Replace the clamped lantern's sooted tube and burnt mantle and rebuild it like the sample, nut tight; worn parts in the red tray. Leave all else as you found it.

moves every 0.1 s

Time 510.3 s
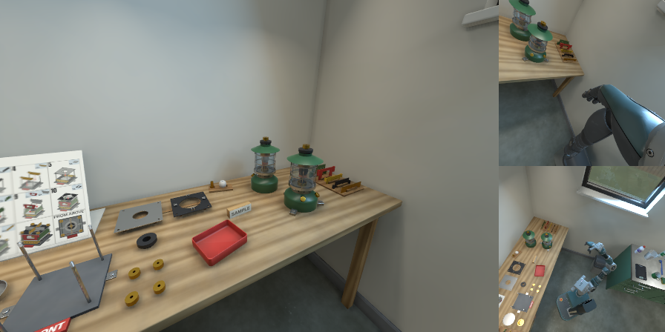C520 R596511293500600500538500593096t515488623i521606624m504606625r487607622l472604602e609517212 E523520

R498499499
R498498499
R499495499e501497499
R499491500e501492499
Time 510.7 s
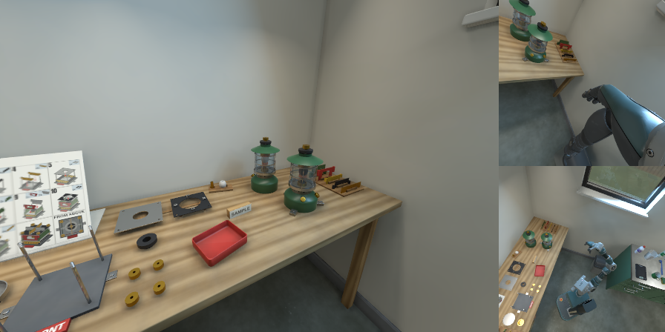C520 R596510292500600500538500593096t515488623i521606624m504606625r487607622l472604602e609517212 E523520

R498486500e501488499
R498482499e501484500
R498478499e501481500
R499474499e500478500
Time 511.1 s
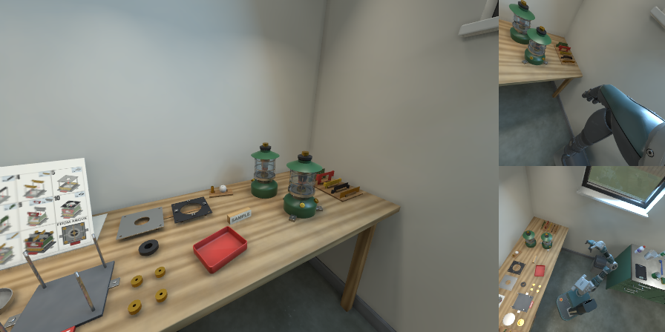C520 R596510292500600500538500593096t515488623i521606624m504606625r487607622l472604602e609518212 E523520

R499473500e499477501
R498476500e500478500
R498477500e501479500
R498477499e501479499
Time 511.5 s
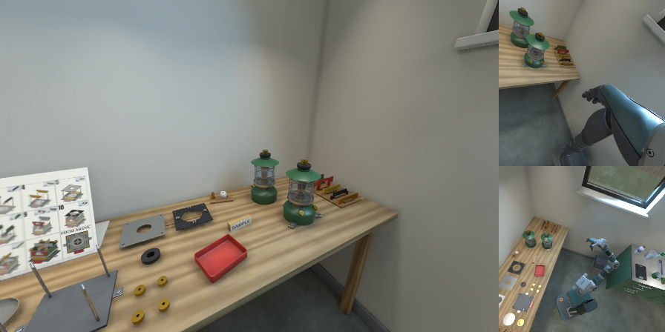C520 R596509293500600500538500593096t515488623i521606624m504606625r487607622l472604602e608517212 E523520

R498477499e501479499
R498477499e501479499
R498478499e501479499
R499477499e501479499
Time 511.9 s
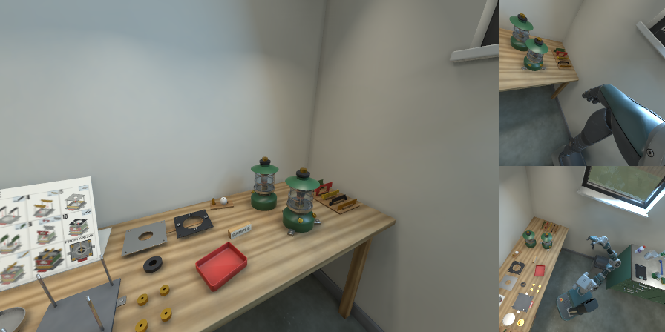C520 R596509292500600500538500593096t515488623i521606624m504606625r487607622l472604602e608517212 E523520

R498478500e501480499
R498478500e501480500
R498480500e502481499
R499478499e501479499
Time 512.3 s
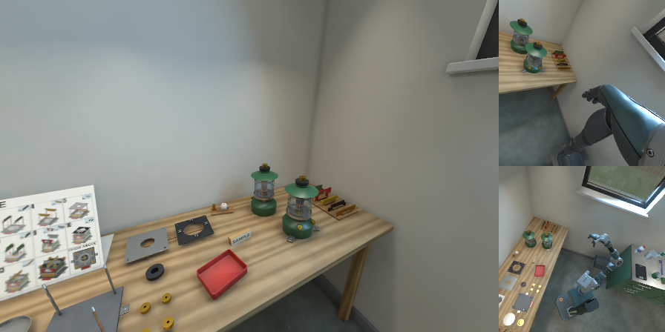C520 R596509293500600500538500593096t515488623i521606624m504606625r487607622l472604602e608517212 E523520

R499478499e501480499
R498478499e501480499
R498477499e501480500
R498478499e501480499
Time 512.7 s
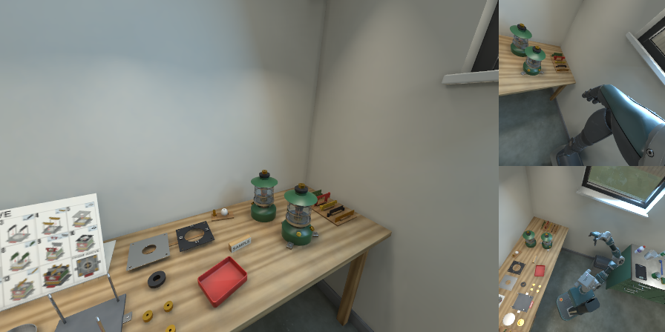C520 R596509293500600500538500593096t515488623i521606624m504606625r487607622l472604602e608517212 E523520

R498478499e501480500
R498478499e501480499
R498477500e501479500
R498478500e501479499
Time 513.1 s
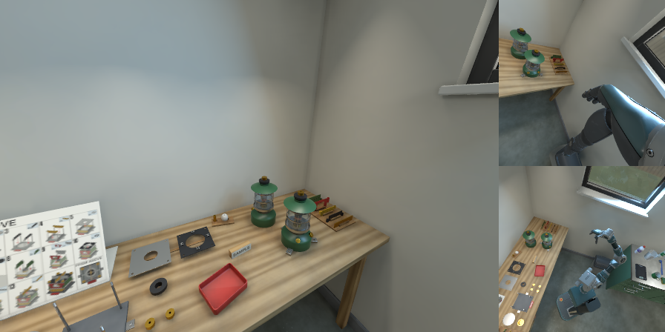C520 R596509293500600500538500593096t515488623i521606624m504606625r487607622l472604602e608517212 E523520

R498478499e501479499
R498478499e501480499
R498477499e501480499
R498477499e501480500
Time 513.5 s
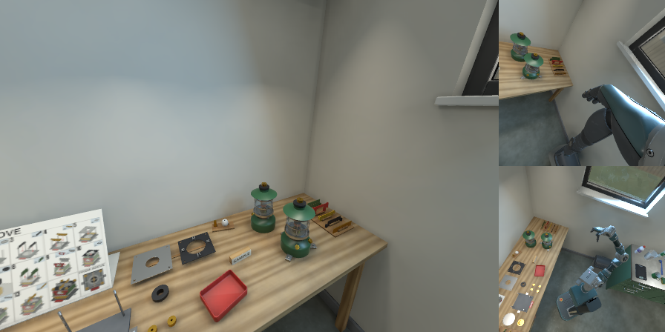C520 R596509293500600500538500593096t515488623i521606624m504606625r487607622l472604602e608517212 E523520

R498478499e501480499
R498481499e502481498
R498484499e504483497
R498489499e503488498
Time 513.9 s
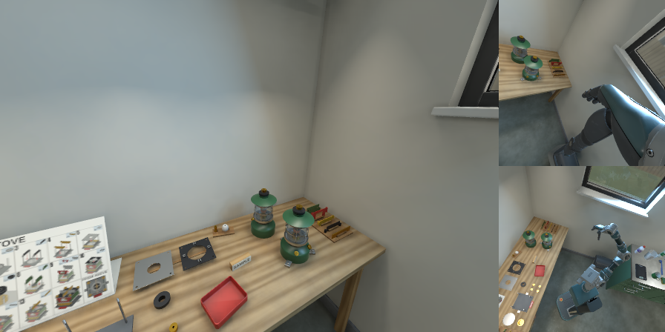C520 R596510292500600500538500593096t515488623i521606624m504606625r487607622l472604602e609518212 E523520

R499494500e502495499
hold
hold
hold
hold
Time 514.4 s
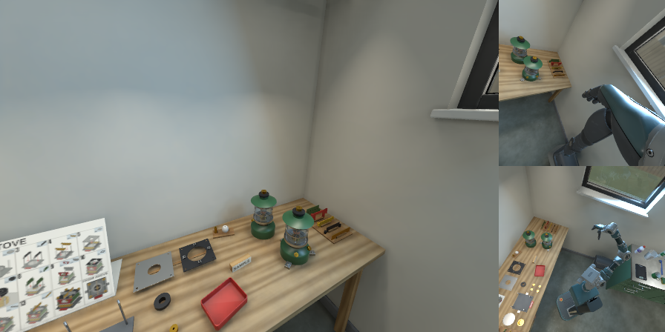C520 R596511293500600500538500593096t515488623i521606624m504606625r487607622l472604602e609517212 E523520

B502500503
B508500513
B518499527
B529499542
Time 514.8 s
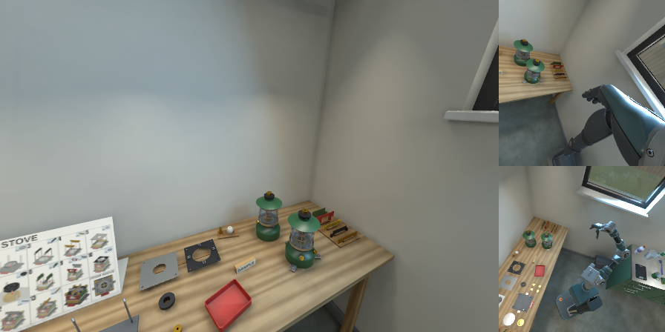C520 R596510293500600500538500593096t515488623i521606624m504606625r487607622l472604602e609517211 E523520

B538499555
R500501505 B545500565
B550500573
B553501578
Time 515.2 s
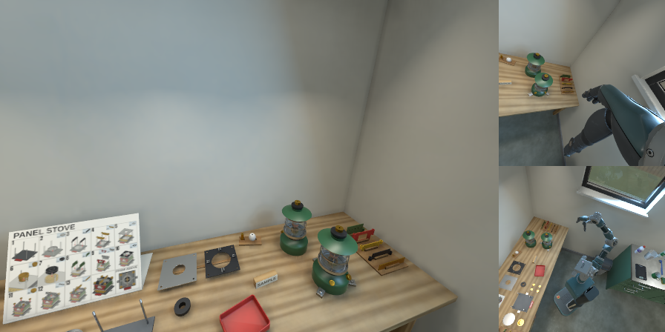C520 R596511293500600500538500593096t515488623i521606624m504606625r487607622l472604602e607517207 E523520

B554501580
B553501579
B551501576
B546501569
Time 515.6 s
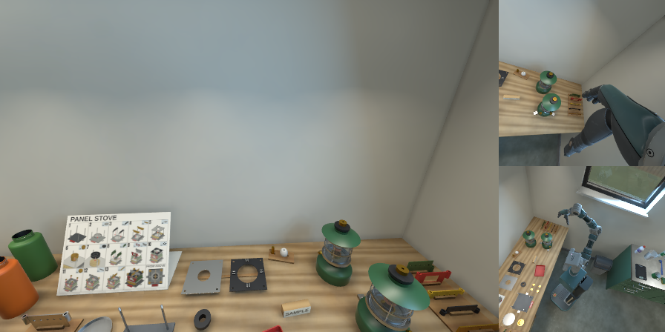C520 R596511293500600500538500593096t515488623i521606624m504606625r487607622l472604602e607517207 E523520

B540500560
B532499548
B524499536
B514500521
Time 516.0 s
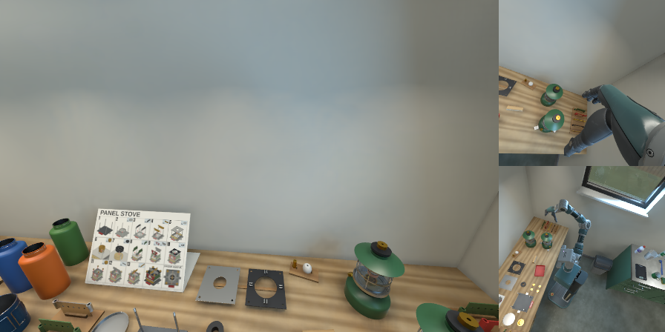C520 R596511292500600500538500593096t515488623i521606624m504606625r487607622l472604602e608517209 E523520

hold
hold
hold
hold
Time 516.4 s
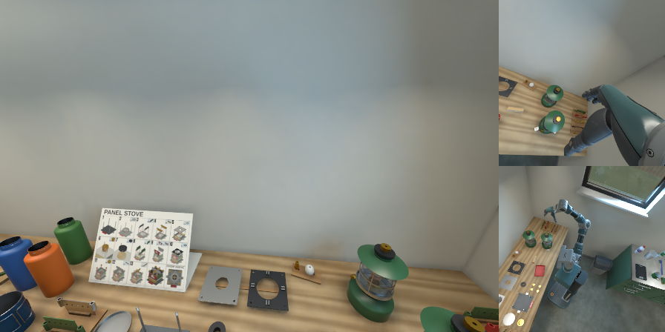C520 R596510292500600500538500593096t515488623i521606624m504606625r487607622l472604602e609517212 E523520

hold
hold
hold
hold
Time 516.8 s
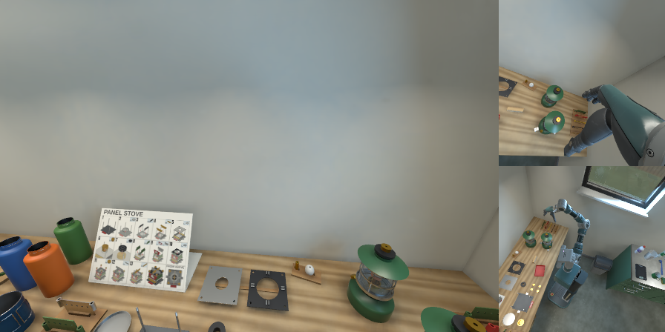C520 R596511293500600500538500593096t515488623i521606624m504606625r487607622l472604602e609517212 E523520

hold
hold
hold
E486511
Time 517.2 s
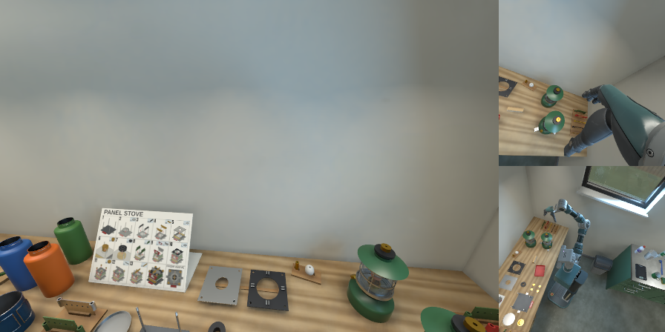C520 R596511293500600500538500593096t515488623i521606624m504606625r487607622l472604602e609517212 E523520

E459533
E424562
E393588
E375602
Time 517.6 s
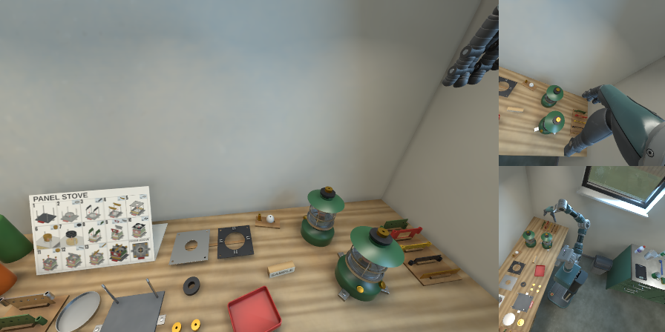C534 R573505319500600500509500600096t515488623i521606624m504606625r487607622l472604602e609511245 E505534

E374603
E392588
E426561
hold
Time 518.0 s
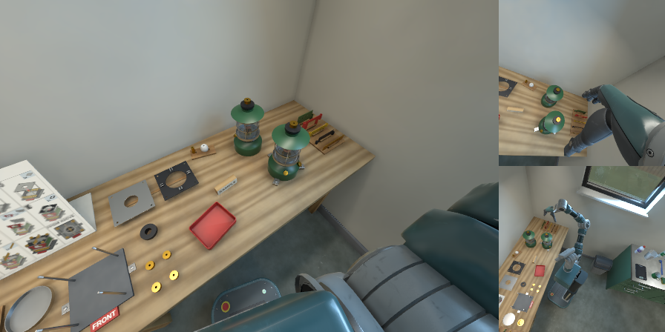C554 R529498344500600500467500594096t515488623i521606624m504606625r487607622l472604602e592505292 E481554

hold
hold
hold
hold
hold
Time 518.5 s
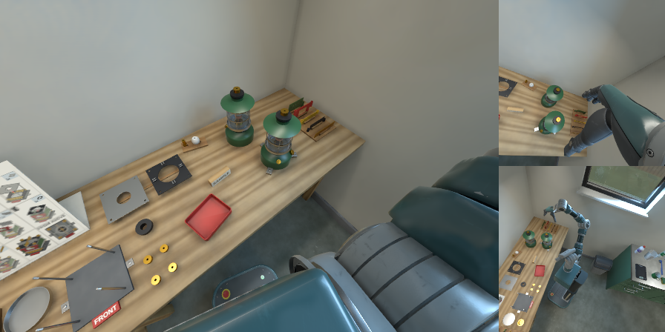C556 R525498345500600500463500593096t515488623i521606624m504606625r487607622l472604602e590504296 E479556

R500511504500503500500
R501524511500506500500
R502539517500510500500
R502547519500514500500
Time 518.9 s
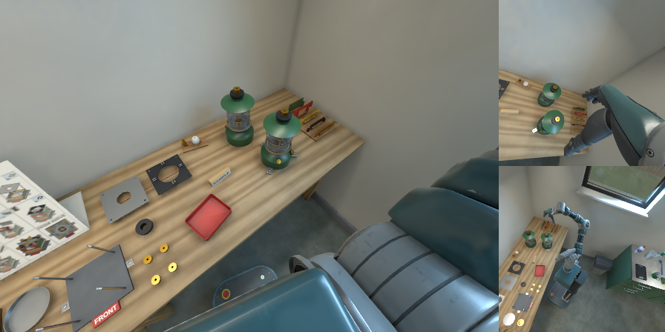C556 R526509351500600500473500596096t515488623i521606624m504606625r487607622l472604602e592508297 E479556

R502553518500517500500e512519503
R501554517500518500500
R501553515501519500500
R501552515501519500500
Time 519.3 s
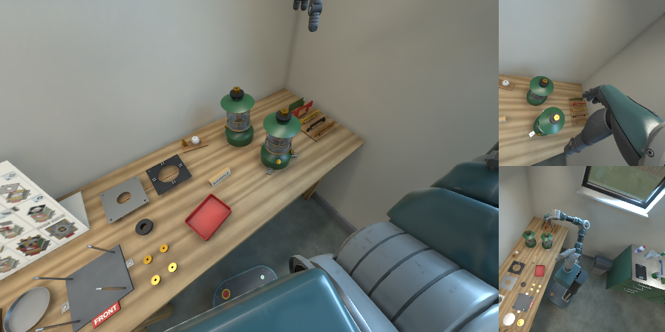C556 R527531358500600500499500600096t515488623i521606624m504606625r487607622l472604602e596515299 E479556

R501552515500519500500e502513507
R501552514500519500500e499509507
R501553513500519500500
R501554512500519500500
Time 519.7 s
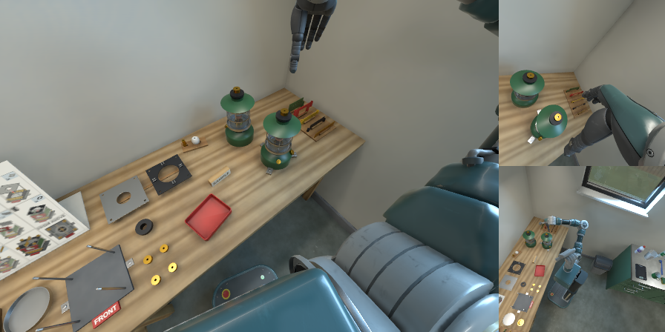C556 R528553364500600500525500597096t515488623i521606624m504606625r487607622l472604602e595520302 E479556

R501555511500519500500
R501555510501517499500e492509513
R501552508501514499500e492509512
R501546505500511500500e494511511
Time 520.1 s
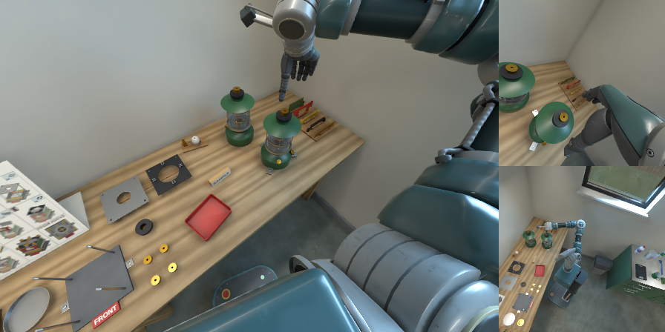C556 R528574369500600500546500589096t515488623i521606624m504606625r487607622l472604602e592523308 E479556

R500538503500507501500e497511508
R500530501
R499516499
hold
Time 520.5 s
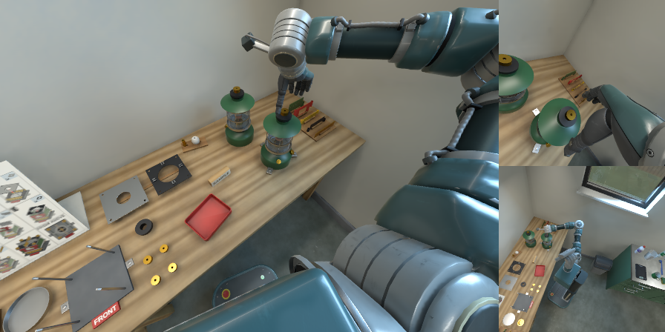C556 R528585370500600500549500587096t515488623i521606624m504606625r487607622l472604602e591527310 E479556

R499499498
hold
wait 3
R499499497
hold
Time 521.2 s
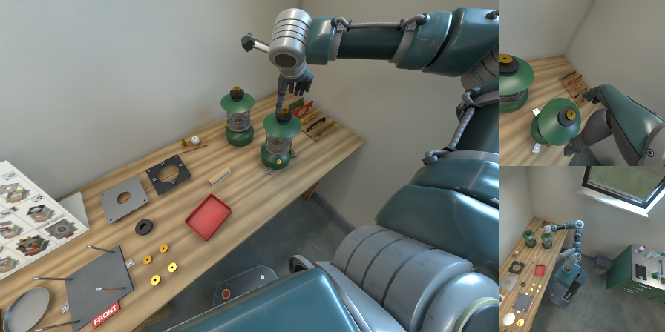C556 R528585369500600500549500587096t515488623i521606624m504606625r487607622l472604602e591527310 E479556

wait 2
R499499499
Rr500499500
Ri501500500m501500500r500480501l501492504
Ri502500500m502500500r501448487l503463506
Ri502500500r502437457l507439486
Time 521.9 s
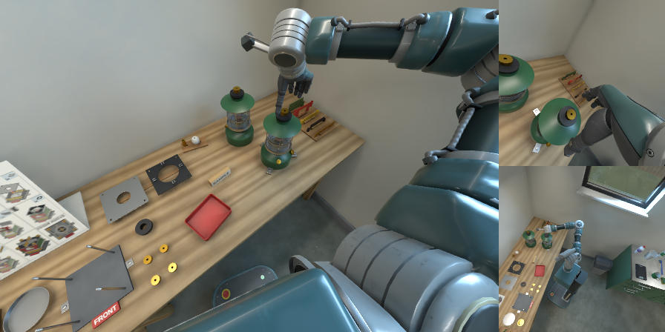C556 R528585369500600500549500587096t515488623i522605624m505606625r488582621l473591608e591527310 E479556

Rr502458447l506447460
Rr502486461l505473456
Rr501499487l501496474
Rr500500498l500500491
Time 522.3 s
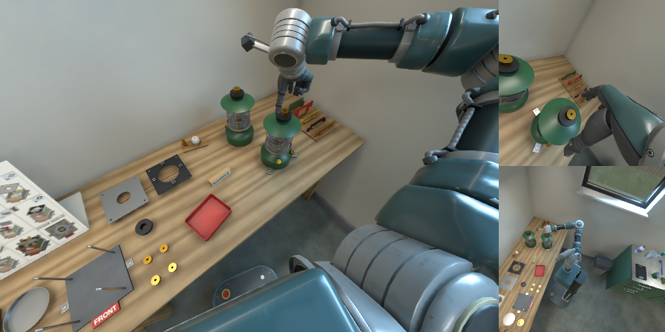C556 R528585369500600500549500587096t515488623i523606624m506606625r490540569l479538565e591527310 E479556

R500499498500503499500t500502501i501494501m500497500r500500497l500501494
R500499498500517499500t500508501i500489501m500492500
R499499499500532500500t500511501i500486501m500488500e474489516
R498499499500541500500t500512501i500488500m500488500
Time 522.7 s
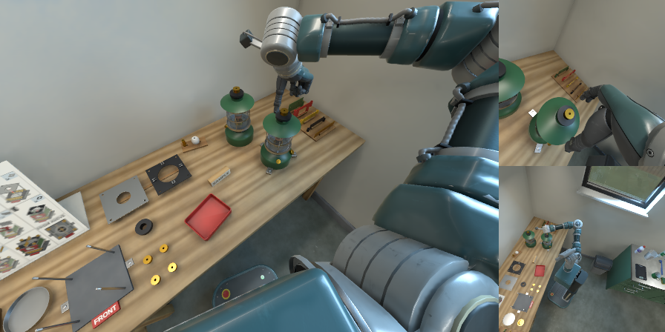C556 R528585369500600500567500574086t515495624i523594626m506599625r490540566l479539559e585525314 E479556

R499499499500543500500t500512500i500489500m500488500
R500500498500543500500t500512500i500489500m500488500e469495516
R500500499500542500500t500512500i500489500m501488500
R500502500500534499500t500512500i500488500m501488500
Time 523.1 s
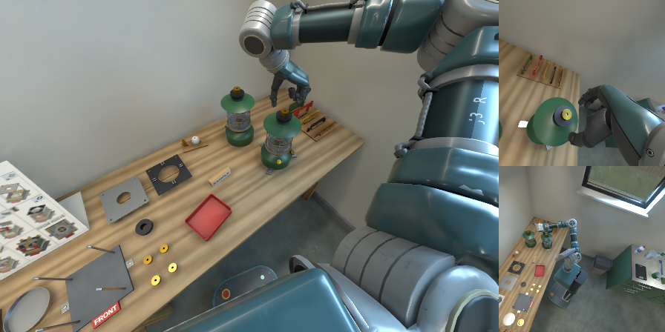C556 R529585369499600500597501524057t515510624i523580626m506583625r490540566l479539559e573522320 E479556

R501506502500524499500t500511500i500495500m500488500
R502508503500519500500t500509500i500494500m500495500
R502509503501519500500t500502500m500495500
R502508502501519500500t500503500
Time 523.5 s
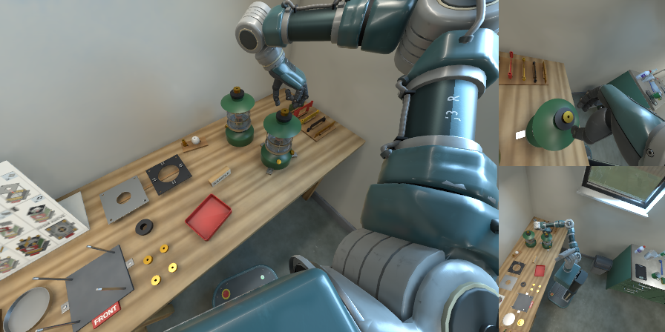C556 R529588371500600500600500492037t515521625i523572626m506573625r490540566l479539559e568525323 E479556

R501508502500518500500t501511498i500494499m500493499r500501499
R501509502500517500500t500502500i501500500m500499500r500501500
R501512502500515500500i500501500
R501516502500509500500
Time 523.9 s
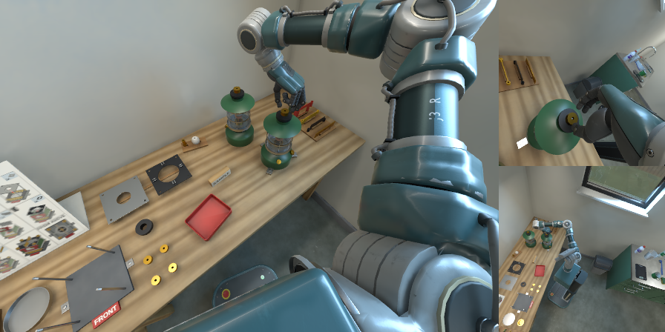C556 R530592372500600500595500468030t515524624i524570625m507570625r490541566l479539559e565528326 E479556

R501518501e495507504
R501513500
hold
hold
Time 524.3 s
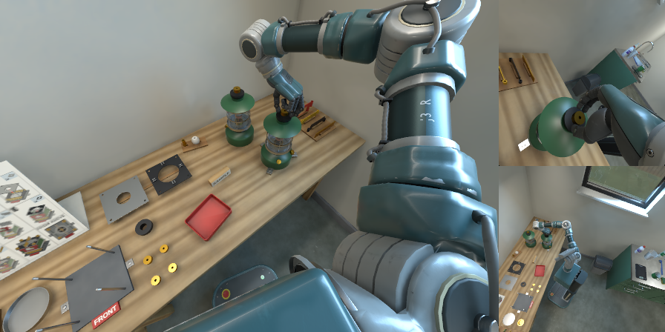C556 R530597373500600500594500466033t515523625i523570625m507570625r490541566l479539559e564530326 E479556

hold
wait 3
Rt500506500i500495500m500495500
hold
Ri500495500m500495500
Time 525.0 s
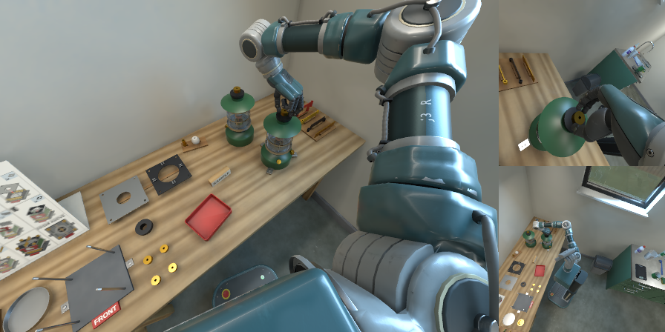C556 R530597373500600500594500466026t515526625i524566625m507566625r490541566l479539559e564530326 E479556

R499499498500497500500t500500499i500495500m500495500
R500499498500483499500t500505498i500498499m500498499
R500500498500468500500t501515496i499495498m499495497r500500498l500500498
R499500498500455500500t501519495i499494498m499494497r500500497e522493489
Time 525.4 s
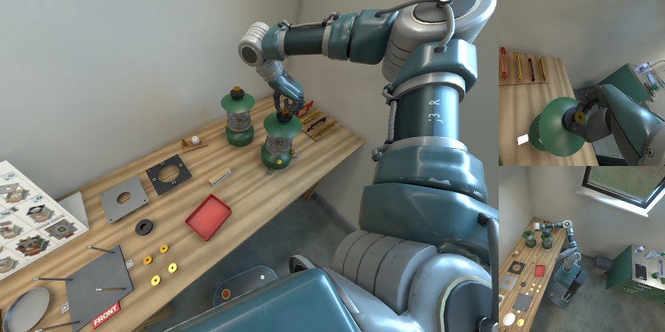C556 R530597373500600500600500494020t517528624i523563625m506563624r490541565l479539558e567529325 E479556

R500499498500447500500t500521494i499493498m500493497l501500497
R500499498500443500500t500522493i499491497m500492497r500500497e536496481
R500500498500442500500t500525491i499489496m500490496r500500497l501501498e542507479
R500500499500443500500t500527490i498488496m499489495l500500498
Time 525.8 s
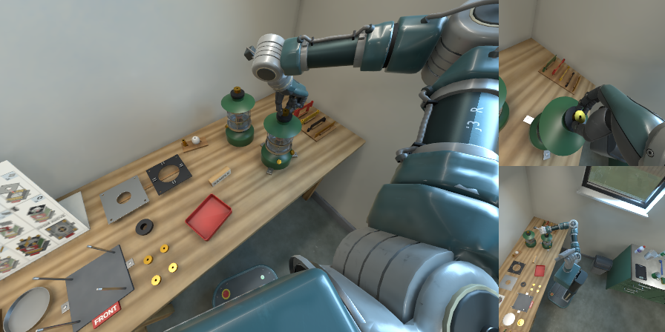C556 R530598373500600500575500566019t517529624i524563624m506563624r490541561l479540555e580528318 E479556

R499500499500443500500t500528489m499488495r500500497l500500498e550529473
R499499499501442500500i498488496l500500498
R500499499501443500500r500501497l500501498
R500499499501445500500
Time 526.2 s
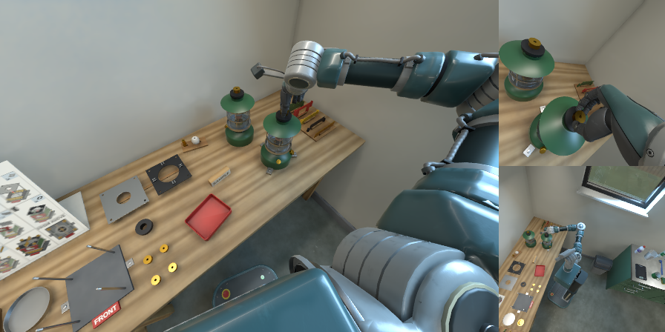C556 R530597373501600500506500600018t517530624i523563625m505563624r490541558l479540553e598538307 E479556

R499500499500448500500
R499500499500452501500t499527489r499501498l500501498
R499500499500455501500
R499499499501457501500e505505494
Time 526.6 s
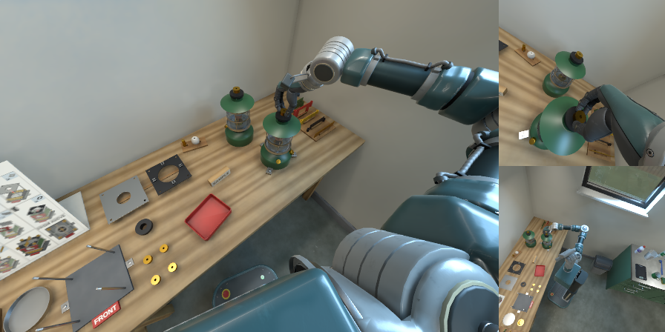C556 R529597373501600500444501583018t516530624i523562625m505563624r490542556l478541551e606544300 E479556

R499499499501457501500
R499499499500458500500
R499499500500456500500e490507514
R499499499500451500500e485512520
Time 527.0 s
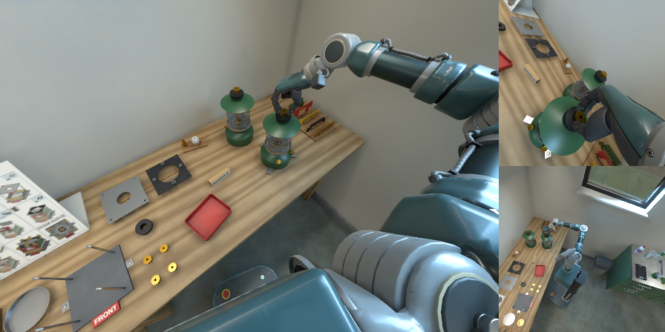C556 R530597373501600500407501536018t516530624i524562625m505563624r490542556l478541551e604545302 E479556

R499499499500447501500
R499499499499444500500
R498499499499443500500
R498499498499442500500
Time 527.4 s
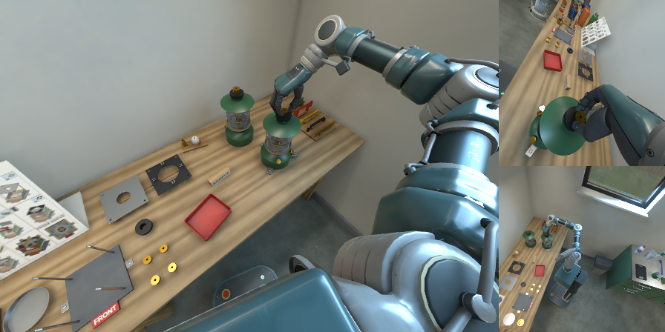C556 R530597373501600501408501462018t516530624i524562625m505563624r490542556l478541551e593547314 E479556

R498499498499442500500e453495533
R498499498499442500500
R498499498500443499500e453493525
R498499497500444499500
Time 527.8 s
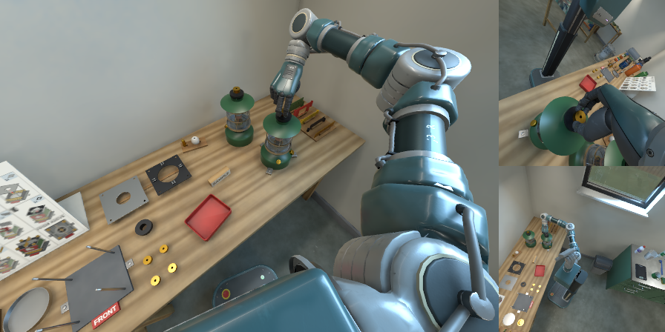C556 R530597373500600501462501407018t516530624i524562625m505563624r490542556l478541551e575546325 E479556

R498498497499449499500e463487514
R498499497499468499500
R498498497500487499500
hold
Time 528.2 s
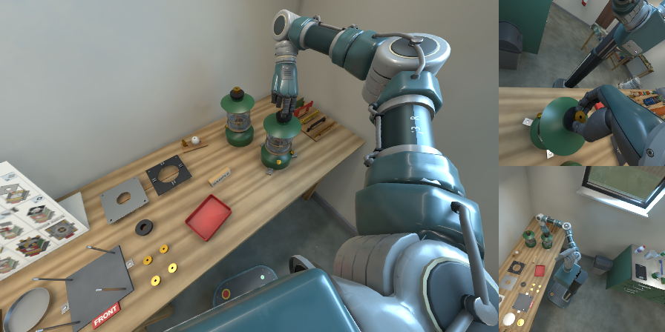C556 R530598373500600501500501400018t516529624i524562625m505563624r490542556l478541551e567542328 E479556

hold
R499499498
hold
hold
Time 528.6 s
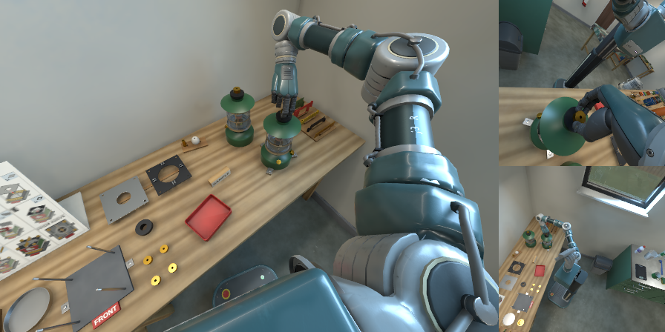C556 R530598373500600501500501400018t516530624i524562625m505563624r490542556l478541551e567542328 E479556

hold
R499499498
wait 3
R499499497t499525491i498489496m500489496r500501500
R498499496500503500500t499512497i499495498m500495498
R498499496500516500500t501500500i500501500m500501500r500499500
R498499497500532500500t500499500r500499500e515502494
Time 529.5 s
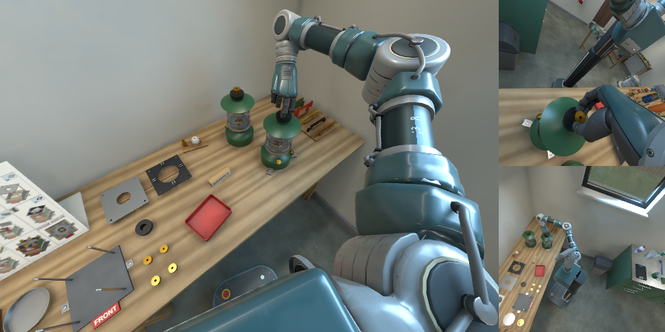C556 R530598372501600501492501400020t515528624i523562624m505563624r490542556l478541551e568543327 E479556

R498499497500546501500t500500499i500502500m500502500
R499499498500554501500t500500499i500503500m500502500
R500499498500557501500t501498499i500504500m500504500e543503477
R500499498500558500500t501497500i500505500m500505500r500500503l500500503
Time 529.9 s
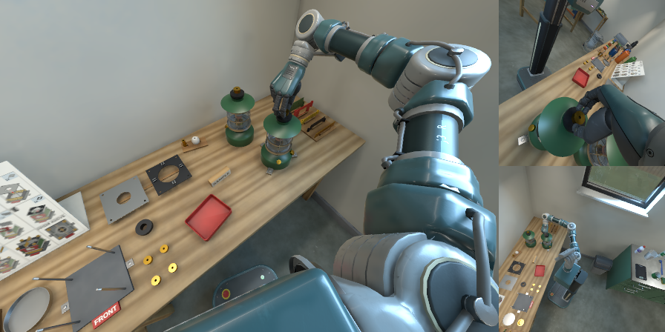C556 R530598372501600500430500429027t515525624i524566625m505566625r490542556l478541551e582544321 E479556

R499499498501558500500i500504501m501504501r500499503l500499503
R499499499501557501500i500503501r500499507l501498506e541502467
R499499500501556501500l500499503
R499499499501555501500m500501500
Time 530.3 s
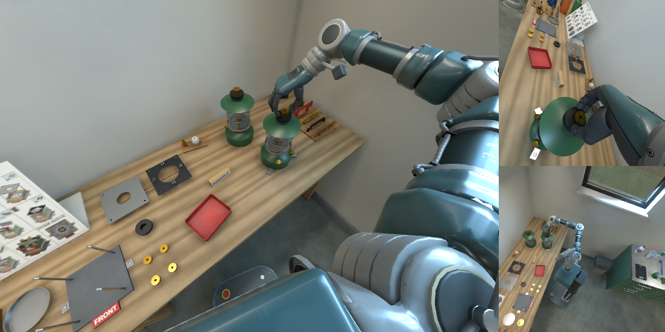C556 R529598373501600500400501499033t515522624i524570626m506570625r490540563l478540556e598544308 E479556

R498500499501552501500r500500502l500500502
R499499499501547501500r500500502
R499499499501544500500r500500502e511497485
R499499499500543500500l501500502
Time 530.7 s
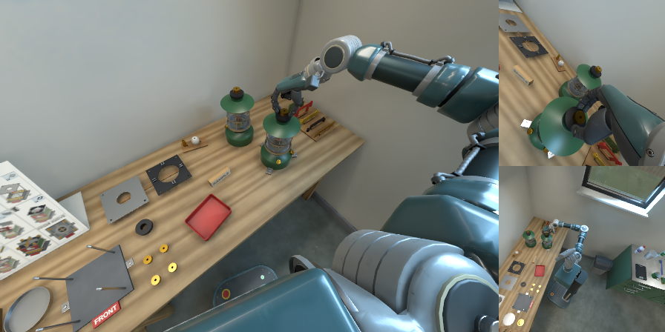C556 R530598373501600500422501562034t515522624i524570626m506571625r490540565l478540558e606545300 E479556

R499498499500543501500
R500499499500544500500e498504504
R500499499501546500500
R500500500501549500500
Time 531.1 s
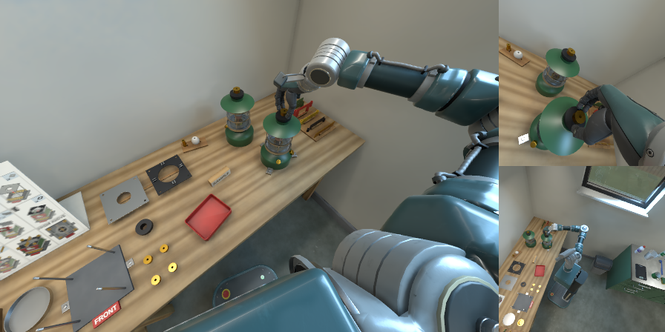C556 R530598373500600500471500596034t515522624i524570626m506571625r490540566l479540559e605545301 E479556

R500499500500553500500
R500499499500556500500
R500499499500557499500
R500500499500557499500e458485533
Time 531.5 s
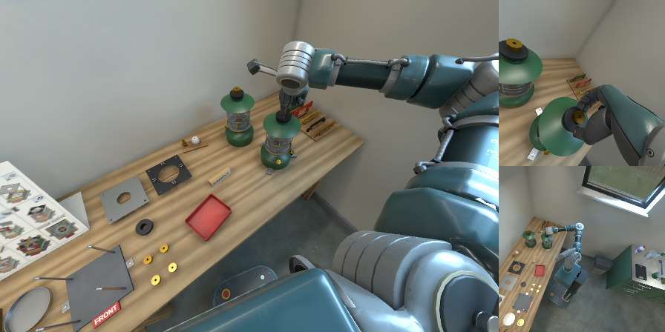C556 R530598373500600501544500590034t515522624i524570626m506571625r490540566l479540559e594541312 E479556

R500500498500558499500
R500499498500558500500e456490527
R500499497499558500500e457488522
R500499497499557500500e457480517
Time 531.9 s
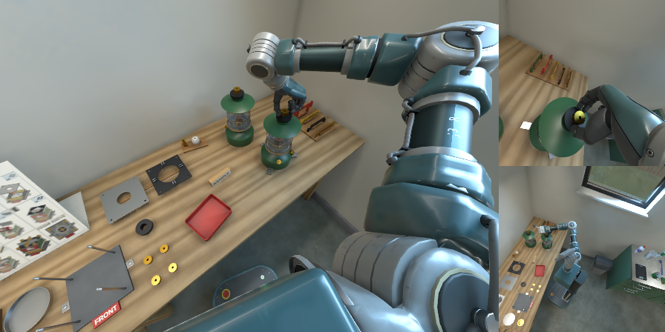C556 R530598373500600501595500531034t515522624i524570626m506571625r490540566l479540559e577536323 E479556

R499498497499557500500e461485514
R499498498500551500500e469490510
R499500498500531500500
R500499498
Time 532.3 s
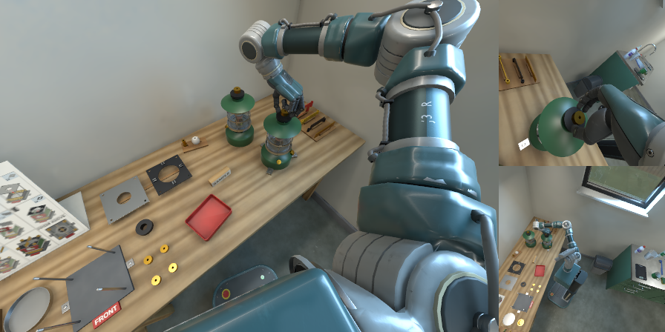C556 R531598373500600501594500466034t515522624i524570626m506571625r490540566l479540559e565531326 E479556

R500499498500501500500
hold
Ri500498500m500499500
Rt500506501i500494500m500495500
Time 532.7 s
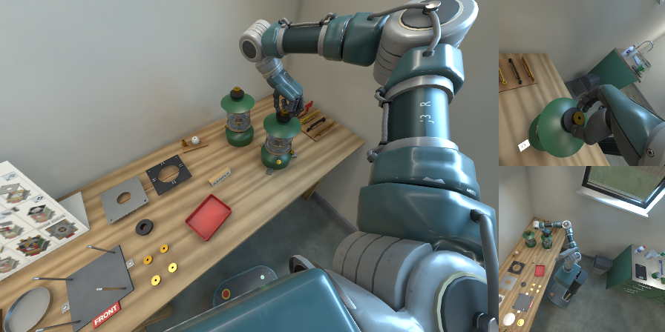C556 R530597373500600500594500465034t515522624i524570626m506571625r490540566l479540559e565531327 E479556

Rt500510501
R500499498500499500500t500506500i500494500m500495500
R500499498500498500500t500500499i500496500m500495500
R500500498500488500500t500505499i500498500m500499500
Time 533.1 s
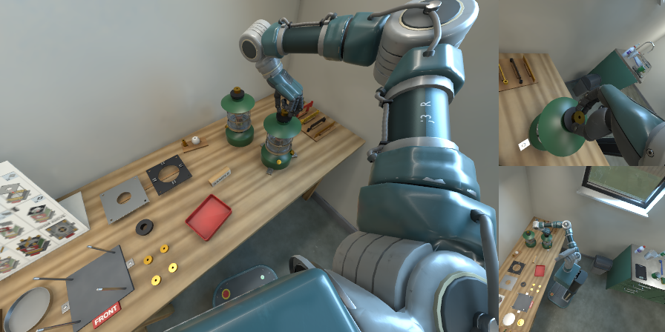C556 R531597373500600500594500467023t515526625i524564626m506565625r490540566l479540559e565531326 E479556

R500500498500473500500t501518496i499494498m500495498r500500498l500500499e509494495
R499499498500458500500t502529491i498489496m500491495r500500497l500500497
R500499498500449499500t502533487i498486495m499487494
R501499498500444499500i498486495r500500497l501500497e533496483
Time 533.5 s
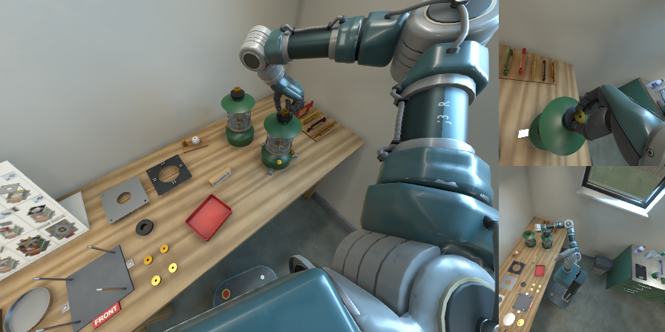C556 R530598373500600500599500516018t517530625i524563625m506564625r490540563l479540557e572528323 E479556

R501499499500443500500i498484494m499486494r500500497
R500499499500442500500l501501498e546514476
R500499499500442500500t500530488r500500497l500500498
R500499499501443500500
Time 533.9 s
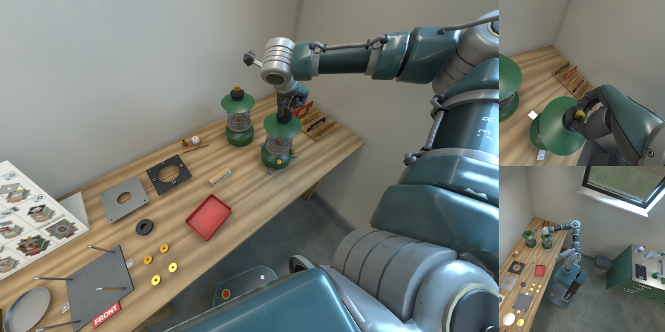C556 R530597373500600499557500582017t517530624i525562625m505563625r490540560l479540554e589532314 E479556

R499499499501443500500t499529488i497486495r500501497l500500498
R499499499501444500500t499527489i497487495m501488494l500501498
R499499499500446500500t499526490m501488495r500501498
R500499499500449500500i497487496r500501498l500501499
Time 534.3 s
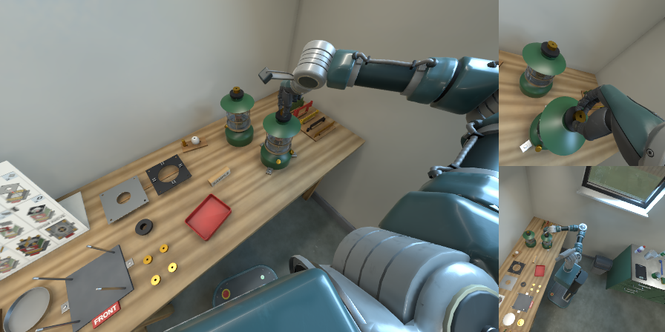C556 R529597373501600499484501599018t516531624i524562625m506564625r490541557l479541552e603541303 E479556

R499499499501453501500l500501499
R499499499501456501500r499501499
R499499499501457501500
R499499500500458500500t500525491r499501500
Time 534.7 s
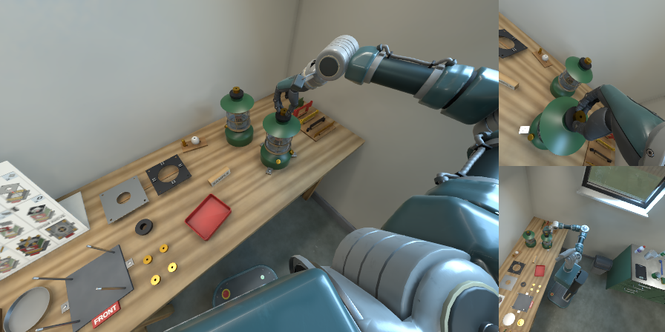C556 R529597373501600500429501570018t516530624i523562625m506564625r490542556l478542551e606544300 E479556

R499499500500457500500t499524491i498488496m500488495e492507512
R499499500500452500500e486511519
R499499499500448500500t499523492i499490496m500490496
R499499499500444500500
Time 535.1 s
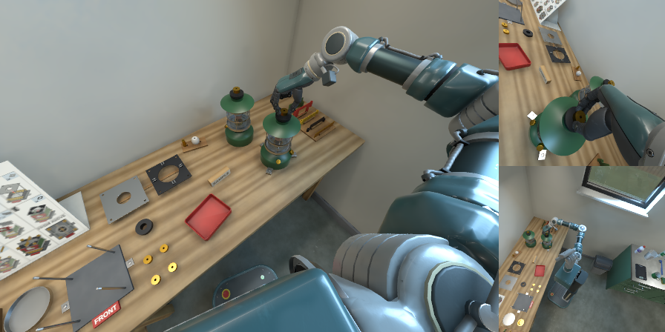C556 R529597373501600500401501513018t516530625i524562625m506564625r489542556l478542551e600547307 E479556

R498499499500443500500
R498499498499442500500t500525491i498489496m499488495
R498499498499442500500t500528490i497488496m499487495e452497536
R498499498499442499500t500529489i497487496
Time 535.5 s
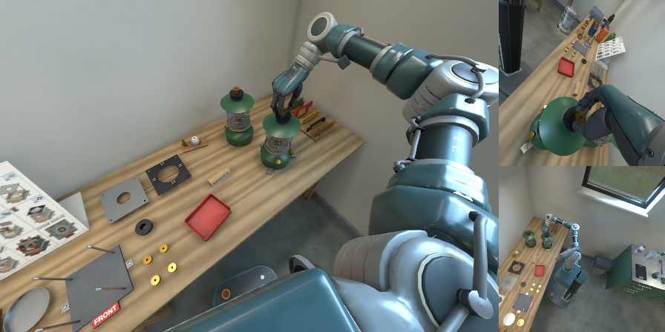C556 R529598373500600500421500439018t516530625i524562625m506564625r489542556l478542551e585548319 E479556

R498498498500443499500t500530488i497487495m500486494e452494527
R498499498500445499500t500529489
R498499497500448499500t500527490m499487495e463487515
R499499497499463499500e473485509
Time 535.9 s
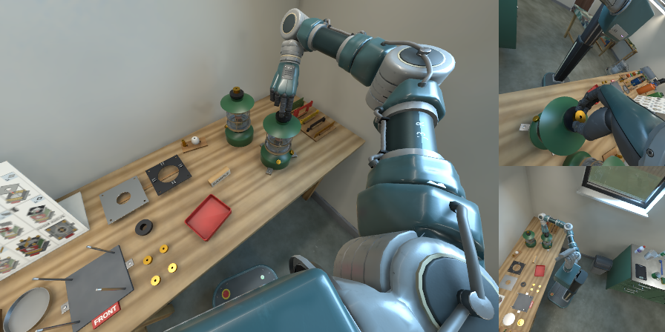C556 R530598373499600501484501401018t516530625i523561625m507563625r489542556l478542551e569545327 E479556

Ri498488496m499488495
R498498497500496499500
R498498497500499499500
Rt499526490i498488496m500489495
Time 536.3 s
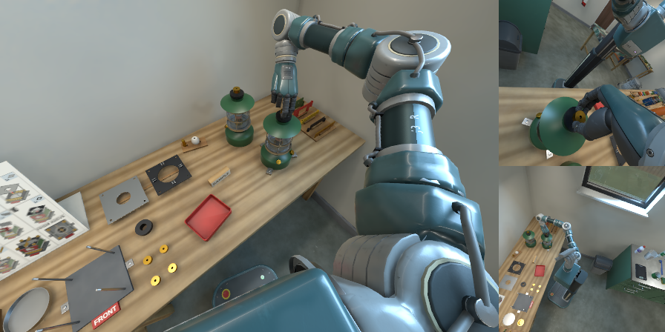C556 R530597373500600500499500400018t516530625i524562625m506563625r489542556l478542551e566542328 E479556

R498499497
R499499498500500500500
hold
hold
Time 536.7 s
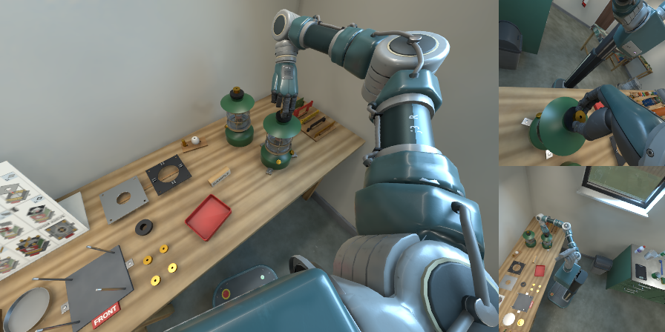C556 R530597373499600500500500400018t516530625i524562625m506564625r489542556l478542551e566542328 E479556

Rt498525491i498489496
Rt499519494i499491498m500491497
R498499497t499507498i500497499m500497499
R498499497500503499500t500499500i500501500m500501500
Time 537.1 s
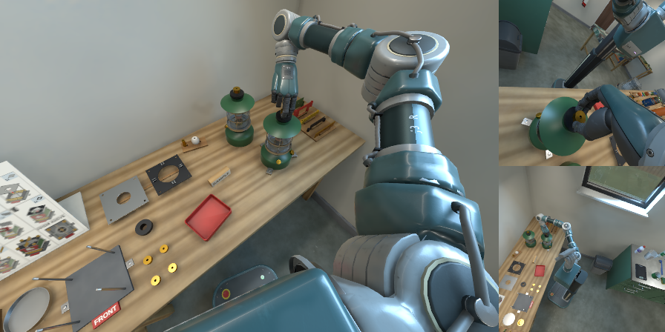C556 R530597373499600500500500400019t516529625i524562625m506564625r489542556l478542551e566542328 E479556

R498499497500517499500t500499500
R498499497500533499500t500499500i499502500m500502500
R499499497501546499500t500499500i499502500m500502500e528503489
R500500498501553500500t500496499i500505499m500506500r500499501l500499501
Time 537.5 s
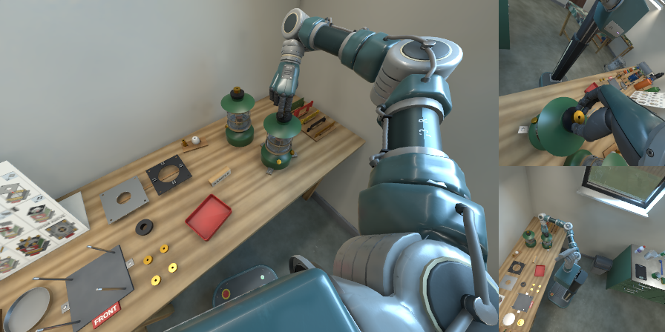C556 R530597372500600500462501407025t516525625i523565625m506566625r489542556l478542551e573543326 E479556

R500499498500557500500t500495499i500506500r500499504l500500503e543501476
R500499498500558501500l501498505
R499499498500557501500t499499500r500499507l501499503
R499499499501557500500l501498504e542501465
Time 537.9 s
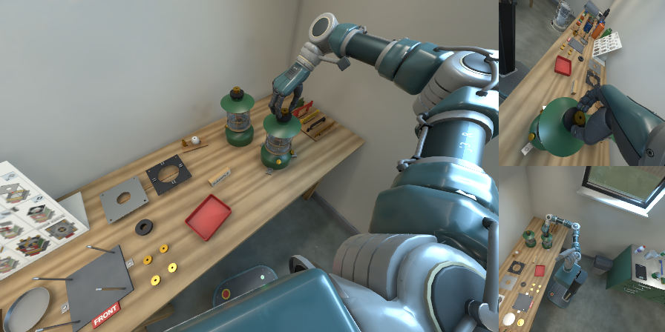C556 R529597373501600500408501462035t515521624i523570625m506571625r490541561l478540555e591544315 E479556

R499499499501556500500t500502500r500499505
R498499499501555500500r500500502l501499503
R499500499501551501500t500501500r500500501l500500502
R499499499501547501500
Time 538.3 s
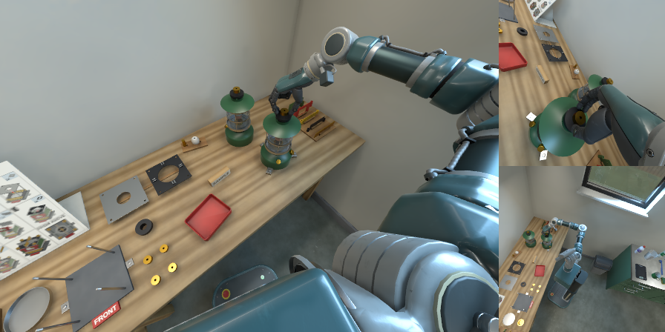C556 R529597373501600500406501535033t515523624i523570625m506571625r490540566l479539559e603544303 E479556

R499499499500545501500e511500486
R499499499500543501500
R499499499500543500500
R500500499500544500500
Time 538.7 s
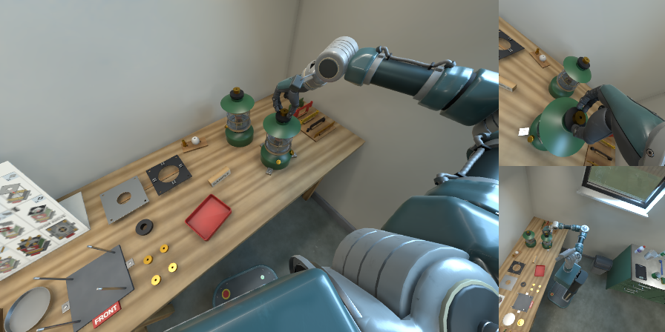C556 R529598373500600500443500582033t515523624i523570625m506571625r490540566l478539559e606545299 E479556

R499499499501547500500
R500499499501551500500
R500499499500554500500
R500499500500556500500
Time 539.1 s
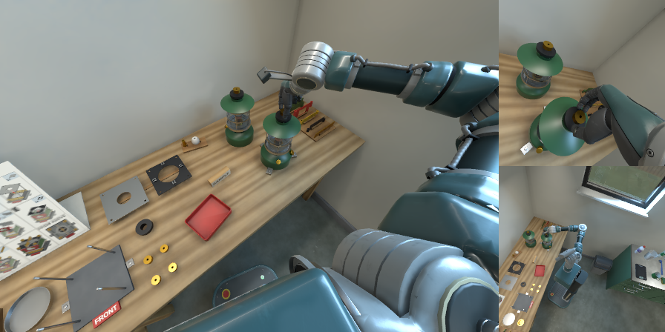C556 R530598373500600500508500600033t515523624i523570625m506571625r490540566l478539559e600541306 E479556

R500499499500557499500
R500499499500558499500
R500500498500558499500e456490530
R500500498499558500500
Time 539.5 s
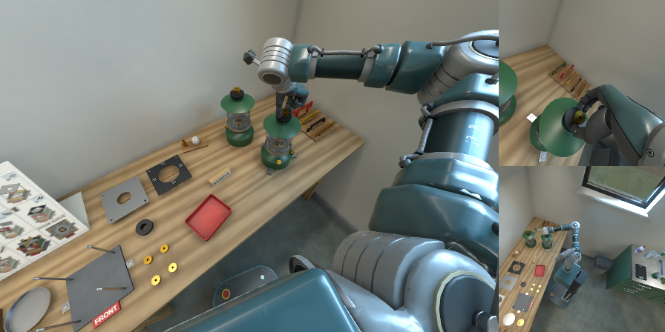C556 R530598373500600501576500564033t515523624i523570625m506571625r490540566l478539559e584537319 E479556

R500499497499558500500e457490522
R500499497499558500500e460487517
R500498497500557499500e461486514
R499498498500549500500e469490510
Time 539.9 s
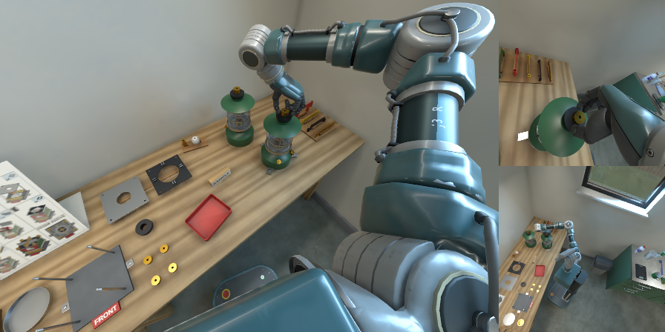C556 R530597373500600501599500490033t515523624i523570625m506571625r490540566l478539559e569532326 E479556

R499499498500528500500
R500499498500510500500
hold
hold
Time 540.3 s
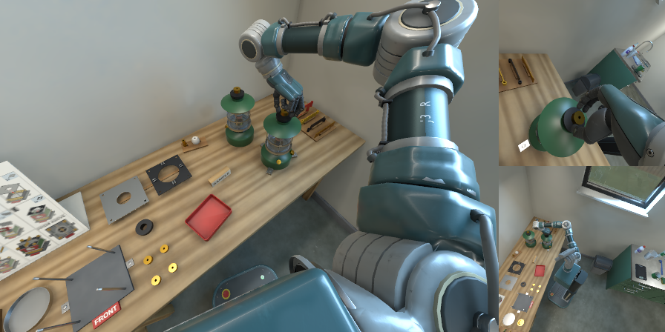C556 R530597373501600500594500465033t515523624i523570625m506571625r490540566l478539559e565531327 E479556

R499500499500499500500t500501500i500498500m500499500
Rt500504500i500495500m500493500
R499500499500499500500t500504500m500495500
R499499499500496500500t500504500i500495500m500495500
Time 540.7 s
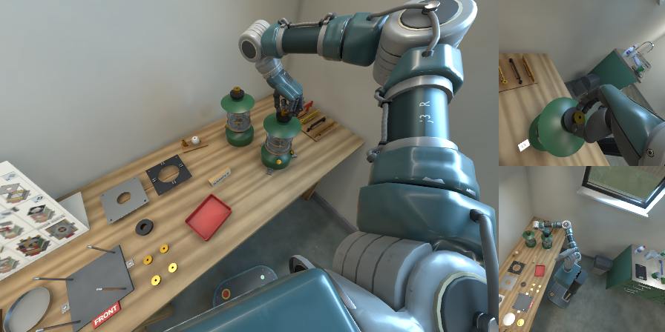C556 R530597373500600500594500466026t515525624i523566625m506566625r490540566l478539559e565531327 E479556

R499499498500483500500t500499500i500495500m500495500
R500499499500468500500t500504499i500499499m500498499
R500499498500455500500t501511497i499496498m500497498r500500498l501501498e521492489
R499499499500448500500t501518495i499493497m500494497r500500497
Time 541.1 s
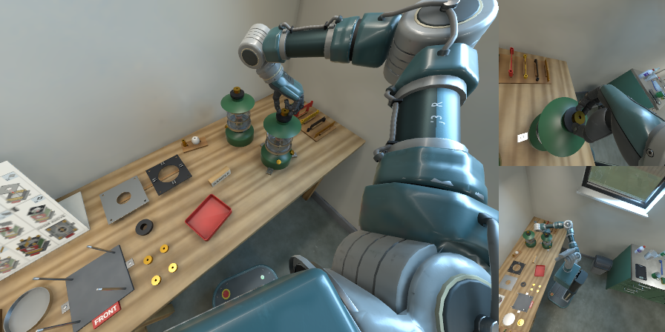C556 R530597373500600500600500504022t516527624i523563625m506564624r490540565l478539559e569529324 E479556

R499499499500444500500l501501497
R500499499500443500500i499493498m500492497r500500497
R500499499500443500500i499492498r500500497l500500498
R499499499500443500500l500500498
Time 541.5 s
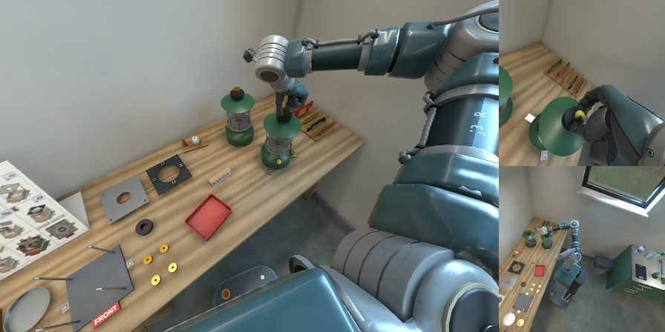C556 R530597373500600500568500573019t517529624i523562624m506563624r490540562l479540556e585530316 E479556

R499499499500443500500t499516495i499493498r500500497l500500498
R499499498501443500500
R499499498501446501500r500501497l500501498
R498499499500449501500
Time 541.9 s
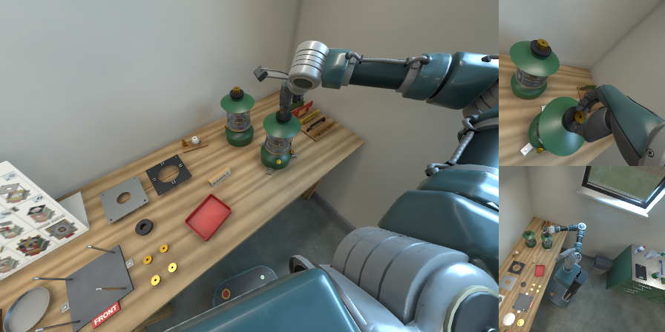C556 R530597373501600500497500600019t517529624i523563625m506563624r490540559l478540553e601539304 E479556

R498500499500452501500
R498499499500455501500t498516495r500501498l500501498e510506488
R499499499500457500500t499513497i499495499m500494498
R499499499500458500500t499515496i499494499m499493498r500501499e501507500
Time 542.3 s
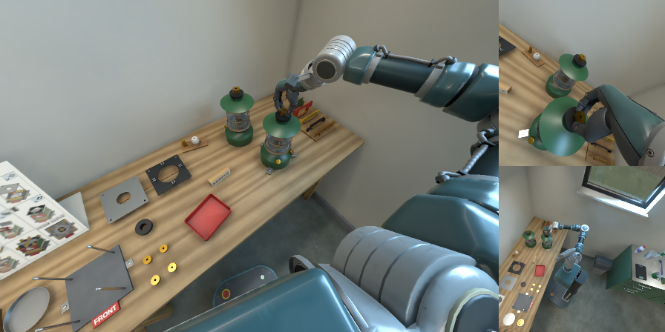C556 R529597373501600500438501578019t515528624i523562624m506563624r490542556l478542551e605542300 E479556

R499499499500458500500t499513496i499495499m500494498r500502499
R500499499500456500500t500517495i499494498m500493497e491512514
R499499499500451500500
R500500498500447500500
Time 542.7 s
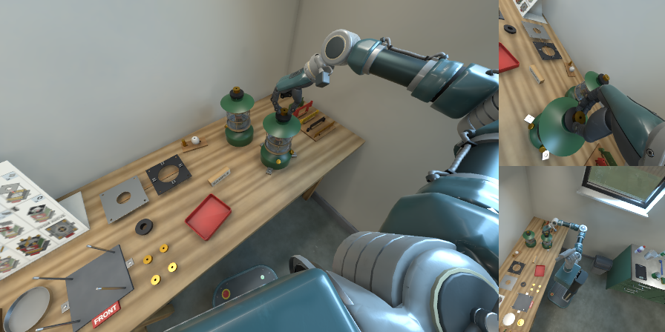C556 R529597373501600500404501528019t516528624i523562625m506563624r490543555l478542551e602546304 E479556

R499499498500444500500m499493498
R499499498500442500500
R499499499500442500500
R499499498500442499500e453498534
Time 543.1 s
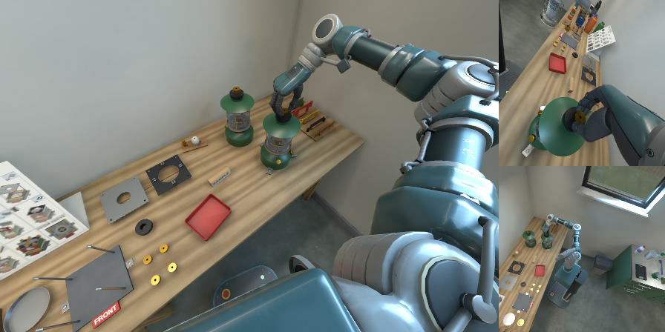C556 R529597373500600501412500453019t516528624i523562625m506563625r490543555l478542551e589547317 E479556

R499499498500442499500e450493532
R499499498499442498500
R499499498499444498500e456495520
R499499498500450498500t497516495e464489514
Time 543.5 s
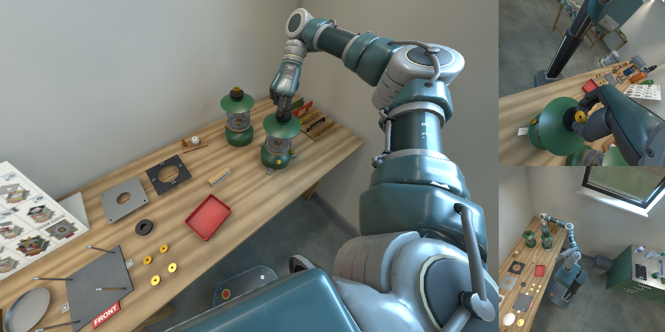C556 R530597373499600500471500404019t517529624i523562625m506563625r490543555l478542551e571545327 E479556

R499499498500467499500
hold
hold
hold
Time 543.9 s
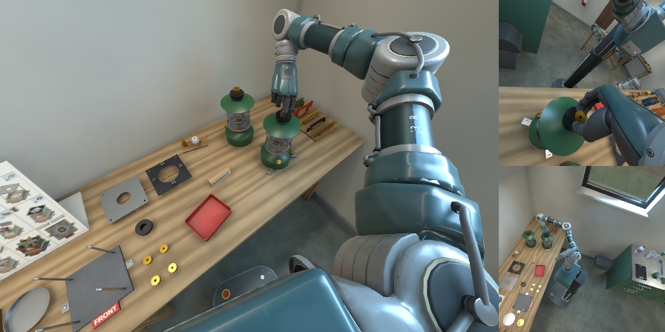C556 R530597373499600500499500400019t516529624i523562625m506563625r490543555l478542551e566542328 E479556

R499499498500500500500
hold
hold
hold
R499499498500500498500t498510497i500496498m500496498
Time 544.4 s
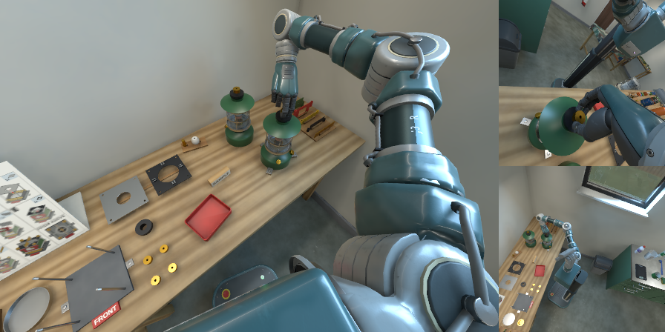C556 R530597373498600500499500400019t516529624i523562625m506563625r490543555l478542551e566542328 E479556

R498499498500503497500t500502500i500499500m500499500
R498499498500516498500t500499500i500501500m500501500
R498499497501532499500t500498500i499501500m500501500e517502494
R500500497500546499500t499498500i499501500m500502500
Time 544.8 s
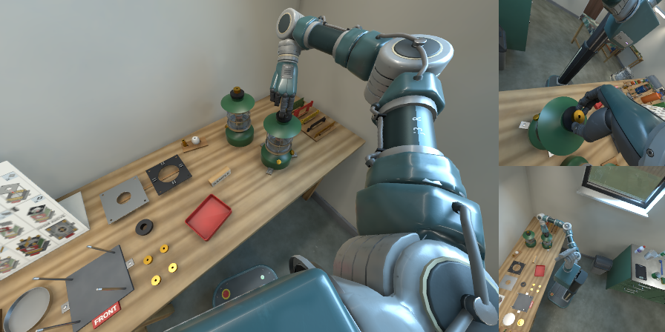C556 R530597373500600500478500402023t516526624i524565625m506564625r490543555l478542551e570543327 E479556

R500500498500553499500t500498500i500502500m500503500e536503483
R500500498500557500500t500496500i500505500m500506500r500498502l500499502
R499499498501558500500t499496500r500499504l500499503e546500471
R499498498500557501500i500503500r500498507l501498506
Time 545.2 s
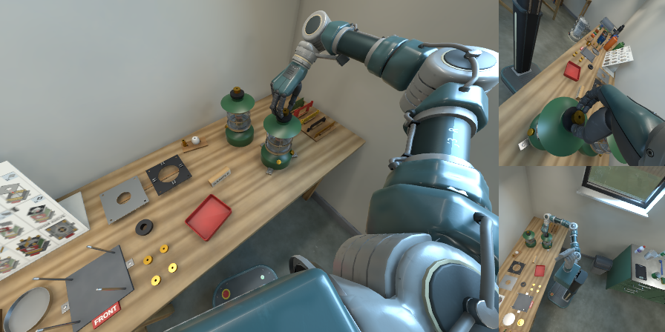C556 R529597373501600500417501444032t516522624i523569625m506570625r490542557l478541552e586543318 E479556

R499499498500557501500t499500500m501501500l501499503
R499500498500556500500r500499503e537503466
R499500498501555500500i500501500r500500502l500500502
R499499499501551500500t500501500r500500502
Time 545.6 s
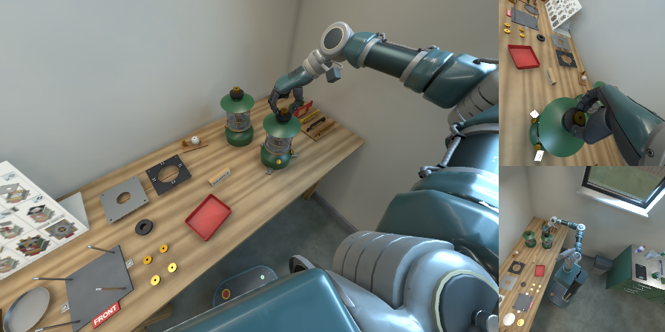C556 R529597373501600500402501519033t515522624i523570625m507571625r490541563l478540556e601544306 E479556

R499499499501547500500
R499499499501544500500r500500502l500500502e511500486
R499500499500543501500
R499499499500543501500
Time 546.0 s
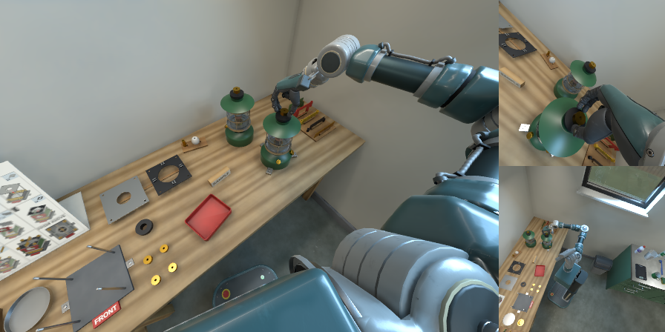C556 R529597373500600500431500573033t515523624i523571625m507571625r490541565l478540559e606544300 E479556

R500500499500545500500r500499501l501499501
R500499499501547499500
R500499499501550500500
R500499499500554500500
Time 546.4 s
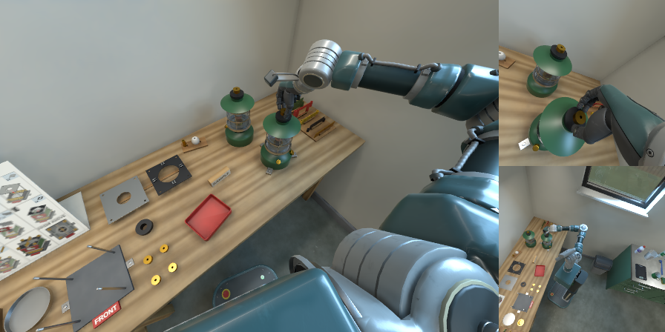C556 R529598373500600500489500599033t515523624i523571625m507571625r490540566l479539560e602542303 E479556

R500499499500557500500
R500499499500558499500
R500499499500558499500
R500500498500557499500e456491530
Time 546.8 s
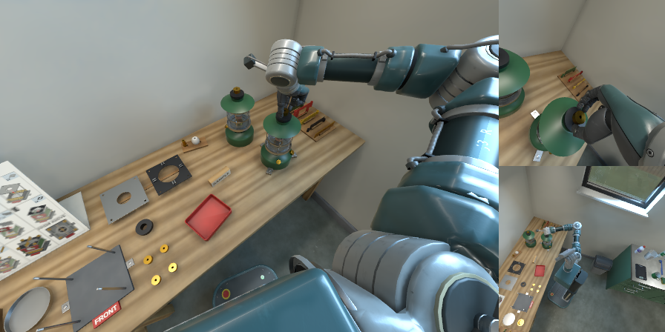C556 R530597373500600501563500578033t515523624i523571625m507571625r490540566l479539560e588538316 E479556

R500499498500557500500
R501499498499558500500e459491521
R500500497499558500500e459487517
R499499497499557499500e460486514
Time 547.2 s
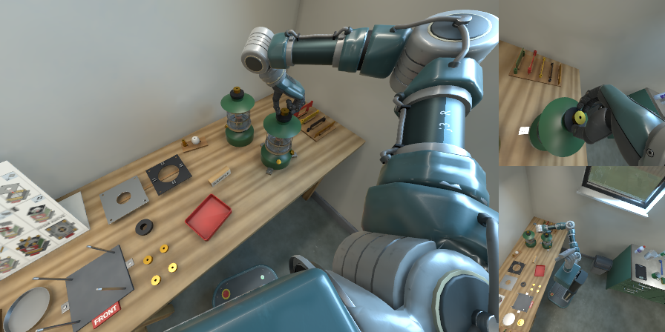C556 R530597373500600500600500510033t515523624i523571625m507571625r490540566l479539560e572533324 E479556

R499498497500549500500e469490510
R499498498500529500500
hold
hold
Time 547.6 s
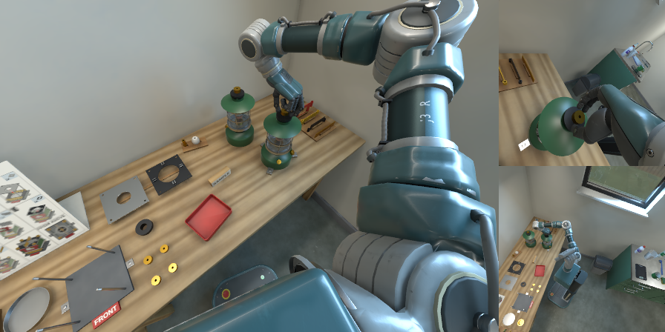C556 R530597373500600500594500465033t515523624i523571625m507571625r490540566l479539560e564531327 E479556

hold
Rt500502500m500498500
R499500499500499500500t500505500i500494500m500495500
Ri500491500
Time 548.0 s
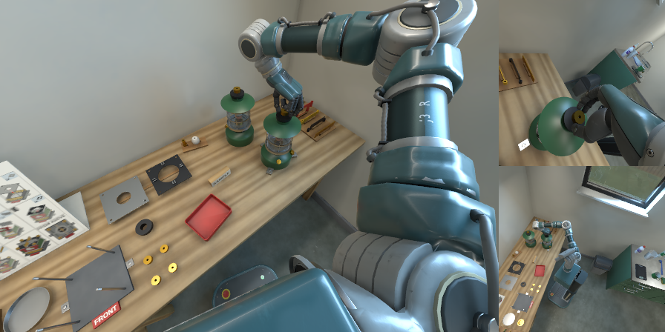C556 R530597373500600500594500466027t515526624i523568625m507567625r490540566l479539560e564531327 E479556

R500499499500496500500t500504500i500496500m500495500
R500499499500483500500t500501500i500496500m500495500
R500499499500468500500t500506498i500498499m500498499r500500499l500500499
R500499498500455500500t501513497i499495499m499496498r500500497l500500497e522492489
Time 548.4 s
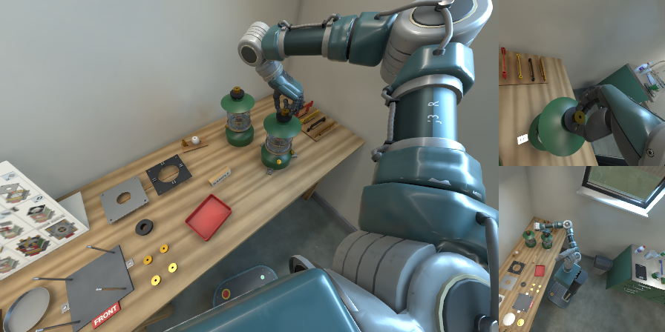C556 R530597373500600500600500495022t516527624i524564625m507564625r490540566l479539559e567530325 E479556

R500499499500448500500t501516495i499495498m499494497l501500497
R500499499501444500500t500517495i499494498r500500497
R500499499500443500500m500493497r500500497l501501497
R500499499500443500500r500500497
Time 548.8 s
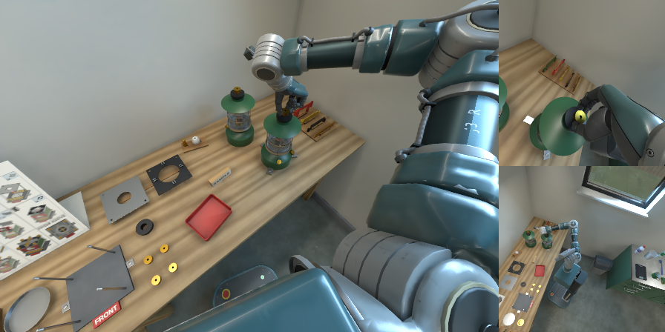C556 R530597373500600499575500566019t517529624i523563625m506564625r490540562l479539555e581529319 E479556

R499499499500443500500t499516495r500500497l500500498
R499499499501443500500r500500497l500500498
R499499499501443500500
R499499499501445500500
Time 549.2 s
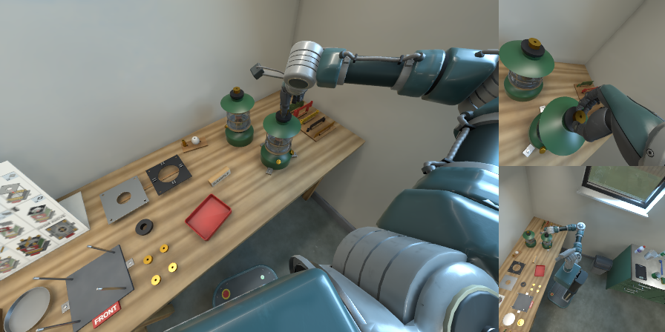C556 R530597373501600500506500600019t517529624i523563625m506564624r491540559l479540553e598537308 E479556

R499499499500448501500t498515495r499501498l500501498
R499499500500452501500
R499499500500455501500e511507487
R499499500500457501500r500502499l500501499
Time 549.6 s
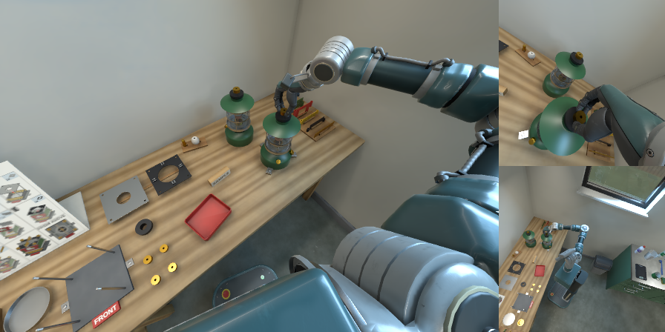C556 R529597373501600500443501582019t516529624i523563624m506564624r490541557l479541551e605542300 E479556

R499499500500458501500
R499499500500458501500e497509506
R499499499500456500500e492514513
R499499499500452500500
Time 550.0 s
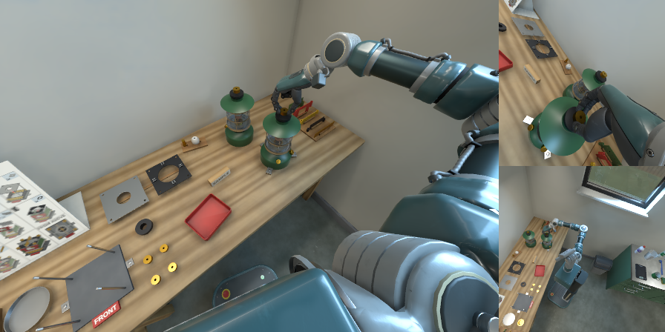C556 R529597373501600500407501536019t516529624i523562624m506563624r490542556l478541551e604545302 E479556

R499499499500447500500
R499498499499444501500
R499498499499443500500
R499498499499443500500e457499535
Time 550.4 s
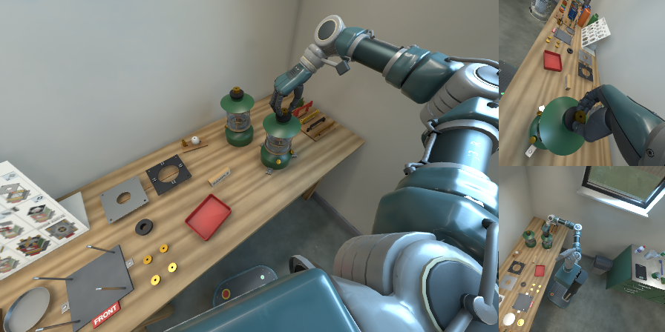C556 R530597373501600501408501461019t516529624i523563624m506564624r490542556l478541551e593547314 E479556

R498498498499442500500t498516496m500494498r500501499
R499498498499442500500e450493531
R499499498499443499500
R499498498500445499500
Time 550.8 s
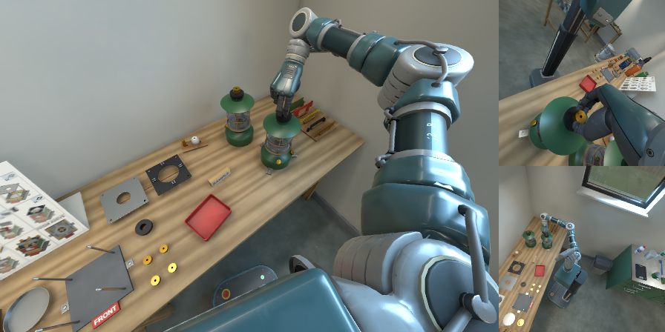C556 R530597373500600501463501407019t515530624i523563625m506564625r490543556l478541551e575544325 E479556

R499499498499450499500e463489514
R499498497499468499500
R499498497
R499499497500497499500t498515495m500493497
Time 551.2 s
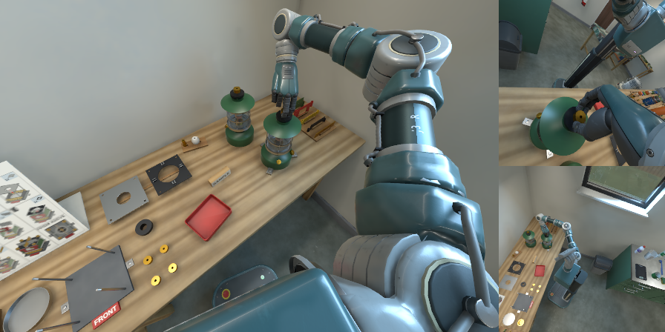C556 R530597373500600501499501400019t515530624i523563625m506564625r490543556l478541551e567541328 E479556

hold
hold
Rt499508498i500497499m500496499
R499498497500504500500t500501500i500501500m500500501
R498499497500517500500t500499500m500501500
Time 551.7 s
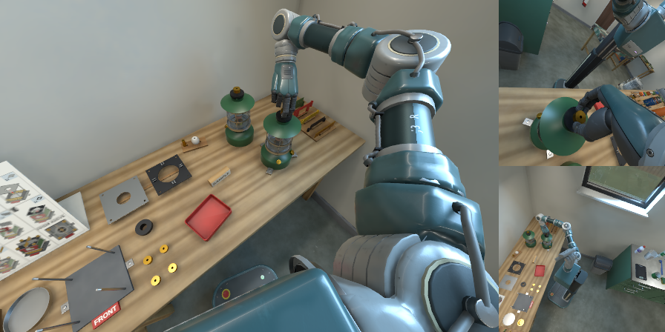C556 R530597373500600501499501400021t515528624i524563625m506565625r490543556l478541551e567541328 E479556

R498499498500533500500t500499500i500502500m500502500e515502494
R499499498500546500500t500499499i500502500m500503499
R499499498500553501500t500498500i500503500m500503500
R499500498500556501500t500497500i500504500m500503500e543502476
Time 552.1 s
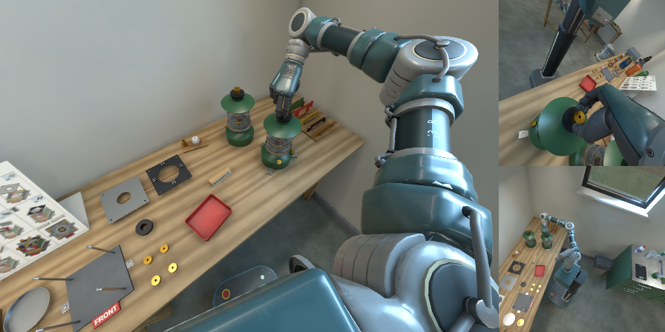C556 R530597373501600501445501416027t515525624i524566625m506568625r490543556l478541551e577543324 E479556

R499500498500557501500t500497500i500502500
R499499498500558500500r500499501l500500501
R499499498501557500500i500501500m500501500r500498504l500499503
R498499499501556501500m500501500l501497504e537502466
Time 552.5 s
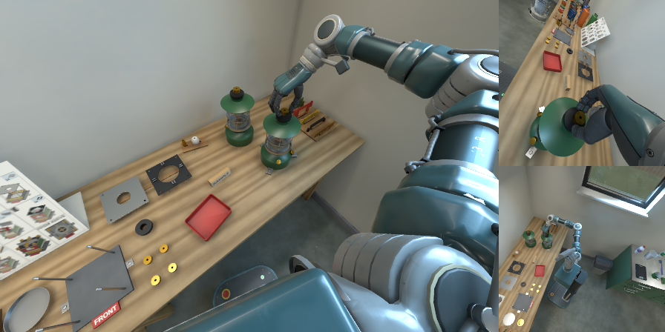C556 R529597373501600500402501481032t514523624i524568625m506569625r490542557l478541552e594543312 E479556

R498500499501555501500i500502500r500499507l501498505
R499499499501551501500r500499505l500499503
R499499499501546500500r500499504l500500502
R499499499501543500500r500500502l500500502
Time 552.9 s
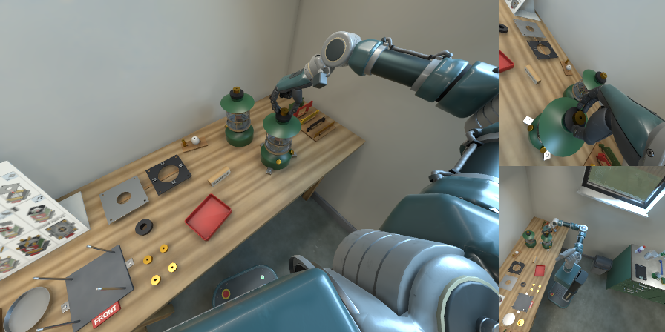C556 R529597373501600500413501549033t514523624i524570625m506570625r490540564l478539556e604544301 E479556

R499499499500542500500r500500502
R499499499500542501500l501500502
R500500499500544500500e498501503
R500499499501547500500l500500501e492504511
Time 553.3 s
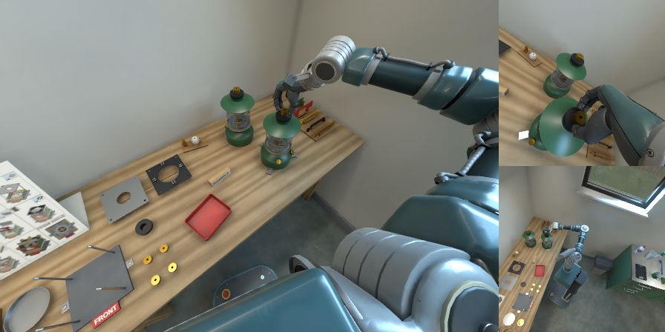C556 R529597373500600499455501589033t514522624i524570625m506570625r490540566l479539559e606544300 E479556

R500499500501550500500l500500501
R500499500501554500500
R500499499500556500500
R500499499500557500500e461485534
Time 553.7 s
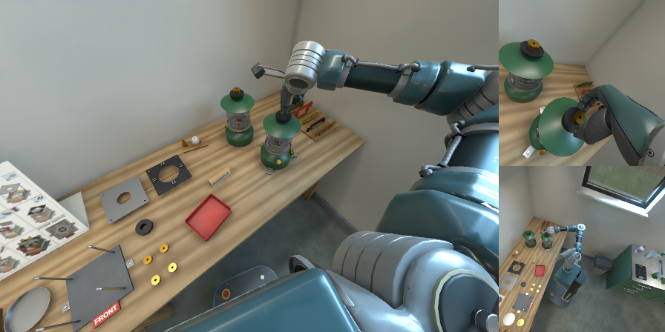C556 R530597374499600500525500597033t514522624i524570625m506570625r490540566l479539560e597543309 E479556

R500500499500558499500
R500499498500558499500e455486531
R500500497499558499500e455488527
R500499497499558500500e455483522
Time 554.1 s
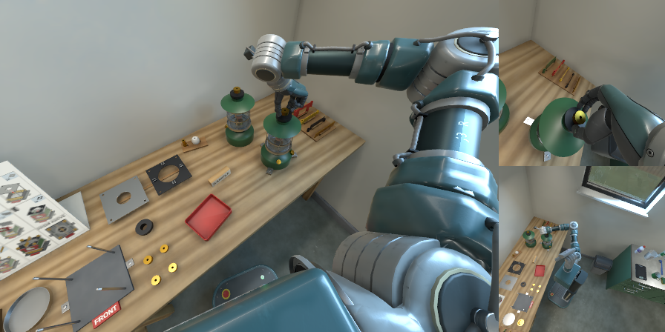C556 R530597373500600501587500550033t514522624i524570625m506570625r490540566l479539560e581537321 E479556

R500499497499558500500e458482517
R500498498499557500500e461483513
R500498498500550500500e469490510
R499499498500531500500
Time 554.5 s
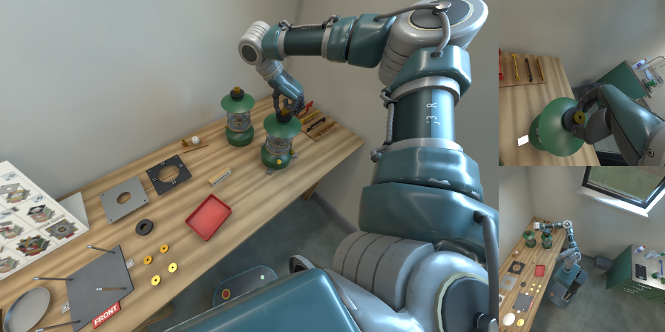C556 R530597373500600500597500475033t514522624i524570625m506570625r490540566l479539560e566531326 E479556

hold
hold
hold
R499499499t501501500i500501500
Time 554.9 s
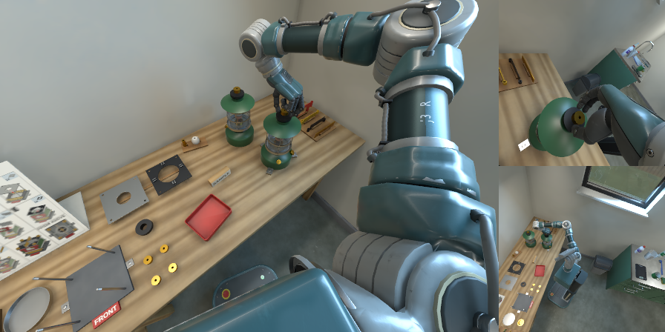C556 R530597373500600500594500465033t514522624i524570625m506570625r490540566l479539560e565531327 E479556

Rt501506500i500495500m500496500
R499499499500499500500t500510500i500491500
R499499498500496500500t500504500m500496500
R500499498500483500500t500498500i500497500m500496500
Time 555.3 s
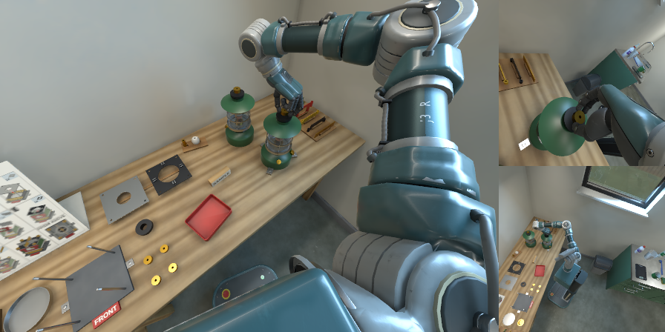C556 R530597373500600500595500467023t515527625i524565625m506566625r490540566l479539560e565531327 E479556

R500500499500468500500i500502500m500496500
R500499499500455500500t500501500i499500500m500501500
R499499499501447500500t500509498i499497499m500499499r500500499l500500499e528493485
R499499499501444500500t501516496i499493498m500495498r500500497l501500497
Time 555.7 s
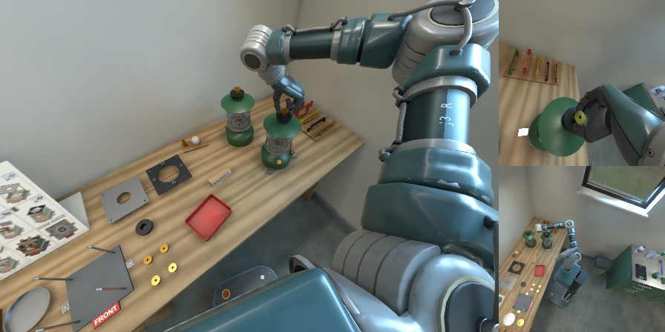C556 R530597373500600500597500523024t515526624i523564625m506565625r490540566l479539559e573529323 E479556

R500500498500443499500t501520494i499491498m500493497
R500500499500443500500t501518495r500500497l501501497
R499499499500443500500r500500497l501500497
R499499499500443500500i499491497l500500498
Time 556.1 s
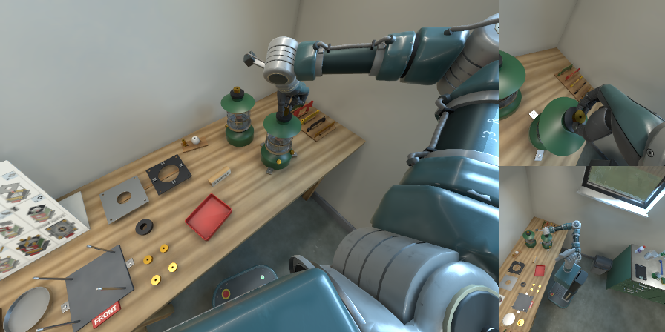C556 R530597373500600500552500586020t516529624i523564625m506563624r490540562l479539556e590532313 E479556

R499500499500444500500r500500497l500500498
R499499499500446500500r500500497l500500498
R499499499500449501500
R498500499500452501500r499501498l500501498
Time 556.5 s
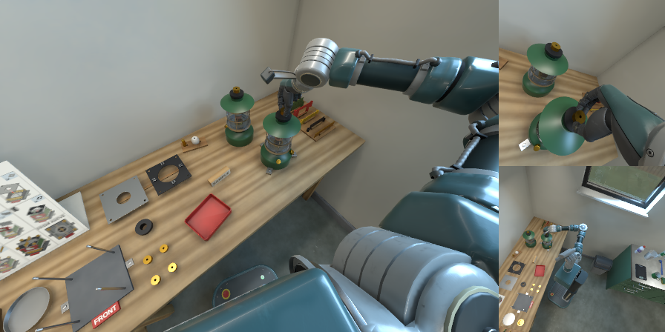C556 R530597373501600500479501598020t516529624i523564625m506564624r491540558l479539553e603541302 E479556

R498499499500455501500
R499499499501457500500
R499499499501458500500t501514496i499493498m499495499r500501499l500501499
R499499499501458500500t502516495i499492497m499494498
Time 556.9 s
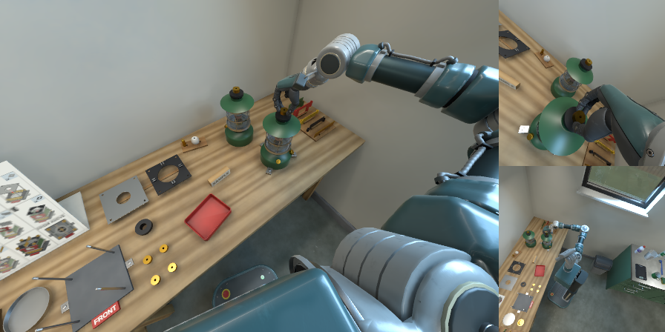C556 R529597373501600500427500568020t515529624i523563625m506563624r490541557l479541552e606544300 E479556

R499499499500456500500i499492498r500501499l500501499e490509515
R499499499500451500500t501517495m500495498r500502499
R499499498500447500500i499491497
R499499498500444500500t500518495
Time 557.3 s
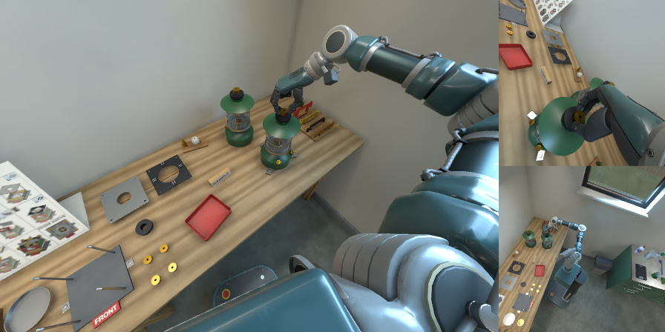C556 R529597374500600501400500510020t517528624i524564625m506562624r490543556l478542551e600547307 E479556

R499499498500442499500
R499499498500442499500
R499499497499442499500e452496534
R499499497499442499500
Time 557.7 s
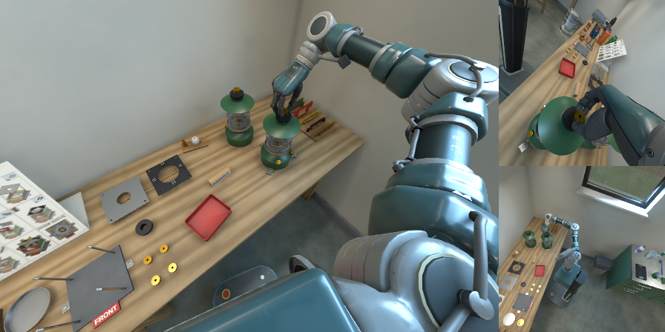C556 R529597373499600501423500436019t517529624i524564625m506563624r490543556l478542551e584547320 E479556

R500498497500442498500e452492526
R500499497500443498500
R500498497500449498500t499517495i498490497e462487516
R500499497499468498500
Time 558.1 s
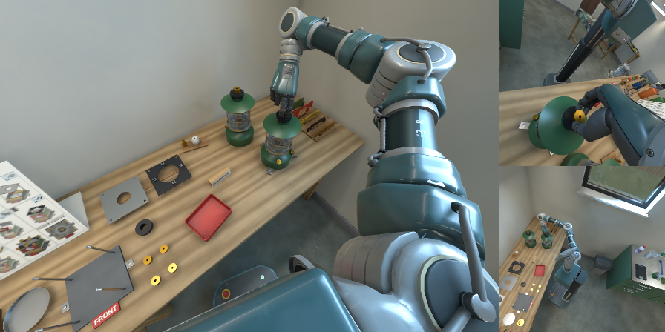C556 R530597373499600501488501401019t516529624i524564625m506563624r490543556l478542551e569543327 E479556

hold
R501499498500497498500
hold
Rt500514496i499491498m500496499
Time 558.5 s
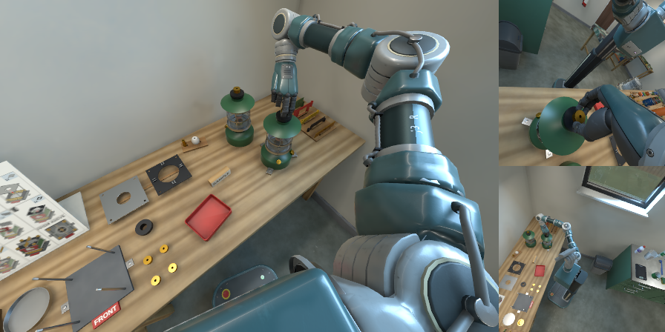C556 R530597373500600500500500400019t515529624i524564625m506563624r490543556l478542551e566542328 E479556

Rt500511497i499493498m501498499
hold
R500499497
R501499497500500500500m500497499
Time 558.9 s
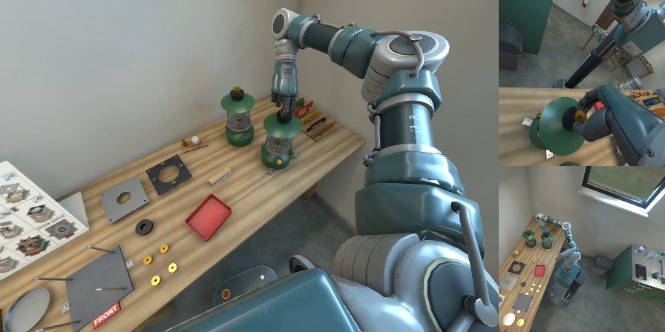C556 R530597373500600500500500400020t515529624i524564625m507564624r490543556l478542551e566542328 E479556

Rt501513496i499493498
Rt501515496i499492498m500496499
Rt502517495i499491497m500495498
Ri498491497m500494498
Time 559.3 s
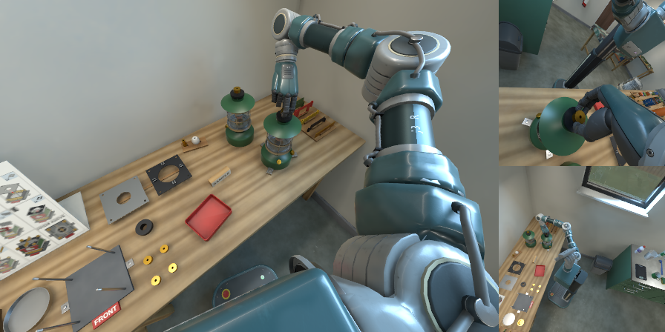C556 R530597373500600500500500400020t514528624i523563625m506563624r490543556l478542551e567542328 E479556

Rm500495498
Rt501508498i499496499m500498499
R500498497500501500500t501500500i501500500m500501500e497497501
R500499497500511500500t500499500i501501500
R500499497500526500500t500499500i500502500m500502500
R500499498500541500500t500499500i500503500m500503500
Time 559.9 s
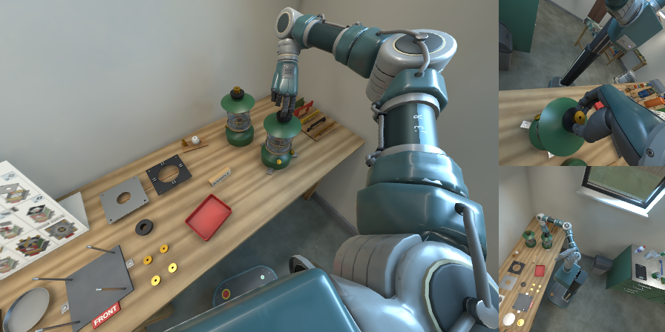C556 R530597372500600500484500401024t513525624i524564625m506564624r490543556l478542551e569541327 E479556

R500499498500551500500t501498500i500504500m500504500e533503485
R499499498501556500500t501497499i500504500
R498499498501558500500t501498500i500504501m500503501r500498504l500499504e545501473
R497499498500558501500i500503500r500499504l500499503
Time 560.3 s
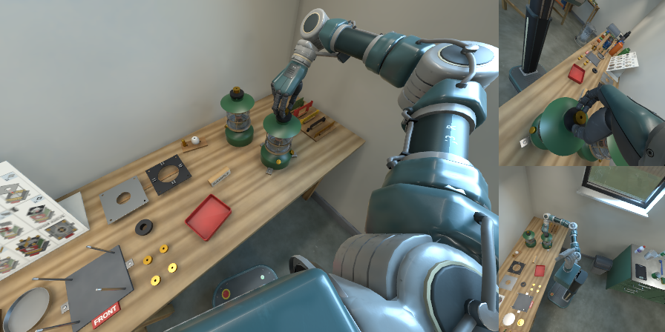C556 R530597373501600501422501437031t514523624i524569625m506569624r490542557l478541551e584542319 E479556

R498499499500558501500r500498507l501498505e543502466
R499500499501557501500i500501500m500501500l500500503
R499499499501556501500r500500503l500500503
R498499499501553501500m500501500r500500502l500500503
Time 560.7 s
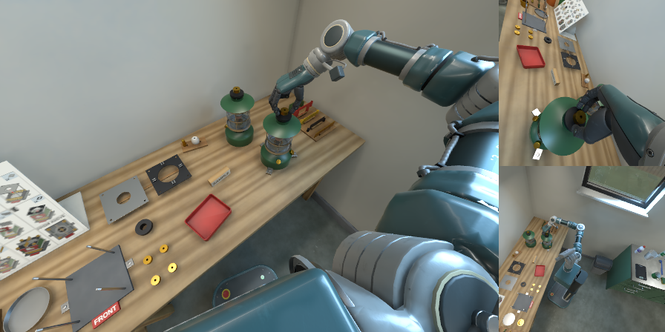C556 R530597373501600500401501511033t515523624i524571625m507570625r490541563l478540556e600543306 E479556

R498499499501548501500r500500502l500500502e519500477
R498499499501545501500
R499499499500544500500r500500502l501500501
R499499499500543500500l501499501
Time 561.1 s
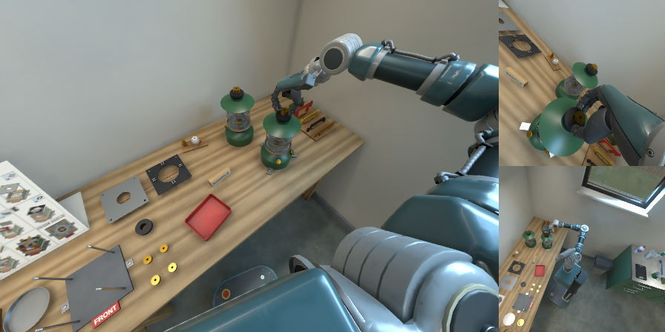C556 R529597373501600500427500569033t515523624i524571625m507571625r490541565l478540559e606543299 E479556

R500499499500543500500e500504501
R500499499501546500500e495506508
R500500499501549500500
R500499500501553500500
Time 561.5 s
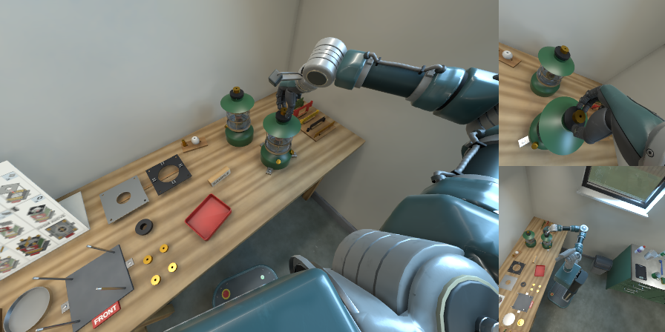C556 R530597373500600500482500598033t515523624i524571625m507571625r490541566l479539559e604544302 E479556

R500499499500556500500
R500499499500557500500
R500499499500557499500e458484534
R500499499500558499500
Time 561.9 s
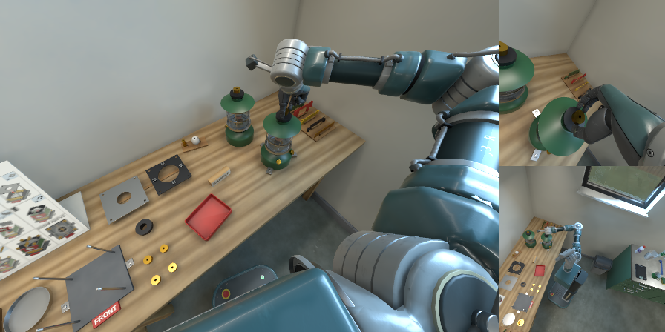C556 R530597373499600500556500583033t515523624i524571625m507571625r490541566l479539559e591539314 E479556

R500498498500558499500e457490528
R500500497499558500500e457487523
R500500497499557500500e457480518
R500498498499557500500e460484515
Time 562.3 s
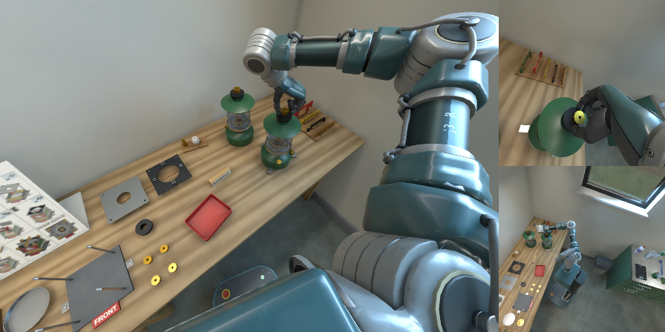C556 R531597373500600500598500518033t515523624i524571625m507571625r490541566l479539559e574533324 E479556

R499498498500555500500e465489512
R499499498500538500500
hold
hold
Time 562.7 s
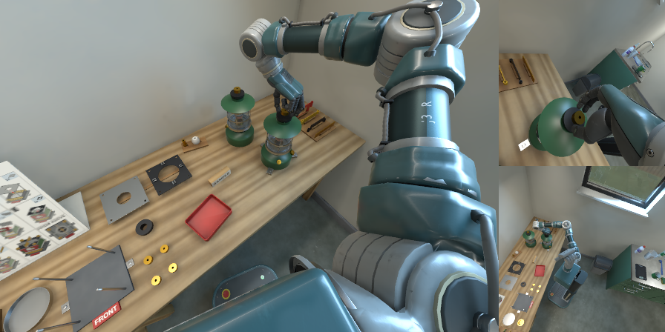C556 R531597373500600500594500465033t515523624i524571625m507571625r490541566l479539559e565531326 E479556

R500499498500500500500
hold
hold
hold
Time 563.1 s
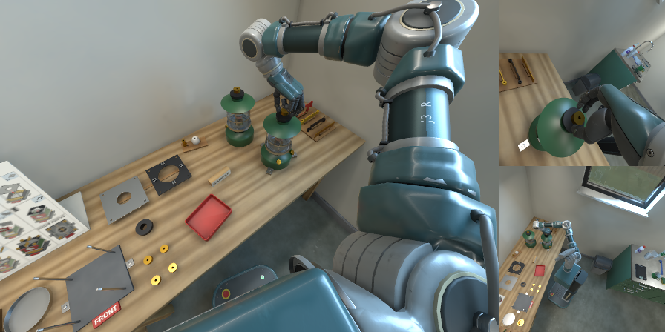C556 R531597373500600500594500465033t515523624i524571625m507571625r490541566l479539559e565531327 E479556

hold
R499499499
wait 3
Rt500505500i500495500m500495500
R499500498500499500500
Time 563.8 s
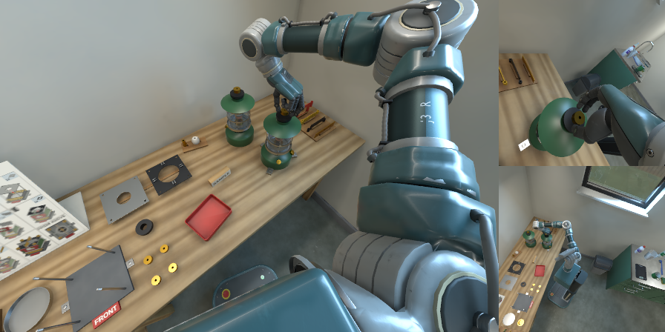C556 R530597373500600500594500465031t515524624i524570625m507570625r490541566l479539559e565531327 E479556

Rt500505500i500495500m500495500
R499499498500496500500t500499500i500495500m500495500
R500499499500483500500t500502500i500499500m499500500
R500499499500468500500t501506498i499498499m500499499r500500499l500500499e512493493
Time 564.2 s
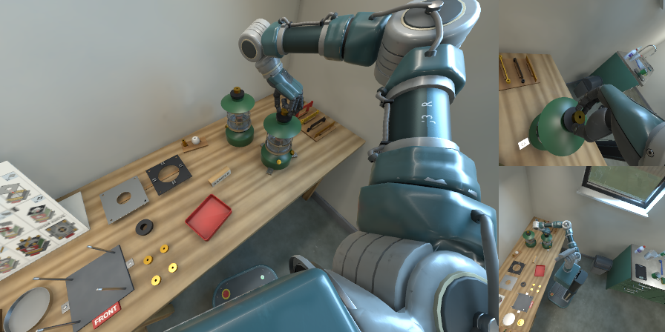C556 R530597373500600500597500474024t515525625i524564626m506564625r490541566l479539559e566531326 E479556

R500499499500455500500t501512497i499496498m500497498r500500497l500500497
R500499498500447499500t501517495i499494498m500494497l501500497
R500499499501443500500t500517495i499493498m500494498r500500497e536496481
R500499499500442500500r500500497l501501498
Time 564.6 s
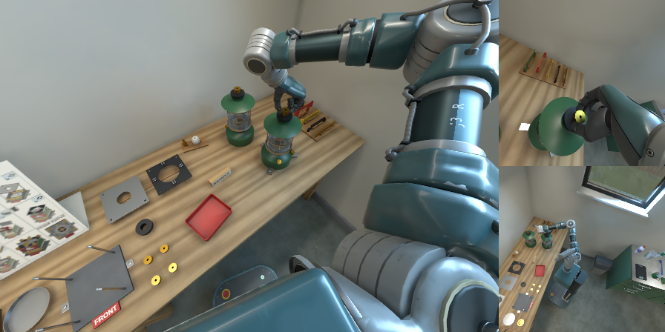C556 R530597373500600500591500542021t516528624i523563625m506563624r490540563l479539557e577528321 E479556

R500499499500442500500l500500498e547516475
R500499499500442500500r500500497l500500498
R500499499501442500500r500500497l500500498
R499499499501443500500l500501498
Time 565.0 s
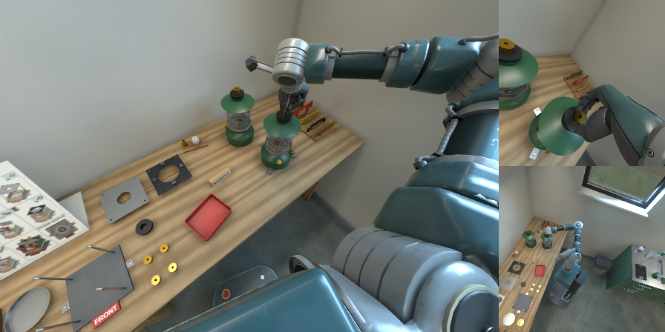C556 R530597373501600499533500594020t516528624i523564625m506563624r491540560l479539554e595535310 E479556

R499499500501445500500r500501497l500501498
R499499500500448501500e526517474
R499499500500451501500
R499499499500455501500m499494498r499501499l500501499
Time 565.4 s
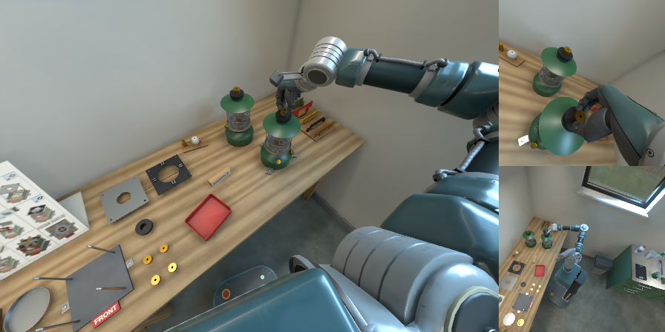C556 R529597374501600500461501592020t516529624i523564625m506564625r491541557l479540552e605542301 E479556

R499499500501459501500
R499499500501474501500
R499499500501489501500r500501499
hold
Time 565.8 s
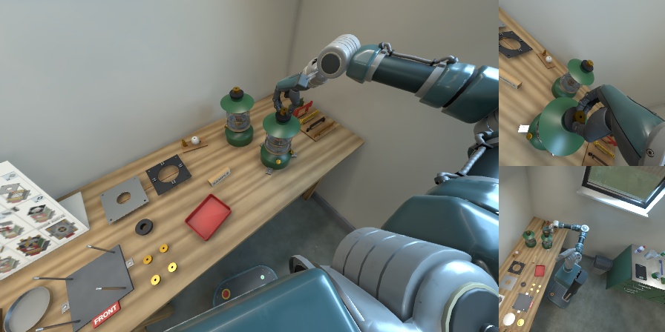C556 R529597374501600501429500571020t516528624i523563625m506563624r490542557l478541551e606544300 E479556

hold
hold
R499496500
R499494499501501501500
R500492499
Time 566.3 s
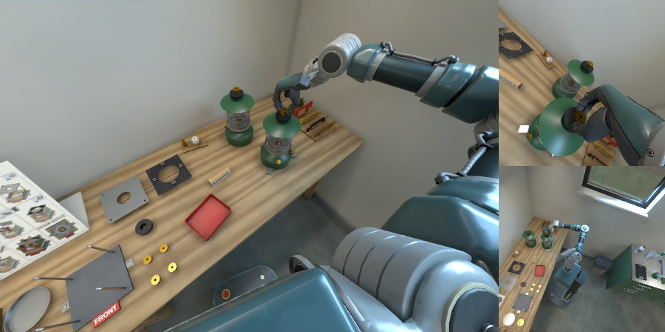C556 R529596374500600501429499571020t516528624i523563625m506563625r490543556l478541551e606544299 E479556

R500492499
R499492499
R499493498
hold
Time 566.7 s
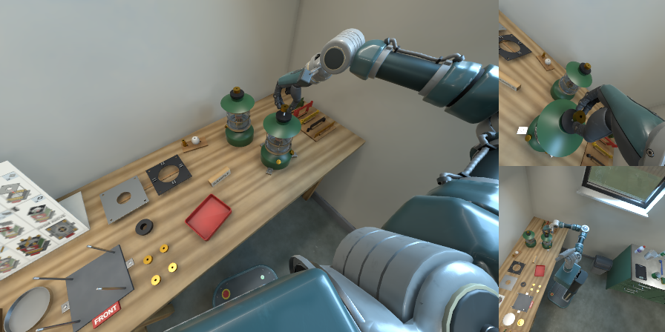C556 R529594373499600502429498571020t515529624i523563625m506564625r490543556l478541551e607544298 E479556

R500497498
hold
hold
hold
R499486492500503500500
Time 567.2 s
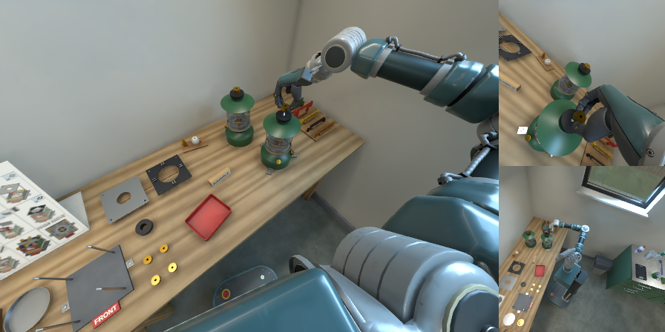C556 R530593373499600502430498571020t515529624i523563625m506564625r490543556l478541551e607544298 E479556

R498473485500508500500
R497468471501513500500
R496476461500516500500
R496488456500517500500
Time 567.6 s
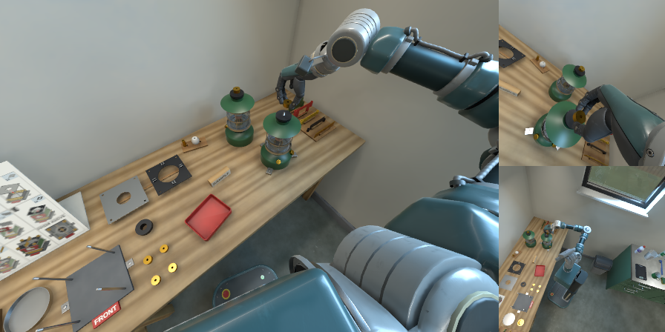C556 R529583364499600502442498581020t515529624i523563625m505564625r490543556l478541551e610545294 E479556

R496501459500518500500
R496514463499518500500
R497523467499519500500
R497529472499519500500
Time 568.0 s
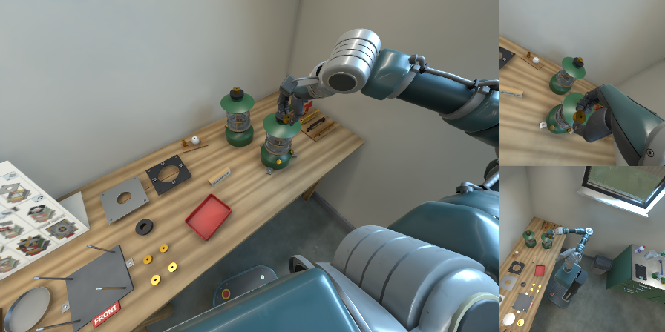C556 R528587349500600502464498593020t515529624i523563625m505564625r490543556l478541551e612548290 E479556

R497532476500519501500
R497534480500519501500
R498535483499519500500
R498535487499519500500
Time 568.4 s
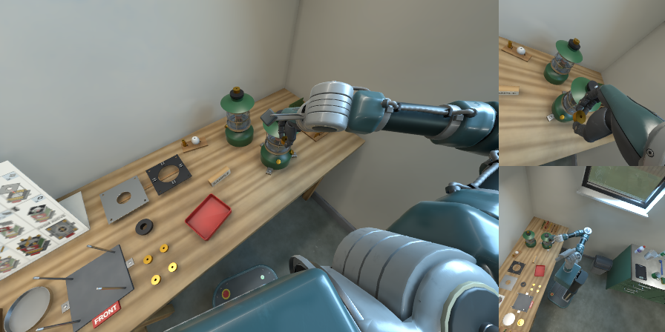C556 R527601341499600502490498599020t515529624i523563625m505564625r490543556l478541551e611549293 E479556

R498536489499520500500
R498536490500520500500
R498537490500519500500
R499538492500519500500
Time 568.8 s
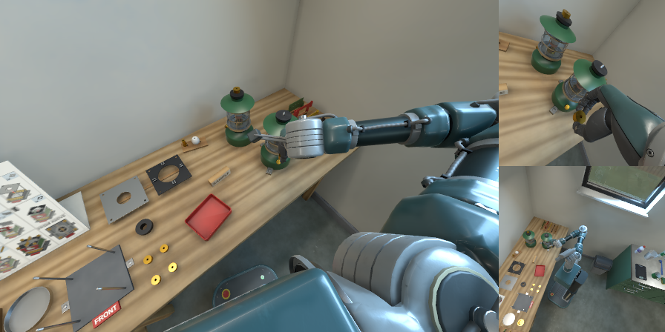C556 R527616337500600501517499599020t515529624i523563625m505564625r490543556l478541551e604548303 E479556

R499540493500519500500
R499542494500519500500
R499544495500519500500
R499547496500520500500
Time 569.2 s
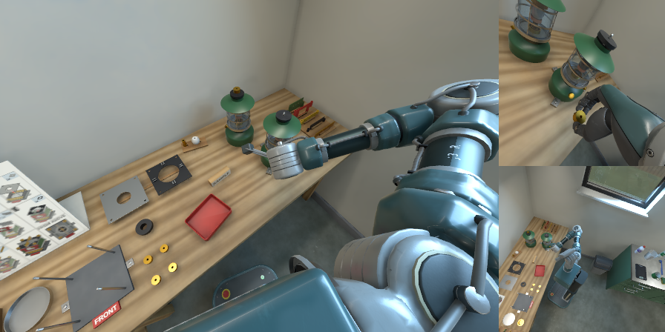C556 R527633335500600501542499591020t515529624i523563625m505564625r490543556l478541551e593554314 E479556

R499550496500519500500
R499548497500515500500
R500542498500510500500e487527506
R500532499e493522501
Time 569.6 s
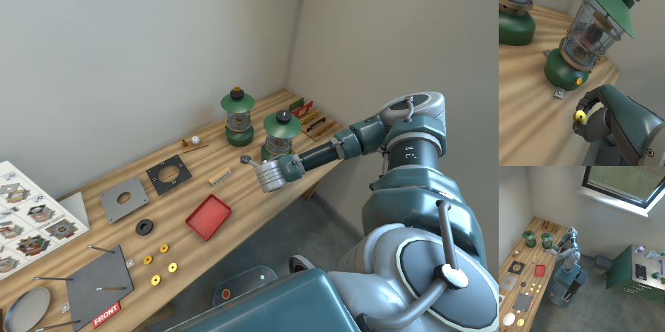C556 R527652334500600501560499580020t515529624i523563625m505564625r490543556l478541551e584565320 E479556

R500522499
R499511499
hold
hold
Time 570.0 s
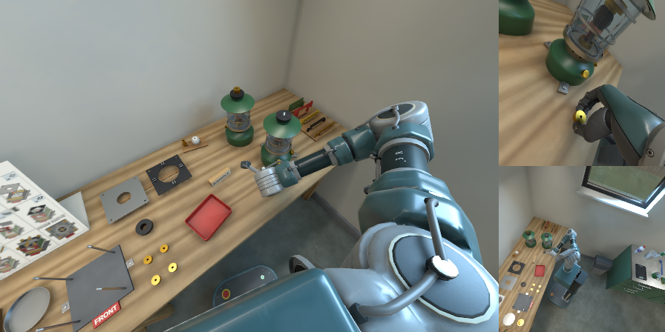C556 R527659334500600501561499579020t515529624i523563625m505564625r490543556l478541551e582569320 E479556

hold
R500500499
R500503498
R500505498
R500505497
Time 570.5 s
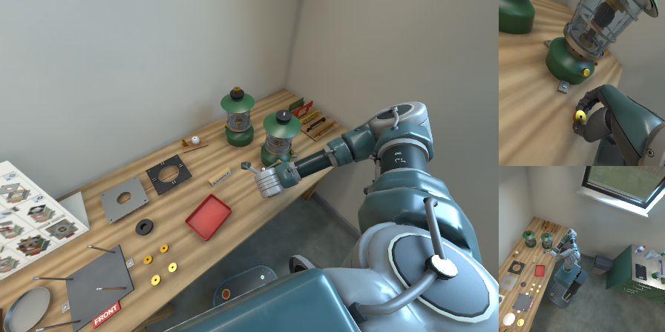C556 R527660334500600501561499579020t515529624i523563625m505564625r490543556l478541551e582570320 E479556

R500505498
R499499499
R500498499
R500499499
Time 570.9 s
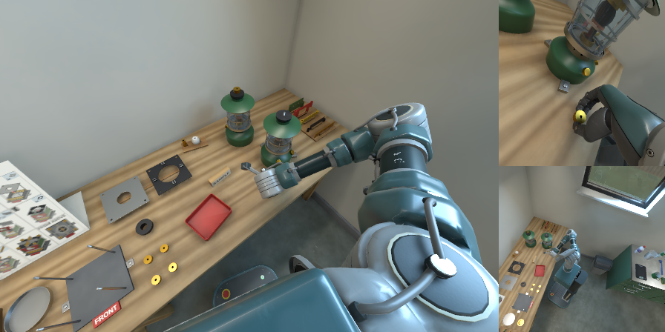C556 R527660334500600501561499579020t515529624i523563625m505564625r490543556l478541551e582570320 E479556

hold
hold
hold
Rt502515496
R500499499500501500500t501507498i500497499m500497499
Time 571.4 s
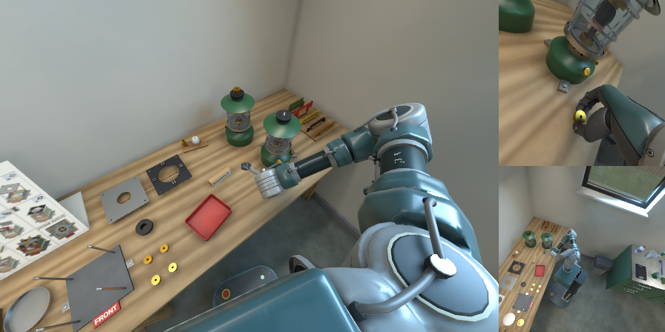C556 R527660334500600501561499579020t515529624i523564625m505564625r490543556l478541551e582570320 E479556

Rt500499500i500501500m500501500
hold
R499497499t500498500i500501500m500502500
R499486499t500498500i500502500m500502500
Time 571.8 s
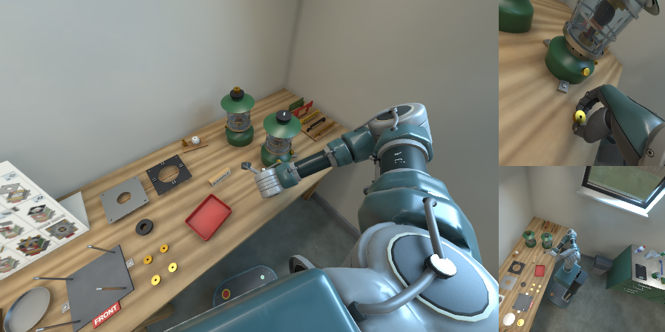C556 R527660334500600501562500579024t515526624i524565625m505566625r490543556l478541551e582570320 E479556

R499471499t500497500i500503500m500503500
R499457499500499500500t500491500i500509500m500509500r500498503l500499503
R500448499500498500500t500486500i500515500m500514500r500498506e516473493
R500443501500498500500t500483500i500518500m501518500r500498506l501497504
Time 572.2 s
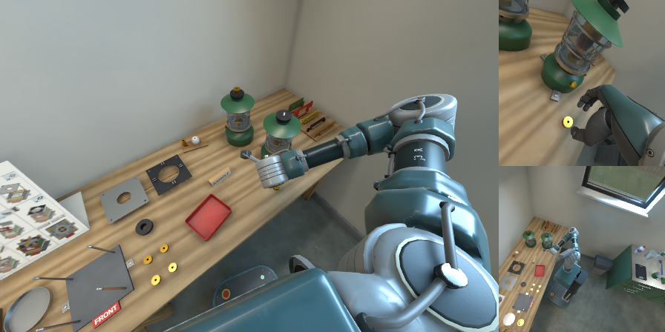C556 R527642334499600501560499580047t515516624i524577625m506578625r490540560l478540554e587563318 E479556

R500442503500498500500t500483500i500517500m501517500r500500502l501499505
R500443506500497500500r500500502
R500443509500497500500r500500502
R500443512500497500500i500502500r500499503l500500502e513477488
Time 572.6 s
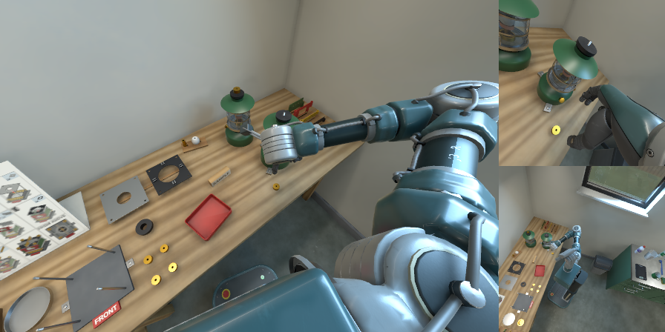C556 R527619337499600501557500582075t515502624i524591625m506591625r490540563l479539558e593553314 E479556

R500444515499497499500r500500502e511477490
R501446520499497499500r500500502e508480491
R501449526500497500500e507484492
R502453533500497500500
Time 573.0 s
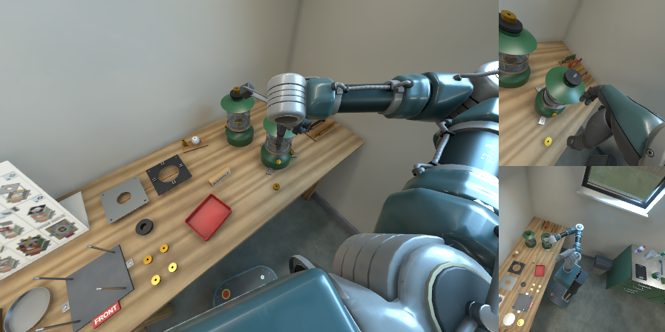C556 R528597347499600500554500584075t515501624i524592625m506592625r490540566l479539559e596545311 E479556

R503460539500497500500
R504471545500497500500
R504483547
R503498543501498499500
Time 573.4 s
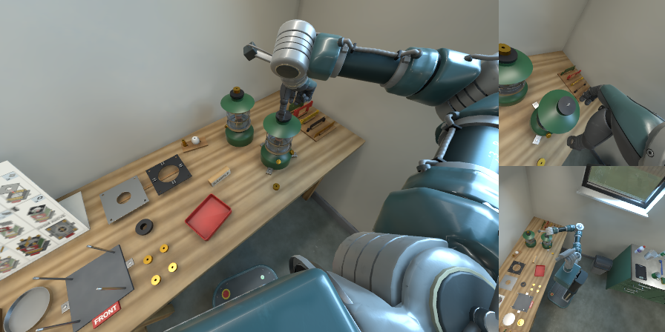C556 R530587365499600499551501586075t515501624i524592625m506592625r490540566l479539559e595542311 E479556

R502509534
R501516521e496502504
R501516510
R500510503
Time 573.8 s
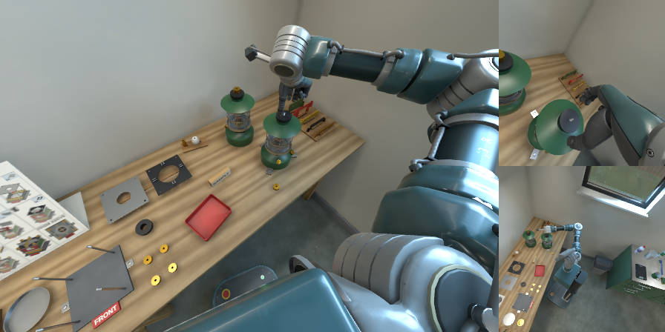C556 R530593373500600500550500587075t515501624i524592625m506592625r490540566l479539559e593542313 E479556

hold
hold
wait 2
R498510498t500505500i500496500m500497500
R498520498t500510500i500491500m500491500
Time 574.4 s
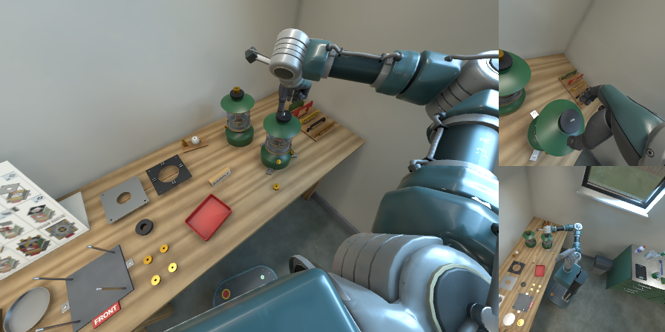C556 R530594374500600500550500587074t515502624i524591625m506591625r490540566l479539559e593543314 E479556

R498523498t500514500i500487500m500488500
R499517499t500513500i500487500m500488500
R499509498t500502500i500499500m500499500
Rt500506500i500498500m500498500r500500499l500500499
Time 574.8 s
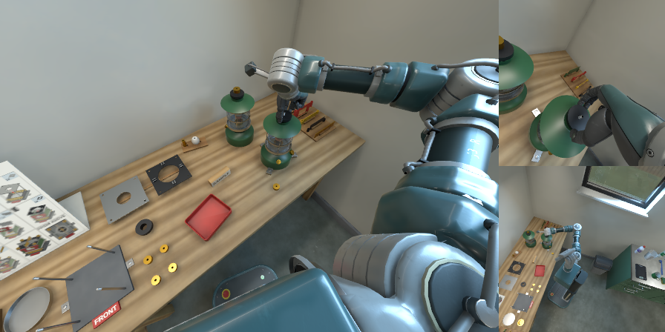C556 R530602373500600500550500587050t515514624i524579625m506579625r490540566l479539559e592546314 E479556

Rt501512499i499496500m500497499r500500497l501500497
Rt501515498i499493499m500493498
Rt501515498i499492499m500492499r500500497
Rr500500497l500500498
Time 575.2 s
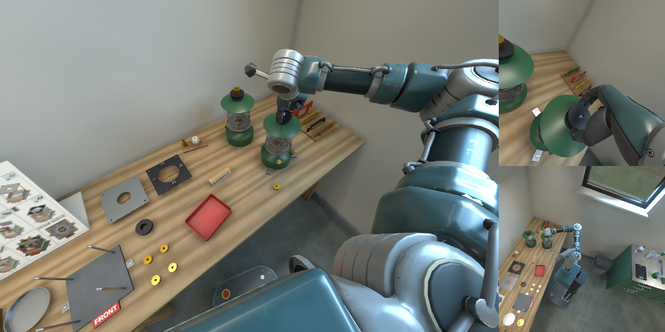C556 R530602373500600500550500587047t515516624i523578625m507579625r490540563l479539557e592546314 E479556

Ri500492499l500500498
Rr500500497l500500498
Rr500500497l501501498
hold
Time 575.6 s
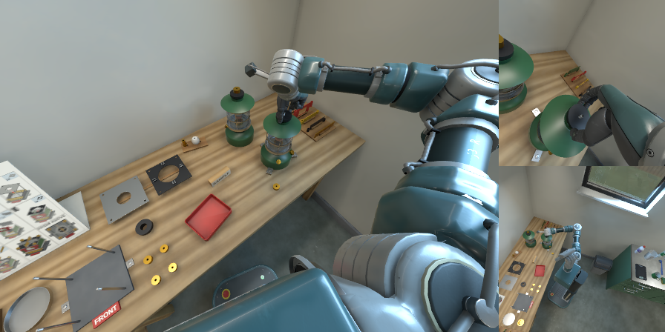C556 R530602373500600500550500587047t515516624i524578625m507578625r490540559l479540554e592546314 E479556

Rr500501498l500501498
R499493499
R499483499
R499473499r499501499l500501499
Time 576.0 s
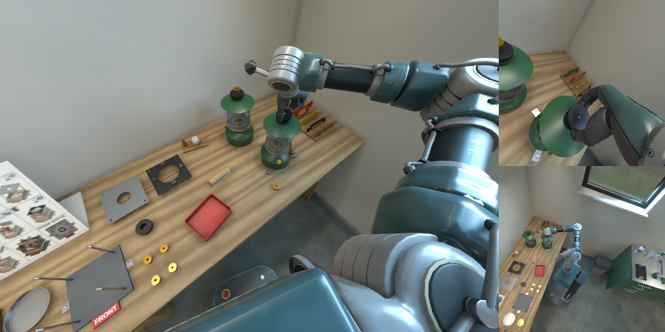C556 R530599373500600500550500587047t515516624i524578625m507578625r491541558l479541552e592545314 E479556

R499468498500499500500
R499463496e501487497
R498457492500498500500r500501499e501484496
R495452485500497500500
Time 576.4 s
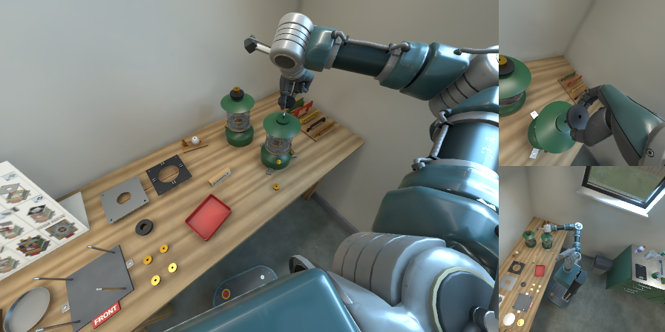C556 R530585372500600500549500587047t515516624i524578625m507578625r490541557l478541552e593540313 E479556

R491452475500497500500
R486459467500497500500
R480471461500496500500
R475488463499496500500
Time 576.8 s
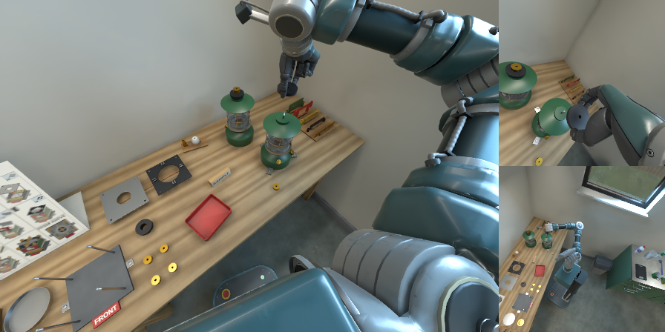C556 R525568361500600501544500590047t515516624i524578625m507578625r490542556l478542551e592535312 E479556

R470505469499497500500e488492508
R467522480500497500500
R466535490500496499500
R468544498499495500500
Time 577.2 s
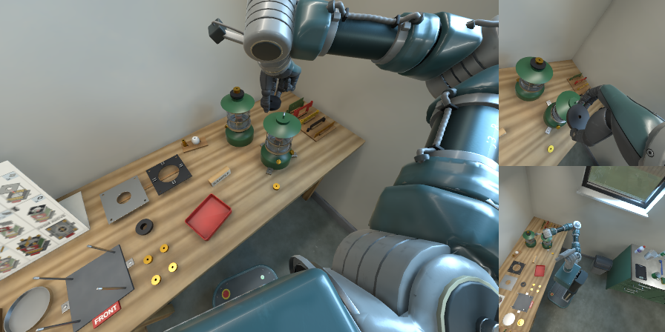C556 R513575352500600500540500592047t515516624i524578625m507578625r490542556l478542551e585533318 E479556

R471549503499495500500
R475551506500495500500
R478551508501495500500e483518513
R481552509501495501500e486518510
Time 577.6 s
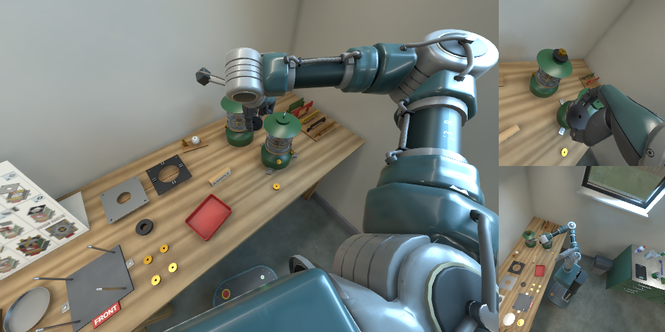C556 R502596355501600500533500594047t515516624i524578625m507578625r490542556l478542551e577540324 E479556

R483552509500495501500e487519509
R486554509500495500500
R488554509501496500500
R490555507501496500500
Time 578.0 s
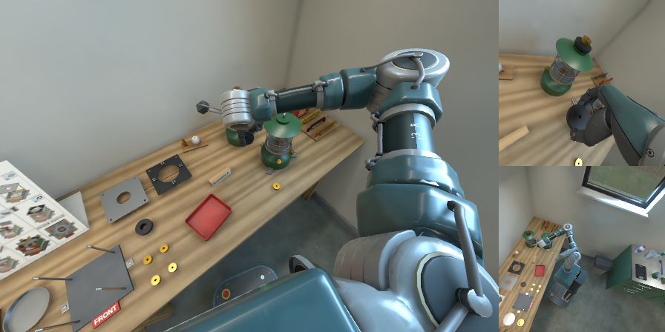C556 R497617359500600500527500596047t515516624i524578625m507578625r490542556l478542551e571549328 E479556

R491555505500496501500e487525505
R493555504500497500500e488525504
R494555503501497500500e488526503
R496553502501498500500e488526502
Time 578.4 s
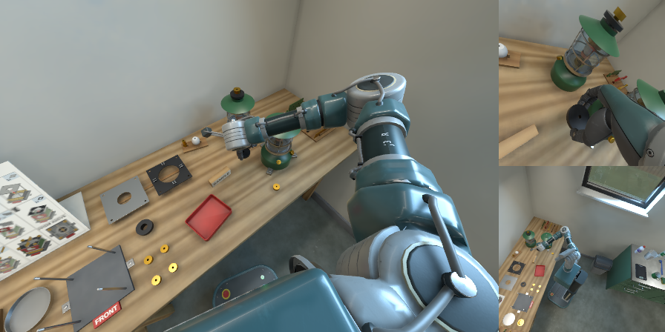C556 R494641361500600499523500597047t515516624i524578625m507578625r490542556l478542551e565560330 E479556

R498547501501498500500e489523501
R499536500
R500527499
R499515499
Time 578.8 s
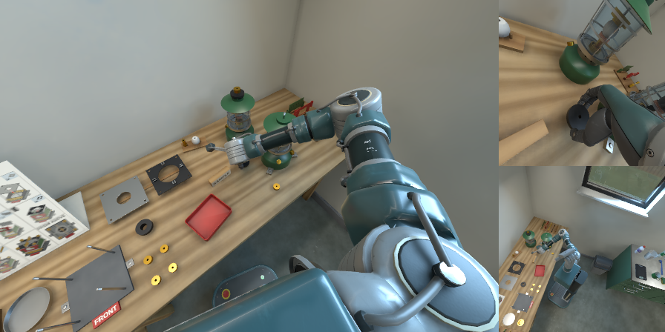C556 R493657361500600500521500598047t515516624i524578625m507578625r490542556l478542551e561568330 E479556

R499507499
hold
hold
hold
R500500499
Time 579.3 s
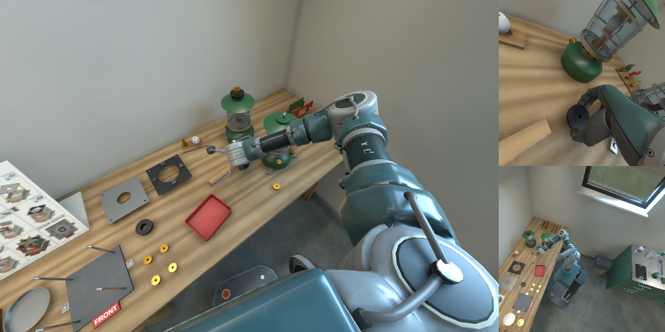C556 R493659361500600500521500598047t515516624i524578625m507578625r490542556l478542551e560569330 E479556

R500502499
R500504499
R499505499
R499506499
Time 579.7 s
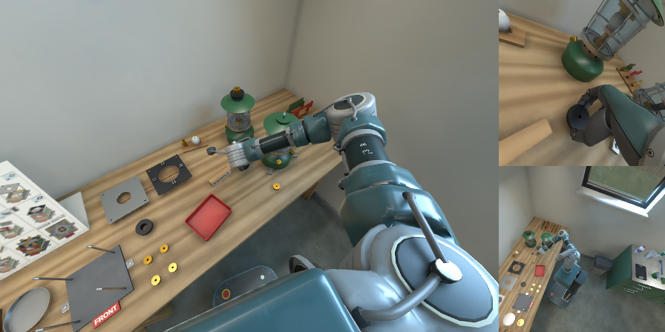C556 R493660362500600500521500598047t515516624i524578625m507578625r490542556l478542551e560570329 E479556

hold
R500499499
hold
hold
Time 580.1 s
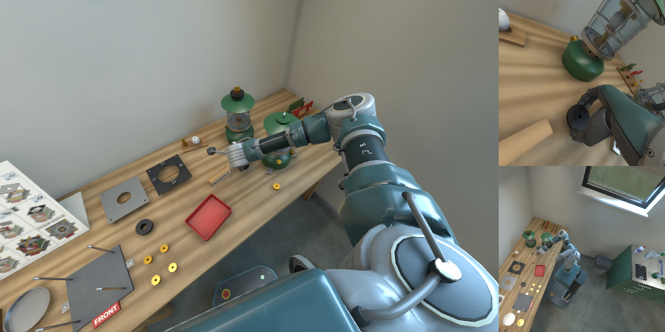C556 R493661362500600500521500598047t515516624i524578625m507578625r490542556l478542551e560571330 E479556

hold
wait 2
R500499498t501512499i499495500m499495499r500501500
Rt501505500i500498500m500498500
Rt500499500i500501500m500501500r500499500
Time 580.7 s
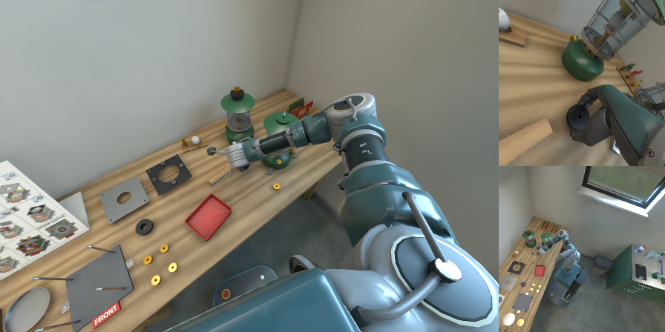C556 R493660361500600500521500598048t515516625i524578625m506579626r490542556l478542551e560571329 E479556

R499497499t500499500r500499500
R499484499t500498500i500502500m500502500
R499468499500501500500t500498500i500502500m500502500
R500453499500503500500t500495500i500505500m500505500r500500501l500500501e511476501
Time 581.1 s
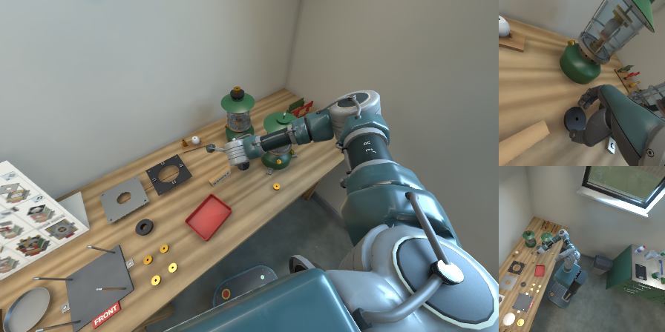C556 R493655361500600500521500598052t515513625i524580625m507581626r490541556l478542551e562568329 E479556

R501445499500504500500t500490500i500510500m500510500r500499504l500499501e512473500
R502441500500505500500i500508500m500508500l501498505e513471499
R503441499500505500500r500499507l500499504e512472498
R505442500500506500500l500499503e511473498
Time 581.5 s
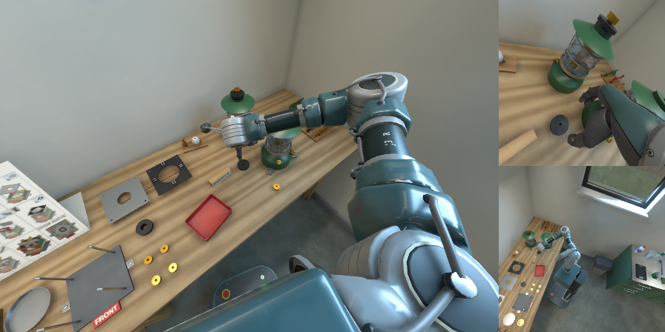C556 R494633362500600500528500596070t515504625i524589625m507590626r490540561l479540555e566557329 E479556

R506441501500506500500r500500504l500500502
R509442502499506500500
R511443502499506500500r500500501l500500502e510475494
R515444504500507499500r500500501e511474493
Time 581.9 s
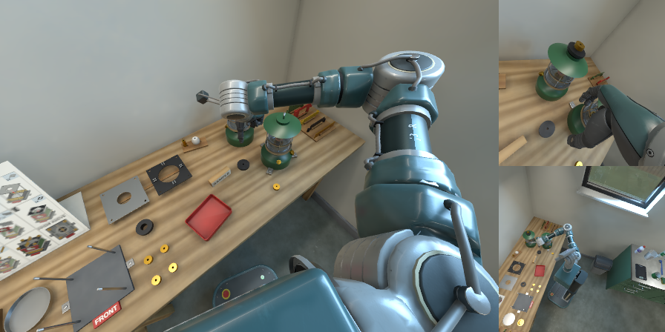C556 R498609363499600500536501593071t515503625i524589625m507590626r490540565l478540558e571547327 E479556

R519446505500507499500l500500502e514477491
R527450507500506500500e521482487
R535458509500506500500
R542472511500505500500
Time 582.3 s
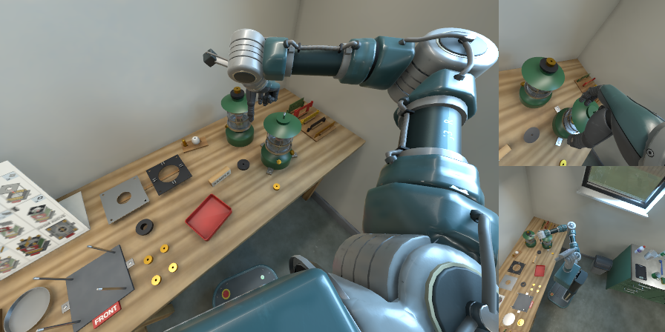C556 R508589366499600500544500590071t515503625i524589625m507590626r490540566l478540559e579539323 E479556

R545487513500505500500
R544505513500504499500
R539516511500503499500
R528523507
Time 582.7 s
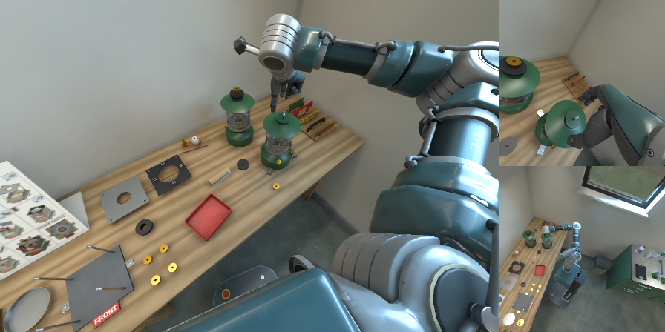C556 R526589372500600499549501587071t515503625i524589625m507590626r490540566l478540559e590542316 E479556

R517522504e512507491
R507518501l501499500
R501511499
R499505498
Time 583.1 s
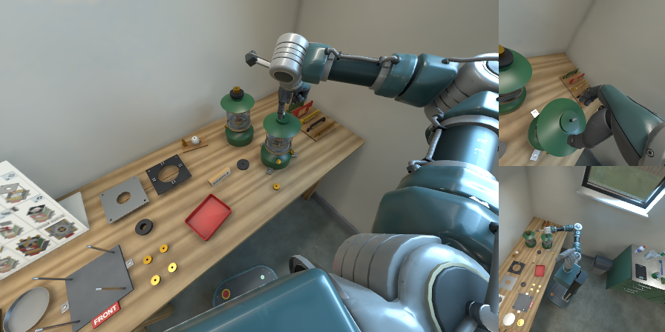C556 R530596374500600500549500587071t515503625i524589625m507590626r490540566l479539560e593544314 E479556

hold
hold
R499510498t500502500i500497500m500497500
R499520499t500507500i500492500m500492500
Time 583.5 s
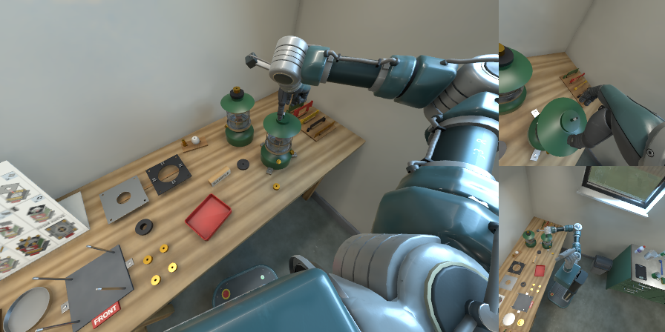C556 R530597374500600500549500587071t515504625i524589625m507589626r490540566l479539559e593544314 E479556

R499523499t500511500i500488500m500488500
R499517499t500511500i500488500m500488500
R499509498t500510500i500495500m500494500
Rt500508500i500495500m500495500
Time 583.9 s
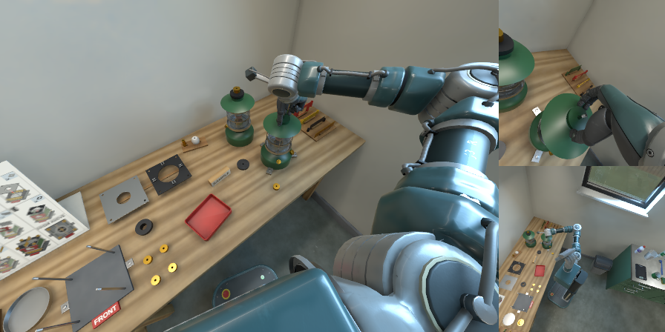C556 R530605373500600500549500587047t515515625i524576625m507577626r490540566l479539559e592547314 E479556

Rt500501499i499499499m500498499
Rt500506499i499496499m499495498r500500498l500501498
Rt501511498i499494499m499493498r500500497l501500497
Rl501500497
Rt501514498i500493499m500492499r500500497l501500497
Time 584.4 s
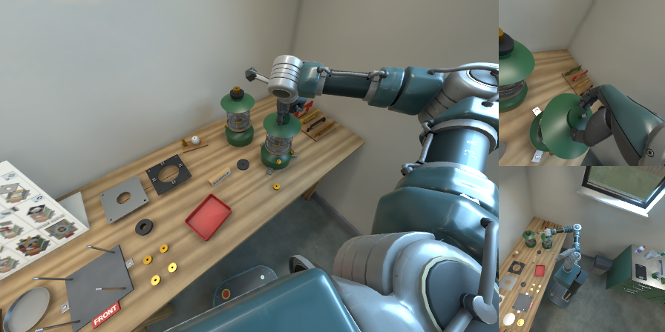C556 R530605374500600500549500587044t515516624i523575625m506575625r490540563l479539557e593547314 E479556

Ri500492499r500500497
Rt500514498l500500498
Rr500500497l500500498
hold
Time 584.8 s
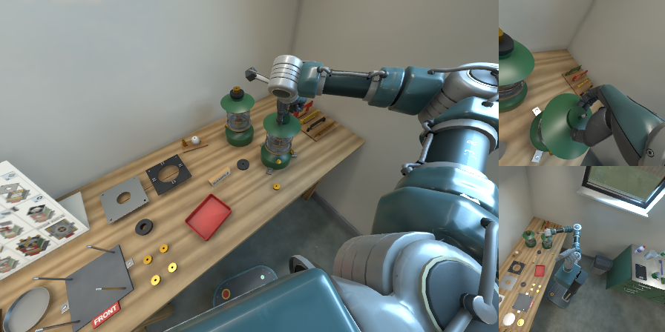C556 R530605374500600500549500587044t515516624i524574625m506575625r491540560l479539554e593547314 E479556

Rr500501497l500501498
hold
R499494498
R499483498t501515498r499501499l500501499
R499473499
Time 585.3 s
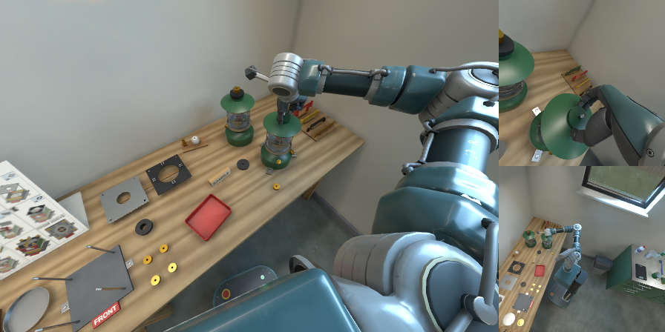C556 R530602373500600499549500587044t515516624i524574625m506575625r490541557l479540552e593546314 E479556

R499468499
R499469498r500501499l500501499e501489498
R497470496e501488498
R491474488
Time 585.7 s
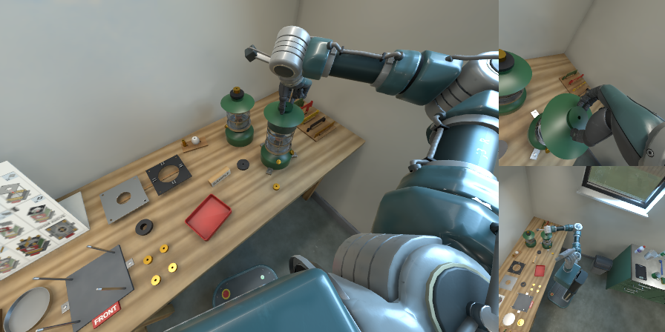C556 R530591373500600500549500587044t515516624i524574625m506575625r490542556l478542551e593543313 E479556

R482480476500499500500
R474489465500498500500
R469499458500497500500
R468510456500497500500
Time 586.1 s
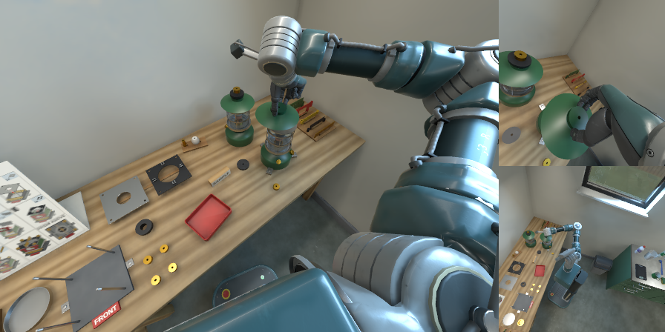C556 R521586361500600500547500588044t515516624i524574625m506575625r490542556l478542551e589540316 E479556

R468520458500497500500e484499512
R470528461500496500500
R473534464500496500500
R477540468499496500500
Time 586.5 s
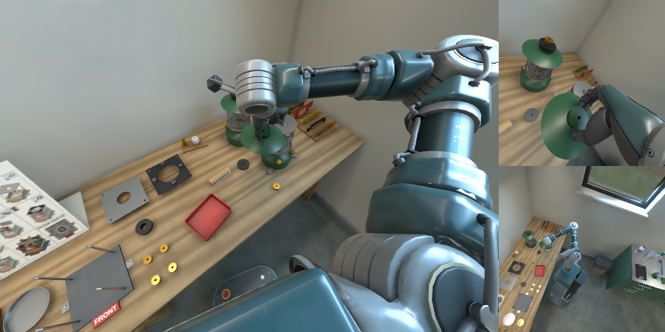C556 R509596345500600501543500590044t515516624i524574625m506575625r490542556l478542551e582541321 E479556

R480544472499496500500
R483547476500496500500e479519513
R485550479500497500500
R487552483500497500500
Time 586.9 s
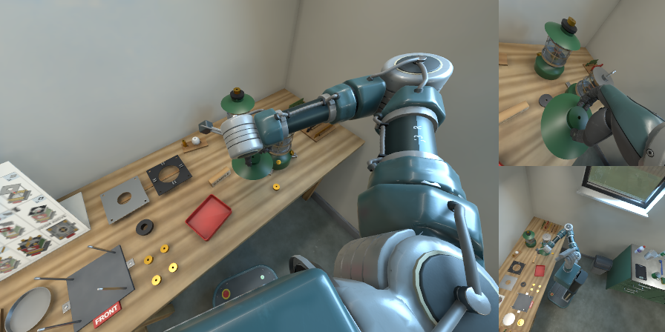C556 R502617336500600500538500593044t515516624i524574625m506575625r490542556l478542551e572550327 E479556

R490554486500497500500
R493553490500497500500e485529504
R495553492500497500500e487526503
R496549494e489524502
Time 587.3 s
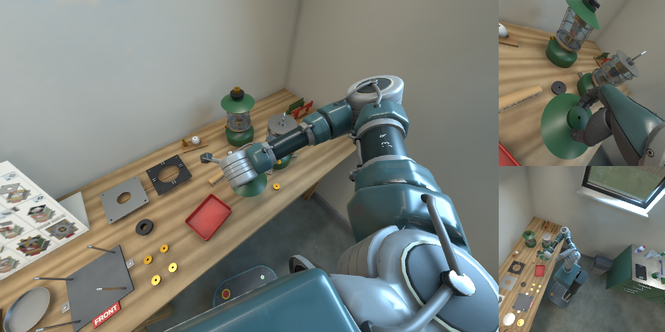C556 R499638331500600500534500594044t515516624i524574625m506575625r490542556l478542551e565561329 E479556

R497542496500498500500e492524499
R499534497e495517499
R500524498
R500514499
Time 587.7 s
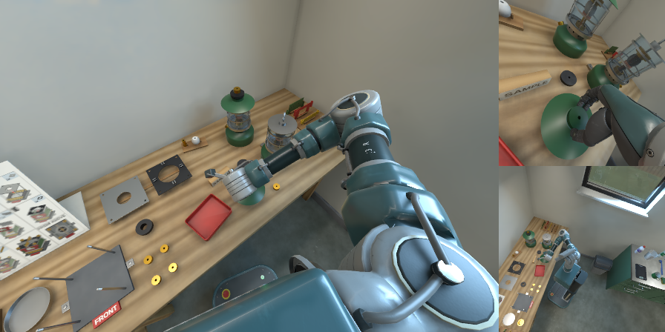C556 R499653330500600500532500595044t515516624i524574625m506575625r490542556l478542551e562569329 E479556

R499505499
hold
hold
hold
R499501499
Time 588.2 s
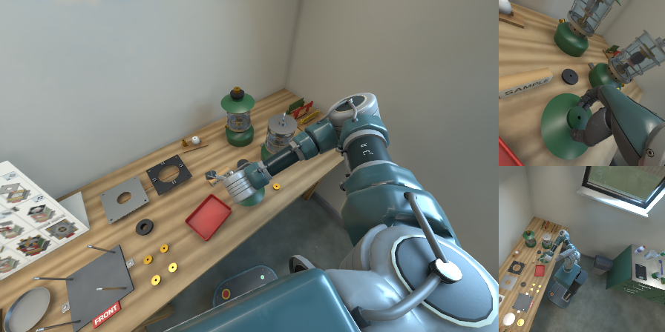C556 R499654330500600500532500595044t515516624i524574625m506575625r490542556l478542551e561570329 E479556

R499504499
R500506499
R500506499t502515498i499492499r500501500
R500504499
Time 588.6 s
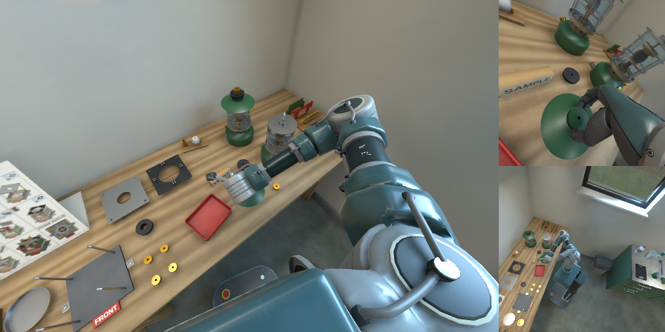C556 R499656331500600500532500595044t515515624i524573625m506574625r490542556l478542551e561572329 E479556

R500498498
hold
hold
R499499499
R499499499
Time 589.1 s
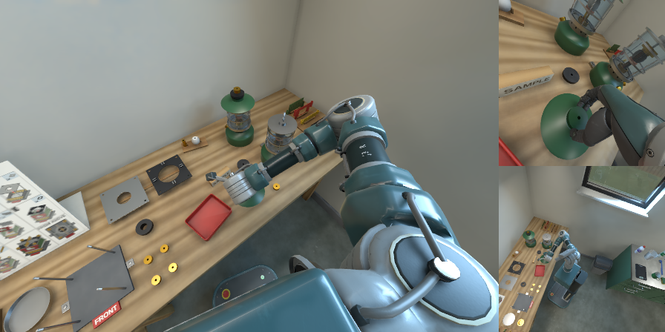C556 R499656330500600500533500595044t515515624i524574625m506574625r490543556l478542551e561572329 E479556

hold
Rt501509499i499496499m500496499
Rt500502500i500499500m500499500
Rt500499500i500501500m500501500
Rt500499500i500501500m500502500
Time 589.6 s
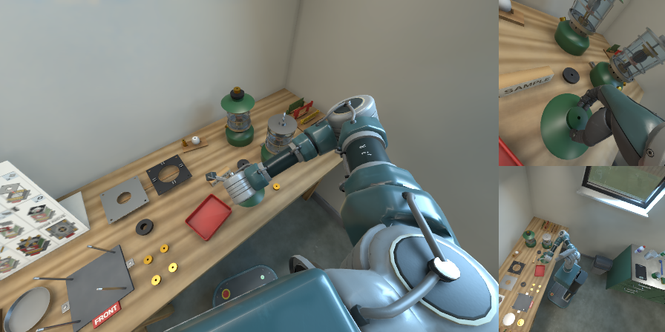C556 R499656330500600500532500595046t515514625i524575626m506575626r490543556l478542551e561572329 E479556

R500494499t500498500i500502500m500502500
R500480499t500498500i500503500m500503500
R500464499500501500500t500494500i500508500m500508500r500499502l500499502
R500451500500502500500t500495500i500508500m500508500r500497504l500499503e511472502
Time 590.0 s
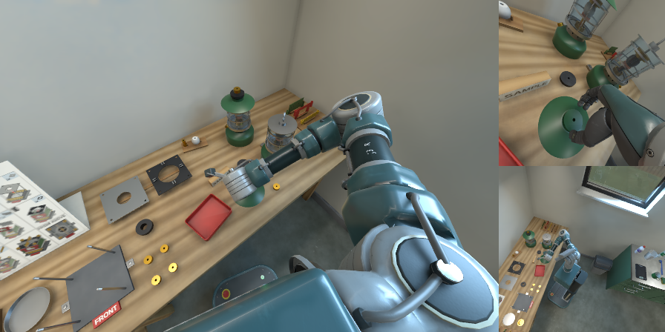C556 R499649331500600500533500594053t515511625i524579626m506579626r490542557l478542551e563568329 E479556

R503444503500503500500t500497500i500506500r500498506l501498506e514468500
R505442507500503500500r500499504l500499504e518468497
R509443511500503500500l500500503e521468494
R512445516500504500500r500500502l500500502
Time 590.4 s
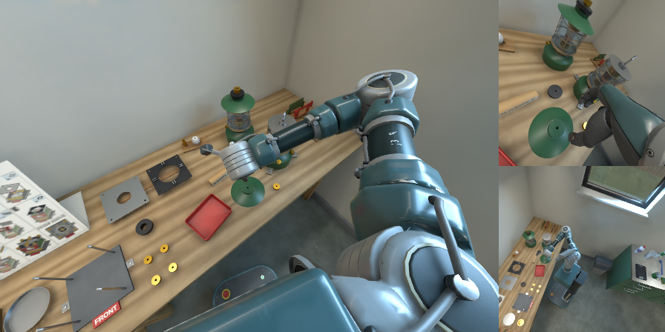C556 R501626334500600500537500593062t515508625i524584626m506585625r490540562l478540556e570555328 E479556

R515447520500505500500t500501500
R519450525500505500500r500500502
R522455530500504500500r500500502l500500501
R526460534501504500500r500500502e529483481
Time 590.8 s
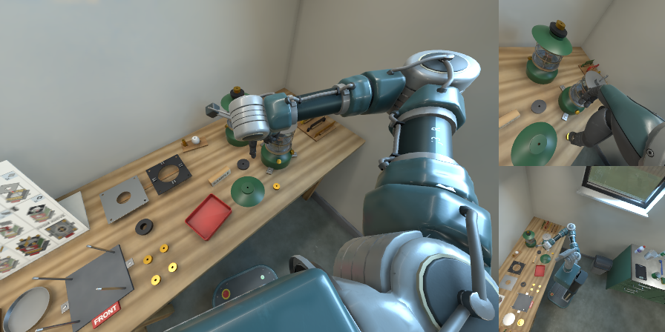C556 R509606344499600500543501591061t515509625i524584626m506585625r490540564l478540558e580546323 E479556

R528465537501504500500
R530471540500504499500l501499501
R531478541500504499500
R530485541501503500500
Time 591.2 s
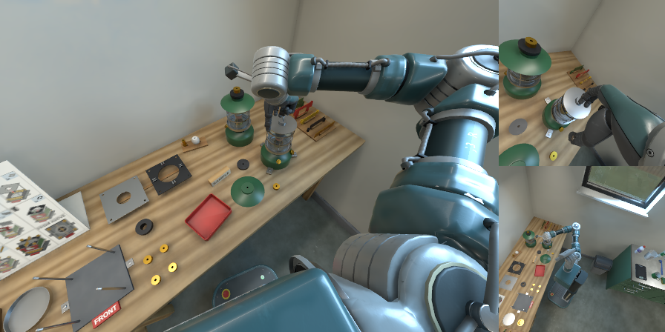C556 R521594360500600499547501588061t515509625i524584626m506585625r490540566l479539559e589542316 E479556

R527493536501502500500
R521501528
R514509518e505502496
R506516508
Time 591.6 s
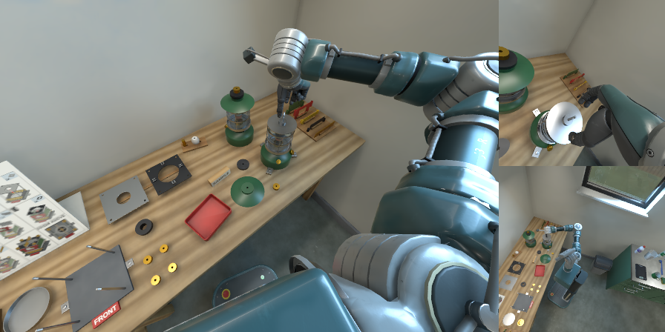C556 R529594373500600499549501587061t515509625i524585626m506585625r490540566l479539559e592544314 E479556

R502518501
R499514498
R499507499
hold
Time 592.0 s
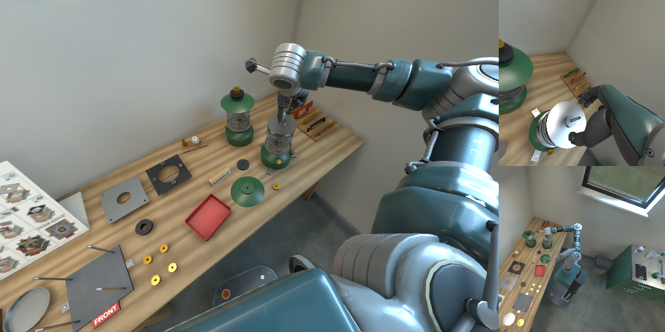C556 R530599374500600500549500587061t515509625i524585626m506585625r490540566l479539559e593545314 E479556

R499500498
hold
hold
R499510498t500501500i500499500m500498500
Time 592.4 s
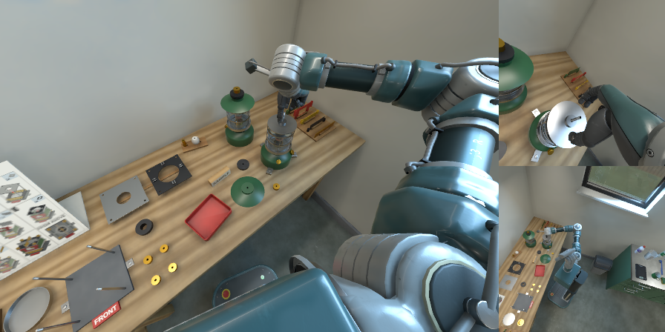C556 R530600374500600500549500587061t515509625i524584626m506585625r490540566l479539559e593545314 E479556

R499520498t500507500i500493500m500493500
R499523499t500511500i500488500m500488500
R499517499t500511500i500488500m500488500
R500509499500501500500t500510500i500488500m500488500
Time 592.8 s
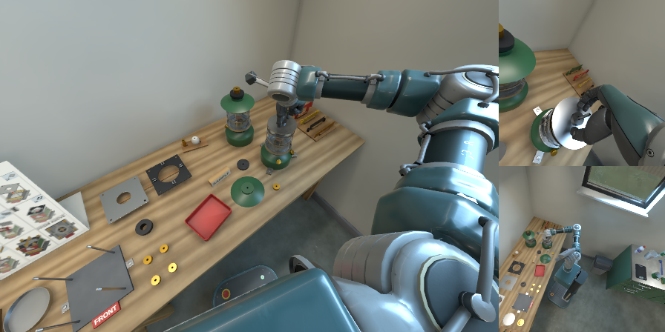C556 R530608374500600500549500587038t515519625i524572626m506572626r490540566l479539559e592548314 E479556

R500503498t500510500i500488500m500488500
Rt500510500i500494500m500494500
Rt500504500i500495500m500496500
Rt500501499
Rt500505498i499495498m500495498r500500499l500500499
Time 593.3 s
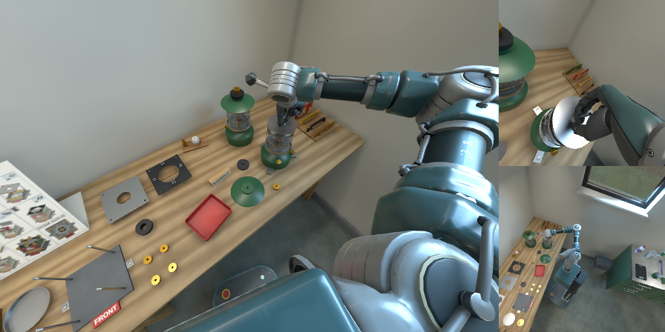C556 R530608374500600500550500587023t515526625i524563626m506564626r490540566l479539559e592548315 E479556

Rt501512497i499494498m500494497r500500497l500500497
Rt501516496i499493498m500493497
Rr500500497l501500497
Ri499493498r500500497l501501498
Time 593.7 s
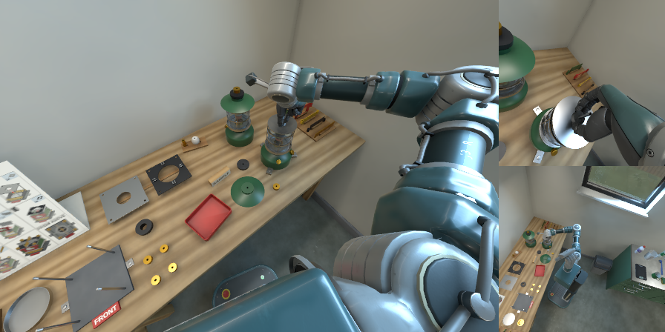C556 R530608374500600500550500587020t515527624i524562625m507562625r490540562l479539556e592548314 E479556

Rl501501498
Rr500500497l500500498
hold
Ri498493498r500500497l500500498
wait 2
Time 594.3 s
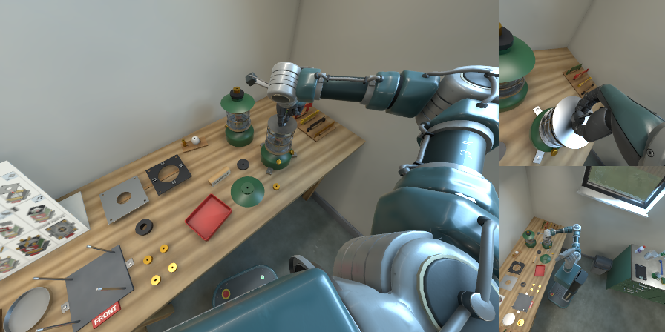C556 R530608374500600500550500587020t515527624i524562625m507562625r491540558l479540553e592548314 E479556

R499495498r499501499l500501499
R499487498
R499478499
R500472499r500501499l500501499
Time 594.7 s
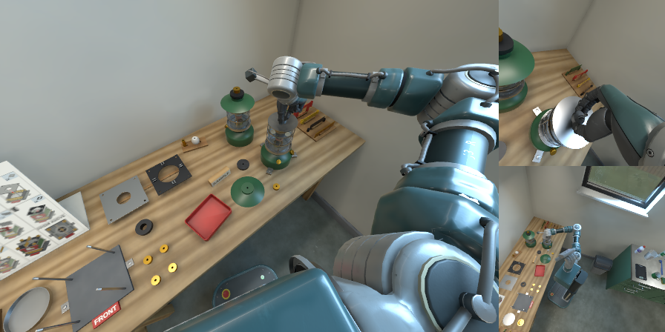C556 R530604373500600500550500587020t515528624i524562625m507562625r490541557l479541552e592547314 E479556

R499470499
R499471498
R499477498r500502499
hold
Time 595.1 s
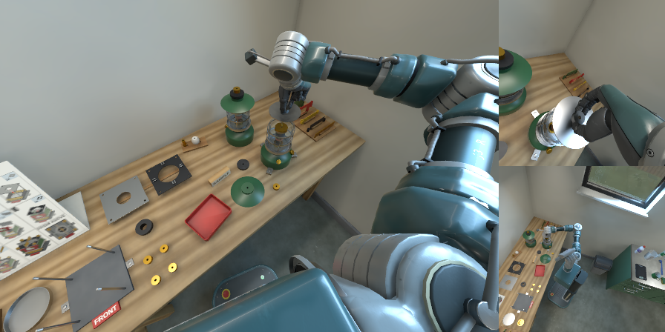C556 R530593373500600500550500587020t515528624i524562625m507562625r490542556l478542551e593544314 E479556

R500496499
hold
hold
R488494497501499500500
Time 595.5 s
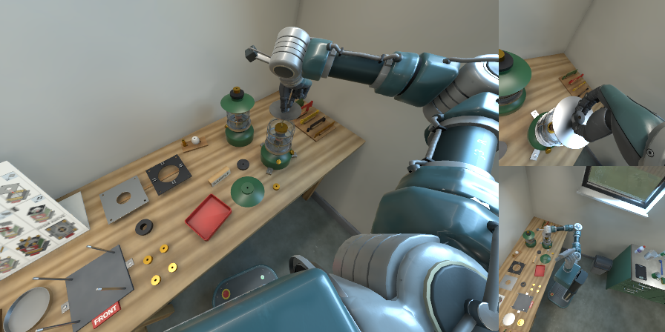C556 R530593374500600500550500587020t515528624i524562625m507562625r490543556l478542551e593544314 E479556

R476489496
R460490496500497500500e475491518
R450496496500496500500e464491523
R443503495500496500500e460494524
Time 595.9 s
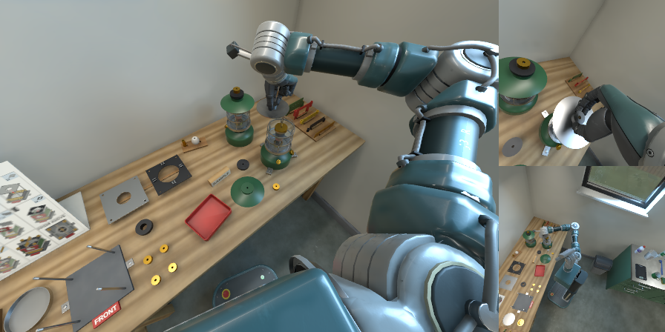C556 R516590373500600500547500588020t515528624i524562625m507562625r490543556l478542551e583541320 E479556

R441510494500495500500e457498523
R443515494500495500500
R444519494500494500500
R447525495501494500500
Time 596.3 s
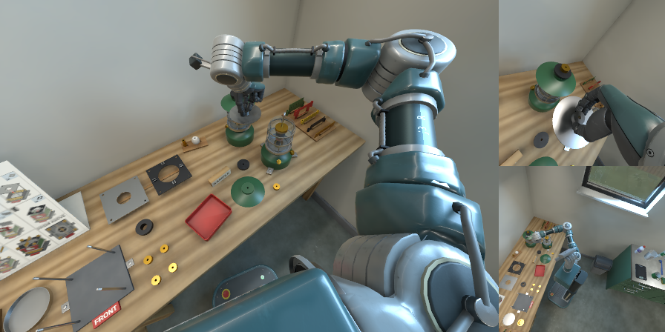C556 R494596370500600500540500592020t515528624i524562625m507562625r490543556l478542551e565542329 E479556

R450531495501494500500e458513513
R454537495500494500500e461514510
R458540496500494500500
R464545496500494500500
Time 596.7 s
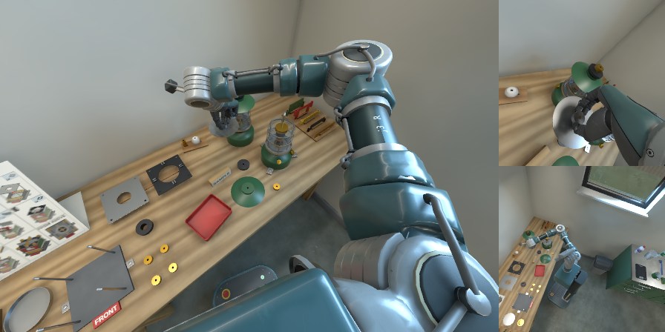C556 R475610369501600500532500595020t515528624i524562625m507562625r490543556l478542551e549548333 E479556

R469549496501495501500
R474553497501495501500e474529501
R479555498501495500500e477529499
R484555498500495500500e479528498
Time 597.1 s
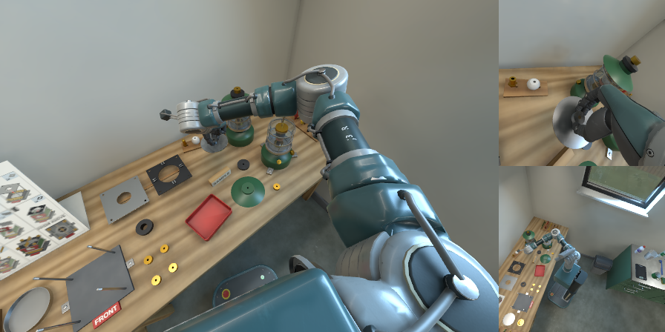C556 R464631368500600500525500597020t515528624i524562625m507562625r490543556l478542551e537559334 E479556

R489555498500496500500
R493550498501497501500
R496543498501498501500
R498531499
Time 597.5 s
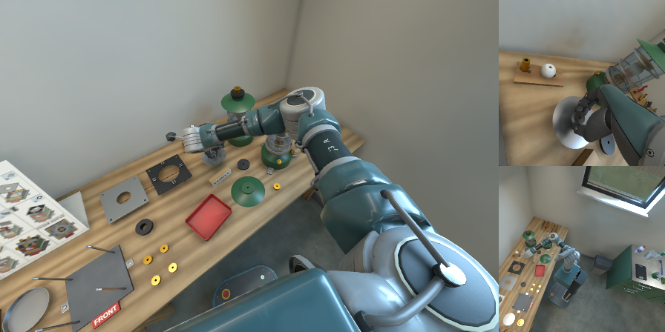C556 R461652368500600500521500598020t515528624i524562625m507562625r490543556l478542551e532570332 E479556

R499521499
R499510499500500500500
hold
hold
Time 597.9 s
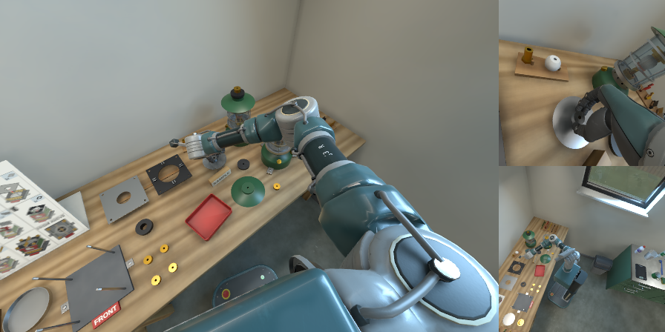C556 R460658368500600500521500598020t515528624i524562625m507562625r490543556l478542551e531574331 E479556

hold
hold
R500499499e497497500
R500501499
R499503499
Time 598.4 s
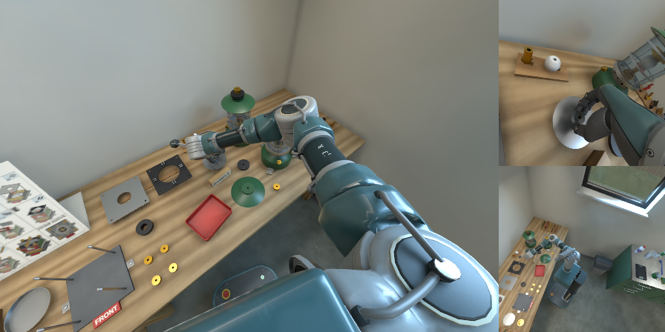C556 R460659368500600500521500598020t515528624i524562625m507562625r490543556l478542551e530574331 E479556

R500505499
R500504499
R500505499
R499505498
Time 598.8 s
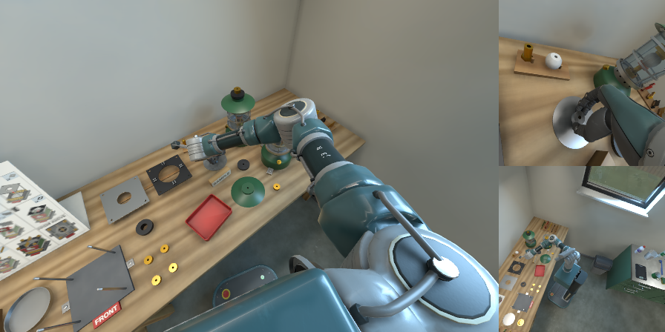C556 R460661368500600500521500598020t515528624i524562625m507563625r490543556l478542551e530575331 E479556

hold
R500499498
hold
hold
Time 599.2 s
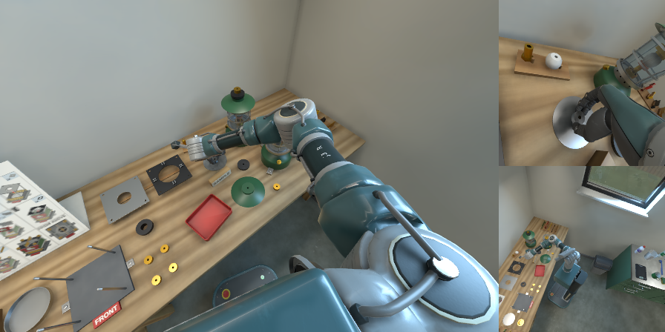C556 R460661368500600500521500598020t515528624i524562625m507563625r490543556l478542551e530575331 E479556

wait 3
Rt501507499i499496499m500496499
Rt501500500i500499500m500499500
Rt500499500i500501500m500501500
R499497499t500499500i500502500m500502500
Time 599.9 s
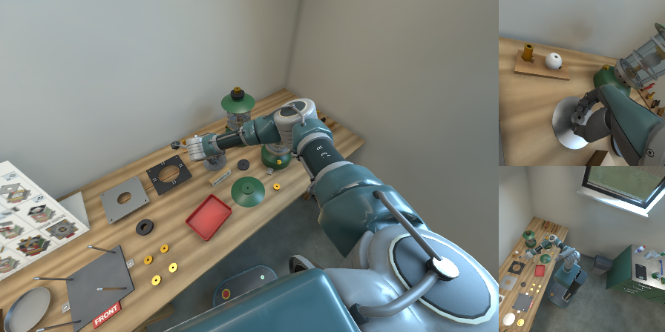C556 R460660368500600500521500598023t515525625i524564626m507564625r490543556l478542551e530575331 E479556

R500485499t500499500i500503500m500503500
R501470498t500498500i500503500m500503500
R509458496500502500500t500492500i500509500m500509500r500499504l500500502
R518452493500504501500t500487500i500514500m500514500l500499503e525473506
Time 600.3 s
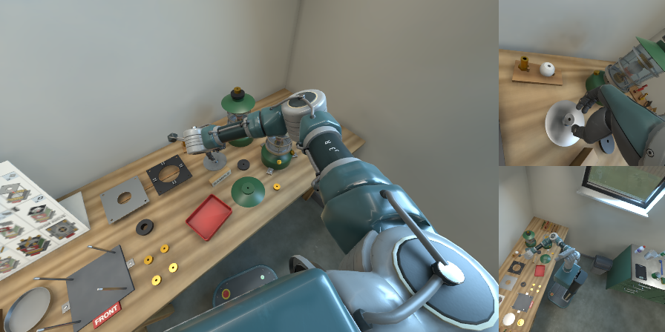C556 R463648367500600500522500597035t515521625i524570626m507570626r490542558l478541552e534570332 E479556

R527451490500505502500t500484500i500517500m500517500r500498507l501498506e532470505
R533452489500505502500t500483500i500518500m500518500
R538456490500506502500t500482500i500517500m500517500r500501503l500500503
R541457491500507502500t500485500i500515500m500515500r500500502l500500502
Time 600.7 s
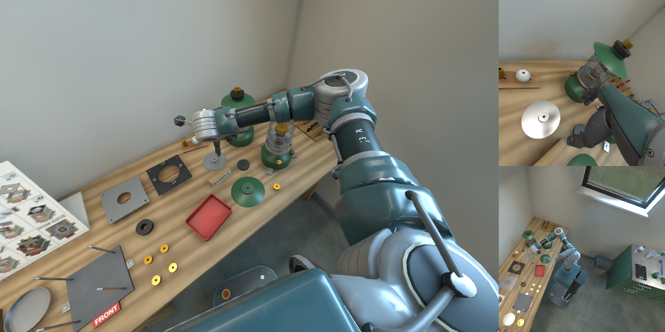C556 R476629364496600501530500595079t515499625i524593626m507593626r490542563l478540557e549559333 E479556

R542458493500507502500t500492499i500509499r500500502l500500502
R543459495500507501500
R544461499500507502500r500499501e543479486
R545462501499507502500r500499501l500499501e543479483
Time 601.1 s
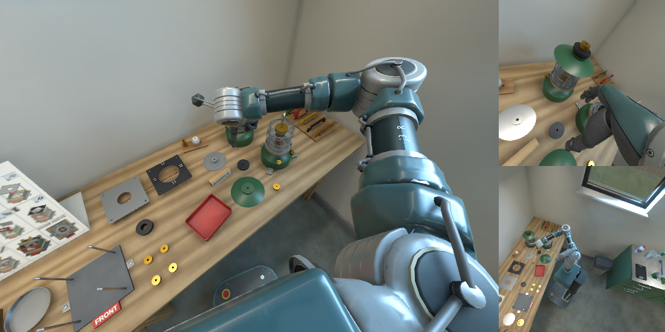C556 R494614363493600502539501592090t515494624i524599625m507599626r490541565l479540559e567552329 E479556

R546462504500507502500
R546464507500506501500
R545465510500505501500
R543469512500505501500
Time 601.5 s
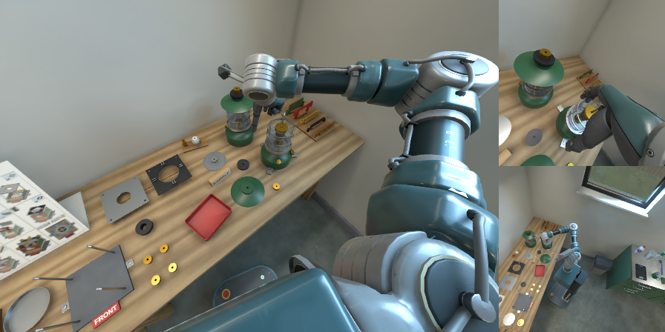C556 R512599367491600502546502589090t515494624i524599625m507599626r490540566l478539560e583546321 E479556

R538473513500504501500
R532479513500503501500e521494483
R523487510e514496488
R516494507
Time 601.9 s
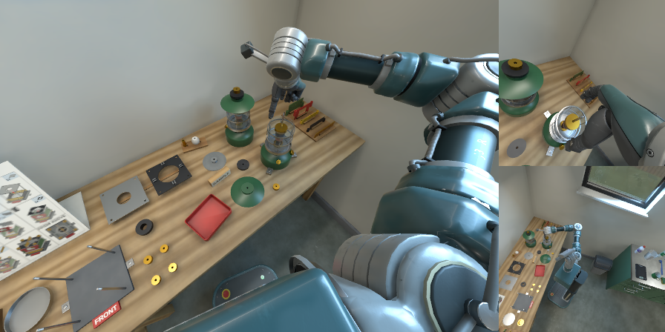C556 R524592372490599502549503587090t515494624i524599625m507599626r490540566l478539560e592544314 E479556

hold
R502499500
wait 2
Rt500499500i499502499
Rt500492498i499510496m499506497r499500504l501500501
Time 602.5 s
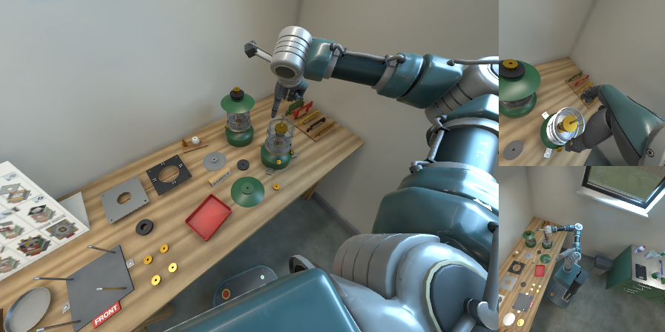C556 R526592373490599503549503587091t515494624i524600625m507599626r490540566l478539560e594545313 E479556

Rt500481493i498520490m499516493r498509529l501498513
Rt500475486i498525485m498525487r496544548l497520540
Rt499479486i498520486m498524486r494580535l492562539
Rt498488490m498516489r498580508l489585509
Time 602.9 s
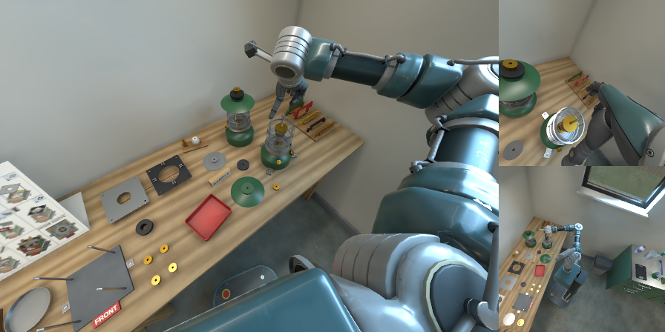C556 R526592373490599503549503587096t515470613i522625611m505623614r486580615l476558601e594545313 E479556

Rt500495494r502549490l493565484
Rt501497497r503519491l498529480
Rl500508491
R499505499t501506506i500495505m500494505r500495505l503495505
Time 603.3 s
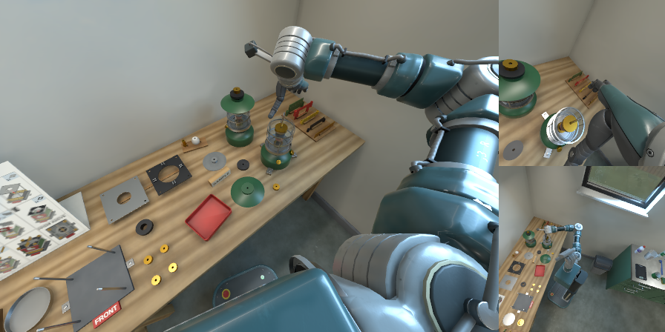C556 R526592373490599503549503587096t515464606i521629607m504631608r488630605l469623586e594545313 E479556

R499516499t500512509i500489509m500488509r500489510l503492509
R499526499i500488510m500488510r500489509l502490510
R500531499t500509506i500494505m500493506r500495504
R500532499t500506504i500495504m500495504r500495503
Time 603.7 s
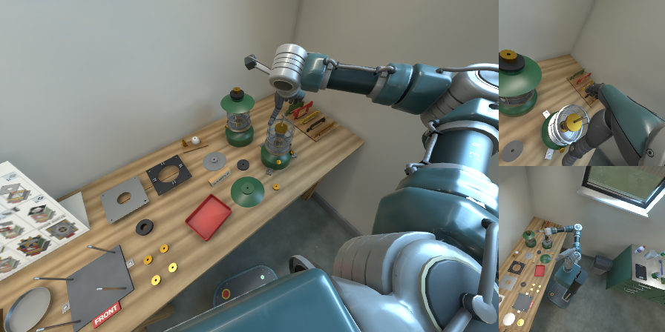C556 R526601373490599502549503587096t515475616i521618617m504619618r488619614l472613596e594548313 E479556

R500531498t500500501i500497501m500499500
R499527498t500501500i500493503m500497501
R499521499t500496497i500499501m500499501
R499514499t500501500
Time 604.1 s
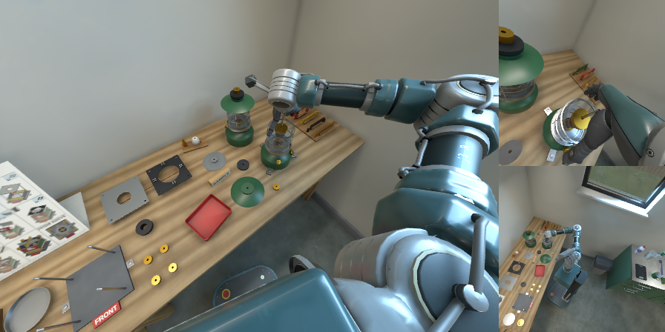C556 R526612373490599502549503587096t515477617i521613619m504616620r488616616l472613596e593552314 E479556

Rt500505502i500499500m500499500
Rt500516506i500493502m500496501
Rt503500500i500501499m501500500
Rt500496498i500503499m500501500
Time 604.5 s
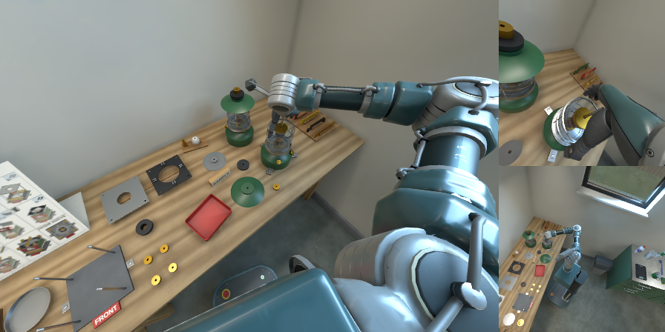C556 R526614373490599503549503587096t516486621i521611620m504613621r488616616l472613596e593552314 E479556

Rt501493498m500495503r499496503
Rt500508504m500492503r499489504
Rt499512505m500491503
Rt496509503m500491502r500489503
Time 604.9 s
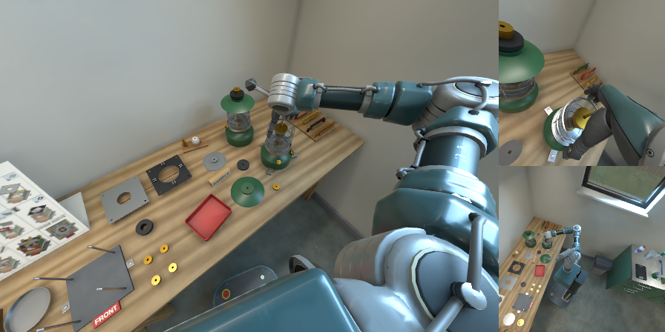C556 R526614373490599503549503587096t516487622i521615619m504608623r487607620l472613596e593552314 E479556

Rt495516504m500496502r501492502
Rt495522504m500500502
Rt498522504m500498501r500498501
Rt500522502m500492500r500495501
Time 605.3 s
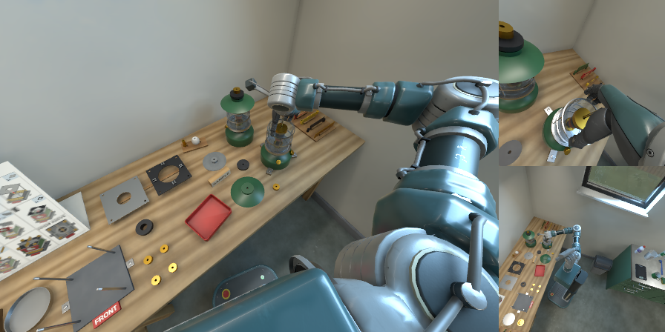C556 R526614373490599503549503587093t511503626i521615619m504606625r487603621l472613596e593552314 E479556

Rt498523501m499489501r501491501
Rt497526500r502489502
Rt495525499
Rr503489502
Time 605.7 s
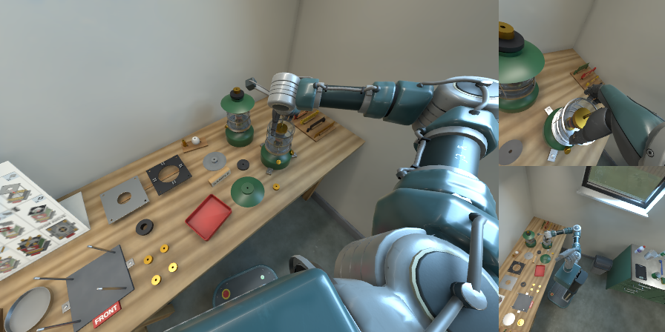C556 R525613373489599502549503587090t510505627i521615619m503607625r487604621l472613596e593552314 E479556

Rm501487501r503489502
Rr504489502
R500497498
R500492498e500494499
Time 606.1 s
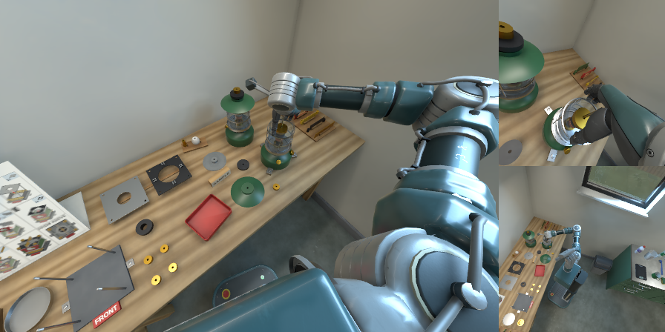C556 R526613373490599502549503587091t509505626i521615619m505607625r488605621l472613596e593552314 E479556

R499482499
R498472499
R499462498
R499455498
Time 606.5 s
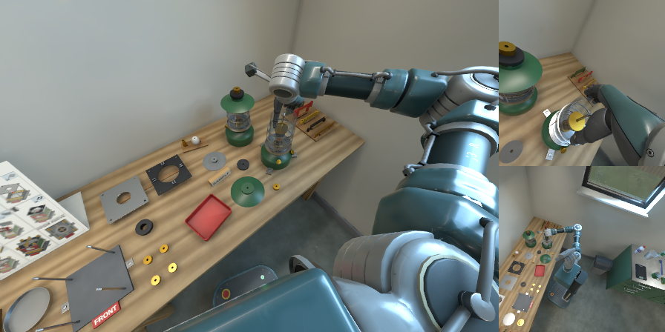C556 R526601373490599503549503587091t509505626i521615619m505607625r488605621l472613596e594548313 E479556

R499450499
R499449499e499484499
R499450498e498482499
R499449498
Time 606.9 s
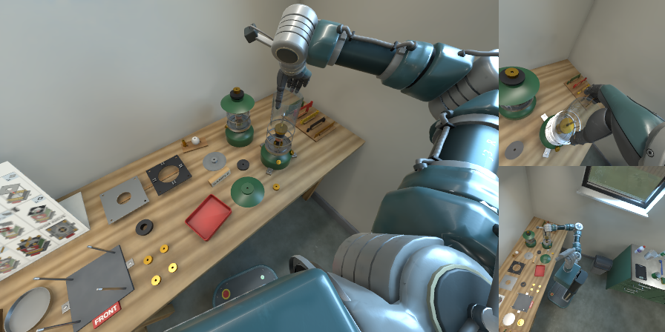C556 R526582373490599503549503587091t509505626i521615619m505607625r488605621l472613596e593542313 E479556

R499452498
R500455499
R506466501500501500500
R515479504500502500500
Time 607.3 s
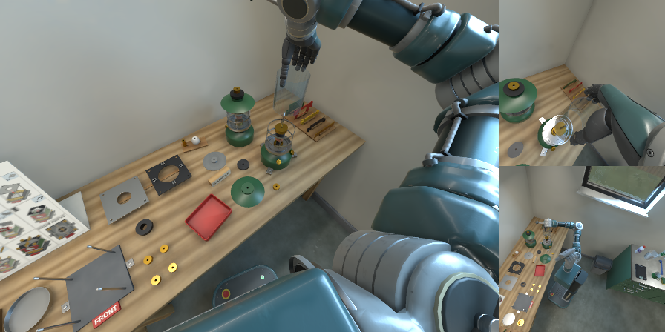C556 R527566374490599503550503587091t509505626i521615619m505607625r488605621l472613596e592537313 E479556

R528496507500505500500
R539511511500507500500
R545525512500509500500e521514483
R544534512500510500500e519513483
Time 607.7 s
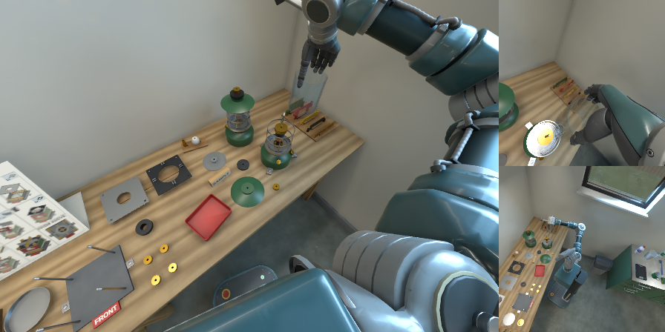C556 R543572379489599503558504581091t509505626i521615619m505607625r488605621l472613596e598541308 E479556

R540540511501512500500
R535545510501512500500
R531549508501512499500
R527551507500512499500
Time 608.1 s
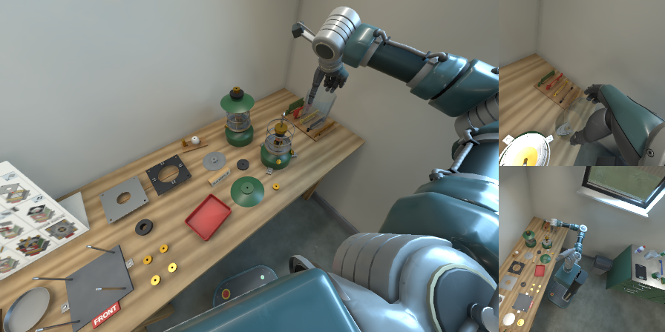C556 R557590383490599506571503570091t509505626i521615619m505607625r488605621l472613596e603546303 E479556

R523553506501512500500
R519555504501512500500
R516555503501511500500
R511555502500510500500e492510508
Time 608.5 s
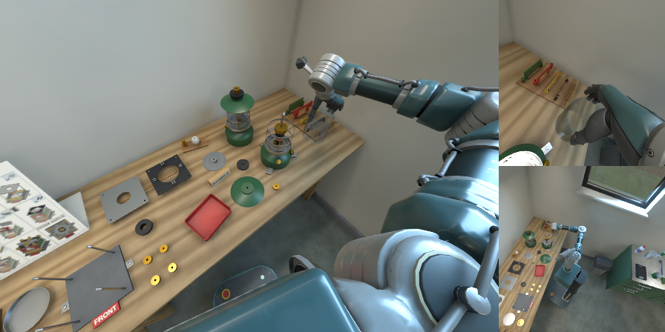C556 R565613386491599507581503558091t509505626i521615619m505607625r488605621l472613596e603552304 E479556

R507552501500508500500e492508510
R504546500500506500500e491507510
R502536499
R500525499
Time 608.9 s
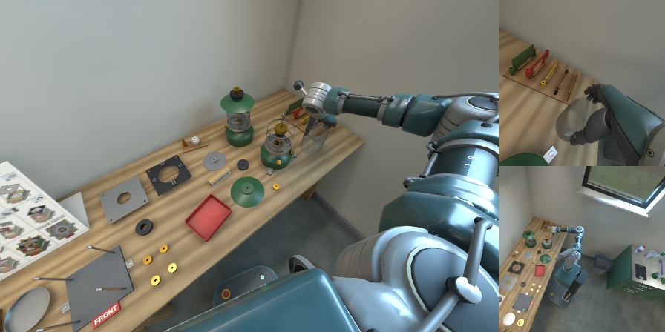C556 R566632386491599508585504552091t509505626i521615619m505607625r488605621l472613596e600555307 E479556

R500514498
hold
hold
R499498499
hold
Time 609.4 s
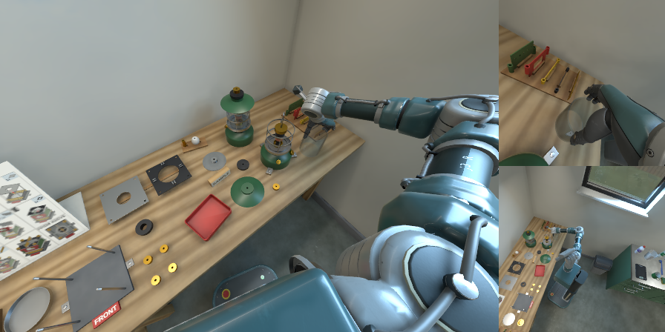C556 R567634386491599508585503552091t509505626i521615619m505607625r488605621l472613596e599556308 E479556

R499499499
R499501499
R500503498
R500504498
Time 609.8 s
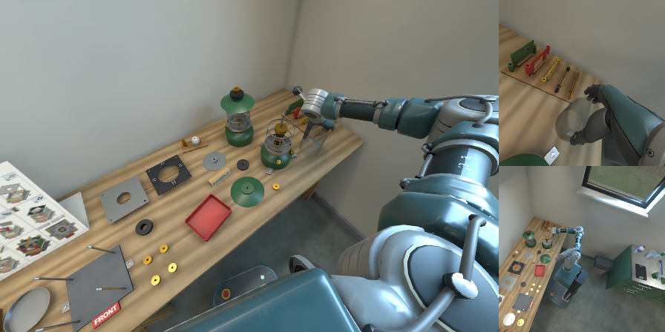C556 R567635386491599508585504552091t509505626i521615619m505607625r488605621l472613596e599556308 E479556

R500504498
R500504499
R500505499
R500504498
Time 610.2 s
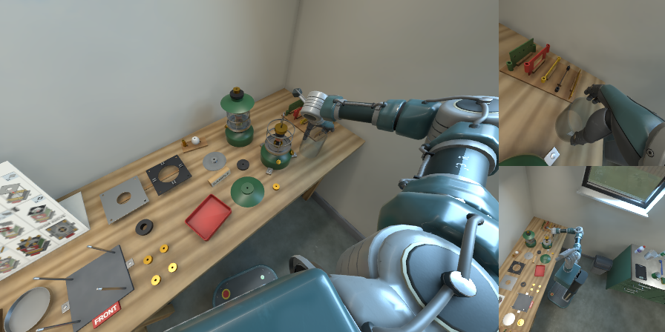C556 R567637387491599508585503552091t508505626i521615619m505607625r488605621l472613596e599557309 E479556

R499498498
hold
hold
hold
hold
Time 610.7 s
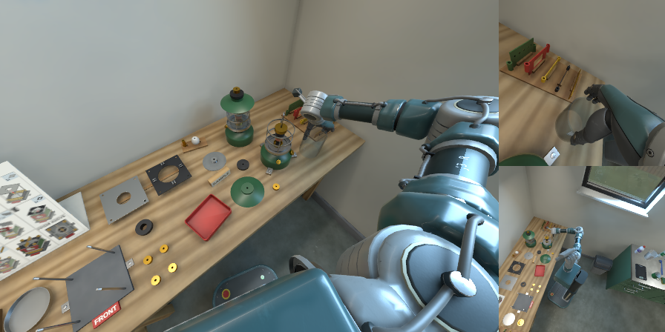C556 R567637386491599508585503552090t509505626i521615619m505607625r488605621l472613596e599557308 E479556

hold
Rt500512501m500493501r501494501
Rt499500500m500500501r500500501
Rt500499500i500501499m500501499r500501500l500501499
Rt499499500i500502499m500502499r500502500l500502498
Rt500499500i500503498m500502498r500502500l500503497
Rt500498499i500504497m500503498r500503499l500504496
Rt502486496i500508494m499508495r500510494l498508492
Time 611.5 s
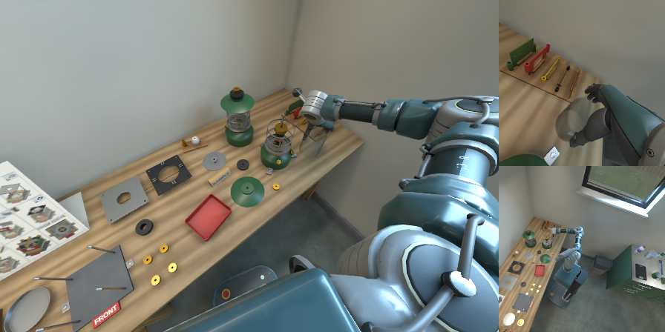C556 R567637386491599508585503552096t509502626i521618617m505610623r488609621l472613596e599557308 E479556

Rt504477492i500510492m499509494l497511490
Rt503478491i500506495r500509494l498508492
Rt501486494i500501500l499503496
Rt503493496i500497502l501500500
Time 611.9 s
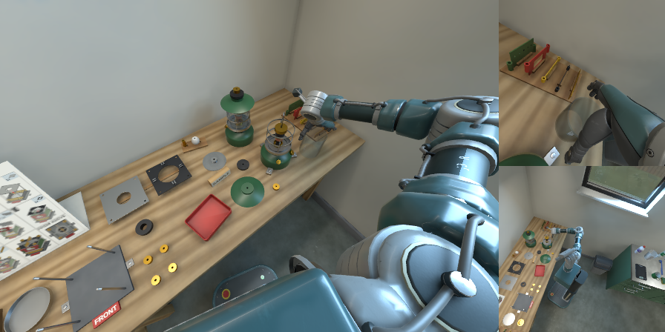C556 R567637386491599508585503552096t512479617i521626611m504619617r488619614l471621589e599557308 E479556

Ri500496504l501498502
R499492499t502498498i500495503l501498502
R499479499t501499499i500495504l501497503
R497464498500498500500i500497502
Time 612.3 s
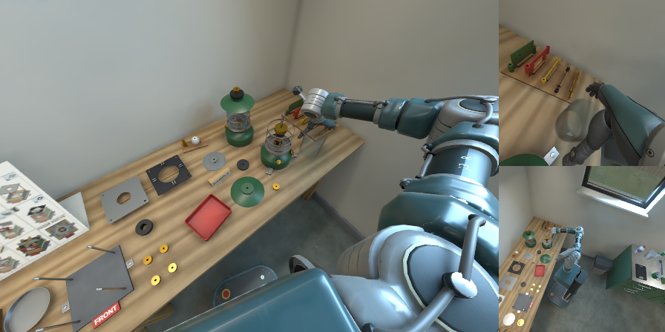C556 R567633386491599508585503552096t515475615i521620615m504619617r488620613l472618592e599556308 E479556

R493454496500494500500
R486449494501489500500
R479449492501487501500
R472452490500486501500
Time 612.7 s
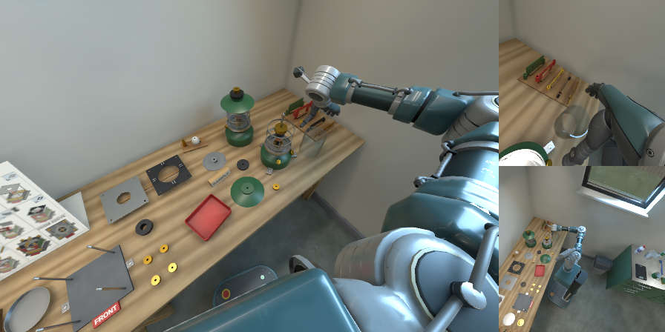C556 R562614385490599507578503563096t515475615i521619616m504619617r488620613l472616593e603553304 E479556

R467456489500485500500e500489499
R461460487500484500500e497489503
R458464486500485500500e493489507
R456470485500486501500
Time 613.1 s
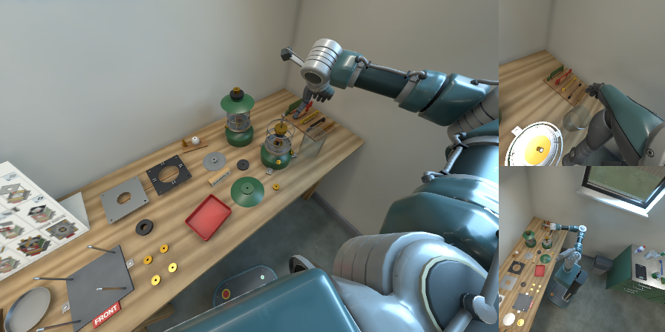C556 R547598380488599505563503577096t515475615i521619616m504619617r488620613l472616593e602548305 E479556

R455475486500487501500
R458483486500490501500
R462493487500492500500
R471504490500495500500
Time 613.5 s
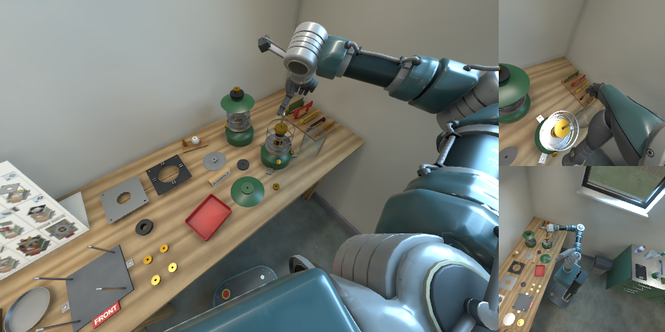C556 R531591375487599504551504586096t515475615i521619616m504619617r488620613l472616593e597546310 E479556

R483515493
R493525496
R498532498e500507501
R499533499e501506500
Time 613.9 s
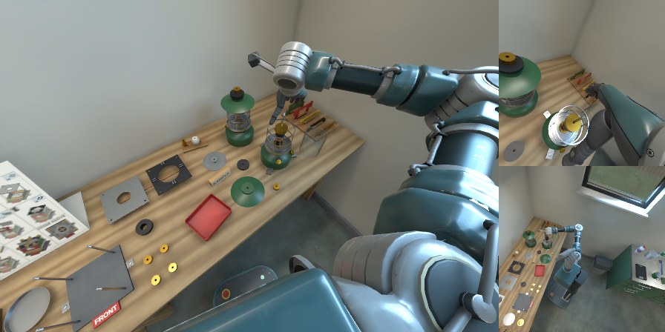C556 R526600373487599503549504587096t515475615i521619616m504619617r488620613l472616593e595548312 E479556

R499527499
R499518499
R499510498
R500505498
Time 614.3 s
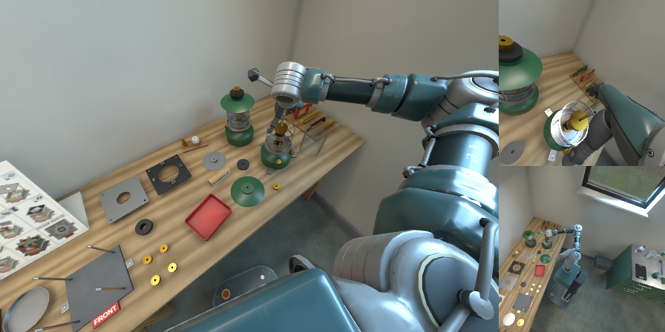C556 R526608373487599503549504587096t515475615i521619616m504619617r488620613l472616593e595549312 E479556

R499503498
R499502499
R499501499
hold
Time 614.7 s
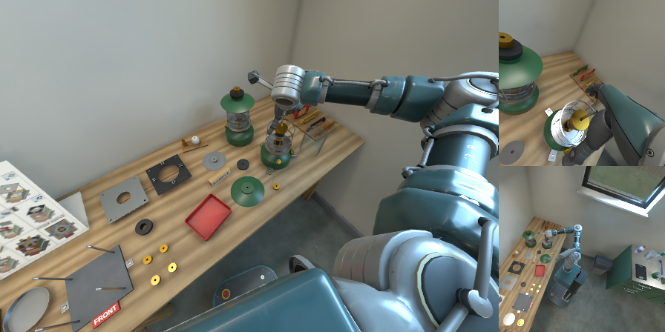C556 R526609373487599503549504587096t515475615i521619616m504619617r488620613l472616593e595550313 E479556

hold
R500509498t500501501i500499501m500499501r499499501l500499501
R500519498t500503501i500498501m500499500
R500523499t500501501i500499501m500499501
R499517499r500499500
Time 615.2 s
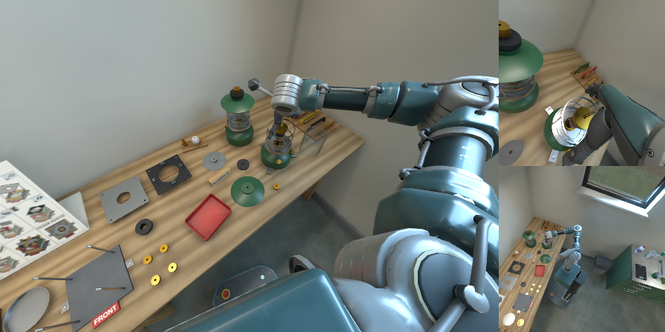C556 R526615373487599503549504587096t515477616i521618617m504618618r487619614l472616594e594552313 E479556

R499509499t500499499
hold
hold
hold
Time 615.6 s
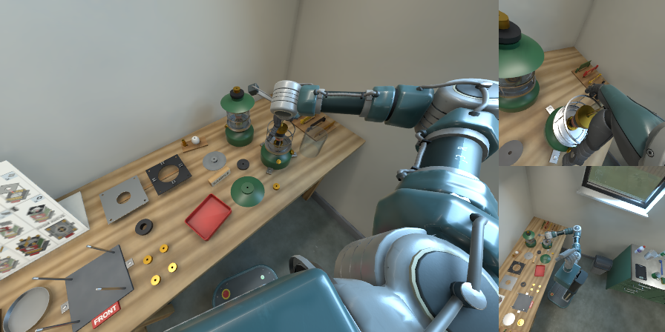C556 R526618373487599503549504587096t515476616i521618617m504618618r487619614l472615594e594552313 E479556

Rt501501502m500498502r499497502
Rt502507504m500496501r499496502
Rm500496501r499496502
Rt502506503m500496501r500496502
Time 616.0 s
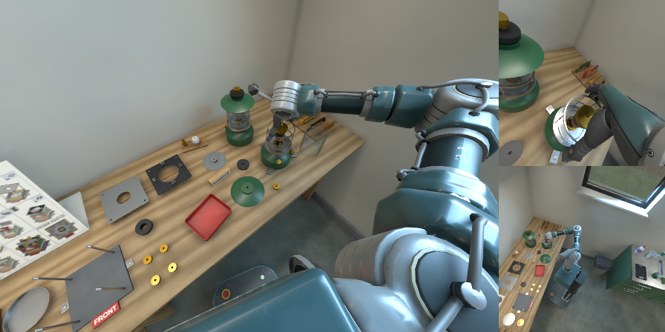C556 R526618373487599503549504587096t517481619i521618617m504614620r486615616l472615594e594552313 E479556

Rt502507503m500497501r500496502
Rt499508503m500497501r500496501
Rt495508503m500497501r500496501
Rt493509502m500497501r500496501
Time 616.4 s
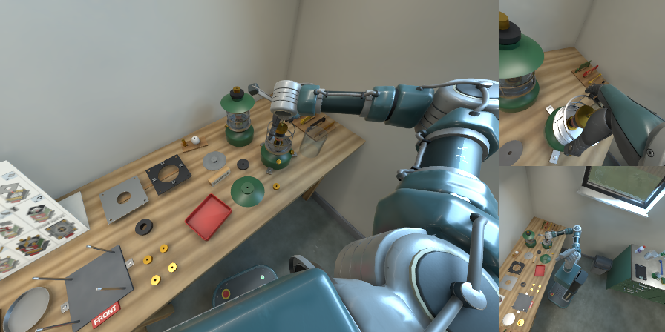C556 R526618373487599503549504587096t515490623i521618617m504610621r487609618l472615594e594552313 E479556

Rt493509502m500497501r500496501
Rt495509502m500497501r500496501
Rt497508502r501496501
Rt496509501m499497501r501496501
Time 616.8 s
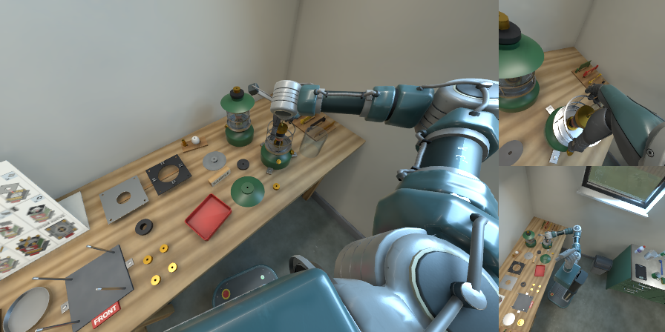C556 R526618373487599503549504587096t510495624i521618617m504609622r487607619l472615594e594552313 E479556

Rt496509501
R500497499t496509501
R500492499
R500483498
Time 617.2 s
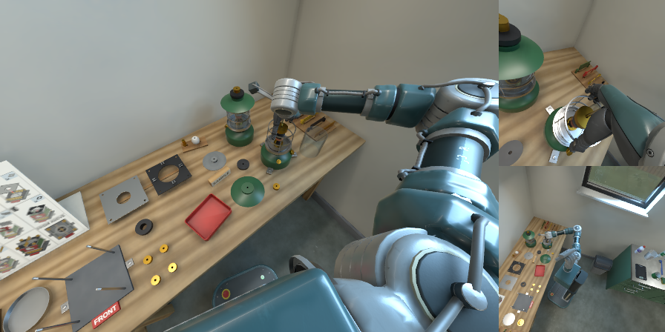C556 R526616373487599503549504587096t507496624i521618617m504609622r487608618l472615594e594552313 E479556

R499476498t499509502
R499467498e503489497
R499460498e501486498
R499454499e502485497
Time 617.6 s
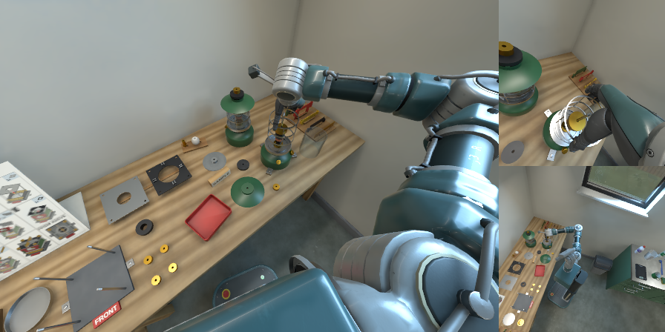C556 R526603373487599503549504587096t507496624i521618617m503609622r487608618l472615594e595549312 E479556

R499453499
R499452499
R499452498
R499453498
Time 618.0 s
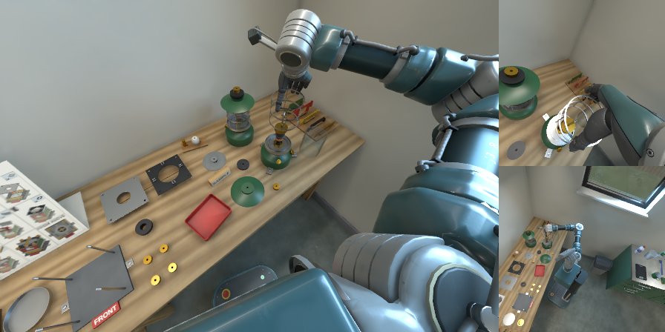C556 R526583373487599503549504587096t507496624i521618617m503609622r487608618l472615594e595543311 E479556

R499454498
R500460502500499500500e497485500
R502468509500498500500e498489500
R506480521500496500500e496493502
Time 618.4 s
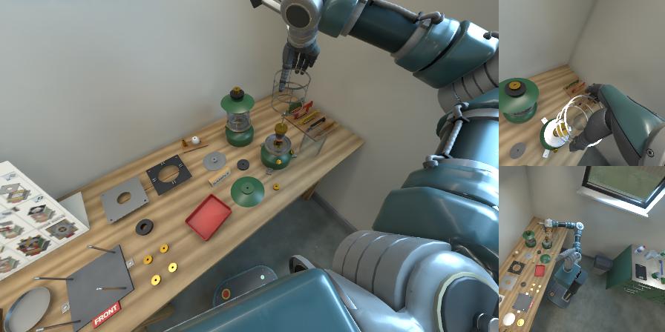C556 R527569376486599503547504588096t507496624i521618617m503609622r487608618l472615594e593538312 E479556

R510492535500495500500
R513506544500493500500
R513519546500491500500
R512531543501490500500
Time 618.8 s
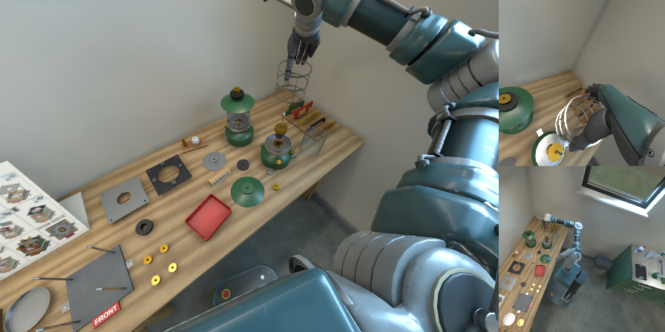C556 R532573393486599500538505593096t507496624i521618617m503609622r487608618l472615594e591539314 E479556

R510539538501490500500
R509545532501490500500
R507548528501489500500
R506551523501489500500e495517506
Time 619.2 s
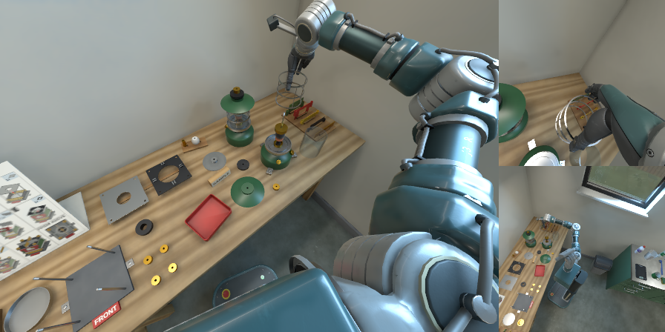C556 R535591407486599498523505597096t507496624i521618617m503609622r487608618l472615594e589546317 E479556

R505553519500489501500e493516507
R504555514500490501500e494517505
R503557511500490500500
R502556508501491500500
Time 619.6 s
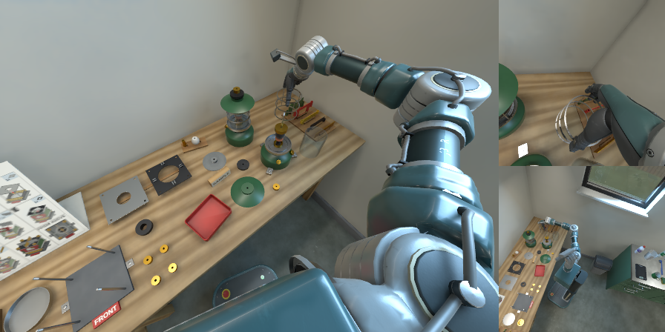C556 R537613413486599495509506599096t507496624i521618617m503609622r487608618l472615594e586552319 E479556

R501555505501492500500
R501551503501494500500
R500545501500496500500
R499535500500497500500
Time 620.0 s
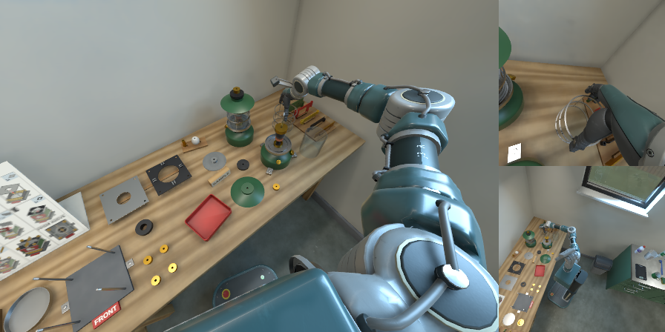C556 R537634414486599494501506600096t507496624i521618617m503609622r487608618l472615594e583561321 E479556

R500525499e492509503
R499514499
R500505498
hold
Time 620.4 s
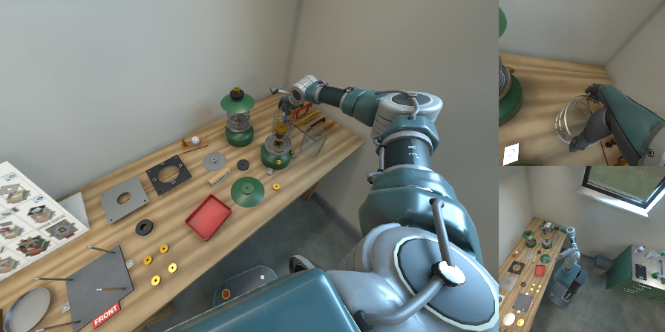C556 R537639415486599494500506600096t507496624i521618617m503609622r487608618l472615594e581564322 E479556

hold
hold
R499499498
R498501498
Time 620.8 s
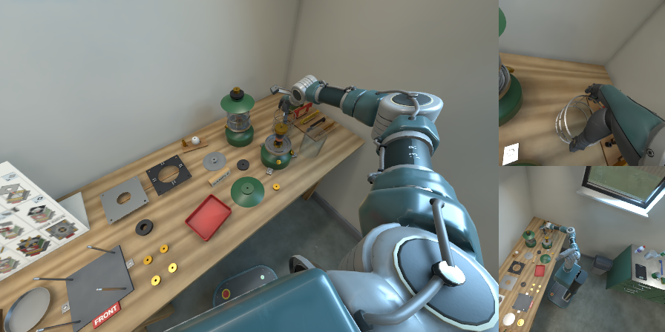C556 R538639415486599494500506600096t507496624i521618617m503609622r487608618l472615594e581564322 E479556

R498503498
R498505498
R499505499
R498505498
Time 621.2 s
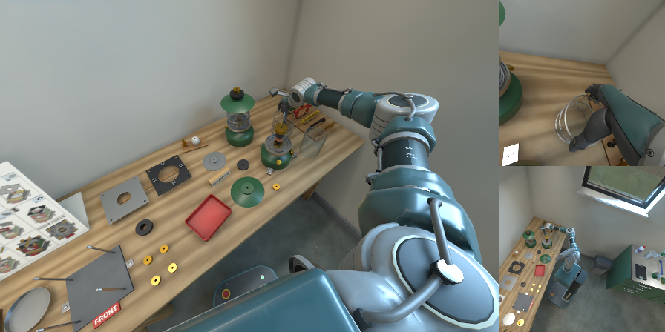C556 R537642415486599494500506600096t507496624i521618617m503609622r487608618l472615594e580565322 E479556

R498504498
R499499498
hold
hold
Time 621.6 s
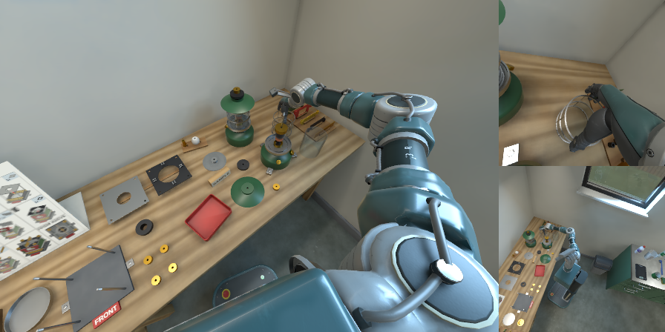C556 R537642415486599494500506600096t507496624i521618617m503609622r487608618l472615594e580565322 E479556

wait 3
Rt502508502
Rt501504501m500499500r500498501
Rt499500500m500501500r500501500
Rt498499499i500501499m500501499l500501499
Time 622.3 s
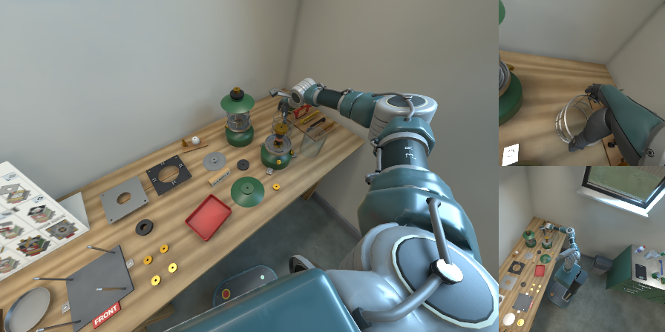C556 R537642415486599494500506600096t508496625i521618617m503610622r487609618l472615594e580565322 E479556

Rt499499499i500502498m500502499r500502500l500502498
Rt500498499i500503497m500502498r500502500l500503497
Rt500497499i500504497m500503498r500503500l499504496
Rt503487495i500508494m500510494r501509496l498508492
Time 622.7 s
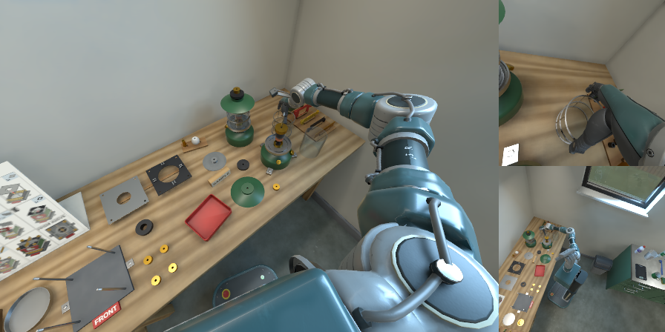C556 R537642415486599494500506600096t507493623i521621614m503612620r487612618l472617592e580565322 E479556

Rt505483493i500505496m500510495r501510494l499505495
Rt505485493i500502499m501507497r501507495
Ri500497502m501501500r500502498l500500501
R499492498t503496498i500496503m500498502l501498502
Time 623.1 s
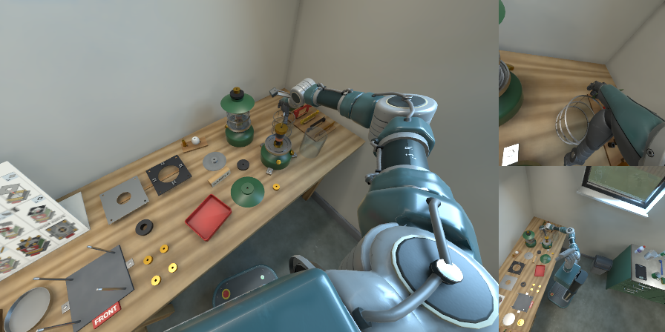C556 R537642415486599494500506600096t512476616i521625612m504621616r488621613l471621588e580565322 E479556

R499482498i500495504m500498502r500499501l501497503
R499474498i500496504l501497503
R499473498l501497503
R500480498i500498501
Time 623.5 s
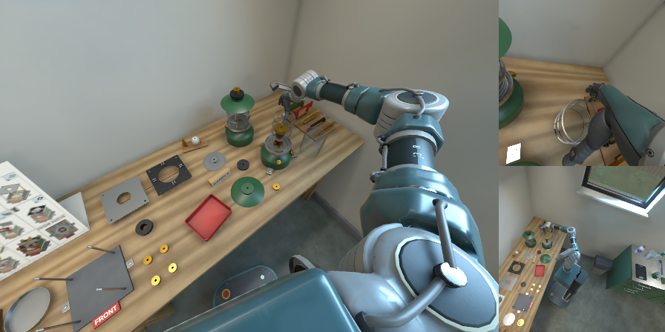C556 R537634415486599494500506600096t515474615i521620616m504619617r487620613l472618592e582562321 E479556

R500489499
hold
hold
hold
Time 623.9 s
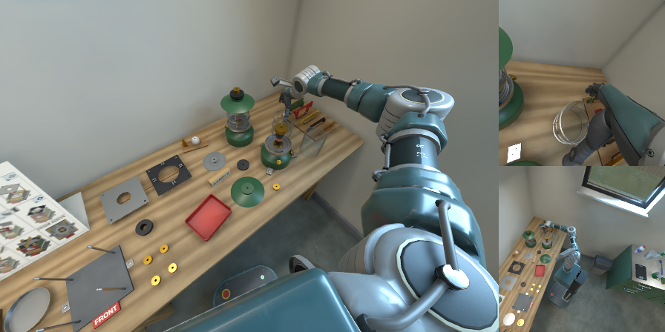C556 R537631415486599494500506600096t515475616i521619616m504619617r487620614l472617593e582561321 E479556

hold
hold
R499499498
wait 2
R499499498
Ri500499501
Rt500503502i501496503m501498501r500490504l500497502
Rt501507505i502492506m501493504r500453501l501477513
Rt503511507i503489507m502489507r502426475l505439506
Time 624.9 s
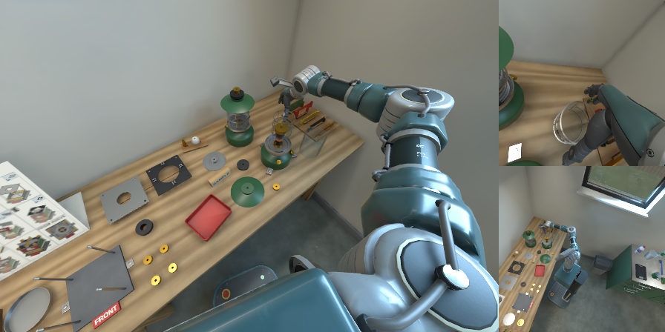C556 R537631415486599494500506600096t515479619i522614620m505615620r487588618l472602602e582561321 E479556

Rt501510505i502490505m502489506r502436456l507428477
Rt499507503m501493504r503469454l505450455
Ri500498501l503483462
Rl501499486
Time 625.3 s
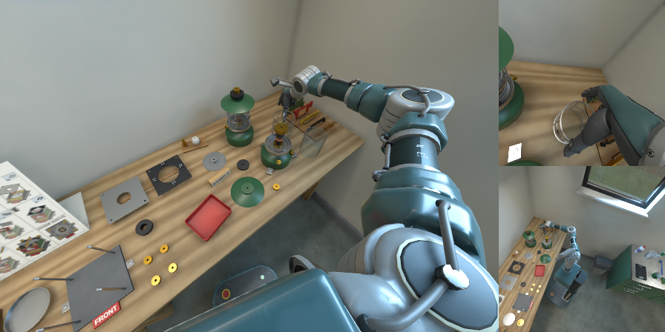C556 R537631415486599494500506600096t515487623i524606624m506606625r490540568l478539563e582561321 E479556

Ri500498501m500499500r500500497l501500495
R499489497500502501500t500506501i500489501m500494500
R499473496501505501500t500511501i500488501m500488500
R499457492502508502500t500511501i500488500m500488500
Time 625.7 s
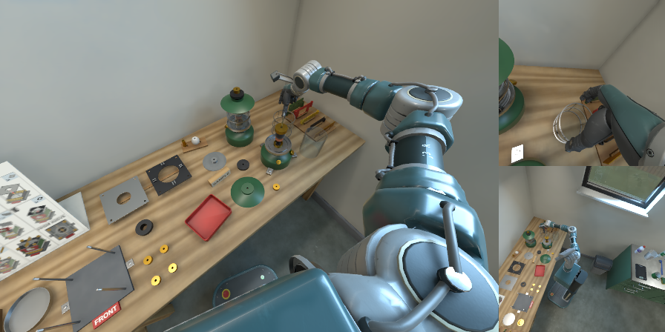C556 R537625414485599495505505600085t515496624i524594625m506598625r490540566l479539560e584560320 E479556

R498450487502511502500t500512500i500496500m500488500e514480492
R497449480502513503500t500505500i500495500m500495500e516480489
R495451474502514503500i500499500m500499500e517483487
R494456466502515504500t500505500i500496500m500498500r500501499l500501499
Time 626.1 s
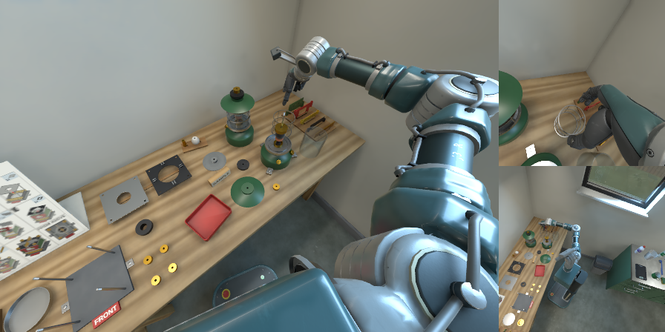C556 R536605406481598502523503597072t515503624i524590625m506591625r490540566l479539560e591552316 E479556

R493461460502515504500t500502500i500499500r500501500l500501500
R492468454503515503500t500505500i500498500r500500499
R491475450502514503500t500499500i500500499r500500501
R491484449502512503500t500499500i500501500
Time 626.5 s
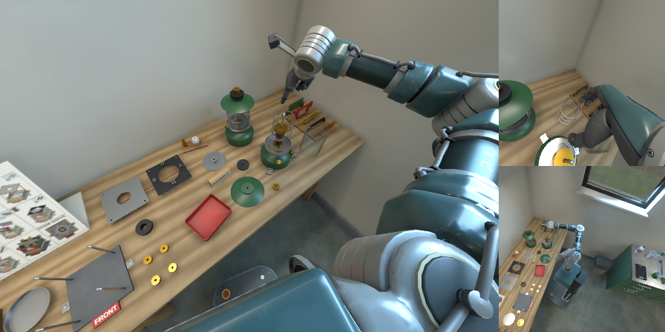C556 R533592389477597511542500591067t515506624i524588625m506588625r490540566l479540560e598549309 E479556

R491492452501510503500i500501500
R492501459500507501500
R493508469
R496517481499501500500
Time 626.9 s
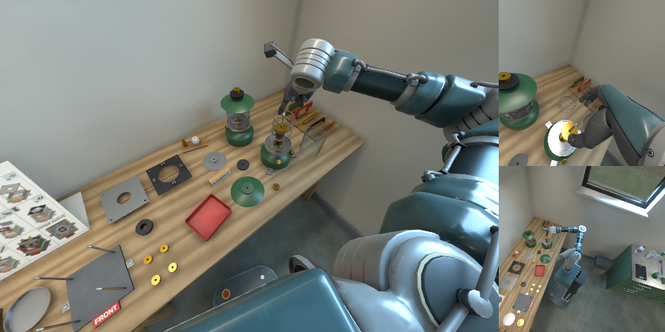C556 R530593375476596514550500587068t515505624i524589625m506588625r490540567l479540560e602550305 E479556

R498527491e502503497
R499530496
R499527498
R499520498
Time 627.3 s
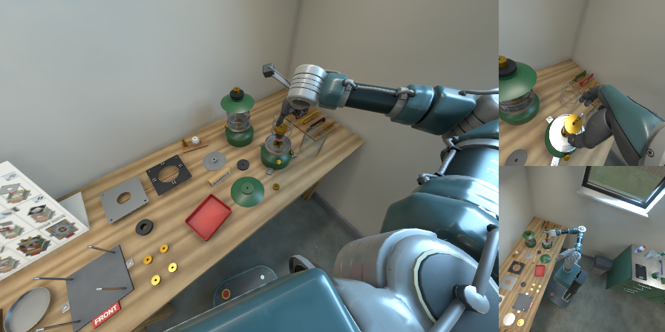C556 R530605373476596513550501587068t515505624i524589625m506588625r490540567l479540560e603552304 E479556

R499512498
R499506499
R499503499
R499502499
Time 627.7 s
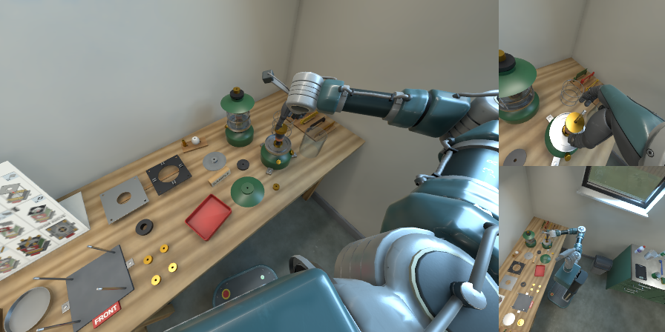C556 R530607373476596513550501587068t515505624i524589625m506588625r490540567l479540560e602553305 E479556

hold
hold
R500501498t500501500i500499500
R500510498t500507500i500493500m500494500
R500519498t500512500i500488500m500488500
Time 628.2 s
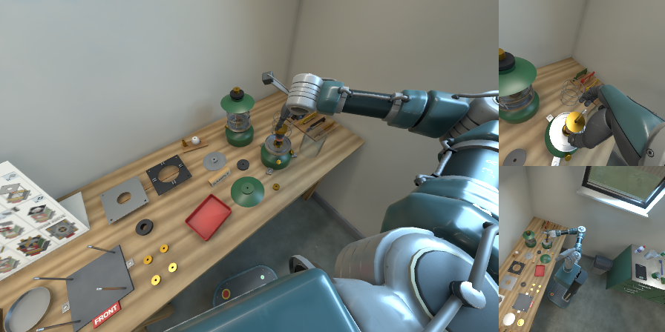C556 R530609373476596513550501587065t515507624i524587625m506587625r490540567l479540560e602553305 E479556

R499522499t500512500i500488500m500488500
R499517499501500500500t500511500i500489500m500489500
R500510499t500502500i500499500m500499500r500500499
Rt500506499i500498500m500498499r500500497l500500498
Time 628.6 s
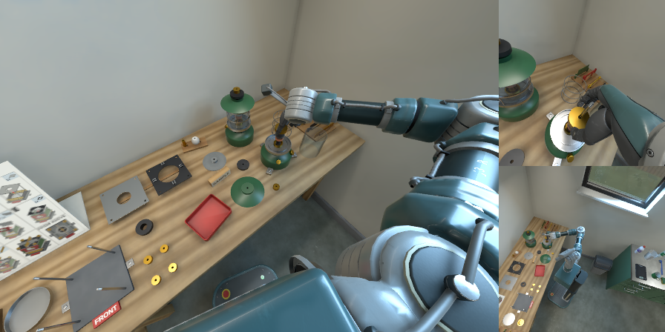C556 R530616373476596514550500587042t515518625i524575625m506575626r490540566l479540560e602555305 E479556

Rt501512498i499496499m500496498
Rt501512498i499494499m500494498r500500497l501500497
Rt501513498i499492499m500492499r500500497
Rm500492499r500500497l501501498
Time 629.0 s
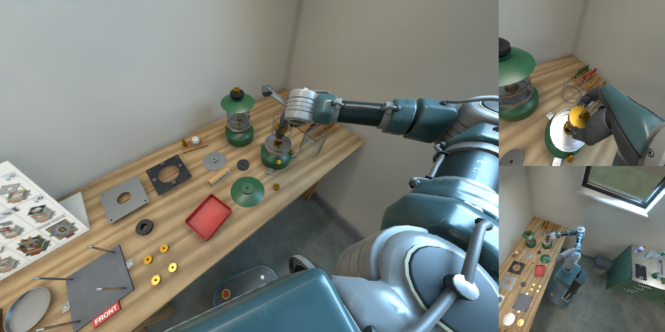C556 R530617373476596514550500587040t515519624i523574625m506574625r490540563l479540557e602555305 E479556

Ri500492499r500500497l500500498
R499499498t500514498r500500497l500500498
Rl500500498
Rt500514497r500501497l500501498
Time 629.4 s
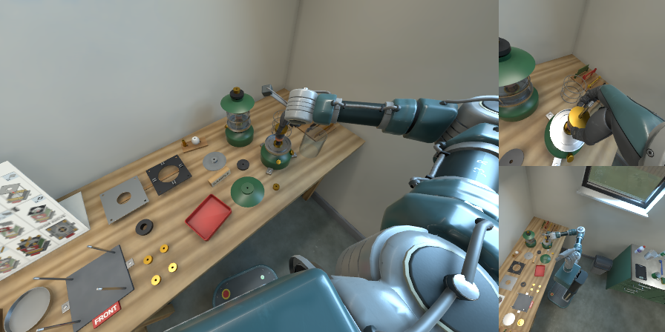C556 R530616373476596514550500587040t515519624i524574625m506574625r490540559l479540554e602555305 E479556

hold
Rt501514497l500501498
hold
R499494499r500501499
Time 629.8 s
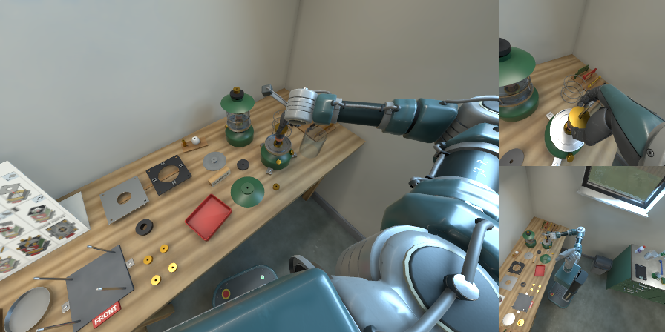C556 R530616373476596514550500587040t515519624i524574625m506574625r490541557l478541552e602555305 E479556

R499486499
R499476499
R500470498r499501499l500501499
R500466498
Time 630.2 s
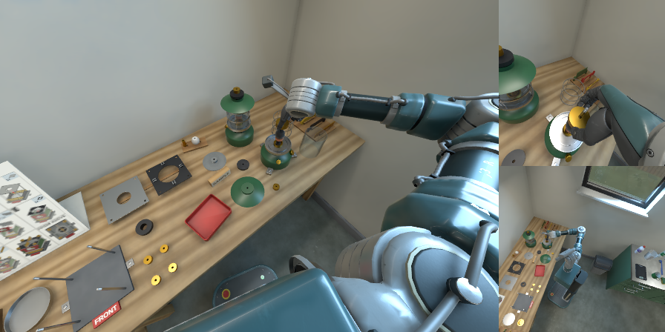C556 R530609373476596514550500587040t515519624i524574625m506574625r490542556l478542551e603554304 E479556

R499466498
R499466499
R499468499
R500475499
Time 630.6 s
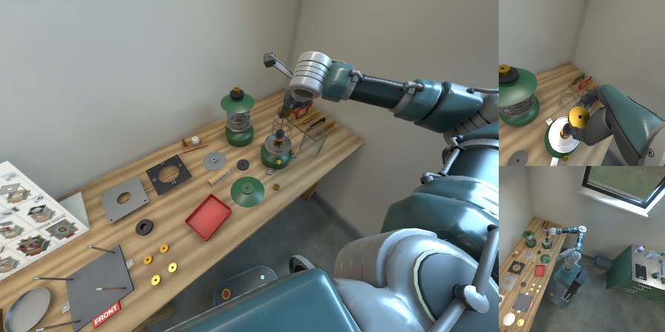C556 R530595373476596514550500587040t515519624i524574625m506574625r490543556l478542551e603551304 E479556

R499487498
hold
R499499499
hold
R501498498
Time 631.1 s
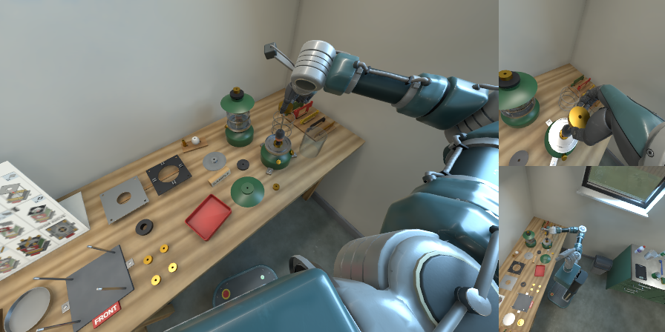C556 R530592373476596514550500587040t515519624i524574625m506574625r490543556l478542551e603550304 E479556

R507494494500502500500
R516490489500504500500
R528496482500507500500
R537508476500510500500
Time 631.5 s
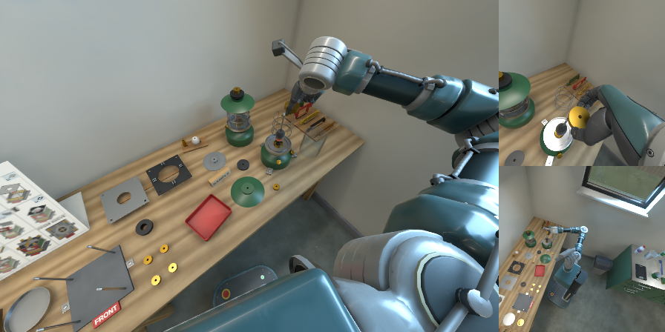C556 R536590370476596515554500584040t515519624i524574625m506574625r490543556l478542551e607551299 E479556

R540524475500513500500
R537535477500514500500
R530545481500515500500
R524550485500516500500
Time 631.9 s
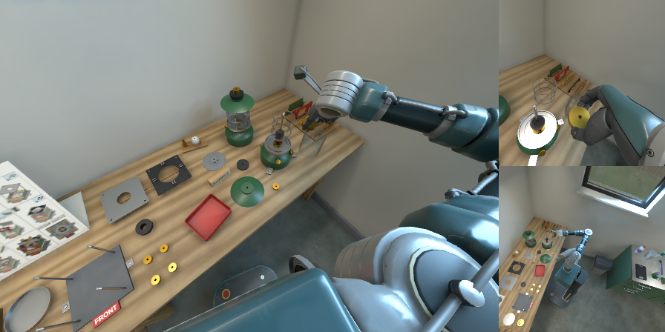C556 R551603362479596519569500572040t515519624i524574625m506574625r490543556l478542551e613553288 E479556

R518553488500517500500
R515554490500517499500
R511555491500516499500
R508556493500516500500e489508521
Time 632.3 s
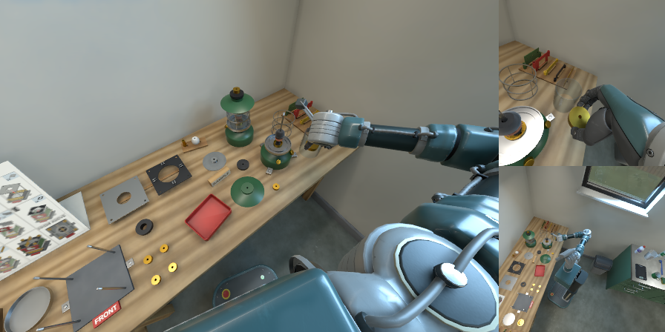C556 R559626358485596523584500555040t515519624i524574625m506574625r490543556l478542551e612556290 E479556

R505556494500514500500
R504554497500513500500
R503550496500510500500
R501542498500507500500
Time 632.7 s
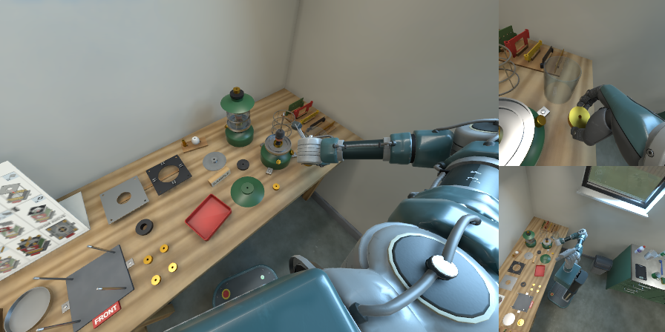C556 R561648357489596526592500539040t515519624i524574625m506574625r490543556l478542551e606561300 E479556

R500530498
R500520499
R500510499
hold
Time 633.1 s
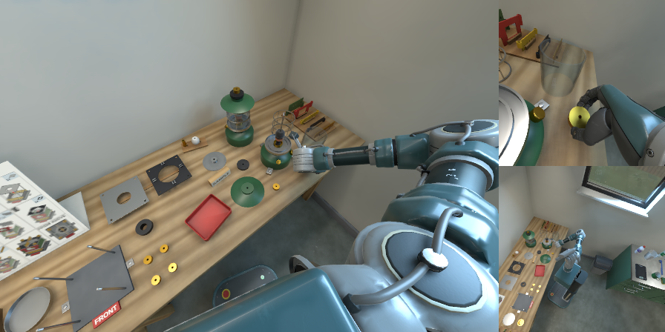C556 R561658356490596526593500536040t515519624i524574625m506574625r490543556l478542551e602565303 E479556

hold
hold
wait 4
R499500499
R499502499
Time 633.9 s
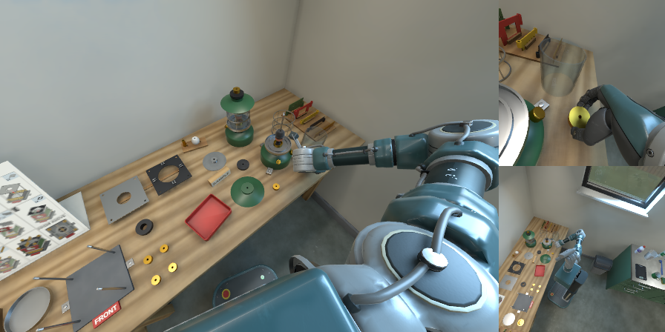C556 R561658357490596526593500536040t515519624i524574625m506574625r490543556l478542551e602565303 E479556

R499504499
R499505499
R499506498
R499504498
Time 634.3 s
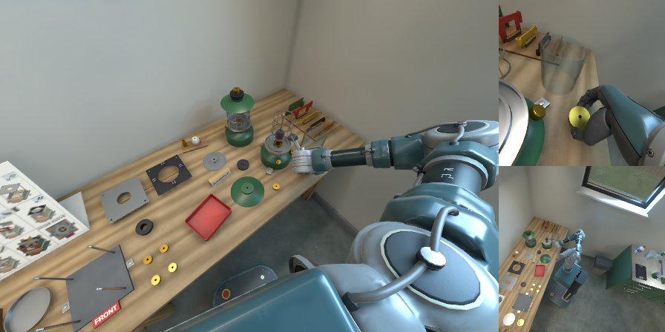C556 R561660357490596526593500536040t515519624i524574625m507574625r490543556l478542551e602566304 E479556

R500499499
R500498499
hold
R499499499
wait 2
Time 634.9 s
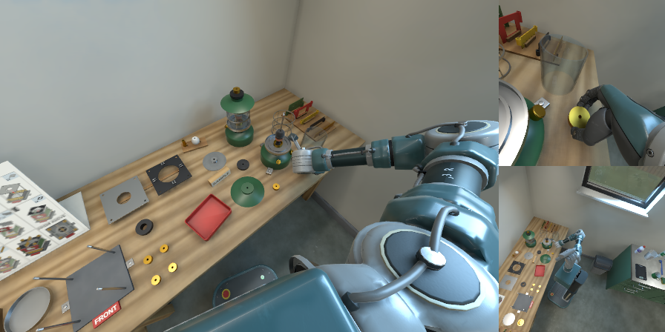C556 R561660357490596526593500536040t515519624i524574625m507574625r490543556l478542551e602566304 E479556

Rt501511498i499495499m500495498
Rt500504500i500498500m500498500
Rt500499500i500501500m500501500
R499497498t500499500i500501500m500501500
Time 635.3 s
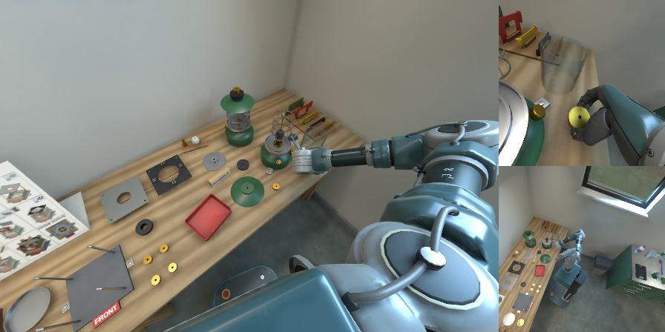C556 R561660357490596526593500536043t515517624i524575626m507575626r490543556l478542551e602566304 E479556

R499485498t500499500i500502500m500502500
R498470499500498500500t500498500i500502500m500502500
R494456502500493500500t500495500i500505500m500505500r500500501l500499501
R489449505500488500500t500492500i500509500m500508500r500500503l501498503
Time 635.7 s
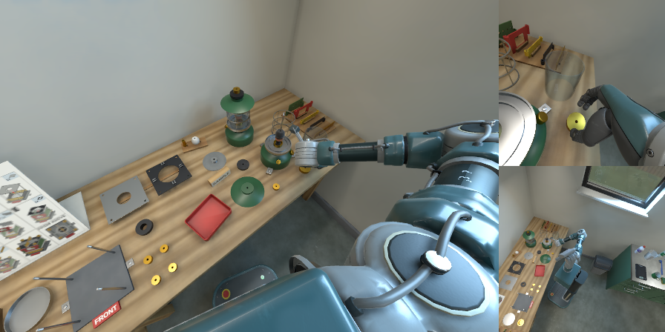C556 R559647357488596525591500542050t515514624i524578626m507579626r490542556l478542551e605563301 E479556

R484446508500485500500r500499504l501498506
R480447510500483500500r500498507l501499503
R478448512501481500500r500500504l501498503
R476450513501481500500r500501503l501499503
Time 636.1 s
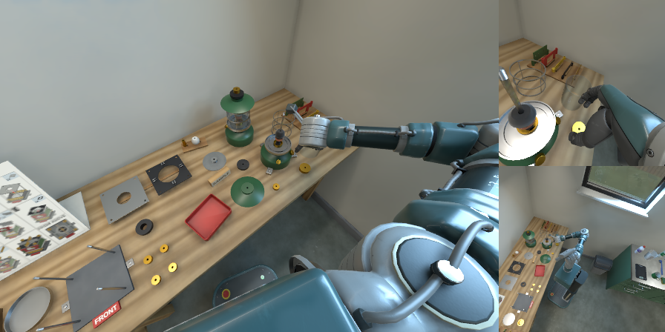C556 R551626362482596522578500563061t515509624i524585625m507584625r490541563l479539556e609558296 E479556

R475451513500481500500r500500502l500499504
R473452514500481500500r500500502l500500502
R472452514500482500500l500500501e497490507
R471454515500483500500r500499501e493490512
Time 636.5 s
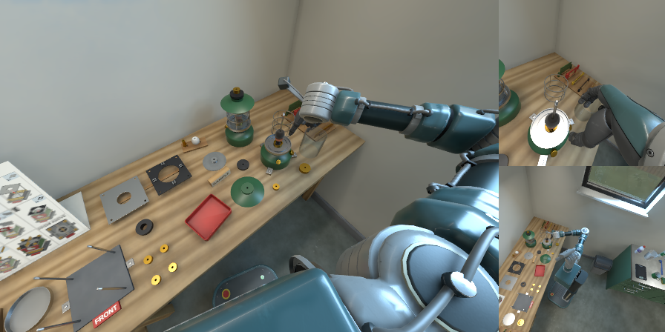C556 R540607368478596516560500580061t515509624i524585625m507584625r490541565l478539559e608555297 E479556

R472458514500486500500e490491513
R475466513500490500500r500499501e489493514
R480481509501495500500e491495512
R486498506
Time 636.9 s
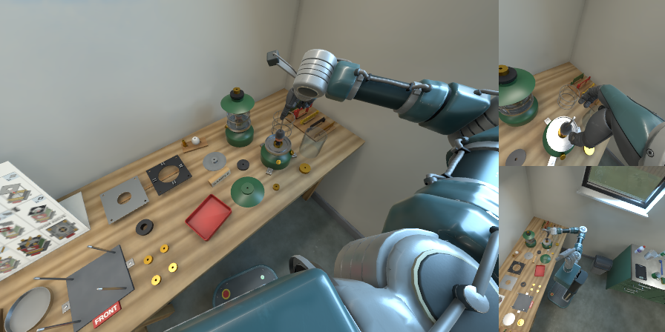C556 R531596372476596514549500587061t515509624i524585625m507584625r490540566l478539559e604551303 E479556

R493520502
R497533500
R499539499500500500500
R500534499
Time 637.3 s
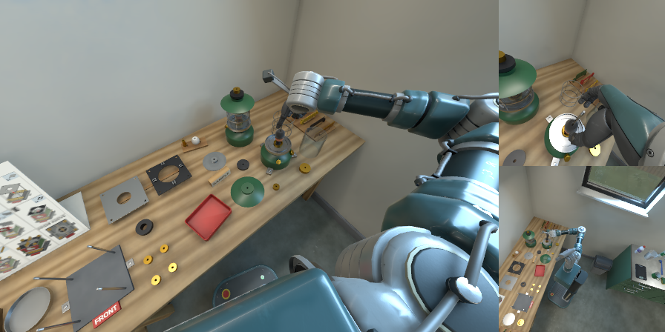C556 R530608373476596514549500587061t515509624i524585625m507584625r490540566l478539559e603554304 E479556

R499524499
R499515498
R499507498
R500504498
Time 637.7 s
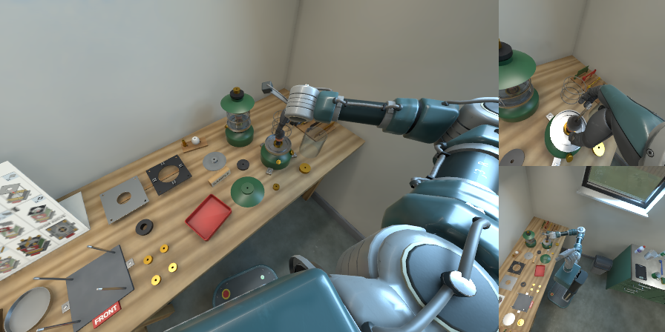C556 R530614373476596514549500587061t515509624i524585625m507584625r490540566l478539559e602556305 E479556

R500503499
R500503499
hold
hold
hold
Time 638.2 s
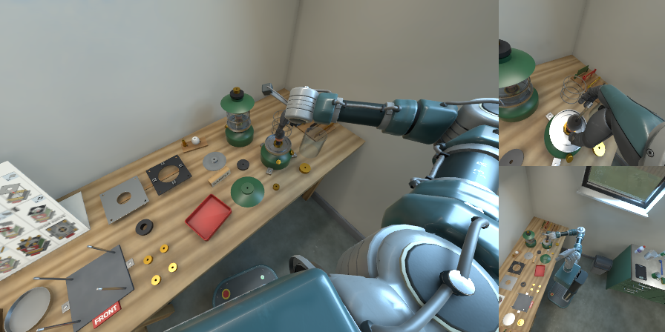C556 R530616373476596514549500587061t515509624i524585625m507584625r490540566l478539559e602556305 E479556

R499509499t500506500i500495500m500494500
R499519499t500512500i500489500m500489500
R499523499t500512500i500488500m500488500
R499517499t500511500i500488500m500489500
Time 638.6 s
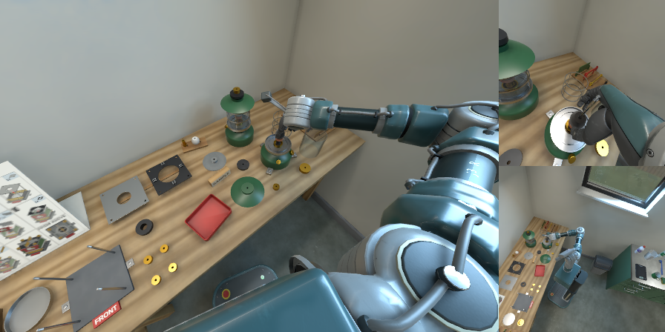C556 R530622373476596514549500587039t515520624i524574626m507573626r490540566l478539559e601558306 E479556

R500509498t500508500i500494500m500494500e499500501
R500503498t500503500i500496500m500496500e499497501
Rt500500499
Rt500502499i499498499m500497499r500500498l501501499
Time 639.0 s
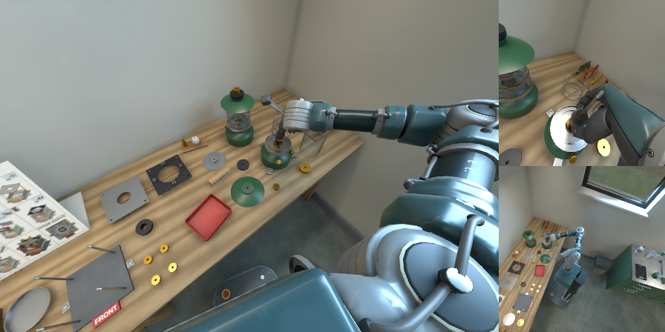C556 R530624373476596514550500587032t515522624i524569626m507569626r490540566l478539559e601557306 E479556

Rr500500497l501501498
Rt500505499i500497499m500497499l501500497
Ri500497500r500500497l500500498
Rr500501498l500501498
Rr500501498
hold
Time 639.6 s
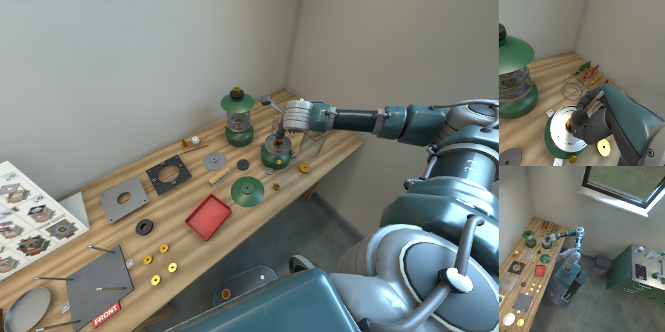C556 R530624373476596514550500587030t515523624i524568625m507568625r490541561l479541555e601557306 E479556

hold
R499494498
R499485498
R500475499
R500469499
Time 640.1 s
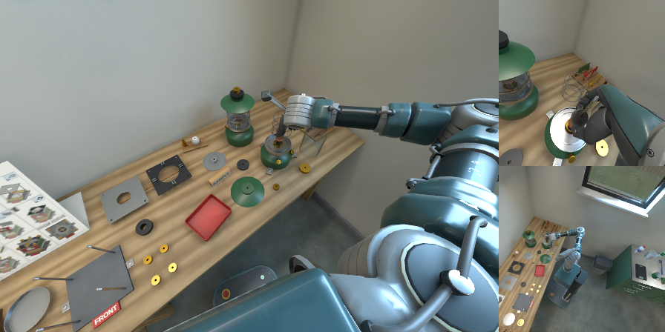C556 R530619373476596514549500587030t515523624i524568625m507568625r490541561l479541555e602556305 E479556

R499466498
R499465498
R500465499
R500465499
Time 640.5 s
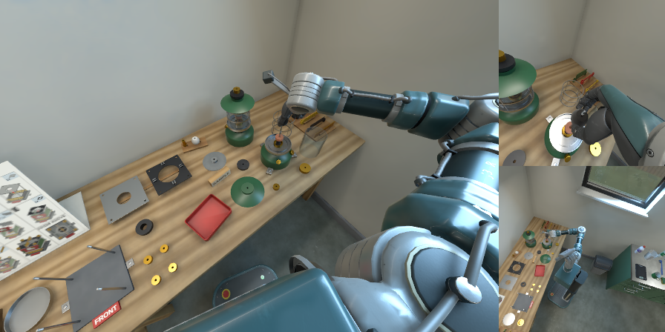C556 R530605373476596514550500587030t515523624i524568625m507568625r490541561l479541555e603554304 E479556

R499465499
R499466498
R499474498
hold
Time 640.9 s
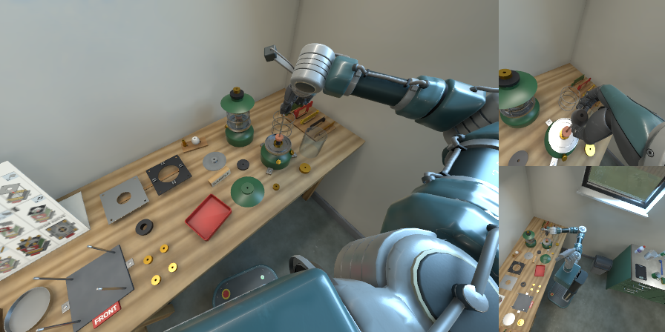C556 R530593373476596514550500587030t515523624i524568625m507568625r490541561l479541555e603551304 E479556

R499497499
hold
hold
R493495492500499500500
R486493484500497500500
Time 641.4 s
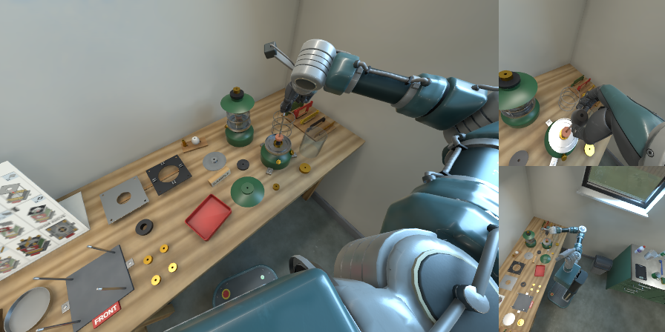C556 R530592373476596513549500587030t515523624i524568625m507568625r490541561l479541555e602551304 E479556

R475498473500495500500
R468508466500493500500
R463516460500491500500e491500509
R461520459500489500500
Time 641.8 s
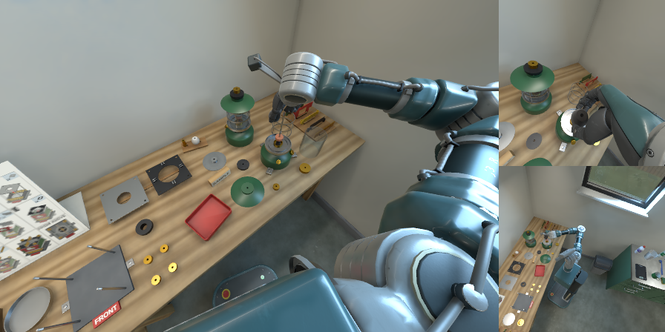C556 R518594360475596511541500591030t515523624i524568625m507568625r490541561l479541555e600551308 E479556

R461522458500488500500
R462524459500488500500
R463525460500487500500
R462526460500487500500
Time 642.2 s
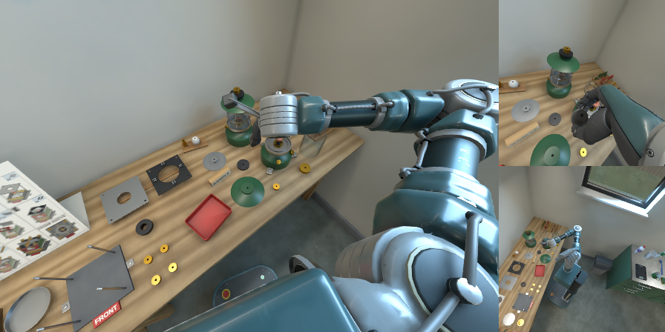C556 R503603344473596507525499597030t515523624i524568625m507568625r490541561l479541555e593554314 E479556

R462527460499486500500e473512520
R463528460499486500500e470512520
R464529461500486500500
R464530461500487500500
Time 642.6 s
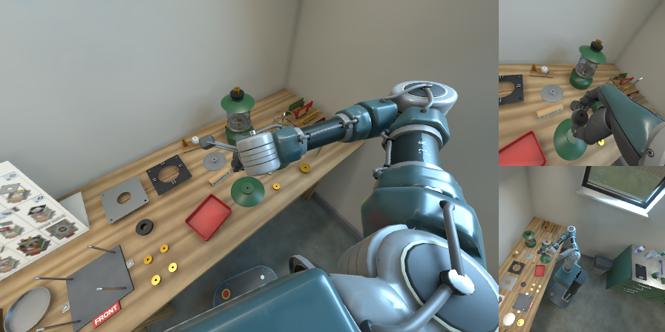C556 R488615328473596502506500600030t515523624i524568625m507568625r490541561l479541555e580560323 E479556

R464531462500487500500
R465532463500488500500e458526513
R466534464500489500500e458527510
R467535465500489500500e459528506
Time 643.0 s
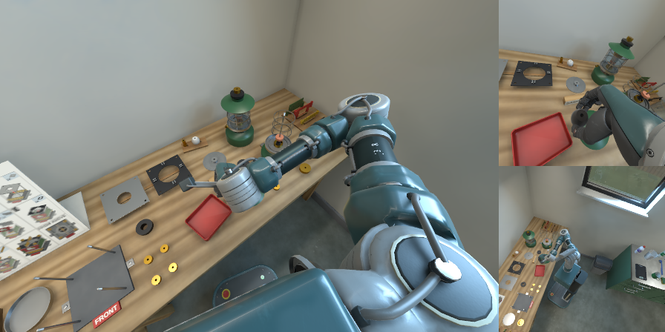C556 R475628313473596497489500599030t515523624i524568625m507568625r490541561l479541555e562571329 E479556

R469537466500490500500e461531501
R472537470500492500500e465530498
R478535476500495501500e472527495
R484531483500497501500e481522494
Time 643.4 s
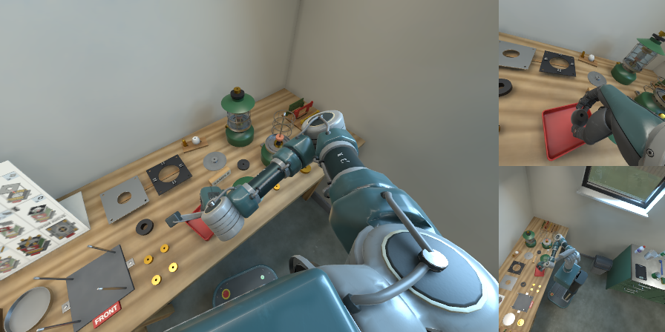C556 R464643301473596494478500598030t515523624i524568625m507568625r490541561l479541555e547583329 E479556

R492524490
R497517496
R499509498
hold
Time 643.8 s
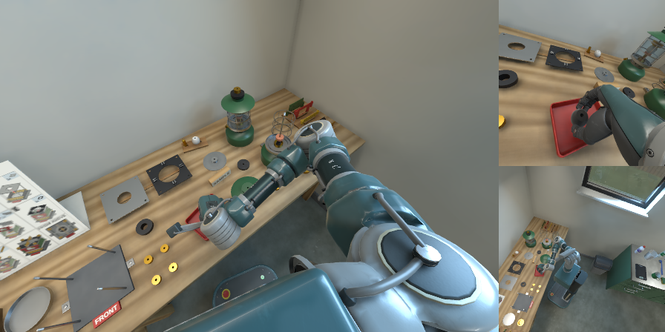C556 R461650299473596494477500597030t515523624i524568625m507568625r490541561l479541555e545588327 E479556

hold
hold
R499501499
R498502498
R497504497
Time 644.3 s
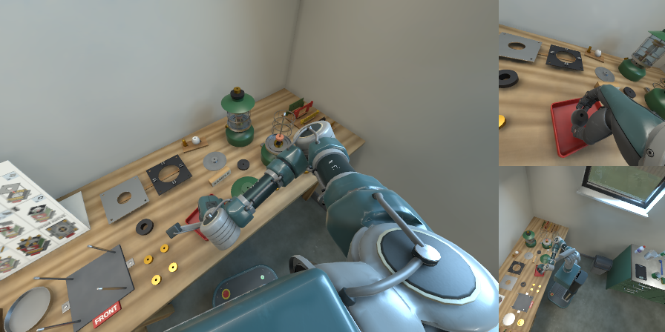C556 R461651298473596493477500597030t515523624i524568625m507568625r490541561l479541555e544588327 E479556

R497504496
R497505496
R497505497
R498506498
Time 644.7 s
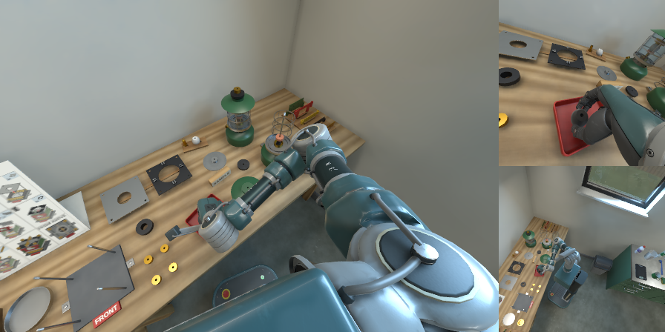C556 R460653297473596494477500597030t515523624i524568625m507568625r490541561l479541555e543590326 E479556

R499506498
R500506498
R500506499e498499500
R499506499e498499500
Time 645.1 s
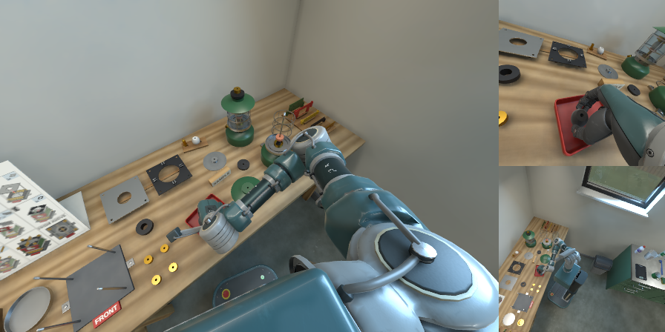C556 R460656297473596493477500597030t515523624i524568625m507568625r490541561l479541555e543591325 E479556

R499505499
R500506498
R500506499
R500506500
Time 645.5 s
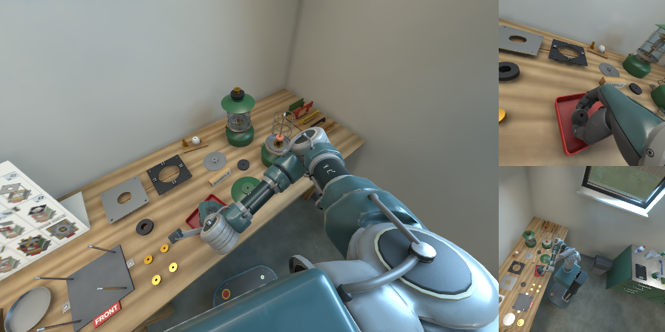C556 R460658297473596494477500597030t515523624i524568625m507568625r490541561l479541555e543592325 E479556

R499506499
R500504499
R500498499
hold
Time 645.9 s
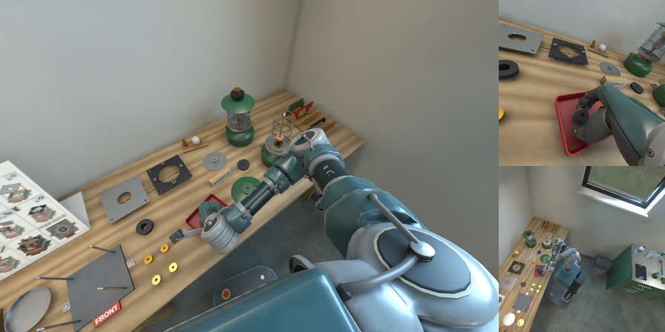C556 R460659297473596493477500597030t515523624i524567625m507568625r490541561l479541555e543593325 E479556

R499498499
hold
hold
hold
Rt500502500i500499500m500498500
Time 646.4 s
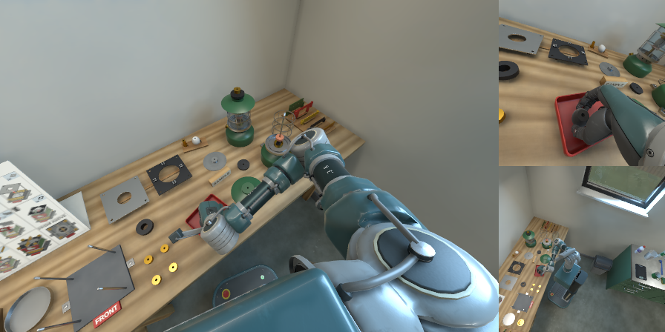C556 R460659297473596494477500597030t515523624i524567625m507568625r490541561l479541555e543593325 E479556

Rt500499500i500499500m500499500
Ri500501500m500501500
R500497499t500499500i500502500m500502500
R500486499t500498500i500503500m500503500
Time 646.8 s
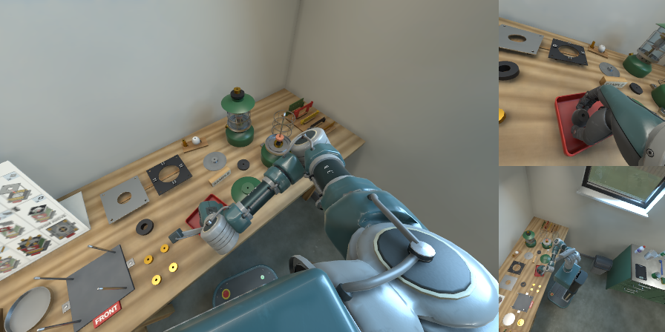C556 R460658297473596494477500597033t515521624i524568625m507570626r490541561l479541555e543593325 E479556

R500472499t500497500i500504500m500503500e500487506
R500459500500501500500t500491500i500511500m500510500r500500502l500500501e499481509
R503452503500503500500i500511500r500499503l500499503e501478509
R510449510500506500500t500496500l500498503e510475509
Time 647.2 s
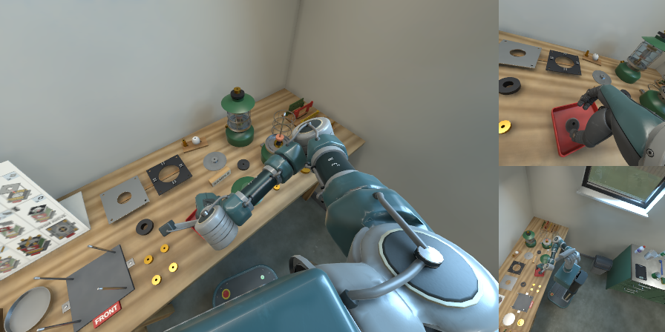C556 R461641298472596494479500598051t515513624i524579626m507579626r490540563l478540557e543586328 E479556

R518450517500508499500t500499500r500500502l501499503e519471509
R524454524500509499500r500500502l500500502e529469507
R527458528501509500500r500500502e535469503
R529461531501510500500e541469500
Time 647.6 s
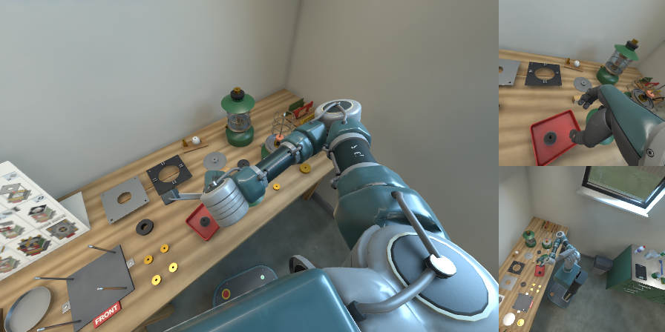C556 R471623309472596498492500600053t515513624i524581625m507580626r490540566l478539559e553574330 E479556

R531464532500511500500
R532466533500512500500l501500500
R533468533500513500500
R534470535500513499500
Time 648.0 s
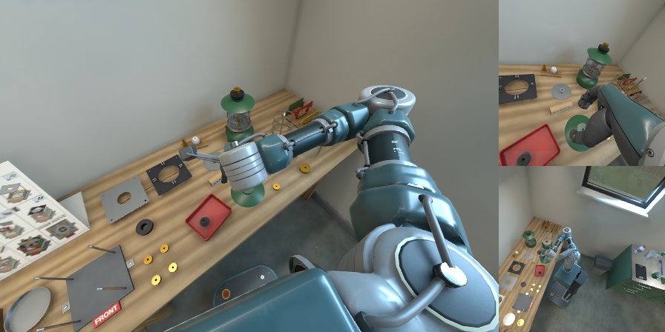C556 R484610323472596502509500600053t515513624i524581625m507580626r490540566l479539560e570564327 E479556

R535472536500513499500e542476482
R535473536501512500500
R535474536501512500500
R536475537500512500500
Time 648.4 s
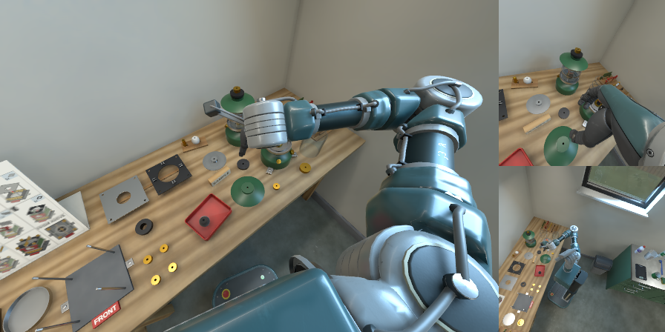C556 R499598339473596507526500597053t515513624i524581625m507580626r490540566l479539560e586555320 E479556

R536477538500512500500
R537480539500512500500
R538482539501511499500e521492480
R538484539501510499500
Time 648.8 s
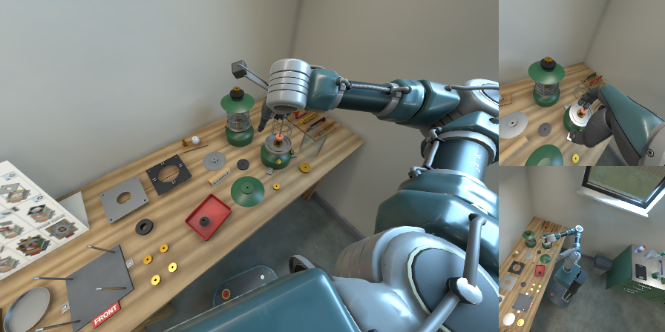C556 R514591356475596511541500591053t515513624i524581625m507580626r490540566l479539560e596553311 E479556

R538487539501509500500
R536494537500507500500
R532501533500506500500
R522512523
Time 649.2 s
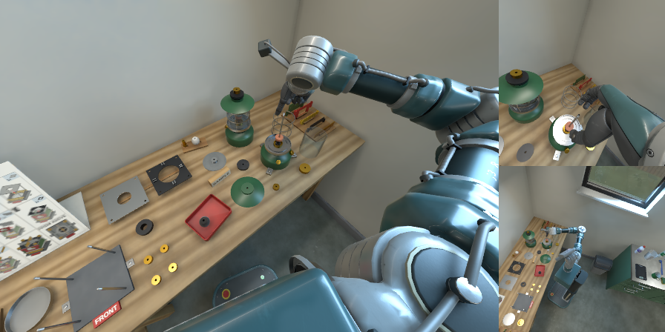C556 R528590371476596513549501587053t515513624i524581625m507580626r490540566l479539560e601553306 E479556

R513522513
R506533505
R502540501
R499544498
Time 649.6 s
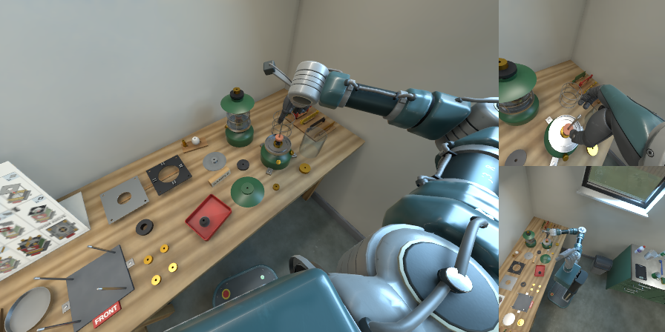C556 R530604373476596513549500587053t515513624i524581625m507580626r490540566l479539560e603556304 E479556

R499542498e500507500
R499535498
R499526499
R499516499
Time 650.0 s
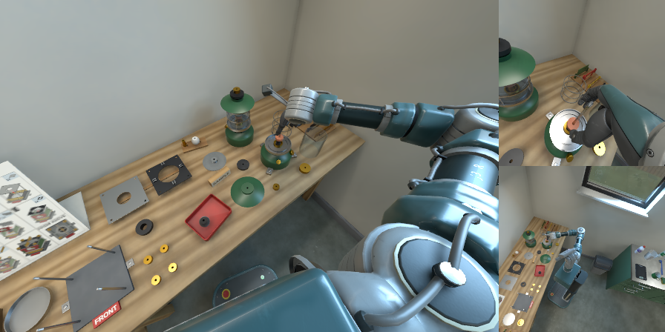C556 R530617373476596513549500587053t515513624i524581625m507580626r490540566l479539560e602558305 E479556

R499508499
R499503498
R499502498
R500502499
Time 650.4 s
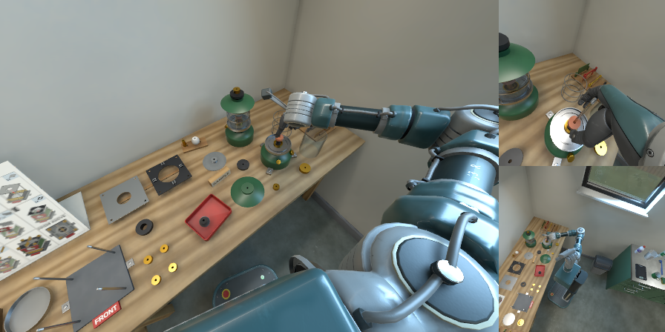C556 R530619373476596513549500587053t515513624i524581625m507580626r490540566l479539560e602559305 E479556

R500502499
hold
hold
R499500499
hold
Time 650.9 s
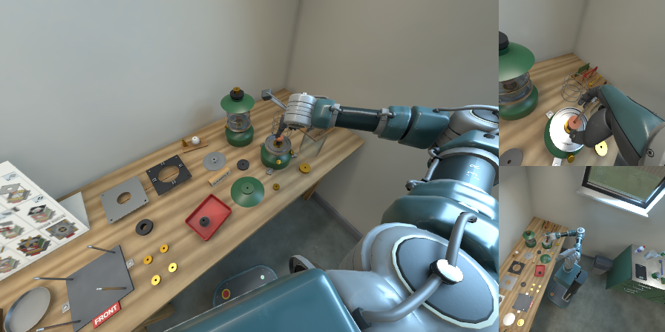C556 R530620373476596514550500587053t515513624i524581625m507580626r490540566l479539560e602559305 E479556

hold
hold
R500509498t500503500i500497500m499496499
R500519498t500509500i500492500m499491499
R500523499t500512500i500488500m500487500
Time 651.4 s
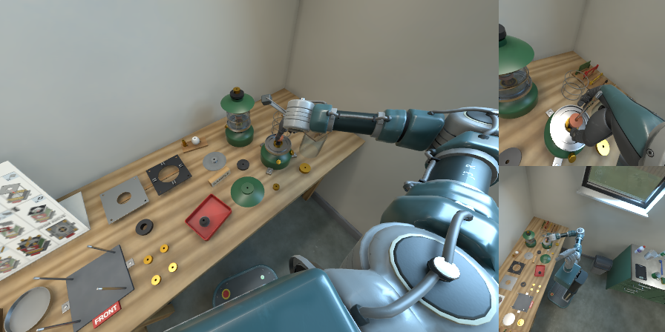C556 R530625373476596513549500587042t515518624i524575626m506574625r490540566l479539560e602560305 E479556

R499518500t500511500i500488500m500488500
R499510499t500510500i500494500m500495500
R499503498t500502500i500494500m500496500
Rt500501499i499498499m500498499
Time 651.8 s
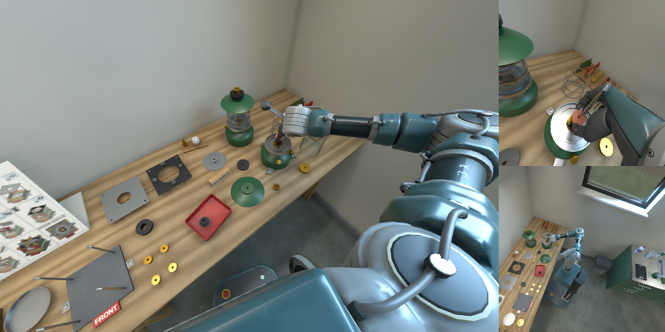C556 R530629373476596514550500587027t515525625i524566626m506566626r490540566l479539560e601562306 E479556

Rt500506498i499496499m500495498r500500497l500500498
Rt501513496i499495498m500494497
Rt501513497r500500497l501500497
Rt501513497i499494498m500493498r500500497
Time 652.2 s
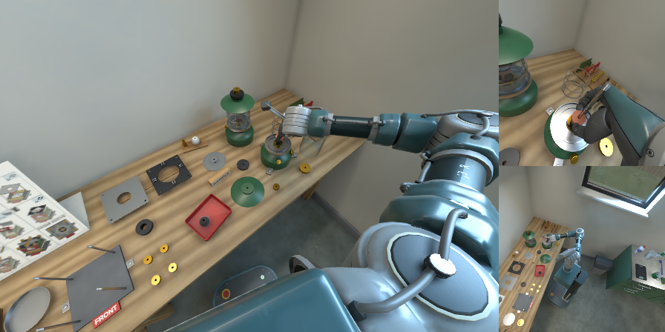C556 R530629373476596513550500587025t515526624i524566625m506565625r490540563l479539557e601562306 E479556

Rr500500497l501500498
Rr500500497l500500498
Rr500500497l500500498
hold
Rr500501497l500501498
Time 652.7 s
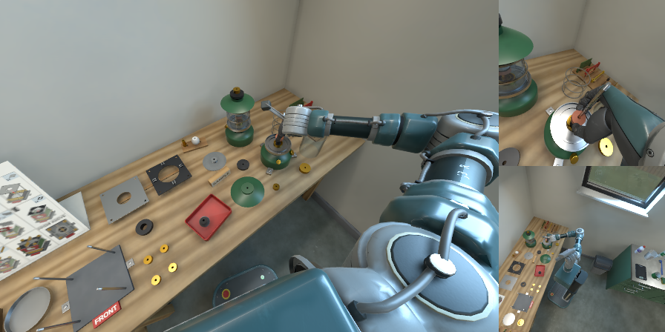C556 R530629373476596513550500587025t515526624i523565625m507565625r490540559l479539554e601562306 E479556

hold
R499494499
R499484499i499494499r499501499l500501498
R499473499
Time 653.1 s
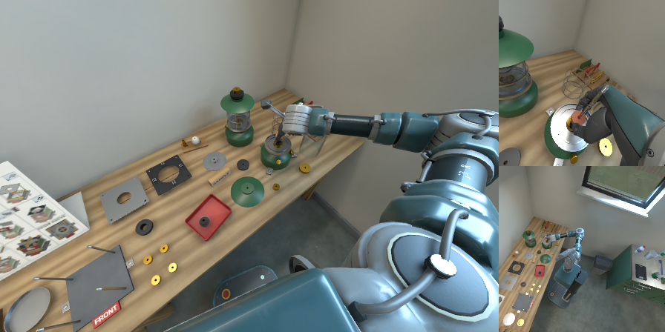C556 R530626373476596513549500587025t515526624i523565625m507565625r490541557l479541552e601561305 E479556

R500466498
R500463499r500502499
R500462498
R499462499
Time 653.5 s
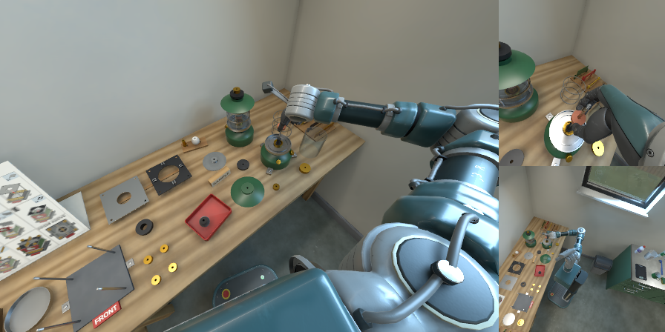C556 R530612373476596514550500587025t515526624i523565625m507565625r490543556l478541551e603558304 E479556

R499462499
R499463499
R499465498
R499473498
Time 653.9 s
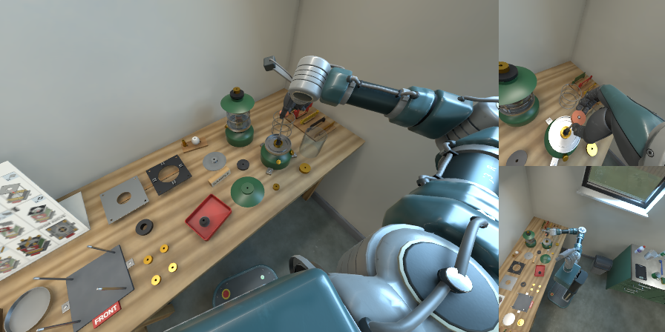C556 R530598373476596514550500587025t515526624i523565625m507565625r490543556l478541551e603555304 E479556

R499486498
hold
R499499499
hold
R498498499
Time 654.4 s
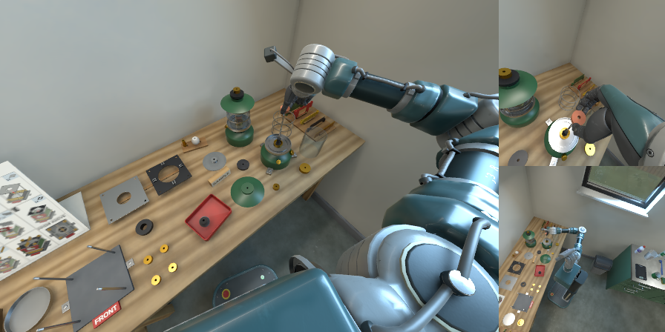C556 R530594373476596513550500587025t515526624i523565625m507565625r490543556l478541551e603555304 E479556

R492495498501499500500
R484493497
R471499497500498500500
R461509497500497500500
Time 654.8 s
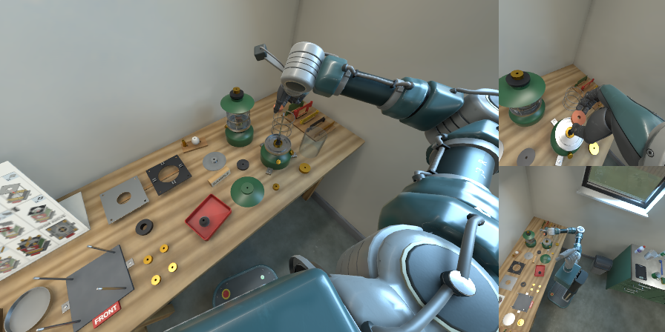C556 R522593373475596513548500588025t515526624i523565625m507565625r490543556l478541551e599555308 E479556

R454519496500496499500e474506525
R452524496500495499500e471506525
R452527495500494500500
R453529495500494501500
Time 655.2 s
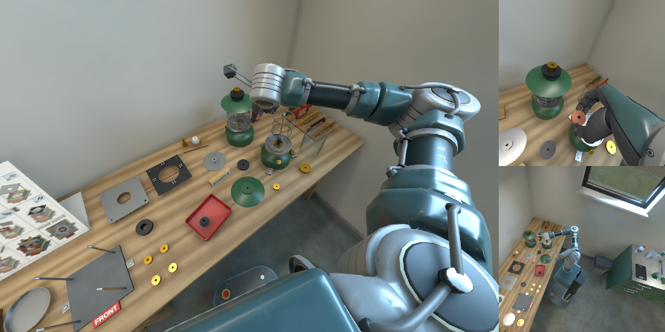C556 R504603371475596511541500591025t515526624i523565625m507565625r490543556l478541551e587558318 E479556

R454531495500494500500
R455533496500494500500
R456535496501494500500e467516515
R458535497501494500500
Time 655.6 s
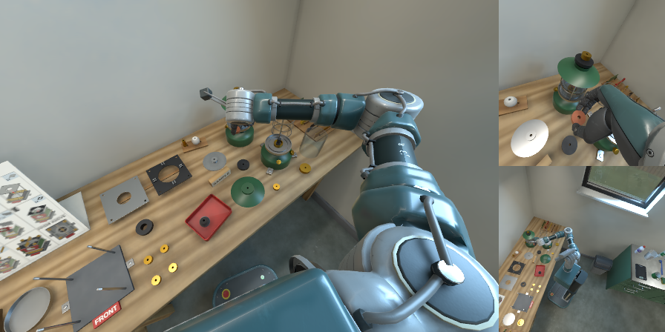C556 R486617370474596509533500594025t515526624i523565625m507565625r490543556l478541551e574564326 E479556

R459537496501494500500
R461539496500494500500
R463541496500494500500
R466542497500495501500e470520503
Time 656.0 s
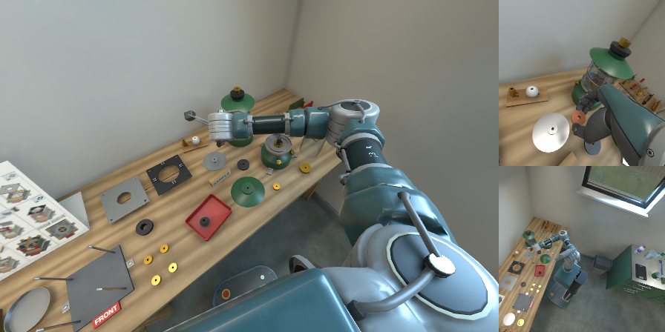C556 R470633369474596507525500597025t515526624i523565625m507565625r490543556l478541551e560573329 E479556

R471544497500496501500
R476543498501496500500
R484539498
R490532498
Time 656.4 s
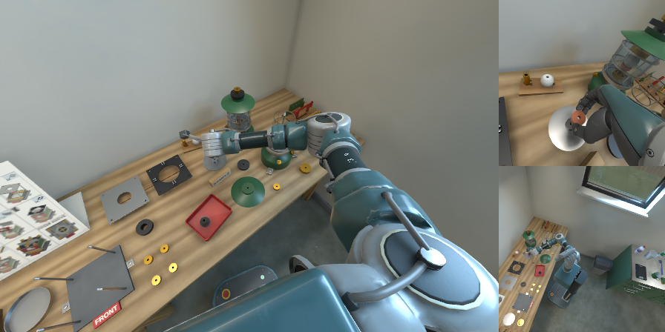C556 R462650368474596506521500598025t515526624i523565625m507565625r490543556l478541551e550582328 E479556

R496524498e492510497
R498516498
R499507500
hold
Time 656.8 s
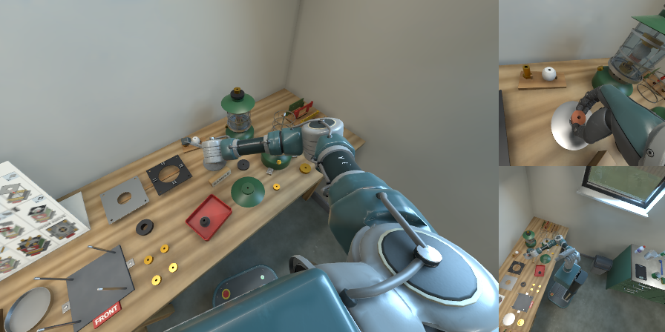C556 R461657368473596506521499598025t515526624i523565625m507565625r490543556l478541551e548585327 E479556

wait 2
R500500498
R500503498
R500505498
R499506499
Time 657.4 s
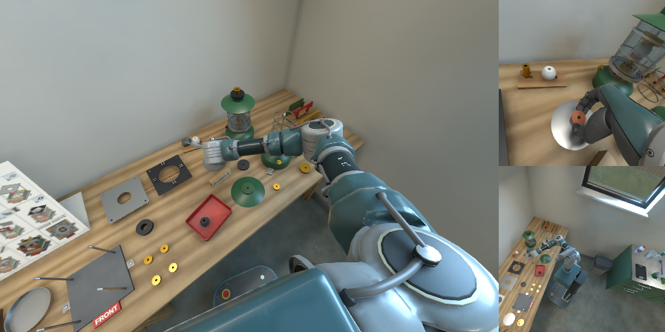C556 R461658368473596506521499598025t515526624i523565625m507565625r490543556l478541551e547586327 E479556

R499505498
R500499499
R500499499
hold
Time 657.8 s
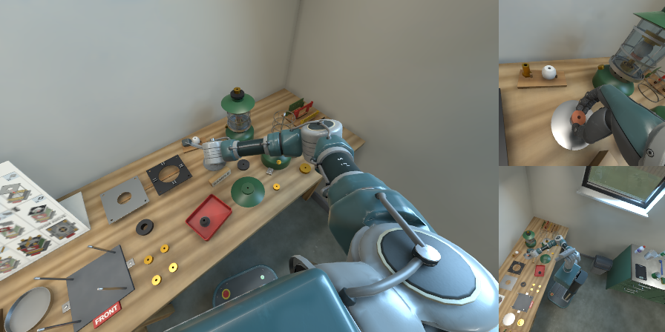C556 R461658368473596506521499598025t516526624i523565625m507565625r490543556l478541551e547586327 E479556

hold
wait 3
Rt500506499i500497499m500497499
Rt500499500i500501500m500501500
hold
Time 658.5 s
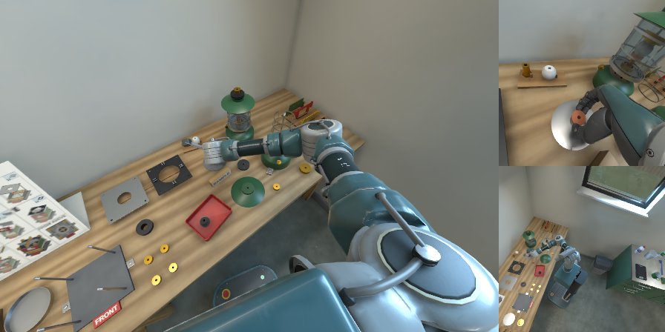C556 R461658368473596506521499598027t515524624i524566625m507566625r490543556l478541551e547586327 E479556

R499497498t500499500i500502500m500502500
R500485498t500498500i500502500m500502500
R500471499t500497500i500503500m500503500
R504456500500501500500t500494500i500508500m500508500r500499502l501498502e511479506
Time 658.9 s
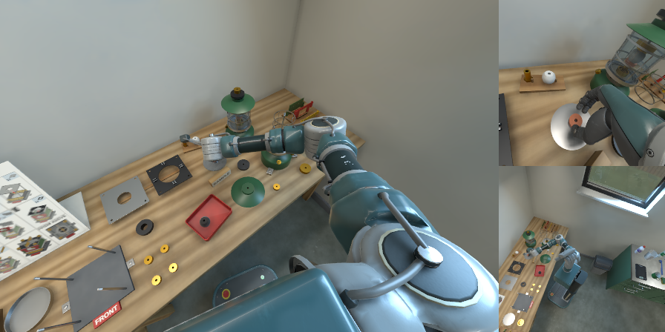C556 R461651368473596506521499598032t515522624i524569625m507569625r490543556l478541551e549584328 E479556

R509448500500502500500t500496500r500498506l500498505e515474507
R518446500500504500500r500499504l500499504e521473505
R527449500500505500500r500497504l500500503e528476501
R534452501500506500500r500498504e532476498
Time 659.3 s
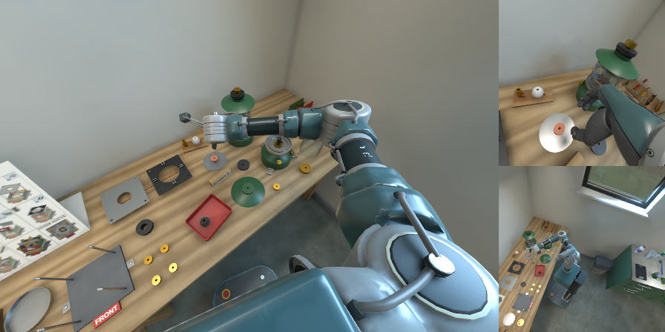C556 R470630368473596508527499596042t515519624i524576625m507575625r490540562l478540556e557574329 E479556

R538455501499506500500l500500502e535478495
R541458501499506500500e534478493
R543460502500507500500r500501502l500500502
R545462502500507500500
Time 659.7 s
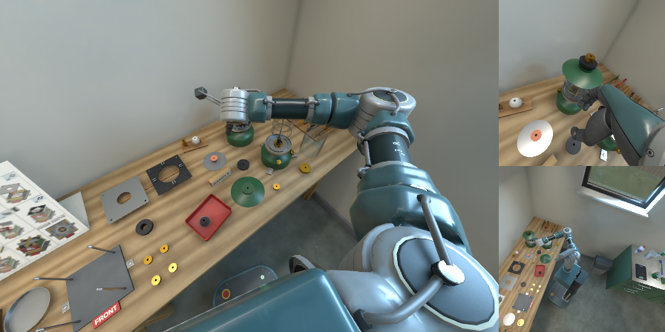C556 R487613370474596510536500593042t515518624i524576625m507575625r490540565l478540558e571565327 E479556

R546464502500506500500l501500502
R548467502500506500500
R550469502500506499500e537484478
R551472502499506499500e536483476
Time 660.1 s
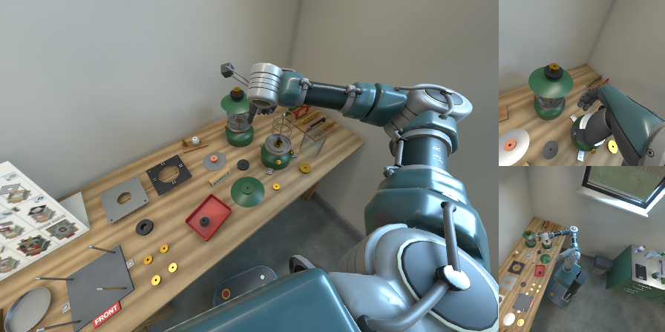C556 R507600372475596512543500590042t515518624i524576625m507575625r490540566l479540559e586559319 E479556

R551474502500506500500
R548480501500505500500
R544484502500503500500
R534495501
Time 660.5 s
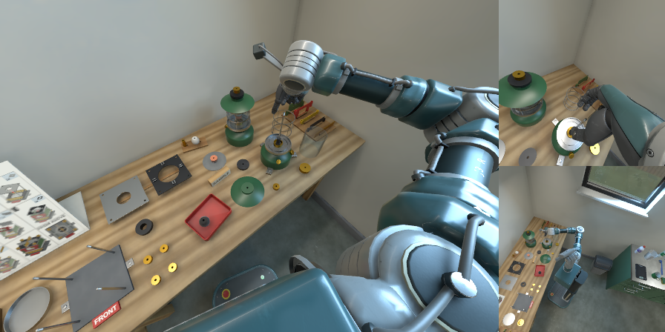C556 R526592373475596513549500587042t515518624i524576625m507575625r490540566l479540559e599554309 E479556

R524507501
R512524500
R504536499
R500545498
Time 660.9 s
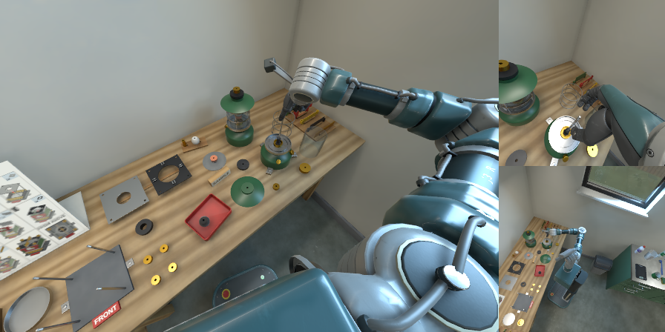C556 R530603374475596513548500587042t515518624i524576625m507575625r490540566l479540559e603556304 E479556

R499546498500501500500
R499542499e499507501
R499536499
R499526499
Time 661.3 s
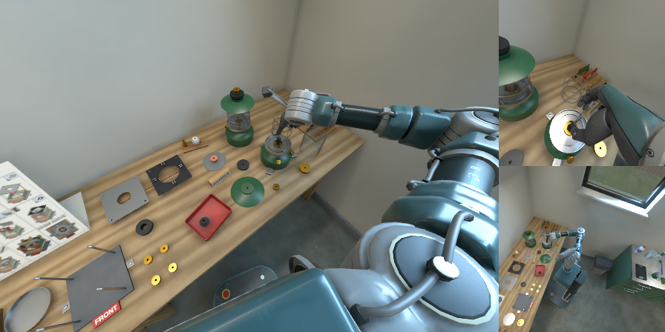C556 R530620374476596513549501587042t515518624i524576625m507575625r490540566l479540559e602560304 E479556

R499518498
R500508499
R500505498
R500503498
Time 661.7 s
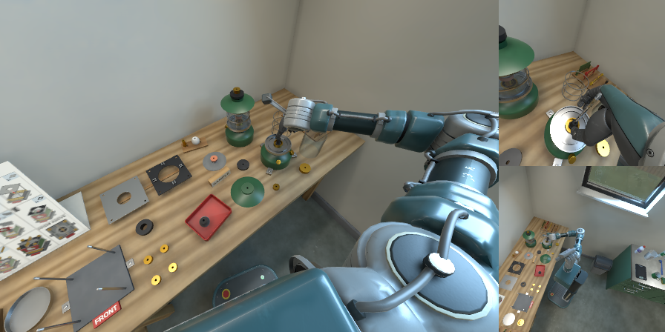C556 R530624373476596513549501587042t515518624i524576625m507575625r490540566l479540559e602562305 E479556

R499503499
R499502499
R499502499
hold
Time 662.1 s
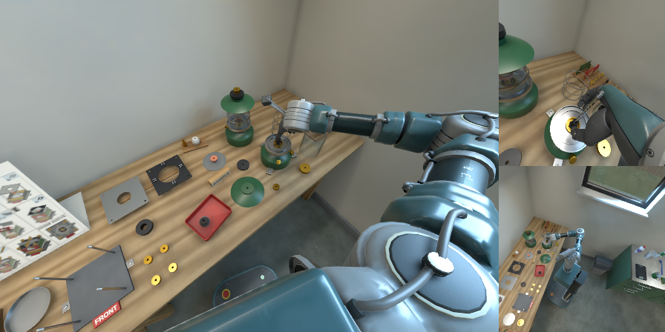C556 R530625374476596513549500587042t515518624i524576625m507575625r490540566l479540559e602562305 E479556

hold
hold
R499510498t500504500i500495500m500495500
R499520498
R499523498i500495500m500495500
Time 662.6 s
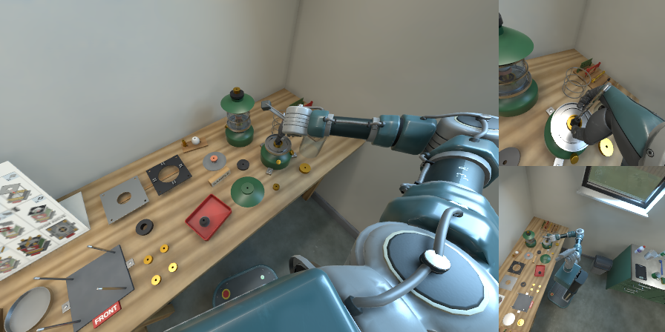C556 R530630373476596513549501587035t515522624i524571625m507571625r490540566l479540559e601563305 E479556

R499517499t500503500i500495500m500495500
R500509498t500503500i500495500m500495500
Ri500495500m500495500
Rt500503500i500495500m500495500
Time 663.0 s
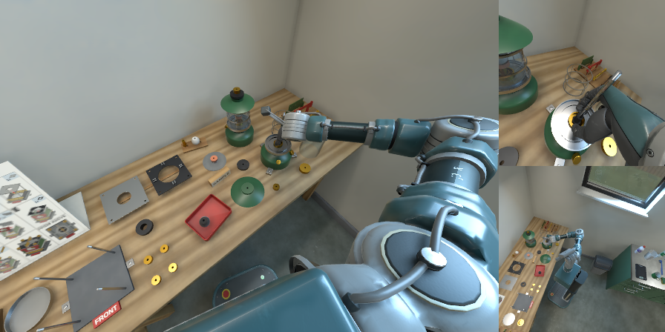C556 R530634373475596513549501587026t515524624i524565625m507565625r490540566l479540559e600565306 E479556

R499499499t500503500i500495500m500495500
Rt500503500i500495500m500495500
Rt499504500i500495500m500495500
Ri500495500m500495500
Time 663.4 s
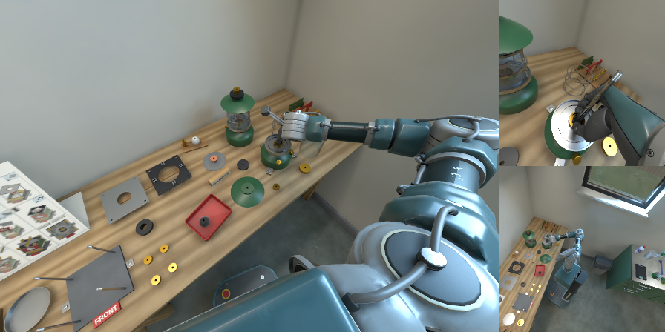C556 R530634373476596513549501587016t515528624i524559626m507559625r490540566l479540559e600565306 E479556

Rt500504500i500495500m500495500
Rt500504500i500494500m500495500
Rt500504501i500494500m500494500
Rt500499500m500499499
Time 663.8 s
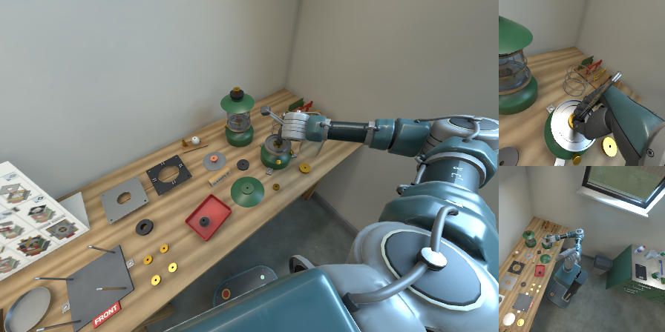C556 R530633373476596513549500587008t515531625i524554626m507554626r490540566l479540559e600565306 E479556

Rt500504498i499498498m499498498
Rt501509497i499497498m499496497r500500497l500500498
Rt501510497
Rt501507499r500500497l501500497
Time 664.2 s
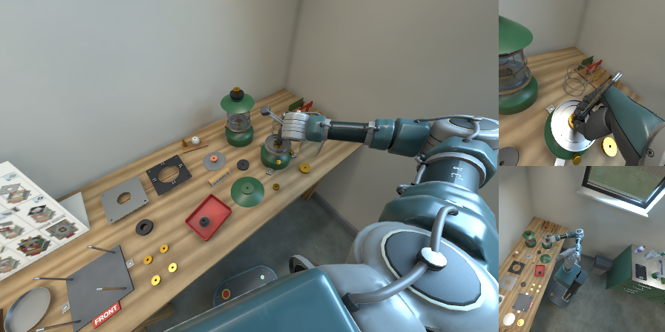C556 R530634373476596513549500587007t515532624i524554625m506555625r490540563l479540557e600565306 E479556

Rr500500497
Rr500500497l501501498
Rr500500497l500500498
hold
Rr500501497l500500498
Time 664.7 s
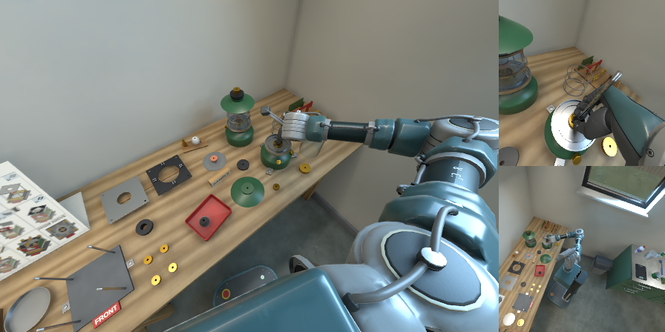C556 R530634373476596513549500587007t515532624i524554625m506555625r490540560l479540554e600565306 E479556

hold
hold
R499493499r499501499l500501498
R499483499
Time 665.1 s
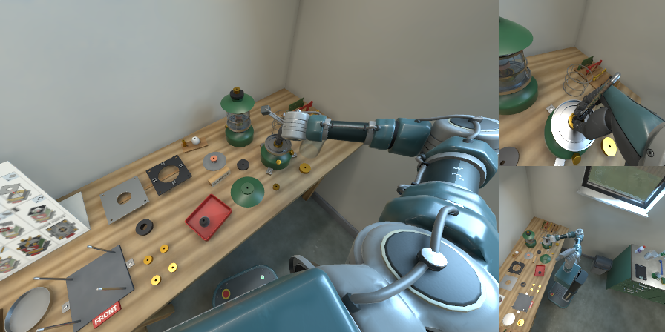C556 R530632373476596513549501587007t515532624i524554625m506555625r490541557l479541552e600565306 E479556

R499472499
R500466498r500501499
R499462498t501508497i499496498l500501500
R499461498t501509497m500495498r500501499
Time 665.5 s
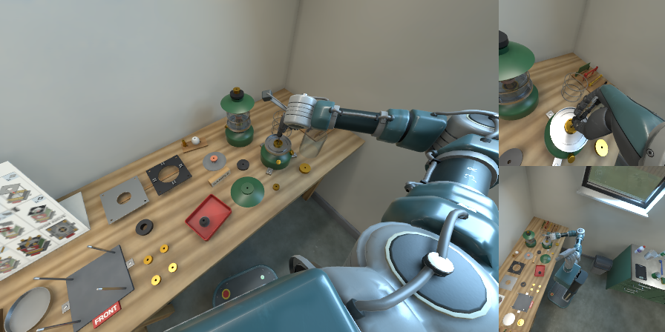C556 R530619373476596513549500587007t515533624i524554625m506555625r490542557l478542551e602562304 E479556

R499461498t501510497i498495498r500501499
R499462499m500494497
R499462499
R499461498
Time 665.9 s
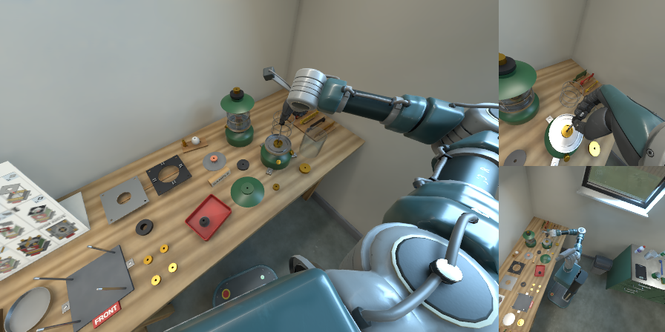C556 R530603373476596513549500587007t515533624i523554625m507555625r490543556l478542551e603558304 E479556

R499462498
R499463499
R499472499
R499485499
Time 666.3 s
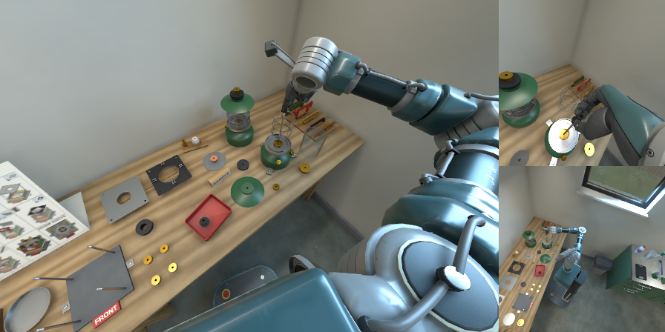C556 R530591373476596513549500587007t515533624i523554625m507555625r490543556l478542551e602556305 E479556

hold
hold
R492496491501497500500
R483493482501494499500
R472494471500490499500
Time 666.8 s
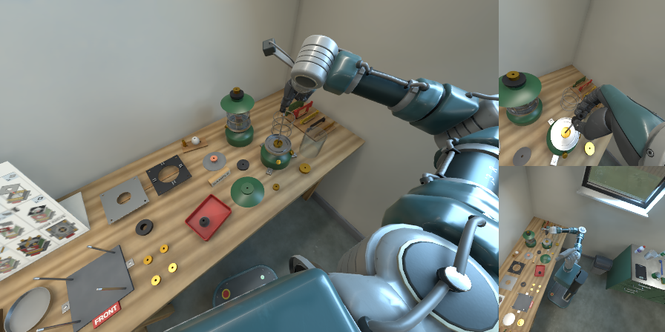C556 R527589370475596513546500589007t515533624i523554625m507555625r490543556l478542551e602555305 E479556

R464500464500486500500
R461505460500483500500t501506498i500496498m499496498
R461508460500481500500e495500505
R462509462499480500500t501507498i499496499
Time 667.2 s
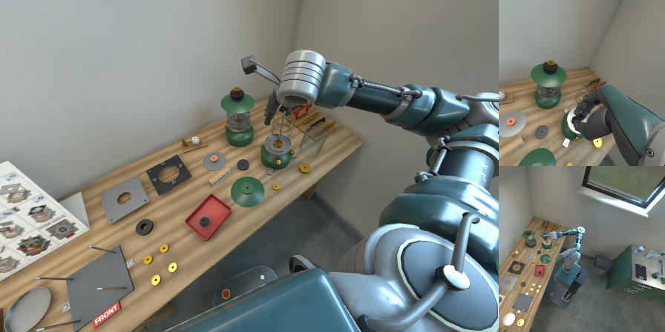C556 R513591356474596508525499597007t515533624i524554625m506555625r490543556l478542551e600556308 E479556

R464511464499480500500
R466513465500480500500t500506499
R467514467500481500500
R469516468500481500500
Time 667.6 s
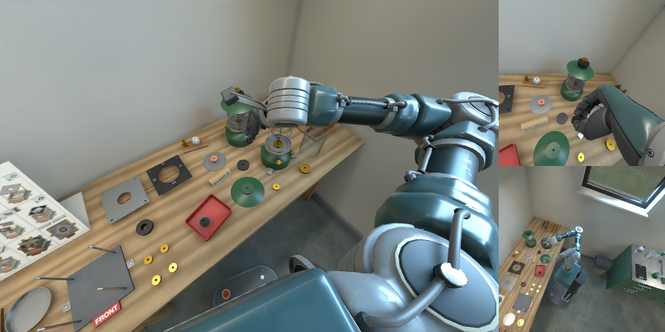C556 R499596341473596500498500600007t515532624i523554625m506554625r490543556l478542551e596558311 E479556

R469517469500480500500e492506508
R470519469500480500500
R470520471500480500500
R471524471499481500500m500497499
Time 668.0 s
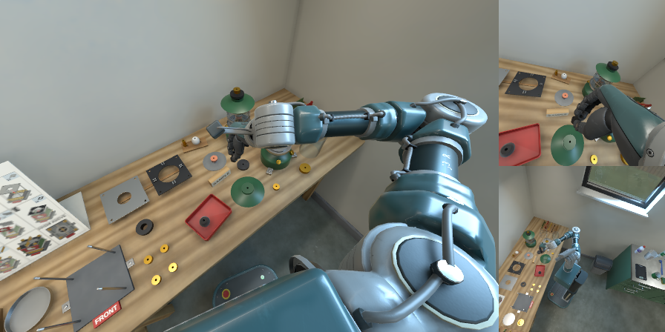C556 R487604329474596492471500596007t515532624i523554625m506554625r490543556l478542551e590562316 E479556

R472526472500481501500t501507498
R473531472500480501500
R473534473500480500500
R475540475500481500500t501508498i499495498m500496498e483520506
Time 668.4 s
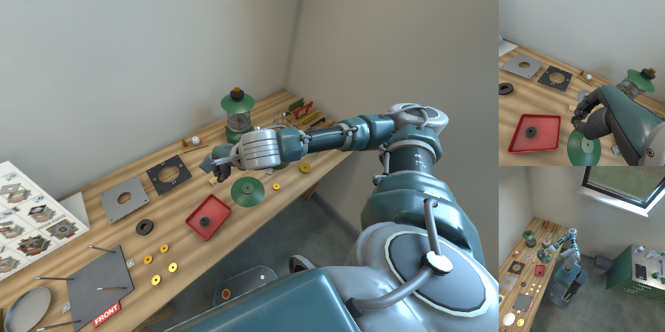C556 R477616318477596485446500584007t515533624i524554626m506554625r490543556l478542551e583569319 E479556

R477545477500481500500t501509497e484520504
R481550481500482500500t501510497i499494498e487522501
R485551485500484500500e489524498
R490547490500489500500t501509497m500495498e492523496
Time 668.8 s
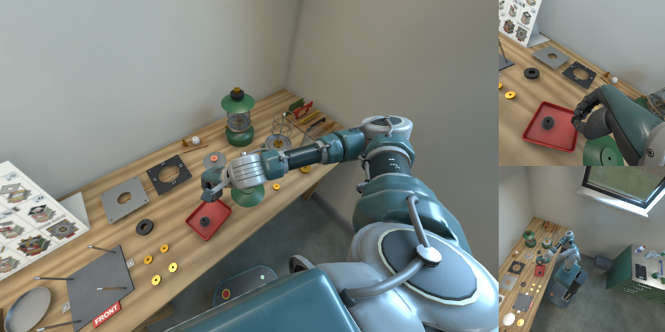C556 R469635310482596480426500568006t515533624i524554626m506554625r490543556l478542551e577578321 E479556

R495540494500494500500e495518495
R498530497e498513496
R499521498e499509497
R499510499t501506498i499496498m500497498
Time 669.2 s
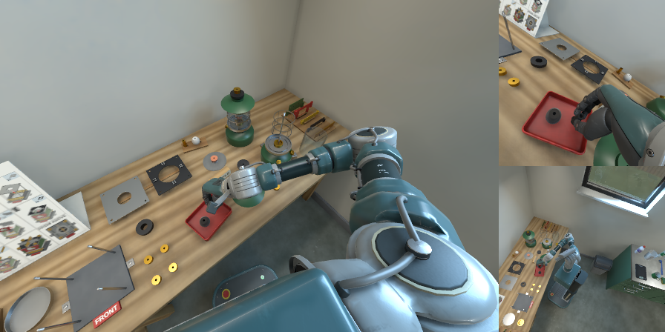C556 R468649309483596479423500564006t515533624i524553626m506554625r490543556l478542551e575585319 E479556

R499503499
hold
Rm500498499
hold
R500500499502500500500
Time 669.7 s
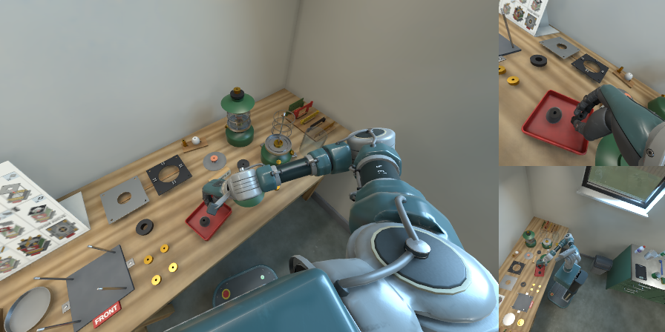C556 R467650309483596479423500564007t515533623i524553625m506554625r490543556l478542551e575585319 E479556

R500502498506500500500
R500505497508500500500
R499506496507500500500
R499506497505500499500
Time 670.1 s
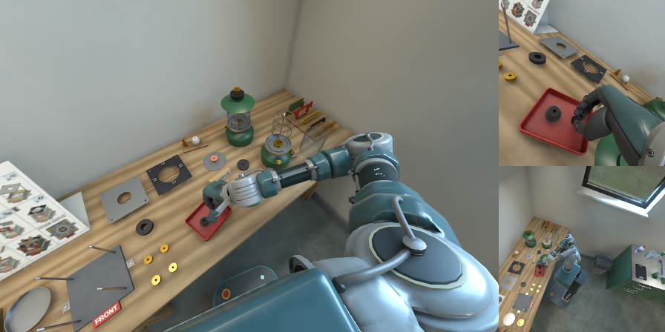C556 R468651309483598487423495564007t515533623i524553625m506554625r490543556l478542551e575588318 E479556

R499505498503500499500
R499506499
R500506499
R500506499
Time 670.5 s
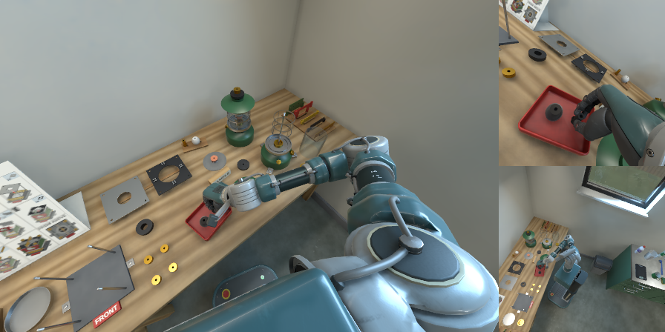C556 R468654308484598489423494563007t515533623i524553625m506554625r490543556l478542551e574590317 E479556

R500506499
R499506499
R499506499
R499505499
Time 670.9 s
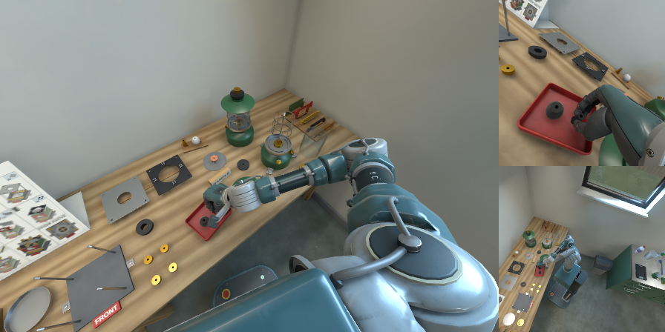C556 R468656309484598489423494563007t515533623i524553625m506554625r490543556l478542551e574591316 E479556

R500506499
R500504499
R500499499
hold
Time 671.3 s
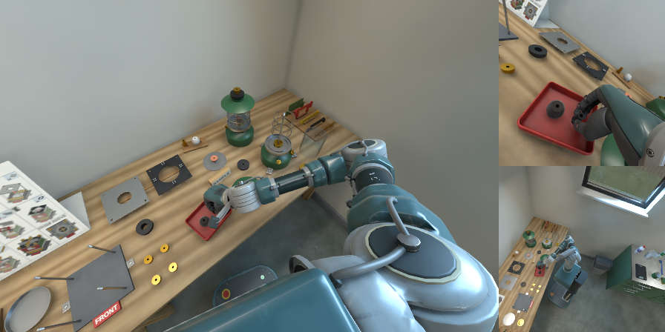C556 R467657309483598489423494563006t515533623i524554625m506555625r490543556l478542551e574592316 E479556

hold
hold
hold
hold
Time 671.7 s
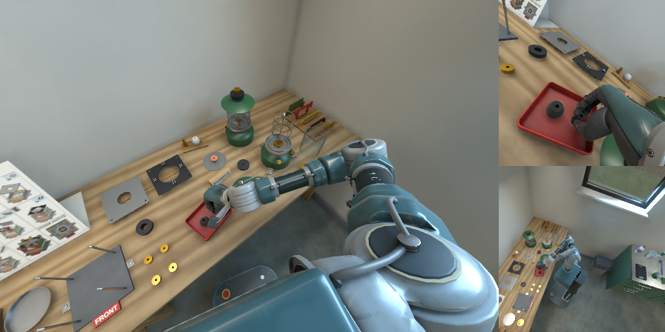C556 R468657309484598489423494563006t515533623i524554625m506555625r490543556l478542551e574592316 E479556

Rt501504499i499497499m500498499
Rt500501500i500499500m500499500
Rt500499500i500501500m500501500
R500497499t500498500i500502500m500502500
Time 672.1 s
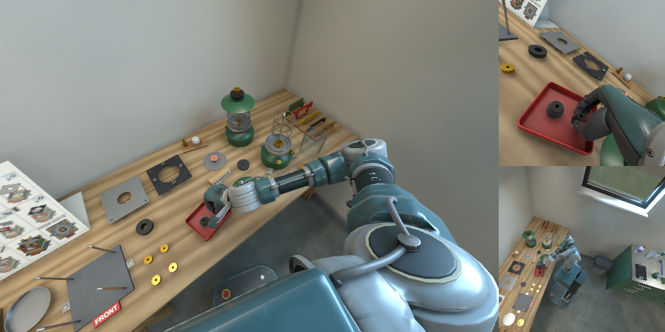C556 R468657309484598489423494563009t515531624i524555625m506555625r490543556l478542551e574592316 E479556

R500486499t500498500i500502500m500503500
R499474499t500497500i500503500m500503500
R498469500t500492500i500512500m500511500r500499502l500499501
R496472504t500490501i500515500m500514500r500499504l501497503
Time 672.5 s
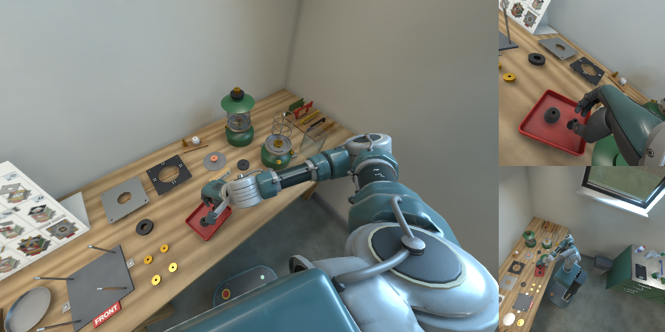C556 R467647309483598490423494564022t515526624i524562625m506563625r490542557l478541552e575589318 E479556

R489480517500502499500t500493501r500497505l500499503e492486511
R482488530500505499500t500498500r500499506l501499505e484489513
R475494542500507499500t500501500i499502500r500500504e476492514
R472496548500509498500r500501503l501499504e473494514
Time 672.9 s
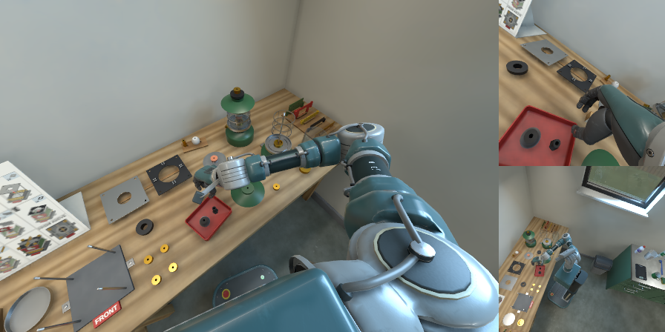C556 R460643322484598490428495569035t515522624i524571625m506571625r490541563l479540557e569584322 E479556

R471496551501510498500r500500502e469495513
R471497551501511498500e466496512
R471498551501511498500r500499501l500500501e464498510
R470498551501511498500r500499501e462497509
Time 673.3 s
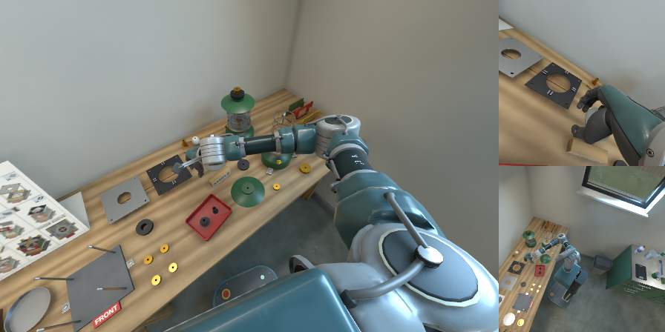C556 R448642343486599493438497579035t515522624i523572625m506572625r490540565l479539559e555582327 E479556

R470499551501511498500e459497507
R470500550501512498500e457497505
R470500551501512498500e454497503
R471501551501511497500
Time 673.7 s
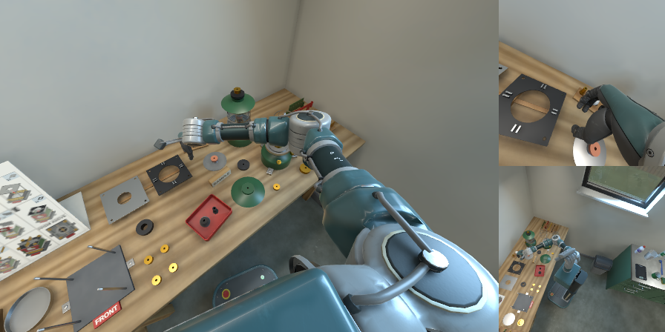C556 R436642364488599495452499588035t515522624i523572625m506572625r490540566l479539559e538581329 E479556

R471502550501509498500
R472503548501508498500
R476504542501507499500
R480504535501505499500
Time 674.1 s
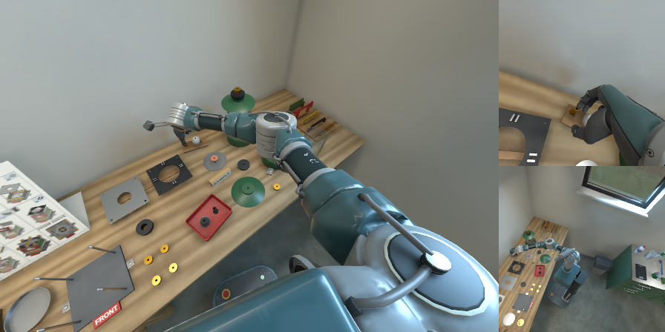C556 R426644383491599495461501592035t515522624i523572625m506572625r490540566l479539559e517580327 E479556

R486505525
R490505517
R496505508
hold
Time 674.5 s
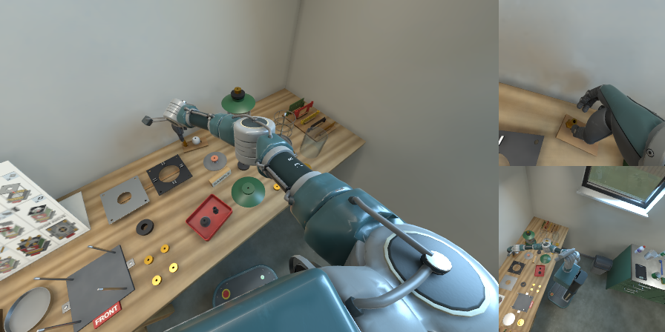C556 R423646389491599496462500593035t515522624i523572625m506572625r490540566l479539559e504580322 E479556

hold
R500499498
hold
hold
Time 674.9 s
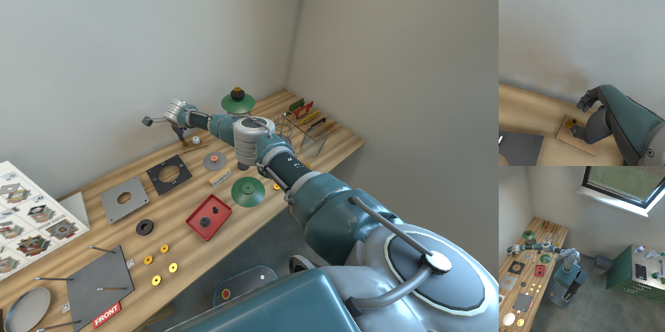C556 R422646389491600496462500593035t515522624i523572625m506572625r490540566l479539559e504580322 E479556

R502510497t500505500i500495500m500495500
R503520497
R502524497t500505500i500495500m500495500
R500517497t500504500i500495500m500495500
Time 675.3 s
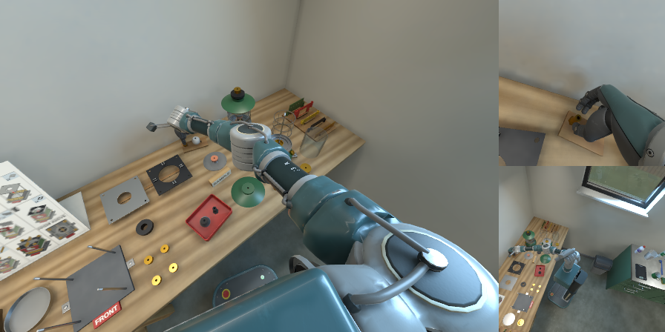C556 R423653389491599496462500593024t515527624i523566625m506566625r490540566l479539559e502583319 E479556

R500509497t500504500i500495500m500495500
Rt500504500i500495500m500495500
Rt500504500i500495500m500495500
Rt500504500i500495500m500495500
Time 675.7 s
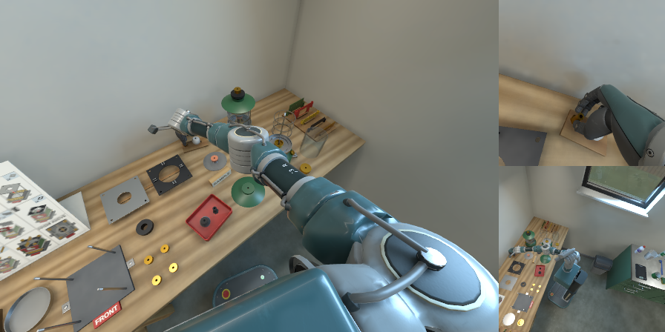C556 R423655389491600496462500593013t515532624i523560626m506560625r490540566l479539559e500584318 E479556

Rt500505500i500495500m500495500
Rt500505500i500495500m500494500
Rt499500500m500499500
Rt500505498i500498499m500498498
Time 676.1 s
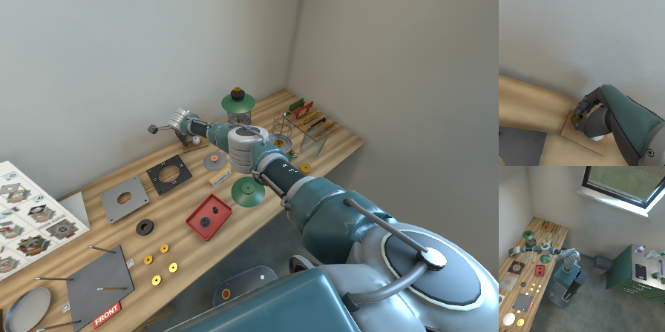C556 R423655389491600496462500593009t515533625i524556626m507557626r490540566l479539559e500584318 E479556

Rt501510496i499497498m499497497r500501498l500500498
Rt502514496i499496498m499495497r500500497l501500497
Rt501511497r500500497
Ri499494498m500494498r500500497l501501497
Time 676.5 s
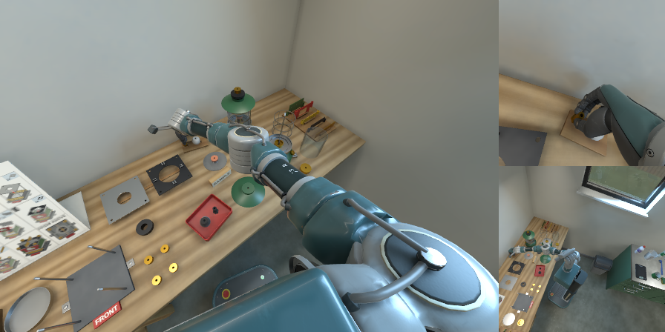C556 R423655389491600496462500593006t516536624i524557625m506557625r490540563l479539557e501584318 E479556

Rr500500497
R501499497r500500497l500500498
Rr500500497l500500498
hold
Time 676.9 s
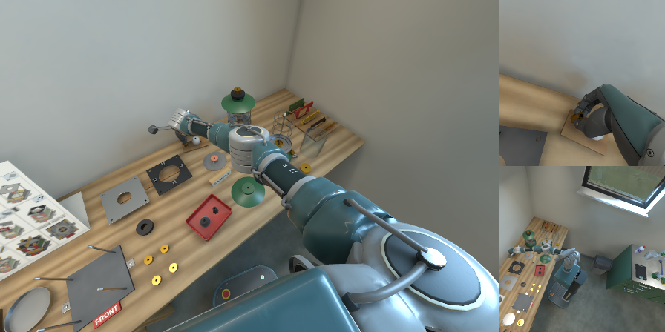C556 R423655389491600496462500593006t515536624i524556625m506556625r490540559l479540553e501584319 E479556

Rr500501497l500501498
hold
hold
R501484497r499501499l500501499
R502468497500501500500e517485514
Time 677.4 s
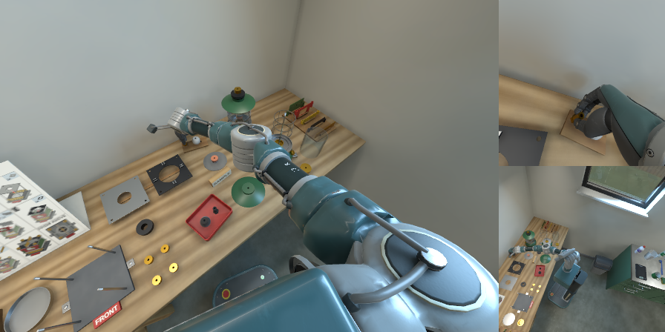C556 R423652389491600497462500593006t515536624i524556625m506556625r490541557l478541552e503583319 E479556

R510453497500504500500e529478521
R519449495500507500500r500502499e536478521
R530449493500510500500e544479520
R538453492500511500500e545480517
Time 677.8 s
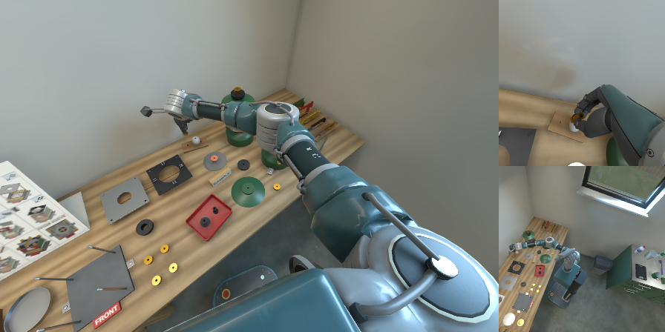C556 R432632387490600498472499596006t515536624i524556625m506556625r490543556l478542551e517575328 E479556

R544459491499512500500e546482513
R546461491499513500500e544484509
R548464491500514500500e543485506
R550466490500514500500e544486503
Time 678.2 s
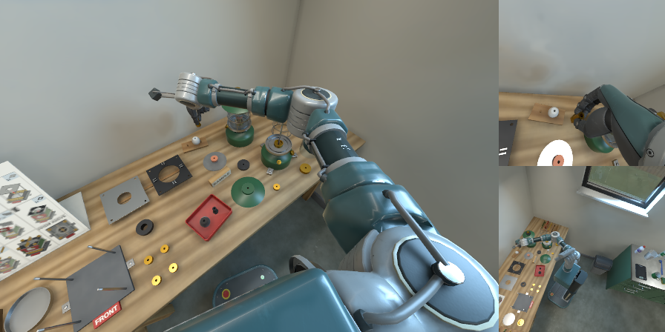C556 R450617384490599500490499600006t515536624i524556625m506556625r490543556l478542551e536568333 E479556

R552469490499515500500e541486501
R552470490499515500500
R553471490500515499500
R553473490500515499500
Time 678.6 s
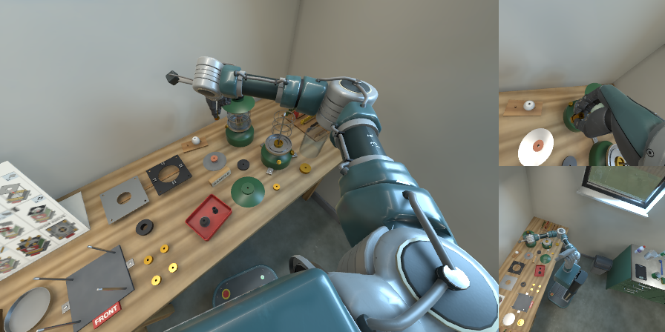C556 R472606381490599502511499599006t516536624i524556625m506556625r490543556l478542551e553563332 E479556

R554474490499515500500
R554475490499515500500e538487490
R555476489499515500500
R556477489500514499500
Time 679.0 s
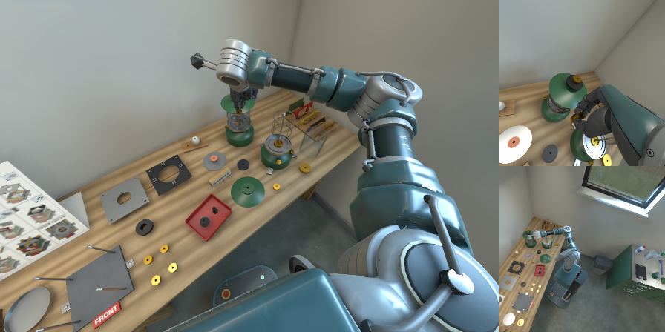C556 R494596378490599504531499595006t516536624i524556625m506556625r490543556l478542551e569558328 E479556

R556479490500513499500
R556481490499512500500
R555483490499511500500
R553487490500509500500e538492475
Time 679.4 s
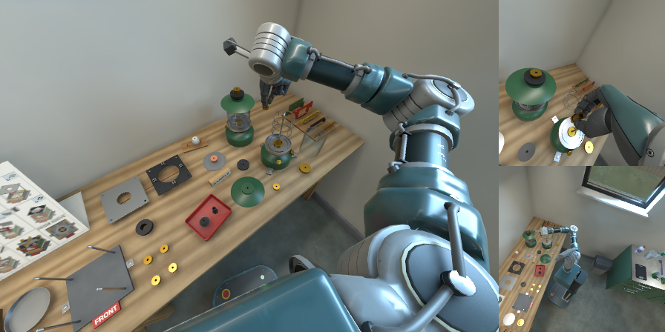C556 R516589374491599505546499589006t516536624i524556625m506556625r490543556l478542551e584556320 E479556

R546492491500506499500
R537497492
R523503495
R511507497
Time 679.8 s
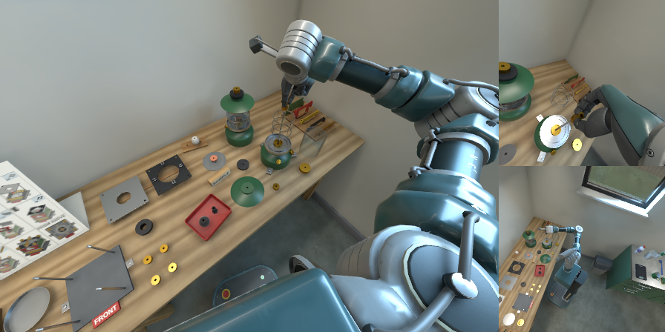C556 R530588373491599506549499587006t516536624i524556625m506556625r490543556l478542551e595554312 E479556

R502506498
hold
hold
R500499499
hold
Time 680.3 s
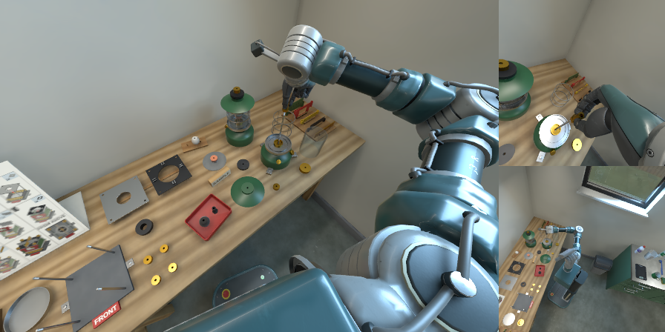C556 R530590372492599506549499587006t516536624i524556625m506556625r490543556l478542551e596554311 E479556

R499500499
R498502499502500499500
R498504499503500498500
R499505498
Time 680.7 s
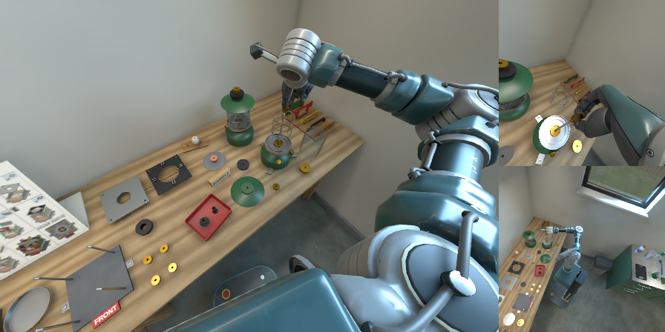C556 R530591373493599508549497587006t516536624i524556625m506556625r490543556l478542551e596555311 E479556

R499505498
R500505498
R500506499
R500506499
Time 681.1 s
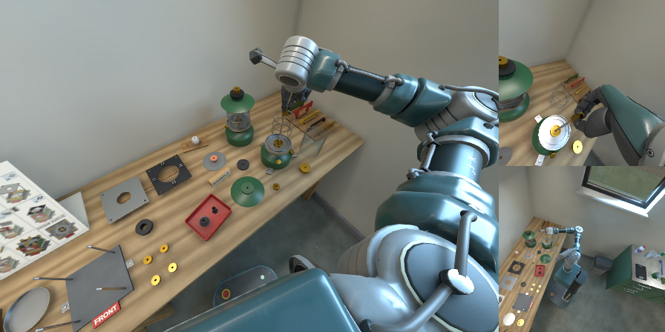C556 R530593373493599508549496587006t516536624i524556625m506556625r490543556l478542551e596556311 E479556

R499505499
R499505498
R499504498
hold
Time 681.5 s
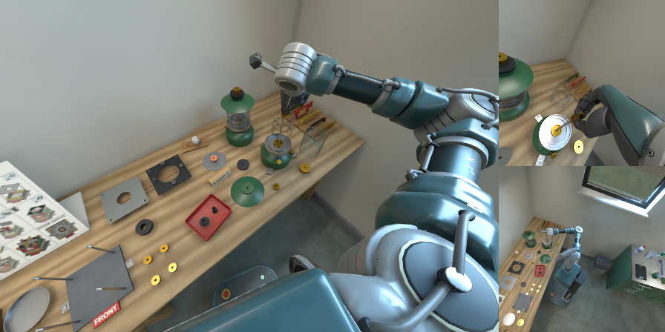C556 R530596373493599508549496587006t516536624i524556625m506556625r490543556l478542551e596556311 E479556

hold
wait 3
R499500499t499510497i498494498
hold
hold
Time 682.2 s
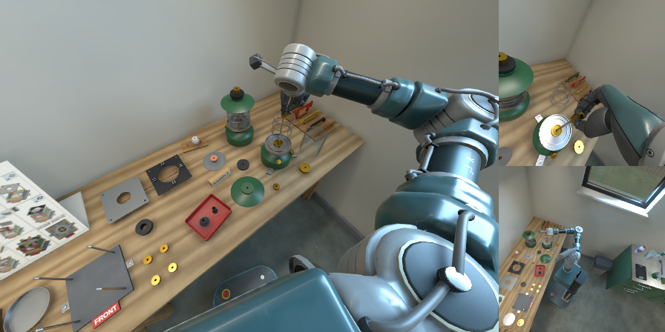C556 R530596373493599508549496587006t515536624i523556625m506556625r490543556l478542551e596556311 E479556

R499499499
hold
hold
R499503499500500501500t502511496i499495498
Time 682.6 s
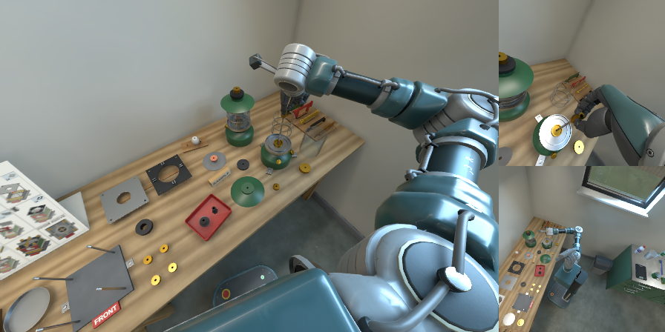C556 R530596373493599508549496587006t515535624i523556625m506556625r490543556l478542551e596557311 E479556

R500513498501500504500
R501524498502500507500
R502531498504500509500
R501533498504500509500
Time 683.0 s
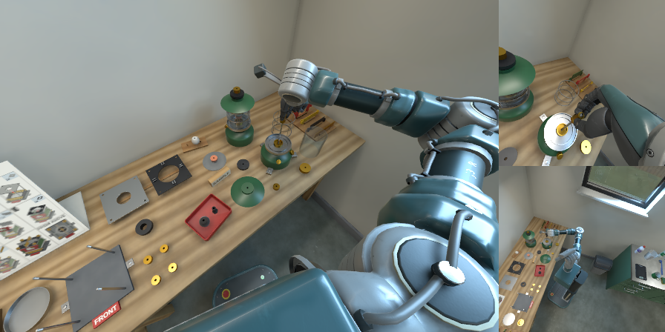C556 R530604373485598511549498587006t516536624i523556625m506556625r490543556l478542551e600559308 E479556

R501535498503500509500
R500535498502500507500
R499535498
R499534498
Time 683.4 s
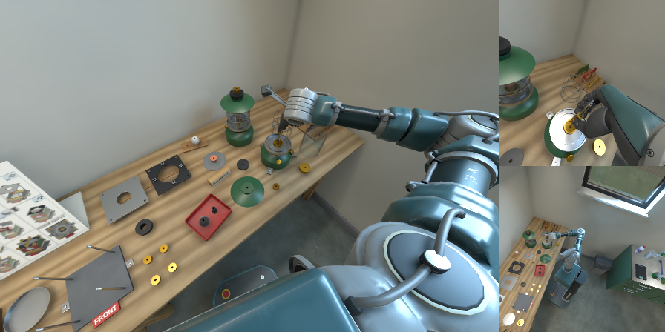C556 R530618373476596514550500587006t516535624i524556625m506556625r490543556l478542551e602563304 E479556

R499534498
R499530498
R499523499
R499514499
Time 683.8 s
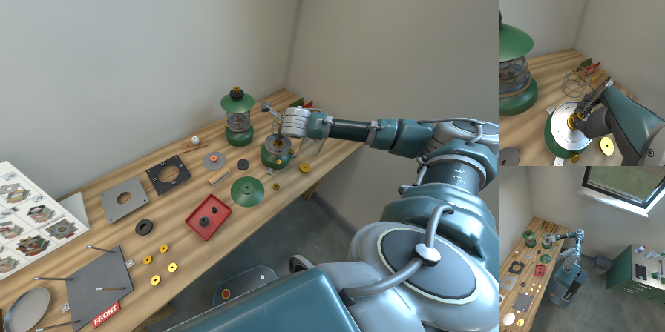C556 R530631373476596513550500587006t516535624i524556625m506557625r490543556l478542551e601566305 E479556

R499506498
hold
hold
Rt500506498i499497499m500497498
Rt500501500i500499500m500499500
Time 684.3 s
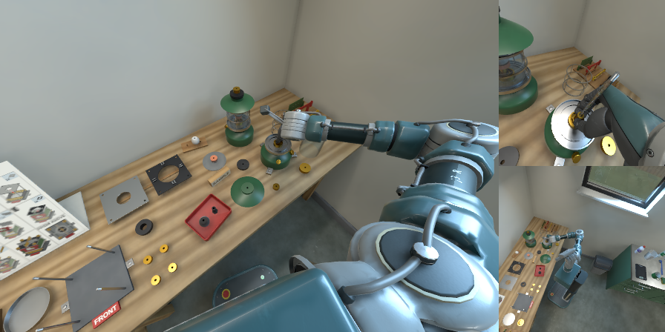C556 R530632373476596514550500587007t516535624i524557626m506557625r490543556l478542551e601567305 E479556

Rt500499500i500501500m500501500
R499498499t500498500i500501500m500501500
R499489499t500498500i500502500m500502500
R499477499t500497500i500502500m500503500
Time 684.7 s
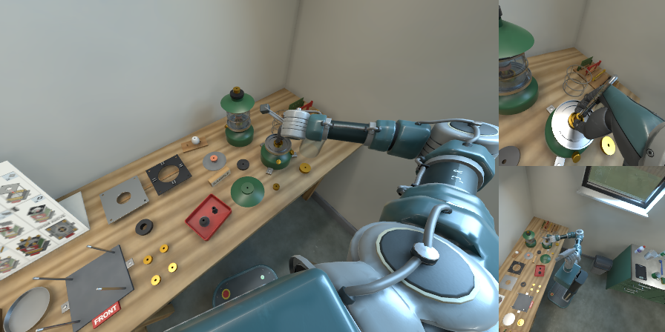C556 R530630373476596514550500587011t516533624i524559626m506559625r490543556l478542551e601567305 E479556

R500465499t500493500i500508500m500509500r500498502l500499502
R500458498t500488500i500513500m500513500r500497504l501497503
R499454498t500484500i500517500m500516500r500498507l500498505
R499453498t500486500i500515500m500514500l500499503e504485498
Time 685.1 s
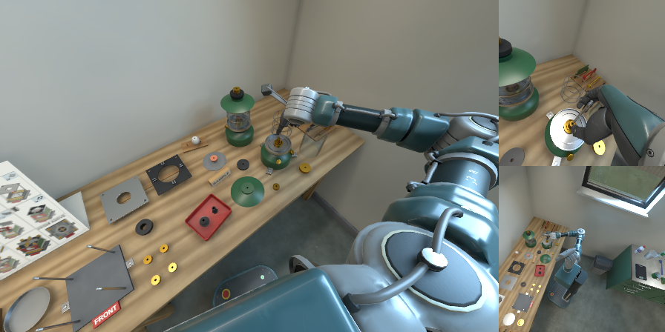C556 R530613373476596514550500587040t516519624i524574626m506574625r490540561l478539555e602563304 E479556

R499453499r500500504l500500502
R499453499l501500502
R499456499r500500502
R497461499r500500502l501500502
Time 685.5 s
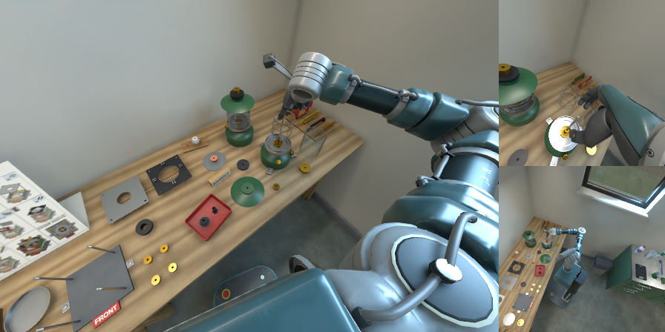C556 R530595373476596514550500587053t516513624i524581626m506581625r490540565l479539558e603558304 E479556

R488474498500499500500l500500502
R477488497501498500500
R463503497500497500500
R453511496500496500500e474505525
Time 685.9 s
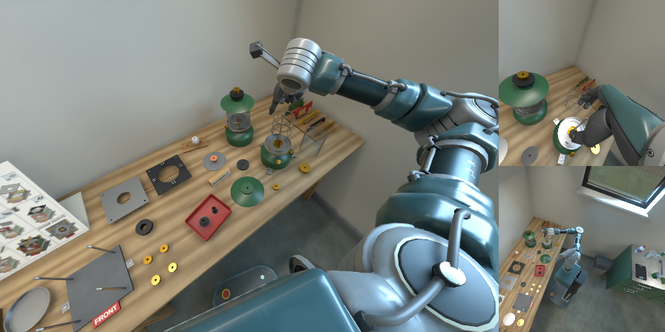C556 R519592372475596513547500588053t516513624i524581626m506581625r490540566l478539559e597558310 E479556

R448517496500495499500
R448520496501495499500
R448523496500494500500
R449526496500494501500
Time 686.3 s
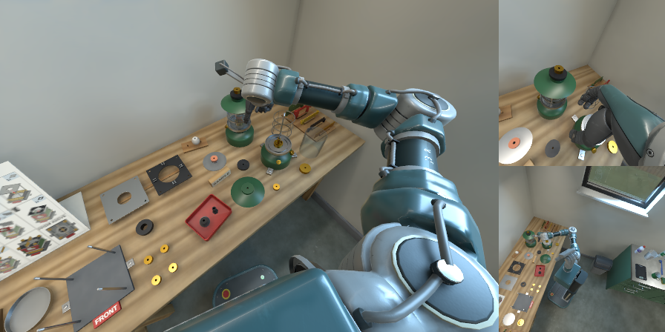C556 R499601370475596511540500592053t516513624i524581626m506581625r490540566l478539559e583562321 E479556

R451528496500494500500e464514518
R452531495501494500500e465514515
R454532496501493500500e466515512
R456536496500493501500e467518509
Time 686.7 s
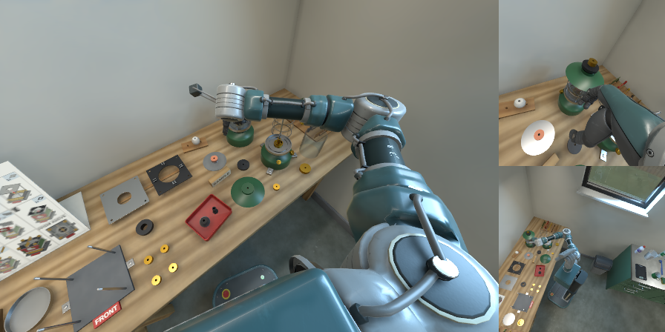C556 R480614369474596509532500595053t516513624i524581626m506581625r490540566l478539559e569568327 E479556

R460539497500494500500
R463542497501495500500
R468545497501495500500
R473547497500495501500
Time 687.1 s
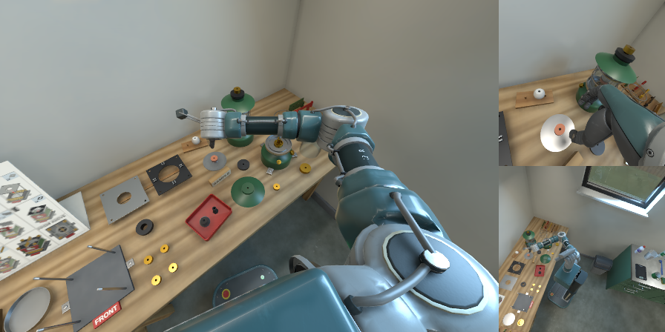C556 R466631368474596507524500597053t516513624i524581626m506581625r490540566l478539559e556577329 E479556

R480545498500496501500e482520497
R487541499500497500500e487517496
R493533499501498500500e491514496
R496527498e494512496
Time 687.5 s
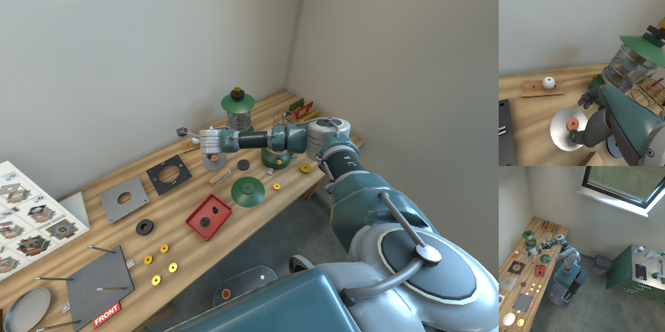C556 R461647368473596506520500598053t516513624i524581626m506581625r490540566l478539559e550585327 E479556

R498515499
hold
R500499499
hold
hold
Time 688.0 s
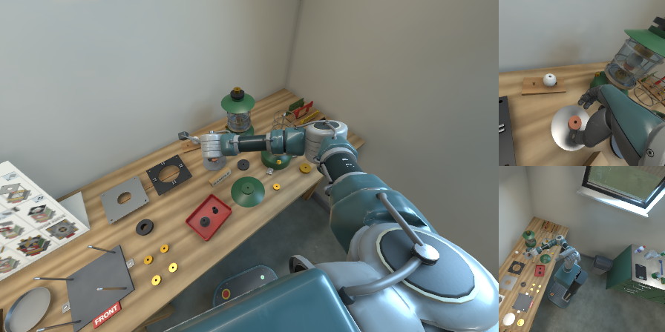C556 R461650368473596506520500598053t516513624i524581626m506581625r490540566l478539559e549586327 E479556

R500509499t499506500i500494500m500494500
R500519499t499512500i500489500m500489500
R500523498t500512500i500487500m500488500
R499517498t500511500i500488500m500488500
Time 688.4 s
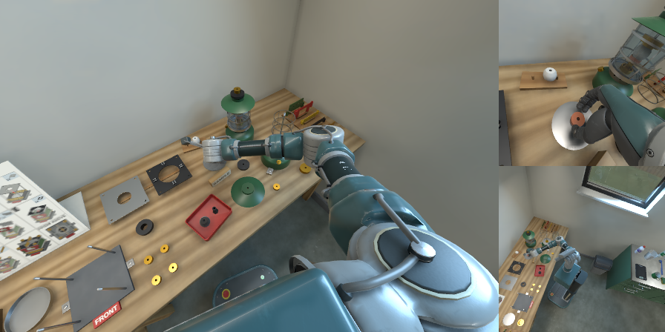C556 R461657368473596506520500598031t515524624i524569626m506569626r490540566l478539559e549589325 E479556

R499509499t500508500m500494500
Rt500499500m500499499
Rt501503499i499496499m500498499
Rt501509497i499494498m500496498r500500497l501501498
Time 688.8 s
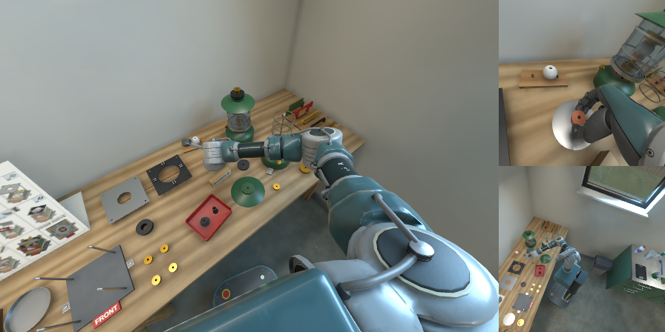C556 R460658368473596506520500598026t515525624i524565626m506566625r490540566l478539559e548590325 E479556

Rt501515496i499493497m500494498
Rr500500497l501500497
Ri499492498m500493498r500500497l500500498
Rl500500498
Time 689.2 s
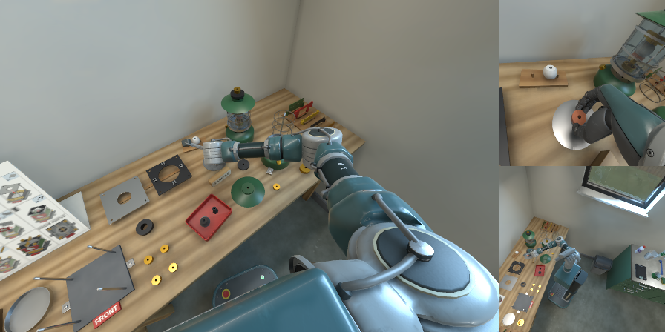C556 R461658368473596506520500598024t515526624i524565625m506565625r490540562l479540556e548590325 E479556

Rt502514497r500500497l500500498
hold
Rt502510498i498494499m500496499r500501497l500501498
R501492499500501500500l500501498
R502479499r500501498l500501498e504489505
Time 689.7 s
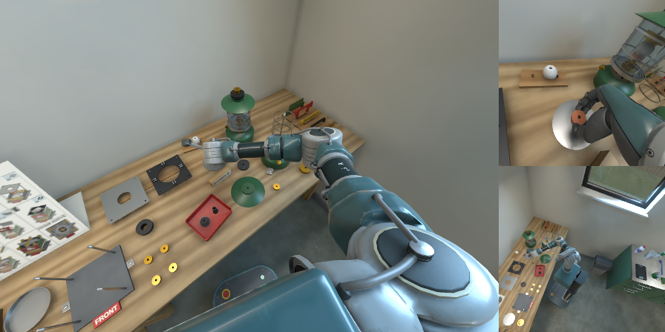C556 R461658368473596506521500598025t515526624i524565626m506565625r490541558l478541553e548590325 E479556

R506464499500502500500i499493498r500501498l500501498e510481507
R513454499500503500500
R521451500500505500500
R528452500500505500500t501511497m500495498r499501499
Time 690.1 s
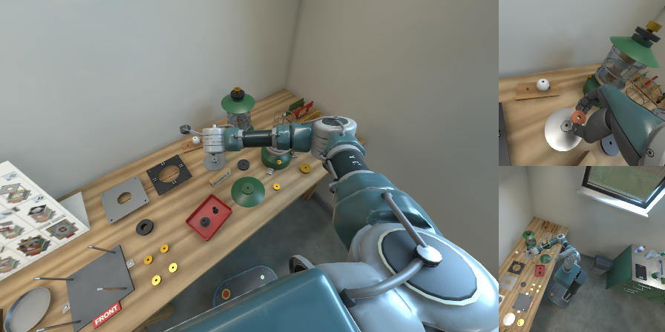C556 R466641368473596507525500597024t515526624i524565626m506565625r490542556l478542551e555583327 E479556

R532454501500505500500t501513497i499492498m500494498e529477500
R534457501500505500500t501514497e531477498
R536459501500506500500r500501500e531478496
R538461500499506500500e532480493
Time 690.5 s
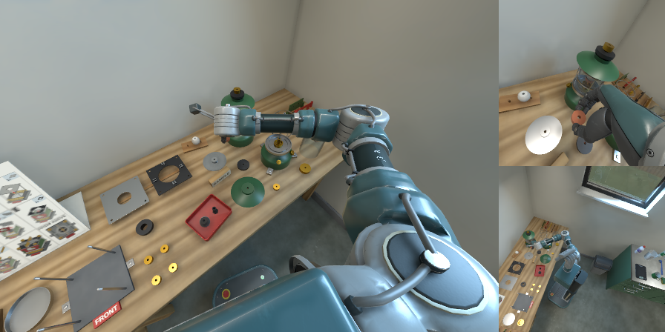C556 R479624369473596510532499595024t515526624i524565626m506565625r490543556l478542551e567574327 E479556

R540462501499506499500e532480491
R542464501500506499500e534481488
R543466501500506500500e532482486
R543467501500506500500t502510498i499494498m500496498e534484483
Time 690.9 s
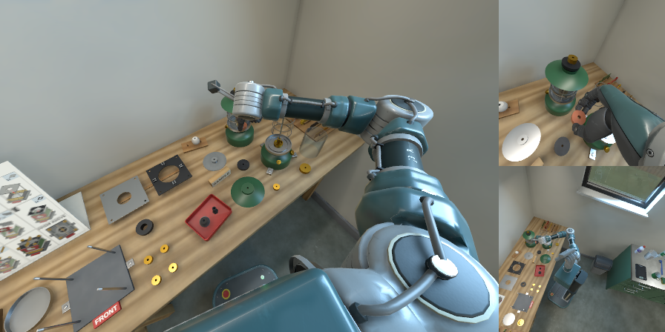C556 R496609370474596511540500592024t515526624i524565626m506565625r490543556l478542551e580566322 E479556

R544468502500506500500e533484481
R546470502500505500500e533483478
R546473501500505500500
R544477501500504500500
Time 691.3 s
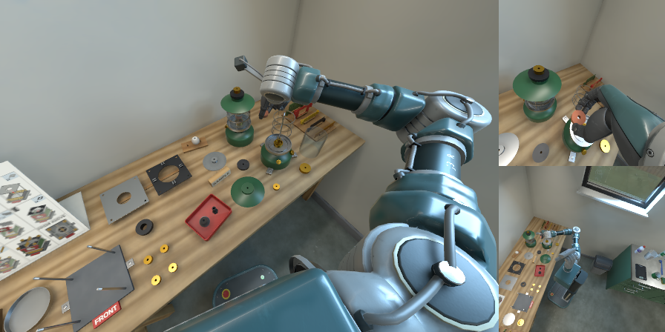C556 R515597372475596513547500588024t516525624i524565626m506565625r490543556l478542551e593559314 E479556

R539483501500503499500
R533490501
R524498500
R513505500
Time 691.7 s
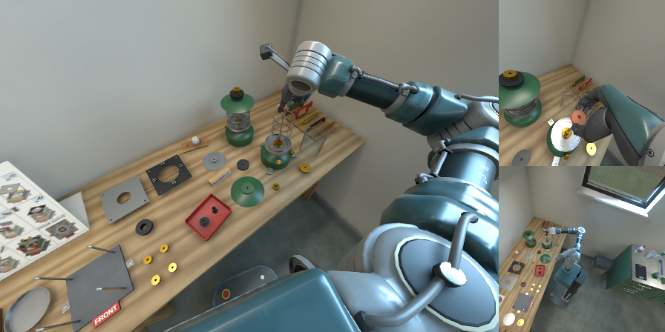C556 R529592373476596514549500587024t516525624i524565626m506565625r490543556l478542551e602557305 E479556

R505507499
hold
hold
hold
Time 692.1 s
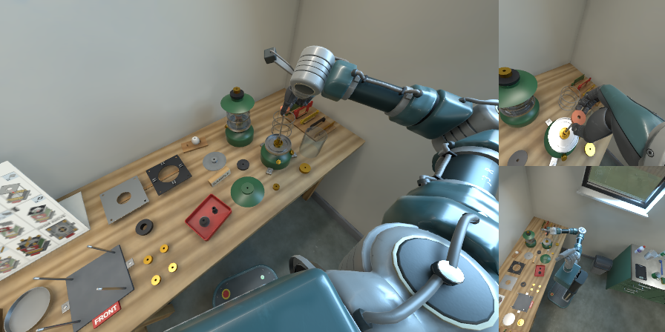C556 R530594373476596514549500587024t516525624i524565626m506565625r490543556l478542551e603557304 E479556

R499499499
R499501499
R500503499
R500504499
R500503499
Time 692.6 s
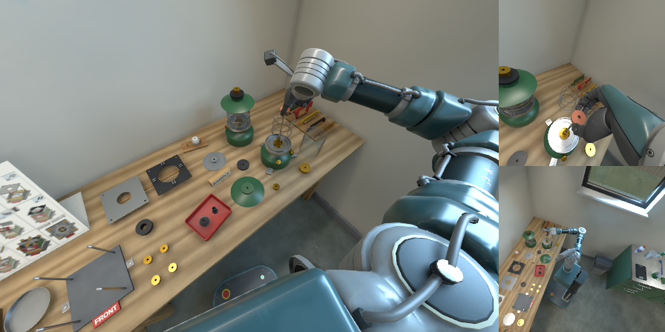C556 R530596373476596514549500587024t516525624i524565626m506565625r490543556l478542551e603558304 E479556

R499502499
R499502498
R499503498
R499503498
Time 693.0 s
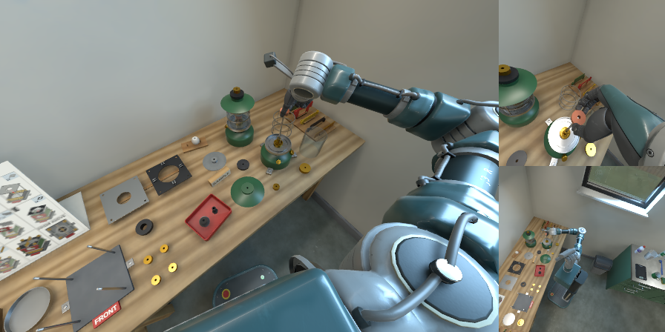C556 R530597373476596514549500587024t516525624i524565626m506565625r490543556l478542551e603558304 E479556

R499503499
R499502499
R500503499
R500504498
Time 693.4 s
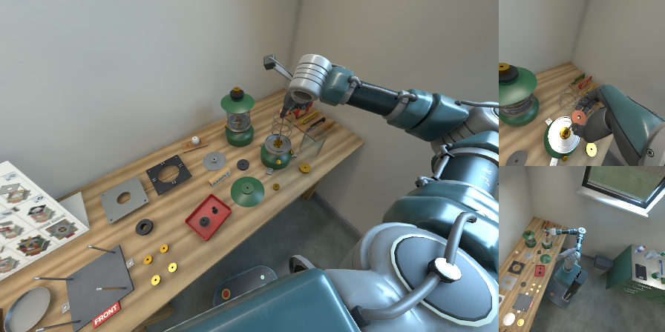C556 R530598373476596514549500587024t516525624i524565626m506565625r490543556l478542551e603558304 E479556

R500506498
R499505498
R499503499
hold
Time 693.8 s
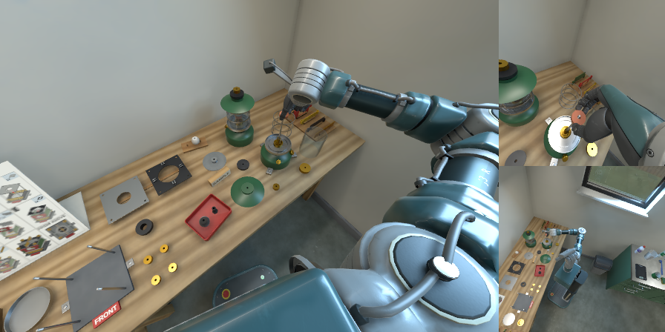C556 R530600373476596514549500587024t516525624i524565626m506565625r490543556l478542551e603559304 E479556

hold
hold
R499504498t500510498
R499514498
R499524499
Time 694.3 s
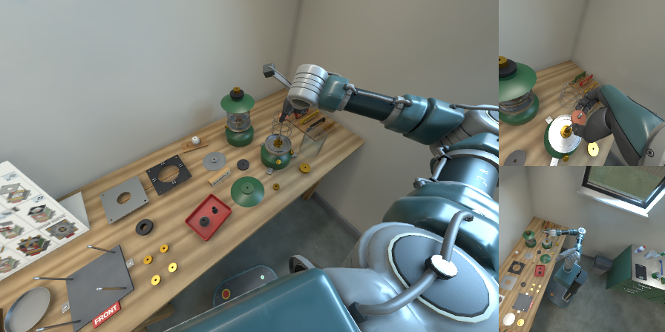C556 R530604373476596514549500587025t515525624i524565626m506565625r490543556l478542551e603559304 E479556

R500530499
R500533499
R499534498
R499532498
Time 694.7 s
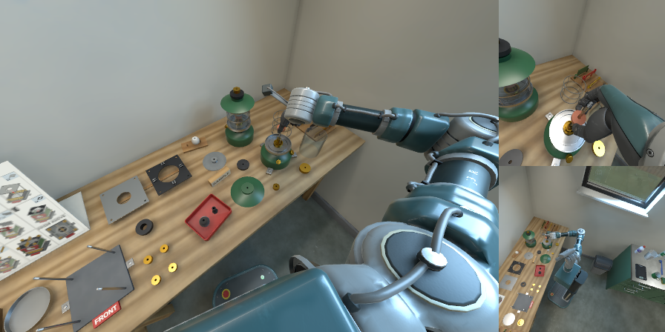C556 R530618373476596514549500587025t515525624i524565626m506565625r490543556l478542551e602563304 E479556

R499531499
R500526499
R500520499
R500512498
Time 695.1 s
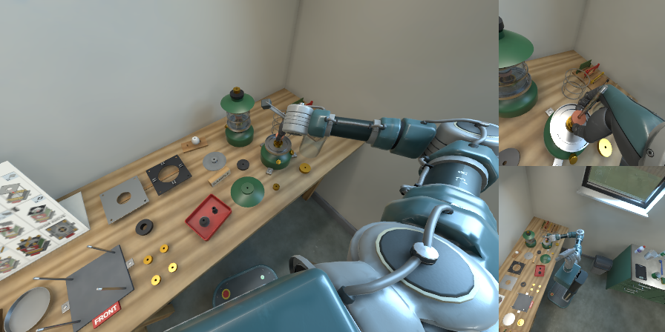C556 R530628373476596514549500587025t515525624i524565626m506565625r490543556l478542551e602566304 E479556

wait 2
R499499499
hold
Rt501507498i499495499m500497499
Rt500503500i500498500m500499500
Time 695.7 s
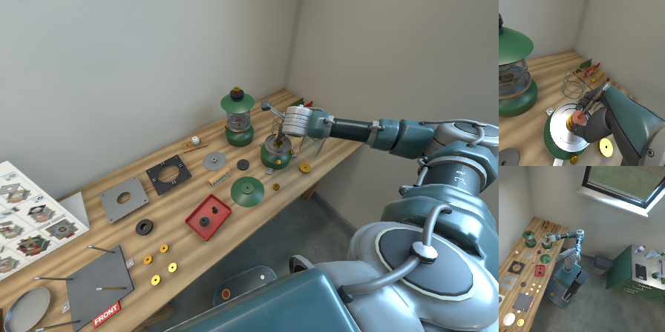C556 R530629373476596514549500587025t515525624i524565626m507565625r490543556l478542551e601567304 E479556

R499499498500501500500t500499500i500501500m500501500
Rt500499500i500502500m500501500
R499497499t500499500i500502500m500502500
R500488499t500498500i500503500m500503500
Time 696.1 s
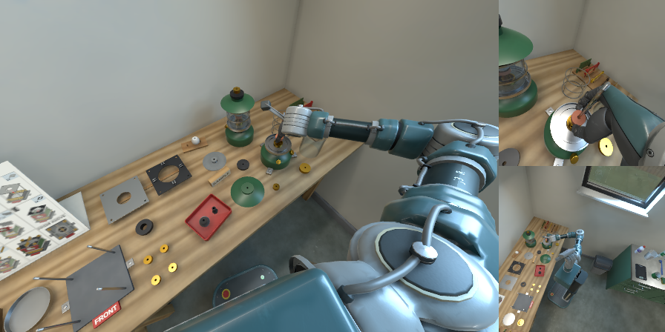C556 R530628373476596514550500587028t514523625i524567626m507566625r490543556l478542551e601567304 E479556

R500475499500499500500t500495500i500507500m500506500r500499501l500499501
R500462498t500490500i500512500m500511500r500500503l500498504
R499454499t501486500i499515500m500515500r500498506l500499503
R499451499t501490500m500512500r500499503l501498503
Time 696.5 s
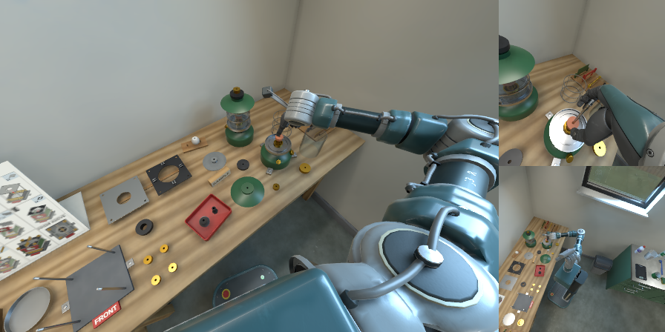C556 R530615373476596514549500587049t515514625i524579626m507578625r490542559l478540554e603563303 E479556

R499451499r500497504l501499504
R499453498r500498504e502486500
R498456498l500501503
R492464500r500500502l500500502
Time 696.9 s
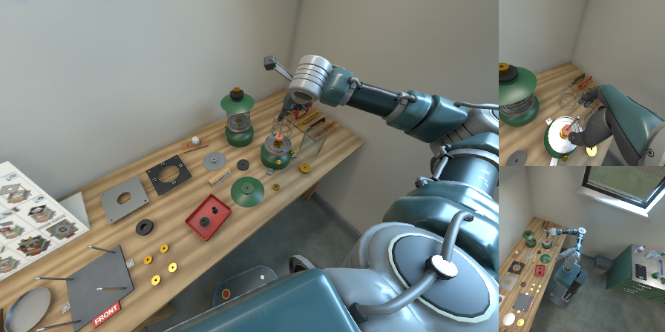C556 R530596373476596514549500587061t515509625i523584626m507584625r490539564l478539558e603558304 E479556

R483475503r500501501
R468485507500499500500r500501501
R455492509500498500500
R445497511500497500500
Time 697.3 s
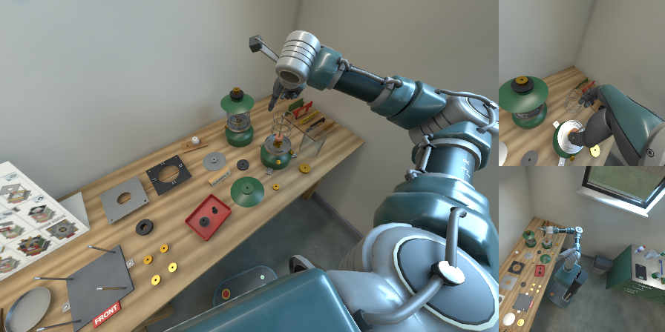C556 R519589376476596513548500588061t515509625i523584626m507584625r490540566l478539559e593559313 E479556

R442502511e455503533
R441507511500497500500
R442509511501497500500
R443513511501497500500
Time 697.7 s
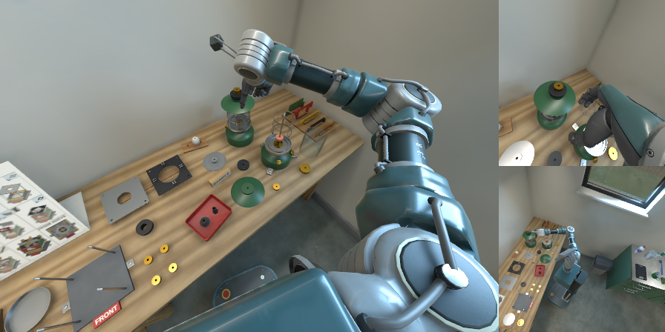C556 R496591380475596512544500590061t515509625i523584626m507584625r490540566l478539559e575561326 E479556

R444515511501497500500
R444519511500497500500e454508514
R445521511500496500500e454506511
R447524511501497500500
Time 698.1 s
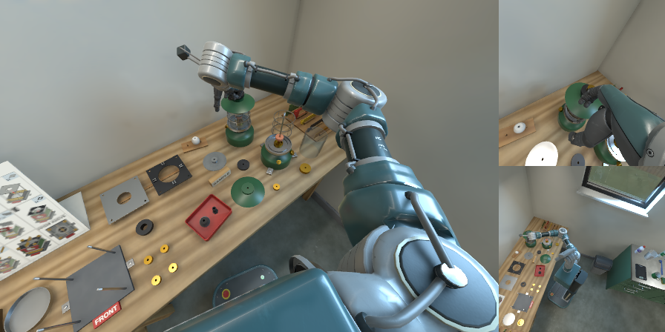C556 R474599385475596510540501591061t515509625i523584626m507584625r490540566l478539559e555563332 E479556

R449527510501497501500
R451531509501497501500
R453534509501496500500
R456539509501497500500e455513496
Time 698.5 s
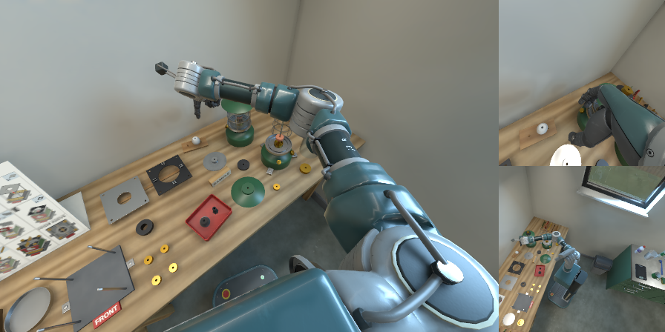C556 R454611389475596510536500593061t515509625i523584626m507584625r490540566l478539559e536569332 E479556

R460543508500497500500
R467548507500498501500
R472551505501498501500
R480551504501498500500
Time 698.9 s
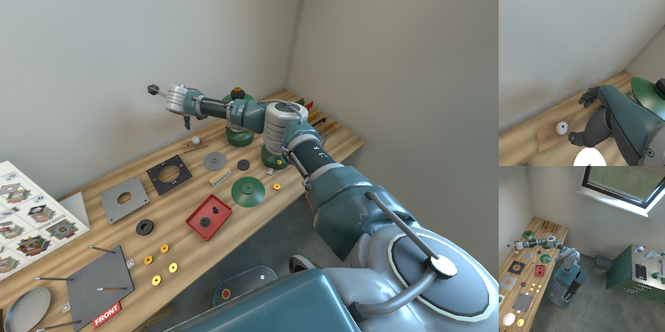C556 R440630392474596508533501594061t515509625i523584626m507584625r490540566l478539559e520576329 E479556

R487547502501498500500
R494540501
R497532500
R499518499
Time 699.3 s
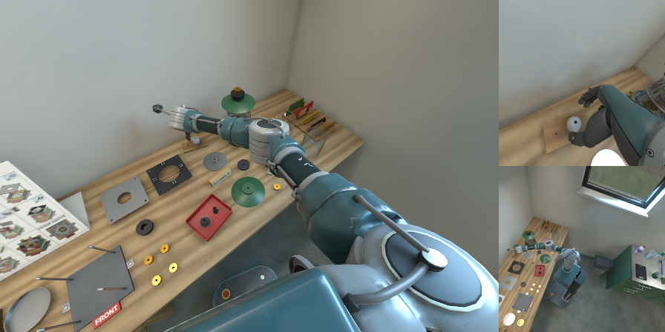C556 R436647393474596508531500595061t515509625i523584626m507584625r490540566l478539559e512584324 E479556

hold
hold
hold
hold
R501510498t500502500i500498500m500497500e495501498
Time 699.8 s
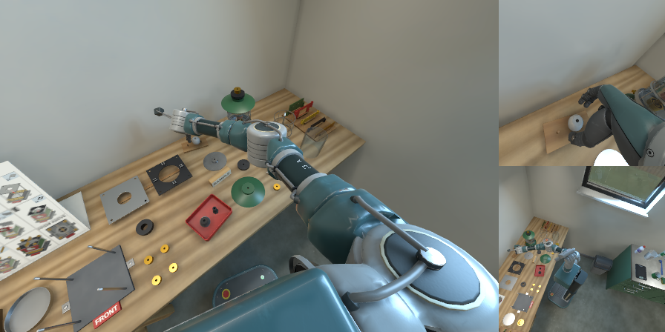C556 R435649393474596509531500595061t515509625i523584626m507584625r490540566l478539559e511584323 E479556

R502520497t500508500i500493500m500492500
R502522497t500511500i500489500m500488500
R500517498t500511500i500489500m500488500
R500509498t500511500i500494500m500495500
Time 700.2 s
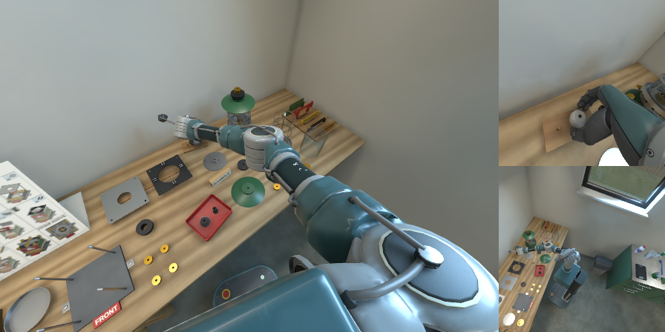C556 R436656393474596509531500595040t515518625i523574626m507573625r490540566l478539559e509587321 E479556

Rt500503500i500494500m500495500
R500499499t500504500
Rt500502499i500498499m500499500
Rt500507498i500497499m500499499r500500498l501501498
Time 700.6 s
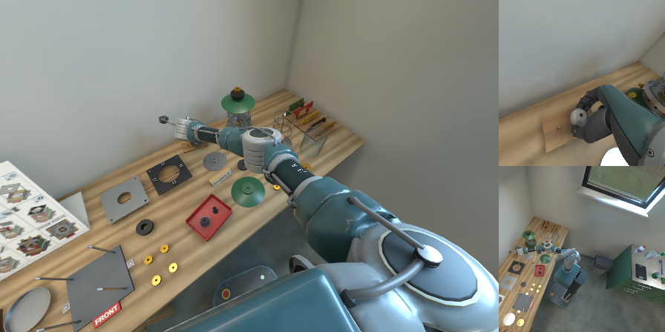C556 R436657393474596509531500595032t515522625i524569626m507569625r490540566l478539559e509587321 E479556

Rr500500497
Rt500507499i500496499m500497499l501500497
Rr500500497l500500498
Rr500500497l500500498
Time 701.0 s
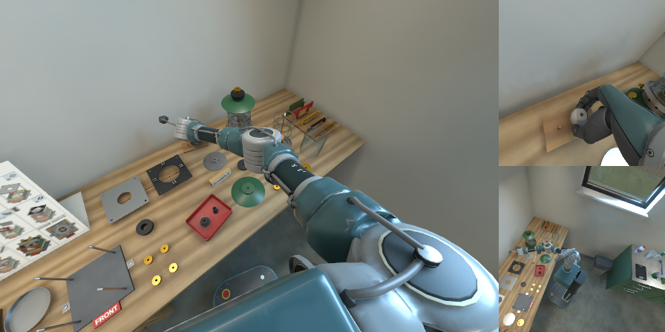C556 R436657393474596509531500595031t515524624i524569625m507570625r490540563l479539556e509587321 E479556

Rl500500498
Rr500501498l500501498
R500491498
R500478498
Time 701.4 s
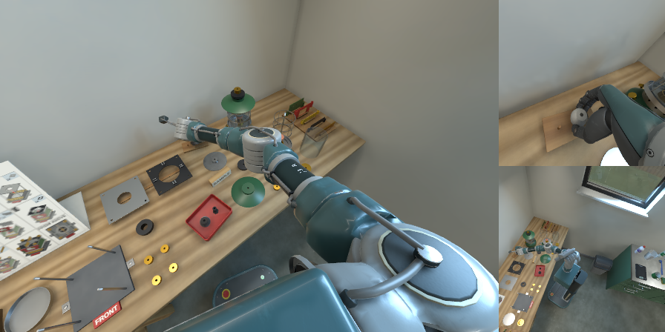C556 R436657393474596509531500595031t515524624i524569625m507570625r490541560l478540554e509587321 E479556

R501462498t501507499r500501498l500501499
R503451498500501500500
R508444497e520475516
R514443495500502500500
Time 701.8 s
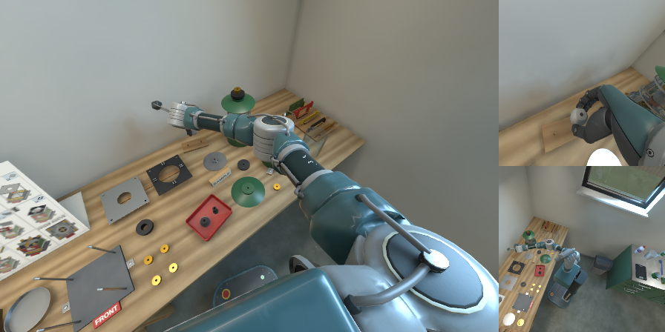C556 R437639393474596509532500595030t515524624i524569625m507569625r490542558l478541553e517580326 E479556

R521445493499503500500
R528449492499503500500
R534453491500503500500
R540457490500503499500e541481507
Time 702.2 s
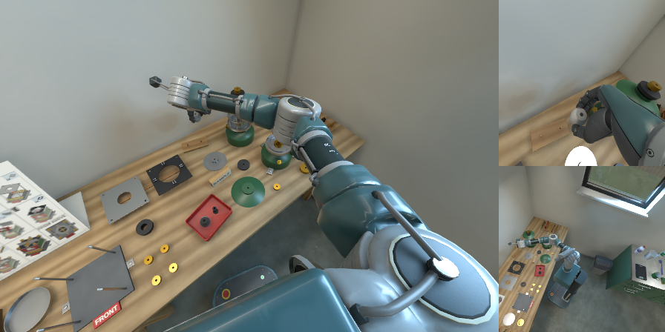C556 R448618390474596510536500593030t515524624i524569625m507569625r490542558l478541553e531572331 E479556

R544462488499503499500e542482505
R547466488499503500500e544485502
R549471487499503500500t502506499e547489498
R551473487500503500500e547489495
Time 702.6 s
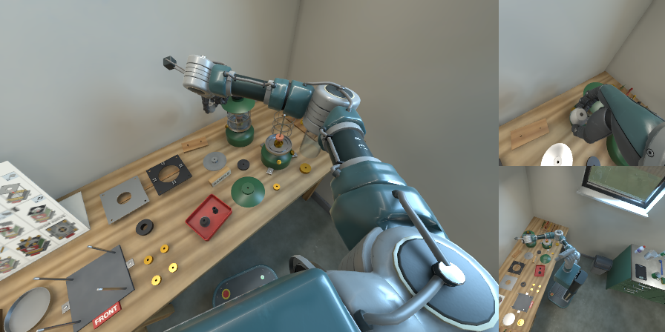C556 R467603386474596511540500592030t515524624i524569625m507569625r490542558l478541553e549566332 E479556

R553477486500504499500
R554480486500504500500
R555482487499503500500
R556485486499503500500
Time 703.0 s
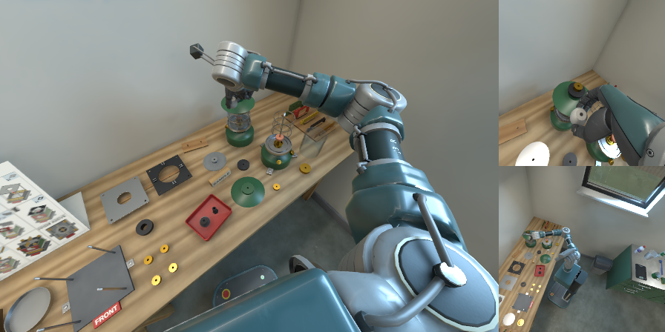C556 R488595382475596513545500590030t516524624i524569625m507569625r490542558l478541553e568563328 E479556

R556487486499503499500e548493478
R556490486500503499500e548492474
R556493486e547492470
R554495486500502500500e545493467
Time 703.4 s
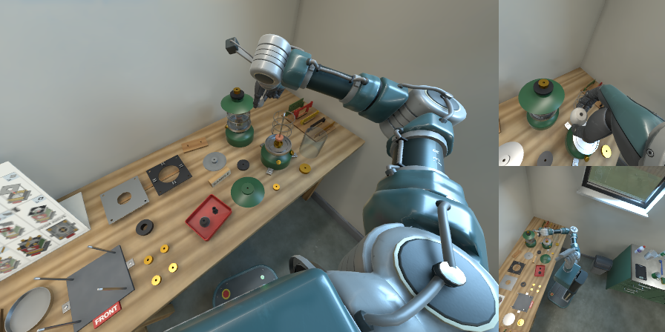C556 R511591377476596514548500588030t516524624i524569625m507569625r490542558l478541553e588560318 E479556

R548497487499502500500
R540500490
R528504492
R517506495
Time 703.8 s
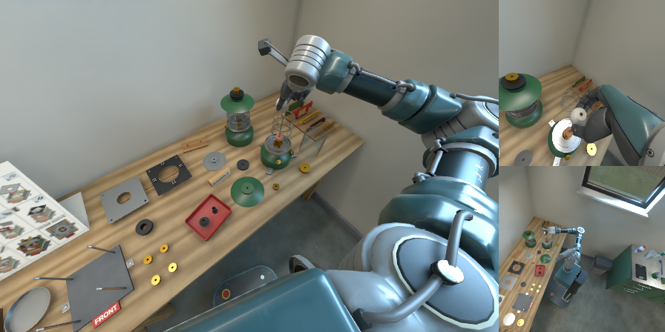C556 R528591373476596513549500587030t516524624i524569625m507569625r490542558l478541553e600558307 E479556

R508505497
hold
hold
hold
hold
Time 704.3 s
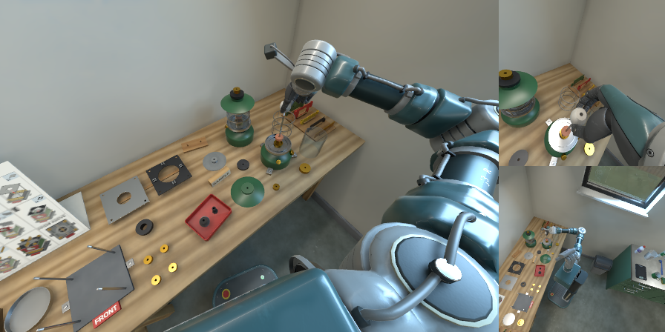C556 R530592373476596513549500587030t516524624i524569625m507569625r490542558l478541553e602558305 E479556

R500501498
R500504498
R500505498
R500503498
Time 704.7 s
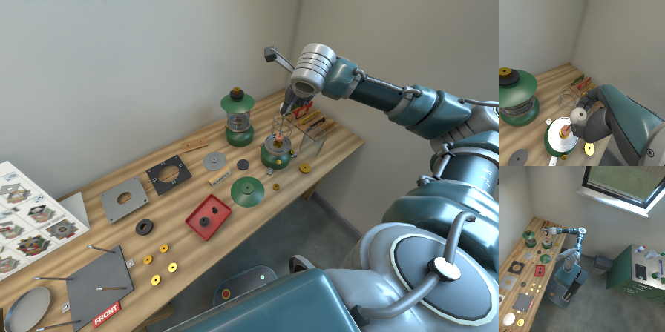C556 R530594373476596513549500587030t516524624i524569625m507569625r490542558l478541553e602558304 E479556

R500502498
R499502498
R499503499
R499502499
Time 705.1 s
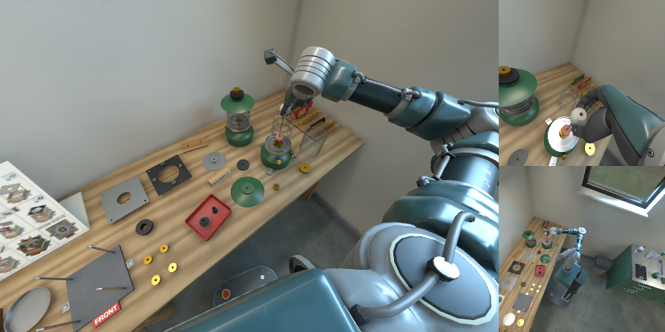C556 R531595373476596513549500587030t516524624i524569625m507569625r490542558l478541553e603558304 E479556

R499502499
R499502498
R499504498
R500505498
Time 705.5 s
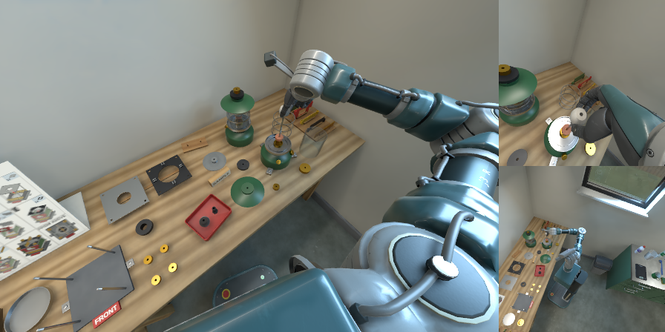C556 R530597373476596513549500587030t516524624i524569625m507569625r490542558l478541553e603559304 E479556

R500506499
R500505499
hold
R499500498
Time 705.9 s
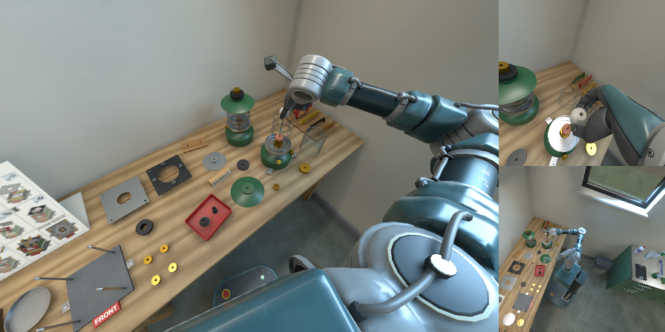C556 R531599373476596513549500587030t516524624i524569625m507569625r490542558l478541553e603559304 E479556

hold
hold
Rt499506499i499496500
R499506499
R499517499
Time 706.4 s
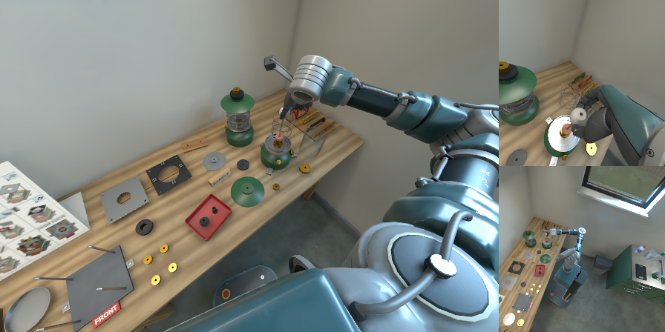C556 R531599373476596513549500587030t515524624i524569626m507569625r490542558l478541553e603559304 E479556

R500529499
R500536499
R500538498
R499538498
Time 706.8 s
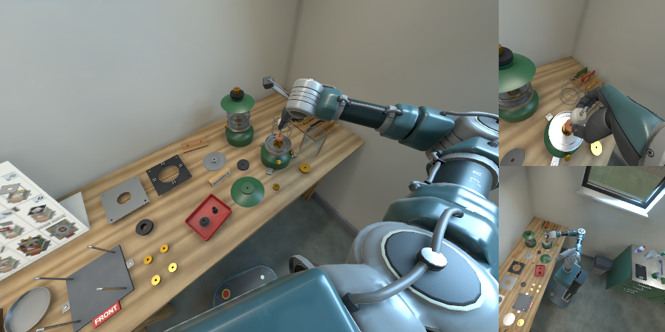C556 R531613373476596513549500587030t515524624i524569626m507569625r490542558l478541553e603563303 E479556

R499533498
R500526498
R500515498
hold
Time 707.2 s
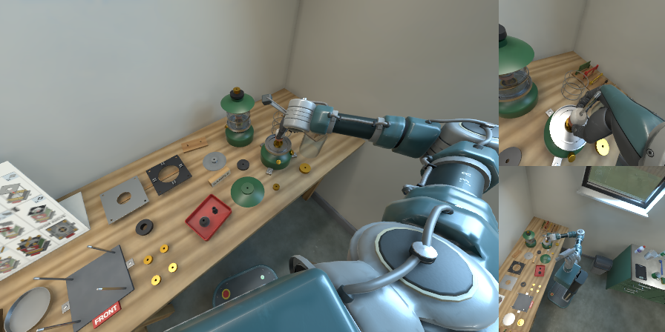C556 R531624373476596513549500587030t515524624i524569626m507569625r490542558l478541553e602566303 E479556

R500501499
hold
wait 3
Rt500505499i500497499
Rt500502500i500499500m500499500
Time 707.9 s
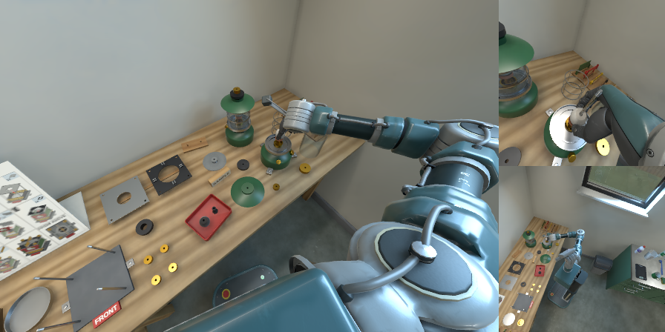C556 R531624373476596513549500587030t515524624i524569626m507569625r490542558l478541553e602566303 E479556

Rt500499500i500501500m500501500
R499497498t500499500i500502500m500502500
R499488498t500498500i500502500m500503500
R499477498t500497500i500503500m500503500
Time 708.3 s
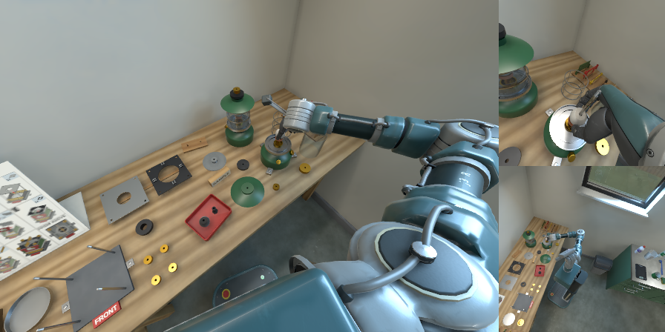C556 R531623373476596513549500587034t515522625i524571626m507571625r490542558l478541553e602566303 E479556

R499465498t500494500i500507500m500506500r500500501l500500501
R499458499t500490500i500511500m500510500r500499504
R499455499t500486499i500514499m500515500r500499504l501498505
R499455499i500511499r500500504
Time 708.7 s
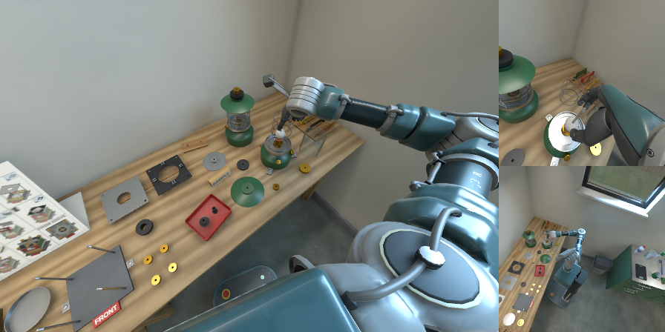C556 R531608373476596513549500587055t515513625i524582626m507582625r490541561l478541555e603562303 E479556

R499457499t500493500r499500503
R500464498r500500502l500500502
R505482494500502500500r500500502
R513502491500505500500r500500502l500500501
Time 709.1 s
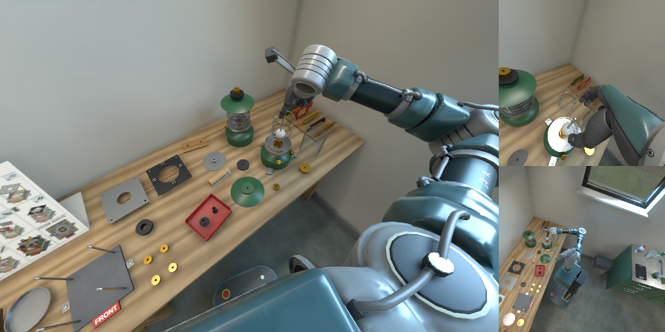C556 R531594372476596514550500587068t515505624i524588625m507588625r490541564l479539559e603559303 E479556

R521521487500509500500
R526533484500512500500
R528540483500515500500
R527542483500517500500
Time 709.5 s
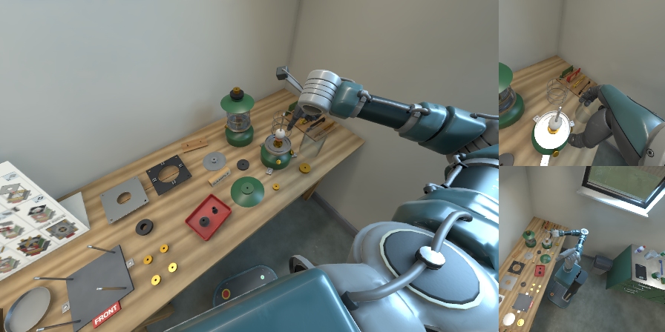C556 R541605367478596517563501578068t515505625i524588625m507588625r490541566l479539559e608559297 E479556

R525543484500518500500
R523543485501519499500
R522544486500519499500e501504499
R522546486500518500500
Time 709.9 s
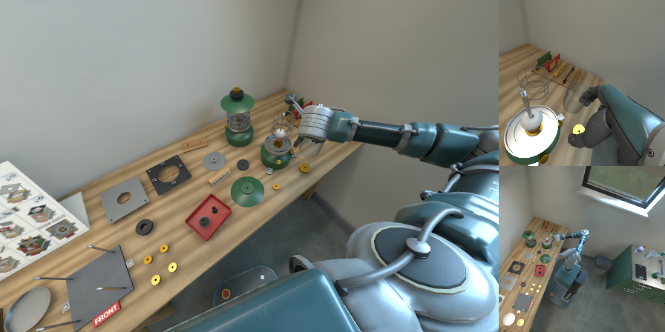C556 R552624362484596522581500559068t515505625i524588625m507588625r490541566l479539559e609561295 E479556

R520546488500517500500
R518547488500515500500
R514542491500512499500
R510536493500509499500
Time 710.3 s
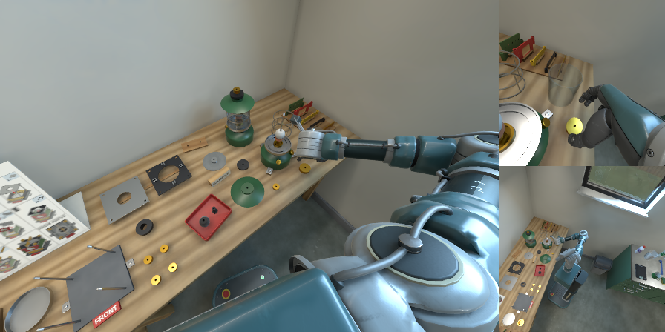C556 R559642358489596525591500541068t515505625i524588625m507588625r490541566l479539559e608566296 E479556

R505528495500505500500
R502521497
R501511498
hold
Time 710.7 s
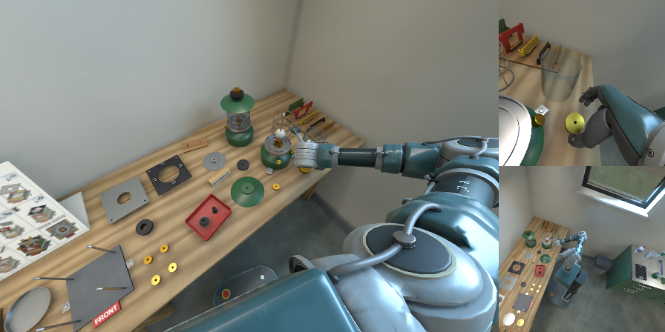C556 R561652357490596526593500536068t515505625i524588625m507588625r490541566l479539559e606570297 E479556

hold
hold
R499510499t500505500i500493500m500494500
R499520498t500511500i500487500m500489500
R498523498500501500500t500511500i500487500m500488500
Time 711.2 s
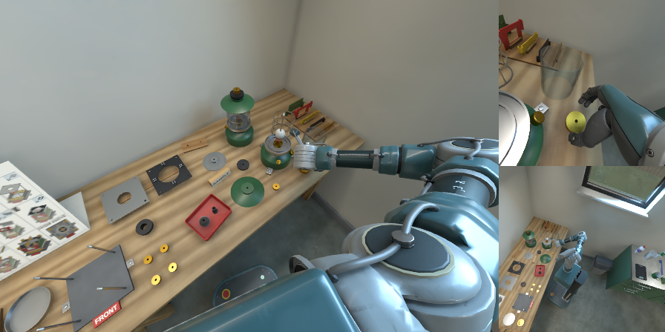C556 R561656357490596525593500537058t515510625i524582625m507583625r490541566l479539559e605571298 E479556

R499517499t500511500i499490500m500489500
R499509499t500508500i499496500m500495500
Rt500498500i500500501m500499500
Rt500503499i500498500m499499500
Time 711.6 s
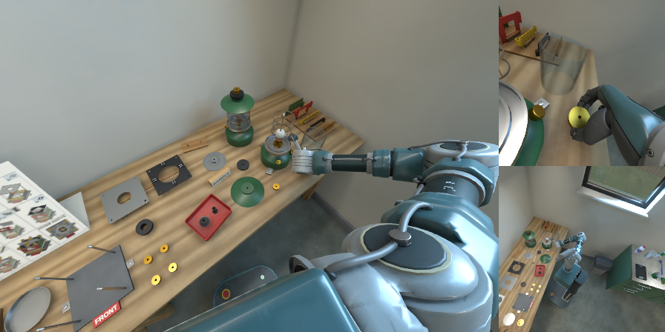C556 R561660356490596526593500536043t515516625i524575626m507575625r490541566l479539559e604574299 E479556

R500500499t501509498i500495499m499496499r500500497l500500497
Rt501514497i499494498m500494498l501500497
Rt501512498i499494499r500500497
Rt501514498i499492499m500492498r500500497l501501498
Rl500500498
Rr500500497l500500498
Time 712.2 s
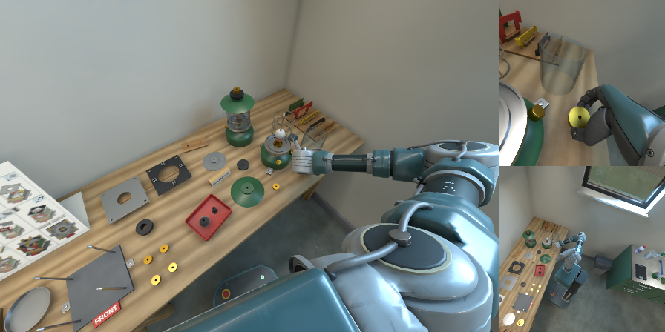C556 R561660356490596526593500536040t515518624i523573625m506573625r490541561l479540555e604574299 E479556

Rm500493499r500500497l500500498
hold
R499490499500498500500t500514498r500501497l500501498
R499473499500496500500
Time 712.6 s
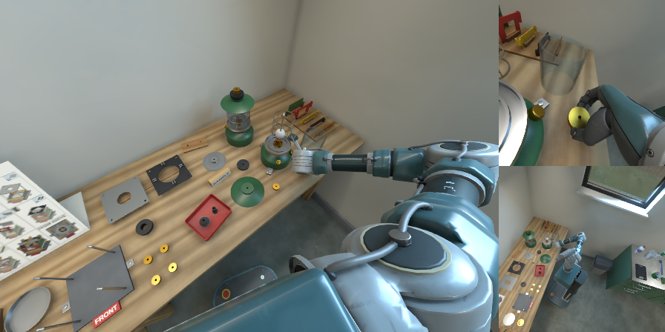C556 R561660356490596525593500536040t515518624i524573625m507573625r490541558l479540553e604573298 E479556

R499456499500493500500
R497445499500490500500r500501499l500501499
R496440501500487499500
R494439502500486500500
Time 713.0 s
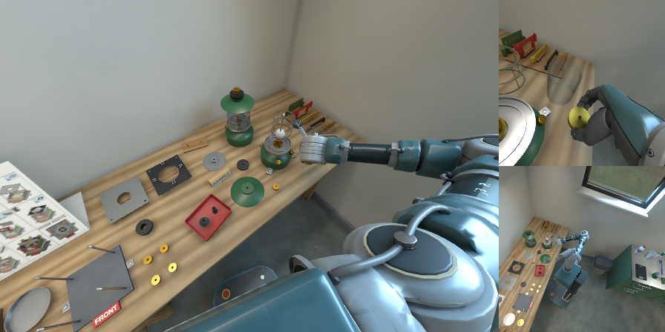C556 R560639357487596524588500548040t514518624i524572625m507573625r490542557l478541552e610564293 E479556

R491441504500485500500
R489441505500483500500
R486442507500483500500
R482443509500483500500
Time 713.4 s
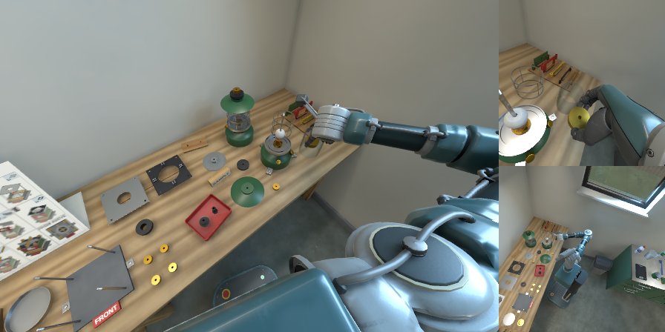C556 R556616359482596520575500566040t514518624i524572625m507573625r490542556l478542551e614556287 E479556

R476446512501483500500
R471450515501484500500
R467457518500486500500
R462466520500488500500
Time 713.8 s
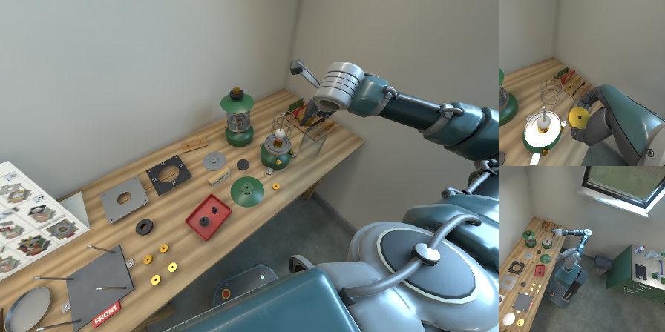C556 R545596365478596516558500581040t514518624i524572625m507573625r490542556l478542551e611556292 E479556

R462479520500490500500e480502532
R465491518500493500500e480502528
R475500513e486503519
R485508506
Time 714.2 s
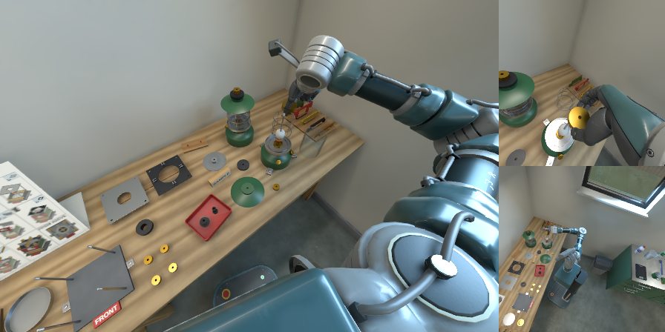C556 R532591372476596513549500587040t514518624i524572625m507573625r490542556l478542551e603559304 E479556

R494507501t502515498m499493498r499501499
R498504499
hold
hold
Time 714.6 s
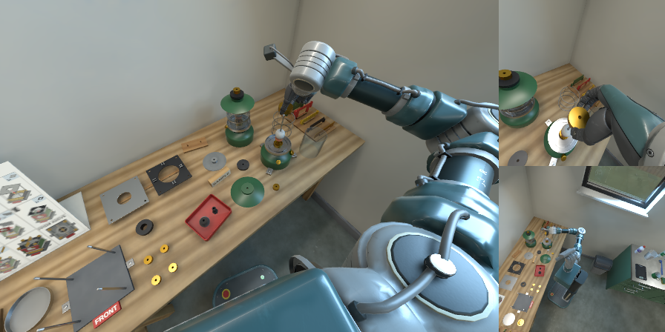C556 R530593373476596514550500587040t515518625i523573625m506573625r490543556l478542551e602559305 E479556

hold
hold
R499500498
R499502498
R499504498
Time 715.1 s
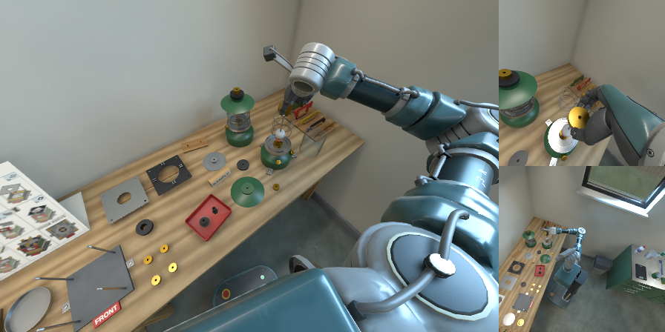C556 R530594373476596514550500587040t515518625i523573625m506573625r490543556l478542551e602560305 E479556

R499505498
R499505498
R500505498
R500505499
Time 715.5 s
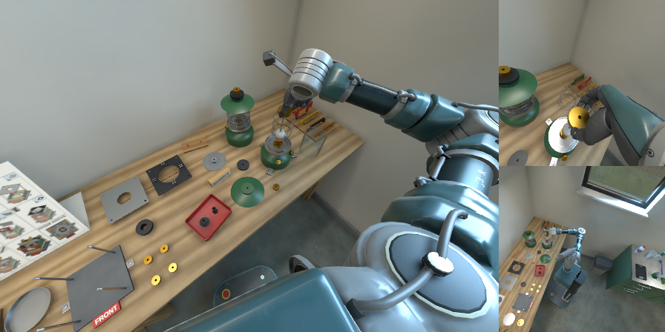C556 R530596373476596514550500587040t515518625i523573625m506573625r490543556l478542551e602560305 E479556

R499505499
R499506498t500514497m500493497
R499504498
hold
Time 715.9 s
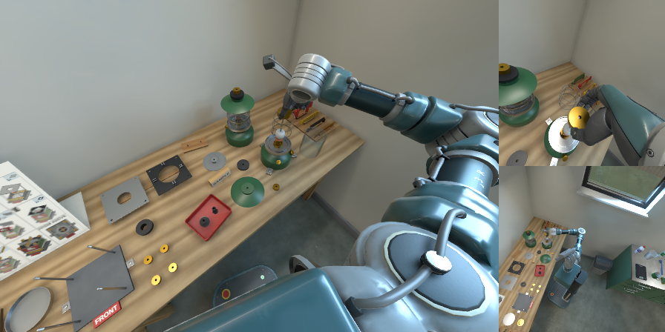C556 R530598373476596514550500587040t515518624i523573625m506573625r490543556l478542551e602561304 E479556

R499499499
hold
hold
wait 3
R500499498
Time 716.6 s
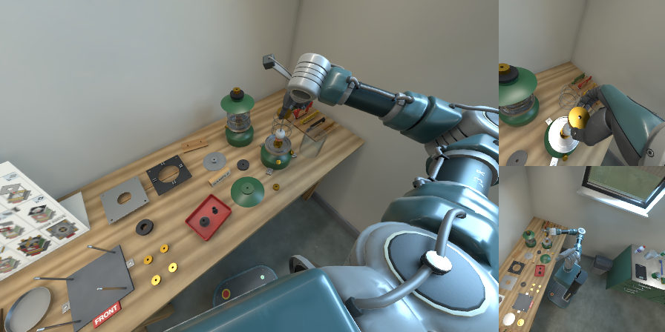C556 R530598373476596514550500587040t515518624i523572625m506573625r490543556l478542551e602561305 E479556

R501499498
R501499499
R500499500
R498500500
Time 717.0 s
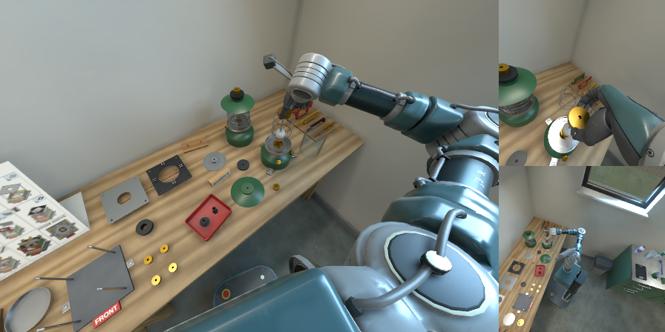C556 R530598373476596514550500587040t515518624i523572625m506573625r490543556l478542551e602561304 E479556

R497500498
hold
R499499496
R500500497
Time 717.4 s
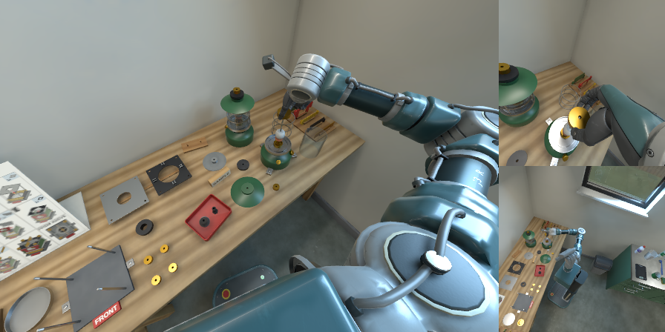C556 R530598373476596514550500587040t514518624i523573625m506573625r490543556l478542551e602561305 E479556

R500502498
R499499498
hold
R499497497
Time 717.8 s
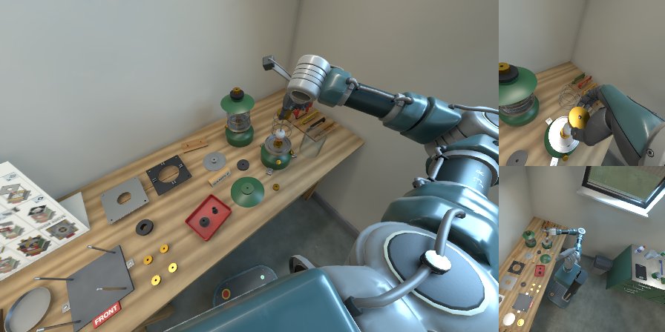C556 R530599373476596514550500587040t515518624i523573625m506573625r490543556l478542551e602561304 E479556

hold
hold
hold
R500502497
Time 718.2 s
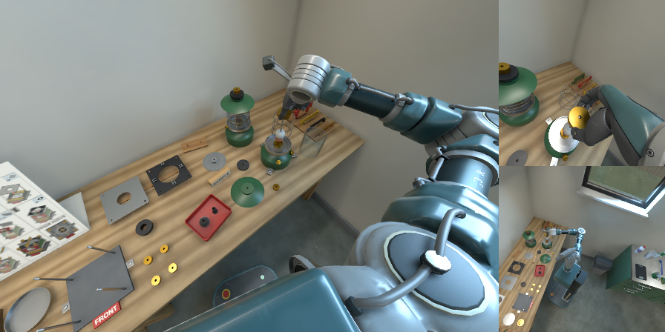C556 R530599373476596514550500587040t515519624i524573625m506573625r490543556l478542551e602561304 E479556

R500513497
R500525498
R499535498
R499535498
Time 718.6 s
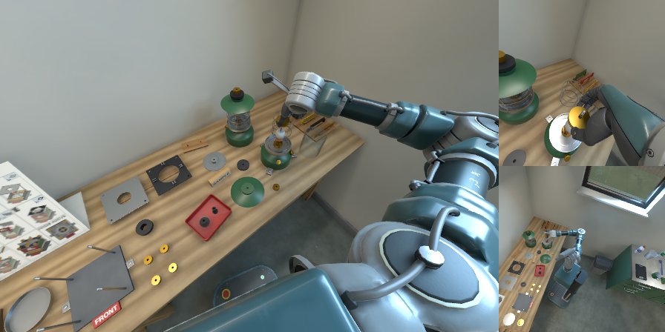C556 R530609373476596514550500587040t515519624i524573625m506574625r490543556l478542551e602563304 E479556

R499529498
R499520498
R500511498
hold
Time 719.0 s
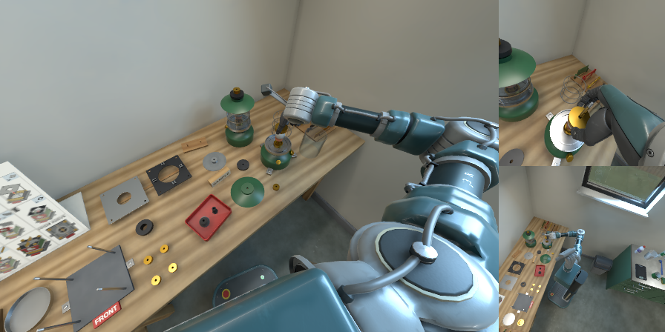C556 R530616373476596514550500587040t515519624i524573625m506574625r490543556l478542551e602565303 E479556

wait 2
Rt501509499i500495499m500495499
Rt500502500i500499500m500499500
Rt500499500i500501500m500501500
R499497498t500499500i500501500m500501500
R499487498t500498500i500502500m500502500
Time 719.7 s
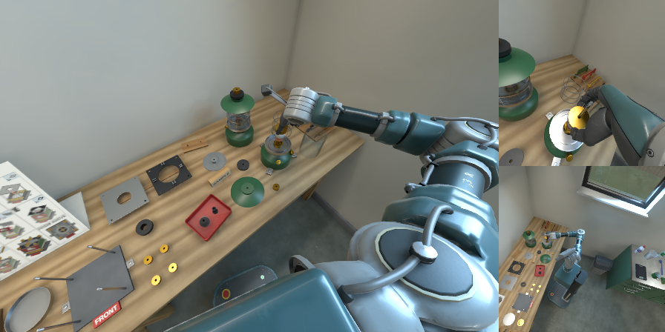C556 R530616373476596513550500587044t515517624i524575626m506576625r490543556l478542551e602565303 E479556

R499473498t500497500i500502500m500502500
R499461498t500493500i500507500m500507500r500499502l500499502
R499456499t500489500i500512500m500512500r501497503l500500503
R499457499t500485500i500516500m500516500r500498506l500499504
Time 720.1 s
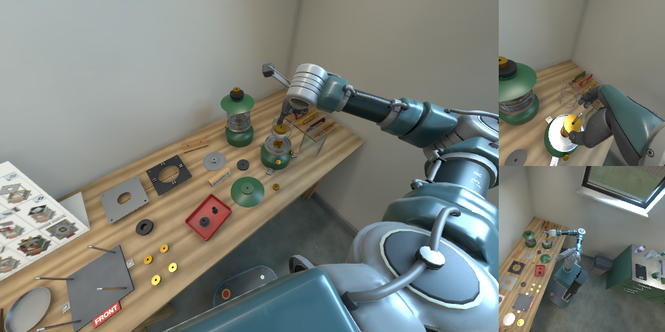C556 R530600373476596514550500587062t515508624i524585626m506585625r490541558l478541553e602562304 E479556

R500463501500499500500t500483500i500517500m500517500r500499504
R502474511500497500500t500488500l501497504
R504485523499495499500t500494500r500500502l501498503
R506497538499492498500r500500502l501499503e492498509
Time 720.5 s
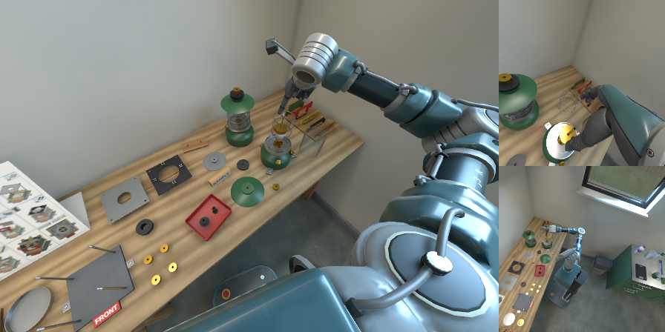C556 R531591379476597511545501589090t515494624i524599626m506599625r490540563l478539558e601561306 E479556

R508505548499489497500r500500502
R509515552499487496500r500500502
R509523551498485496500r500500502l500500501
R508532546498484496500r500500502
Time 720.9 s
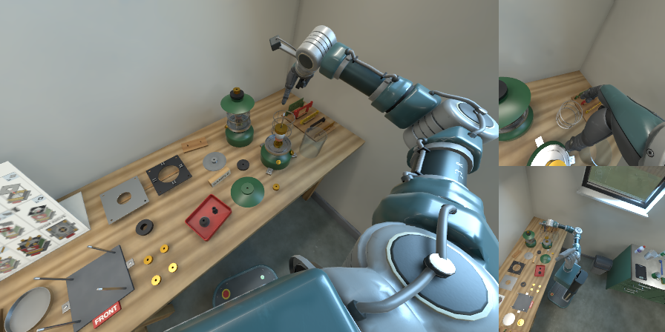C556 R535598400480598504528502596091t515494625i524599626m506599625r490540565l478539559e595562311 E479556

R507539541499484496500
R505546533499485496500
R504550526499486496500
R503549517499488496500e484514508
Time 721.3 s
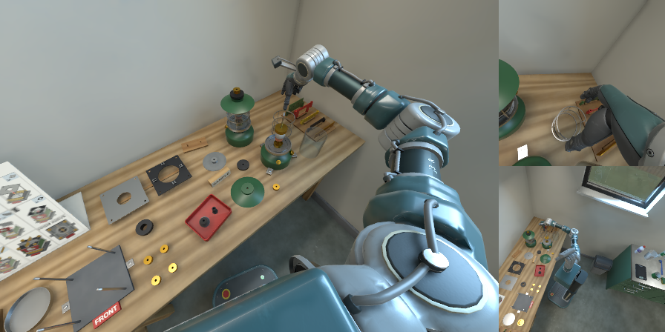C556 R537617413485599497507504600091t515494625i524599626m506599625r490540566l478539560e587568316 E479556

R502545509500491497500
R501536503500495498500
R500529500
R499516500501499500500
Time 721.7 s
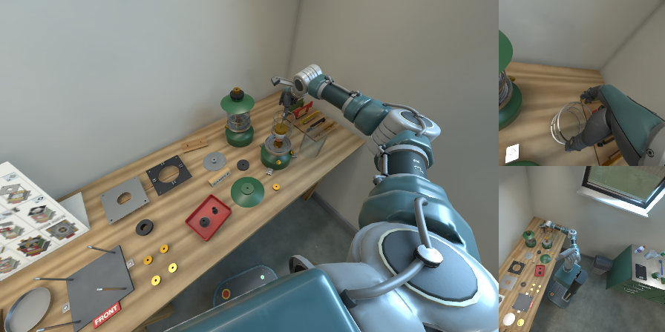C556 R538631415487599496501504600091t515494625i524599626m506599625r490540566l478539560e584572318 E479556

hold
hold
hold
R500499498t500499500i500502499
Rt500492498i499510496m500506498r500500504l501500501
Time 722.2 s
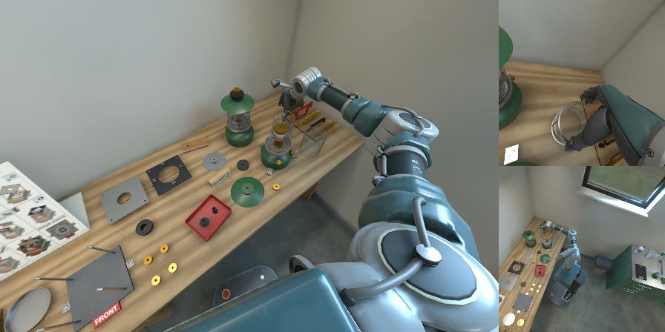C556 R538632415487599497500503600092t515493624i524600625m506599625r490540566l478539560e583573318 E479556

Rt500482492i498521489m499516493r498509529l501500515
Rt500475486i498525485m498523489r495545548l497521541
Rt500478484i498520486m498521488r496576537l490561539
Rt499487489m498516489r498574512l489584507
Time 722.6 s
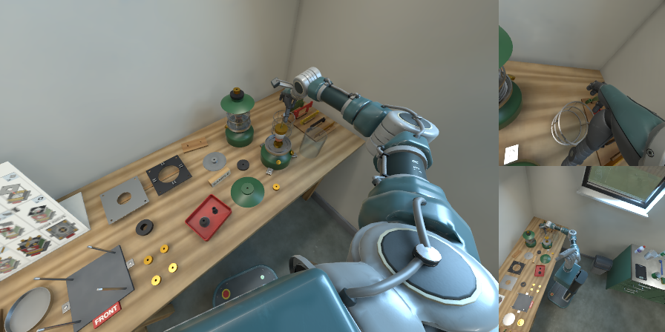C556 R538632415487599497500504600096t515466610i522627609m505624613r485596616l472577606e583573318 E479556

Rt500495494m499509493r502549491l491563485
Rr502521490l499529480
Rr502510494l501508491
R499506498t500505505i500494505m500494505r501497503l504498503
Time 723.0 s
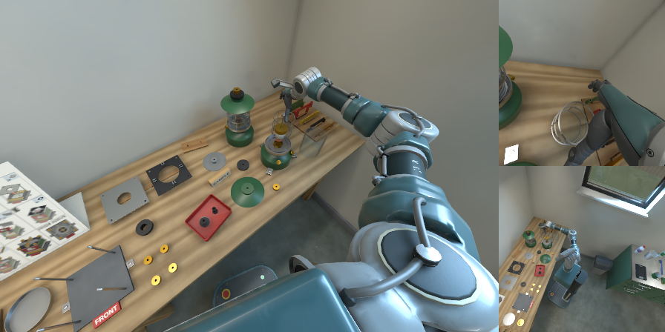C556 R538632415487599497500503600096t515464606i521629608m504630608r488630605l469624585e583573318 E479556

R499518498t500511509i500488509m500488510r500490509l503492509
R500527498t500506507i500499501m500499500r500495505l502496504
R500526498t500504502i500498500m500500499r500496503l501497503
R500517498t500499499i500497503m500496503r500497502l501498502
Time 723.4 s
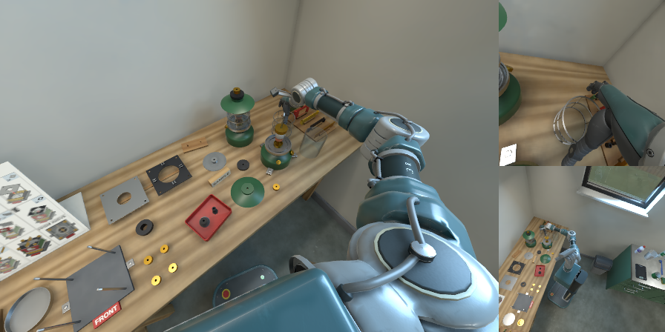C556 R538642414487599496500504600096t515472613i521623612m504625612r488622612l471618591e582577318 E479556

R499507498t500501500i500496504m500496504
Ri500497503m500496504l500498502
R499499498t500502501i500497501m500497502
Rt500502502i500498501
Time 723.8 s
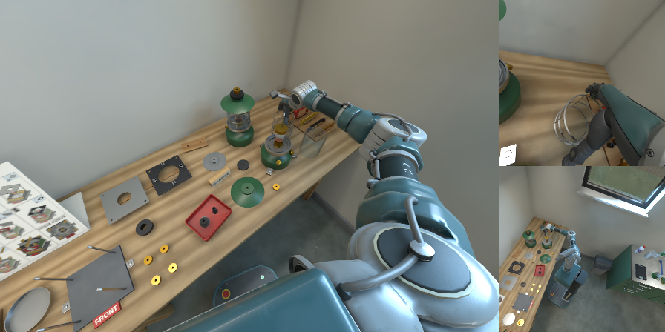C556 R538643414487599497500504600096t515474614i521618616m504619617r488619614l472615594e581578318 E479556

Rt501500501r499499501
Rt502504503m500497501r499496502
Rt502507504m500497501r499496502
Rt502506503m500497501r500496502
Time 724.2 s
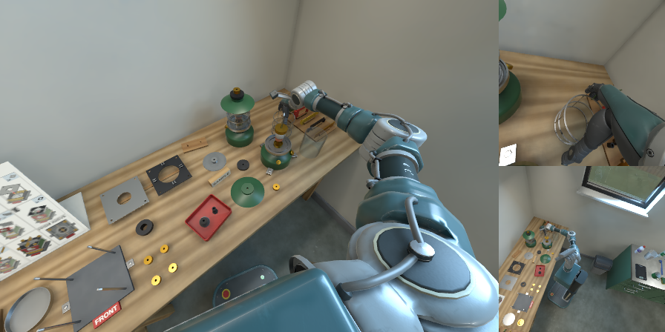C556 R538643414487599497500504600096t517479618i521618617m504616618r487616616l472615594e581578318 E479556

Rt502508504m500497501r500496502
Rt500507503m500497501r500496502
Rt498508503m500498501r500496502
Rt494508503m500498501r500496501
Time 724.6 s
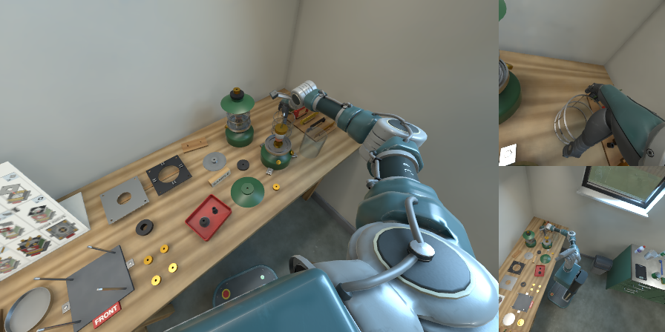C556 R538643414487599497500504600096t516487622i521618617m504613620r487611618l472615594e581578318 E479556

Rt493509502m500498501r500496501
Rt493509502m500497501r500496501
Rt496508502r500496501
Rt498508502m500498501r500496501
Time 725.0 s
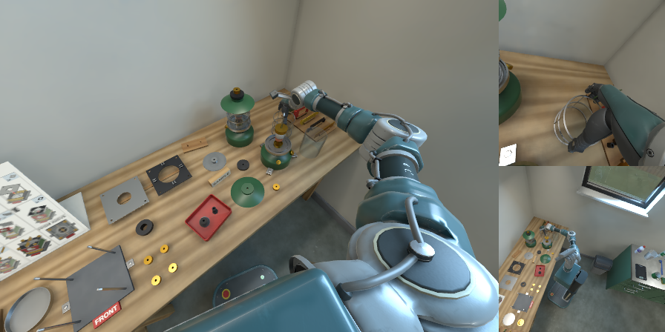C556 R538643414487599497500504600096t510495624i521618617m504611621r487608619l472615594e581578318 E479556

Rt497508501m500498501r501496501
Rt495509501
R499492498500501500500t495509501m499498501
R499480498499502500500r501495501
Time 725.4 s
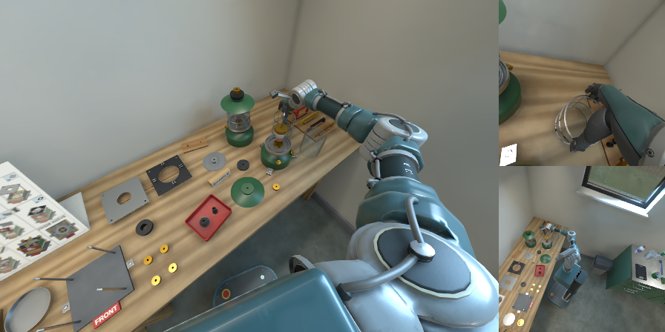C556 R538641414487599496501504600096t506496624i521618617m504611621r487608619l472615594e582577318 E479556

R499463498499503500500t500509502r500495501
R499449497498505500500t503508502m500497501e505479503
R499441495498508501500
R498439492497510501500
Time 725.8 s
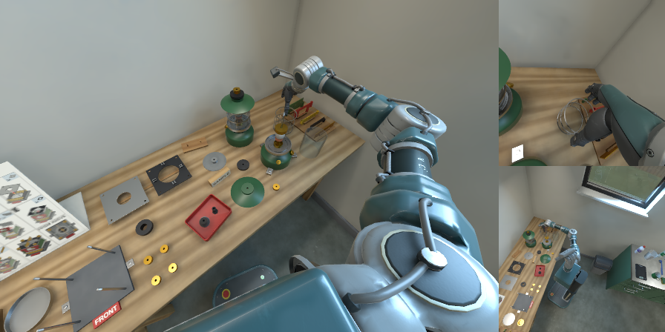C556 R538621413485599495510507599094t508504626i521618617m503608622r487604620l472615594e584570318 E479556

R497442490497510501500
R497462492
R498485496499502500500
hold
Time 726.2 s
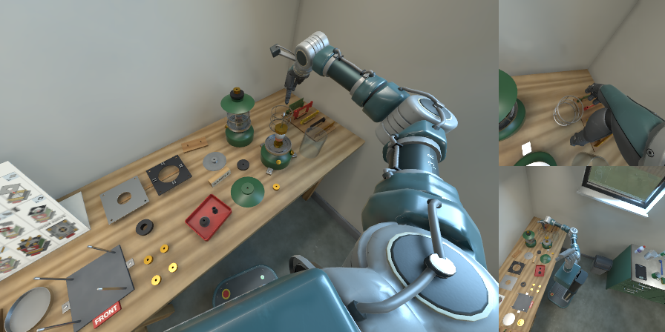C556 R537608411485599494517509598094t509505626i521618617m503608622r487604620l472615594e585565319 E479556

R499500499
hold
hold
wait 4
R499500500t501497499i500498501m500501501r500502500l500496503
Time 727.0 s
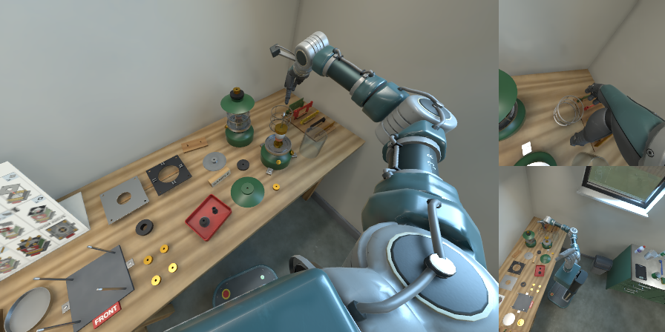C556 R537608411485599493517509598094t509504626i521618617m503608622r487604620l472615594e585565319 E479556

R499504504501499500500t506475492i500496503m501507498r501511497l500497503
R499510510501498500500t506472490i500501500m501510495r501515494l500501499
R498521515502497499500t503478491i500502499
R498531518502495499500t504490495
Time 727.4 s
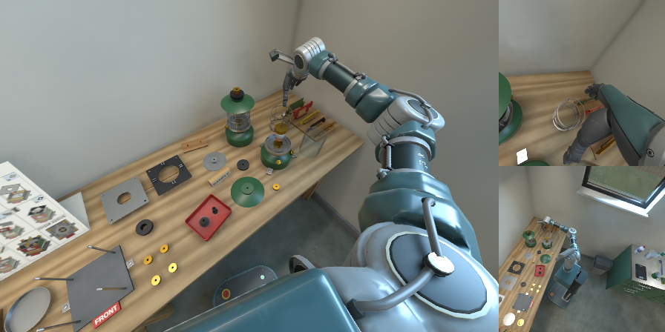C556 R536615416485599494514508599096t514478617i521618617m504618618r488618614l472615594e582567321 E479556

R497536517503494499500t505496499
R498535515503495499500
R498531511503496499500t499500499
R499526508502497499500
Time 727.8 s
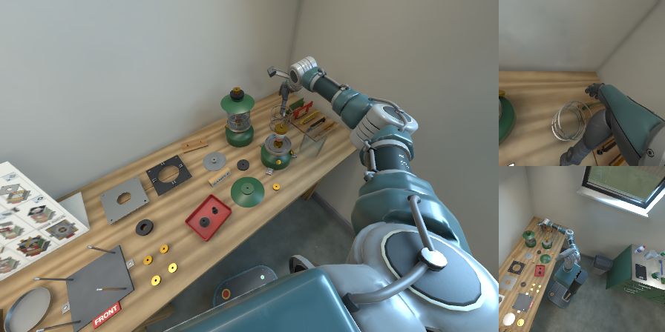C556 R536629423487599496507505600096t517475616i521618617m504618618r488619614l472615594e575573323 E479556

R499519505t497501499
R499513502501499500500
R499506500t499500500
hold
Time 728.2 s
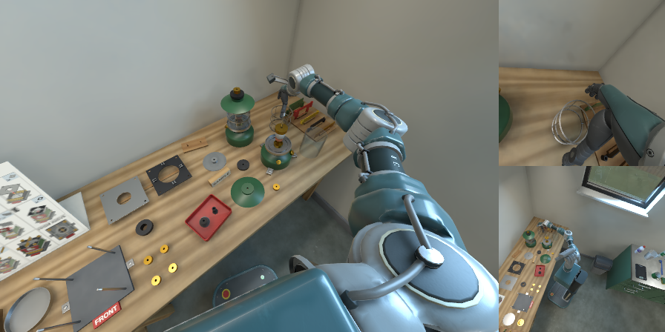C556 R536634424487599497505504600096t515476616i521618617m504618618r488619614l472615594e572575323 E479556

hold
R499510498
R499520498
R499523498
R499516498
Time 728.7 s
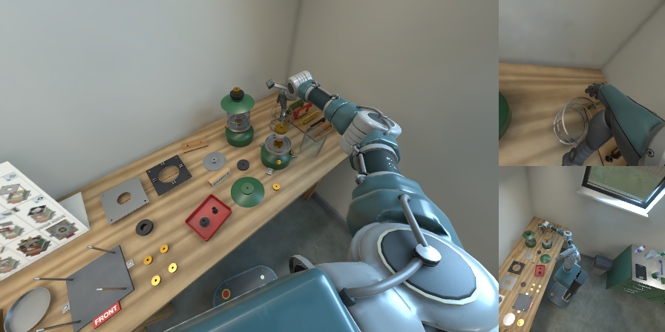C556 R536640424487599497505504600096t515476616i521618617m504618618r488619614l472615594e570578323 E479556

R500509497
hold
hold
R499498499
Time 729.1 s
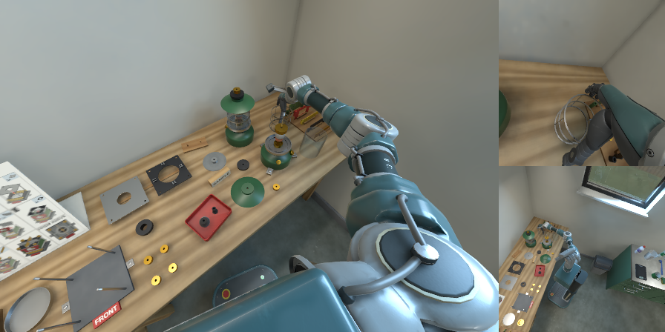C556 R536643424487599497505504600096t515476616i521618617m504618618r488619614l472615594e570579323 E479556

hold
hold
Rt501502502m499499502r499498502
Rt502507504m499497501r499496502
Rm500496501r499496502
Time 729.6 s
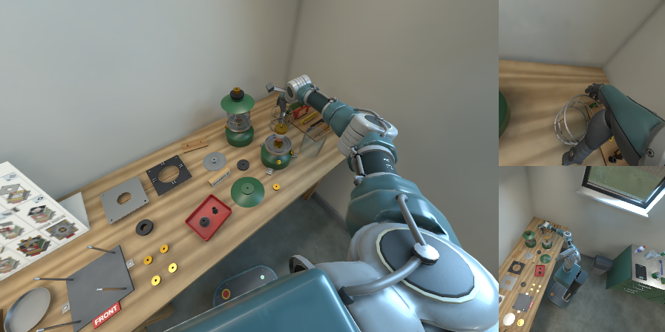C556 R536643424487599497505504600096t516478618i521618617m504617619r487617615l472615594e570579323 E479556

Rt502505503m500496501r500496502
Rt502507503r500496502
Rt499508503m500498501r500496502
Rt494508503m500497501r500496501
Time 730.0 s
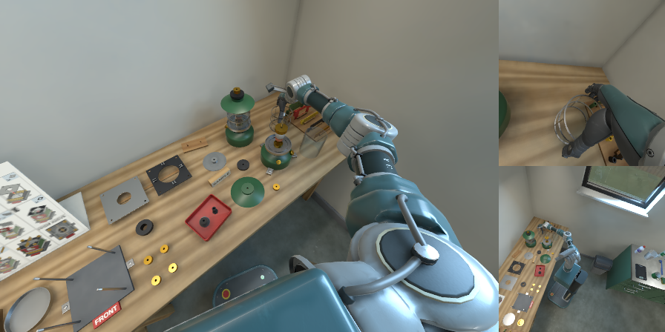C556 R536643424487599497505504600096t518487622i521618617m504613620r487612618l472615594e570579323 E479556

Rt493509502m500497501r500496501
Rt493509502m500497501r500496501
Rt496509502m500497501r500496501
Rt497508501r500496501
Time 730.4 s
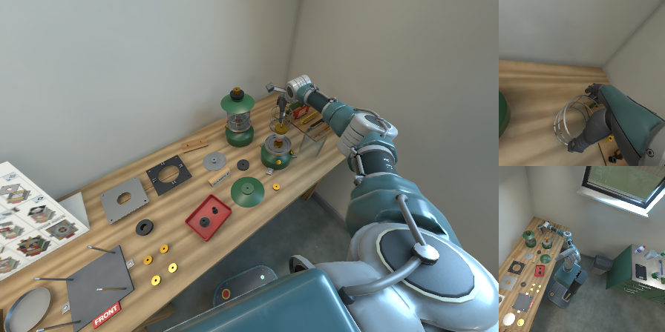C556 R536643424487599497505504600096t510495624i521618617m504610621r487608619l472615594e570579323 E479556

Rt495509501m500498501r500496501
Rt495509501
R499492498
R499480497500501500500t499509502r501495501e504490502
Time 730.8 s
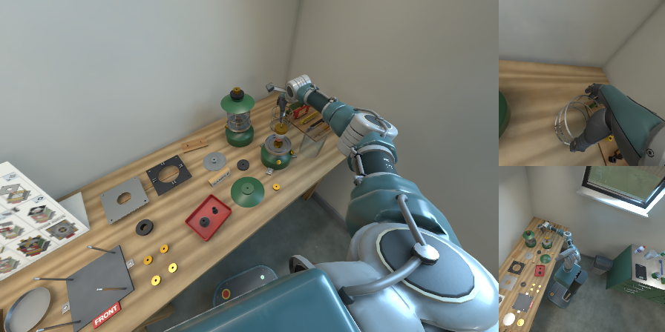C556 R536642424487599497505504600096t506496624i521618617m504611621r486609618l472615594e570579323 E479556

R499465496499503500500t501508502r501496501e507483502
R499452494498505500500t503508502r501495501
R498444492498506501500
R498442489498507501500
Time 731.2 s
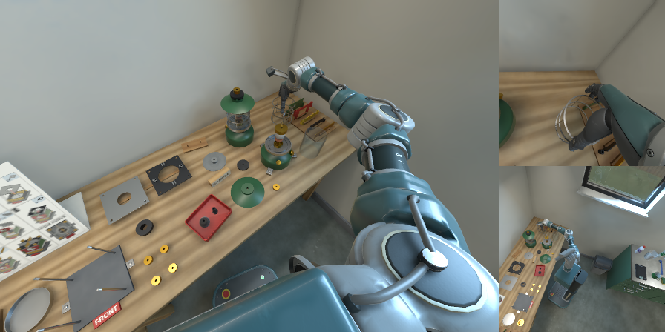C556 R535625422486599496511506599096t509497625i521618617m504611621r486609618l472615594e575572323 E479556

R498442485497508501500
R497443481497509501500
R495445477497509501500e509478499
R495447474496509501500
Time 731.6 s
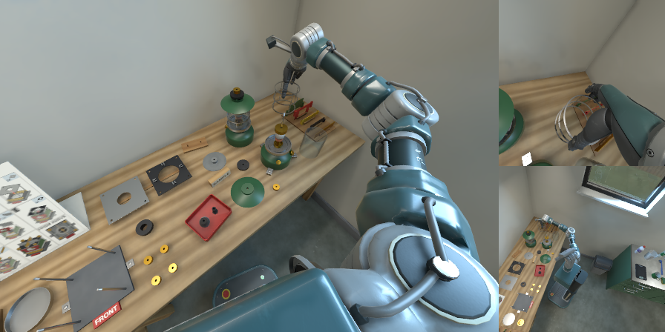C556 R534602416484599494523510597096t510497625i521618617m504611621r486609618l472615594e579563322 E479556

R494448471496509501500
R493450468496509502500
R493453464497509501500
R493455460497509501500
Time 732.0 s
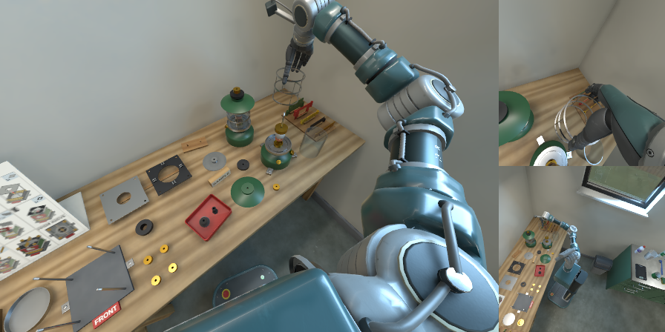C556 R532582404481598492535514592096t510497625i521618617m504611621r486609618l472615594e583556321 E479556

R491459457496508501500
R490464454496508501500e508486494
R490474453497506501500
R491485455498505501500
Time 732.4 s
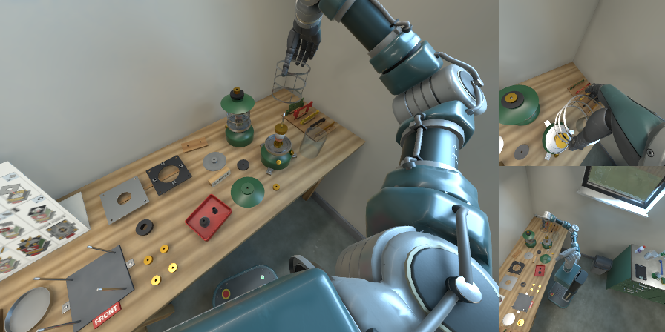C556 R529568386479597491545518587096t510497625i521618617m504611621r486609618l472615594e586551319 E479556

R493500463498503501500
R494516474498502500500
R496530485
R497540493
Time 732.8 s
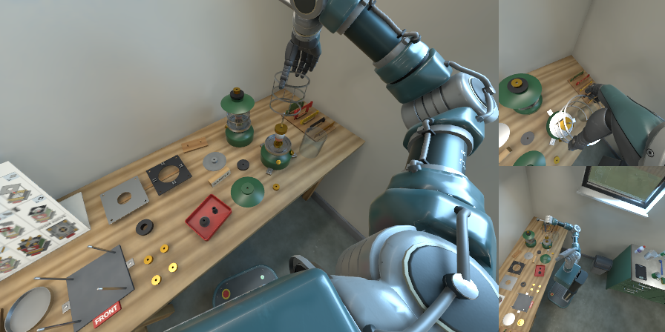C556 R527573375478597490548519585096t510497625i521618617m504611621r486609618l472615594e590553316 E479556

R498545497
R499547498
R499547498
R500546498
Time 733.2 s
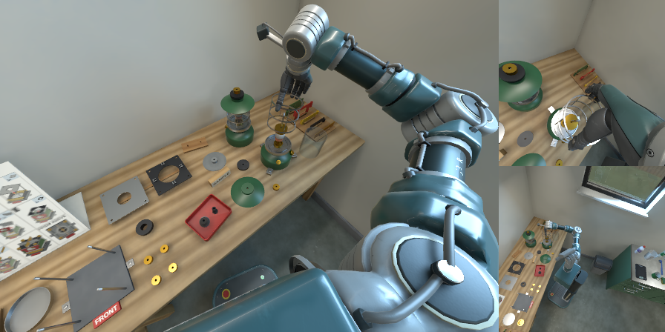C556 R527592375478597490548520585096t510497625i521618617m504611621r486609618l472615594e593560313 E479556

R499543498e507509493
R499538499
R500528499
R500519499
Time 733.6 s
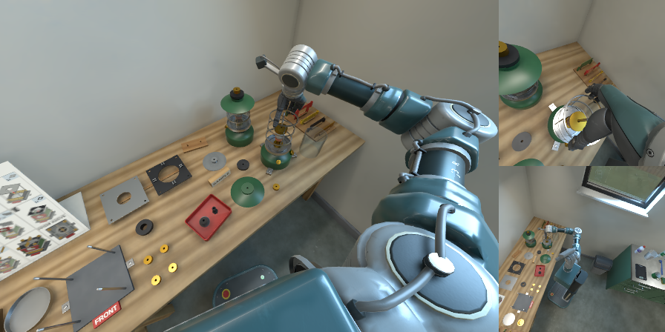C556 R527607375478597489548520585096t510497625i521618617m504611621r486609618l472615594e595563311 E479556

R499510499
R499505499
R499503498
R500502498
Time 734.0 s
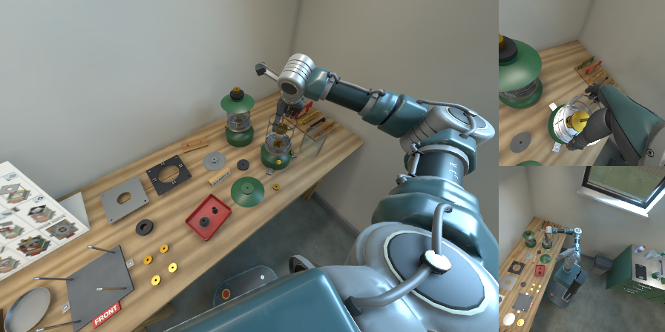C556 R527611375478597490548520585096t510497625i521618617m504611621r486609618l472615594e595564311 E479556

R500502498
R499502499
R499503499
R499503499
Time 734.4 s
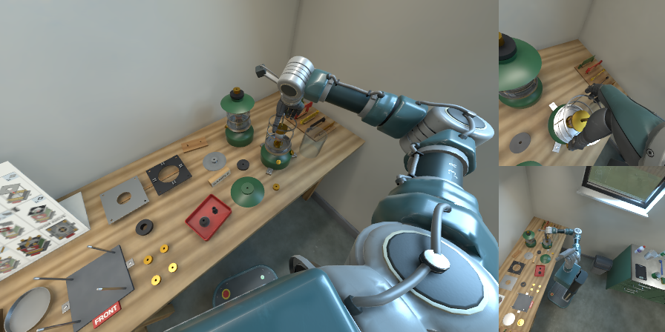C556 R527612375478597490548520585096t510497625i521618617m504611621r486609618l472615594e595565311 E479556

R500502498
hold
hold
R499499499
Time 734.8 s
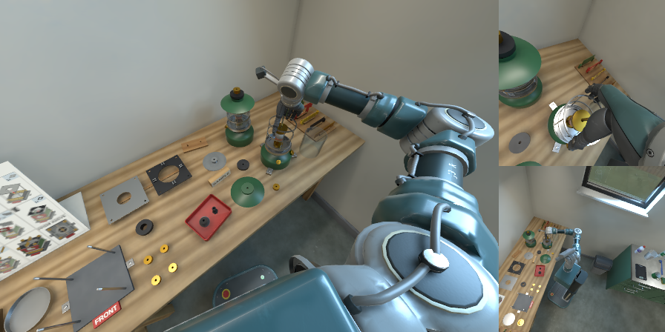C556 R527613375478597490548520585096t510497625i521618617m504611621r486609618l472615594e595565311 E479556

hold
hold
R500501499499499499500
R500503499497499497500
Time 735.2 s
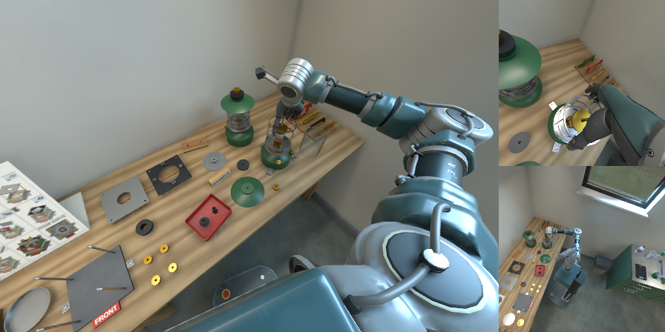C556 R527613375479597489548520585096t510497625i521618617m504611621r486609618l472615594e595565311 E479556

R500505499497499496500
R499505499
R500505499
R501503501500500500500
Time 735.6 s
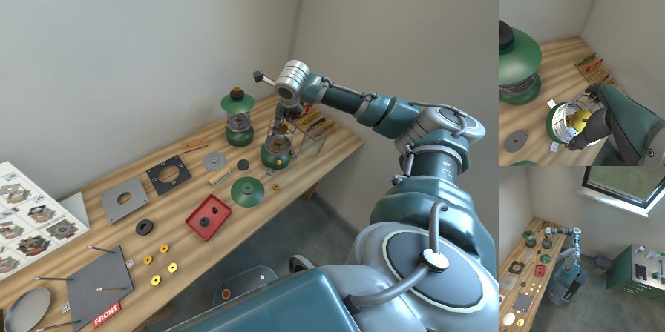C556 R528616375482597486548521585096t510497625i521618617m504611621r487609618l472615594e594566312 E479556

R502501503
R501500503
R500501499503500498500
R498502495505500497500
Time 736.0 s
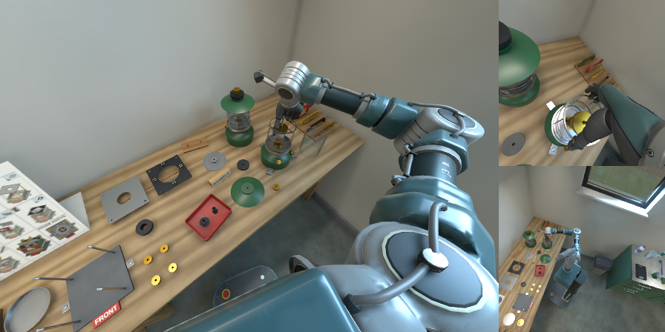C556 R528617376483598488548519586096t510496625i521618617m504610621r487608618l472615594e593566312 E479556

R497503493506500497500
R497502494505500497500
R497503494505500497500
R497503495504500498500
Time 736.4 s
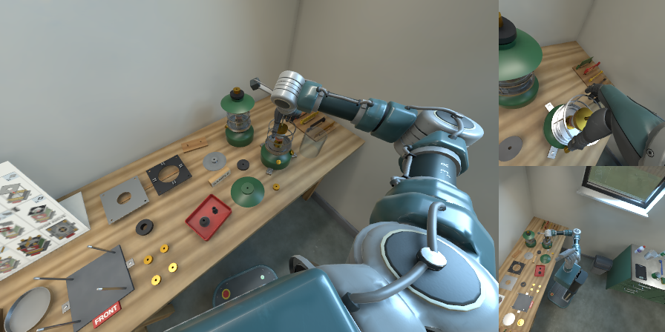C556 R527618374487599495549511587096t510497625i521618617m504610621r487608618l472615594e594567312 E479556

R497504496
R498502497501500499500
R499501498t498508501
Rt496508501
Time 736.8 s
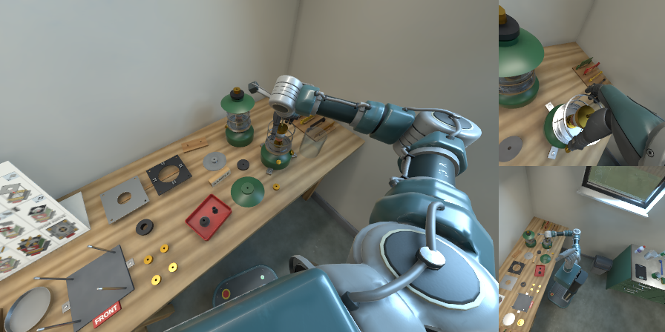C556 R527619374488599496549509587096t510497625i521618617m504610622r487608618l472615594e594567312 E479556

hold
hold
Rt499504501r500498500
Rt501500500m500501500r500501500
Ri500501499m500502499l500501499
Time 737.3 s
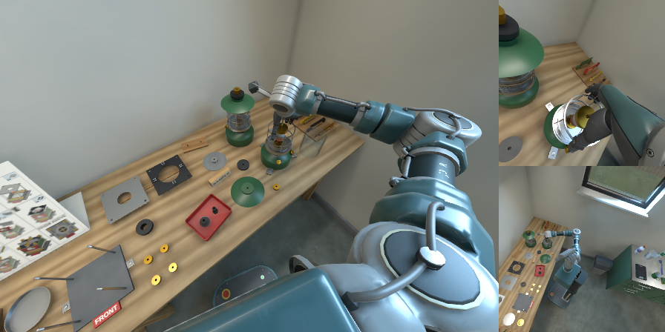C556 R527619374488599496549509587096t509495624i521618617m504610622r486608618l472615594e594567312 E479556

Rt501499499i500502498m500503498r500502500l500502498
R499500499t500498499i500503498m500503498r500502500l500503497
Rt500497498i500504497m500504498r500504500l499503497
Rt501488494i500504497m500506497r501507498l499504496
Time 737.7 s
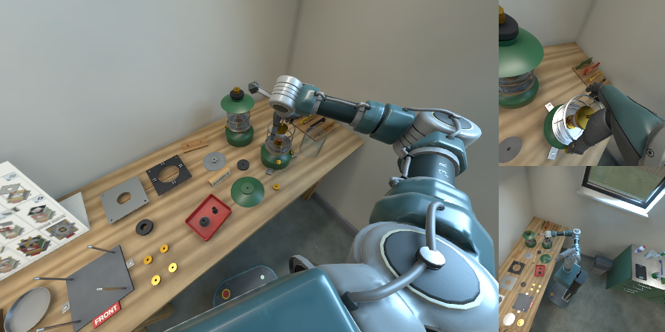C556 R527619374488599496549509587096t510492623i521622614m504614619r486612618l471619591e593567312 E479556

Rt502485493i500501499m500505498r501509496l500502498
Rt502486494i500499501r501508495l501499501
Rt502492497i500497503m500502500r500504497l501497503
R499492498t503496498i500496503r500501499l501497504
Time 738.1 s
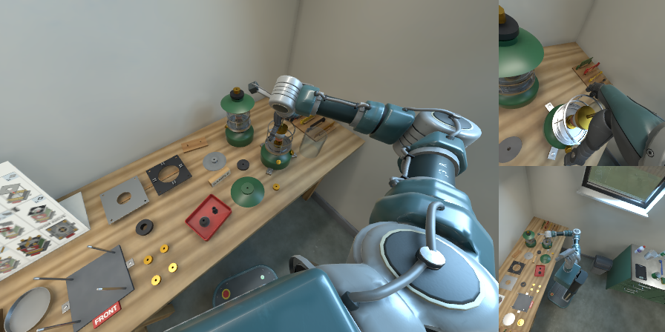C556 R527619374488599496549509587096t513477616i521621615m504619618r487621613l471618591e593567312 E479556

R499481498t503498499i500497502
R500468499
R500460498t501499500
R499455499e498485504
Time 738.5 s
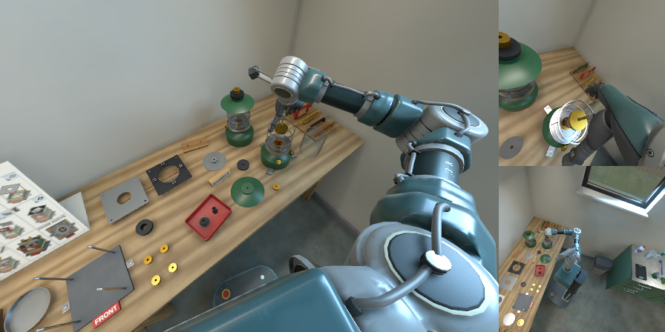C556 R527606374488599496549509587096t515475616i521619616m504619618r487620613l472615594e594565313 E479556

R499455498e498484504
R499457499
R500462499
R508475501500502500500
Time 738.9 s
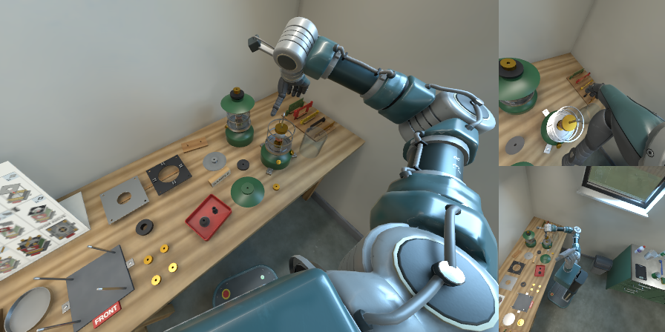C556 R527590374488599496549509587096t515475616i521619616m504619618r487620613l472615594e592559314 E479556

R519489504500504500500
R532504508500507499500
R541514511501510499500
R545522512502514499500
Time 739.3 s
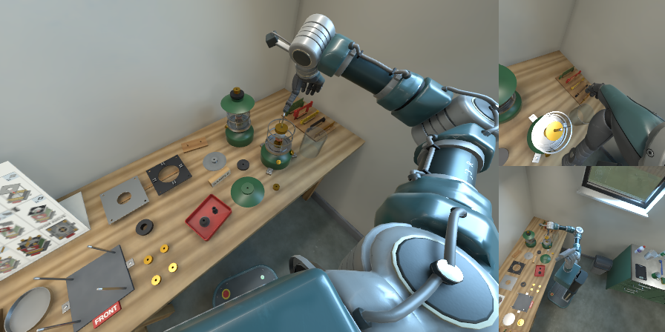C556 R541592378488599498558508581096t515475616i521619616m504619618r487620613l472615594e597559310 E479556

R545527511502515499500
R542532511502516498500
R539536510502516498500
R534539509502516499500e505503494
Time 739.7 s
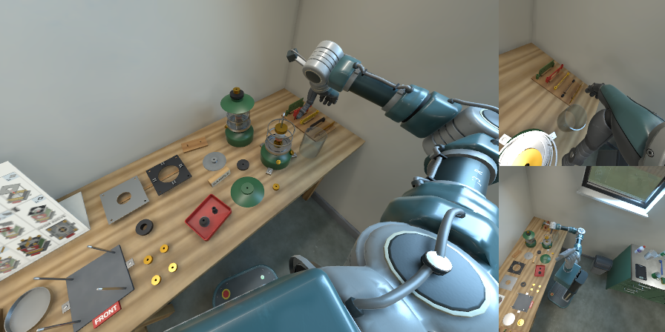C556 R557606383490599503575506566096t515475616i521619616m504619618r487620613l472615594e601561305 E479556

R529542507502514499500e503504496
R522542505502512499500e499508500
R515540503502510499500
R508533501501507499500
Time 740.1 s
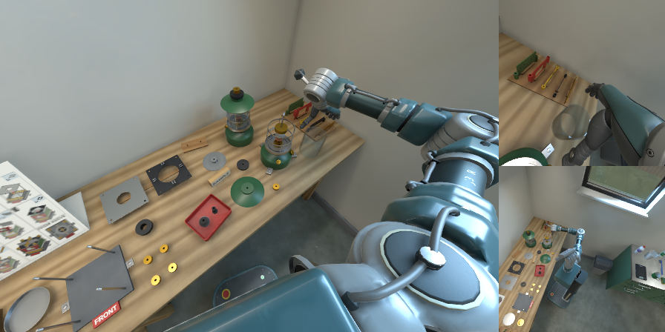C556 R566622386492599507585504553096t515475616i521619616m504619618r487620613l472615594e602563304 E479556

R504526500
R501517499
R500507499
hold
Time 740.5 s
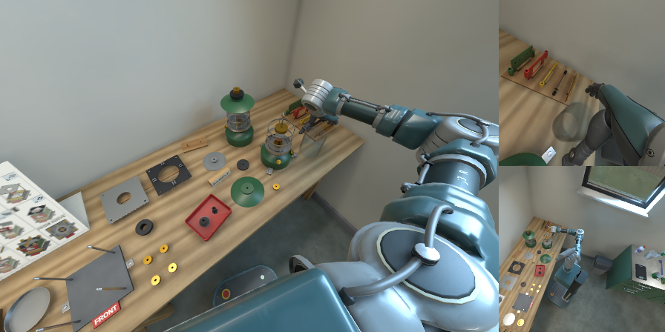C556 R567629386492599507585503552096t515475616i521619616m504619618r487620613l472615594e601566305 E479556

hold
R499509498t500502501i500496502m500497502r500496503l500498502
R498519498t500505502i500498500m500499500
R498523498t500509504i500495502m500497501r500496502
R499518499t500502501i500499501m500498501
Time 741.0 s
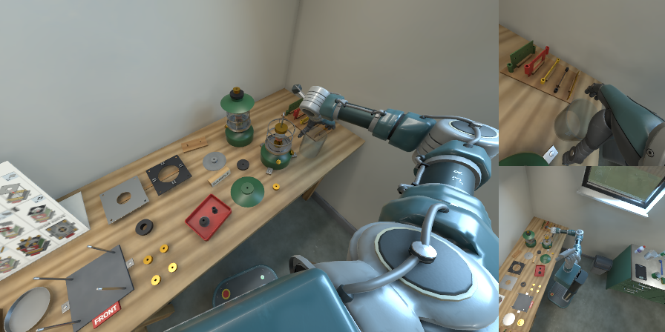C556 R566635386492599506585503552096t515479618i521616617m504617618r487617616l472613596e600568305 E479556

R500509499t500503502i500501500m500499501
R499503498t500510503i500496501m500497501
R499499498t500498499i500499501m500500501
Rt500502501i500498501m500499501
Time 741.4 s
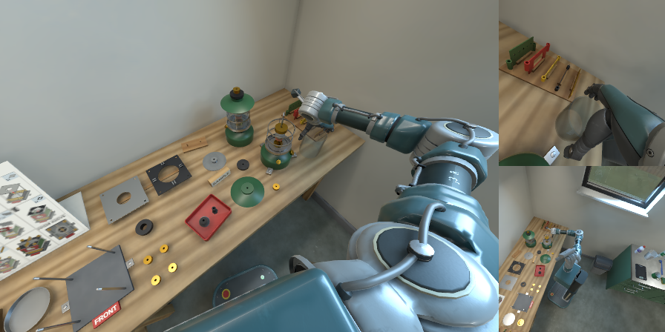C556 R566637386492599507585503552096t515486620i521613619m504615620r487616616l472613596e600569306 E479556

Rt500492497i500504499m500501500
Rt501501502m500492503r500489504
Rt501511504m500492503
Rt498506503m500492503r500490503
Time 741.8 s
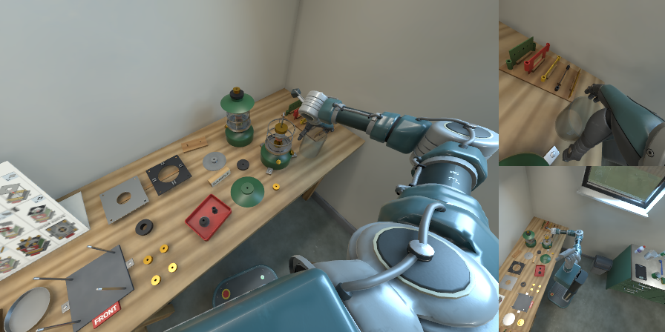C556 R566637386492599507585503552096t516484621i521617618m504610622r487608619l472613596e600568305 E479556

Rt496513504m500498503r500498502
Rt496522504m500492502r500499502
Rt496523504m500490502r500493502
Rt499524502m500489501r500494501
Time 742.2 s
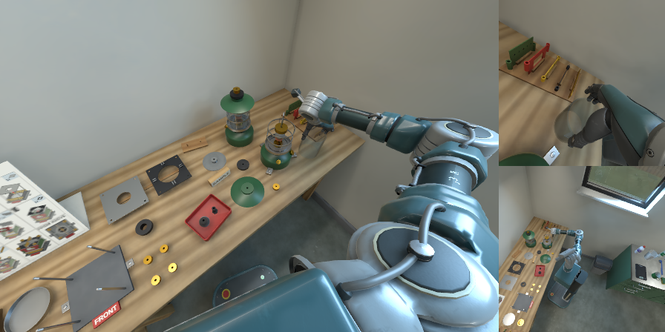C556 R566637386492599507585503552093t512503626i521617618m504605625r487604621l472613596e600568306 E479556

Rt499523501m501489501r500495500
Rt497524501r500494501
Rt495525500r501491501
Rm501487501r501489502
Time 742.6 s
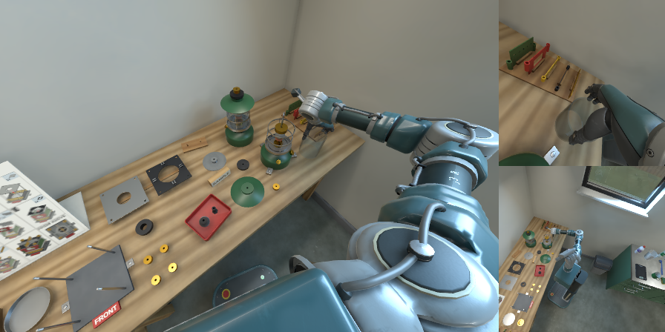C556 R566637386492599507585503552092t511505627i521617618m504607624r487605621l472613596e600568306 E479556

Rt495525499
Rt496525499
R499498499
R499488498
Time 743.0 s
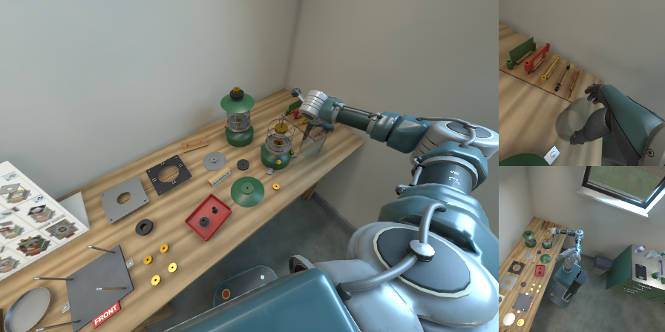C556 R566637386492599506585504552091t509506627i521617618m504607624r487605621l472613596e600568306 E479556

R499474498500498500500
R499456499500495501500
R497444498499493501500
R495440498499492502500
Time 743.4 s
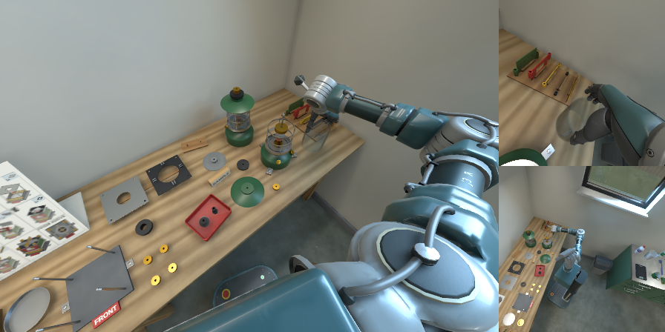C556 R566622386491599505582505556091t509506626i521617618m504607624r487605621l472613596e602564303 E479556

R493440497498491502500e504483498
R490441497498490502500
R488441496498489502500
R484443495498489502500
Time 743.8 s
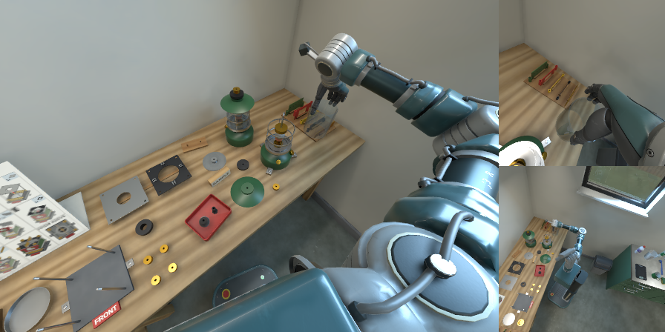C556 R562599385487599501574508567091t509506626i521617618m504607624r487605621l472613596e603558303 E479556

R481444494498488503500
R475446493498488503500
R471448492498489502500
R466453491498490502500e484488518
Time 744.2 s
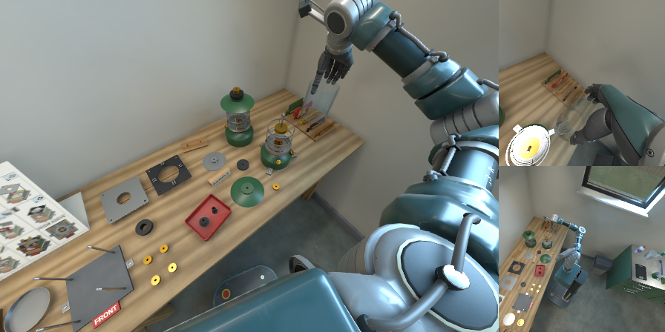C556 R553577383484599496562513578091t509506626i521617618m504607624r487605621l472613596e600555307 E479556

R461458490498490502500e480487518
R456467488498491502500e478488520
R453477487499492502500
R457492488499495501500
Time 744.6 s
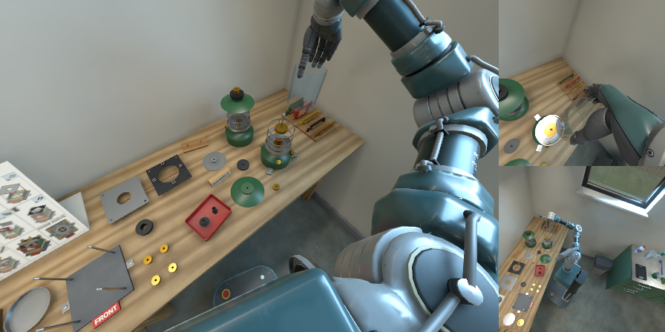C556 R536564378482598492551516584091t509506626i521617618m504607624r487605621l472613596e591550315 E479556

R465506490499497501500e487499510
R479521493e500500500
R491530496
R499536497500500500500
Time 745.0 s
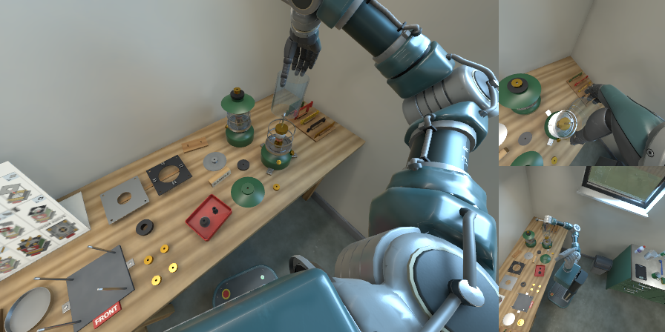C556 R527571376481598491549517586091t509506626i521617618m504607624r487605621l472613596e590551317 E479556

R500536499
R500530499
R499522499
R499512498
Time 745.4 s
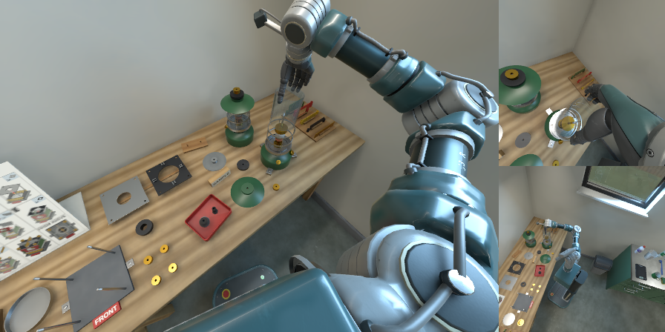C556 R527584376481598490548518586091t509506626i521617618m504607624r487605621l472613596e591555315 E479556

R499505498
R500502498
hold
R500501499
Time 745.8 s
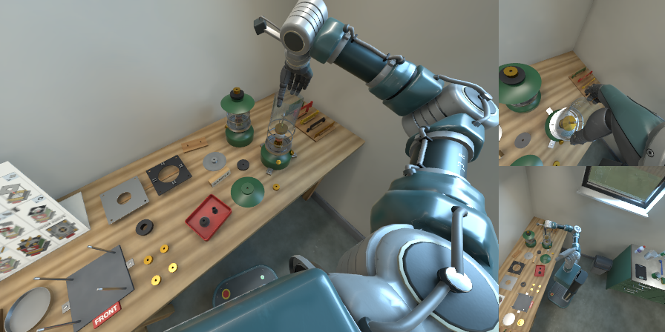C556 R527586375481598491548517586091t509506626i521617618m504607624r487605621l472613596e592556315 E479556

hold
hold
hold
R499499498
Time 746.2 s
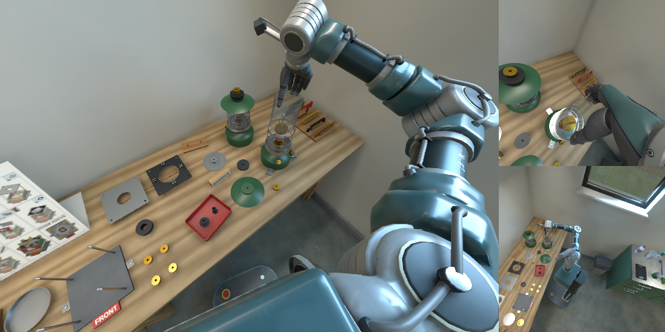C556 R527586376481598491548517586091t509506626i521617618m504607624r487605621l472613596e592556315 E479556

R499501498
R499503499500500499500
R499505499
R499505499
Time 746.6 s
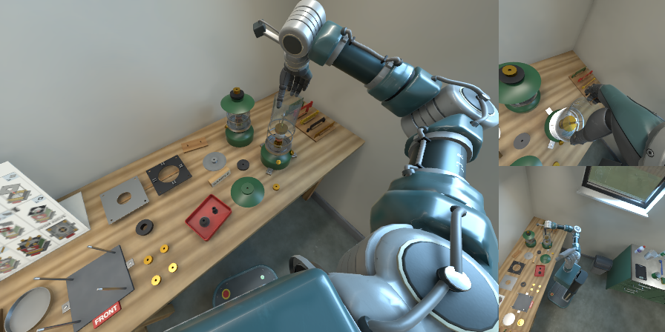C556 R527588376482598491549517586091t509506626i521617618m504607624r487605621l472613596e592557315 E479556

R499505498
R500504499500500499500
R500504500
R501503502
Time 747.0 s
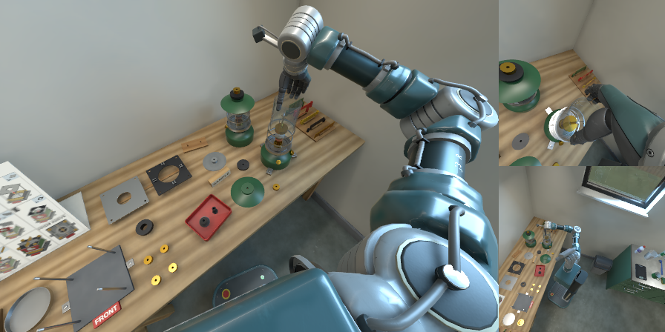C556 R527590376483598490549517586091t509506626i521617618m504607624r487605621l472613596e592557315 E479556

R501503502
R501503500
R499504498501500499500
R498504496503500499500
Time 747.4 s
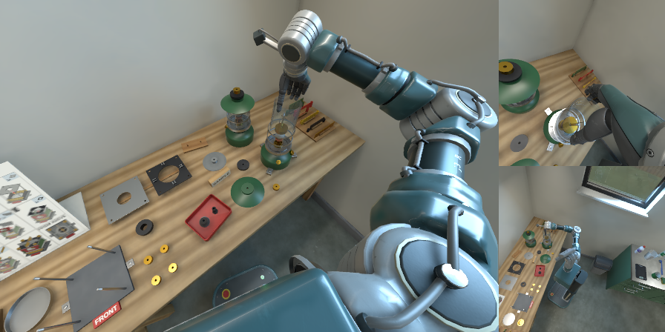C556 R527592377483598491549517586091t509506626i521617618m504607624r487605621l472613596e592558314 E479556

R497504495503500498500
R498504495503500498500
R497504496
R498504496503500499500
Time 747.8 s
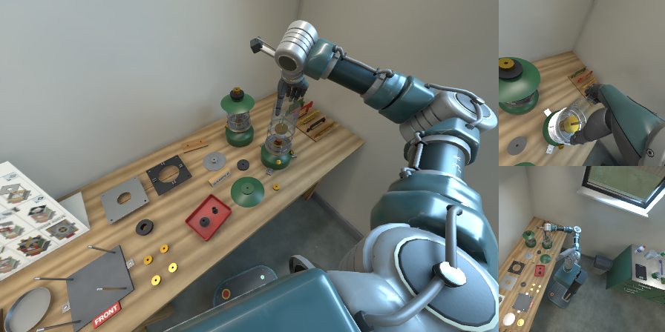C556 R527594376485599494549512586091t509506626i521617618m504607624r487605621l472613596e592559314 E479556

R497504496503500498500
R497504495503500498500
R497504495503500498500
R498504495
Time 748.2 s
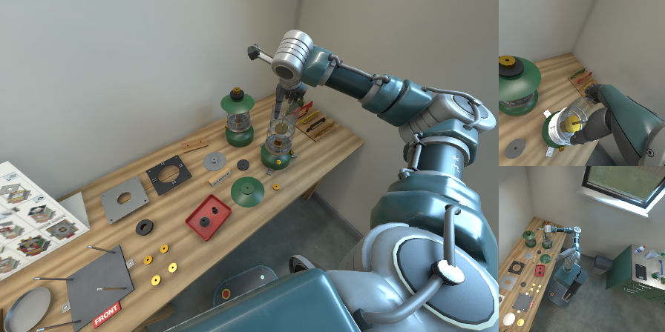C556 R526596375487599498549508587091t509506626i521617618m504607624r487605621l472613596e593560314 E479556

R498504495503500499500
R498504496502500499500
R498504497
R499504498501500499500
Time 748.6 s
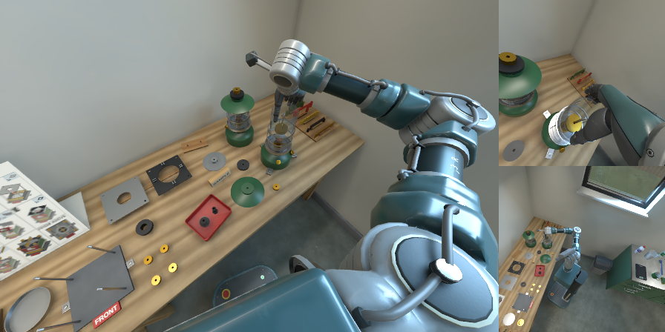C556 R525599374488599501549505587091t509506626i521617618m504607624r487605621l472613596e593560314 E479556

R499505498e503498498
R500505498
R500505499
R499505499
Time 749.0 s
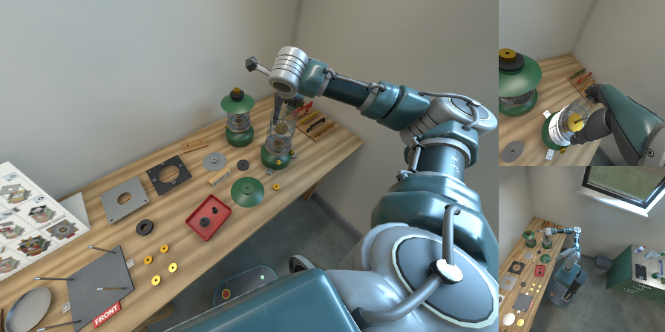C556 R526601374489599502549504587091t509506626i521617618m504607624r487605621l472613596e593560313 E479556

R499505498
R499505498
R499505498
R499505498
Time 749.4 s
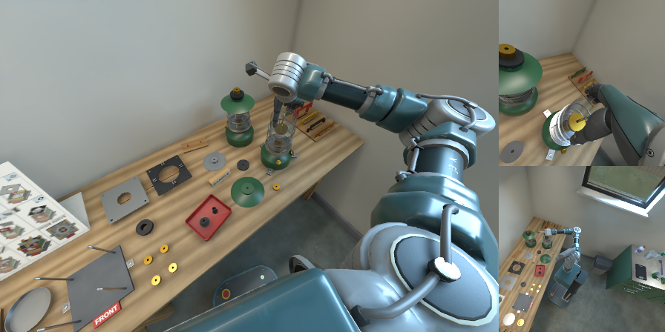C556 R526604374489599502549504587091t509506626i521617618m504607624r487605621l472613596e593561313 E479556

R499504498
R499504498
R499505499501500499500
R499505499
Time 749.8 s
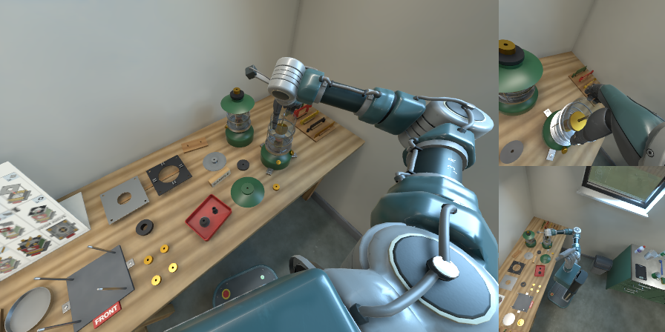C556 R525606374489599502549504587091t509506626i521617618m504607624r487605621l472613596e593562313 E479556

R499505498
R500504498
R500505498
R500505499500500500500
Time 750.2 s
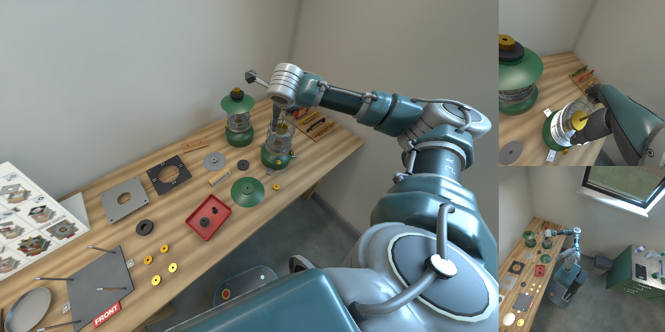C556 R525609373490599502549503587091t509506626i521617618m504607624r487605621l472613596e593563313 E479556

R499505499
R499505499
R499505498
R500505498
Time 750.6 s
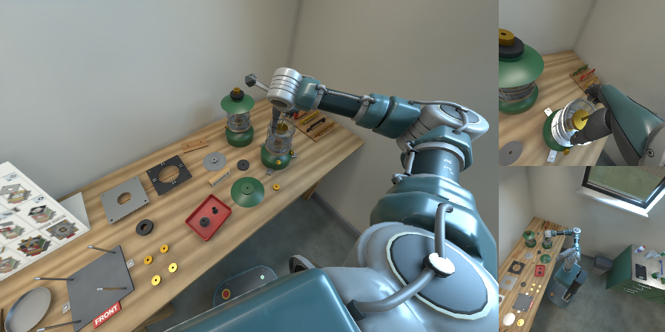C556 R525611374489599502549503587091t509506626i521617618m504607624r487605621l472613596e593564313 E479556

R500504498
R500504499
R499506499
R499505499
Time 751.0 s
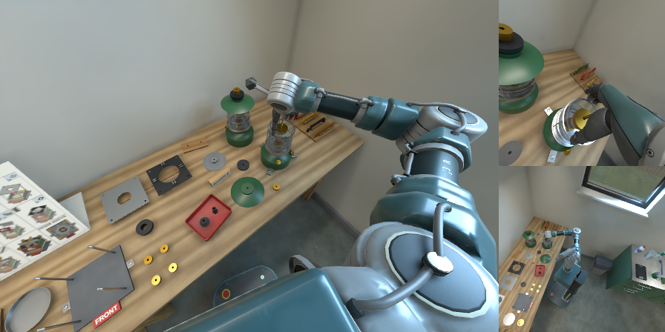C556 R525614374489599502549503587091t509506626i521617618m504607624r487605621l472613596e593565313 E479556

R499503498
R499498498
hold
R499499499
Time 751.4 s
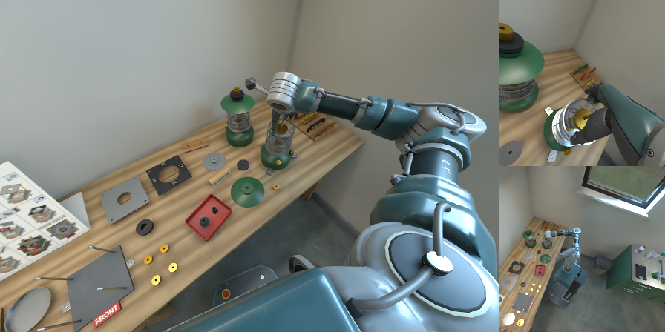C556 R525614374489599502549504587091t509506626i521617618m504607624r487605621l472613596e593565313 E479556

hold
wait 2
Rt500516501m501491501r501492502
Rt500504500m500498500r500498500
Rt500499500m500501500r500501500l500501499
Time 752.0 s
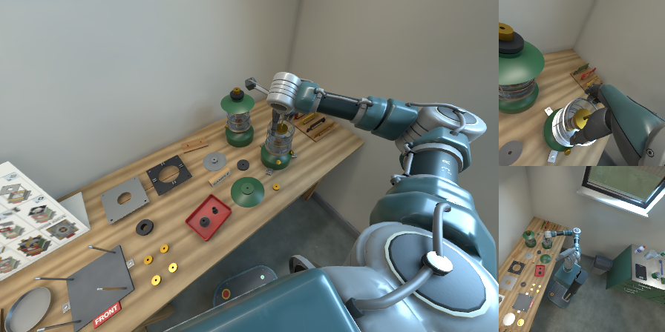C556 R525614374489599502549503587093t509505626i521617618m504607624r487606621l472613596e593565313 E479556

Rt499499500i500502499m500502499r500502500l500502499
Rt499499500i500503498m500502499r500502500l500503498
Rt499499500i500504497m500502498r500502500l500503497
Rt501490497i500507495m500506496r500508496l499506494
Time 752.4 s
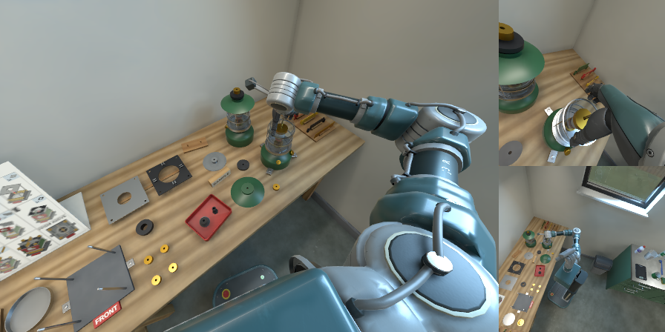C556 R525614374489599502549503587096t509503626i521619616m504610623r487608620l472615594e593565313 E479556

Rt503480493i500509493m500510494r500511494l498508492
Rt502477491i500505495r500510494l498507493
Rt504482492i500500499l499502498
Rt504490495i500497502r501502498l501498502
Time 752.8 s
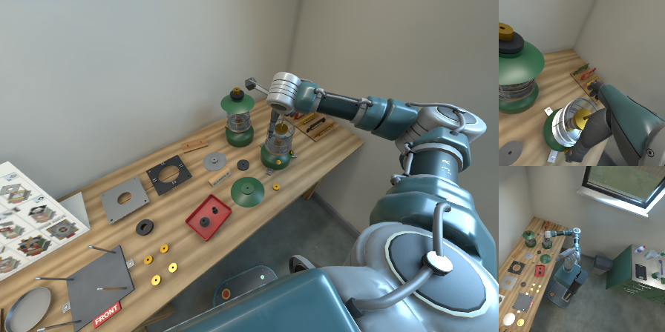C556 R525614374489599502549503587096t511480618i521626610m504619617r487620614l470622588e593565313 E479556

Rt507495498i500496504l501497504
R500496498i500496503l501497503
R500486498t500499499i500495504l501497503
R499474499
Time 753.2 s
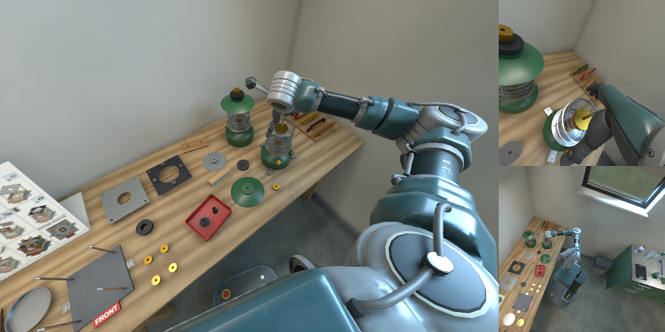C556 R526612373490599502549503587096t518475616i521621614m504620617r488620613l472617593e593564313 E479556

R499464499
R499460499
R499463498
R499471498
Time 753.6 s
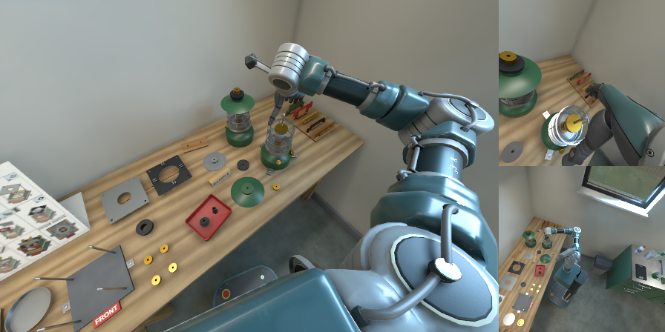C556 R525597374489599502549503587096t515475616i521619616m504620617r488620613l472616593e593560314 E479556

R499483498
hold
hold
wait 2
Rt500502501i501497502m501499501r500496502
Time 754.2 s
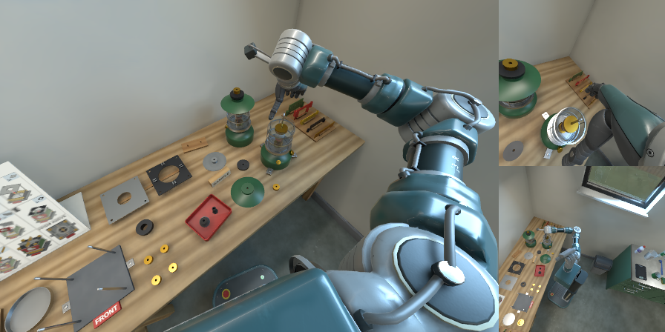C556 R525593373489599502549503587096t515475616i521619616m504620617r488620613l472616593e592559314 E479556

Rt500506504i502493505m501495504r499474505l500487509
Rt502510506i502489507m502490506r500432488l503451512
Rt502511506i502490506m502489507r502430463l507428489
Rt501508504i501493504m501491505r503453451l506441460
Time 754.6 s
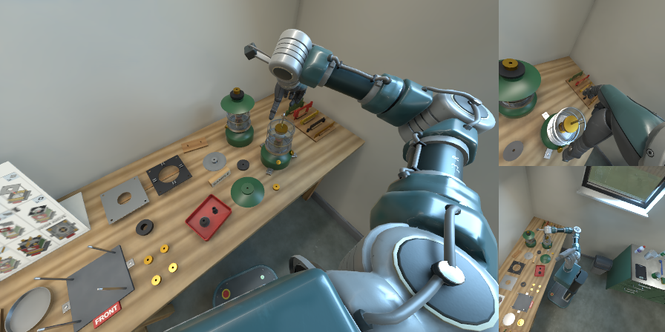C556 R525593373489599502549503587096t516483621i523609623m506611623r488555602l474566604e592559314 E479556

Rt499504502r502485468l505472459
Rl501495475
Rr500500498
R496501498t499505502i500496501m500496500r500500495l500500496
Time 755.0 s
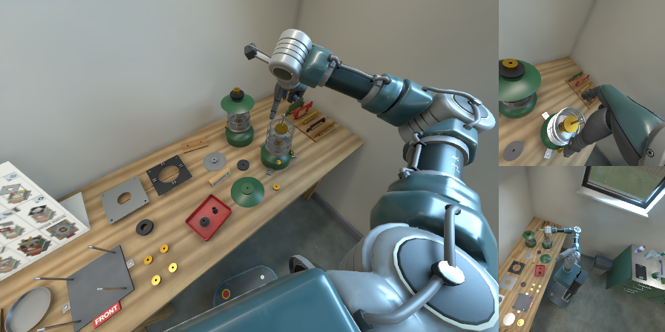C556 R525593373490599502549503587096t516487623i524604625m506606626r490540570l479538561e592559314 E479556

R486506493500499500500t499510502i500490501m500491500
R475514487500497499500t500513501i500489500m500489500e490504508
R464524483500496498500t500512500m500489500e482508513
R458531482500495498500t500510500i500493499m500489500e475511516
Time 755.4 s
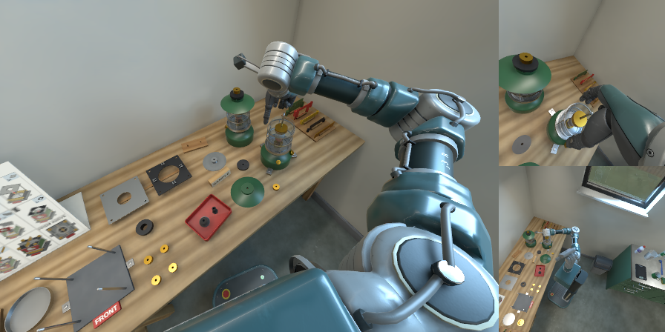C556 R517599370491600502546503589077t515501625i523592626m506595626r490540566l478539560e588561318 E479556

R455536484500494498500t500511500i500489500m500489500
R455538486500493498500t500511500i500488500m500488500
R455539489500493498500t500504500i500499500m500499500
R455539492500493497500t500498500i501500500m500499500
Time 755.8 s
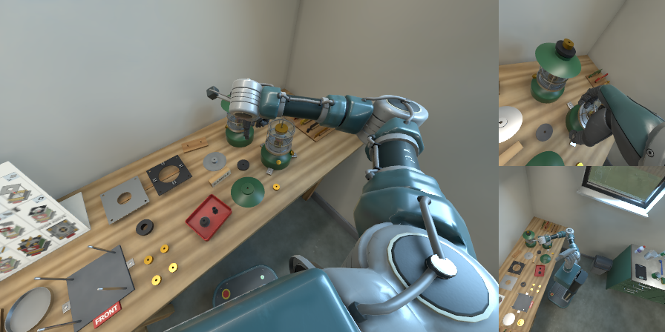C556 R499614364494600501538502592054t515512625i523581626m506582626r490540566l478539560e575569324 E479556

R455539495500493497500t500502500i500498500m500497500
R455540498500493498500t500507499i500494500m500494499l501501499e462519509
R455540501500493498500t500499500i500499500m500499500e461517507
R456539504500493498500t499500500i500499500m501499500l501500500e459517505
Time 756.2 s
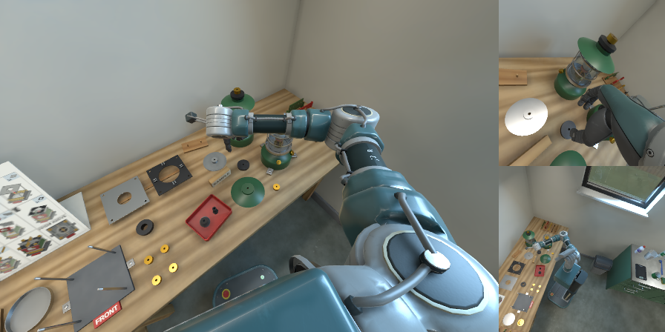C556 R482630363497600500529501596049t515515624i524579626m506579625r490540566l479539559e559577328 E479556

R457539505500494498500t500499500e459518502
R461538507501495499500t500502500m500499500e461518500
R466533507501496499500
R474528507501497499500
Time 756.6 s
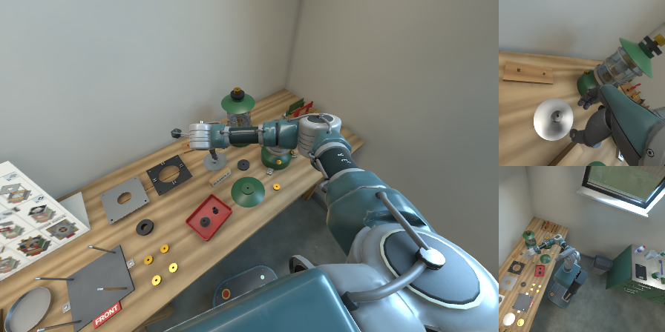C556 R466646366500600500522500598050t515514625i524579626m506579626r490540566l479539559e543583328 E479556

R482520505
R489515503
R494507501
hold
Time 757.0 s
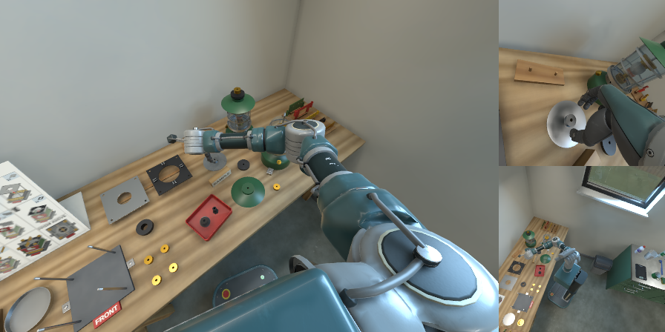C556 R461652368501600500521500598050t515515625i524579626m506579626r490540566l479539559e536586327 E479556

hold
R499510498t500501500i500499500m500499500
R498520499t500506500i500493500m500493500
R497523498t500512500i500488500m500488500
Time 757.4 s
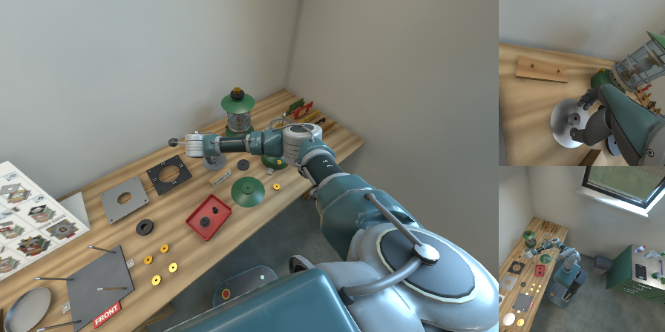C556 R460658368500600500521500598042t515518625i524575626m506575626r490540566l479539559e535588326 E479556

R498516499500500500500t500512500i500487500m500488500
R499509498t500511500i500494500m500489500
Rt500504500i500494500m500494500e499499500
R500500499t500500499i500498499m500499499
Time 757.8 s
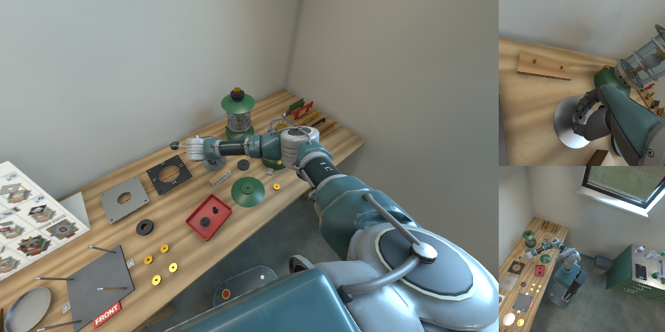C556 R460661368500600500521500598023t515527625i524564626m506565626r490540566l479539559e534590325 E479556

Rt500505498i500496499m500497498l500500499
Rt501511496i499495498m500495497r500500497l500500498
Rt501514496i499494498m500493497l501500497
Rt501511498i499496499m500494498r500500497
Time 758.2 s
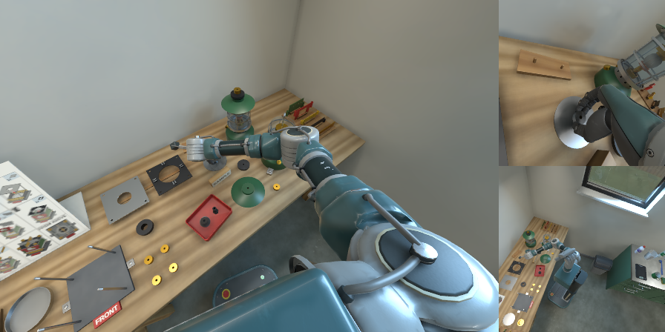C556 R460661368500600500521500598020t516529624i523562625m506565625r490540563l479539557e534590325 E479556

Rt500508499m500495499r500500497l501501497
hold
Rr500500497l500500498
Rt500508498i500497499r500501497l500500498
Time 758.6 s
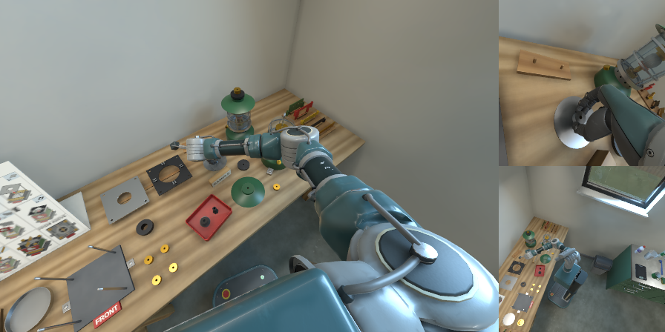C556 R460661368500600500521500598020t516529624i523562625m506565625r490540560l479540554e534590326 E479556

R500491499
R500476499500501500500r500501497l500501498
R501460499500502500500
R503449499500503500500e507478509
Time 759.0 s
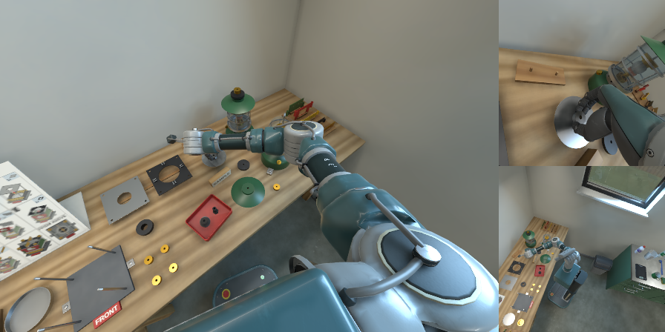C556 R460650367500600500522500597020t516529624i524562625m506565626r490541557l478540552e536587327 E479556

R507445499500504500500t500510497i499496499r500501499l500501499e509474510
R510443500500504500500t500511497m500494497e511475509
R514446500500505500500t500512497i499495499m500493497r500501499l500501499e512476508
R517447500500505500500r500501499
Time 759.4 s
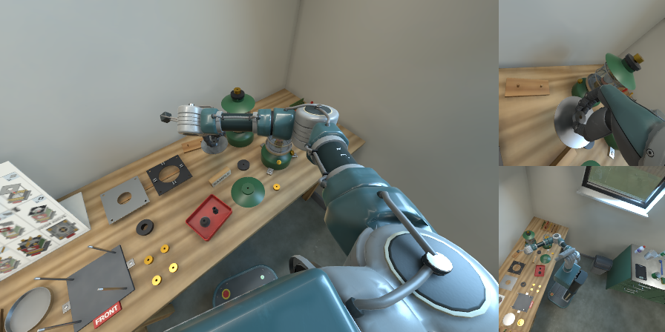C556 R465628368500600500529500596020t516529624i524562625m506565625r490542556l478542551e540577330 E479556

R522449501500505500500t500513496i499493498m500491497
R527451501500505500500
R532454501500506499500
R535458501500506499500e527479500
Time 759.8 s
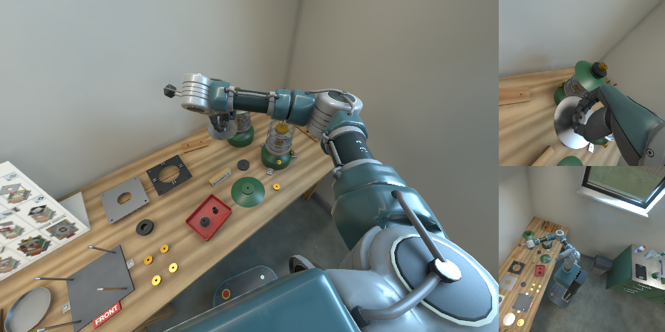C556 R477609369500600500536500593019t516529624i524561625m507564625r490542556l478542551e549569332 E479556

R539462502500505500500
R543466502500505500500
R547471502500505499500e539478492
R548475502500505499500e541477489
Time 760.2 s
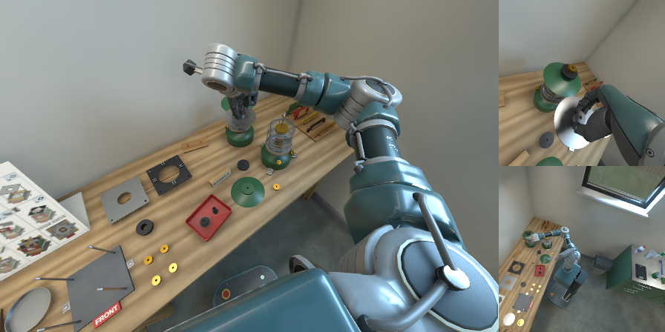C556 R494597371500600501542499591019t515529624i524561625m507564625r490542556l478542551e563561330 E479556

R550480502499505500500e540483486
R552484502499505500500e542492482
R552489503500504500500e540496480
R549494502500503500500e539497478
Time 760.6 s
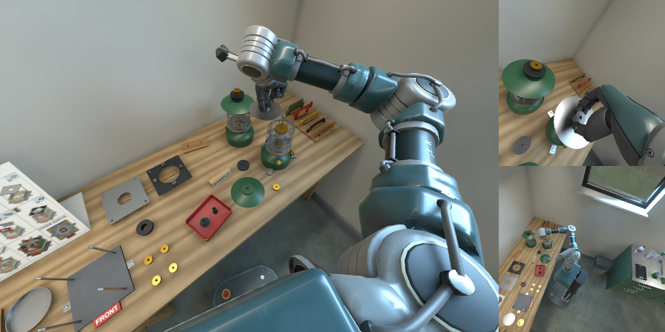C556 R515591372499600500548500588019t516529624i524561625m507564625r490542556l478542551e579556323 E479556

R543499501500503499500e534497479
R535501501e528498481
R525504501e520502485
R514507500
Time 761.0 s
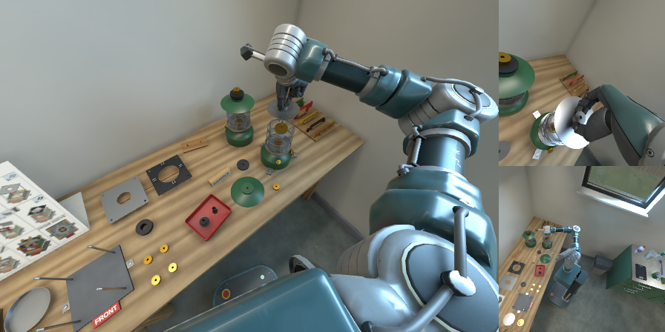C556 R528592374500600500549500587019t516529624i524561625m507564625r490542556l478542551e590556316 E479556

R506506499
hold
R499500499
hold
hold
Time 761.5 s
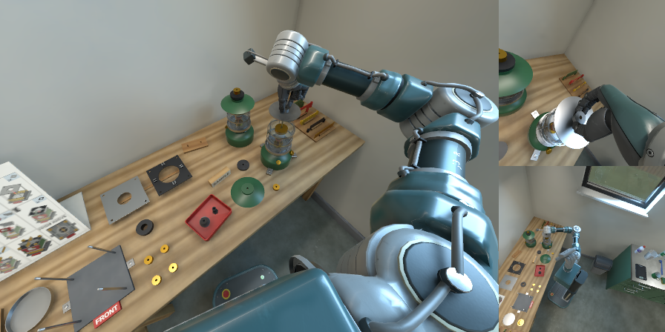C556 R529594374500600500549500587019t516529624i524561625m507564625r490542556l478542551e591557315 E479556

hold
R500501498
R500503498
R499504499
R499505499
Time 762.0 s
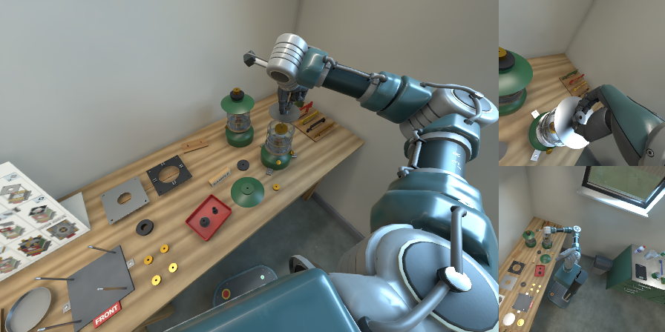C556 R529595374500600500549500587019t516529624i524561625m507564625r490542556l478542551e592557315 E479556

R499505499
R500505498
R500505498
R499505498
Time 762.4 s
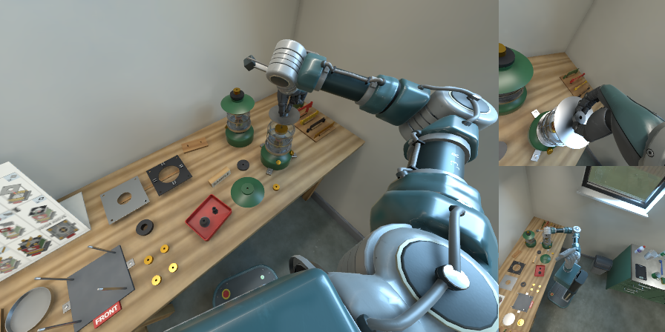C556 R530598374500600500549500587019t516529624i524561625m507564625r490542556l478542551e592558315 E479556

R499505499
R499505499
hold
hold
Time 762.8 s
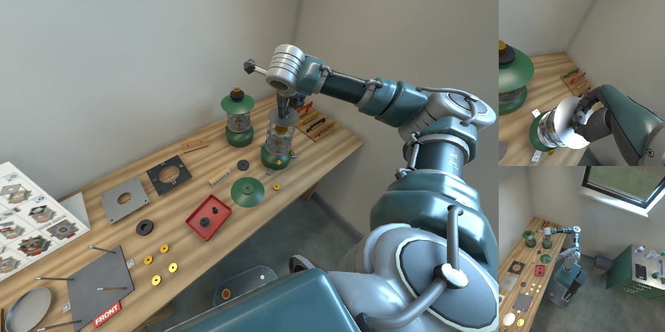C556 R529600374500600500549500587019t515529624i524561625m507564625r490542556l478542551e592559315 E479556

hold
R499505498
R499515498
R499523498
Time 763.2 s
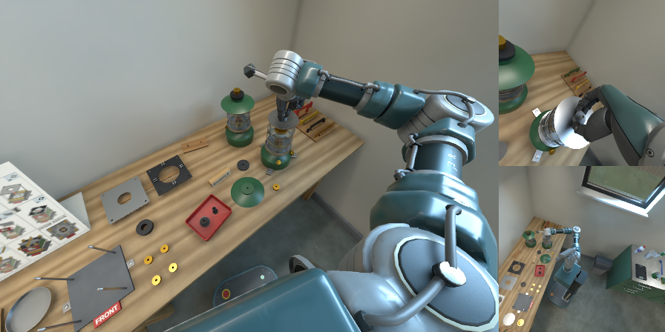C556 R529604374500600500549500587019t515529624i524561625m507564625r490542556l478542551e592560315 E479556

R500522499
R500515499
R499506499
hold
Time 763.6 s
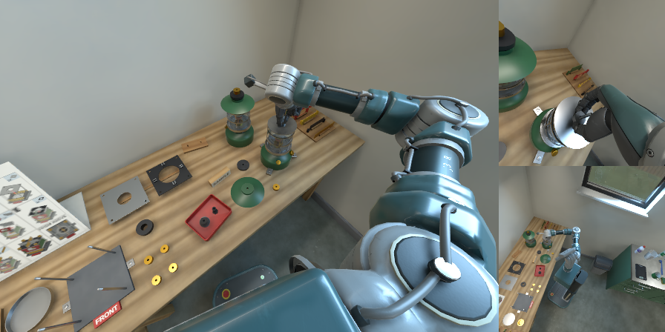C556 R529609374500600500549500587019t515529624i524561625m507564625r490542556l478542551e592562314 E479556

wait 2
R500499498t500508498i499497499m500496498
Rt500501500i500499500m500499500
Rt500499500i500501500m500501500
R499497499t500499500i500502500m500502500
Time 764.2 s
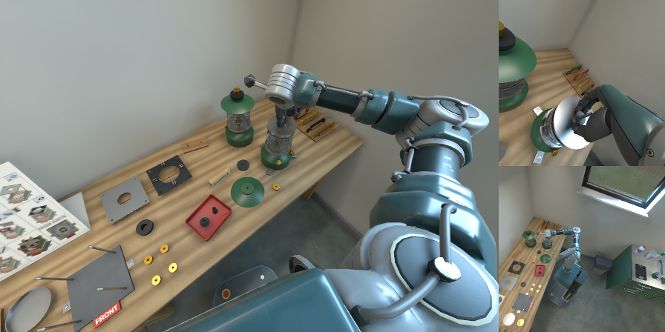C556 R529609374500600500549500587022t515527624i524562625m507565626r490542556l478542551e592562314 E479556

R499486499t500498500i500502500m500502500
R499473499t500498500i500503500m500503500
R499462498t500493500i500510500m500508500r500498502l500499501
R498460496500499500500t500488500i500515500m500512500r500498506l501498505
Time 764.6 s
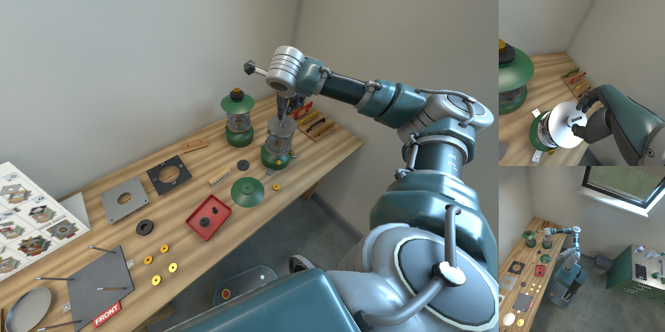C556 R529598374500600500549500587033t515522624i524569625m507572626r490541557l478541551e592559315 E479556

R495467492t500484500i500518500m500516500l500499504
R490478485500498500500t500483500i500517500m499516500l500499503
R482494475500497500500t500489500i500512500r500500502l501498503
R475507467500496500500r500500502l501498503e495501504
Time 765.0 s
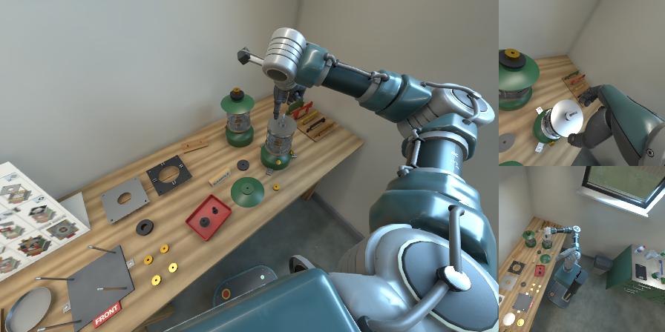C556 R525592367500600500546500589069t515505624i524589625m506589626r490540562l479539556e591557316 E479556

R472520462500495500500r500500502e495505504
R472528461500494500500r500500502
R473534462499494500500r500500502l500501501
R474537464499494500500r500500502
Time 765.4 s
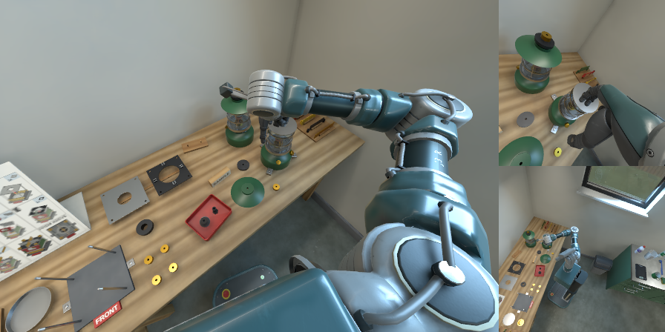C556 R514603352500600500539500592071t515504624i524590625m506590626r490540565l479538558e587561318 E479556

R475540466500493500500l500501501
R476542467500493500500l500500501
R478544469500493500500e485521505
R479545471500494500500e485521505
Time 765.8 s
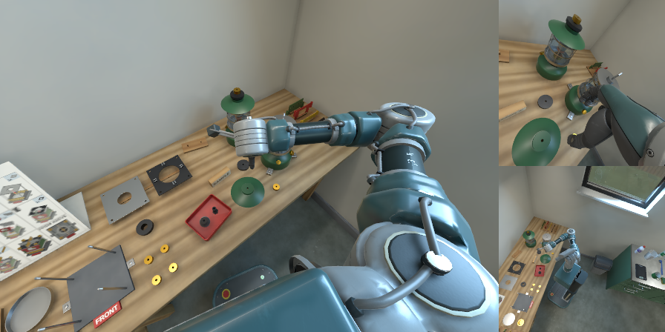C556 R505621339500600500530500595071t515504624i524590625m506590626r490540566l478539559e581569321 E479556

R482547474500494500500
R484548478500495500500
R488545483500496500500
R491540488500497500500
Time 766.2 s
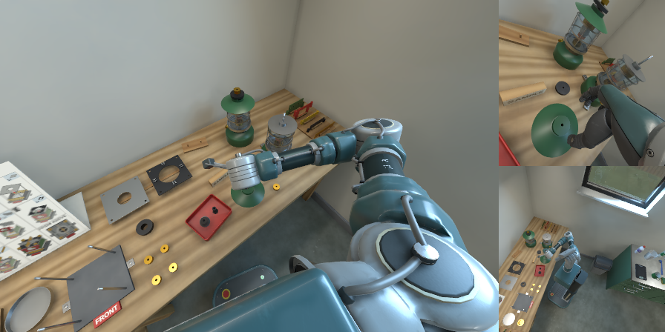C556 R499639331500600500524500597071t515504624i524590625m506590626r490540566l478539559e575580321 E479556

R495533493500498501500e496512497
R498525496
R499514498
hold
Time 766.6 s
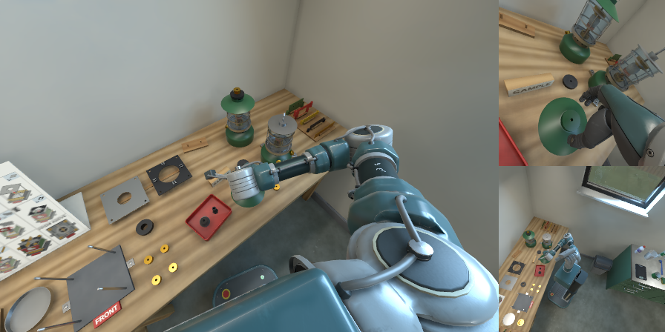C556 R498648330499600500523500597071t515504624i524590625m506590626r490540566l478539559e573584320 E479556

hold
hold
hold
R500509499t500503500i500496500m500497500
R499519499t500508500i500491500m500492500
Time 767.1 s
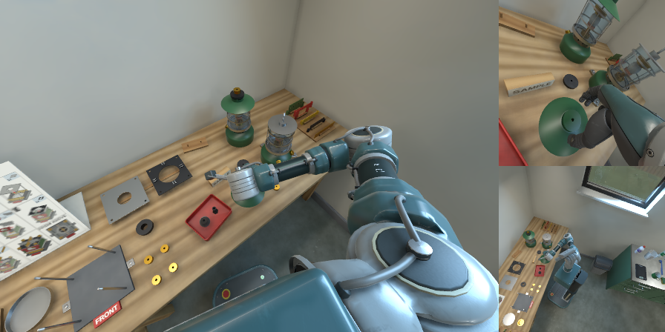C556 R498650330499600500523500597068t515505624i524588625m506588626r490540566l478539559e573585320 E479556

R499523498500500499500t500512500i500487500m500488500
R499518499t500511500i500487500m500488500
R500510499t500510500i500495500m500495500
Rt500503500i500501500m500495500
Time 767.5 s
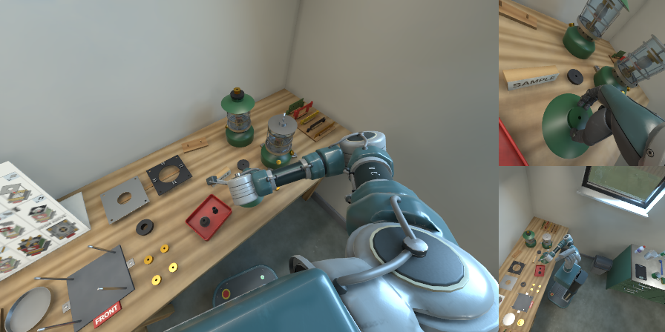C556 R498657330500600500523500597046t515516625i524577625m506577626r490540566l478539559e572588319 E479556

R500500498t500501500i499498500m500498500
Rt500505499i499494500m500496499r500500498l501501498
Rt500512498i499491499m500494498r500500497
Rt501513498m500494498l501501497
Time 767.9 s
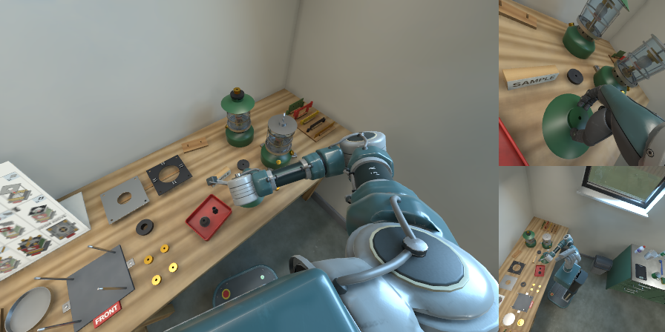C556 R498657330500600500523500597043t515517624i524575625m506575625r490540563l479540557e572588319 E479556

Rt501515497i499491498m500492498r500500497
Rt501515498r500500497l500500498
Rr500500497l500500498
Rr500500497l500500498
hold
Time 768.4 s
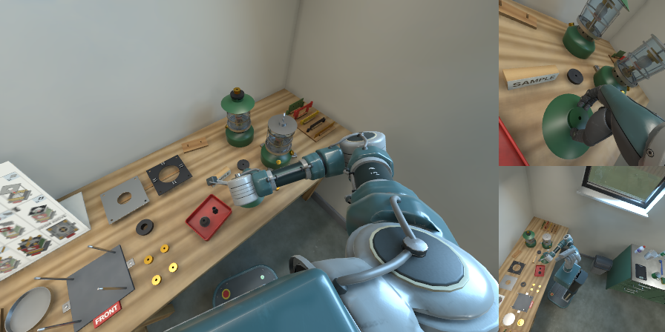C556 R498657330500600500523500597043t515516624i524574625m506574625r490540560l479540554e572588319 E479556

R500491499r500501497l500501498
R500475500500501500500
R500458501500502500500e504482506
R501447501500503500500r499501498l500501498e504476508
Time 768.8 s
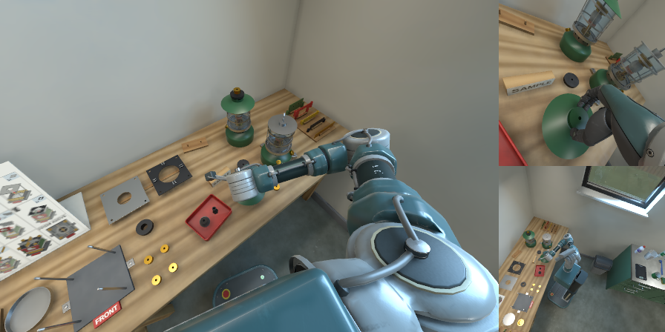C556 R498648330500600500524500597043t515516624i524574625m506574625r491541557l479541552e573585320 E479556

R503442503500504500500e505474508
R504441506500505500500e505475507
R506442509500505500500r500502499e506472506
R508443511500505500500e507462506
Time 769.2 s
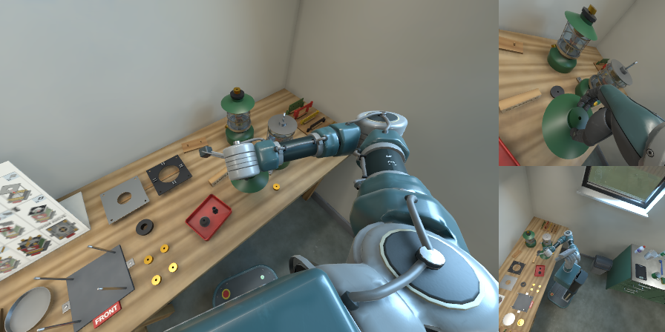C556 R500625333500600500530500595043t515516624i524574625m506574625r490542556l478542551e574574323 E479556

R511445514500505500500e510451504
R513447517500506500500e513443501
R516449521500506500500
R518451524500506500500
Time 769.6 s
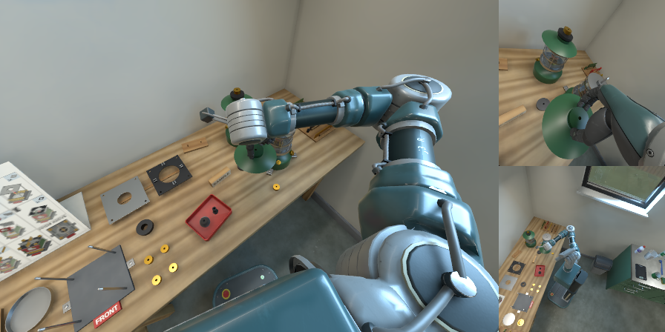C556 R506604340499600500537500593043t515516624i524574625m506574625r490543555l478542551e579555324 E479556

R522455528500505499500e521470487
R524460532500505499500
R527466537501505500500
R529474540500505500500
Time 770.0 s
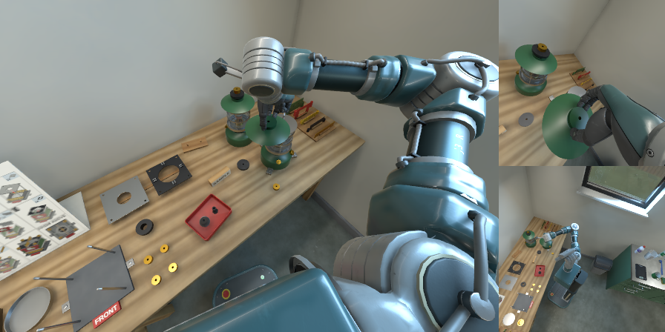C556 R515587353500600500544500590043t515516624i524574625m506574625r490543555l478542551e586546319 E479556

R531486541501505500500
R530498540501504500500
R525510533501503500500
R518519524
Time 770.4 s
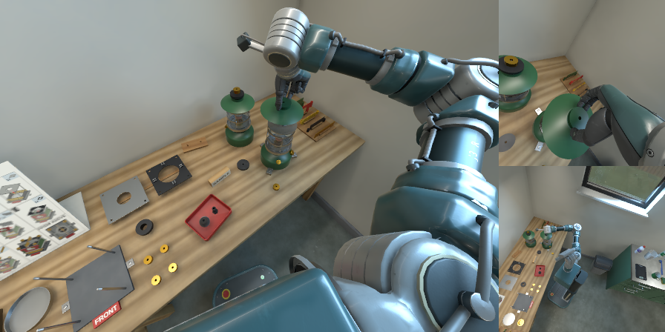C556 R527585370499600500549501587043t515516624i524574625m506574625r490543555l478542551e591547315 E479556

R509522513e504506497
R504519505e504503497
R500512500
hold
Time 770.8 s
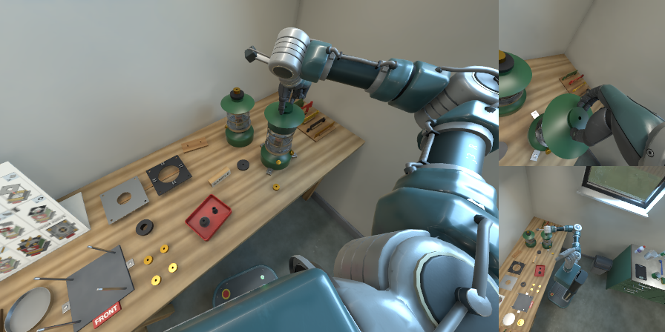C556 R530593374500600500549500587043t515516624i524574625m506574625r490543555l478542551e593549314 E479556

R499500498
hold
hold
R499500498
R499501499
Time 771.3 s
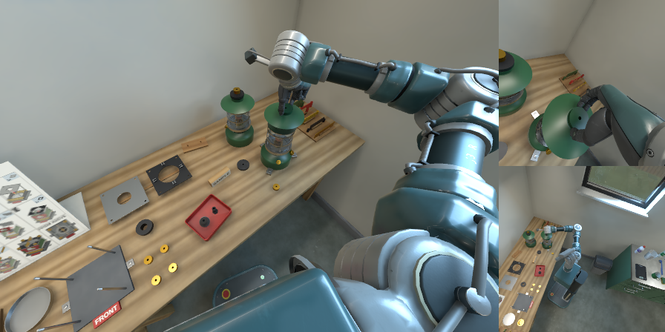C556 R530594374500600500549500587043t515516624i524574625m506574625r490543555l478542551e593549314 E479556

R499503499
R499504499
R499505498
R499505498
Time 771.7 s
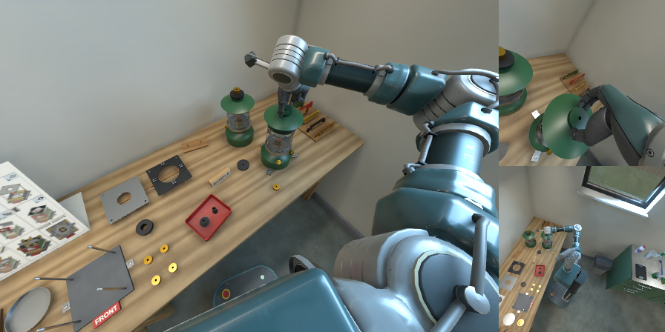C556 R530596374500600500549500587043t515516624i524574625m506574625r490543555l478542551e593550314 E479556

R500505498
R500505498
R499505498
R499505499
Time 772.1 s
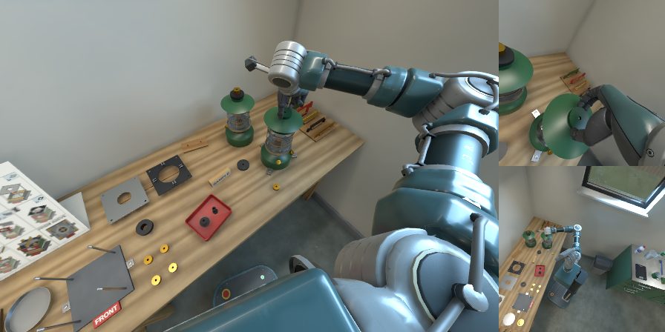C556 R530599374500600500549500587043t515516624i524574625m506574625r490543555l478542551e593551314 E479556

R499504499
hold
hold
hold
R500502498
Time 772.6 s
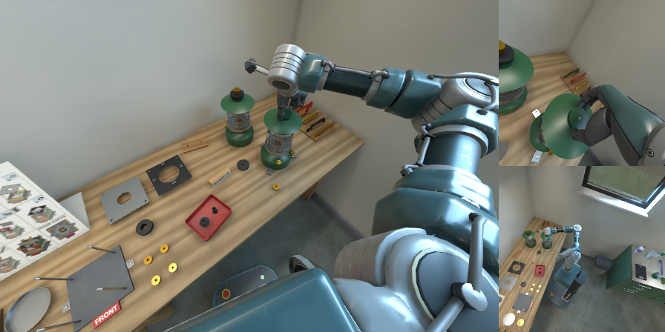C556 R530600374500600500549500587043t515516624i524574625m506574625r490543555l478542551e593551314 E479556

R500508498
R499513499
R499512499
R499509499
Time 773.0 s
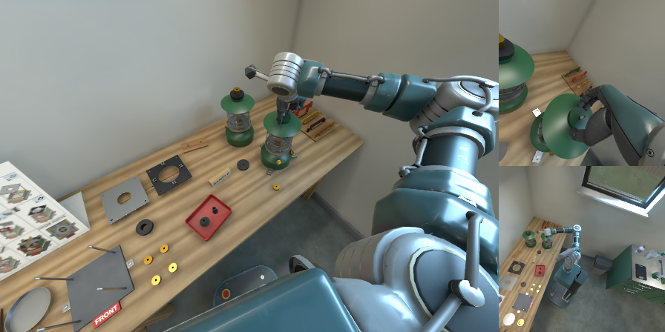C556 R530604374500600500549500587043t515516624i524574625m506574625r490543555l478542551e593553314 E479556

hold
hold
hold
Rt500508499i500496500m500496499
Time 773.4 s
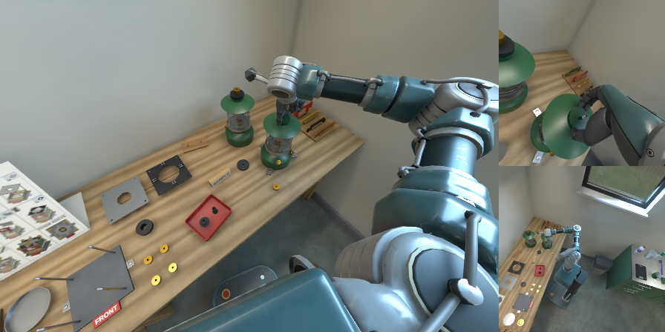C556 R530605374500600500549500587043t515516624i524574625m506574625r490543555l478542551e593553314 E479556

Rt500501500i500499500m500499500
R500499498t500499500i500501500m500501500
R500497498t500499500i500502500m500502500
R500487498t500498500i500502500m500502500
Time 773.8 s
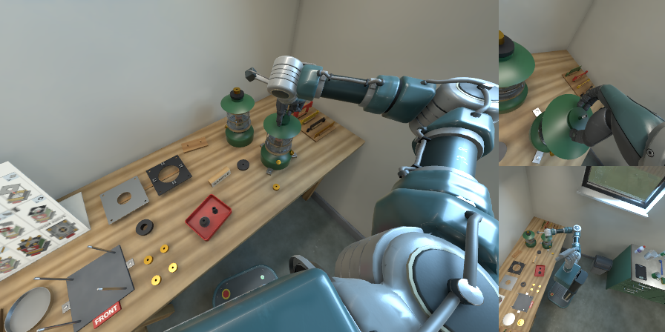C556 R530605374500600500549500587047t515514625i524576625m506575625r490543555l478542551e593553314 E479556

R499474499t500498500i500503500m500503500
R499464499t500493500i500508500m500508500r500499502l500499501
R497460498t500489500i500513500m500513500r500498506l501498505
R490459496500499499500t500490500i500512500m500513500r500498504l500499504e493486505
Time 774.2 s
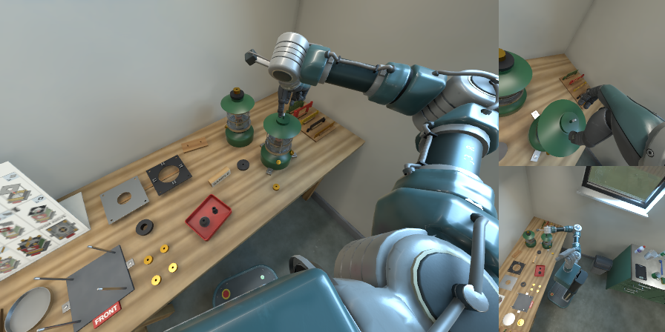C556 R530593374499600500549500587061t515508625i524584625m506584625r490542558l478541552e592550314 E479556

R480462493500497499500r500497504l500499503e487484509
R467469489500496500500i500503500r500498504l501498503e479485514
R458479486500496500500l501498503e474488517
R455496485500496500500
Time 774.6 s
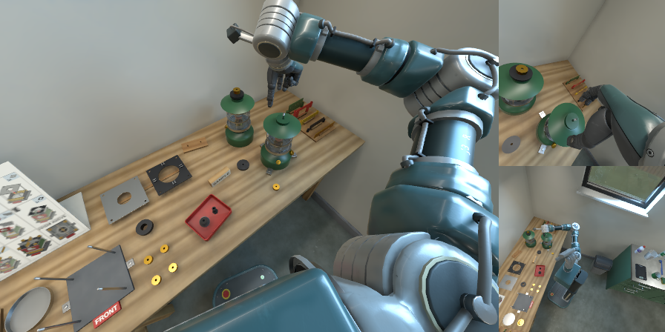C556 R518580370500600500545500589075t515502625i524591625m506592625r490539563l479538557e585544320 E479556

R456512485500495500500r500500502l500500501
R462529487500495500500l500501501
R468539489500494500500
R474548491499494500500r500501501l500501501
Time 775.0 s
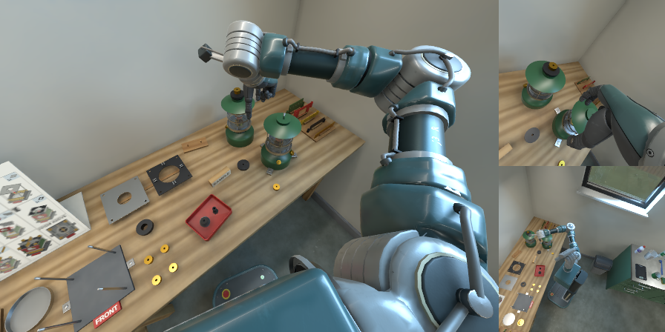C556 R503590365500600500539500592075t515502625i524591625m506592625r490539565l479539558e575547326 E479556

R479551492500494500500e490519506
R484553493500494500500
R487553494500494500500
R491554496500494500500
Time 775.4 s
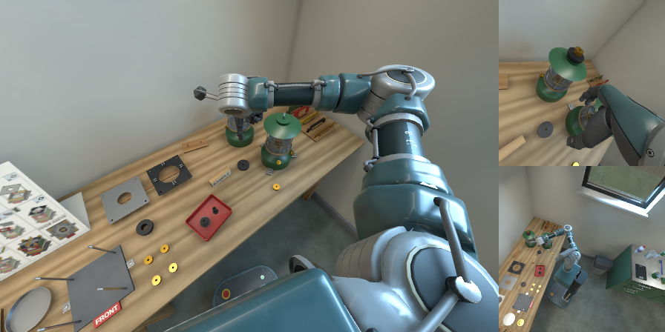C556 R496611363501600500531500595075t515502625i524591625m506592625r490540566l478539559e571555328 E479556

R492554497500495501500e497523500
R494554497500495501500e494522500
R495554497501495500500e493522500
R497552497501496500500e493523499
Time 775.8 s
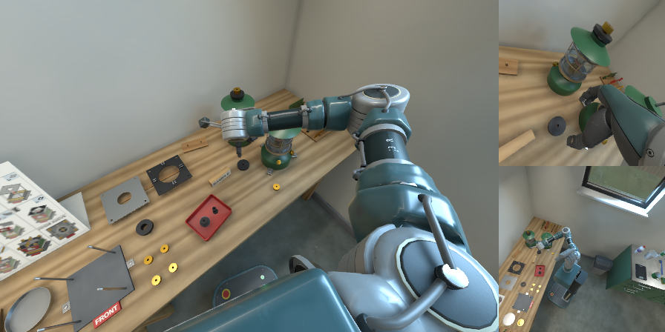C556 R493633362500600500524500597075t515502625i524591625m506592625r490540566l478539559e568564328 E479556

R498548498500497500500
R499541499500498500500
R499533499
R499519498
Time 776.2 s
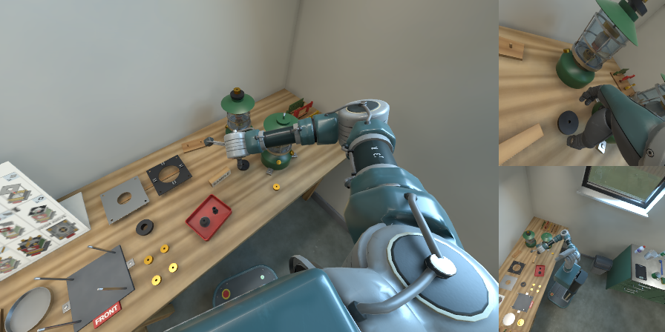C556 R493651362500600500521500598075t515502625i524591625m506592625r490540566l478539559e565573327 E479556

R500507498
hold
R500499499
hold
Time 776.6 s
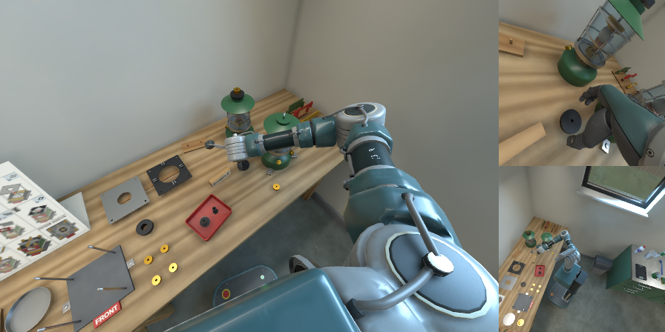C556 R493653362500600500521500598075t515502625i524591625m506592625r490540566l478539559e565574327 E479556

R500505499t500505500i500495500m500494500
R500515498t500510500i500489500m500489500
R500521498t500511500i500488500m500488500e495509499
R499520498t500510500i500488500m500488500e495509499
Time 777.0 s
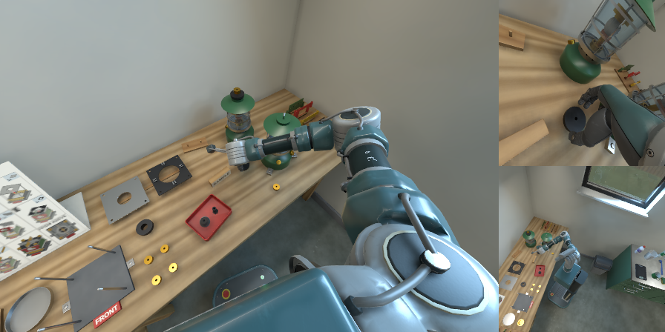C556 R493659362500600500521500598054t515511625i524580625m506581625r490540566l478539559e564577327 E479556

R499513499t500509500i500495500m500495500e497504500
R500507498t500498500i500496500m500496500
Rt500503499m500498499
Rt500509499i499495499m500496499r500500497l501500498
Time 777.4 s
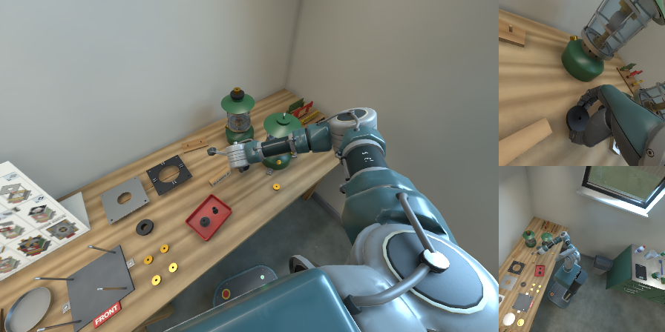C556 R493661362500600500521500598049t515512624i524576626m506576625r490540566l478539559e563577327 E479556

Rt501515498i499495499m500495498
Rr500500497l501500497
Rt501516498i499492499m500493499r500500497
Rt501515498m500492499r500500497l500500498
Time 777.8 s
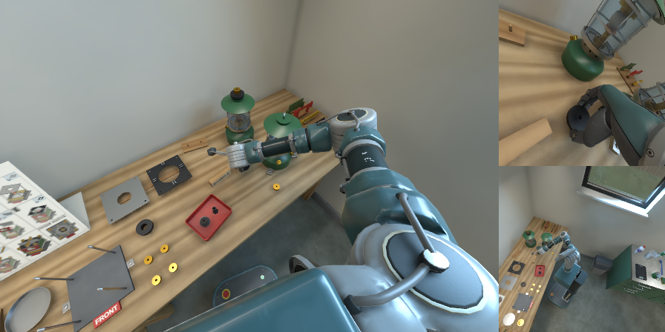C556 R493661362500600500521500598047t515514624i524576625m506576625r490540562l479539556e563578327 E479556

Rr500500497l500500498
Rr500500497l500501498
hold
R499496499r500501498l500501498
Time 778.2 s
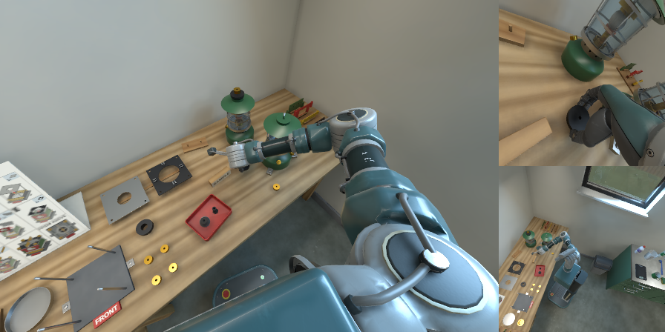C556 R493661362500600500521500598047t515514624i524576625m506576625r491540559l479540554e563578327 E479556

R499481498
R500463498500501500500
R501449498500502500500r499501498l500501498
R502442497500503500500e512473502
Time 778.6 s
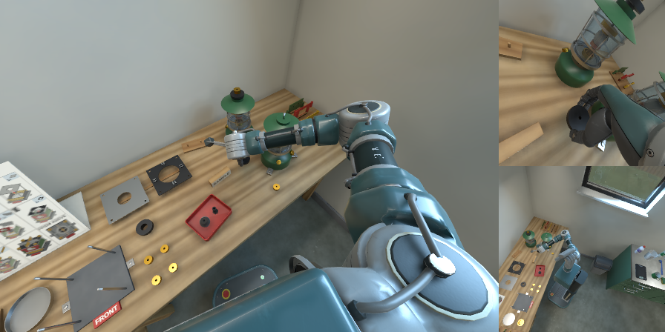C556 R494646361500600500523500597047t515514624i524576625m506576625r490541557l478541551e566573327 E479556

R503439495500503500500e513471501
R505439493500503500500r500502499e512471500
R507440492500503500500e513474498
R508441492500504500500e513475497
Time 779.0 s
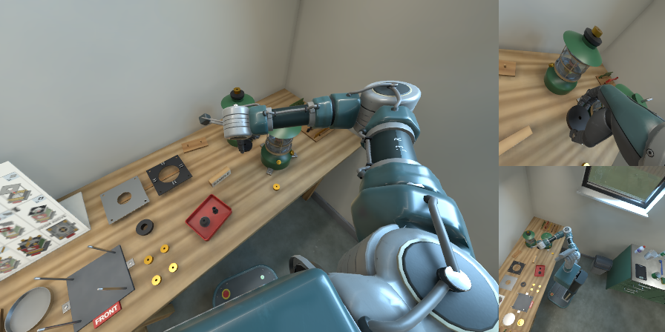C556 R496622359500600500527500596047t515514624i524576625m506576625r490543556l478542551e571561327 E479556

R509441491500504500500e510474497
R511441490500504499500
R513441489500504499500
R515441489500504500500
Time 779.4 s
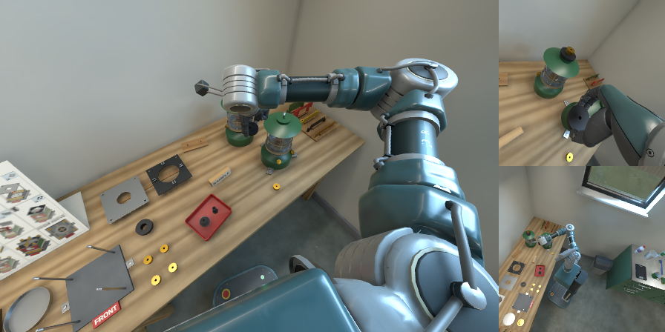C556 R501597356500600501533500595047t515514624i524576625m506576625r490543556l478542551e576551325 E479556

R516443489500504500500e512476492
R518444490499504500500e514464488
R520444491499504500500e515457484
R522444492500504500500e517456479
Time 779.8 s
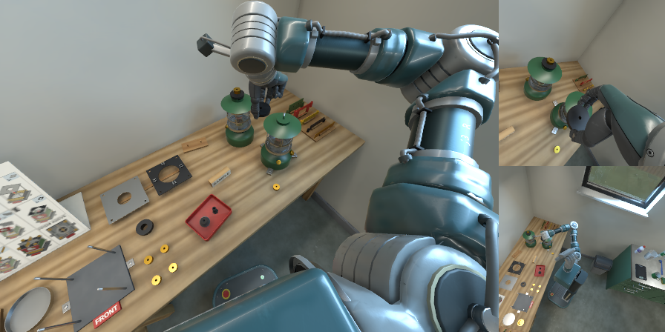C556 R509576352499600500538500593047t515514624i524576625m506576625r490543556l478542551e581538321 E479556

R525446496500504499500e518459476
R528449501500505499500e519467475
R529459510500504500500e518482479
R528472518500503500500e515496486
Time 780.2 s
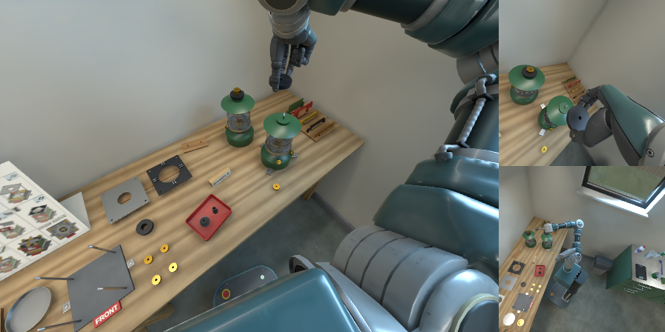C556 R520557355500600500543500590047t515514624i524576625m506576625r490543556l478542551e588525312 E479556

R525493527500503500500e512507493
R521511532500503500500e508512498
R515531532500503499500e506516502
R511544528501503499500e504519504
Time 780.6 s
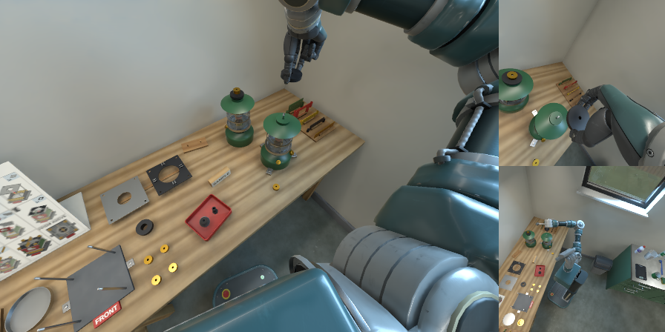C556 R528564368500600499546501589047t515514624i524576625m506576625r490543556l478542551e591528310 E479556

R506553520501503500500e504520504
R504555513501503500500e503520504
R502551507e502520504
R500545503
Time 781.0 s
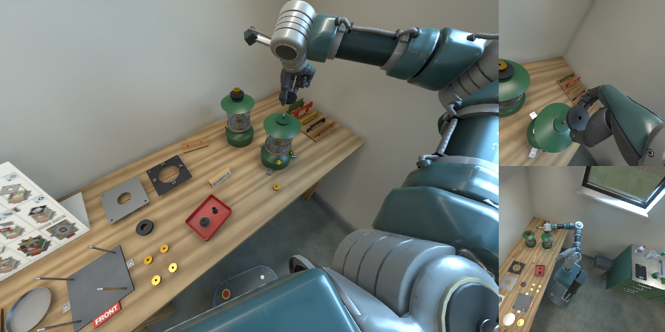C556 R530585373500600500549500587047t515514624i524576625m506576625r490543556l478542551e592536312 E479556

R499534501
R499524500
R499512499
R499503498
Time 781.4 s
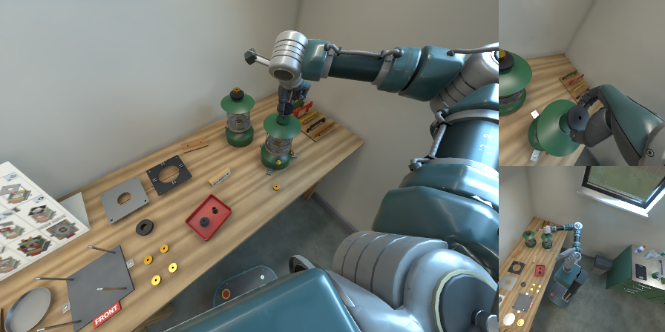C556 R530594374500600500549500587047t515514624i524576625m506576625r490543556l478542551e592540313 E479556

hold
hold
hold
R499500499
R499501499
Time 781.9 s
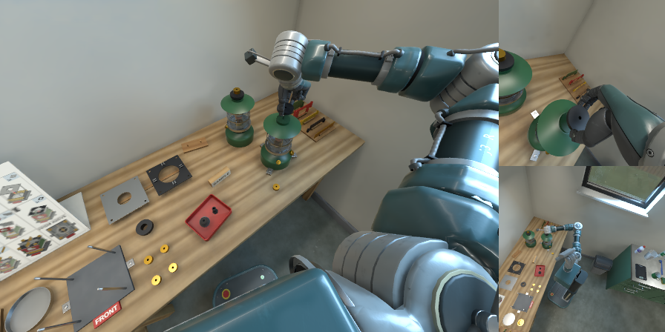C556 R530594374500600500549500587047t515514624i524576625m506576625r490543556l478542551e592540313 E479556

R499503498
R499504498
R499505498
R500506499
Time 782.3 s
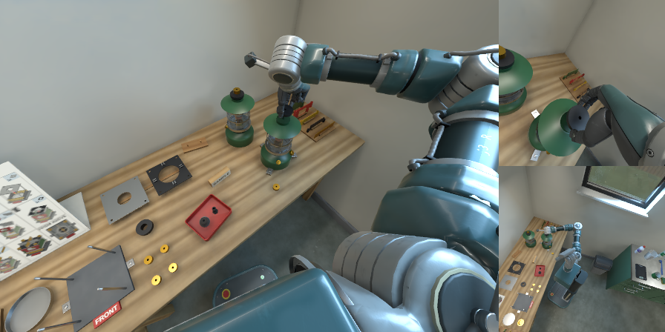C556 R530596374500600500549500587047t515514624i524576625m506576625r490543556l478542551e592541314 E479556

R499506499
R499505499
R499505498
R500505498
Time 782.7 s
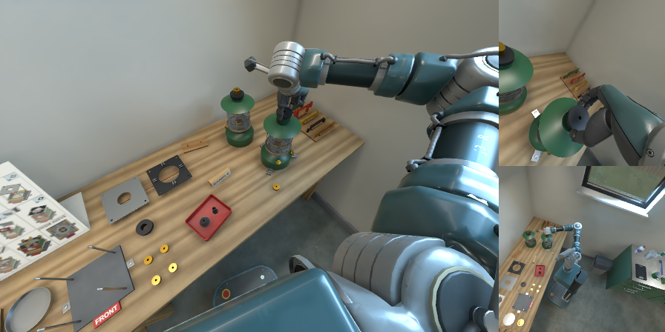C556 R530599374500600500549500587047t515514624i524576625m506576625r490543556l478542551e592542314 E479556

R500504498
hold
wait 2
R499501499
R499506499
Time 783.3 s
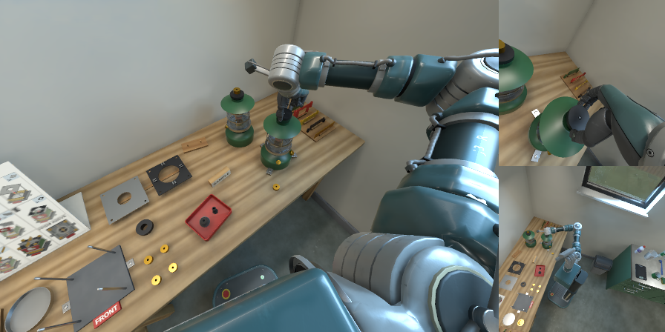C556 R530600374500600500549500587047t515514624i524576625m506576625r490543556l478542551e592542314 E479556

R499508498
hold
hold
hold
Rt500508499i500495499m500496499
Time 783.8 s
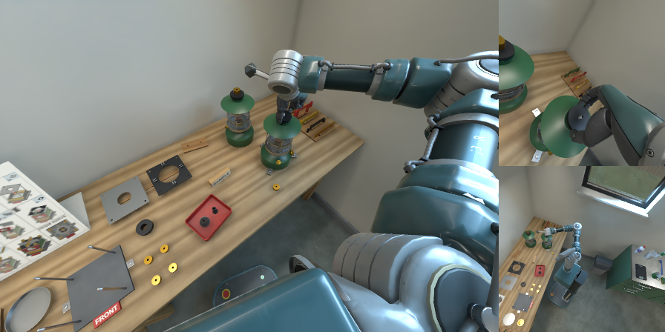C556 R530602374500600500549500587047t515514624i524576625m506576625r490543556l478542551e592543314 E479556

R500499499500501500500t500501500i500499500m500499500
Rt500499500i500501500m500501500
R499497499t500499500i500502500m500502500
R499486498t500499500i500503500m500503500
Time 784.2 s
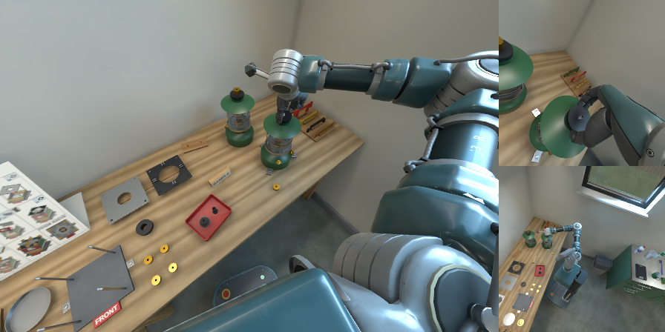C556 R530602374500600500550500587051t515512624i524577625m506577626r490543556l478542551e592543314 E479556

R499473498500499500500t500498500i500503500m500503500
R499467494t500493500i500508500m500509500r500499502l500499501
R499469487500500500500t500495500i500508500r500498506l501498505
R497477473500502500500r500499505l500499504e506492493
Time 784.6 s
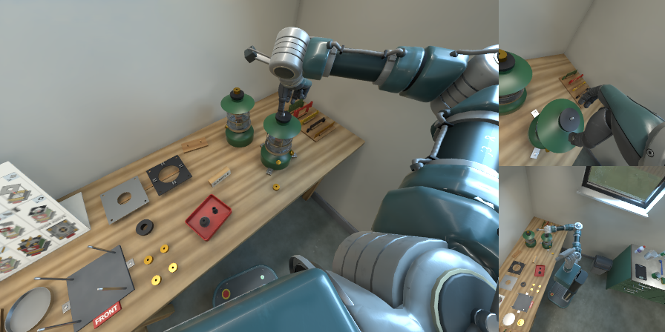C556 R530591372500600500549500587063t515507624i524585625m506585626r490542558l478540552e593540313 E479556

R496488460i500502500r500499503l501499506e509494491
R496504450500502500500r500498504
R496519449500503500500l501499504
R496534453499504500500r500499503l500500502
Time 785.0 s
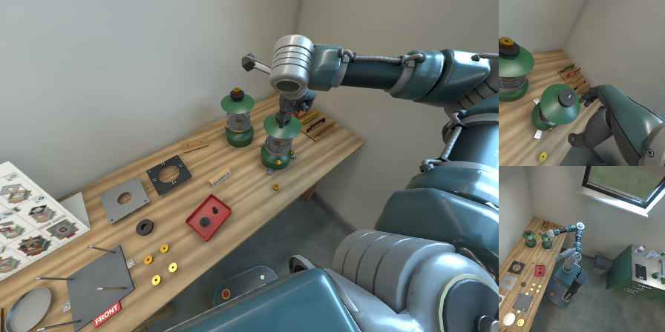C556 R529591354500600501552500585066t515506624i524587625m506587626r490540563l479539558e596540310 E479556

R496542460499504500500r500500502
R497549467499503500500
R497552473500503500500r500501501e495516507
R498554479500503500500e492516509
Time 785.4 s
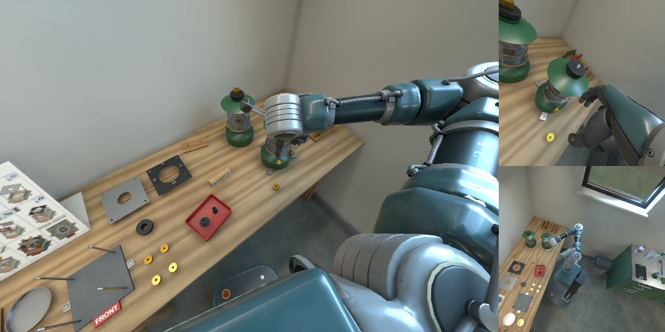C556 R528610341500600500556500583066t515506624i524587625m506587626r490540565l479539559e595546312 E479556

R498555483500503500500e488518511
R499557487499503500500e488522512
R499557490500503500500e485524511
R499553493500503500500e484522511
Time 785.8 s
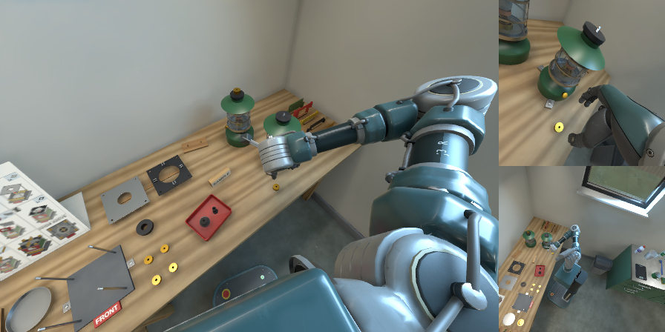C556 R528633336500600500560500580066t515506624i524587625m506587626r490540566l479539559e589555317 E479556

R499549494
R499541497500501500500
R500533498e496523500
R499519498e501518497
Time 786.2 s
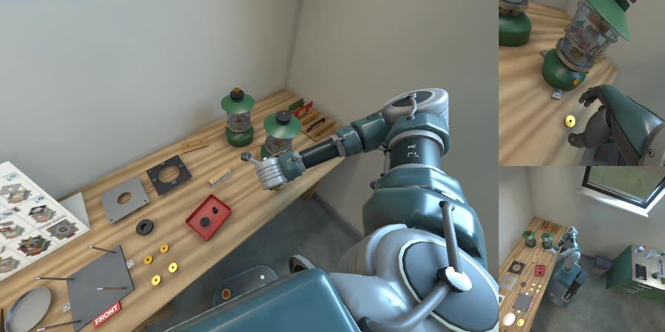C556 R527650334500600500562500579066t515506624i524587625m506587626r490540566l479539559e584563320 E479556

R500507498
hold
hold
hold
hold
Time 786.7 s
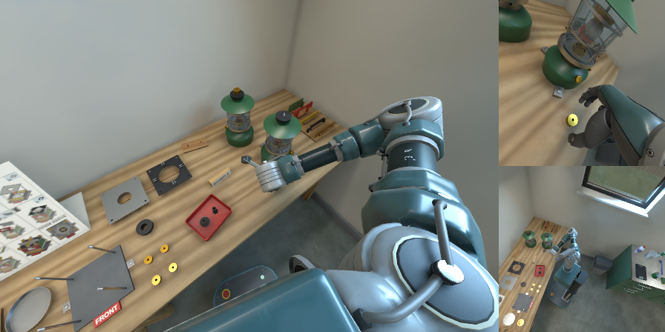C556 R527653334500600500562500579066t515506624i524587625m506587626r490540566l479539559e584566319 E479556

R500509499t500504500i500497500m500497500
R500519499t500509500i500492500m500492500
R500523499t500512500i500488500m500488500
R499518499t500512500i500488500m500488500
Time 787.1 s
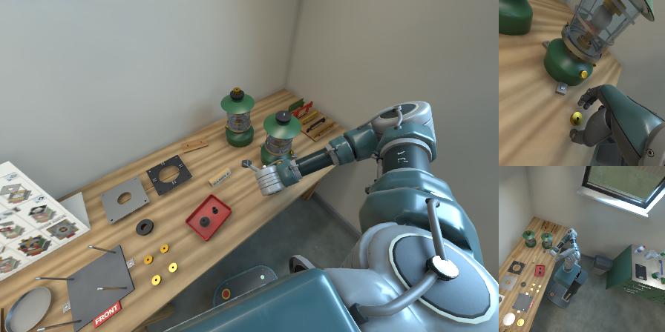C556 R528659334500600500562500579047t515516624i524577625m506577626r490540566l479539559e583569320 E479556

R499510499t500510500i500488500m500488500
Rt500509500i500488500m500487500
Rt500509500i500492500m500492500
Rt500509500i500494500m500494500
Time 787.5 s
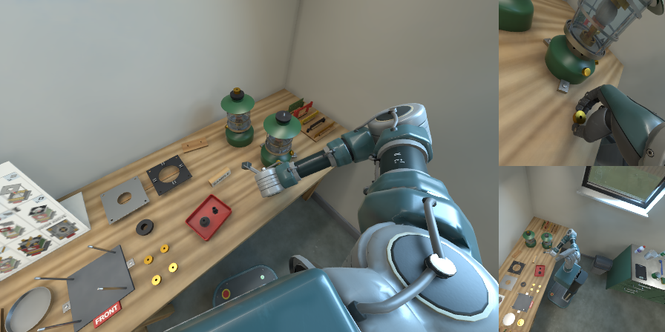C556 R527661334500600500562500579023t515526625i524564626m506565626r490540566l479539559e582570320 E479556

Rt500501499i500498499m500498499
Rt500505498i499496499m500495498r500500499l500500499
Rt501510497i499494498m500493497r500500497l501500497
Rt501513496m500493497
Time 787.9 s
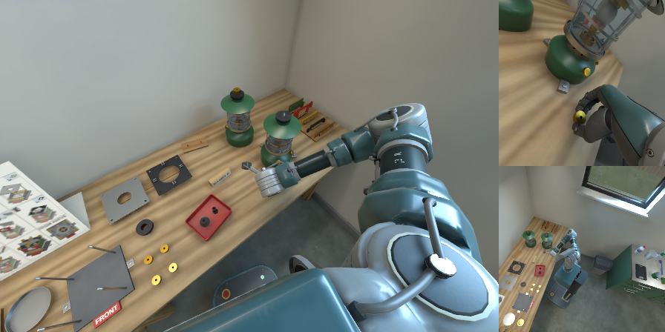C556 R527661334500600500562500579021t515527624i524562625m506563625r490540564l479539557e582570320 E479556

Rt501513496i499494498m500492497r500500497
Rt501513497r500500497l500500498
Rt500508498i499496499m500494498l500500498
Rr500500497l500500498
Rr500500497l500501498
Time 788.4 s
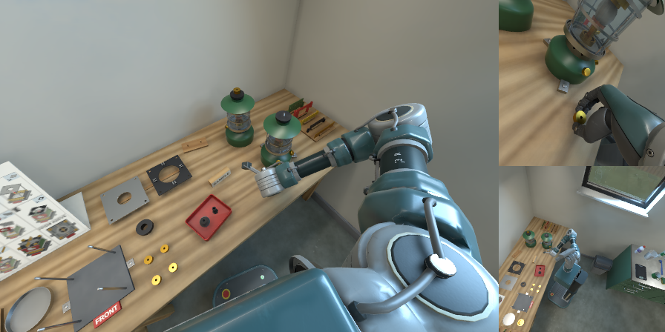C556 R528661334500600500562500579020t515527624i523562625m506563625r490540560l479539555e582570320 E479556

Rl500501498
hold
Rt501509498r499501498l500501498
hold
R500491499
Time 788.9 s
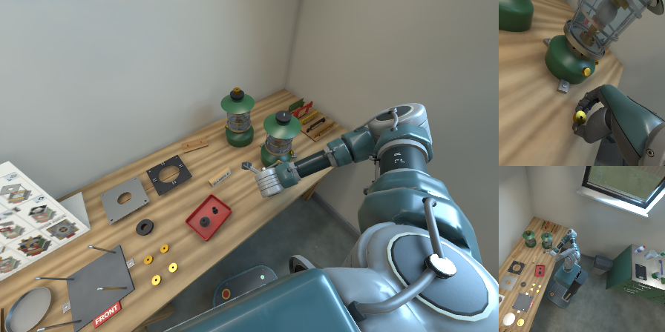C556 R528661334500600500562500579021t515527624i523562625m506563625r490541557l478541552e582570320 E479556

R500476499r500502499l500501499e508486498
R499460499501499500500e513479496
R499450501501498500500e515474494
R499446502500497500500
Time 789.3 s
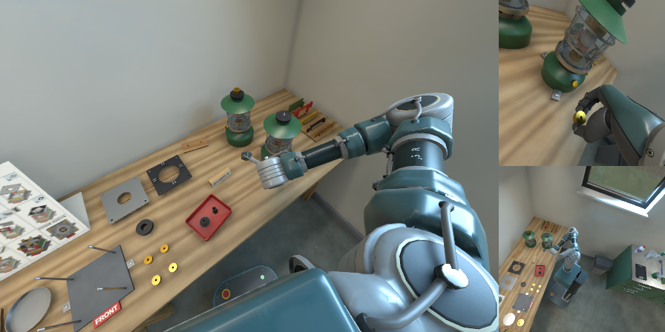C556 R528645335499600500560500580021t515527624i523562625m506563625r490543556l478542551e586563319 E479556

R499444505500497500500t501511498i500496499m500493498
R500445507500497499500t501513497i500495499m500492497
R500445510500497499500i499495499
R500447513500497500500e513478488
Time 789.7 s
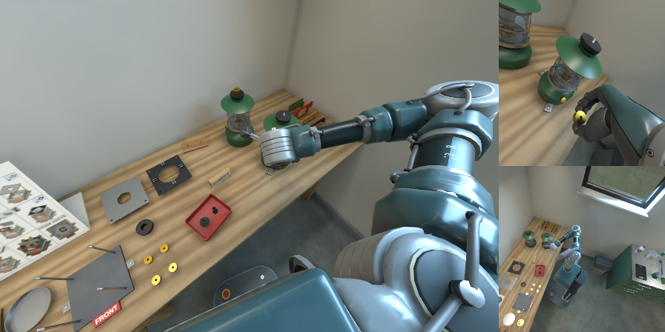C556 R528622339500600500557500582020t515527624i524562625m507563626r490543556l478542551e593554315 E479556

R500448516500497500500e513477489
R501449520500497500500m499492497
R501451525500497500500
R501456531500497500500
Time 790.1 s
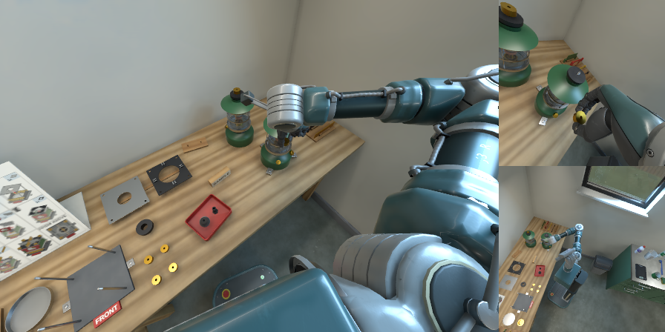C556 R528603348500600500553500585020t515527624i523562625m506563626r490543556l478542551e596546311 E479556

R501461537500497500500
R501469541
R502478542501498499500
R502488538501498499500e493493505
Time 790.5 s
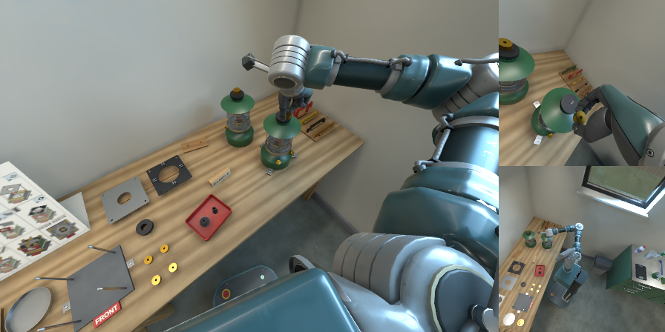C556 R529592365500600500550500587020t515527624i523562625m506563626r490543556l478542551e595543312 E479556

R502497533
R501503523
R500508512
R500507504t501511497m500493497
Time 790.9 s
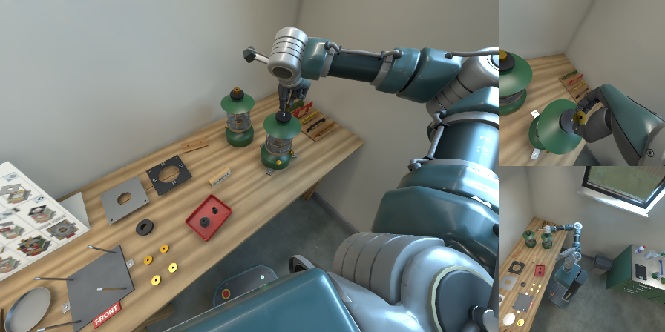C556 R530593373500600500550500587020t515527624i523562625m506563626r490543556l478542551e592542314 E479556

Rt501508498i500497499m500494498
hold
hold
R499500498t500509498
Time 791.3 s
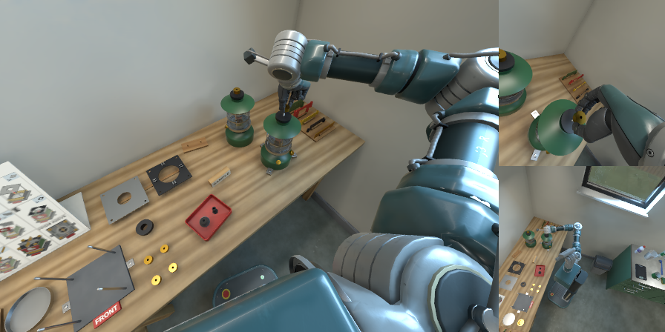C556 R530594374500600500550500587020t516527624i524562625m506563626r490543556l478542551e592542314 E479556

R499502499
R499504499
R499505499
R500506498
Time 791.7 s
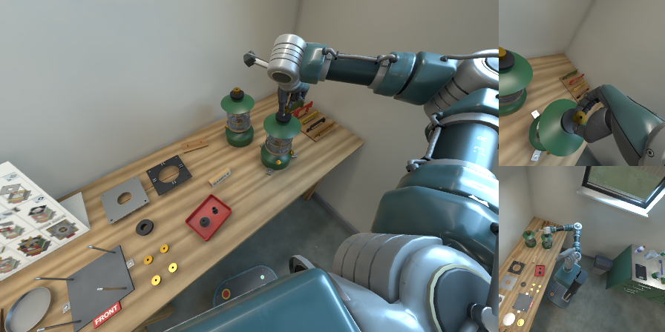C556 R529596374500600500550500587020t515527624i524562625m506563626r490543556l478542551e592543314 E479556

R500506498
R500505498
R499505498
R499505499
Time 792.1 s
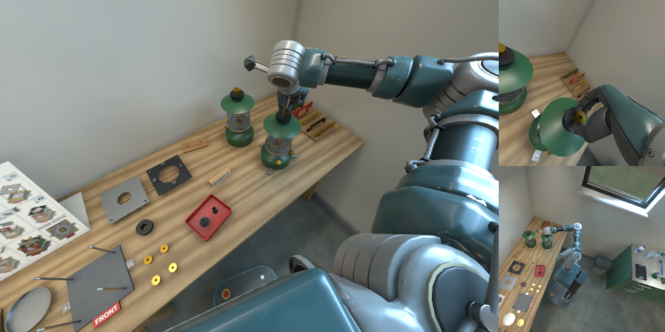C556 R530598374500600500550500587020t515527624i524562625m506563626r490543556l478542551e592544314 E479556

R499506499
R499499498t501511498m499493497
Ri499496499
Rm500493497
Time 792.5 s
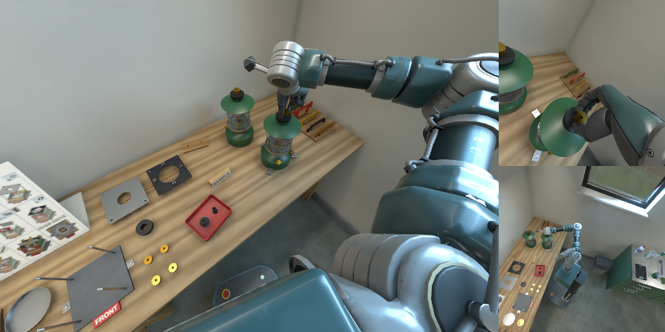C556 R529598374500600500550500587020t516527624i524561625m505563625r490543556l478542551e592544314 E479556

R500498498t500511497
hold
hold
R500498499500514500500t500513496i499495498m499492496
R500498499500528500500t500516495i499493498m499490496
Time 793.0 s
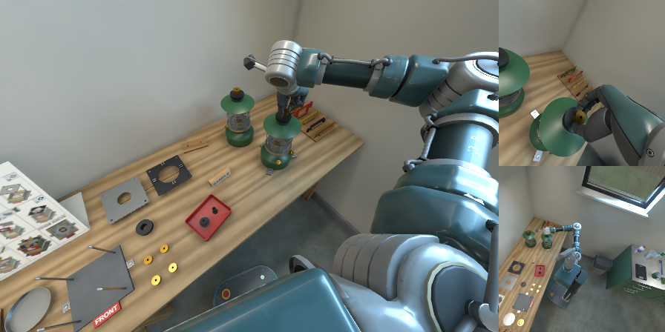C556 R530598374500600500559500580019t516528624i524561625m506562625r490543556l478542551e591544315 E479556

R499499499500539500500t500518495i499492498m499489496
R500498499500544500500e469495520
R500499498500547500500t501518495m500489496e467487518
R500499498500548500500t501516496i499495499m500491497e464475515
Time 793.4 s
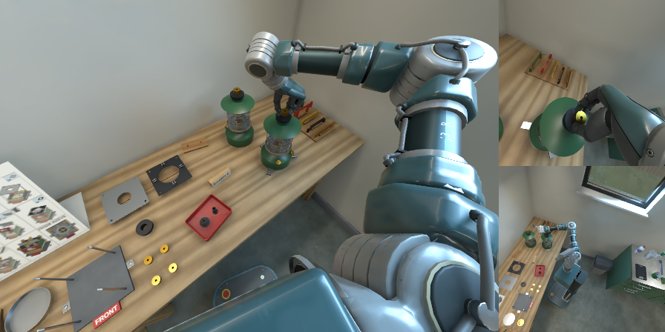C556 R530598373500600500595500532019t515528624i524560625m505562625r490543556l478542551e579541323 E479556

R500499498500547500500t501514497i499496499e464473512
R500498498500544500500t501513497m500492497e467475509
R500498498500529500500
R500499498500512500500
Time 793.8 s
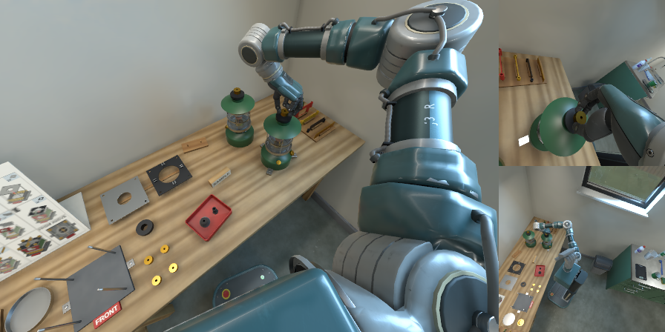C556 R531598373500600500598500482019t515528624i524561626m506563626r490543556l478542551e567532326 E479556

Rt501515496i499495498m500490496
Rt501513496i499496498m500491496
hold
Rt501507498i500498499m500496498
Rt500500501i500500501m500500501
R499498498500491500500t500499500i500501500m500501500
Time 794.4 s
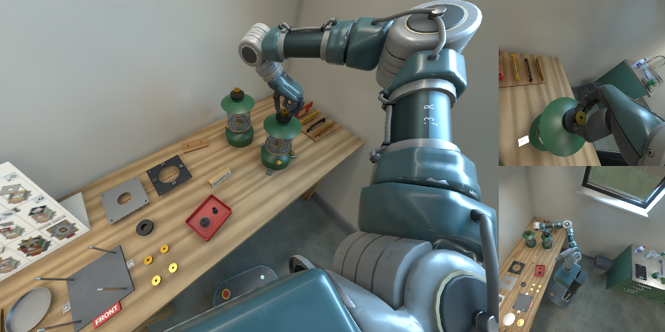C556 R530598373500600500598500482022t515526625i524561626m506563626r490543556l478542551e567532326 E479556

R499498498500475500500t500499500i500502500m500502500e510494494
R499499498500459500500t500498500i500502500m500502500
R500499498500449500500t499498500i500503500m500503500
R500499499500445500500t500495500i500509500m500507500r500500503l500498503e538499480
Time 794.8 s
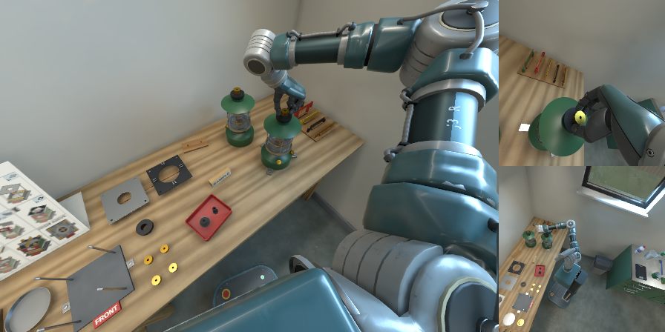C556 R531598373500600500592500540027t515524625i524565625m506566626r490543556l478542551e575530322 E479556

R499499499501443500500t500497500r500499504l500499503
R498499498500442500500t500499500i500505500r500498507l501498505
R498499498500442500500t500501500m500501500
R498498498500443500500r500500504l500500503
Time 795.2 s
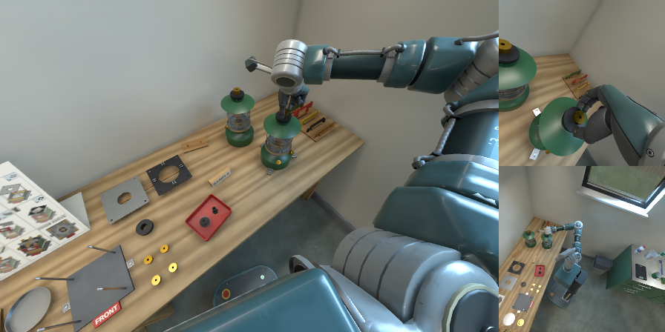C556 R530598374500600499535500594035t515522625i524571625m506572626r490541563l479540556e592534312 E479556

R498499498501443501500m500499499r500500502l500500503
R499499498501445501500r500500502l500500502
R500500499500450501500
R499499500500454501500r500500502l501500501
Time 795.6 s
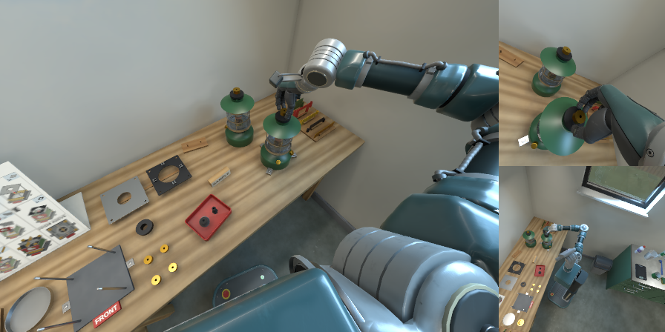C556 R529597373501600500463500593034t515522625i524571625m506570625r490541565l478540558e604542301 E479556

R498499500500456501500
R499499499500457500500l500499501
R500499499500457500500
R500499498501456501500
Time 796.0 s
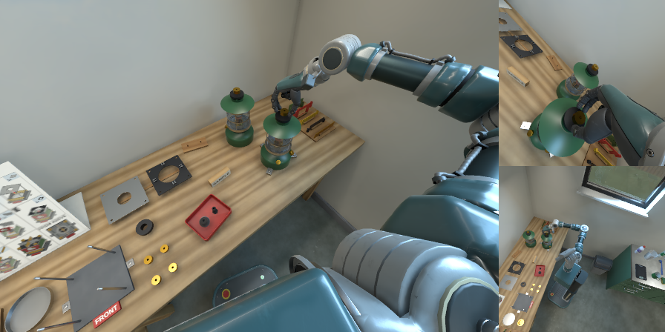C556 R529597374500600500417501556034t515522625i524571625m506570625r490541566l478539560e605545300 E479556

R499499498501456501500
R499499498500452500500l501500500
R499499498500447499500e472496530
R499499498500443500500
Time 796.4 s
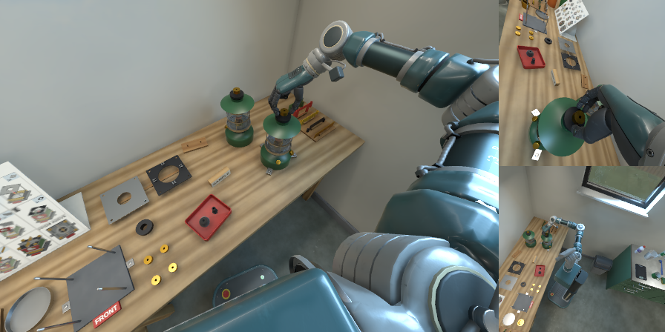C556 R529597373501600500400501491034t515522625i524571625m506570625r490541566l479539560e598544308 E479556

R499499498500442500500
R499499497500442500500e455498534
R500500497500442500500
R500499497500441499500e451498528
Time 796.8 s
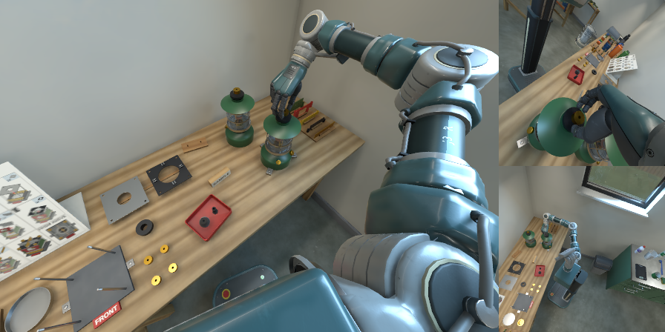C556 R529597373499600500438499422034t515522625i524571625m506570625r490541566l479539560e582543321 E479556

R501500498500442499500
R500499498500456499500e466497515
R500499498500478499500
hold
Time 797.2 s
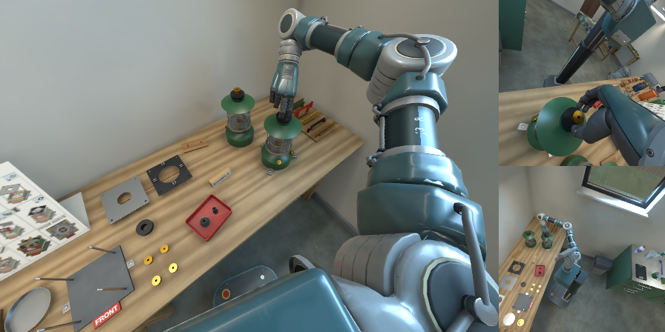C556 R530597372499600500483500402034t515522625i524571625m506570625r490541566l479539560e570542327 E479556

hold
R500500498500500499500
Rt500505500i500496500m500497500
Rt500506500i500495500m500496500
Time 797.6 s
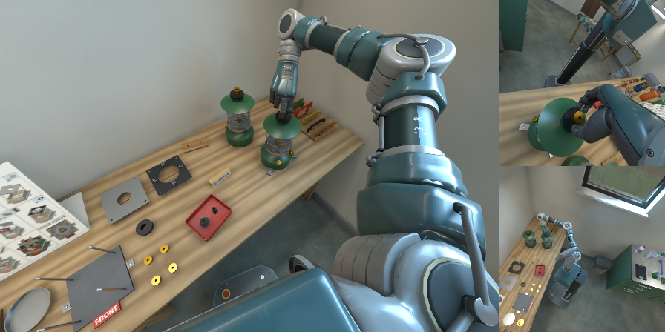C556 R530597372500600500483500401030t515524625i524569625m506569625r490541566l479539560e569542327 E479556

Rt500506500i500495500m500496500
R500499498501501500500t500501499i499495500m500496500
R500499498501505500500t500500499i500495500m500496500
R499499498500518500500i500496500m500496500
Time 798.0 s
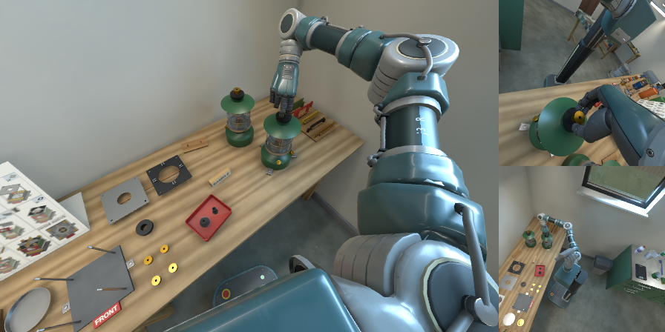C556 R530597372500600500478500402024t515525624i524563626m506564625r490541566l479539560e570542327 E479556

R499500498500533500500t500506499i500499499m500500499r500500499
R500500499500547500500t501512498i499498499m500499499r500500497l500500498e533502483
R500500499500554500500t501513498i499497499m500498499
R499499498500557500500i499495499m500497499r500500497l501500497
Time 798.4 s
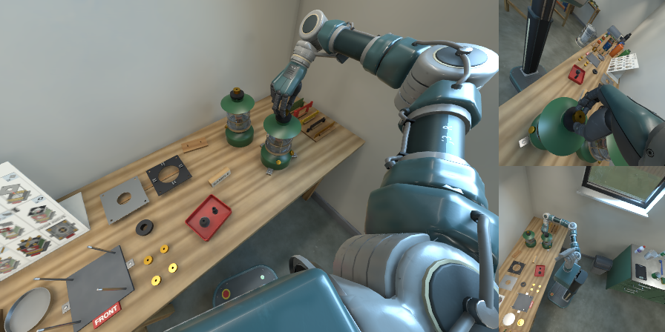C556 R530597373501600500423500436021t513529624i524564625m506564625r490541564l479539558e581543321 E479556

R498499498501558501500t503511497i499493498m500495498r500500497e546502467
R498499498501558501500t504513496i499492497r500500497l501501497
R498500498501557501500t504515495i498491497m500494497r500500497
R498500499500554500500t505517495i498491497m500494497r500500497l500500498
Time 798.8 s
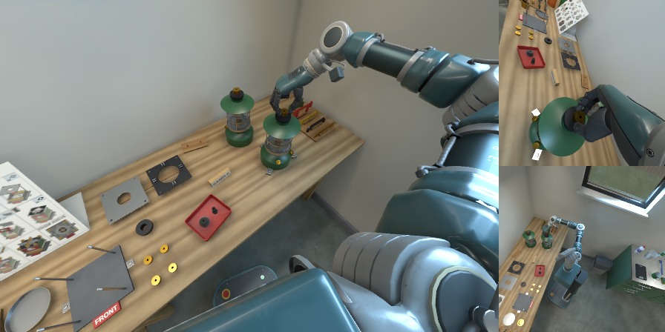C556 R529598373500600500401500510020t513529624i524563625m506563624r490541560l479540555e598544308 E479556

R499499499501551500500m500494498l500500498e522500475
R498499499501547500500r500501497l500500498
R498499498501544501500l500501498
R499500499501543501500
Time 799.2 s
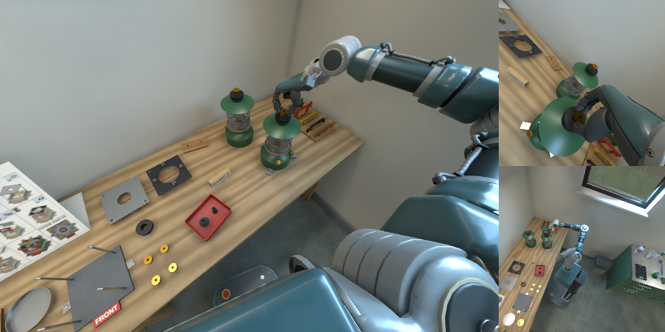C556 R529598373500600500427500568019t514529624i524563625m506563624r490541557l479540552e605545300 E479556

R499500499500543500500r499501498l500501499
R499499499500543499500
R499500499500545499500
R499500499500549499500
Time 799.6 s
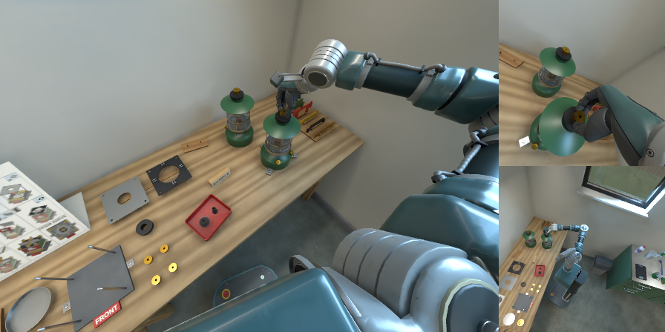C556 R530598374499600500479500598019t514529624i524563625m506563624r490542556l478541551e605544301 E479556

R500500499500554499500
R500500499500557499500
R500500499500558499500
R500499499500558498500
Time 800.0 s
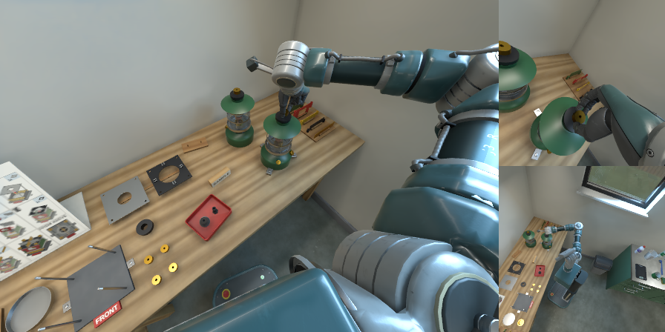C556 R530598374498600500554501584019t514529624i524563625m506563624r490542556l478541551e593539312 E479556

R500499499500558498500e456491531
R501500499500559498500
R501500498499559499500e457489522
R501500498499558499500e457484518
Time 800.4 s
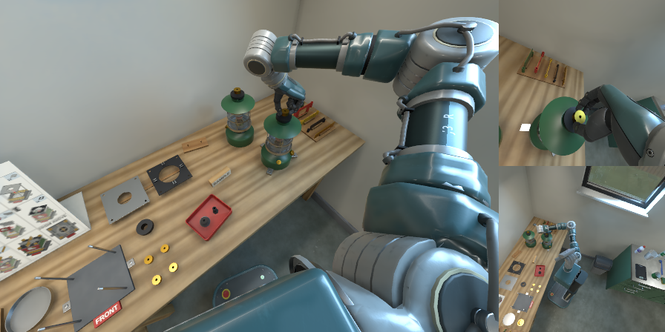C556 R530598373499600500598501520019t514529624i524563625m506562624r490542556l478541551e577536323 E479556

R501499498499552499500e464484512
R500499498500532499500
hold
hold
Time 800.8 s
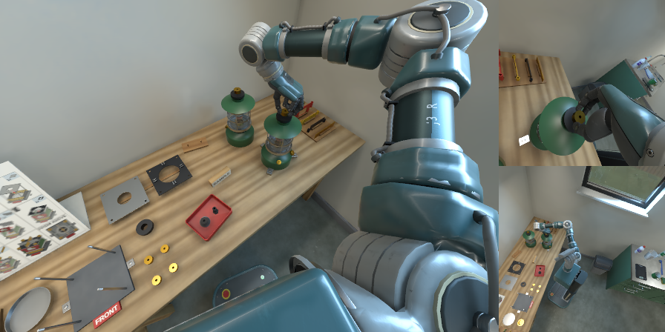C556 R530598373500600501598501482019t514529624i524563625m506562624r490542556l478541551e568532326 E479556

hold
R499499498500500500500
Rt505518495r500501500l500501500
hold
hold
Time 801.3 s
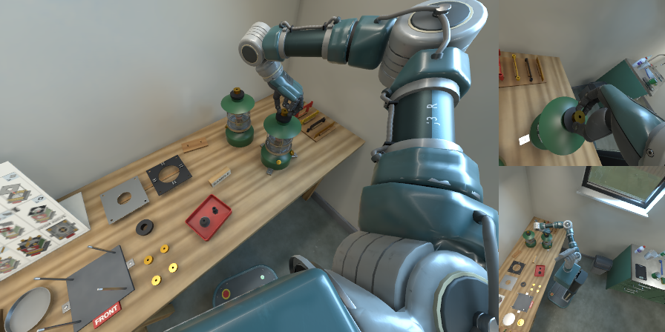C556 R530598373499600501598501482019t515529624i524563625m506562624r490543556l478542551e568532326 E479556

R499499498500500500500
hold
hold
hold
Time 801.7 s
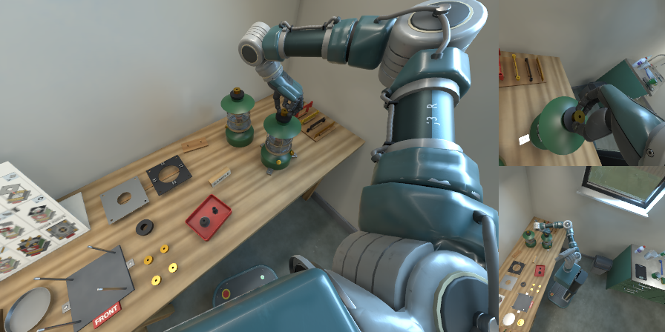C556 R530598373499600501598501482019t516529624i524564625m506562624r490543556l478542551e568532326 E479556

R501499499t502515496i499492498m500496498
R501500499499497499500t501506498i499496499m500498499
R501500500499483499500t500499500i500501500m500501500
R501500500500467499500
R501499499500454500500t500499500i500502500m500502500e526495487
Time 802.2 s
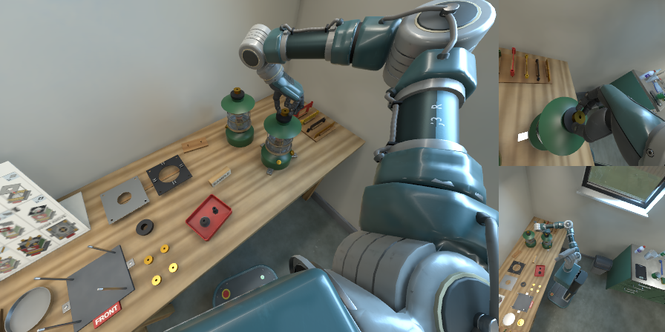C556 R531598373500600500600500504023t516526624i524565625m506564624r490543556l478542551e571531325 E479556

R500499499500446500500t500499500i500503500m500502500
R499500498500443500500t499497500i500505500m500505500e539500478
R499500498500442500500m500505501r500498504l500500503
R498499498500442500500t499498500i500503500m500504501r500499504l501498505
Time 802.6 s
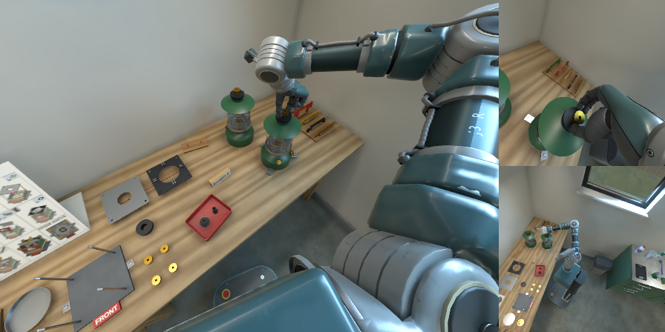C556 R531598373500600499569500572030t516523624i524569625m506568624r490542557l478542552e585531316 E479556

R498499499501442500500t499499500r500499507l501497504
R498499499501442501500m500502500r500499505l501498504
R498499499501443501500r500499505l500499504
R498499499501447501500r500500502l500500502
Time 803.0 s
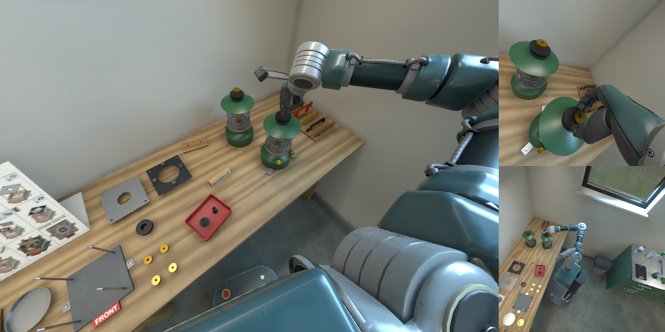C556 R530598373501600499496501600033t515523624i524570625m506571625r490540564l479539558e601540304 E479556

R498499499501452501500r500500502l500500502
R499499499500455501500
R499499499500457500500
R499499499500457501500
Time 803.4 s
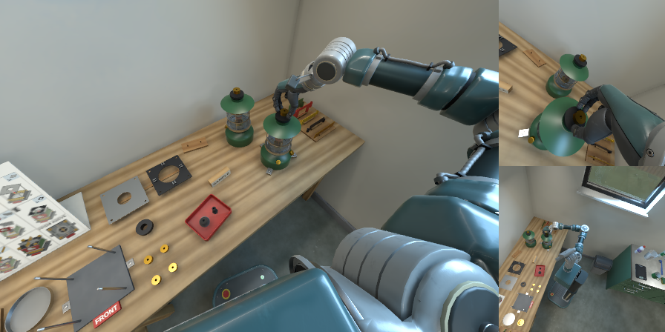C556 R529598373501600500437501578034t515522624i524571625m506571625r490540566l478539560e606544299 E479556

R499499499500457501500e495498506
R500499499500456500500
R499498498501454500500
R499499497500449500500
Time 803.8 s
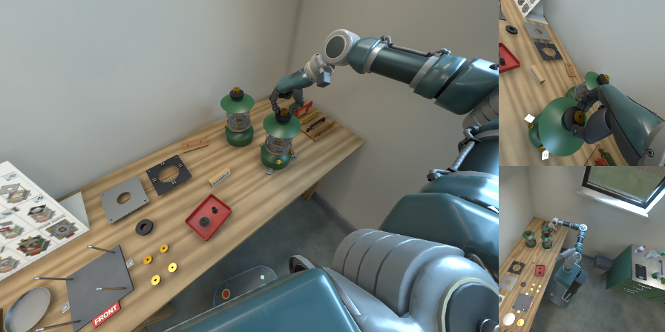C556 R530597373501600500404501528034t515522624i524571625m506571625r490540566l478539560e602543304 E479556

R499499497500445500500e469497532
R499499498500442500500
R499499498500442500500e456496535
R499500497500442500500
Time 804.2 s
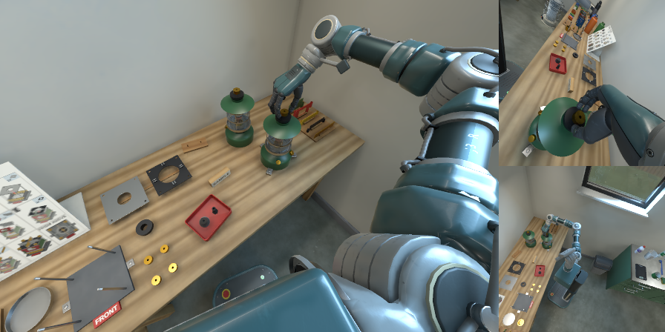C556 R529598373500600500412500452034t515522624i524571625m506571625r490540566l478539560e588543317 E479556

R500499498500442500500
R500499498500442499500e451498526
R501499498500447499500
R500498498500466499500
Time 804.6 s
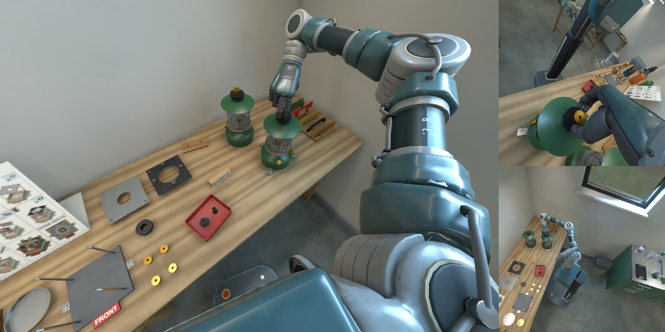C556 R530598373499600500471500404034t515522624i524571625m506571625r490540566l478539560e571541326 E479556

R501500498500486499500
hold
hold
R499499498t500501500
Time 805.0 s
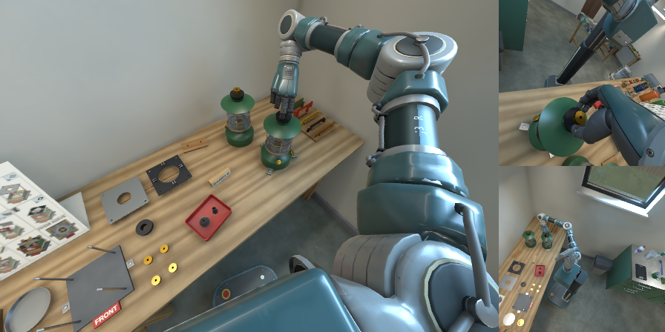C556 R530598373499600500483499401034t515522624i524571625m506571625r490540566l478539560e569542327 E479556

Rt500505500i500496500m500495500
R499499498501501499500m500490500
Rt500505500i500496500m500496500
R500499498500504500500t499500500i500496500m500496500
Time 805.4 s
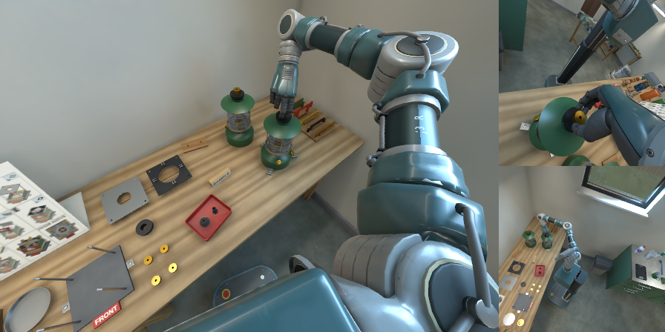C556 R530598373500600500482500402025t515526625i524567625m506564625r490540566l478539560e569541327 E479556

R499499498500517500500t500499500i500496500m501500500
R499500498500532500500i500496500e519502492
R500500498500546500500t501507498i500499499m500499499r500500499l501500499
R500499498500553500500t501513497i499498499m499496498r500500497l501500497
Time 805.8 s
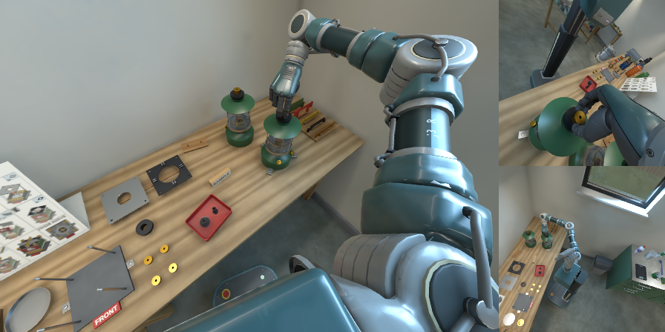C556 R530598373501600500447500415023t515526624i524563625m507564625r490540566l479539560e577542324 E479556

R499499498501557501500t502518495i499495498m499493497e546502472
R498499499501558501500t502518495i499493498m499491497r500500497l501500497
R498499499501558501500r500500497l501500497
R498499499500557501500m500490497e537502466
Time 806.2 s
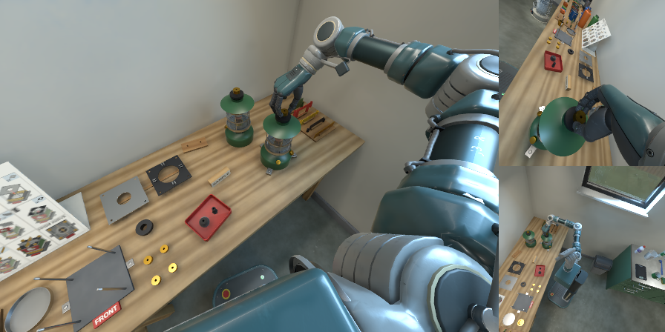C556 R530598373501600500402501479019t515529624i524562625m506564625r490540562l479539556e594543312 E479556

R498499499500554501500t501516495r500500497l500500498
R498499500500550500500r500500497l500500498
R498499500500546500500
R499499499500543501500m499491496r500501497l500501498
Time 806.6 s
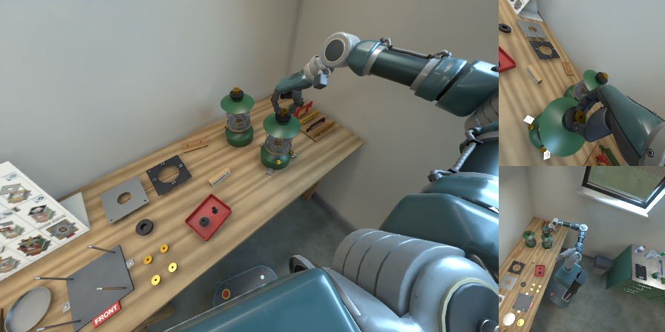C556 R529598373501600500412501547019t515529624i524562624m507564625r490540559l479539553e604544302 E479556

R499499499501542501500
R499499499500543500500
R500499500500544500500e498503503
R500499500500546500500t501517495r500501499l500501499
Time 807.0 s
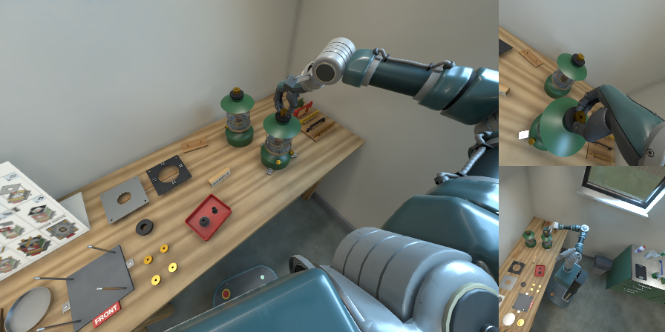C556 R529598373500600500453500588019t515529624i524562624m506564625r490541557l479540552e606544300 E479556

R500499499500550499500
R500499499500553499500
R501499499500556500500t500516495r499502499l500501500
R501499499500558500500
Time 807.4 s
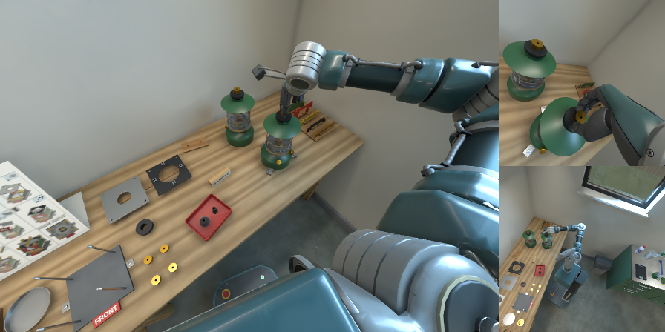C556 R530598373500600500522500597019t515529624i524562624m506564625r490542556l478541551e598541308 E479556

R501499499500559500500e457486534
R501499499500558499500
R502498498500558499500
R501499497500558500500e457491523
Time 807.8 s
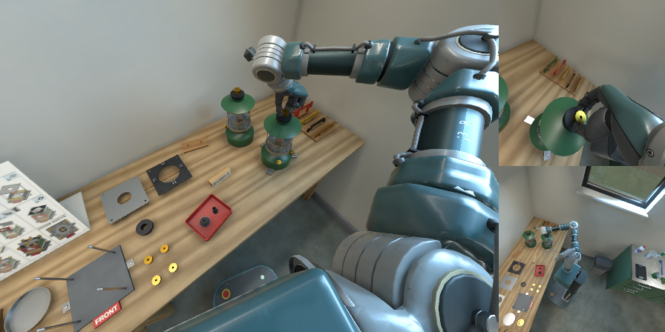C556 R530598373500600500586500551019t515529624i524562624m506564625r490543556l478542551e581537321 E479556

R501499497500558500500e458484518
R501498497500554500500e463484513
R500498497500536499500
hold
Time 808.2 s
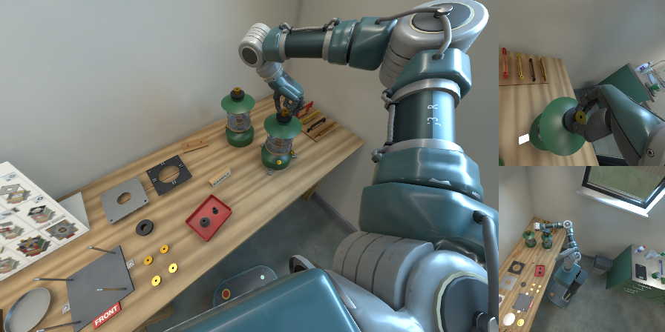C556 R531598373500600500599500484019t515529624i524562624m506564625r490543556l478542551e568532325 E479556

hold
hold
R499499498500500500500
hold
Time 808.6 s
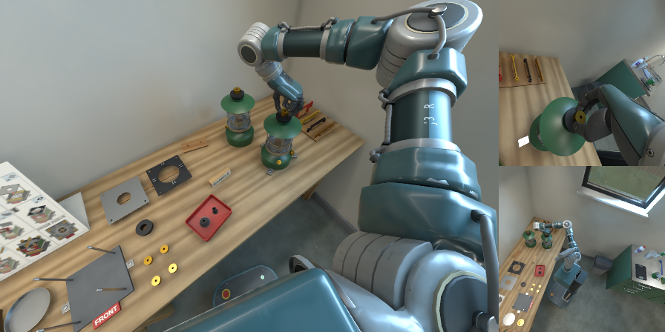C556 R530598373501600500598499481019t515529624i524562624m506564625r490543556l478542551e567532326 E479556

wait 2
R500499497t500510498i499497499m500494498
R501498497500495501500t500502500i500499500m500499500
R501498497500482501500t500499500i500501500m500501500
R500499497500466500500t500499500i500502500m500502500
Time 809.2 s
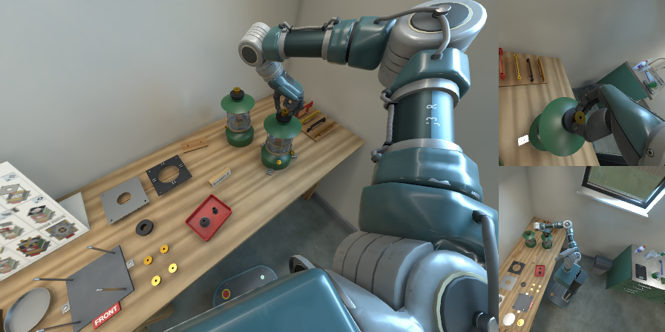C556 R530598373500600500599500489022t516526625i524562625m506564625r490543556l478542551e569532325 E479556

R500500498500453500500t499499499i500502500m500503500e525495487
R499500499500445500500t499499499i500503500m500503500
R499500500500442500500t499497499i500504500m500504500
R499500499500441500500i500503500e544507474
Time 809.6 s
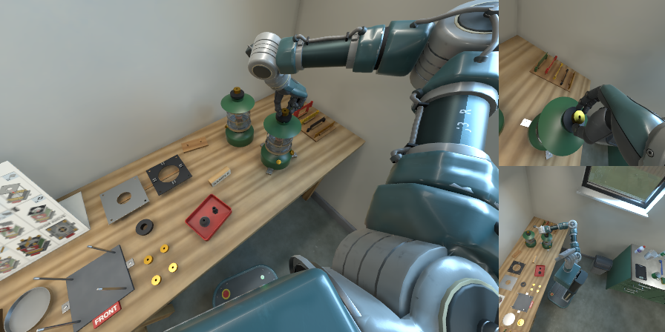C556 R530598373500600500583500556028t515524624i524566625m506567625r490543556l478542551e581531319 E479556

R498499499500442500500t500499500i500503500m500503500r500498502l500499502
R497499498500442501500i500502500r500499504l500499503
R498499499501442501500t500500501i500502501r500498507l501498506
R499499499501443501500i500502501l501499504
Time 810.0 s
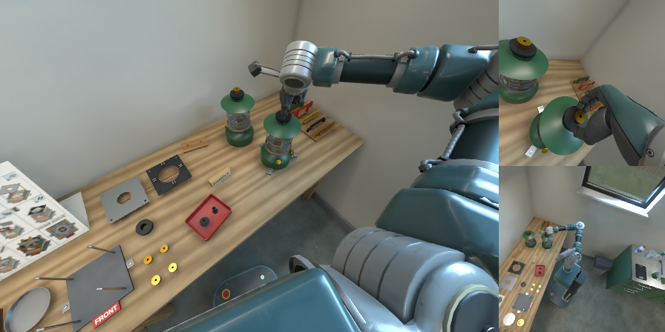C556 R530598373501600499516501599032t515523624i524569625m506570625r490541560l478540554e598537307 E479556

R499499499501447501500r500500504l500500503
R498499499501452501500r500500502l500500502
R498499499501455501500r500500502
R499499499500456501500
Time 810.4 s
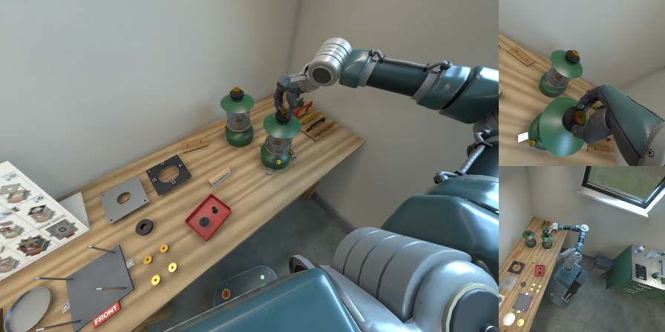C556 R529598373501600500449500586033t515523624i524570626m506570625r490541564l478540558e606544300 E479556

R499499499500457501500r500500502l501500501
R499499499500457501500r500499501e495497506
R499499498501457500500
R499498498501456500500l500499501
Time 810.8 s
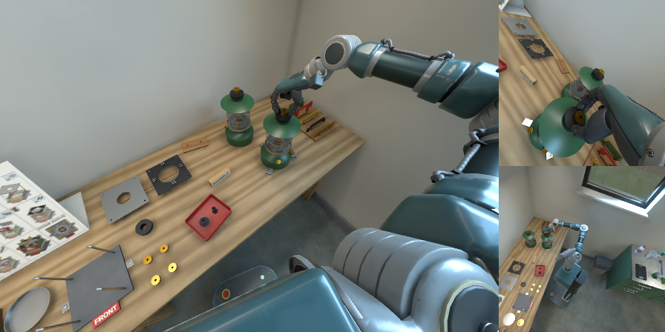C556 R529597373500600500410500543033t515523624i524570626m506570625r490540566l479540559e604543302 E479556

R499499497500451500500
R499499498500446500500
R499499498500442500500e462497535
R499499498500442500500
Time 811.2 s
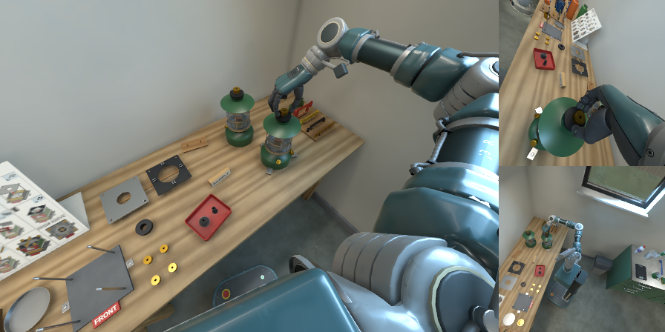C556 R529598373500600500404500473033t515523624i524570626m506570625r490540566l478539560e593543313 E479556

R499499497500442500500e453497534
R500500497500442499500
R501499497500441499500
R501499498500445499500e457498520
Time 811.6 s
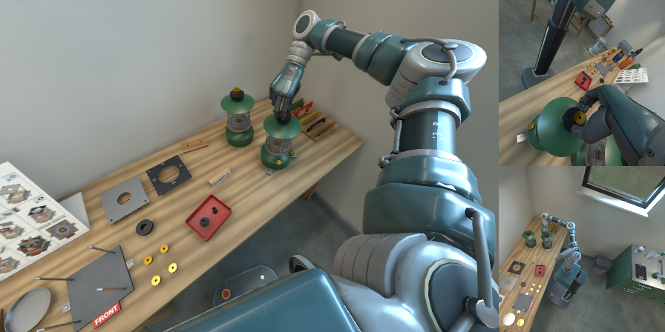C556 R530598372499600500453500412033t515523624i524570626m506570625r490540566l478539560e575543325 E479556

R500499498500464499500
hold
hold
hold
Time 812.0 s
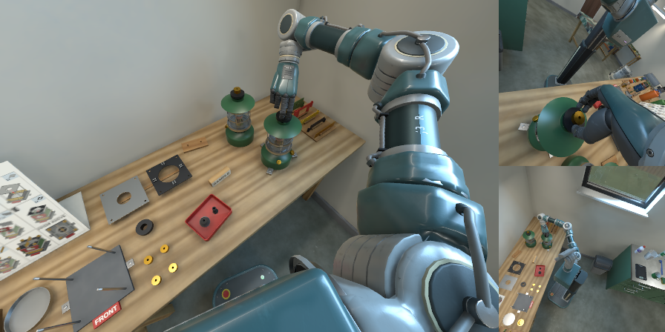C556 R530597372499600500483500401033t515523624i524570626m506570625r490540566l478539560e569541327 E479556

hold
Rt500506500i500494500m500496500
hold
Ri500494500m500496500
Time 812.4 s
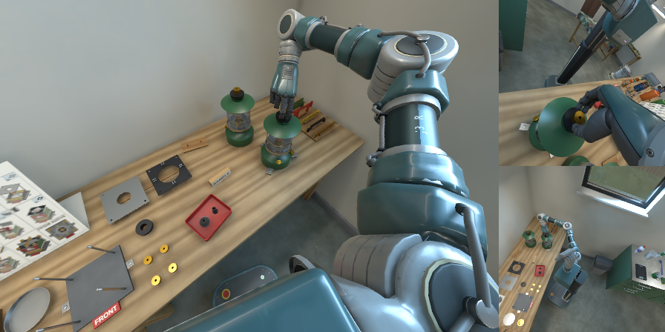C556 R530598372500600500483500402026t515526625i524566626m506568625r490540566l478539560e569541327 E479556

R500499498500503500500t501500500i500495500m500496501
R499499498500517500500t500499500m500496501
R499500498500533500500t500502500i500498500m501500500
R500500498501546500500t501509498i499497498m500499498r500500499l501500499e533503485
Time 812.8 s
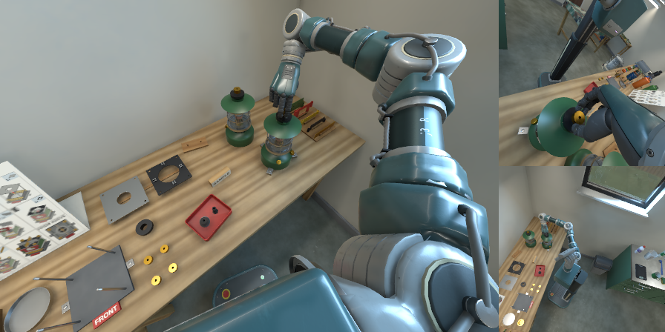C556 R530598372500600500461500408023t515525625i524563626m506564626r490540566l478539560e573542326 E479556

R500500499501553500500t501511497i499495498m500498498r500500497l501500497
R499499499500557500500t502512497i499494498m500497498e544499472
R498499498500558501500t503512497i499493498m500496499r500500497l501500497
R498499498501558501500t503513497i498492498m500495499r500500497l501501497
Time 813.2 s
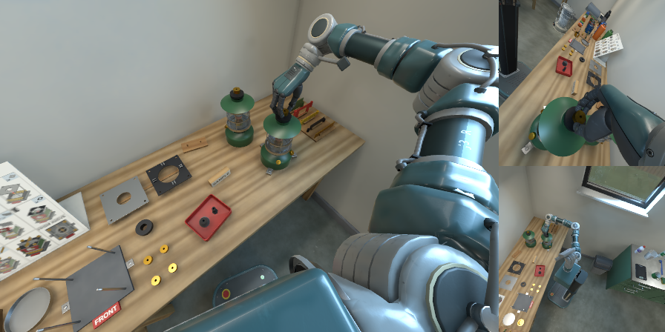C556 R530598373501600500408501460020t513528624i524562625m506564624r490540563l479539557e590542315 E479556

R498499499501555501500t504516496i498491497m500495498
R498498499500542501500t504517495i498490497m500494498r500500497l500500498e525501475
R498498499500527501500t504518495r500501497l500500498
R498499499501518500500t505518495l500500498
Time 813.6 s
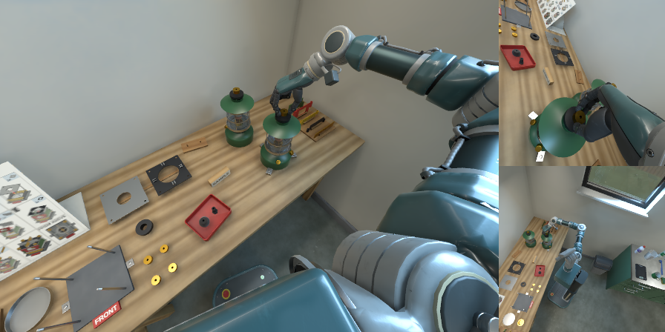C556 R529598373500600499402500519020t513528624i524562625m507563624r490540559l479540554e601543305 E479556

R498499498501515500500r500501498l500501498
R498498498501515500500
R498499499500515500500
R498499499500515499500r500501499l500501499
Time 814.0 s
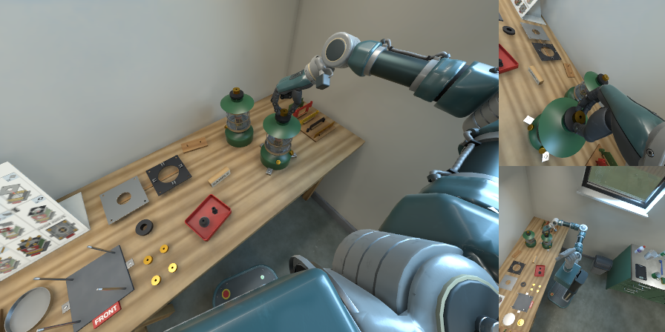C556 R529598373499600500408499540020t514528624i524562625m507562624r490541557l478540552e603544302 E479556

R499499498500521499500
R499499498501531499500e506496491
R499499498501538499500r499501499
R499499499501533500500e502501497
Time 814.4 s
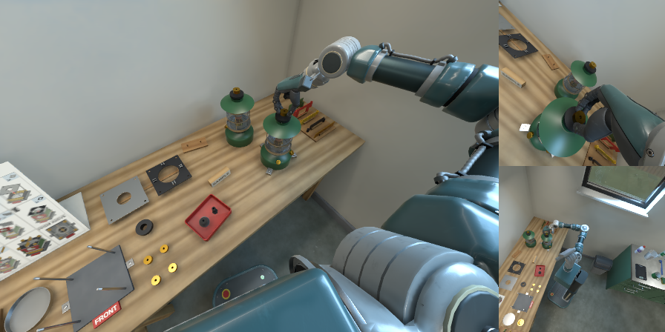C556 R529598373500600500430500572020t514528624i524562625m507563625r490542556l478541551e606543299 E479556

R499499499501523500500
R499499499500517500500e500505501
R498499499500515499500
R499499499500514499500
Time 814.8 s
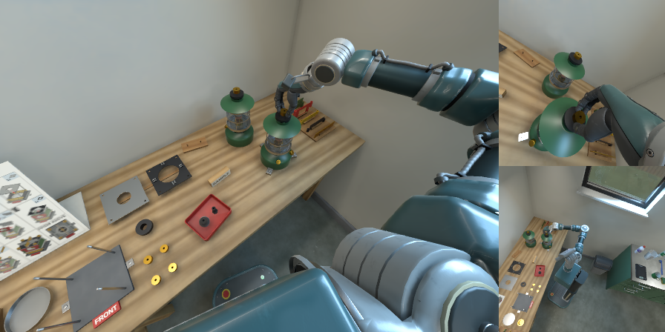C556 R529598374499600500453500588019t514528624i524562625m507563625r490542556l478541551e606544299 E479556

R499499499501514499500e497502504
R499499499500514499500t506519495m499494497r500501500
R499499499500516499500
R499499499500529499500
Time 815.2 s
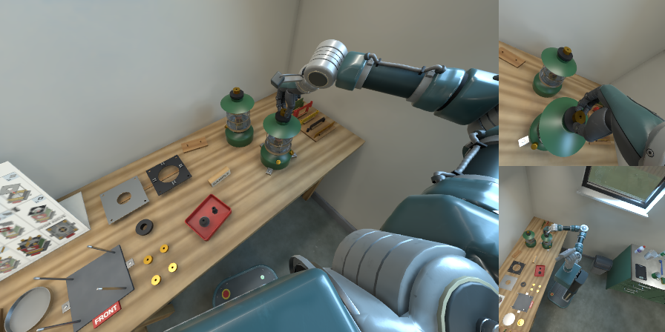C556 R529598374500600500472500596019t514528624i524562625m506562624r490543556l478541551e604544301 E479556

R499499499500543499500
R499499499501542499500
R499499499501531499500
R499499499500522500500
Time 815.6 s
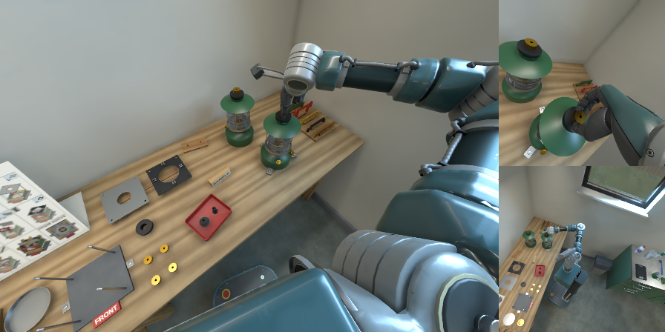C556 R530598373500600500523500597019t515528624i524563626m506562624r490543556l478541551e598541309 E479556

R499499499500519500500
R500499499500519499500
R499499499500520499500
R499499500499531499500e476491518
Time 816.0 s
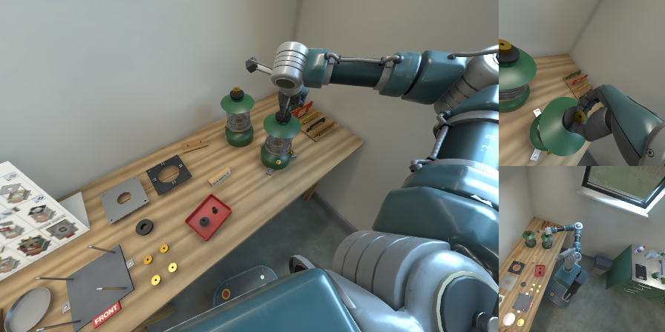C556 R530598373499600500548500588019t515528624i524563626m506562624r490543556l478541551e592540313 E479556

R500499500500546499500
R500499499500556499500
R500499499500558499500e458490523
R500499499499558499500e457484519
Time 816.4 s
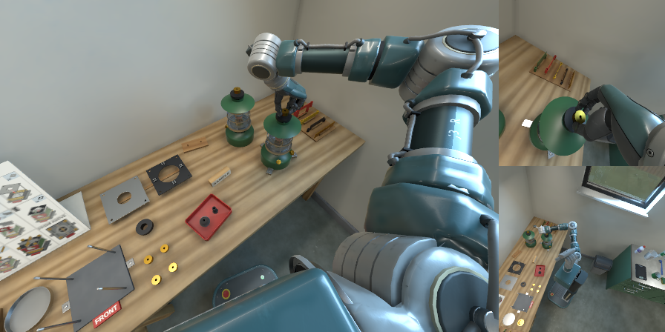C556 R530598373499600500593501537019t515528625i524563626m506562624r490543556l478541551e578537323 E479556

R500498499499557499500e459483515
R500498499500540499500t504518494m500495498
R500498499500519499500
hold
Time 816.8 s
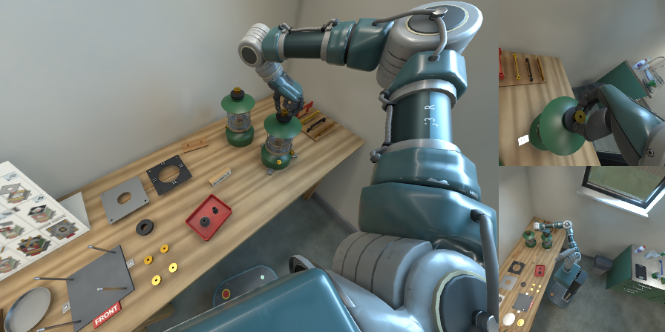C556 R530598373500600500598500482019t514528624i524563626m506562624r490543556l478541551e567533326 E479556

hold
R500498499500499500500t503515496i498491497m500496498
R500499499500496500500t501506499i499496499m500498500
R500499499500483500500t500499500i500501500m500501500
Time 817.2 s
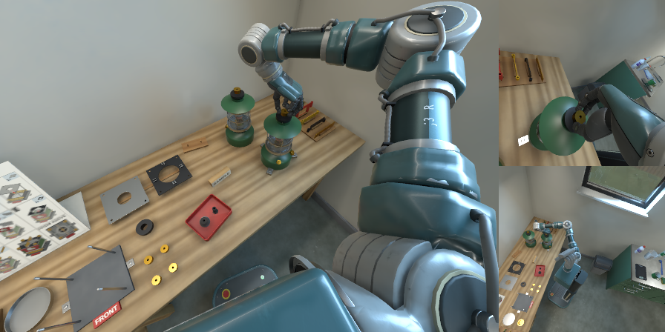C556 R530598373500600500599500483020t514528624i524563626m506563624r490543556l478541551e567533326 E479556

R500499499500467500500t500499500e516492491
R500499499500453500500t500499500i500502500m500502500
R500499499500446500500t500498500i500502500m500502500
R500499498500443500500t500496500i500505500m500505500e540502478
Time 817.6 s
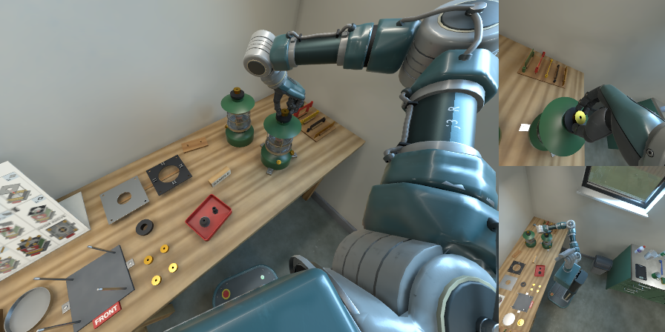C556 R530598373500600500592500540025t515525625i524565626m506565624r490543556l478541551e577531321 E479556

R499499498500443500500t500496500i500506500r500498504l501498503
R498499498500443500500m500504501r500499503l501498505
R498500499500442500500t501500500r500498507l500499504
R499500499501442501500m501501501l500500502
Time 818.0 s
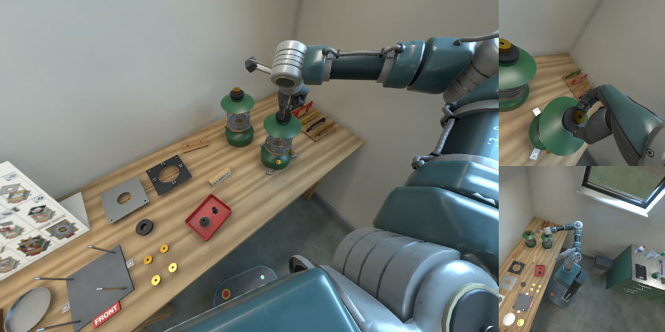C556 R530598373500600499535501594034t515522625i524571626m506570625r490541560l478539555e594535311 E479556

R499499499501443501500t500501500r500499505l500500502
R499499499501448501500m500501500r500500502
R499499499501453500500r500500502l500500502
R499500499500455501500
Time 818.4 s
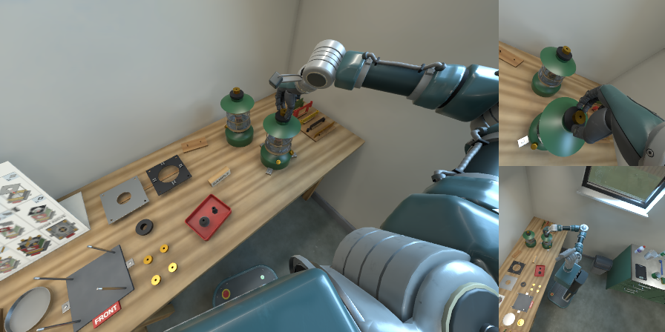C556 R529598373501600500463500593034t515522625i524571626m506571625r490540565l478539557e605543301 E479556

R499499499500456501500l501500502
R500499499500457501500
R499499499500458500500e495497506
R499499498500457500500l500500501
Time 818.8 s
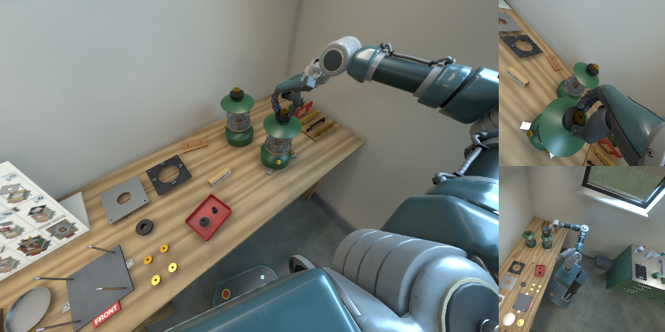C556 R529598373500600500417500556034t515522625i524571626m506571625r490540566l479539559e605544301 E479556

R499499499501456500500
R500500498500451500500
R499499498500446500500e469496532
R499499497500442500500
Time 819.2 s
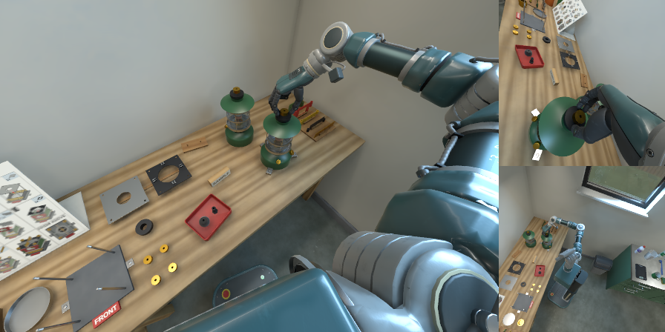C556 R530598373500600500400500493034t515523625i524571626m506571625r490540566l478539560e597543310 E479556

R499499498500442500500
R500500497500442500500e453499534
R500499498500442500500
R500498497501441499500
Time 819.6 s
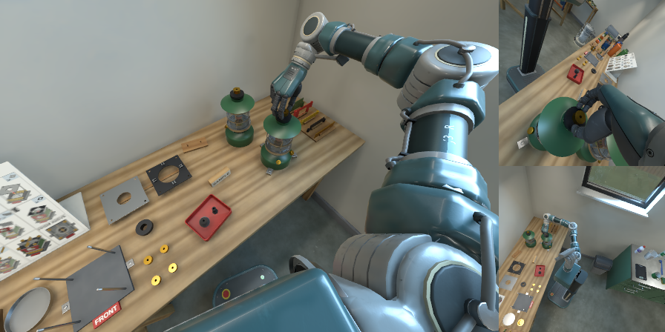C556 R530598373499600500436500423034t515523625i524571626m506571625r490540566l478539560e579542322 E479556

R500499497500445499500e457497520
R500499498500464498500
R500498499500485498500
hold
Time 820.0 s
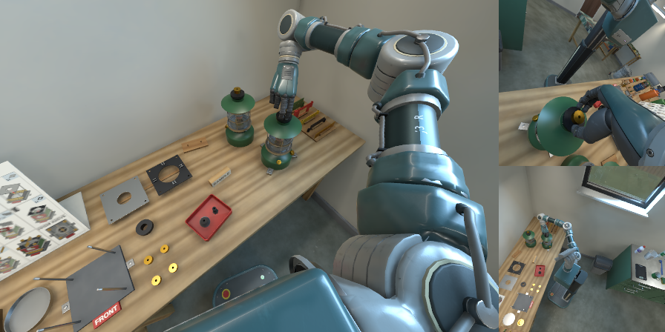C556 R530598373500600500483500401034t515523625i524571626m506571625r490540566l478539560e569541327 E479556

R501500498
hold
hold
hold
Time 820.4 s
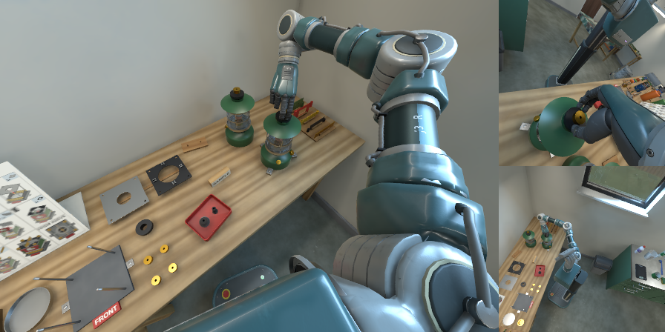C556 R530598373500600500483500401034t515523625i524571626m506571625r490540566l478539560e568541327 E479556

hold
R499500498
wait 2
R499499498
hold
Rt500506500i500494500m500495500
hold
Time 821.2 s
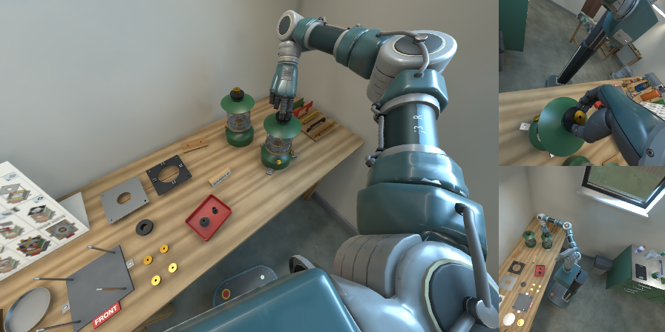C556 R530598373500600500483500401029t515525625i524568626m506569625r490540566l478539560e568541327 E479556

R500499498500501500500t500506500i500494500m500495500
Rt500500499i500495500m500495500
R499499498500510500500t501504499i500498499m500499499
R499499498501524500500t502514496i499494498m500496498r500500498l501500499
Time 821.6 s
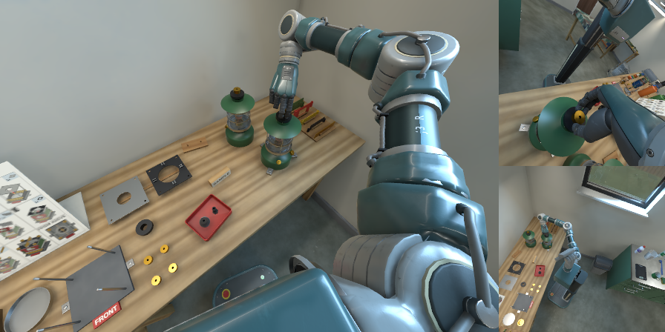C556 R530598373500600500474500403023t515526624i524563625m506564625r490540566l478539560e569541327 E479556

R499500498501540500500t502520495i498492497m500494497r500500497l501500497
R500499498500550501500t502520494e537504482
R499499497500556501500t504522493i498490497m500493497r500500497l501500497
R498499497500558501500t505525491i499488496m500492496r500500497e546499469
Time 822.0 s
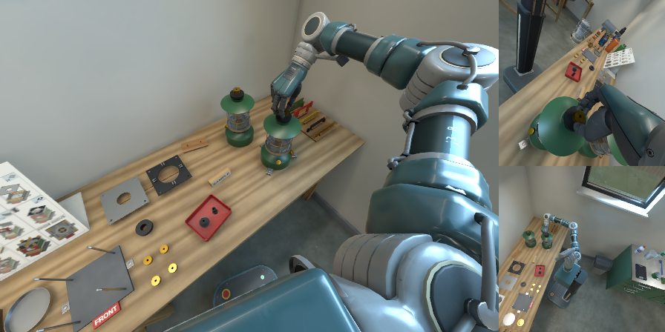C556 R529598373501600500418500442019t513529624i523563625m506562624r490540562l479539556e583543320 E479556

R498499498500559500500t506527490i498487496m500490496l500500498
R498499498500559500500t506530488i498486495m500489495r500500497l500500498
R498499497501556501500l500500498
R498499497501551501500r500501497l500501498
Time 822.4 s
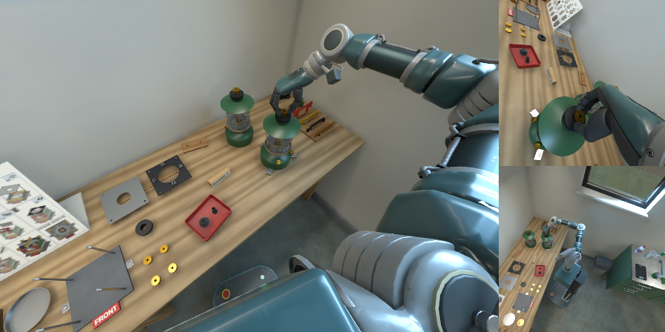C556 R529598373500600500401500517018t512529624i524563625m507562624r490540559l479540554e599543307 E479556

R497499498501548501500t507529489m499489495l500501498e520499476
R497499498500545500500
R497499498500543500500r500501499l500501498
R497499498500542500500
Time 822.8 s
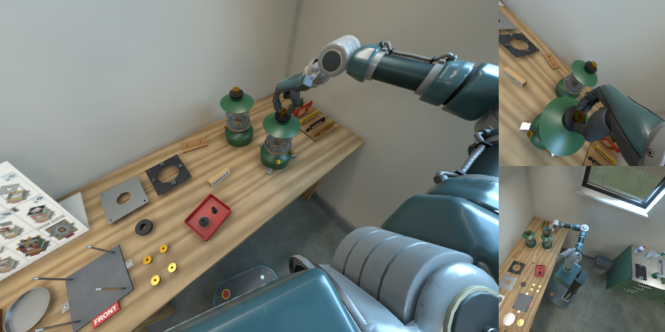C556 R529598373500600499429501571018t512529624i524562625m506562624r490541557l478541551e605543300 E479556

R497499498501543500500e502506499
R498499498501544500500t508529488r499501499l500501500
R498499499501547500500
R498499499501551499500
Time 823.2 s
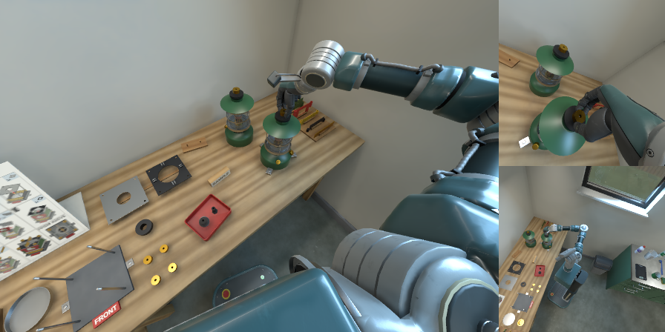C556 R530598373500600499484500599018t513530624i524563625m506562624r490542556l478542551e604543302 E479556

R498499499501555499500
R498499500500557500500
R498498500500558500500
R498498500500559499500
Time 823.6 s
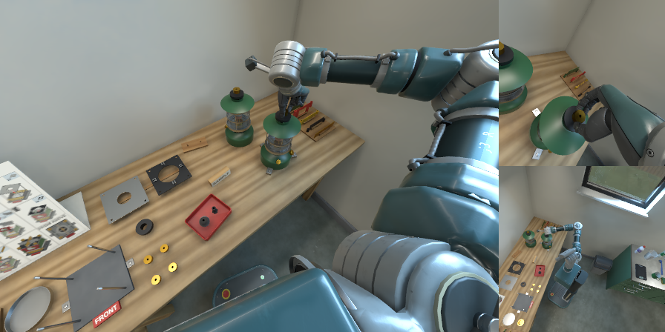C556 R530598373499600499559501581018t514530624i524563625m506562624r489542556l478542551e591539314 E479556

R499498500500559499500e456493530
R499498500500558499500e457491525
R499498499500558499500e457485520
R499498499500559499500e458483516
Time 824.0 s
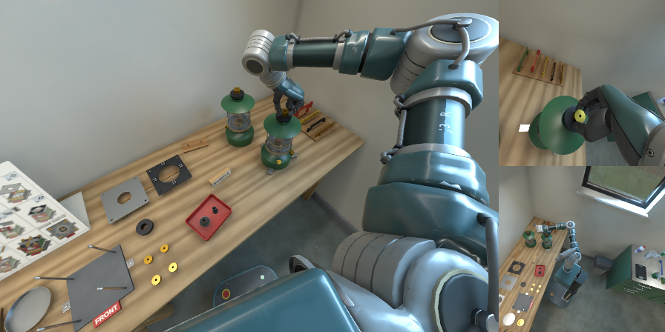C556 R530598373499600500599501514018t514530624i524563625m506562624r489542556l478542551e575535324 E479556

R499498499500547499500
R500498500500525499500
Rt507528489i497484494r500501499
hold
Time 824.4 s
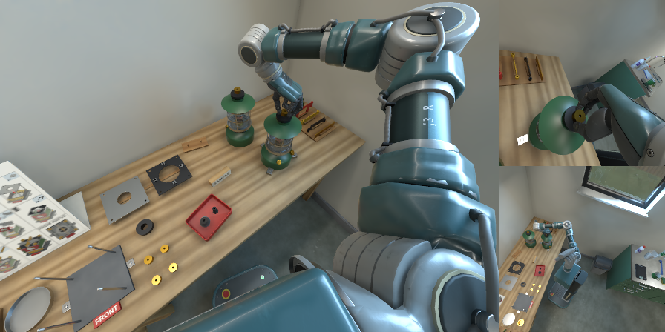C556 R530598373500600500598500482018t515530624i524564625m506562624r490543556l478542551e567533327 E479556

hold
R500499499
hold
R500499499
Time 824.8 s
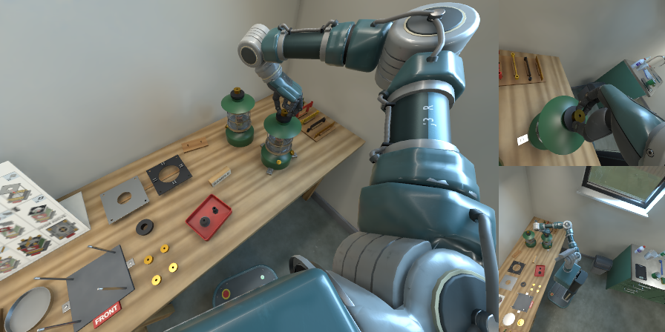C556 R530598373500600500598500482018t516530624i523564625m506561624r490543556l478542551e567533327 E479556

hold
Rt502518494i499490497m500494497
R501498500t500503500i500498500m500499500
R501498500501494500500t500499500i500501500m500501500e500492498
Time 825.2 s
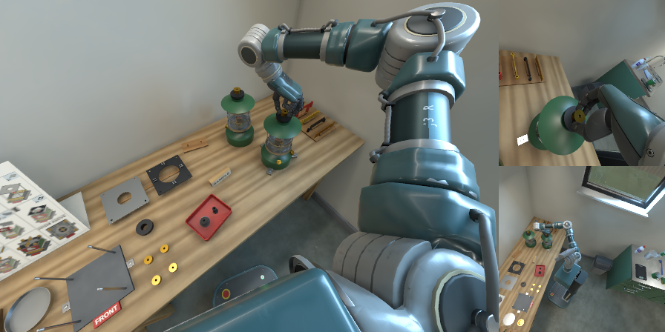C556 R530598373500600500598500482021t516528624i524564625m506562624r490543556l478542551e567533327 E479556

R501498500501479500500t500499500i500502500m500502500e506486494
R500498500500462500500t500499499i500503500m500502500
R500499499500450500500i500503500m500502500
R500499499500445500500t500495500i500504500m500506500r500498502l500499502
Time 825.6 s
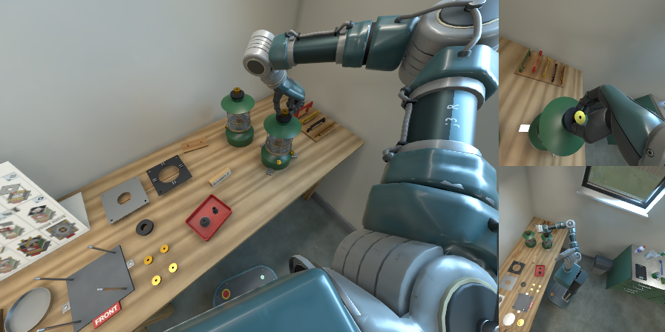C556 R530598373500600500593500536026t516525624i524567625m506565624r490543556l478542551e574529322 E479556

R499499499500443500500t499495500m500507501r500499504l500499503
R499499499501443500500i500503500m500505501r501497505l501498505
R498500499501442500500t499500500r500499506l501499503
R498500498501442500500r500500504l501498504
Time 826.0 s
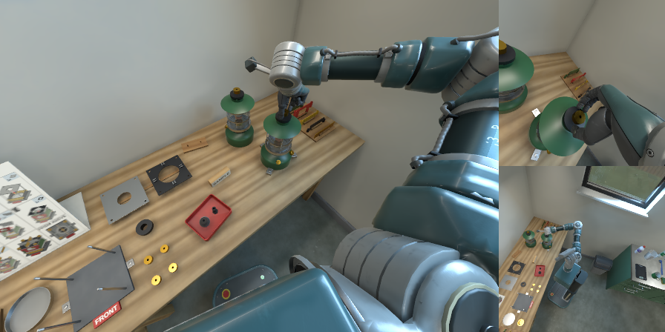C556 R530598373500600500539500592034t515522624i524571625m506571625r490540562l478540556e591534313 E479556

R498499499500442500500r500501503
R499499499500444501500r500500502l501499503
R499499499501449501500r500500502
R499499499501454501500e516511482
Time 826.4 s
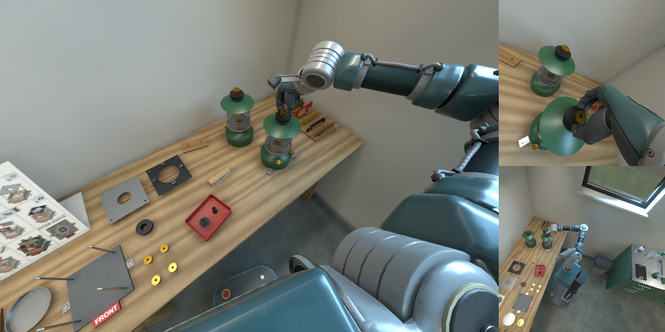C556 R529598373500600500466500594034t515522624i524571625m506571625r490541565l479539559e604542302 E479556

R499499499500457501500r500500501
R499499500500458501500
R500500499500458500500
R500499499501457500500
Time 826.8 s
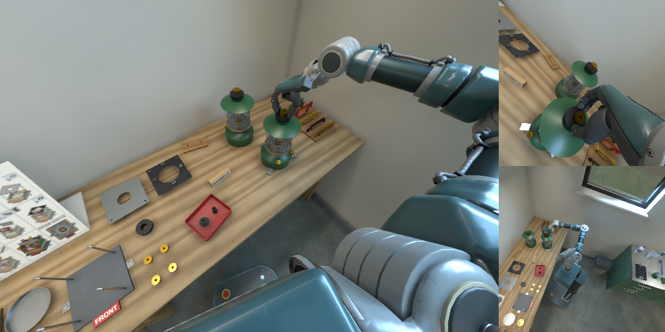C556 R529598373500600500420500559034t515522624i524571625m506571625r490541566l479539559e606544300 E479556

R499499498500456500500
R499499498500454500500
R499499497500449500500
R499499497500444500500e467497533
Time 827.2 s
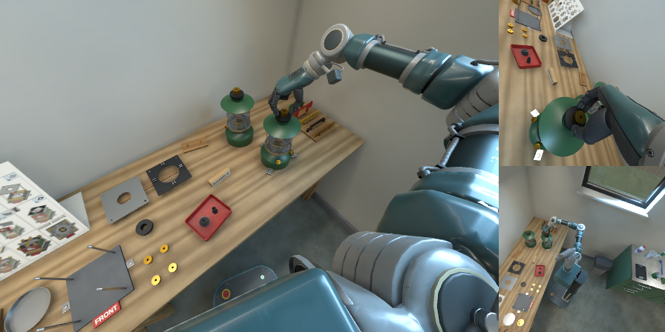C556 R529598373500600500400500497034t515522624i524571625m506571625r490541566l479539559e599544307 E479556

R499499498500442500500
R499498498500441500500
R500499497500441500500e452499533
R500499497500442500500
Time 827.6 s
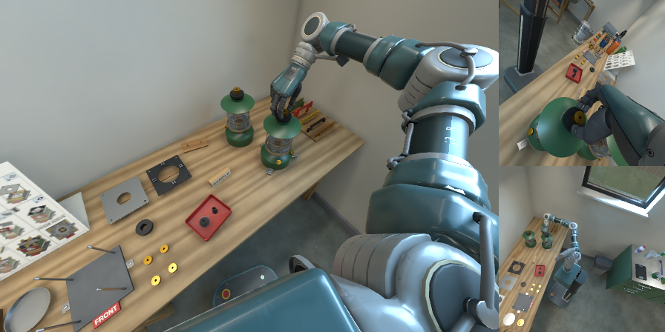C556 R529598373499600500433499425034t515522624i524571625m506571625r490541566l479539559e583543320 E479556

R501499498501442499500
R500499498500450499500e461498518
R500499498500471498500
R501499498500490498500
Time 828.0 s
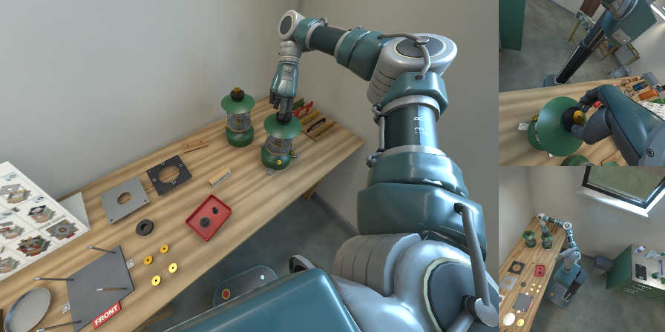C556 R530598372499600500483500402034t515522624i524571625m506571625r490541566l479539559e570542327 E479556

hold
hold
Rt500501500i500498500m500499500
Rt500506500i500495500m500494500
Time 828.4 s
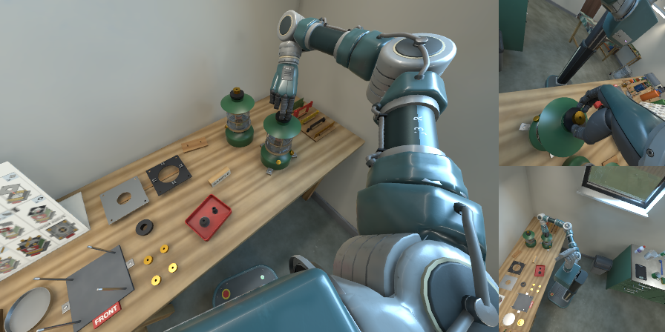C556 R530598372500600500483500401032t515523624i524570625m506570625r490541566l479539559e569542327 E479556

R499500499501501500500t500510500m500491500
R499500498501504500500t500504500i500495500m500496500
R500499498500517500500t500497500i500495500m500496500
R499499497500532500500t500505499i500498500
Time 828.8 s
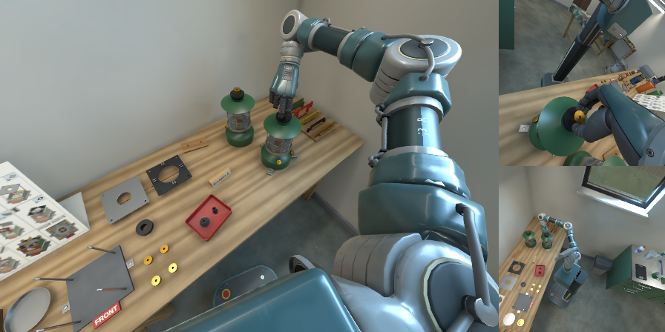C556 R530598373500600500468500405024t515525624i524564626m506563625r490541566l479539559e571542327 E479556

R500500498500546500500t502518495i499494498m500493497r500500498l500501499e531502485
R499500498500553500500t503528491i498490496m500489495r500500497l500500497
R499499499500557501500t504531488i498488495m499486493
R498499498500556501500r500500497l501500497e544502469
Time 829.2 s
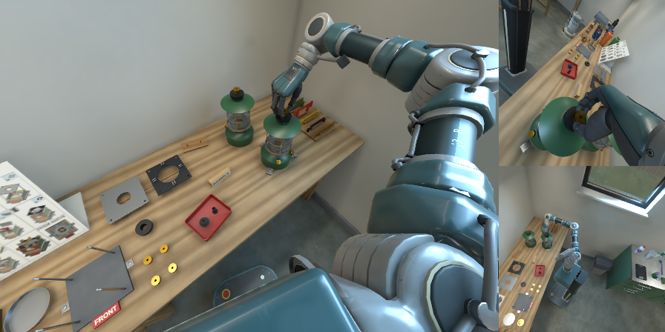C556 R530598373500600500413500451019t514529624i523562624m506563625r490540563l479539557e585543319 E479556

R498498498501544501500i499488496m499485494r500500497
R498498498501530501500t504529489m500485493l501501498
R498499499500521500500i498488496r500500497l500500498
R498499498500519500500
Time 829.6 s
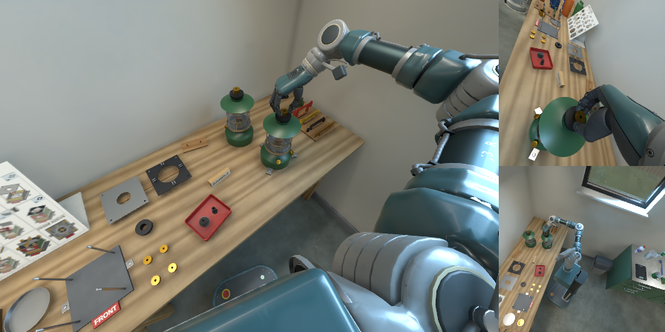C556 R529598373500600500400500491019t514529624i524562624m506563625r490540560l479540554e596543310 E479556

R498499498501519500500t504526491i498490497m500486494r500501497l500500498
R498499499501521500500t504528490m500486494l500501498
R498499499500529500500t504530489i498488496m499485494e514497484
R498499499500539500500m499485493r499501498l500501499
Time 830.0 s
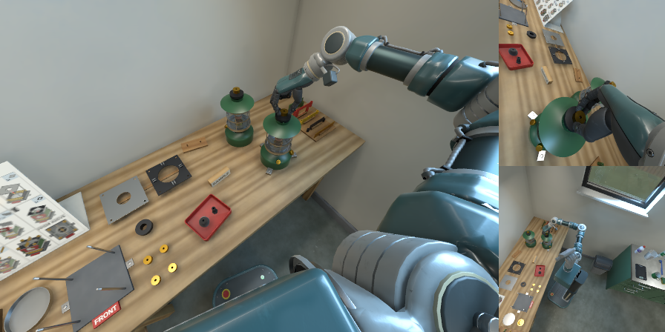C556 R529598373500600500403500526019t515529624i524561625m506563625r490541557l479540552e601544305 E479556

R498499499501544500500t504530488i498489496l500501499
R498500499501543500500
R499500499501542500500
R499499499500542500500
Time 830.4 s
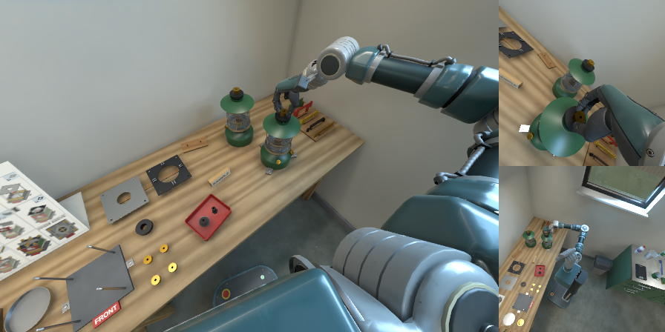C556 R529598374500600500435500576018t515529624i524562625m506563625r490542556l478541551e605544300 E479556

R499499499500544500500e500506502
R499499499500546500500
R499500499501550499500
R499499499501553499500
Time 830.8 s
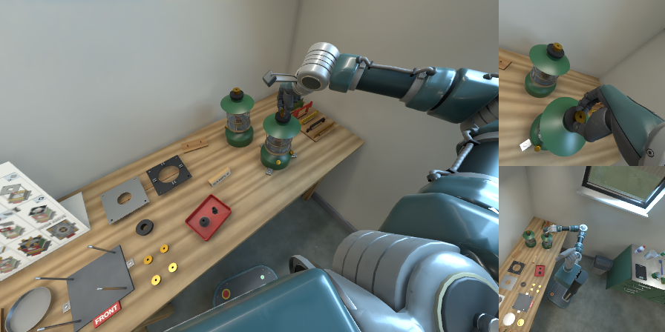C556 R529599373500600500494500600018t515529624i524562625m506563625r490542556l478541551e603545303 E479556

R499499499500556499500
R500499499500557499500
R500499499500558499500e457487534
R500499499500559499500
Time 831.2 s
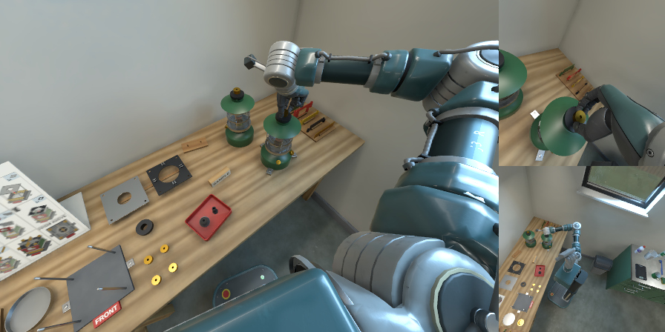C556 R530598373499600500567501575018t515529624i524562625m506563625r490542556l478541551e590540315 E479556

R500499499500559499500e455490528
R500499498499558499500e456487523
R500499498499558499500e457482518
R500499498499555499500e461485514
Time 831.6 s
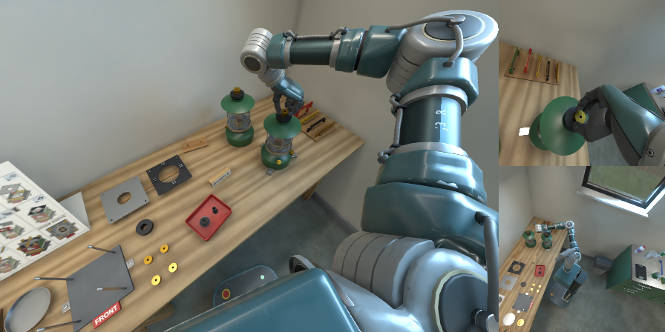C556 R530599373499600500600501503018t515529624i524562625m506563625r490542556l478541551e573535324 E479556

R500499498500536499500
hold
R500499498500502500500
Rt502522493i498492497m499487495r500501499l500501500
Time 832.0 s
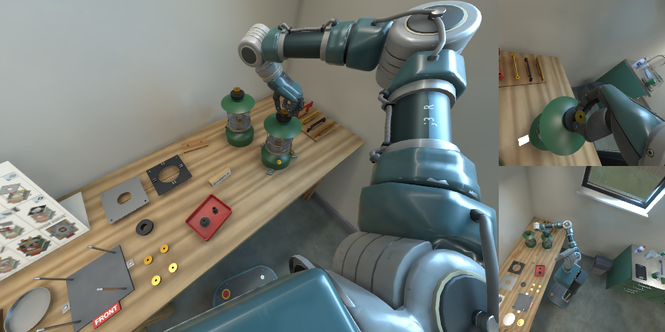C556 R530598373500600500598500482019t515529624i524562625m506563625r490542556l478541551e567533326 E479556

Rt502523492i498491497m499487494e498497500
Rt502521493i499492497m500488495
Rt502521493r500501500
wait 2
Ri498493498
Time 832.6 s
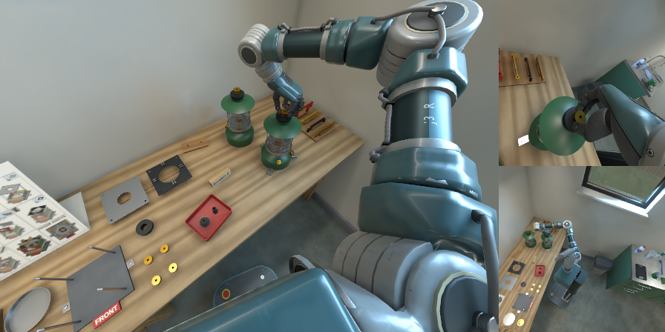C556 R530599373500600500598500482019t515529624i523562625m506563625r490543556l478542551e567532326 E479556

R500498498
hold
Rt501522493i499492498
Rt502525491i499490497m499486494
Rt502528489i498489496m499485493
Rt502530489i498488496
Rt501516496i499494498m500492497
Rt500499500i501500500m501500500
R500499498500491500500i500501500m500501500
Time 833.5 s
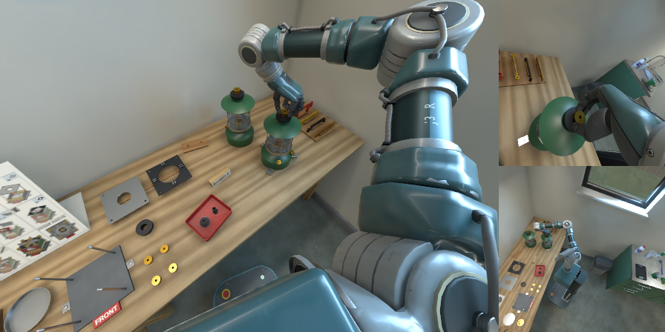C556 R530598373500600500598500482021t515527625i524562625m507563625r490543556l478542551e567532326 E479556

R500499499500475500500t500499500i500502500m500502500
R500499499500460500500t500499500i500503500m500502500
R500499499500450500500t499498500i500503500m500503500e529496485
R500500499500444500500t499496499i500506500m500506500r500498504l501498502
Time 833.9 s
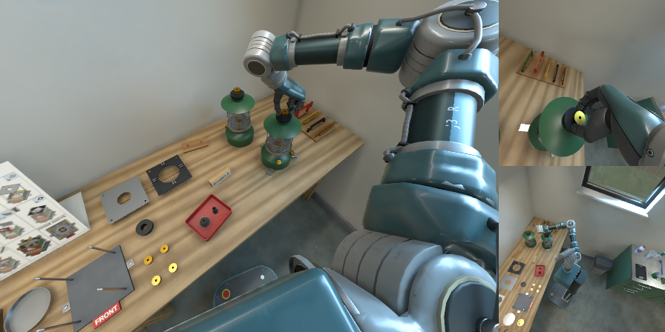C556 R531598373500600500592500539027t516524625i524566625m507566625r490543556l478542551e575530322 E479556

R499500499500442500500r500499503l500499502e542503476
R499500499500442500500t500499500r500498507l500499504e548515472
R498499499501442500500r500500504l500499503
R499500499501443501500r500500504l501498504
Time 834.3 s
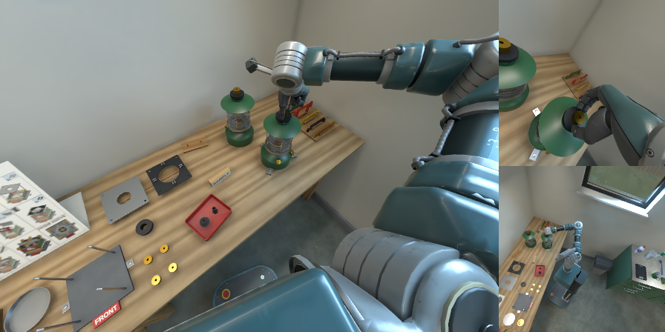C556 R530598374501600500535500594033t515522624i524570625m507571625r490541562l478540555e592535312 E479556

R498499498500443501500r500500502l501499503
R499499498500445500500r500500502l501499504
R499499499501450501500r500500502l500500502
R499500500500454501500l500500502
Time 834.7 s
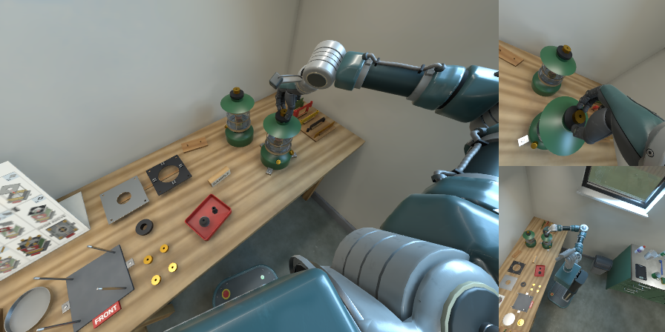C556 R530598373501600500463500593033t515523624i524570625m507571625r490541565l478539559e604543301 E479556

R499499500500456501500r500499501e507506492
R499499499500457501500
R499499498501457501500r500499501
R499499498500456500500
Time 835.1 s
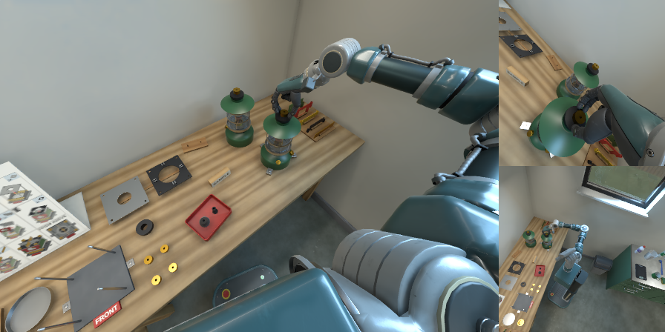C556 R530599373500600500417500556033t515523624i524570625m507571625r490540566l478539560e606545300 E479556

R499499499500455500500
R499499498500452500500
R499499498501447500500
R499499497500443500500e465496533
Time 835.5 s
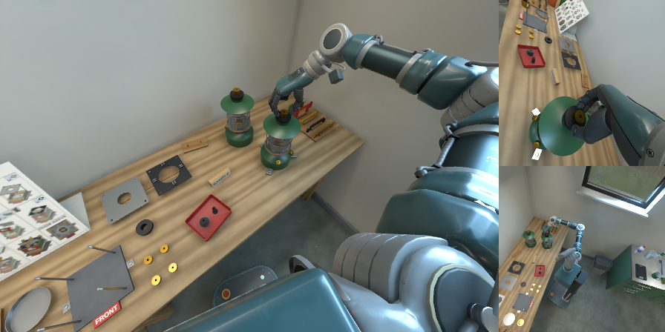C556 R530599373500600500400500491033t515523624i524570625m507571625r490540566l478539560e598545308 E479556

R499499498500442500500
R499498498500442500500
R500499498500442500500e452500532
R500500497500442499500
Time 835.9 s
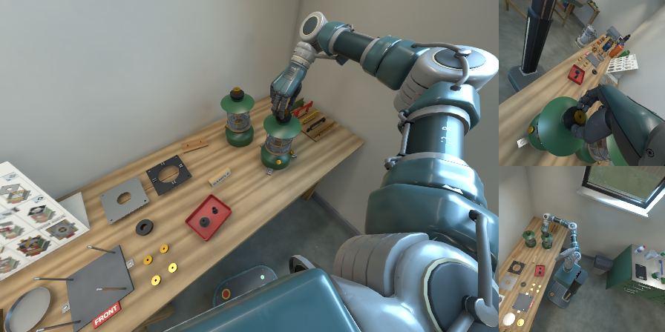C556 R530598373499600500438499422033t515523624i524570625m507571625r490540566l478539560e582544321 E479556

R501499498500442499500e454497522
R500499498500456499500
R500498498500477499500
hold
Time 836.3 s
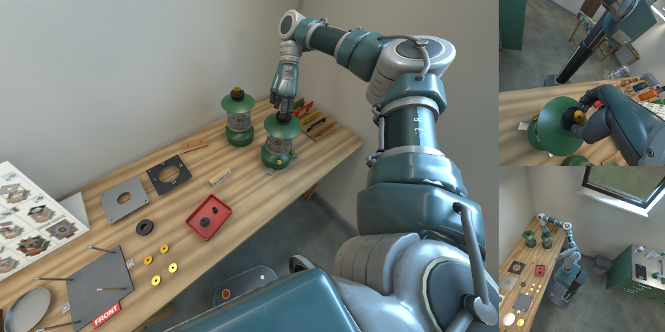C556 R530598373499600500483499401033t515523624i524570625m507571625r490540566l478539560e570543327 E479556

hold
hold
R499500499t500504500i500498501m500497500
R499500499501501499500t500505500i500493501m500495500
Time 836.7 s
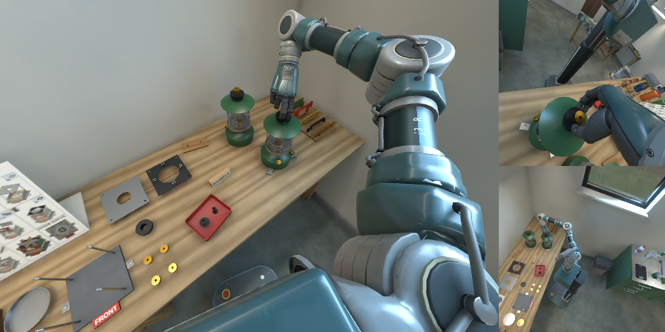C556 R530598373499600500483500401030t515524624i524569625m507569625r490540566l478539560e569543327 E479556

Rt500505500i500496500
R500499498500504500500t500505500i500493500m500495500
R500499498500517500500t500502500m500495500
R499500498500532500500t500506498i499496499m500498499r500500499e519502492
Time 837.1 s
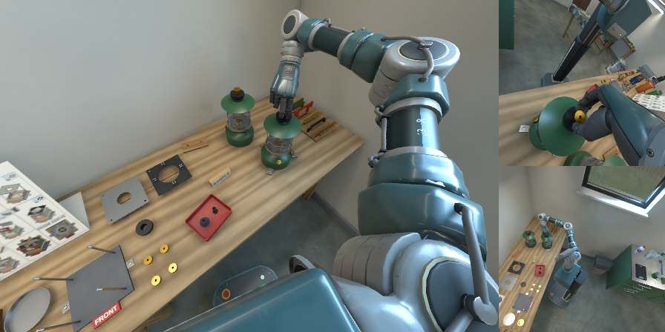C556 R530598373500600500468500405022t515527625i524563626m507565626r490540566l478539560e571543327 E479556

R499500498500546500500t502520493i498491496m499492496r500500497l501500498
R499499499500553500500t504533487i497486494m499486493
R498499499500557501500t504534486i497484494m499484493r500500497l501501497e545502472
R498499499501558500500t504534486i497483494m499483493r500500497
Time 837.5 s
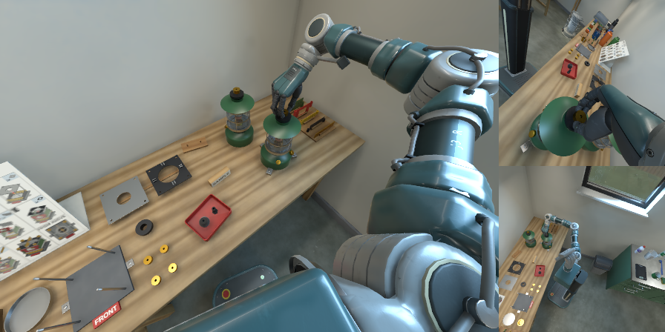C556 R530599373500600500413500451018t515530624i524562625m506564625r490540563l479540557e585544319 E479556

R498499499501558500500r500500497l501500497
R498499499501557500500t504533485r500500497l500500498e538502465
R498499500500554501500r500500497l500500498
R498499500500550501500t503530487i498485494m500485493r500501497l500500498
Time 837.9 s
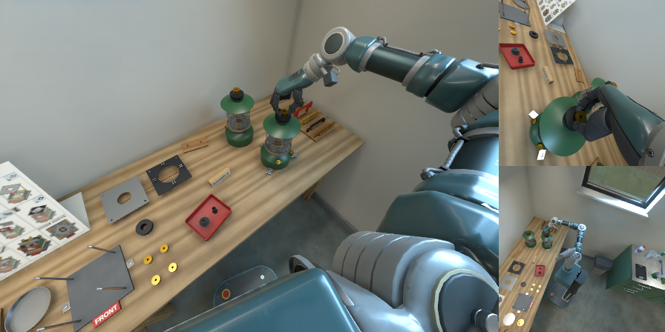C556 R530599373501600500403501526018t516530624i524562625m505564625r490540559l479540554e601545306 E479556

R498499500501546501500t502524491i498488496m500488495l500501498
R498499500501544501500t501521492i498489496m500489495r500501498l500501498e512498484
R499499500500543501500t502526490i498488496m500488495l500501498
R499499500500544500500t503530488i498486495m500486494r500501498e502500497
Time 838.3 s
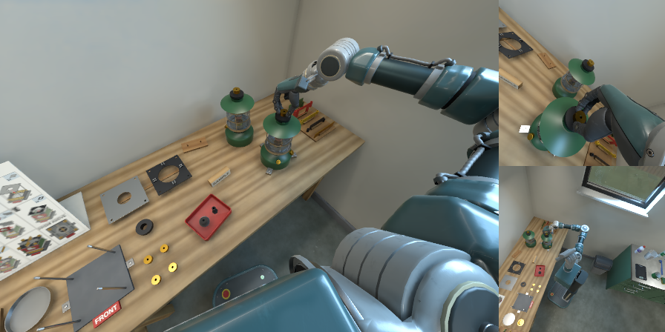C556 R529598374500600500435500576018t515529624i524561625m506564625r490541557l478541552e606544300 E479556

R500499500500545500500t504534486i497485494m500484493l500501499
R500499500500546499500t504534485i497485494r499501499
R500499500500550499500r499502500
R500499500500554499500t505533486
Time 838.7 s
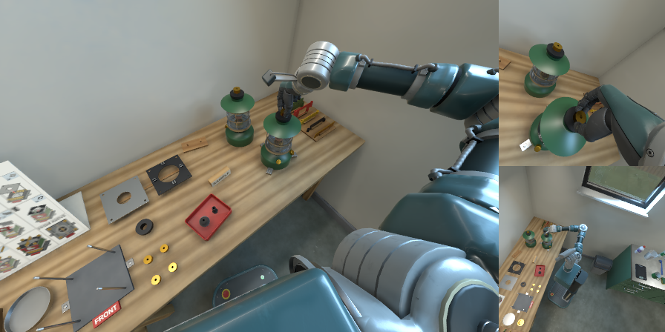C556 R529598373500600500495500600018t513530624i524561625m506564625r490543556l478542551e603542303 E479556

R501499500500557500500t505530488i497487495m499485493r500501500
R501499500500559500500t507532487i497486495m499484493
R502499499500559499500t508530488i497487495m499485493
R502499499499556499500t508529488i498488495
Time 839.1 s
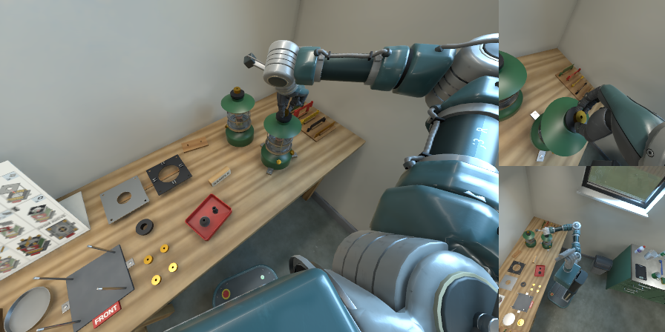C556 R530598374499600501567500574018t511530624i524561625m506564625r490543556l478542551e589538315 E479556

R502499498499543499500t509528489i498488496m500486494e466494522
R501498498499529499500i497489496
R501498497500522499500t510528490
R501499497499520499500t511527490m499487494
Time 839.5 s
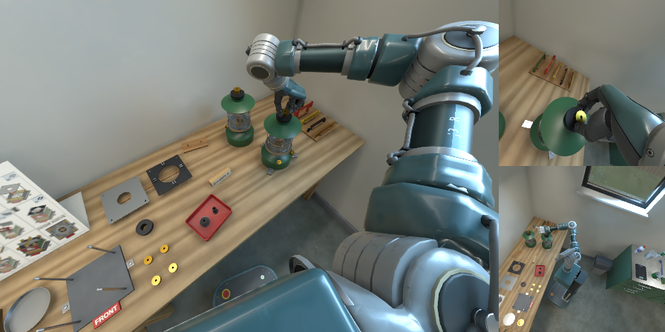C556 R530598373500600501591500541018t511530624i524560625m506564625r490543556l478542551e579537321 E479556

R501499497499520500500t511526490i497489496e485495507
R499499498500493500500e504500498
Rt511526491
hold
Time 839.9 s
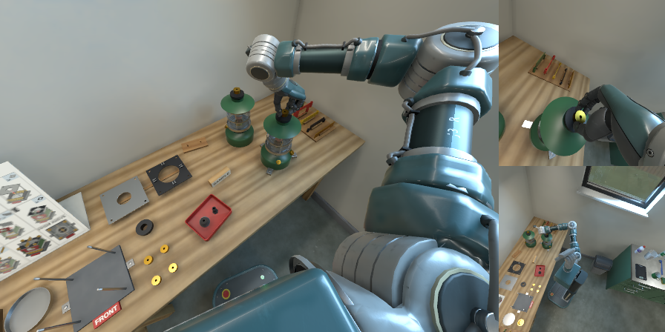C556 R530599373499600501590500544018t515530624i524562625m505563625r490543556l478542551e579537322 E479556

hold
Rm500489495
R500499499500501500500t504513496i499494498m500494498
Rt500499500i500499500m500499500
Ri500501500m500501500
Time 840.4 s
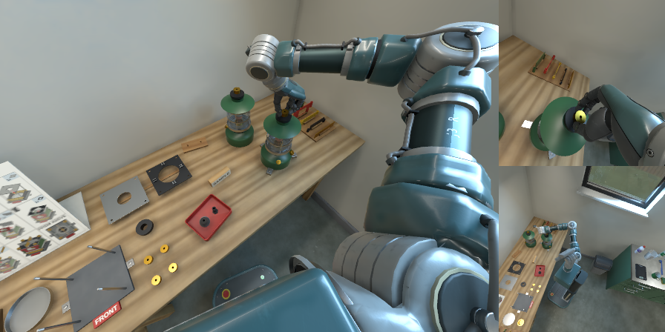C556 R530599373500600501590500544019t514528624i524562625m505564625r490543556l478542551e579537322 E479556

R499499499500501500500t501499500i500502500m500502500
R499494498t501499500i500503500m500502500
R499484498500500500500t501498500i500503500m500503500
R499474498t500492500i499509500m500509500r500498503l501498502
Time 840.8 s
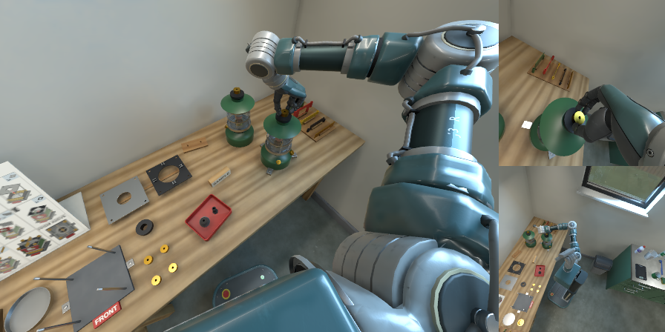C556 R530596373500600501590500543025t515526624i524565625m505566625r490543556l478542551e579536322 E479556

R499467498t500488500i499514500m501514500r500499503l501498503e500482495
R499467498m501511500r500498506l500498505e499478494
R499469498i500507500r500500504l500499503e498481495
R500478498r500499502
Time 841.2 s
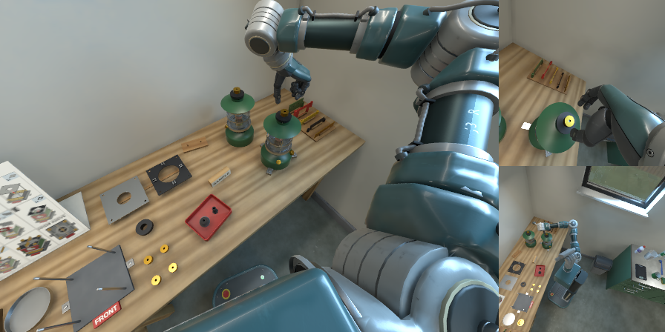C556 R530583373500600501590500543049t515515624i523579625m506579625r490541562l478539556e579529320 E479556

R500489499r500500502l501500502
Rr500500502
Rr500500502
Rr500500502l500500502
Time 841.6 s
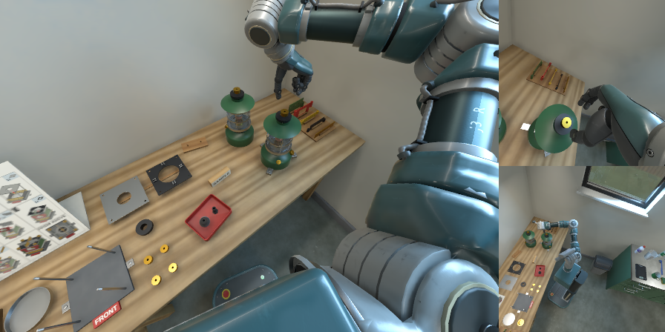C556 R530581373500600501590500543051t515514624i524579625m506579625r490541564l479539558e578528319 E479556

hold
Rl500500502
Rr500499501
hold
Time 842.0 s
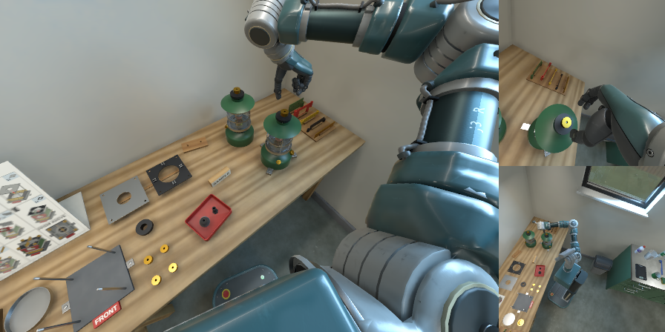C556 R530581373500600501590500543051t515514624i524579625m506579625r490541565l478539560e579528319 E479556

hold
hold
hold
hold
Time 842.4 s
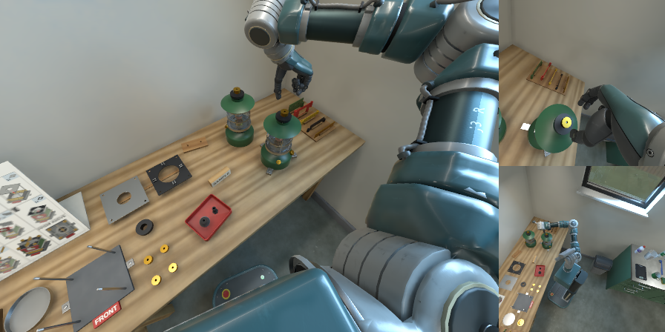C556 R530581373500600501590500543051t515514624i524579625m506579625r490540566l478539560e579528319 E479556

done
